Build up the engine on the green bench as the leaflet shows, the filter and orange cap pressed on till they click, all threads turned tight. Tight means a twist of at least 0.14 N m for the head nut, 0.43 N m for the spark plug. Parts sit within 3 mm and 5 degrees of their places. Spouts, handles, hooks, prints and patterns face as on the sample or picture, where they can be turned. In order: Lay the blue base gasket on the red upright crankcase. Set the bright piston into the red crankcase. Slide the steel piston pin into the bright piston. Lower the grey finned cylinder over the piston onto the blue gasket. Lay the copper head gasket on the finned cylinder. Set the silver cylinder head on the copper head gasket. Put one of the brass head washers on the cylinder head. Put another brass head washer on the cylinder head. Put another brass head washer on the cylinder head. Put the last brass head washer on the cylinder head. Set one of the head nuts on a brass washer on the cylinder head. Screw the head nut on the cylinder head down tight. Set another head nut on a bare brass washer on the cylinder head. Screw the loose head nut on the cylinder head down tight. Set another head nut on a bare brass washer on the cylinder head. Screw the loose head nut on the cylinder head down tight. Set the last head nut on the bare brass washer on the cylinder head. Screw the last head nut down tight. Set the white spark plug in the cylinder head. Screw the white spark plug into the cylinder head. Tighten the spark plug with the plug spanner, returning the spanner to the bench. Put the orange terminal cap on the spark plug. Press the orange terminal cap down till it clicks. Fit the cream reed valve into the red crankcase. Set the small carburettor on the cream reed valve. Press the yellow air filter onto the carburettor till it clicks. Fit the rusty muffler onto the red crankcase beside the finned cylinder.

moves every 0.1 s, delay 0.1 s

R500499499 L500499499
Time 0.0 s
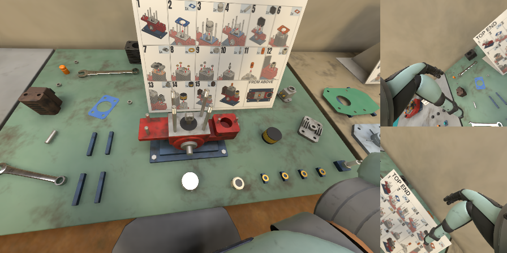C560 R530486339500600500473500596081t513490603i518589604m503590605e583494292 L432488283500600500527500404081t513510603i518411604m503410605e392489225

hold
R500498498 L498503501499502499500
L494510505498505499500
L490517509497508498500
L486523511497511497500e482525510
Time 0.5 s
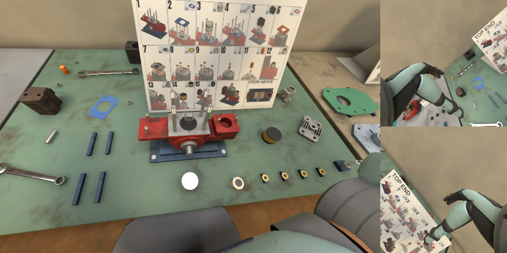C560 R530486339500600500473500596081t513490603i518589604m503590605e583494292 L431491285501600498522497402081t513510603i518411604m503410605e389493226

L481528512498512497500e479531509
L478531511499512497500e478535504
L476532508500512497500e479535499
L475531506501512498500e481533494
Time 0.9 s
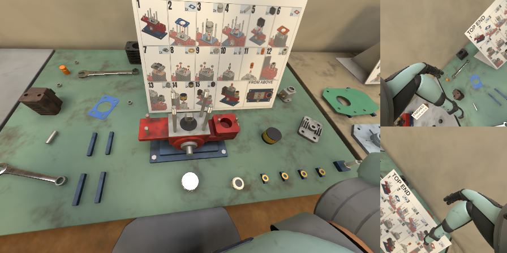C560 R530486339500600500473500596081t513490603i518589604m503590605e584494292 L422505290505600494504494400081t513510603i518411604m503410605e379508227

R501498498 L475529504502510500500e484530491
L476526502503508502500e487526488
L479522500503507503500e490520487
L484517499503506503500e493515489
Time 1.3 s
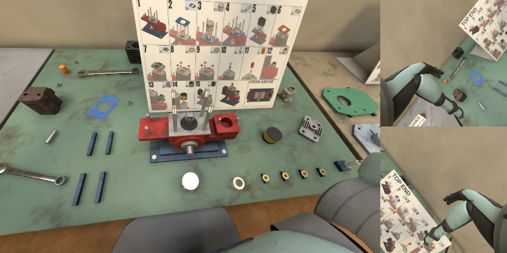C560 R531486339500600500473500596081t513490603i518589604m503590605e584494292 L410519292503600498488498401081t513510603i518411604m503410605e373519221

L489511498502504503500e495511492
L493506498501502502500
L498502499
hold
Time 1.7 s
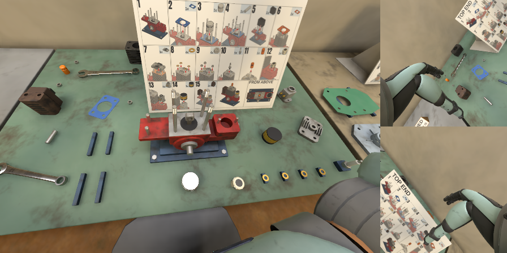C559 R530486339500600500473500596081t513490603i518589604m503590605e584494292 L407523292500600500484500401081t513510603i518411604m503410605e372522218

hold
hold
hold
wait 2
L501497498
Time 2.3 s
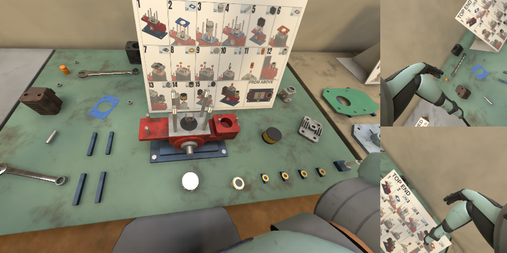C559 R530486339500600500473500596081t513490603i518589604m503590605e584494292 L407523292500600500484500401081t513510603i518411604m503410605e372522218

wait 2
L501498499
Rm500498500
Ri498500500m500483498
Ri496500500m500460486
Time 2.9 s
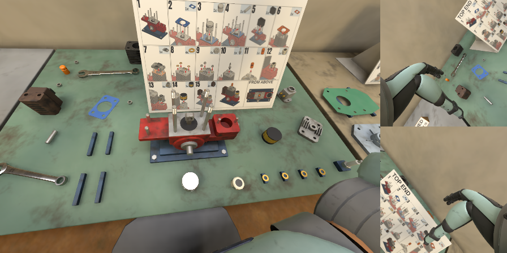C559 R530486339500600500473500596081t513490603i517589604m503579604e584494292 L407522292500600500484500401081t513510603i518411604m503410605e372522218

Ri496500500m501453466
Ri497500500m502467462
Rm502486472
hold
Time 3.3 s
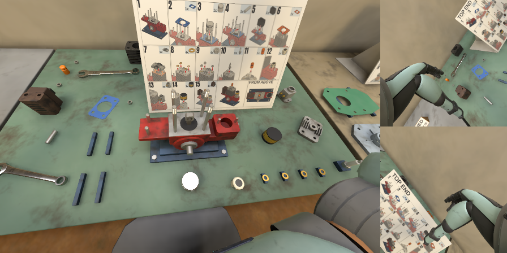C559 R530486339500600500473500596061t513490603i513589604m505537565e584494292 L407522292500600500484500401081t513510603i518411604m503410605e372522218

hold
hold
Re500497497
Re503492491
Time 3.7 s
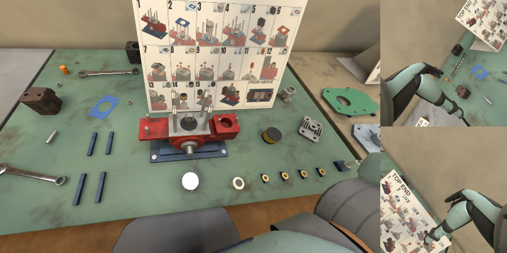C560 R530486339500600500473500596061t513490603i513589604m506536563e584493291 L407522292500600500484500401081t513510603i518411604m503410605e372521218

Re503490488
Re503489486
Re502488486
Re501488485
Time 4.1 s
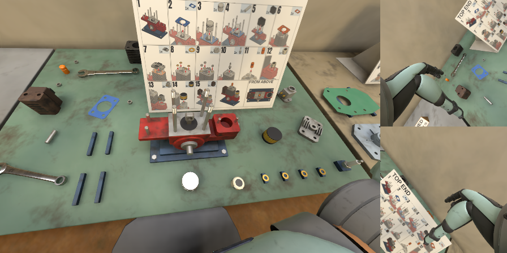C560 R530486339500600500473500596061t513490603i513589604m506536563e586488285 L407522292501600500484500401081t513510603i518411604m503410605e372522218

Re500490487
hold
hold
hold
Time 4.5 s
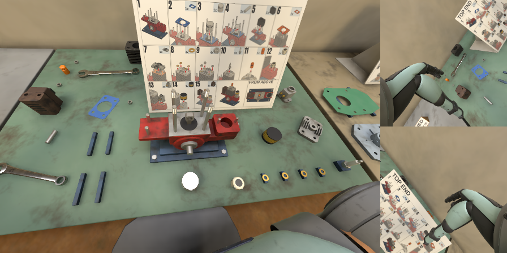C559 R530486339500600500473500596061t513490603i513589604m506536563e586485281 L407522292501600500484500401081t513510603i518411604m503410605e372522218

R491503496500497500500t500504501i500496501
R480508493500493500500t500509500i500491499e496506510
R469514490500490500500t500511496i500488494e493511518
R462518489500487500500t500513489i500486486e490514522
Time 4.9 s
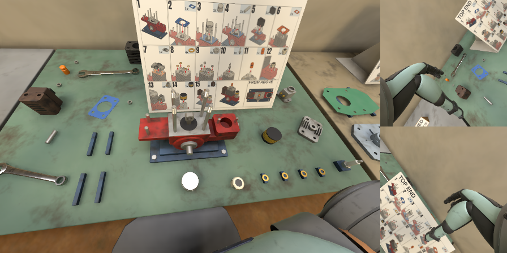C559 R522490337500600500465500594047t513498604i513579603m506536563e584488285 L407522292500600500484500401081t513510603i518411604m503410605e372522218

R459523488500486501500t500512487i500489488e489513520
R460527488500487501500t500511490i500490493
R464531488500488500500t501511495i501490498
R467535489500488500500t501510498i501488500
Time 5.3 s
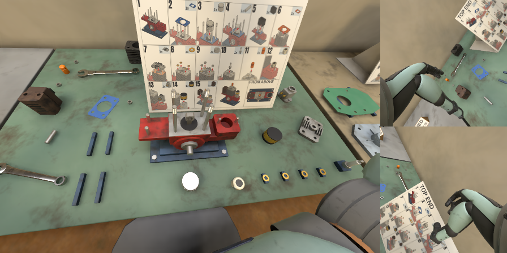C560 R505502332501600500447500585025t513513591i513564591m506536563e580492292 L407522292501600500484500401081t513510603i518411604m503410605e372521218

R470537490500489501500t501511500i500495500
R471539491500490501500i501495500
R470539491499490501500t499499500i500497499m500500499
R470539491499490501500t500505497i502488495m500500498
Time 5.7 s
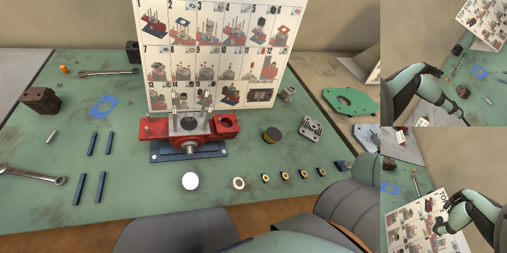C560 R491520328500600500434500575012t514522591i514556591m506536563e576498298 L407522292500600500484500401081t513510603i518411604m503410605e372521218

R470539491500489500500t500499499i500499500m499500500
R471539491500489500500t501502500
R471538491500490501500t501505499i501497500m500500499
R471538491500490501500t501513495i502487494m500500497
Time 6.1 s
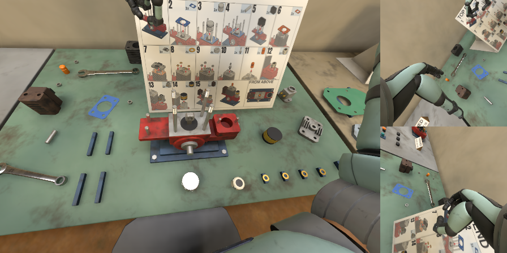C560 R477538325501600500423500564008t514524590i515553591m505536562e569505305 L407522292500600500484500401081t513510603i518411604m503410605e372521218

R471539491500490501500t500501500i500499500m500501500
R471539490500490501500t500496502i499507503m500500502
R471539490500490500500m500500502
R471538491500490500500
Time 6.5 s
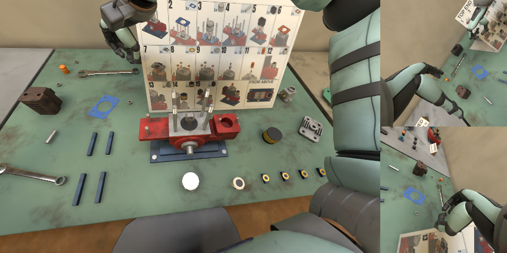C560 R462558320501600500413501549007t515525590i515554592m505536562e558514311 L407522292500600500484500401081t513510603i518411604m503410605e372521218

R471538492500490501500
R472538491500490501500t500499500
R473537492501491501500
R475534492501492501500e475524502
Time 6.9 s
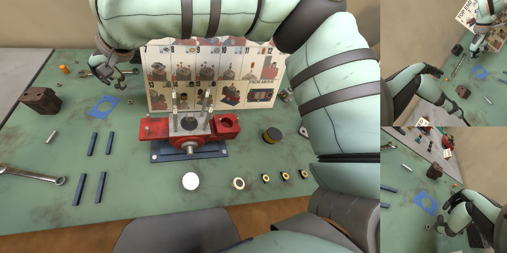C560 R450573317500600500407500537009t515524590i515555592m505536562e546526314 L407522292500600500484500401081t513510603i518411604m503410605e372521218

R481525494500493501500
R488516496500495500500
R495508498
hold
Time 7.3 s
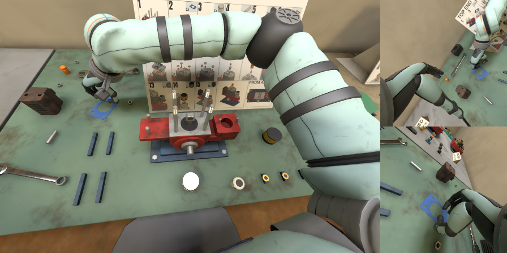C559 R444582316501600500405501530009t515524590i515555592m505536562e540532314 L407522292500600500484500401081t513510603i518411604m503410605e372521218

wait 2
R501498499
hold
R502497498
R502496498
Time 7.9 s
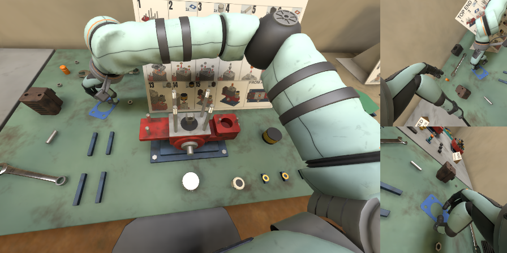C559 R444582316500600500405500530009t515524590i515555592m505536562e540532314 L407522292501600500484500401081t513510603i518411604m503410605e372521218

hold
hold
hold
R502505501500499501500
R503512501
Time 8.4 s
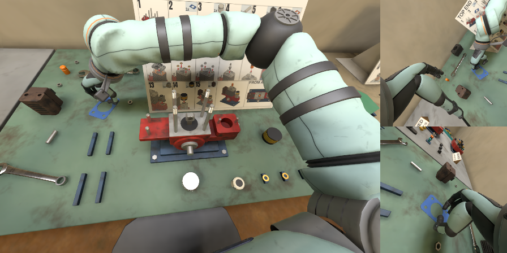C559 R444582316500600500405500530009t515524590i515555592m505536562e540533315 L407522292501600500484500401081t513510603i518411604m503410605e372521218

R503515501
R502515501
R501511500
R501507499
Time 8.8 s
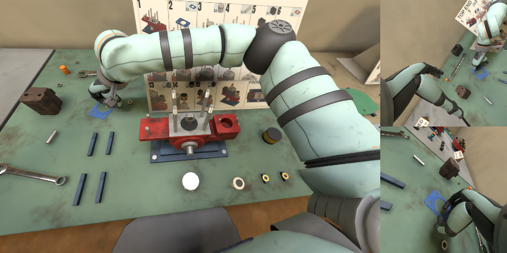C559 R444589316500600500404500530009t515524590i515555592m505536562e541537315 L407522292501600500484500401081t513510603i518411604m503410605e372521218

R501503499
hold
hold
R502499500
hold
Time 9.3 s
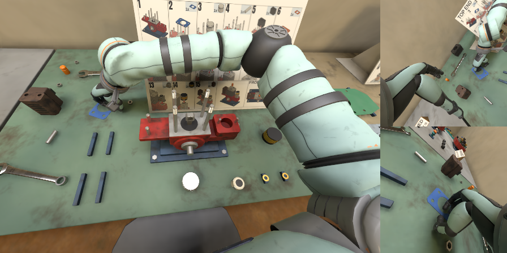C559 R444590317499600500405500530009t515524590i515555592m505536562e541538315 L407522292501600500484500401081t513510603i518411604m503410605e372521218

R501499499
hold
hold
hold
R502499499
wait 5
R501500499
Ri500500499
R502500499
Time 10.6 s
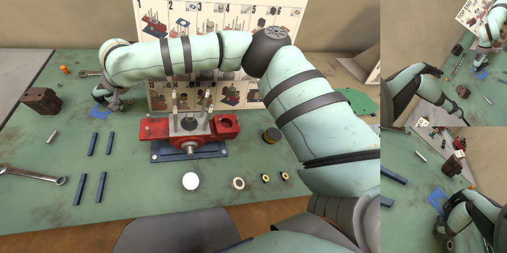C559 R444591317499600500405499530009t515524590i515555591m505536562e541538315 L407522292501600500484500401081t513510603i518411604m503410605e372522218

hold
Ri499500501
Rt500502501i500498501
Rt500504501i500496501
R501500499t500504500
Ri501495500
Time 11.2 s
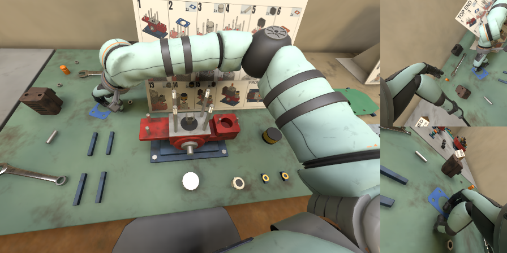C559 R444591317499600500405499530005t515527591i515552591m505536562e541538315 L407522292501600500484500401081t513510603i518411604m503410605e372522218

Rt500502500i501495500
hold
Rt500496500i500496501
Ri500496501
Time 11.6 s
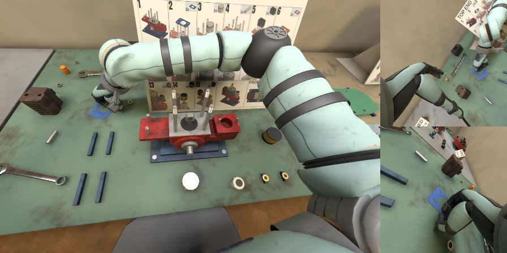C559 R444591316499600500405499530002t515527590i516547591m505536562e541538315 L407522292501600500484500401081t513510603i518411604m503410605e372522218

Ri500496500
Rt500499500i500499500
Rt500504499i500498499m500500499
Rt501507497i501495497m500500497
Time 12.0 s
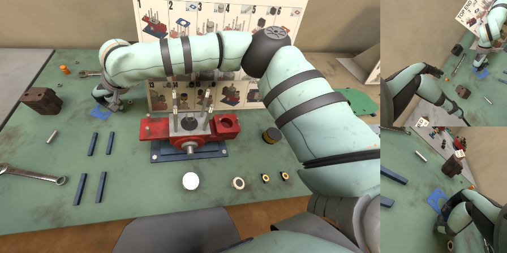C559 R444591316499600500405499530001t515527590i516544591m505536562e541538315 L407522292501600500484500401081t513510603i518411604m503410605e372522218

Rt501509496i501493496
Rt501508497m500500497
Ri502493497m500500497
hold
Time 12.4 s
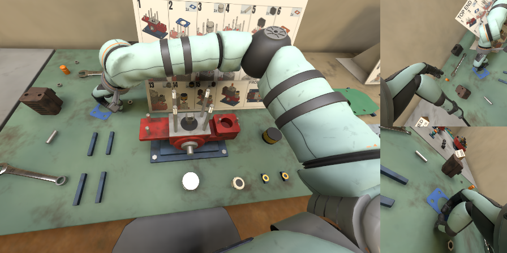C559 R444591316499600500405499530000t515528590i519543591m505536558e541538315 L407522292501600500484500401081t513510603i518411604m503410605e372522218

R501499499t500508497i500492496m500500497
R501498499t501509496i497493496
hold
R501497499m500500498
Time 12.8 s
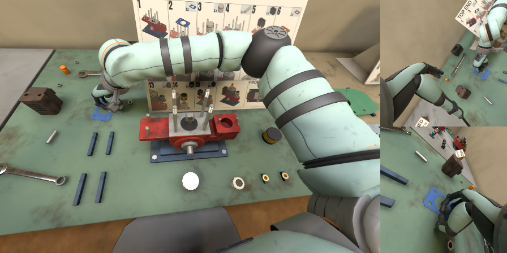C559 R444591316500600500405500530000t513528591i516543591m505536555e541538315 L407522292501600500484500401081t513510603i518411604m503410605e372522218

R502495499
R502490499
R501484499t503509495m500501499
R503478499500502501500
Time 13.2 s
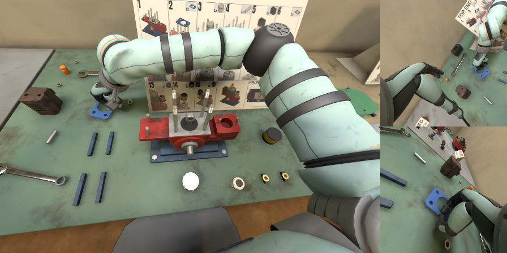C559 R445586316499600500405499530000t514528591i516543592m505537553e541536315 L407522292501600500484500401081t513510603i518411604m503410605e372521218

R508473500500505501500
R513469501500507500500
R516466502500509500500
R516465502500511500500
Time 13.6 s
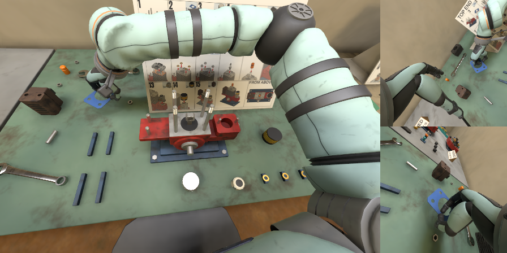C559 R449574317499600500408499539000t515528591i516543592m505537553e545527314 L407522292501600500484500401081t513510603i518411604m503410605e372521218

R516466502500511499500
R515469502500509499500
R513474501500508500500
R511479501500507500500
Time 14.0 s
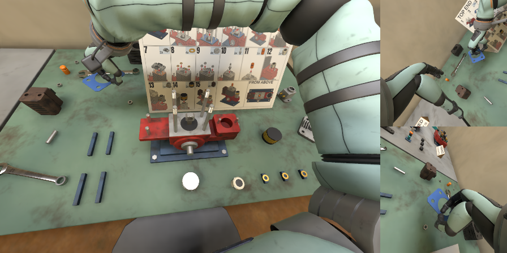C559 R456560318499600501416499554000t515528591i516543592m505537553e550517312 L407522292501600500484500401081t513510603i518411604m503410605e372522218

R508484500500505500500
R505490499
hold
hold
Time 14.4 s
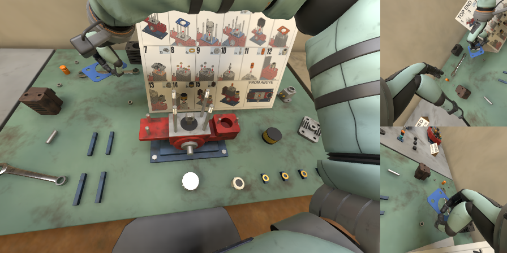C559 R457557318499600501417499556000t515528591i516543592m505537553e552514311 L407522292501600500484500401081t513510603i518411604m503410605e372522218

hold
B496501498
B485504491
B470508483
B458511477
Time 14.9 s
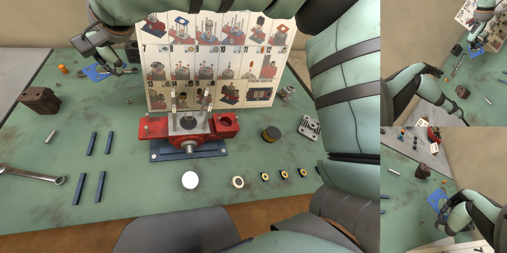C560 R457558317499600500417500556000t515528591i516543592m505537553e553513305 L407523292501600499484499401081t513510603i518411604m503410605e373521214

B450514472
R501497497 B446515470
B447515470
B453513473
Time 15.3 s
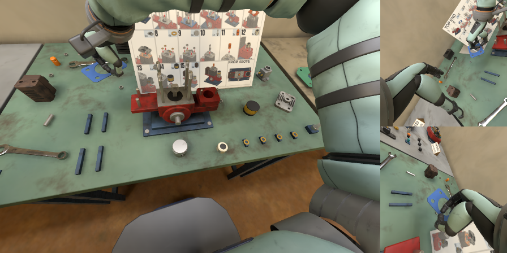C559 R457557318499600501417499556000t515528591i516543592m505537553e552514308 L407522292500600500484500401081t513510603i518411604m503410605e372522217

B463510479
B476506487
B490503494
hold
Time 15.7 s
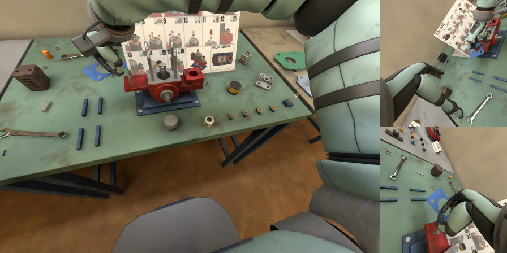C559 R457557320499600501417499556000t515528591i516543592m505537553e551515313 L407522293501600500484500401081t513510603i518411604m503410605e372522221

hold
hold
hold
hold
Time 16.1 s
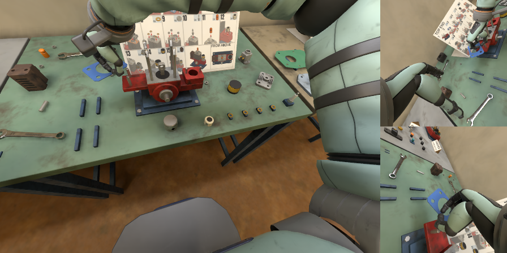C560 R457558318499600500417499556000t515528591i516543592m505537553e552514310 L407523292501600500484500401081t513510603i518411604m503410605e372521217

hold
hold
hold
hold
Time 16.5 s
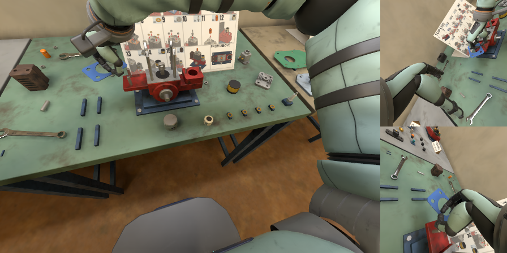C559 R457557319499600501417499556000t515528591i516543592m505537553e551514311 L407522292501600500484500401081t513510603i518411604m503410605e372522218

R502497498 L502497498
R502490497e500498499 L502490496e501493499
R502481497501500500500e499492497 L502481496501500500500e502483497
R502475497e499485494 L502475497e503475496
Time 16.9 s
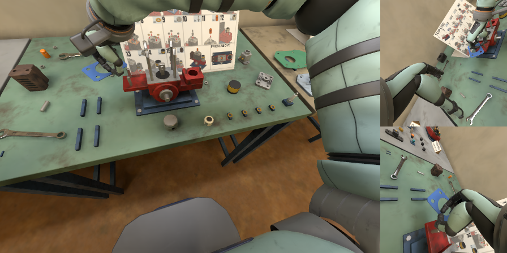C559 R457557319499600501417499556000t515528591i516543592m505537553e552514311 L407522292501600500484500401081t513510603i518411604m503410605e373520218

R502476498e499485494 L502475498e503474497
R501481500e499489495 L502481500e503477499
R500489502e498495498 L501489503e502484500
R500498503499500500500e498504501 L500497504499500500500
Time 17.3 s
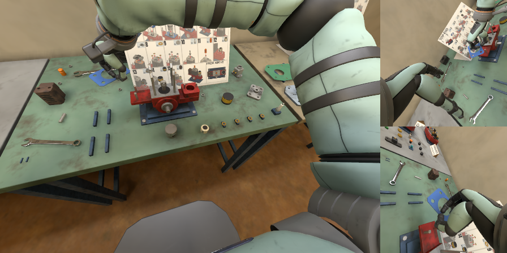C556 R454560326499600501417499556000t515528591i516543592m505537553e549521316 L405525299501600501484501401081t513510603i518411604m503410605e372523223

hold
L501499501
hold
R502497497
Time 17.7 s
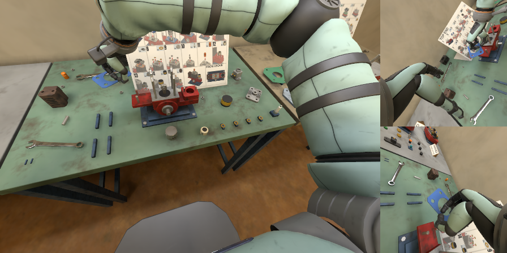C556 R454561326499600500417499556000t515528591i516543592m505537553e549522316 L404526300501600499484500401081t513510603i518411604m503410605e372523223

R503497498
R506496500500503501500
R511494501500507501500
R515492502500509500500
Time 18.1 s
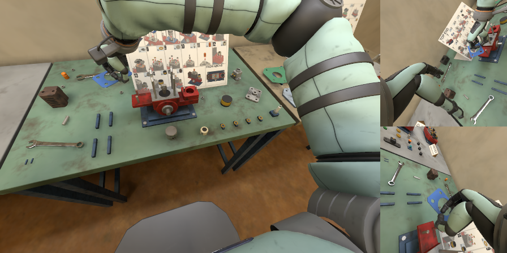C556 R456560327499600500419499559000t515528591i516543592m505537553e551521316 L404526300501600500484500401081t513510603i518411604m503410605e372523224

R518489502500511500500t501509496m500501499
R521488502500513500500
R523488503500514500500
R523488503500514499500
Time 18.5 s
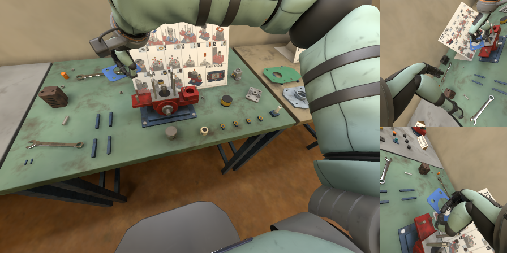C556 R464556328498600501431498572000t515528591i516543592m505538552e557515314 L404526300501600500484500401081t513510603i518411604m503410605e372523223

R523488503500515499500
R522488503500515500500
R522490503500514500500
R523496503500514500500
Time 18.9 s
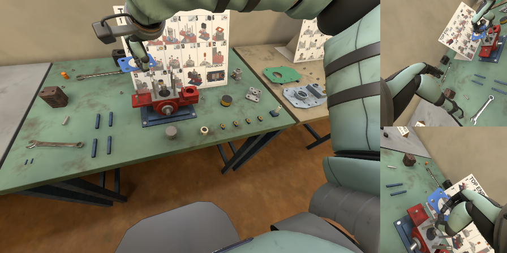C556 R473552330499600501448499586000t515528591i516543592m505538552e562509311 L404526300501600500484500401081t513510603i518411604m503410605e372523223

R522502503500513500500
R519507503500512500500
R515509502500510499500
R512507501500507499500
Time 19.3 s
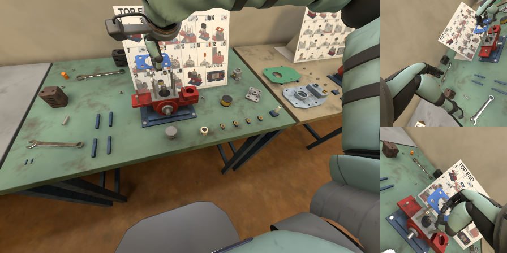C556 R482555332499600501467499594000t515528591i516543592m505538552e566507309 L404526300501600500484500401081t513510603i518411604m503410605e372523223

R508504501500505500500
R505502500
hold
hold
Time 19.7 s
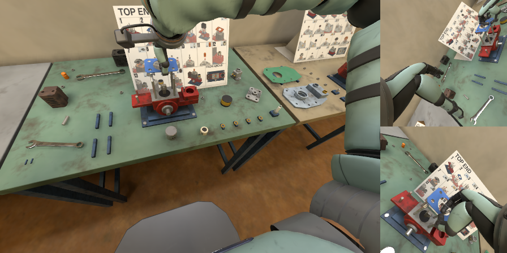C556 R484556332499600501471499596000t515528591i516543592m505538552e567507309 L404526300501600500484500401081t513510603i518411604m503410605e372523223

R501499499
R501502500496497498500
R501505501493494497500
R501507502494494498500
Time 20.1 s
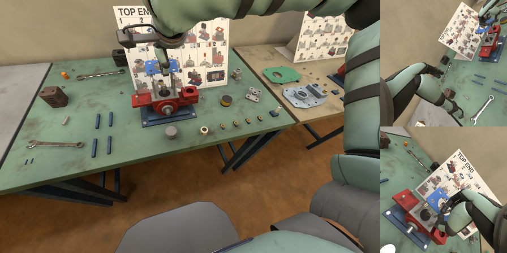C556 R484558333502600495466506594000t515528591i516543592m505538552e567508310 L404526300501600500484500401081t513510603i518411604m503410605e372523223

R501507501497496499500
R501504499
R501501499
hold
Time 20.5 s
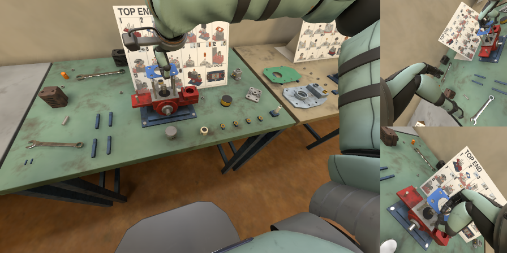C556 R484560333503600493464508593000t515528591i516543591m505538552e567510311 L404526300501600500484500401081t513510603i518411604m503410605e372523223

R502500500
hold
R502500499
R502499498t500510494
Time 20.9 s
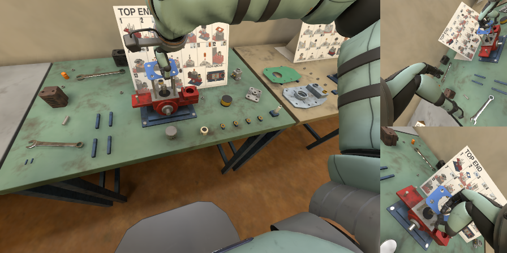C556 R484561333503600493464508593000t515527592i516542590m505538552e567511311 L404526300501600500484500401081t513510603i518411604m503410605e372523223

hold
R501499498
R500499499
hold
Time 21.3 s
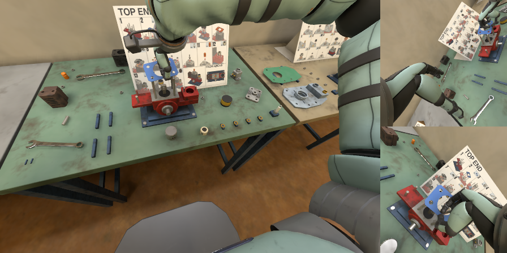C556 R484561333503600493464508593000t514528592i516542590m505538552e567511311 L404526300501600500484500401081t513510603i518411604m503410605e372523223

R501500500
Rt501510494i501495498
hold
R501502500
R501503499
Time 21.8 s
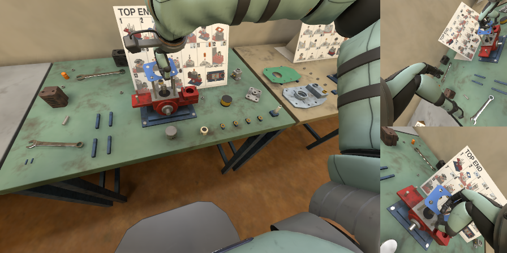C556 R484561333503600493464507593000t514528591i517542590m505538552e567511311 L404526300501600500484500401081t513510603i518411604m503410605e372523224

Rt501512494i500494497
hold
hold
R501497500
R501492500
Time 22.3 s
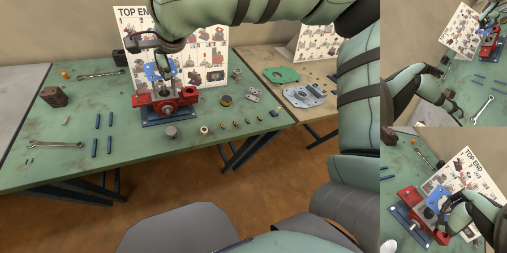C556 R484561333503600493464508593000t514528591i517542590m505538552e567511311 L404526300501600500484500401081t513510603i518411604m503410605e372523224

R501489499
R502488498
R502491498
hold
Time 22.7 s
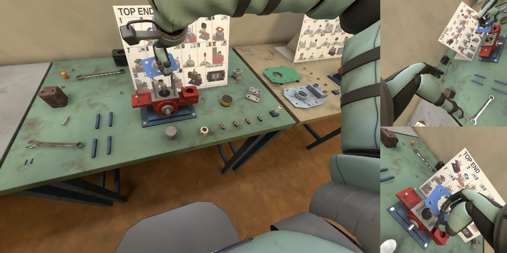C556 R484557333503600493464508593000t514529591i517542591m505538552e567509310 L404526300501600500484500401081t513510603i518411604m503410605e372523223

hold
Rt502511493i500494497
R501499500499501500500
R501500499494503499500
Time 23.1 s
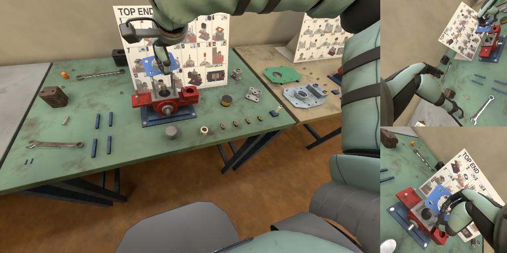C556 R484557333503600492465508593000t514529591i517542591m505538552e567509310 L404526300501600500484500401081t513510603i518411604m503410605e372523223

R501501499489505498500
R500501500487507497500
R500501501486507497500
R501501500486507497500
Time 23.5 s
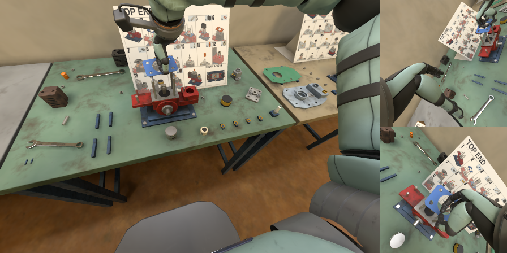C556 R484558332505596473474527593000t514529591i517542591m505538552e563509311 L404526300501600500484500401081t513510603i518411604m503410605e372523223

R501502500487507498500
R501504500489506498500t503512493i500494498
R501505500492505498500
R501504500
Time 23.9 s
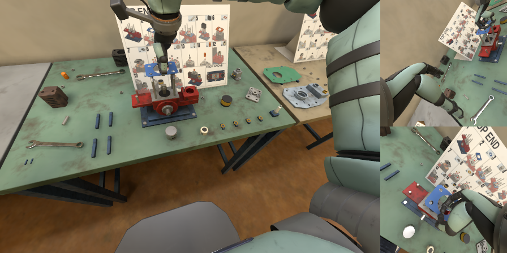C556 R484560332505590457484543589000t515529592i518542591m505538552e559510311 L404526300501600500484500401081t513510603i518411604m503410605e372523223

R500502499
R501500499
R502500500
R503500500
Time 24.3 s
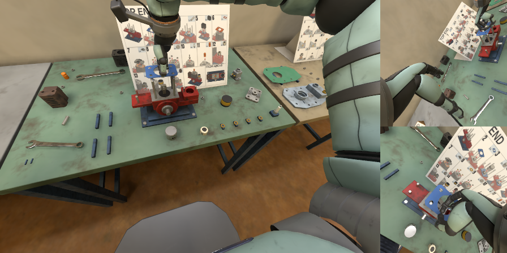C556 R484561332505590456484544588000t515528592i518542591m505538552e559510312 L404526300501600500484500401081t513510603i518411604m503410605e372523223

R503499499
R502499498
hold
R501499498
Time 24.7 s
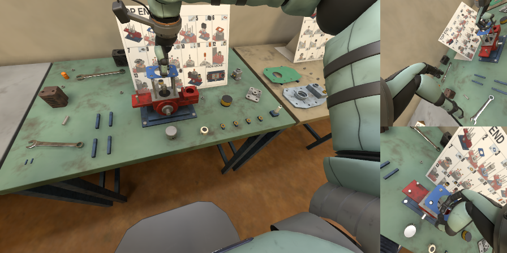C556 R484561332505590457484544589000t515528592i518542591m505538552e559510312 L404526300501600500484500401081t513510603i518411604m503410605e372523223

R500499498499500500500
R500499499
R501500500
hold
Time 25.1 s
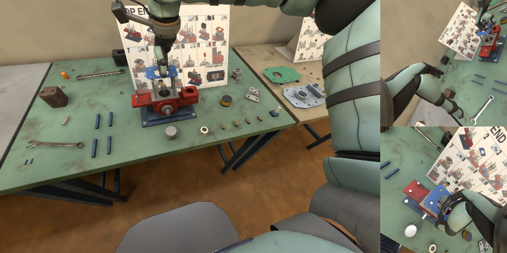C556 R484562332505589456484545588000t515528592i518542591m505538552e559510312 L404526300501600500484500401081t513510603i518411604m503410605e372523223

R502499500
R502500500
R501501499
R501501499
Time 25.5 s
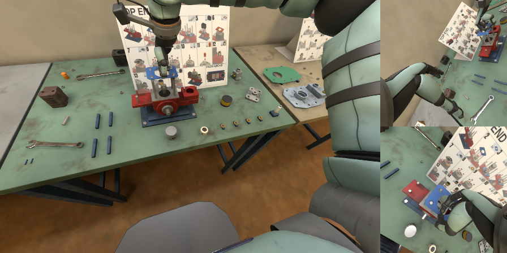C556 R484562332505590456484545588000t515528592i518542591m505538552e559511312 L404526300501600500484500401081t513510603i518411604m503410605e372523223

hold
hold
hold
R502504499
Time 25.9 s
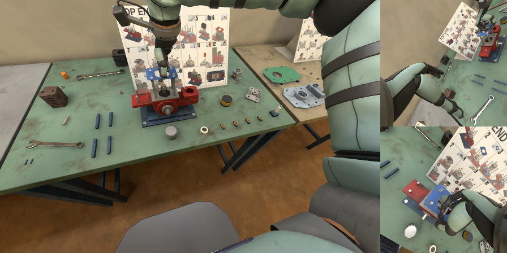C556 R484563332505590456484545588000t515528592i518542591m505538552e559511312 L404526300501600500484500401081t513510603i518411604m503410605e372523223

R502510499
R501512499
R501512499
R501512499
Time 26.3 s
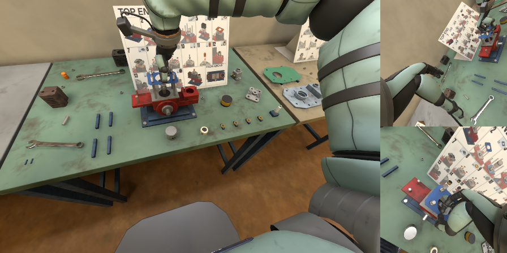C556 R484568332505589456484545588000t515528592i518542591m505538552e559513313 L404526300501600500484500401081t513510603i518411604m503410605e372523223

R502512499
R502510499
R501506499
R501506499500500500500
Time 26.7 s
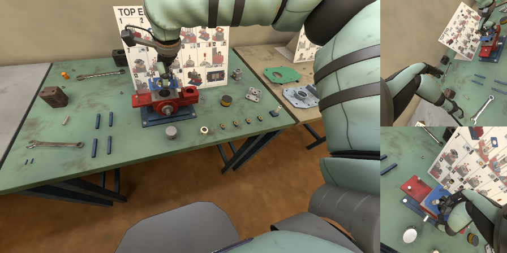C556 R484571333505590457484544589000t515528592i518541591m505538552e559515315 L404526300501600500484500401081t513510603i518411604m503410605e372523224

hold
hold
hold
R501501499t501509495i500495496
R501496500t500503499i500499499
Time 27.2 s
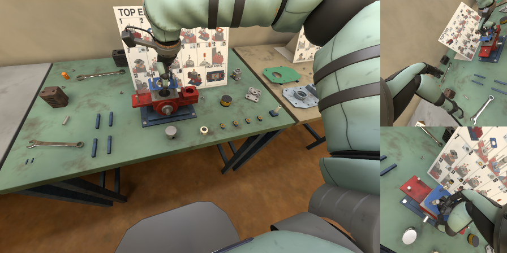C556 R484571333505590457484543589000t515528592i517541591m505538552e559515315 L404526300501600500484500401081t513510603i518411604m503410605e372523224

R501495501t500499500i500501500
R501494500t500498500
R501494499t500498500i500503501
Rt500497500i500505501m500500501
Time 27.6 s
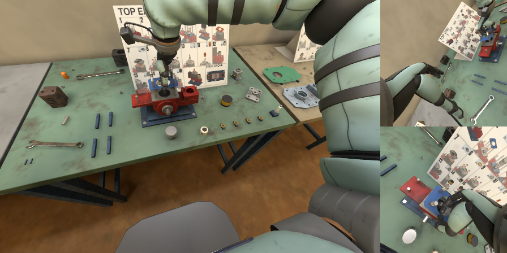C556 R484570333505590456484544588001t514526592i517541591m505538552e559514314 L404526300501600500484500401081t513510603i518411604m503410605e372523223

R502497499t500493500i499512501m500499504
Rt500497499m500500505
Rt500500499i498507500m500500505
R501499499t500503499m500500505
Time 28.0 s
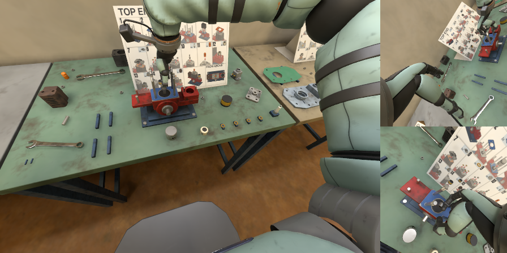C556 R484569333505590456484544588011t514521592i517552592m505538556e559514314 L404526300501600500484500401081t513510603i518411604m503410605e372523223

R501497499m500499504 L503500499t500498501i500502501m500503500
R501488499t500502499m500499504 L511506500500499500500t500492501i500508501m500508500
R502476499 L521513501500497500500t500489501i500511501m500512500
R504464499i499500500 L532521503500495500500t500488500i500512500m500512500
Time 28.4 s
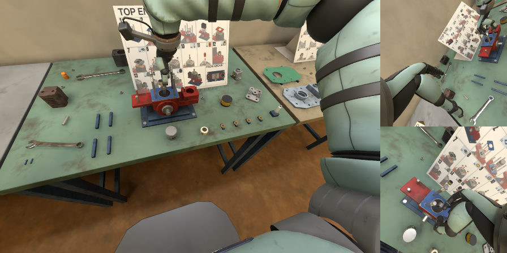C556 R484566333505590456484544588008t514524591i515554592m505537562e559512312 L407528300501600500485500401077t513505604i518417606m503416605e372523224

R508458500501498501500 L541527504500494501500t500496500i500502500m500501500
R524466502505493502500 L544530504500494500500t500486500i500508500m500504500
R542478503509489503500 L545531505500494500500t500496500i500502500
R550485504510488504500 L546531505500494500500t500497500i500504500m500505500
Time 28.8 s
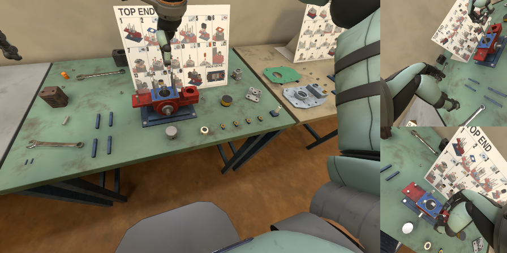C556 R491551334506592461477539589008t514525590i515554592m505537562e570507309 L424541302500600500495500400056t513493605i518426606m503423605e374525233

R551486504510487504500 L546531505500494500500t500494500i500504500
R550486503510487504500 L545531504500494500500t501478497i500514499m500507499
R550486503510487504500 L544531504501494500500t500497500i500502500m500502500
R550487504510487504500 L543531504501494499500t500508500i500496500
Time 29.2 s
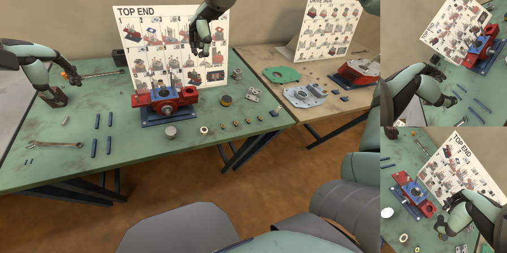C556 R513546336505597478458522588008t514525590i515554592m505537562e593512300 L443555305499600500504500400036t513480604i518435605m504430605e380525250

R549487503510488504500 L543531504500494499500
R547487503509488503500 L543531504500493500500
R543488503508489503500 L544530504500493500500e539508542
R533491502507491502500 L543530505500494500500
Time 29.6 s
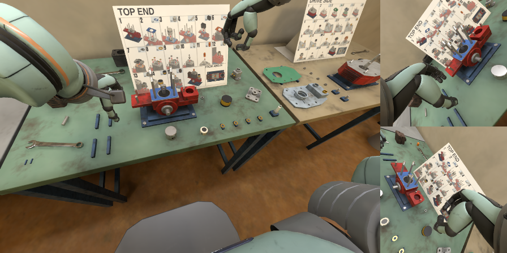C556 R534541338502600493441507580008t514525590i515554592m505537562e611517287 L462570307499600500514500401051t513492605i518429606m504429605e395527269

R521493501505494501500 L542531504501494499500
R509496500 L540531504501494499500
L537528504500494499500
R499498499 L529521502500496499500
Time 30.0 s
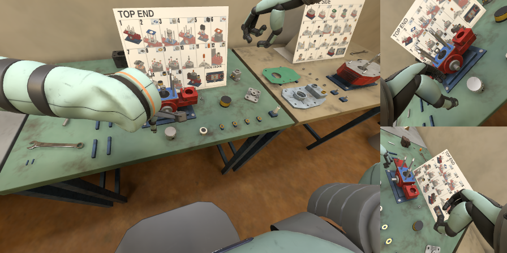C556 R541540340500600499435501576008t514525590i515554592m505537562e614519283 L481585310499600500523500403052t513493605i518429606m504429605e415531282

L519514501501497500500
L509506500
hold
L499498498500500499500
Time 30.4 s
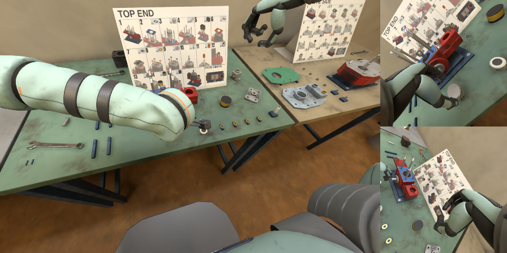C556 R541539340500600499435501576008t514525590i515554592m505537562e614519283 L488590311499600500527501404052t513493605i518429606m504429605e421532285

hold
hold
hold
R499498498
R497498498 L499498499
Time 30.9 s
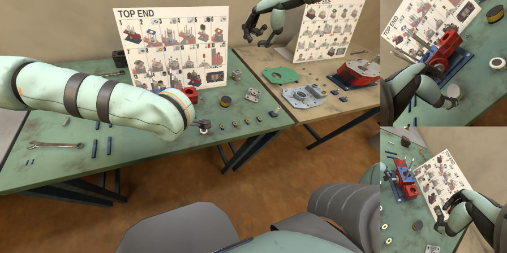C556 R541540340500600499435501576008t514525590i515554592m505537562e614519283 L488590310500600500527500404052t513493605i518429606m504429605e421532285

hold
hold
L499499499
hold
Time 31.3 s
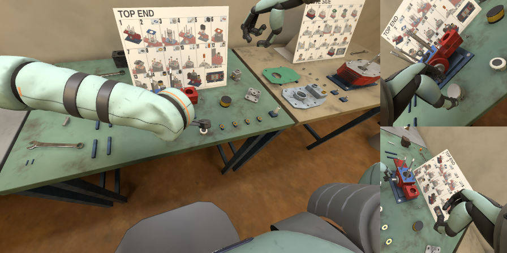C556 R541539340500600499435501576008t514525590i515554592m505537562e614519283 L488590311500600500527500404052t513493605i518429606m504429605e421532285

L499503498
L499512498500499500500
L499516498e500517503
L499515498
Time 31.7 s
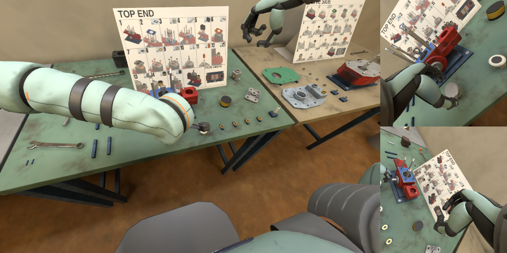C556 R541539340500600499435501576008t514525590i515554592m505537562e614519283 L488595310500600500528500404052t513493605i518429606m504429605e421536285

L499509499
hold
L500499498
hold
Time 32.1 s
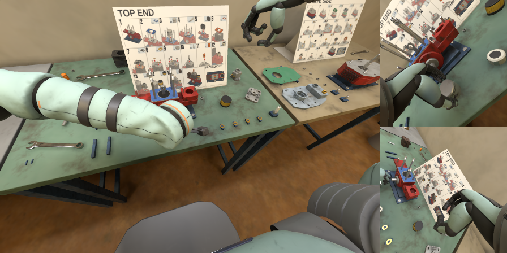C556 R541539340500600499435501576008t514525590i515554592m505537562e614519283 L488597310500600500528500404052t513493605i518429606m504429605e422538285

hold
L499499499t500495500i500504500m500505500
L499500499
Lt500495500i500505500m500505500
Lt500495500i500505500m500505500
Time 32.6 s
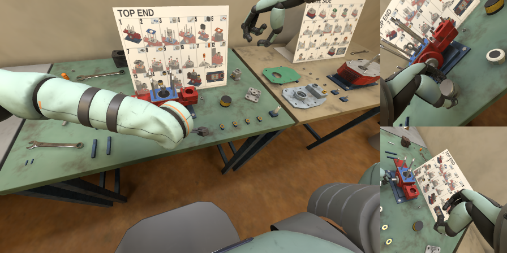C556 R541539340500600499435501576008t514525590i515554592m505537562e614519283 L488598310500600500528500404044t513489605i518432606m504433605e421538285

Li500505500m500505500
Lt500496500i500505500m500505500
Lt500496500i500506500m500505500
Lt500498500i500502500m500501500
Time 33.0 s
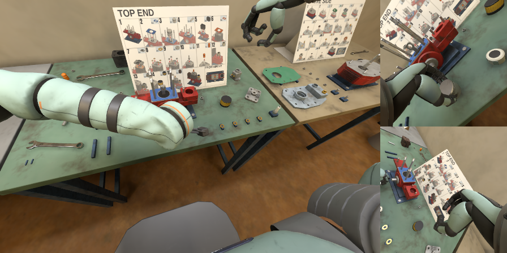C556 R541539340500600499435501576008t514525590i515554592m505537562e614519283 L488598310500600500528500404036t513486605i518437606m504438606e421538286

Lt500491499i500505499m500502499
Lt501484497i500508498m500504498
Lt501483496i500510497m500505498
Lt501482496i499512497m500507498
L499497499
L499489499
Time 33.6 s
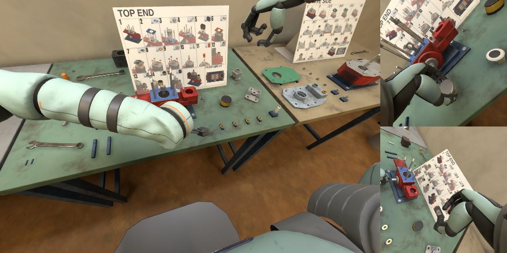C556 R541539340500600499435501576008t514525590i515554592m505537562e614519283 L488598310500600500528500404033t513484604i518438605m503438605e421538285

L499479499
L499470500
L499462502
L498455505500501500500e495476493
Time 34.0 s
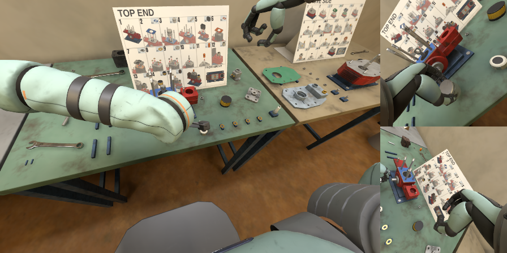C556 R541539340500600499435501576008t514525590i515554592m505537562e614519283 L488588311500600500527500404033t513484604i517438605m503439605e421529284

L498450506500502500500e495477492
L497448506500502500500e496476491
L497448507e497478492
L497449510500502500500e499481492
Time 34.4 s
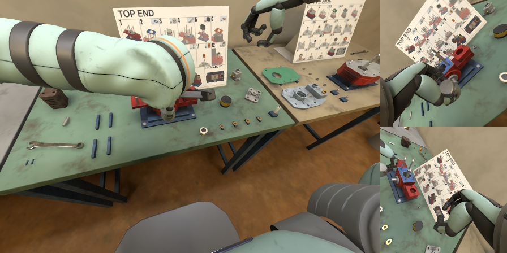C556 R541539340500600499435501576008t514525590i515554592m505537562e614519283 L487567314500600500525500403033t513484604i517438605m503439605e419519280

R500498498 L496452515500504500500e499487494
L493464526500506500500
L490478537501508500500
L488495542501508500500
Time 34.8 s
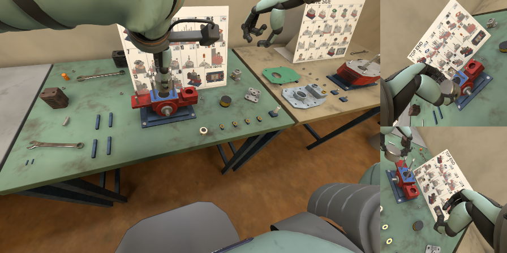C556 R541539340500600499435501576008t514525590i515554592m505537562e614519283 L484548326500600499516500401033t513484604i517438605m503439605e418518279

L488510539501508500500
L493522524501505500500
L497528509501502500500
L499524500
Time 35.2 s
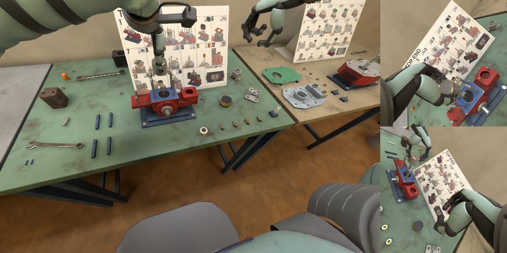C556 R541539339500600499435501576008t514525590i515554592m505537562e614519283 L481557338499600499509499400033t513484604i517438605m503439605e418528282

L500517498e498517503
L500508498
hold
L499499499
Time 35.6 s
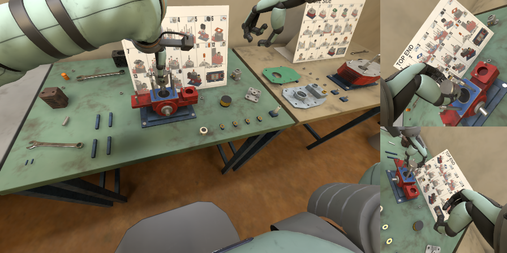C556 R541539339500600499435501576008t514525590i515554592m505537562e614519283 L482561338499600500509500400033t513484604i517438605m503439605e417532283

hold
hold
hold
L499503497
L499507497501501499500
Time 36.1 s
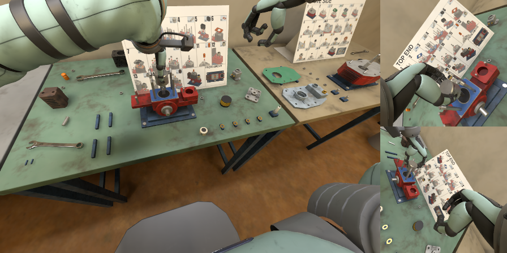C556 R541539339500600499435501576008t514525590i515554592m505537562e614519283 L481562338499600500509500400033t513484604i517438605m503439605e417533283

L499507498
L499505498
L499504498
L500504498
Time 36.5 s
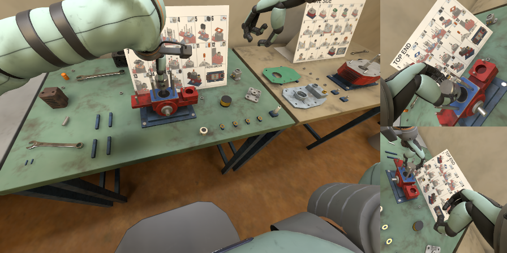C556 R541539339500600499435501576008t514525590i515554592m505537562e614519283 L481565337500600501508501400033t513484604i517438605m503439605e416535283

L500507498
L499509499
L499508499
L499506498
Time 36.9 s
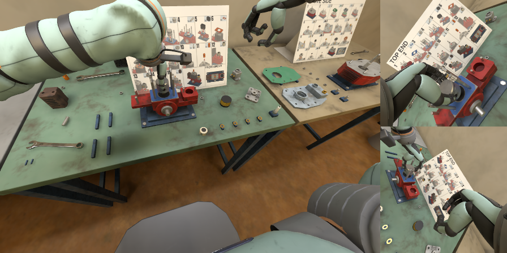C556 R541539339500600499435501576008t514525590i515554592m505537562e614519283 L481569338500600501508501400033t513484604i517438605m503439605e415538283

hold
hold
Lt500487497i500509498m501505499
L499497499t500496500i500503500m500502500
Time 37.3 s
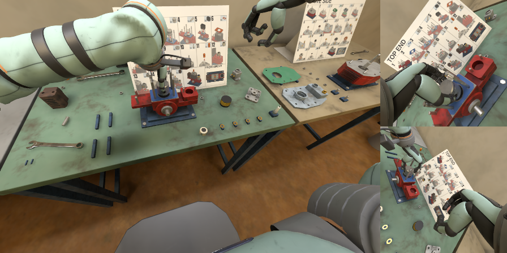C556 R541539339500600499435501576008t514525590i515554592m505537562e614519283 L481570337500600501508501400033t513484604i517438605m503438605e415538283

Lt500501500i500499500m500499500
Lt500501500m500499500
Lt500501500i500498500m500498500
Lt500502500i500498500m500497500
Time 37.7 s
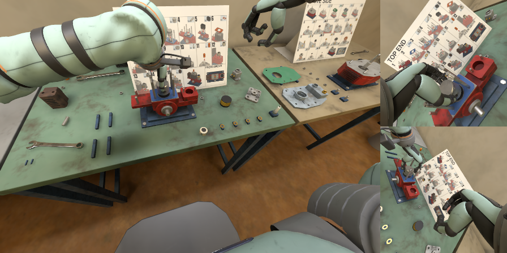C556 R541539339500600499435501576008t514525590i515554592m505537562e614519283 L481570338500600501508501400037t513486605i518437605m503437605e415538283

Lt500505500i500495500m500495500
Lt500504500
Lt500502500
L499496498
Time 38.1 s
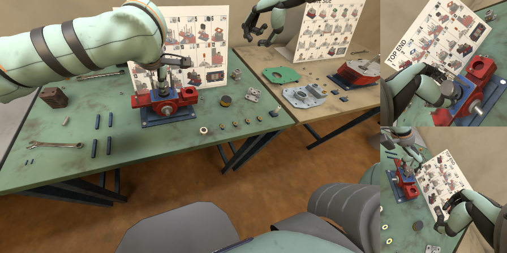C556 R541539339500600499435501576008t514525590i515554592m505537562e614519283 L481570338500600501508501400046t513490605i518432605m503432605e415538283

L499486498
L499474497500501500500
L497463495500502500500
L494455493500503500500
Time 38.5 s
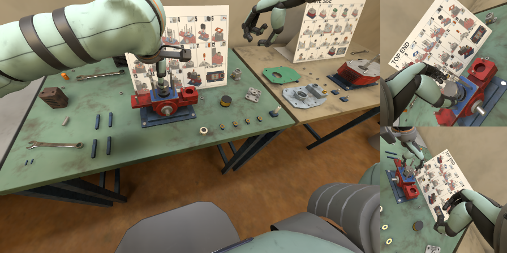C556 R541539339500600499435501576008t514525590i515554592m505537562e614519283 L481563337500600501507501400046t513490605i518432605m503432605e415532282

L492451492501504500500
L491452490500505500500e497480493
L487457486500508500500
L482470481500511500500
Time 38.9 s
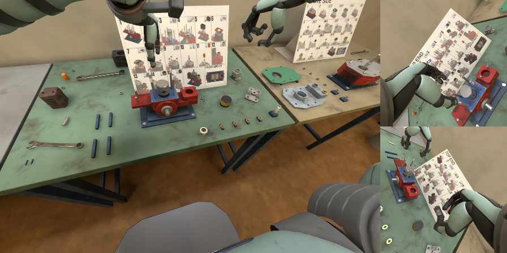C556 R541539339500600499435501576008t514525590i515554592m505537562e614519283 L478542334500600501499501400046t513490605i518432605m503432605e412522278

L477496477500514500500
L475519475500516500500
L476529476499515500500
L480529479499512500500
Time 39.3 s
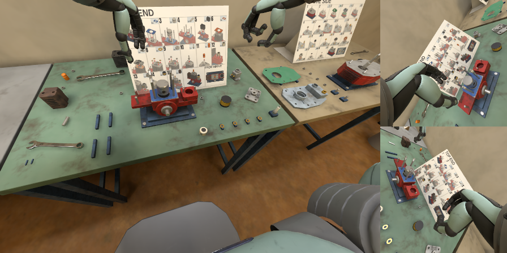C556 R541539339500600499435501576008t514525590i515554592m505537562e614519283 L468543324501600502478502402046t513490605i518432605m503432605e398530272

L485523484499509500500e481528490
L491515489499506500500
L496507494499503500500
hold
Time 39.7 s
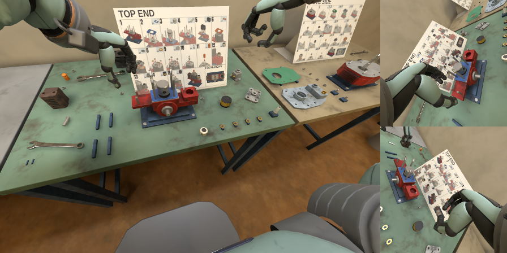C556 R541539340500600499435501576008t514525590i515554592m505537562e614519283 L463553319501600501466501406046t513490605i518432605m503432605e392539269

hold
hold
B504501500
B513503500
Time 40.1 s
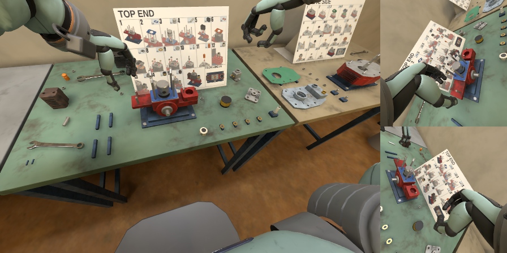C556 R541540340500600499435501576008t514525590i515554592m505537562e614519284 L463553319501600500466500406046t513490605i518432605m503432605e391539270

B525505500
B536508500
B545510499
B552511499
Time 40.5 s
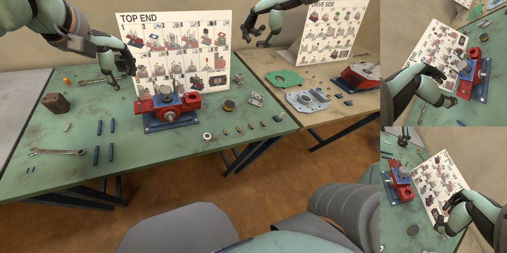C555 R541540341500600499435501576008t514525590i515554592m505537562e612519288 L462553319500600500466501406046t513490605i518432605m503432605e390540273

B556511500
B557512500
L501497496 B556512499
B551511499
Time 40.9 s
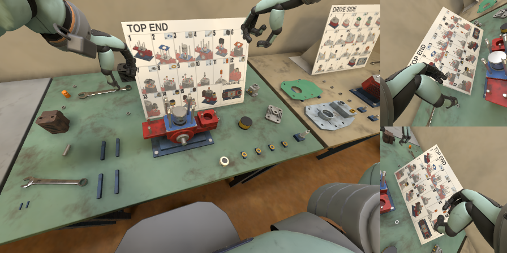C556 R541540340500600499435501576008t514525590i515554592m505537562e613519285 L463553319501600500466500406046t513490605i518432605m503432605e390539271

B545509500
B536507500
B525505500
B514503500
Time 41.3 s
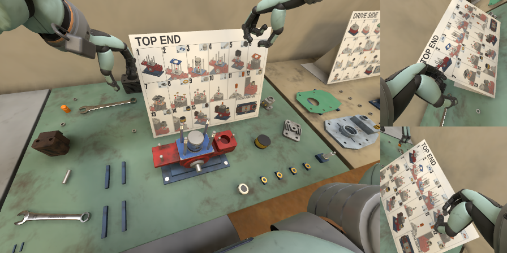C556 R541540339501600499435501576008t514525590i515554592m505537562e615519282 L463553318501600500466500406046t513490605i518432605m503432605e392538268

hold
hold
hold
hold
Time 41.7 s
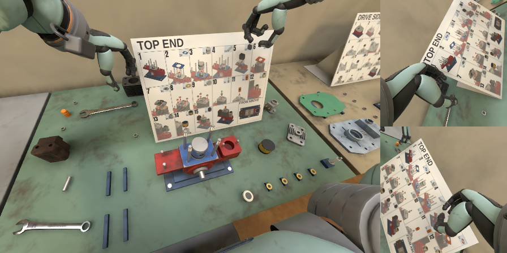C556 R541539339500600500435501576008t514525590i515554592m505537562e614519283 L463552318500600501466501406046t513490605i518432605m503432605e392539269

L498501503500500500500
hold
hold
hold
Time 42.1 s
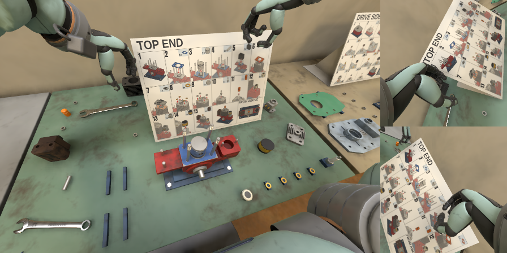C556 R541540340500600499435501576008t514525590i515554592m505537562e614519283 L463553319500600500466500406046t513490605i518432605m503432605e392539269

hold
Lt500502500i499497501m500504498
Lt500508501i498490501m501518490
Lt500515500i496484500m501529474
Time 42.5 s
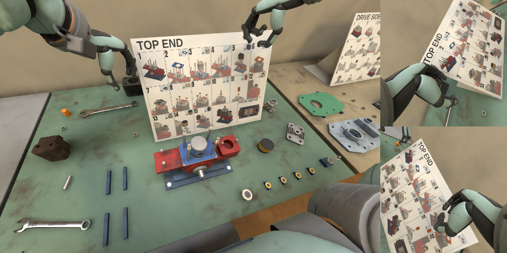C556 R541539340500600499435501576008t514525590i515554592m505537562e614519283 L463553319500600501466501406047t513491605i517429606m503435604e392539269

Lt500517499i496484498m501525467
Lt500513498m501513469
hold
hold
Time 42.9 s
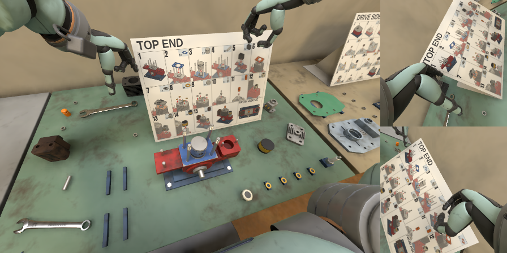C556 R541539340500600499435501576008t514525590i515554592m505537562e614519283 L463553319500600501466501406060t513510604i513412604m505463565e392539269

Lm500500497
hold
Le496490495
Le494477490
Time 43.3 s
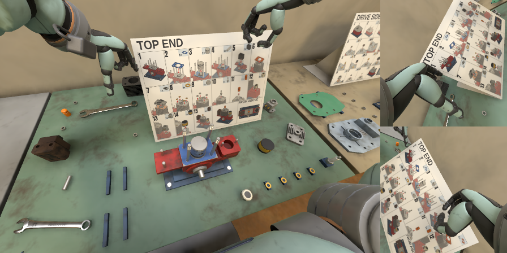C556 R541540340500600499435501576008t514525590i515554592m505537562e614519283 L463553319500600500466501406061t513511603i513412604m505463562e391537268

Le494471487
Le496471487
Le498475489
hold
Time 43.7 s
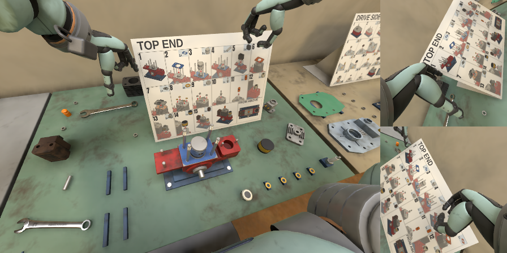C556 R541540340500600499435501576008t514525590i515554592m505537562e614519283 L463553319500600501466501406061t513511603i513412604m505463562e389524263

hold
hold
hold
L499499498t500498501i500501500
L494504493500504500500t500491500i500506501
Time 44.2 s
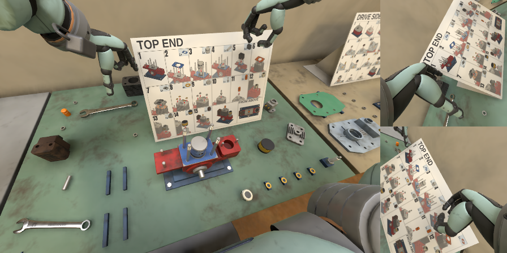C556 R541539340500600499435501576008t514525590i515554592m505537562e614519283 L463553319500600500466501406061t513511603i513412604m505463562e389524262

L488511487500508500500t500487496i499511496
L481518480500511500500t501488494i500511491
L477522475500514500500t501492494i500508488
L474524473500516500500t501498493i501508489
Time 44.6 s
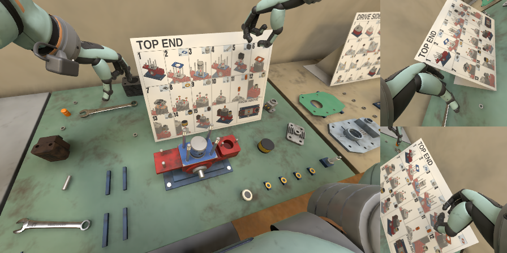C556 R541539340500600499435501576008t514525590i515554592m505537562e614519283 L457559312500600501454501411036t516493603i513427600m505463562e380531254

L474525473500517500500t495505492i501509494
L474526473499517500500i501510497
R500499499 L474526473499517500500i501509499
L474526472499517500500t498503488
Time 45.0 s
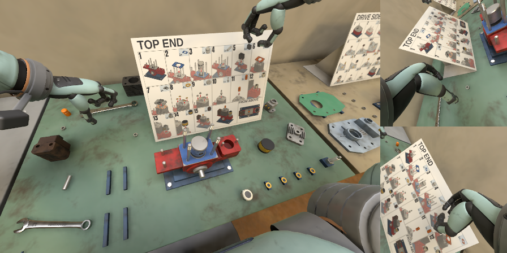C556 R541539340500600499435501576008t514525590i515554592m505537562e614519283 L444572300501600501430501428029t514492598i514439592m505463562e371539237

L474526472499517500500t499494492i500505500
L474526473500517501500t500489495i500504500
L474526473500517501500t501490497
L474525473499517500500t501491499
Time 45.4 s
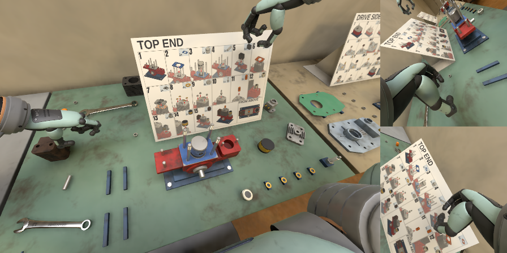C556 R541539340500600499435501576008t514525590i515554592m505537562e614519283 L434583289500600501416501446020t513486591i514444592m505463562e367540219

L475525473499517500500t500498500i500502500
L476524474500516501500t500500499i501505498m500500499
L478522477500515501500t500499500i500501500m501500500
L483516482500512501500t501496500i500499500m500500501
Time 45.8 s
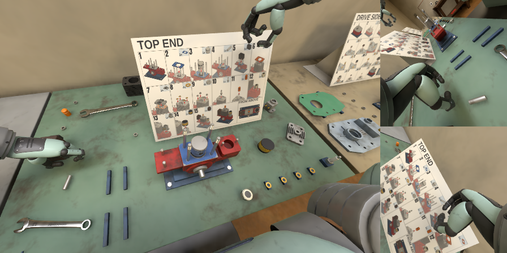C556 R541539340500600499435501576008t514525590i515554592m505537562e614519283 L423594278501600500405501467014t513481590i515447591m505463562e367538208

L489511487500508501500m500500501
L494505493t500499499i500501499
Lt500496498i501505498m500500497
L500498499500501500500t500499500i500499500m500500499
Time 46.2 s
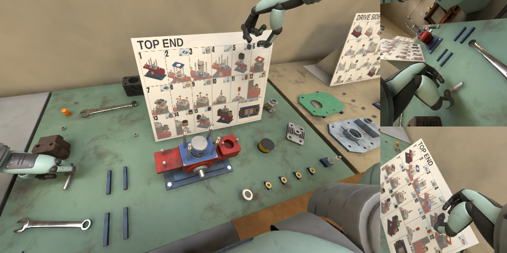C556 R541539340500600499435501576008t514525590i515554592m505537562e614519284 L419599274500600500403500477011t514478590i515446591m505463562e368537206

Lm500500501
hold
L501499499m500500501
hold
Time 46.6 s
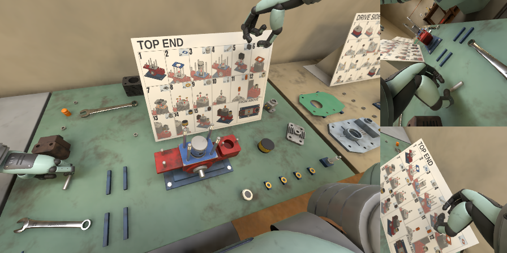C556 R541539340500600499435501576008t514525590i515554592m505537562e614519284 L419599274500600500403500478010t514477590i515445591m505463562e368537207

L501500500500503500500
L501501501500509500500
L500506501499511500500
L500514500499509500500
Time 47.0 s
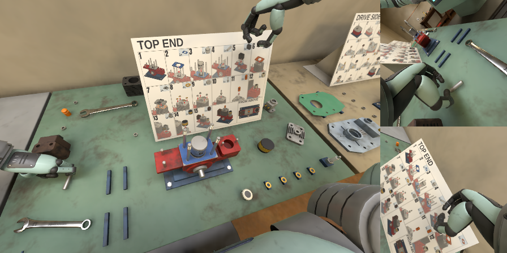C556 R541539340500600499435501576008t514525590i515554592m505537562e614519284 L419600275500600500401500488010t514477590i515444591m505463562e367541210

L501516499500506501500
L501513499
L500508498
L500503498
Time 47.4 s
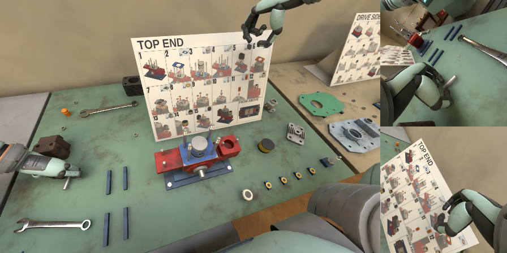C556 R541539340500600499435501576008t514525590i515554592m505537562e614519283 L419607275500600499400500493010t514477590i515444591m505463562e366546212

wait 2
Li499500501
L500499499500500499500t500495500i500504501
L500500500
L500500500500500499500i500504500
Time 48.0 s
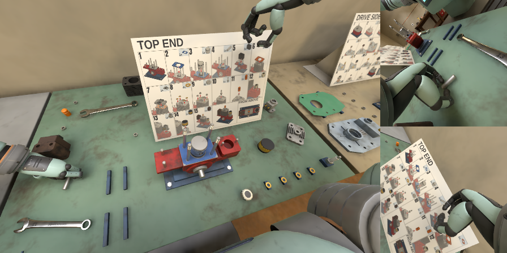C556 R541539340500600499435501576008t514525590i515554592m505537562e614519284 L419607275501600499400501493007t514475590i515446591m505464562e366546212

Li500504500
Li500504500
Li500504501
Lt500498501i500504501
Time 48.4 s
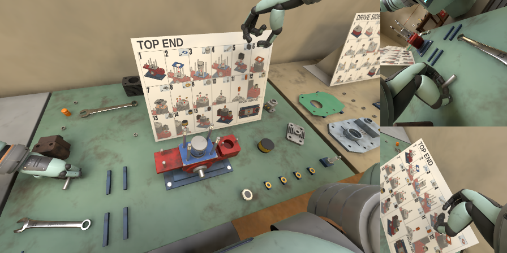C556 R541539340500600499435501576008t514525590i515554592m505537562e614519284 L419607275501600499400501493002t514472590i515451591m505464562e366546212

Lt501500500i500501500
Lt501497498i501503498m500500498
Lt501493496i501506496m500500497
Lt501492496i501507496
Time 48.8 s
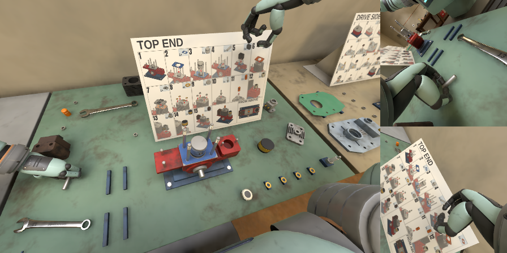C556 R541540340500600499435501576008t514525590i515554592m505537562e614519284 L419607275501600499400501493000t515471589i516453590m505463561e366546212

Lt501492497i501507497m500500497
hold
Li501507497m500500497
Lt501492497i502508497
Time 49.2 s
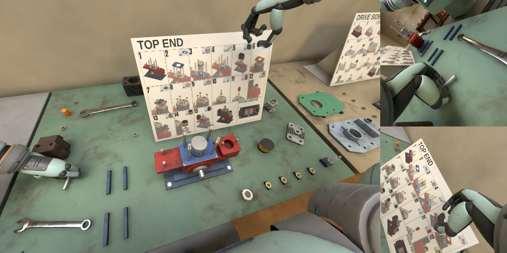C556 R541539340500600499435501576008t514525590i515554592m505537562e614519283 L419607275501600499400501493000t515470589i516453591m505463558e366546212

Lm500500497
hold
hold
L500491499m500499498
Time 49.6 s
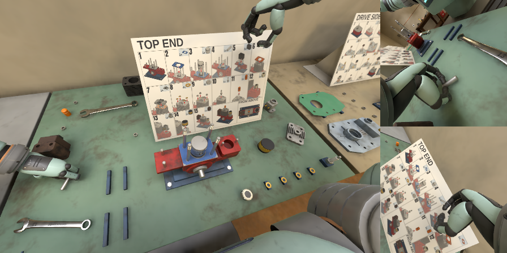C556 R541539340500600499435501576008t514525590i515554592m505537562e614519284 L419607275501600499400501493000t514470590i518453591m505463555e366546212

L502482500
L512477503501499500500
L524477507500498500500
L534479511500498500500
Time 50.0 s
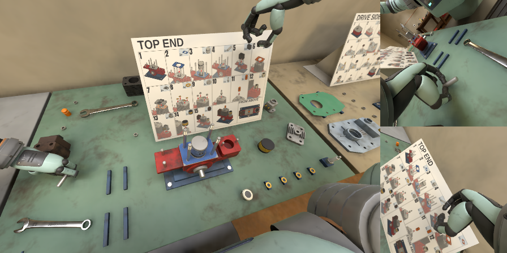C556 R541539340501600499435501576008t514525590i515554592m505537562e614519284 L424598277501600500400501492000t514469590i518453592m505462553e367545214

L541480513500497500500
L545481514500497499500
L545481514500497499500t503492496i499508494
L545480514500497499500e512504546
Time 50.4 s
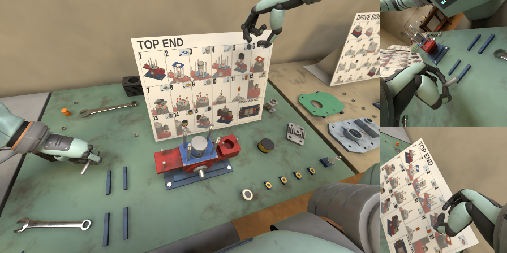C556 R541539340501600499435501576008t514525590i515554592m505537562e614519283 L445589284501600499401501487000t515470590i516453591m505462553e369550231

L545480514501496499500
L546481514501496500500i502507495
L546481514500497500500
L545481514500497499500
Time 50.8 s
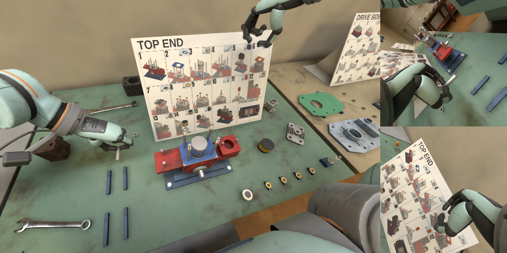C556 R541539340501600499435501576008t514525590i515554592m505537562e614519283 L463582289500600499402500482000t516470590i517453591m505462553e377549252

L545481514500497499500
L545483514501496499500
L546486514501496499500
L546490514500497499500
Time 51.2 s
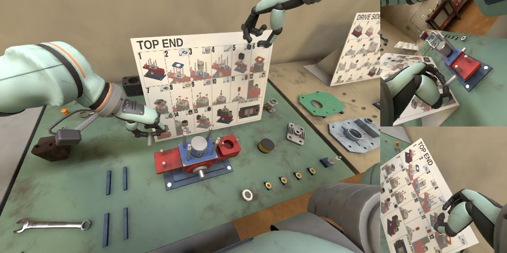C556 R541540340501600499435501576008t514525590i515554592m505537562e614519283 L483576296501600499403501477000t516470590i517453591m505462553e392544269

L544494514500497499500
L538497512501497499500
L530498510501497499500
L522499507
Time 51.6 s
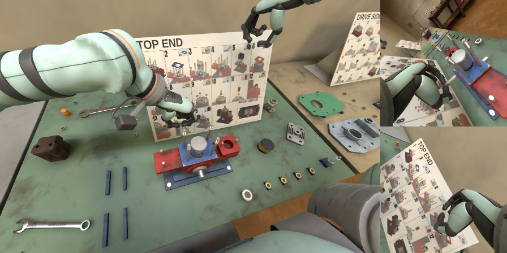C556 R541540340500600499435501576008t514525590i515554592m505537562e614519283 L500574301501600499404500473000t516470590i517453591m505462553e406541279

L515499505501499499500
L507499502501499500500
hold
hold
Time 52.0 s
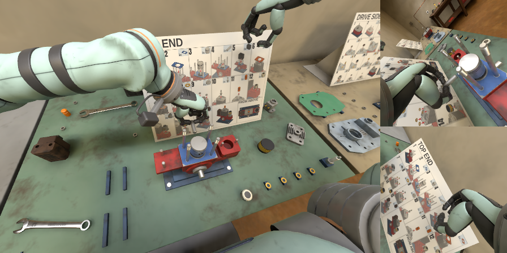C556 R541540340500600499435501576008t514525590i515554592m505537562e614519283 L504574303501600499404501472000t516470590i517453591m505462553e410540282

hold
L499498499
L499500497499500499500
L499504493497500498500
L500506491496500498500
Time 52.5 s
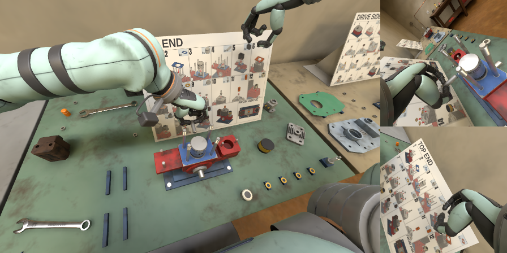C556 R541540340500600499435501576008t514525590i515554592m505537562e614519283 L504575302502600498404501472000t516470590i517453591m505462553e410542281

L500504490496500499500
L501502491497500499500
L501500492
L501499492
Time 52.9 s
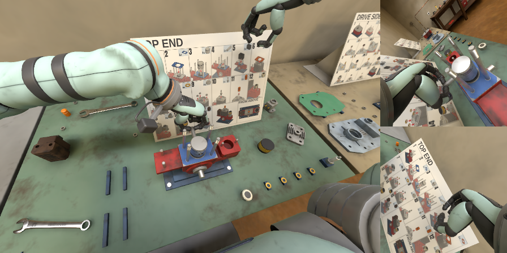C556 R541540340500600499435501576008t514525590i515554592m505537562e614519283 L505577298504600493404502472000t516470590i517453591m505462553e409543281

L501498493
L501498494
hold
hold
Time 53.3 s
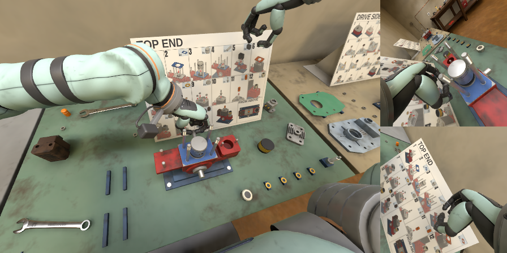C556 R541540340500600499435501576008t514525590i515554592m505537562e614519283 L505577296504600493404502472000t516470590i517453591m505462553e409543281

hold
L500499497
L500499495
L500498494
L500498494
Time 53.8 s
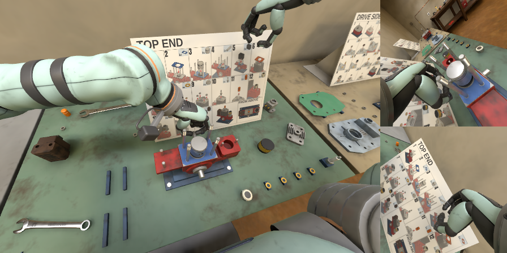C556 R541540340500600499435501576008t514525590i515554592m505537562e614519283 L505577295504600493404502472000t516470590i517453591m505462553e409542281

hold
hold
hold
Lt501496498i500504498
Lt499500500i500501500
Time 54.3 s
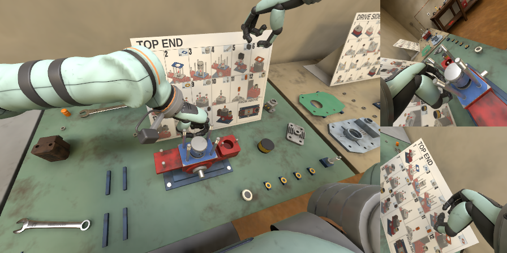C556 R541540340500600499435501576008t514525590i515554592m505537562e614519283 L506577295504600493404502472000t516470590i517453591m505462553e409542281

Lt500501500i500499500
L500499498t500502500i500499500
Li500498499
Lt500503500i500497500
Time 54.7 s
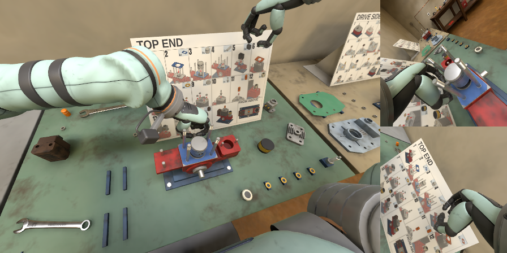C556 R541540340500600499435501576008t514525590i515554592m505537562e614519283 L506577294504600493404502472003t516472590i517451591m505462553e409542281

Lt500503500i500497500
Lt500502500i500497500m500501502
Lt499501500i498498500m500500505
Lm500501506
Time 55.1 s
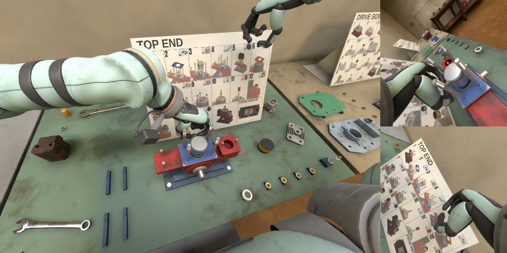C556 R541540340500600499435501576008t514525590i515554592m505537562e614519283 L506577294504600493404502472007t516474590i517447591m505463555e410542281

L498498501498500500500m500500506
L497498506495500499500m500500504
L497498508492500497500i499499500m500500503
L497499506488500496500
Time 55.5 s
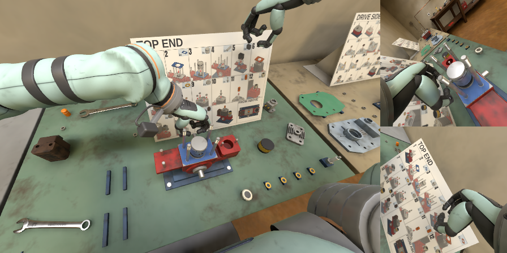C556 R541540340500600499435501576008t514525590i515554592m505537562e614519283 L505577297506599486404501472007t515474590i515447591m505463561e409544281

L497499504485500496500
L497499503484500496500
L497499502485500496500
L498499502487500496500
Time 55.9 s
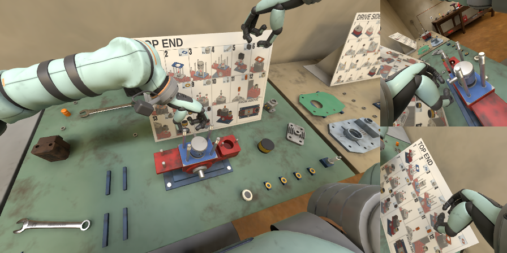C556 R541540340500600499435501576008t514525590i515554592m505537562e614519283 L504577298511592463404501472007t515475590i515446591m505464562e410549281

L498499502490500497500
hold
hold
hold
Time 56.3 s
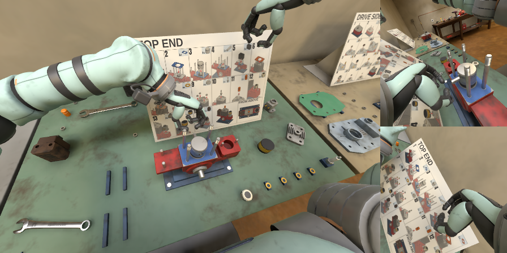C556 R541540340500600499435501576008t514525590i515554592m505537562e614519283 L504577298514588455404500472007t515475590i515446591m505464562e410551282

hold
Lt500498500i500502500
Lt500496501i501504501
Li501504500
Lt500497500i501505500
Lt500498500i500505500
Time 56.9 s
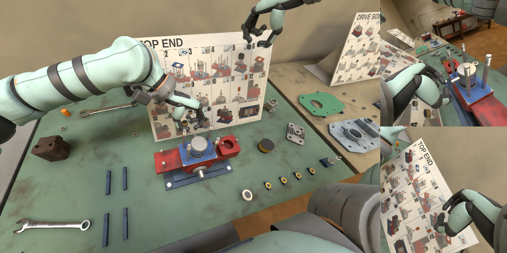C556 R541540340500600499435501576008t514525590i515554592m505537562e614519283 L504577298514588455404500472002t515471591i516450592m505464562e410551282

Lt500498500i500505500
Lt500497500i500505500
Lt500497500i501504500
L500499498t500496500
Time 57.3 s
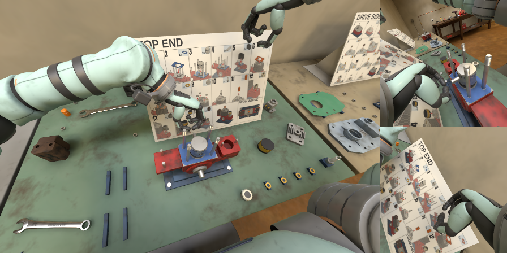C556 R541540340500600499435501576008t514525590i515554592m505537562e614519283 L504577298514588455404500472000t515468591i516456592m505464562e410551282

L501499494t500496500
L501499491t500498499
L502498489t500498498i500504498m500500499
L502498489m500500498
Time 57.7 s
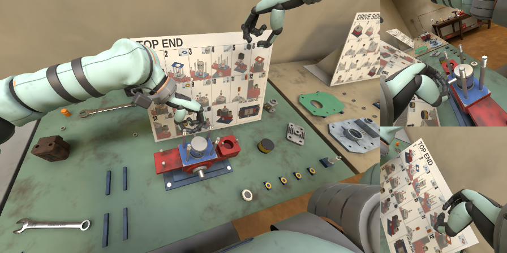C556 R541540340500600499435501576008t514525590i515554592m505537562e614519283 L505577295514588455404500472000t515466591i516457592m505463562e410551281

L502498489m500500497
L502499490m500500497
L501499492
L501499493m500500498
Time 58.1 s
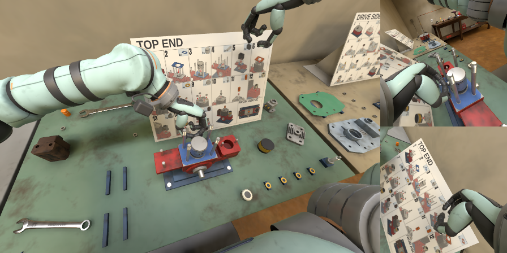C556 R541540340500600499435501576008t514525590i515554592m505537562e614519283 L506577292514588455404500472000t515467590i516458592m506463559e409550281

hold
hold
hold
L497496506i500502499
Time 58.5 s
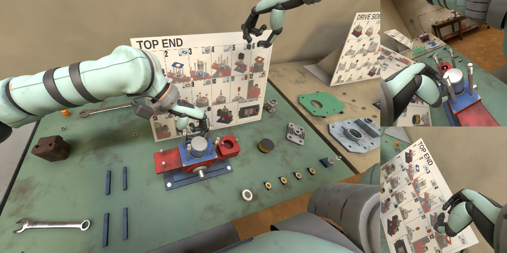C556 R541540340500600499435501576008t514525590i515554592m505537562e614519283 L506577291514588455404500472000t515467590i516458592m506463557e409550281

L495494513t500498499
L495493513
L496494510
L497496505
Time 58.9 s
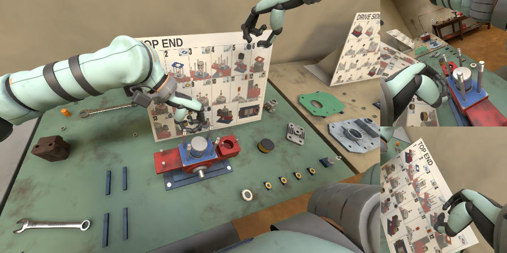C556 R541540340500600499435501576008t514525590i515554592m505537562e614519283 L505575297514588455404500472000t514467590i516458592m506463557e410550282

Li501501498
L499498499
Lt500499499
Li500501500
Lt500502502i499497505m500500503
Lt500512511i498482514m499498520
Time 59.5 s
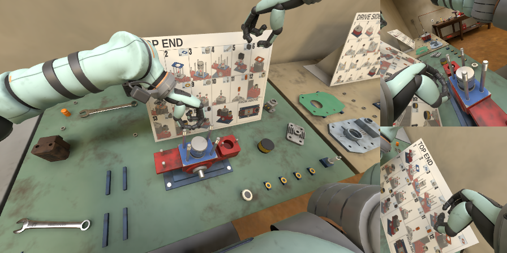C556 R541540340500600499435501576008t514525590i515554592m505537562e614519283 L504575297514588455404500472000t514467590i517457592m505463557e410549282

Lt495530515i498465514m498482539
Lt499536511i502462507m498453542
Lt500531503i503474500m499455527
Lt501517498i503489498m500468508
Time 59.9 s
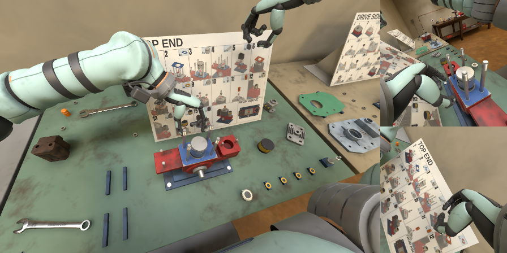C556 R541540340500600499435501576008t514525590i515554592m505537562e614519283 L504575297514588455404500472058t512498606i516420606m503436603e410549282

Lt500508498i501494498m500485500
Lm500491500
hold
Li500499500
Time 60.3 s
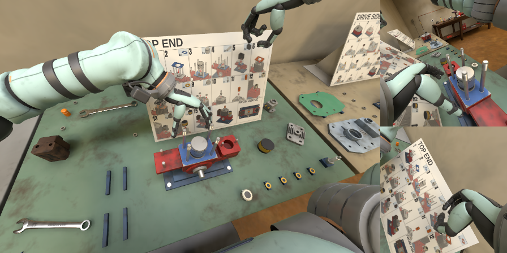C556 R541540340500600499435501576008t514525590i515554592m505537562e614519283 L504575297514588455404500472081t513510603i518411604m503412605e410549282

hold
hold
hold
L487499499500498500500t500493501i500503501m500502500
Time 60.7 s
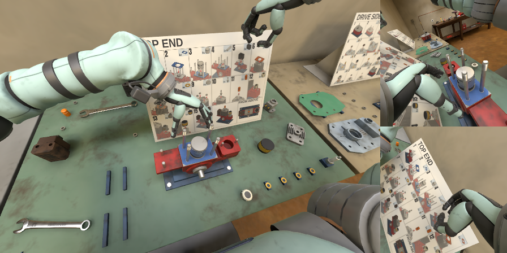C556 R541540340500600499435501576008t514525590i515554592m505537562e614519283 L504575297514588455404500472081t513510603i518411604m503411605e410549282

L473500501501495500500t500492501i500505501m500505500
L459500502501493500500
L449501502501491500500i500506500m500505500
L445501502501490501500t500499500m500505500
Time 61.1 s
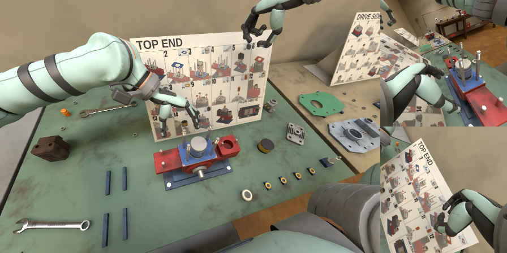C556 R541540340500600499435501576008t514525590i515554592m505537562e614519283 L488575299518589458408501462074t513502604i517417605m503416605e396550273

L444501503501490501500t500496501i500502501m500501500
L444501505501490501500t500499500i500501500m500502500
L445501508501488501500t500501500
L449502514501485502500t500502500
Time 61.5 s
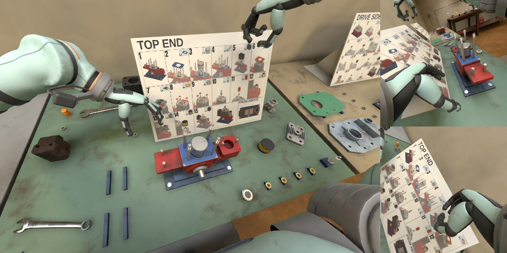C556 R541540340500600499435501576008t514525590i515554592m505537562e614519283 L467576301523590462414501449069t513500605i517420606m503418605e381550257

L453503520501483503500i500499500
L462503525501482503500
L469502527501482502500
L474502528501482502500
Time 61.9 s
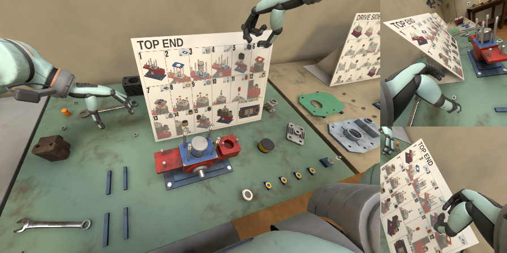C556 R541539340500600499435501576008t514525590i515554592m505537562e614519283 L449578311530591471430499428071t513502605i517419605m503419605e376549249

L475503528501481503500
L475503528502481503500
L475502528502481502500
L476502528502481502500
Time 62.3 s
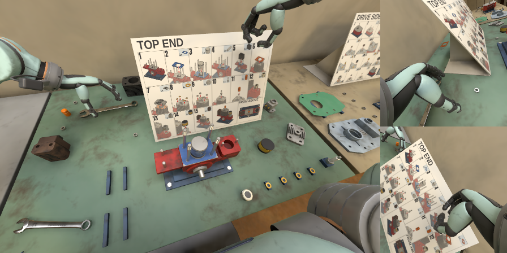C556 R541540340500600499435501576008t514525590i515554592m505537562e614519283 L437580324533592481453498412071t513502605i517419605m503419605e376548249

L476502528502481503500
L477502529502481503500
L480502530501481503500
L489502532501481503500
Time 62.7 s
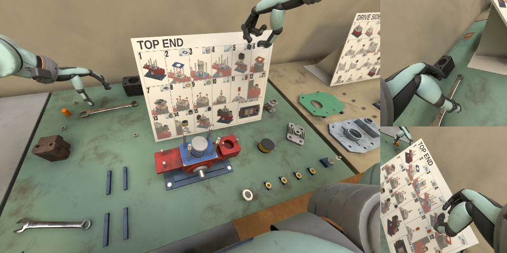C556 R541539340500600499435501576008t514525590i515554592m505537562e614519283 L426582338534594492480499402071t513502605i517419605m503419605e377547252

L501503535502482503500
L519502538502483503500e524495532
L534501538501485502500
L541500535501487502500
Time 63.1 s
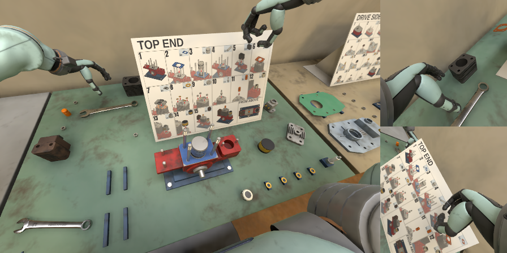C556 R541539340501600499435501576008t514525590i515554592m505537562e614519283 L429583354532595501506499400071t513502605i517419605m503419605e387545265

L541500530501489502500
L534499522501492501500
L524498514501495501500
L512498506
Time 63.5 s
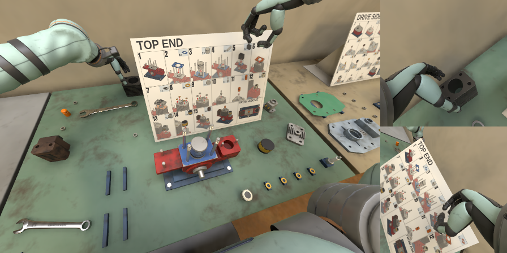C556 R541540340500600499435501576008t514525590i515554592m505537562e614519283 L445584367529595506521499402071t513502605i517419605m503419605e400544276

L504498501
hold
hold
L500505499
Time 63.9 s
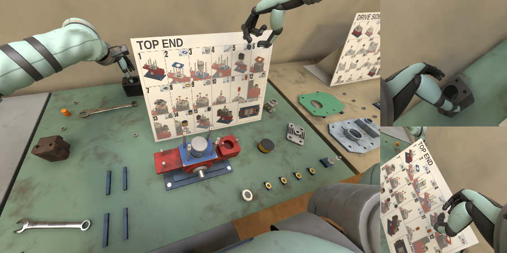C556 R541540340500600499435501576008t514525590i515554592m505537562e614519283 L446584367529595506522500402071t513502605i517419605m503419605e401544276

L500512499
L499515499500500501500
L499516498
L499513498
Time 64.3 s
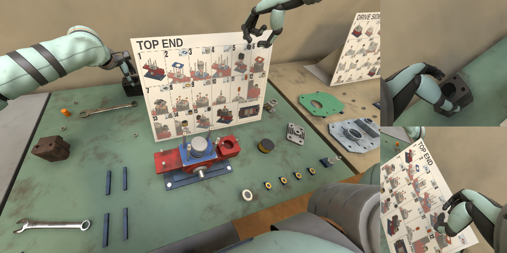C556 R541540340500600499435501576008t514525590i515554592m505537562e614519283 L446590368528596506521500402071t513502605i517419605m503419605e401548277

L500508498
hold
L500500499
hold
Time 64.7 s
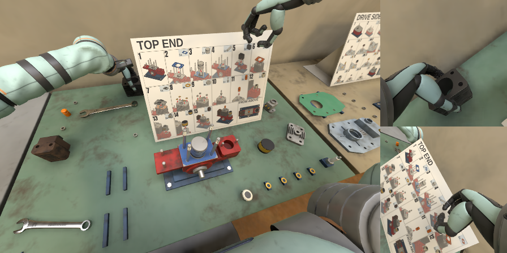C556 R541540340500600499435501576008t514525590i515554592m505537562e614519283 L446593368528596506521500402071t513502605i517419605m503419605e401549277

hold
L499499498t500499500i500502500m500503500
Lt500496500i500504500m500505500
Li500504500
Lt500497500i500504500m500505500
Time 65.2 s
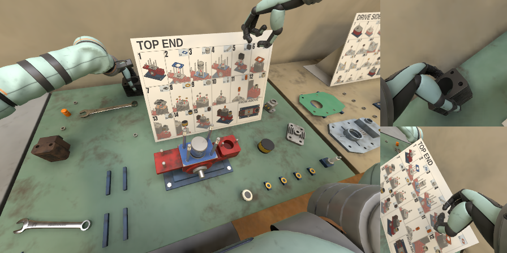C556 R541540340500600499435501576008t514525590i515554592m505537562e614519283 L446594368528596506521500402065t513500605i517422606m503423605e401549277

Lt500497500i500504500m500505500
Lt500497500i500504500m500505500
Lt500497500i500504500m500500499
L500499498t500497500i500504500m500499500
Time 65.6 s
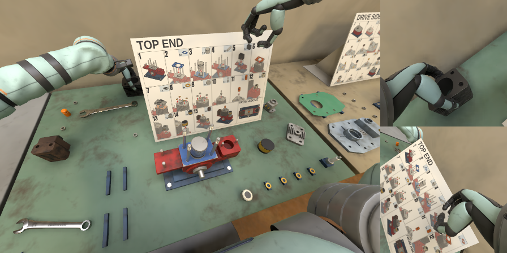C556 R541540340500600499435501576008t514525590i515554592m505537562e614519283 L446594368528596506521500402057t513496605i517427605m503426605e401549276

Lt500497500i500499500
Lt500496500i500503500m500502500
Lt501486499i500510499m500507499
Lt501476497i500518498m500510498
Lt501474496i500518498m500510499
Lt501472495i500520497m500511498
hold
Lt502472495
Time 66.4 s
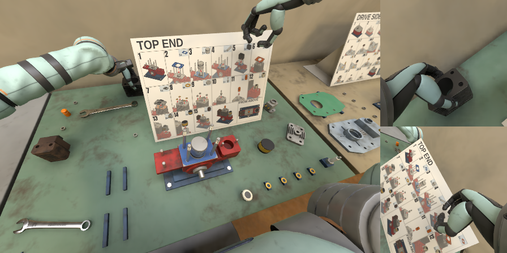C556 R541540340500600499435501576008t514525590i515554592m505537562e614519283 L446594368528596506521500402052t513493605i518429605m503428605e401549276

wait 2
L500490498
L500483498
L499481499
L499481498
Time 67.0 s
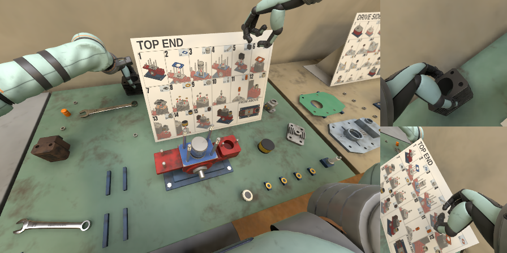C556 R541540339500600499435501576008t514525590i515554592m505537562e614519283 L446590367528596506521500402053t513493605i518429605m503428605e401547276

L499487498
hold
hold
B500499501
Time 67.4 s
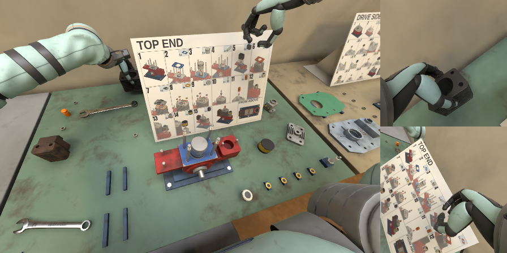C556 R541540339500600499435501576008t514525590i515554592m505537562e614519283 L446587367528596506521500402053t513493605i518429605m503428605e401546276

B496494508
B490484522
B483473538
L505494496 B478463551
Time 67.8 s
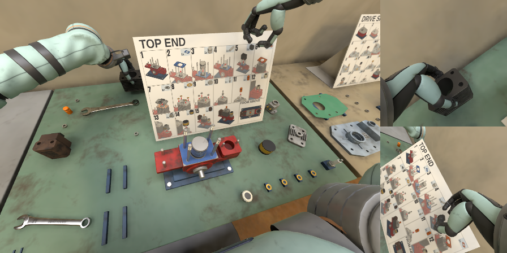C556 R542539339501600499435501576008t514525590i515554592m505537562e617519283 L446587367529596506521500402053t513493605i518429605m503428605e404545273

B474456560
B472452566
B472450569
B472451567
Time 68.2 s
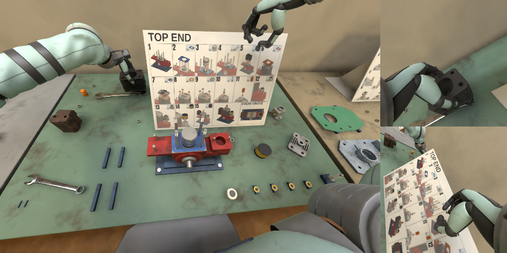C556 R541539339500600499435501576008t514525590i515554592m505537562e615519285 L446586368528596506521500402053t513493605i518429605m503428605e402546273

B474456560
B479464551
B484473538
B490483523
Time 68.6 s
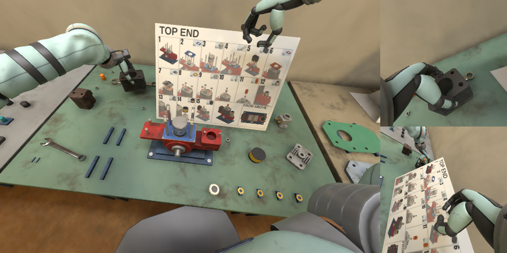C556 R541540340500600499435501576008t514525590i515554592m505537562e613519285 L445586368528596506521500402052t513493605i518429605m503428605e400546276

hold
hold
hold
hold
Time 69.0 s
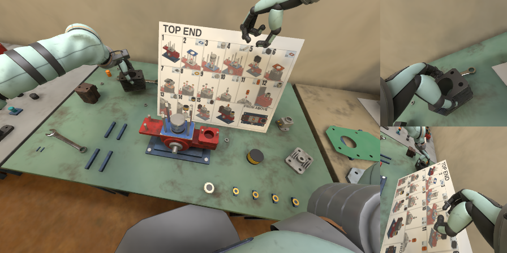C556 R541540340501600499435501576008t514525590i515554592m505537562e614519283 L445587368528596506522500402052t513493605i518429605m503428605e401546276

hold
hold
hold
hold
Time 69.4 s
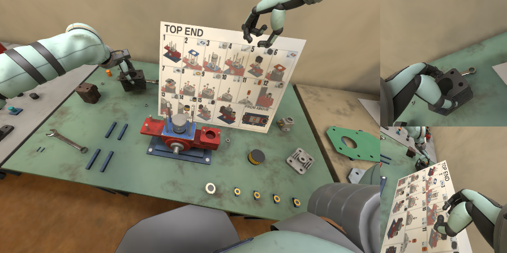C556 R541540339500600499435501576008t514525590i515554592m505537562e614519283 L446586367528596506521500402052t513493605i518429605m503428605e401546276

hold
hold
L503490492
L506483485500501500500
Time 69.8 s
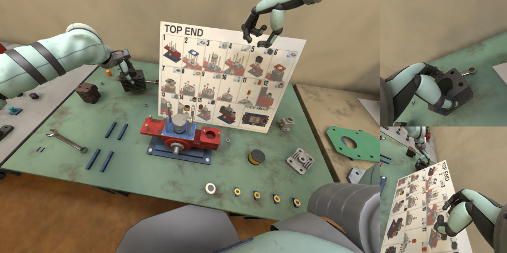C556 R541540339500600499435501576008t514525590i515554592m505537562e614519282 L446586367528596506521500402052t513493605i518429605m503428605e401545276

L509476479500503500500
L511471474500503500500
L513466470500503500500
L515462467500504500500
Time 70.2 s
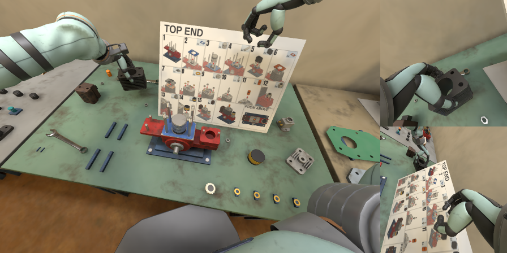C556 R541540339500600499435501576008t514525590i515554592m505537562e614519283 L451574356529596506518500402053t513493605i518429605m503428605e396538272

L516461465499504500500
L516460465499504500500
L516460465500504500500
L516460465500504500500
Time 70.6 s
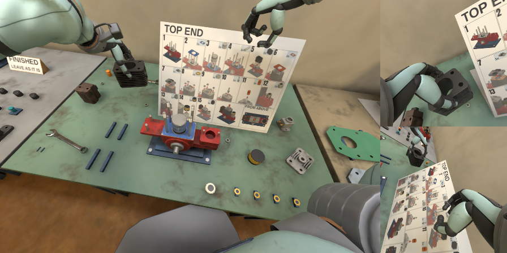C556 R541540339500600499435501576008t514525590i515554592m505537562e614519283 L457560343529596504513500401053t513493605i518429605m503428605e393528267

L516460465499504500500
L516461465499504500500t503472495i499519498m501511499
L520465464499505500500
L525471463500506500500
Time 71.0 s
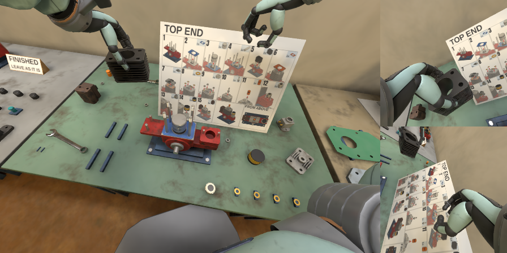C556 R541540340500600499435501576008t514525590i515554592m505537562e614519283 L465545329529596502507500400053t513494605i518429605m504428605e393517263

L531481464500507500500
L537491466499507500500
L540501469499507499500
L539507472500508499500
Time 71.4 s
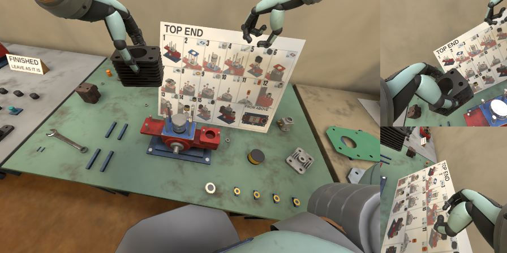C556 R541540340500600499435501576008t514525590i515554592m505537562e614519283 L479539314528596499497500400052t514494605i517429605m504429606e398511264

L534509476500507500500
L527508481500506500500
L519505485500504499500
L513503489500503499500
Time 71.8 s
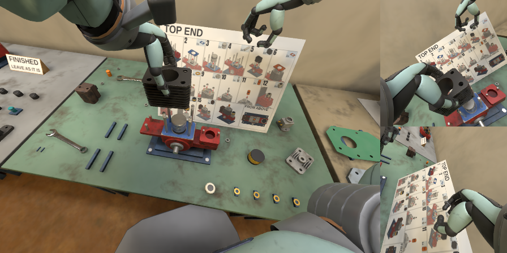C556 R541540340500600499435501576008t514525590i515554592m505537562e614519283 L494544304529596497487500401052t514494605i517429605m504429606e405509268

L506500494
hold
hold
hold
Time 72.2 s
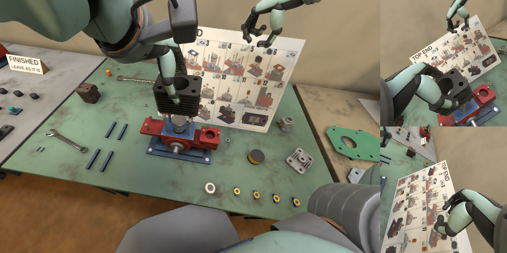C556 R541540340500600499435501576008t514525590i515554592m505537562e614519283 L496545303529596496485500401052t514494605i517429605m504429606e406509269

L499502498500501502500
L500506498500502504500
L500506499500502503500
L499505499
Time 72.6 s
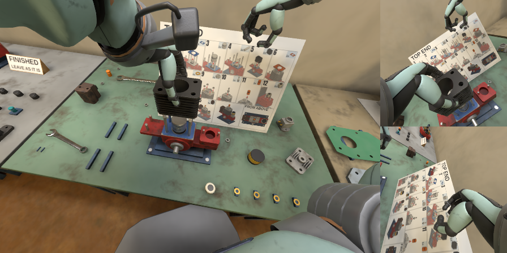C556 R541540340500600499435501576008t514525590i515554592m505537562e614519283 L496547303525597495484500401052t514494605i517429605m504429606e407510270

L499509498
L499513498
L499514498
L499515498
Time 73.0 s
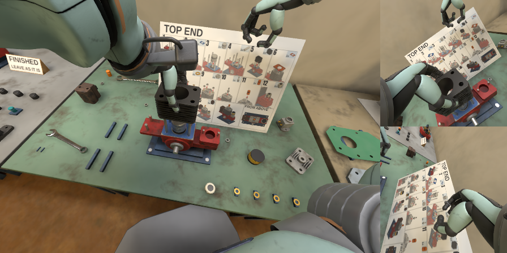C556 R541540340500600499435501576008t514525590i515554592m505537562e614519283 L496553303525597495483500401052t514494605i518429605m504429606e407513271

L499515498
L499515498
L499515498
L499516498
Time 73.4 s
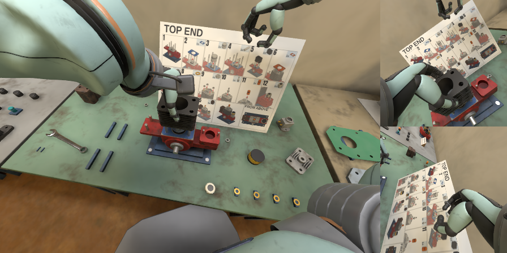C556 R541540340500600499435501576008t514525590i515554592m505537562e614519283 L496560303525597496483500401052t514494605i518429605m504429606e406516273

L499518498500500501500
L500518498
L500515498t500472495
L499511498
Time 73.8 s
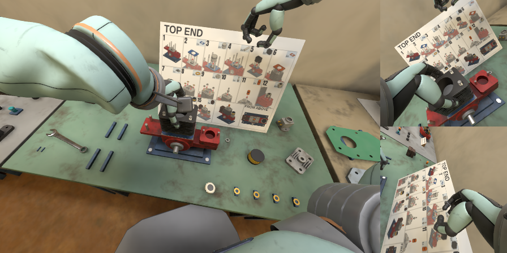C556 R541540340500600499435501576008t514525590i515554592m505537562e614519283 L496567303525597496483500401052t514493605i518429605m504429606e406520275

L499507498
hold
hold
L500500498t501479497i499515498m500508498
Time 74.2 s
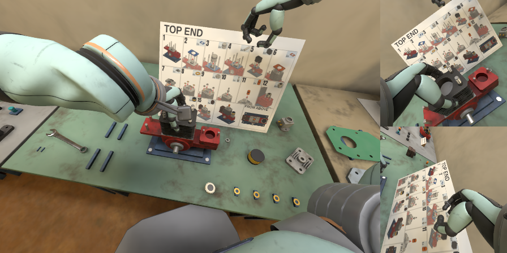C556 R541540340500600499435501576008t514525590i515554592m505537562e614519283 L496569303525597496483500401053t513494605i517429605m504428605e406521275

L500498498t500493500i500505500m500503500
Lt500501500i500499500m500499500
L499498498t500501500i500499500m500499500
Lt500501500i500498500m500498500
Lt500502500i500498500m500498500
Lt500505500i500495500m500495500
Lt500504500i500495500
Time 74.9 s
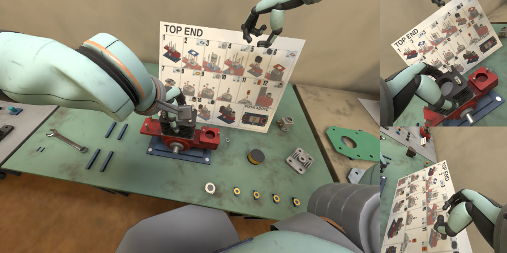C556 R541540340500600499435501576008t514525590i515554592m505537562e614519283 L496568303524597495483500401059t513497605i518425605m504425606e406521275

R500498500 L500496499i500497500
R502493505500498500500 L500486499
R504487512500495500500 L498475499m499500500
R506483518500492500500 L490466498
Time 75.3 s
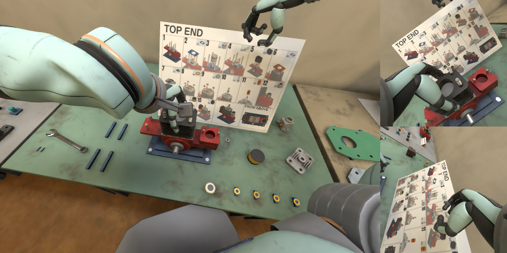C556 R542538342500600499433501575008t514525590i515554592m505537562e613519285 L496564303524597496483500401066t513500605i518422605m504422606e406517273

R508481521501492500500 L479464498500500501500t500499500
R506483517501493500500 L464473498501500503500
R503487511501495500500 L451484498501500504500
R501492505 L446489498500500504500
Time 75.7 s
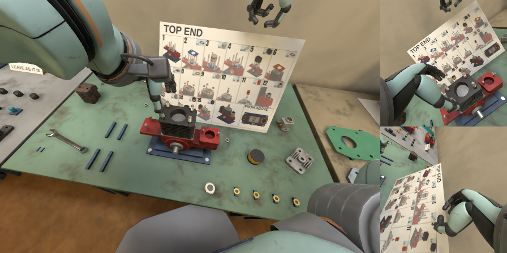C556 R545531350500600499425501567008t514525590i515554592m505537562e609518289 L484552303522598497483500401066t513500605i518422605m503422606e395513262

L446490497500500505500
L446491497501500505500
L446490498501500505500
L446490498500500505500
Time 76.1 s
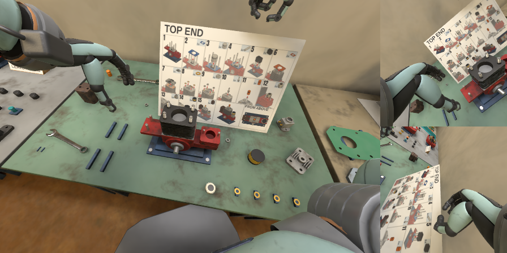C556 R546530351500600500425500566008t514525590i515554592m505537562e609518289 L460548302516599498483500401066t513499605i518422605m503422606e381516246

L446490498500500505500
L446491499501499505500
L446490498501499505500
L447490498500500505500
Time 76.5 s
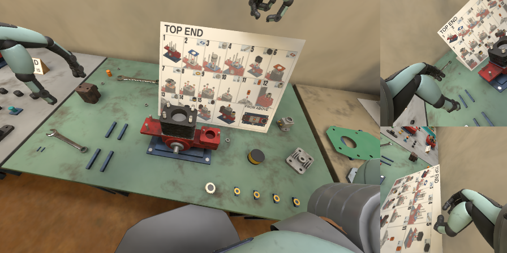C556 R546530351500600500425500566008t514525590i515554592m505537562e609518290 L436544302509600499484500401066t513499605i518422605m503422606e374519230

L447490498500500505500
L449490498501500504500
L453491498501500504500
L463493499501500504500
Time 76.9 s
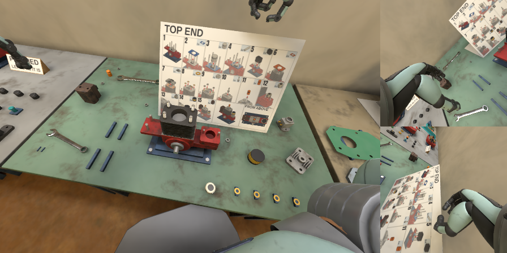C556 R546530351500600500425500566008t514525590i515554592m505537562e609518290 L413541302503600499483500401066t513499605i518422605m503422606e372521218

L475495499500499503500
L488496499
hold
hold
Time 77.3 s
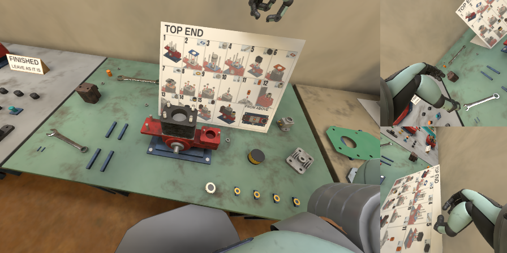C556 R546530351500600500425500566008t514525590i515554592m505537562e609518290 L404539302500600499484500401066t513499605i518422605m503422606e371521216

hold
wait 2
L501499499
R501498499
hold
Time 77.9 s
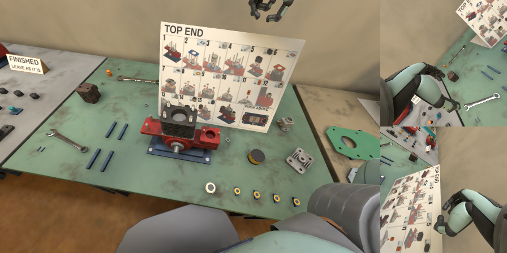C556 R546530351500600500425500566008t514525590i515554592m505537562e609518290 L404539302500600500484500401066t513499605i518421605m503422606e371521216

hold
hold
B502496500
B507485500
B514471501
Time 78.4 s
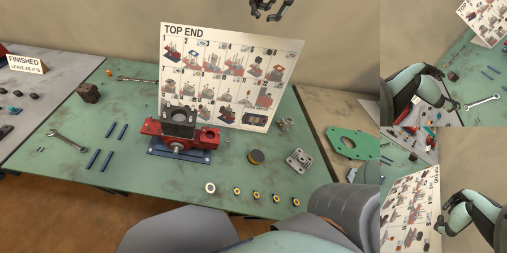C555 R546529352501600500425500566008t514525590i515554592m505537562e611518291 L404539302501600500484500401066t513499605i518422605m503422606e373522218

B519462501
L509498505 B519460501
B515468500
R497496494 B509482500
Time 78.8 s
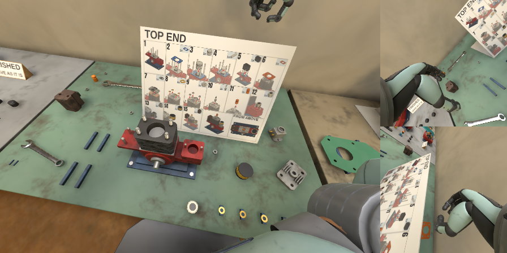C556 R546531351499600499425500566008t514525590i515554592m505537562e607518287 L404539302499600499484499401066t513499605i518421605m503422606e369521214

R491492489501499499500
R489492490
hold
hold
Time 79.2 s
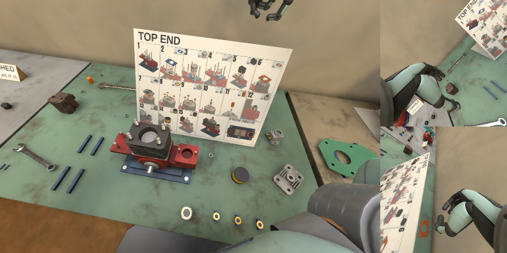C555 R545529351501600500424501565008t514525590i515554592m505537562e611518291 L404539302501600500484500401066t513499605i518422605m503422606e373522217

hold
hold
hold
hold
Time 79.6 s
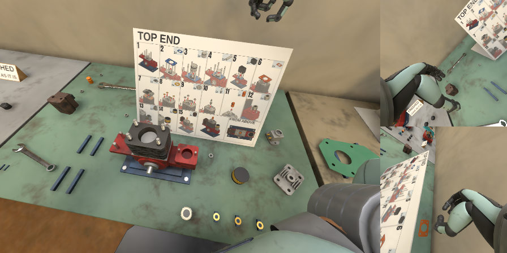C556 R546531351500600499425501566008t514525590i515554592m505537562e609518289 L404539302500600499484499401066t513499605i518421605m503422606e371521216

hold
R500500499t500499500i500501499
R508509503500499500500t499494501i499506500
R516519506500497500500t499492500i499508499
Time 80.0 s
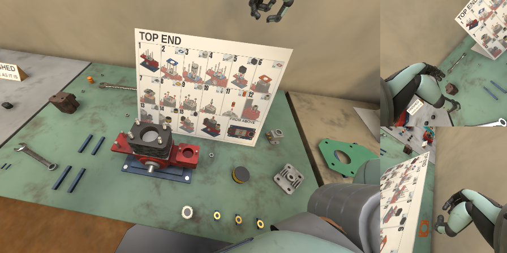C556 R547532352501600500424501565010t514524590i514555592m505537562e610519289 L404539302500600500484500401066t513499605i518421605m503422606e372521217

R523529508500495500500i499507500
R528536510500494500500
R530540511500494500500t500498500
R529542512500494500500
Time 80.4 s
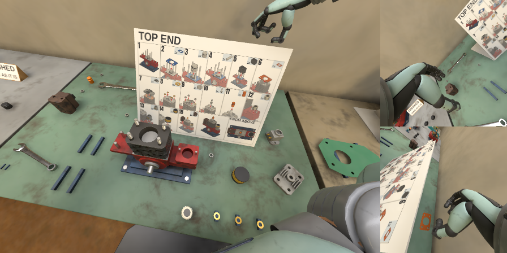C556 R558548357500600499419501558020t513517590i514562591m505537562e615524285 L404539302500600500484500401066t513499605i518421605m503422606e371521216

R525543514501494500500
R518545515501493500500
R508547517500493500500
R499547520500493500500
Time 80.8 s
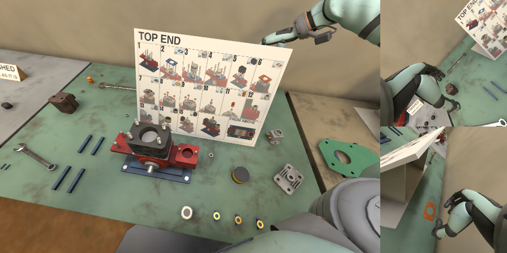C556 R566568364500600499413500550020t513516590i514562592m505537562e615529287 L404539302500600500484500401066t513499605i518421605m503422606e371521217

R490546521501493500500e485518525
R483544520501494499500
R481542520501494499500
R482538518501494500500
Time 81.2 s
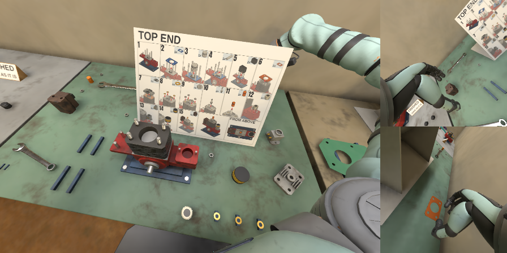C556 R560589373500600499409500541020t513516590i514562592m505537562e608538298 L404539302500600500484500401066t513499605i518421605m503422606e371521216

R486529513501496500500
R490519509501497500500
R494508504
R497501500
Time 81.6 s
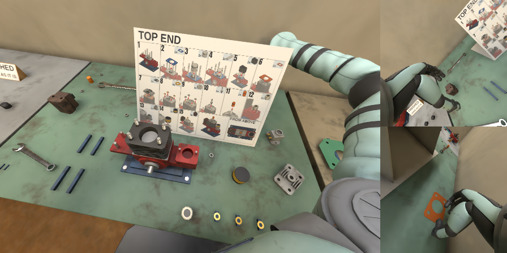C556 R556599378500600500407500536020t513516590i514562592m505537562e603545304 L404539302500600499484499401066t513499605i518421605m503422606e371521216

hold
hold
R501508501
R501518502
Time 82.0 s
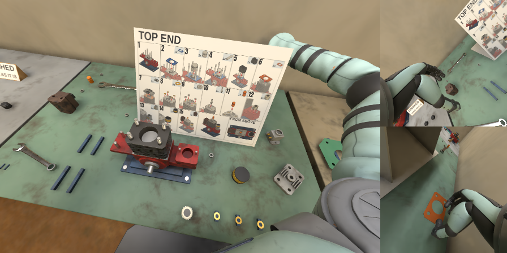C556 R556600378500600500407500536020t513516590i514562592m505537562e602546304 L404539302500600500484500401066t513499605i518421605m503422606e371521216

R501519502
R501513501
R500506499
hold
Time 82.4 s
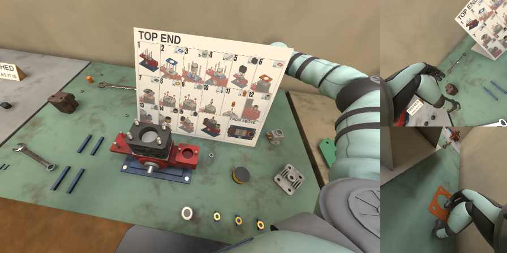C556 R556606379500600500407499536020t513516590i514562591m505537562e601549305 L404539302500600500484500401066t513499605i518421605m503422606e371521216

hold
hold
R501500498500500501500t500503500i500498501
R501500497501500503500t501505500i501496501
Ri501495500
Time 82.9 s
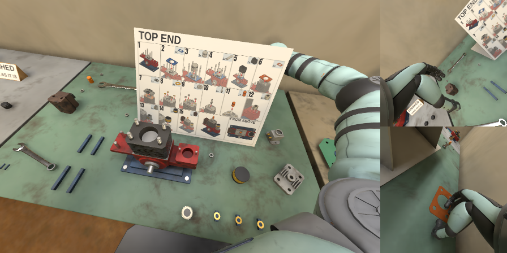C556 R556606379498600501407498536019t513517590i514561591m505537562e602550304 L404539302500600500484500401066t513499605i518421605m503422606e371521216

Ri501495500
Ri500495500
R499500499t501502500i500495500
Rt501502500i500495500
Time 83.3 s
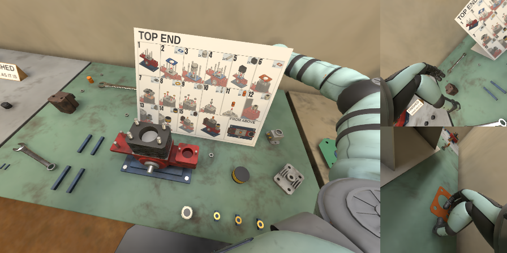C556 R556606379497600501407497536013t514521590i515555591m505537562e602550305 L404539302500600500484500401066t513499605i518421605m503422606e371521216

Rt501503500i501495500
Rt500501500i500498499
Rt500504499i501496498m500500497
Rt500506498i501494497
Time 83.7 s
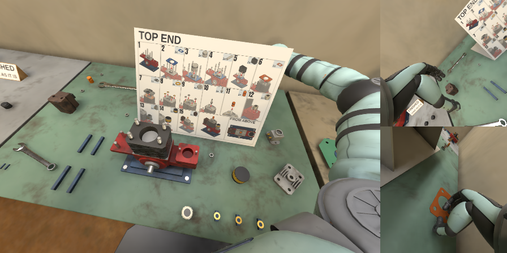C556 R556606379497600501407497536011t514522590i515554592m505537562e602550305 L404539302500600500484500401066t513499605i518421605m503422606e371521216

hold
Rt500507498i501491497m500500497
hold
hold
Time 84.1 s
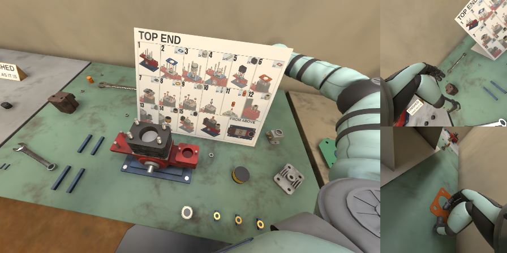C556 R556606379497600501407497536011t514522591i515554592m505537558e602550305 L404539302500600500484500401066t513499605i518421605m503422606e371521217

Rt500507497m500500497
R500500499
hold
R500498499m500500498
R500496499
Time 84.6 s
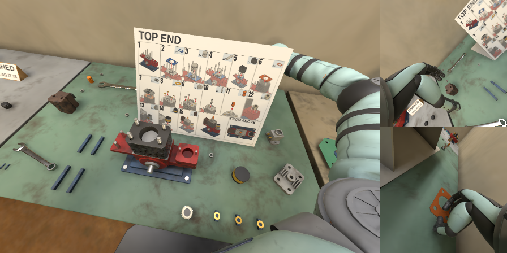C556 R556606379497600501407497536011t514522591i514554592m505537555e602550305 L404539302500600500484500401066t513499605i518421605m503422606e371521216

R500492499
R499486498m500501499e499492500
R499483498e498490501
R501484498
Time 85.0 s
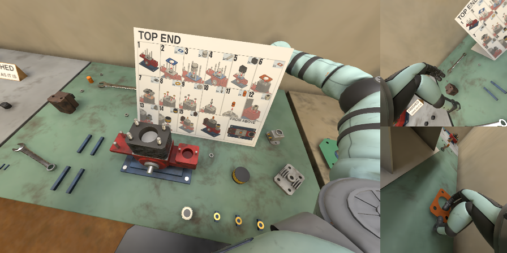C556 R556603379497600501407497536011t514523591i514554593m505537553e603547304 L404539302500600499484499401066t513499605i518421605m503422606e371521216

R501489499
hold
hold
hold
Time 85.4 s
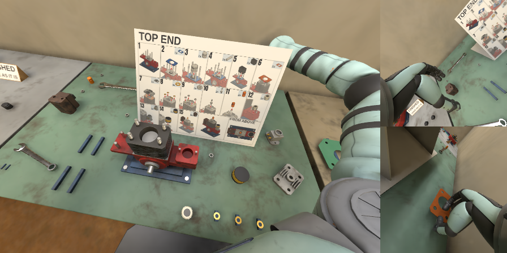C556 R556600379497600501407497536011t514523591i514554593m505538553e603546304 L404539302500600499484499401066t513499605i518421605m503422606e371521216

hold
R497489497
R494480495500499500500
R491473494500498500500
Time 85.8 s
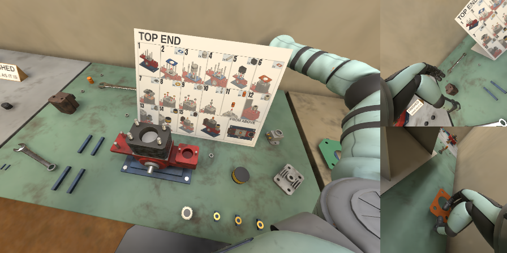C556 R555597379497600501407497536011t514523591i514554593m505538553e603544304 L404539302500600499484499401066t513499605i518421605m503422606e371521216

R490467494500498500500i502491495
R488462493500497500500
R487460492500497500500
R487459492500497500500
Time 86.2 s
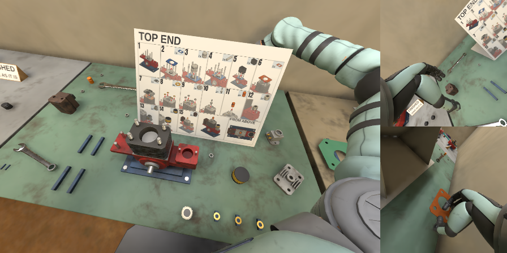C556 R550583376497600501405497532011t515523591i515554593m505538553e603538303 L404539302500600499484499401066t513499605i518421605m503422606e371521216

R487459492
R487459493500498500500e492484503
R487459493500497500500e490483504
R487459492500497500500e489484503
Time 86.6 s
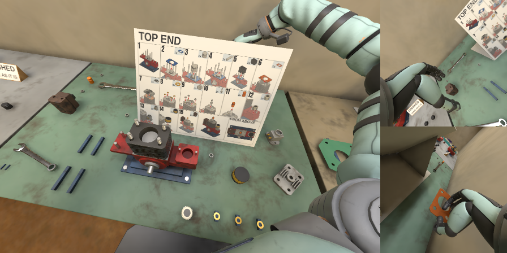C556 R545565373497600501404497529011t515523591i515554593m505538553e600531304 L404539302500600499484499401066t513499605i518421605m503422606e371521216

R488458492500497500500
R487459492499497500500
R486460492499497500500
R483462491500497500500
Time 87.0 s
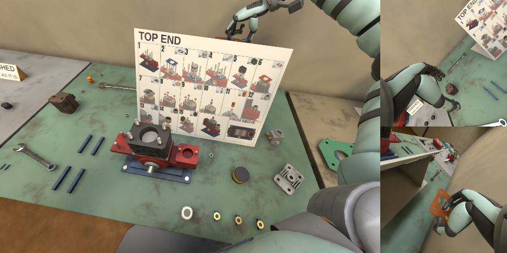C556 R539548370498600500403498525011t515523591i515554593m505538553e595524305 L404539302500600500484499401066t513499605i518421605m503422606e371521216

R479464489500496500500
R474469486500495500500
R470476483500494500500
R467484481500493500500
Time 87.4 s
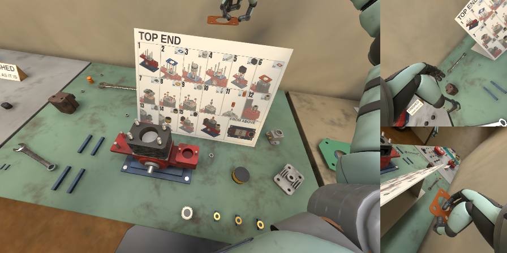C556 R529533366498600500402498518011t515523591i515554593m505538553e588518307 L404539302500600499484499401066t513499605i518421605m503422606e371521216

R464491481500492500500
R463495481500492500500
R463497480500492500500
R463499480500493500500
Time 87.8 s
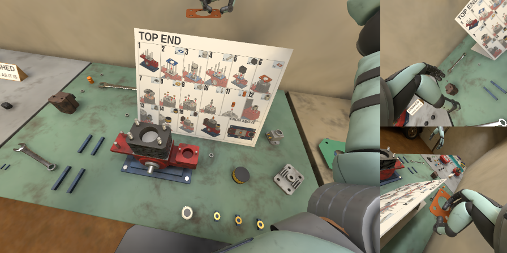C556 R513530358499600500400499506011t515523591i515554593m505538553e580517310 L404539302500600499484499401066t513499605i518421605m503422606e371521216

R463500480500493500500
R463502480500492500500
R464504480500492501500
R465508481500493501500
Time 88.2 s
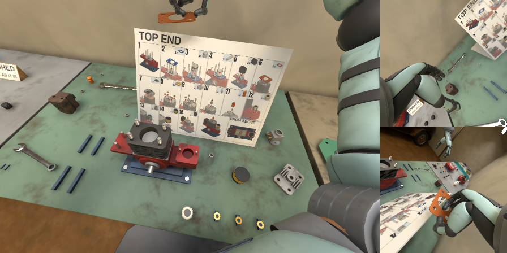C556 R496531349499600500400499495011t515523591i515554593m505538553e571517313 L404539302500600500484500401066t513499605i518421605m503422606e372521216

R466513482500493500500
R468517482500493500500
R470521483500493500500
R472523485500494500500
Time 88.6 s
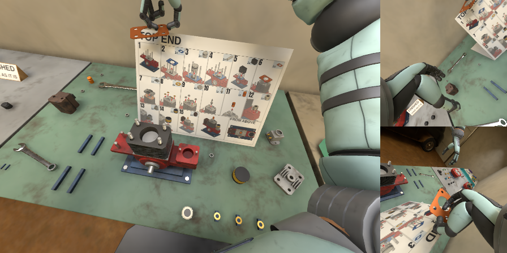C556 R481538342500600500401500484011t515523591i515554593m505538553e563520316 L404539302500600500484500401066t513499605i518421605m503422606e372521216

R474524486500495501500
R477523487500495501500t499506497i502491494
R481519488501496500500
R486514491501497500500e489504501
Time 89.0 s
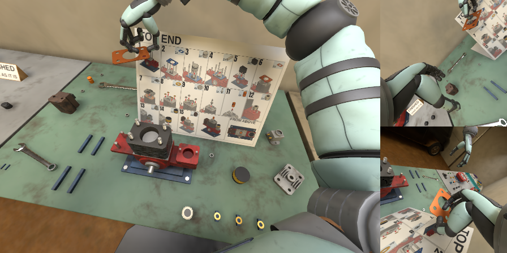C556 R469549336500600500403500476011t515523591i515554592m505538553e556525318 L404539302500600500484500401066t513499605i518421605m503422606e372521216

R491508494500498501500t501507497i501492497e491503501
R496504497t501504499
Rt501498502i499503504m500499509
R502499499t500500503i499499504
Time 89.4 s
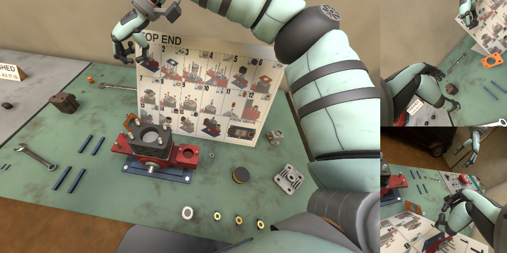C556 R465553334500600500404500474000t515530588i516546589m505537555e554526318 L404540302500600500484500401066t513499605i518421605m503422606e372521216

Rt500502502
Rt500504501i500496501
Rt500505500i501496499m500500501
Rt500505500
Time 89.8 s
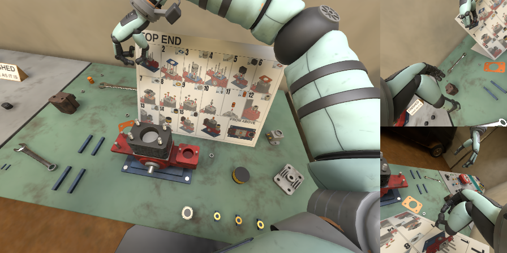C556 R465553334499600500404500474000t515531590i516544592m505537562e554526318 L404540302500600500484500401066t513499605i518421605m503422606e372521216

Rt500504500 Lt499502500i499498500m500509498
Rt500500499i500499499 Lt499506500i497494500m500524489
Rt500503498i500496498m500500499 Lt500509499i496491499m501538471
R501499499t501506496i501493496m500500497 Lt500509498i496492498m502530465
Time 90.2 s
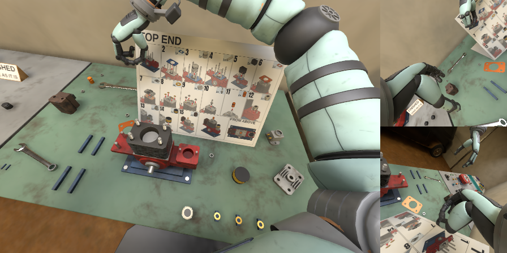C556 R465553334499600500404500474000t515533591i516543592m505537562e554526318 L404540302500600500484500401063t512503605i516417605m503439599e372521216

Rt501507496i501492495 Lm501516472
Rm500500497 Lt500503499
Rm500500497 Lm500502494
Lm500501496
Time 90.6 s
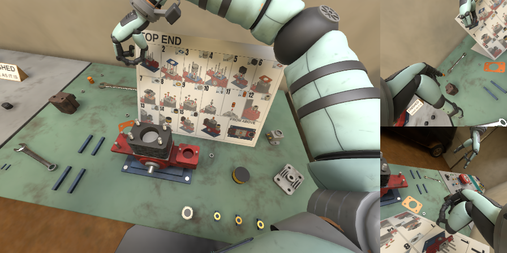C556 R465553334499600500404500474000t515534590i518542591m505537559e554526318 L404540302500600500484500401060t513510603i513413604m505463566e372521216

Rt501505497i500495497m500500497
Rt500501499i499499499
R505497498500501500500i498500499 L504502500500502500500t500492501i500505501
R512495495500505500500 L509510501500505500500t500488497i500510496
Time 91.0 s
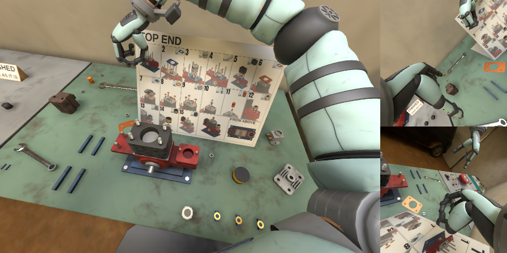C556 R465553334500600500403500474000t514534590i519542591m505537555e554526318 L404540302500600500484500401059t513510603i513413604m505464563e372522216

R521491493500509500500m500500501 L515519503500509500500t500484490i500512491
R531488490500512500500 L522528505500514500500t500487487i500509488
R536486488500515500500 L526534506500517500500t500490490i500508489
R538485487500516500500m500500501 L527537507500518500500t501489495i501510494
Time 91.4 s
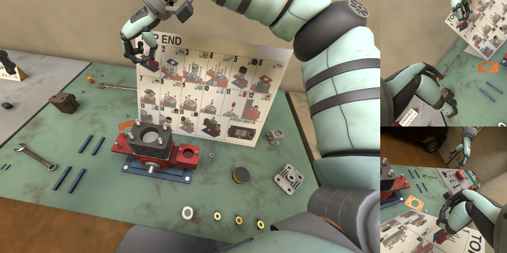C556 R477549330499600501400500492000t514533590i516543591m505537556e569522315 L413552304500600499464499407032t513491592i513429594m505464563e371525220

R539485487499517500500 L527538507501519500500t501489498i501510497
R540485487499517500500 L526538507501519500500t501488499i501509499
R540486490499517499500 L526538507500518500500t501492500
R540488494499517499500 L527538506500518500500i501505500
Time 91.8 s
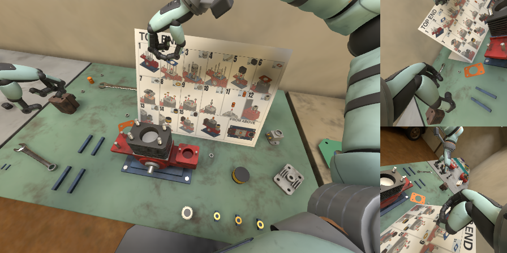C556 R492544326499600501401499515000t514533590i516543591m505537557e587516307 L423568307500600500442500419015t514479590i514440591m505464563e370532229

R541490499499517500500 L526537506500518500500t500501500i500501500
R542492503500517500500 L526537507501518500500t500502499i501506498m501500498
R542494508500517499500 L526537507501518500500t500502500i500503500m501500500e508525529
R543497513499516499500 L525536506500518500500t500500499i500502500e509524527
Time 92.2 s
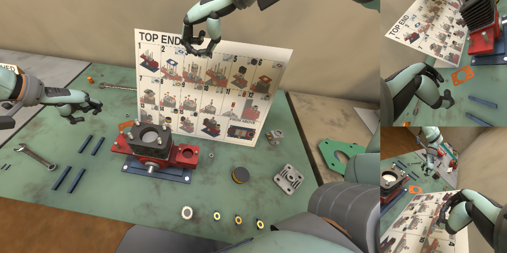C556 R510540326499600501408499540000t514533590i516543591m505537557e602515296 L434585311500600500422500438012t514478590i515445591m505464562e372543241

R543498515499516499500 L522531505500515500500t501492498i501506498m500500499
R543498517500517499500 L517523504500511500500t500498500i500500501m500499500
R542498516500517500500 L510514502501507500500t500496499i500504499m500500499
R540499515500516499500 L504505500t500502501i500497501m500500501
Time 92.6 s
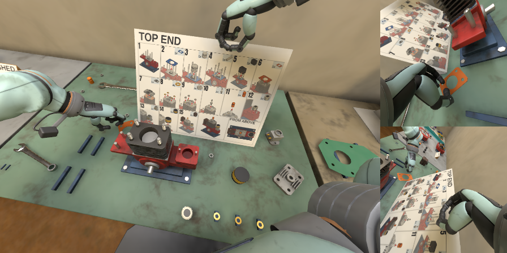C556 R529540333499600500421500562000t514533590i516543591m505537557e612517286 L443598313499600500411499455007t515474590i515448591m506464562e375551248

R534499513500514499500 Li500498501
R525498510501510499500 L500498499500500500500
R516498506501506499500
R507499502500503500500
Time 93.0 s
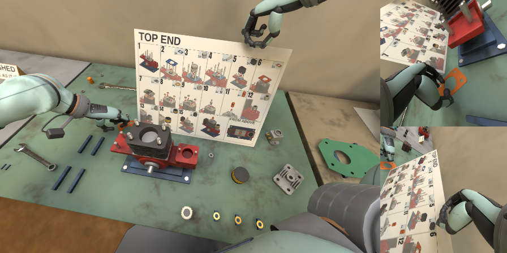C556 R542540339500600500434500575000t514533590i516543591m505537557e615519281 L443599313500600500410500457009t515476590i515446592m506464562e375552249

hold
hold
hold
hold
L498509498500500499500
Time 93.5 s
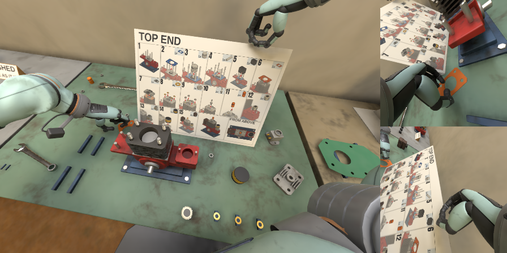C556 R543540340499600500435500576000t514533590i516543591m505537557e616519281 L443599313500600500410500457009t515476590i515446592m506464562e376551249

L497519498
L498518498500501500500
L499513498
L500507498500500500500
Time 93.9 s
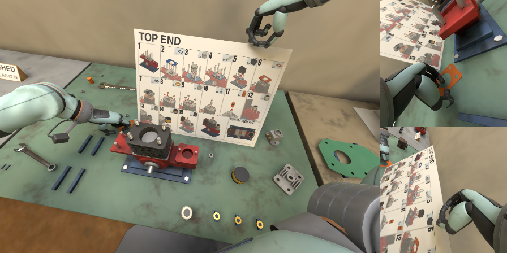C556 R543540340500600500435500576000t514533590i516543591m505537557e616519281 L442606313500600500410500457009t515476590i515446592m506464562e376556248

hold
hold
hold
L500500499501500499500t500498500i500502500
L499500500501500498500t500495500i500505500
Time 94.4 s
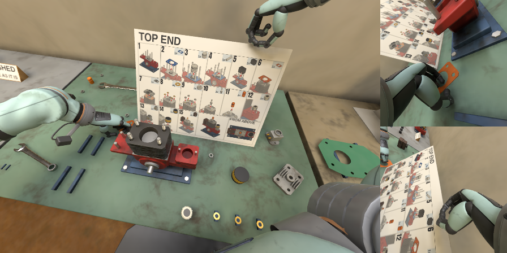C556 R543540340499600500435500576000t514533590i516543591m505537557e616519281 L442607313501600500410501457008t515476590i515446591m506464562e375557248

hold
Li501504500
Li501504500
Li501504500
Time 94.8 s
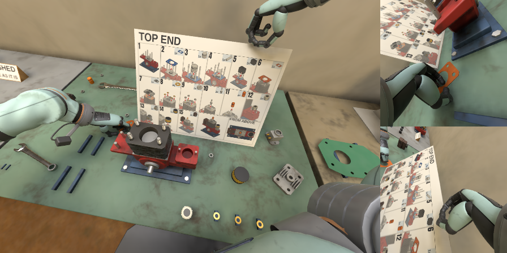C556 R543540340499600500435500576000t514533590i516543591m505537557e616519281 L442607313502600501410502457002t515471590i516451591m506464562e375557247

Lt500498501i500504501
Lt500497501i500504501
Lt500500499i499500500
Lt500497498i500503498m500500499
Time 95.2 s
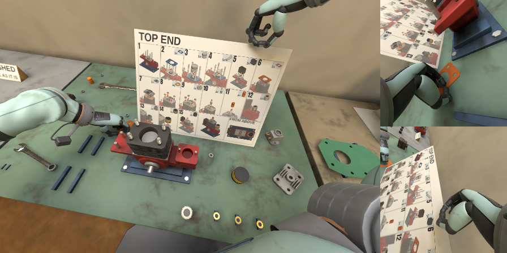C555 R543540340499600500435500576000t514533590i516543591m505537557e615519281 L442607313502600501410502457000t515471591i516454592m506464562e375557247

Lt501494496i501505496m500500497
Lt501493496i501506496
Lt501492496i501507496m500500497
R500498499 Lt501492497m500500497
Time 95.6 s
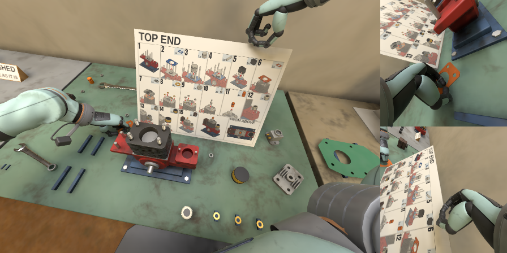C556 R543540340499600500435500576000t514533590i516543591m505537557e615519281 L442607313502600501410502457000t515471590i516454591m506464559e375557247

R500491499
R500481499 L500499499
R499476499 L500498499m500500497
R499477499
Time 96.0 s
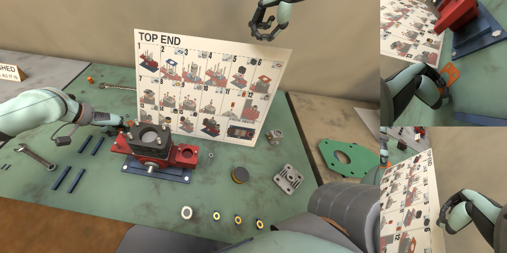C556 R543534340500600500435500576000t514533590i516543591m505537557e614518282 L442607313502600501410502457000t515471590i516454591m506464557e375557247

R500484498e495494503 L500497499
R500492498e497495501 L500495499m500500498
Rt500501499 L500489499
L500483499
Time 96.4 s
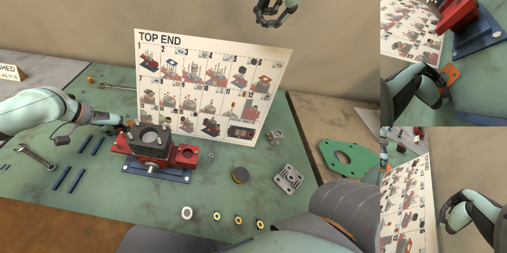C556 R543530340499600500435500576000t514533590i516543591m505537557e613516283 L442605313502600501410502457000t515471591i516454592m506463554e375556247

L496477498500497500500m500499499
L491471496500493500500
L487466495500490500500
L484464493500488500500
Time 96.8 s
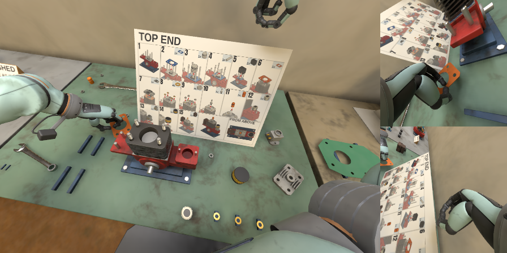C556 R543530340499600500435500576000t514533589i516543591m505537557e613516282 L439593312502600501414502449000t515471591i516454592m506463553e373548243

L483464493500487500500
L482464494500487500500
L483467494499488500500
L486471495499490500500
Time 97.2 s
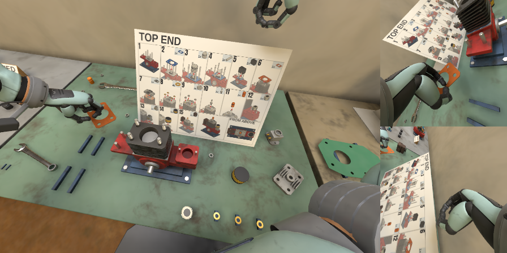C555 R543530340499600500435500576000t514533589i516543591m505537557e613516283 L431579310502600501426502433000t515471591i516454592m506463553e370538235

L490477496500492500500
L493483496500494500500
L495489497
L498495498500499500500
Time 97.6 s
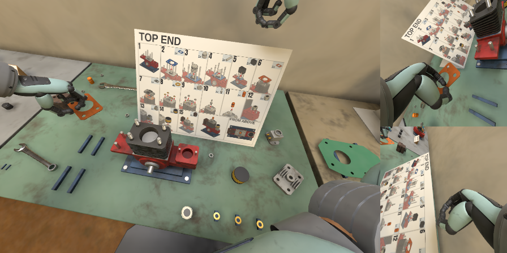C555 R543530340500600500435500576000t514533589i516543591m505537557e613516283 L427571309502600501432502427000t515471591i516454592m506463553e370534231

hold
hold
B499501499
B494505492
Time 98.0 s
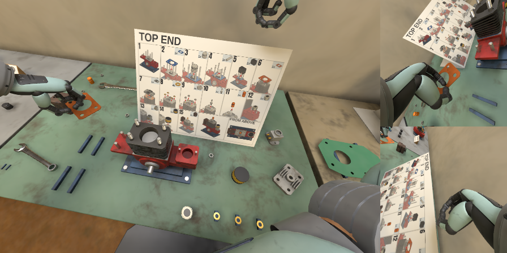C556 R543530340500600500435500576000t514533589i516543591m505537557e613516282 L427571308502600501432502426000t515471591i516454592m506463553e370534231

Ri500498499 B485512480
B475520468
B466527457
L498497494 B459533447
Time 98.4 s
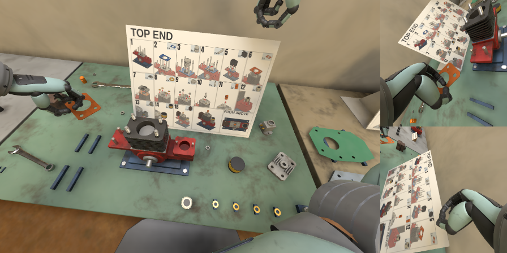C556 R543530339499600500435500576000t514533589i516542591m506537557e613516280 L427571307501600501432501426000t515471591i516454592m506463553e369534228

B454537441
Rt501502500 B452539438
B453539437
B455538439
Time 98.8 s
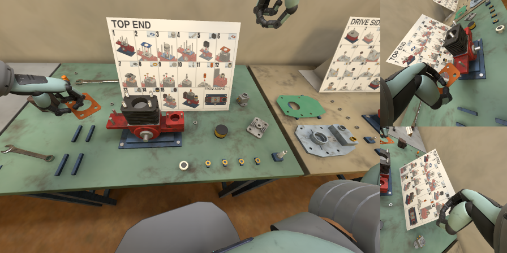C555 R543530340499600500435499576000t514533590i516542591m506537557e613516283 L427571309501600501432502426000t515471591i516454592m506463553e370534232

B458535445
Rt500502499 B464529454
B472522464
B481515476
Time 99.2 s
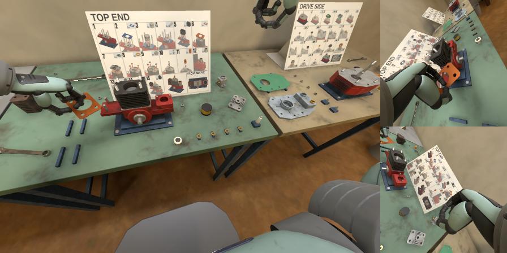C555 R543530340500600500435499576000t514533590i516542591m506537557e613516285 L427571309502600501432502426000t515471591i516454592m506463553e370535233

B491507489
hold
hold
hold
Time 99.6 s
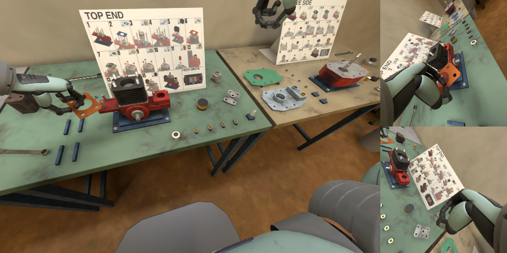C556 R543531340500600500435500576000t514533590i516542591m506537557e613516283 L427571309502600501432502426000t515471591i516454592m506463553e370534231

hold
hold
hold
hold
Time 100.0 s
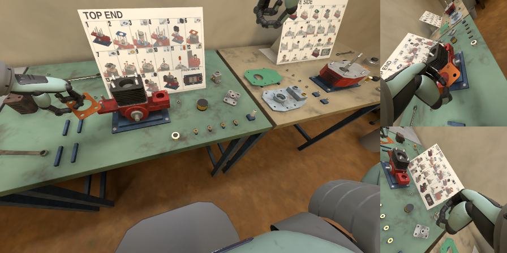C555 R543530340499600500435500576000t514533590i516542591m506537557e613516283 L427571309502600501432502426000t515471591i516454592m506463553e370534232

hold
Ri501499499
Rt501501499
R501493496t500501499e499499502 L500493497e500500501
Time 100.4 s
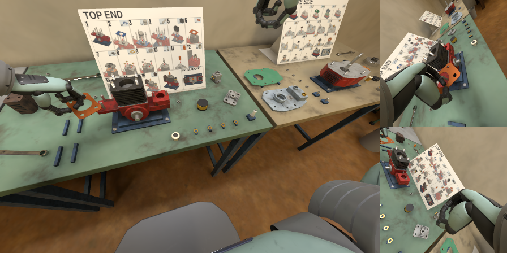C556 R543530340500600500435500576000t514533590i517543591m506537557e613516282 L427571309502600501432502426000t515471591i516454592m506463553e370534231

R501484496501500500500e499494504 L500484497501500500500e501497501
R500476497e498487504 L501476498e502492501
R500474498e497485505 L501474498e503489502
R500477499e496487507 L500477498e503490503
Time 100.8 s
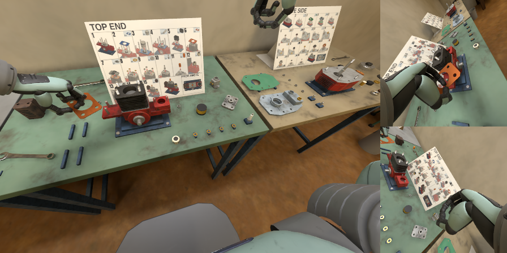C553 R542529344499600501435499576000t514533589i517543591m506537557e611521289 L426570313502600502432502426000t515471591i516454592m506463553e369540236

R500482501e497487505 L500482500e504489503
R499490502e499489503 L500490501e503492503
R499497501499500500500e499497504 L500497501e502499503
hold
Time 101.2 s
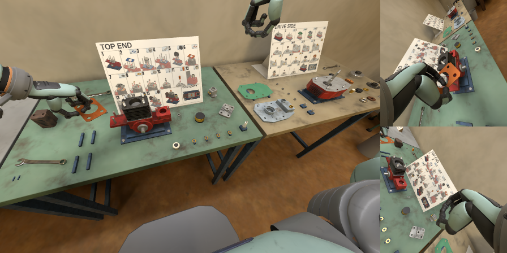C552 R540533348499600500435500576000t514533589i517543591m506537557e610524294 L425574317502600502432502426000t515471591i516454592m506463553e369544239

Ri500498500 L500500499
R500498499 L500498499500500500500
Rt501502500i500498499
L501497499500499500500
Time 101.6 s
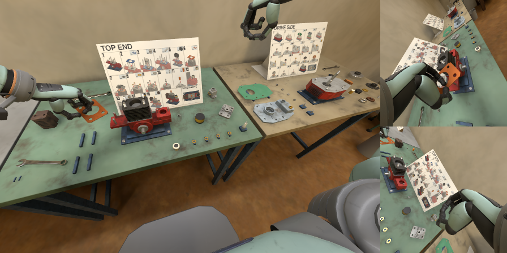C552 R540533348499600500435500576000t514533590i517542591m506537557e610524294 L425574317502600501433502426000t515471591i516454592m506463553e370544239

L504498500500496500500
L507498503500493500500
L510498505500491500500
L512498506500489500500
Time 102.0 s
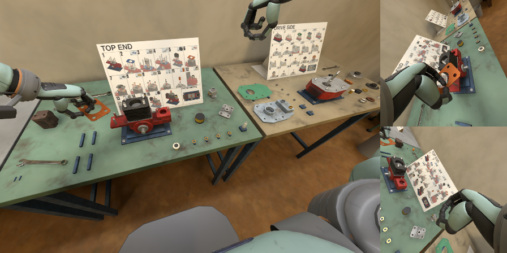C552 R540533348499600500435500576000t515533590i517542591m506537557e610524294 L428574318501600501440502420000t515471591i516454592m506463553e370544242

L514498507500487500500
L515498507501486500500
L514498507501486500500
L514498507500486500500
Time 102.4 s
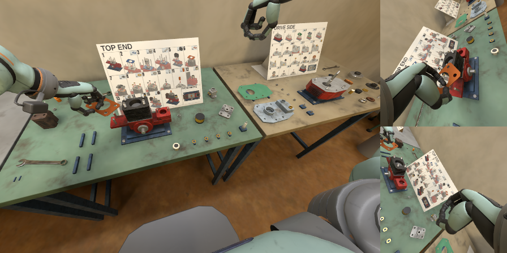C552 R540533348499600500435500576000t515533590i517542591m506537557e610524294 L434574323501600501460502408000t515471591i516454592m506463553e373542247

Rt500501499 L514498507500485500500
L515498508501485500500
L515498508501486500500
L515498507500486500500
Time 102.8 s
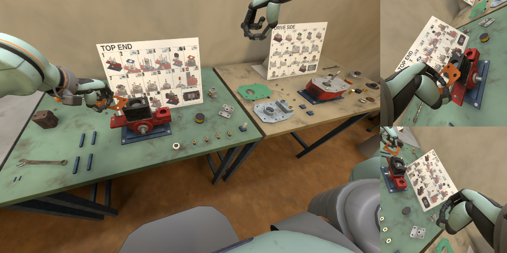C552 R540533348499600500435500576000t514533590i517542591m506537557e610524294 L440574326501600502478502402000t515471591i516454592m506463553e377539255

L514498507500486500500
L514498507501486500500
L514498507501486500500
L514498507500486500500
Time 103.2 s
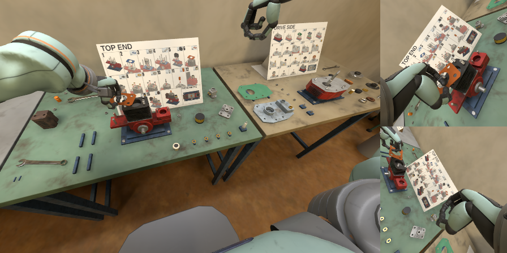C552 R540533348499600500435500576000t514533590i517542591m506537557e610524294 L446574330500600502500502400000t515471591i516454592m506463553e384536264

L514499507500486500500
L513499507500487500500
L511498506500488500500
L509498504501491500500t500493496
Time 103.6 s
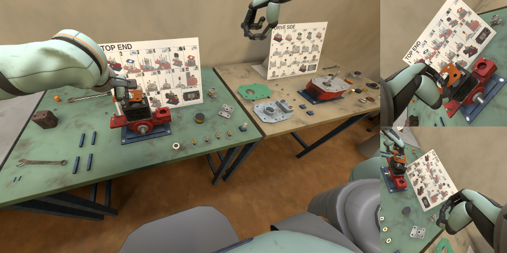C552 R540533348499600500435500576000t514533590i517542591m506537557e609524294 L452574333500600501520501402000t515471591i516454592m506463553e392532271

L506498502501493500500
L504499500500496500500
L502498500500498500500
hold
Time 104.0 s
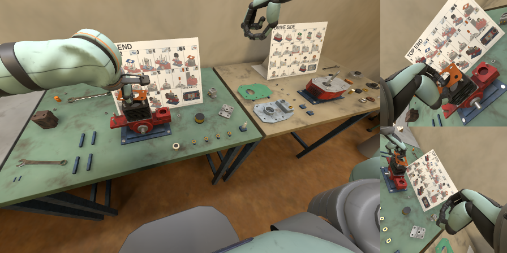C552 R540533348499600500435500576000t514533590i517542591m506537557e609524294 L454574334500600502527502404000t514471590i516454592m506463553e395531274

hold
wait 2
L498499498
L498499497
hold
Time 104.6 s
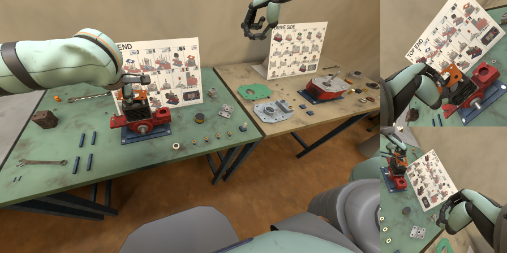C552 R540533348499600500435500576000t514533590i517542591m506537557e609524294 L454574334500600502527502404000t514471590i516454592m506463553e395531273

hold
L499499499502498498500
L499500498505496497500
L500501498506496497500
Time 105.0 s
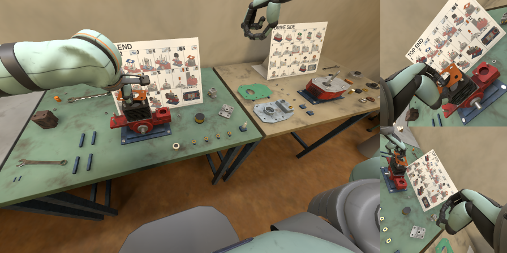C552 R540533348499600500435500576000t514533590i517542591m506537557e609524294 L454575334501600504529503404000t514471590i516454592m506463553e394531273

L500501498505496497500
L500501498505496497500
L500501498505496497500
hold
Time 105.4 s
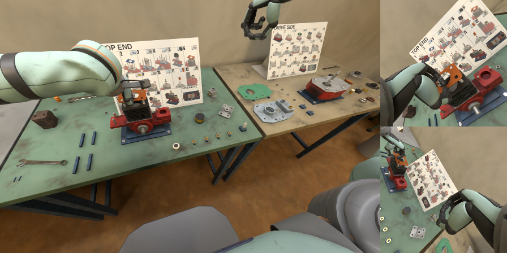C552 R540533348499600500435500576000t514533590i517542591m506537557e609524294 L454576334505599512535510407000t514471590i516454592m506463553e393532272

L499499498
hold
hold
L500501499500499500500
L500504499500498501500
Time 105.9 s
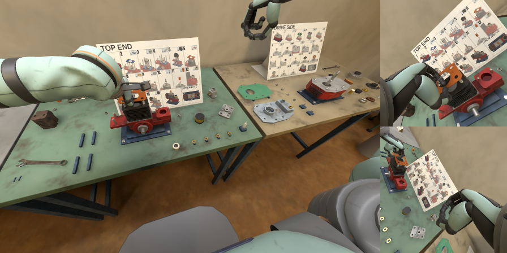C552 R540533348499600500435500576000t514533590i517542591m506537557e609524294 L454576334506599513537510408000t514471590i516454592m506463553e393533273

L499504499
hold
L500500499
hold
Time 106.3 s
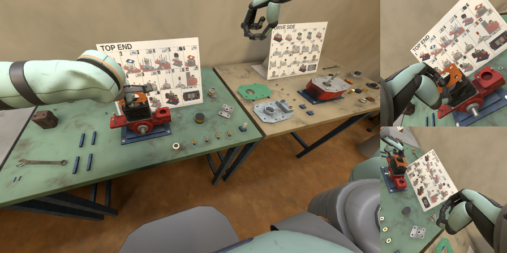C552 R540533348499600500435500576000t514533590i517542591m506537557e609524294 L454578334505599513538511408000t514471590i516454592m506463553e394533273

L500499498
L500499498
hold
L499499498
L499500498
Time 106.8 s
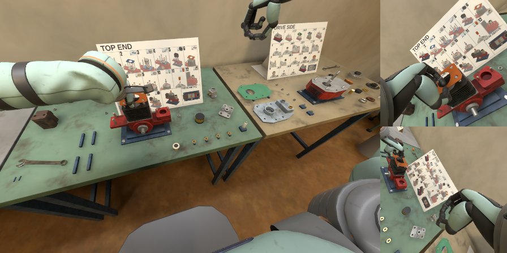C552 R540533348499600500435500576000t514533590i517542591m506537557e609524294 L455578334505599513538511408000t514471590i516454592m506463553e394533273

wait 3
L499499499
hold
L499500498
L500502498
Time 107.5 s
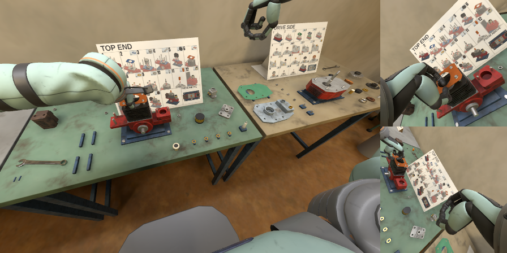C552 R540533348499600500435500576000t514533590i517542591m506537557e609524294 L454579334505599513538511408000t514471590i516454592m506463553e394534273

Rt501502499
hold
hold
Rt500502500 L499502499
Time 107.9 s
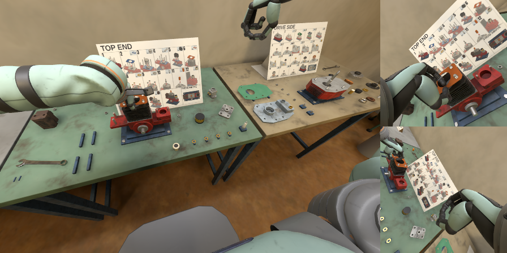C552 R540533348499600500435500576000t515533590i517542591m506537557e609524294 L455580334505599513538511408000t514471590i516454592m506463553e394534273

L499506499
L499506498
L499504498
hold
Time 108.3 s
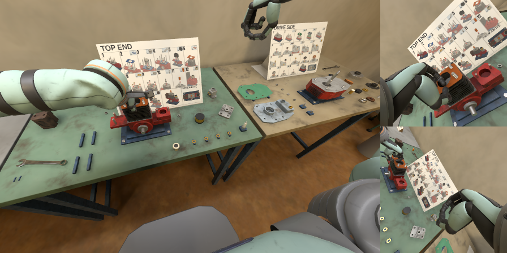C552 R540533348499600500435500576000t514533590i517542591m506537557e609524294 L454583334505599513538511408000t514471590i516454592m506463553e394536274

L500500499
L500499499
hold
Lt501495498i501506497
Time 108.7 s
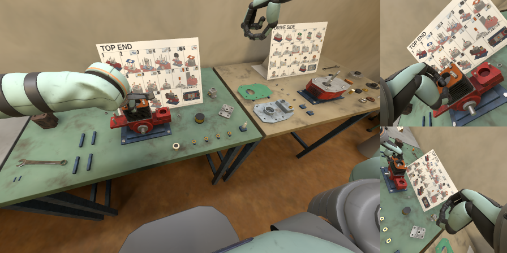C552 R540533348499600500435500576000t514533590i517542591m506537557e609524294 L454583334505599513538511408000t514471590i516454592m506463553e394536274

Lt500498499i500502499
L499497498t500501500i500499500
Lt500502500i500498500
Lt500503500i500497500
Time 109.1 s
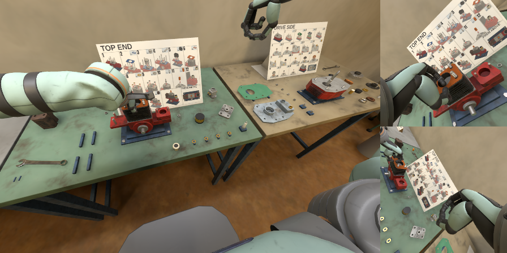C552 R540533348499600500435500576000t514533590i517542591m506537557e609524294 L454583334505599513538511408000t514471590i515453592m506463553e394536274

Lt500505500i499493500m500501504
Lt501503500m500500505
Rt500501499 Lm500500505
Rt501500500i500500501m500500501 Lm499500505
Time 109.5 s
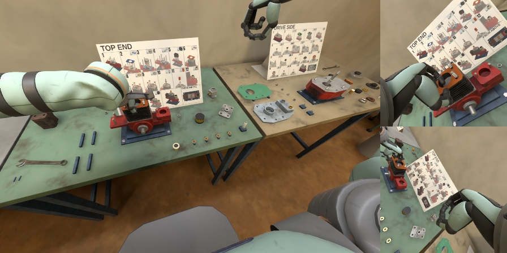C552 R540533348499600500435500576000t514533590i517542591m506537557e609524294 L454583334505599513538511408008t514475590i515447592m506463557e394536274

Rt500494506i498510509m500499509 Lm499500504
Rt497478514i498528515m499507530 Lm500500503
Rt498465513i501541511m498530544 Lm500500502
Rt497464507i503536503m499548537
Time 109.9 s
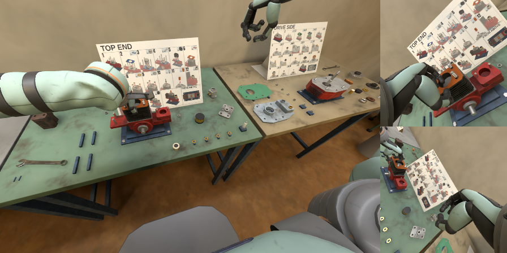C552 R540533348499600500435500576016t513521601i515561605m504537577e609524294 L454583334505599513538511408008t514475590i515446592m505463561e394536274

Rt501476500i502520497
Rt501488498i501508498
Rt501496499i500502500m499513500
hold
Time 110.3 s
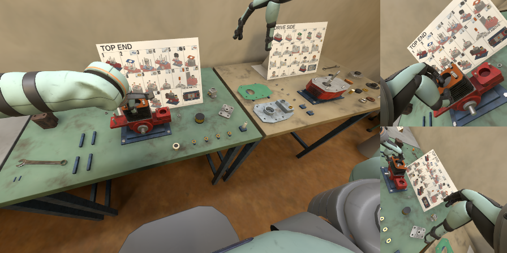C552 R540533348499600500435500576081t513490604i518590604m504582606e609524294 L454583334505599513538511408008t514475590i515446592m505463562e394536274

hold
R501510502501498500500t500505501i500492501m500497499 L500486499
R502523506501497500500t500504501i500492501 L497473498500501500500
R504535510500495500500t500505501m500496500 L487468492499504501500
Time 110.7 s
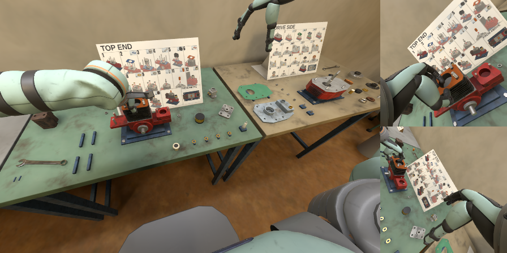C552 R541537349499600500434499575081t513492604i517584605m503586605e611526293 L454579334505599513538511408008t514475590i515446592m505463562e393533273

R506544512500494500500t500504500i500499500m501500500 L474469486498507501500
R505548513500493500500t500506501i500497500m500498500 L462475481498511501500
R504550514500493499500t500502500i500499500m500498500 L454481477497513502500
R505550514501493499500t500503500i500498500m500499500 L450485476496514502500
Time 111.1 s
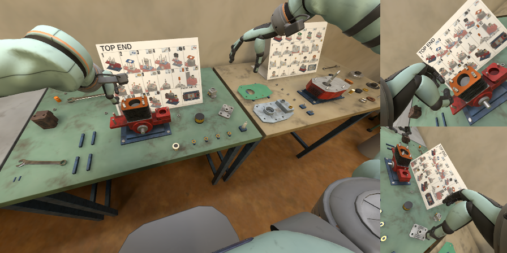C552 R543557355499600500427500568071t513498605i517580605m504584605e613533293 L441567328505599510525509404008t514475590i515446592m505463562e380530257

R506550514501493500500t500507501i500496501m500497500 L451486477496514502500
R506550514500493500500t500499500i500501500 L452485477497514503500
R506550514500493500500 L452485476497514503500
R507550514501494500500 L453486477497513502500
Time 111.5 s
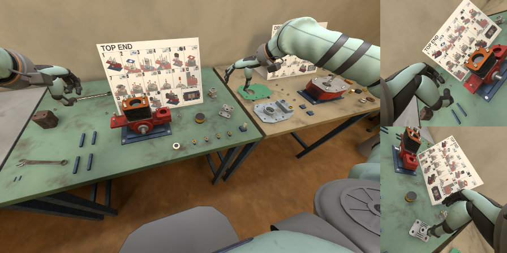C552 R546580362500600500420500560067t513501605i517578606m503581605e614542295 L420561318503600505504505400008t514475590i515446592m505463562e370530234

R507549514501494499500e494524510 L457486479497513502500
R506547514501494499500e491524512 L467489483497510502500
R505544513501494500500 L477493489498507502500
R505535510500495500500 L488495495
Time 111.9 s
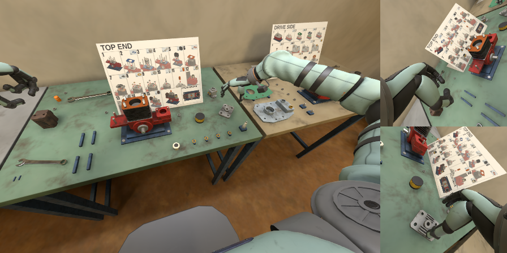C552 R549602369500600500414500552070t513498605i517580605m503581605e611553299 L404556310501600501487501401008t514475590i515446592m505463562e369528221

R504523506500497500500
R502510502
R501502499 L501499498
hold
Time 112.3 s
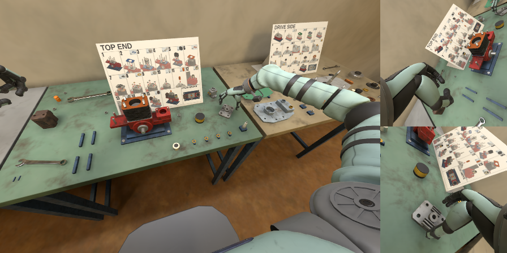C552 R550611371500600500412500548070t513498605i517580605m503581605e609557300 L402556309500600500485500401008t514475590i515446592m505463562e369528220

hold
hold
L500499499
R500498500 L500499499
L501499499
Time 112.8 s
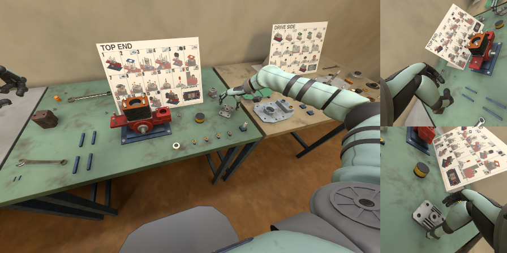C552 R550611371500600500412500548070t513498605i517580605m503581605e609557300 L402556309500600500485500401008t514475590i515446592m505463562e369528220

hold
L500499499
hold
hold
R499509499500499500500
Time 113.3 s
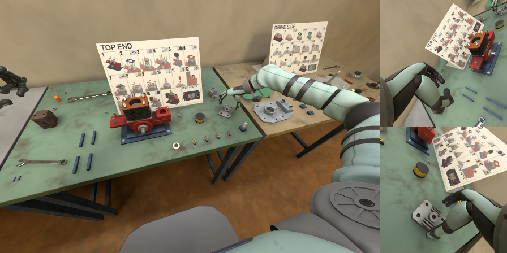C552 R550611371500600500412500548070t513498605i517580605m503581605e609557300 L402556309500600500485500401008t514475590i515446592m505463562e369528220

R499518499
R499518499
R500514499
R500507499
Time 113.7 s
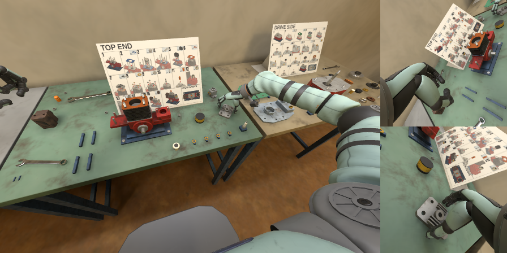C552 R549619371500600500412500547070t513498605i517580605m503581605e608562301 L402556309500600500485500401008t514475590i515446592m505463562e369528220

hold
hold
R500499498t500501500i500497500m500497500
Rt500504500i500495500m500495500
R501499499i500495500m500495500
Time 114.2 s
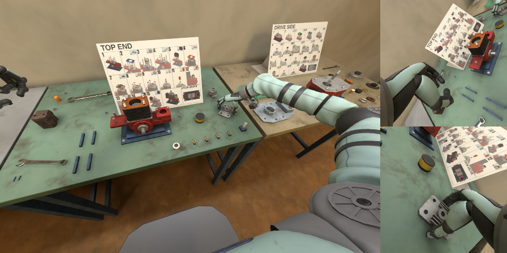C552 R549620371500600500412500547066t513499605i517578605m504578605e608562301 L402556309500600500485500401008t514475590i515446592m505463562e369528220

Rt500503500i500495500m500495500
R500499499t500503500i500495500m500495500
Rt500503500i500495500m500495500
Rt500503500i500499500m500495500
Rt499500500i500501500m500495500
Rt500499500i500499500m500500501
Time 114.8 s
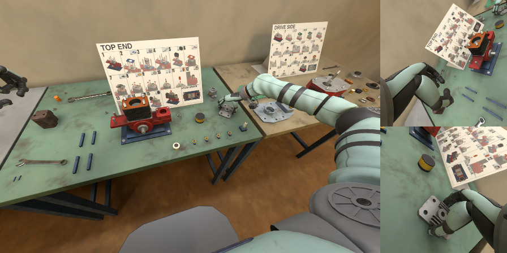C552 R549619371500600500412500547055t513504605i517571605m503572605e608562301 L402556309500600500485500401008t514475590i515446592m505463562e369528220

Rt500506500i500495500m500498500
Rt501514500i500490500m500496500
Rt501519499i500488499m500494499
hold
Rt501518499i500488499m500493499
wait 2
R500489499
R498479498
R488472495500503500500
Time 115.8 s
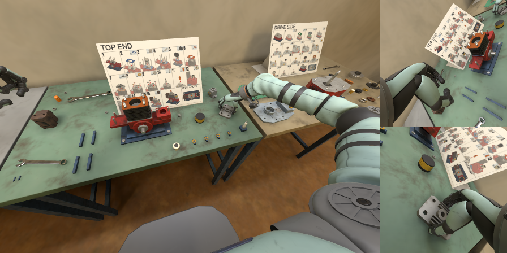C552 R549617371500600500412500548053t513505605i518570605m503571605e609560301 L402556309500600500485500401008t514475590i515446592m505463562e369528220

R476470491500506500500
R465468487501508500500
R458468485500509500500
R456468485500510500500
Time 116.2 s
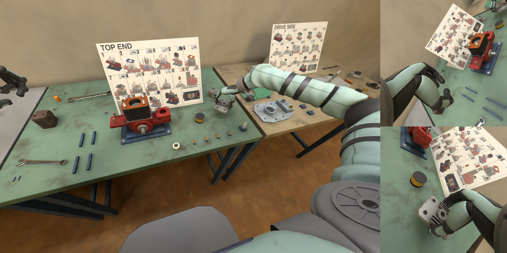C552 R537605367500600501417500556053t513505605i518570605m503571605e607553303 L402556309500600500485500401008t514475590i515446592m505463562e369528220

R456469485500510500500
R456469484500510501500
R457469484500510501500
R457469484500510501500
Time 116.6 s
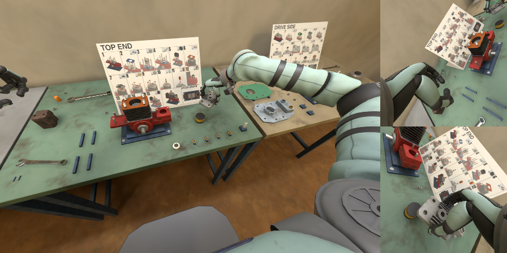C552 R518592361501600501426500568053t513505605i518570605m503571605e599548310 L402556309500600500485500401008t514475590i515446592m505463562e369528220

R457469484500511501500
R457469484499511501500
R457469485499510501500
R457469485500510500500
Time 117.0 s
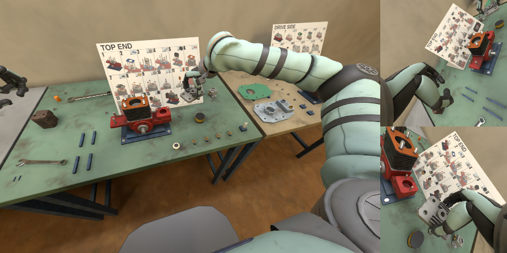C552 R497577354500600500439500580053t513505605i518570605m503571605e583541318 L402556309500600500485500401008t514475590i515446592m505463562e369528220

R456470484501511500500
R454475483500511501500
R453481483500511501500
R453491482500511500500
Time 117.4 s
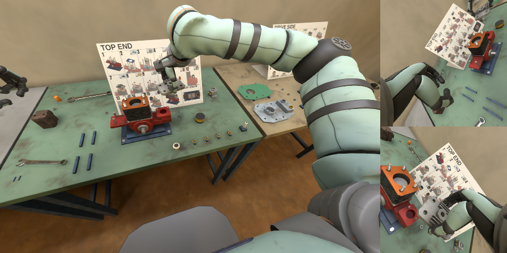C552 R479568348500600500452500588053t513505605i518570605m503571605e562531322 L402556309500600500485500401008t514475590i515446592m505463562e369528220

R454500483500511500500
R459505485501510501500
R466506487501508501500
R476505491500506501500
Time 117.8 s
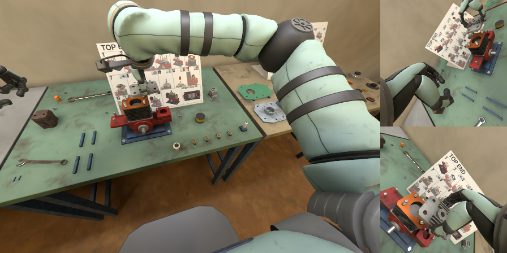C552 R458569341501600501468500595053t513505605i518570605m503571605e541527320 L402556309500600500485500401008t514475590i515446592m505463562e370528220

R485503494500504501500
R494501496
hold
hold
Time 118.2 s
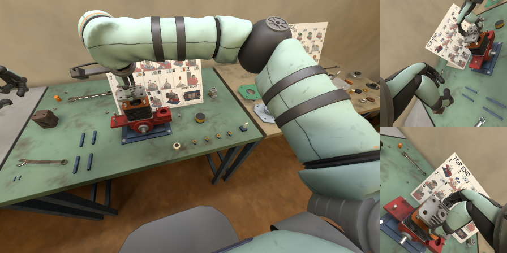C552 R453570339500600500471500596053t513505605i518570605m503571605e536527319 L402556309500600500485500401008t514475590i515446592m505463562e370528220

hold
R501498499500501500500
hold
R502500500
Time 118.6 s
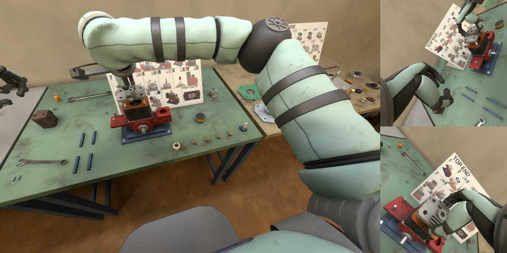C552 R453570339500600500472500596053t513505605i518570605m503571605e535527319 L402556309500600500485500401008t514475590i515446592m505463562e369528220

R503504501500501500500
R503505502499501500500
R502504501
R501503499
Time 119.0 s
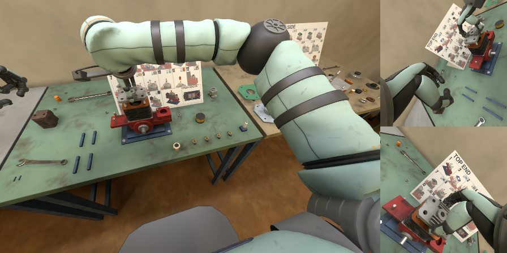C552 R454573340500600499473501596053t513505605i518570605m503571605e536528319 L402556309500600500485500401008t514475590i515446592m505463562e369528220

R501503498
R502505499
R502509499
R502510499
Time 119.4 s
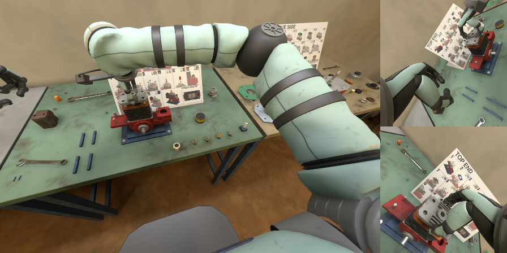C552 R453575340500600499473501596053t513505605i518570605m503571605e536530320 L402556309500600500485500401008t514475590i515446592m505463562e369528220

R501508499
R501504499
hold
R502499499t501518498i499488499m500494499
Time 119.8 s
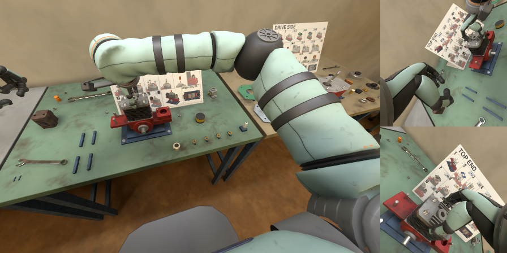C552 R453579340500600500473501596047t513508605i518568605m503568605e535532320 L402556309500600500485500401008t514475590i515446592m505463562e369528220

hold
Rt500517497i500487498m500493499
Rt500509499i500493499m500496499
Rt500501500i500499500m500499500
R501498499t500501500i500501500m500501500
Rt500501500i500501500m500502500
Rt500500501i500502500m500502500
Rt500500501i500502500m500502500
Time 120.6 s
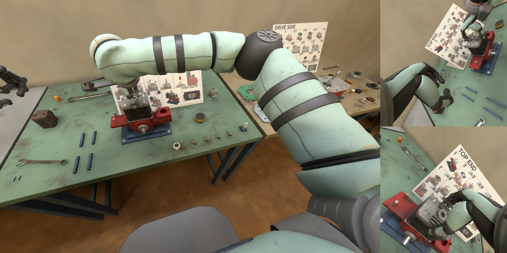C552 R453579340500600500473501596056t513503605i518572605m503572605e535532320 L402556309500600500485500401008t514475590i515446592m505463562e369528220

Rt500495500i500508500m500507500
Rt500495500i500509500m500507500
Rt500495499i500505500m500505500
Rt500500499
Ri500499500
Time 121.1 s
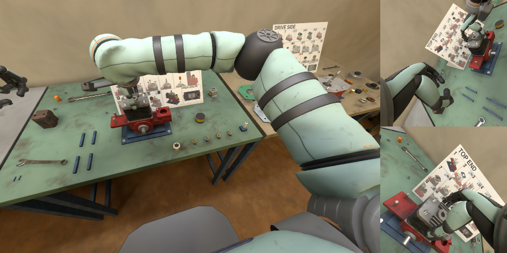C552 R453579340500600499473501596068t513499605i518579605m503578605e535532320 L402556309500600500485500401008t514475590i515446592m505463562e369528220

R503498499t500502500
hold
R502499499
hold
hold
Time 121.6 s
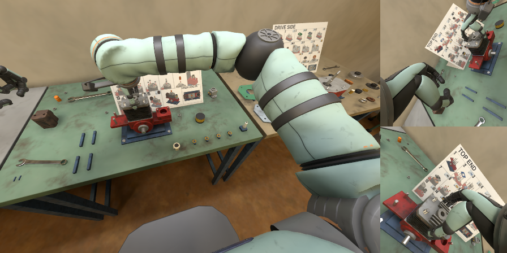C552 R454579340500600499473501596066t513501604i518579605m503578605e536532320 L402556309500600500485500401008t514475590i515446592m505463562e369528220

R502489499
R502481499
R501479499
R501483499
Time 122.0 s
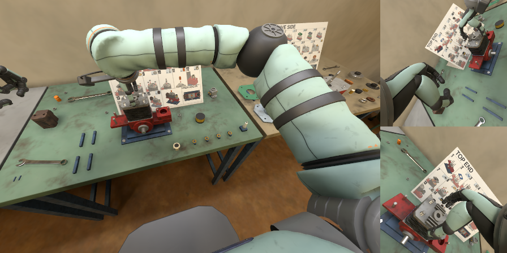C552 R454572340500600499473501596066t513501605i518579605m503578605e536528319 L402556309500600500485500401008t514475590i515446592m505463562e369528220

R502490499
hold
R501498499
hold
hold
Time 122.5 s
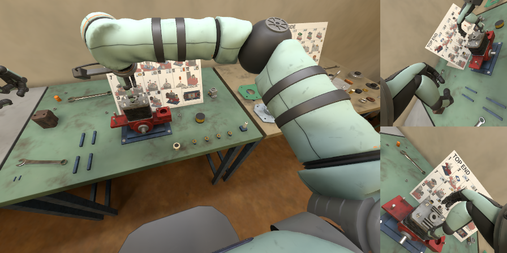C552 R454571340500600499473501596066t513501605i518579605m503578605e536527319 L402556309500600500485500401008t514475590i515446592m505463562e369528220

Rt499499500i499501500m500495499
Rt500495500i498505500m500478493
Rt500492499i496508499m501466478
Rt500491499i496508499m502466467
Rt500493499i497505499m502480466
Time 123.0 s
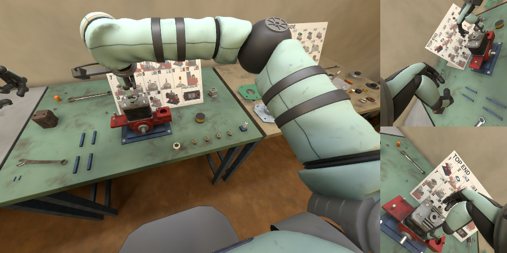C552 R454571340500600499473501596060t513493604i514587605m504544584e536527319 L402556309500600500485500401008t514475590i515446592m505463562e369528220

Rm501492479
hold
Rm500500497
R503498499t500502501i500498501
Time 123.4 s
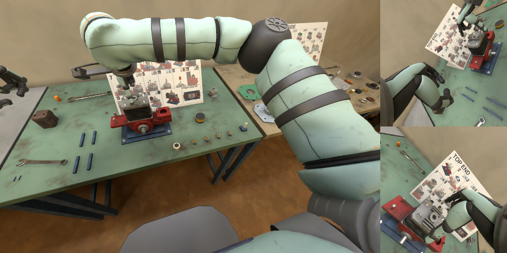C552 R454571340500600499473501596061t513489603i513589604m505537564e536527319 L402556309500600500485500401008t514475590i515446592m505463562e369528220

R508498497500496500500t500508501i500493501m500500499
R514499495500491500500t500511498i500489497
R522498494500487500500t500512494i500488491
R527498492500484500500i500491488
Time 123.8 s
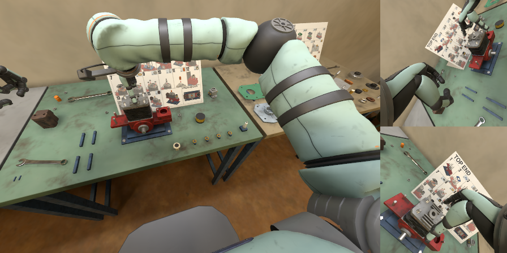C552 R458571339500600500464500593048t512497603i513578605m505537562e544528321 L402556309500600500485500401008t514475590i515446592m505463562e370528220

R529498492500482500500t501504495i500492489
R529499491500481500500t497497492i501490494
R529500491500481500500i501490497
R529501491499482500500t499499488
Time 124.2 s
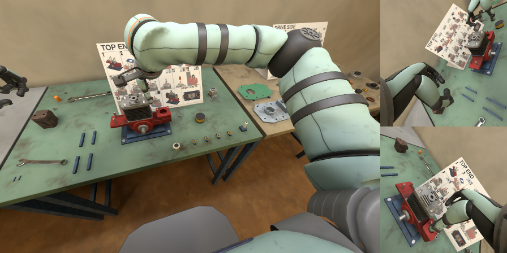C552 R469571335500600501440500580031t514508601i513565592m505537562e561533322 L402556309500600500485500401008t514475590i515446592m505463562e369528220

R529506491499481500500t499507492i500495500
R529513492500481500500t500511495i500495500
R530521492500482499500t501510497
R530527492499482499500t500505499
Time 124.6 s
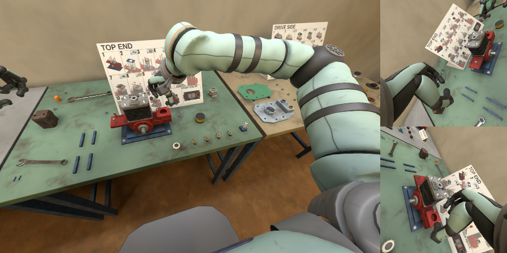C552 R482576332500600501420499560020t513514591i514558592m505537562e577541321 L402556309500600500485500401008t514475590i515446592m505463562e369528220

R529534491499481500500t500502500i500499500
R528539491500481500500t500501500
R529542491500482500500t501503500
R529542491499482500500t500500499i500499499
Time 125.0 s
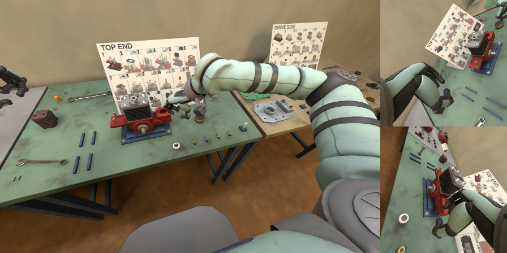C552 R494592328500600501406500535016t514518591i514557592m505537562e592554314 L402556309500600500485500401008t514475590i515446592m505463562e369528220

R527540492500482500500t501504499i501496498m500500499
R525537492500483499500t500501500i500499500m500500501
R520529493500487499500t500504499i500497499m500500499
R514519496500491500500t500501500i499502501m500500501
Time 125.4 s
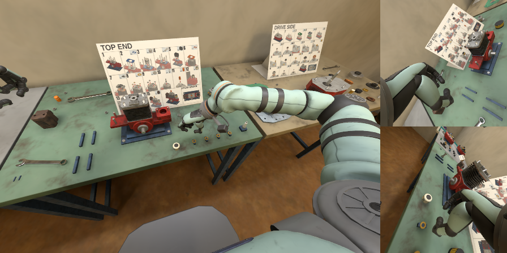C552 R505609325500600500401500510012t514521590i515555591m505536562e600562308 L402556309500600500485500401008t514475590i515446592m505463562e369528220

R507509498500495500500i500502501
hold
hold
hold
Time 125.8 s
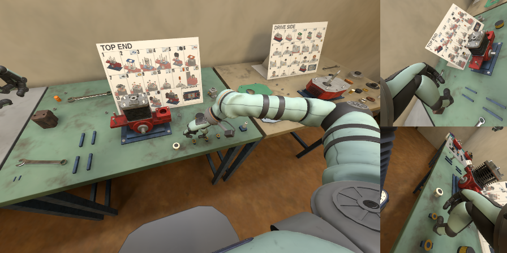C552 R508613324500600500400500504012t514522590i515557592m505537563e602563307 L402556309500600500485500401008t514475590i515446592m505463562e369528220

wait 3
R500499499
hold
hold
R499508501
R498518503500499500500
R499518502
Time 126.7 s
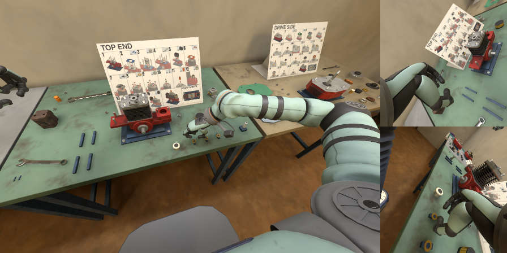C552 R507616325500600500400500504012t514522590i515557592m505537563e600566307 L402556309500600500485500401008t514475590i515446592m505463562e369528220

R500513500
R501507499
hold
hold
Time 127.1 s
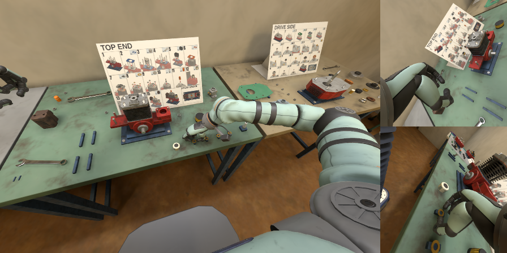C552 R507621325500600500400500503012t514522590i515557592m505537563e600568306 L402556309500600500485500401008t514475590i515446592m505463562e369528220

hold
Rt500502501i500497500
R500499498t500504501i500495500
Ri500495500
Rt501503500i501495500
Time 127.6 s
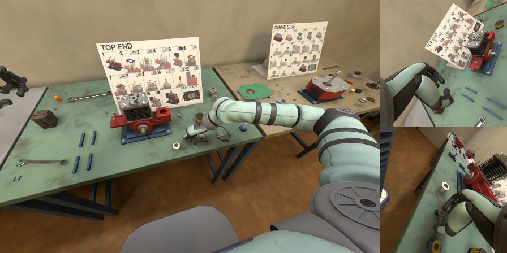C552 R507622325500600500400500503006t514525591i515552592m505537563e600568307 L402556309500600500485500401008t514475590i515446592m505463562e369528220

Rt501502500i501495500
Rt500502500i500495500
Rt500499499i500498499m500500499
Rt500502497i501497497m500500497
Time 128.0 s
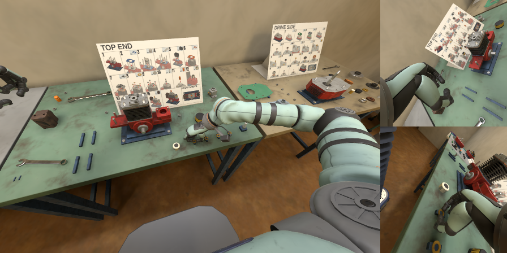C552 R507621325500600500400500503005t514525591i515549592m505536562e600568307 L402556309500600500485500401008t514475590i515446592m505463562e369528220

Rt500503497i501497497
Rt500504499i500497499m500500497
Rm500500497
R501498499
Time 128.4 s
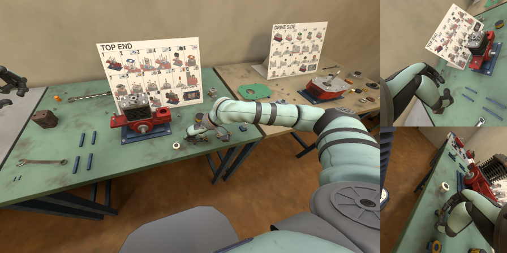C552 R507621325500600500400500503004t514526590i515549591m505537559e600568307 L402556309500600500485500401008t514475590i515446592m505463562e369528220

Rt501503499m500500497
R500498500
hold
R501496499
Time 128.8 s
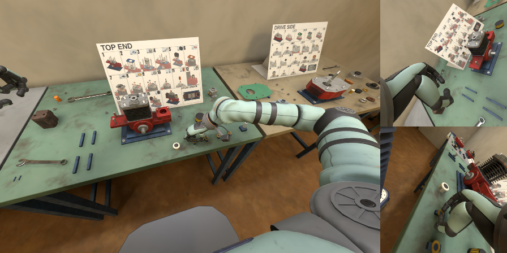C552 R507621325500600500400500503004t515526590i515549592m505537556e600568307 L402556309500600500485500401008t514475590i515446592m505463562e369528220

R501493499
R500487499
R499481499500501500500
R493475500500504500500
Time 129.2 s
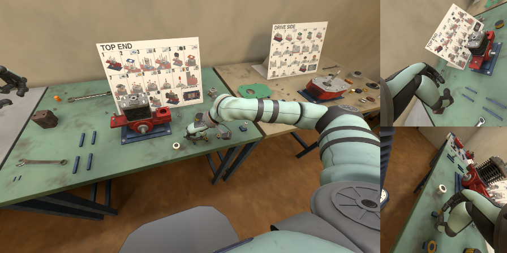C552 R507616325500600500400500504004t515526590i515549592m505537556e600565307 L402556309500600500485500401008t514475590i515446592m505463562e369528220

R486471501500507500500
R480469502500509500500
R477467503500511500500
R476466502500511500500
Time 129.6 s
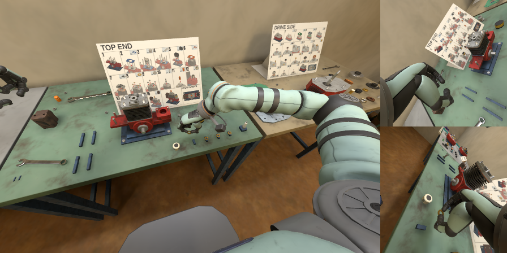C552 R499603326501600500401501517004t515526590i515549592m505537556e594559313 L402556309500600500485500401008t514475590i515446592m505463562e369528220

R476466502500511501500
R477466503500512501500
R477467503500512500500
R476468502501512500500
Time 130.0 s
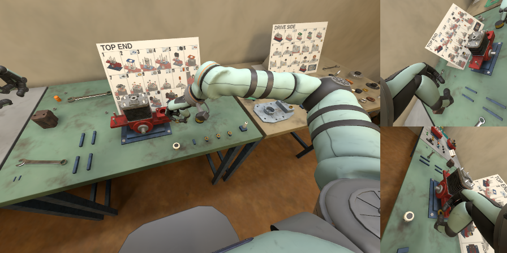C552 R488589328500600499406501534004t515526590i515549592m505537556e584551318 L402556309500600500485500401008t514475590i515446592m505463562e369528220

R474469502501513500500
R472473503500514501500
R471477504500514501500
R470482504500514500500
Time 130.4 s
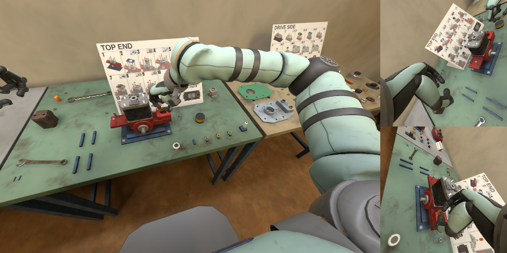C552 R476577330500600500415500553004t515526590i515549592m505537556e570541322 L402556309500600500485500401008t514475590i515446592m505463562e369528220

R470488503500515500500
R471493503501515500500
R471496504501515501500
R471498503501514501500
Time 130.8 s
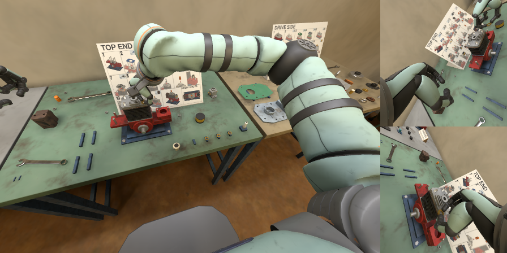C552 R462574332500600499429501571004t515526590i515549592m505537556e553535323 L402556309500600500485500401008t514475590i515446592m505463562e369528220

R473499503501514500500
R476499503500512500500i501496498m500501499
R480499502500510501500
R485499501501508501500
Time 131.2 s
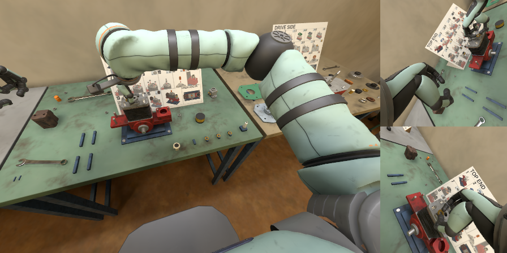C552 R451574333501600499444501583004t515526590i515548592m505537555e539532321 L402556309500600500485500401008t514475590i515446592m505463562e370528220

R491498501501506501500
R496498500
hold
hold
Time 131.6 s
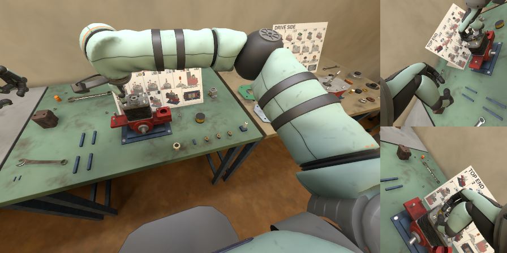C552 R448574334500600500448500585005t515526590i516548592m505538555e535531320 L402556309500600500485500401008t514475590i515446592m505463562e369528220

hold
hold
hold
R502499499
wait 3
R503502500
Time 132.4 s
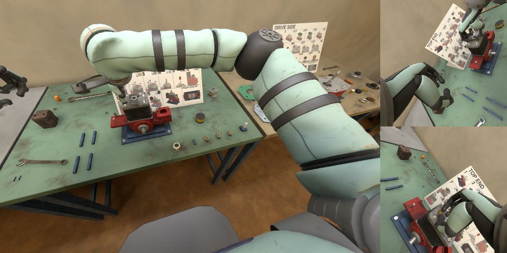C552 R448574334500600500448500585005t515526590i516548592m505538555e535532320 L402556309500600500485500401008t514475590i515446592m505463562e369528220

R503507501499500500500
R502507501
R502505500
R502504499
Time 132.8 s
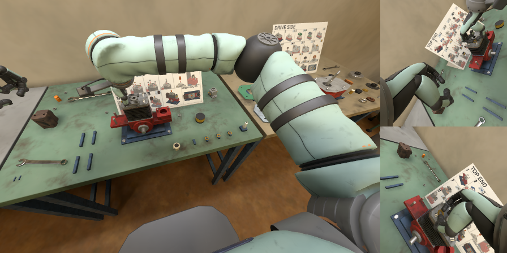C552 R448578334500600499448501585005t515526590i516548592m505538555e536534320 L402556309500600500485500401008t514475590i515446592m505463562e369528220

R501504499
R501504499
R502503499
R502501499
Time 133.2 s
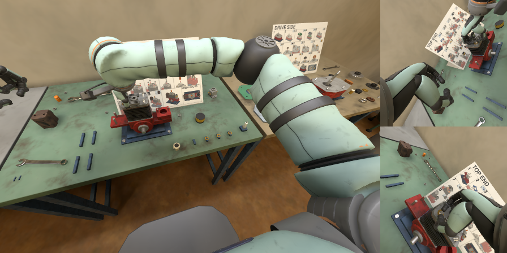C552 R448580334500600499448501585005t515526590i516548592m505538555e536535321 L402556309500600500485500401008t514475590i515446592m505463562e369528220

hold
hold
Rt500501500i500498499
R501497499t501500500i500499500
Rt500499500i500501500
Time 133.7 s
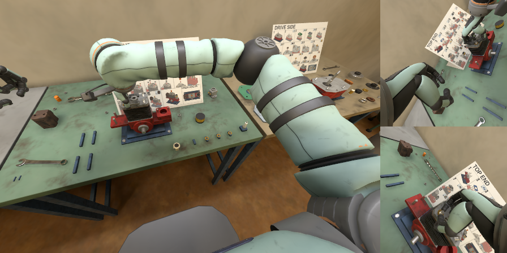C552 R448580334500600499448501585005t515526591i515548592m505538555e536535321 L402556309500600500485500401008t514475590i515446592m505463562e369528220

Rt500498500i500502500
Rt500497500i500503500
Rt499496500i499507500m500499503
Rt499499500m500500505
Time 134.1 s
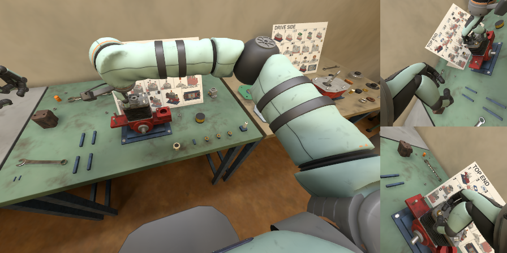C552 R448580334500600499448501585009t515523590i515551592m505537556e536535321 L402556309500600500485500401008t514475590i515446592m505463562e369528220

Rt499501500i499504500m500500505
R502491500t499500500i499505500m500500504
R502481500t500499500i499505500
R512478499500496500500t500499500i499503500
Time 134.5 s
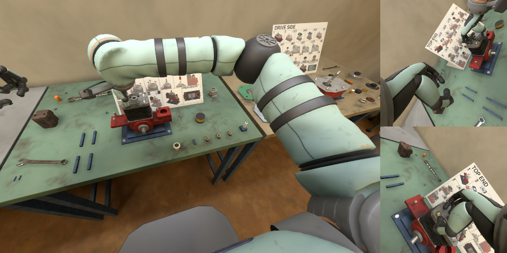C552 R449575334500600499447501585013t514522590i514558591m505537561e536533320 L402556309500600500485500401008t514475590i515446592m505463562e370528220

R526481497500491500500i500500501m500500501
R537489496500486500500i500499500
R544498496500484500500
R546509496500483500500
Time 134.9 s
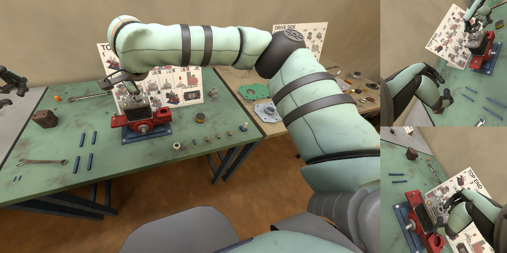C552 R462572333500600500433500574013t514522590i514557592m505537562e553533323 L402556309500600500485500401008t514475590i515446592m505463562e369528220

R545518496500483499500
R543524496499483499500
R542528496499484500500
R542530496499484500500
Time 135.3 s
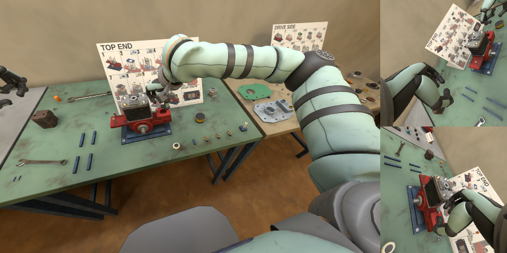C552 R481582332500600500417500555013t514522590i514557591m505537562e575543321 L402556309500600500485500401008t514475590i515446592m505463562e369528220

R542530496500484500500
R541529496500484500500
R541529496500485499500
R541530496499485499500
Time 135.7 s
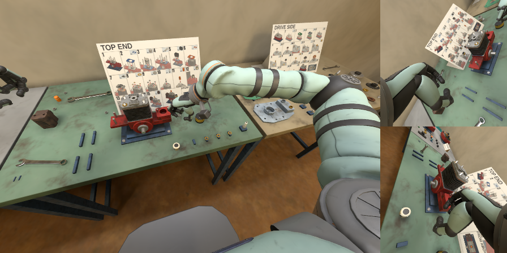C552 R498595330500600500406500534013t514522590i514557591m505537562e594552313 L402556309500600500485500401008t514475590i515446592m505463562e369528220

R540529496499484500500
R539528496500485500500
R537526496500486499500
R530521497500488499500
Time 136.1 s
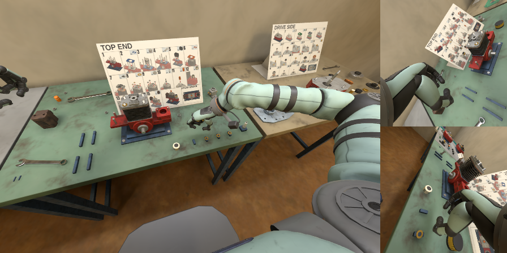C552 R515608329500600500401500512013t514522590i514557591m505537562e607556303 L402556309500600500485500401008t514475590i515446592m505463562e369528220

R520515498500491500500
R511508499
hold
hold
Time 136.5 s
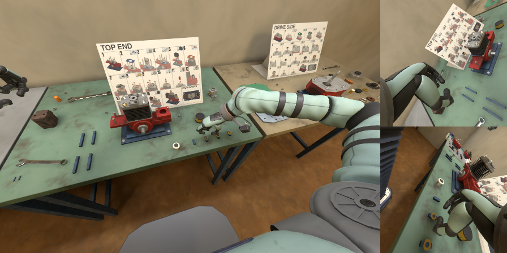C552 R521613329500600500400500504013t514522590i514557591m505537562e610557300 L402556309500600500485500401008t514475590i515446592m505463562e369528220

R500498498
R501498498500499500500
R500502499
R498511501501499500500
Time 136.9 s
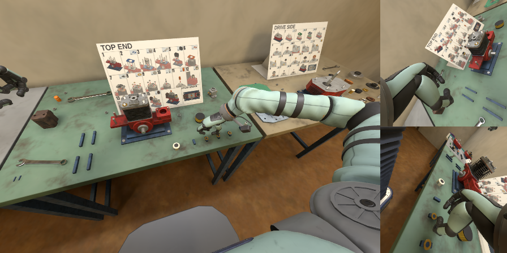C552 R521613329500600499400500503013t514522590i514557591m505537562e610557300 L402556309500600500485500401008t514475590i515446592m505463562e369528220

R497518501
R498518501
R500513500
hold
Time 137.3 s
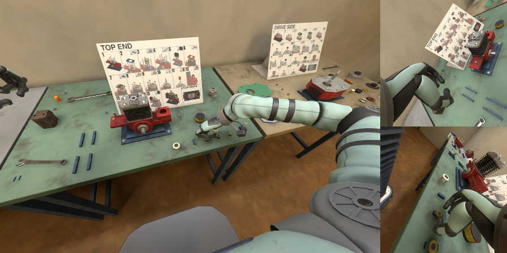C552 R520621329500600500400500502013t514522590i514557591m505537562e608562301 L402556309500600500485500401008t514475590i515446592m505463562e369528220

R501500499
hold
hold
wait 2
R499498499
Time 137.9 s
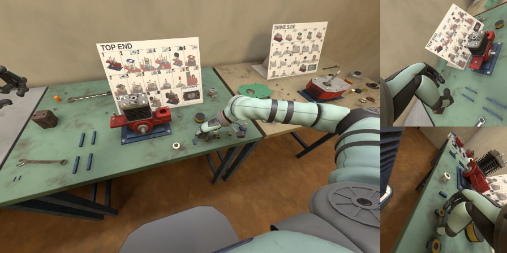C552 R520621329500600500400500502013t514522590i514557591m505537562e608562301 L402556309500600500485500401008t514475590i515446592m505463562e369528220

hold
hold
Rt500501500i500499500
R500499498t501505500i501495500
hold
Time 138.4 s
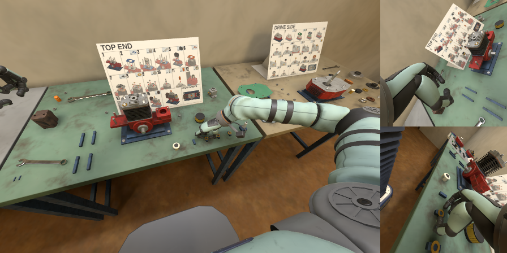C552 R520621329500600500400500502011t514523591i514556592m505537562e608562301 L402556309500600500485500401008t514475590i515446592m505463562e369528220

Ri500495500
Rt500502500i500495500
Ri501495500
Rt500498500i500499500
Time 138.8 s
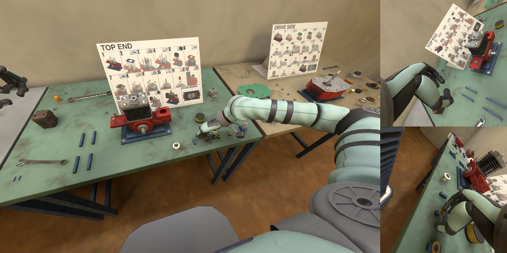C552 R520621329500600500400500502005t515526591i515550592m505537562e608562301 L402556309500600500485500401008t514475590i515446592m505463562e369528220

Rt500500499i500499499
Rt500502498i500498498m500500497
hold
Rt501504499i501496499
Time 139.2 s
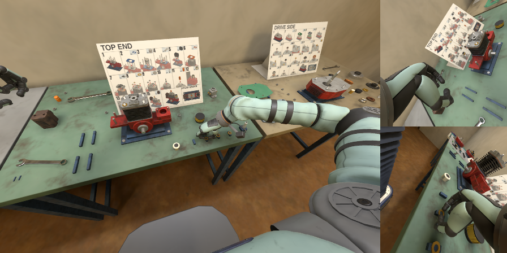C552 R520621329500600500400500502004t515526590i515550591m505537560e608562301 L402556309500600500485500401008t514475590i515446592m505463562e369528220

Rm500500497
hold
Rt500503499i500497499m500500497
hold
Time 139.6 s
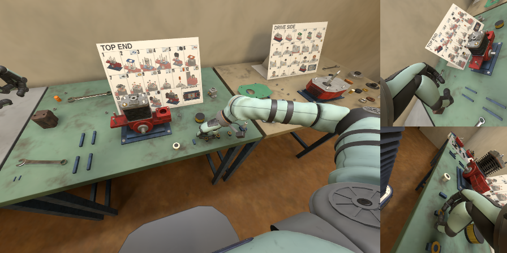C552 R520621329500600500400500502004t515526590i515549591m505537556e608562301 L402556309500600500485500401008t514475590i515446592m505463562e369528220

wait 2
R501498500
hold
R500498499
R500496499
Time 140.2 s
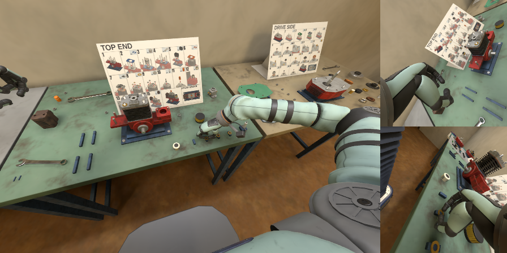C552 R520621329500600500400500502004t515526590i515549592m505537556e608562301 L402556309500600500485500401008t514475590i515446592m505463562e369528220

R500493499
R500487499
R498481499500501500500
R490476501500505500500
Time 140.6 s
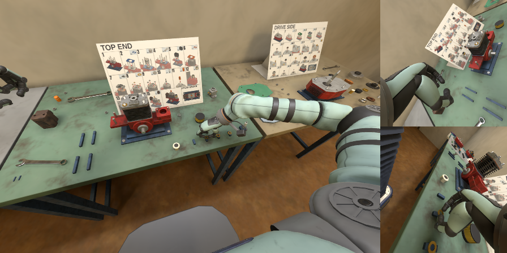C552 R520617329500600500400500503004t515526590i515549592m505537556e608559301 L402556309500600500485500401008t514475590i515446592m505463562e369528220

R482472504500509500500
R476470507500511500500
R472470507500513500500
R471470507500514500500
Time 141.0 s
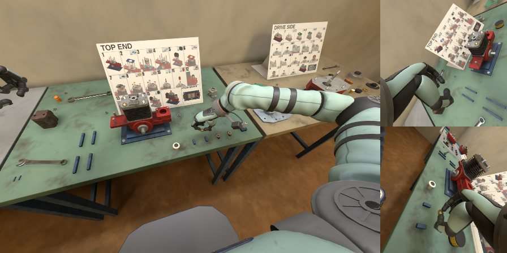C552 R511605332501600500401501517004t515526590i515549592m505537556e602555307 L402556309500600500485500401008t514475590i515446592m505463562e369528220

R471469507501514501500
R471469507501514501500
R470471507500514500500
R469474508500515500500
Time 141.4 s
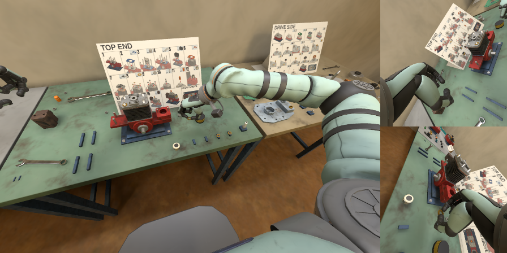C552 R496591336501600500408501540004t515526590i515549592m505537556e590550315 L402556309500600500485500401008t514475590i515446592m505463562e369528220

R468475508501515501500
R468478508500515501500
R469481508500515500500
R469484508501516500500
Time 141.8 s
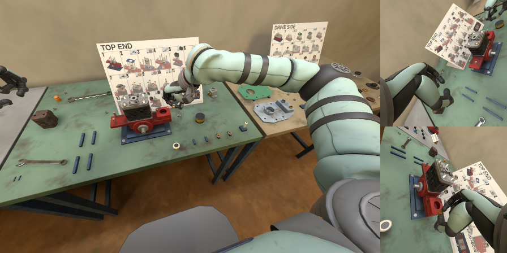C552 R484583339501600500418501557004t515526590i515549592m505537556e575543321 L402556309500600500485500401008t514475590i515446592m505463562e369528220

R469485508501516501500
R469487508501515501500
R470489508501514500500
R473490507500513500500
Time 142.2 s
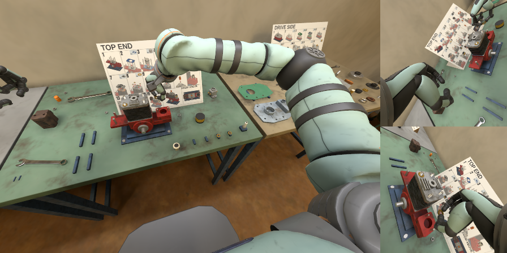C552 R470577343501600500434500575004t515526590i515549592m505537556e558538323 L402556309500600500485500401008t514475590i515446592m505463562e369528220

R478491506500511501500
R484492504501508501500
R490494502501506500500
R496496501
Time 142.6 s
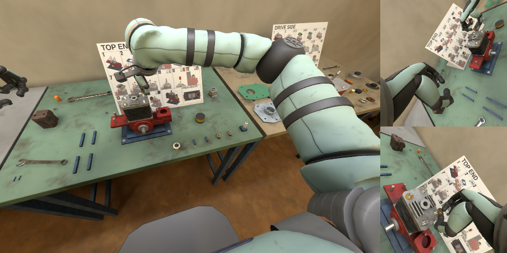C552 R460574346501600500446500584004t515526590i515549592m505537556e548534323 L402556309500600500485500401008t514475590i515446592m505463562e369528220

hold
hold
hold
hold
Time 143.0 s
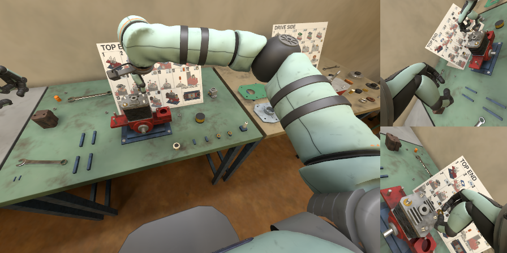C552 R459574346501600500447500585004t515526590i515549592m505537556e547534323 L402556309500600500485500401008t514475590i515446592m505463562e369528220

hold
R502499499
Rt501503499m500500499
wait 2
R503503500500500501500
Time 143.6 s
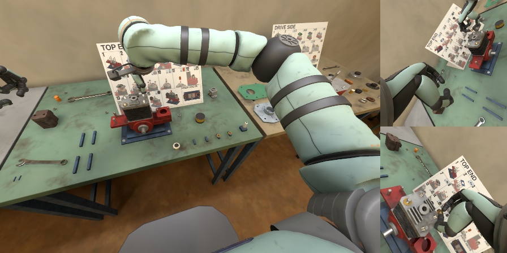C552 R460574346501600500447500585004t515526590i515549592m505537555e547534323 L402556309500600500485500401008t514475590i515446592m505463562e369528220

R504507501
R504507501
R502505500
R501504499
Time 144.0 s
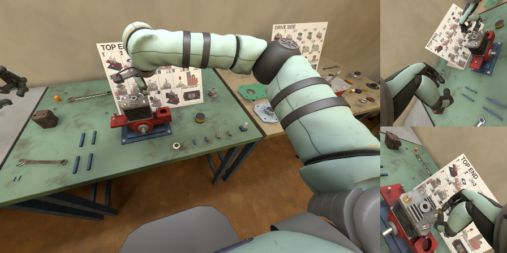C552 R460577347500600500447500585004t515526590i515549592m505537555e548537323 L402556309500600500485500401008t514475590i515446592m505463562e369528220

R501504499
R501504499
R502504499
hold
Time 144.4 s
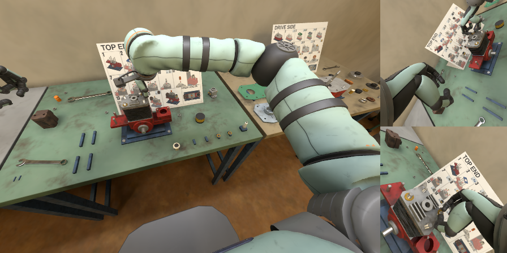C552 R460579347500600500447500585004t515527590i515549592m505537555e548538323 L402556309500600500485500401008t514475590i515446592m505463562e369528220

hold
hold
R501498499t500501500i500498499
Rt500499500i500499500
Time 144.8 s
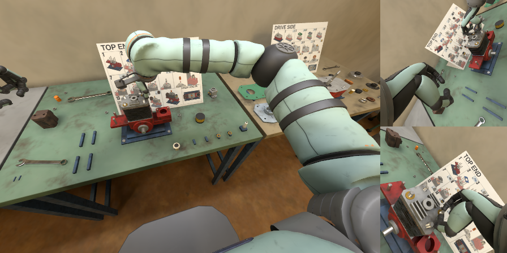C552 R460580347500600500447500585004t515526590i515549592m505537555e548538323 L402556309500600500485500401008t514475590i515446592m505463562e369528220

Ri500501500
Rt500498500i500502500
Rt500497500i500503500
R501498499t499497500i499506500m500500503
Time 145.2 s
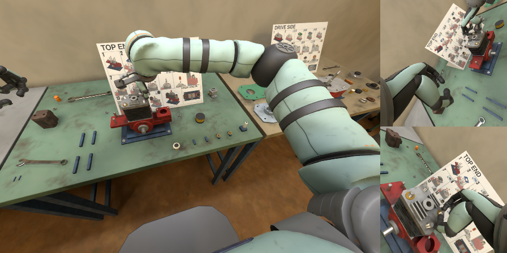C552 R460580347500600500447500585007t515525590i515551592m505537555e548538323 L402556309500600500485500401008t514475590i515446592m505463562e369528220

Rm500500505
R502498499t499500501i499502500m500500505
R502489499t500499501i500502500m500500504
R502478499t500499500m500500503
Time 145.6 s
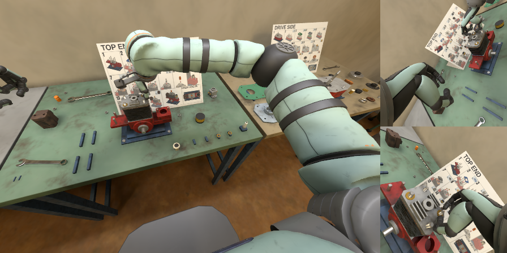C552 R460578347500600500447500585010t514523591i514555592m505537560e548537323 L402556309500600500485500401008t514475590i515446592m505463562e369528220

R514485496500495500500
R532501493500489500500
R544514491500485501500
R548522491499482500500
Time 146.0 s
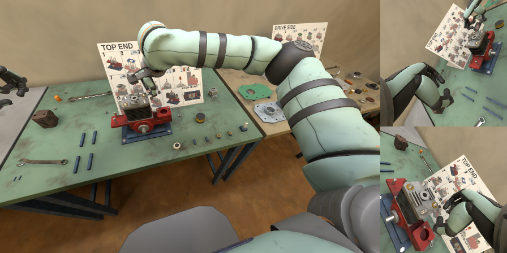C552 R472578345500600501436499577012t514522590i514557592m505537562e562539323 L402556309500600500485500401008t514475590i515446592m505463562e370528220

R548525490499482500500
R548525490500482500500
R547526489500482500500
R547526489499482499500
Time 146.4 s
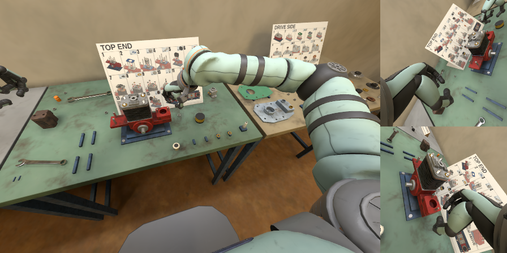C552 R492589341499600501417499556012t514522590i514557592m505537562e585548318 L402556309500600500485500401008t514475590i515446592m505463562e369528220

R548526490499482499500
R548526490500482500500
R548526490500482500500
R547525490499482500500
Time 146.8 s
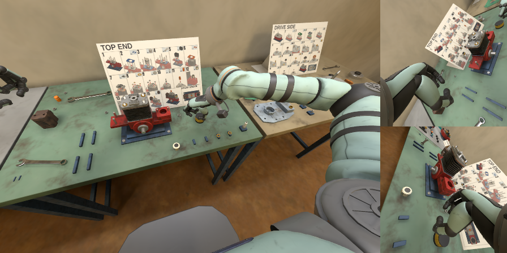C552 R512601336499600501405499532012t514522590i514557592m505537562e604552306 L402556309500600500485500401008t514475590i515446592m505463562e369528220

R545525490499482500500
R543524491500483499500
R535519493500487499500
R525513495500490500500
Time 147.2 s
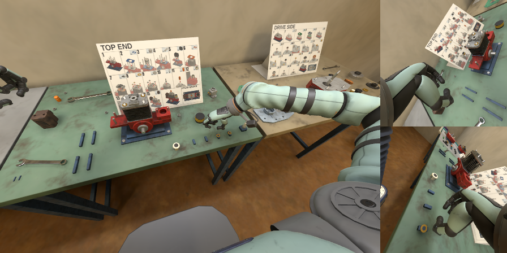C552 R530611333499600500400499509012t514522590i514557592m505537562e614552295 L402556309500600500485500401008t514475590i515446592m505463562e369528220

R514507496500494500500
hold
R501499499
hold
hold
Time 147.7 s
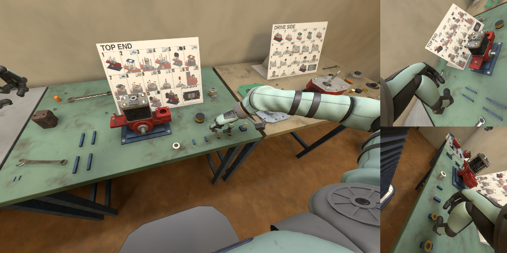C552 R534614332499600500400499504012t514522590i514557592m505537562e616552293 L402556309500600500485500401008t514475590i515446592m505463562e369528220

hold
hold
R499499499
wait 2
R499507500
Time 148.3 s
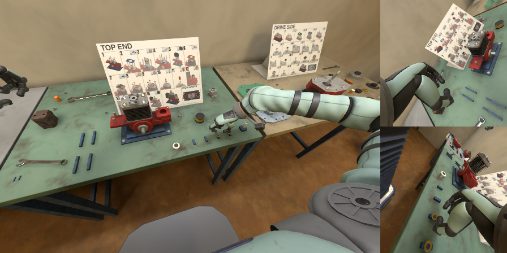C552 R534614332499600500400499504012t514522590i514557592m505537562e616552294 L402556309500600500485500401008t514475590i515446592m505463562e369528220

R499516502500499499500
R500517502
R500513500
R500506499
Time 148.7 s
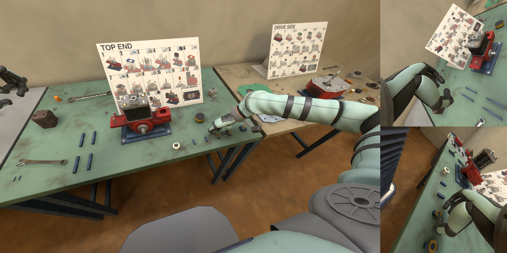C552 R533621333500600499400500503012t514522590i514557592m505537562e614557295 L402556309500600500485500401008t514475590i515446592m505463562e369528220

R500501499
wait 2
Rt500503500i500497500
Rt500505500i500495500
R501498498i500495500
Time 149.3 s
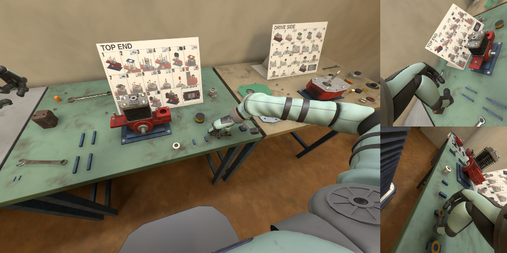C552 R533621333500600500400500503010t515523590i514555592m505537562e614557295 L402556309500600500485500401008t514475590i515446592m505463562e369528220

Ri501495500
Ri501495500
Rt500501500i501495500
Rt500499500i500498499
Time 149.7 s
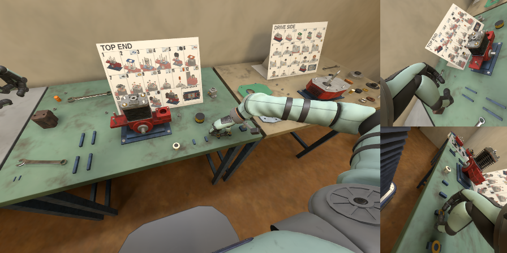C552 R533621333500600500400500503004t514526591i515550592m505537562e614557295 L402556309500600500485500401008t514475590i515446592m505463562e369528220

Rt500502498i500497497m500500498
Ri500498498m500500497
Rt501505498i501496499
Rm500500497
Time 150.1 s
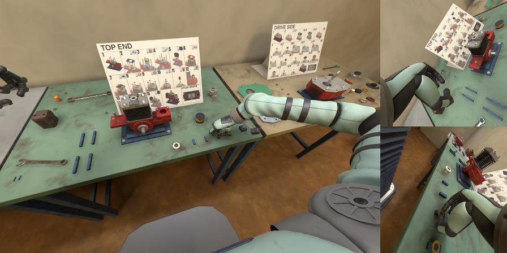C552 R533621333500600500400500503004t514526590i515549591m506537560e614557295 L402556310500600500485500401008t514475590i515446592m505463562e369528220

hold
R500498499m500500497
hold
R500497499
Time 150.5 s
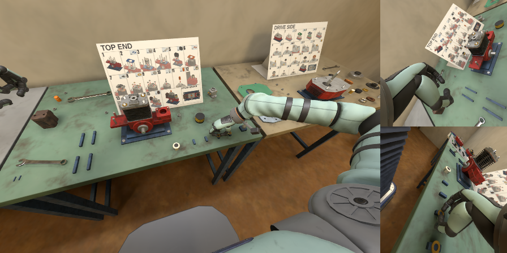C552 R533621333500600500400500503004t514526590i516548592m506537557e614557295 L402556310500600500485500401008t514475590i515446592m505463562e369528220

R500496499
R500494499
R500488499
R498481499500501500500i500496498m500501499
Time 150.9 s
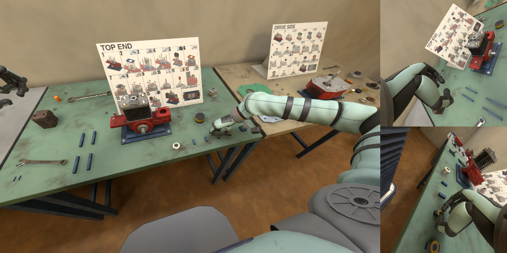C552 R533619333500600500400500503004t514526590i516548592m506537556e614555295 L402556309500600500485500401008t514475590i515446592m505463562e369528220

R491477500500504500500
R482475501500507500500
R475474501500510500500
R471473501500512500500
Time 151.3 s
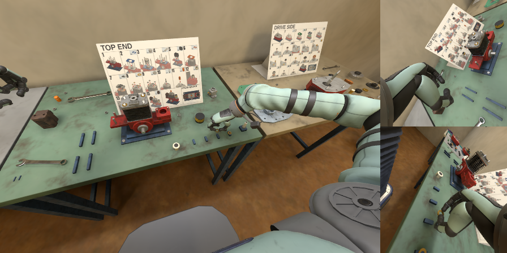C552 R528610333501600500401501511004t514526590i515548592m506538555e612552298 L402556310500600500485500401008t514475590i515446592m505463562e369528220

R470473501500512500500
R470473501501512501500
R470473501501512501500t501505498m500500499
R470473501500512500500
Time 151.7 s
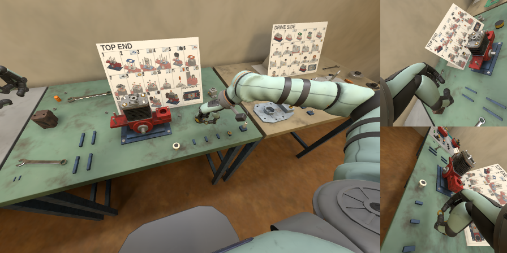C552 R515598334500600500404500529004t514526590i515548592m506538555e605549305 L402556309500600500485500401008t514475590i515446592m505463562e369528220

R469474501500513500500
R468476501500513501500
R467478501500513501500
R466479501500514500500m500500499
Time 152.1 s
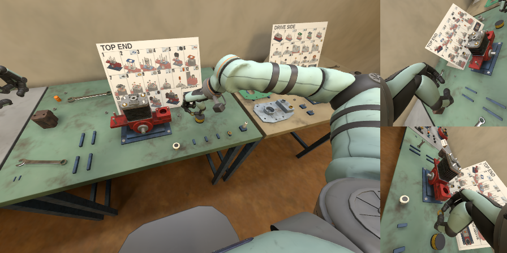C552 R500588335501600500411500546004t514526590i515548592m506538554e592545314 L402556309500600500485500401008t514475590i515446592m505463562e369528220

R466481501500515500500
R465483501500515501500
R465486502500514501500
R465488502500514500500
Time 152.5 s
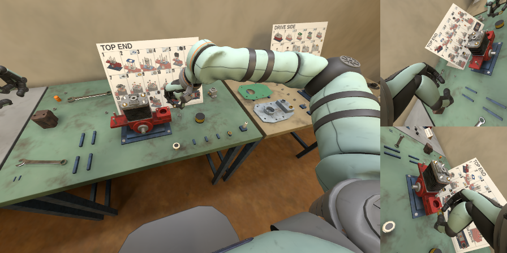C552 R483580337501600499426501567004t514526590i515548592m506538553e575540321 L402556309500600500485500401008t514475590i515446592m505463562e369528220

R466489501501514500500
R467489501501514501500
R471490501501512501500
R477491500500510500500
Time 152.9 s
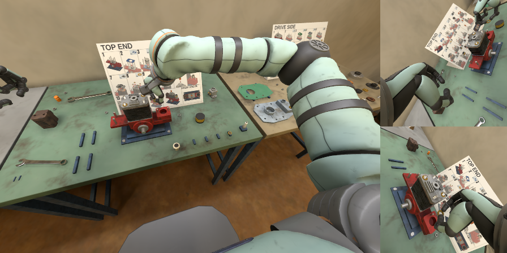C552 R470576338501600499439501579004t514526590i515548592m506538553e557534323 L402556309500600500485500401008t514475590i515446592m505463562e369528220

R483493500500508501500
R489495500501505501500
R495496500
R500498499500501500500
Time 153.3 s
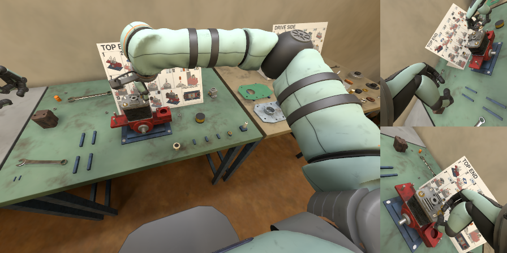C552 R462574338500600500447500585004t514526590i515548592m506538553e550532322 L402556309500600500485500401008t514475590i515446592m505463562e369528220

hold
hold
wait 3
R502498500
hold
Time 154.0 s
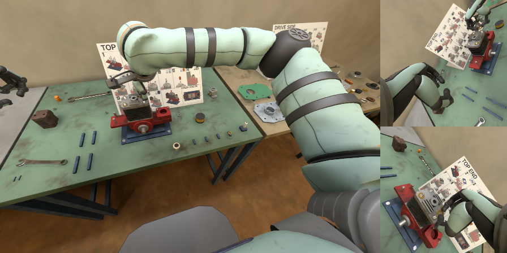C552 R462574338501600500448501585004t514526590i515548592m506538553e550531322 L402556309500600500485500401008t514475590i515446592m505463562e369528220

hold
hold
R502503500500500501500
R503508500
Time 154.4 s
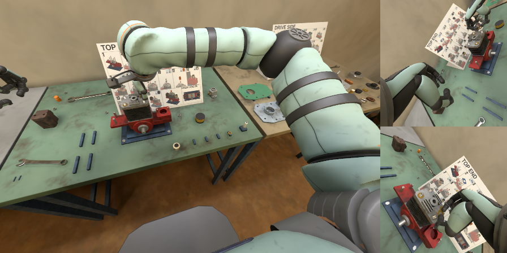C552 R462575338500600499448500585004t514526590i515548592m506538553e550532322 L402556309500600500485500401008t514475590i515446592m505463562e369528220

R503508500
R502505500
R501504499
R501504499
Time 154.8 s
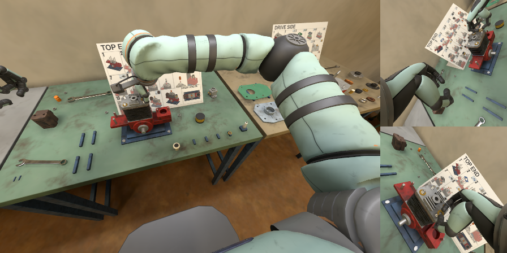C552 R463578339500600499448500585004t514526590i515548592m506538553e550534323 L402556309500600500485500401008t514475590i515446592m505463562e369528220

R502504499
R502504499
hold
hold
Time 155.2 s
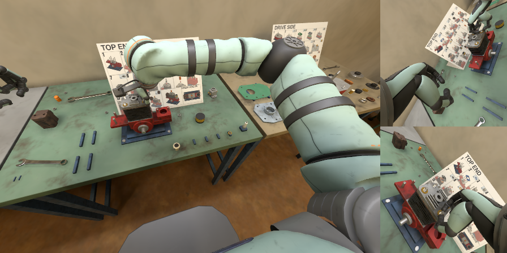C552 R463580339500600499448500585004t514526590i515548592m506538553e551535323 L402556309500600500485500401008t514475590i515446592m505463562e369528220

hold
Rt501503499i500498499
R501498499t499500500i500499500
Rt500499500i500501500
Rt500498500i500502500
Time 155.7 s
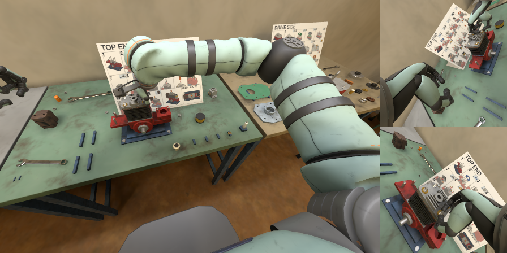C552 R463580339500600499448500585005t514526591i515548592m506538553e551535323 L402556309500600500485500401008t514475590i515446592m505463562e369528220

Rt500497500i500503500
Rt500495500i499507500m500499503
Rt500498500m500500505
R502497499t500501500i499503499m500500505
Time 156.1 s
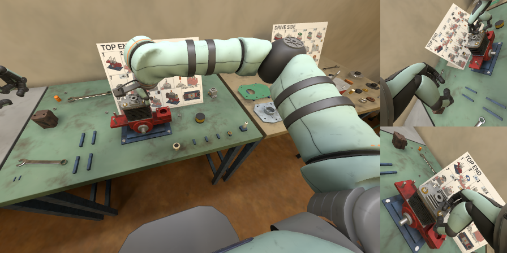C552 R463580338500600499448500585011t514522590i515554592m506537556e551535323 L402556309500600500485500401008t514475590i515446592m505463562e369528220

R502489500t500501500i499504500m500500505
R503479500m500499504
R516485499500495500500t500499500i500502500
R533499498500489500500m500500502
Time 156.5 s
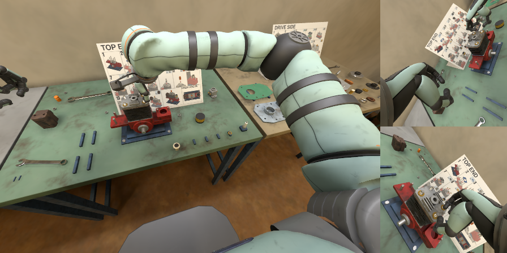C552 R466575339500600500445500584012t514523590i514557592m506536561e554533323 L402556309500600500485500401008t514475590i515446592m505463562e370528220

R544512498500486500500
R548519498500485500500
R549522499500484500500
R548522498500484500500
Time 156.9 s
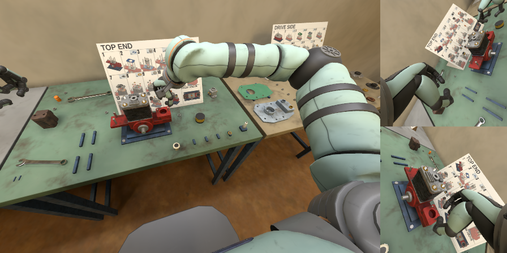C552 R485582338500600500428500569012t514522590i514557592m506537562e577541320 L402556309500600500485500401008t514475590i515446592m505463562e369528220

R548522498500484500500
R548523498499484500500
R548523498499484500500
R548522498500484499500
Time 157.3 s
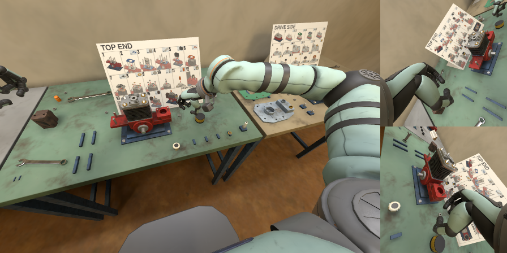C552 R508594337499600500412499547013t514522590i514557592m506537562e598547310 L402556309500600500485500401008t514475590i515446592m505463562e369528220

R547522498500484499500
R547523498500484500500
R547522499500484500500
R547522499500484499500
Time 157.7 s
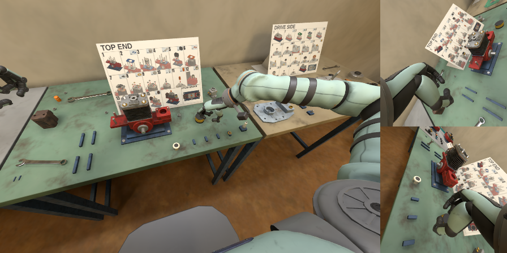C552 R526603337499600500404499528013t514522590i514557592m506537562e612547297 L402556309500600500485500401008t514475590i515446592m505463562e369528220

R545521498501484499500
R543520498501485499500
R534516498500488499500
R523510498500492500500
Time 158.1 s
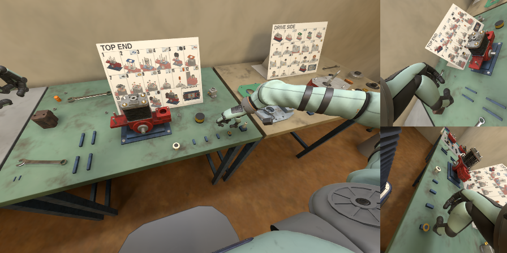C552 R544612337499600500400499507013t514522590i514557592m506537562e618547289 L402556310500600500485500401008t514475590i515446592m505463562e369528220

R513505499500495500500
hold
hold
hold
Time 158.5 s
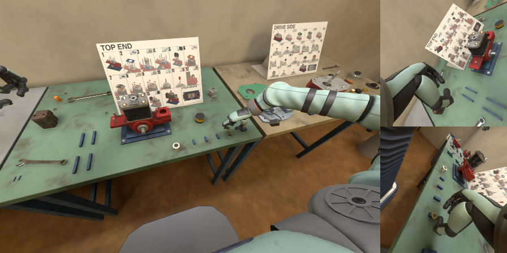C552 R547614337499600500400499503013t514522590i514557592m506537562e619548288 L402556310500600500485500401008t514475590i515446592m505463562e369528220

hold
hold
R499499499
hold
hold
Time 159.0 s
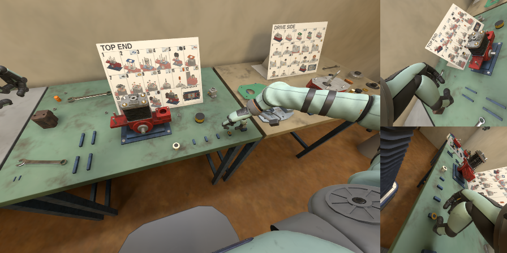C552 R547614337499600500400499503013t514522590i514557592m506537562e619548289 L402556310500600500485500401008t514475590i515446592m505463562e369528220

R499507499
R498516500500501499500
R499517500
R500513500
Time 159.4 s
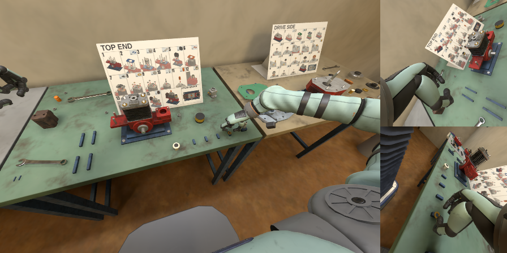C552 R546619337500600500400500504013t514522590i514557592m506537562e618551290 L402556310500600500485500401008t514475590i515446592m505463562e369528220

hold
R500500499
hold
hold
R500499498t500503500i500497500
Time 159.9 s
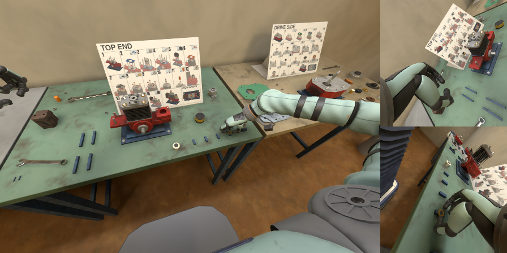C552 R546621337500600500400500504013t514522590i514557592m506537562e618552290 L402556309500600500485500401008t514475590i515446592m505463562e369528220

Rt500505500i500495500
hold
R500498499i501495500
Ri501495500
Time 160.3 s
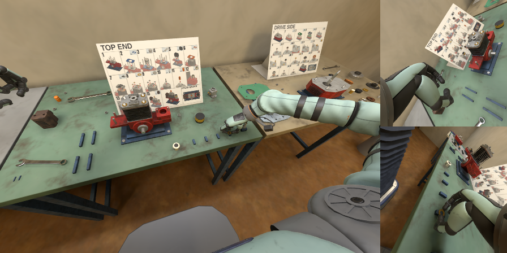C552 R546621337500600500400500504006t514527591i515552592m506537562e618552290 L402556309500600500485500401008t514475590i515446592m505463562e369528220

Ri501495500
Rt500498499i500499499
Rt501501498i500498498m500500499
Rt501502498m500500497
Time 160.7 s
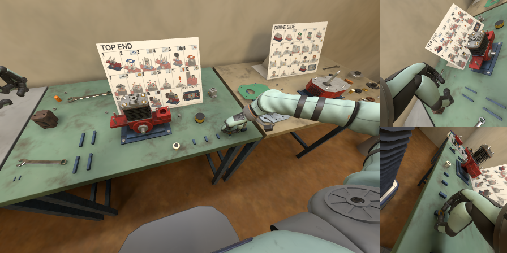C552 R546621337500600500400500504005t514526590i515549591m506537562e618552290 L402556310500600500485500401008t514475590i515446592m505463562e369528220

Rt501504499i501496499
Rm500500497
Rt500504499i501495498m500500497
hold
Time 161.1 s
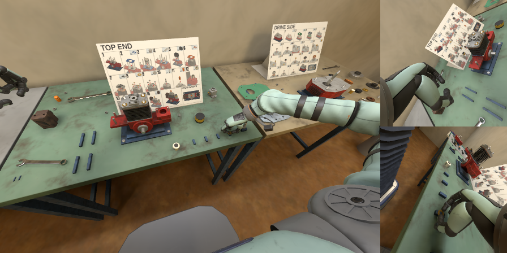C552 R546621337500600500400500504005t515526590i516549591m506537558e618552290 L402556310500600500485500401008t514475590i515446592m505463562e369528220

Rt500505498m500500497
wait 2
Rm500500498
R500498499
hold
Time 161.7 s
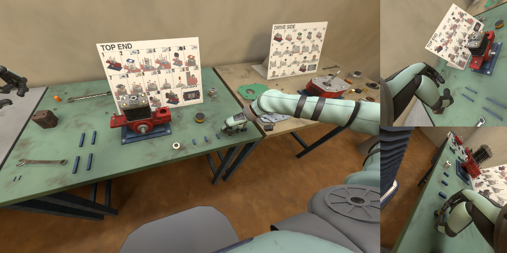C552 R546621337500600500400500504005t514526590i516549591m506537554e618552290 L402556310500600500485500401008t514475590i515446592m505463562e369528220

R500497499m500501498
R500496499
R500493499
R500487499
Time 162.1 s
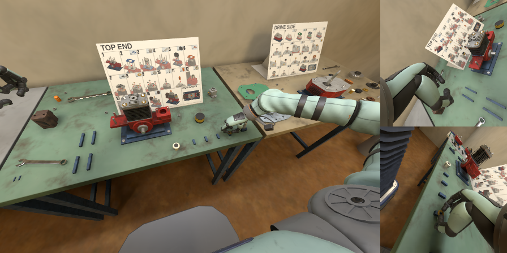C552 R546620337500600500400500504005t514526590i516549591m506538552e618552290 L402556309500600500485500401008t514475590i515446592m505463562e369528220

R498481499
R489479500500503500500
R479478500500506500500
R471478500500508500500
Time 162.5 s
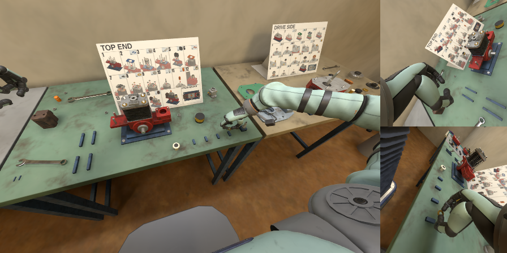C552 R540610337501600500400501510005t514526590i516549591m506538552e617548291 L402556310500600500485500401008t514475590i515446592m505463562e369528220

R466478501500509500500
R465477501500510500500
R466477501500510501500
R466477501500510501500
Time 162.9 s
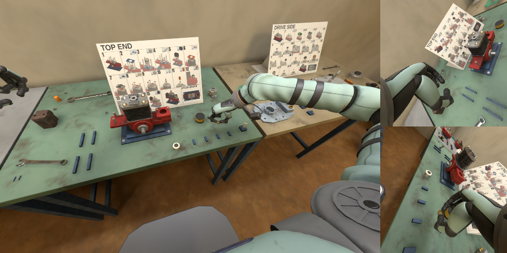C552 R527602338501600500403501522005t514526590i516549591m506538552e612548298 L402556309500600500485500401008t514475590i515446592m505463562e369528220

R466477501501510500500
R465478500501510500500
R465478500500510501500
R466477501500510501500
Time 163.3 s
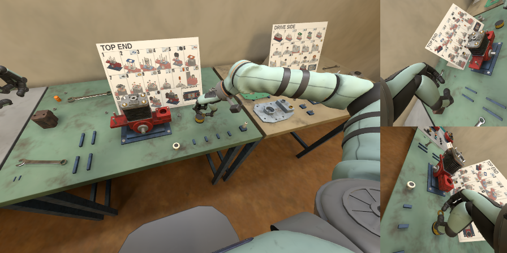C552 R511593339501600500407501537005t514526590i516549591m506538552e602547307 L402556309500600500485500401008t514475590i515446592m505463562e369528220

R466478501500510501500
R466478501500510500500
R466477501500509500500
R466477501500509501500
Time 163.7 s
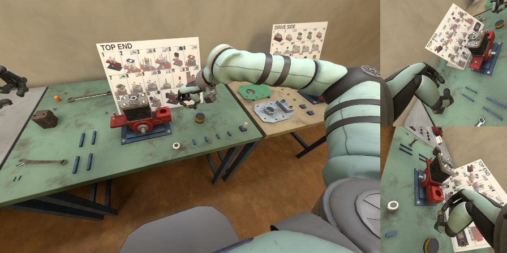C552 R496583340501600500413501550005t514526590i516549591m506538552e589543316 L402556309500600500485500401008t514475590i515446592m505463562e369528220

R466478501500510501500
R467478500501510500500
R466478500501510500500
R465481501501510501500
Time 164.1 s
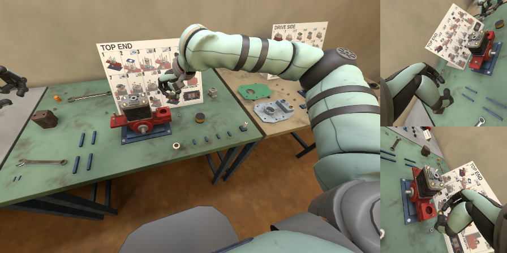C552 R480574340501600500422501563005t514526590i516549591m506538552e573536321 L402556309500600500485500401008t514475590i515446592m505463562e369528220

R464484501500510501500
R463490502500511500500
R461496502501511500500
R461501501501511501500
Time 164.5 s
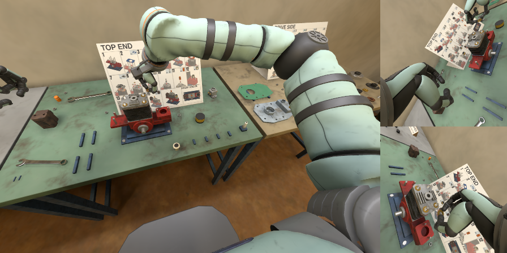C552 R461570342501600499435501576005t514526590i516549591m506538552e554531322 L402556309500600500485500401008t514475590i515446592m505463562e369528220

R464505501501511501500
R469506501501509501500
R474505500500508501500
R481504500500506500500
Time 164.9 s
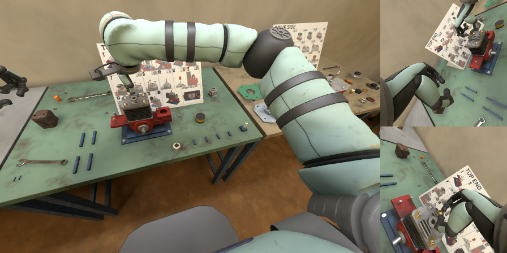C552 R449573342501600499445501584005t514526590i516549591m506538552e537531320 L402556309500600500485500401008t514475590i515446592m505463562e370528220

R487503500501504500500
R494501500501502501500
R500499499
hold
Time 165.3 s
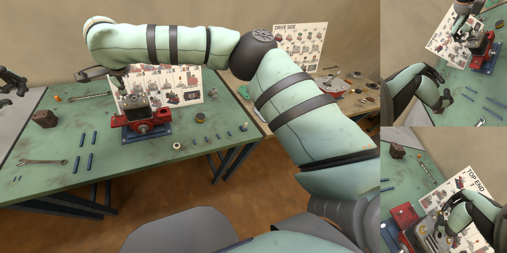C552 R445574343500600500448500586005t514526590i516549591m506538552e532531319 L402556309500600500485500401008t514475590i515446592m505463562e369528220

hold
hold
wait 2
R502498500
hold
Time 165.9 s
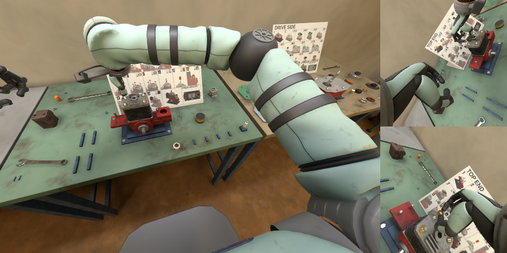C552 R445574343500600500448500586005t514526590i516549591m506538552e533531319 L402556309500600500485500401008t514475590i515446592m505463562e369528220

hold
R502499499
hold
R502501499
R503505499
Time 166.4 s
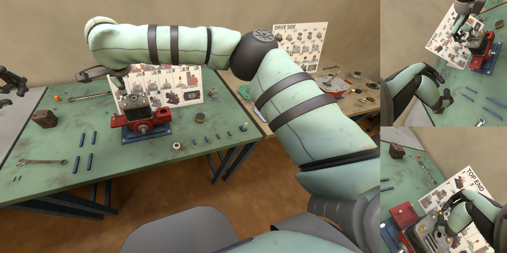C552 R445575343500600500448500586005t514526590i516549591m506538552e533532319 L402556309500600500485500401008t514475590i515446592m505463562e369528220

R503507499
R502506499499500500500
R501505499
R501504499
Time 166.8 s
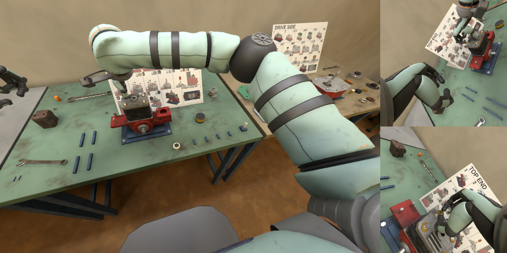C552 R445578343500600499448501586005t514526590i516549591m506538552e533534320 L402556309500600500485500401008t514475590i515446592m505463562e369528220

R501504499
R502504499
R502502499
hold
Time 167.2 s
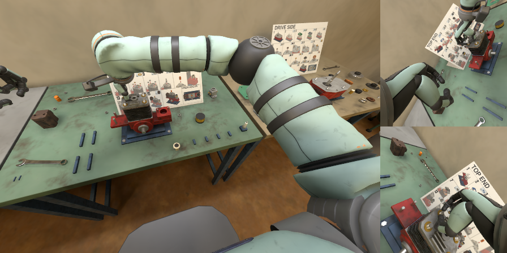C552 R446580343500600499448501586005t514526590i516549591m506538552e533535320 L402556309500600500485500401008t514475590i515446592m505463562e369528220

R501499499
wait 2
R502498499t500503499i500498499
R502497499t500501500i500499500
Rt500499500i500501500
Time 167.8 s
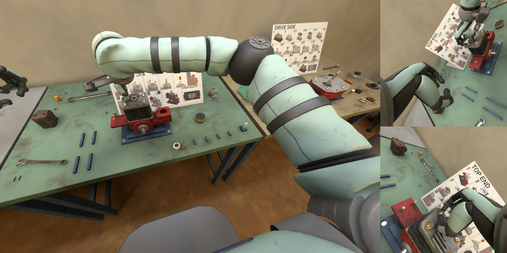C552 R446580343500600499448501586005t514526590i516549591m506538552e533535320 L402556309500600500485500401008t514475590i515446592m505463562e369528220

Rt500498500i500502500
Rt500497500i500503500
Rt500497500i499506500m500499504
Rm500498506
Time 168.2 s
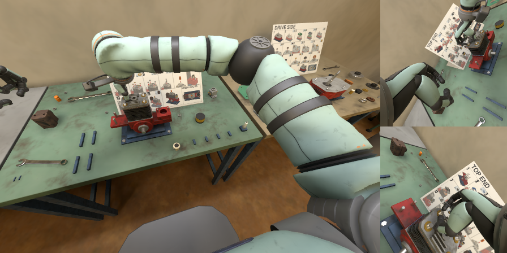C552 R446580343500600499448501586008t514524590i515551592m506538552e533535320 L402556309500600500485500401008t514475590i515446592m505463562e369528220

R501492499t500499500m500499506
R501481499
R507479502501496501500m500500503
R518486506501490500500m500500503
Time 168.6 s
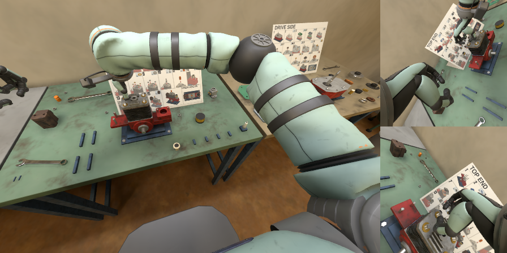C552 R446575343500600499448501585011t514523590i515556592m506536559e535532320 L402556309500600500485500401008t514475590i515446592m505463562e370528220

R526496510500486500500
R530503512499484500500
R530506512500483500500e534513506
R530507512500482500500m500500501
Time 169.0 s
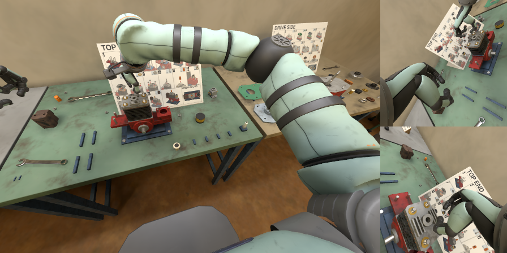C552 R458575348500600500428500569011t514522590i515556592m506536562e549537323 L402556309500600500485500401008t514475590i515446592m505463562e369528220

R529507511500482500500
R529507511500482500500
R530509512500483500500t500501500
R530513512500483500500
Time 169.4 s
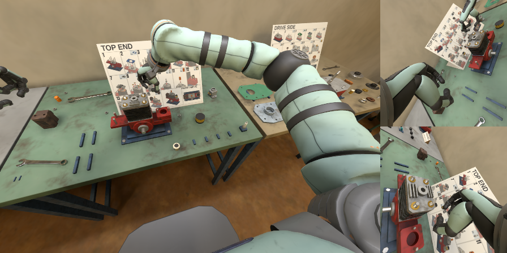C552 R470579354500600500412500548011t514523590i515556592m506536562e562544324 L402556309500600500485500401008t514475590i515446592m505463562e369528220

R530521511500482500500
R528530511500483500500
R526538510500485500500
R522544508500487500500
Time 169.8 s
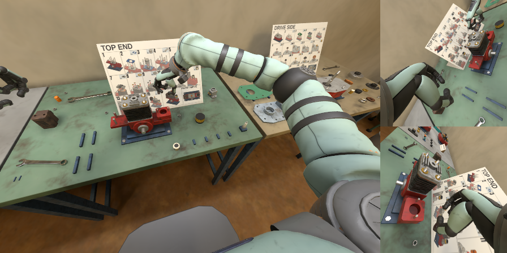C552 R481590358500600500404500527010t514523590i515556592m506536562e570555322 L402556309500600500485500401008t514475590i515446592m505463562e369528220

R518545507500489500500
R516544506500490500500
R513537504501492499500
R510526502501495499500
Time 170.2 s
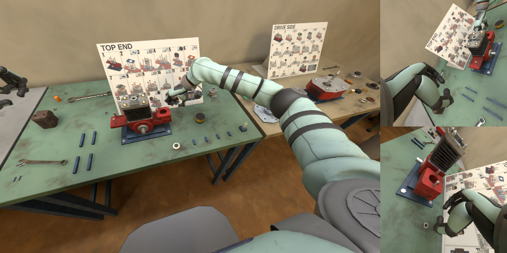C552 R489610362500600499401500511010t514523590i515556592m506536562e572567320 L402556309500600500485500401008t514475590i515446592m505463562e369528220

R506514501500497500500
R503504500
R501500499
hold
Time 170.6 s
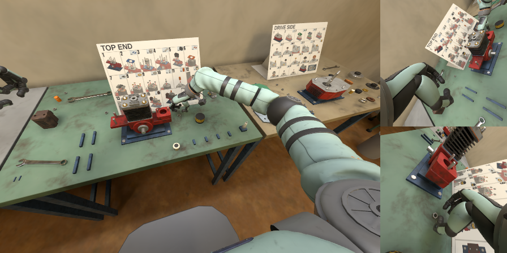C552 R490616362500600500400500507010t514523590i515556592m506536562e572570319 L402556309500600500485500401008t514475590i515446592m505463562e369528220

hold
R500508500
R499518501501500500500
R499518501
R500513501
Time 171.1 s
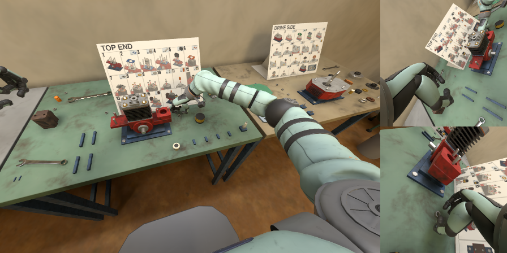C552 R490622363500600500400500507010t514523590i515556592m506536562e570573319 L402556309500600500485500401008t514475590i515446592m505463562e369528220

R500507500
hold
hold
hold
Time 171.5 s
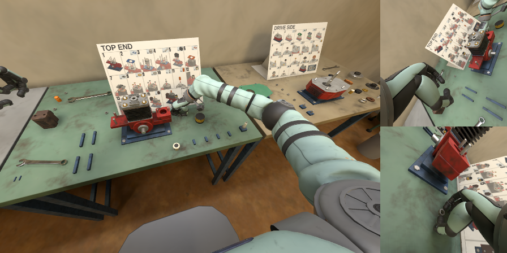C552 R489624364500600500400500507010t514523590i515555591m506536562e570574319 L402556309500600500485500401008t514475590i515446592m505463562e369528220

R501500498500500501500t501502500i500499501
Rt501504500i500496501
R501500498500500501500
Rt500503501i500496501
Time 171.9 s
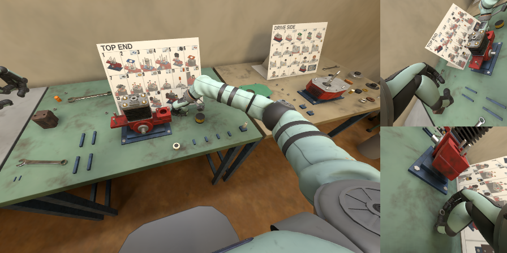C552 R489623363498600500400498507006t515526590i515552591m506536562e570574318 L402556309500600500485500401008t514475590i515446592m505463562e369528220

Ri500496501
Rt500502500i500496500
Rt500498500i500499500
Rt500501499i500498499m500500499
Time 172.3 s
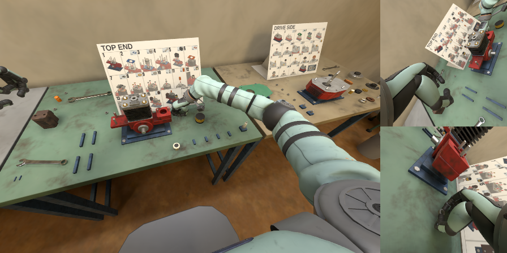C552 R489623363498600500400498507004t514527590i515550591m506536562e570575318 L402556310500600500485500401008t514475590i515446592m505463562e369528220

Rt501503498i501496498m500500497
R502500499t501505498i501496498
R502498499t501506498i501495498m500500497
R501490498m500500497
R500479498
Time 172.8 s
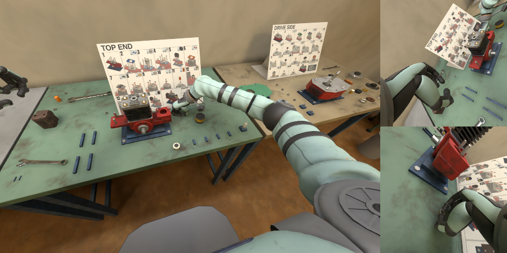C552 R490623363498600500400498507003t515528590i516549591m506536559e571574318 L402556309500600500485500401008t514475590i515446592m505463562e369528220

R498468497500502500500i501494498m500500497
R495460495500503500500
R492453493500505500500
R491449492500506500500m500500498
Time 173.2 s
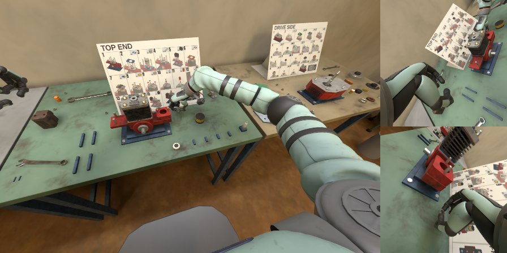C552 R488609362499600501401499510003t515528590i516549591m506536556e572565320 L402556309500600500485500401008t514475590i515446592m505463562e369528220

R490448491500506500500
R490448491500507500500e496467505
R488448490500508501500m500501499
R486449489500509501500
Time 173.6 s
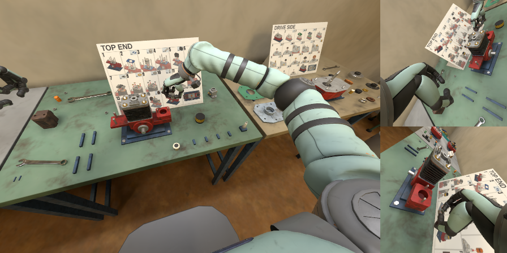C552 R482583358498600501403498522003t515528590i516549592m506537554e571551322 L402556309500600500485500401008t514475590i515446592m505463562e369528220

R480457485500512500500
R475468481499515500500
R472482479499517500500
R471495478500518500500
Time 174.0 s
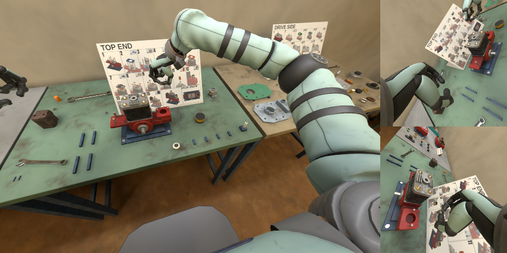C552 R473570351499600501408499540003t515528590i516549592m506537553e564539323 L402556309500600500485500401008t514475590i515446592m505463562e369528220

R471502478501518501500
R471504479500518501500
R472504479500518500500
R473504479500517500500
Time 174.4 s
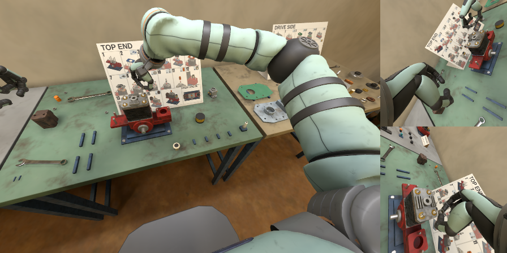C552 R460571342499600501423499563003t515528590i516549592m506537553e551533323 L402556309500600500485500401008t514475590i515446592m505463562e369528220

R477503481500515501500
R481502485500512501500
R487502489500509500500
R492501492500506500500
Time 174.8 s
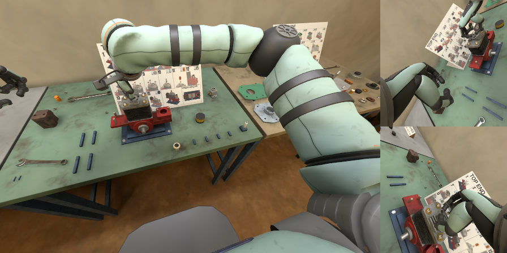C552 R450573335499600502437498578003t515528590i516549592m506537553e540529320 L402556309500600500485500401008t514475590i515446592m505463562e370528220

R496499496500503501500
R500499498
hold
hold
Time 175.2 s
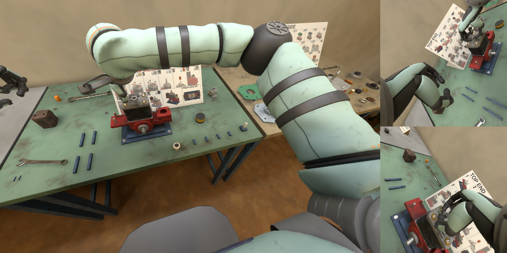C552 R448574334499600502441498580003t515528590i516549592m506537553e538529320 L402556309500600500485500401008t514475590i515446592m505463562e369528220

R502503500
R503508500
R503508500
R502505500
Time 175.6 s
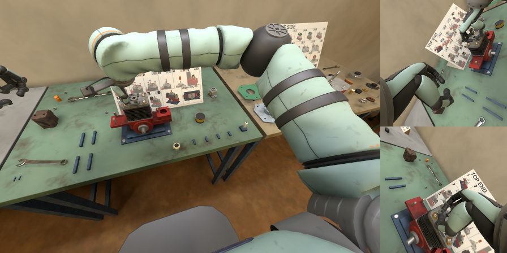C552 R448576334499600502441498580003t515528590i516549592m506537553e538530320 L402556309500600500485500401008t514475590i515446592m505463562e369528220

R501504499
R501504498
R502502499
R502500499
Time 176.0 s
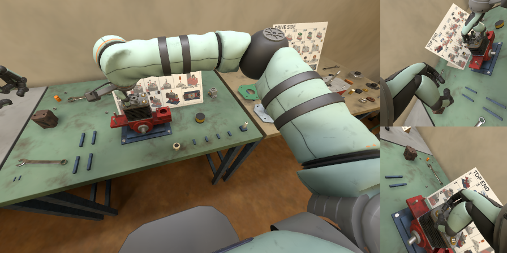C552 R448579334499600502441498580003t515528590i516549592m506537553e538532321 L402556309500600500485500401008t514475590i515446592m505463562e369528220

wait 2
Rt500503499i500497498
Rt500499500i500500501
Ri500501500
Rt500498500i500502500
Rt500498500i500502499
Rt500497500i500503500
Rt499495501i499507500m500499503
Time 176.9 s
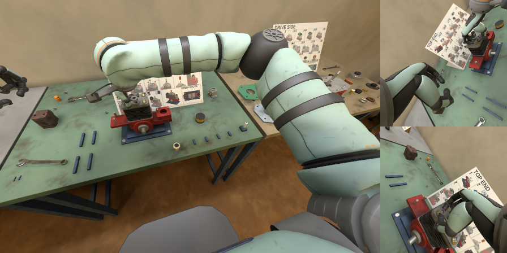C552 R449579334499600502441498580007t515526590i515552591m506537553e538532321 L402556309500600500485500401008t514475590i515446592m505463562e369528220

R501498499i499506500m500499506
Rm500499506
Rt500499500m499500505
R501498502501504501500m499500503
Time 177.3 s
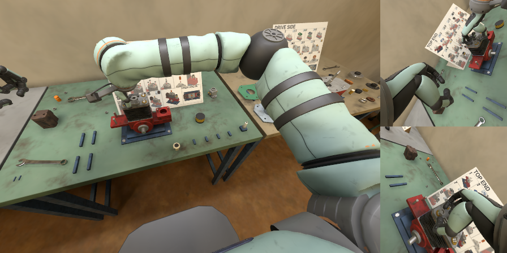C552 R448579334499600502441498580013t514521591i514558592m506536560e538532321 L402556309500600500485500401008t514475590i515446592m505463562e369528220

R501496507503509502500m500500502
R496495506505513503500
R487496499506514503500
R489499490506514503500m500501501
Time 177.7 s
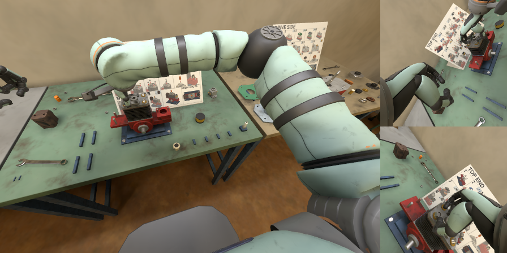C552 R447578336496600507453492588015t513519592i514558591m505536562e532529319 L402556309500600500485500401008t514475590i515446592m505463562e369528220

R502503482506514502500t502503498
R516504484504510502500
R524500495502505501500
R519496508i500499500
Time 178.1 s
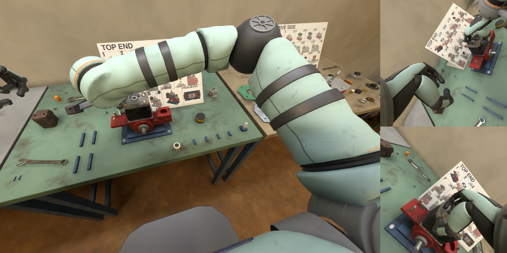C552 R449579331495599515469484594015t514521590i514561592m505537562e534525317 L402556309500600500485500401008t514475590i515446592m505463562e370528220

R503493517i500496499
R487493515
R477497503
R484501490
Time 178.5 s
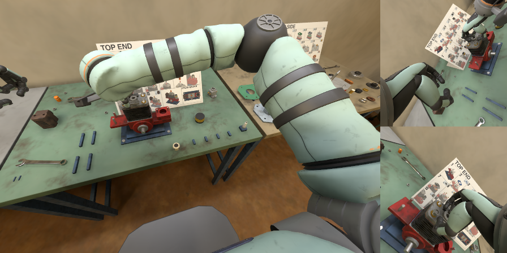C552 R447577337496599515469485594015t510520590i514557591m505537563e529527317 L402556309500600500485500401008t514475590i515446592m505463562e369528220

R499505481t507502500
R514505484
R524501495
R519497508i500499500
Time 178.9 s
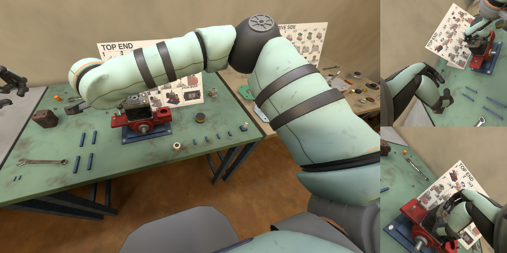C552 R449579331495599515469484594015t514521591i514560592m505537563e533525317 L402556309500600500485500401008t514475590i515446592m505463562e370528220

R504493517
R487493515
R477497503
R484500491t500501500
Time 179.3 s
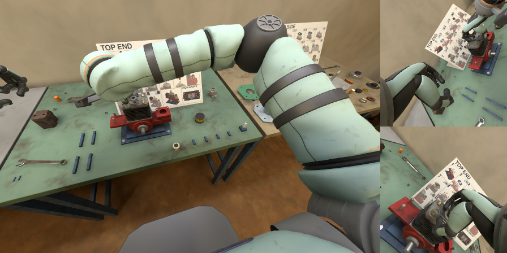C552 R447578337495599515469485594016t512519591i514558592m505537563e528527317 L402556309500600500485500401008t514475590i515446592m505463562e368528220

R500504482t503503499
R516505484
R526501495
R519496508
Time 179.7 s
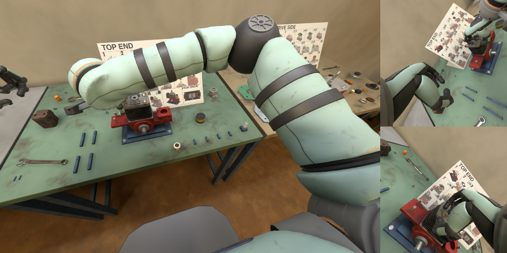C552 R451580331495599515469484594015t514522591i514561593m505537563e534525317 L402556309500600500485500401008t514475590i515446592m505463562e370528220

R502493517
R486493515
R477497503
R484501491
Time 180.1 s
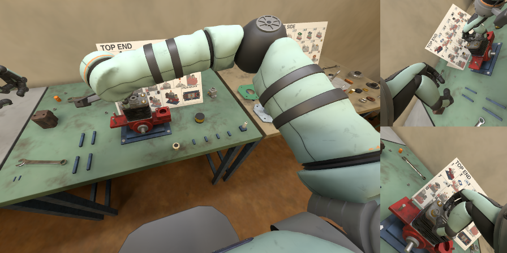C552 R446578336495599515469485594017t512518592i514558592m505537563e529527317 L402556309500600500485500401008t514475590i515446592m505463562e369528220

R501504482
R517504483
R526500495
R518497508
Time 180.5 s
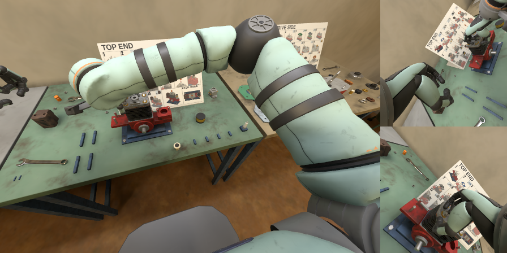C552 R451580331495599515469484594015t514521591i514561593m505537563e533525317 L402556309500600500485500401008t514475590i515446592m505463562e370528220

R501494517
R486493515
R478496503
R485500490
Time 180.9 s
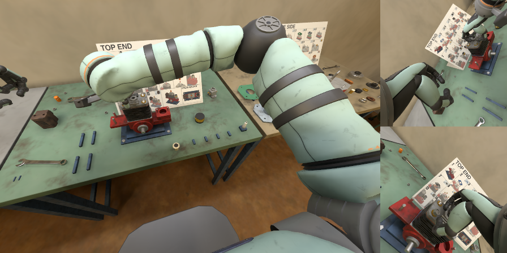C552 R447578337496599515469485594016t511519591i514558592m505537563e529527317 L402556309500600500485500401008t514475590i515446592m505463562e369528220

R500505481
R515505484
R525500496
R519496508
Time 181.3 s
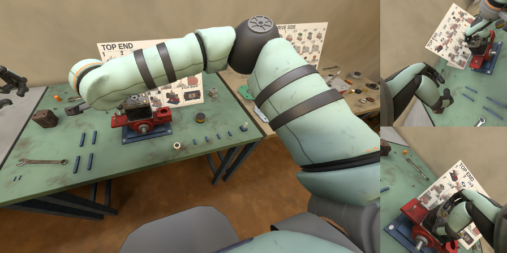C552 R449580331495599515469484594015t514521591i514560592m505537563e533526318 L402556309500600500485500401008t514475590i515446592m505463562e370528220

R503494517
R486494515
R477496503
R484500491
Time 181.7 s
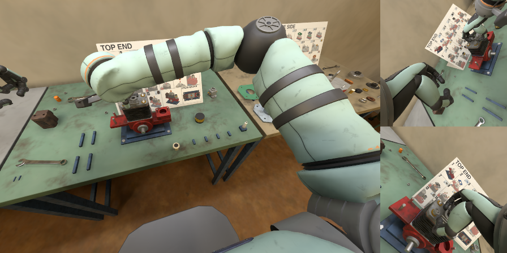C552 R447578337496599515469485594016t512519591i514558592m505537563e529527317 L402556309500600500485500401008t514475590i515446592m505463562e369528220

R501504482
R516504483
R525500495
R519497508
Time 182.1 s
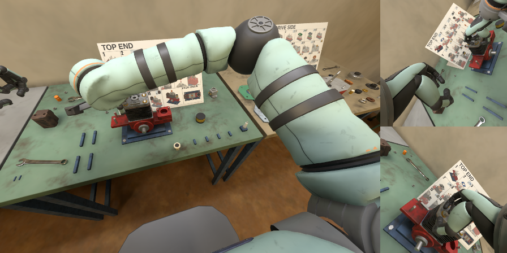C552 R451580331495599515469484594015t514521591i514561593m505537563e533526317 L402556309500600500485500401008t514475590i515446592m505463562e370528220

R503494517
R486493515
R477496503
R484500491
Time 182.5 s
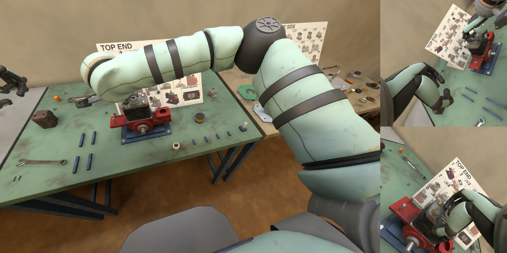C552 R447578337496599515469485594016t512519591i514558592m505537563e529527317 L402556309500600500485500401008t514475590i515446592m505463562e369528220

R501504482
R517505483
R526501495
R518497508
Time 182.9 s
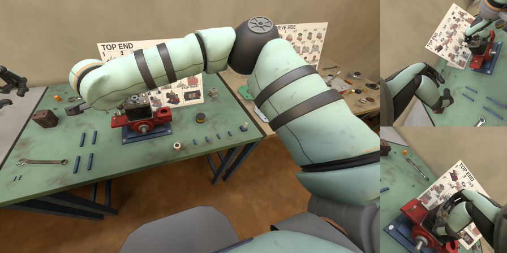C552 R449580331495599515469484594015t514521591i514561593m505537563e533526318 L402556309500600500485500401008t514475590i515446592m505463562e370528220

R502493517
R486493515
R478497503
R484500491
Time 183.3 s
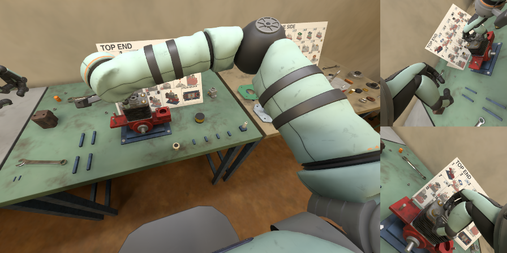C552 R446578336496599515469485594017t512518592i514558592m505537563e529528317 L402556309500600500485500401008t514475590i515446592m505463562e369528220

R501503482
R517504483
R526501495
R521497505
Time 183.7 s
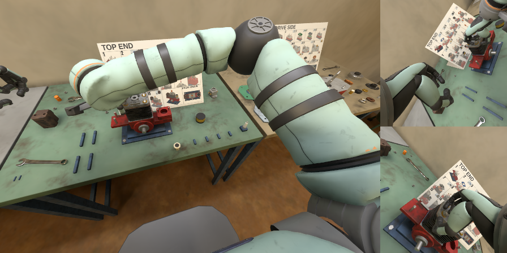C552 R449580331495599515469484594015t514521591i514561593m505537563e533526318 L402556309500600500485500401008t514475590i515446592m505463562e370528220

R507494509i500496499
R498493508
R497496504
hold
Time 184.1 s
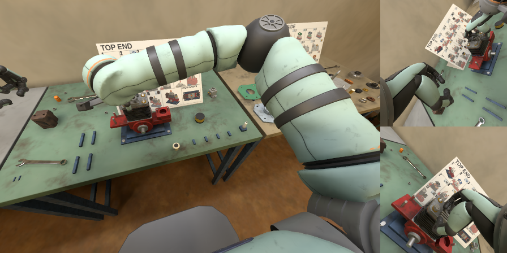C552 R451578335495599515469484594013t515522591i514557592m505537563e534526318 L402556309500600500485500401008t514475590i515446592m505463562e369528220

Ri500501500
hold
Rt500499500
hold
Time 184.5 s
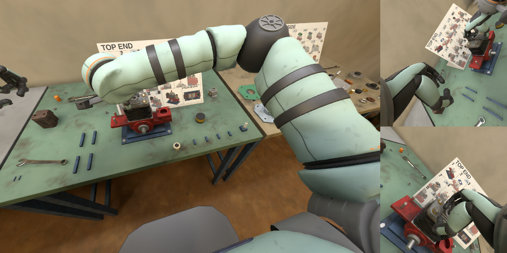C552 R451578335495599515469484594013t515522591i514558592m505537563e534526318 L402556309500600500485500401008t514475590i515446592m505463562e369528220

hold
hold
R497499504
R493500508500499500500
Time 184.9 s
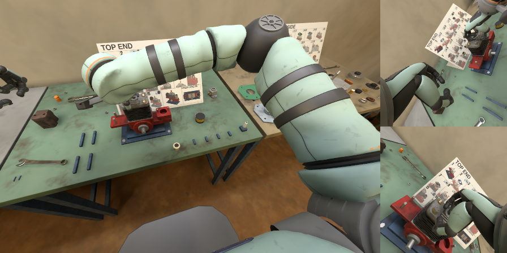C552 R451578335495599515469484594014t514521591i514558592m505537563e533527318 L402556309500600500485500401008t514475590i515446592m505463562e369528220

R486500503
R482499494
R492501484t502502499
R508504480
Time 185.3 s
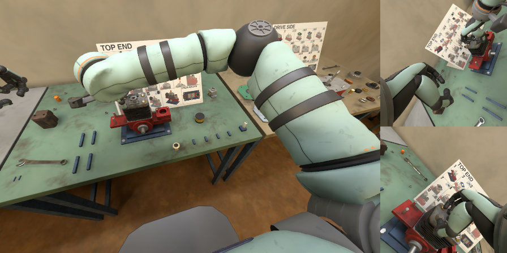C552 R444579335495599515468484594015t513520591i514558592m505537563e527528317 L402556309500600500485500401008t514475590i515446592m505463562e369528221

R521503489
R524499502e520495505
R512496513i500496499
R494493518
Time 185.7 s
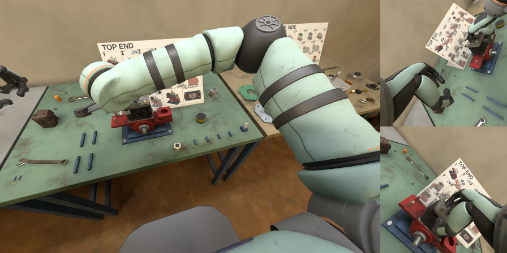C552 R452580333495599515468484594014t514522590i514559592m505537563e535526318 L402556309500600500485500401008t514475590i515446592m505463562e370528220

R480495510
R478498497t500501500
R492502485
R509504480t502503499
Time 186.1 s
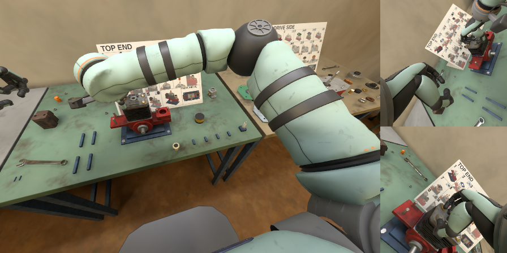C552 R445580334496599515468484594014t514521591i514557591m505537563e528527317 L402556310500600500485500401008t514475590i515446592m505463562e369528221

R522502489t501501500
R525499502
R512496513
R493493518
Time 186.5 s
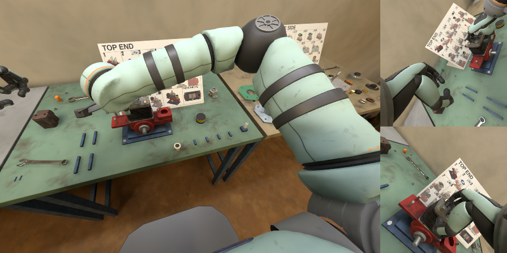C552 R452581333495599515468484594014t514522591i514558592m505537563e535526318 L402556309500600500485500401008t514475590i515446592m505463562e370528220

R480495510
R478498497
R492502485i500501501
R509504481
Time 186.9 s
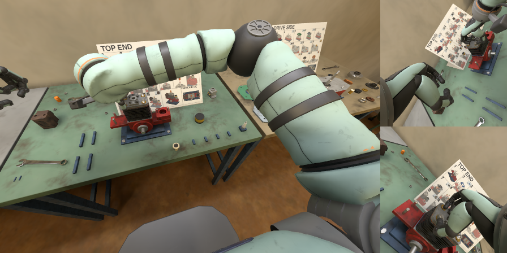C552 R444580335495599515468484594014t514520591i514557591m505537563e528528317 L402556310500600500485500401008t514475590i515446592m505463562e369528221

R522502489
R525499501
R512496513
R493493519i500498499
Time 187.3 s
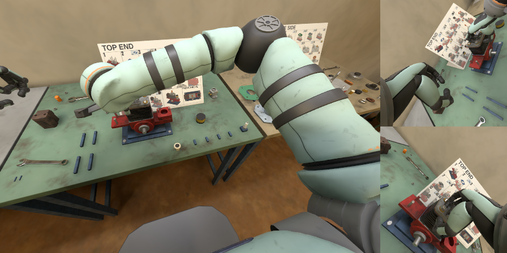C552 R452581333495599515468484594014t514521591i514559592m505537563e535527318 L402556310500600500485500401008t514475590i515446592m505463562e370528220

R480495510
R478498496
R492502484
R509505480t502503498
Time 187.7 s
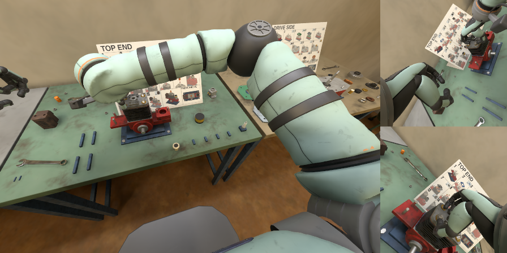C552 R444580335495599515468484594014t513520591i514557591m505537563e528528317 L402556310500600500485500401008t514475590i515446592m505463562e369528221

R522502489t501501499
R524498502
R512496513t500499500
R494493519
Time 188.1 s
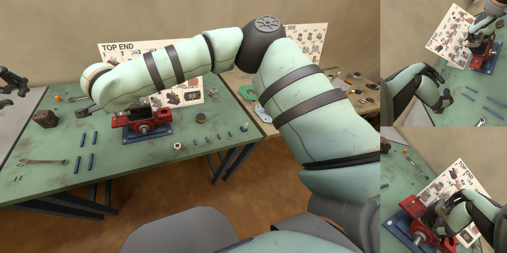C552 R452581333495599515468484594013t515522590i514558592m505537563e535527318 L402556309500600500485500401008t514475590i515446592m505463562e370528220

R480495510
R478498496
R492502485
R509505481t502503499
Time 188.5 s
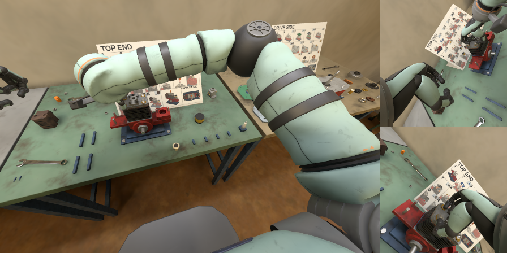C552 R444580335495599515468485594015t514520591i514557591m505537563e528528317 L402556310500600500485500401008t514475590i515446592m505463562e369528221

R522503489t500501500
R525499501
R511495513
R492493519
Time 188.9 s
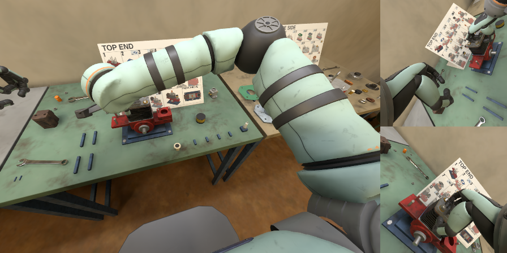C552 R452581334495599515468484594014t514521590i515558591m505537563e534527319 L402556309500600500485500401008t514475590i515446592m505463562e369528220

R480495510
R479498497
R492502485
R508505480t504502499
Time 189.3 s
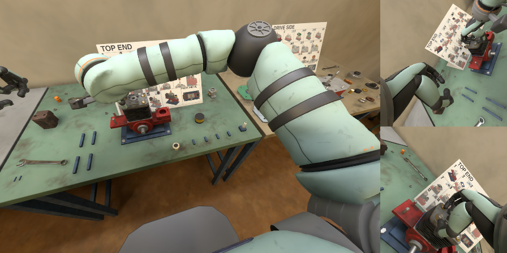C552 R445580335495599515468485594015t513520591i514557591m505537563e528528317 L402556310500600500485500401008t514475590i515446592m505463562e369528221

R521503489t502501499
R524499502t500501500
R511495513
R493493518
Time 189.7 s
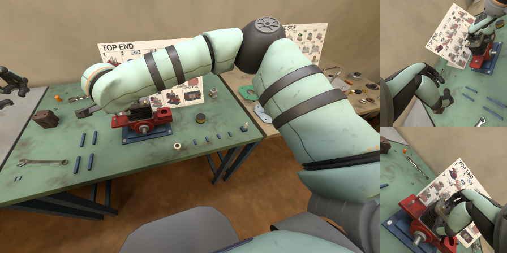C552 R452581333495599515468484594014t515522590i514558591m505537563e535527319 L402556310500600500485500401008t514475590i515446592m505463562e370528220

R480495510
R478498497
R491502485t504501499
R507505480t507502499
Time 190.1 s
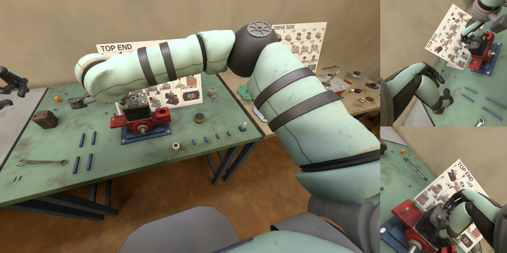C552 R445580335495599515468485594014t511520591i514557591m505537563e527528317 L402556310500600500485500401008t514475590i515446592m505463562e368528221

R520503489
R524499501t501500500
R512496513t499500500
R494493519
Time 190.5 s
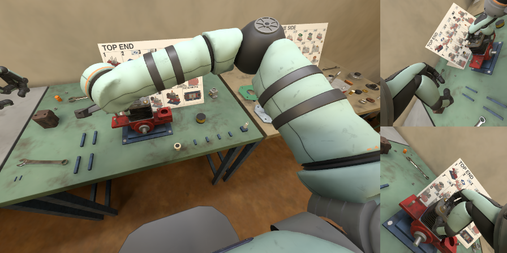C552 R452581333495599515468484594014t515521591i514558591m505537563e535527319 L402556310500600500485500401008t514475590i515446592m505463562e370528220

R481494510
R478498496
R491502485t502502499
R509505481t503503499
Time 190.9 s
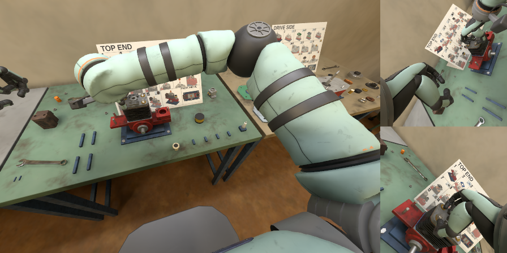C552 R444580335496599515468485594015t513520591i514557591m505537563e528528317 L402556310500600500485500401008t514475590i515446592m505463562e369528221

R522503489
R525499501
R516495508i499498500
R504493509
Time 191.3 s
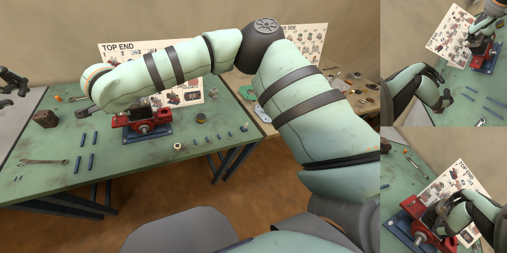C552 R453581332495599515468484594014t515522591i515559591m505537563e536527319 L402556310500600500485500401008t514475590i515446592m505463562e370528220

R498494507
Rt500499500
hold
hold
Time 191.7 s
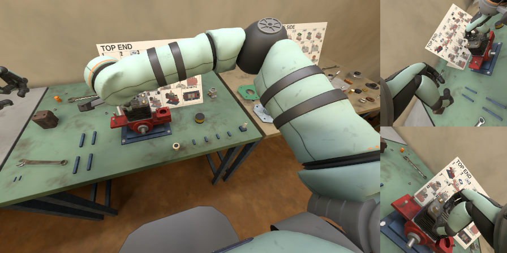C552 R451580335495599515468485594013t515521591i514558592m505537563e534527319 L402556310500600500485500401008t514475590i515446592m505463562e369528220

R497498505500501501500
R492498509
R485498503
R481499494
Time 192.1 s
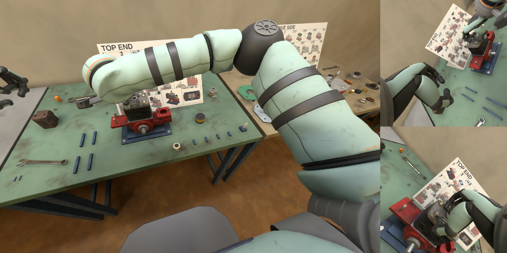C552 R448579337495599515469485594015t512519591i514557592m505537563e530528318 L402556310500600500485500401008t514475590i515446592m505463562e369528221

R490503486t503503498
R506505481t503503498
R519502488t501501500
R524498501
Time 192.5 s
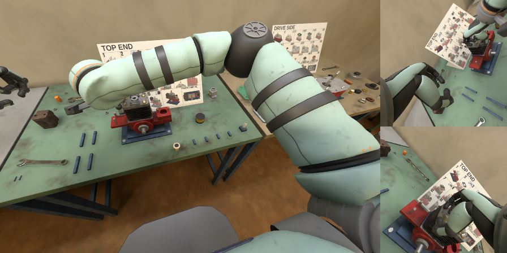C552 R447581331495599515469484594013t515521590i514557592m505537563e531527317 L402557310500600500485500401008t514475590i515446592m505463562e370528220

R512496513
R500494522t499500500
R491493514
R483498499
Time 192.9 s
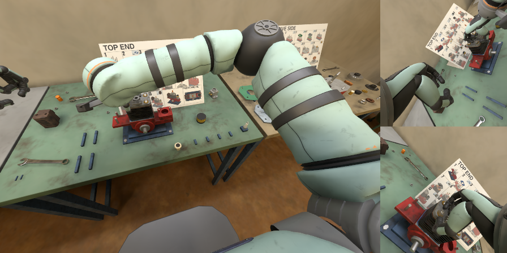C552 R449580337495599515469484594015t514520591i514556591m505537563e532529319 L403556310500600501485501401008t514475590i515446592m505463562e370528221

R490502486e486496494
R503505480t503503498
R517503488
R523498500t501500500
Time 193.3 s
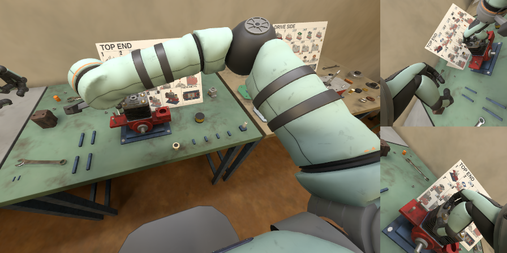C552 R449580331495599515469484594014t514521590i514559592m505537563e532526317 L402556309500600500485500401008t514475590i515446592m505463562e370528220

R516495508
R505493510
R498495507
hold
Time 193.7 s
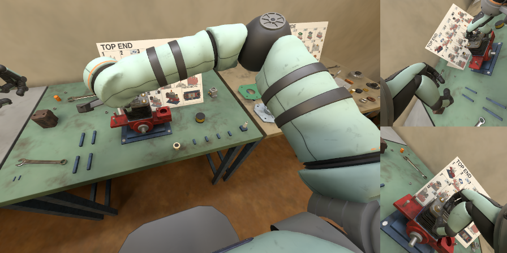C552 R451579334495599515469484594014t515521591i514558592m505537563e533526318 L402555309500600500485500401008t514475590i515446592m505463562e369528220

hold
hold
R499498504
R494498509
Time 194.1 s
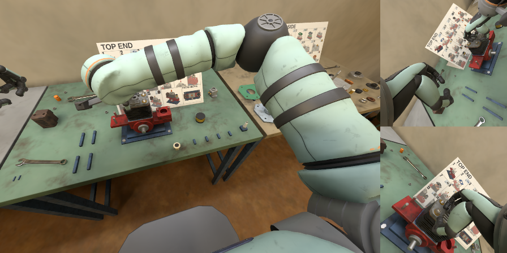C552 R450579335495599515469484594014t515521591i514558592m505537563e533526318 L402556309500600500485500401008t514475590i515446592m505463562e370528220

R486498504
R482499495501500500500
R491503486t503503498
R506505481
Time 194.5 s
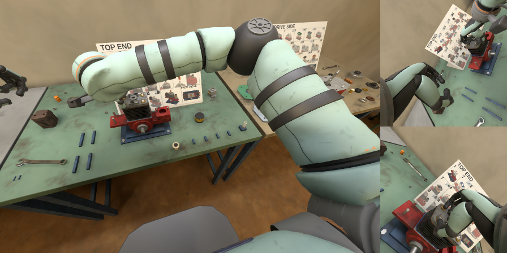C552 R444579335495599515469484594015t513520591i514557592m505537563e527527317 L402555310500600500485500401008t514475590i515446592m505463562e368528221

R519502488
R524498501
R512495513
R496493520
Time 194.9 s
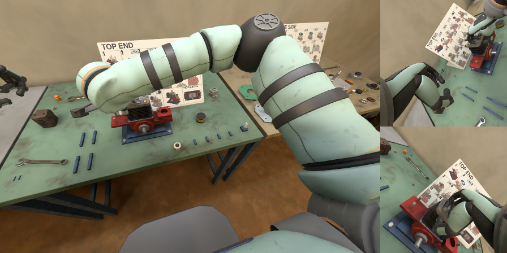C552 R451580332495599515469484594014t514522590i514559592m505537563e534526318 L402556309500600500485500401008t514475590i515446592m505463562e370528220

R483495511
R479498497
R490503485
R506506481
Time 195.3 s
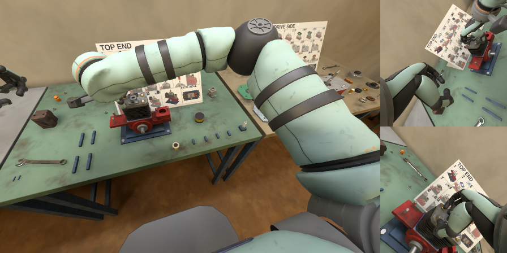C552 R444579335495599515469484594015t513520591i514557592m505537563e527527317 L402555309500600500485500401008t514475590i515446592m505463562e369528221

R519503489
R524498500
R517495508500500500500
R511493514i498497499
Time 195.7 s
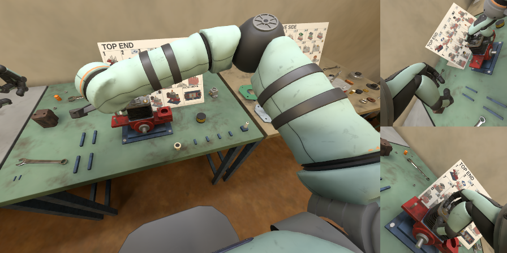C552 R451580331495599515468484593014t514522590i517560592m505537563e535526318 L403556309501600500486501401008t514475590i515446592m505463562e372528221

R510493513
Ri499499500
Rt500499501
hold
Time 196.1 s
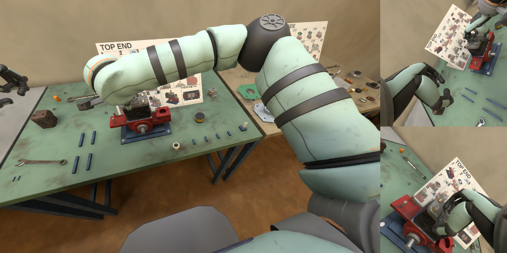C552 R450579334494599515469484594013t515522590i514557592m505537563e532526318 L402555309500600500485500401008t514475590i515446592m505463562e368528220

Ri500501500
hold
R502498500
hold
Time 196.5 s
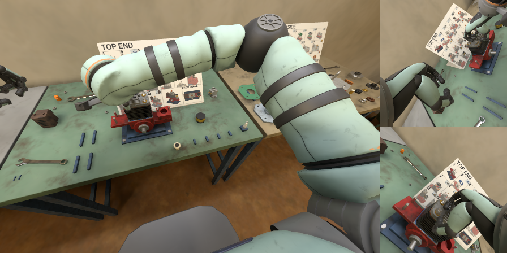C552 R451579335495599515469484594014t514521591i514558592m505537563e534526318 L402556309500600500485500401008t514475590i515446592m505463562e370528220

R500499499
hold
hold
hold
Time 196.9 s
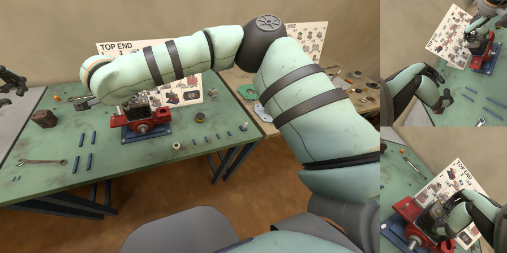C552 R450579334495599515469484594014t514521591i514558592m505537563e533526318 L402556309500600500485500401008t514475590i515446592m505463562e370528220

R503487499 L502507507500498500500t500502500i500498499
R507477500 L503517517500495500500
R521477503499498500500 L502526525500492501500i500499500
R537481506498495499500 L501533531500490501500
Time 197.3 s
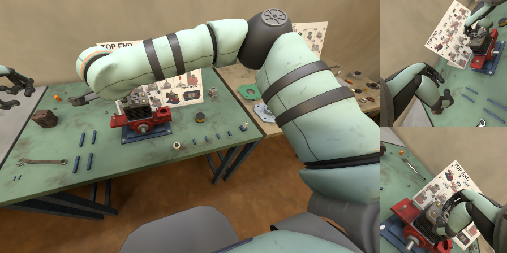C552 R452573335495599515468484593014t515521591i514558592m505537563e538522318 L402561314500600500491500400011t514477590i515444591m505463562e369531227

R547486508497494499500 L502537535500489500500
R551489508497494498500 L502538536500488500500
R551490508498494498500 L502538535501488501500
R551490508498494498500 L501538534501488501500
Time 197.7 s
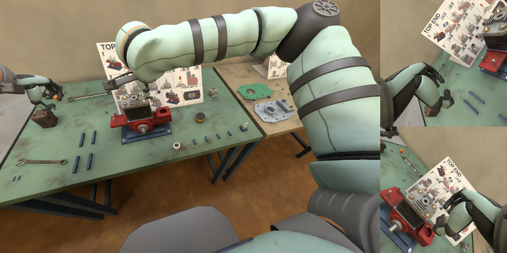C552 R471568338495599511460488591014t515521591i514558592m505537563e561521319 L402578330500600499508499400011t514477590i515444592m505463562e371540242

R550490507497494498500 L500537535501488501500
R550490507497493498500 L501538535501488501500
R551491508497493498500 L501538535501489501500
R552490508498494499500 L501538535501489500500
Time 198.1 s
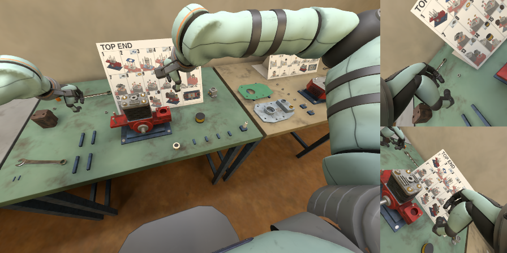C552 R493564341496600508451492587014t515521591i514558592m505537563e584523313 L402596345500600499525499403011t514477590i515444592m505463562e378550257

R551490508498494499500 L501536534501489500500
R550490508497494498500 L500534531501489501500
R550490508497494498500 L500526524501491501500
R549490507498493498500 L500517515501494501500
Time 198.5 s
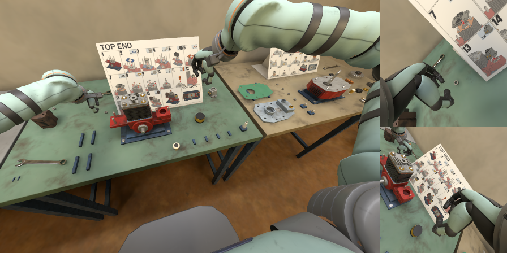C552 R515560345498600504443496582014t515521591i514558592m505537563e603525301 L402611360500600498540498408011t514477590i515444592m505463562e388559269

R546490506498494498500 L500507507
R542490506498495499500
R532493504499496499500
R521495502499497499500 L499499499501500500500
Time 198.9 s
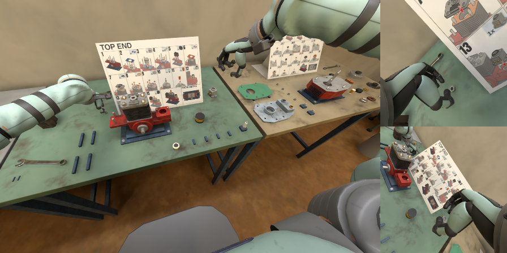C552 R534557348499600501436498577014t514521591i514558592m505537563e612525290 L402615363500600499543499410011t514477590i515444592m505463562e390561271

R510497501499498499500 L499499499
R503498500
hold
hold
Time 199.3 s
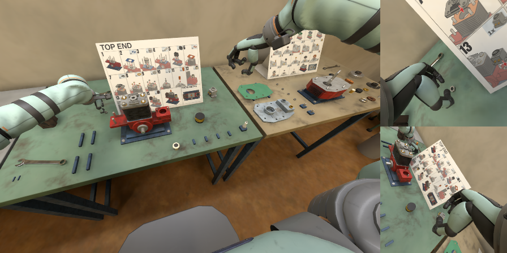C552 R539556349499600500434500575014t515521591i514558592m505537563e614525289 L402615363500600500543500410011t514477590i515444592m505463562e390561271

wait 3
L500498499
hold
hold
L499501499500505500500
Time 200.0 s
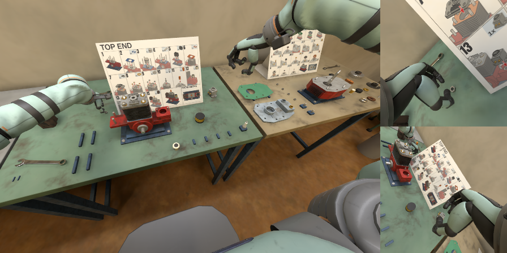C552 R539556349500600500434500575014t515521591i514558592m505537563e613525289 L402615363500600500543500410011t514477590i515444592m505463562e390561271

L499504500501510500500
L499511500501508500500
L499517499500504500500
L500516499
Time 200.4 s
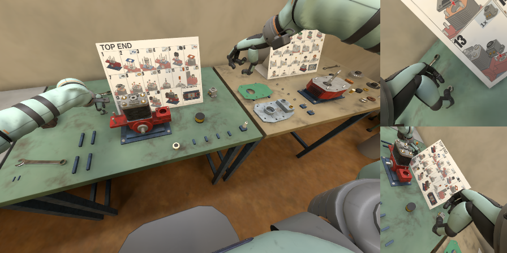C552 R539556349500600500434500575014t515521591i514558592m505537563e614525289 L402620364500600500533500406011t514477590i515444592m505463562e390564270

L500510499e505503503
L500504499
hold
hold
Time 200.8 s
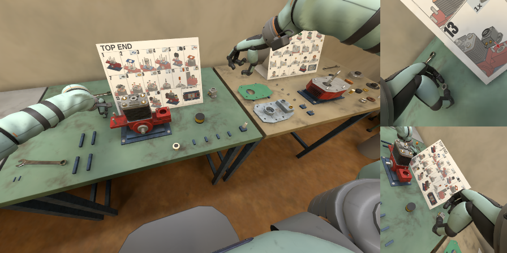C552 R539556349500600500434500575014t515521591i514558592m505537563e613525289 L401623364500600500533500406011t514477590i515444592m505463562e391565271

hold
hold
L500500499
Li500499500
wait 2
L500500498501500500500t500495500i500504501
L499500498502500500500
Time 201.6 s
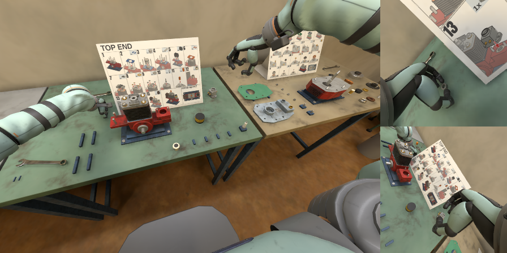C552 R539556349500600500434500575014t515521591i514558592m505537563e613525289 L401624364500600501533501406010t514476590i515445591m505463562e391565270

hold
L499500498i500505500
hold
Lt500502500i500501500
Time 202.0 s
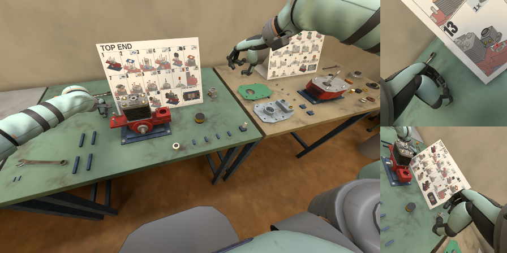C552 R539556349499600500434500575014t515521591i514558592m505537563e613525289 L401623364500600502533502406004t514472590i515449591m505463562e391565270

Lt500501499i500501499
Lt501498498i501503498m500500498
Lt501496498i501505498m500500497
Li501504499
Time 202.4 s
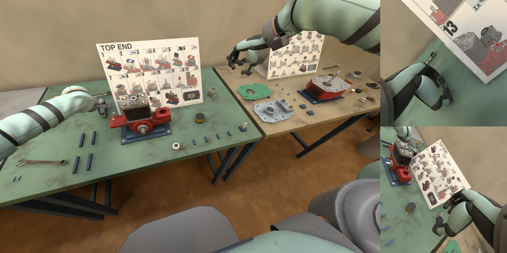C552 R539556349500600500434500575014t515521591i514558592m505537563e613525289 L401624364500600502533502406004t515473589i515450590m505463561e391565270

Lt500495499i500505499m500500497
hold
Lt500494498m500500497
Li501505498
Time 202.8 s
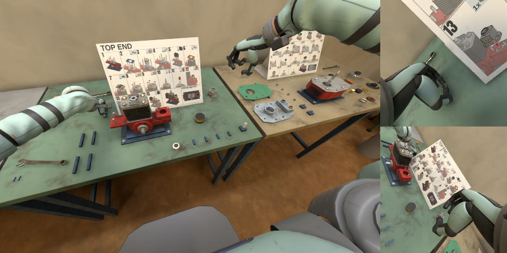C552 R539556349499600500434500575014t515521591i514558592m505537563e613525289 L401624364500600502533502406003t515473590i515451591m505463557e390565270

Lm500500497
Lt501494498
hold
L499498498m500499498
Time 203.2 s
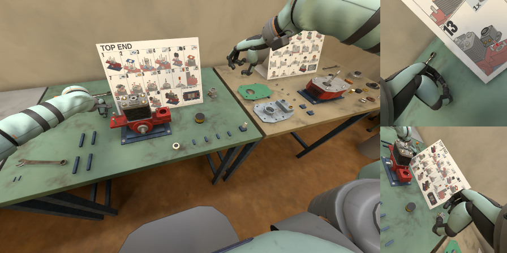C552 R539556349499600500434500575014t515521591i514558592m505537563e613525289 L401624364500600502533502406003t515472590i515451591m505463554e391565270

L500489498
L501478499
L504467498
L508459496500499500500
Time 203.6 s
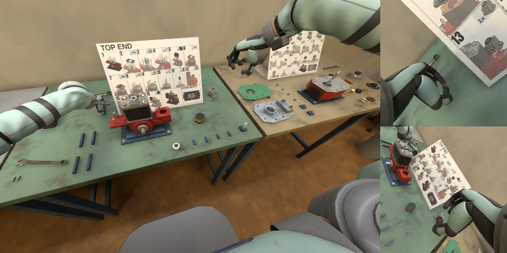C552 R539556349500600500434500575014t515521591i514558592m505537563e614525289 L402616364500600502533502406004t515472590i515451591m505462553e389561269

L512452494500498500500
L515448494500498500500
L515446495500498500500
L516446495500498500500e504471505
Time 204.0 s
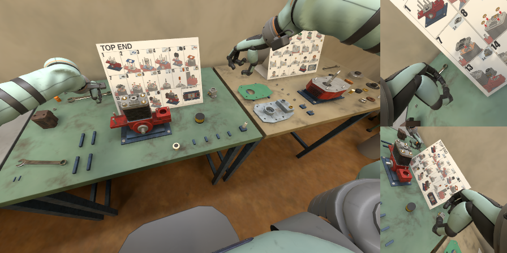C552 R539556349500600500434500575014t515521591i514558592m505537563e613525289 L408594362499600502536502407004t515472590i515451591m505462553e388551269

L519447493500497500500
L523451491499496500500
L532460489499495500500
L542471487500494500500
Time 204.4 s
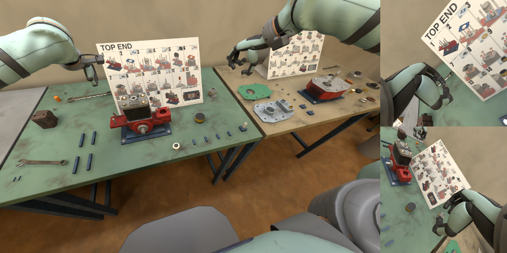C552 R539556349500600500434500575014t515521591i514558592m505537563e613525289 L419574358499600502542502409004t515472590i515451591m505462553e391539272

L548485485500493500500
L551498484500493499500
L551504483500493499500
L549505484500492500500
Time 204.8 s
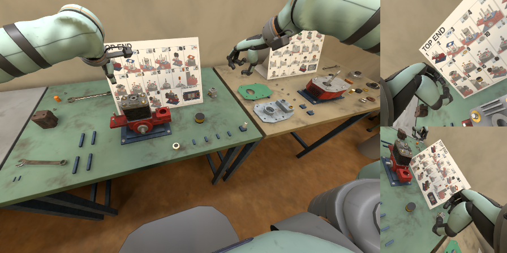C552 R539556349500600500434500575014t515521591i514558592m505537563e613525289 L441571352499600502551502414004t515472590i515451591m505462553e399533277

L543504486499493500500
L536504488499495499500
L526503490500496499500
L517501493
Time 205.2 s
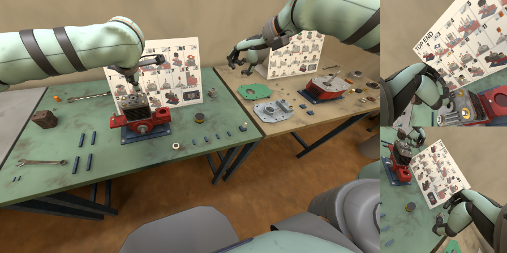C552 R539556349499600500434500575014t515521591i514558592m505537563e613525289 L457574347499600502558502419004t515472590i515451591m505462553e410529282

L508499496500499500500
hold
L499499498
hold
hold
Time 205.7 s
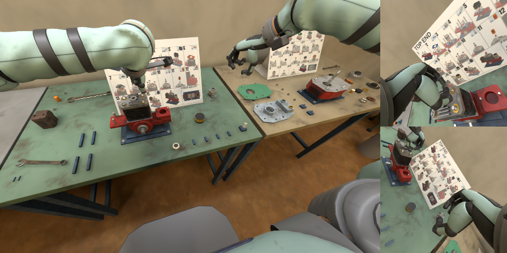C552 R539556349499600500434500575014t515521591i514558592m505537563e613525289 L459574346499600502559502419004t515472590i515451591m505462553e412528283

L499503499500500499500
L499508498
L499509498
L499507498
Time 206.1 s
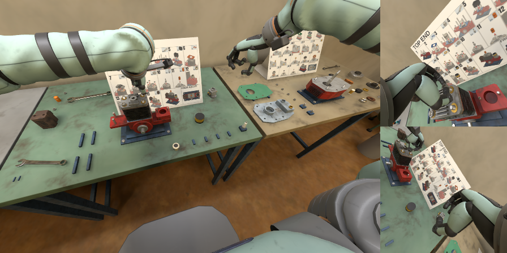C552 R539556349499600500434500575014t515521591i514558592m505537563e613525289 L459577346500600502559502419004t515472590i515451591m505462553e411530283

L499505499
L500503499
L500501498
hold
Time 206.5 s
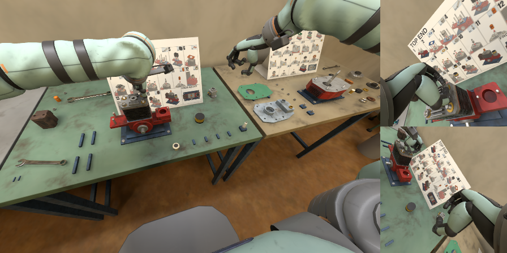C552 R539556349499600500434500575014t515521591i514558592m505537563e613525289 L459579346500600502559502419004t515472590i515450592m505462553e411531283

hold
Lt500497499i500503499
Lt500500501i500501500
Lt500501500i500499500
Lt500502500i500498500
Lt500503500i500498500
L499499499t500503500i500497500
Lt499505500i499494500m500501503
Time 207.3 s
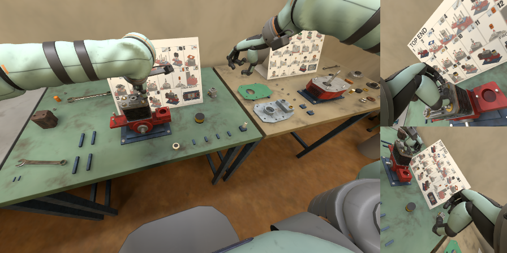C552 R539556349499600500434500575014t515521591i514558592m505537563e613525289 L459579346500600502559502419008t515475590i515447592m505462553e411531284

Lm500500505
Lm500500505
Lm500500505
L499497495498503498500m500500504
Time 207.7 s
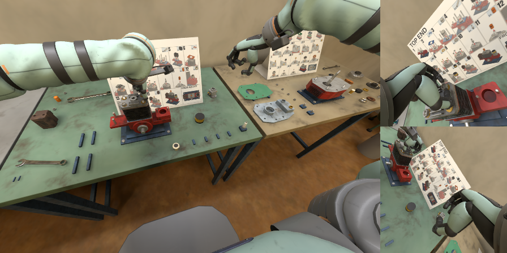C552 R539556349499600500434500575014t515521591i514558592m505537563e613525289 L459579346500600502559502419014t514479590i514442592m505463558e411531284

L499494488495508496500m500501504
L504493489493511495500
L514494497491512495500
L512499508491512496500
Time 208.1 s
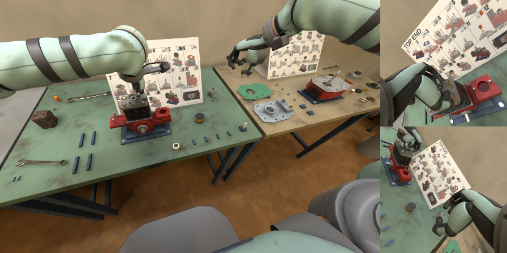C552 R539556349500600500434500575014t515521591i514558592m505537563e614525289 L462577344506599491547490412016t514479590i513438592m505464562e409532283

L499506517491512496500i501506499
L484506515492510496500
L476503503494508497500i500501499
L483497489
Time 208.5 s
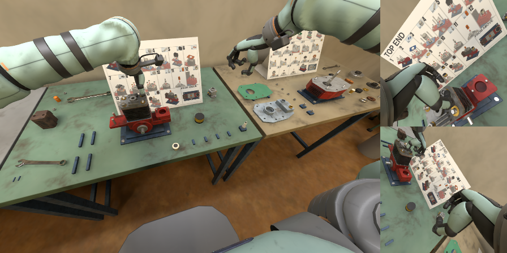C552 R538556349499600500434500575014t515521591i514558592m505537563e612525289 L457579348508597478532476408016t517482591i514443591m505464562e407538283

L496491479500501500500i500499500
L512490482
L522493495
L517500508
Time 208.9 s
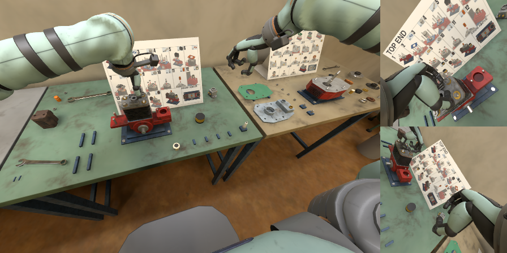C552 R539556349500600500434500575014t515521591i514558592m505537563e614525289 L461577343508597478531476408016t514479590i513438593m505464562e408535283

R502499499 L503507517i501505499
L487508515
L477504502
L482497489
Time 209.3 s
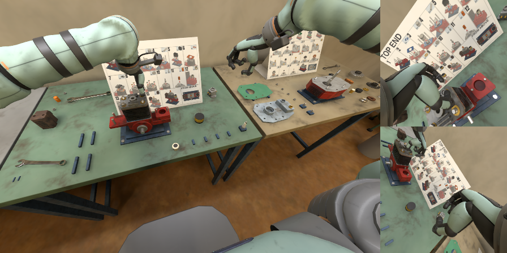C552 R538556349499600500434500575014t515521591i514558592m505537563e612525289 L457579348508597477531476408016t517482591i514443592m505464562e407538283

L496491479500500500500
L512490482t499498500
L522494495
L518500508
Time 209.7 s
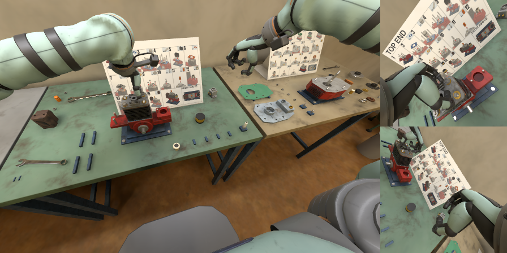C552 R539556349500600500434500575014t515521591i514558592m505537563e614525289 L461577343508597477531476408015t514479590i513438593m505464562e408535283

L504507517
L487508514
L476504502
L482496489
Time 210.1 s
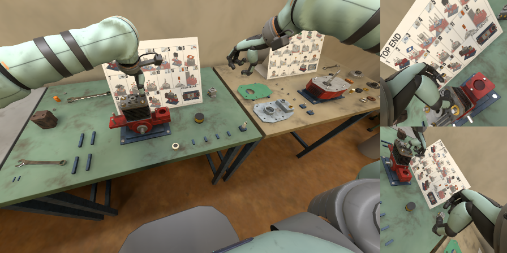C552 R538556349499600500434500575014t515521591i514558592m505537563e612525289 L456579347508597477531476408015t516481591i514442592m505464562e407538283

L496491480
L512490483
L522494495
L517500507
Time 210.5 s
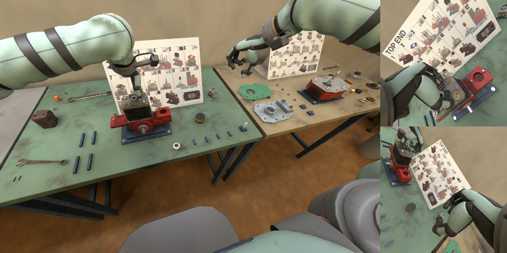C552 R539556349500600500434500575014t515521591i514558592m505537563e614525289 L461577343508597477531476408015t514479591i513438593m505464562e408534282

L503507517
L487507514
L477504502
L482497489
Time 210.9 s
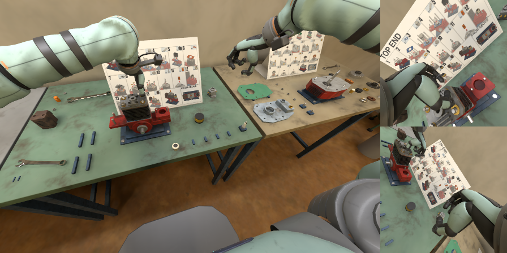C552 R538556349499600500434500575014t515521591i514558592m505537563e612525289 L457580348508597477531476408015t517481591i514442592m505464562e407537283

L496491480e490497494
L512490483
L522494495
L517501507
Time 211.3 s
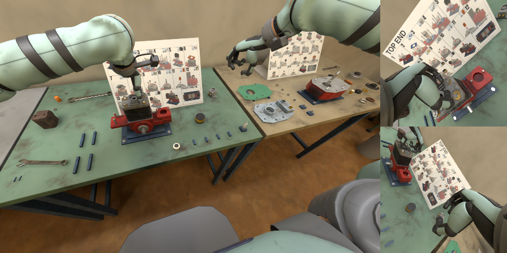C552 R539557350500600500434500575014t515521591i514558592m505537563e614525289 L461577343508597477531476408015t514479591i513438593m505464562e408535283

L503507517
L487508514
L477504502
L482497489
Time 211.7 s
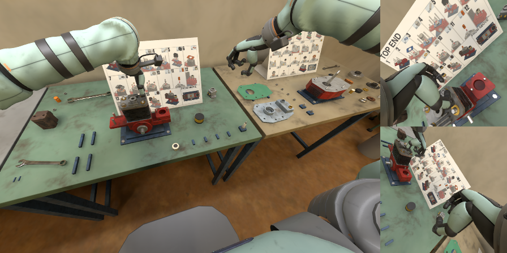C552 R538557349499600500434500575014t515521591i514558592m505537563e612525289 L457580348508597477531475408015t517481591i514442592m505464562e407538283

L496491480
L512490483
L522493495
L517500507
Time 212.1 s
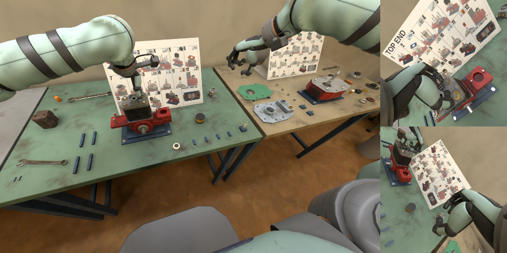C552 R539557350500600500434500575014t515521591i514558592m505537563e614525289 L461578343508597477531476408015t514479591i513438593m505464562e408535283

L503507517
L487508514
L477503502
L482497489
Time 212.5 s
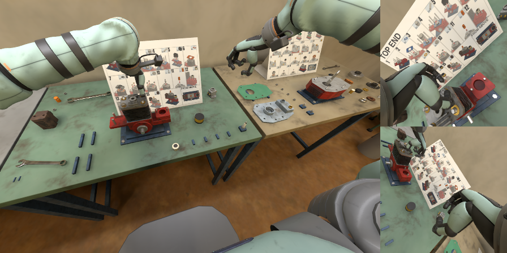C552 R538557349499600500434500575014t515521591i514558592m505537563e612525289 L457580348508597477531475408015t517481591i514442592m505464562e407538283

L496491480
L512490483
L522493495
L517500507
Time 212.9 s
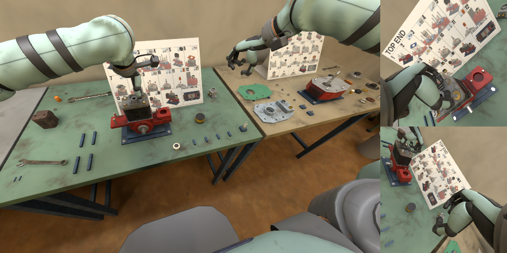C552 R539557350500600500434500575014t515521591i514558592m505537563e614525289 L461578343508597477531476408015t514479591i513438593m505464562e408535283

L503507517
L487508514
L477504502
L482497489
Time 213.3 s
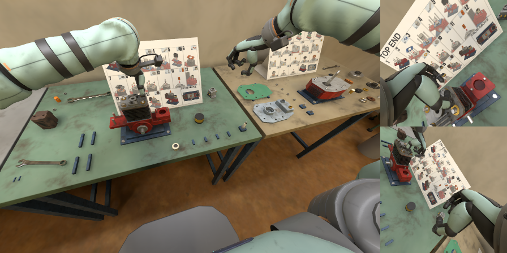C552 R538557349499600500434500575014t515521591i514558592m505537563e612525289 L457580348508597477531476408015t517481591i514442592m505464562e407538283

L496491480
L512490483
L522493495
L517500507
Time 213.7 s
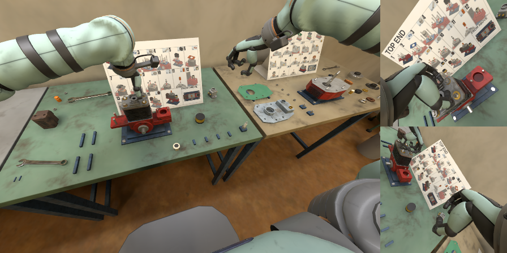C552 R539557350500600500434500575014t515521591i514558592m505537563e614525289 L461578343508597477531476408015t514479591i513438593m505464562e408535283

L503507517e512514508
L486508514
L476504502
L480498492
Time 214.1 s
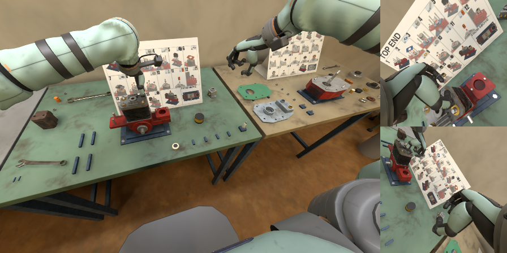C552 R538557349499600500434500575014t515521591i514558592m505537563e612525289 L457580348508597477531475408015t517481591i514442592m505464562e407539283

L491493488
L502492490
hold
L502497498
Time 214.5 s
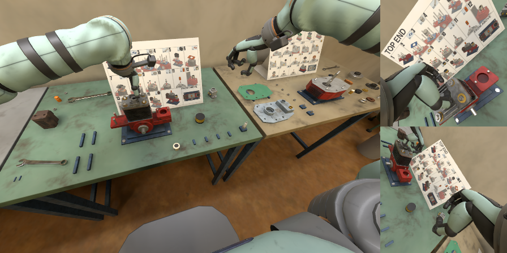C552 R539557350500600500434500575014t515521591i514558592m505537563e613525289 L457579345508597477531476408013t514479591i514443592m505464562e405537282

hold
hold
hold
hold
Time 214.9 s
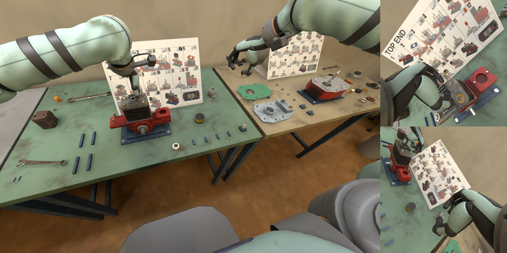C552 R538557349499600500434500575014t515521591i514558592m505537563e613525289 L456578345508597477531476408013t514479591i514443592m505464562e405537282

L498499498
hold
hold
hold
L504497493
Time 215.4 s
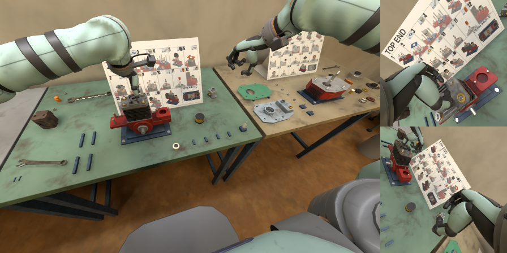C552 R539557349499600500434500575014t515521591i514558592m505537563e613525289 L456579345508597477531476408013t514479591i514443592m505464562e405537282

L509496489
L517497494
L520499502
L510504512
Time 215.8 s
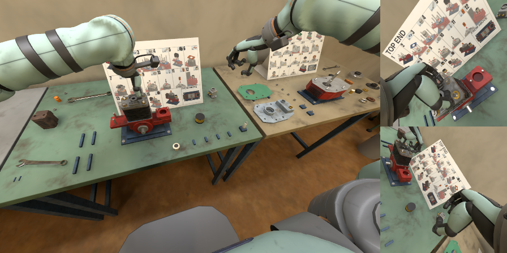C552 R539557349500600500434500575014t515521591i514558592m505537563e614525289 L461578343508597477531476408016t514479591i513437593m505464562e409535283

L494509518i501506498
L482506509i500502499
L477500496
L488494484i500499501
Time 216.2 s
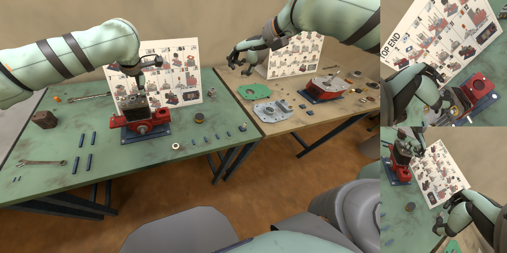C552 R538557349499600500434500575014t515521591i514558592m505537563e612525289 L458580348508597477531475408015t516480591i514443591m505464562e406538283

L505490478
L518492487
L521497501
L512503513i501504499
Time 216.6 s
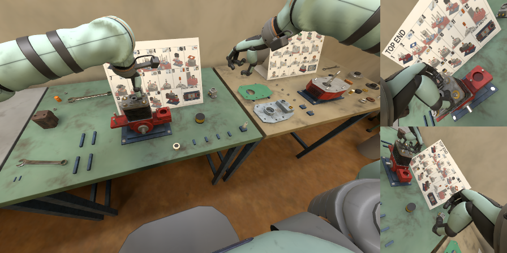C552 R539556350500600500434500575014t515521591i514558592m505537563e614525290 L461578343508597478531476408016t514478591i513437593m505464562e409535283

L496508518500501500500i501506498
L482506509i500502499
L477501496
L488494483
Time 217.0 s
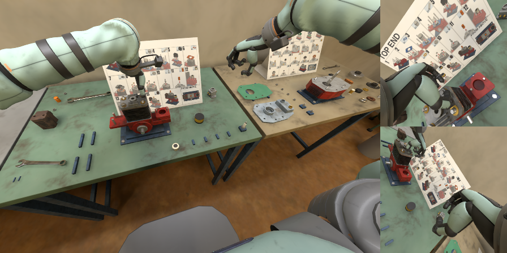C552 R538557349499600500434500575014t515521591i514558592m505537563e612525289 L458581348508597477530476408015t516480591i514443591m505464562e406538283

L504490478
L518491488e508497504
L522497501e518502510
L512504512
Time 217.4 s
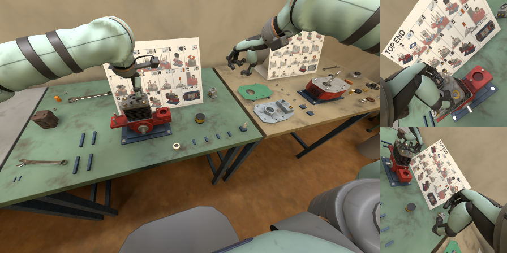C552 R539556349500600500434500575014t515521591i514558592m505537563e614525289 L461578343508597478531476408016t514479591i513438593m505464562e409536283

L495508518i501506499
L482506509i500502500
L477501495i500500501
L488493484i500499500
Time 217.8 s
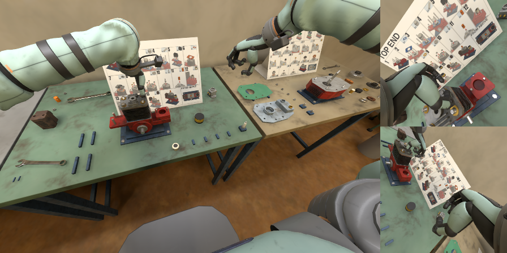C552 R538557349499600500434500575014t515521591i514558592m505537563e612525289 L458581348508597477530476408015t516480591i514443592m505464562e406539283

L505490479
L518492488
L522496501
L512503512i501504499
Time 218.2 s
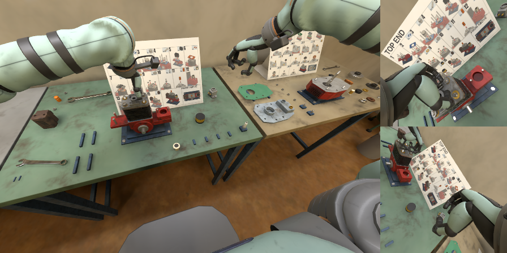C552 R539556349500600500434500575014t515521591i514558592m505537563e614525289 L461578343508597478531476408016t514479591i513438593m505464562e409536283

L495508518i501505499
L481506509
L477501495
L488494483
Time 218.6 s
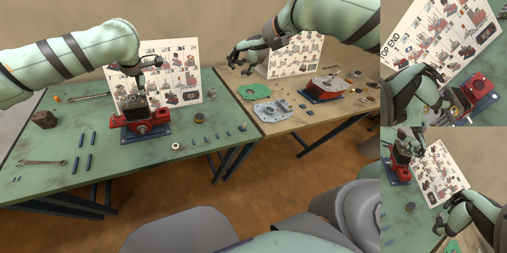C552 R538557349499600500434500575014t515521591i514558592m505537563e612525289 L458581348508597477530476408015t516481591i514443592m505464562e406539283

L505490479i500499500
L518491488
L522497501
L512503512i501504499
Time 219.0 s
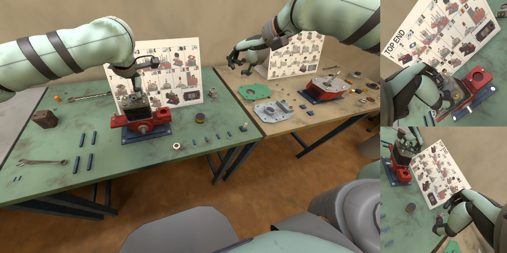C552 R539556349500600500434500575014t515521591i514558592m505537563e614525289 L461578343508597478531476408016t514478591i513437593m505464562e409536283

L496508518i501506499
L482506510
L477501496i500501500
L488494483i500499500
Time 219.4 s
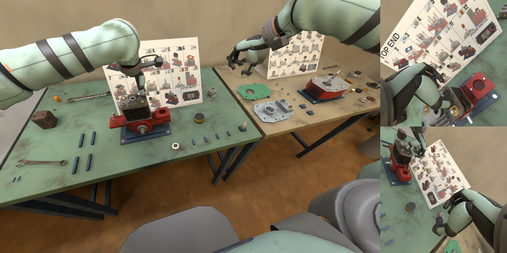C552 R538557349499600500434500575014t515521591i514558592m505537563e612525289 L458581348508597477530476408015t516481591i514443592m505464562e406538283

L505490478
L519491488e509495504
L522496501i500502499e518502510
L510503512i501505499
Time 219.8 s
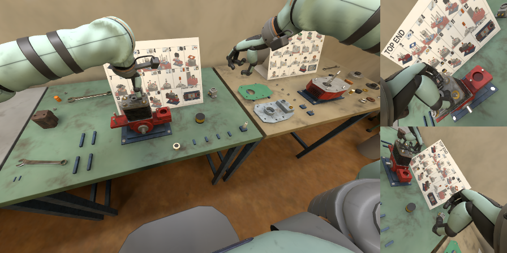C552 R539556349500600500434500575014t515521591i514558592m505537563e614525289 L461578343508597477530476408016t514479591i513437593m505464562e409536283

L494508517i501506499
L481506509i500502500
L476501497
L485495490i500499500
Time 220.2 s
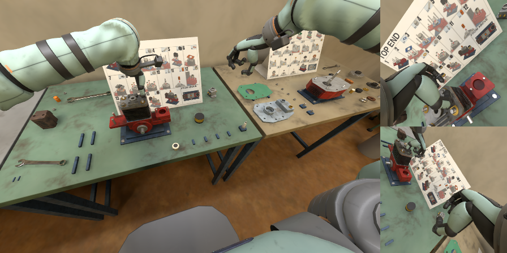C552 R538556349499600500434500575014t515521591i514558592m505537563e612525289 L458581348508597477530476408015t515481591i514443592m505464562e406539283

L498493488
L504493491
L503496496
hold
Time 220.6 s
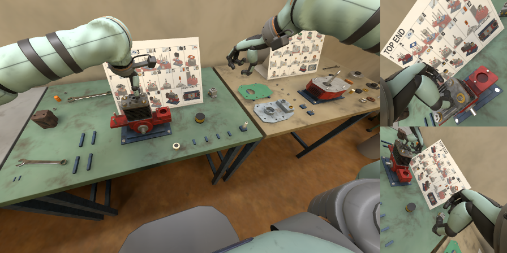C552 R539556349500600500434500575014t515521591i514558592m505537563e613525289 L457579344508597477530476408013t514479591i514442592m505464562e405537282

hold
L502497493
L507496489
L514496494
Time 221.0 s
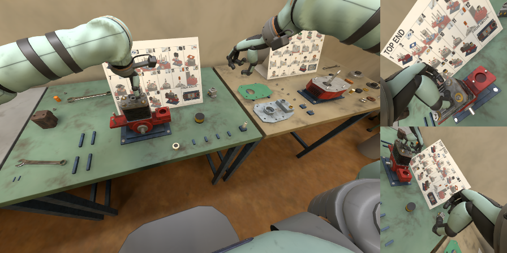C552 R539556349499600500434500575014t515521591i514558592m505537563e613525289 L458578343508597477530476408013t514479591i514442592m505464562e405536281

L519499503
L510504513i501506499
L495508517i501506498
L481506509500500500500i500502500
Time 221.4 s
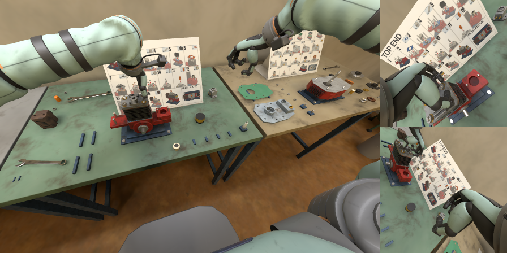C552 R539556349499600500434500575014t515521591i514558592m505537563e613525289 L462579347508597477530476408013t514479590i514442592m505464562e410538284

L477501496
L489494484i500499500
L505490479
L518491488
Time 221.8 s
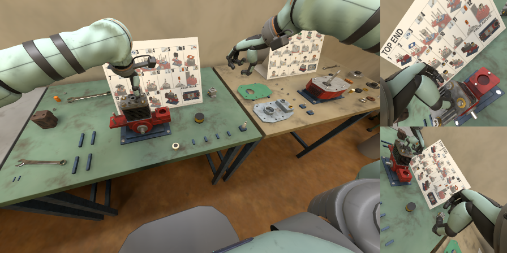C552 R538556349500600500434500575014t515521591i514558592m505537563e613525290 L457579344508597477530476408014t514479591i514442592m505464562e405537282

L522496501
L511504512i501504499
L494509517i501506499
L481506509i500502500
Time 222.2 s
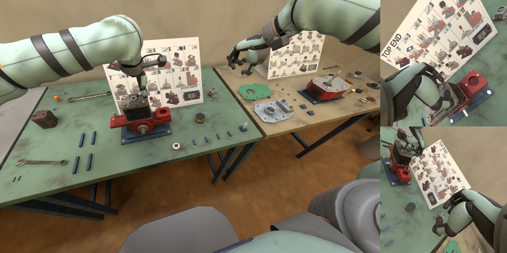C552 R539556349499600500434500575014t515521591i514558592m505537563e613525289 L462580347507597476530475408014t514479591i514442591m505464562e410538284

L476500497
L485495489i500499500
L498493488
L504493492
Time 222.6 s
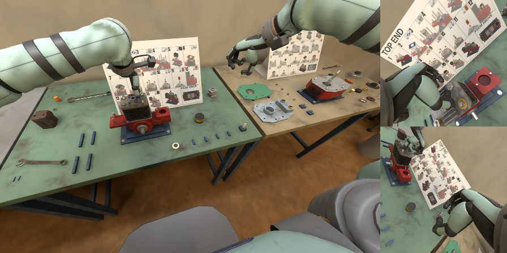C552 R539556349500600500434500575014t515521591i514558592m505537563e614525290 L456579345508597477530476408013t514479591i514442591m505464562e406537282

hold
hold
L499499498
L498497498
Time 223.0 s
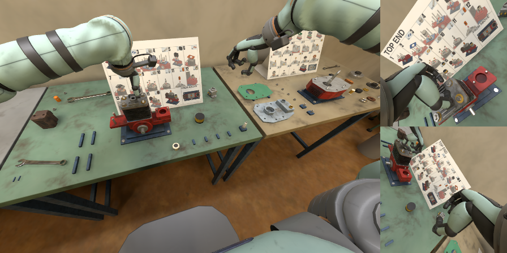C552 R539556349499600500434500575014t515521591i514558592m505537563e613525289 L457579345508597477530476408013t514479591i514442591m505464562e405537282

L498490498
L499483498
L500482499
L500484499
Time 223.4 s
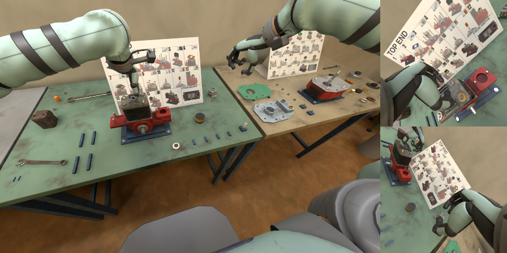C552 R539556349499600500434500575014t515521591i514558592m505537563e613525289 L457573344508597477530476408013t514479591i514442591m505464562e406533281

L500490498
hold
hold
hold
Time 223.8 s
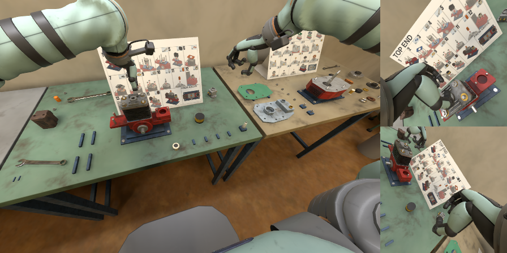C552 R539556349499600500434500575014t515521591i514558592m505537563e613525289 L457571344508597477530476408013t514479591i514442591m505464562e406532281

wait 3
L500498499
hold
hold
L500499498
hold
B499503498
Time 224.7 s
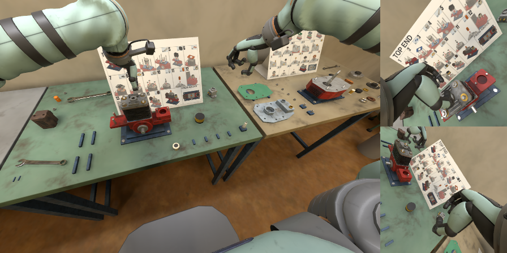C552 R539556349499600500434500575014t515521591i514558592m505537563e613525289 L457571344508597477530476408013t514479591i514442591m505464562e406532281

B498510491
B496521482
B493533473
B491543465
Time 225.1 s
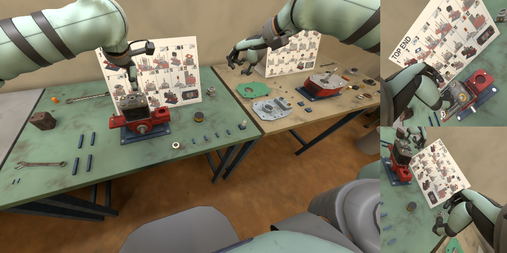C552 R538557349499600500434500575014t515521591i514558592m505537563e610525286 L456571344507597477530475408013t514479591i514442591m505464562e402532280

B490551458
B490558453
B489562450
B489563448
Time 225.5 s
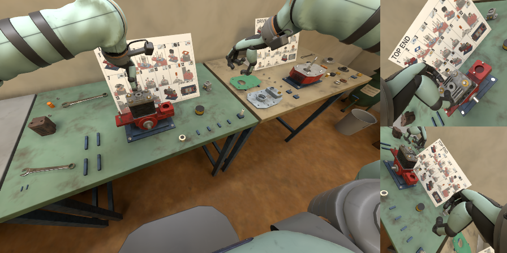C552 R538556349499600500434500575014t515521591i514558592m505537563e611525286 L456571344508597477530476408013t514479591i514442591m505464562e404532282

B489563448
B489561449
B490557453
B491550459
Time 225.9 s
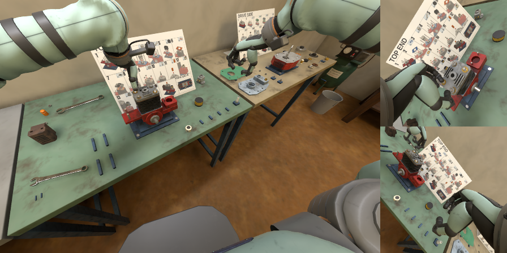C552 R539556350500600500434500575014t515521591i514558592m505537563e612525287 L457571345508597477530476408013t514479591i514442591m505464562e405532282

L500499500 B492542466
B493532474
B496521482
B498509492
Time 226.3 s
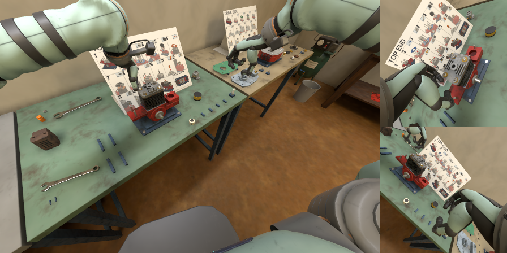C552 R539556350500600500434500575014t515521591i514558592m505537563e614526290 L457571345508597477530476408013t514479591i514442591m505464562e408532283

hold
hold
hold
hold
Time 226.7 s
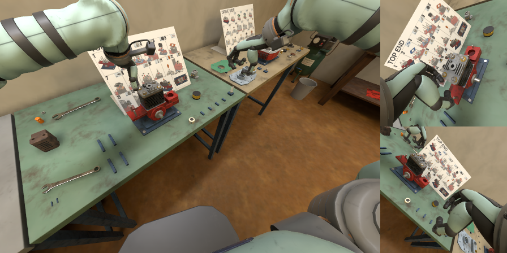C552 R538557349499600500434500575014t515521591i514558592m505537563e613525289 L457571344507597477530476408013t514479591i514442591m505464562e406532281

hold
hold
hold
hold
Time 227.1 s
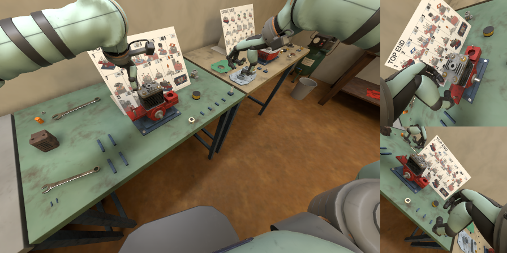C552 R539556349500600500434500575014t515521591i514558592m505537563e614525290 L457571344508597477530476408013t514479591i514442591m505464562e407532282

hold
L488500497501499500500t500499500i500501500
L474501495i500502500
L461503494502498501500t500496499i500504499m500500498
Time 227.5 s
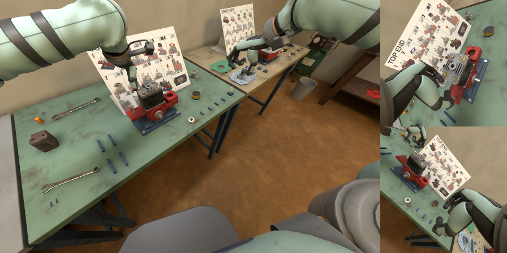C552 R538556349499600500434500575014t515521591i514558592m505537563e613525289 L453572344508597478531476408013t514478591i514443591m505464562e402533279

L452504494503497502500t500499500i500501500m500499500
L448504494503497501500t500497499i500502499m500500499
L447505494503497501500t500501500i500499500m500500501
L447505494503497502500
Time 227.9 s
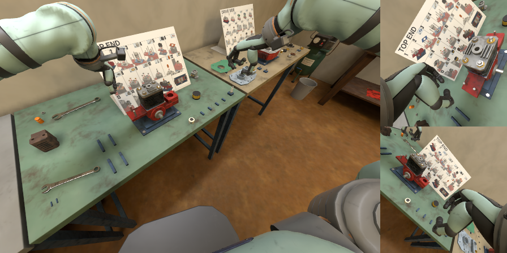C552 R539556349499600500434500575014t515521591i514558592m505537563e613525289 L433574342507598482535481408009t514476590i515445591m505463561e389536269

L448505493503497502500i500499501
L448505493503497502500
L448505493503497502500
L448505493503497501500
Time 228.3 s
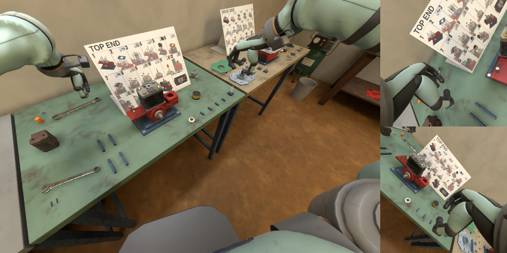C552 R539556349499600500434500575014t515521591i514558592m505537563e613525289 L407577340505599487540486409011t514477590i515444592m505464562e379539258

L448505494503497501500
L448507494503496502500
L449510494503497502500
L451515494503497502500
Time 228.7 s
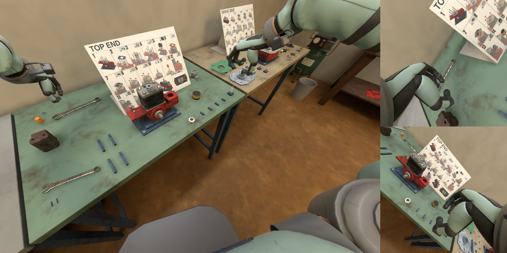C552 R539556349499600500434500575014t515521591i514558592m505537563e614525290 L387580338504600491544491411011t514477590i515444592m505464562e373543248

L453521494503497502500
L458527494503497501500
L462533495503498501500
L465537496503498502500
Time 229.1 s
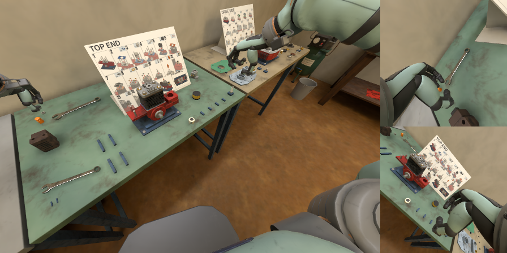C552 R539556349500600500434500575014t515521591i514558592m505537563e614525290 L367591336503600496548495412011t514477590i515444592m505464562e371549243

L467538496502498502500
L469537496502498501500
L472535496502498501500
L478527496502498502500
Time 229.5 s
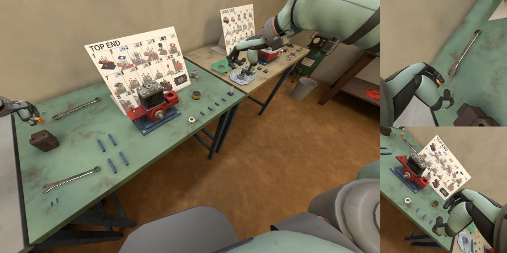C552 R539556349500600500434500575014t515521591i514558592m505537563e614525290 L352608335501600498550498414011t514477590i515444592m505464562e371557242

L486517497
L494507498
L499501499
hold
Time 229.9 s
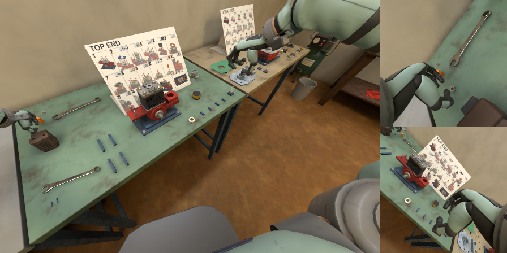C552 R539556349500600500434500575014t515521591i514558592m505537563e614525290 L347616334500600500551500414011t514477590i515444592m505464562e371559242

hold
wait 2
L502498500
hold
hold
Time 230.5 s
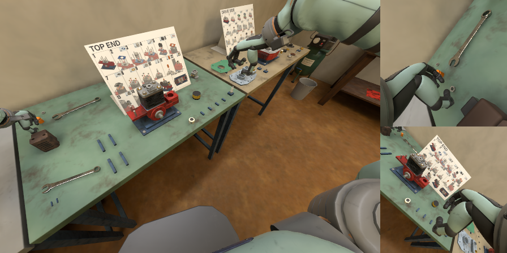C552 R539556349500600500434500575014t515521591i514558592m505537563e614525290 L347615335500600500551500414011t514477590i515444592m505464562e371559242

hold
L500502500500495500500
L500506500500491500500
L500511500501493500500
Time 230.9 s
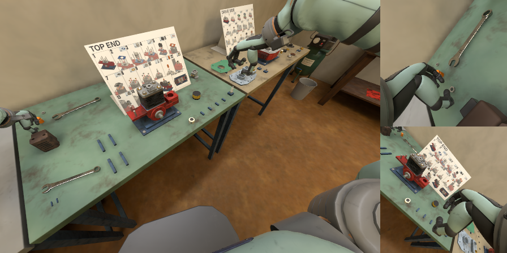C552 R539556349500600500434500575014t515521591i514558592m505537563e614525290 L347617335500600500556500417011t514477590i515444592m505464562e372560243

L501515500
L501513499
L501508499500500500500
L501504499
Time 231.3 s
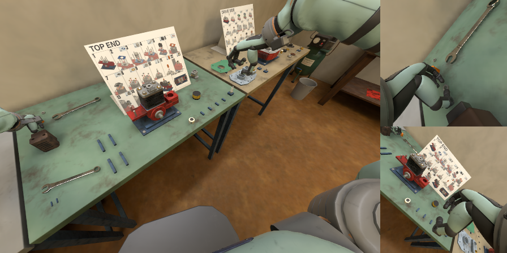C552 R539556349500600500434500575014t515521591i514558592m505537563e614525289 L347623335500600500559500419011t514477590i515444592m505464562e372563244

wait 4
L500500499
hold
Li499500501
hold
hold
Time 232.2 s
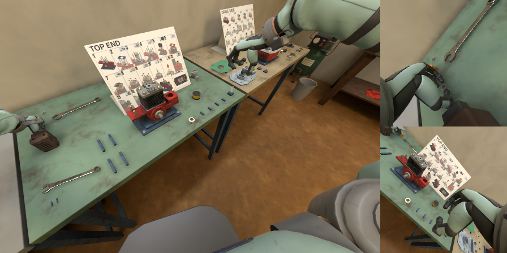C552 R539556350500600500434500575014t515521591i514558592m505537563e613525290 L347623336500600501559500419011t514477590i514444591m505464562e372564244

L500500498501500501500t501496500i501505500
L500500498503500502500
hold
L501499498t500497501i500504501
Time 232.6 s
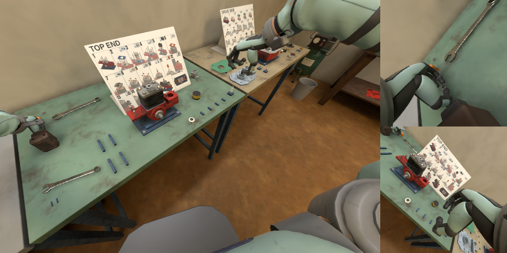C552 R539556350500600500434500575014t515521591i514558592m505537563e613525290 L347624335498600503559503419006t515474590i515449591m505464562e372564243

Li500504501
Lt500501500i499500500
Lt500500499i500501499
Lt501498498i501504498m500500498
Lt501496498i501505498m500500497
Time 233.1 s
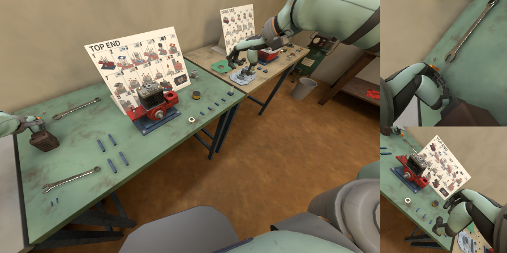C552 R539556350500600500434500575014t515521591i514558592m505537563e613525290 L347623335498600503559503419004t514473590i515450591m505464562e372564243

L500499499
L500497499t501494498i501506498m500500497
L500489499t500494498
L501479499m500500497
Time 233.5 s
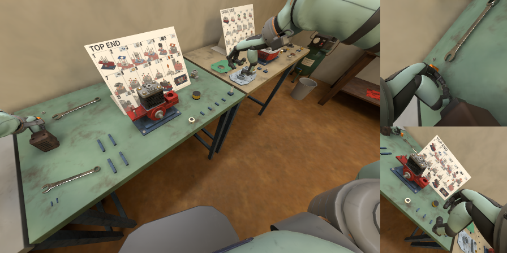C552 R539556349500600500434500575014t515521591i514558592m505537563e614525290 L347623335498600503559503419003t515473590i516451591m505463558e372563243

L508469501
L517462502500499500500
L524457503500498500500m500500498
L528454504500498500500
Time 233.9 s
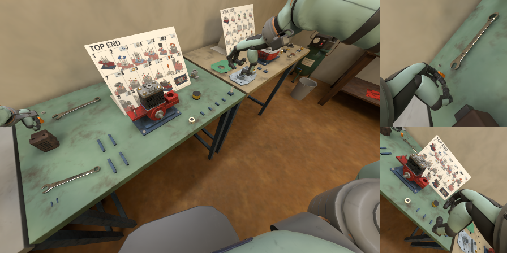C552 R539556349500600500434500575014t515521591i514558592m505537563e614525290 L352609336498600503560504420003t514473590i516451592m505463556e371556242

L530453505e502479509
L530452505500498500500t501494498m500499498
L529453505
L530454505499498499500
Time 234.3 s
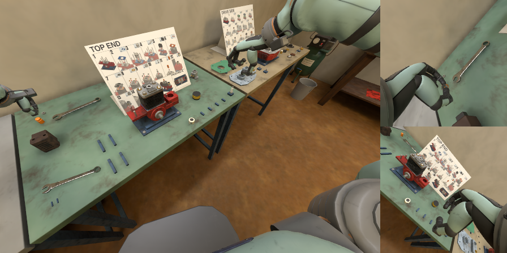C552 R539557350500600500434500575014t515521591i514558592m505537563e613526290 L364589339498600504562504422003t515473590i516451592m505463554e371548244

L534457506499498499500
L539463507500498500500
L545472508500498500500
L549481509500497500500
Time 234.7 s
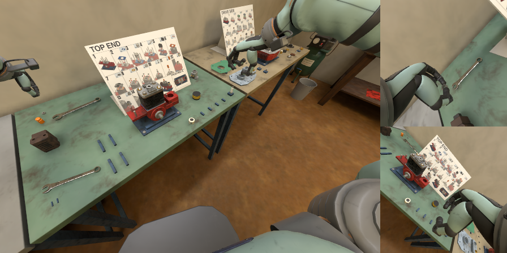C552 R539557350500600500434500575014t515521591i514558592m505537563e613525290 L380572342498600503565504424004t515473590i516451592m505462553e376541253

L552491510500497500500
L553498510500497500500
L553501509500497499500
L553501509500497499500
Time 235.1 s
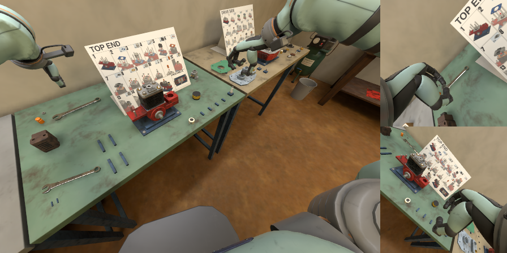C552 R539557350500600500434500575014t515521591i514558592m505537563e613525290 L403570346498600503568504427004t515473590i516451592m505462553e384538265

L553502510500497500500
L553502509500497500500
L553502509500497499500
L553502509500497499500
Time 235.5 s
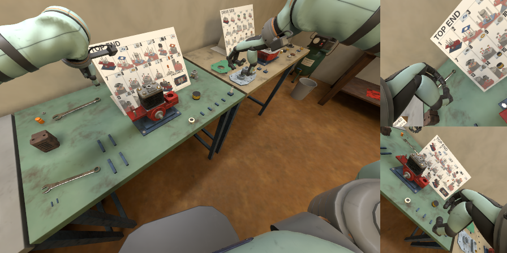C552 R539557350500600500434500575014t515521591i514558592m505537563e613525289 L426571351498600503572503430004t515473590i516451592m505462553e398536277

L553502509500497500500
L552502509501497500500
L551502509501497499500
L550502508500497499500
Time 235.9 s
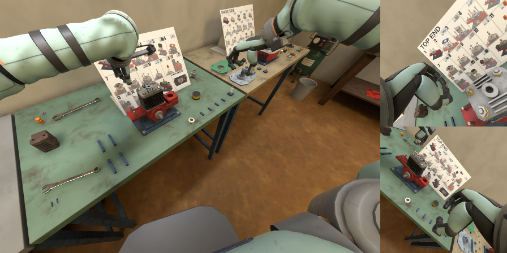C552 R539557349500600500434500575014t515521591i514558592m505537563e613525289 L450573356498600503575503434004t515473590i516451592m505462553e418533287

L544501507501498500500
L536500506501498500500
L525500504
L517500502
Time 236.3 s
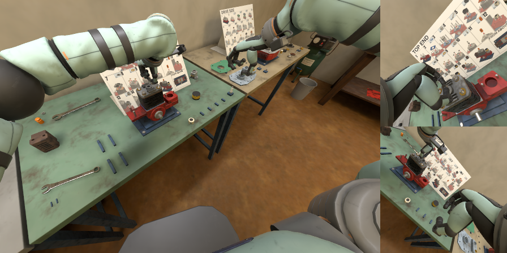C552 R538557349499600500434500575014t515521591i514558592m505537563e613525289 L469574360498600502578503437004t515473590i516451592m505462553e435534290

L508499500
hold
hold
L499499498
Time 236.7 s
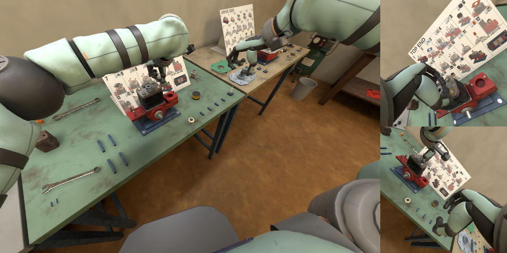C552 R538557349500600500434500575014t515521591i514558592m505537563e613525290 L472574360498600503578503437004t515473590i516451592m505462553e437534291

hold
hold
L498498497
L497499497
L498499498500499500500
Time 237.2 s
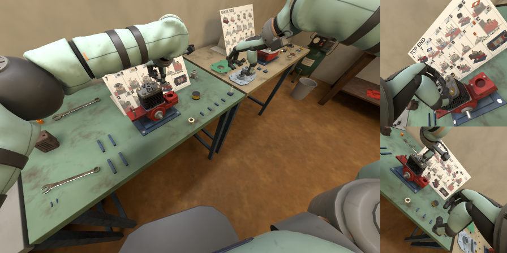C552 R538557349499600500434500575014t515521591i514558592m505537563e613525289 L471574360498600503578503437004t515473590i516451592m505462553e436534290

hold
hold
hold
L499503497
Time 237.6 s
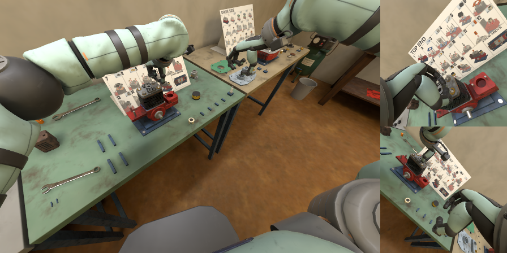C552 R538557349499600500434500575014t515521591i514558592m505537563e613525289 L471574360498600503578503438004t515473590i516451592m505462553e437534290

L500508497
L500509497
L499506498
L499504498
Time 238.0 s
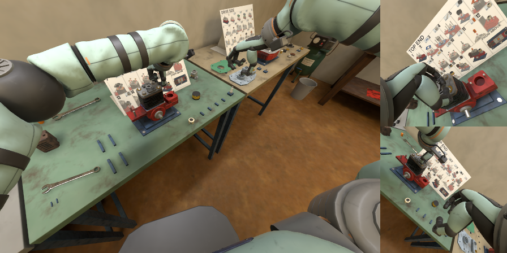C552 R538557349499600500434500575014t515521591i514558592m505537563e613525289 L471578360498600503578503438004t515473590i516451592m505462553e436536291

L499504498
hold
L500500498i501507496
hold
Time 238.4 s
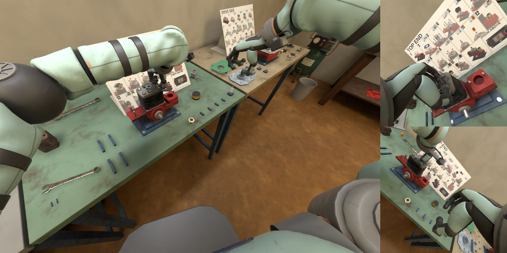C552 R538557349499600500434500575014t515521591i514558592m505537563e613525289 L471579360498600503578503438003t515472590i515451592m505462553e436536291

hold
L499498498
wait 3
Lt501497499i501504498
Lt500499500i500501500
Lt500501500i500499500
Lt500502500i500498500
Lt500503500i500498500
Lt500503500i500497500
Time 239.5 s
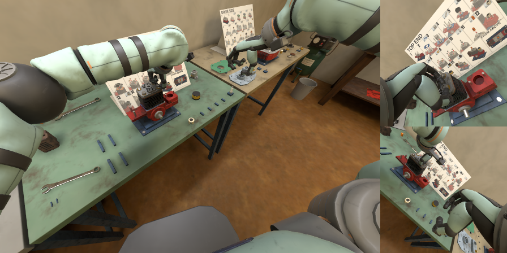C552 R538557349499600500434500575014t515521591i514558592m505537563e613525289 L471579360498600503578503438006t515474590i515449592m505462553e436536291

Lt499505500i499493499m500501503
Lt499503500m500501506
Li499496500m500501506
Lm500500505
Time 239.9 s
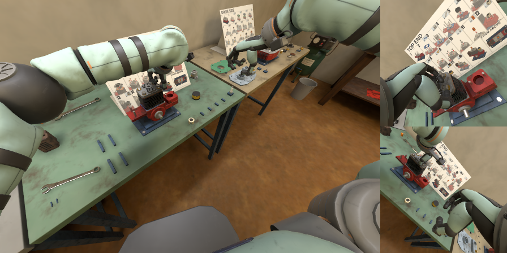C552 R538557349499600500434500575014t515521591i514558592m505537563e613525289 L471579360498600503578503438013t514478590i514443591m505464558e436536291

L500498496501502501500m500500504
L502497488502508503500
L506497486503513504500
L511498497504515504500
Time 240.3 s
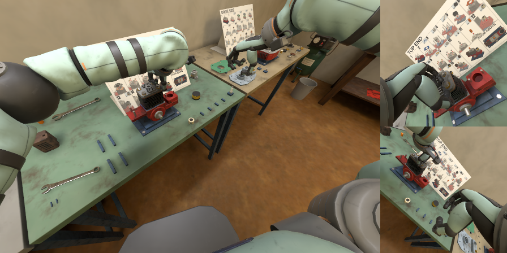C552 R538557349499600500434500575014t515521591i514558592m505537563e613525289 L472579357494600506571508430014t514478590i514440592m505464562e432536290

L511498508504514504500
L498497514504512503500i500504499
L483495512503509502500
L476496500501505501500i500501500
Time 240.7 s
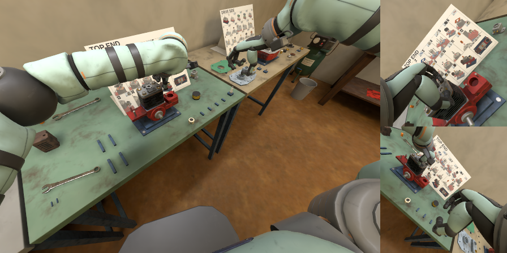C552 R538557349499600500434500575014t515521591i514558592m505537563e612525289 L470578362491599513556515418015t516480591i514443591m505464562e428538290

L483499487
L497503481
L513505484
L522502497
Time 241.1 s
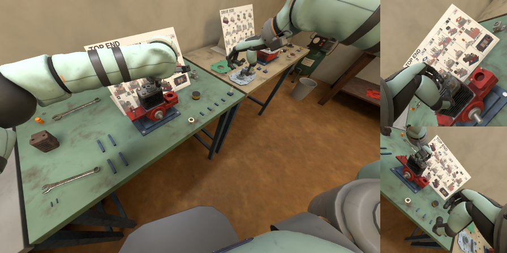C552 R538556349500600500434500575014t515521591i514558592m505537563e613525290 L471579357491599513555516418013t514479590i514443592m505464562e425538290

L517498510500500500500
L501495516
L484493513
L476495500
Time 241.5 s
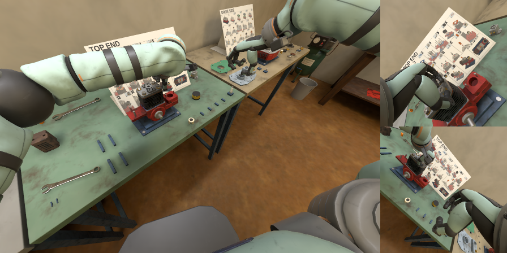C552 R538557349499600500434500575014t515521591i514558592m505537563e612525289 L471578362491599513555516418013t514479590i514442592m505464562e428538290

L482499487
L497503480
L514505484
L522502498
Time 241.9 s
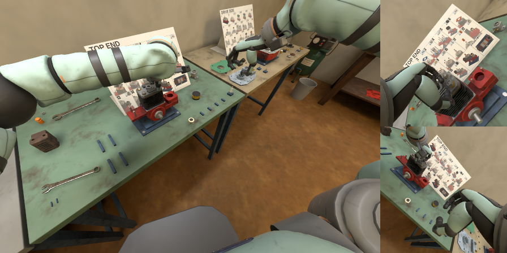C552 R538556350500600500434500575014t515521591i514558592m505537563e614525290 L471579357491599513555516418013t514479590i514443592m505464562e425538290

L517498510
L501495516
L484493513
L476495499
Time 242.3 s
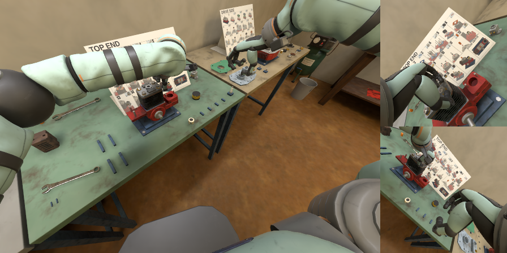C552 R538557349499600500434500575014t515521591i514558592m505537563e612525289 L471578362491599513555516418013t514479590i514442592m505464562e428539290

L481499487
L497503481
L514505484
L522502497
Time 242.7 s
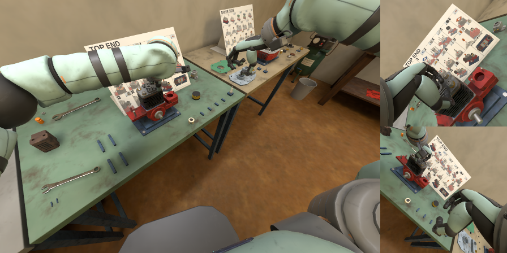C552 R538556350500600500434500575014t515521591i514558592m505537563e614525290 L471579357491599513555516418013t514479590i514443592m505464562e425538290

L517498510
L501495516
L484494513
L476495499
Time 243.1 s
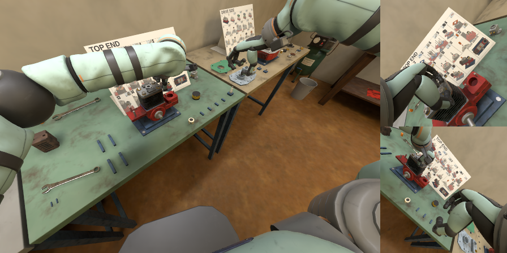C552 R538557349499600500434500575014t515521591i514558592m505537563e612525289 L471578362491599513555515418013t514478590i514442592m505464562e428539290

L481498487
L497503481
L515505484
L522503497
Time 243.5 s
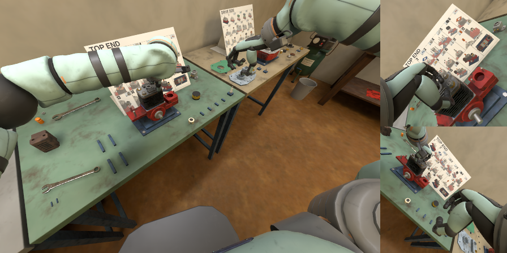C552 R538556350500600500434500575014t515521591i514558592m505537563e614525290 L471579357491599513555516418013t514478590i514443592m505464562e426538290

L517498510
L501495516
L483494513
L475495499
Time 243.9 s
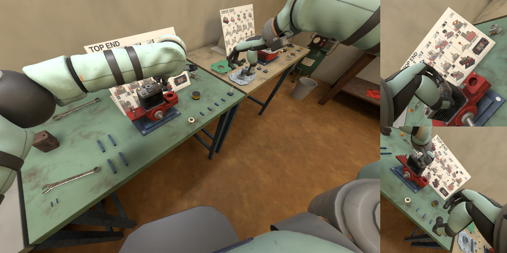C552 R538557349499600500434500575014t515521591i514558592m505537563e612525289 L471578362491599513555515418013t514478590i514442592m505464562e428539290

L482498487
L497503481
L514505484
L522502497
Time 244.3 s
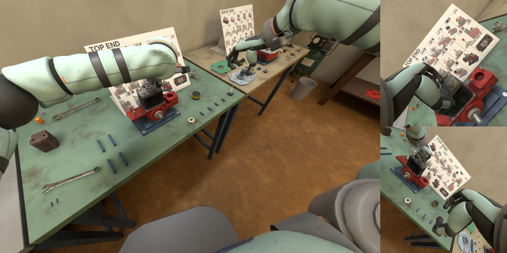C552 R538557350500600500434500575014t515521591i514558592m505537563e614525290 L472580357491599513555516418014t514478590i514441592m505464562e425539290

L517498510
L501495516
L484493513
L476495499
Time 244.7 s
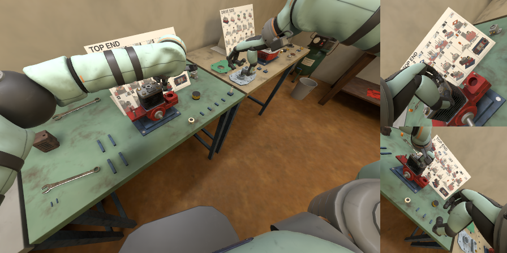C552 R538557349499600500434500575014t515521591i514558592m505537563e612525289 L471578362491599513555515418013t514478590i514442592m505464562e428539290

L481499487
L497503481
L514505484
L522502497
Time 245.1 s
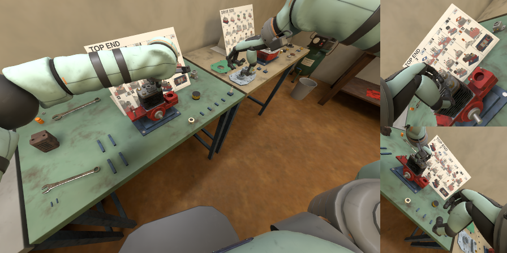C552 R538556349500600500434500575014t515521591i514558592m505537563e613525290 L471580357491599513555516418013t514478590i514443592m505464562e425539290

L517498509
L501495516
L484494513
L476495499
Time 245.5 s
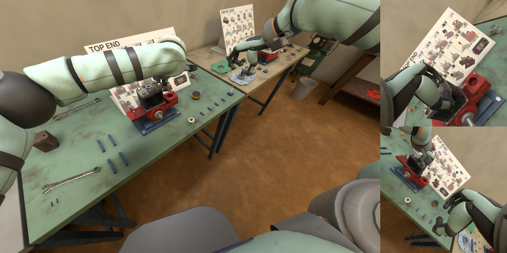C552 R538557349499600500434500575014t515521591i514558592m505537563e612525289 L471579362491599513555515418013t514478590i514442592m505464562e428539290

L481498487
L497503481
L515505484
L522502497
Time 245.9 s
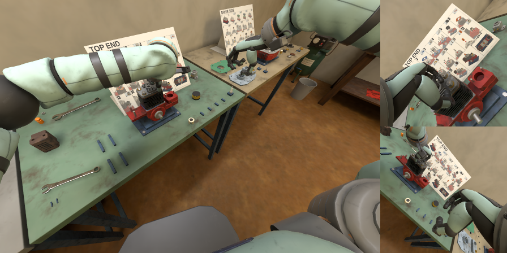C552 R538557349500600500434500575014t515521591i514558592m505537563e614525290 L471580357491599513555516418013t514478590i514443592m505464562e425539290

L517498510
L500495516
L483494513
L476495499
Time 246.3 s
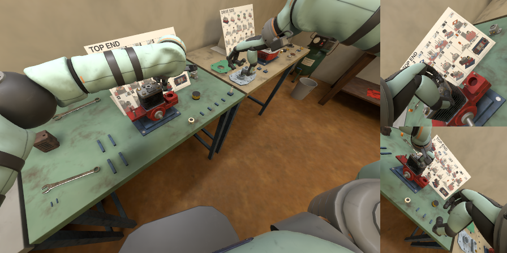C552 R538557349499600500434500575014t515521591i514558592m505537563e612525289 L471579362491599513555516418013t514478590i514442592m505464562e428540290

L480497488
L491499486
L502499489
L504499494
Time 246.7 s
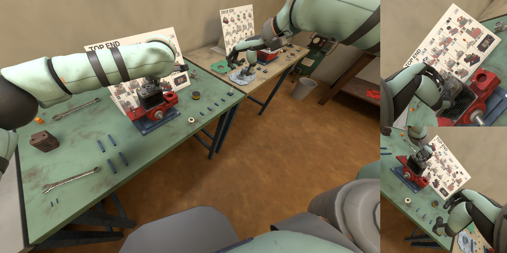C552 R538557350500600500434500575014t515521591i514558592m505537563e613525290 L468578358491599513555516418013t514478590i514443592m505464562e424539289

hold
hold
hold
L505501494
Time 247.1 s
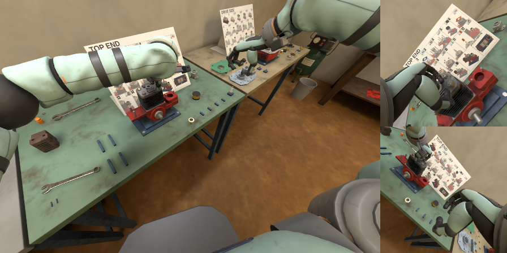C552 R538557349499600500434500575014t515521591i514558592m505537563e613525289 L469578358491599513555516418013t514478590i514443592m505464562e423539289

L511505492
L517503500
L517500509
L505498515500500500500
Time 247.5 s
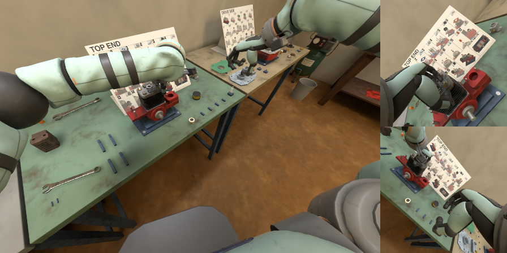C552 R539557350500600500434500575014t515521591i514558592m505537563e613525290 L476580359491599513555516418014t514478590i514441592m505464562e430539291

L487496516
L477496504
L478498489
L493500481
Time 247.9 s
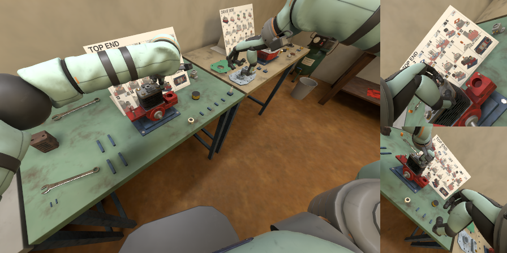C552 R538557349499600500434500575014t515521591i514558592m505537563e612525289 L468579360491599513555516418015t518480591i514443592m505464562e424540289

L509503481
L520502493
L521499507
L507497515
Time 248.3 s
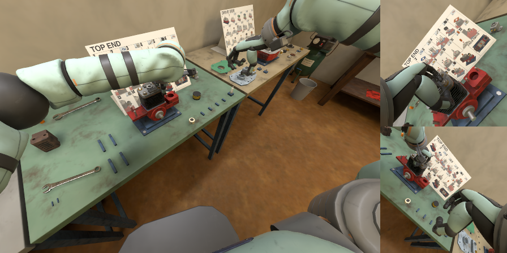C552 R539557350500600500434500575014t515521591i514558592m505537563e614526290 L475580359491599513556516418015t514479590i514440592m505464562e431540291

L488496516
L477496504
L477497489
L493500482
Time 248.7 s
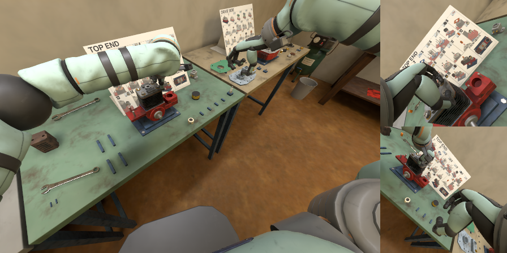C552 R538557349499600500434500575014t515521591i514558592m505537563e612525289 L468579360491599513555516418015t517480591i514443592m505464562e424540289

L510503482e505496501
L521502493
L520499507
L506497515
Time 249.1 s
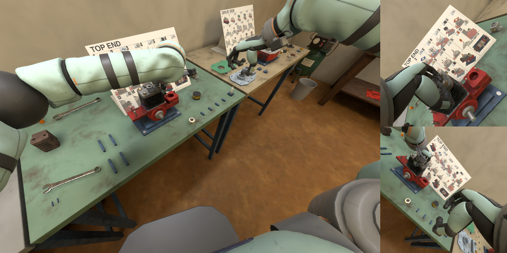C552 R539557350500600500434500575014t515521591i514558592m505537563e613525290 L476580360491599513555516418014t514479590i514441592m505464562e430539291

L487495515
L477496503
L478498490
L493500482
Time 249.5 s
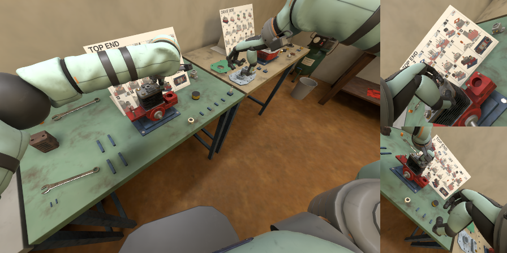C552 R538557349499600500434500575014t515521591i514558592m505537563e612525290 L468579361491599513555516418015t517480591i514443592m505464562e424540290

L510502482
L521502493
L521499507
L506497515
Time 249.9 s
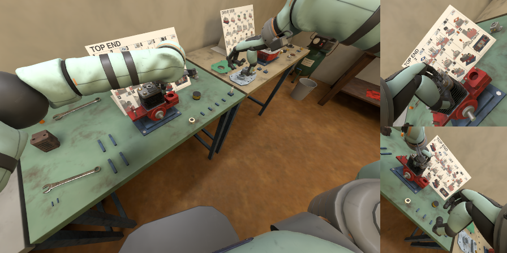C552 R539557350500600500434500575014t515521591i514558592m505537563e614525290 L475580359491599513556516418014t514479590i514440592m505464562e431539291

L487496515
L477496503
L477498490
L493500482
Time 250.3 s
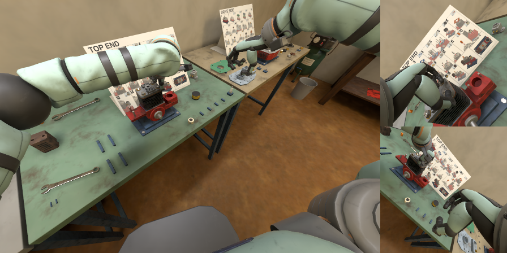C552 R538557349499600500434500575014t515521591i514558592m505537563e612525290 L468579361491599513555516418015t517480591i514443592m505464562e424540290

L510502482
L521502493
L521500507
L506497515
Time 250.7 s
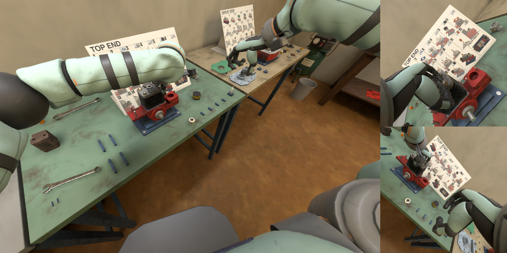C552 R539557350500600500434500575014t515521591i514558592m505537563e614526290 L475580359491599513556516418015t514479590i514440592m505464562e431540291

L487496516
L477496504
L478497489
L493500481
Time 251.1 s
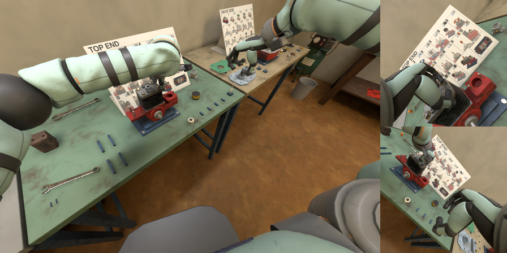C552 R538557349499600500434500575014t515521591i514558592m505537563e612525289 L469580361491599513555516418014t521480591i514443592m505464562e425540289

L508502480
L518501491t496500500
L519499506
L507498515
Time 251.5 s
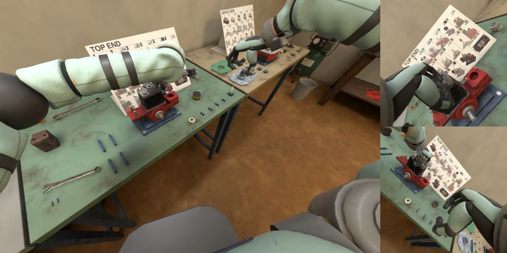C552 R539556350500600500434500575014t515521591i514558592m505537563e614526290 L475580359491599513556516418015t514479590i514440592m505464562e430540291

L489497516
L478496504
L477497491
L488497486t498499500
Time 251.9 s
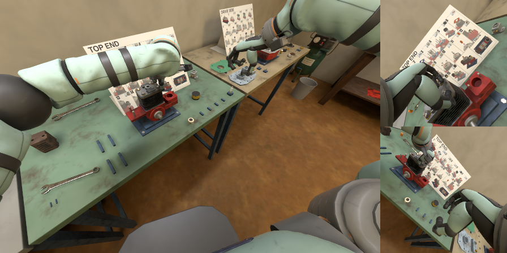C552 R538557349499600500434500575014t515521591i514558592m505537563e612525289 L469579361491599513555516418015t520481591i514443592m505464562e424540289

L497498487t494498499
L503498492t498499499
L503498497
hold
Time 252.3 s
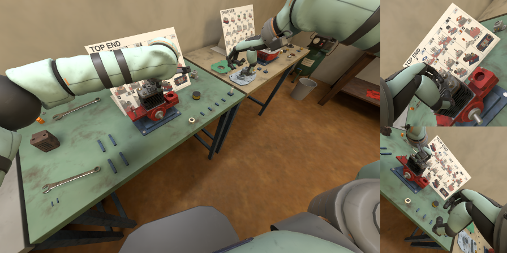C552 R538557350500600500434500575014t515521591i514558592m505537563e613525290 L469579358491599513555516418013t514479590i514443592m505464562e425540290

hold
hold
hold
hold
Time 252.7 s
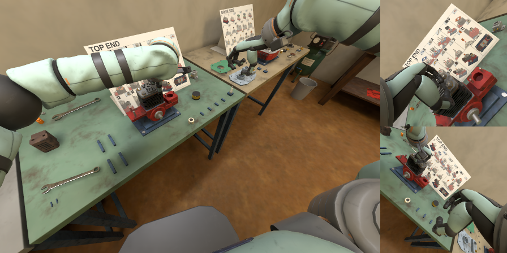C552 R538557349499600500434500575014t515521591i514558592m505537563e613525290 L469579358491599513555516418013t514479590i514443592m505464562e424539289

hold
hold
L503501494
L508504491
L514502499
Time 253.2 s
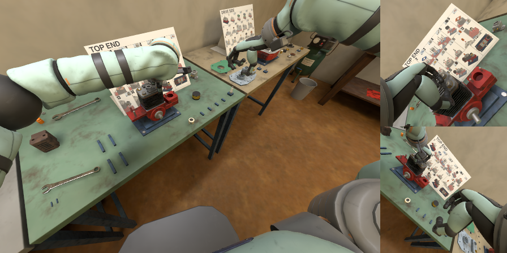C552 R538557349499600500434500575014t515521591i514558592m505537563e613525289 L471581356491599513555516418013t514479590i514443592m505464562e425540290

L516499509
L505497515
L488495516
L477495504
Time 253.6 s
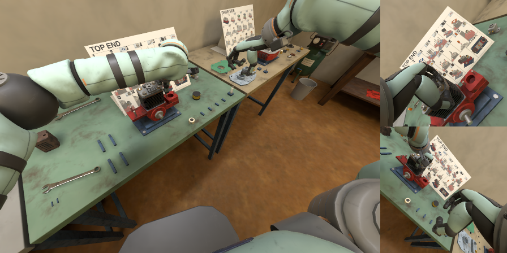C552 R539557350499600500434500575014t515521591i514558592m505537563e613525289 L473580361491599513555516418014t514479590i514442592m505464562e429541291

L478497490
L492501482
L506504480t494498499
L518502492t498499500
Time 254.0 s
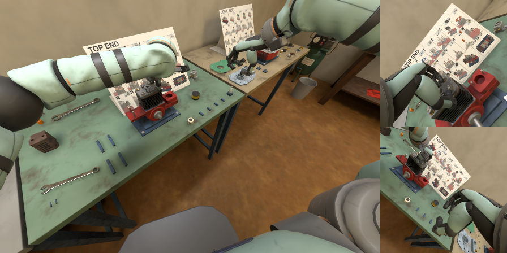C552 R538557349499600500434500575014t515521591i514558592m505537563e612525290 L469580358491599513555516418014t515479591i514443592m505464562e424540289

L520499507
L507496515
L489494516
L478495504
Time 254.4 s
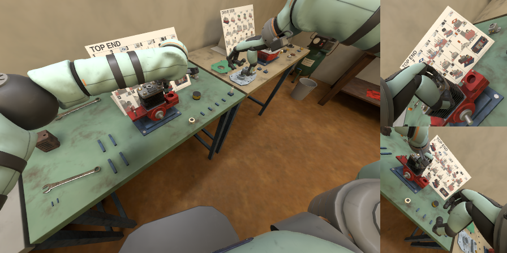C552 R539557350499600500434500575014t515521591i514558592m505537563e613525289 L473580361491599513555516418014t514479591i514442592m505464562e429541291

L477497490
L487498486
L497499487t494497499
L503499492t497498499
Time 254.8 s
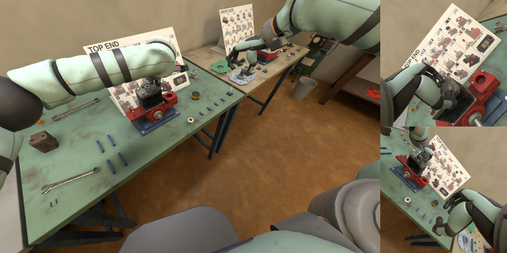C552 R538557349499600500434500575014t515521591i514558592m505537563e612525290 L468579359491599513555516418014t516480591i514443592m505464562e423540289

Lt498499499
Lt499500500
hold
hold
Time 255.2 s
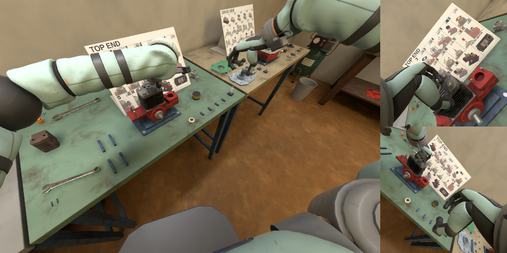C552 R538557349499600500434500575014t515521591i514558592m505537563e613525289 L469579358491599513555516418013t514479591i514443592m505464562e424540289

hold
L499490498
L499482499
L499481499
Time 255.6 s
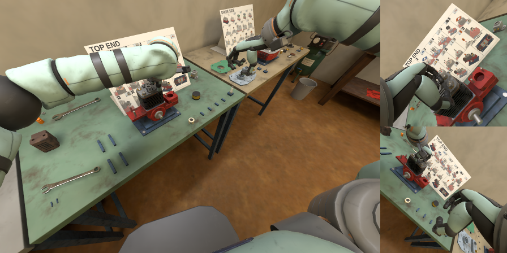C552 R538557349500600500434500575014t515521591i514558592m505537563e613525289 L469577358491599513555516418013t514479591i514443592m505464562e424538289

L500484498
L500490498
hold
hold
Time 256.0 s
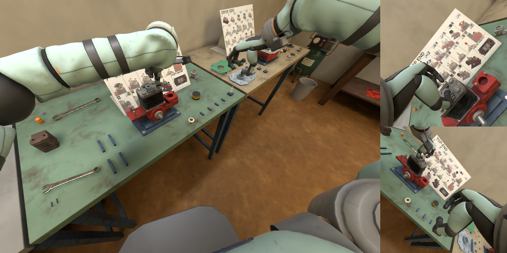C552 R538557349499600500434500575014t515521591i514558592m505537563e613525290 L469572358491599513555516418013t514479591i514443592m505464562e424536289

hold
hold
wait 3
B503499500
B513496500
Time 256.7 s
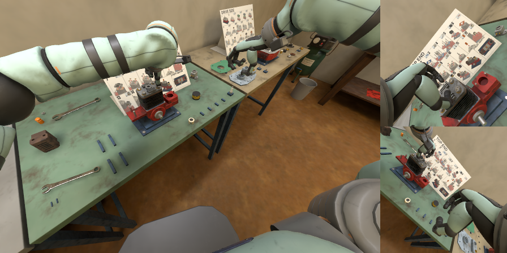C552 R538557350499600500434500575014t515521591i514558592m505537563e613526290 L469572358491599513555516418013t514479591i514443592m505464562e424536290

B527493501
B539489501
B547486501
B551485501
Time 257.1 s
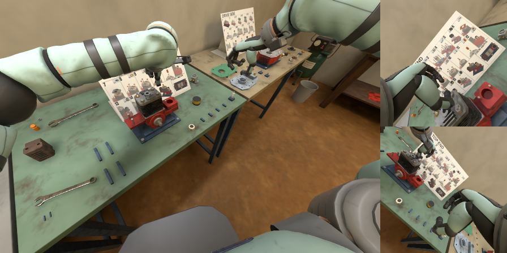C552 R538557350500600500434500575014t515521591i514558592m505537563e613526291 L469572359491599513555516418013t514479591i514443592m505464562e425536290

B550486501
B545488500
B536490500
B524493501
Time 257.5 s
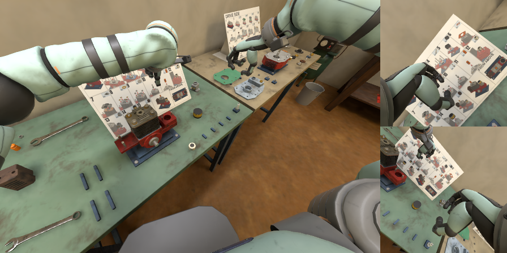C552 R538557348499600500434500575014t515521591i514558592m505537563e613525286 L469572357491599513555516418013t514479591i514443592m505464562e424535286

B511497501
hold
hold
hold
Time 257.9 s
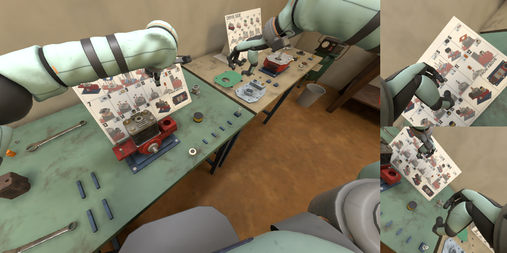C552 R538556349499600500434499575014t515521591i514558592m505537563e613525289 L469571357491599513555516418013t514479591i514443592m505464562e424535289

hold
hold
hold
hold
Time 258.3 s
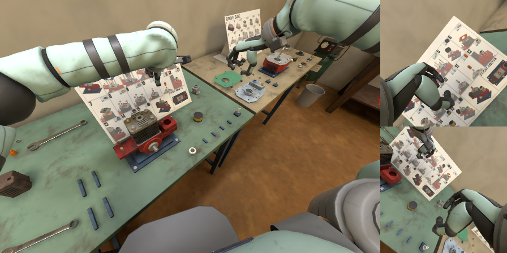C552 R538557350499600500434500575014t515521591i514558592m505537563e613525289 L469572358491599513555516418013t514479591i514443592m505464562e425536289

hold
hold
L489497493500499500500t500498500i500502500
L477495488499498499500t501497499i501503499
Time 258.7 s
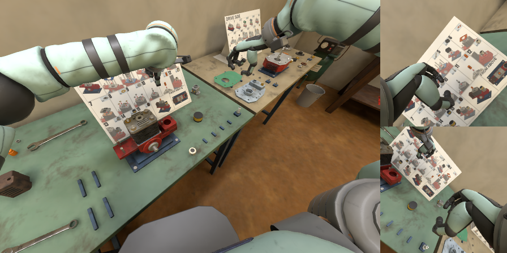C552 R538557349499600500434500575014t515521591i514558592m505537563e613525290 L467572357491599513556516419013t514479591i514443592m505464562e422536289

L465493483499498499500t501498500i500501500
L457492478499497499500
L453491475498497499500
L453490475498497499500
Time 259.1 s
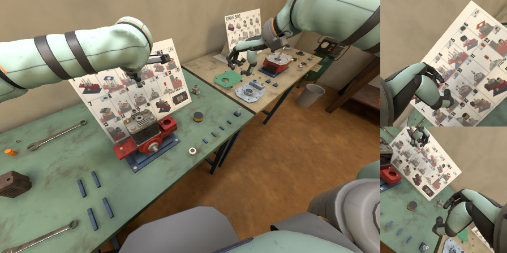C552 R538557349499600500434500575014t515521591i514558592m505537563e613525289 L450569349492599512559514421011t515477591i514444592m505464562e406533281

L453490475498496499500
L452491475498496499500
L452491475498497499500
L452492476498497499500
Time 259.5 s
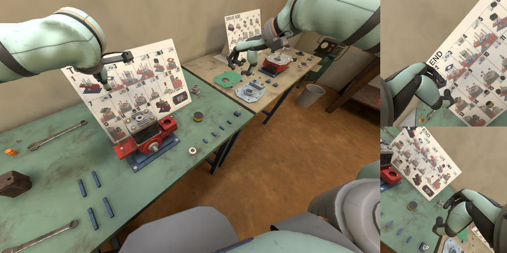C552 R539557350499600500434500575014t515521591i514558592m505537563e613525289 L427565337494599509563511424011t515477591i514444592m505464562e389530268

L451495477497496499500e471503467
L450499479498496499500e474509468
L450507482498496499500e476510467
L451514486498497499500e480512469
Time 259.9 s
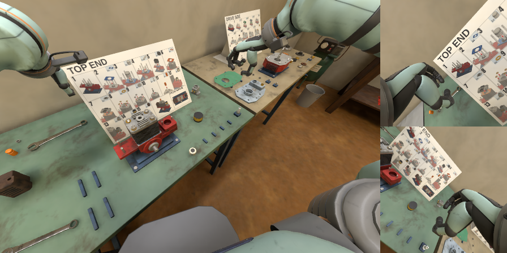C552 R539557350499600500434500575014t515521591i514558592m505537563e613526290 L408566330495600506567508426011t515477591i514444592m505464562e377533253

L453519490499497500500
L455524493499497500500
L456527494499498499500
L456528495499498499500
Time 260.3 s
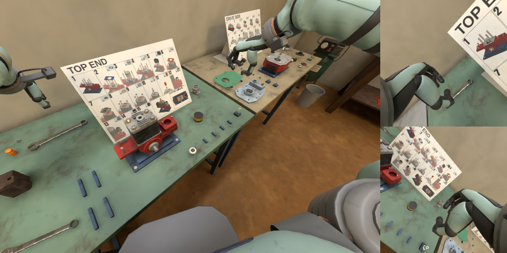C552 R539557350499600500434500575014t515521591i514558592m505537563e613525290 L386578327497600504570505429011t515477591i514444592m505464562e371539241

L457528495499497499500
L457528495
L457528495500498500500
L457528495500497500500
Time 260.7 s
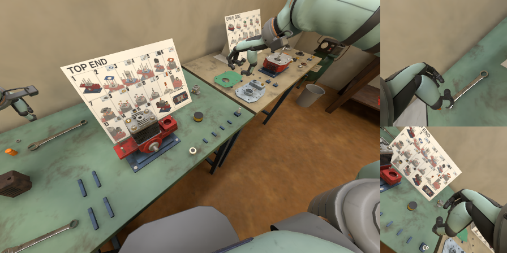C552 R539557350500600500434500575014t515521591i514558592m505537563e613526290 L369590325498600502573503431011t515477591i514444592m505464562e368544235

L457528495500497500500
L456528495500498499500
L457528495499498499500
L458527496499497500500
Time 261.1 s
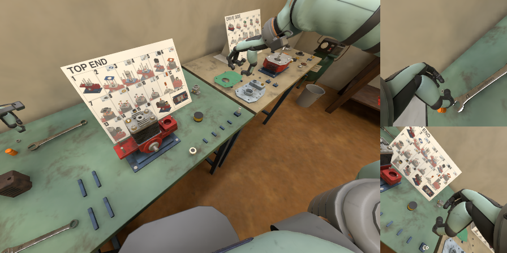C552 R539557350500600500434500575014t515521591i514558592m505537563e614526290 L349603323499600501575501434011t515477591i514444592m505464562e368549233

L459526496500497500500
L462524496500498500500
L472519497500499500500
L482512498500499500500
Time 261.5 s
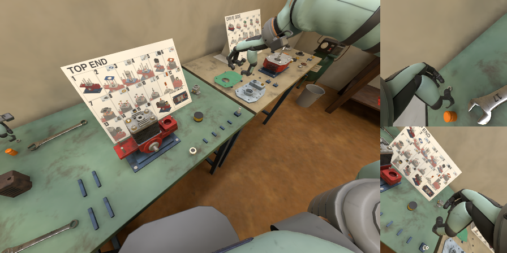C552 R539557350500600500434500575014t515521591i514558592m505537563e614525290 L332615322500600500577500436011t515477591i514444592m505464562e369555235

L491505499
hold
hold
hold
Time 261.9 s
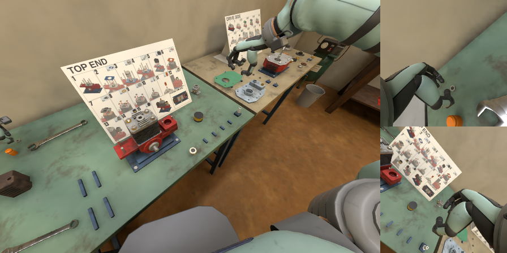C552 R539557350500600500434500575014t515521591i514558592m505537563e614525290 L330616322500600500577500437011t515477591i514444592m505464562e369557236

L501498499
hold
L502498500
hold
hold
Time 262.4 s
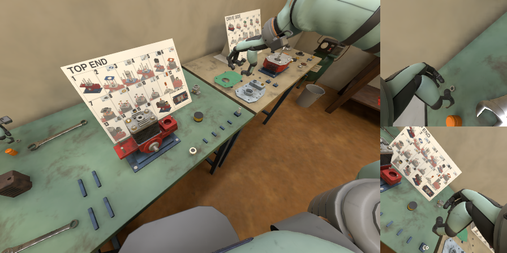C552 R539557350500600500434500575014t515521591i514558592m505537563e614526290 L331616322500600500577500437011t515477591i514444592m505464562e369557236

hold
L500508500
L499517501500501500500
L500517501
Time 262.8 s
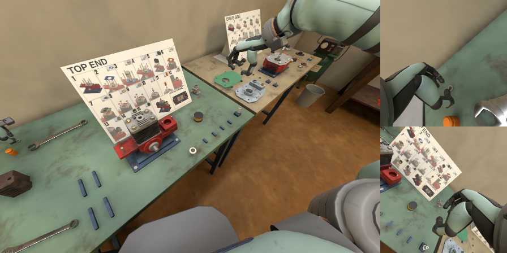C552 R539557350500600500434500575014t515521591i514558592m505537563e613526290 L330620322500600500577500436011t515477591i514444592m505464562e369559238

L501513501
L501507500
hold
hold
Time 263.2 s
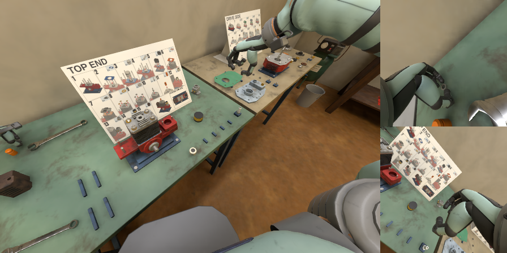C552 R539557350500600500434500575014t515521591i514558592m505537563e614525290 L330624323500600500577500436011t515477591i514444591m505464562e370561239

L501499499
hold
hold
L501500499
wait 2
L500500498502500501500t500497500i501505501
L500500498503501503500e499497496
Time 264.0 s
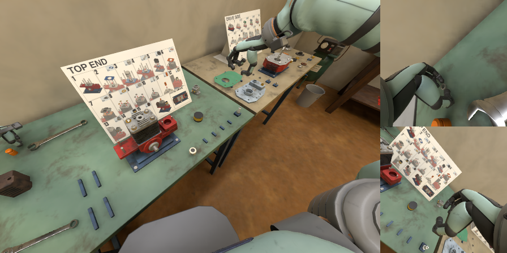C552 R539557350500600500434500575014t515521591i514558592m505537563e613526290 L330624323499600501577501436010t515476591i515445591m505464562e370561238

Lt500497500
Lt500497500i500505500
Li500505500
Lt500498500i500505500
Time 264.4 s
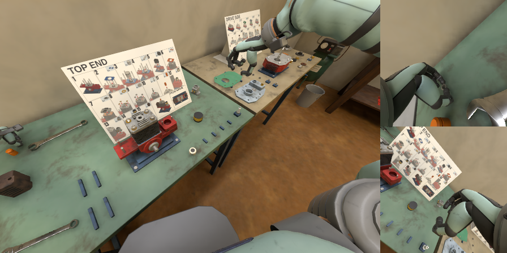C552 R539557350500600500434500575014t515521591i514558592m505537563e613526290 L330624323497600503576504435004t515473591i515450592m505464562e369560238

Lt500500499i500501499
Lt500498498i501503498m500500498
Lt500495497i501505497m500500497
hold
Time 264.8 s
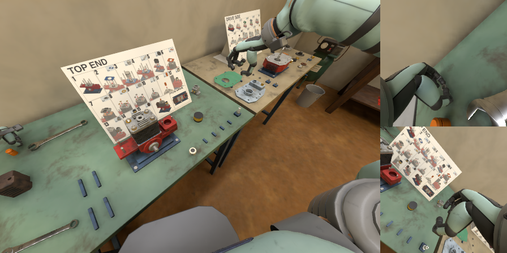C552 R539557350500600500434500575014t515521591i514558592m505537563e613526290 L330624323497600503576504435003t515473590i515451591m505464560e369560237

L500497498t501494498i501506498m500500497
L501490498
L503481500m500500497
L513476503500501500500
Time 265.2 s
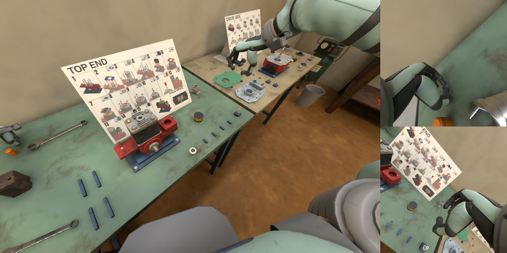C552 R539557350500600500434500575014t515521591i514558592m505537563e614526290 L331620323497600503576504435003t515473590i516452592m505464557e369558236

L526475506500502500500
L538476509500503500500i501506497m500500498
L545478511500504499500
L546479511499505499500
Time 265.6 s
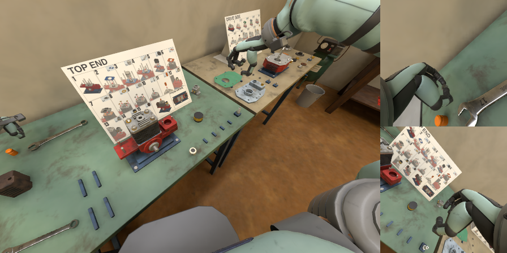C552 R539557350500600500434500575014t515521591i514558592m505537563e613526290 L348610328498600503573504431003t515473590i516452592m505464555e368554236

L545481511499505499500m500499498
L539483510500504499500
L532485508500503500500
L524489505500502500500
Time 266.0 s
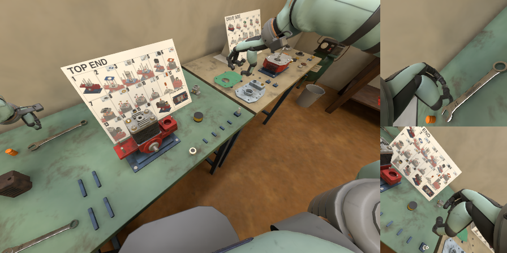C552 R539557350500600500434500575014t515521591i514558592m505537563e613526290 L363604331498600502569503428004t515473590i516452592m505463553e369552239

L516493503
L508495502500501499500
hold
hold
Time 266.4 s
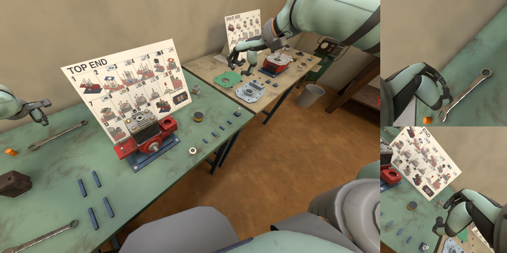C552 R539557350500600500434500575014t515521591i514558592m505537563e613526290 L367602333498600502568503427004t515473590i516452592m505463553e370552241

L500499498
B500499501
B496494508
B489484521
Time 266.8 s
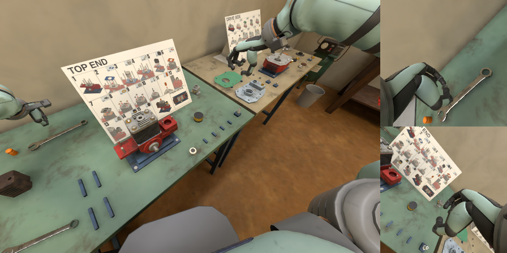C552 R539557350500600500434500575014t515521591i514558592m505537563e614525289 L367602332499600502568502427004t515473590i516452592m505463553e371552240

L503496498 B482473536
B476463548
B471455558
B469450564
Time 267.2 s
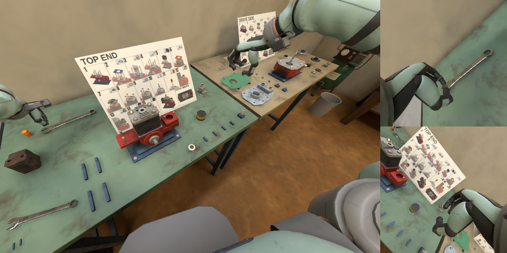C552 R539556349500600500434500575014t515521591i514558592m505537563e615525289 L368602332499600502568503427004t515473590i516452592m505463553e371551240

B468448566
B469449565
B472454560
B476461551
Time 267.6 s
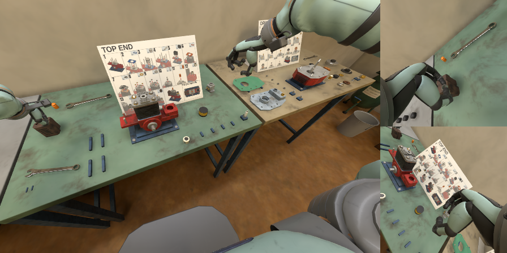C552 R538557350499600500434500575014t515521591i514558592m505537563e612526291 L367602333498600502568503427004t515473590i516452592m505463553e369552241

B480470539
B487481525
B495492510
hold
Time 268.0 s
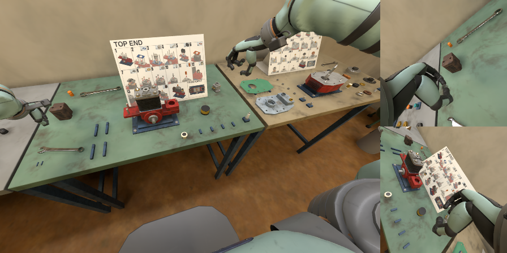C552 R538557350499600500434499575014t515521591i514558592m505537563e611526292 L366601333498600502568503427004t515473590i516452592m505463553e368552242

hold
hold
hold
hold
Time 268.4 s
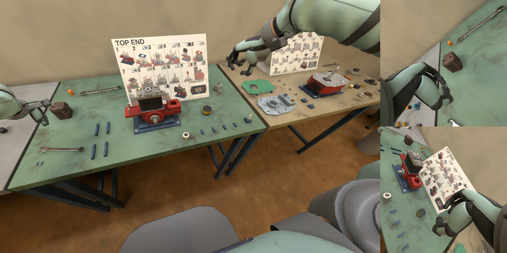C552 R539557350500600500434500575014t515521591i514558592m505537563e614525289 L367602332499600502568502427004t515473590i516452592m505463553e370552240

hold
hold
hold
hold
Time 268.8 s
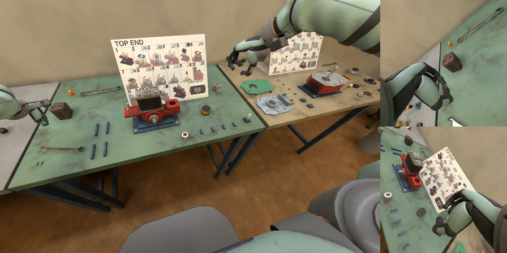C552 R539557350500600500434500575014t515521591i514558592m505537563e613526290 L367602333499600502568503427004t515473590i516452592m505463553e370552241

L509496501500501500500
L519492503500502500500
L529489506500503500500
L536487509500503500500
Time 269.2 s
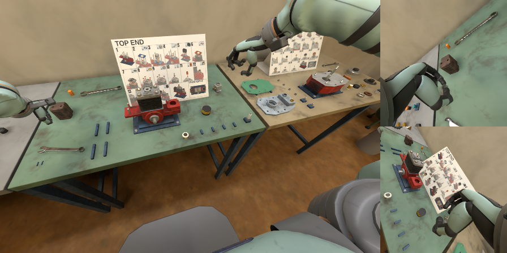C552 R539557350500600500434500575014t515521591i514558592m505537563e614526290 L374600335499600502566503425004t515473590i516452592m505463553e371551243

L542486511500504500500
L546484513500505500500
L548483513501504500500
L549483512501504500500
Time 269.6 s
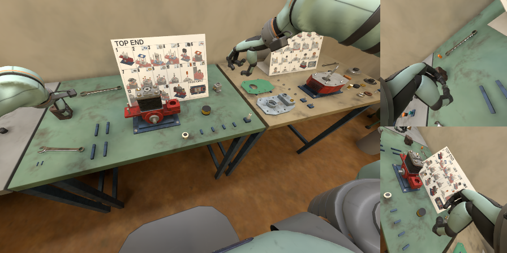C552 R539557350500600500434500575014t515521591i514558592m505537563e613526290 L394593340499600503561503421004t515473590i516452592m505463553e375551253

L548483512500505500500
L548483512500505499500
L548484513500505500500
L548484513500505500500
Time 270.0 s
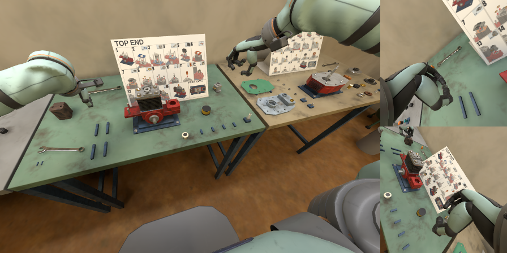C552 R539557350500600500434500575014t515521591i514558592m505537563e613526290 L415587346498600503555503417004t515473590i516452592m505463553e383549265

L548483512500505500500
L548483512501505500500
L547483512501504500500
L545484511501504500500
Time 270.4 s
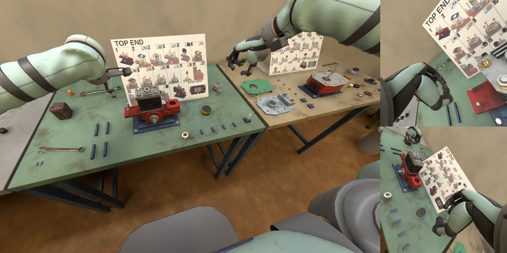C552 R539557350500600500434500575014t515521591i514558592m505537563e613525290 L436580352498600503549504413004t515473590i516452592m505463553e396545277

L539486509500504499500
L531488507500504499500
L522491505
L515494503501501500500
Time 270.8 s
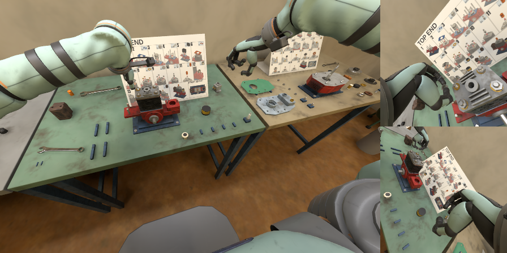C552 R538557350499600500434500575014t515521591i514558592m505537563e613525289 L452575356499600503545503411004t515473590i516452592m505463553e406542283

L507496501501501500500
hold
L499498498
hold
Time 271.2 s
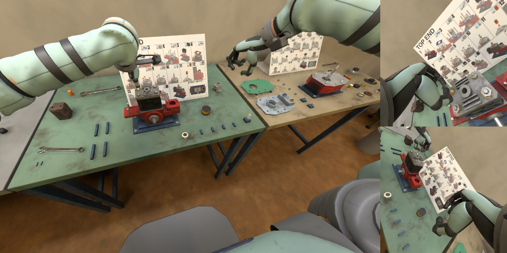C552 R538557350499600500434500575014t515521591i514558592m505537563e613525290 L453575356499600503544504410004t515473590i516452592m505463553e408542284

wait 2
L499499498
L498499498
L498499498
hold
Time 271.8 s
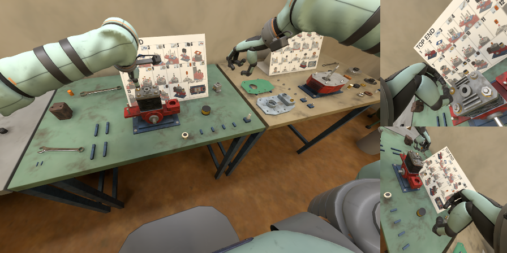C552 R538557350499600500434500575014t515521591i514558592m505537563e613525289 L453575356499600503544504410004t515473590i516452592m505463553e408542284

hold
L500503498
L501507498
L500507498
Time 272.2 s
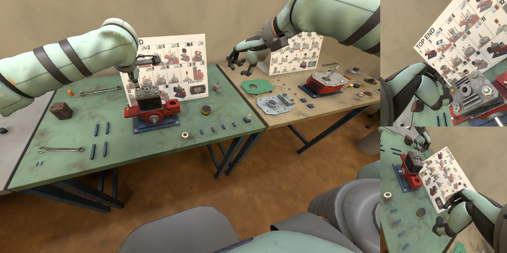C552 R538557350499600500434500575014t515521591i514558592m505537563e613525290 L453576356499600503544504410004t515473590i516452592m505463553e408543284

L499505499
L499504499
L500504498
hold
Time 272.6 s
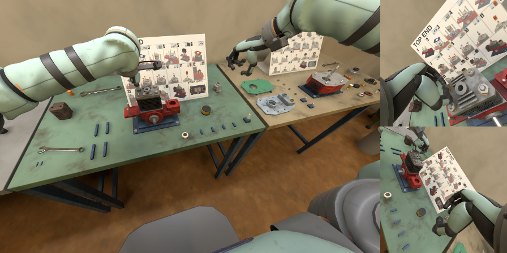C552 R538557350499600500434500575014t515521591i514558592m505537563e613525289 L453579356499600504544504410004t515473590i516452592m505463553e407544284

Lt502495498i501507496
hold
hold
Lt500497499i500503498
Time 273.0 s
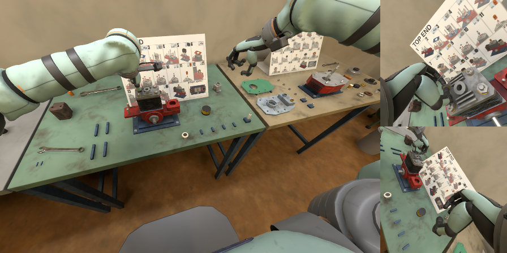C552 R539557349499600500434500575014t515521591i514558592m505537563e613525289 L453580356499600504544504410004t516473590i515452592m505463553e408544284

Lt499500500i500500501
Lt499501500i500499500
L499499498t499502500i500498500
Lt500503500i500498500
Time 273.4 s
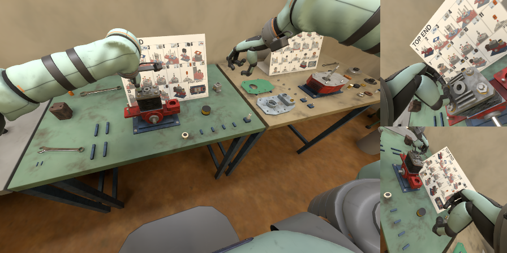C552 R539557350499600500434500575014t515521591i514558592m505537563e613525289 L453580356499600503544504410005t515474590i515450592m505463553e407544284

Lt500504500i500497500
Lt499508502i500493500m500501503
Lt498509502i499494500m500500505
Lt497508501m500500505
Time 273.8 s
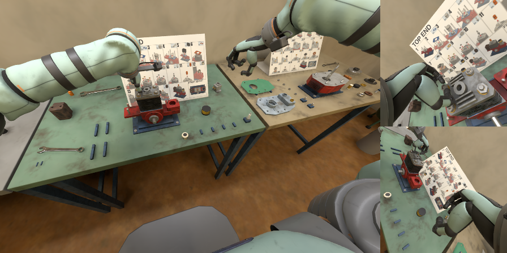C552 R538557349499600500434500575014t515521591i514558592m505537563e613525289 L453580356499600503544503410014t516480591i515444592m505463555e407544284

Lt497505500m500500505
L498498494498503499500m500500505
L496495487494507498500t497502500
L500494487491510497500t496501500
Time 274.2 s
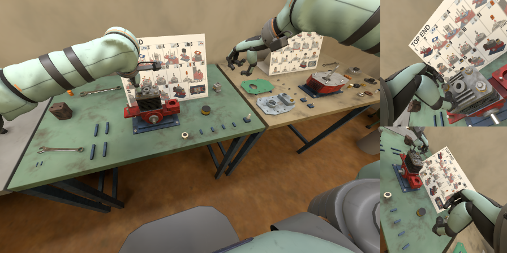C552 R538557349499600500434500575014t515521591i514558592m505537563e613525289 L453579354500600499540499408018t515483590i514442592m505463562e405544283

L511496494490512496500
L512499506490512496500t500497500i500503499
L502504517490512497500t502496500
L488505517491510498500t502496500
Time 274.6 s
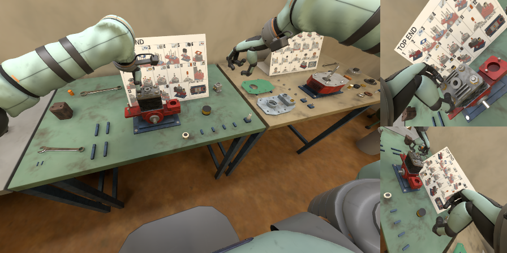C552 R539557349500600500434500575014t515521591i514558592m505537563e613525289 L456579356504598483523482404017t513482590i514442592m505463562e411545285

L479503506494507498500
L482497492497504499500
L494492480t499496500
L510490481
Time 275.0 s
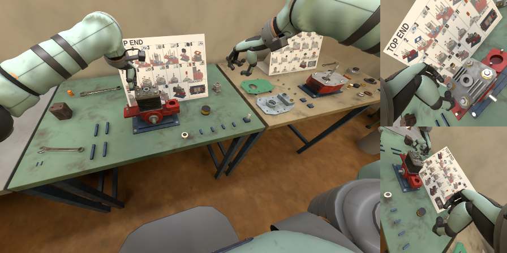C552 R538557350500600500434500575014t515521591i514558592m505537563e613525290 L450579354504597476516476404014t514480591i514443592m505463562e407545284

L521493491t500499500
L518499505
L507507517
L491508516
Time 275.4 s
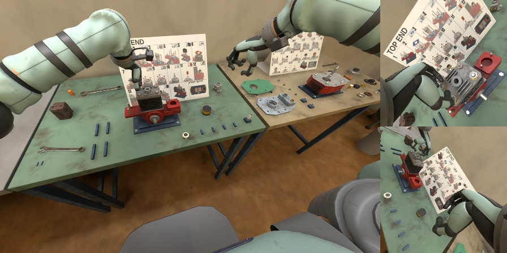C552 R539557349499600500434500575014t515521591i514558592m505537563e613525289 L455579356504597476516476404014t514478591i514442592m505463562e412545286

L479504505
L481497491
L492492480t496498499
L508491481
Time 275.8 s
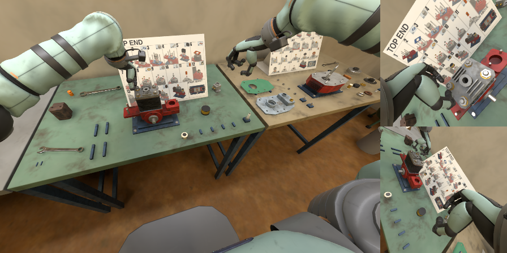C552 R538557350500600500434500575014t515521591i514558592m505537563e613525290 L450579354504597476516476404014t514479591i514443592m505463562e407545284

L520493492
L519499506
L509507517
L491507516
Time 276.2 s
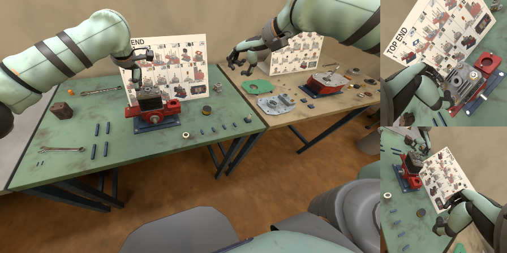C552 R539557349499600500434500575014t515521591i514558592m505537563e613525289 L456579356504597476516476404014t514479590i514442592m505463562e412545286

L478503505
L480498491
L491492480
L509491481
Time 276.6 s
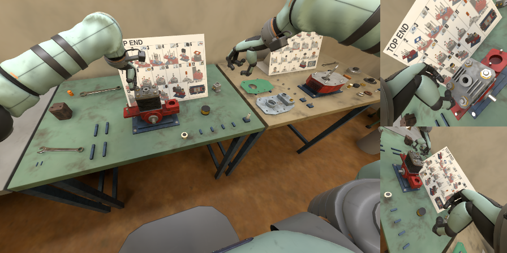C552 R538557350500600500434500575014t515521591i514558592m505537563e613526290 L450579354504597476516476404014t514479590i514443592m505463562e407545284

L521493492
L519499505
L508507516
L491508516
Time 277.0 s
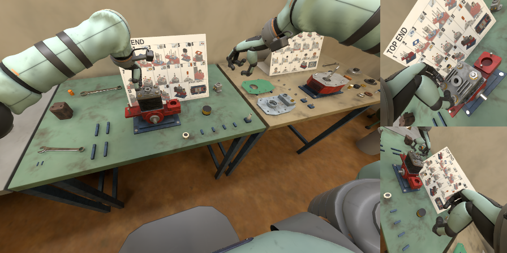C552 R539557349499600500434500575014t515521591i514558592m505537563e613525289 L455579356504597476516476404014t514479590i514442592m505463562e412545286

L479504506
L481497492
L491492480
L508491481
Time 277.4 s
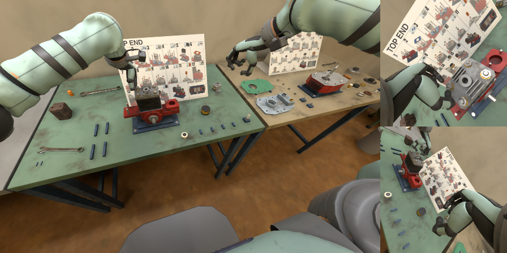C552 R538557350500600500434500575014t515521591i514558592m505537563e613526290 L450579354504597476516476404014t514479590i514443592m505463562e407545284

L521493491
L519499505
L508507517
L491507516
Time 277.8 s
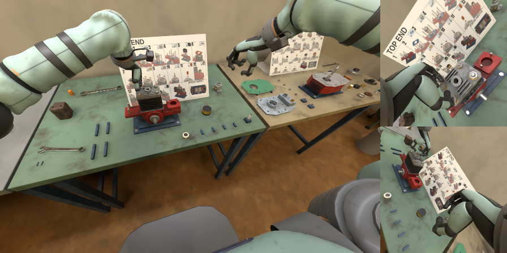C552 R539557349499600500434500575014t515521591i514558592m505537563e613525289 L455579356504597476516476404014t514479590i514442592m505463562e412545286

L478503505
L480498491
L492492480
L509491481
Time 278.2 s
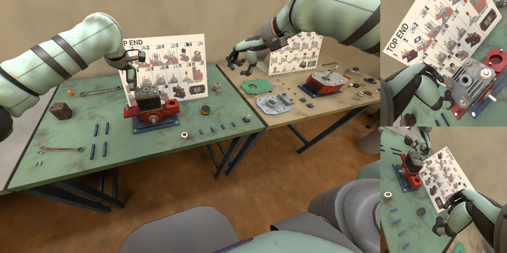C552 R538557350500600500434500575014t515521591i514558592m505537563e613526290 L450579354504597476516476404014t514479590i514443592m505463562e407545284

L521493492
L519499505
L508507516
L491508516
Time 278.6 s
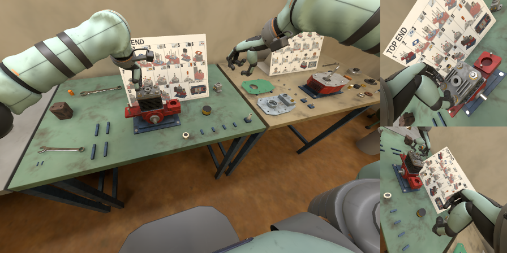C552 R539557349499600500434500575014t515521591i514558592m505537563e613525289 L455579356504597476516476404014t514479590i514442592m505463562e412545286

L479504506
L481497492
L491491480
L508490481
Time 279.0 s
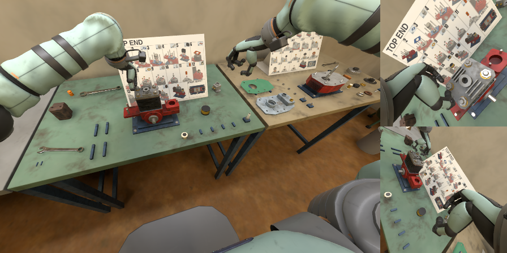C552 R538557350500600500434500575014t515521591i514558592m505537563e613526290 L450579354504597476516476404014t514479590i514443592m505463562e407545284

L521494492
L519500505
L508507516
L491507516
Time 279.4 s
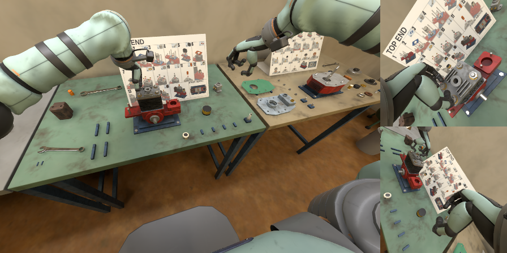C552 R539557349499600500434500575014t515521591i514558592m505537563e613525289 L455579356504597476516476404014t514479590i514442592m505463562e412545286

L479504506
L481498492
L491492480
L508490481
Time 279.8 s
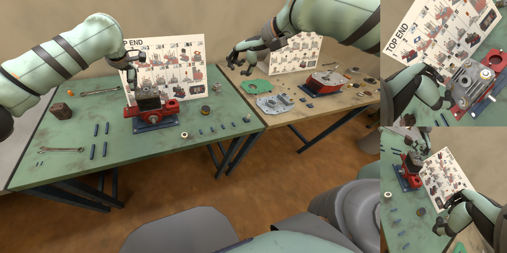C552 R538557350500600500434500575014t515521591i514558592m505537563e613526290 L450579354504597476516476404014t514479590i514443592m505463562e407545284

L521493491
L519500505
L508507516
L491507516
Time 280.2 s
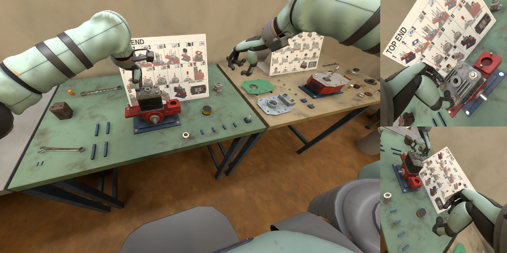C552 R539557349499600500434500575014t515521591i514558592m505537563e613525289 L455579356504597476516476404014t514479590i514442592m505463562e412545286

L478504506
L479498495
L488494489
L498493490
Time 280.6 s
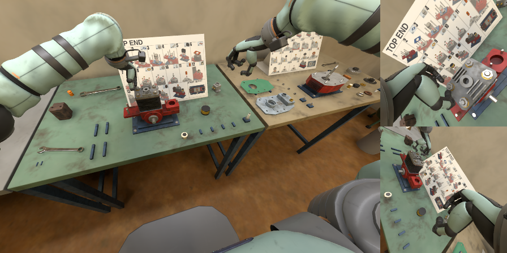C552 R538557350500600500434500575014t515521591i514558592m505537563e613526290 L449580356504597476516476404014t514479590i514443592m505463562e408546285

L502495494
hold
hold
hold
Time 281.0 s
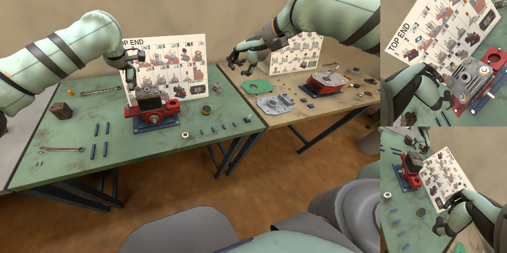C552 R539557349499600500434500575014t515521591i514558592m505537563e613525289 L450579355503597476516476404014t514479590i514443592m505463562e407545284

L501497493
L506496488500500499500
L515496492
L520498501i500501500
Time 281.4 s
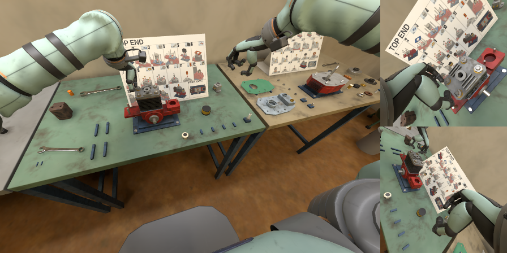C552 R539557350500600500434500575014t515521591i514558592m505537563e614525289 L453578352504597476517476404016t514479590i513438593m505463562e408544284

L515505511
L500511517i501505498
L486508511i500501499
L479502499
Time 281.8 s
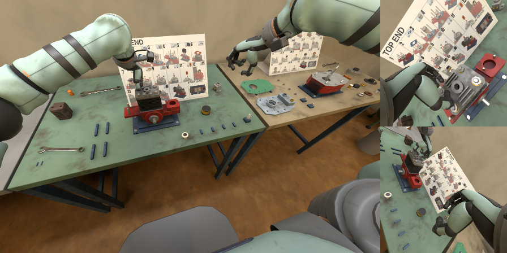C552 R538557350499600500434500575014t515521591i514558592m505537563e613525289 L453581358504597476516475404014t515479590i514443591m505463562e412546286

L486493486
L499488479
L514490486
L521495498
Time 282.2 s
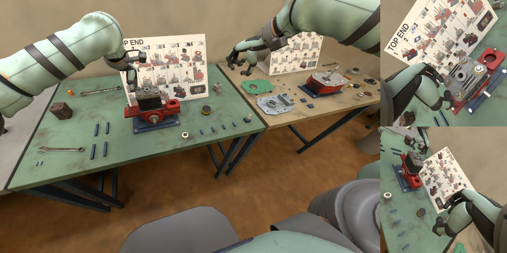C552 R539557350500600500434500575014t515521591i514558592m505537563e614525290 L453578353504597477517476404015t514479590i514439592m505463562e408544284

L515504510i501504499
L500511517i501505499
L486508511i500501500
L478502499
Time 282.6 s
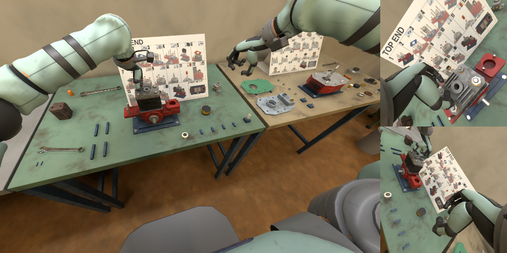C552 R538557349499600500434500575014t515521591i514558592m505537563e613525289 L453581358504597476516475404014t515479590i514443591m505463562e411546286

L486493486
L500487479
L515489486
L521496499
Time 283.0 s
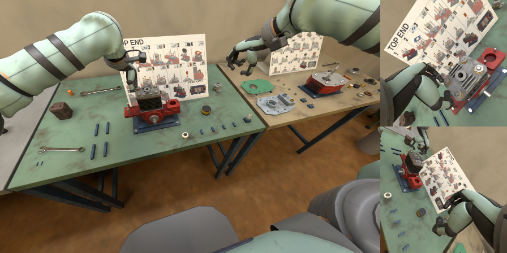C552 R539557350500600500434500575014t515521591i514558592m505537563e614525290 L453578352504597477517476404016t514479590i513439593m505463562e408544284

L515505511
L500511517
L487508511
L478501499
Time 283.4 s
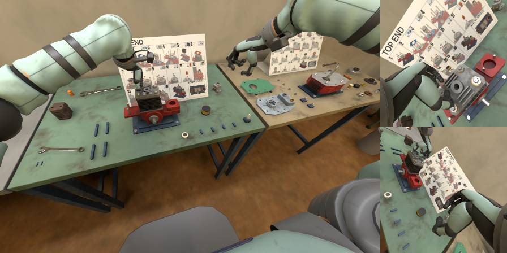C552 R538557350499600500434500575014t515521591i514558592m505537563e613525289 L453581358504597476516475404014t515479590i514443591m505463562e411546286

L486492486
L499488479
L514490486
L521495499
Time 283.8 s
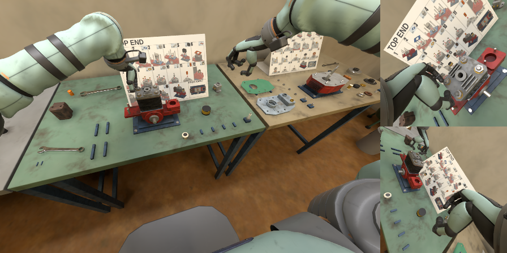C552 R539557350500600500434500575014t515521591i514558592m505537563e614525290 L454578353504597476516476404016t514479590i513438593m505463562e409544284

L516504511
L500511517i501505499
L486508511i500501499
L478502499
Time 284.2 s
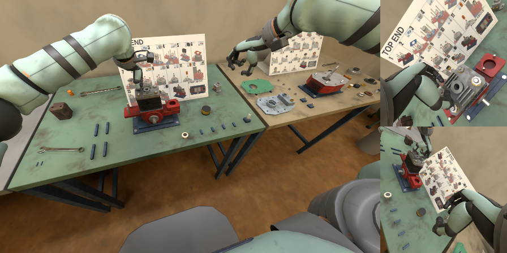C552 R538557350499600500434500575014t515521591i514558592m505537563e613525289 L453581358504597476516475404014t515480590i514443591m506463562e411546286

L486493486t499499500i500499500
L500487479
L515489486
L521496498
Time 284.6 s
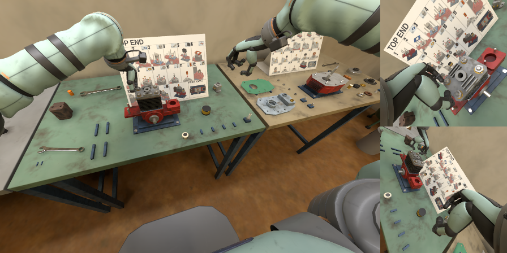C552 R539557350500600500434500575014t515521591i514558592m505537563e614525290 L453578353504597477516476404016t514479590i514439592m506463562e408544284

L515505510i501504499
L500511517i501505499
L486508511
L478502500i499500500
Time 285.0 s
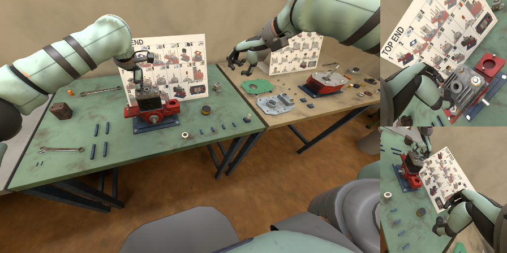C552 R538557350499600500434500575014t515521591i514558592m505537563e613525289 L453582358504597476516475404014t515480591i515443591m506463562e411546286

L486492486i499499500
L500486479i500499500
L515489486
L521496498
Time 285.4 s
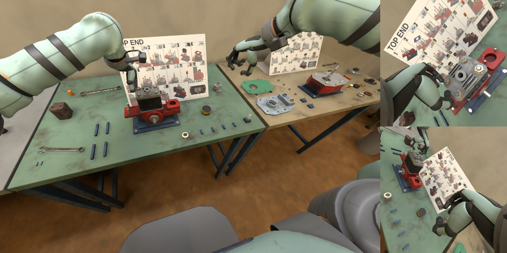C552 R539557350500600500434500575014t515521591i514558592m505537563e614525290 L453578353504597477517476404015t514479590i514439592m506463562e408544284

L517505511i501503499
L503511518i501506499
L487508511i500502500
L478502500
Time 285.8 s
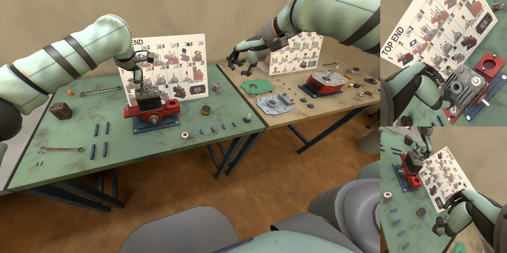C552 R538557349499600500434500575014t515521591i514558592m505537563e612525289 L452582358504597476516475404015t517480591i514443592m506463562e411546286

L483494491
L492491488
L500493492
hold
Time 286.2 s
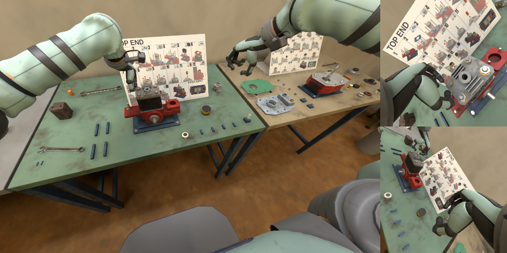C552 R539557350500600500434500575014t515521591i514558592m505537563e614526290 L451580355504597476516476404014t514479590i514443592m506463562e408545284

L502497498
hold
L499498497
L501496493e499503499
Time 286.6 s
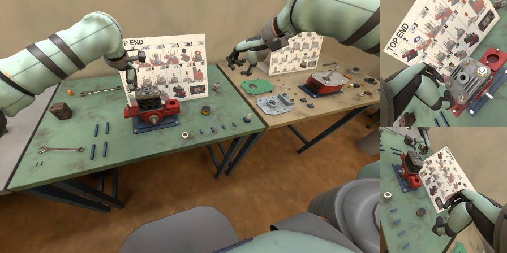C552 R538557350499600500434500575014t515521591i514558592m505537563e613525289 L450579354504597476516476404014t514479590i514443592m506463562e407545284

L505495489501501500500
L513496493
L520498501
L515505511
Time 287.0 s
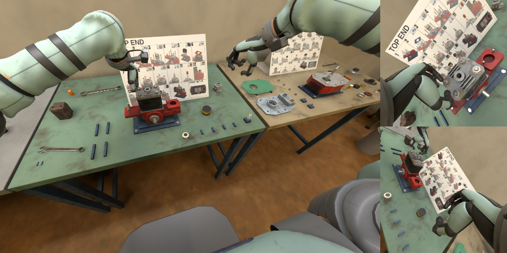C552 R539557349500600500434500575014t515521591i514558592m505537563e614525289 L456578353504597477515476404016t514479590i514439593m506463562e411545285

L499510518i501505498
L486507512i500501499
L479502499500500500500
L486494485
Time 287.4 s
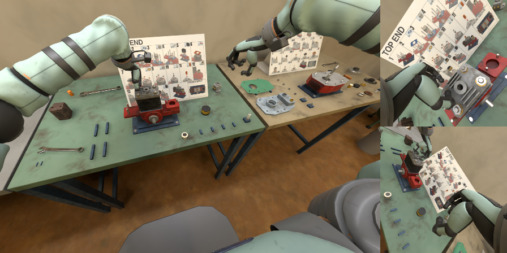C552 R538557350499600500434500575014t515521591i514558592m505537563e612526289 L451581358504597476515476404015t517481591i514443591m506463562e409547285

L498489478
L514490485
L521496498
L516504511
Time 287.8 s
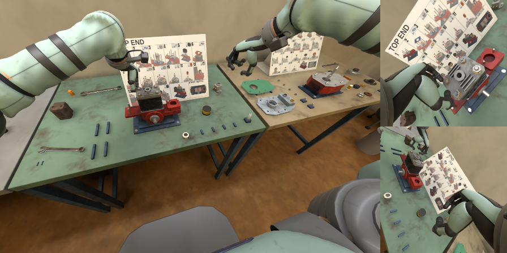C552 R539557350500600500434500575014t515521591i514558592m505537563e614525289 L457579354504597477516476404015t514479590i514440592m505463562e411545285

L501510519i501505499
L486507512
L478501500
L483495491
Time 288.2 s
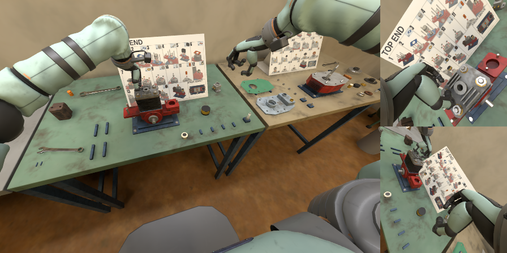C552 R538557350499600500434500575014t515521591i514558592m505537563e612525289 L451581358504597476515476404016t518481591i514443591m505463562e409547285

L492492488i500499500
L500493491
hold
hold
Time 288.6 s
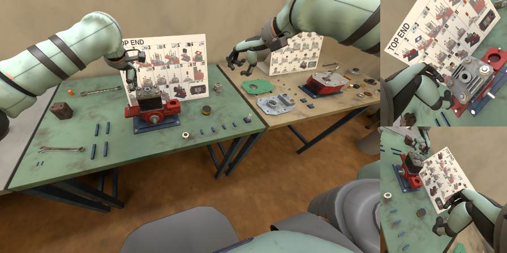C552 R539557350500600500434500575014t515521591i514558592m505537563e614526289 L451579355504597477515476404014t514479590i514442591m505463562e408546284

hold
hold
hold
hold
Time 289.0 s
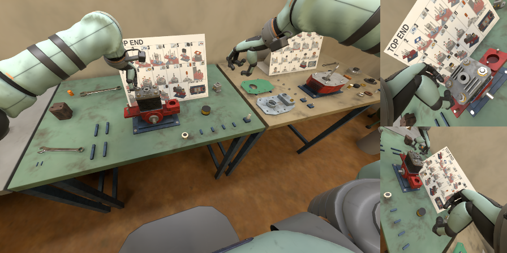C552 R538557350499600500434500575014t515521591i514558592m505537563e613526290 L450579355504597476515476404014t514479590i514442591m506463562e408546284

Re499510506
Re500516508
Re499517509
Re497519511
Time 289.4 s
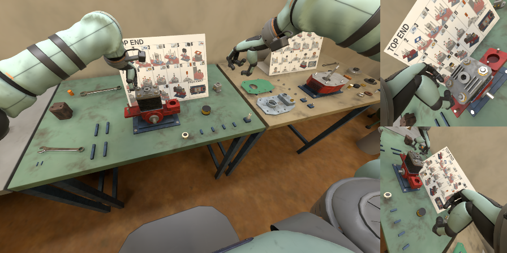C552 R539557350499600500434500575014t515521591i514558592m505537563e613531292 L451579355504597476515476404014t514479590i514442591m506463562e408546284

Re497524512
Re497525512
Re495524512 Le502500501
hold
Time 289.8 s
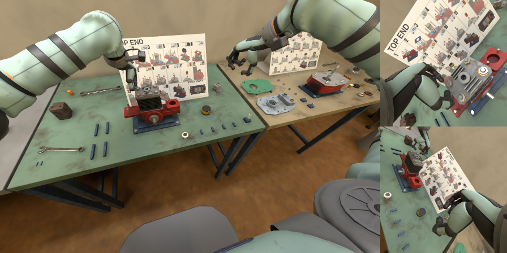C552 R539557350499600500434500575014t514521591i514558592m505537563e612540296 L451579355504597476515476404014t514479590i514442591m506463562e408546284

Re498508504
hold
hold
R508505501499500501500t500499500i500501500 L499488498
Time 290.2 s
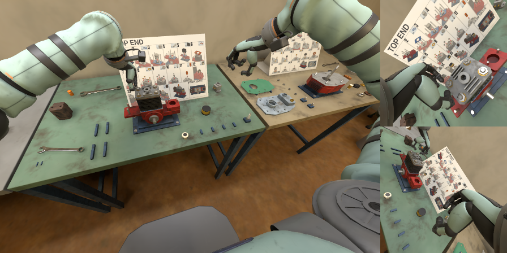C552 R539557350499600500434500575014t515521591i514558592m505537563e612542296 L451579355504597476515476404014t514479590i514442591m506463562e408546284

R518513504498499502500 L497478496
R529520507497499503500 L487476486502502500500
R536526510496499504500 L475479475504505500500
R538528511496499504500e513512483 L467483468505506500500
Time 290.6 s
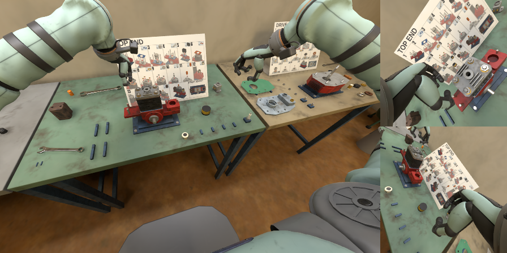C552 R552567354493600494433500574015t514520591i514559592m505537563e618544288 L443569348503598481511480403014t514479590i514442591m506463562e400541279

R538529510496499504500 L463486466505507500500
R539530511496499504500 L462488465504507500500
R539531512496499504500 L463487465504507500500
R534537509495498505500 L464487465504507500500
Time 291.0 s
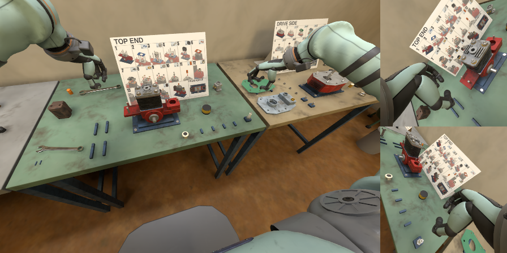C552 R568579358487598488432500573015t514520591i514559592m505537563e622549283 L430564335501599487502487401014t514479590i514442591m506463562e383541264

R529542507494498506500 L463487464504507500500
R519545505493498506500 L462488465504507500500
R510548503493498506500 L463488465504507500500e478504454
R504548502493498506500 L464489466504507500500e482502453
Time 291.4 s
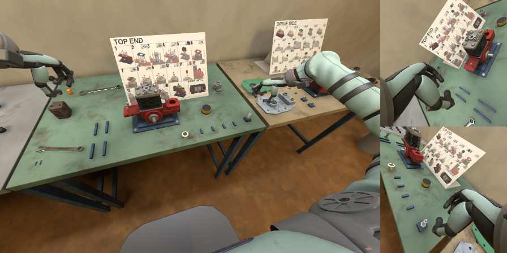C552 R577599361477595478429500571015t514520591i514559592m505537563e620563285 L414559321500600495491495401014t514479590i514442591m505463562e371542244

R500544501494498506500 L467489469504506500500
R499535500495499504500 L475492476503504500500
R500523499497499502500 L484494484502503500500
R500510500499500501500 L492496492
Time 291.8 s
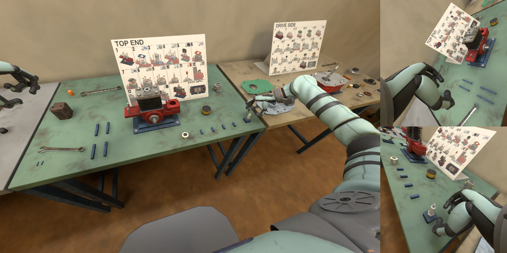C552 R577616362471591470428500569015t514520591i514559592m505537563e615574288 L403557311500600500484500401014t514479590i514442591m506463562e367541228

L497498497
R500499499
hold
R499498498 L500499498
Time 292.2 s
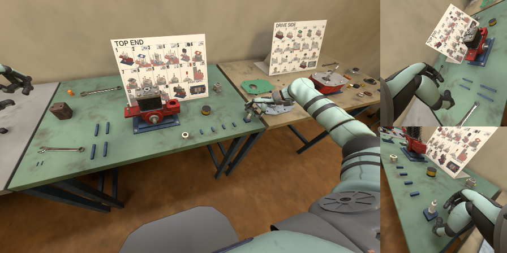C552 R577617362471591470428500569015t514520591i514559592m505537563e615574288 L402556311500600500484500401014t514479590i514442591m505463562e367541227

R494501494500498500500
R489505490500497500500
R490506490
R493505492
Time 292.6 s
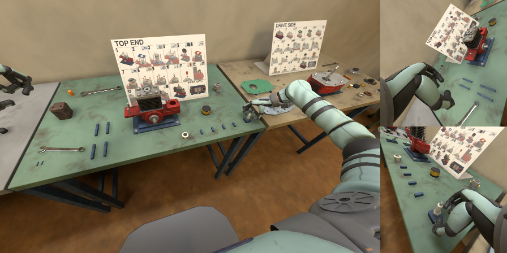C552 R573619359472591469426500567015t514520591i514559592m505537563e616575287 L402556311500600500484500401014t514479590i514442591m506463562e367541227

R496502495
hold
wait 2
Rt500505500i500495500
R500499499
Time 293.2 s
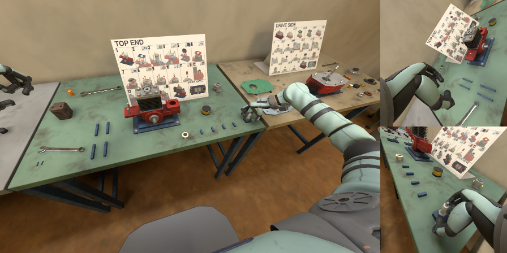C552 R572620358472591469426500567015t514520591i514559592m505537563e616576286 L402556311500600500484500401014t514479590i514442591m505463562e367541227

Ri500495500
Ri501495500
Rt500501500i501495500
Rt500502500
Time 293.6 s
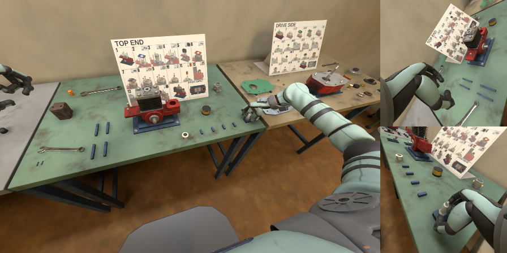C552 R572620358472591469426500567007t514525591i515552592m505537563e616576286 L402556311500600500484500401014t514479590i514442591m505463562e367541227

Rt500500499i500498499
Rt500502498i500497498m500500498
Rt501504497i501495496m500500497
hold
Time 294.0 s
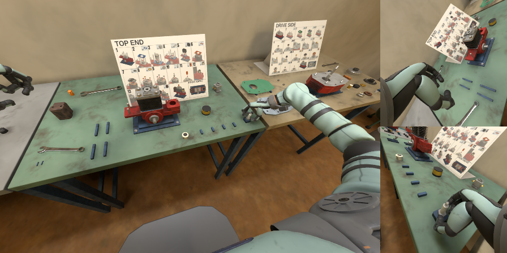C552 R572620358472591469426500567007t514525590i515551592m505537561e616576286 L402556311500600500484500401014t514479590i514442591m505463562e367541227

R500497499t501506498i501494498m500500497
R499489499
R497480498m500500497
R488476498500501500500i501494497
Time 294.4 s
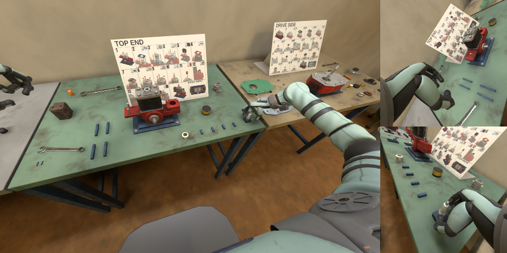C552 R572618358472591469426500567006t515525590i515551592m505537558e617574286 L402556311500600500484500401014t514479590i514442591m506463562e367541227

R476474498500502500500
R464473498500503500500m500500498
R457474497500503500500
R454475497500503501500
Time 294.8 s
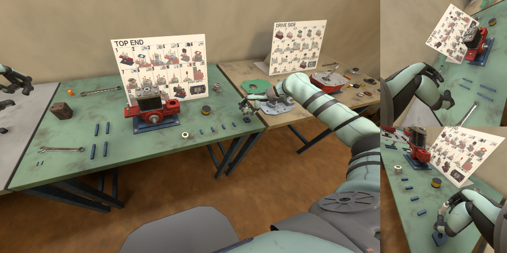C552 R560607358471591470428501570006t515525590i515550592m505537556e616569289 L402556311500600500484500401014t514479590i514442591m506463562e367541227

R454475497500503501500m500500498
R454474497500503501500
R454474497500504500500
R454475497500504500500
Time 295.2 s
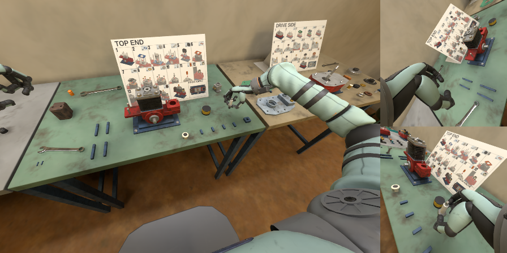C552 R540597357470591471432501573006t515525590i515550592m505537554e612566296 L402556311500600500484500401014t514479590i514442591m506463562e367541227

R454474497500503501500
R454474497501503501500
R454475497501504501500e473498524
R455475497500504501500
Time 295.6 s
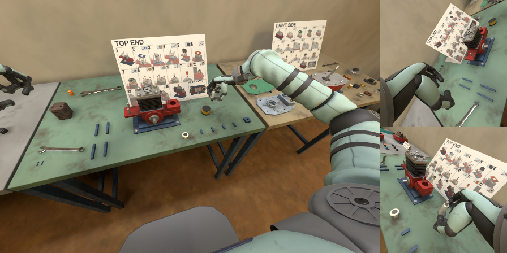C552 R519586356468591473436500577006t515525590i515550592m505537553e602564306 L402556311500600500484500401014t514479590i514442591m506463562e367541227

R455475497500503500500
R454476497500503500500
R453477496500504501500
R452481497501504501500
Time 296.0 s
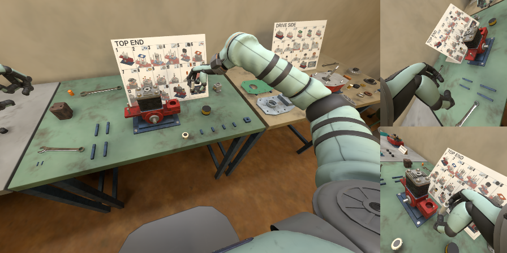C552 R499576355467591474440501580006t515525590i515550592m505537553e588559316 L402557311500600500484500401014t514479590i514442591m506463562e367541227

R452485497501504500500
R452490497500504500500
R453495497500503501500
R459498497501503501500
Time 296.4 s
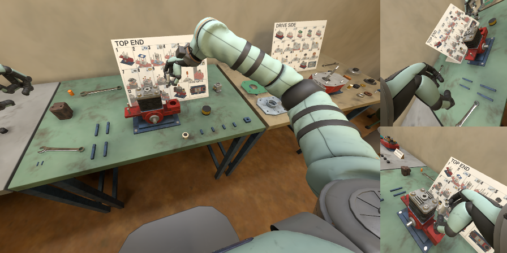C552 R477571354466591476444501583006t515525590i515550592m505537553e570556322 L402557311500600500484500401014t514479590i514442591m506463562e367541227

R466498497501503500500
R476499498
R485499498501501501500
R494499499
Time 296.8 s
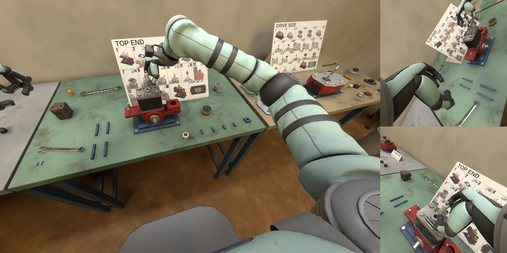C552 R463571354465591477447501585006t515525590i515550592m505537553e559554324 L402557311500600500484500401014t514479590i514442591m506463562e368541227

R500499499
hold
hold
hold
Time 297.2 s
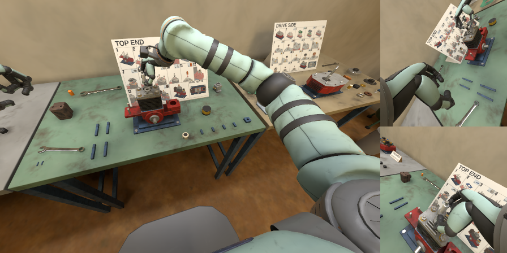C552 R462571354464591478447500585006t515525590i515550592m505537553e559555324 L402557311500600500484500401014t514479590i514442591m505463562e367541227

hold
R502498500
hold
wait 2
R503503500501501502500
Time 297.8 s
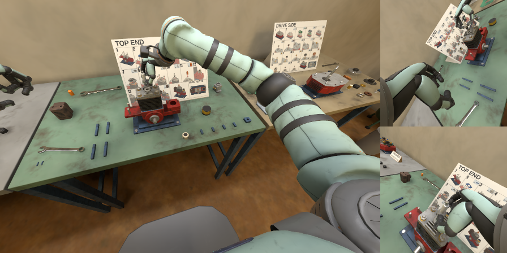C552 R462571354464591478448499585006t515525590i515550592m505537553e559555324 L402557311500600500484500401014t514479590i514442591m506463562e367541227

R503507500501501503500
R502507499501500502500
R502506499
R501504499
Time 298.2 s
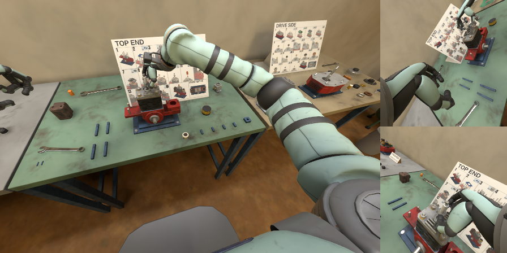C552 R462574354462590480448497585006t515525590i515550592m505537553e560558323 L402557311500600500484500401014t514479590i514442591m505463562e367541227

R501504499
R501504499
R502504499
hold
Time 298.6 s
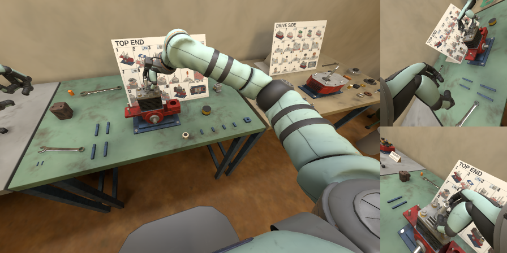C552 R462577354462590480448497585006t515525590i515551592m505537553e561559323 L402557311500600500484500401014t514479590i514442591m506463562e367541227

hold
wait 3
Rt500503499i501496498
Rt500500499i500499500
Rt500499500i500501500
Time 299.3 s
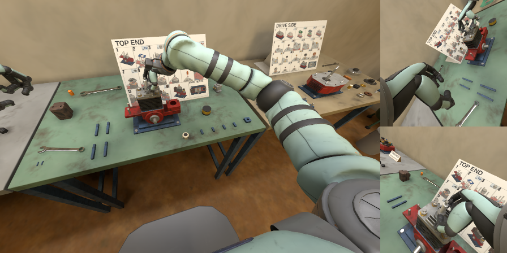C552 R462577354462590480448497585006t515525590i515551592m505537553e561559323 L402557310500600500484500401014t514479590i514442591m505463562e368541227

Rt500498500i500502500
Rt500497500i500502499
R501499499t500497500i500503499
Rt499495500i499507499m500499503
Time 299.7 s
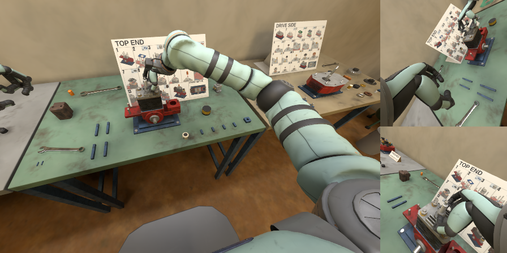C552 R462577354462590480448497585011t515522590i515554592m505537553e561559323 L402557311500600500484500401014t514479590i514442591m506463562e367541227

Rt499497500i499506500m500500505
Rm500500505
Rm500500505
R502498503499503501500m500500504
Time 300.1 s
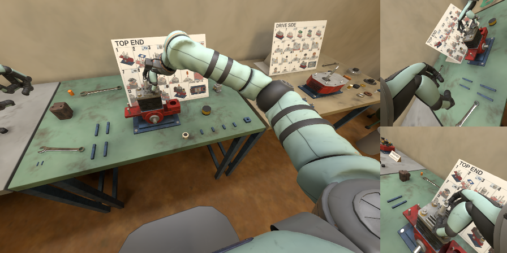C552 R462577354462590480448497585016t514519590i514560591m505537559e561559323 L402557311500600500484500401014t514479590i514442591m505463562e367541227

R504498510498509502500
R499498508497514503500m500500502
R487498500497515503500
R487499490498513503500
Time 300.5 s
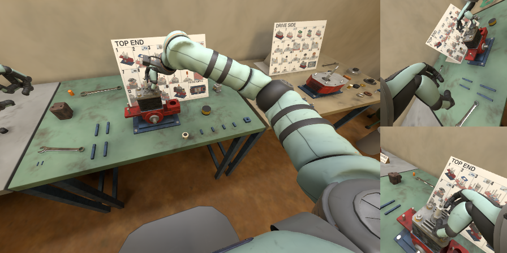C552 R460577357455588483464499593019t512517592i514560591m505536562e558559324 L402556311500600500484500401014t514479590i514442591m505463562e366541228

R499500480498509502500
R514500482499505501500t502502499
R524498492t500501500
R520497506
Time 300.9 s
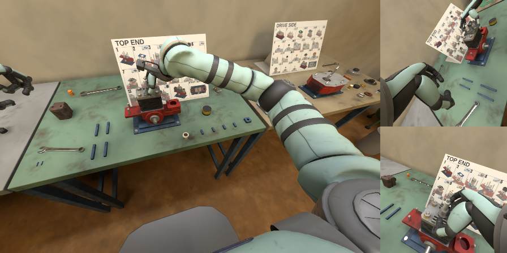C552 R465577351452587486473500596017t514519590i514562592m505537563e565559322 L403557310500600500484500401014t514479590i514442591m506463562e368541226

R502498517
R485500517
R475500505t500499500
R482499490
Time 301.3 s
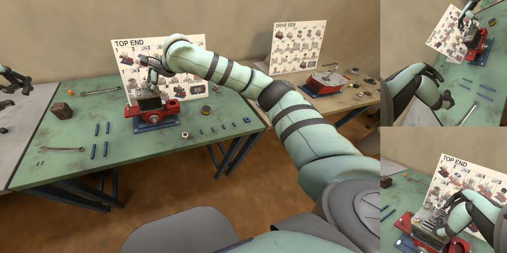C552 R461577357452586486472500596019t510517591i514560592m505537562e558559324 L402556311500600500484500401014t514479590i514442591m505463562e367541228

R497500480t505502499
R514499482
R525498491t501501500
R520498506
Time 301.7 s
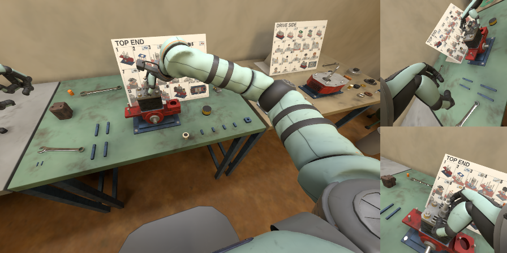C552 R465577351452587486472500596018t515519590i514562592m505537563e565559322 L403557310500600500484500401014t514479590i514442591m506463562e368541226

R501498518t499500500
R485499518
R475500505
R482499490
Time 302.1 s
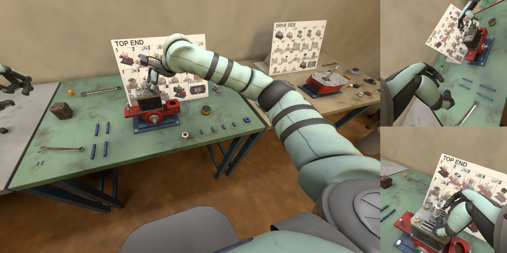C552 R461577357452586486472500596019t510517591i514560592m505537562e558559324 L402556311500600500484500401014t514479590i514442591m506463562e367541227

R497500480t505503500
R514499482
R525498491t501501500
R520498506
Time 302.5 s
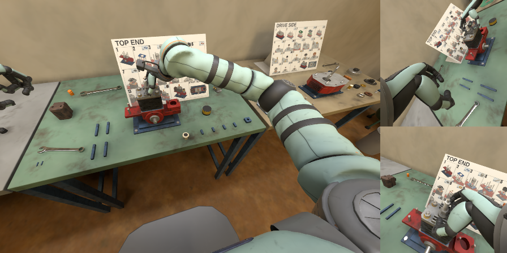C552 R465577351452587486472500596017t514519591i514562592m505537563e565559322 L403557310500600500484500401014t514479590i514442591m505463562e368541226

R502498518
R485499517
R474500505
R482499490
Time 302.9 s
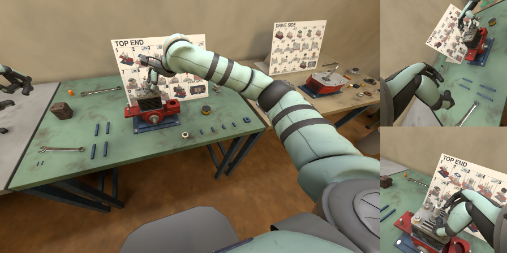C552 R460577357452586486472500596019t511517591i514560592m505537562e558559324 L402556311500600500484500401014t514479590i514442591m505463562e367541227

R498500480
R515499483
R525498491
R519498505
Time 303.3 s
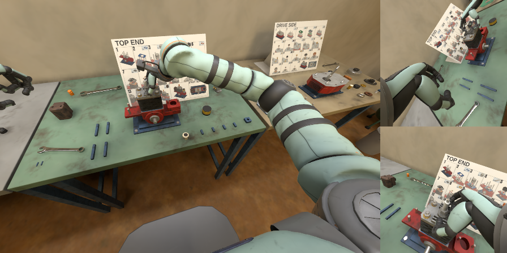C552 R465577351452587486472500596017t514519590i514561592m505537563e565559322 L402557310500600500484500401014t514479590i514442591m505463562e368541226

R501498518
R485499518
R475500505
R482499490
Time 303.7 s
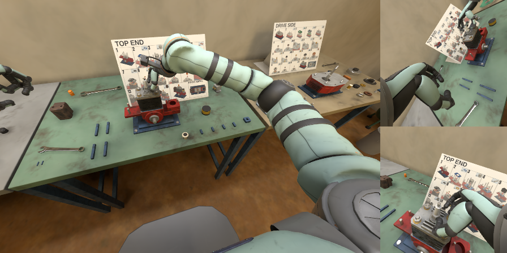C552 R461577357452586486472500596019t511517591i514560592m505537562e558559324 L402556311500600500484500401014t514479590i514442591m506463562e367541228

R498500480
R515499482
R525498492
R519498506
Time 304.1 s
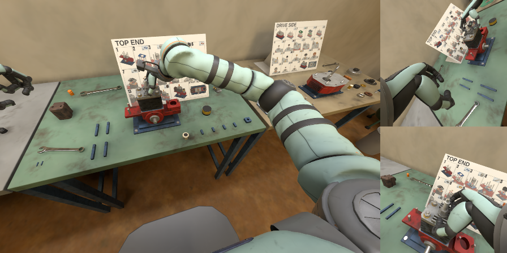C552 R465577351452587486472500596017t514519590i514562592m505537563e565559322 L402557310500600500484500401014t514479590i514442591m505463562e368541226

R501498517
R485499517
R475500505
R482499491
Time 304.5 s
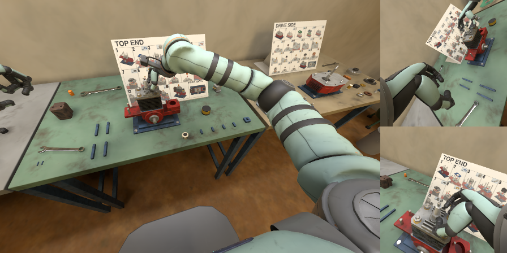C552 R461577357452586486472500596019t511517591i514560592m505537562e558559324 L402556311500600500484500401014t514479590i514442591m506463562e367541227

R498500481
R515499482
R525498491
R520498506
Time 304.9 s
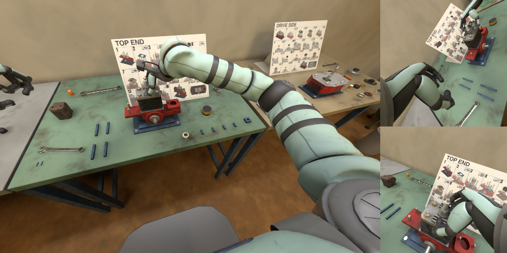C552 R465577351452587486472500596017t514519590i514562592m505537563e565559322 L402557310500600500484500401014t514479590i514442591m506463562e368541226

R502498517
R485499517
R474500505
R482499490
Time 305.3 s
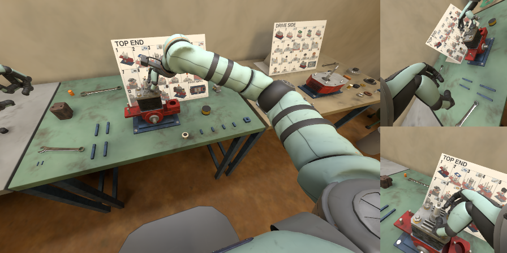C552 R461577357452586486472500596019t511517591i514560592m505537562e558559324 L402556311500600500484500401014t514479590i514442591m506463562e367541228

R498500480
R515499483
R525498491
R519498505
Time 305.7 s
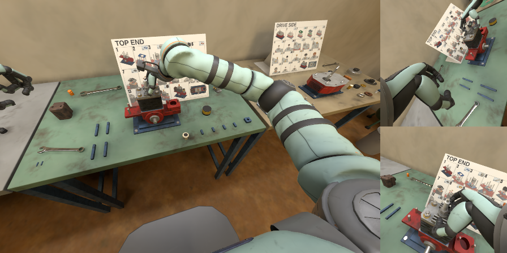C552 R465577351452587486472500596017t514519590i514561592m505537563e565559322 L402557310500600500484500401014t514479590i514442591m506463562e368541226

R501498518
R485499518
R475500505
R482499490
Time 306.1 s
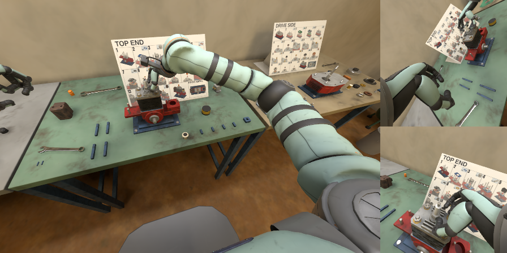C552 R461577357452586486472500596019t511517591i514560592m505537562e559559324 L402556311500600500484500401014t514479590i514442591m505463562e367541228

R498500480
R515499482
R525499492
R521497503
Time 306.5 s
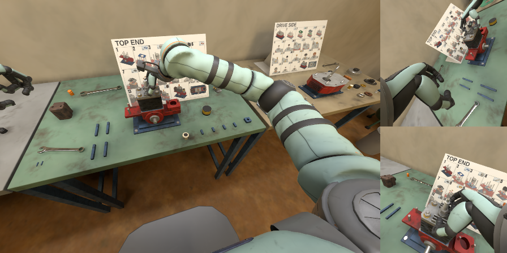C552 R465578351452587486472500596017t514519590i514562592m505537563e565559322 L402557310500600500484500401014t514479590i514442591m505463562e368541226

R507495508
R498496509
R497498506
hold
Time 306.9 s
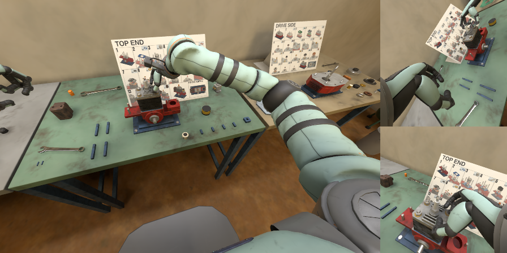C552 R466577355452587486472500596017t514519590i514560592m505537562e565559323 L402557311500600500484500401014t514479590i514442591m505463562e367541227

hold
R502498498500500500500
hold
hold
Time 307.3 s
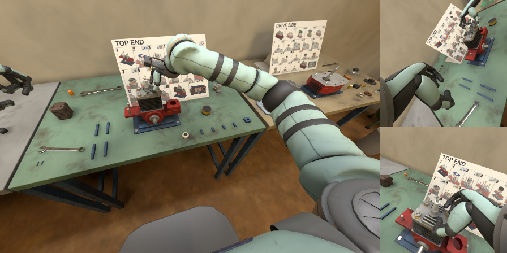C552 R466576355452587486472500596017t514519590i514560592m505537562e564559323 L402556311500600500484500401014t514479590i514442591m506463562e367541227

R495502505
R489505508
R482503503
R479499493
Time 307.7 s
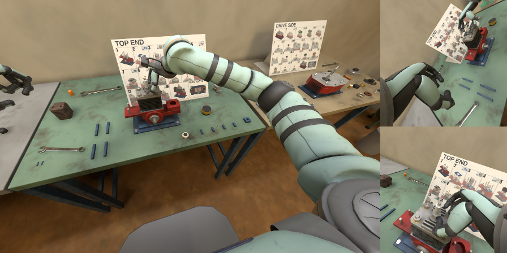C552 R461578357452587486472501596018t510518590i514560592m505537562e559560323 L402556311500600500484500401014t514479590i514442591m506463562e367541227

R490499483
R508500479
R521500484t501500500
R524500495m500498500
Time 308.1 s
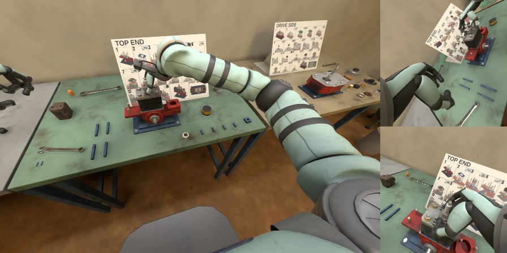C552 R464578351452587486472500596018t514519590i514562592m505537562e563559322 L402557310500600500484500401014t514479590i514442591m505463562e368541226

R511499511m500499500
R493499520
R480500513
R477500498
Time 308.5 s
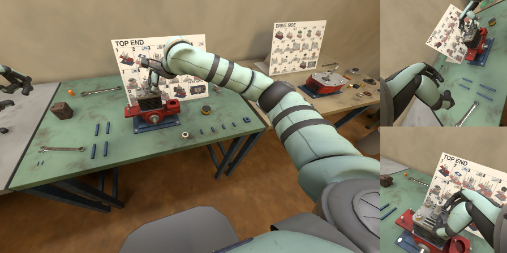C552 R460578357452587485472501596018t513517591i514560592m505536562e559560324 L402556311500600500484500401014t514479590i514442591m506463562e367541227

R491499485
R509498478
R522499482m500499500
R524499495
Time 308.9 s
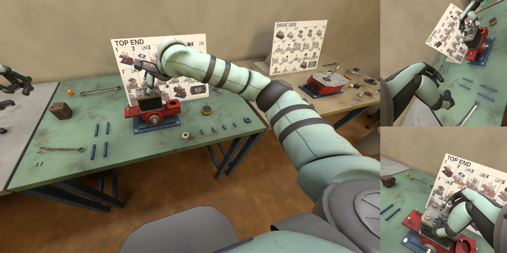C552 R463578350452587486472500596018t514519590i514562592m505537562e563560322 L402557310500600500484500401014t514479590i514442591m506463562e367541226

R510499512
R493500521
R480500513
R477499498
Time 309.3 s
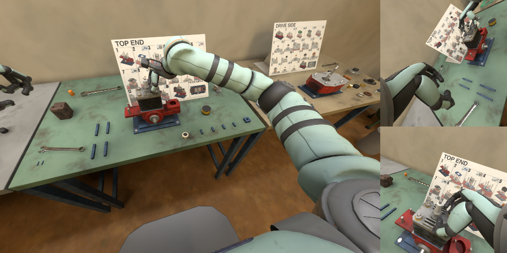C552 R461578357452586485472501596018t513517591i514560592m505537562e559560324 L402556311500600500484500401014t514479590i514442591m506463562e367541227

R491499484
R509498477
R522499483
R524499495
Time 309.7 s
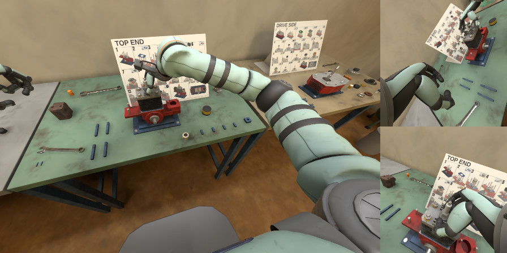C552 R463578350452586486472500596019t514519590i514562592m505537562e563559322 L402557310500600500484500401014t514479590i514442591m505463562e368541226

R511499511
R495500521
R481500514
R477500498
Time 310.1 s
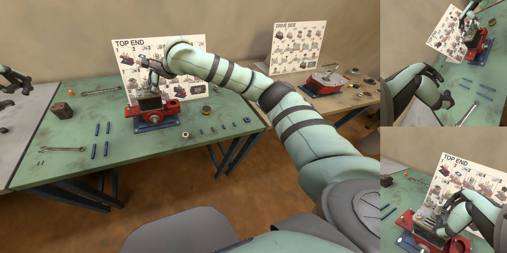C552 R461578357452586485472501596019t513517591i514560592m505537562e559560324 L402556311500600500484500401014t514479590i514442591m505463562e367541227

R490499484
R508498478
R521499484
R524499495
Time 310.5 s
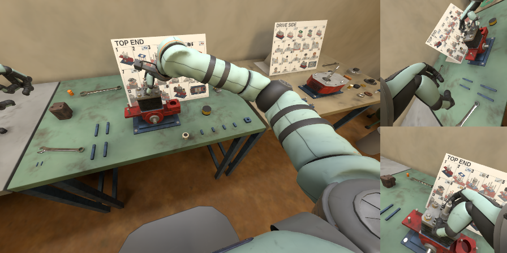C552 R463578350452587486472500596018t514519590i514562592m505537562e563560322 L402557310500600500484500401014t514479590i514442591m505463562e368541226

R511499511
R499499523i500496498
R487499515i500499500
R480500499
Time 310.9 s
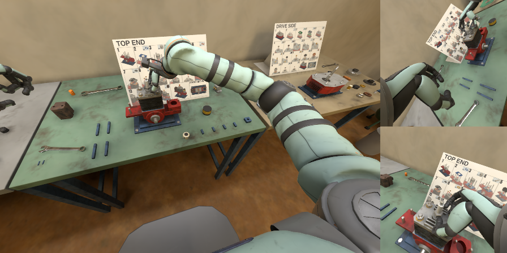C552 R461578357452587485472501596019t513517591i514560591m505537562e559560324 L403556311500600500484500401014t514479590i514442591m506463562e367541228

R490499484
R506498477
R519498484
R523499497
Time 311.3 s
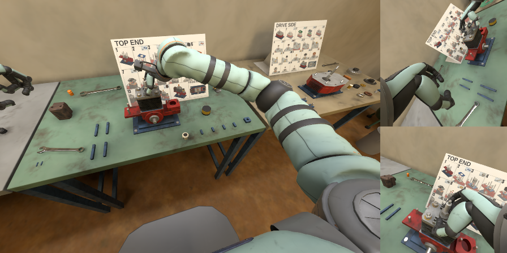C552 R463578350452586486472500596018t514519590i514562592m505537562e563560323 L402557310500600500484500401014t514479590i514442591m505463562e368541226

R512499513
R496500520
R482500512
R477499498
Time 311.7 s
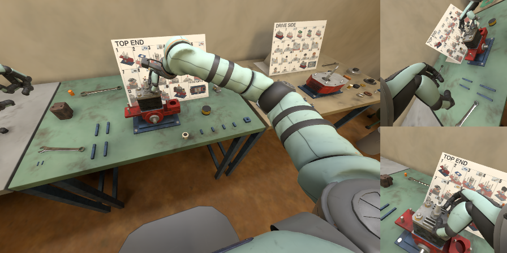C552 R461578357452586485472501596018t513518591i514560592m505537562e559560323 L402556311500600500484500401014t514479590i514442591m505463562e367541227

R489499484
R507498478
R521499484
R524499495
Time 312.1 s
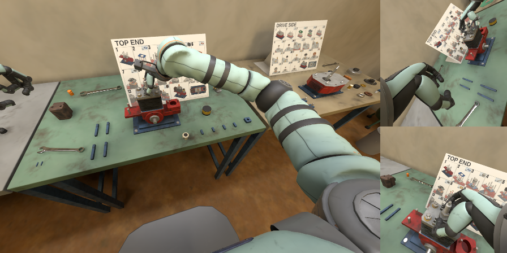C552 R463578350452586486472500596018t514519590i514561592m505537562e563560322 L402557310500600500484500401014t514479590i514442591m505463562e368541226

R512499512
R495500520
R481500513
R477500499
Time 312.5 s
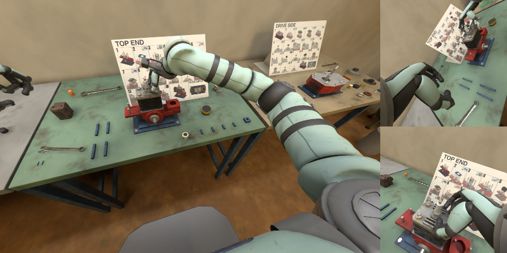C552 R461578357452586485472501596018t513517591i514560592m505537562e559560324 L402556311500600500484500401014t514479590i514442591m506463562e367541227

R490499484
R508498478
R521499484
R524499495
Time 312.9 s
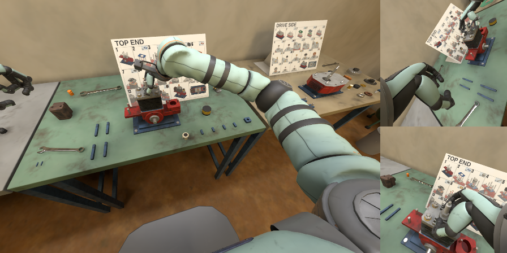C552 R463578350452586486472500596018t514519590i514562592m505537562e563560322 L402557310500600500484500401014t514479590i514442591m506463562e368541226

R511499511
R493500520i500497499
R480500513
R477500498
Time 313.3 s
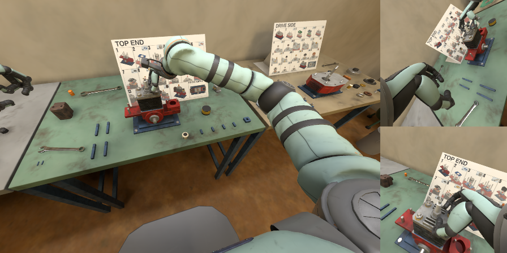C552 R461578357452586485472501596019t513517591i514559591m505537562e559560324 L402556311500600500484500401014t514479590i514442591m506463562e367541227

R490499485
R508498478
R522499484
R525498494
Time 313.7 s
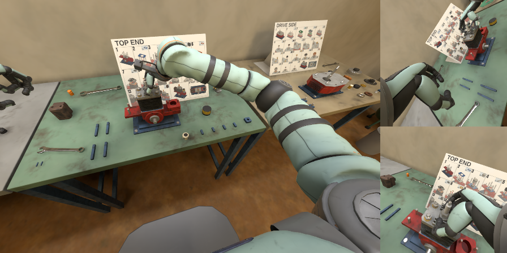C552 R463578350452586486472500596018t514519590i514561592m505537562e563560322 L402557310500600500484500401014t514479590i514442591m506463562e368541226

R515497505i500498500
R501497510
R496498508
hold
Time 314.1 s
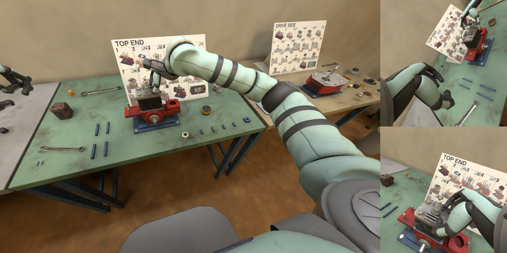C552 R465577354452587486472500596017t514519590i514560592m505537562e564560323 L402556311500600500484500401014t514479590i514442591m505463562e367541227

hold
hold
hold
R502498499
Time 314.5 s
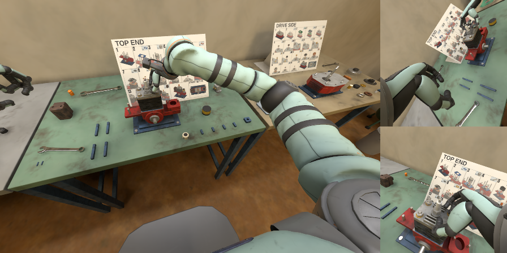C552 R465577354452587486472500596017t514519590i514560592m505537562e564560323 L402556310500600500484500401014t514479590i514442591m505463562e367541227

R499499504
R495501511501500500500
R488501509
R479500499
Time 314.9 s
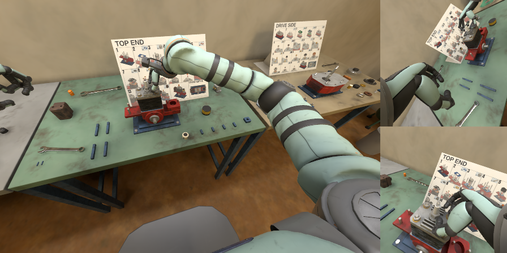C552 R463578358452587486472500596018t511517590i514560592m505537562e560560323 L402556311500600500484500401014t514479590i514442591m506463562e367541227

R482500488
R495501478t507503500
R513499480t504502500
R524497489t501501500
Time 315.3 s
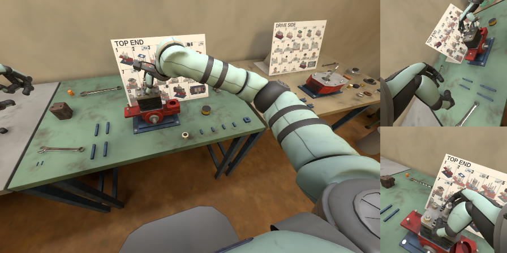C552 R462578351452587486472500596017t515519591i514560592m505537562e562560322 L402557311500600500484500401014t514479590i514442591m505463562e368541226

R519497504
R502499519t499500500
R485500519
R475500507
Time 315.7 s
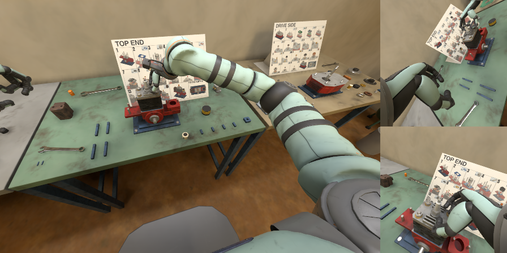C552 R462578357452587486472500596018t513518591i514560592m505537562e560560324 L402556311500600500484500401014t514479590i514442591m505463562e367541227

R482499491t501501500
R499500479t502503499
R516498479
R526498488
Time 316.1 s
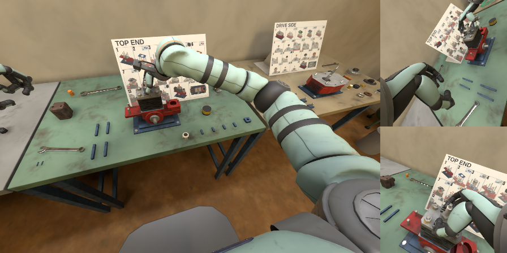C552 R462578351452587486472500596018t514519591i514560592m505538562e562560322 L403557310500600500484500401014t514479590i514442591m506463562e368541226

R519498504
R503499520
R486500520
R476500508
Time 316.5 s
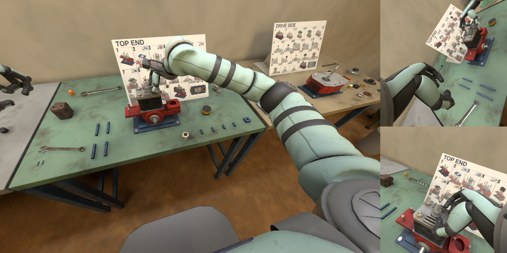C552 R462578357452587486472500596018t513517591i514560592m505537562e560560324 L402556311500600500484500401014t514479590i514442591m506463562e367541227

R482499491
R499499479
R516498479
R526498488m500499500
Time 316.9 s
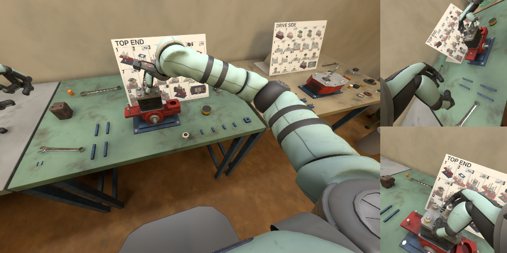C552 R462578351452587486472500596018t514519591i514560592m505538563e562560322 L403557310500600500484500401014t514479590i514442591m506463562e368541226

R520497504m500499500
R505499521
R494498523
R483499509
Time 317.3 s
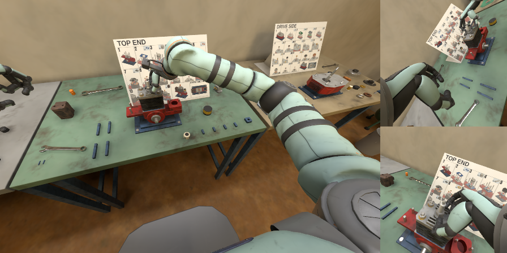C552 R463578357453587486472500596019t514517591i514560592m505537563e561560324 L403556311500600500484500401014t514479590i514442591m505463562e368541228

R484499492t500502499
R497500479
R513498480
R524497490
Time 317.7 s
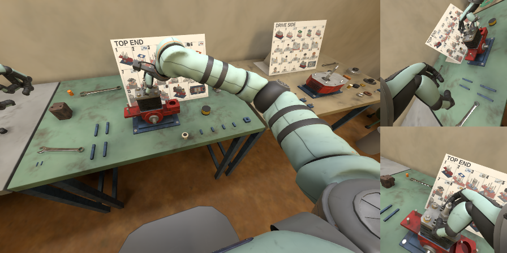C552 R462578351452587486472500596018t514519590i514561592m505537563e562560322 L402557311500600500484500401014t514479590i514442591m505463562e368541226

R520498506
R507499522
R495498523
R483499509
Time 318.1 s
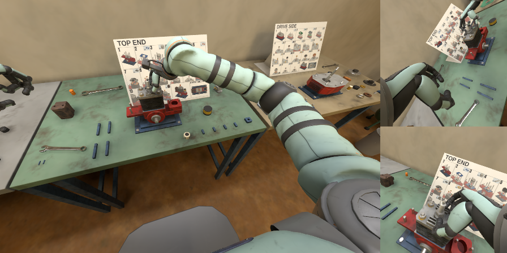C552 R463578357452587486472500596018t513517591i514559592m505537563e561560324 L403556311500600500484500401014t514479590i514442591m505463562e368541228

R484499492
R495500479
R511499480t503502500
R523498490t501501500
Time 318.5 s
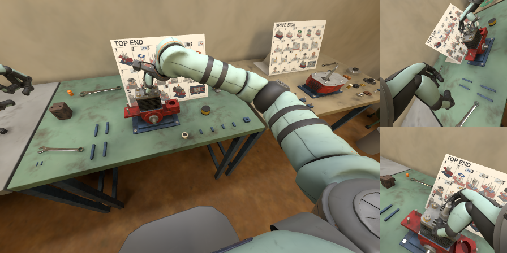C552 R462578351452587487472499596017t514519590i514560592m505537563e562560323 L402557311500600500484500401014t514479590i514442591m506463562e368541227

R520498506
R508498522
R495498523i499498498
R482499509t500499500i500500499
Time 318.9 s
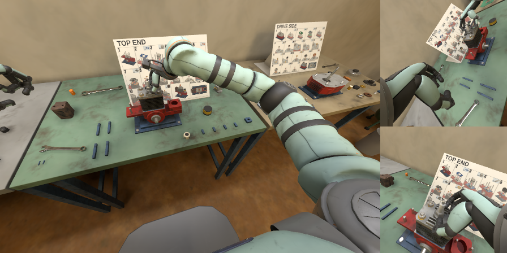C552 R463578357452587486472500596018t513518591i514559592m505537563e561560324 L403556311500600500484500401014t514479590i514442591m505463562e367541228

R483499492
R494501479t504503499
R511500480t503502499
R523497490t501501500
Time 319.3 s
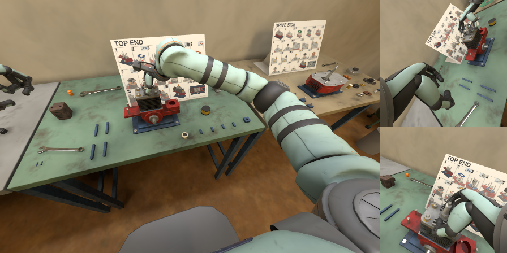C552 R462578351452587487472500596017t514519590i514561591m505537563e562560323 L402557311500600500484500401014t514479590i514442591m506463562e368541227

R520497506i500499500
R508498522
R495498523t499500500
R483499509
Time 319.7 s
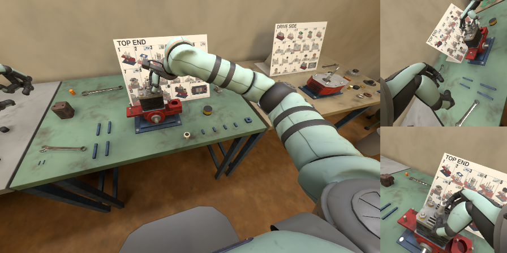C552 R461578357452587486472500596019t513517592i514560591m505537563e560560324 L403556311500600500484500401014t514479590i514442591m506463562e367541228

R484499493
R497499480
R513499480
R524498490
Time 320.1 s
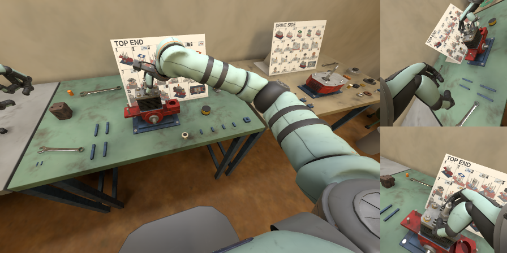C552 R463578350452586486472500596018t513519590i514562592m505537563e562560322 L403557310500600500484500401014t514479590i514442591m506463562e368541226

R522496503
R514495513
R509495514
R510494510
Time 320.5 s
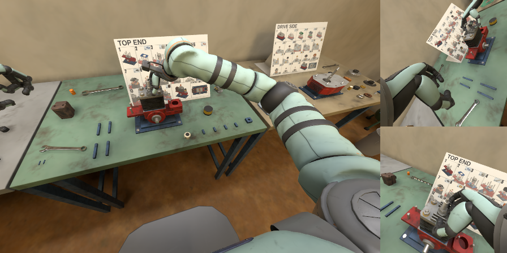C552 R466577354453587486471500596016t513519590i514559592m505537563e566560323 L403557311500600500484500401014t514479590i514442591m505463562e369541228

hold
R498499500
hold
R494500502
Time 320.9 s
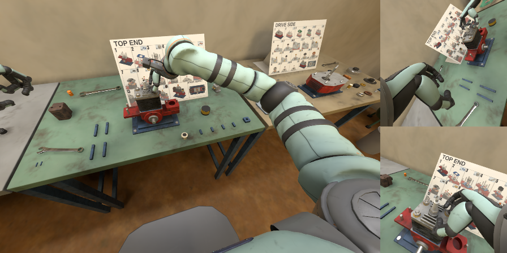C552 R465577355452587486472500596017t513519590i514560591m505537563e563560323 L402557311500600500484500401014t514479590i514442591m506463562e367541227

R490502508
R484502507500499500500
R477500500
R479502490t504502499
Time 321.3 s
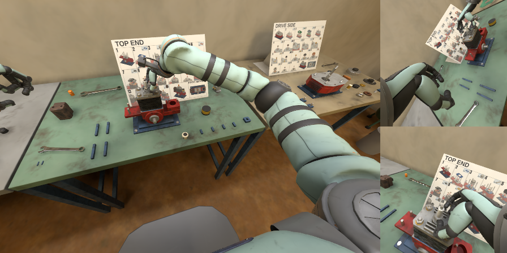C552 R458577357452587486471500596020t509516592i514560591m505537563e555560325 L402556311499600500484500401014t514479590i514442591m506463562e366541228

R494503480
R512500479
R524499485500500500500m500497502
R520499497m500495501
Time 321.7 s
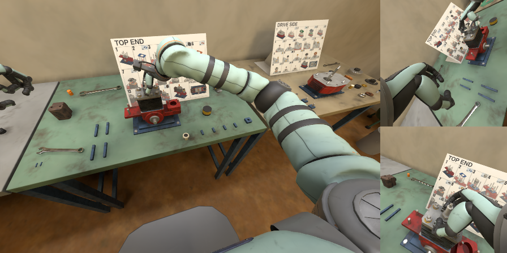C552 R463578350452587485471500596019t514519590i514561592m505538563e563560321 L403557310500600500484500401014t514479590i514442591m506463562e368540225

R502498516m500498500
R487499520
R476501509
R483500493
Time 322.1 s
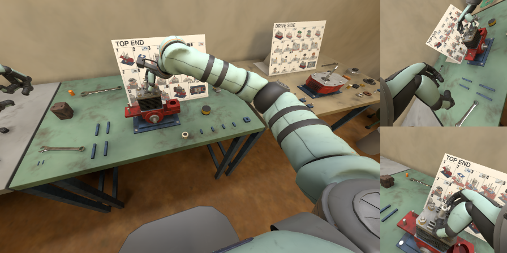C552 R456578356452587486471500596018t514518590i514560591m505536563e555560324 L402556311500600500484500401014t514479590i514442591m506463562e367541228

R500500478t500502500
R517497476
R527496483m500497499
R525495492t499500500m500494498
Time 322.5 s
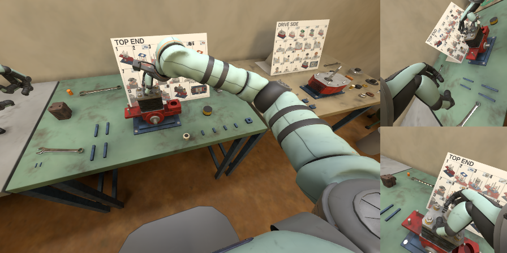C552 R463578350453587485471501596019t514520590i514564592m505539564e563560321 L403557309500600500484500401014t514479590i514442591m506463562e369540224

R510496504t500503499i500494498m500498498
R498498511t501506498i501493497m500500497
R495500510m500500497
Rt500497501i500502502m500499501
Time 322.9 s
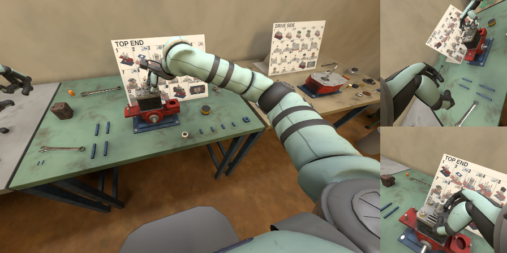C552 R463578355452587486471500596010t515524589i515556589m505538560e561560324 L402557311500600500484500401014t514479590i514442591m506463562e367541228

Ri499503502m500500501
Rt499496502m500500502
Rt500498500m500500501
R502498498t500499500
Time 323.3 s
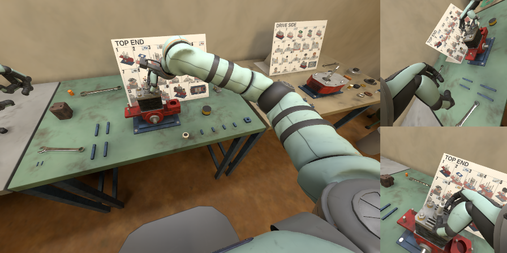C552 R463577354452587486471500596016t514519591i514559591m505537562e562560323 L402556310500600500484500401014t514479590i514442591m506463562e367541227

R502498499
hold
hold
R501498498
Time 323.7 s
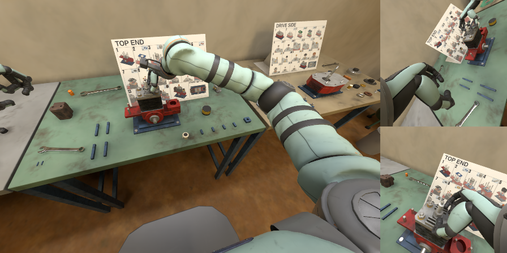C552 R464577354452587486472500596016t514519590i514559591m505537562e562560323 L402557311500600500484500401014t514479590i514442591m506463562e367541227

hold
R503497499
R508492501
R515485504
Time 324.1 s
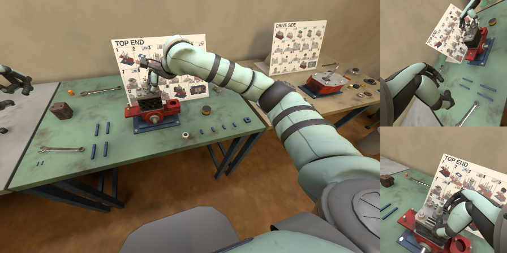C552 R465576355452587486472500596016t514519590i514559591m505537562e563559323 L402557311500600500484500401014t514479590i514442591m505463562e367541227

R521478508500501498500
R526476512501503496500
R534483518501505495500
R539490522501505494500
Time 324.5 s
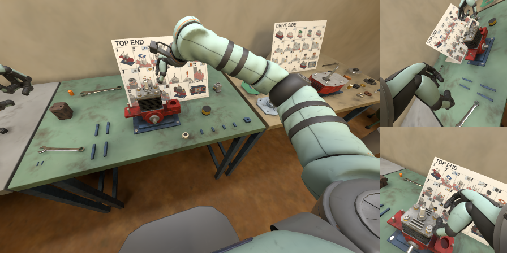C552 R476568360456589489476500597016t514519590i514559591m505537562e570553323 L402557311500600500484500401014t514479590i514442591m506463562e367541227

R540493522502505493500
R537494520502505494500
R528495515501504495500
R519497510501502496500
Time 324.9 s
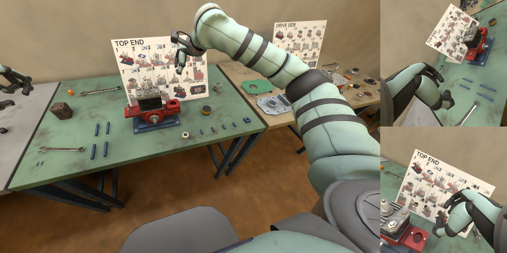C552 R491566369463593493482500598016t514519590i514559591m505537562e577549321 L402557311500600500484500401014t514479590i514442591m505463562e367541227

R510498505
hold
R501498499500501500500
hold
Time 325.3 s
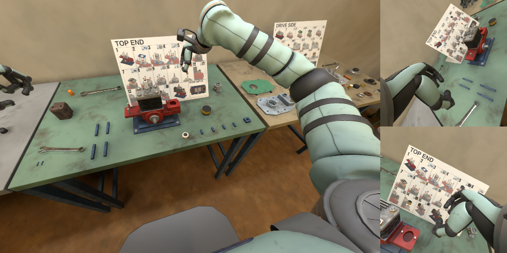C552 R494566371465593494483500599016t514519590i514559591m505537562e578549320 L402557311500600500484500401014t514479590i514442591m505463562e367541227

hold
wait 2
R500500499
R499500500
hold
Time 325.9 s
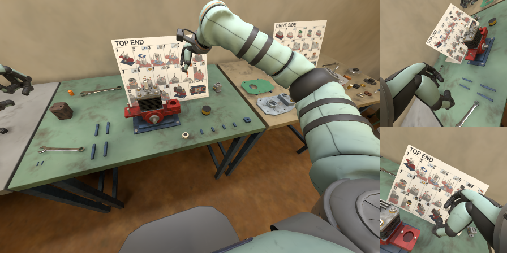C552 R493566371465593494484500599016t514519590i514559591m505537562e578549321 L402557311500600500484500401014t514479590i514442591m505463562e367541227

hold
hold
B501502501
B504508506
B508517513
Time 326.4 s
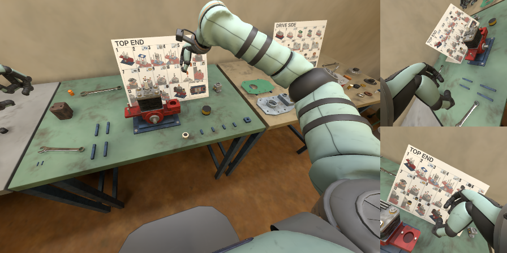C552 R493566371465593494484500599016t514519590i514559591m505537562e575549321 L402556311500600500484500401014t514479590i514442591m506463562e366541227

B512526521
B515535527
B518543533
B521550538
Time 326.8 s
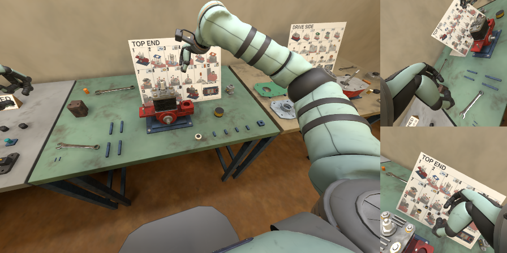C552 R492566371465593494484500599016t514519590i514559591m505537562e571549322 L402556311500600500484500401014t514479590i514442591m506463562e363541225

B524555542
B525558544
B526561546
B526561547
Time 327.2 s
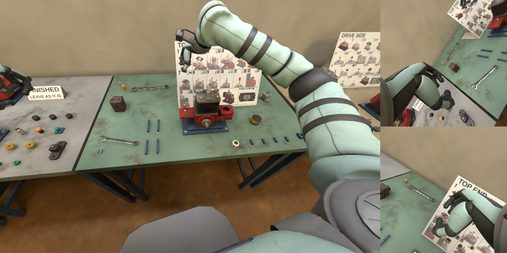C552 R493566371465593494484500599016t514519590i514559591m505537562e572549322 L402557311500600500484500401014t514479590i514442591m506463562e363541225

B525560546
B524558544
B522553541
B520547537
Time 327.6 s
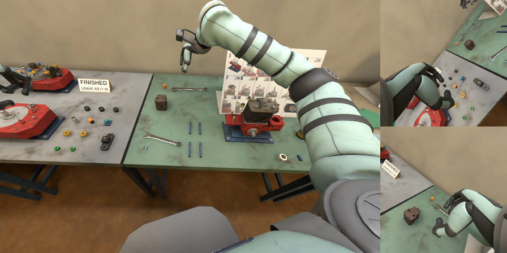C552 R493566371465594494484500599016t514519590i514559591m505537562e574549322 L403557310500600500484500401014t514479590i514442591m506463562e365541224

B518541531
B515533525
B511524518
B506514511
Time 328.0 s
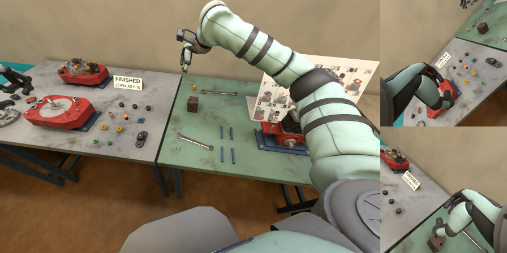C552 R494566371465594494484500599016t514519590i514559591m505537562e578549321 L403557310500600500484500401014t514479590i514442591m506463562e368541226

hold
hold
hold
hold
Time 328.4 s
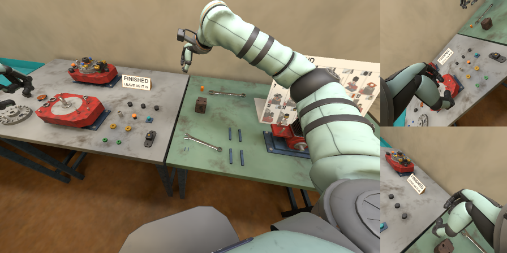C552 R494566371465593494484500599016t514519590i514559591m505537562e578549321 L403556310500600500484500401014t514479590i514442591m505463562e367541227

hold
hold
hold
R502498498
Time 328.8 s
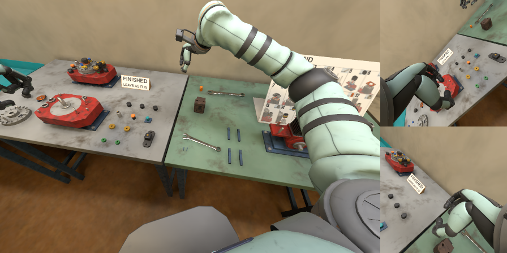C552 R493566371465594494484500599016t514519590i514559591m505537562e578549321 L402557311500600500484500401014t514479590i514442591m506463562e368541227

hold
hold
R508505504500501499500
R516512509500502497500t500503499i500497499m500500499
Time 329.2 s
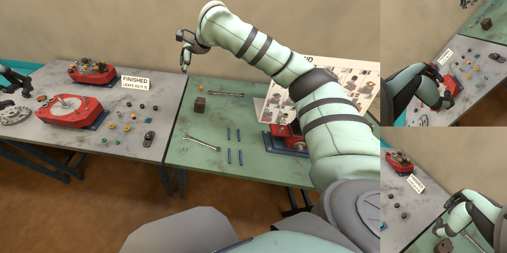C552 R493566371465594494484500599016t514519590i514559591m505537562e578549321 L402556311500600500484500401014t514479590i514442591m506463562e367541227

R525519514500503496500t500501500i500499500m500500501
R532524518500504495500t500502500i500498500m501500500
R535526520501505494500t500500501i500500501m500500501
R536527520501505494500
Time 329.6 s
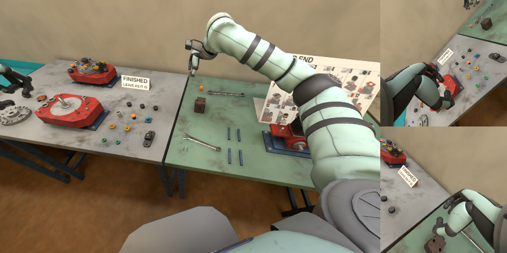C552 R505576379471596496489501599014t514521590i514558591m505537562e583553318 L402557311500600500484500401014t514479590i514442591m506463562e367541227

R536528520500504494500i500501500
R535527520500504493500
R535527521501505493500
R535528520501505494500
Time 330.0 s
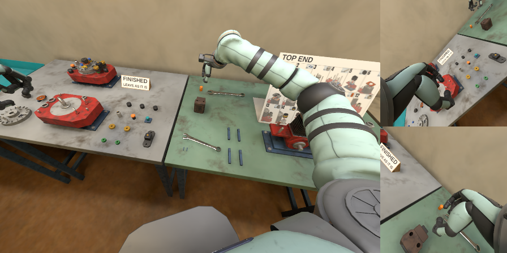C552 R521589388480598497496502600014t514521591i514558591m505537563e587558316 L402557311500600500484500401014t514479590i514442591m505463562e367541227

R535528520501505494500
R535527520501505493500
R535527520500504493500
R534527520501504494500
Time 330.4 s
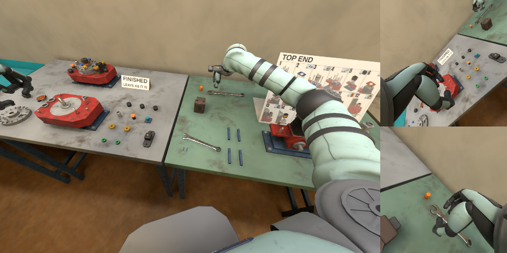C552 R537602398490599499503501600015t514521591i514558591m505537563e587562316 L402556311500600500484500401014t514479590i514442591m505463562e367541227

R533526520501505494500
R530524518501504494500
R523517513501503496500
R515511508501502497500
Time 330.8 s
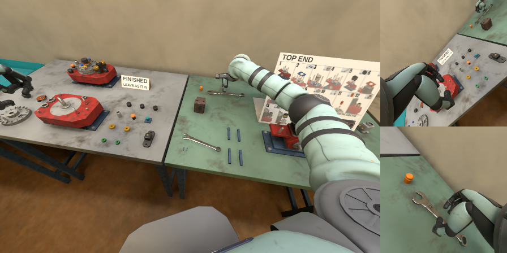C552 R551614406498600499509501600015t514521591i514558591m505537563e583566316 L402556311500600500484500401014t514479590i514442591m506463562e367541227

R508504504
hold
hold
hold
hold
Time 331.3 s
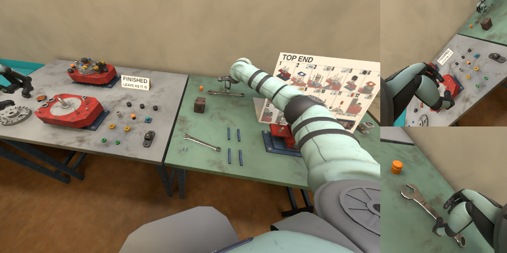C552 R554616408500600500510500599015t514521591i514558591m505537563e582566317 L402557311500600500484500401014t514479590i514442591m506463562e367541227

hold
hold
R499498499
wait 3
R500509499500502500500
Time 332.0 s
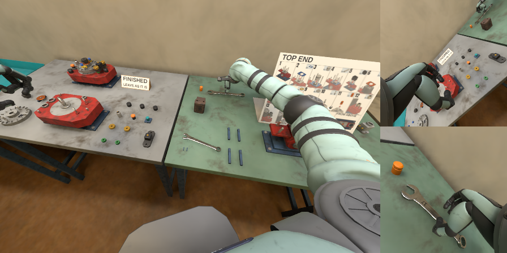C552 R553616408500600500510500599015t514521591i514558591m505537563e582566317 L402557311500600500484500401014t514479590i514442591m506463562e367541227

R500518500500503500500
R501518501
R501514500
R501507498
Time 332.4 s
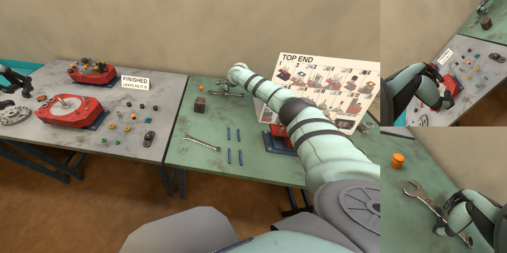C552 R553623409500600500513500599015t514521591i514558591m505537563e579570317 L402557311500600500484500401014t514479590i514442591m505463562e367541227

hold
Rt500499500
Rt500499500
Rt500502500i500498501
R500501499501500500500t500504500i500496501
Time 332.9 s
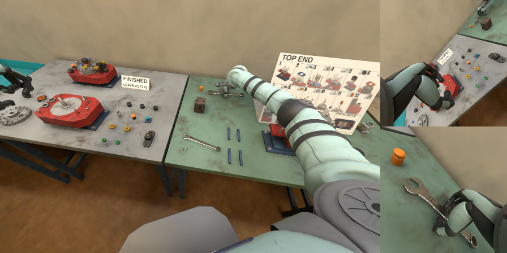C552 R554624409500600500513500599014t514521590i514559591m505537563e579570317 L402557311500600500484500401014t514479590i514442591m506463562e367541227

R499500498502500500500
Rt500503500i500496500
Ri501495500
Rt501502500
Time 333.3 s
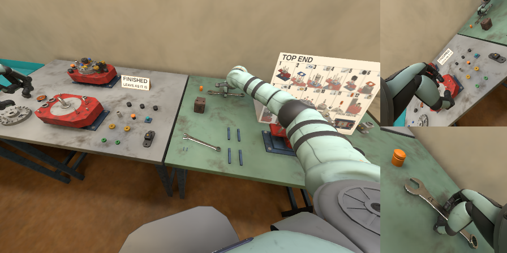C552 R553624409500600502513498599008t514525590i515554591m505537563e580570317 L402557311500600500484500401014t514479590i514442591m506463562e367541227

Ri500501500
Rt500499500i500499500
Rt500503498i500496498m500500498
Rt501506497i501492497m500500497
Rt501507497i501492497
Rt501508498i501492498m500500497
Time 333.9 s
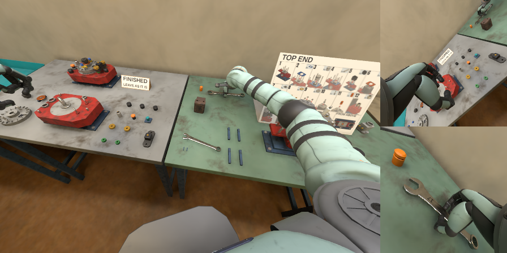C552 R553624409500600502513498599006t514526589i515552590m505537560e580570317 L402557311500600500484500401014t514479590i514442591m506463562e367541227

hold
Ri501492497m500500497
Rt501508497
hold
R501499499m500500498
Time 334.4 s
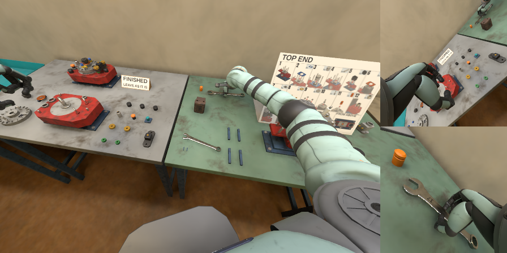C552 R553624409500600502513498599005t514526590i515552591m505537556e580570317 L402557311500600500484500401014t514479590i514442591m506463562e367541227

R501498499
R500496499
R500493499m500500498
R500488498
R501483498t501509496i502491496m500501498
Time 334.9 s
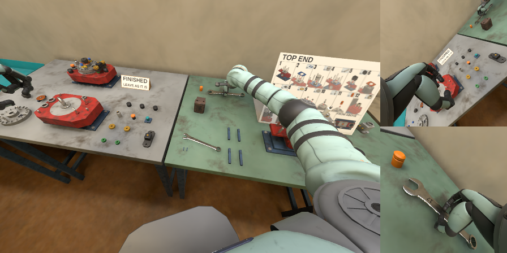C552 R553621409500600502513498599005t514526590i515551591m505537554e581569316 L402556310500600500484500401014t514479590i514442591m506463562e367541227

R501482498
R500485498
R500491499
hold
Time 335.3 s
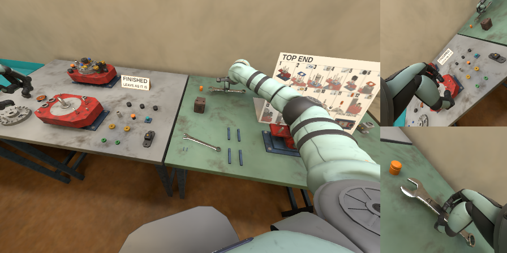C552 R553616409500600502513498599005t514526590i516551591m505538553e582567317 L402556310500600500484500401014t514479590i514442591m506463562e367541227

hold
hold
R495492495500498500500
R489486491499496500500
R484482488499495499500e503491501
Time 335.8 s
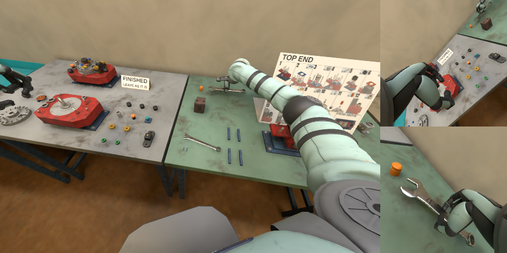C552 R551614407500600501510499600005t514526591i516550591m505538553e583566316 L402556310500600500484500401014t514479590i514442591m506463562e367541227

R480479486499494499500e502489501
R477476484498492500500
R474474482498491500500
R474474482498491500500
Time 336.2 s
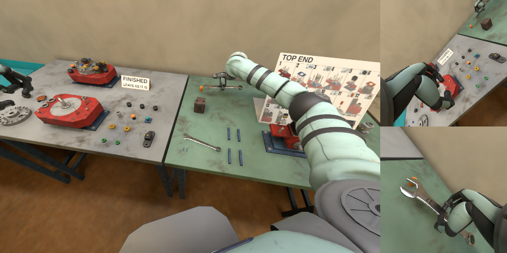C552 R541605401501600500498500600005t514526591i516550591m505538553e585562317 L402557311500600500484500401014t514479590i514442591m505463562e367541227

R474473483498492500500
R474473483498492500500
R473473482498491500500t501510494i500493497
R474473482498491499500
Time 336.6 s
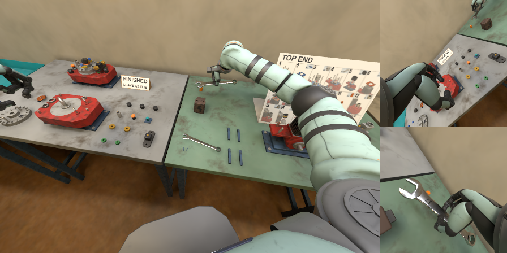C552 R531595395502600498487503599005t514526591i516550590m505538553e583558318 L402557311500600500484500401014t514479590i514442591m506463562e367541227

R474473482498491499500
R474473482498491500500
R474474483498492500500
R475474483498492500500
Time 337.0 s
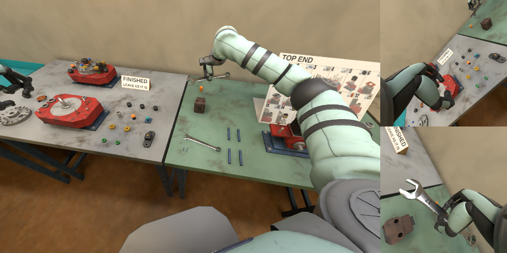C552 R519584387503600495474505596005t514526591i515550590m505538553e579553320 L402557311500600500484500401014t514479590i514442591m506463562e367541227

R476475483498492500500
R479477485498493500500t502511494i501494498
R482481488498494500500
R487485490499495500500
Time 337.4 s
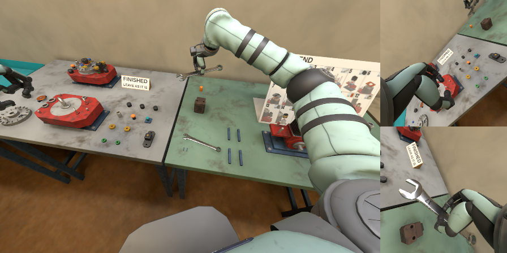C552 R509575381504600493464508593005t514526591i515550590m505538553e574548322 L402557311500600500484500401014t514479590i514442591m505463562e367541227

R492489493499497500500
R496493496500498500500
hold
R501499499500500500500
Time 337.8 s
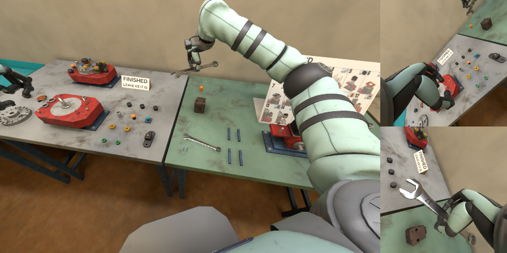C552 R505571378505600492459509591005t514526591i515550591m505538553e573547322 L402557311500600500484500401014t514479590i514442591m506463562e367541227

hold
hold
B500498495
B500495485
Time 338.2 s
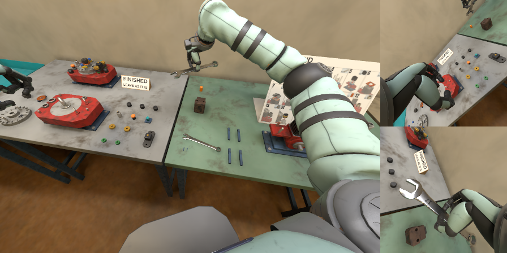C552 R505571378505600492460509591005t514526591i515550591m505538553e574547322 L402557311500600500484500401014t514479590i514442591m506463562e368541227

B500492474
B500489463
B499485454
R503498499 B499482446
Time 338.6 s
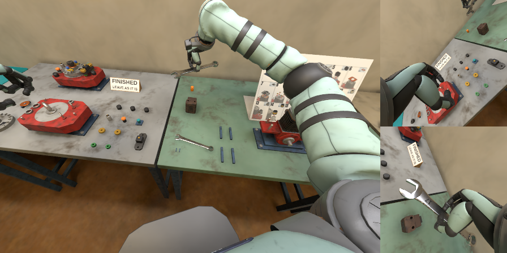C552 R506572378505600492460509591005t514526591i515550591m505538553e574547322 L403557311500600500484500401014t514479590i514442591m506463562e368541227

B499480438
B499479432
B499477427
B499476424
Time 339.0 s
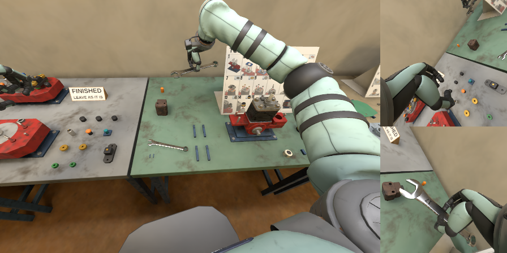C552 R505571378505600492460509591005t514526591i515550591m505538553e578547320 L402557310500600500484500401014t514479590i514442591m506463562e369541231

B498475422
B498475422
B498475423
Rt502511493i501494499 B499476426
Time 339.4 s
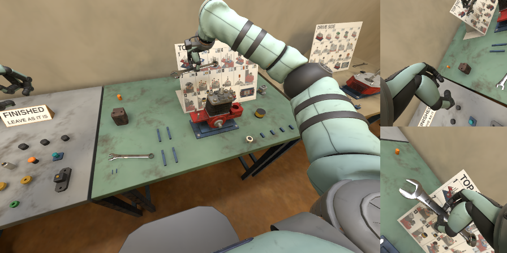C552 R505571378505600492460509591005t514526591i515550591m505538553e577546320 L402557310500600500484500401014t514479590i514442591m506463562e369541230

B499478430
B499480436
B499482444
B499485452
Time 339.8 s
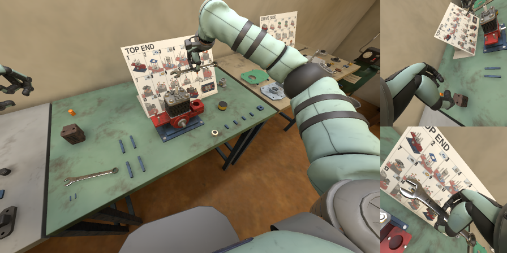C552 R505572378505600492460509591006t514526591i515551592m505538553e575547320 L402557310500600500484500401014t514479590i514442591m506463562e368541229

B499488461
B500491471
B500494481
hold
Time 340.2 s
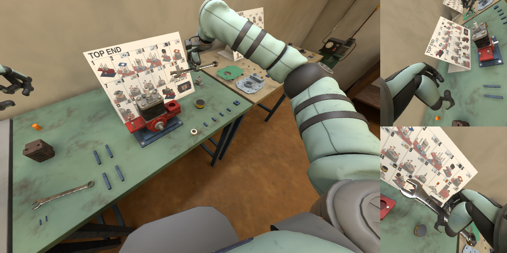C552 R505571378505600492460509591006t514526590i515551592m505538553e573547322 L402556310500600500484500401014t514479590i514442591m505463562e367541227

hold
hold
Ri501492496
hold
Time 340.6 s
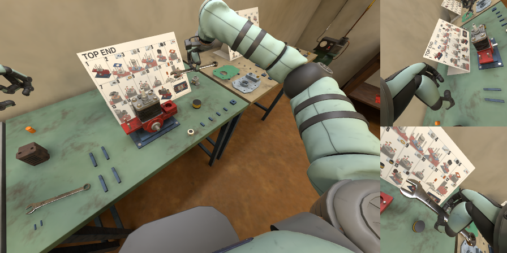C552 R505571378505600492460509591006t514526590i515551592m505538553e573547322 L402557311500600500484500401014t514479590i514442591m505463562e368541227

hold
R495499496500497500500
R486500492499494499500
R478500488498492499500
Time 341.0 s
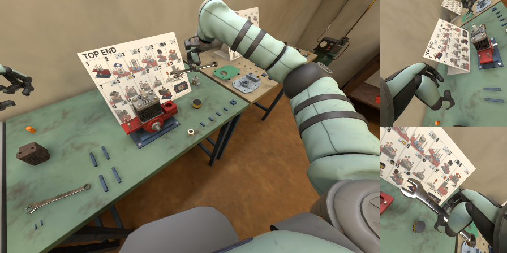C552 R503572377506600492457510590006t514526590i515551592m505538553e571547322 L402557311500600500484500401014t514479590i514442591m505463562e367541227

R474500485498490499500
R471501484498488499500
R470502484498487498500
R473501485498488499500
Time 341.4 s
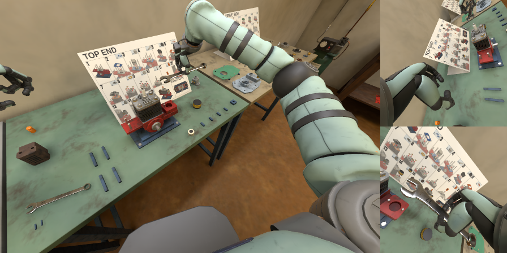C552 R491573372510599490443514581006t514526590i515551592m505538553e562547324 L402557311500600500484500401014t514479590i514442591m505463562e367541227

R478500487499490499500
R484500490499493500500
R489499493499495500500
R495499496
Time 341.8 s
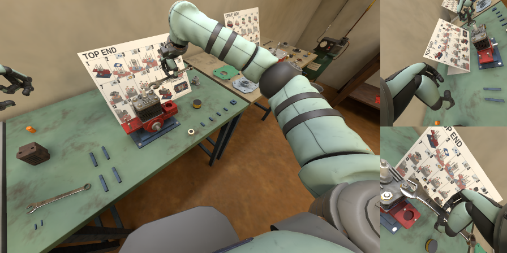C552 R482574367512599489433516572006t514526590i515551592m505538553e556548324 L402557311500600500484500401014t514479590i514442591m506463562e367541227

hold
hold
hold
hold
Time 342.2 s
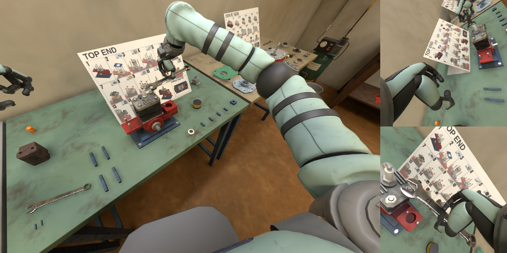C552 R481574366513599489432517571006t514526590i515551592m505538553e556548324 L402557311500600500484500401014t514479590i514442591m506463562e367541227

hold
R503498499
hold
hold
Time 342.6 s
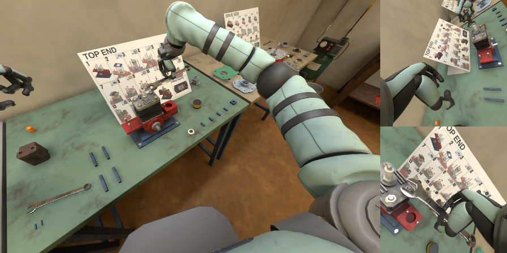C552 R481574366513599489432517571006t514526590i515551592m505538553e556548324 L402557311500600500484500401014t514479590i514442591m505463562e367541227

hold
R498501496501499501500
R495504493501497502500
R495504493501497502500
R495503494501497502500
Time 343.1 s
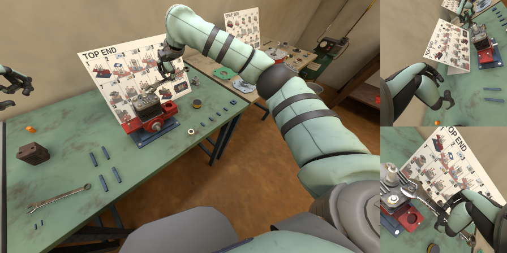C552 R480576365511599491430515570006t514526590i515551592m505538553e557550324 L402557311500600500484500401014t514479590i514442591m505463562e367541227

hold
hold
Rt502510495
hold
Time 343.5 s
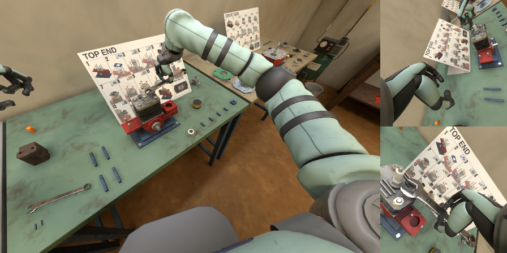C552 R478577364510599491428513568006t514526590i515551592m505538553e557551324 L402557311500600500484500401014t514479590i514442591m505463562e367541227

R501499498
R499499498500499500500
R497499498499498499500
R497498496
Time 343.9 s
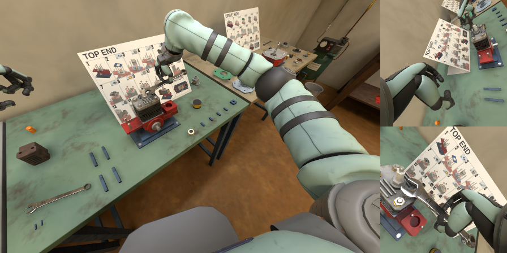C552 R478577364511599491428514568006t515526591i515550592m505538553e555551324 L402557311500600500484500401014t514479590i514442591m506463562e367541227

R498498494
R499498494
R499498494
R499498493
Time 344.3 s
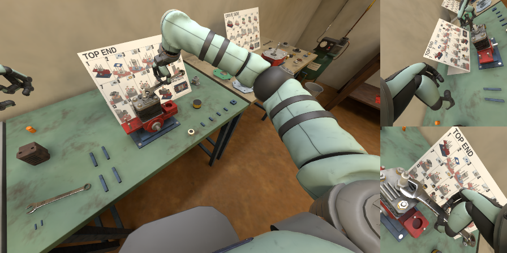C552 R476577362512599491427515567006t515526591i515550592m505538553e555550324 L402557311500600500484500401014t514479590i514442591m506463562e367541227

R499498493
R499498494
R499498494
hold
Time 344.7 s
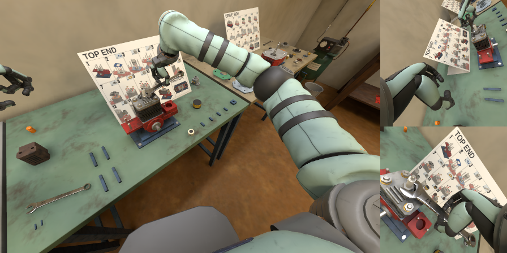C552 R475577359512599491427515567006t515526591i515550592m505538553e555550324 L402557311500600500484500401014t514479590i514442591m506463562e367541227

R501498498
hold
hold
R502498497500503500500
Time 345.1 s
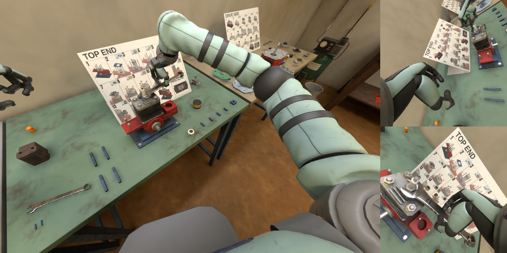C552 R475577359512599491427515567006t515526591i515551592m505538553e555550324 L402557311500600500484500401014t514479590i514442591m506463562e367541227

R504498496500507500500
R506498495500508501500
R506498494500508501500
R506498493500508500500
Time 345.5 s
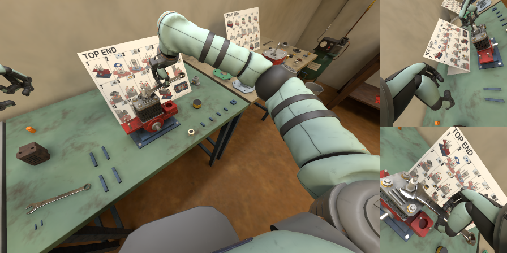C552 R477577358510599489434515574005t514527590i515552592m505538553e557549324 L402557310500600500484500401014t514479590i514442591m505463562e368541226

R507498493500508500500
R507498493500508500500
R507499493500509500500t502508496i502490495
R507499493500508500500
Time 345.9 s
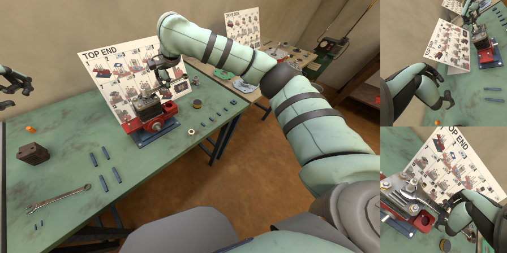C552 R478577356509599488444515581005t514528590i515553592m505538553e559547324 L403557310500600500484500401014t514479590i514442591m506463562e368541226

R506498493500508500500
R505498494
R504499496
hold
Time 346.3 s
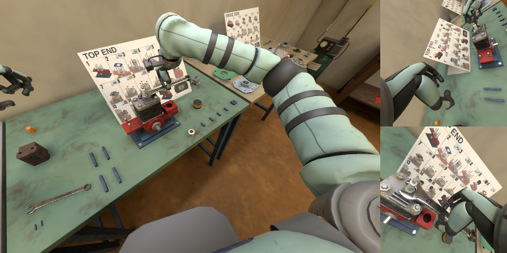C552 R480577354508599487451515586005t514529590i515553592m505538553e560546324 L403557310500600500484500401014t514479590i514442591m506463562e368541226

hold
R501499499500496500500
R499499502500492500500
R500498504500492500500
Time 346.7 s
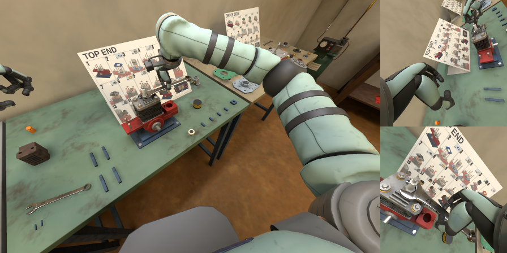C552 R479577355509599487448515584005t515528590i515553592m505538553e559547324 L403557310500600500484500401014t514479590i514442591m506463562e368541226

R501498506500493500500
R504499509
R507499510
R510497511501500501500
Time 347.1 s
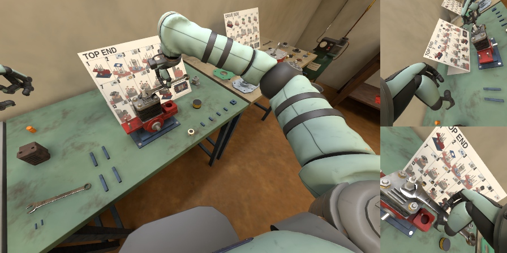C552 R479577358510599488441516579006t516527591i515551592m505538553e559548325 L402557311500600500484500401014t514479590i514442591m505463562e368541227

R511494511
R510492510
R507491507500500500500
R503493502
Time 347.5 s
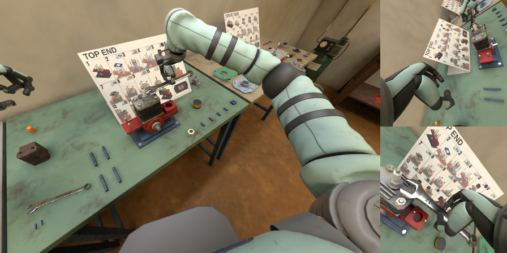C552 R482575362509599488441515579005t515526591i515550591m505538553e560547324 L402557311500600500484500401014t514479590i514442591m506463562e367541227

R501496499
hold
hold
R508498504501502500500
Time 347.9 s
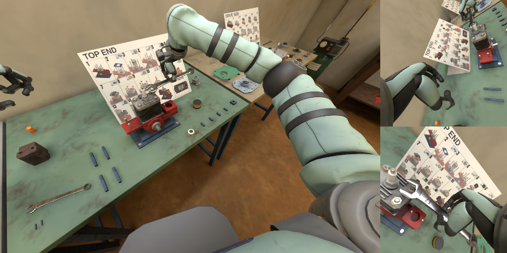C552 R483574363509599488441515579005t515526591i515550591m505538553e560547324 L402557311500600500484500401014t514479590i514442591m505463562e367541227

R515498508501504501500
R520498511501506501500
R525498514501508501500t500510494i501493497
R528497515501509501500
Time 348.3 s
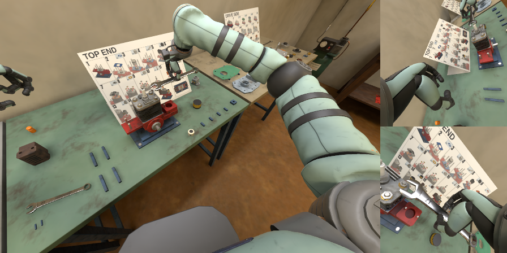C552 R489574367508599489447513583005t515526591i515550591m505538553e565547323 L402557311500600500484500401014t514479590i514442591m506463562e367541227

R528497516502509500500
R525498515502508500500
R522498512501507501500
R516498509501505501500
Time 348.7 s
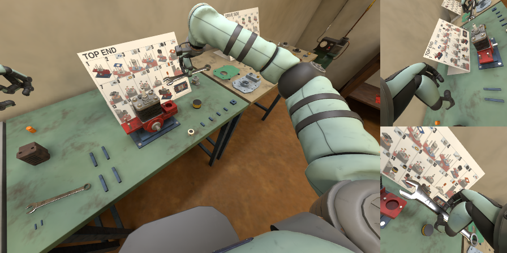C552 R501574375505599490459511590005t515526591i515550591m505538553e572547322 L402557311500600500484500401014t514479590i514442591m506463562e367541227

R512498506501504500500
R507498502
hold
hold
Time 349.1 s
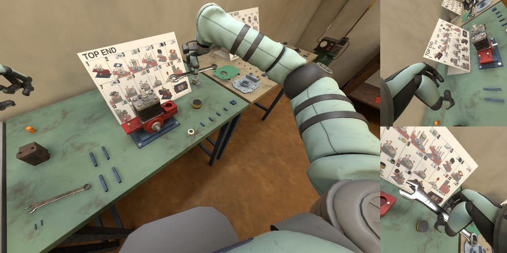C552 R504574377505599491462510592005t515526591i515550591m505538553e573547322 L402557311500600500484500401014t514479590i514442591m505463562e367541227

hold
hold
R500498499
hold
R500498498
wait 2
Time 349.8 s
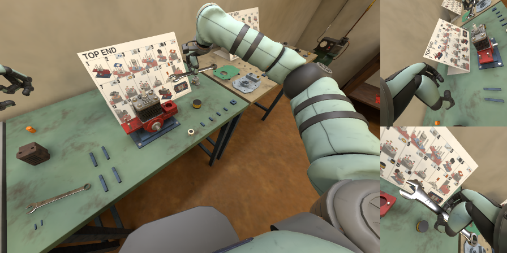C552 R504574377505599491462510592005t515526591i515550591m505538553e573547322 L402557311500600500484500401014t514479590i514442591m506463562e367541227

R501498499
B500501502
B500503510
B500506520
B500510531
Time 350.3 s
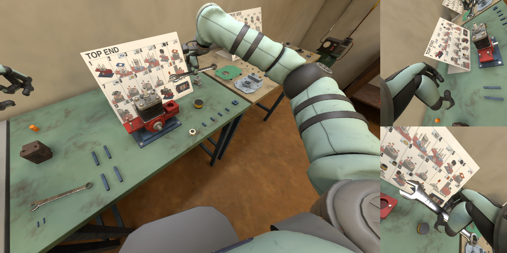C552 R504574377504599491462510592005t515526591i515550591m505538553e574547321 L402556310500600500484500401014t514479590i514442591m505463562e367541228

B500513541
B499516550
B499519558
B499521565
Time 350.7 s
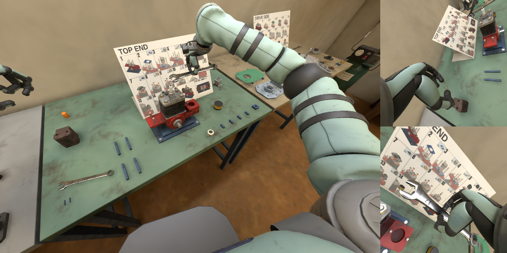C552 R504574377505599491462510592005t515526591i515550591m505538553e573547321 L402557310500600500484500401014t514479590i514442591m506463562e367541226

B499522571
B498524575
B498525577
B498525578
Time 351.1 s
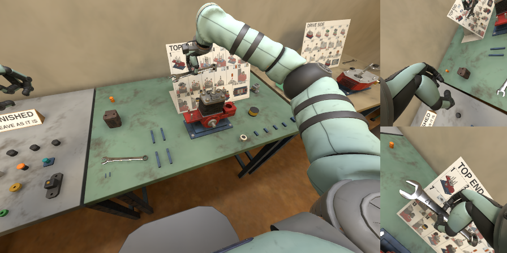C552 R504574377505599491462511592005t515526591i515550591m505538553e573547321 L402557310500600500484500401014t514479590i514442591m506463562e367541226

B498525578
B498524576
B499523572
Rt500511493i501493498 B499521567
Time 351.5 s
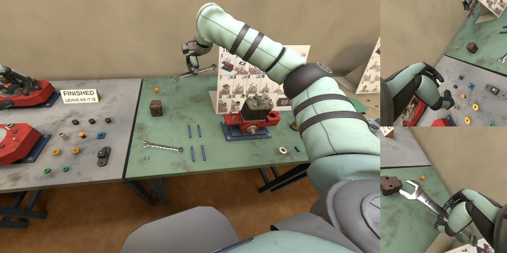C552 R504574377505599491462510592005t515526591i515550591m505538553e573547322 L403557310500600500484500401014t514479590i514442591m505463562e368541227

B499519561
B499517553
B499514545
B500511535
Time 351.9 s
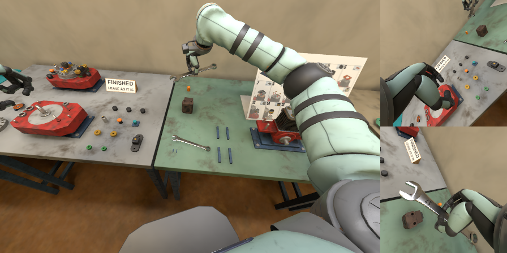C552 R504574377505599491462510592005t514527591i515551592m505538553e574547322 L403557311500600500484500401014t514479590i514442591m506463562e368541227

B500508525
B500505514
hold
hold
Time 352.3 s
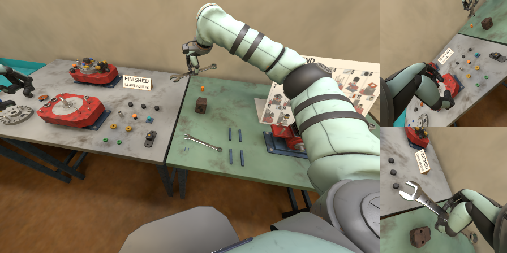C552 R504574377505599491462510592005t514527591i515551592m505538553e574547322 L403557311500600500484500401014t514479590i514442591m505463562e368541227

hold
hold
hold
R506503502501502500500
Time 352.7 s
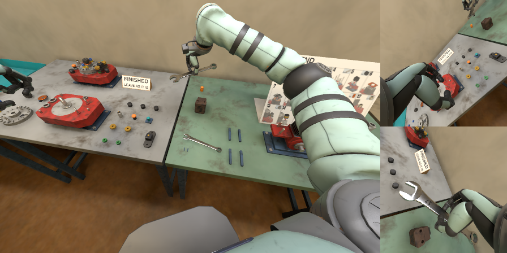C552 R504574377505599491462510592005t514527591i515551592m505538553e573547322 L402557311500600500484500401014t514479590i514442591m506463562e367541227

R513508506501504500500
R519513510501506500500
R523516513501507500500
R527519514501508500500
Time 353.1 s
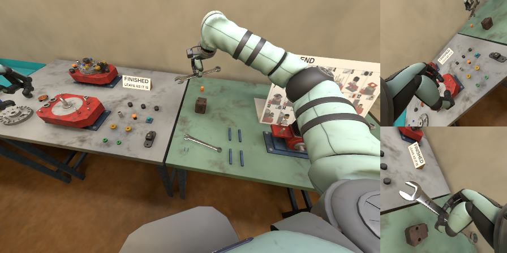C552 R511580381504600492470509595005t514527591i515551592m505538553e577550321 L402557311500600500484500401014t514479590i514442591m505463562e367541227

R528521515502509501500
R529521516502509500500
R529521516502509500500
R528521515502509500500
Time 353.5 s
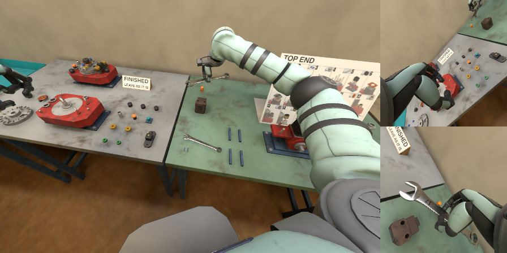C552 R523591389502600493483507598005t514527591i515551592m505538553e582555319 L402557311500600500484500401014t514479590i514442591m506463562e367541227

R528522515502509500500
R528522516502509500500
R528521516502509500500
R528521515502509500500
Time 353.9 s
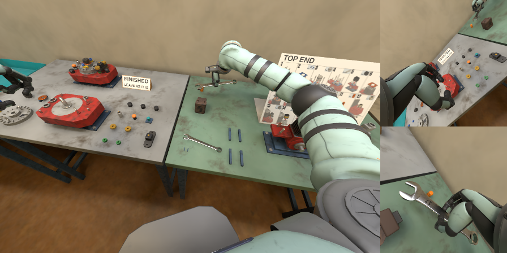C552 R536601396501600495497505600005t514527591i515551592m505538553e584559317 L402557311500600500484500401014t514479590i514442591m506463562e367541227

R528521515503509500500
R528521515503509500500
R527520515502509500500
R524517513502508500500
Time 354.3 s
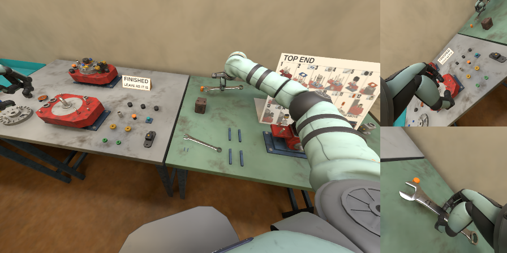C552 R548611404500600498510502599005t514527591i515551592m505538553e584564317 L402557311500600500484500401014t514479590i514442591m506463562e367541227

R519514510502507500500
R514510507501505499500
R510506505501503499500
R505502502501502500500
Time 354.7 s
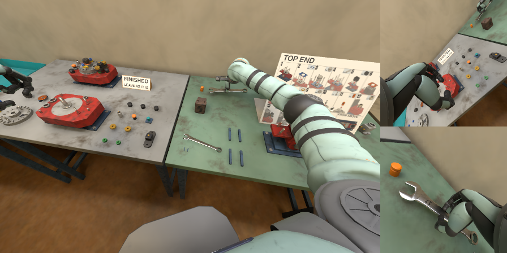C552 R554617408501600499518500598005t514527591i515551592m505538553e581566317 L402557311500600500484500401014t514479590i514442591m505463562e367541227

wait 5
R500497499
hold
hold
hold
R500503499500501502500
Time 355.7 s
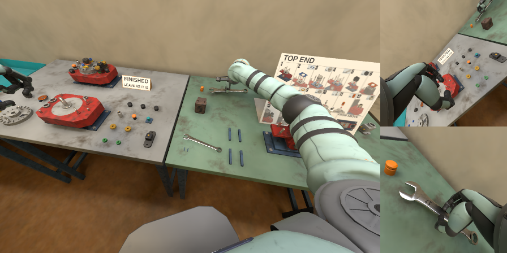C552 R555617408501600500519500598005t514527591i515551592m505538553e581566317 L402557311500600500484500401014t514479590i514442591m506463562e367541227

R500509499501503503500
R499511499501503503500
R499510499501502502500
R500508499
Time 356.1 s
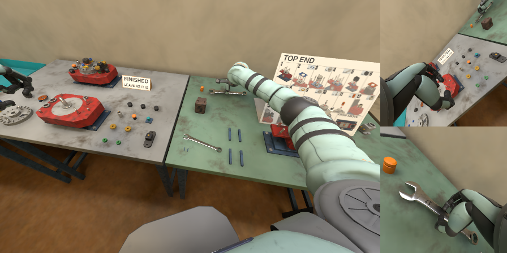C552 R554622409497600501522500597005t514527591i515551592m505538553e580569317 L402557311500600500484500401014t514479590i514442591m505463562e367541227

R501505499500501500500
Rt502509495i502490495
R501502498500500500500
hold
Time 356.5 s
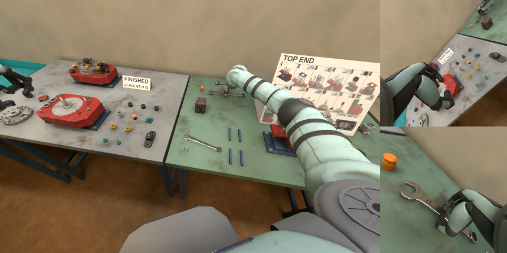C552 R554623409497600501524500597005t514527589i515552593m505538553e580570318 L402557311500600500484500401014t514479590i514442591m505463562e367541227

hold
R500502499t501506498i501492497
R499501499t500502499i500497499
Rt500499500i500501500
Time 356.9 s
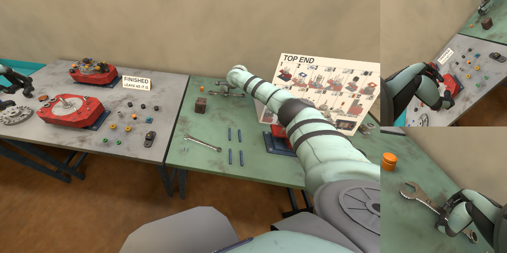C552 R554623409497600501523500597006t514527589i515553593m505538553e579570318 L402557311500600500484500401014t514479590i514442591m505463562e367541227

Ri500501500
R500501498t500498501i500502500
Rt500497501i500503500
Rt500494502i500506500m500500501
Rt500494501i499506500m500499505
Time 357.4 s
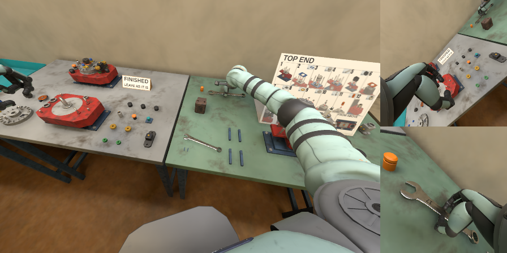C552 R554624409497600501523500597009t513524589i515555592m505538553e579570317 L402557311500600500484500401014t514479590i514442591m505463562e367541227

Rt500498501i499504500m500498506
Rt500496500i498508500m500499506
R501498499i498508500m500500505
Ri499508500
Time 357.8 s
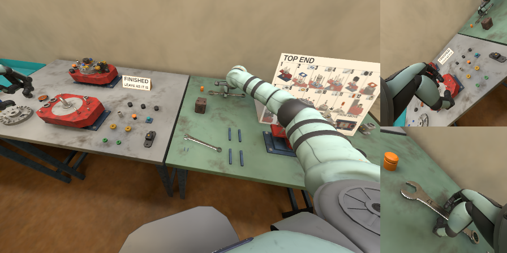C552 R554624409497600501523500597019t513518590i514562591m505536560e579570317 L402557311500600500484500401014t514479590i514442591m506463562e367541227

R500497499
R500490499
R501479498i500498500
R501474498i500496500
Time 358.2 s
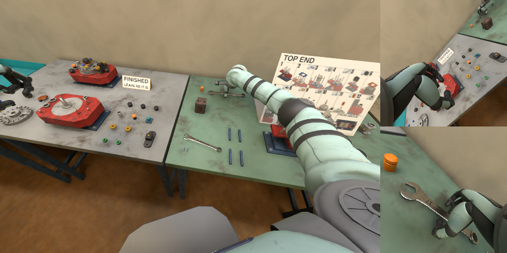C552 R554621409497600501523500597022t513517590i513567591m505536562e581568317 L402557311500600500484500401014t514479590i514442591m506463562e367541227

R500475499
R500482499
hold
R500497499
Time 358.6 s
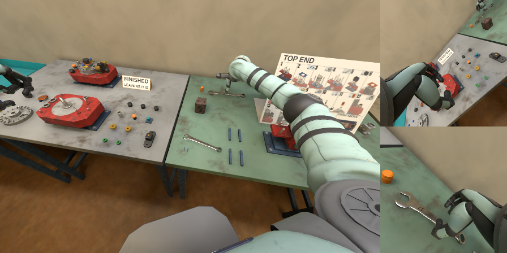C552 R554613409497600501523500597020t513517590i514563591m505536562e582565318 L402557311500600500484500401014t514479590i514442591m506463562e367541227

hold
hold
Rt500499502i500501503m500500502
Rt501495508i500507509m500501512
Rt501485513i502517513m499514531
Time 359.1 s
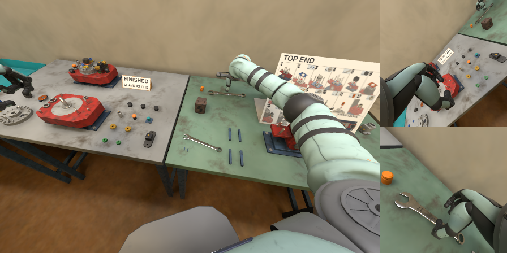C552 R554613409497600501523500597023t514515593i513565595m505536566e582565317 L402557311500600500484500401014t514479590i514442591m506463562e367541227

Rt502477511i503522509m498534539
Rt500478505i504517504m499546529
Rt498487500m500540512
Rt498494499i502503500m500524502
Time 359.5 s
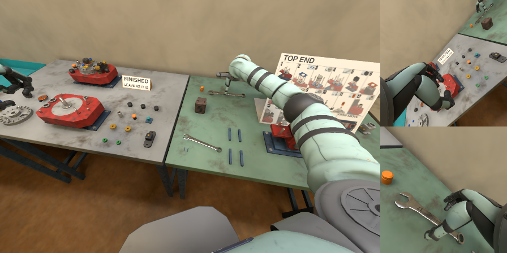C552 R554613409497600501523500597080t514491604i517588604m504579606e582565317 L402557311500600500484500401014t514479590i514442591m506463562e367541227

hold
hold
R500497497500499500500
R498490489500496500500e511494497
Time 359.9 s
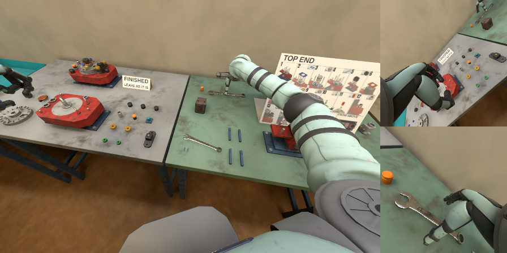C552 R554613409497600501523500597081t513489603i518589604m503589605e582565317 L402557311500600500484500401014t514479590i514442591m506463562e367541227

R496481480500492500500
R494472471500487500500
R492465463500484500500
R491462459500482499500
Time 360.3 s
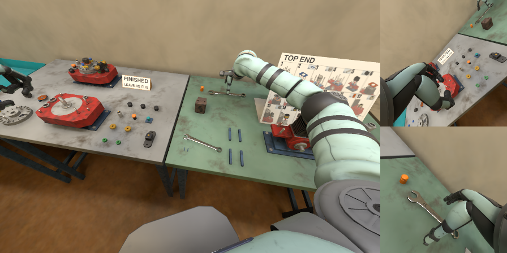C552 R551602397497600501505499600081t513489603i518589604m503589605e595559312 L402556310500600500484500401014t514479590i514442591m506463562e367541227

R490461459499481499500
R490460459499481500500
R490461459499481500500
R490461459499481500500
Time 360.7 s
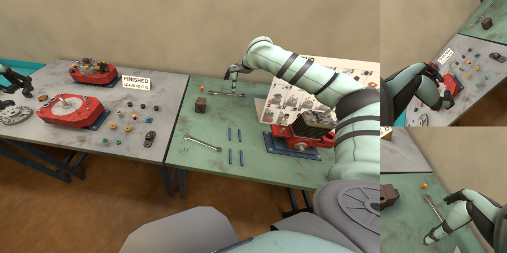C552 R546586380498600501477499597081t513489603i518589604m503589605e606550304 L402557311500600500484500401014t514479590i514442591m506463562e367541227

R490460459499482500500
R490460459499482499500
R490461459500481499500
R490462460500481500500
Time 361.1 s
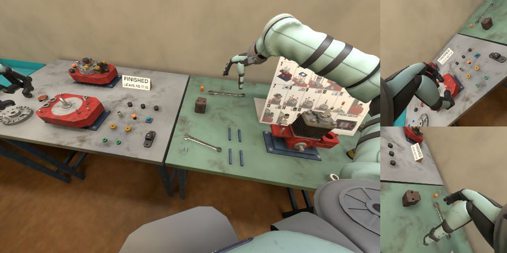C552 R542569362500600501451499587081t513489603i518589604m503589605e611541298 L402557311500600500484500401014t514479590i514442591m506463562e367541227

R491464463499483500500
R493472471499487500500
R495480480499491500500
R498489489499495500500
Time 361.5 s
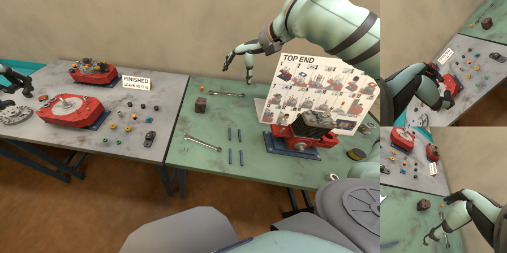C552 R539558350500600501435500576081t513489603i518589604m503589605e613536294 L402557311500600500484500401014t514479590i514442591m505463562e367541227

hold
hold
hold
hold
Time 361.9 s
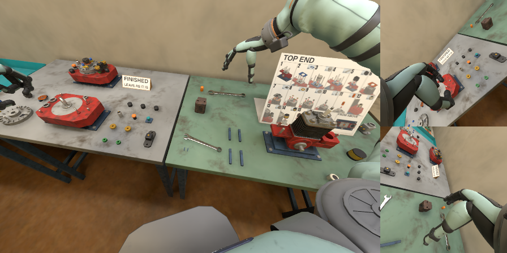C552 R538557349500600500434500575081t513489603i518589604m503589605e613535294 L402557311500600500484500401014t514479590i514442591m505463562e367541227

hold
R500498499 B500499498
B500497491
B500494480
B500491470
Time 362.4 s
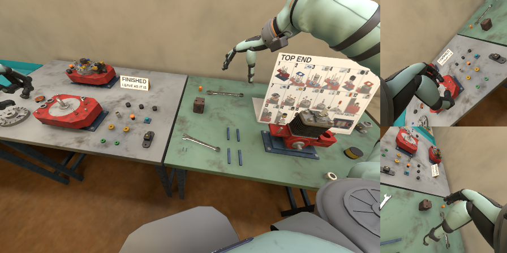C552 R538556349500600500434500575081t513489603i518589604m503589605e614535294 L402557311500600500484500401014t514479590i514442591m506463562e368541227

B500487460
B499484451
B499482443
B499480437
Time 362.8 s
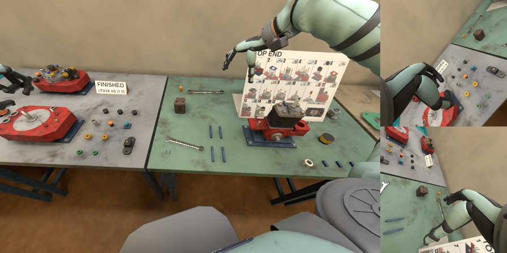C552 R538557349500600500434500575081t513489603i518589604m503589605e614535294 L402557311500600500484500401014t514479590i514442591m505463562e367541227

B499479431
B499477426
B499476423
B498475422
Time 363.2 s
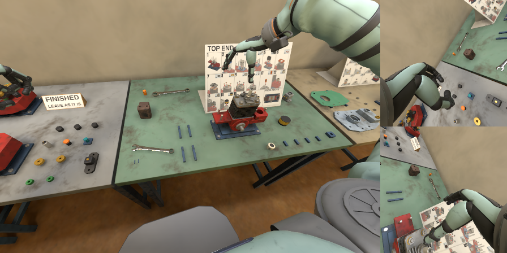C552 R538557349500600500434500575081t513489603i518589604m503589605e614535294 L402557311500600500484500401014t514479590i514442591m505463562e367541227

B498475421
B499476422
B499477425
B498478430
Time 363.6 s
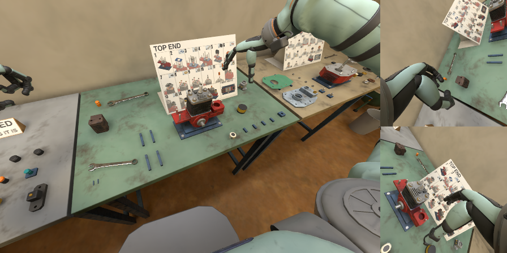C552 R538557349500600500434500575081t513489603i518589604m503589605e613535294 L402556311500600500484500401014t514479590i514442591m506463562e367541227

B499480435
B499482441
B499484449
B500486458
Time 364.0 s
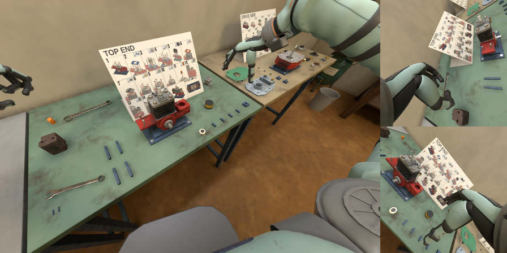C552 R538557349500600500434500575081t513489603i518589604m503589605e613535294 L402556311500600500484500401014t514479590i514442591m506463562e367541227

B500490467
B500493477
B500496487
hold
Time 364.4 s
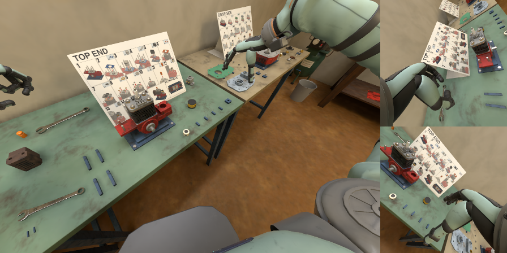C552 R538557349500600500434500575081t513489603i518589604m503589605e613535294 L402556311500600500484500401014t514479590i514442591m505463562e366541227

hold
hold
hold
hold
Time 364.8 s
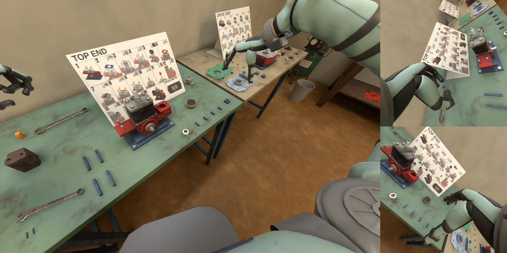C552 R538557349500600500434500575081t513489603i518589604m503589605e614535294 L402557311500600500484500401014t514479590i514442591m506463562e367541227

hold
Lt500502503i499498504m500501503
Lt500509510i499488512m499498517
Lt501521513i501477513m498480535
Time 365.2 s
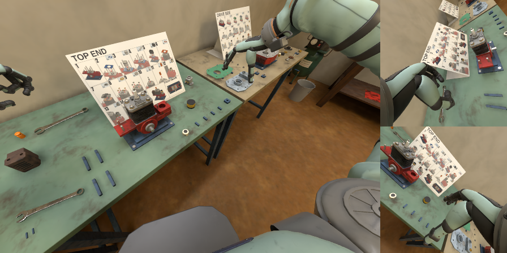C552 R538557349500600500434500575081t513489603i518589604m503589605e613535294 L402557311500600500484500401018t514481594i513438597m505464568e367541227

Lt501528509i503474507m498460537
Lt500522504i504484502m499451525
Lt498512500i503492499m500469509
Lt498505499m500482501
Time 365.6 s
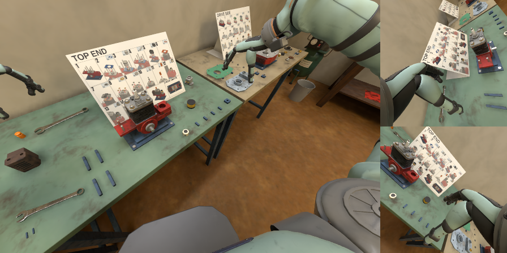C552 R538557349500600500434500575081t513489603i518589604m503589605e613535294 L402557311500600500484500401081t514509604i517412605m503418606e367541227

hold
L499499499t499497500i500501500m500501499
L492505501500498500500t500491501i500506500m500510499
L482512503500495500500t500488501i500509500m500511500
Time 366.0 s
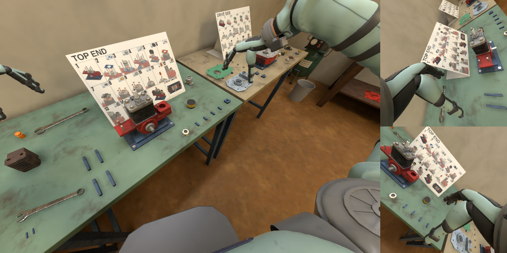C552 R538557349500600500434500575081t513489603i518589604m503589605e613535294 L400558311500600500486500401073t513504604i517419606m503419605e367541227

L472519505500493500500t500486500m500512500
L464524508500491500500t500488500i501508499m500512500
L459528509500490500500t500488500i501510500m500512500
L458529509501489501500t500488500i500511500m500512500
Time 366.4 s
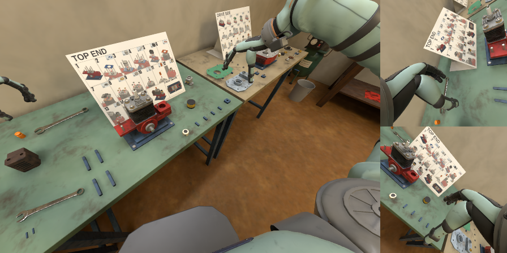C552 R538557349500600500434500575081t513489603i518589604m503589605e613535294 L386568315501600500498500400049t513491604i518429605m503431605e366545224

L459529509501489501500t500495500i500511500m500505500
L459529509500489501500t500497500i500505500m500504500
L458529509500489501500t500497500i500504500m500502500
L458529509500489501500t500498500
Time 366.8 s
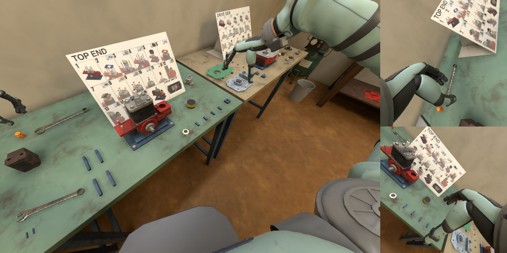C552 R538557349500600500434500575081t513489603i518589604m503589605e613535294 L367582319500600500514500401034t513485605i518438606m503438605e366552224

L458529509501489501500t500494499i500506499m500503499
L459528510501489501500t499500500i500501500m500501500
L459529510500489501500t500499500i500499500
L459529510500489501500t500501500m500499500
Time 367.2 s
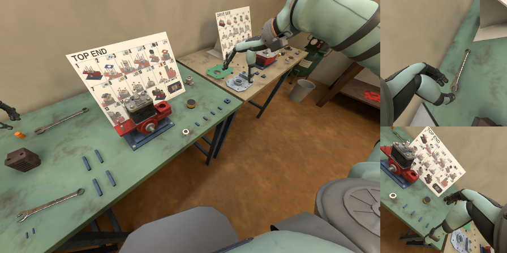C552 R538557349500600500434500575081t513489603i518589604m503589605e613535294 L349595324500600499530499405029t513482604i518441605m503440605e367559229

L460527509501490501500m500499500
L463525508501490501500
L472520507500492501500
L481513505500495501500
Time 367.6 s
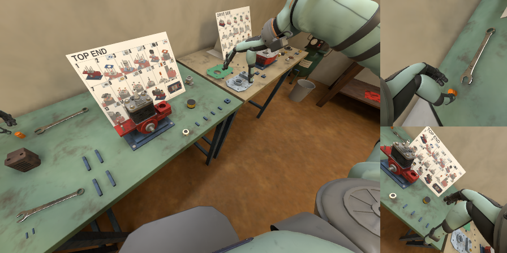C552 R538557349500600500434500575081t513489603i518589604m503589605e614535294 L333607327501600499543499410030t513482604i518440605m503439605e371565239

L491505502501497501500
L498500500
hold
hold
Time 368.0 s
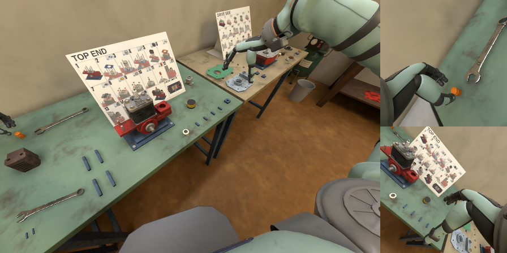C552 R538557349500600500434500575081t513489603i518589604m503589605e614535294 L330609328500600500545500411030t513482604i518440605m503439605e372566241

hold
hold
L502498500
L502497501
hold
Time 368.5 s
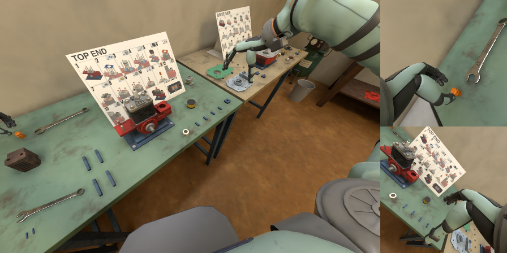C552 R538557349500600500434500575081t513489603i518589604m503589605e614535294 L330609329500600500545500411030t513482604i518440605m503439605e372566241

hold
L501508498
L501517497
L501518498
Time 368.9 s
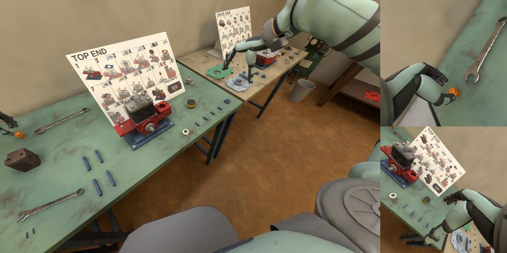C552 R538557349500600500434500575081t513489603i518589604m503589605e613535294 L330612328500600500545500411030t513482604i518440605m503439605e372568241

L501513499
L501506499
hold
hold
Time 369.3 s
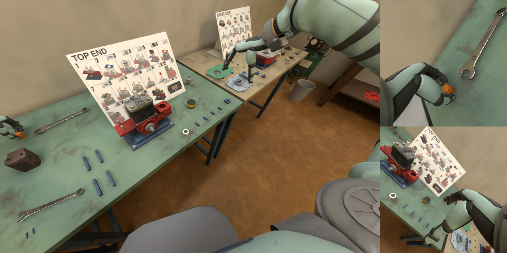C552 R538557349500600500434500575081t513489603i518589604m503589605e613535294 L331617328500600500545500411030t513482604i518440605m503439605e373570241

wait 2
L501499499t500498500i500503500m500502500
Lt500496500i500506500m500505500
hold
Lt500496500i500506500m500505500
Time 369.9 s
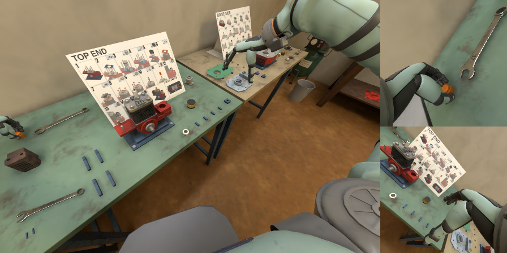C552 R538557349500600500434500575081t513489603i518589604m503589605e614535294 L331617328500600500545500411023t513479604i518444606m503443605e373570241

Lt500497500i500506500m500505500
Lt500497500i500506500m500505500
Lt500497500i500506499m500505500
Lt500497500i500506499m500505500
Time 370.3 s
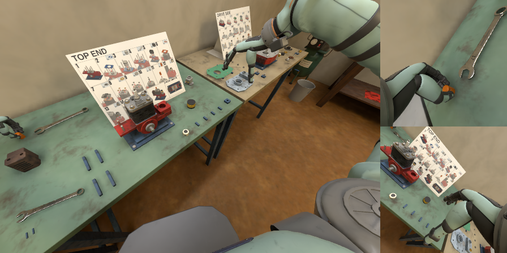C552 R538557349500600500434500575081t513489603i518589604m503589605e614535294 L331617328500600500545500411014t513476604i518451606m503449605e373570241

Lt500501500i500506500m500505500
Lt500498499i500501499m500500499
Lt500492498i499502498m500500499
Lt501489497i499502498m500500499
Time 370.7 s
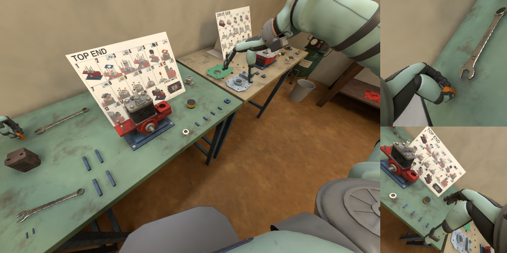C552 R538557349500600500434500575081t513489603i518589604m503589605e613535294 L331617329500600500545500411012t513476604i518453605m503450605e373570241

Lt501491498m500502499
Lt501493499i500505499
L501493499t500494499
L501484499
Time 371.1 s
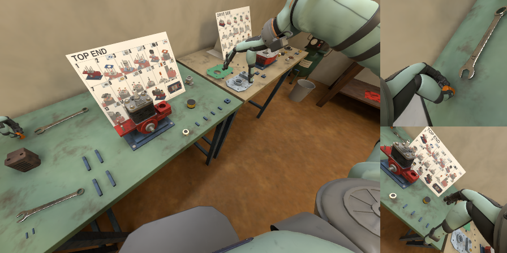C552 R538557349500600500434500575081t513489603i518589604m503589605e614535294 L331616329500600500545500411011t513475604i518453605m503450605e373569241

L509477500
L523475501500501500500
L535475502500502500500
L544477503500503499500
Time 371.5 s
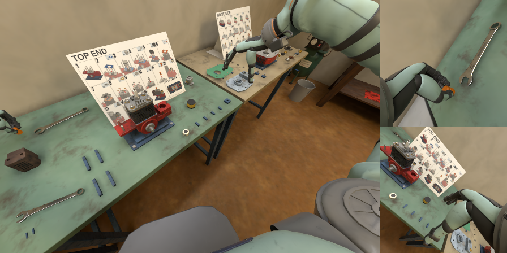C552 R538557349500600500434500575081t513489603i518589604m503589605e614535294 L339606329499600500544500410011t513475604i518453605m503450605e370566237

L549478504500503499500
L551478505500503500500
L551478505500504500500
L551478504500504499500
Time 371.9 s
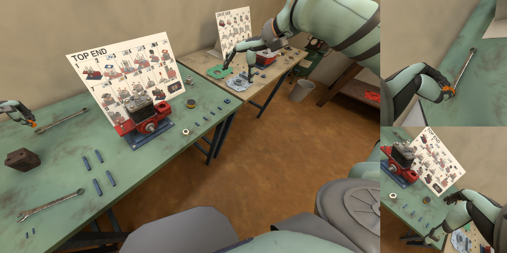C552 R538557349500600500434500575081t513489603i518589604m503589605e613535294 L361597332499600500540501408011t513475604i518453605m503450605e369562236

L551477504500503499500
L550478504500503499500
L550478505500503499500
L551478505499503499500
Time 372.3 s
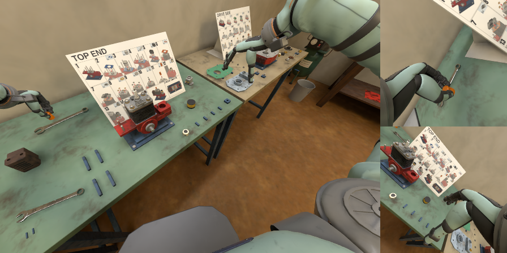C552 R538557349500600500434500575081t513489603i518589604m503589605e613535294 L382588334499600501536501407011t513475604i518453605m503450605e371559241

L551478504499503499500
L550477504500503500500
L549477504500503500500
L550478504500503499500
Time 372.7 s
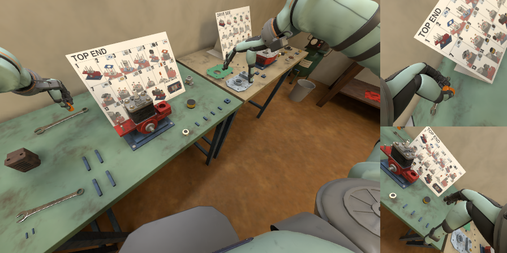C552 R538557349500600500434500575081t513489603i518589604m503589605e613535294 L405579336499600500532500405011t513475604i518453605m503450605e375555252

L550478504500504499500
L550478504500504500500
L549478504500503500500
L549478504500503499500
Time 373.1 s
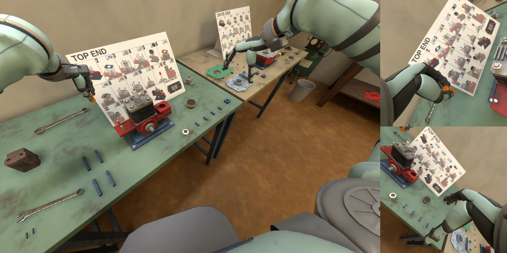C552 R538557349500600500434500575081t513489603i518589604m503589605e613535294 L427570338499600500527500404011t513475604i518453605m503450605e383548264

L549478503500503499500
L548478503500503500500
L544480503501503500500e529486524
L537483502e526490519
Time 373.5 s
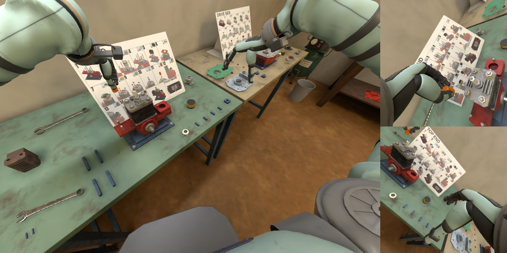C552 R538557349500600500434500575081t513489603i518589604m503589605e613535294 L447561340499600500523500403011t513475604i518453605m503450605e395540275

L528486502500502499500
L520489501
L512494499
hold
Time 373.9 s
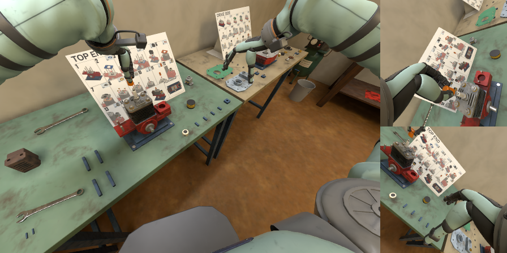C552 R538557349500600500434500575081t513489603i518589604m503589605e613535294 L457557341500600500521500402011t513475604i518453605m503450605e402536280

hold
hold
hold
hold
L498499497
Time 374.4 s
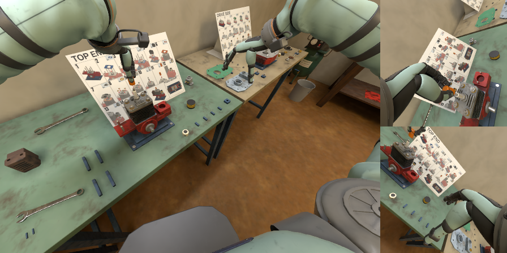C552 R538557349500600500434500575081t513489603i518589604m503589605e613535294 L457557341500600500521500402011t513475604i518453605m503450605e402536280

hold
hold
hold
L499503498
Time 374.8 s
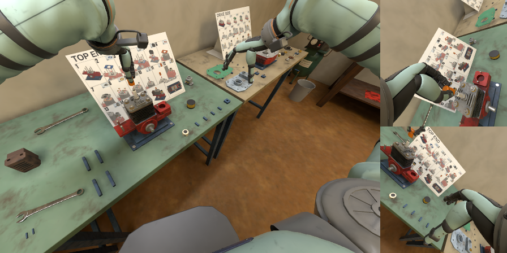C552 R538557349500600500434500575081t513489603i518589604m503589605e613535294 L457557341500600500521500402011t513475604i518453605m503450605e402537280

L498507497
L498507498500500501500
L499505498
L500504498
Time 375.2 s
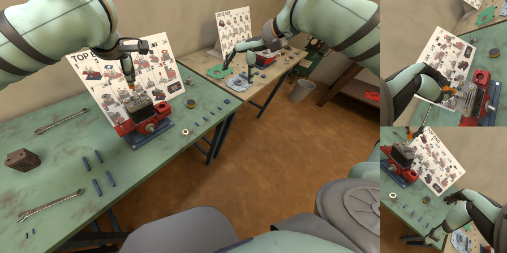C552 R538557349500600500434500575081t513489603i518589604m503589605e613535294 L457561341499600500521500402011t513475604i518453605m503450605e401538279

L500504498
L499506499
L499507499
L499506498
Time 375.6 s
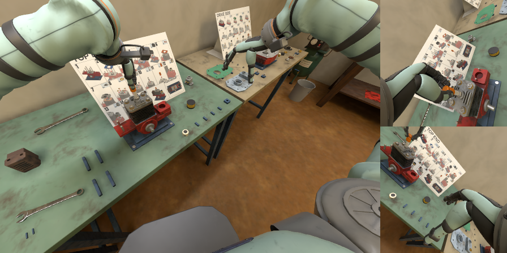C552 R538557349500600500434500575081t513489603i518589604m503589605e613535294 L457564341499600500521500402011t513475604i518453605m503450605e401540280

L499505498
hold
hold
hold
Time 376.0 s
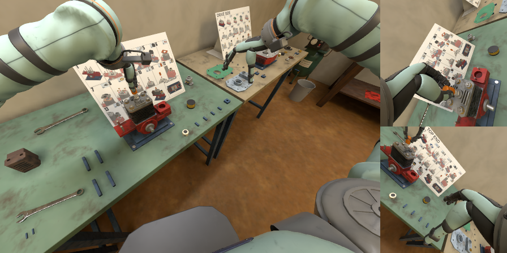C552 R538557349500600500434500575081t513489603i518589604m503589605e613535294 L457565341499600500521500402011t513475604i518453605m503450605e400541279

Lt500497499i500502499m500501500
L499497498t501500500i500501500m500501500
Lt500501500i500499500m500499500
Lt500502500i500498500m500498500
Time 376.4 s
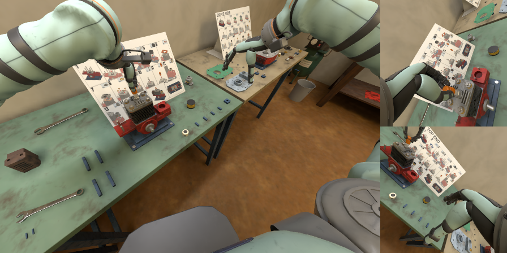C552 R538557349500600500434500575081t513489603i518589604m503589605e613535294 L457565340499600500521500402013t513476604i518452606m503449605e400541279

Lt500502500i500498500m500497500
Lt500503500i500497500m500497500
Lt500505500i500491500m500494500
Lt500502500
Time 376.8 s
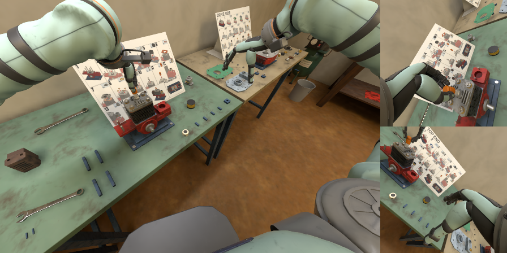C552 R538557349500600500434500575081t513489603i518589604m503589605e613535294 L457565340499600500521500402020t513479604i518448606m503445605e400541279

hold
hold
L498495498
L497489498
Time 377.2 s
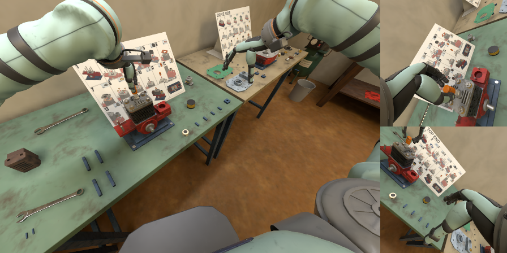C552 R538557349500600500434500575081t513489603i518589604m503589605e613535294 L457564340499600500521500402026t513480604i518442606m503442605e400541279

L497486497
L497487497
L498491498
hold
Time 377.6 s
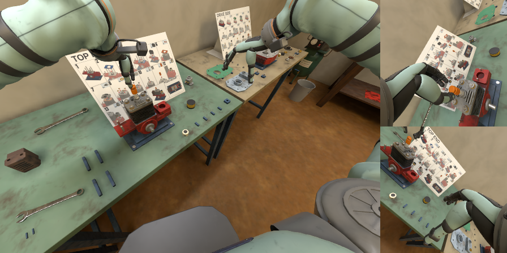C552 R538557349500600500434500575081t513489603i518589604m503589605e613535294 L456560340499600500521500402026t513480604i518442606m503441605e400538279

hold
Lt500499500i500502500m500502500
Lt500495500i500506500m500505500
Lm500505500
Lt500495500i500506500m500506500
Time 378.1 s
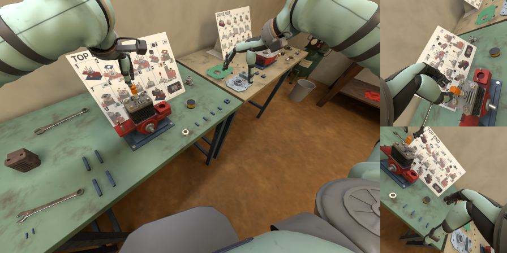C552 R538557349500600500434500575081t513489603i518589604m503589605e613535294 L456560340499600500521500402018t513476604i518446606m503445605e400537279

Lt500496500i500506500m500506500
Lt500496500i500506500m500506500
Lt500496500i500507500m500506500
Lt500496500i500507500m500506500
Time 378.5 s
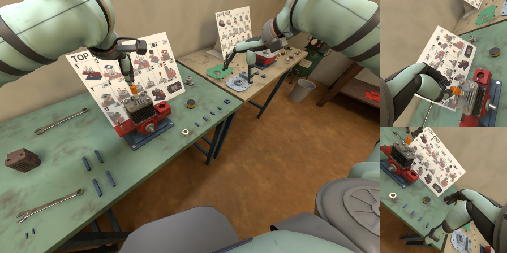C552 R538557349500600500434500575081t513489603i518589604m503589605e613535294 L456560340499600500521500402007t513472604i518453606m503452606e400537279

Lt499496500m500506499
Lt499496500
Lt500495500
Lt500495500
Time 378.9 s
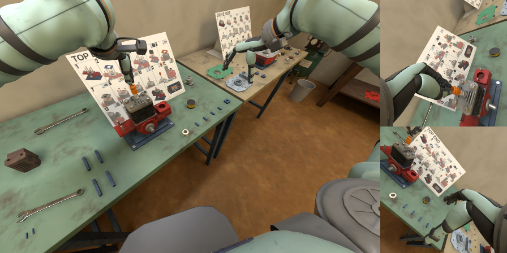C552 R538557349500600500434500575081t513489603i518589604m503589605e613535294 L456560340499600500521500402000t512468605i518459605m503458605e400537279

Lt500498499i500501500
Lt501495498i499503499m501502500
Li499503499
L499500498
L499503498
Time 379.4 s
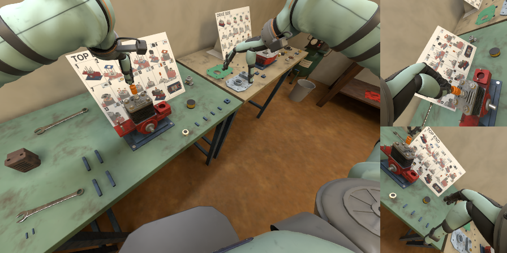C552 R538557349500600500434500575081t513489603i518589604m503589605e613535294 L456560340499600500521500402000t512466604i517458605m504459605e400538279

L499505499
L499505499
L499505498
L499505498
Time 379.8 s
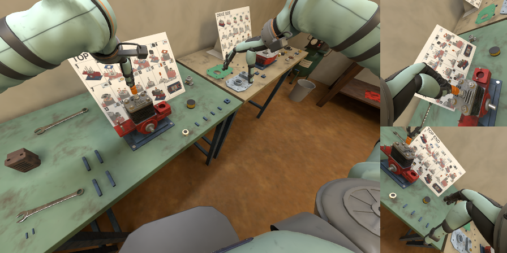C552 R538557349500600500434500575081t513489603i518589604m503589605e613535294 L456562340499600500521500402000t512466604i517459605m504459605e400539279

L499508498e499512501
L499510498e499512501
L499511499i500502499
hold
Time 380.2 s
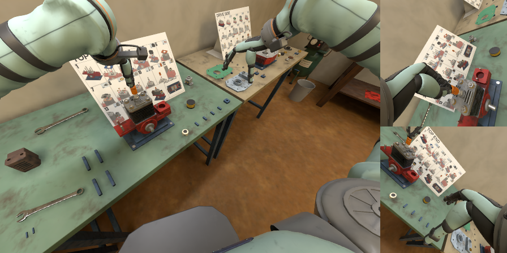C552 R538557349500600500434500575081t513489603i518589604m503589605e613536295 L455562341499600501521501402000t512467604i517459605m504460605e399541280

L499506498t501492498i500504499m500501500
L499502498t502487496i499507498m500502499
L499497498t502486495i499508497
L499493498i499510496m500503498
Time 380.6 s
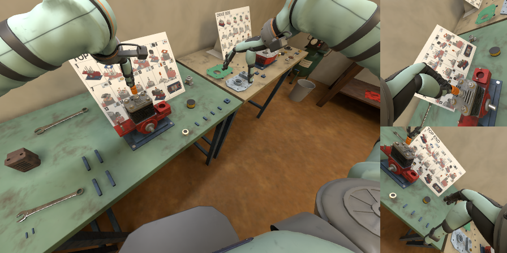C552 R538557349500600500434500575081t513489603i518589604m503589605e613535294 L456562340499600500521500402000t512465604i517460605m504460605e400540279

L499492498t502492497i500505498m500501499
L500494497t502491497i499505498
Lt502492497i498504498
Lt502490497i499505498m500502499
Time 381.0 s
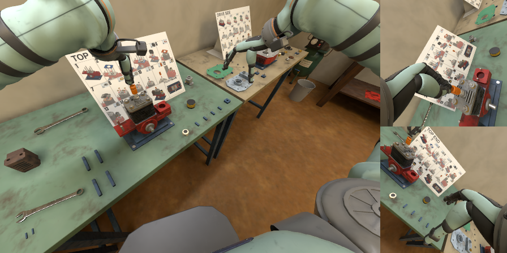C552 R538557349500600500434500575081t513489603i518589604m503589605e613535294 L456560340499600500521500402000t512465604i517460605m504460605e400538279

Lt502487495i499508497m500503498
hold
Lt503489496i499506498
Lt502495498i500502499m500501500
Lt501498499i501500500m500500501
Lt501498499
Lt501498499i500499500
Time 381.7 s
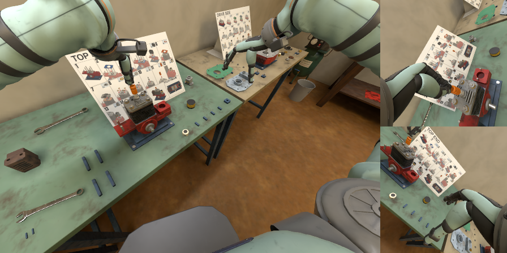C552 R538557349500600500434500575081t513489603i518589604m503589605e613535294 L456560340499600500521500402000t512466604i519460605m503459605e400538279

Lm500500499
R498500498t500503501i500497501m500498500 L499497498
R492508496t500508501i500492501m500492500 L496490496501501500500t501497499
R485517494t500511501i500488501m500488500 L490484493501502500500m500501500
R477527491t500512501m500488500 L476488486500505500500
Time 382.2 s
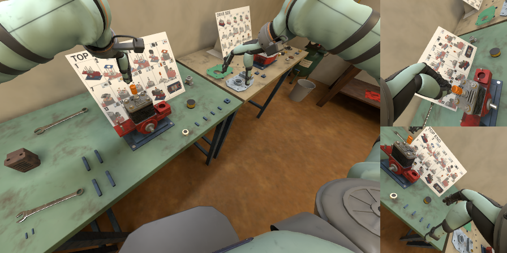C552 R534563348500600500434500575068t513498605i518578607m503580605e612537295 L452556338499600501519501402000t512467604i518460605m503459605e398537277

R471535489t500512500i500495499m500488500 L462495479499507499500
R467539488t500512500i500494499m500488500 L454499475500508499500e464515469
R467540488t500509500i500491500m500495500 L453499474500509500500e465517465
R468541488500499500500t500504500m500495500 L453499474499509500500e468514462
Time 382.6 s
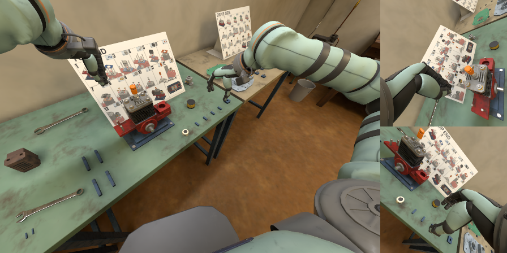C552 R522578344500600500434500575047t513510605i518571606m504569605e607546302 L436556329500600501508501400000t512467604i518460605m503460605e383542264

R469540488t500503500i500497500 L455499474499509500500e471514460
R470540488t500501500m500498500 L455499474500509500500e476513460
R470540489t500507499i500496499m500497499 L455499475500509500500
R470538489t500501500i500498500m500499500 L457500476499509500500
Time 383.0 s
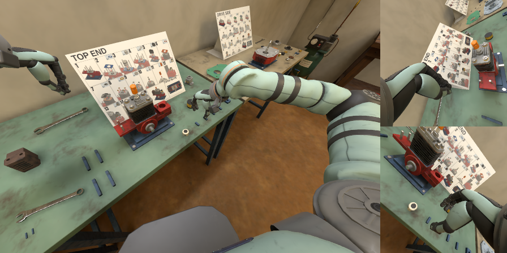C552 R508597339500600500433500575041t513513605i518567606m504566605e598559310 L416556319500600501494501400000t512467604i518460605m503460605e372547245

R472536489t500499500i500499500m500501500 L460500477499508500500t500497499
R479528492i500501500m500501500 L469499482499506501500
R487518494 L480498488500504501500
R494508497 L491498494
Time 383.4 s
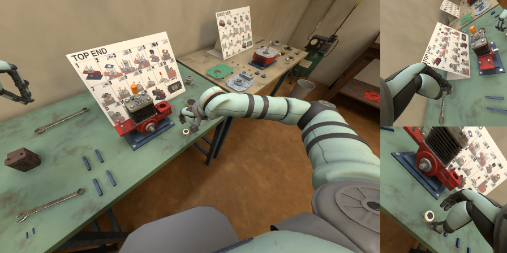C552 R499610336500600500433500575041t513513605i518566605m504566605e589569313 L402556311500600501484501401000t511467604i518460605m503460605e368548232

hold
hold
Li501499500
R501499499
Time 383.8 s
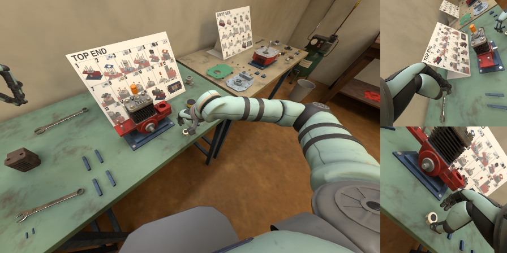C552 R498610336500600500433500575041t513512605i518566605m504566605e589570313 L401556311500600501484501401000t511467604i518460605m503460605e367548231

hold
L502499499
hold
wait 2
R501508499501499500500 L501498499
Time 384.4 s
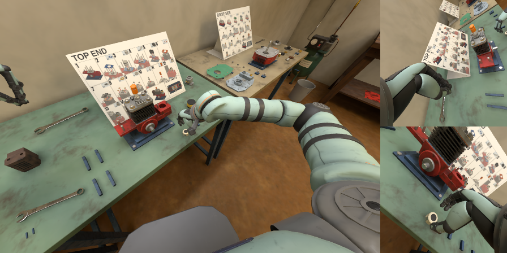C552 R498610336500600500433500575041t513512605i518566605m504566605e589570313 L402556311500600501484501401000t511467604i519460605m503460605e367548231

R501517500
R501517500
R501512499 Lt501497499i500499500
R501506498
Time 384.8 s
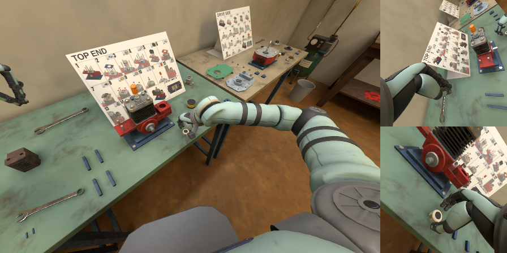C552 R498617336500600500433500574041t513512605i518566605m504566605e589575312 L402556311500600501484501401000t511467604i519460605m503460605e367548231

hold
R500499499
hold
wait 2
R501498500
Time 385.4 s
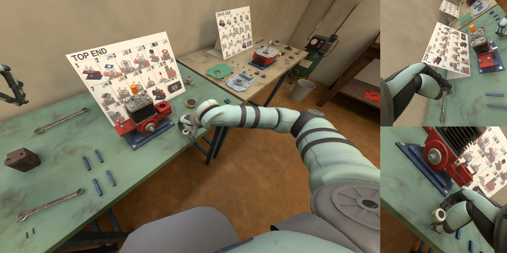C552 R498618336500600500433500574041t513512605i518566605m504566605e589575311 L402556311500600501484501401000t511467604i518461605m503460605e367548231

R502499500
hold
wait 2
Rt500505500i500495500m500495500
hold
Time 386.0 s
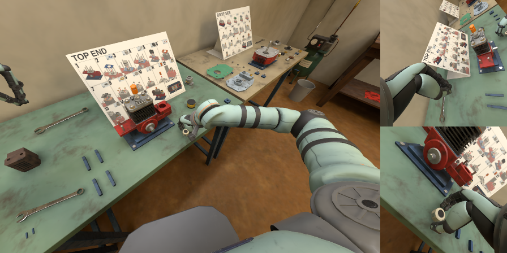C552 R499618336500600501433500574039t513513605i518565605m504565605e589575311 L402556311500600501484501401000t511467604i518461605m503460605e367548231

Rt500505500i500495500m500495500
R501499499t500505500i500495500m500495500
Rt500505500i500495500m500495500
Rt500505500i500495500m500495500 Li500498500
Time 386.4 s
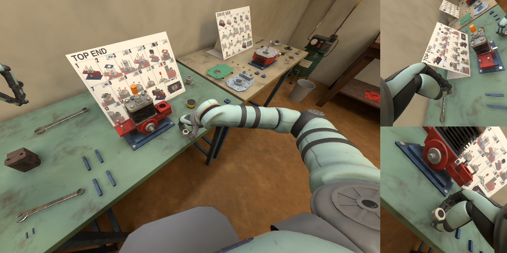C552 R499618336500600501433500574028t513519605i518559605m504559605e589575311 L402556311500600501484501401000t511467604i518461605m503460605e367548231

Rt500505500i500495500m500495500
Rt500500499i500499500m500495500
Rt500502499i500498499m499500500
Rt500507499i500495499m500500499
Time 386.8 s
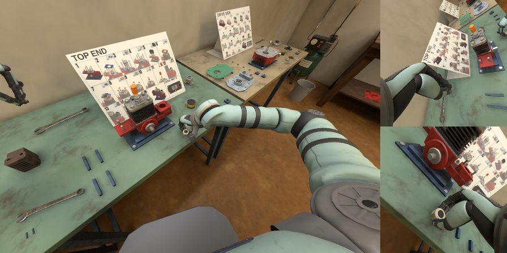C552 R499618336500600501433500574024t513519605i518557606m504554605e589575311 L402556311500600501484501401000t511467604i518460605m503460605e367548231

Rt501511498i500494498m500499499
Lt500497499
R500499499t501509498i499494498
hold
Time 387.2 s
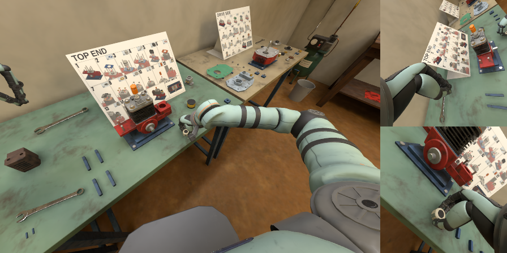C552 R499618336500600501433500574022t513521605i518557605m503555605e589575311 L402556311500600501484501401000t511467604i518460605m503460605e367548231

Ri499493499
hold
hold
R501489499
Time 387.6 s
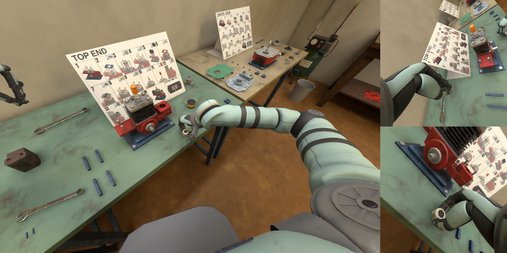C552 R498618336500600501433500574022t513521605i517557606m503555605e589575311 L402556311500600501484501401000t511467604i518460605m503460605e367548231

R500478500i500493498m500497499
R494468505500498500500t501509498
R487462509500497500500
R481457513500496500500t501510498i500493498
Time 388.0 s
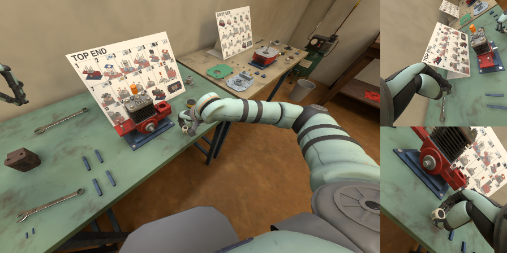C552 R496608338500600501431500573022t513521605i518556606m503555605e586568315 L402556311500600501484501401000t511467604i518460605m503460605e367548231

R478455517500494500500
R473459520500493500500
R470466522501493500500
R470479522501493500500
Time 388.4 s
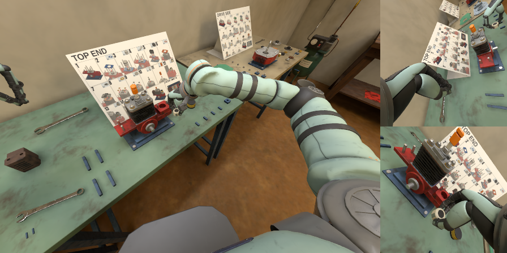C552 R486591346501600500425500566022t513521605i518556605m503555605e574559321 L402556311500600501484501401000t511467604i518460605m503460605e367548231

R473491521501493501500t501511497i499492498
R479497517501495501500t501512497
R487499511501497501500
R494499505501498501500i500491498
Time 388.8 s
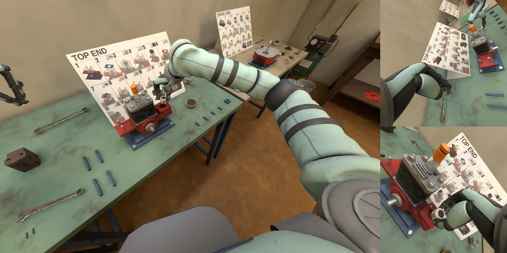C552 R475587354500600500420500559022t513522604i517556605m503555605e564558323 L402556311500600501484501401000t511467604i518460605m503460605e368548231

Lt501497499
hold
Li500499500
hold
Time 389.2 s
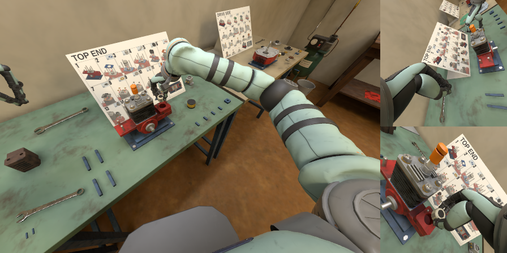C552 R473587355500600501419499558022t513522604i518556606m503555605e563559323 L402556311500600501484501401000t511467604i518460605m503460605e367548231

hold
R501504500499500500500
R502508500499500501500
R502507500
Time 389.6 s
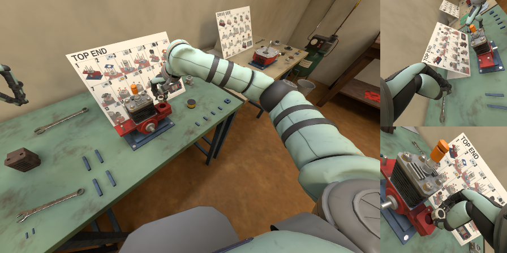C552 R473589355499600500419499558022t513522604i518556606m503555605e563560323 L402556311500600501484501401000t511467604i518460605m503460605e368548231

R501504500
R501504499
R501505498
R501507499
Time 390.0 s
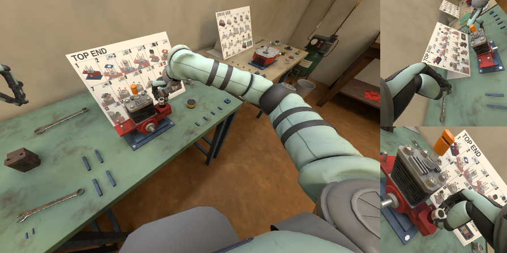C552 R473592355499600500419499558022t513522604i518556606m503555605e563562323 L402556311500600501484501401000t511467604i518460605m503460605e367548231

R501510499
R501510499
R501507499
hold
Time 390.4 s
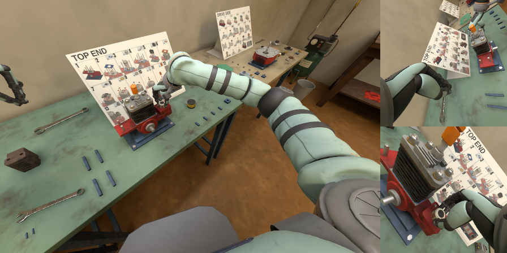C552 R473596356499600500419499558021t513522604i518556606m503555605e563564322 L402556311500600501484501401000t511467604i518460605m503460605e367548231

hold
Rt501508498i499493498
Rt500503500i500498500m500499500
Rt500499500i500501500m500501500
R502498499t500499500m500502500
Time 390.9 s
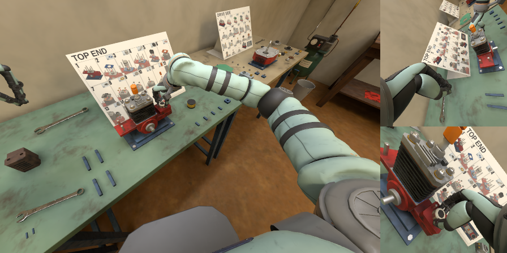C552 R473596356499600500419499558023t512521605i518557606m503555605e563564322 L402556311500600501484501401000t511467604i518460605m503460605e368548231

Rt500498500i500502500m500502500
Rt500498500i500502500m500503500
Rt500496500i500505500m500505500
hold
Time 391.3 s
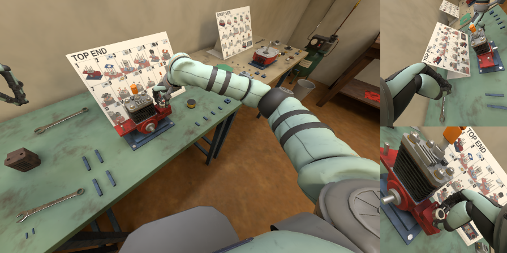C552 R474596356499600500419499558027t512519605i518559606m503558605e564564322 L402556311500600501484501401000t511467604i518460605m503460605e368548231

Ri500502500
Rt501500500
R501494499
R503483499i500500499
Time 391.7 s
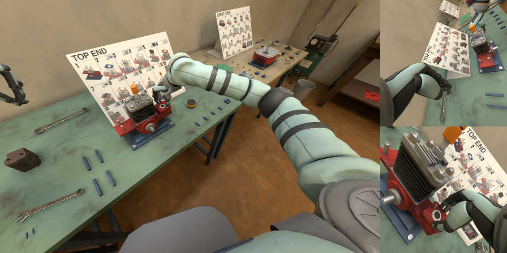C552 R474596355499600500419499558033t512516605i518562606m503562605e564564322 L402556311500600501484501401000t511467604i518460605m503460605e367548231

R512474498500501500500
R528472497500503500500
R541472496500504500500
R548474495499505500500
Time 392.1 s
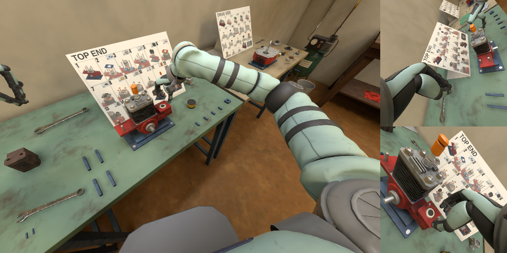C552 R482586355499600501420499561033t513517605i518562605m503562605e573557321 L402556311500600501484501401000t511467604i518460605m503460605e368548231

R549474495499505500500
R549475495499505499500
R549475495499505499500
R548475495500505499500
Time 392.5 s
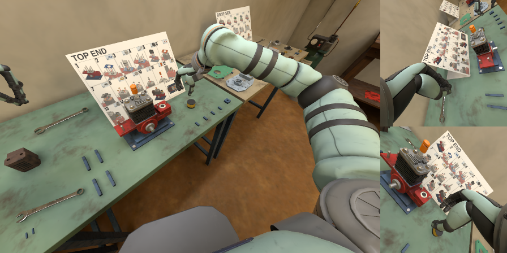C552 R502575353499600500425499567033t513517605i518562605m503562605e591549315 L402556311500600501484501401000t511467604i518460605m503460605e367548231

R548475495500505499500e534485478
R549474495499505499500
R548475495499505499500
R546476496500504499500
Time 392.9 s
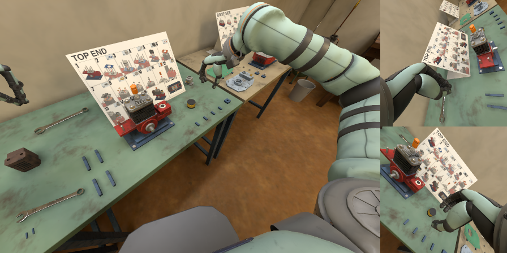C552 R523565351500600500431500572033t513517605i518562605m503562605e606541304 L402556311500600501484501401000t511467604i518460605m503460605e367548231

R539479496500504500500
R529484496499503500500
R518490497499502499500
R508495499
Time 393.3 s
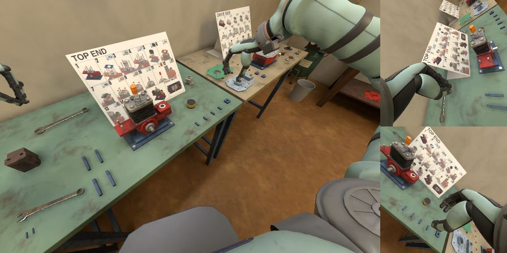C552 R538557350500600500434500575033t513517605i518562605m503562605e613536295 L402556311500600501484501401000t511467604i518459605m503460605e367548231

hold
hold
hold
hold
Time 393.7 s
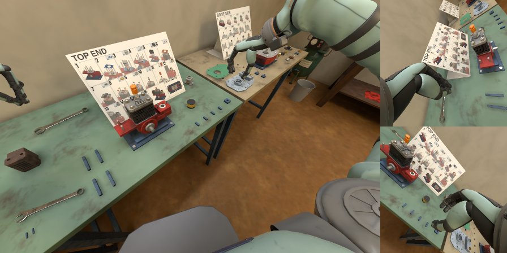C552 R539557350501600500435501576033t513517605i518562605m503562605e613536294 L402556311500600501484501401000t511466604i518459605m503460605e367548231

hold
R500499498
hold
Li500500499
Lt501497499
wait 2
B501496500
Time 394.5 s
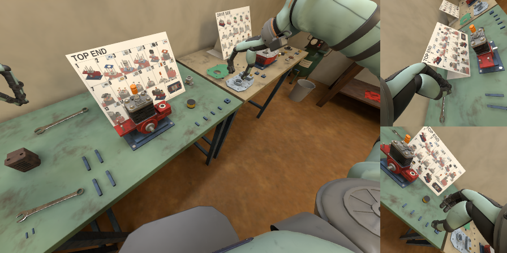C552 R539557350501600500435501576033t513517605i518562605m503562605e613536294 L402556311500600501484501401000t511467604i518460605m503460605e367548231

B504489500
B508480501
B511472501
B513464501
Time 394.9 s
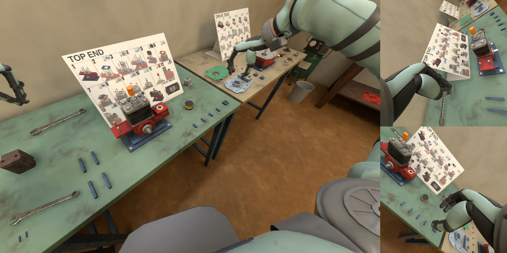C552 R539556350501600500435501576033t513517605i518562605m503562605e615536296 L402556312500600501484501401000t511467604i518460605m503460605e369548233

B516457501
B518451501
B520446502
B522442502
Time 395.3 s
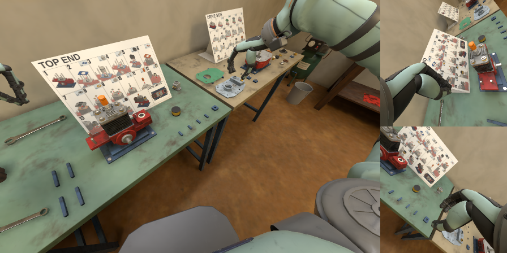C552 R539557350501600500435501576033t513517605i518562605m503562605e614536295 L402556311500600501484501401000t511467604i518460605m503460605e368548232

B523439502
B523437502
Lt500497499 B524436502
B524437502
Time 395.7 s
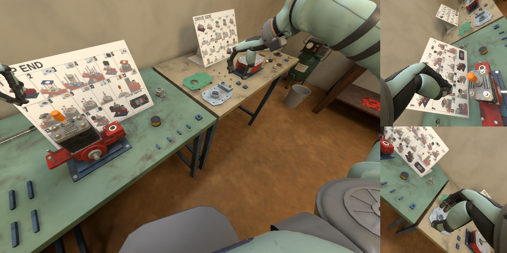C552 R539557350501600500435501576033t513517605i518562605m503562605e613536294 L402556311500600501484501401000t511467604i518460605m503460605e367548231

B523438502
B522440501
B521444501
B519449502
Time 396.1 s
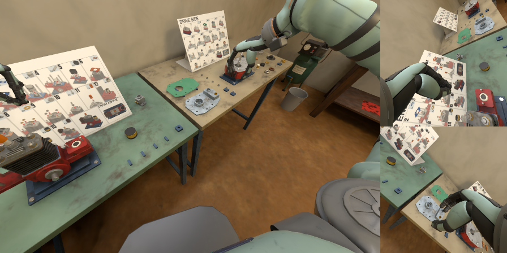C552 R539557350500600499435501576033t513517605i518562605m503562605e612536294 L402556311500600501484500401000t511467604i518460605m503460605e366548231

B517454502
B515461501
B512469501
B509477501
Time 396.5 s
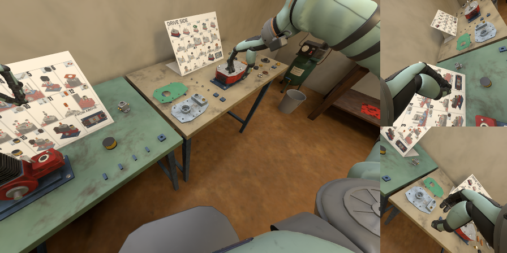C552 R538557349500600499435501576033t513517605i518562605m503562605e612535294 L401556311499600500484500401000t511467604i518460605m503460605e366548230

B505484500
B502493500
hold
R498497497
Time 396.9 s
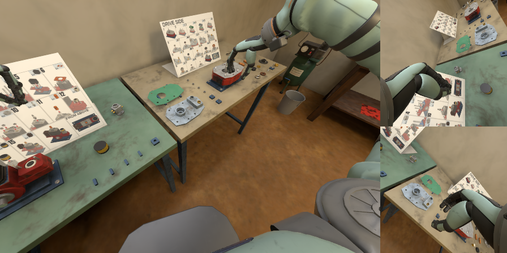C552 R538557349500600500435500576033t513517605i518562605m503562605e612535294 L401556311500600501484501401000t511467604i518460605m503460605e366548230

hold
hold
hold
hold
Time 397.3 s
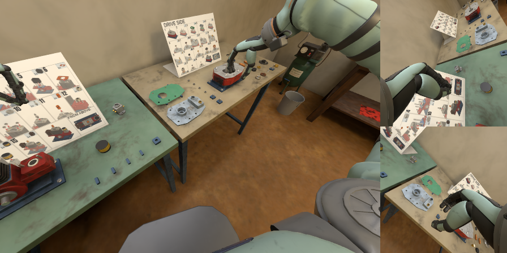C552 R539557350501600500435501576033t513517605i518562605m503562605e613536294 L402556311500600501484501401000t511467604i518460605m503460605e367548231

hold
hold
hold
Lt501497499
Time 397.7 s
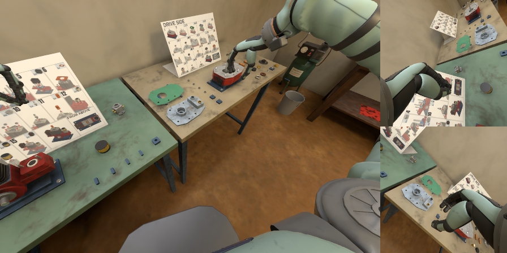C552 R539557350501600500435501576033t513517605i518562605m503562605e613536295 L402556311500600501484501401000t511467604i518460605m503460605e367548231

Le500489496
Le500477490
Re499500501 Le501473487
Le502474488
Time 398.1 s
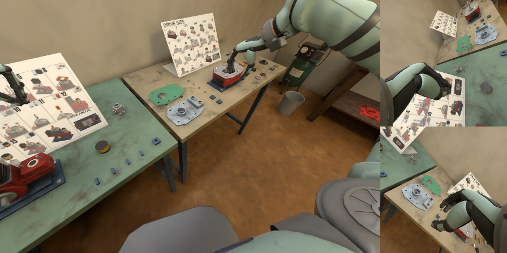C552 R539557350500600500435501576033t513517605i518562605m503562605e613535294 L402556311499600500484500401000t511467604i518460605m503460605e367540227

Le503476490
Le503479491
Le504481494
Le503486495
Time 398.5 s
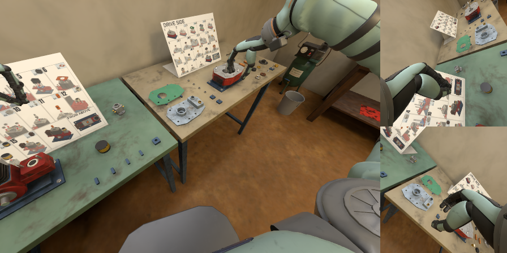C552 R539557350501600500435501576033t513517605i518562605m503562605e613535294 L402556311500600501484500401000t511466604i518460605m503460605e369530222

hold
hold
L502506507500501500500
L505514517500503500500t500501500i501495501m500496501
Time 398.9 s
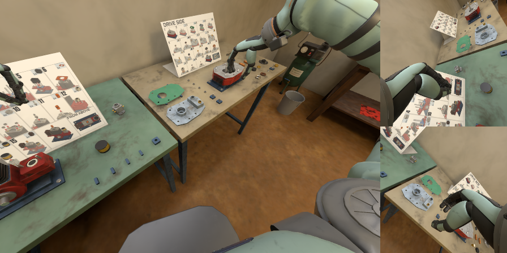C552 R539556350500600500435501576033t513517605i518562605m503562605e613535295 L402557313500600501483501401000t511466604i518460605m503460605e369529223

L507521526500505500500t500513502i501483503m500484502
L508527532500506500500t500524501i502473502m499476501
L510529536500506500500t501524500i501473500m500476499
L510530537501507500500i499479498m500483499
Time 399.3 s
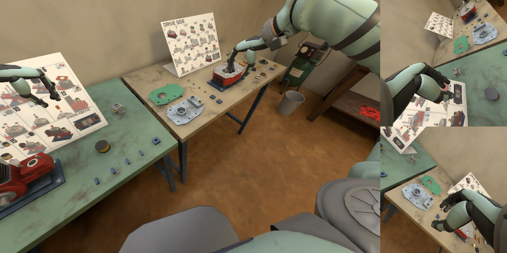C552 R539557350501600500435501576033t513517605i518562605m503562605e613535294 L406570328500600499474500404041t512488605i520434607m503435606e370536237

L510531537501507500500i498491498
L510531536501506500500t500502500
L510531537501506500500
L510531537501507500500t501499500i500501499
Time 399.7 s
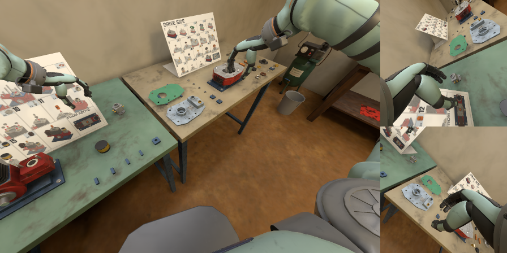C552 R539557349501600500435501576033t513517605i518562605m503562605e613535294 L410583343501600500465500406051t512493604i518429606m503429605e375546253

L510531537501507501500
L510530537501506501500
L509529535501506500500
L508527531501506500500
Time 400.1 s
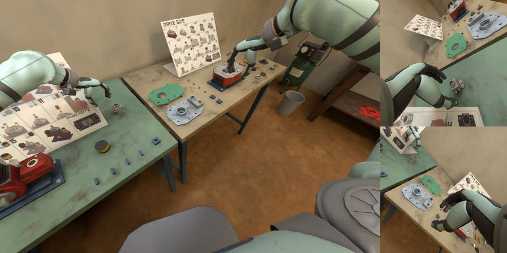C552 R539557349501600500435501576033t513517605i518562605m503562605e613535294 L414597359500600499456500410050t513492604i518430605m503429605e387556268

L507520524501504500500
L504513516501503501500
L502506507
L501500501501500500500
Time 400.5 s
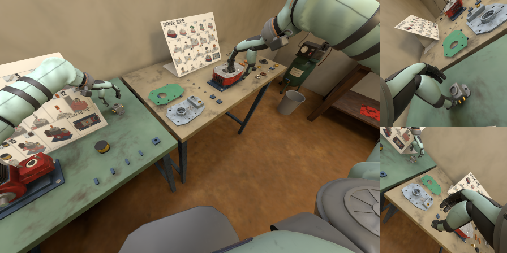C552 R539557349500600500435501576033t513517605i518562605m503562605e613535293 L416604367500600499451499413050t513492604i518430605m503429605e395560275

hold
hold
hold
hold
L499498498
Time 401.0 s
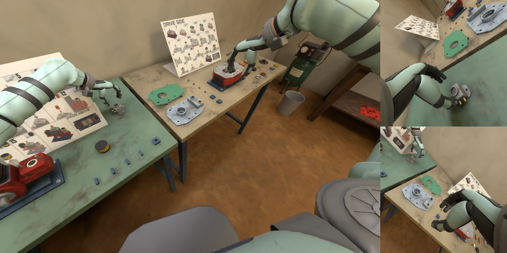C552 R539557349500600500435501576033t513517605i518562605m503562605e613535294 L416604367500600500452500413050t513492604i518430605m503429605e395560275

hold
L499498499
hold
hold
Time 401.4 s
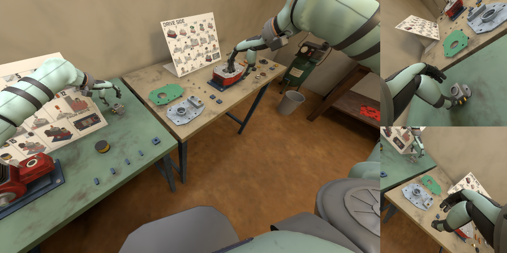C552 R539557349500600500435501576033t513517605i518562605m503562605e613535294 L416604367500600500452500413050t513492604i518430605m503429605e396560275

hold
L501505498500503500500
L502511498500505500500
L501515498
L500516498500501500500
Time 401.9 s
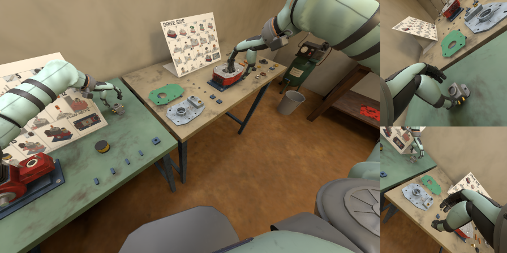C552 R539557349500600500435501576033t513517605i518562605m503562605e613535294 L416607367500600500448500415050t513492604i518430605m503429605e397563276

L500513498
L500508498
L500503498
L500500498
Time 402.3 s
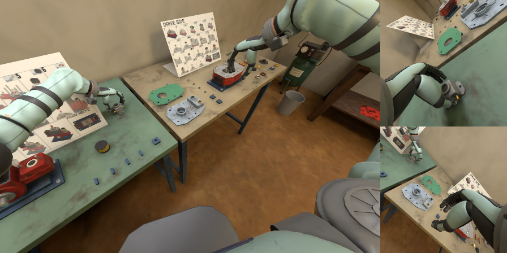C552 R539557349500600500435501576033t513517605i518562605m503562605e613535294 L416613367500600500447500415050t513492604i518430605m503429605e398565276

hold
hold
Lt500497500i500504500m500503500
L499499498t500495500i500506500m500505500
Lt500495500
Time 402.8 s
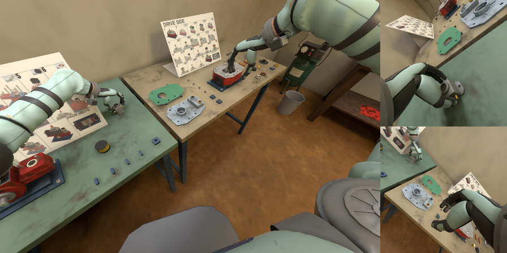C552 R539557349500600500435501576033t513517605i518562605m503562605e613535294 L416613367500600500447500415043t513489604i518434605m503433606e398565276

L500499499t500495500i500505500m500505499
Lt500496500i500505500m500505499
Lt500496500m500505500
L500498498t500501500i500499500m500504500
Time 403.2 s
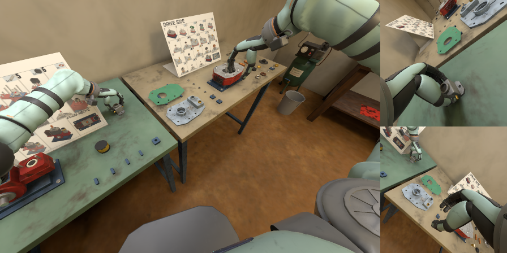C552 R539557349500600500435501576033t513517605i518562605m503562605e613535294 L416613367500600500447500415036t513486604i518438605m503437605e398565276

Lt500496500i500502500m501500500
Lt501487498i499507499m501502499
Lt501479495i499512497m500505498
Li499512497m500506498
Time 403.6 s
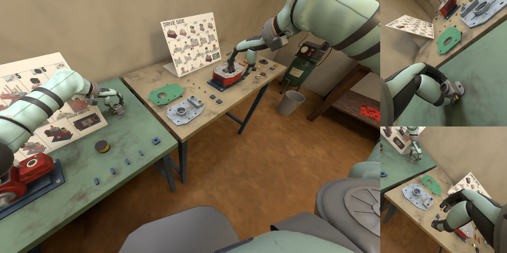C552 R539557349500600500435501576033t513517605i518562605m503562605e613535294 L416613367500600500447500415034t513484604i517438605m504437605e398565276

Lt501480495i500514497m500508498
hold
hold
hold
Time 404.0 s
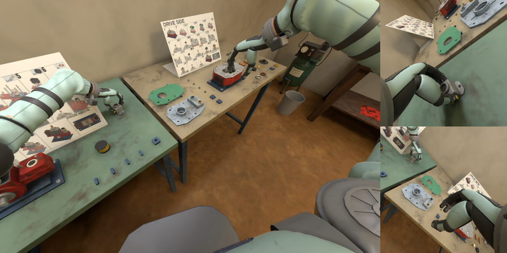C552 R539557349500600500435501576033t513517605i518562605m503562605e613535294 L416613367500600500447500415033t513484604i518439605m503438605e398565276

L500488498
L501477498501499500500e496487500
L503471495501495500500
L506467492500489500500
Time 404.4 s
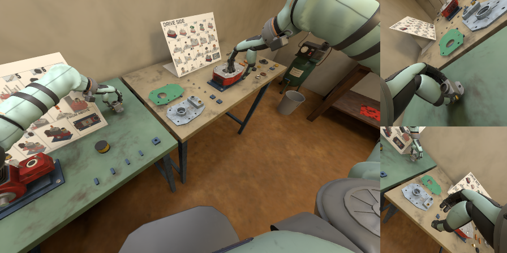C552 R539557349500600500435501576033t513517605i518562605m503562605e613535293 L417606367500600501450501413033t513484604i518439605m503438605e395561274

L508466489500485500500
L509466489500483500500
L508470490500484500500
L507475492500487499500
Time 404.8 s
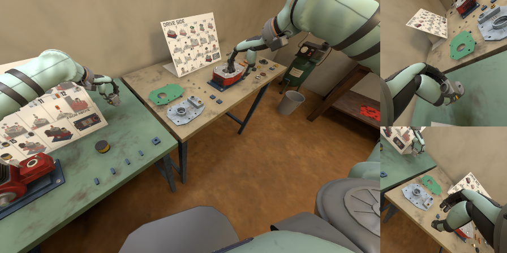C552 R539557349500600500435501576033t513517605i518562605m503562605e613535294 L421592363499600501472501404033t513484604i518439605m503438605e389551271

L505481493499491499500
L504487495499494500500
L502493497500496500500
L500496498
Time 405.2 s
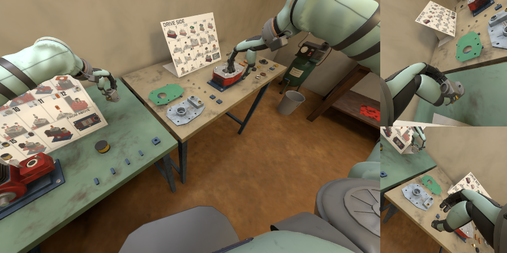C552 R539557349500600500435501576033t513517605i518562605m503562605e613535294 L422587361500600500483500402033t513484604i518439605m503438605e389547270

hold
hold
hold
B497505500
B491514500
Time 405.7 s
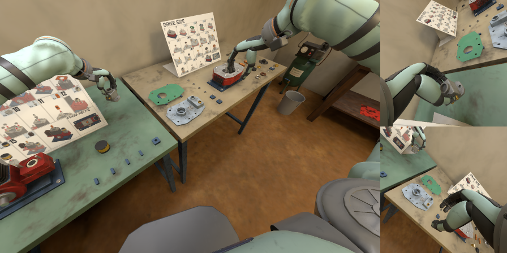C552 R539557349500600500435501576033t513517605i518562605m503562605e613535293 L422587361500600500483500401033t513484604i518439605m503438605e388547269

B485524500
B480533500
B475541500
B471547500
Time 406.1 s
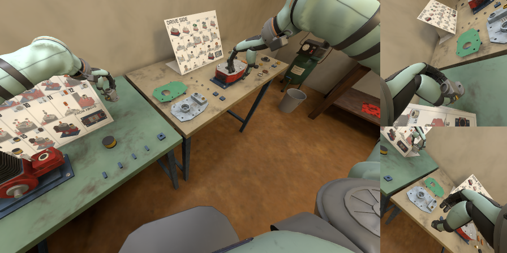C552 R538557348500600499435501576033t513517605i518562605m503562605e610535291 L421587360500600500483500401033t513484604i518439605m503438605e385547266

B468551499
B467554499
B466555500
B466554500
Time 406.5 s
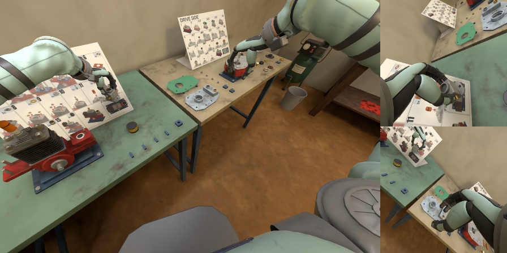C552 R539557349500600500435501576033t513517605i518562605m503562605e611535291 L422587361500600500483500401033t513484604i518439605m503438605e386547267

B468551500
B471547500
B475541500
B479533500
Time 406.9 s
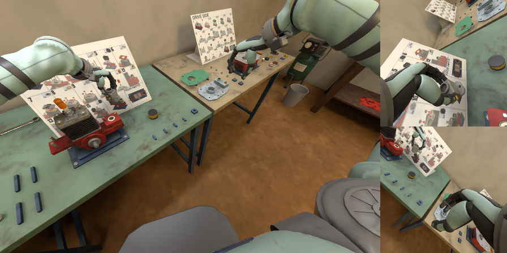C552 R539556350501600500435501576033t513517605i518562605m503562605e612535293 L422587362500600500483500401033t513484604i518439605m503438605e388547270

B485524500
B491515500
hold
Lt502480495
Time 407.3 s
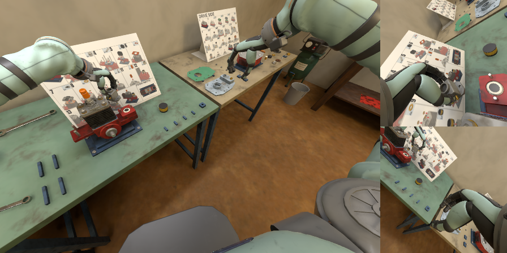C552 R539556350501600500435501576033t513517605i518562605m503562605e614535295 L423587362500600500483500401033t513484604i518439605m503438605e390547272

hold
hold
hold
hold
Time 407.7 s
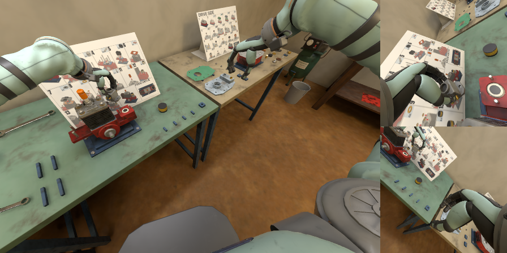C552 R539557349500600499435501576033t513517605i518562605m503562605e613535293 L422587361500600500483500401033t513484604i518439605m503438605e388547269

hold
hold
hold
hold
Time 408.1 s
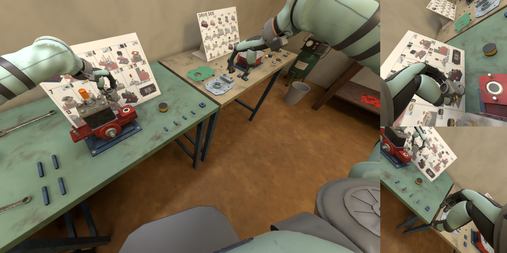C552 R539557349501600500435501576033t513517605i518562605m503562605e613535294 L422587361500600500483500401033t513484604i518439605m503438605e389547270

L502497496500497500500
L504496494500493500500
L506496493500490500500
L508496492500487500500
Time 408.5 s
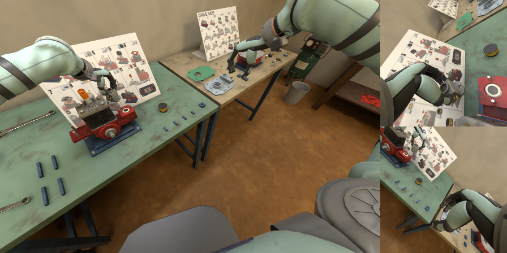C552 R539557349500600500435501576033t513517605i518562605m503562605e613535294 L423587360500600500490500401033t513484604i518439605m503438605e388545270

L511495491500484500500
L512495489500483500500
L512495489500483500500
L511495489500482500500
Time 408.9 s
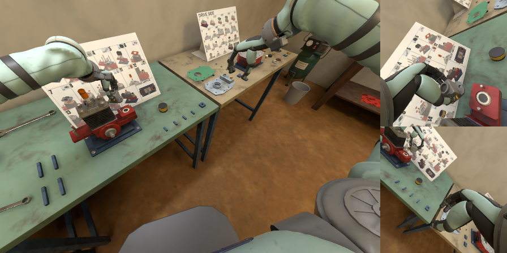C552 R539557349500600500435501576033t513517605i518562605m503562605e613535294 L428585356500600500514500401033t513484604i518439605m503438605e390541271

L511494489500482500500
L511495489500482500500
L511495490500482499500
L511495490500483499500
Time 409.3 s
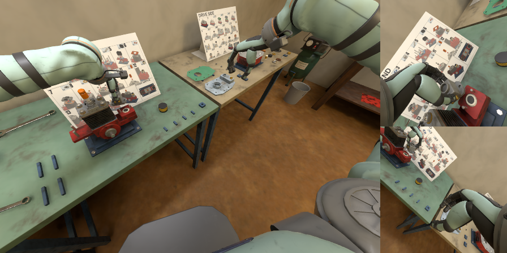C552 R539557349500600500435501576033t513517605i518562605m503562605e613535294 L433584352500600500540500409033t513484604i518439605m503438605e394537274

L509495491500485500500
L508496492500487500500
L506497494500491500500
L503497495500494500500
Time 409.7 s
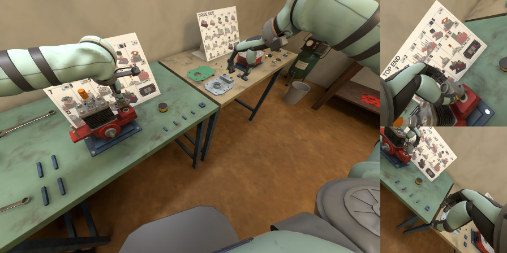C552 R539557349500600500435501576033t513517605i518562605m503562605e613535294 L437583349500600501559500419033t513484604i518439605m503438605e398533276

hold
hold
hold
hold
L499502499498499499500
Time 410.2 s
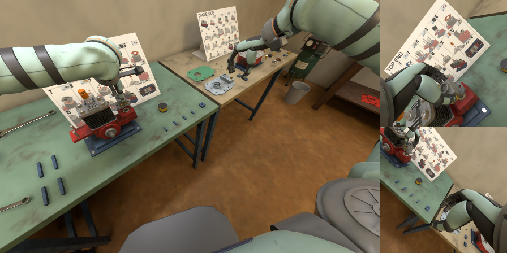C552 R539557349500600500435501576033t513517605i518562605m503562605e613535294 L438583348500600500562500421033t513484604i518439605m503438605e399532276

L499506499497498499500
L499506499
L499504498500499500500
L499503498
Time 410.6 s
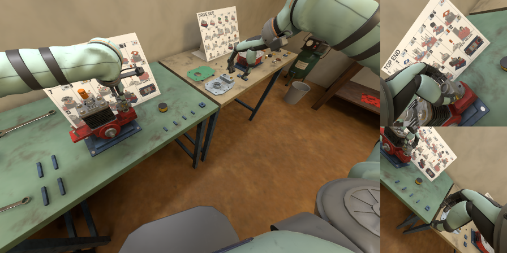C552 R539557349500600500435501576033t513517605i518562605m503562605e613535294 L438585348501600498563498423033t513484604i518439605m503438605e399533277

L499504498
L499507498
L499510499
L499512499
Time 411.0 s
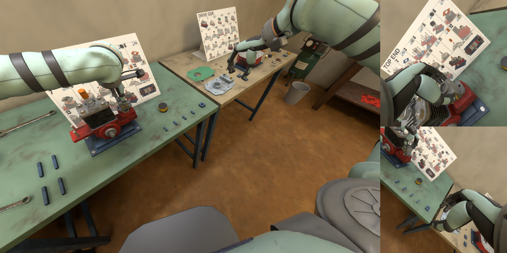C552 R539557350500600500435500576033t513517605i518562605m503562605e613535295 L437586349501600499564498423033t513483604i518439605m503438605e399534278

L499513499
L499514499
hold
hold
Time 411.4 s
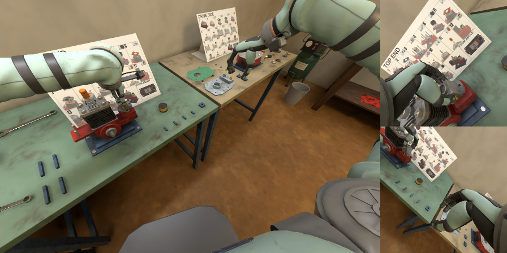C552 R539557350501600500435500576033t513517605i518562605m503562605e613536296 L437587349501600499564499423033t511484604i518439605m503438605e399535279

hold
L502507500
L502503500
hold
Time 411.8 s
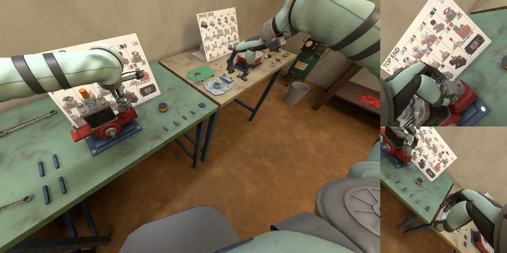C552 R539557350500600500435501576033t513517605i518562605m503562605e613536296 L437587349501600499564498423033t511484604i517439605m503438605e399534279

L502502500
hold
hold
L502499500
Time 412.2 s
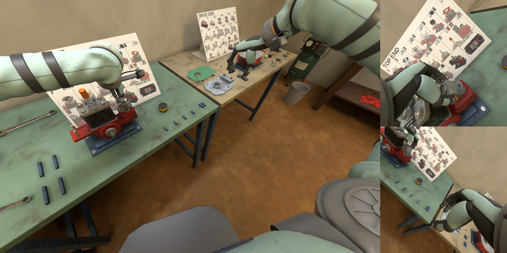C552 R539556350500600500435501576033t513517605i518562605m503562605e613535295 L437587349501600498564498423033t511484604i517439605m503438605e399534278

L502496500
L501494500
L500492499
L500493498t501479495
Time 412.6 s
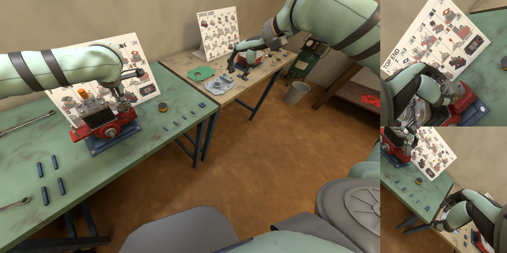C552 R539557349500600499435501576033t513517605i518562605m503562605e613535294 L437585348501600498564498423033t513484604i518439605m503438605e399533277

hold
hold
hold
hold
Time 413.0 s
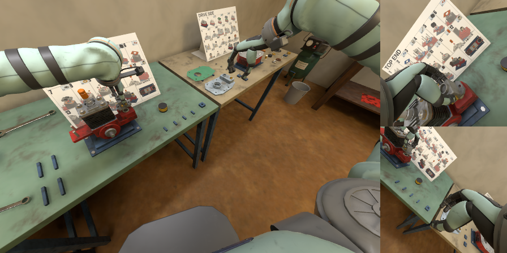C552 R539557349500600500435501576033t513517605i518562605m503562605e613535294 L438584348501600498564498423033t512484604i518439605m504438605e399533277

hold
L499499498
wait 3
L499499499499498502500
L499500499498497503500
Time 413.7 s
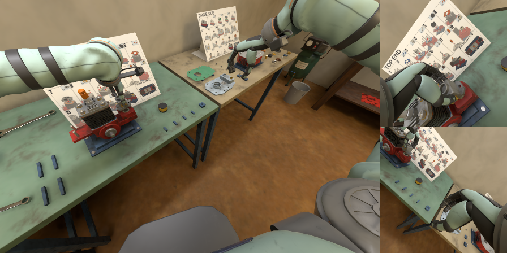C552 R539557349500600500435501576033t513517605i518562605m503562605e613535294 L437585348501600498564498423033t512484604i518439605m504438605e400532278

L500501499497497504500
L500501499498496503500t500479495
L500499499499497502500
hold
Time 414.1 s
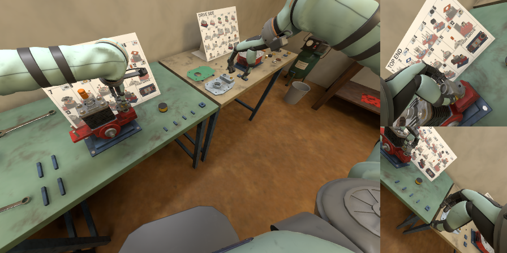C552 R539557349500600500435501576033t513517605i518562605m503562605e613535294 L437586348496600494568498427033t511484604i518439605m504438605e403532279

hold
hold
L499499499501499500500
L500500499501498500500
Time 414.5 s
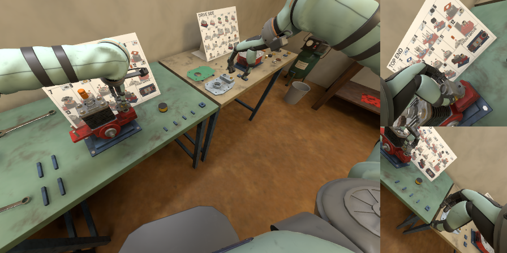C552 R539557349500600500435501576033t513517605i518562605m503562605e613535294 L437586348496600494569499428033t511484604i518439605m504438605e403532280

L500501499
hold
L499500498
hold
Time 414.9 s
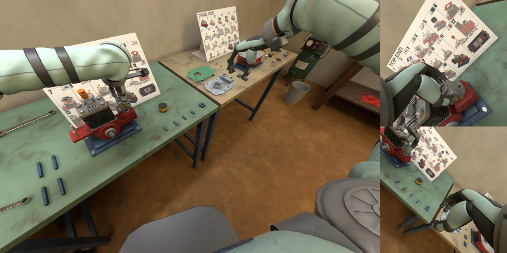C552 R539557349500600500435501576033t513517605i518562605m503562605e613535294 L437586349495600494570499428033t511484604i518439605m504438605e404532280

L499500499
hold
L499500498
hold
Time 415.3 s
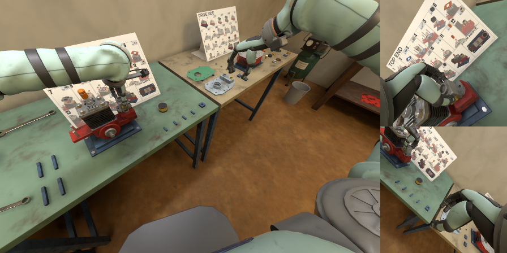C552 R539557349500600500435501576033t513517605i518562605m503562605e613535294 L437587349496600494570499428033t511484604i518439605m504438605e404532280

L499499498
Lt503479495
L499499498
hold
L499500499
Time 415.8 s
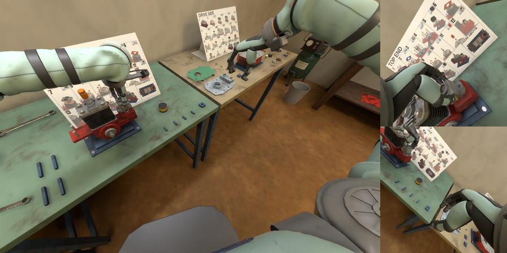C552 R539557349500600500435501576033t513517605i518562605m503562605e613535294 L437587348496600494570499428033t511484604i518439605m504438605e404532280

hold
hold
hold
L499502498
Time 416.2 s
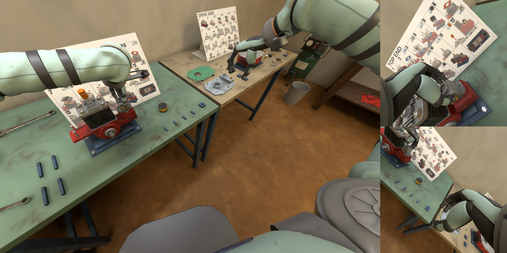C552 R539557349500600500435501576033t513517605i518562605m503562605e613535294 L437587349496600494570499428033t511484604i518439605m504438605e404533280

L499505498
L500506499
L500505499
L499502498
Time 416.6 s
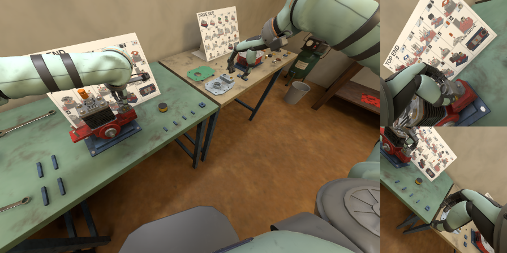C552 R539557349500600500435501576033t513517605i518562605m503562605e613535294 L437590349496600494570499428033t511484604i518439605m504438605e404534280

L499500498
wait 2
L499499499t501484497i499510498m500505499
L499498499t500495500i500503500m500502500
Lt500501500i500499500m500499500
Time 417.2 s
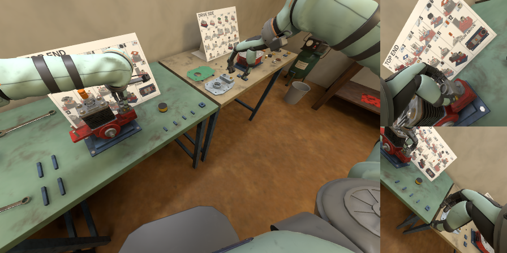C552 R539557349500600500435501576033t513517605i518562605m503562605e613535294 L437590349495600494570499428035t511485605i518439605m504438605e404534280

Lt500501500i500499500m500499500
Lt500501500i500498500m500498500
Lt500501500i500497500m500497500
Lt500504500i500495500m500495500
Lt501503500
Lt501502500i500497500
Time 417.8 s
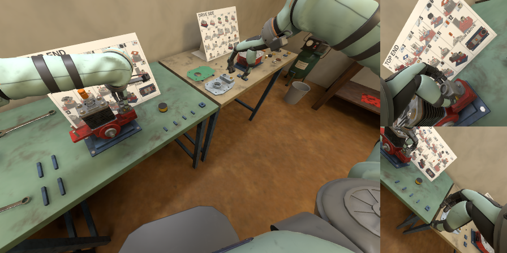C552 R539557349500600500435501576033t513517605i518562605m503562605e613535294 L437590349496600494570499428045t512490605i518433605m504432605e404534280

L500495499t501502500i500496500m500497500
L501486500t501506500i500492500m500493500
L507481504500502500500m500494500
L520489513501506499500
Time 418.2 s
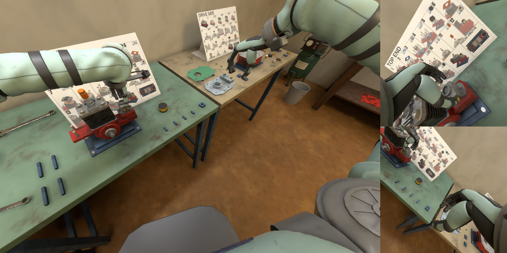C552 R539557349500600500435501576033t513517605i518562605m503562605e613535294 L439586350496600494569499428055t513494605i518427605m503427605e405532281

L531502522502509499500
L534516525502510498500
L533525524502510498500
L532529523502510498500
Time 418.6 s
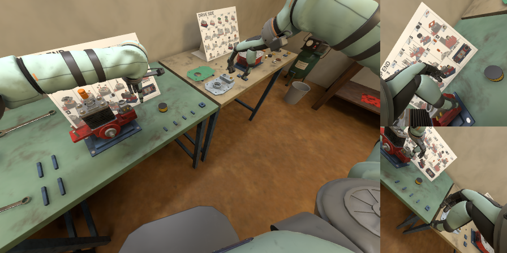C552 R539557349500600500435501576033t513517605i518562605m503562605e613535294 L455593362497600497556499417058t513496605i518425605m503426605e417539287

L531530522502510498500
L529528521503509498500
L526525518503508498500
L520519513502506499500
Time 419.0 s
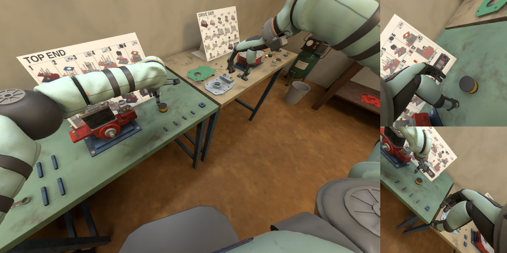C552 R539557349500600500435501576033t513517605i518562605m503562605e613535294 L466604370499600498547499412058t513496605i518425605m503426605e430550291

L513511508502504499500
L505505503
hold
hold
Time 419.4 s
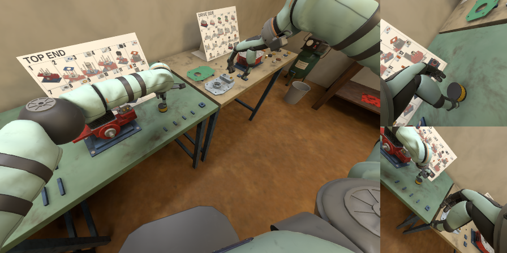C552 R539557349500600500435501576033t513517605i518562605m503562605e613535294 L470608373500600500544500410058t513496605i518425605m503426605e435553291

hold
L499508499
L499518500
L499519500
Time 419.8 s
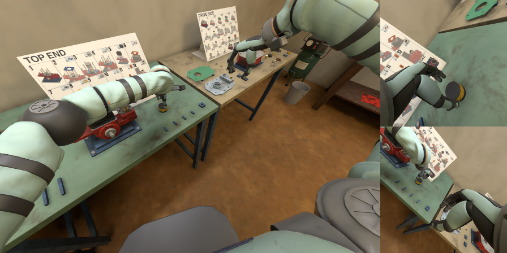C552 R539557349500600500435501576033t513517605i518562605m503562605e613535294 L470613373500600500543500410058t513496605i518425605m503426605e436555291

L498514499
L499507498
hold
hold
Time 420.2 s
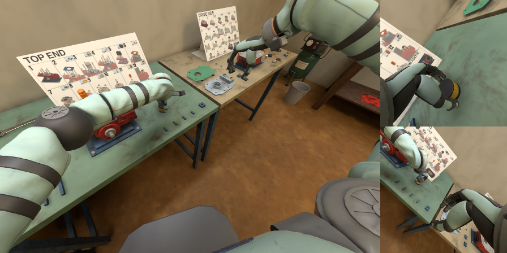C552 R539557349500600500435501576033t513517605i518562605m503562605e613535294 L470617373500600500543500410058t513496605i518425605m503426605e437558291

hold
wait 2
L498497498
hold
hold
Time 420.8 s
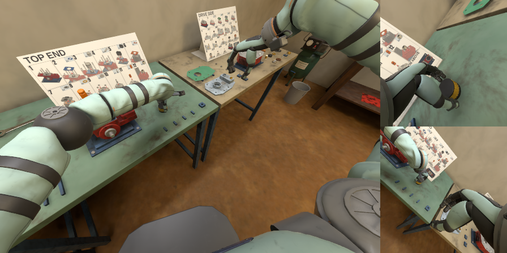C552 R539557349500600500435501576033t513517605i518562605m503562605e613535294 L469616373500600500544500410058t513496605i518425605m503426605e436558291

hold
L500499498t500495500i500505500m500505500
hold
L499499498i500505500m500505500
L499499498t500496500i500505500m500505500
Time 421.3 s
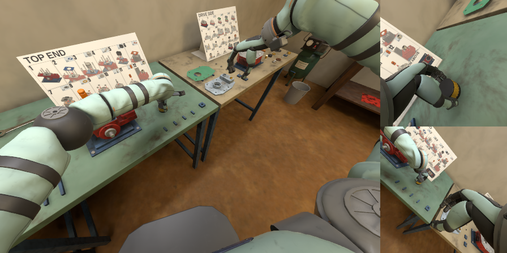C552 R539557349500600500435501576033t513517605i518562605m503562605e613535294 L469616373500600500544500410049t513491605i518430605m504430605e437558291

Lt500496500i500505500m500505500
Lt500496500i500505500m500505500
Lt500496500i500505500m500505500
Lt500496500i500505500m500505500
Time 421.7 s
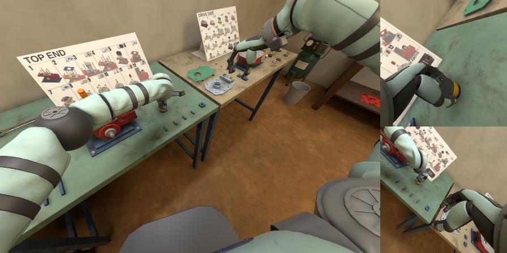C552 R539557349500600500435501576033t513517605i518562605m503562605e613535294 L469617373500600500544500410039t513487605i518436605m504436605e437558291

Lt500501500i500505500m500505500
Lt500495500i500502500m500501500
Lt500489498i500504499m500501499
Lt501483497i500506499m500502499
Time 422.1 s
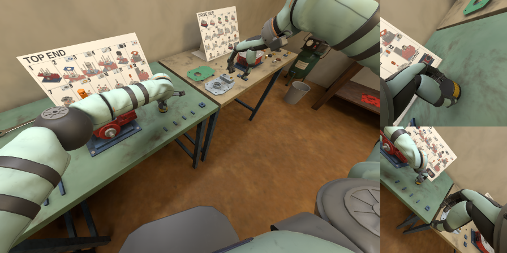C552 R539557349500600500435501576033t513517605i518562605m503562605e613535294 L469617373500600500544500410037t513487605i518438605m503437605e437558291

Lt501486498
Lt501486498i499510498m500507499
Li499511498
hold
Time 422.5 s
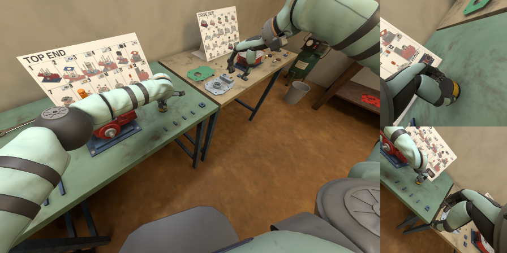C552 R539557349500600500435501576033t513517605i518562605m503562605e613535294 L469617373500600500544500410036t513485605i518438605m503438606e437558291

hold
L499490498
L499480497
L495472494e491482502
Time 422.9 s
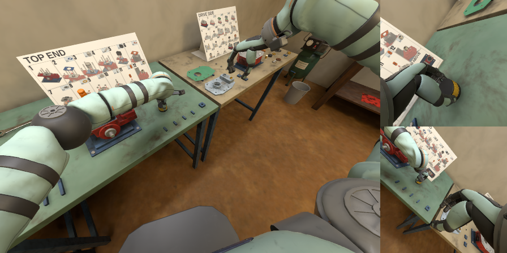C552 R539557349500600500435501576033t513517605i518562605m503562605e613535294 L469613373500600500543500410035t513486605i518438605m503438606e435556291

L490467491
L485463487
L481460484500499500500
L479457483
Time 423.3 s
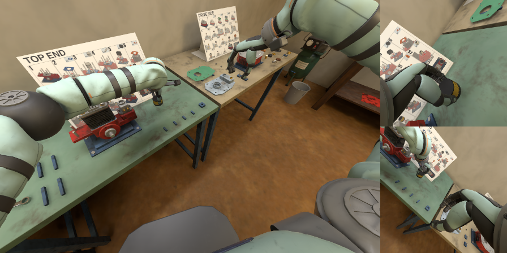C552 R539557349500600500435501576033t513517605i518562605m503562605e613535294 L463598368500600501544501410035t513486605i518438605m503438606e424546290

L478457482499499500500
L476460480499499500500
L473464478499498500500
L469474475
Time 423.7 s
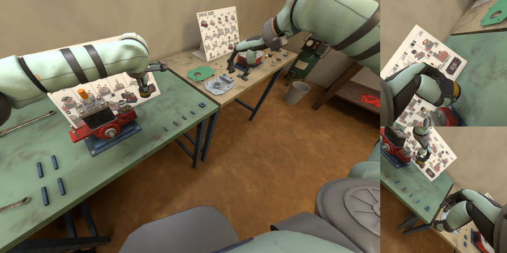C552 R539557349500600500435501576033t513517605i518562605m503562605e613535294 L453581360500600501546501411035t513486605i518438605m503438606e411536284

L467484473500498500500
L470493476
L474497480499499500500
L481498484499499500500
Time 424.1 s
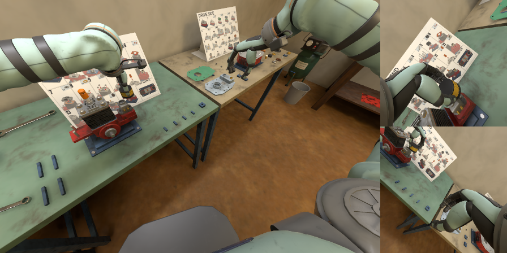C552 R539557349500600500435501576033t513517605i518562605m503562605e613535294 L441577351500600501547501412035t513486605i518438605m503438606e398532276

L487499489
L493499494
hold
hold
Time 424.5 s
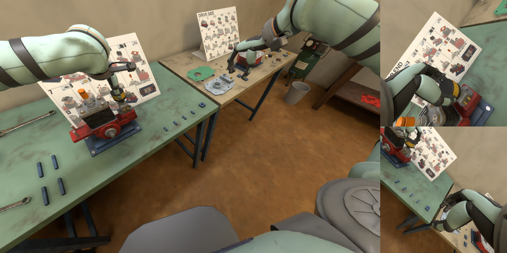C552 R539557349500600500435501576033t513517605i518562605m503562605e613535294 L437577348500600500548500412035t513486605i518438605m503438606e395532274

hold
hold
L500504499499500499500
L500510499498500499500
L499509499
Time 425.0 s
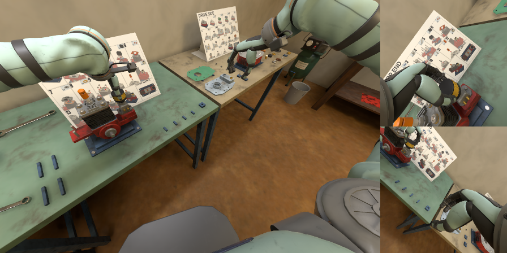C552 R539557349500600500435501576033t513517605i518562605m503562605e613535294 L437580348501600499548498412035t513486605i518438605m503438606e395533274

L499506499499500500500
L499506499
L500505498
L500502498
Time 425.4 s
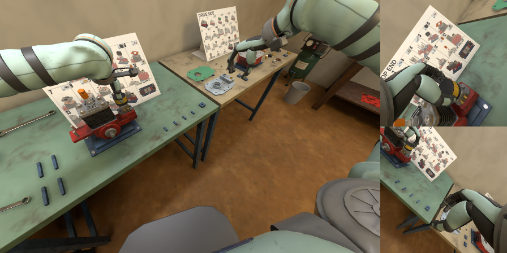C552 R539557349500600500435501576033t513517605i518562605m503562605e613535294 L437583348501600498548498412035t513486605i518438605m503438606e395535275

hold
hold
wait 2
L500499499
hold
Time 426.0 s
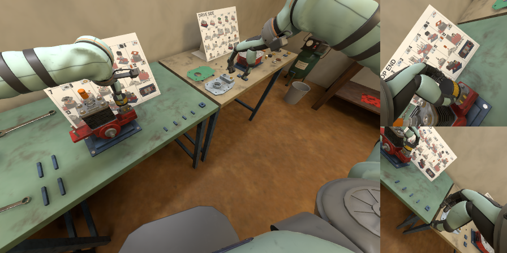C552 R539557349500600500435501576033t513517605i518562605m503562605e613535294 L437583348501600498548498412035t513486605i518438605m503438606e395535275

hold
L500501499t501481496i499511498m501507498
L500503499t502469490i499519494m501511496
L500504499t504461484i499525491m501514494
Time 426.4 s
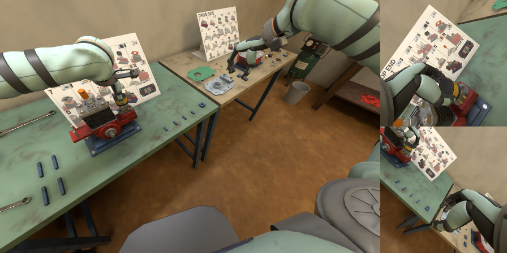C552 R539557350500600500435501576033t513517605i518562605m503562605e613535294 L437584348501600498548498412035t513485605i518439605m503438605e395535275

L500506499t504460484m501514495
L499507499t504461484
L499508499
L499508499i499525491
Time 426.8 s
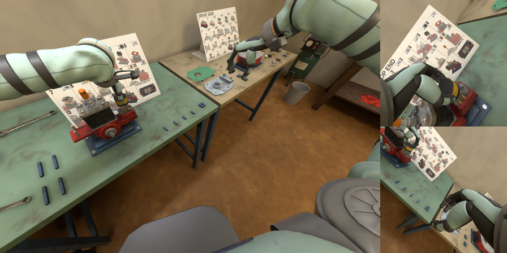C552 R539557350500600500435500576033t513517605i518562605m503562605e613535295 L437584349501600499548498412034t512485604i518439605m503438605e395536276

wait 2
L499503499t502479495i500513497m500507498
L499499499t501500500i501500500m500501500
L499498499t500501500i500499500m500499500
L500499498t500501500i500498500m500498500
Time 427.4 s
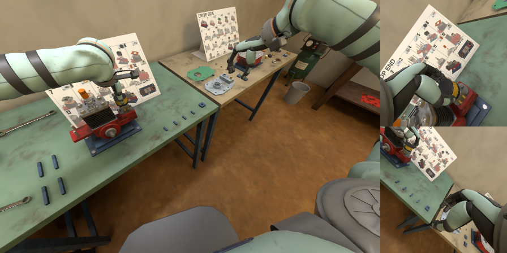C552 R539557350500600499435501576033t513517605i518562605m503562605e613535294 L437584349501600498548498412037t512487604i518438605m503438605e395536275

Lt500500499i500498500m500497500
Lt500501500i500497500m500497500
Lt500507500i500491500m501492500
Li500491500m501492500
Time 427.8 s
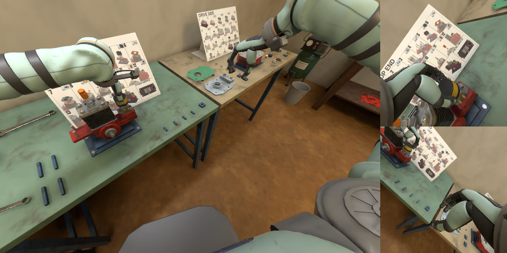C552 R539557349500600500435501576033t513517605i518562605m503562605e613535294 L438584348501600498548498412042t512489604i518435605m503435605e395536275

Lt501504500i500495500m500495500
hold
L499492499t501504500i500496500m500496500
L499481499i500495500m500495500
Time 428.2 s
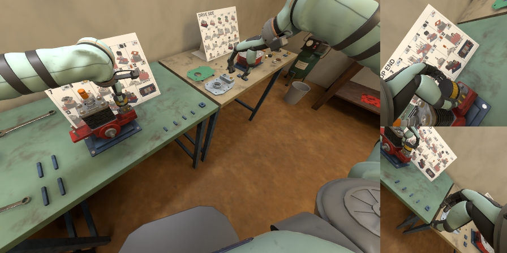C552 R539557349500600500435501576033t513517605i518562605m503562605e613535294 L438584348501600498548498412053t513494604i518428605m503428605e395535275

L497476500500496500500
L493480501500490500500t500502500
L491487503501486500500
L489493505501483500500
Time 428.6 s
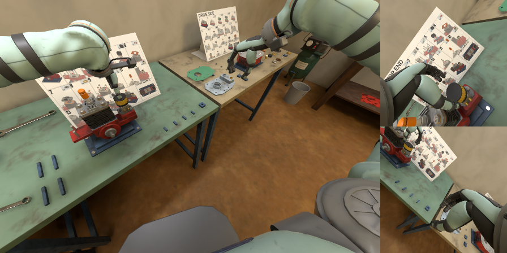C552 R539557349500600500435501576033t513517605i518562605m503562605e613535294 L436576349501600498556498417062t513498604i518423605m503424605e397530275

L487498506500482500500
L487498506500482501500
L488499505500482501500
L488498504501482500500
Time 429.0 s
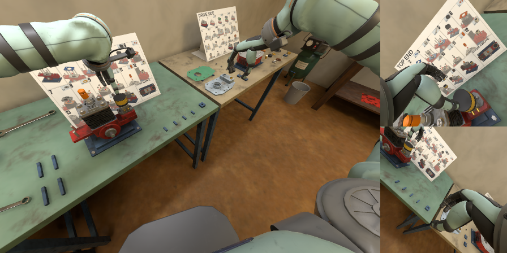C552 R539557349500600500435501576033t513517605i518562605m503562605e613535294 L430575352501600498576498436063t513498604i518423605m503424605e403527278

L488498504501483500500
L488498505500483501500
L485499504500482501500
L482501500501482500500
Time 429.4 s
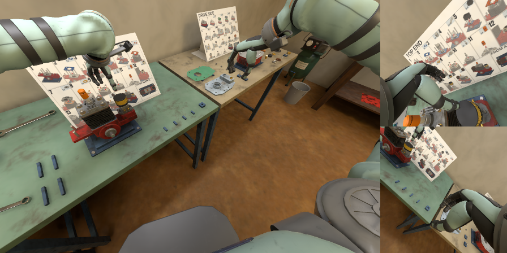C552 R539557349500600500435501576033t513517605i518562605m503562605e613535294 L425575355501600499591498458063t513498604i518423605m503424605e408526281

L476503494501483500500
L467505486500483501500
L460507479500484501500
L457508474500486500500
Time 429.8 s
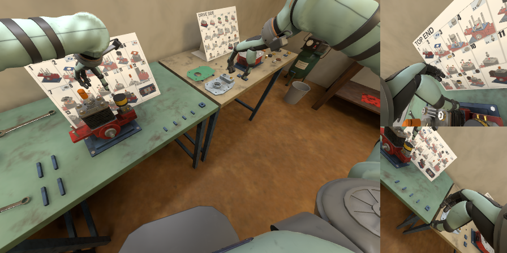C552 R539557349500600500435501576033t513517605i518562605m503562605e613535294 L413577352501600500599499484063t513498604i518423605m503424605e404526278

L456509471500488500500
L456510471500489500500
L456510471499489500500
L456509471499489500500
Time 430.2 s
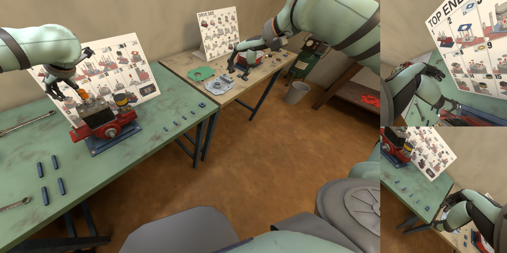C552 R539557349500600500435501576033t513517605i518562605m503562605e613535294 L392582338501600500600499505063t513498604i518423605m503424605e392526269

L457509471500490500500
L457510471500490501500
L456510471500489501500
L456510471499489500500
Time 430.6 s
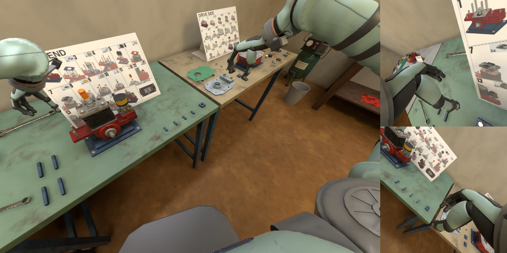C552 R539557349500600500435501576033t513517605i518562605m503562605e613535294 L375587328500600500598499518063t513498604i518423605m503424605e382527258

L457509471499489500500
L457509471500489500500
L457509471500489501500
L457510471500489501500
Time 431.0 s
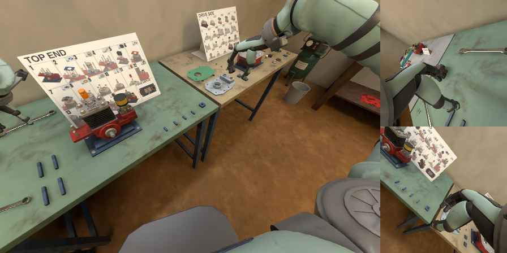C552 R539557350500600500435501576033t513517605i518562605m503562605e613535294 L355591315501600500594499535063t513498604i518423605m503424605e376530249

L457510471500489500500
L457509471500489500500
L458509472500490501500
L460509473500490501500
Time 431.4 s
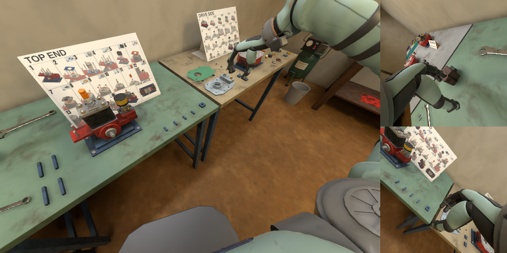C552 R539557350500600500435501576033t513517605i518562605m503562605e613535294 L336596303501600500587499550063t513498604i518423605m503424605e373534243

L467507477500492501500
L476504483500494501500
L486501490
L495500495
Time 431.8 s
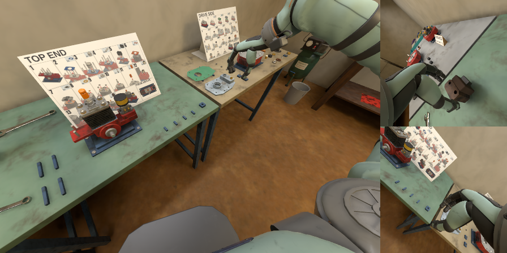C552 R539557350501600500435501576033t513517605i518562605m503562605e613535294 L323600295500600500580500559063t513498604i518423605m503424605e372537242

L500499498500499500500
hold
hold
L501505501500499501500
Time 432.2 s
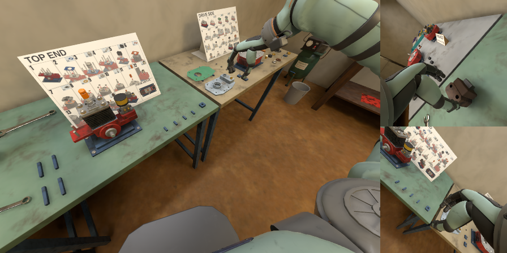C552 R539557350501600500435501576033t513517605i518562605m503562605e613535294 L322600294500600500580500560063t513498604i518423605m503424605e371537242

L500511502500497501500
L500515502
L501516500
L501512499
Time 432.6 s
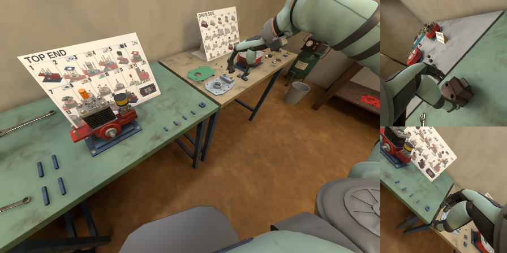C552 R539557350501600500435501576033t513517605i518562605m503562605e613535294 L322606295500600500578500562063t513498604i518423605m503424605e372541245

L501508499
L501503499
hold
hold
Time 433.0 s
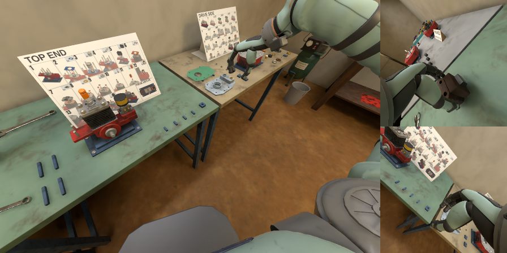C552 R539557350501600500435501576033t513517605i518562605m503562605e613535294 L322609295500600500578501562063t513498604i518423605m503424605e372542246

hold
hold
L501498499
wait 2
Lt500496500i500504500m500503500
L501499499t500494500i500506500m500505500
Lt500494500i500506500m500505500
Lt500495500i500506500m500505500
Lt500495500i500505500m500499500
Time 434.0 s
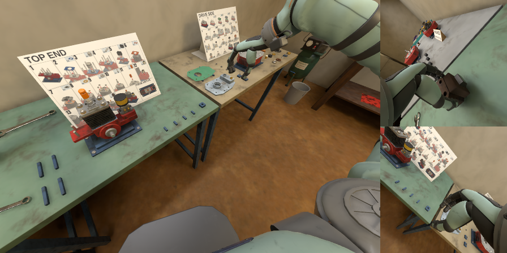C552 R539557350501600500435501576033t513517605i518562605m503562605e613535294 L322609295500600500578501562052t513493604i518429605m503427605e372542246

Lt500495500i500505500
Lt499500500i500502500m500498500
Lt500491500i500506500m500505500
Lt501480497i500512498m500509499
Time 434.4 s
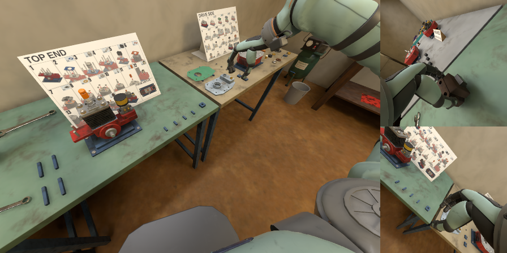C552 R539557350501600500435501576033t513517605i518562605m503562605e613535294 L322609295500600500578501562048t513491604i518433605m503428605e372542246

Lt502472494i499517497m500511499
Li499517497
Lt502473493i499518496m501512498
hold
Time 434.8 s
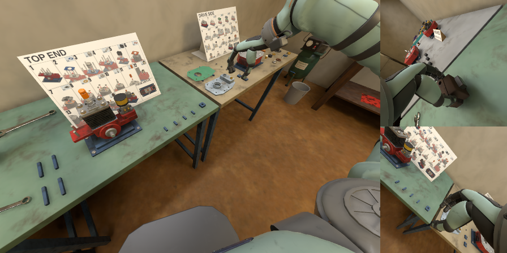C552 R539557350501600500435501576033t513517605i518562605m503562605e613535294 L322610295500600500578501562041t513487604i517436605m503430605e372542246

hold
L501489499t501477494i500515497m500510498
L503480499501501500500t501481496i500512498m500508499
L510477501501505500500
L519478504500510500500t501479496i500513498m500509499
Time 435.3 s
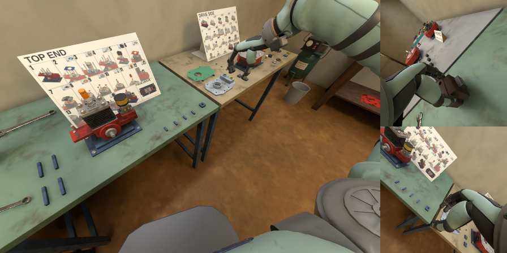C552 R539557349501600500435501576033t513517605i518562605m503562605e614535294 L324604296500600501580500560042t513487604i518436605m503430605e372538242

L527480506499514500500t501477495i499515497m500510498
L531483507500517500500t502474493i499516496m500511497
L532485508500518500500t502472493i499517496
L532486508500517500500m501511498
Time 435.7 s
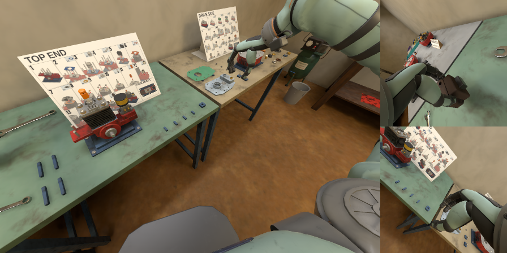C552 R539557350501600500435501576033t513517605i518562605m503562605e613535294 L334597299499600500591501542041t513487605i517437605m503431605e370533236

L532486508500517499500e501489493
L532485508500518499500
L532485508499518500500
L532486508499517500500
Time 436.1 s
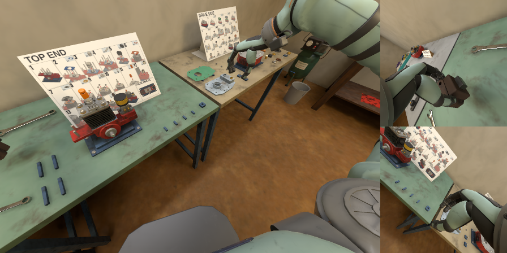C552 R539557350501600500435501576033t513517605i518562605m503562605e613535294 L348592302499600500599501516041t513487605i517437605m503431605e371528233

L532486508500517499500
L531487508500518499500
L532488508500518500500
L532488508500517500500
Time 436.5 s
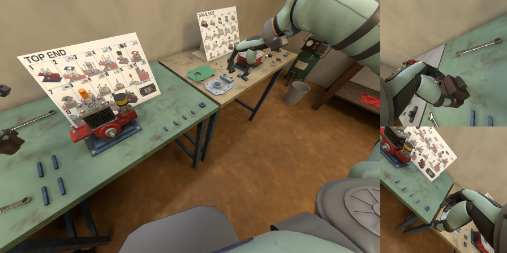C552 R539557350501600500435501576033t513517605i518562605m503562605e613535294 L362587306499600500599501489041t513487605i517437605m503431605e371527231

L532489508500517499500
L532490507500518499500
L531490507500518500500
L531490508500517500500
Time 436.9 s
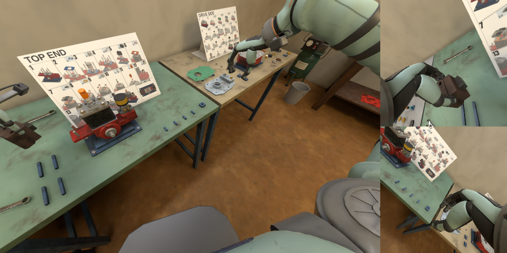C552 R539557350501600500435501576033t513517605i518562605m503562605e613535294 L376583310499600500593501462041t513487605i517437605m504431605e371526232

L532490508500517499500
L532490508500518499500
L531490507500518500500
L529491507500516500500
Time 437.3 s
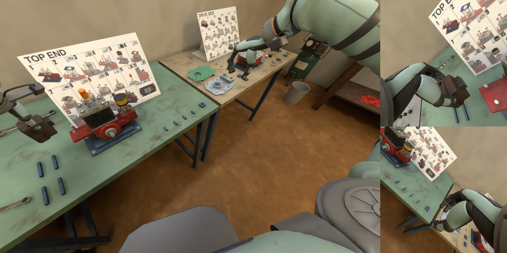C552 R539557350501600500435501576033t513517605i518562605m503562605e613535294 L390579314499600500579501439041t513487605i517437605m504431605e372525235

L525492506500514500500
L521493505500512500500
L516494503501509499500
L511495501501506499500e502497503
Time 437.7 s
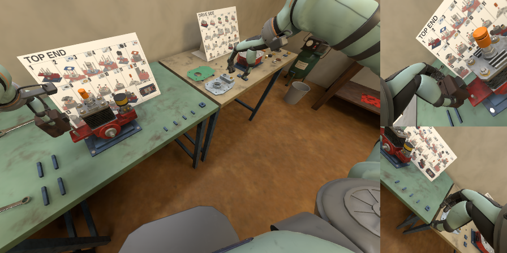C552 R539557350500600500435501576033t513517605i518562605m503562605e613535294 L401577317499600501564501423041t513487605i517437605m504431605e373525238

L505497500500503500500
hold
hold
hold
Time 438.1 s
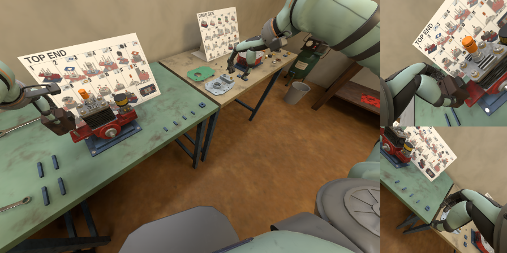C552 R539557350500600500435501576033t513517605i518562605m503562605e613535294 L402577318499600500562501422041t513487605i517437605m504431605e373524238

hold
L504499502501494501500
L508500505501490503500
L508503505501492502500
L505505504500496501500
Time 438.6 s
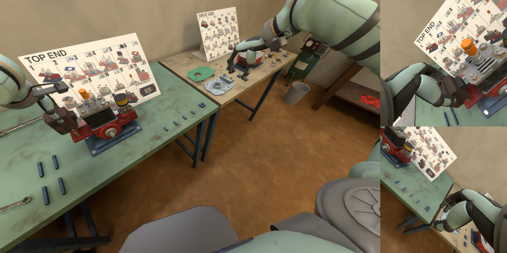C552 R539557350501600500435501576033t513517605i518562605m503562605e613535294 L405578320497600501570503428041t513487605i517437605m504431605e376523244

L502505501
L501504499
L500503498t502472491i500518495m500513497
L500503498
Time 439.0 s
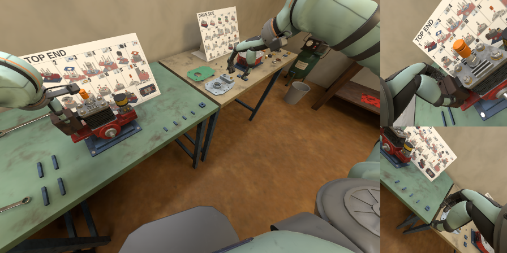C552 R539557350500600500435501576033t513517605i518562605m503562605e613535294 L405580320496600501570503429039t513486605i517437605m504432605e376524246

hold
hold
hold
hold
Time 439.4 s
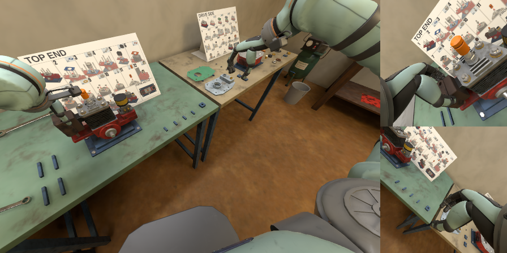C552 R539557350500600500435501576033t513517605i518562605m503562605e613535294 L405581320496600501570503429041t513487604i518437605m504432605e376524246

L500504499
L500511499
L500512499
L500509499
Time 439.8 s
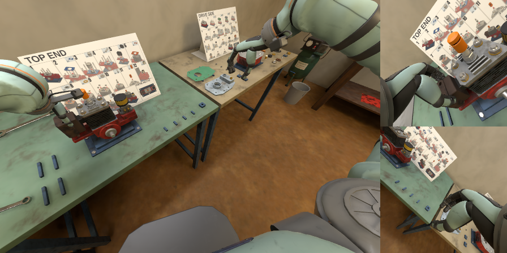C552 R539557350500600500435501576033t513517605i518562605m503562605e613535294 L405585320496600501570503429041t513487604i518437605m504432605e376526247

L501504498
L501500498
hold
hold
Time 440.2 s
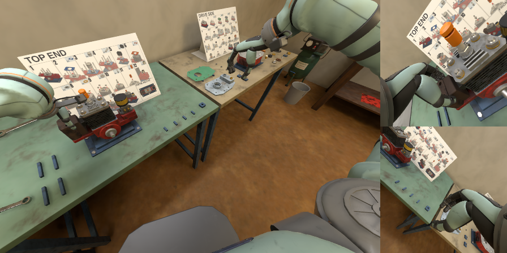C552 R539557350501600500435501576033t513517605i518562605m503562605e613535294 L405587320496600501570503429041t513487604i518437605m503432605e376527247

L501498499t501484498i500509499m500506499
L501497499t500501500i500501500m500501500
Li500499500m500499500
Lt500501500i500499500m500499500
Lt500501500i500498500m500498500
Lt500502500i500498500m500498500
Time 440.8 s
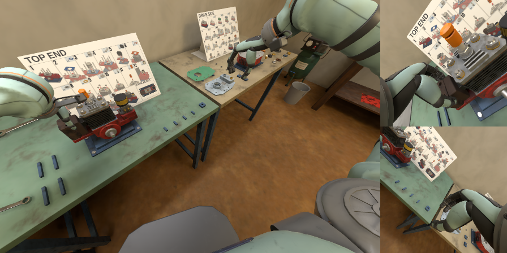C552 R539557350501600500435501576033t513517605i518562605m503562605e613535294 L405587320496600501570503429045t512490604i518435606m503429606e376527247

Lt500508500i500491500m500492500
Lt500507500
Lt500504500m500496500
Li500498500m500501500
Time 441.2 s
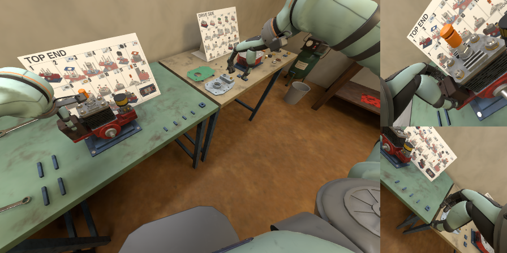C552 R539557350500600500435501576033t513517605i518562605m503562605e613535294 L405586320496600501570503429059t512496605i518427606m503422606e376527247

L499499499m500503500
Lm500503500
hold
Lt500499500
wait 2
L500488498
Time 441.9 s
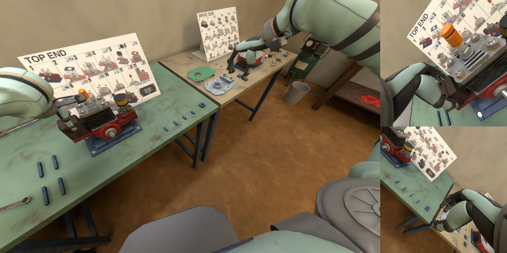C552 R539557350500600500435501576033t513517605i518562605m503562605e613535294 L405587320496600501570503429058t512496605i518425606m503425606e376527247

L499476497
L498466491
L497461483
L496463475
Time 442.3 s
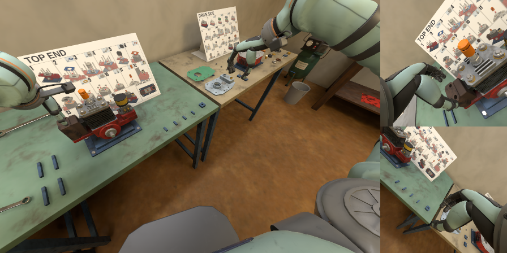C552 R539557350500600500435501576033t513517605i518562605m503562605e613535294 L404574317496600501570503429058t512496605i518425606m503425606e375521241

L494469471
L495477475
L497484482
L498492491
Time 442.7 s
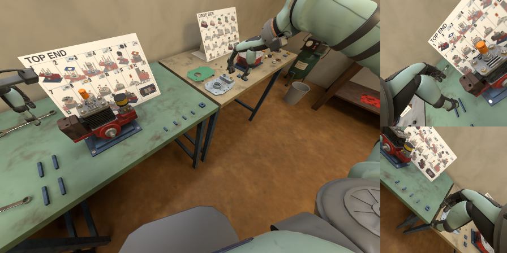C552 R539557350500600500435501576033t513517605i518562605m503562605e613535295 L402563307496600501570504429058t512496605i518425606m503425606e373518231

L499497497
hold
hold
hold
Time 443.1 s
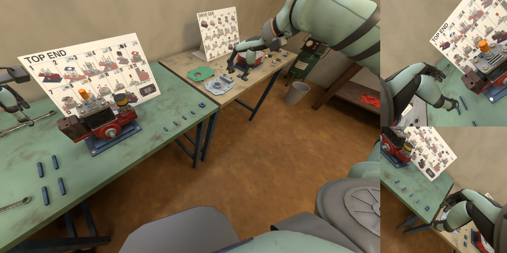C552 R539557350500600500435501576033t513517605i518562605m503562605e613535294 L402563306496600501570503429058t512496605i518425606m503425606e373518230

hold
hold
hold
hold
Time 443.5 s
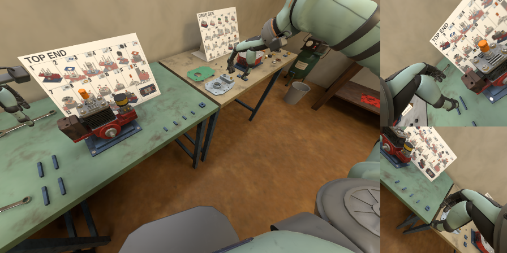C552 R539557350500600500435501576033t513517605i518562605m503562605e613535294 L402563306496600501570503429058t512496605i518425606m503425606e373518230

hold
hold
hold
hold
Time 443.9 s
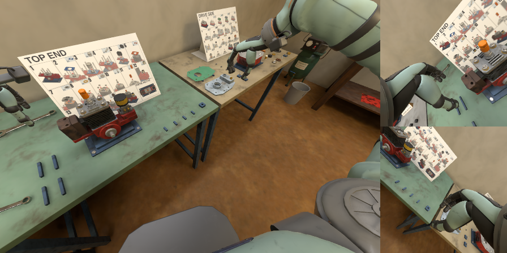C552 R539557350500600500435501576033t513517605i518562605m503562605e613535294 L402563306496600501570503429058t512496605i518425606m503425606e373518230

done
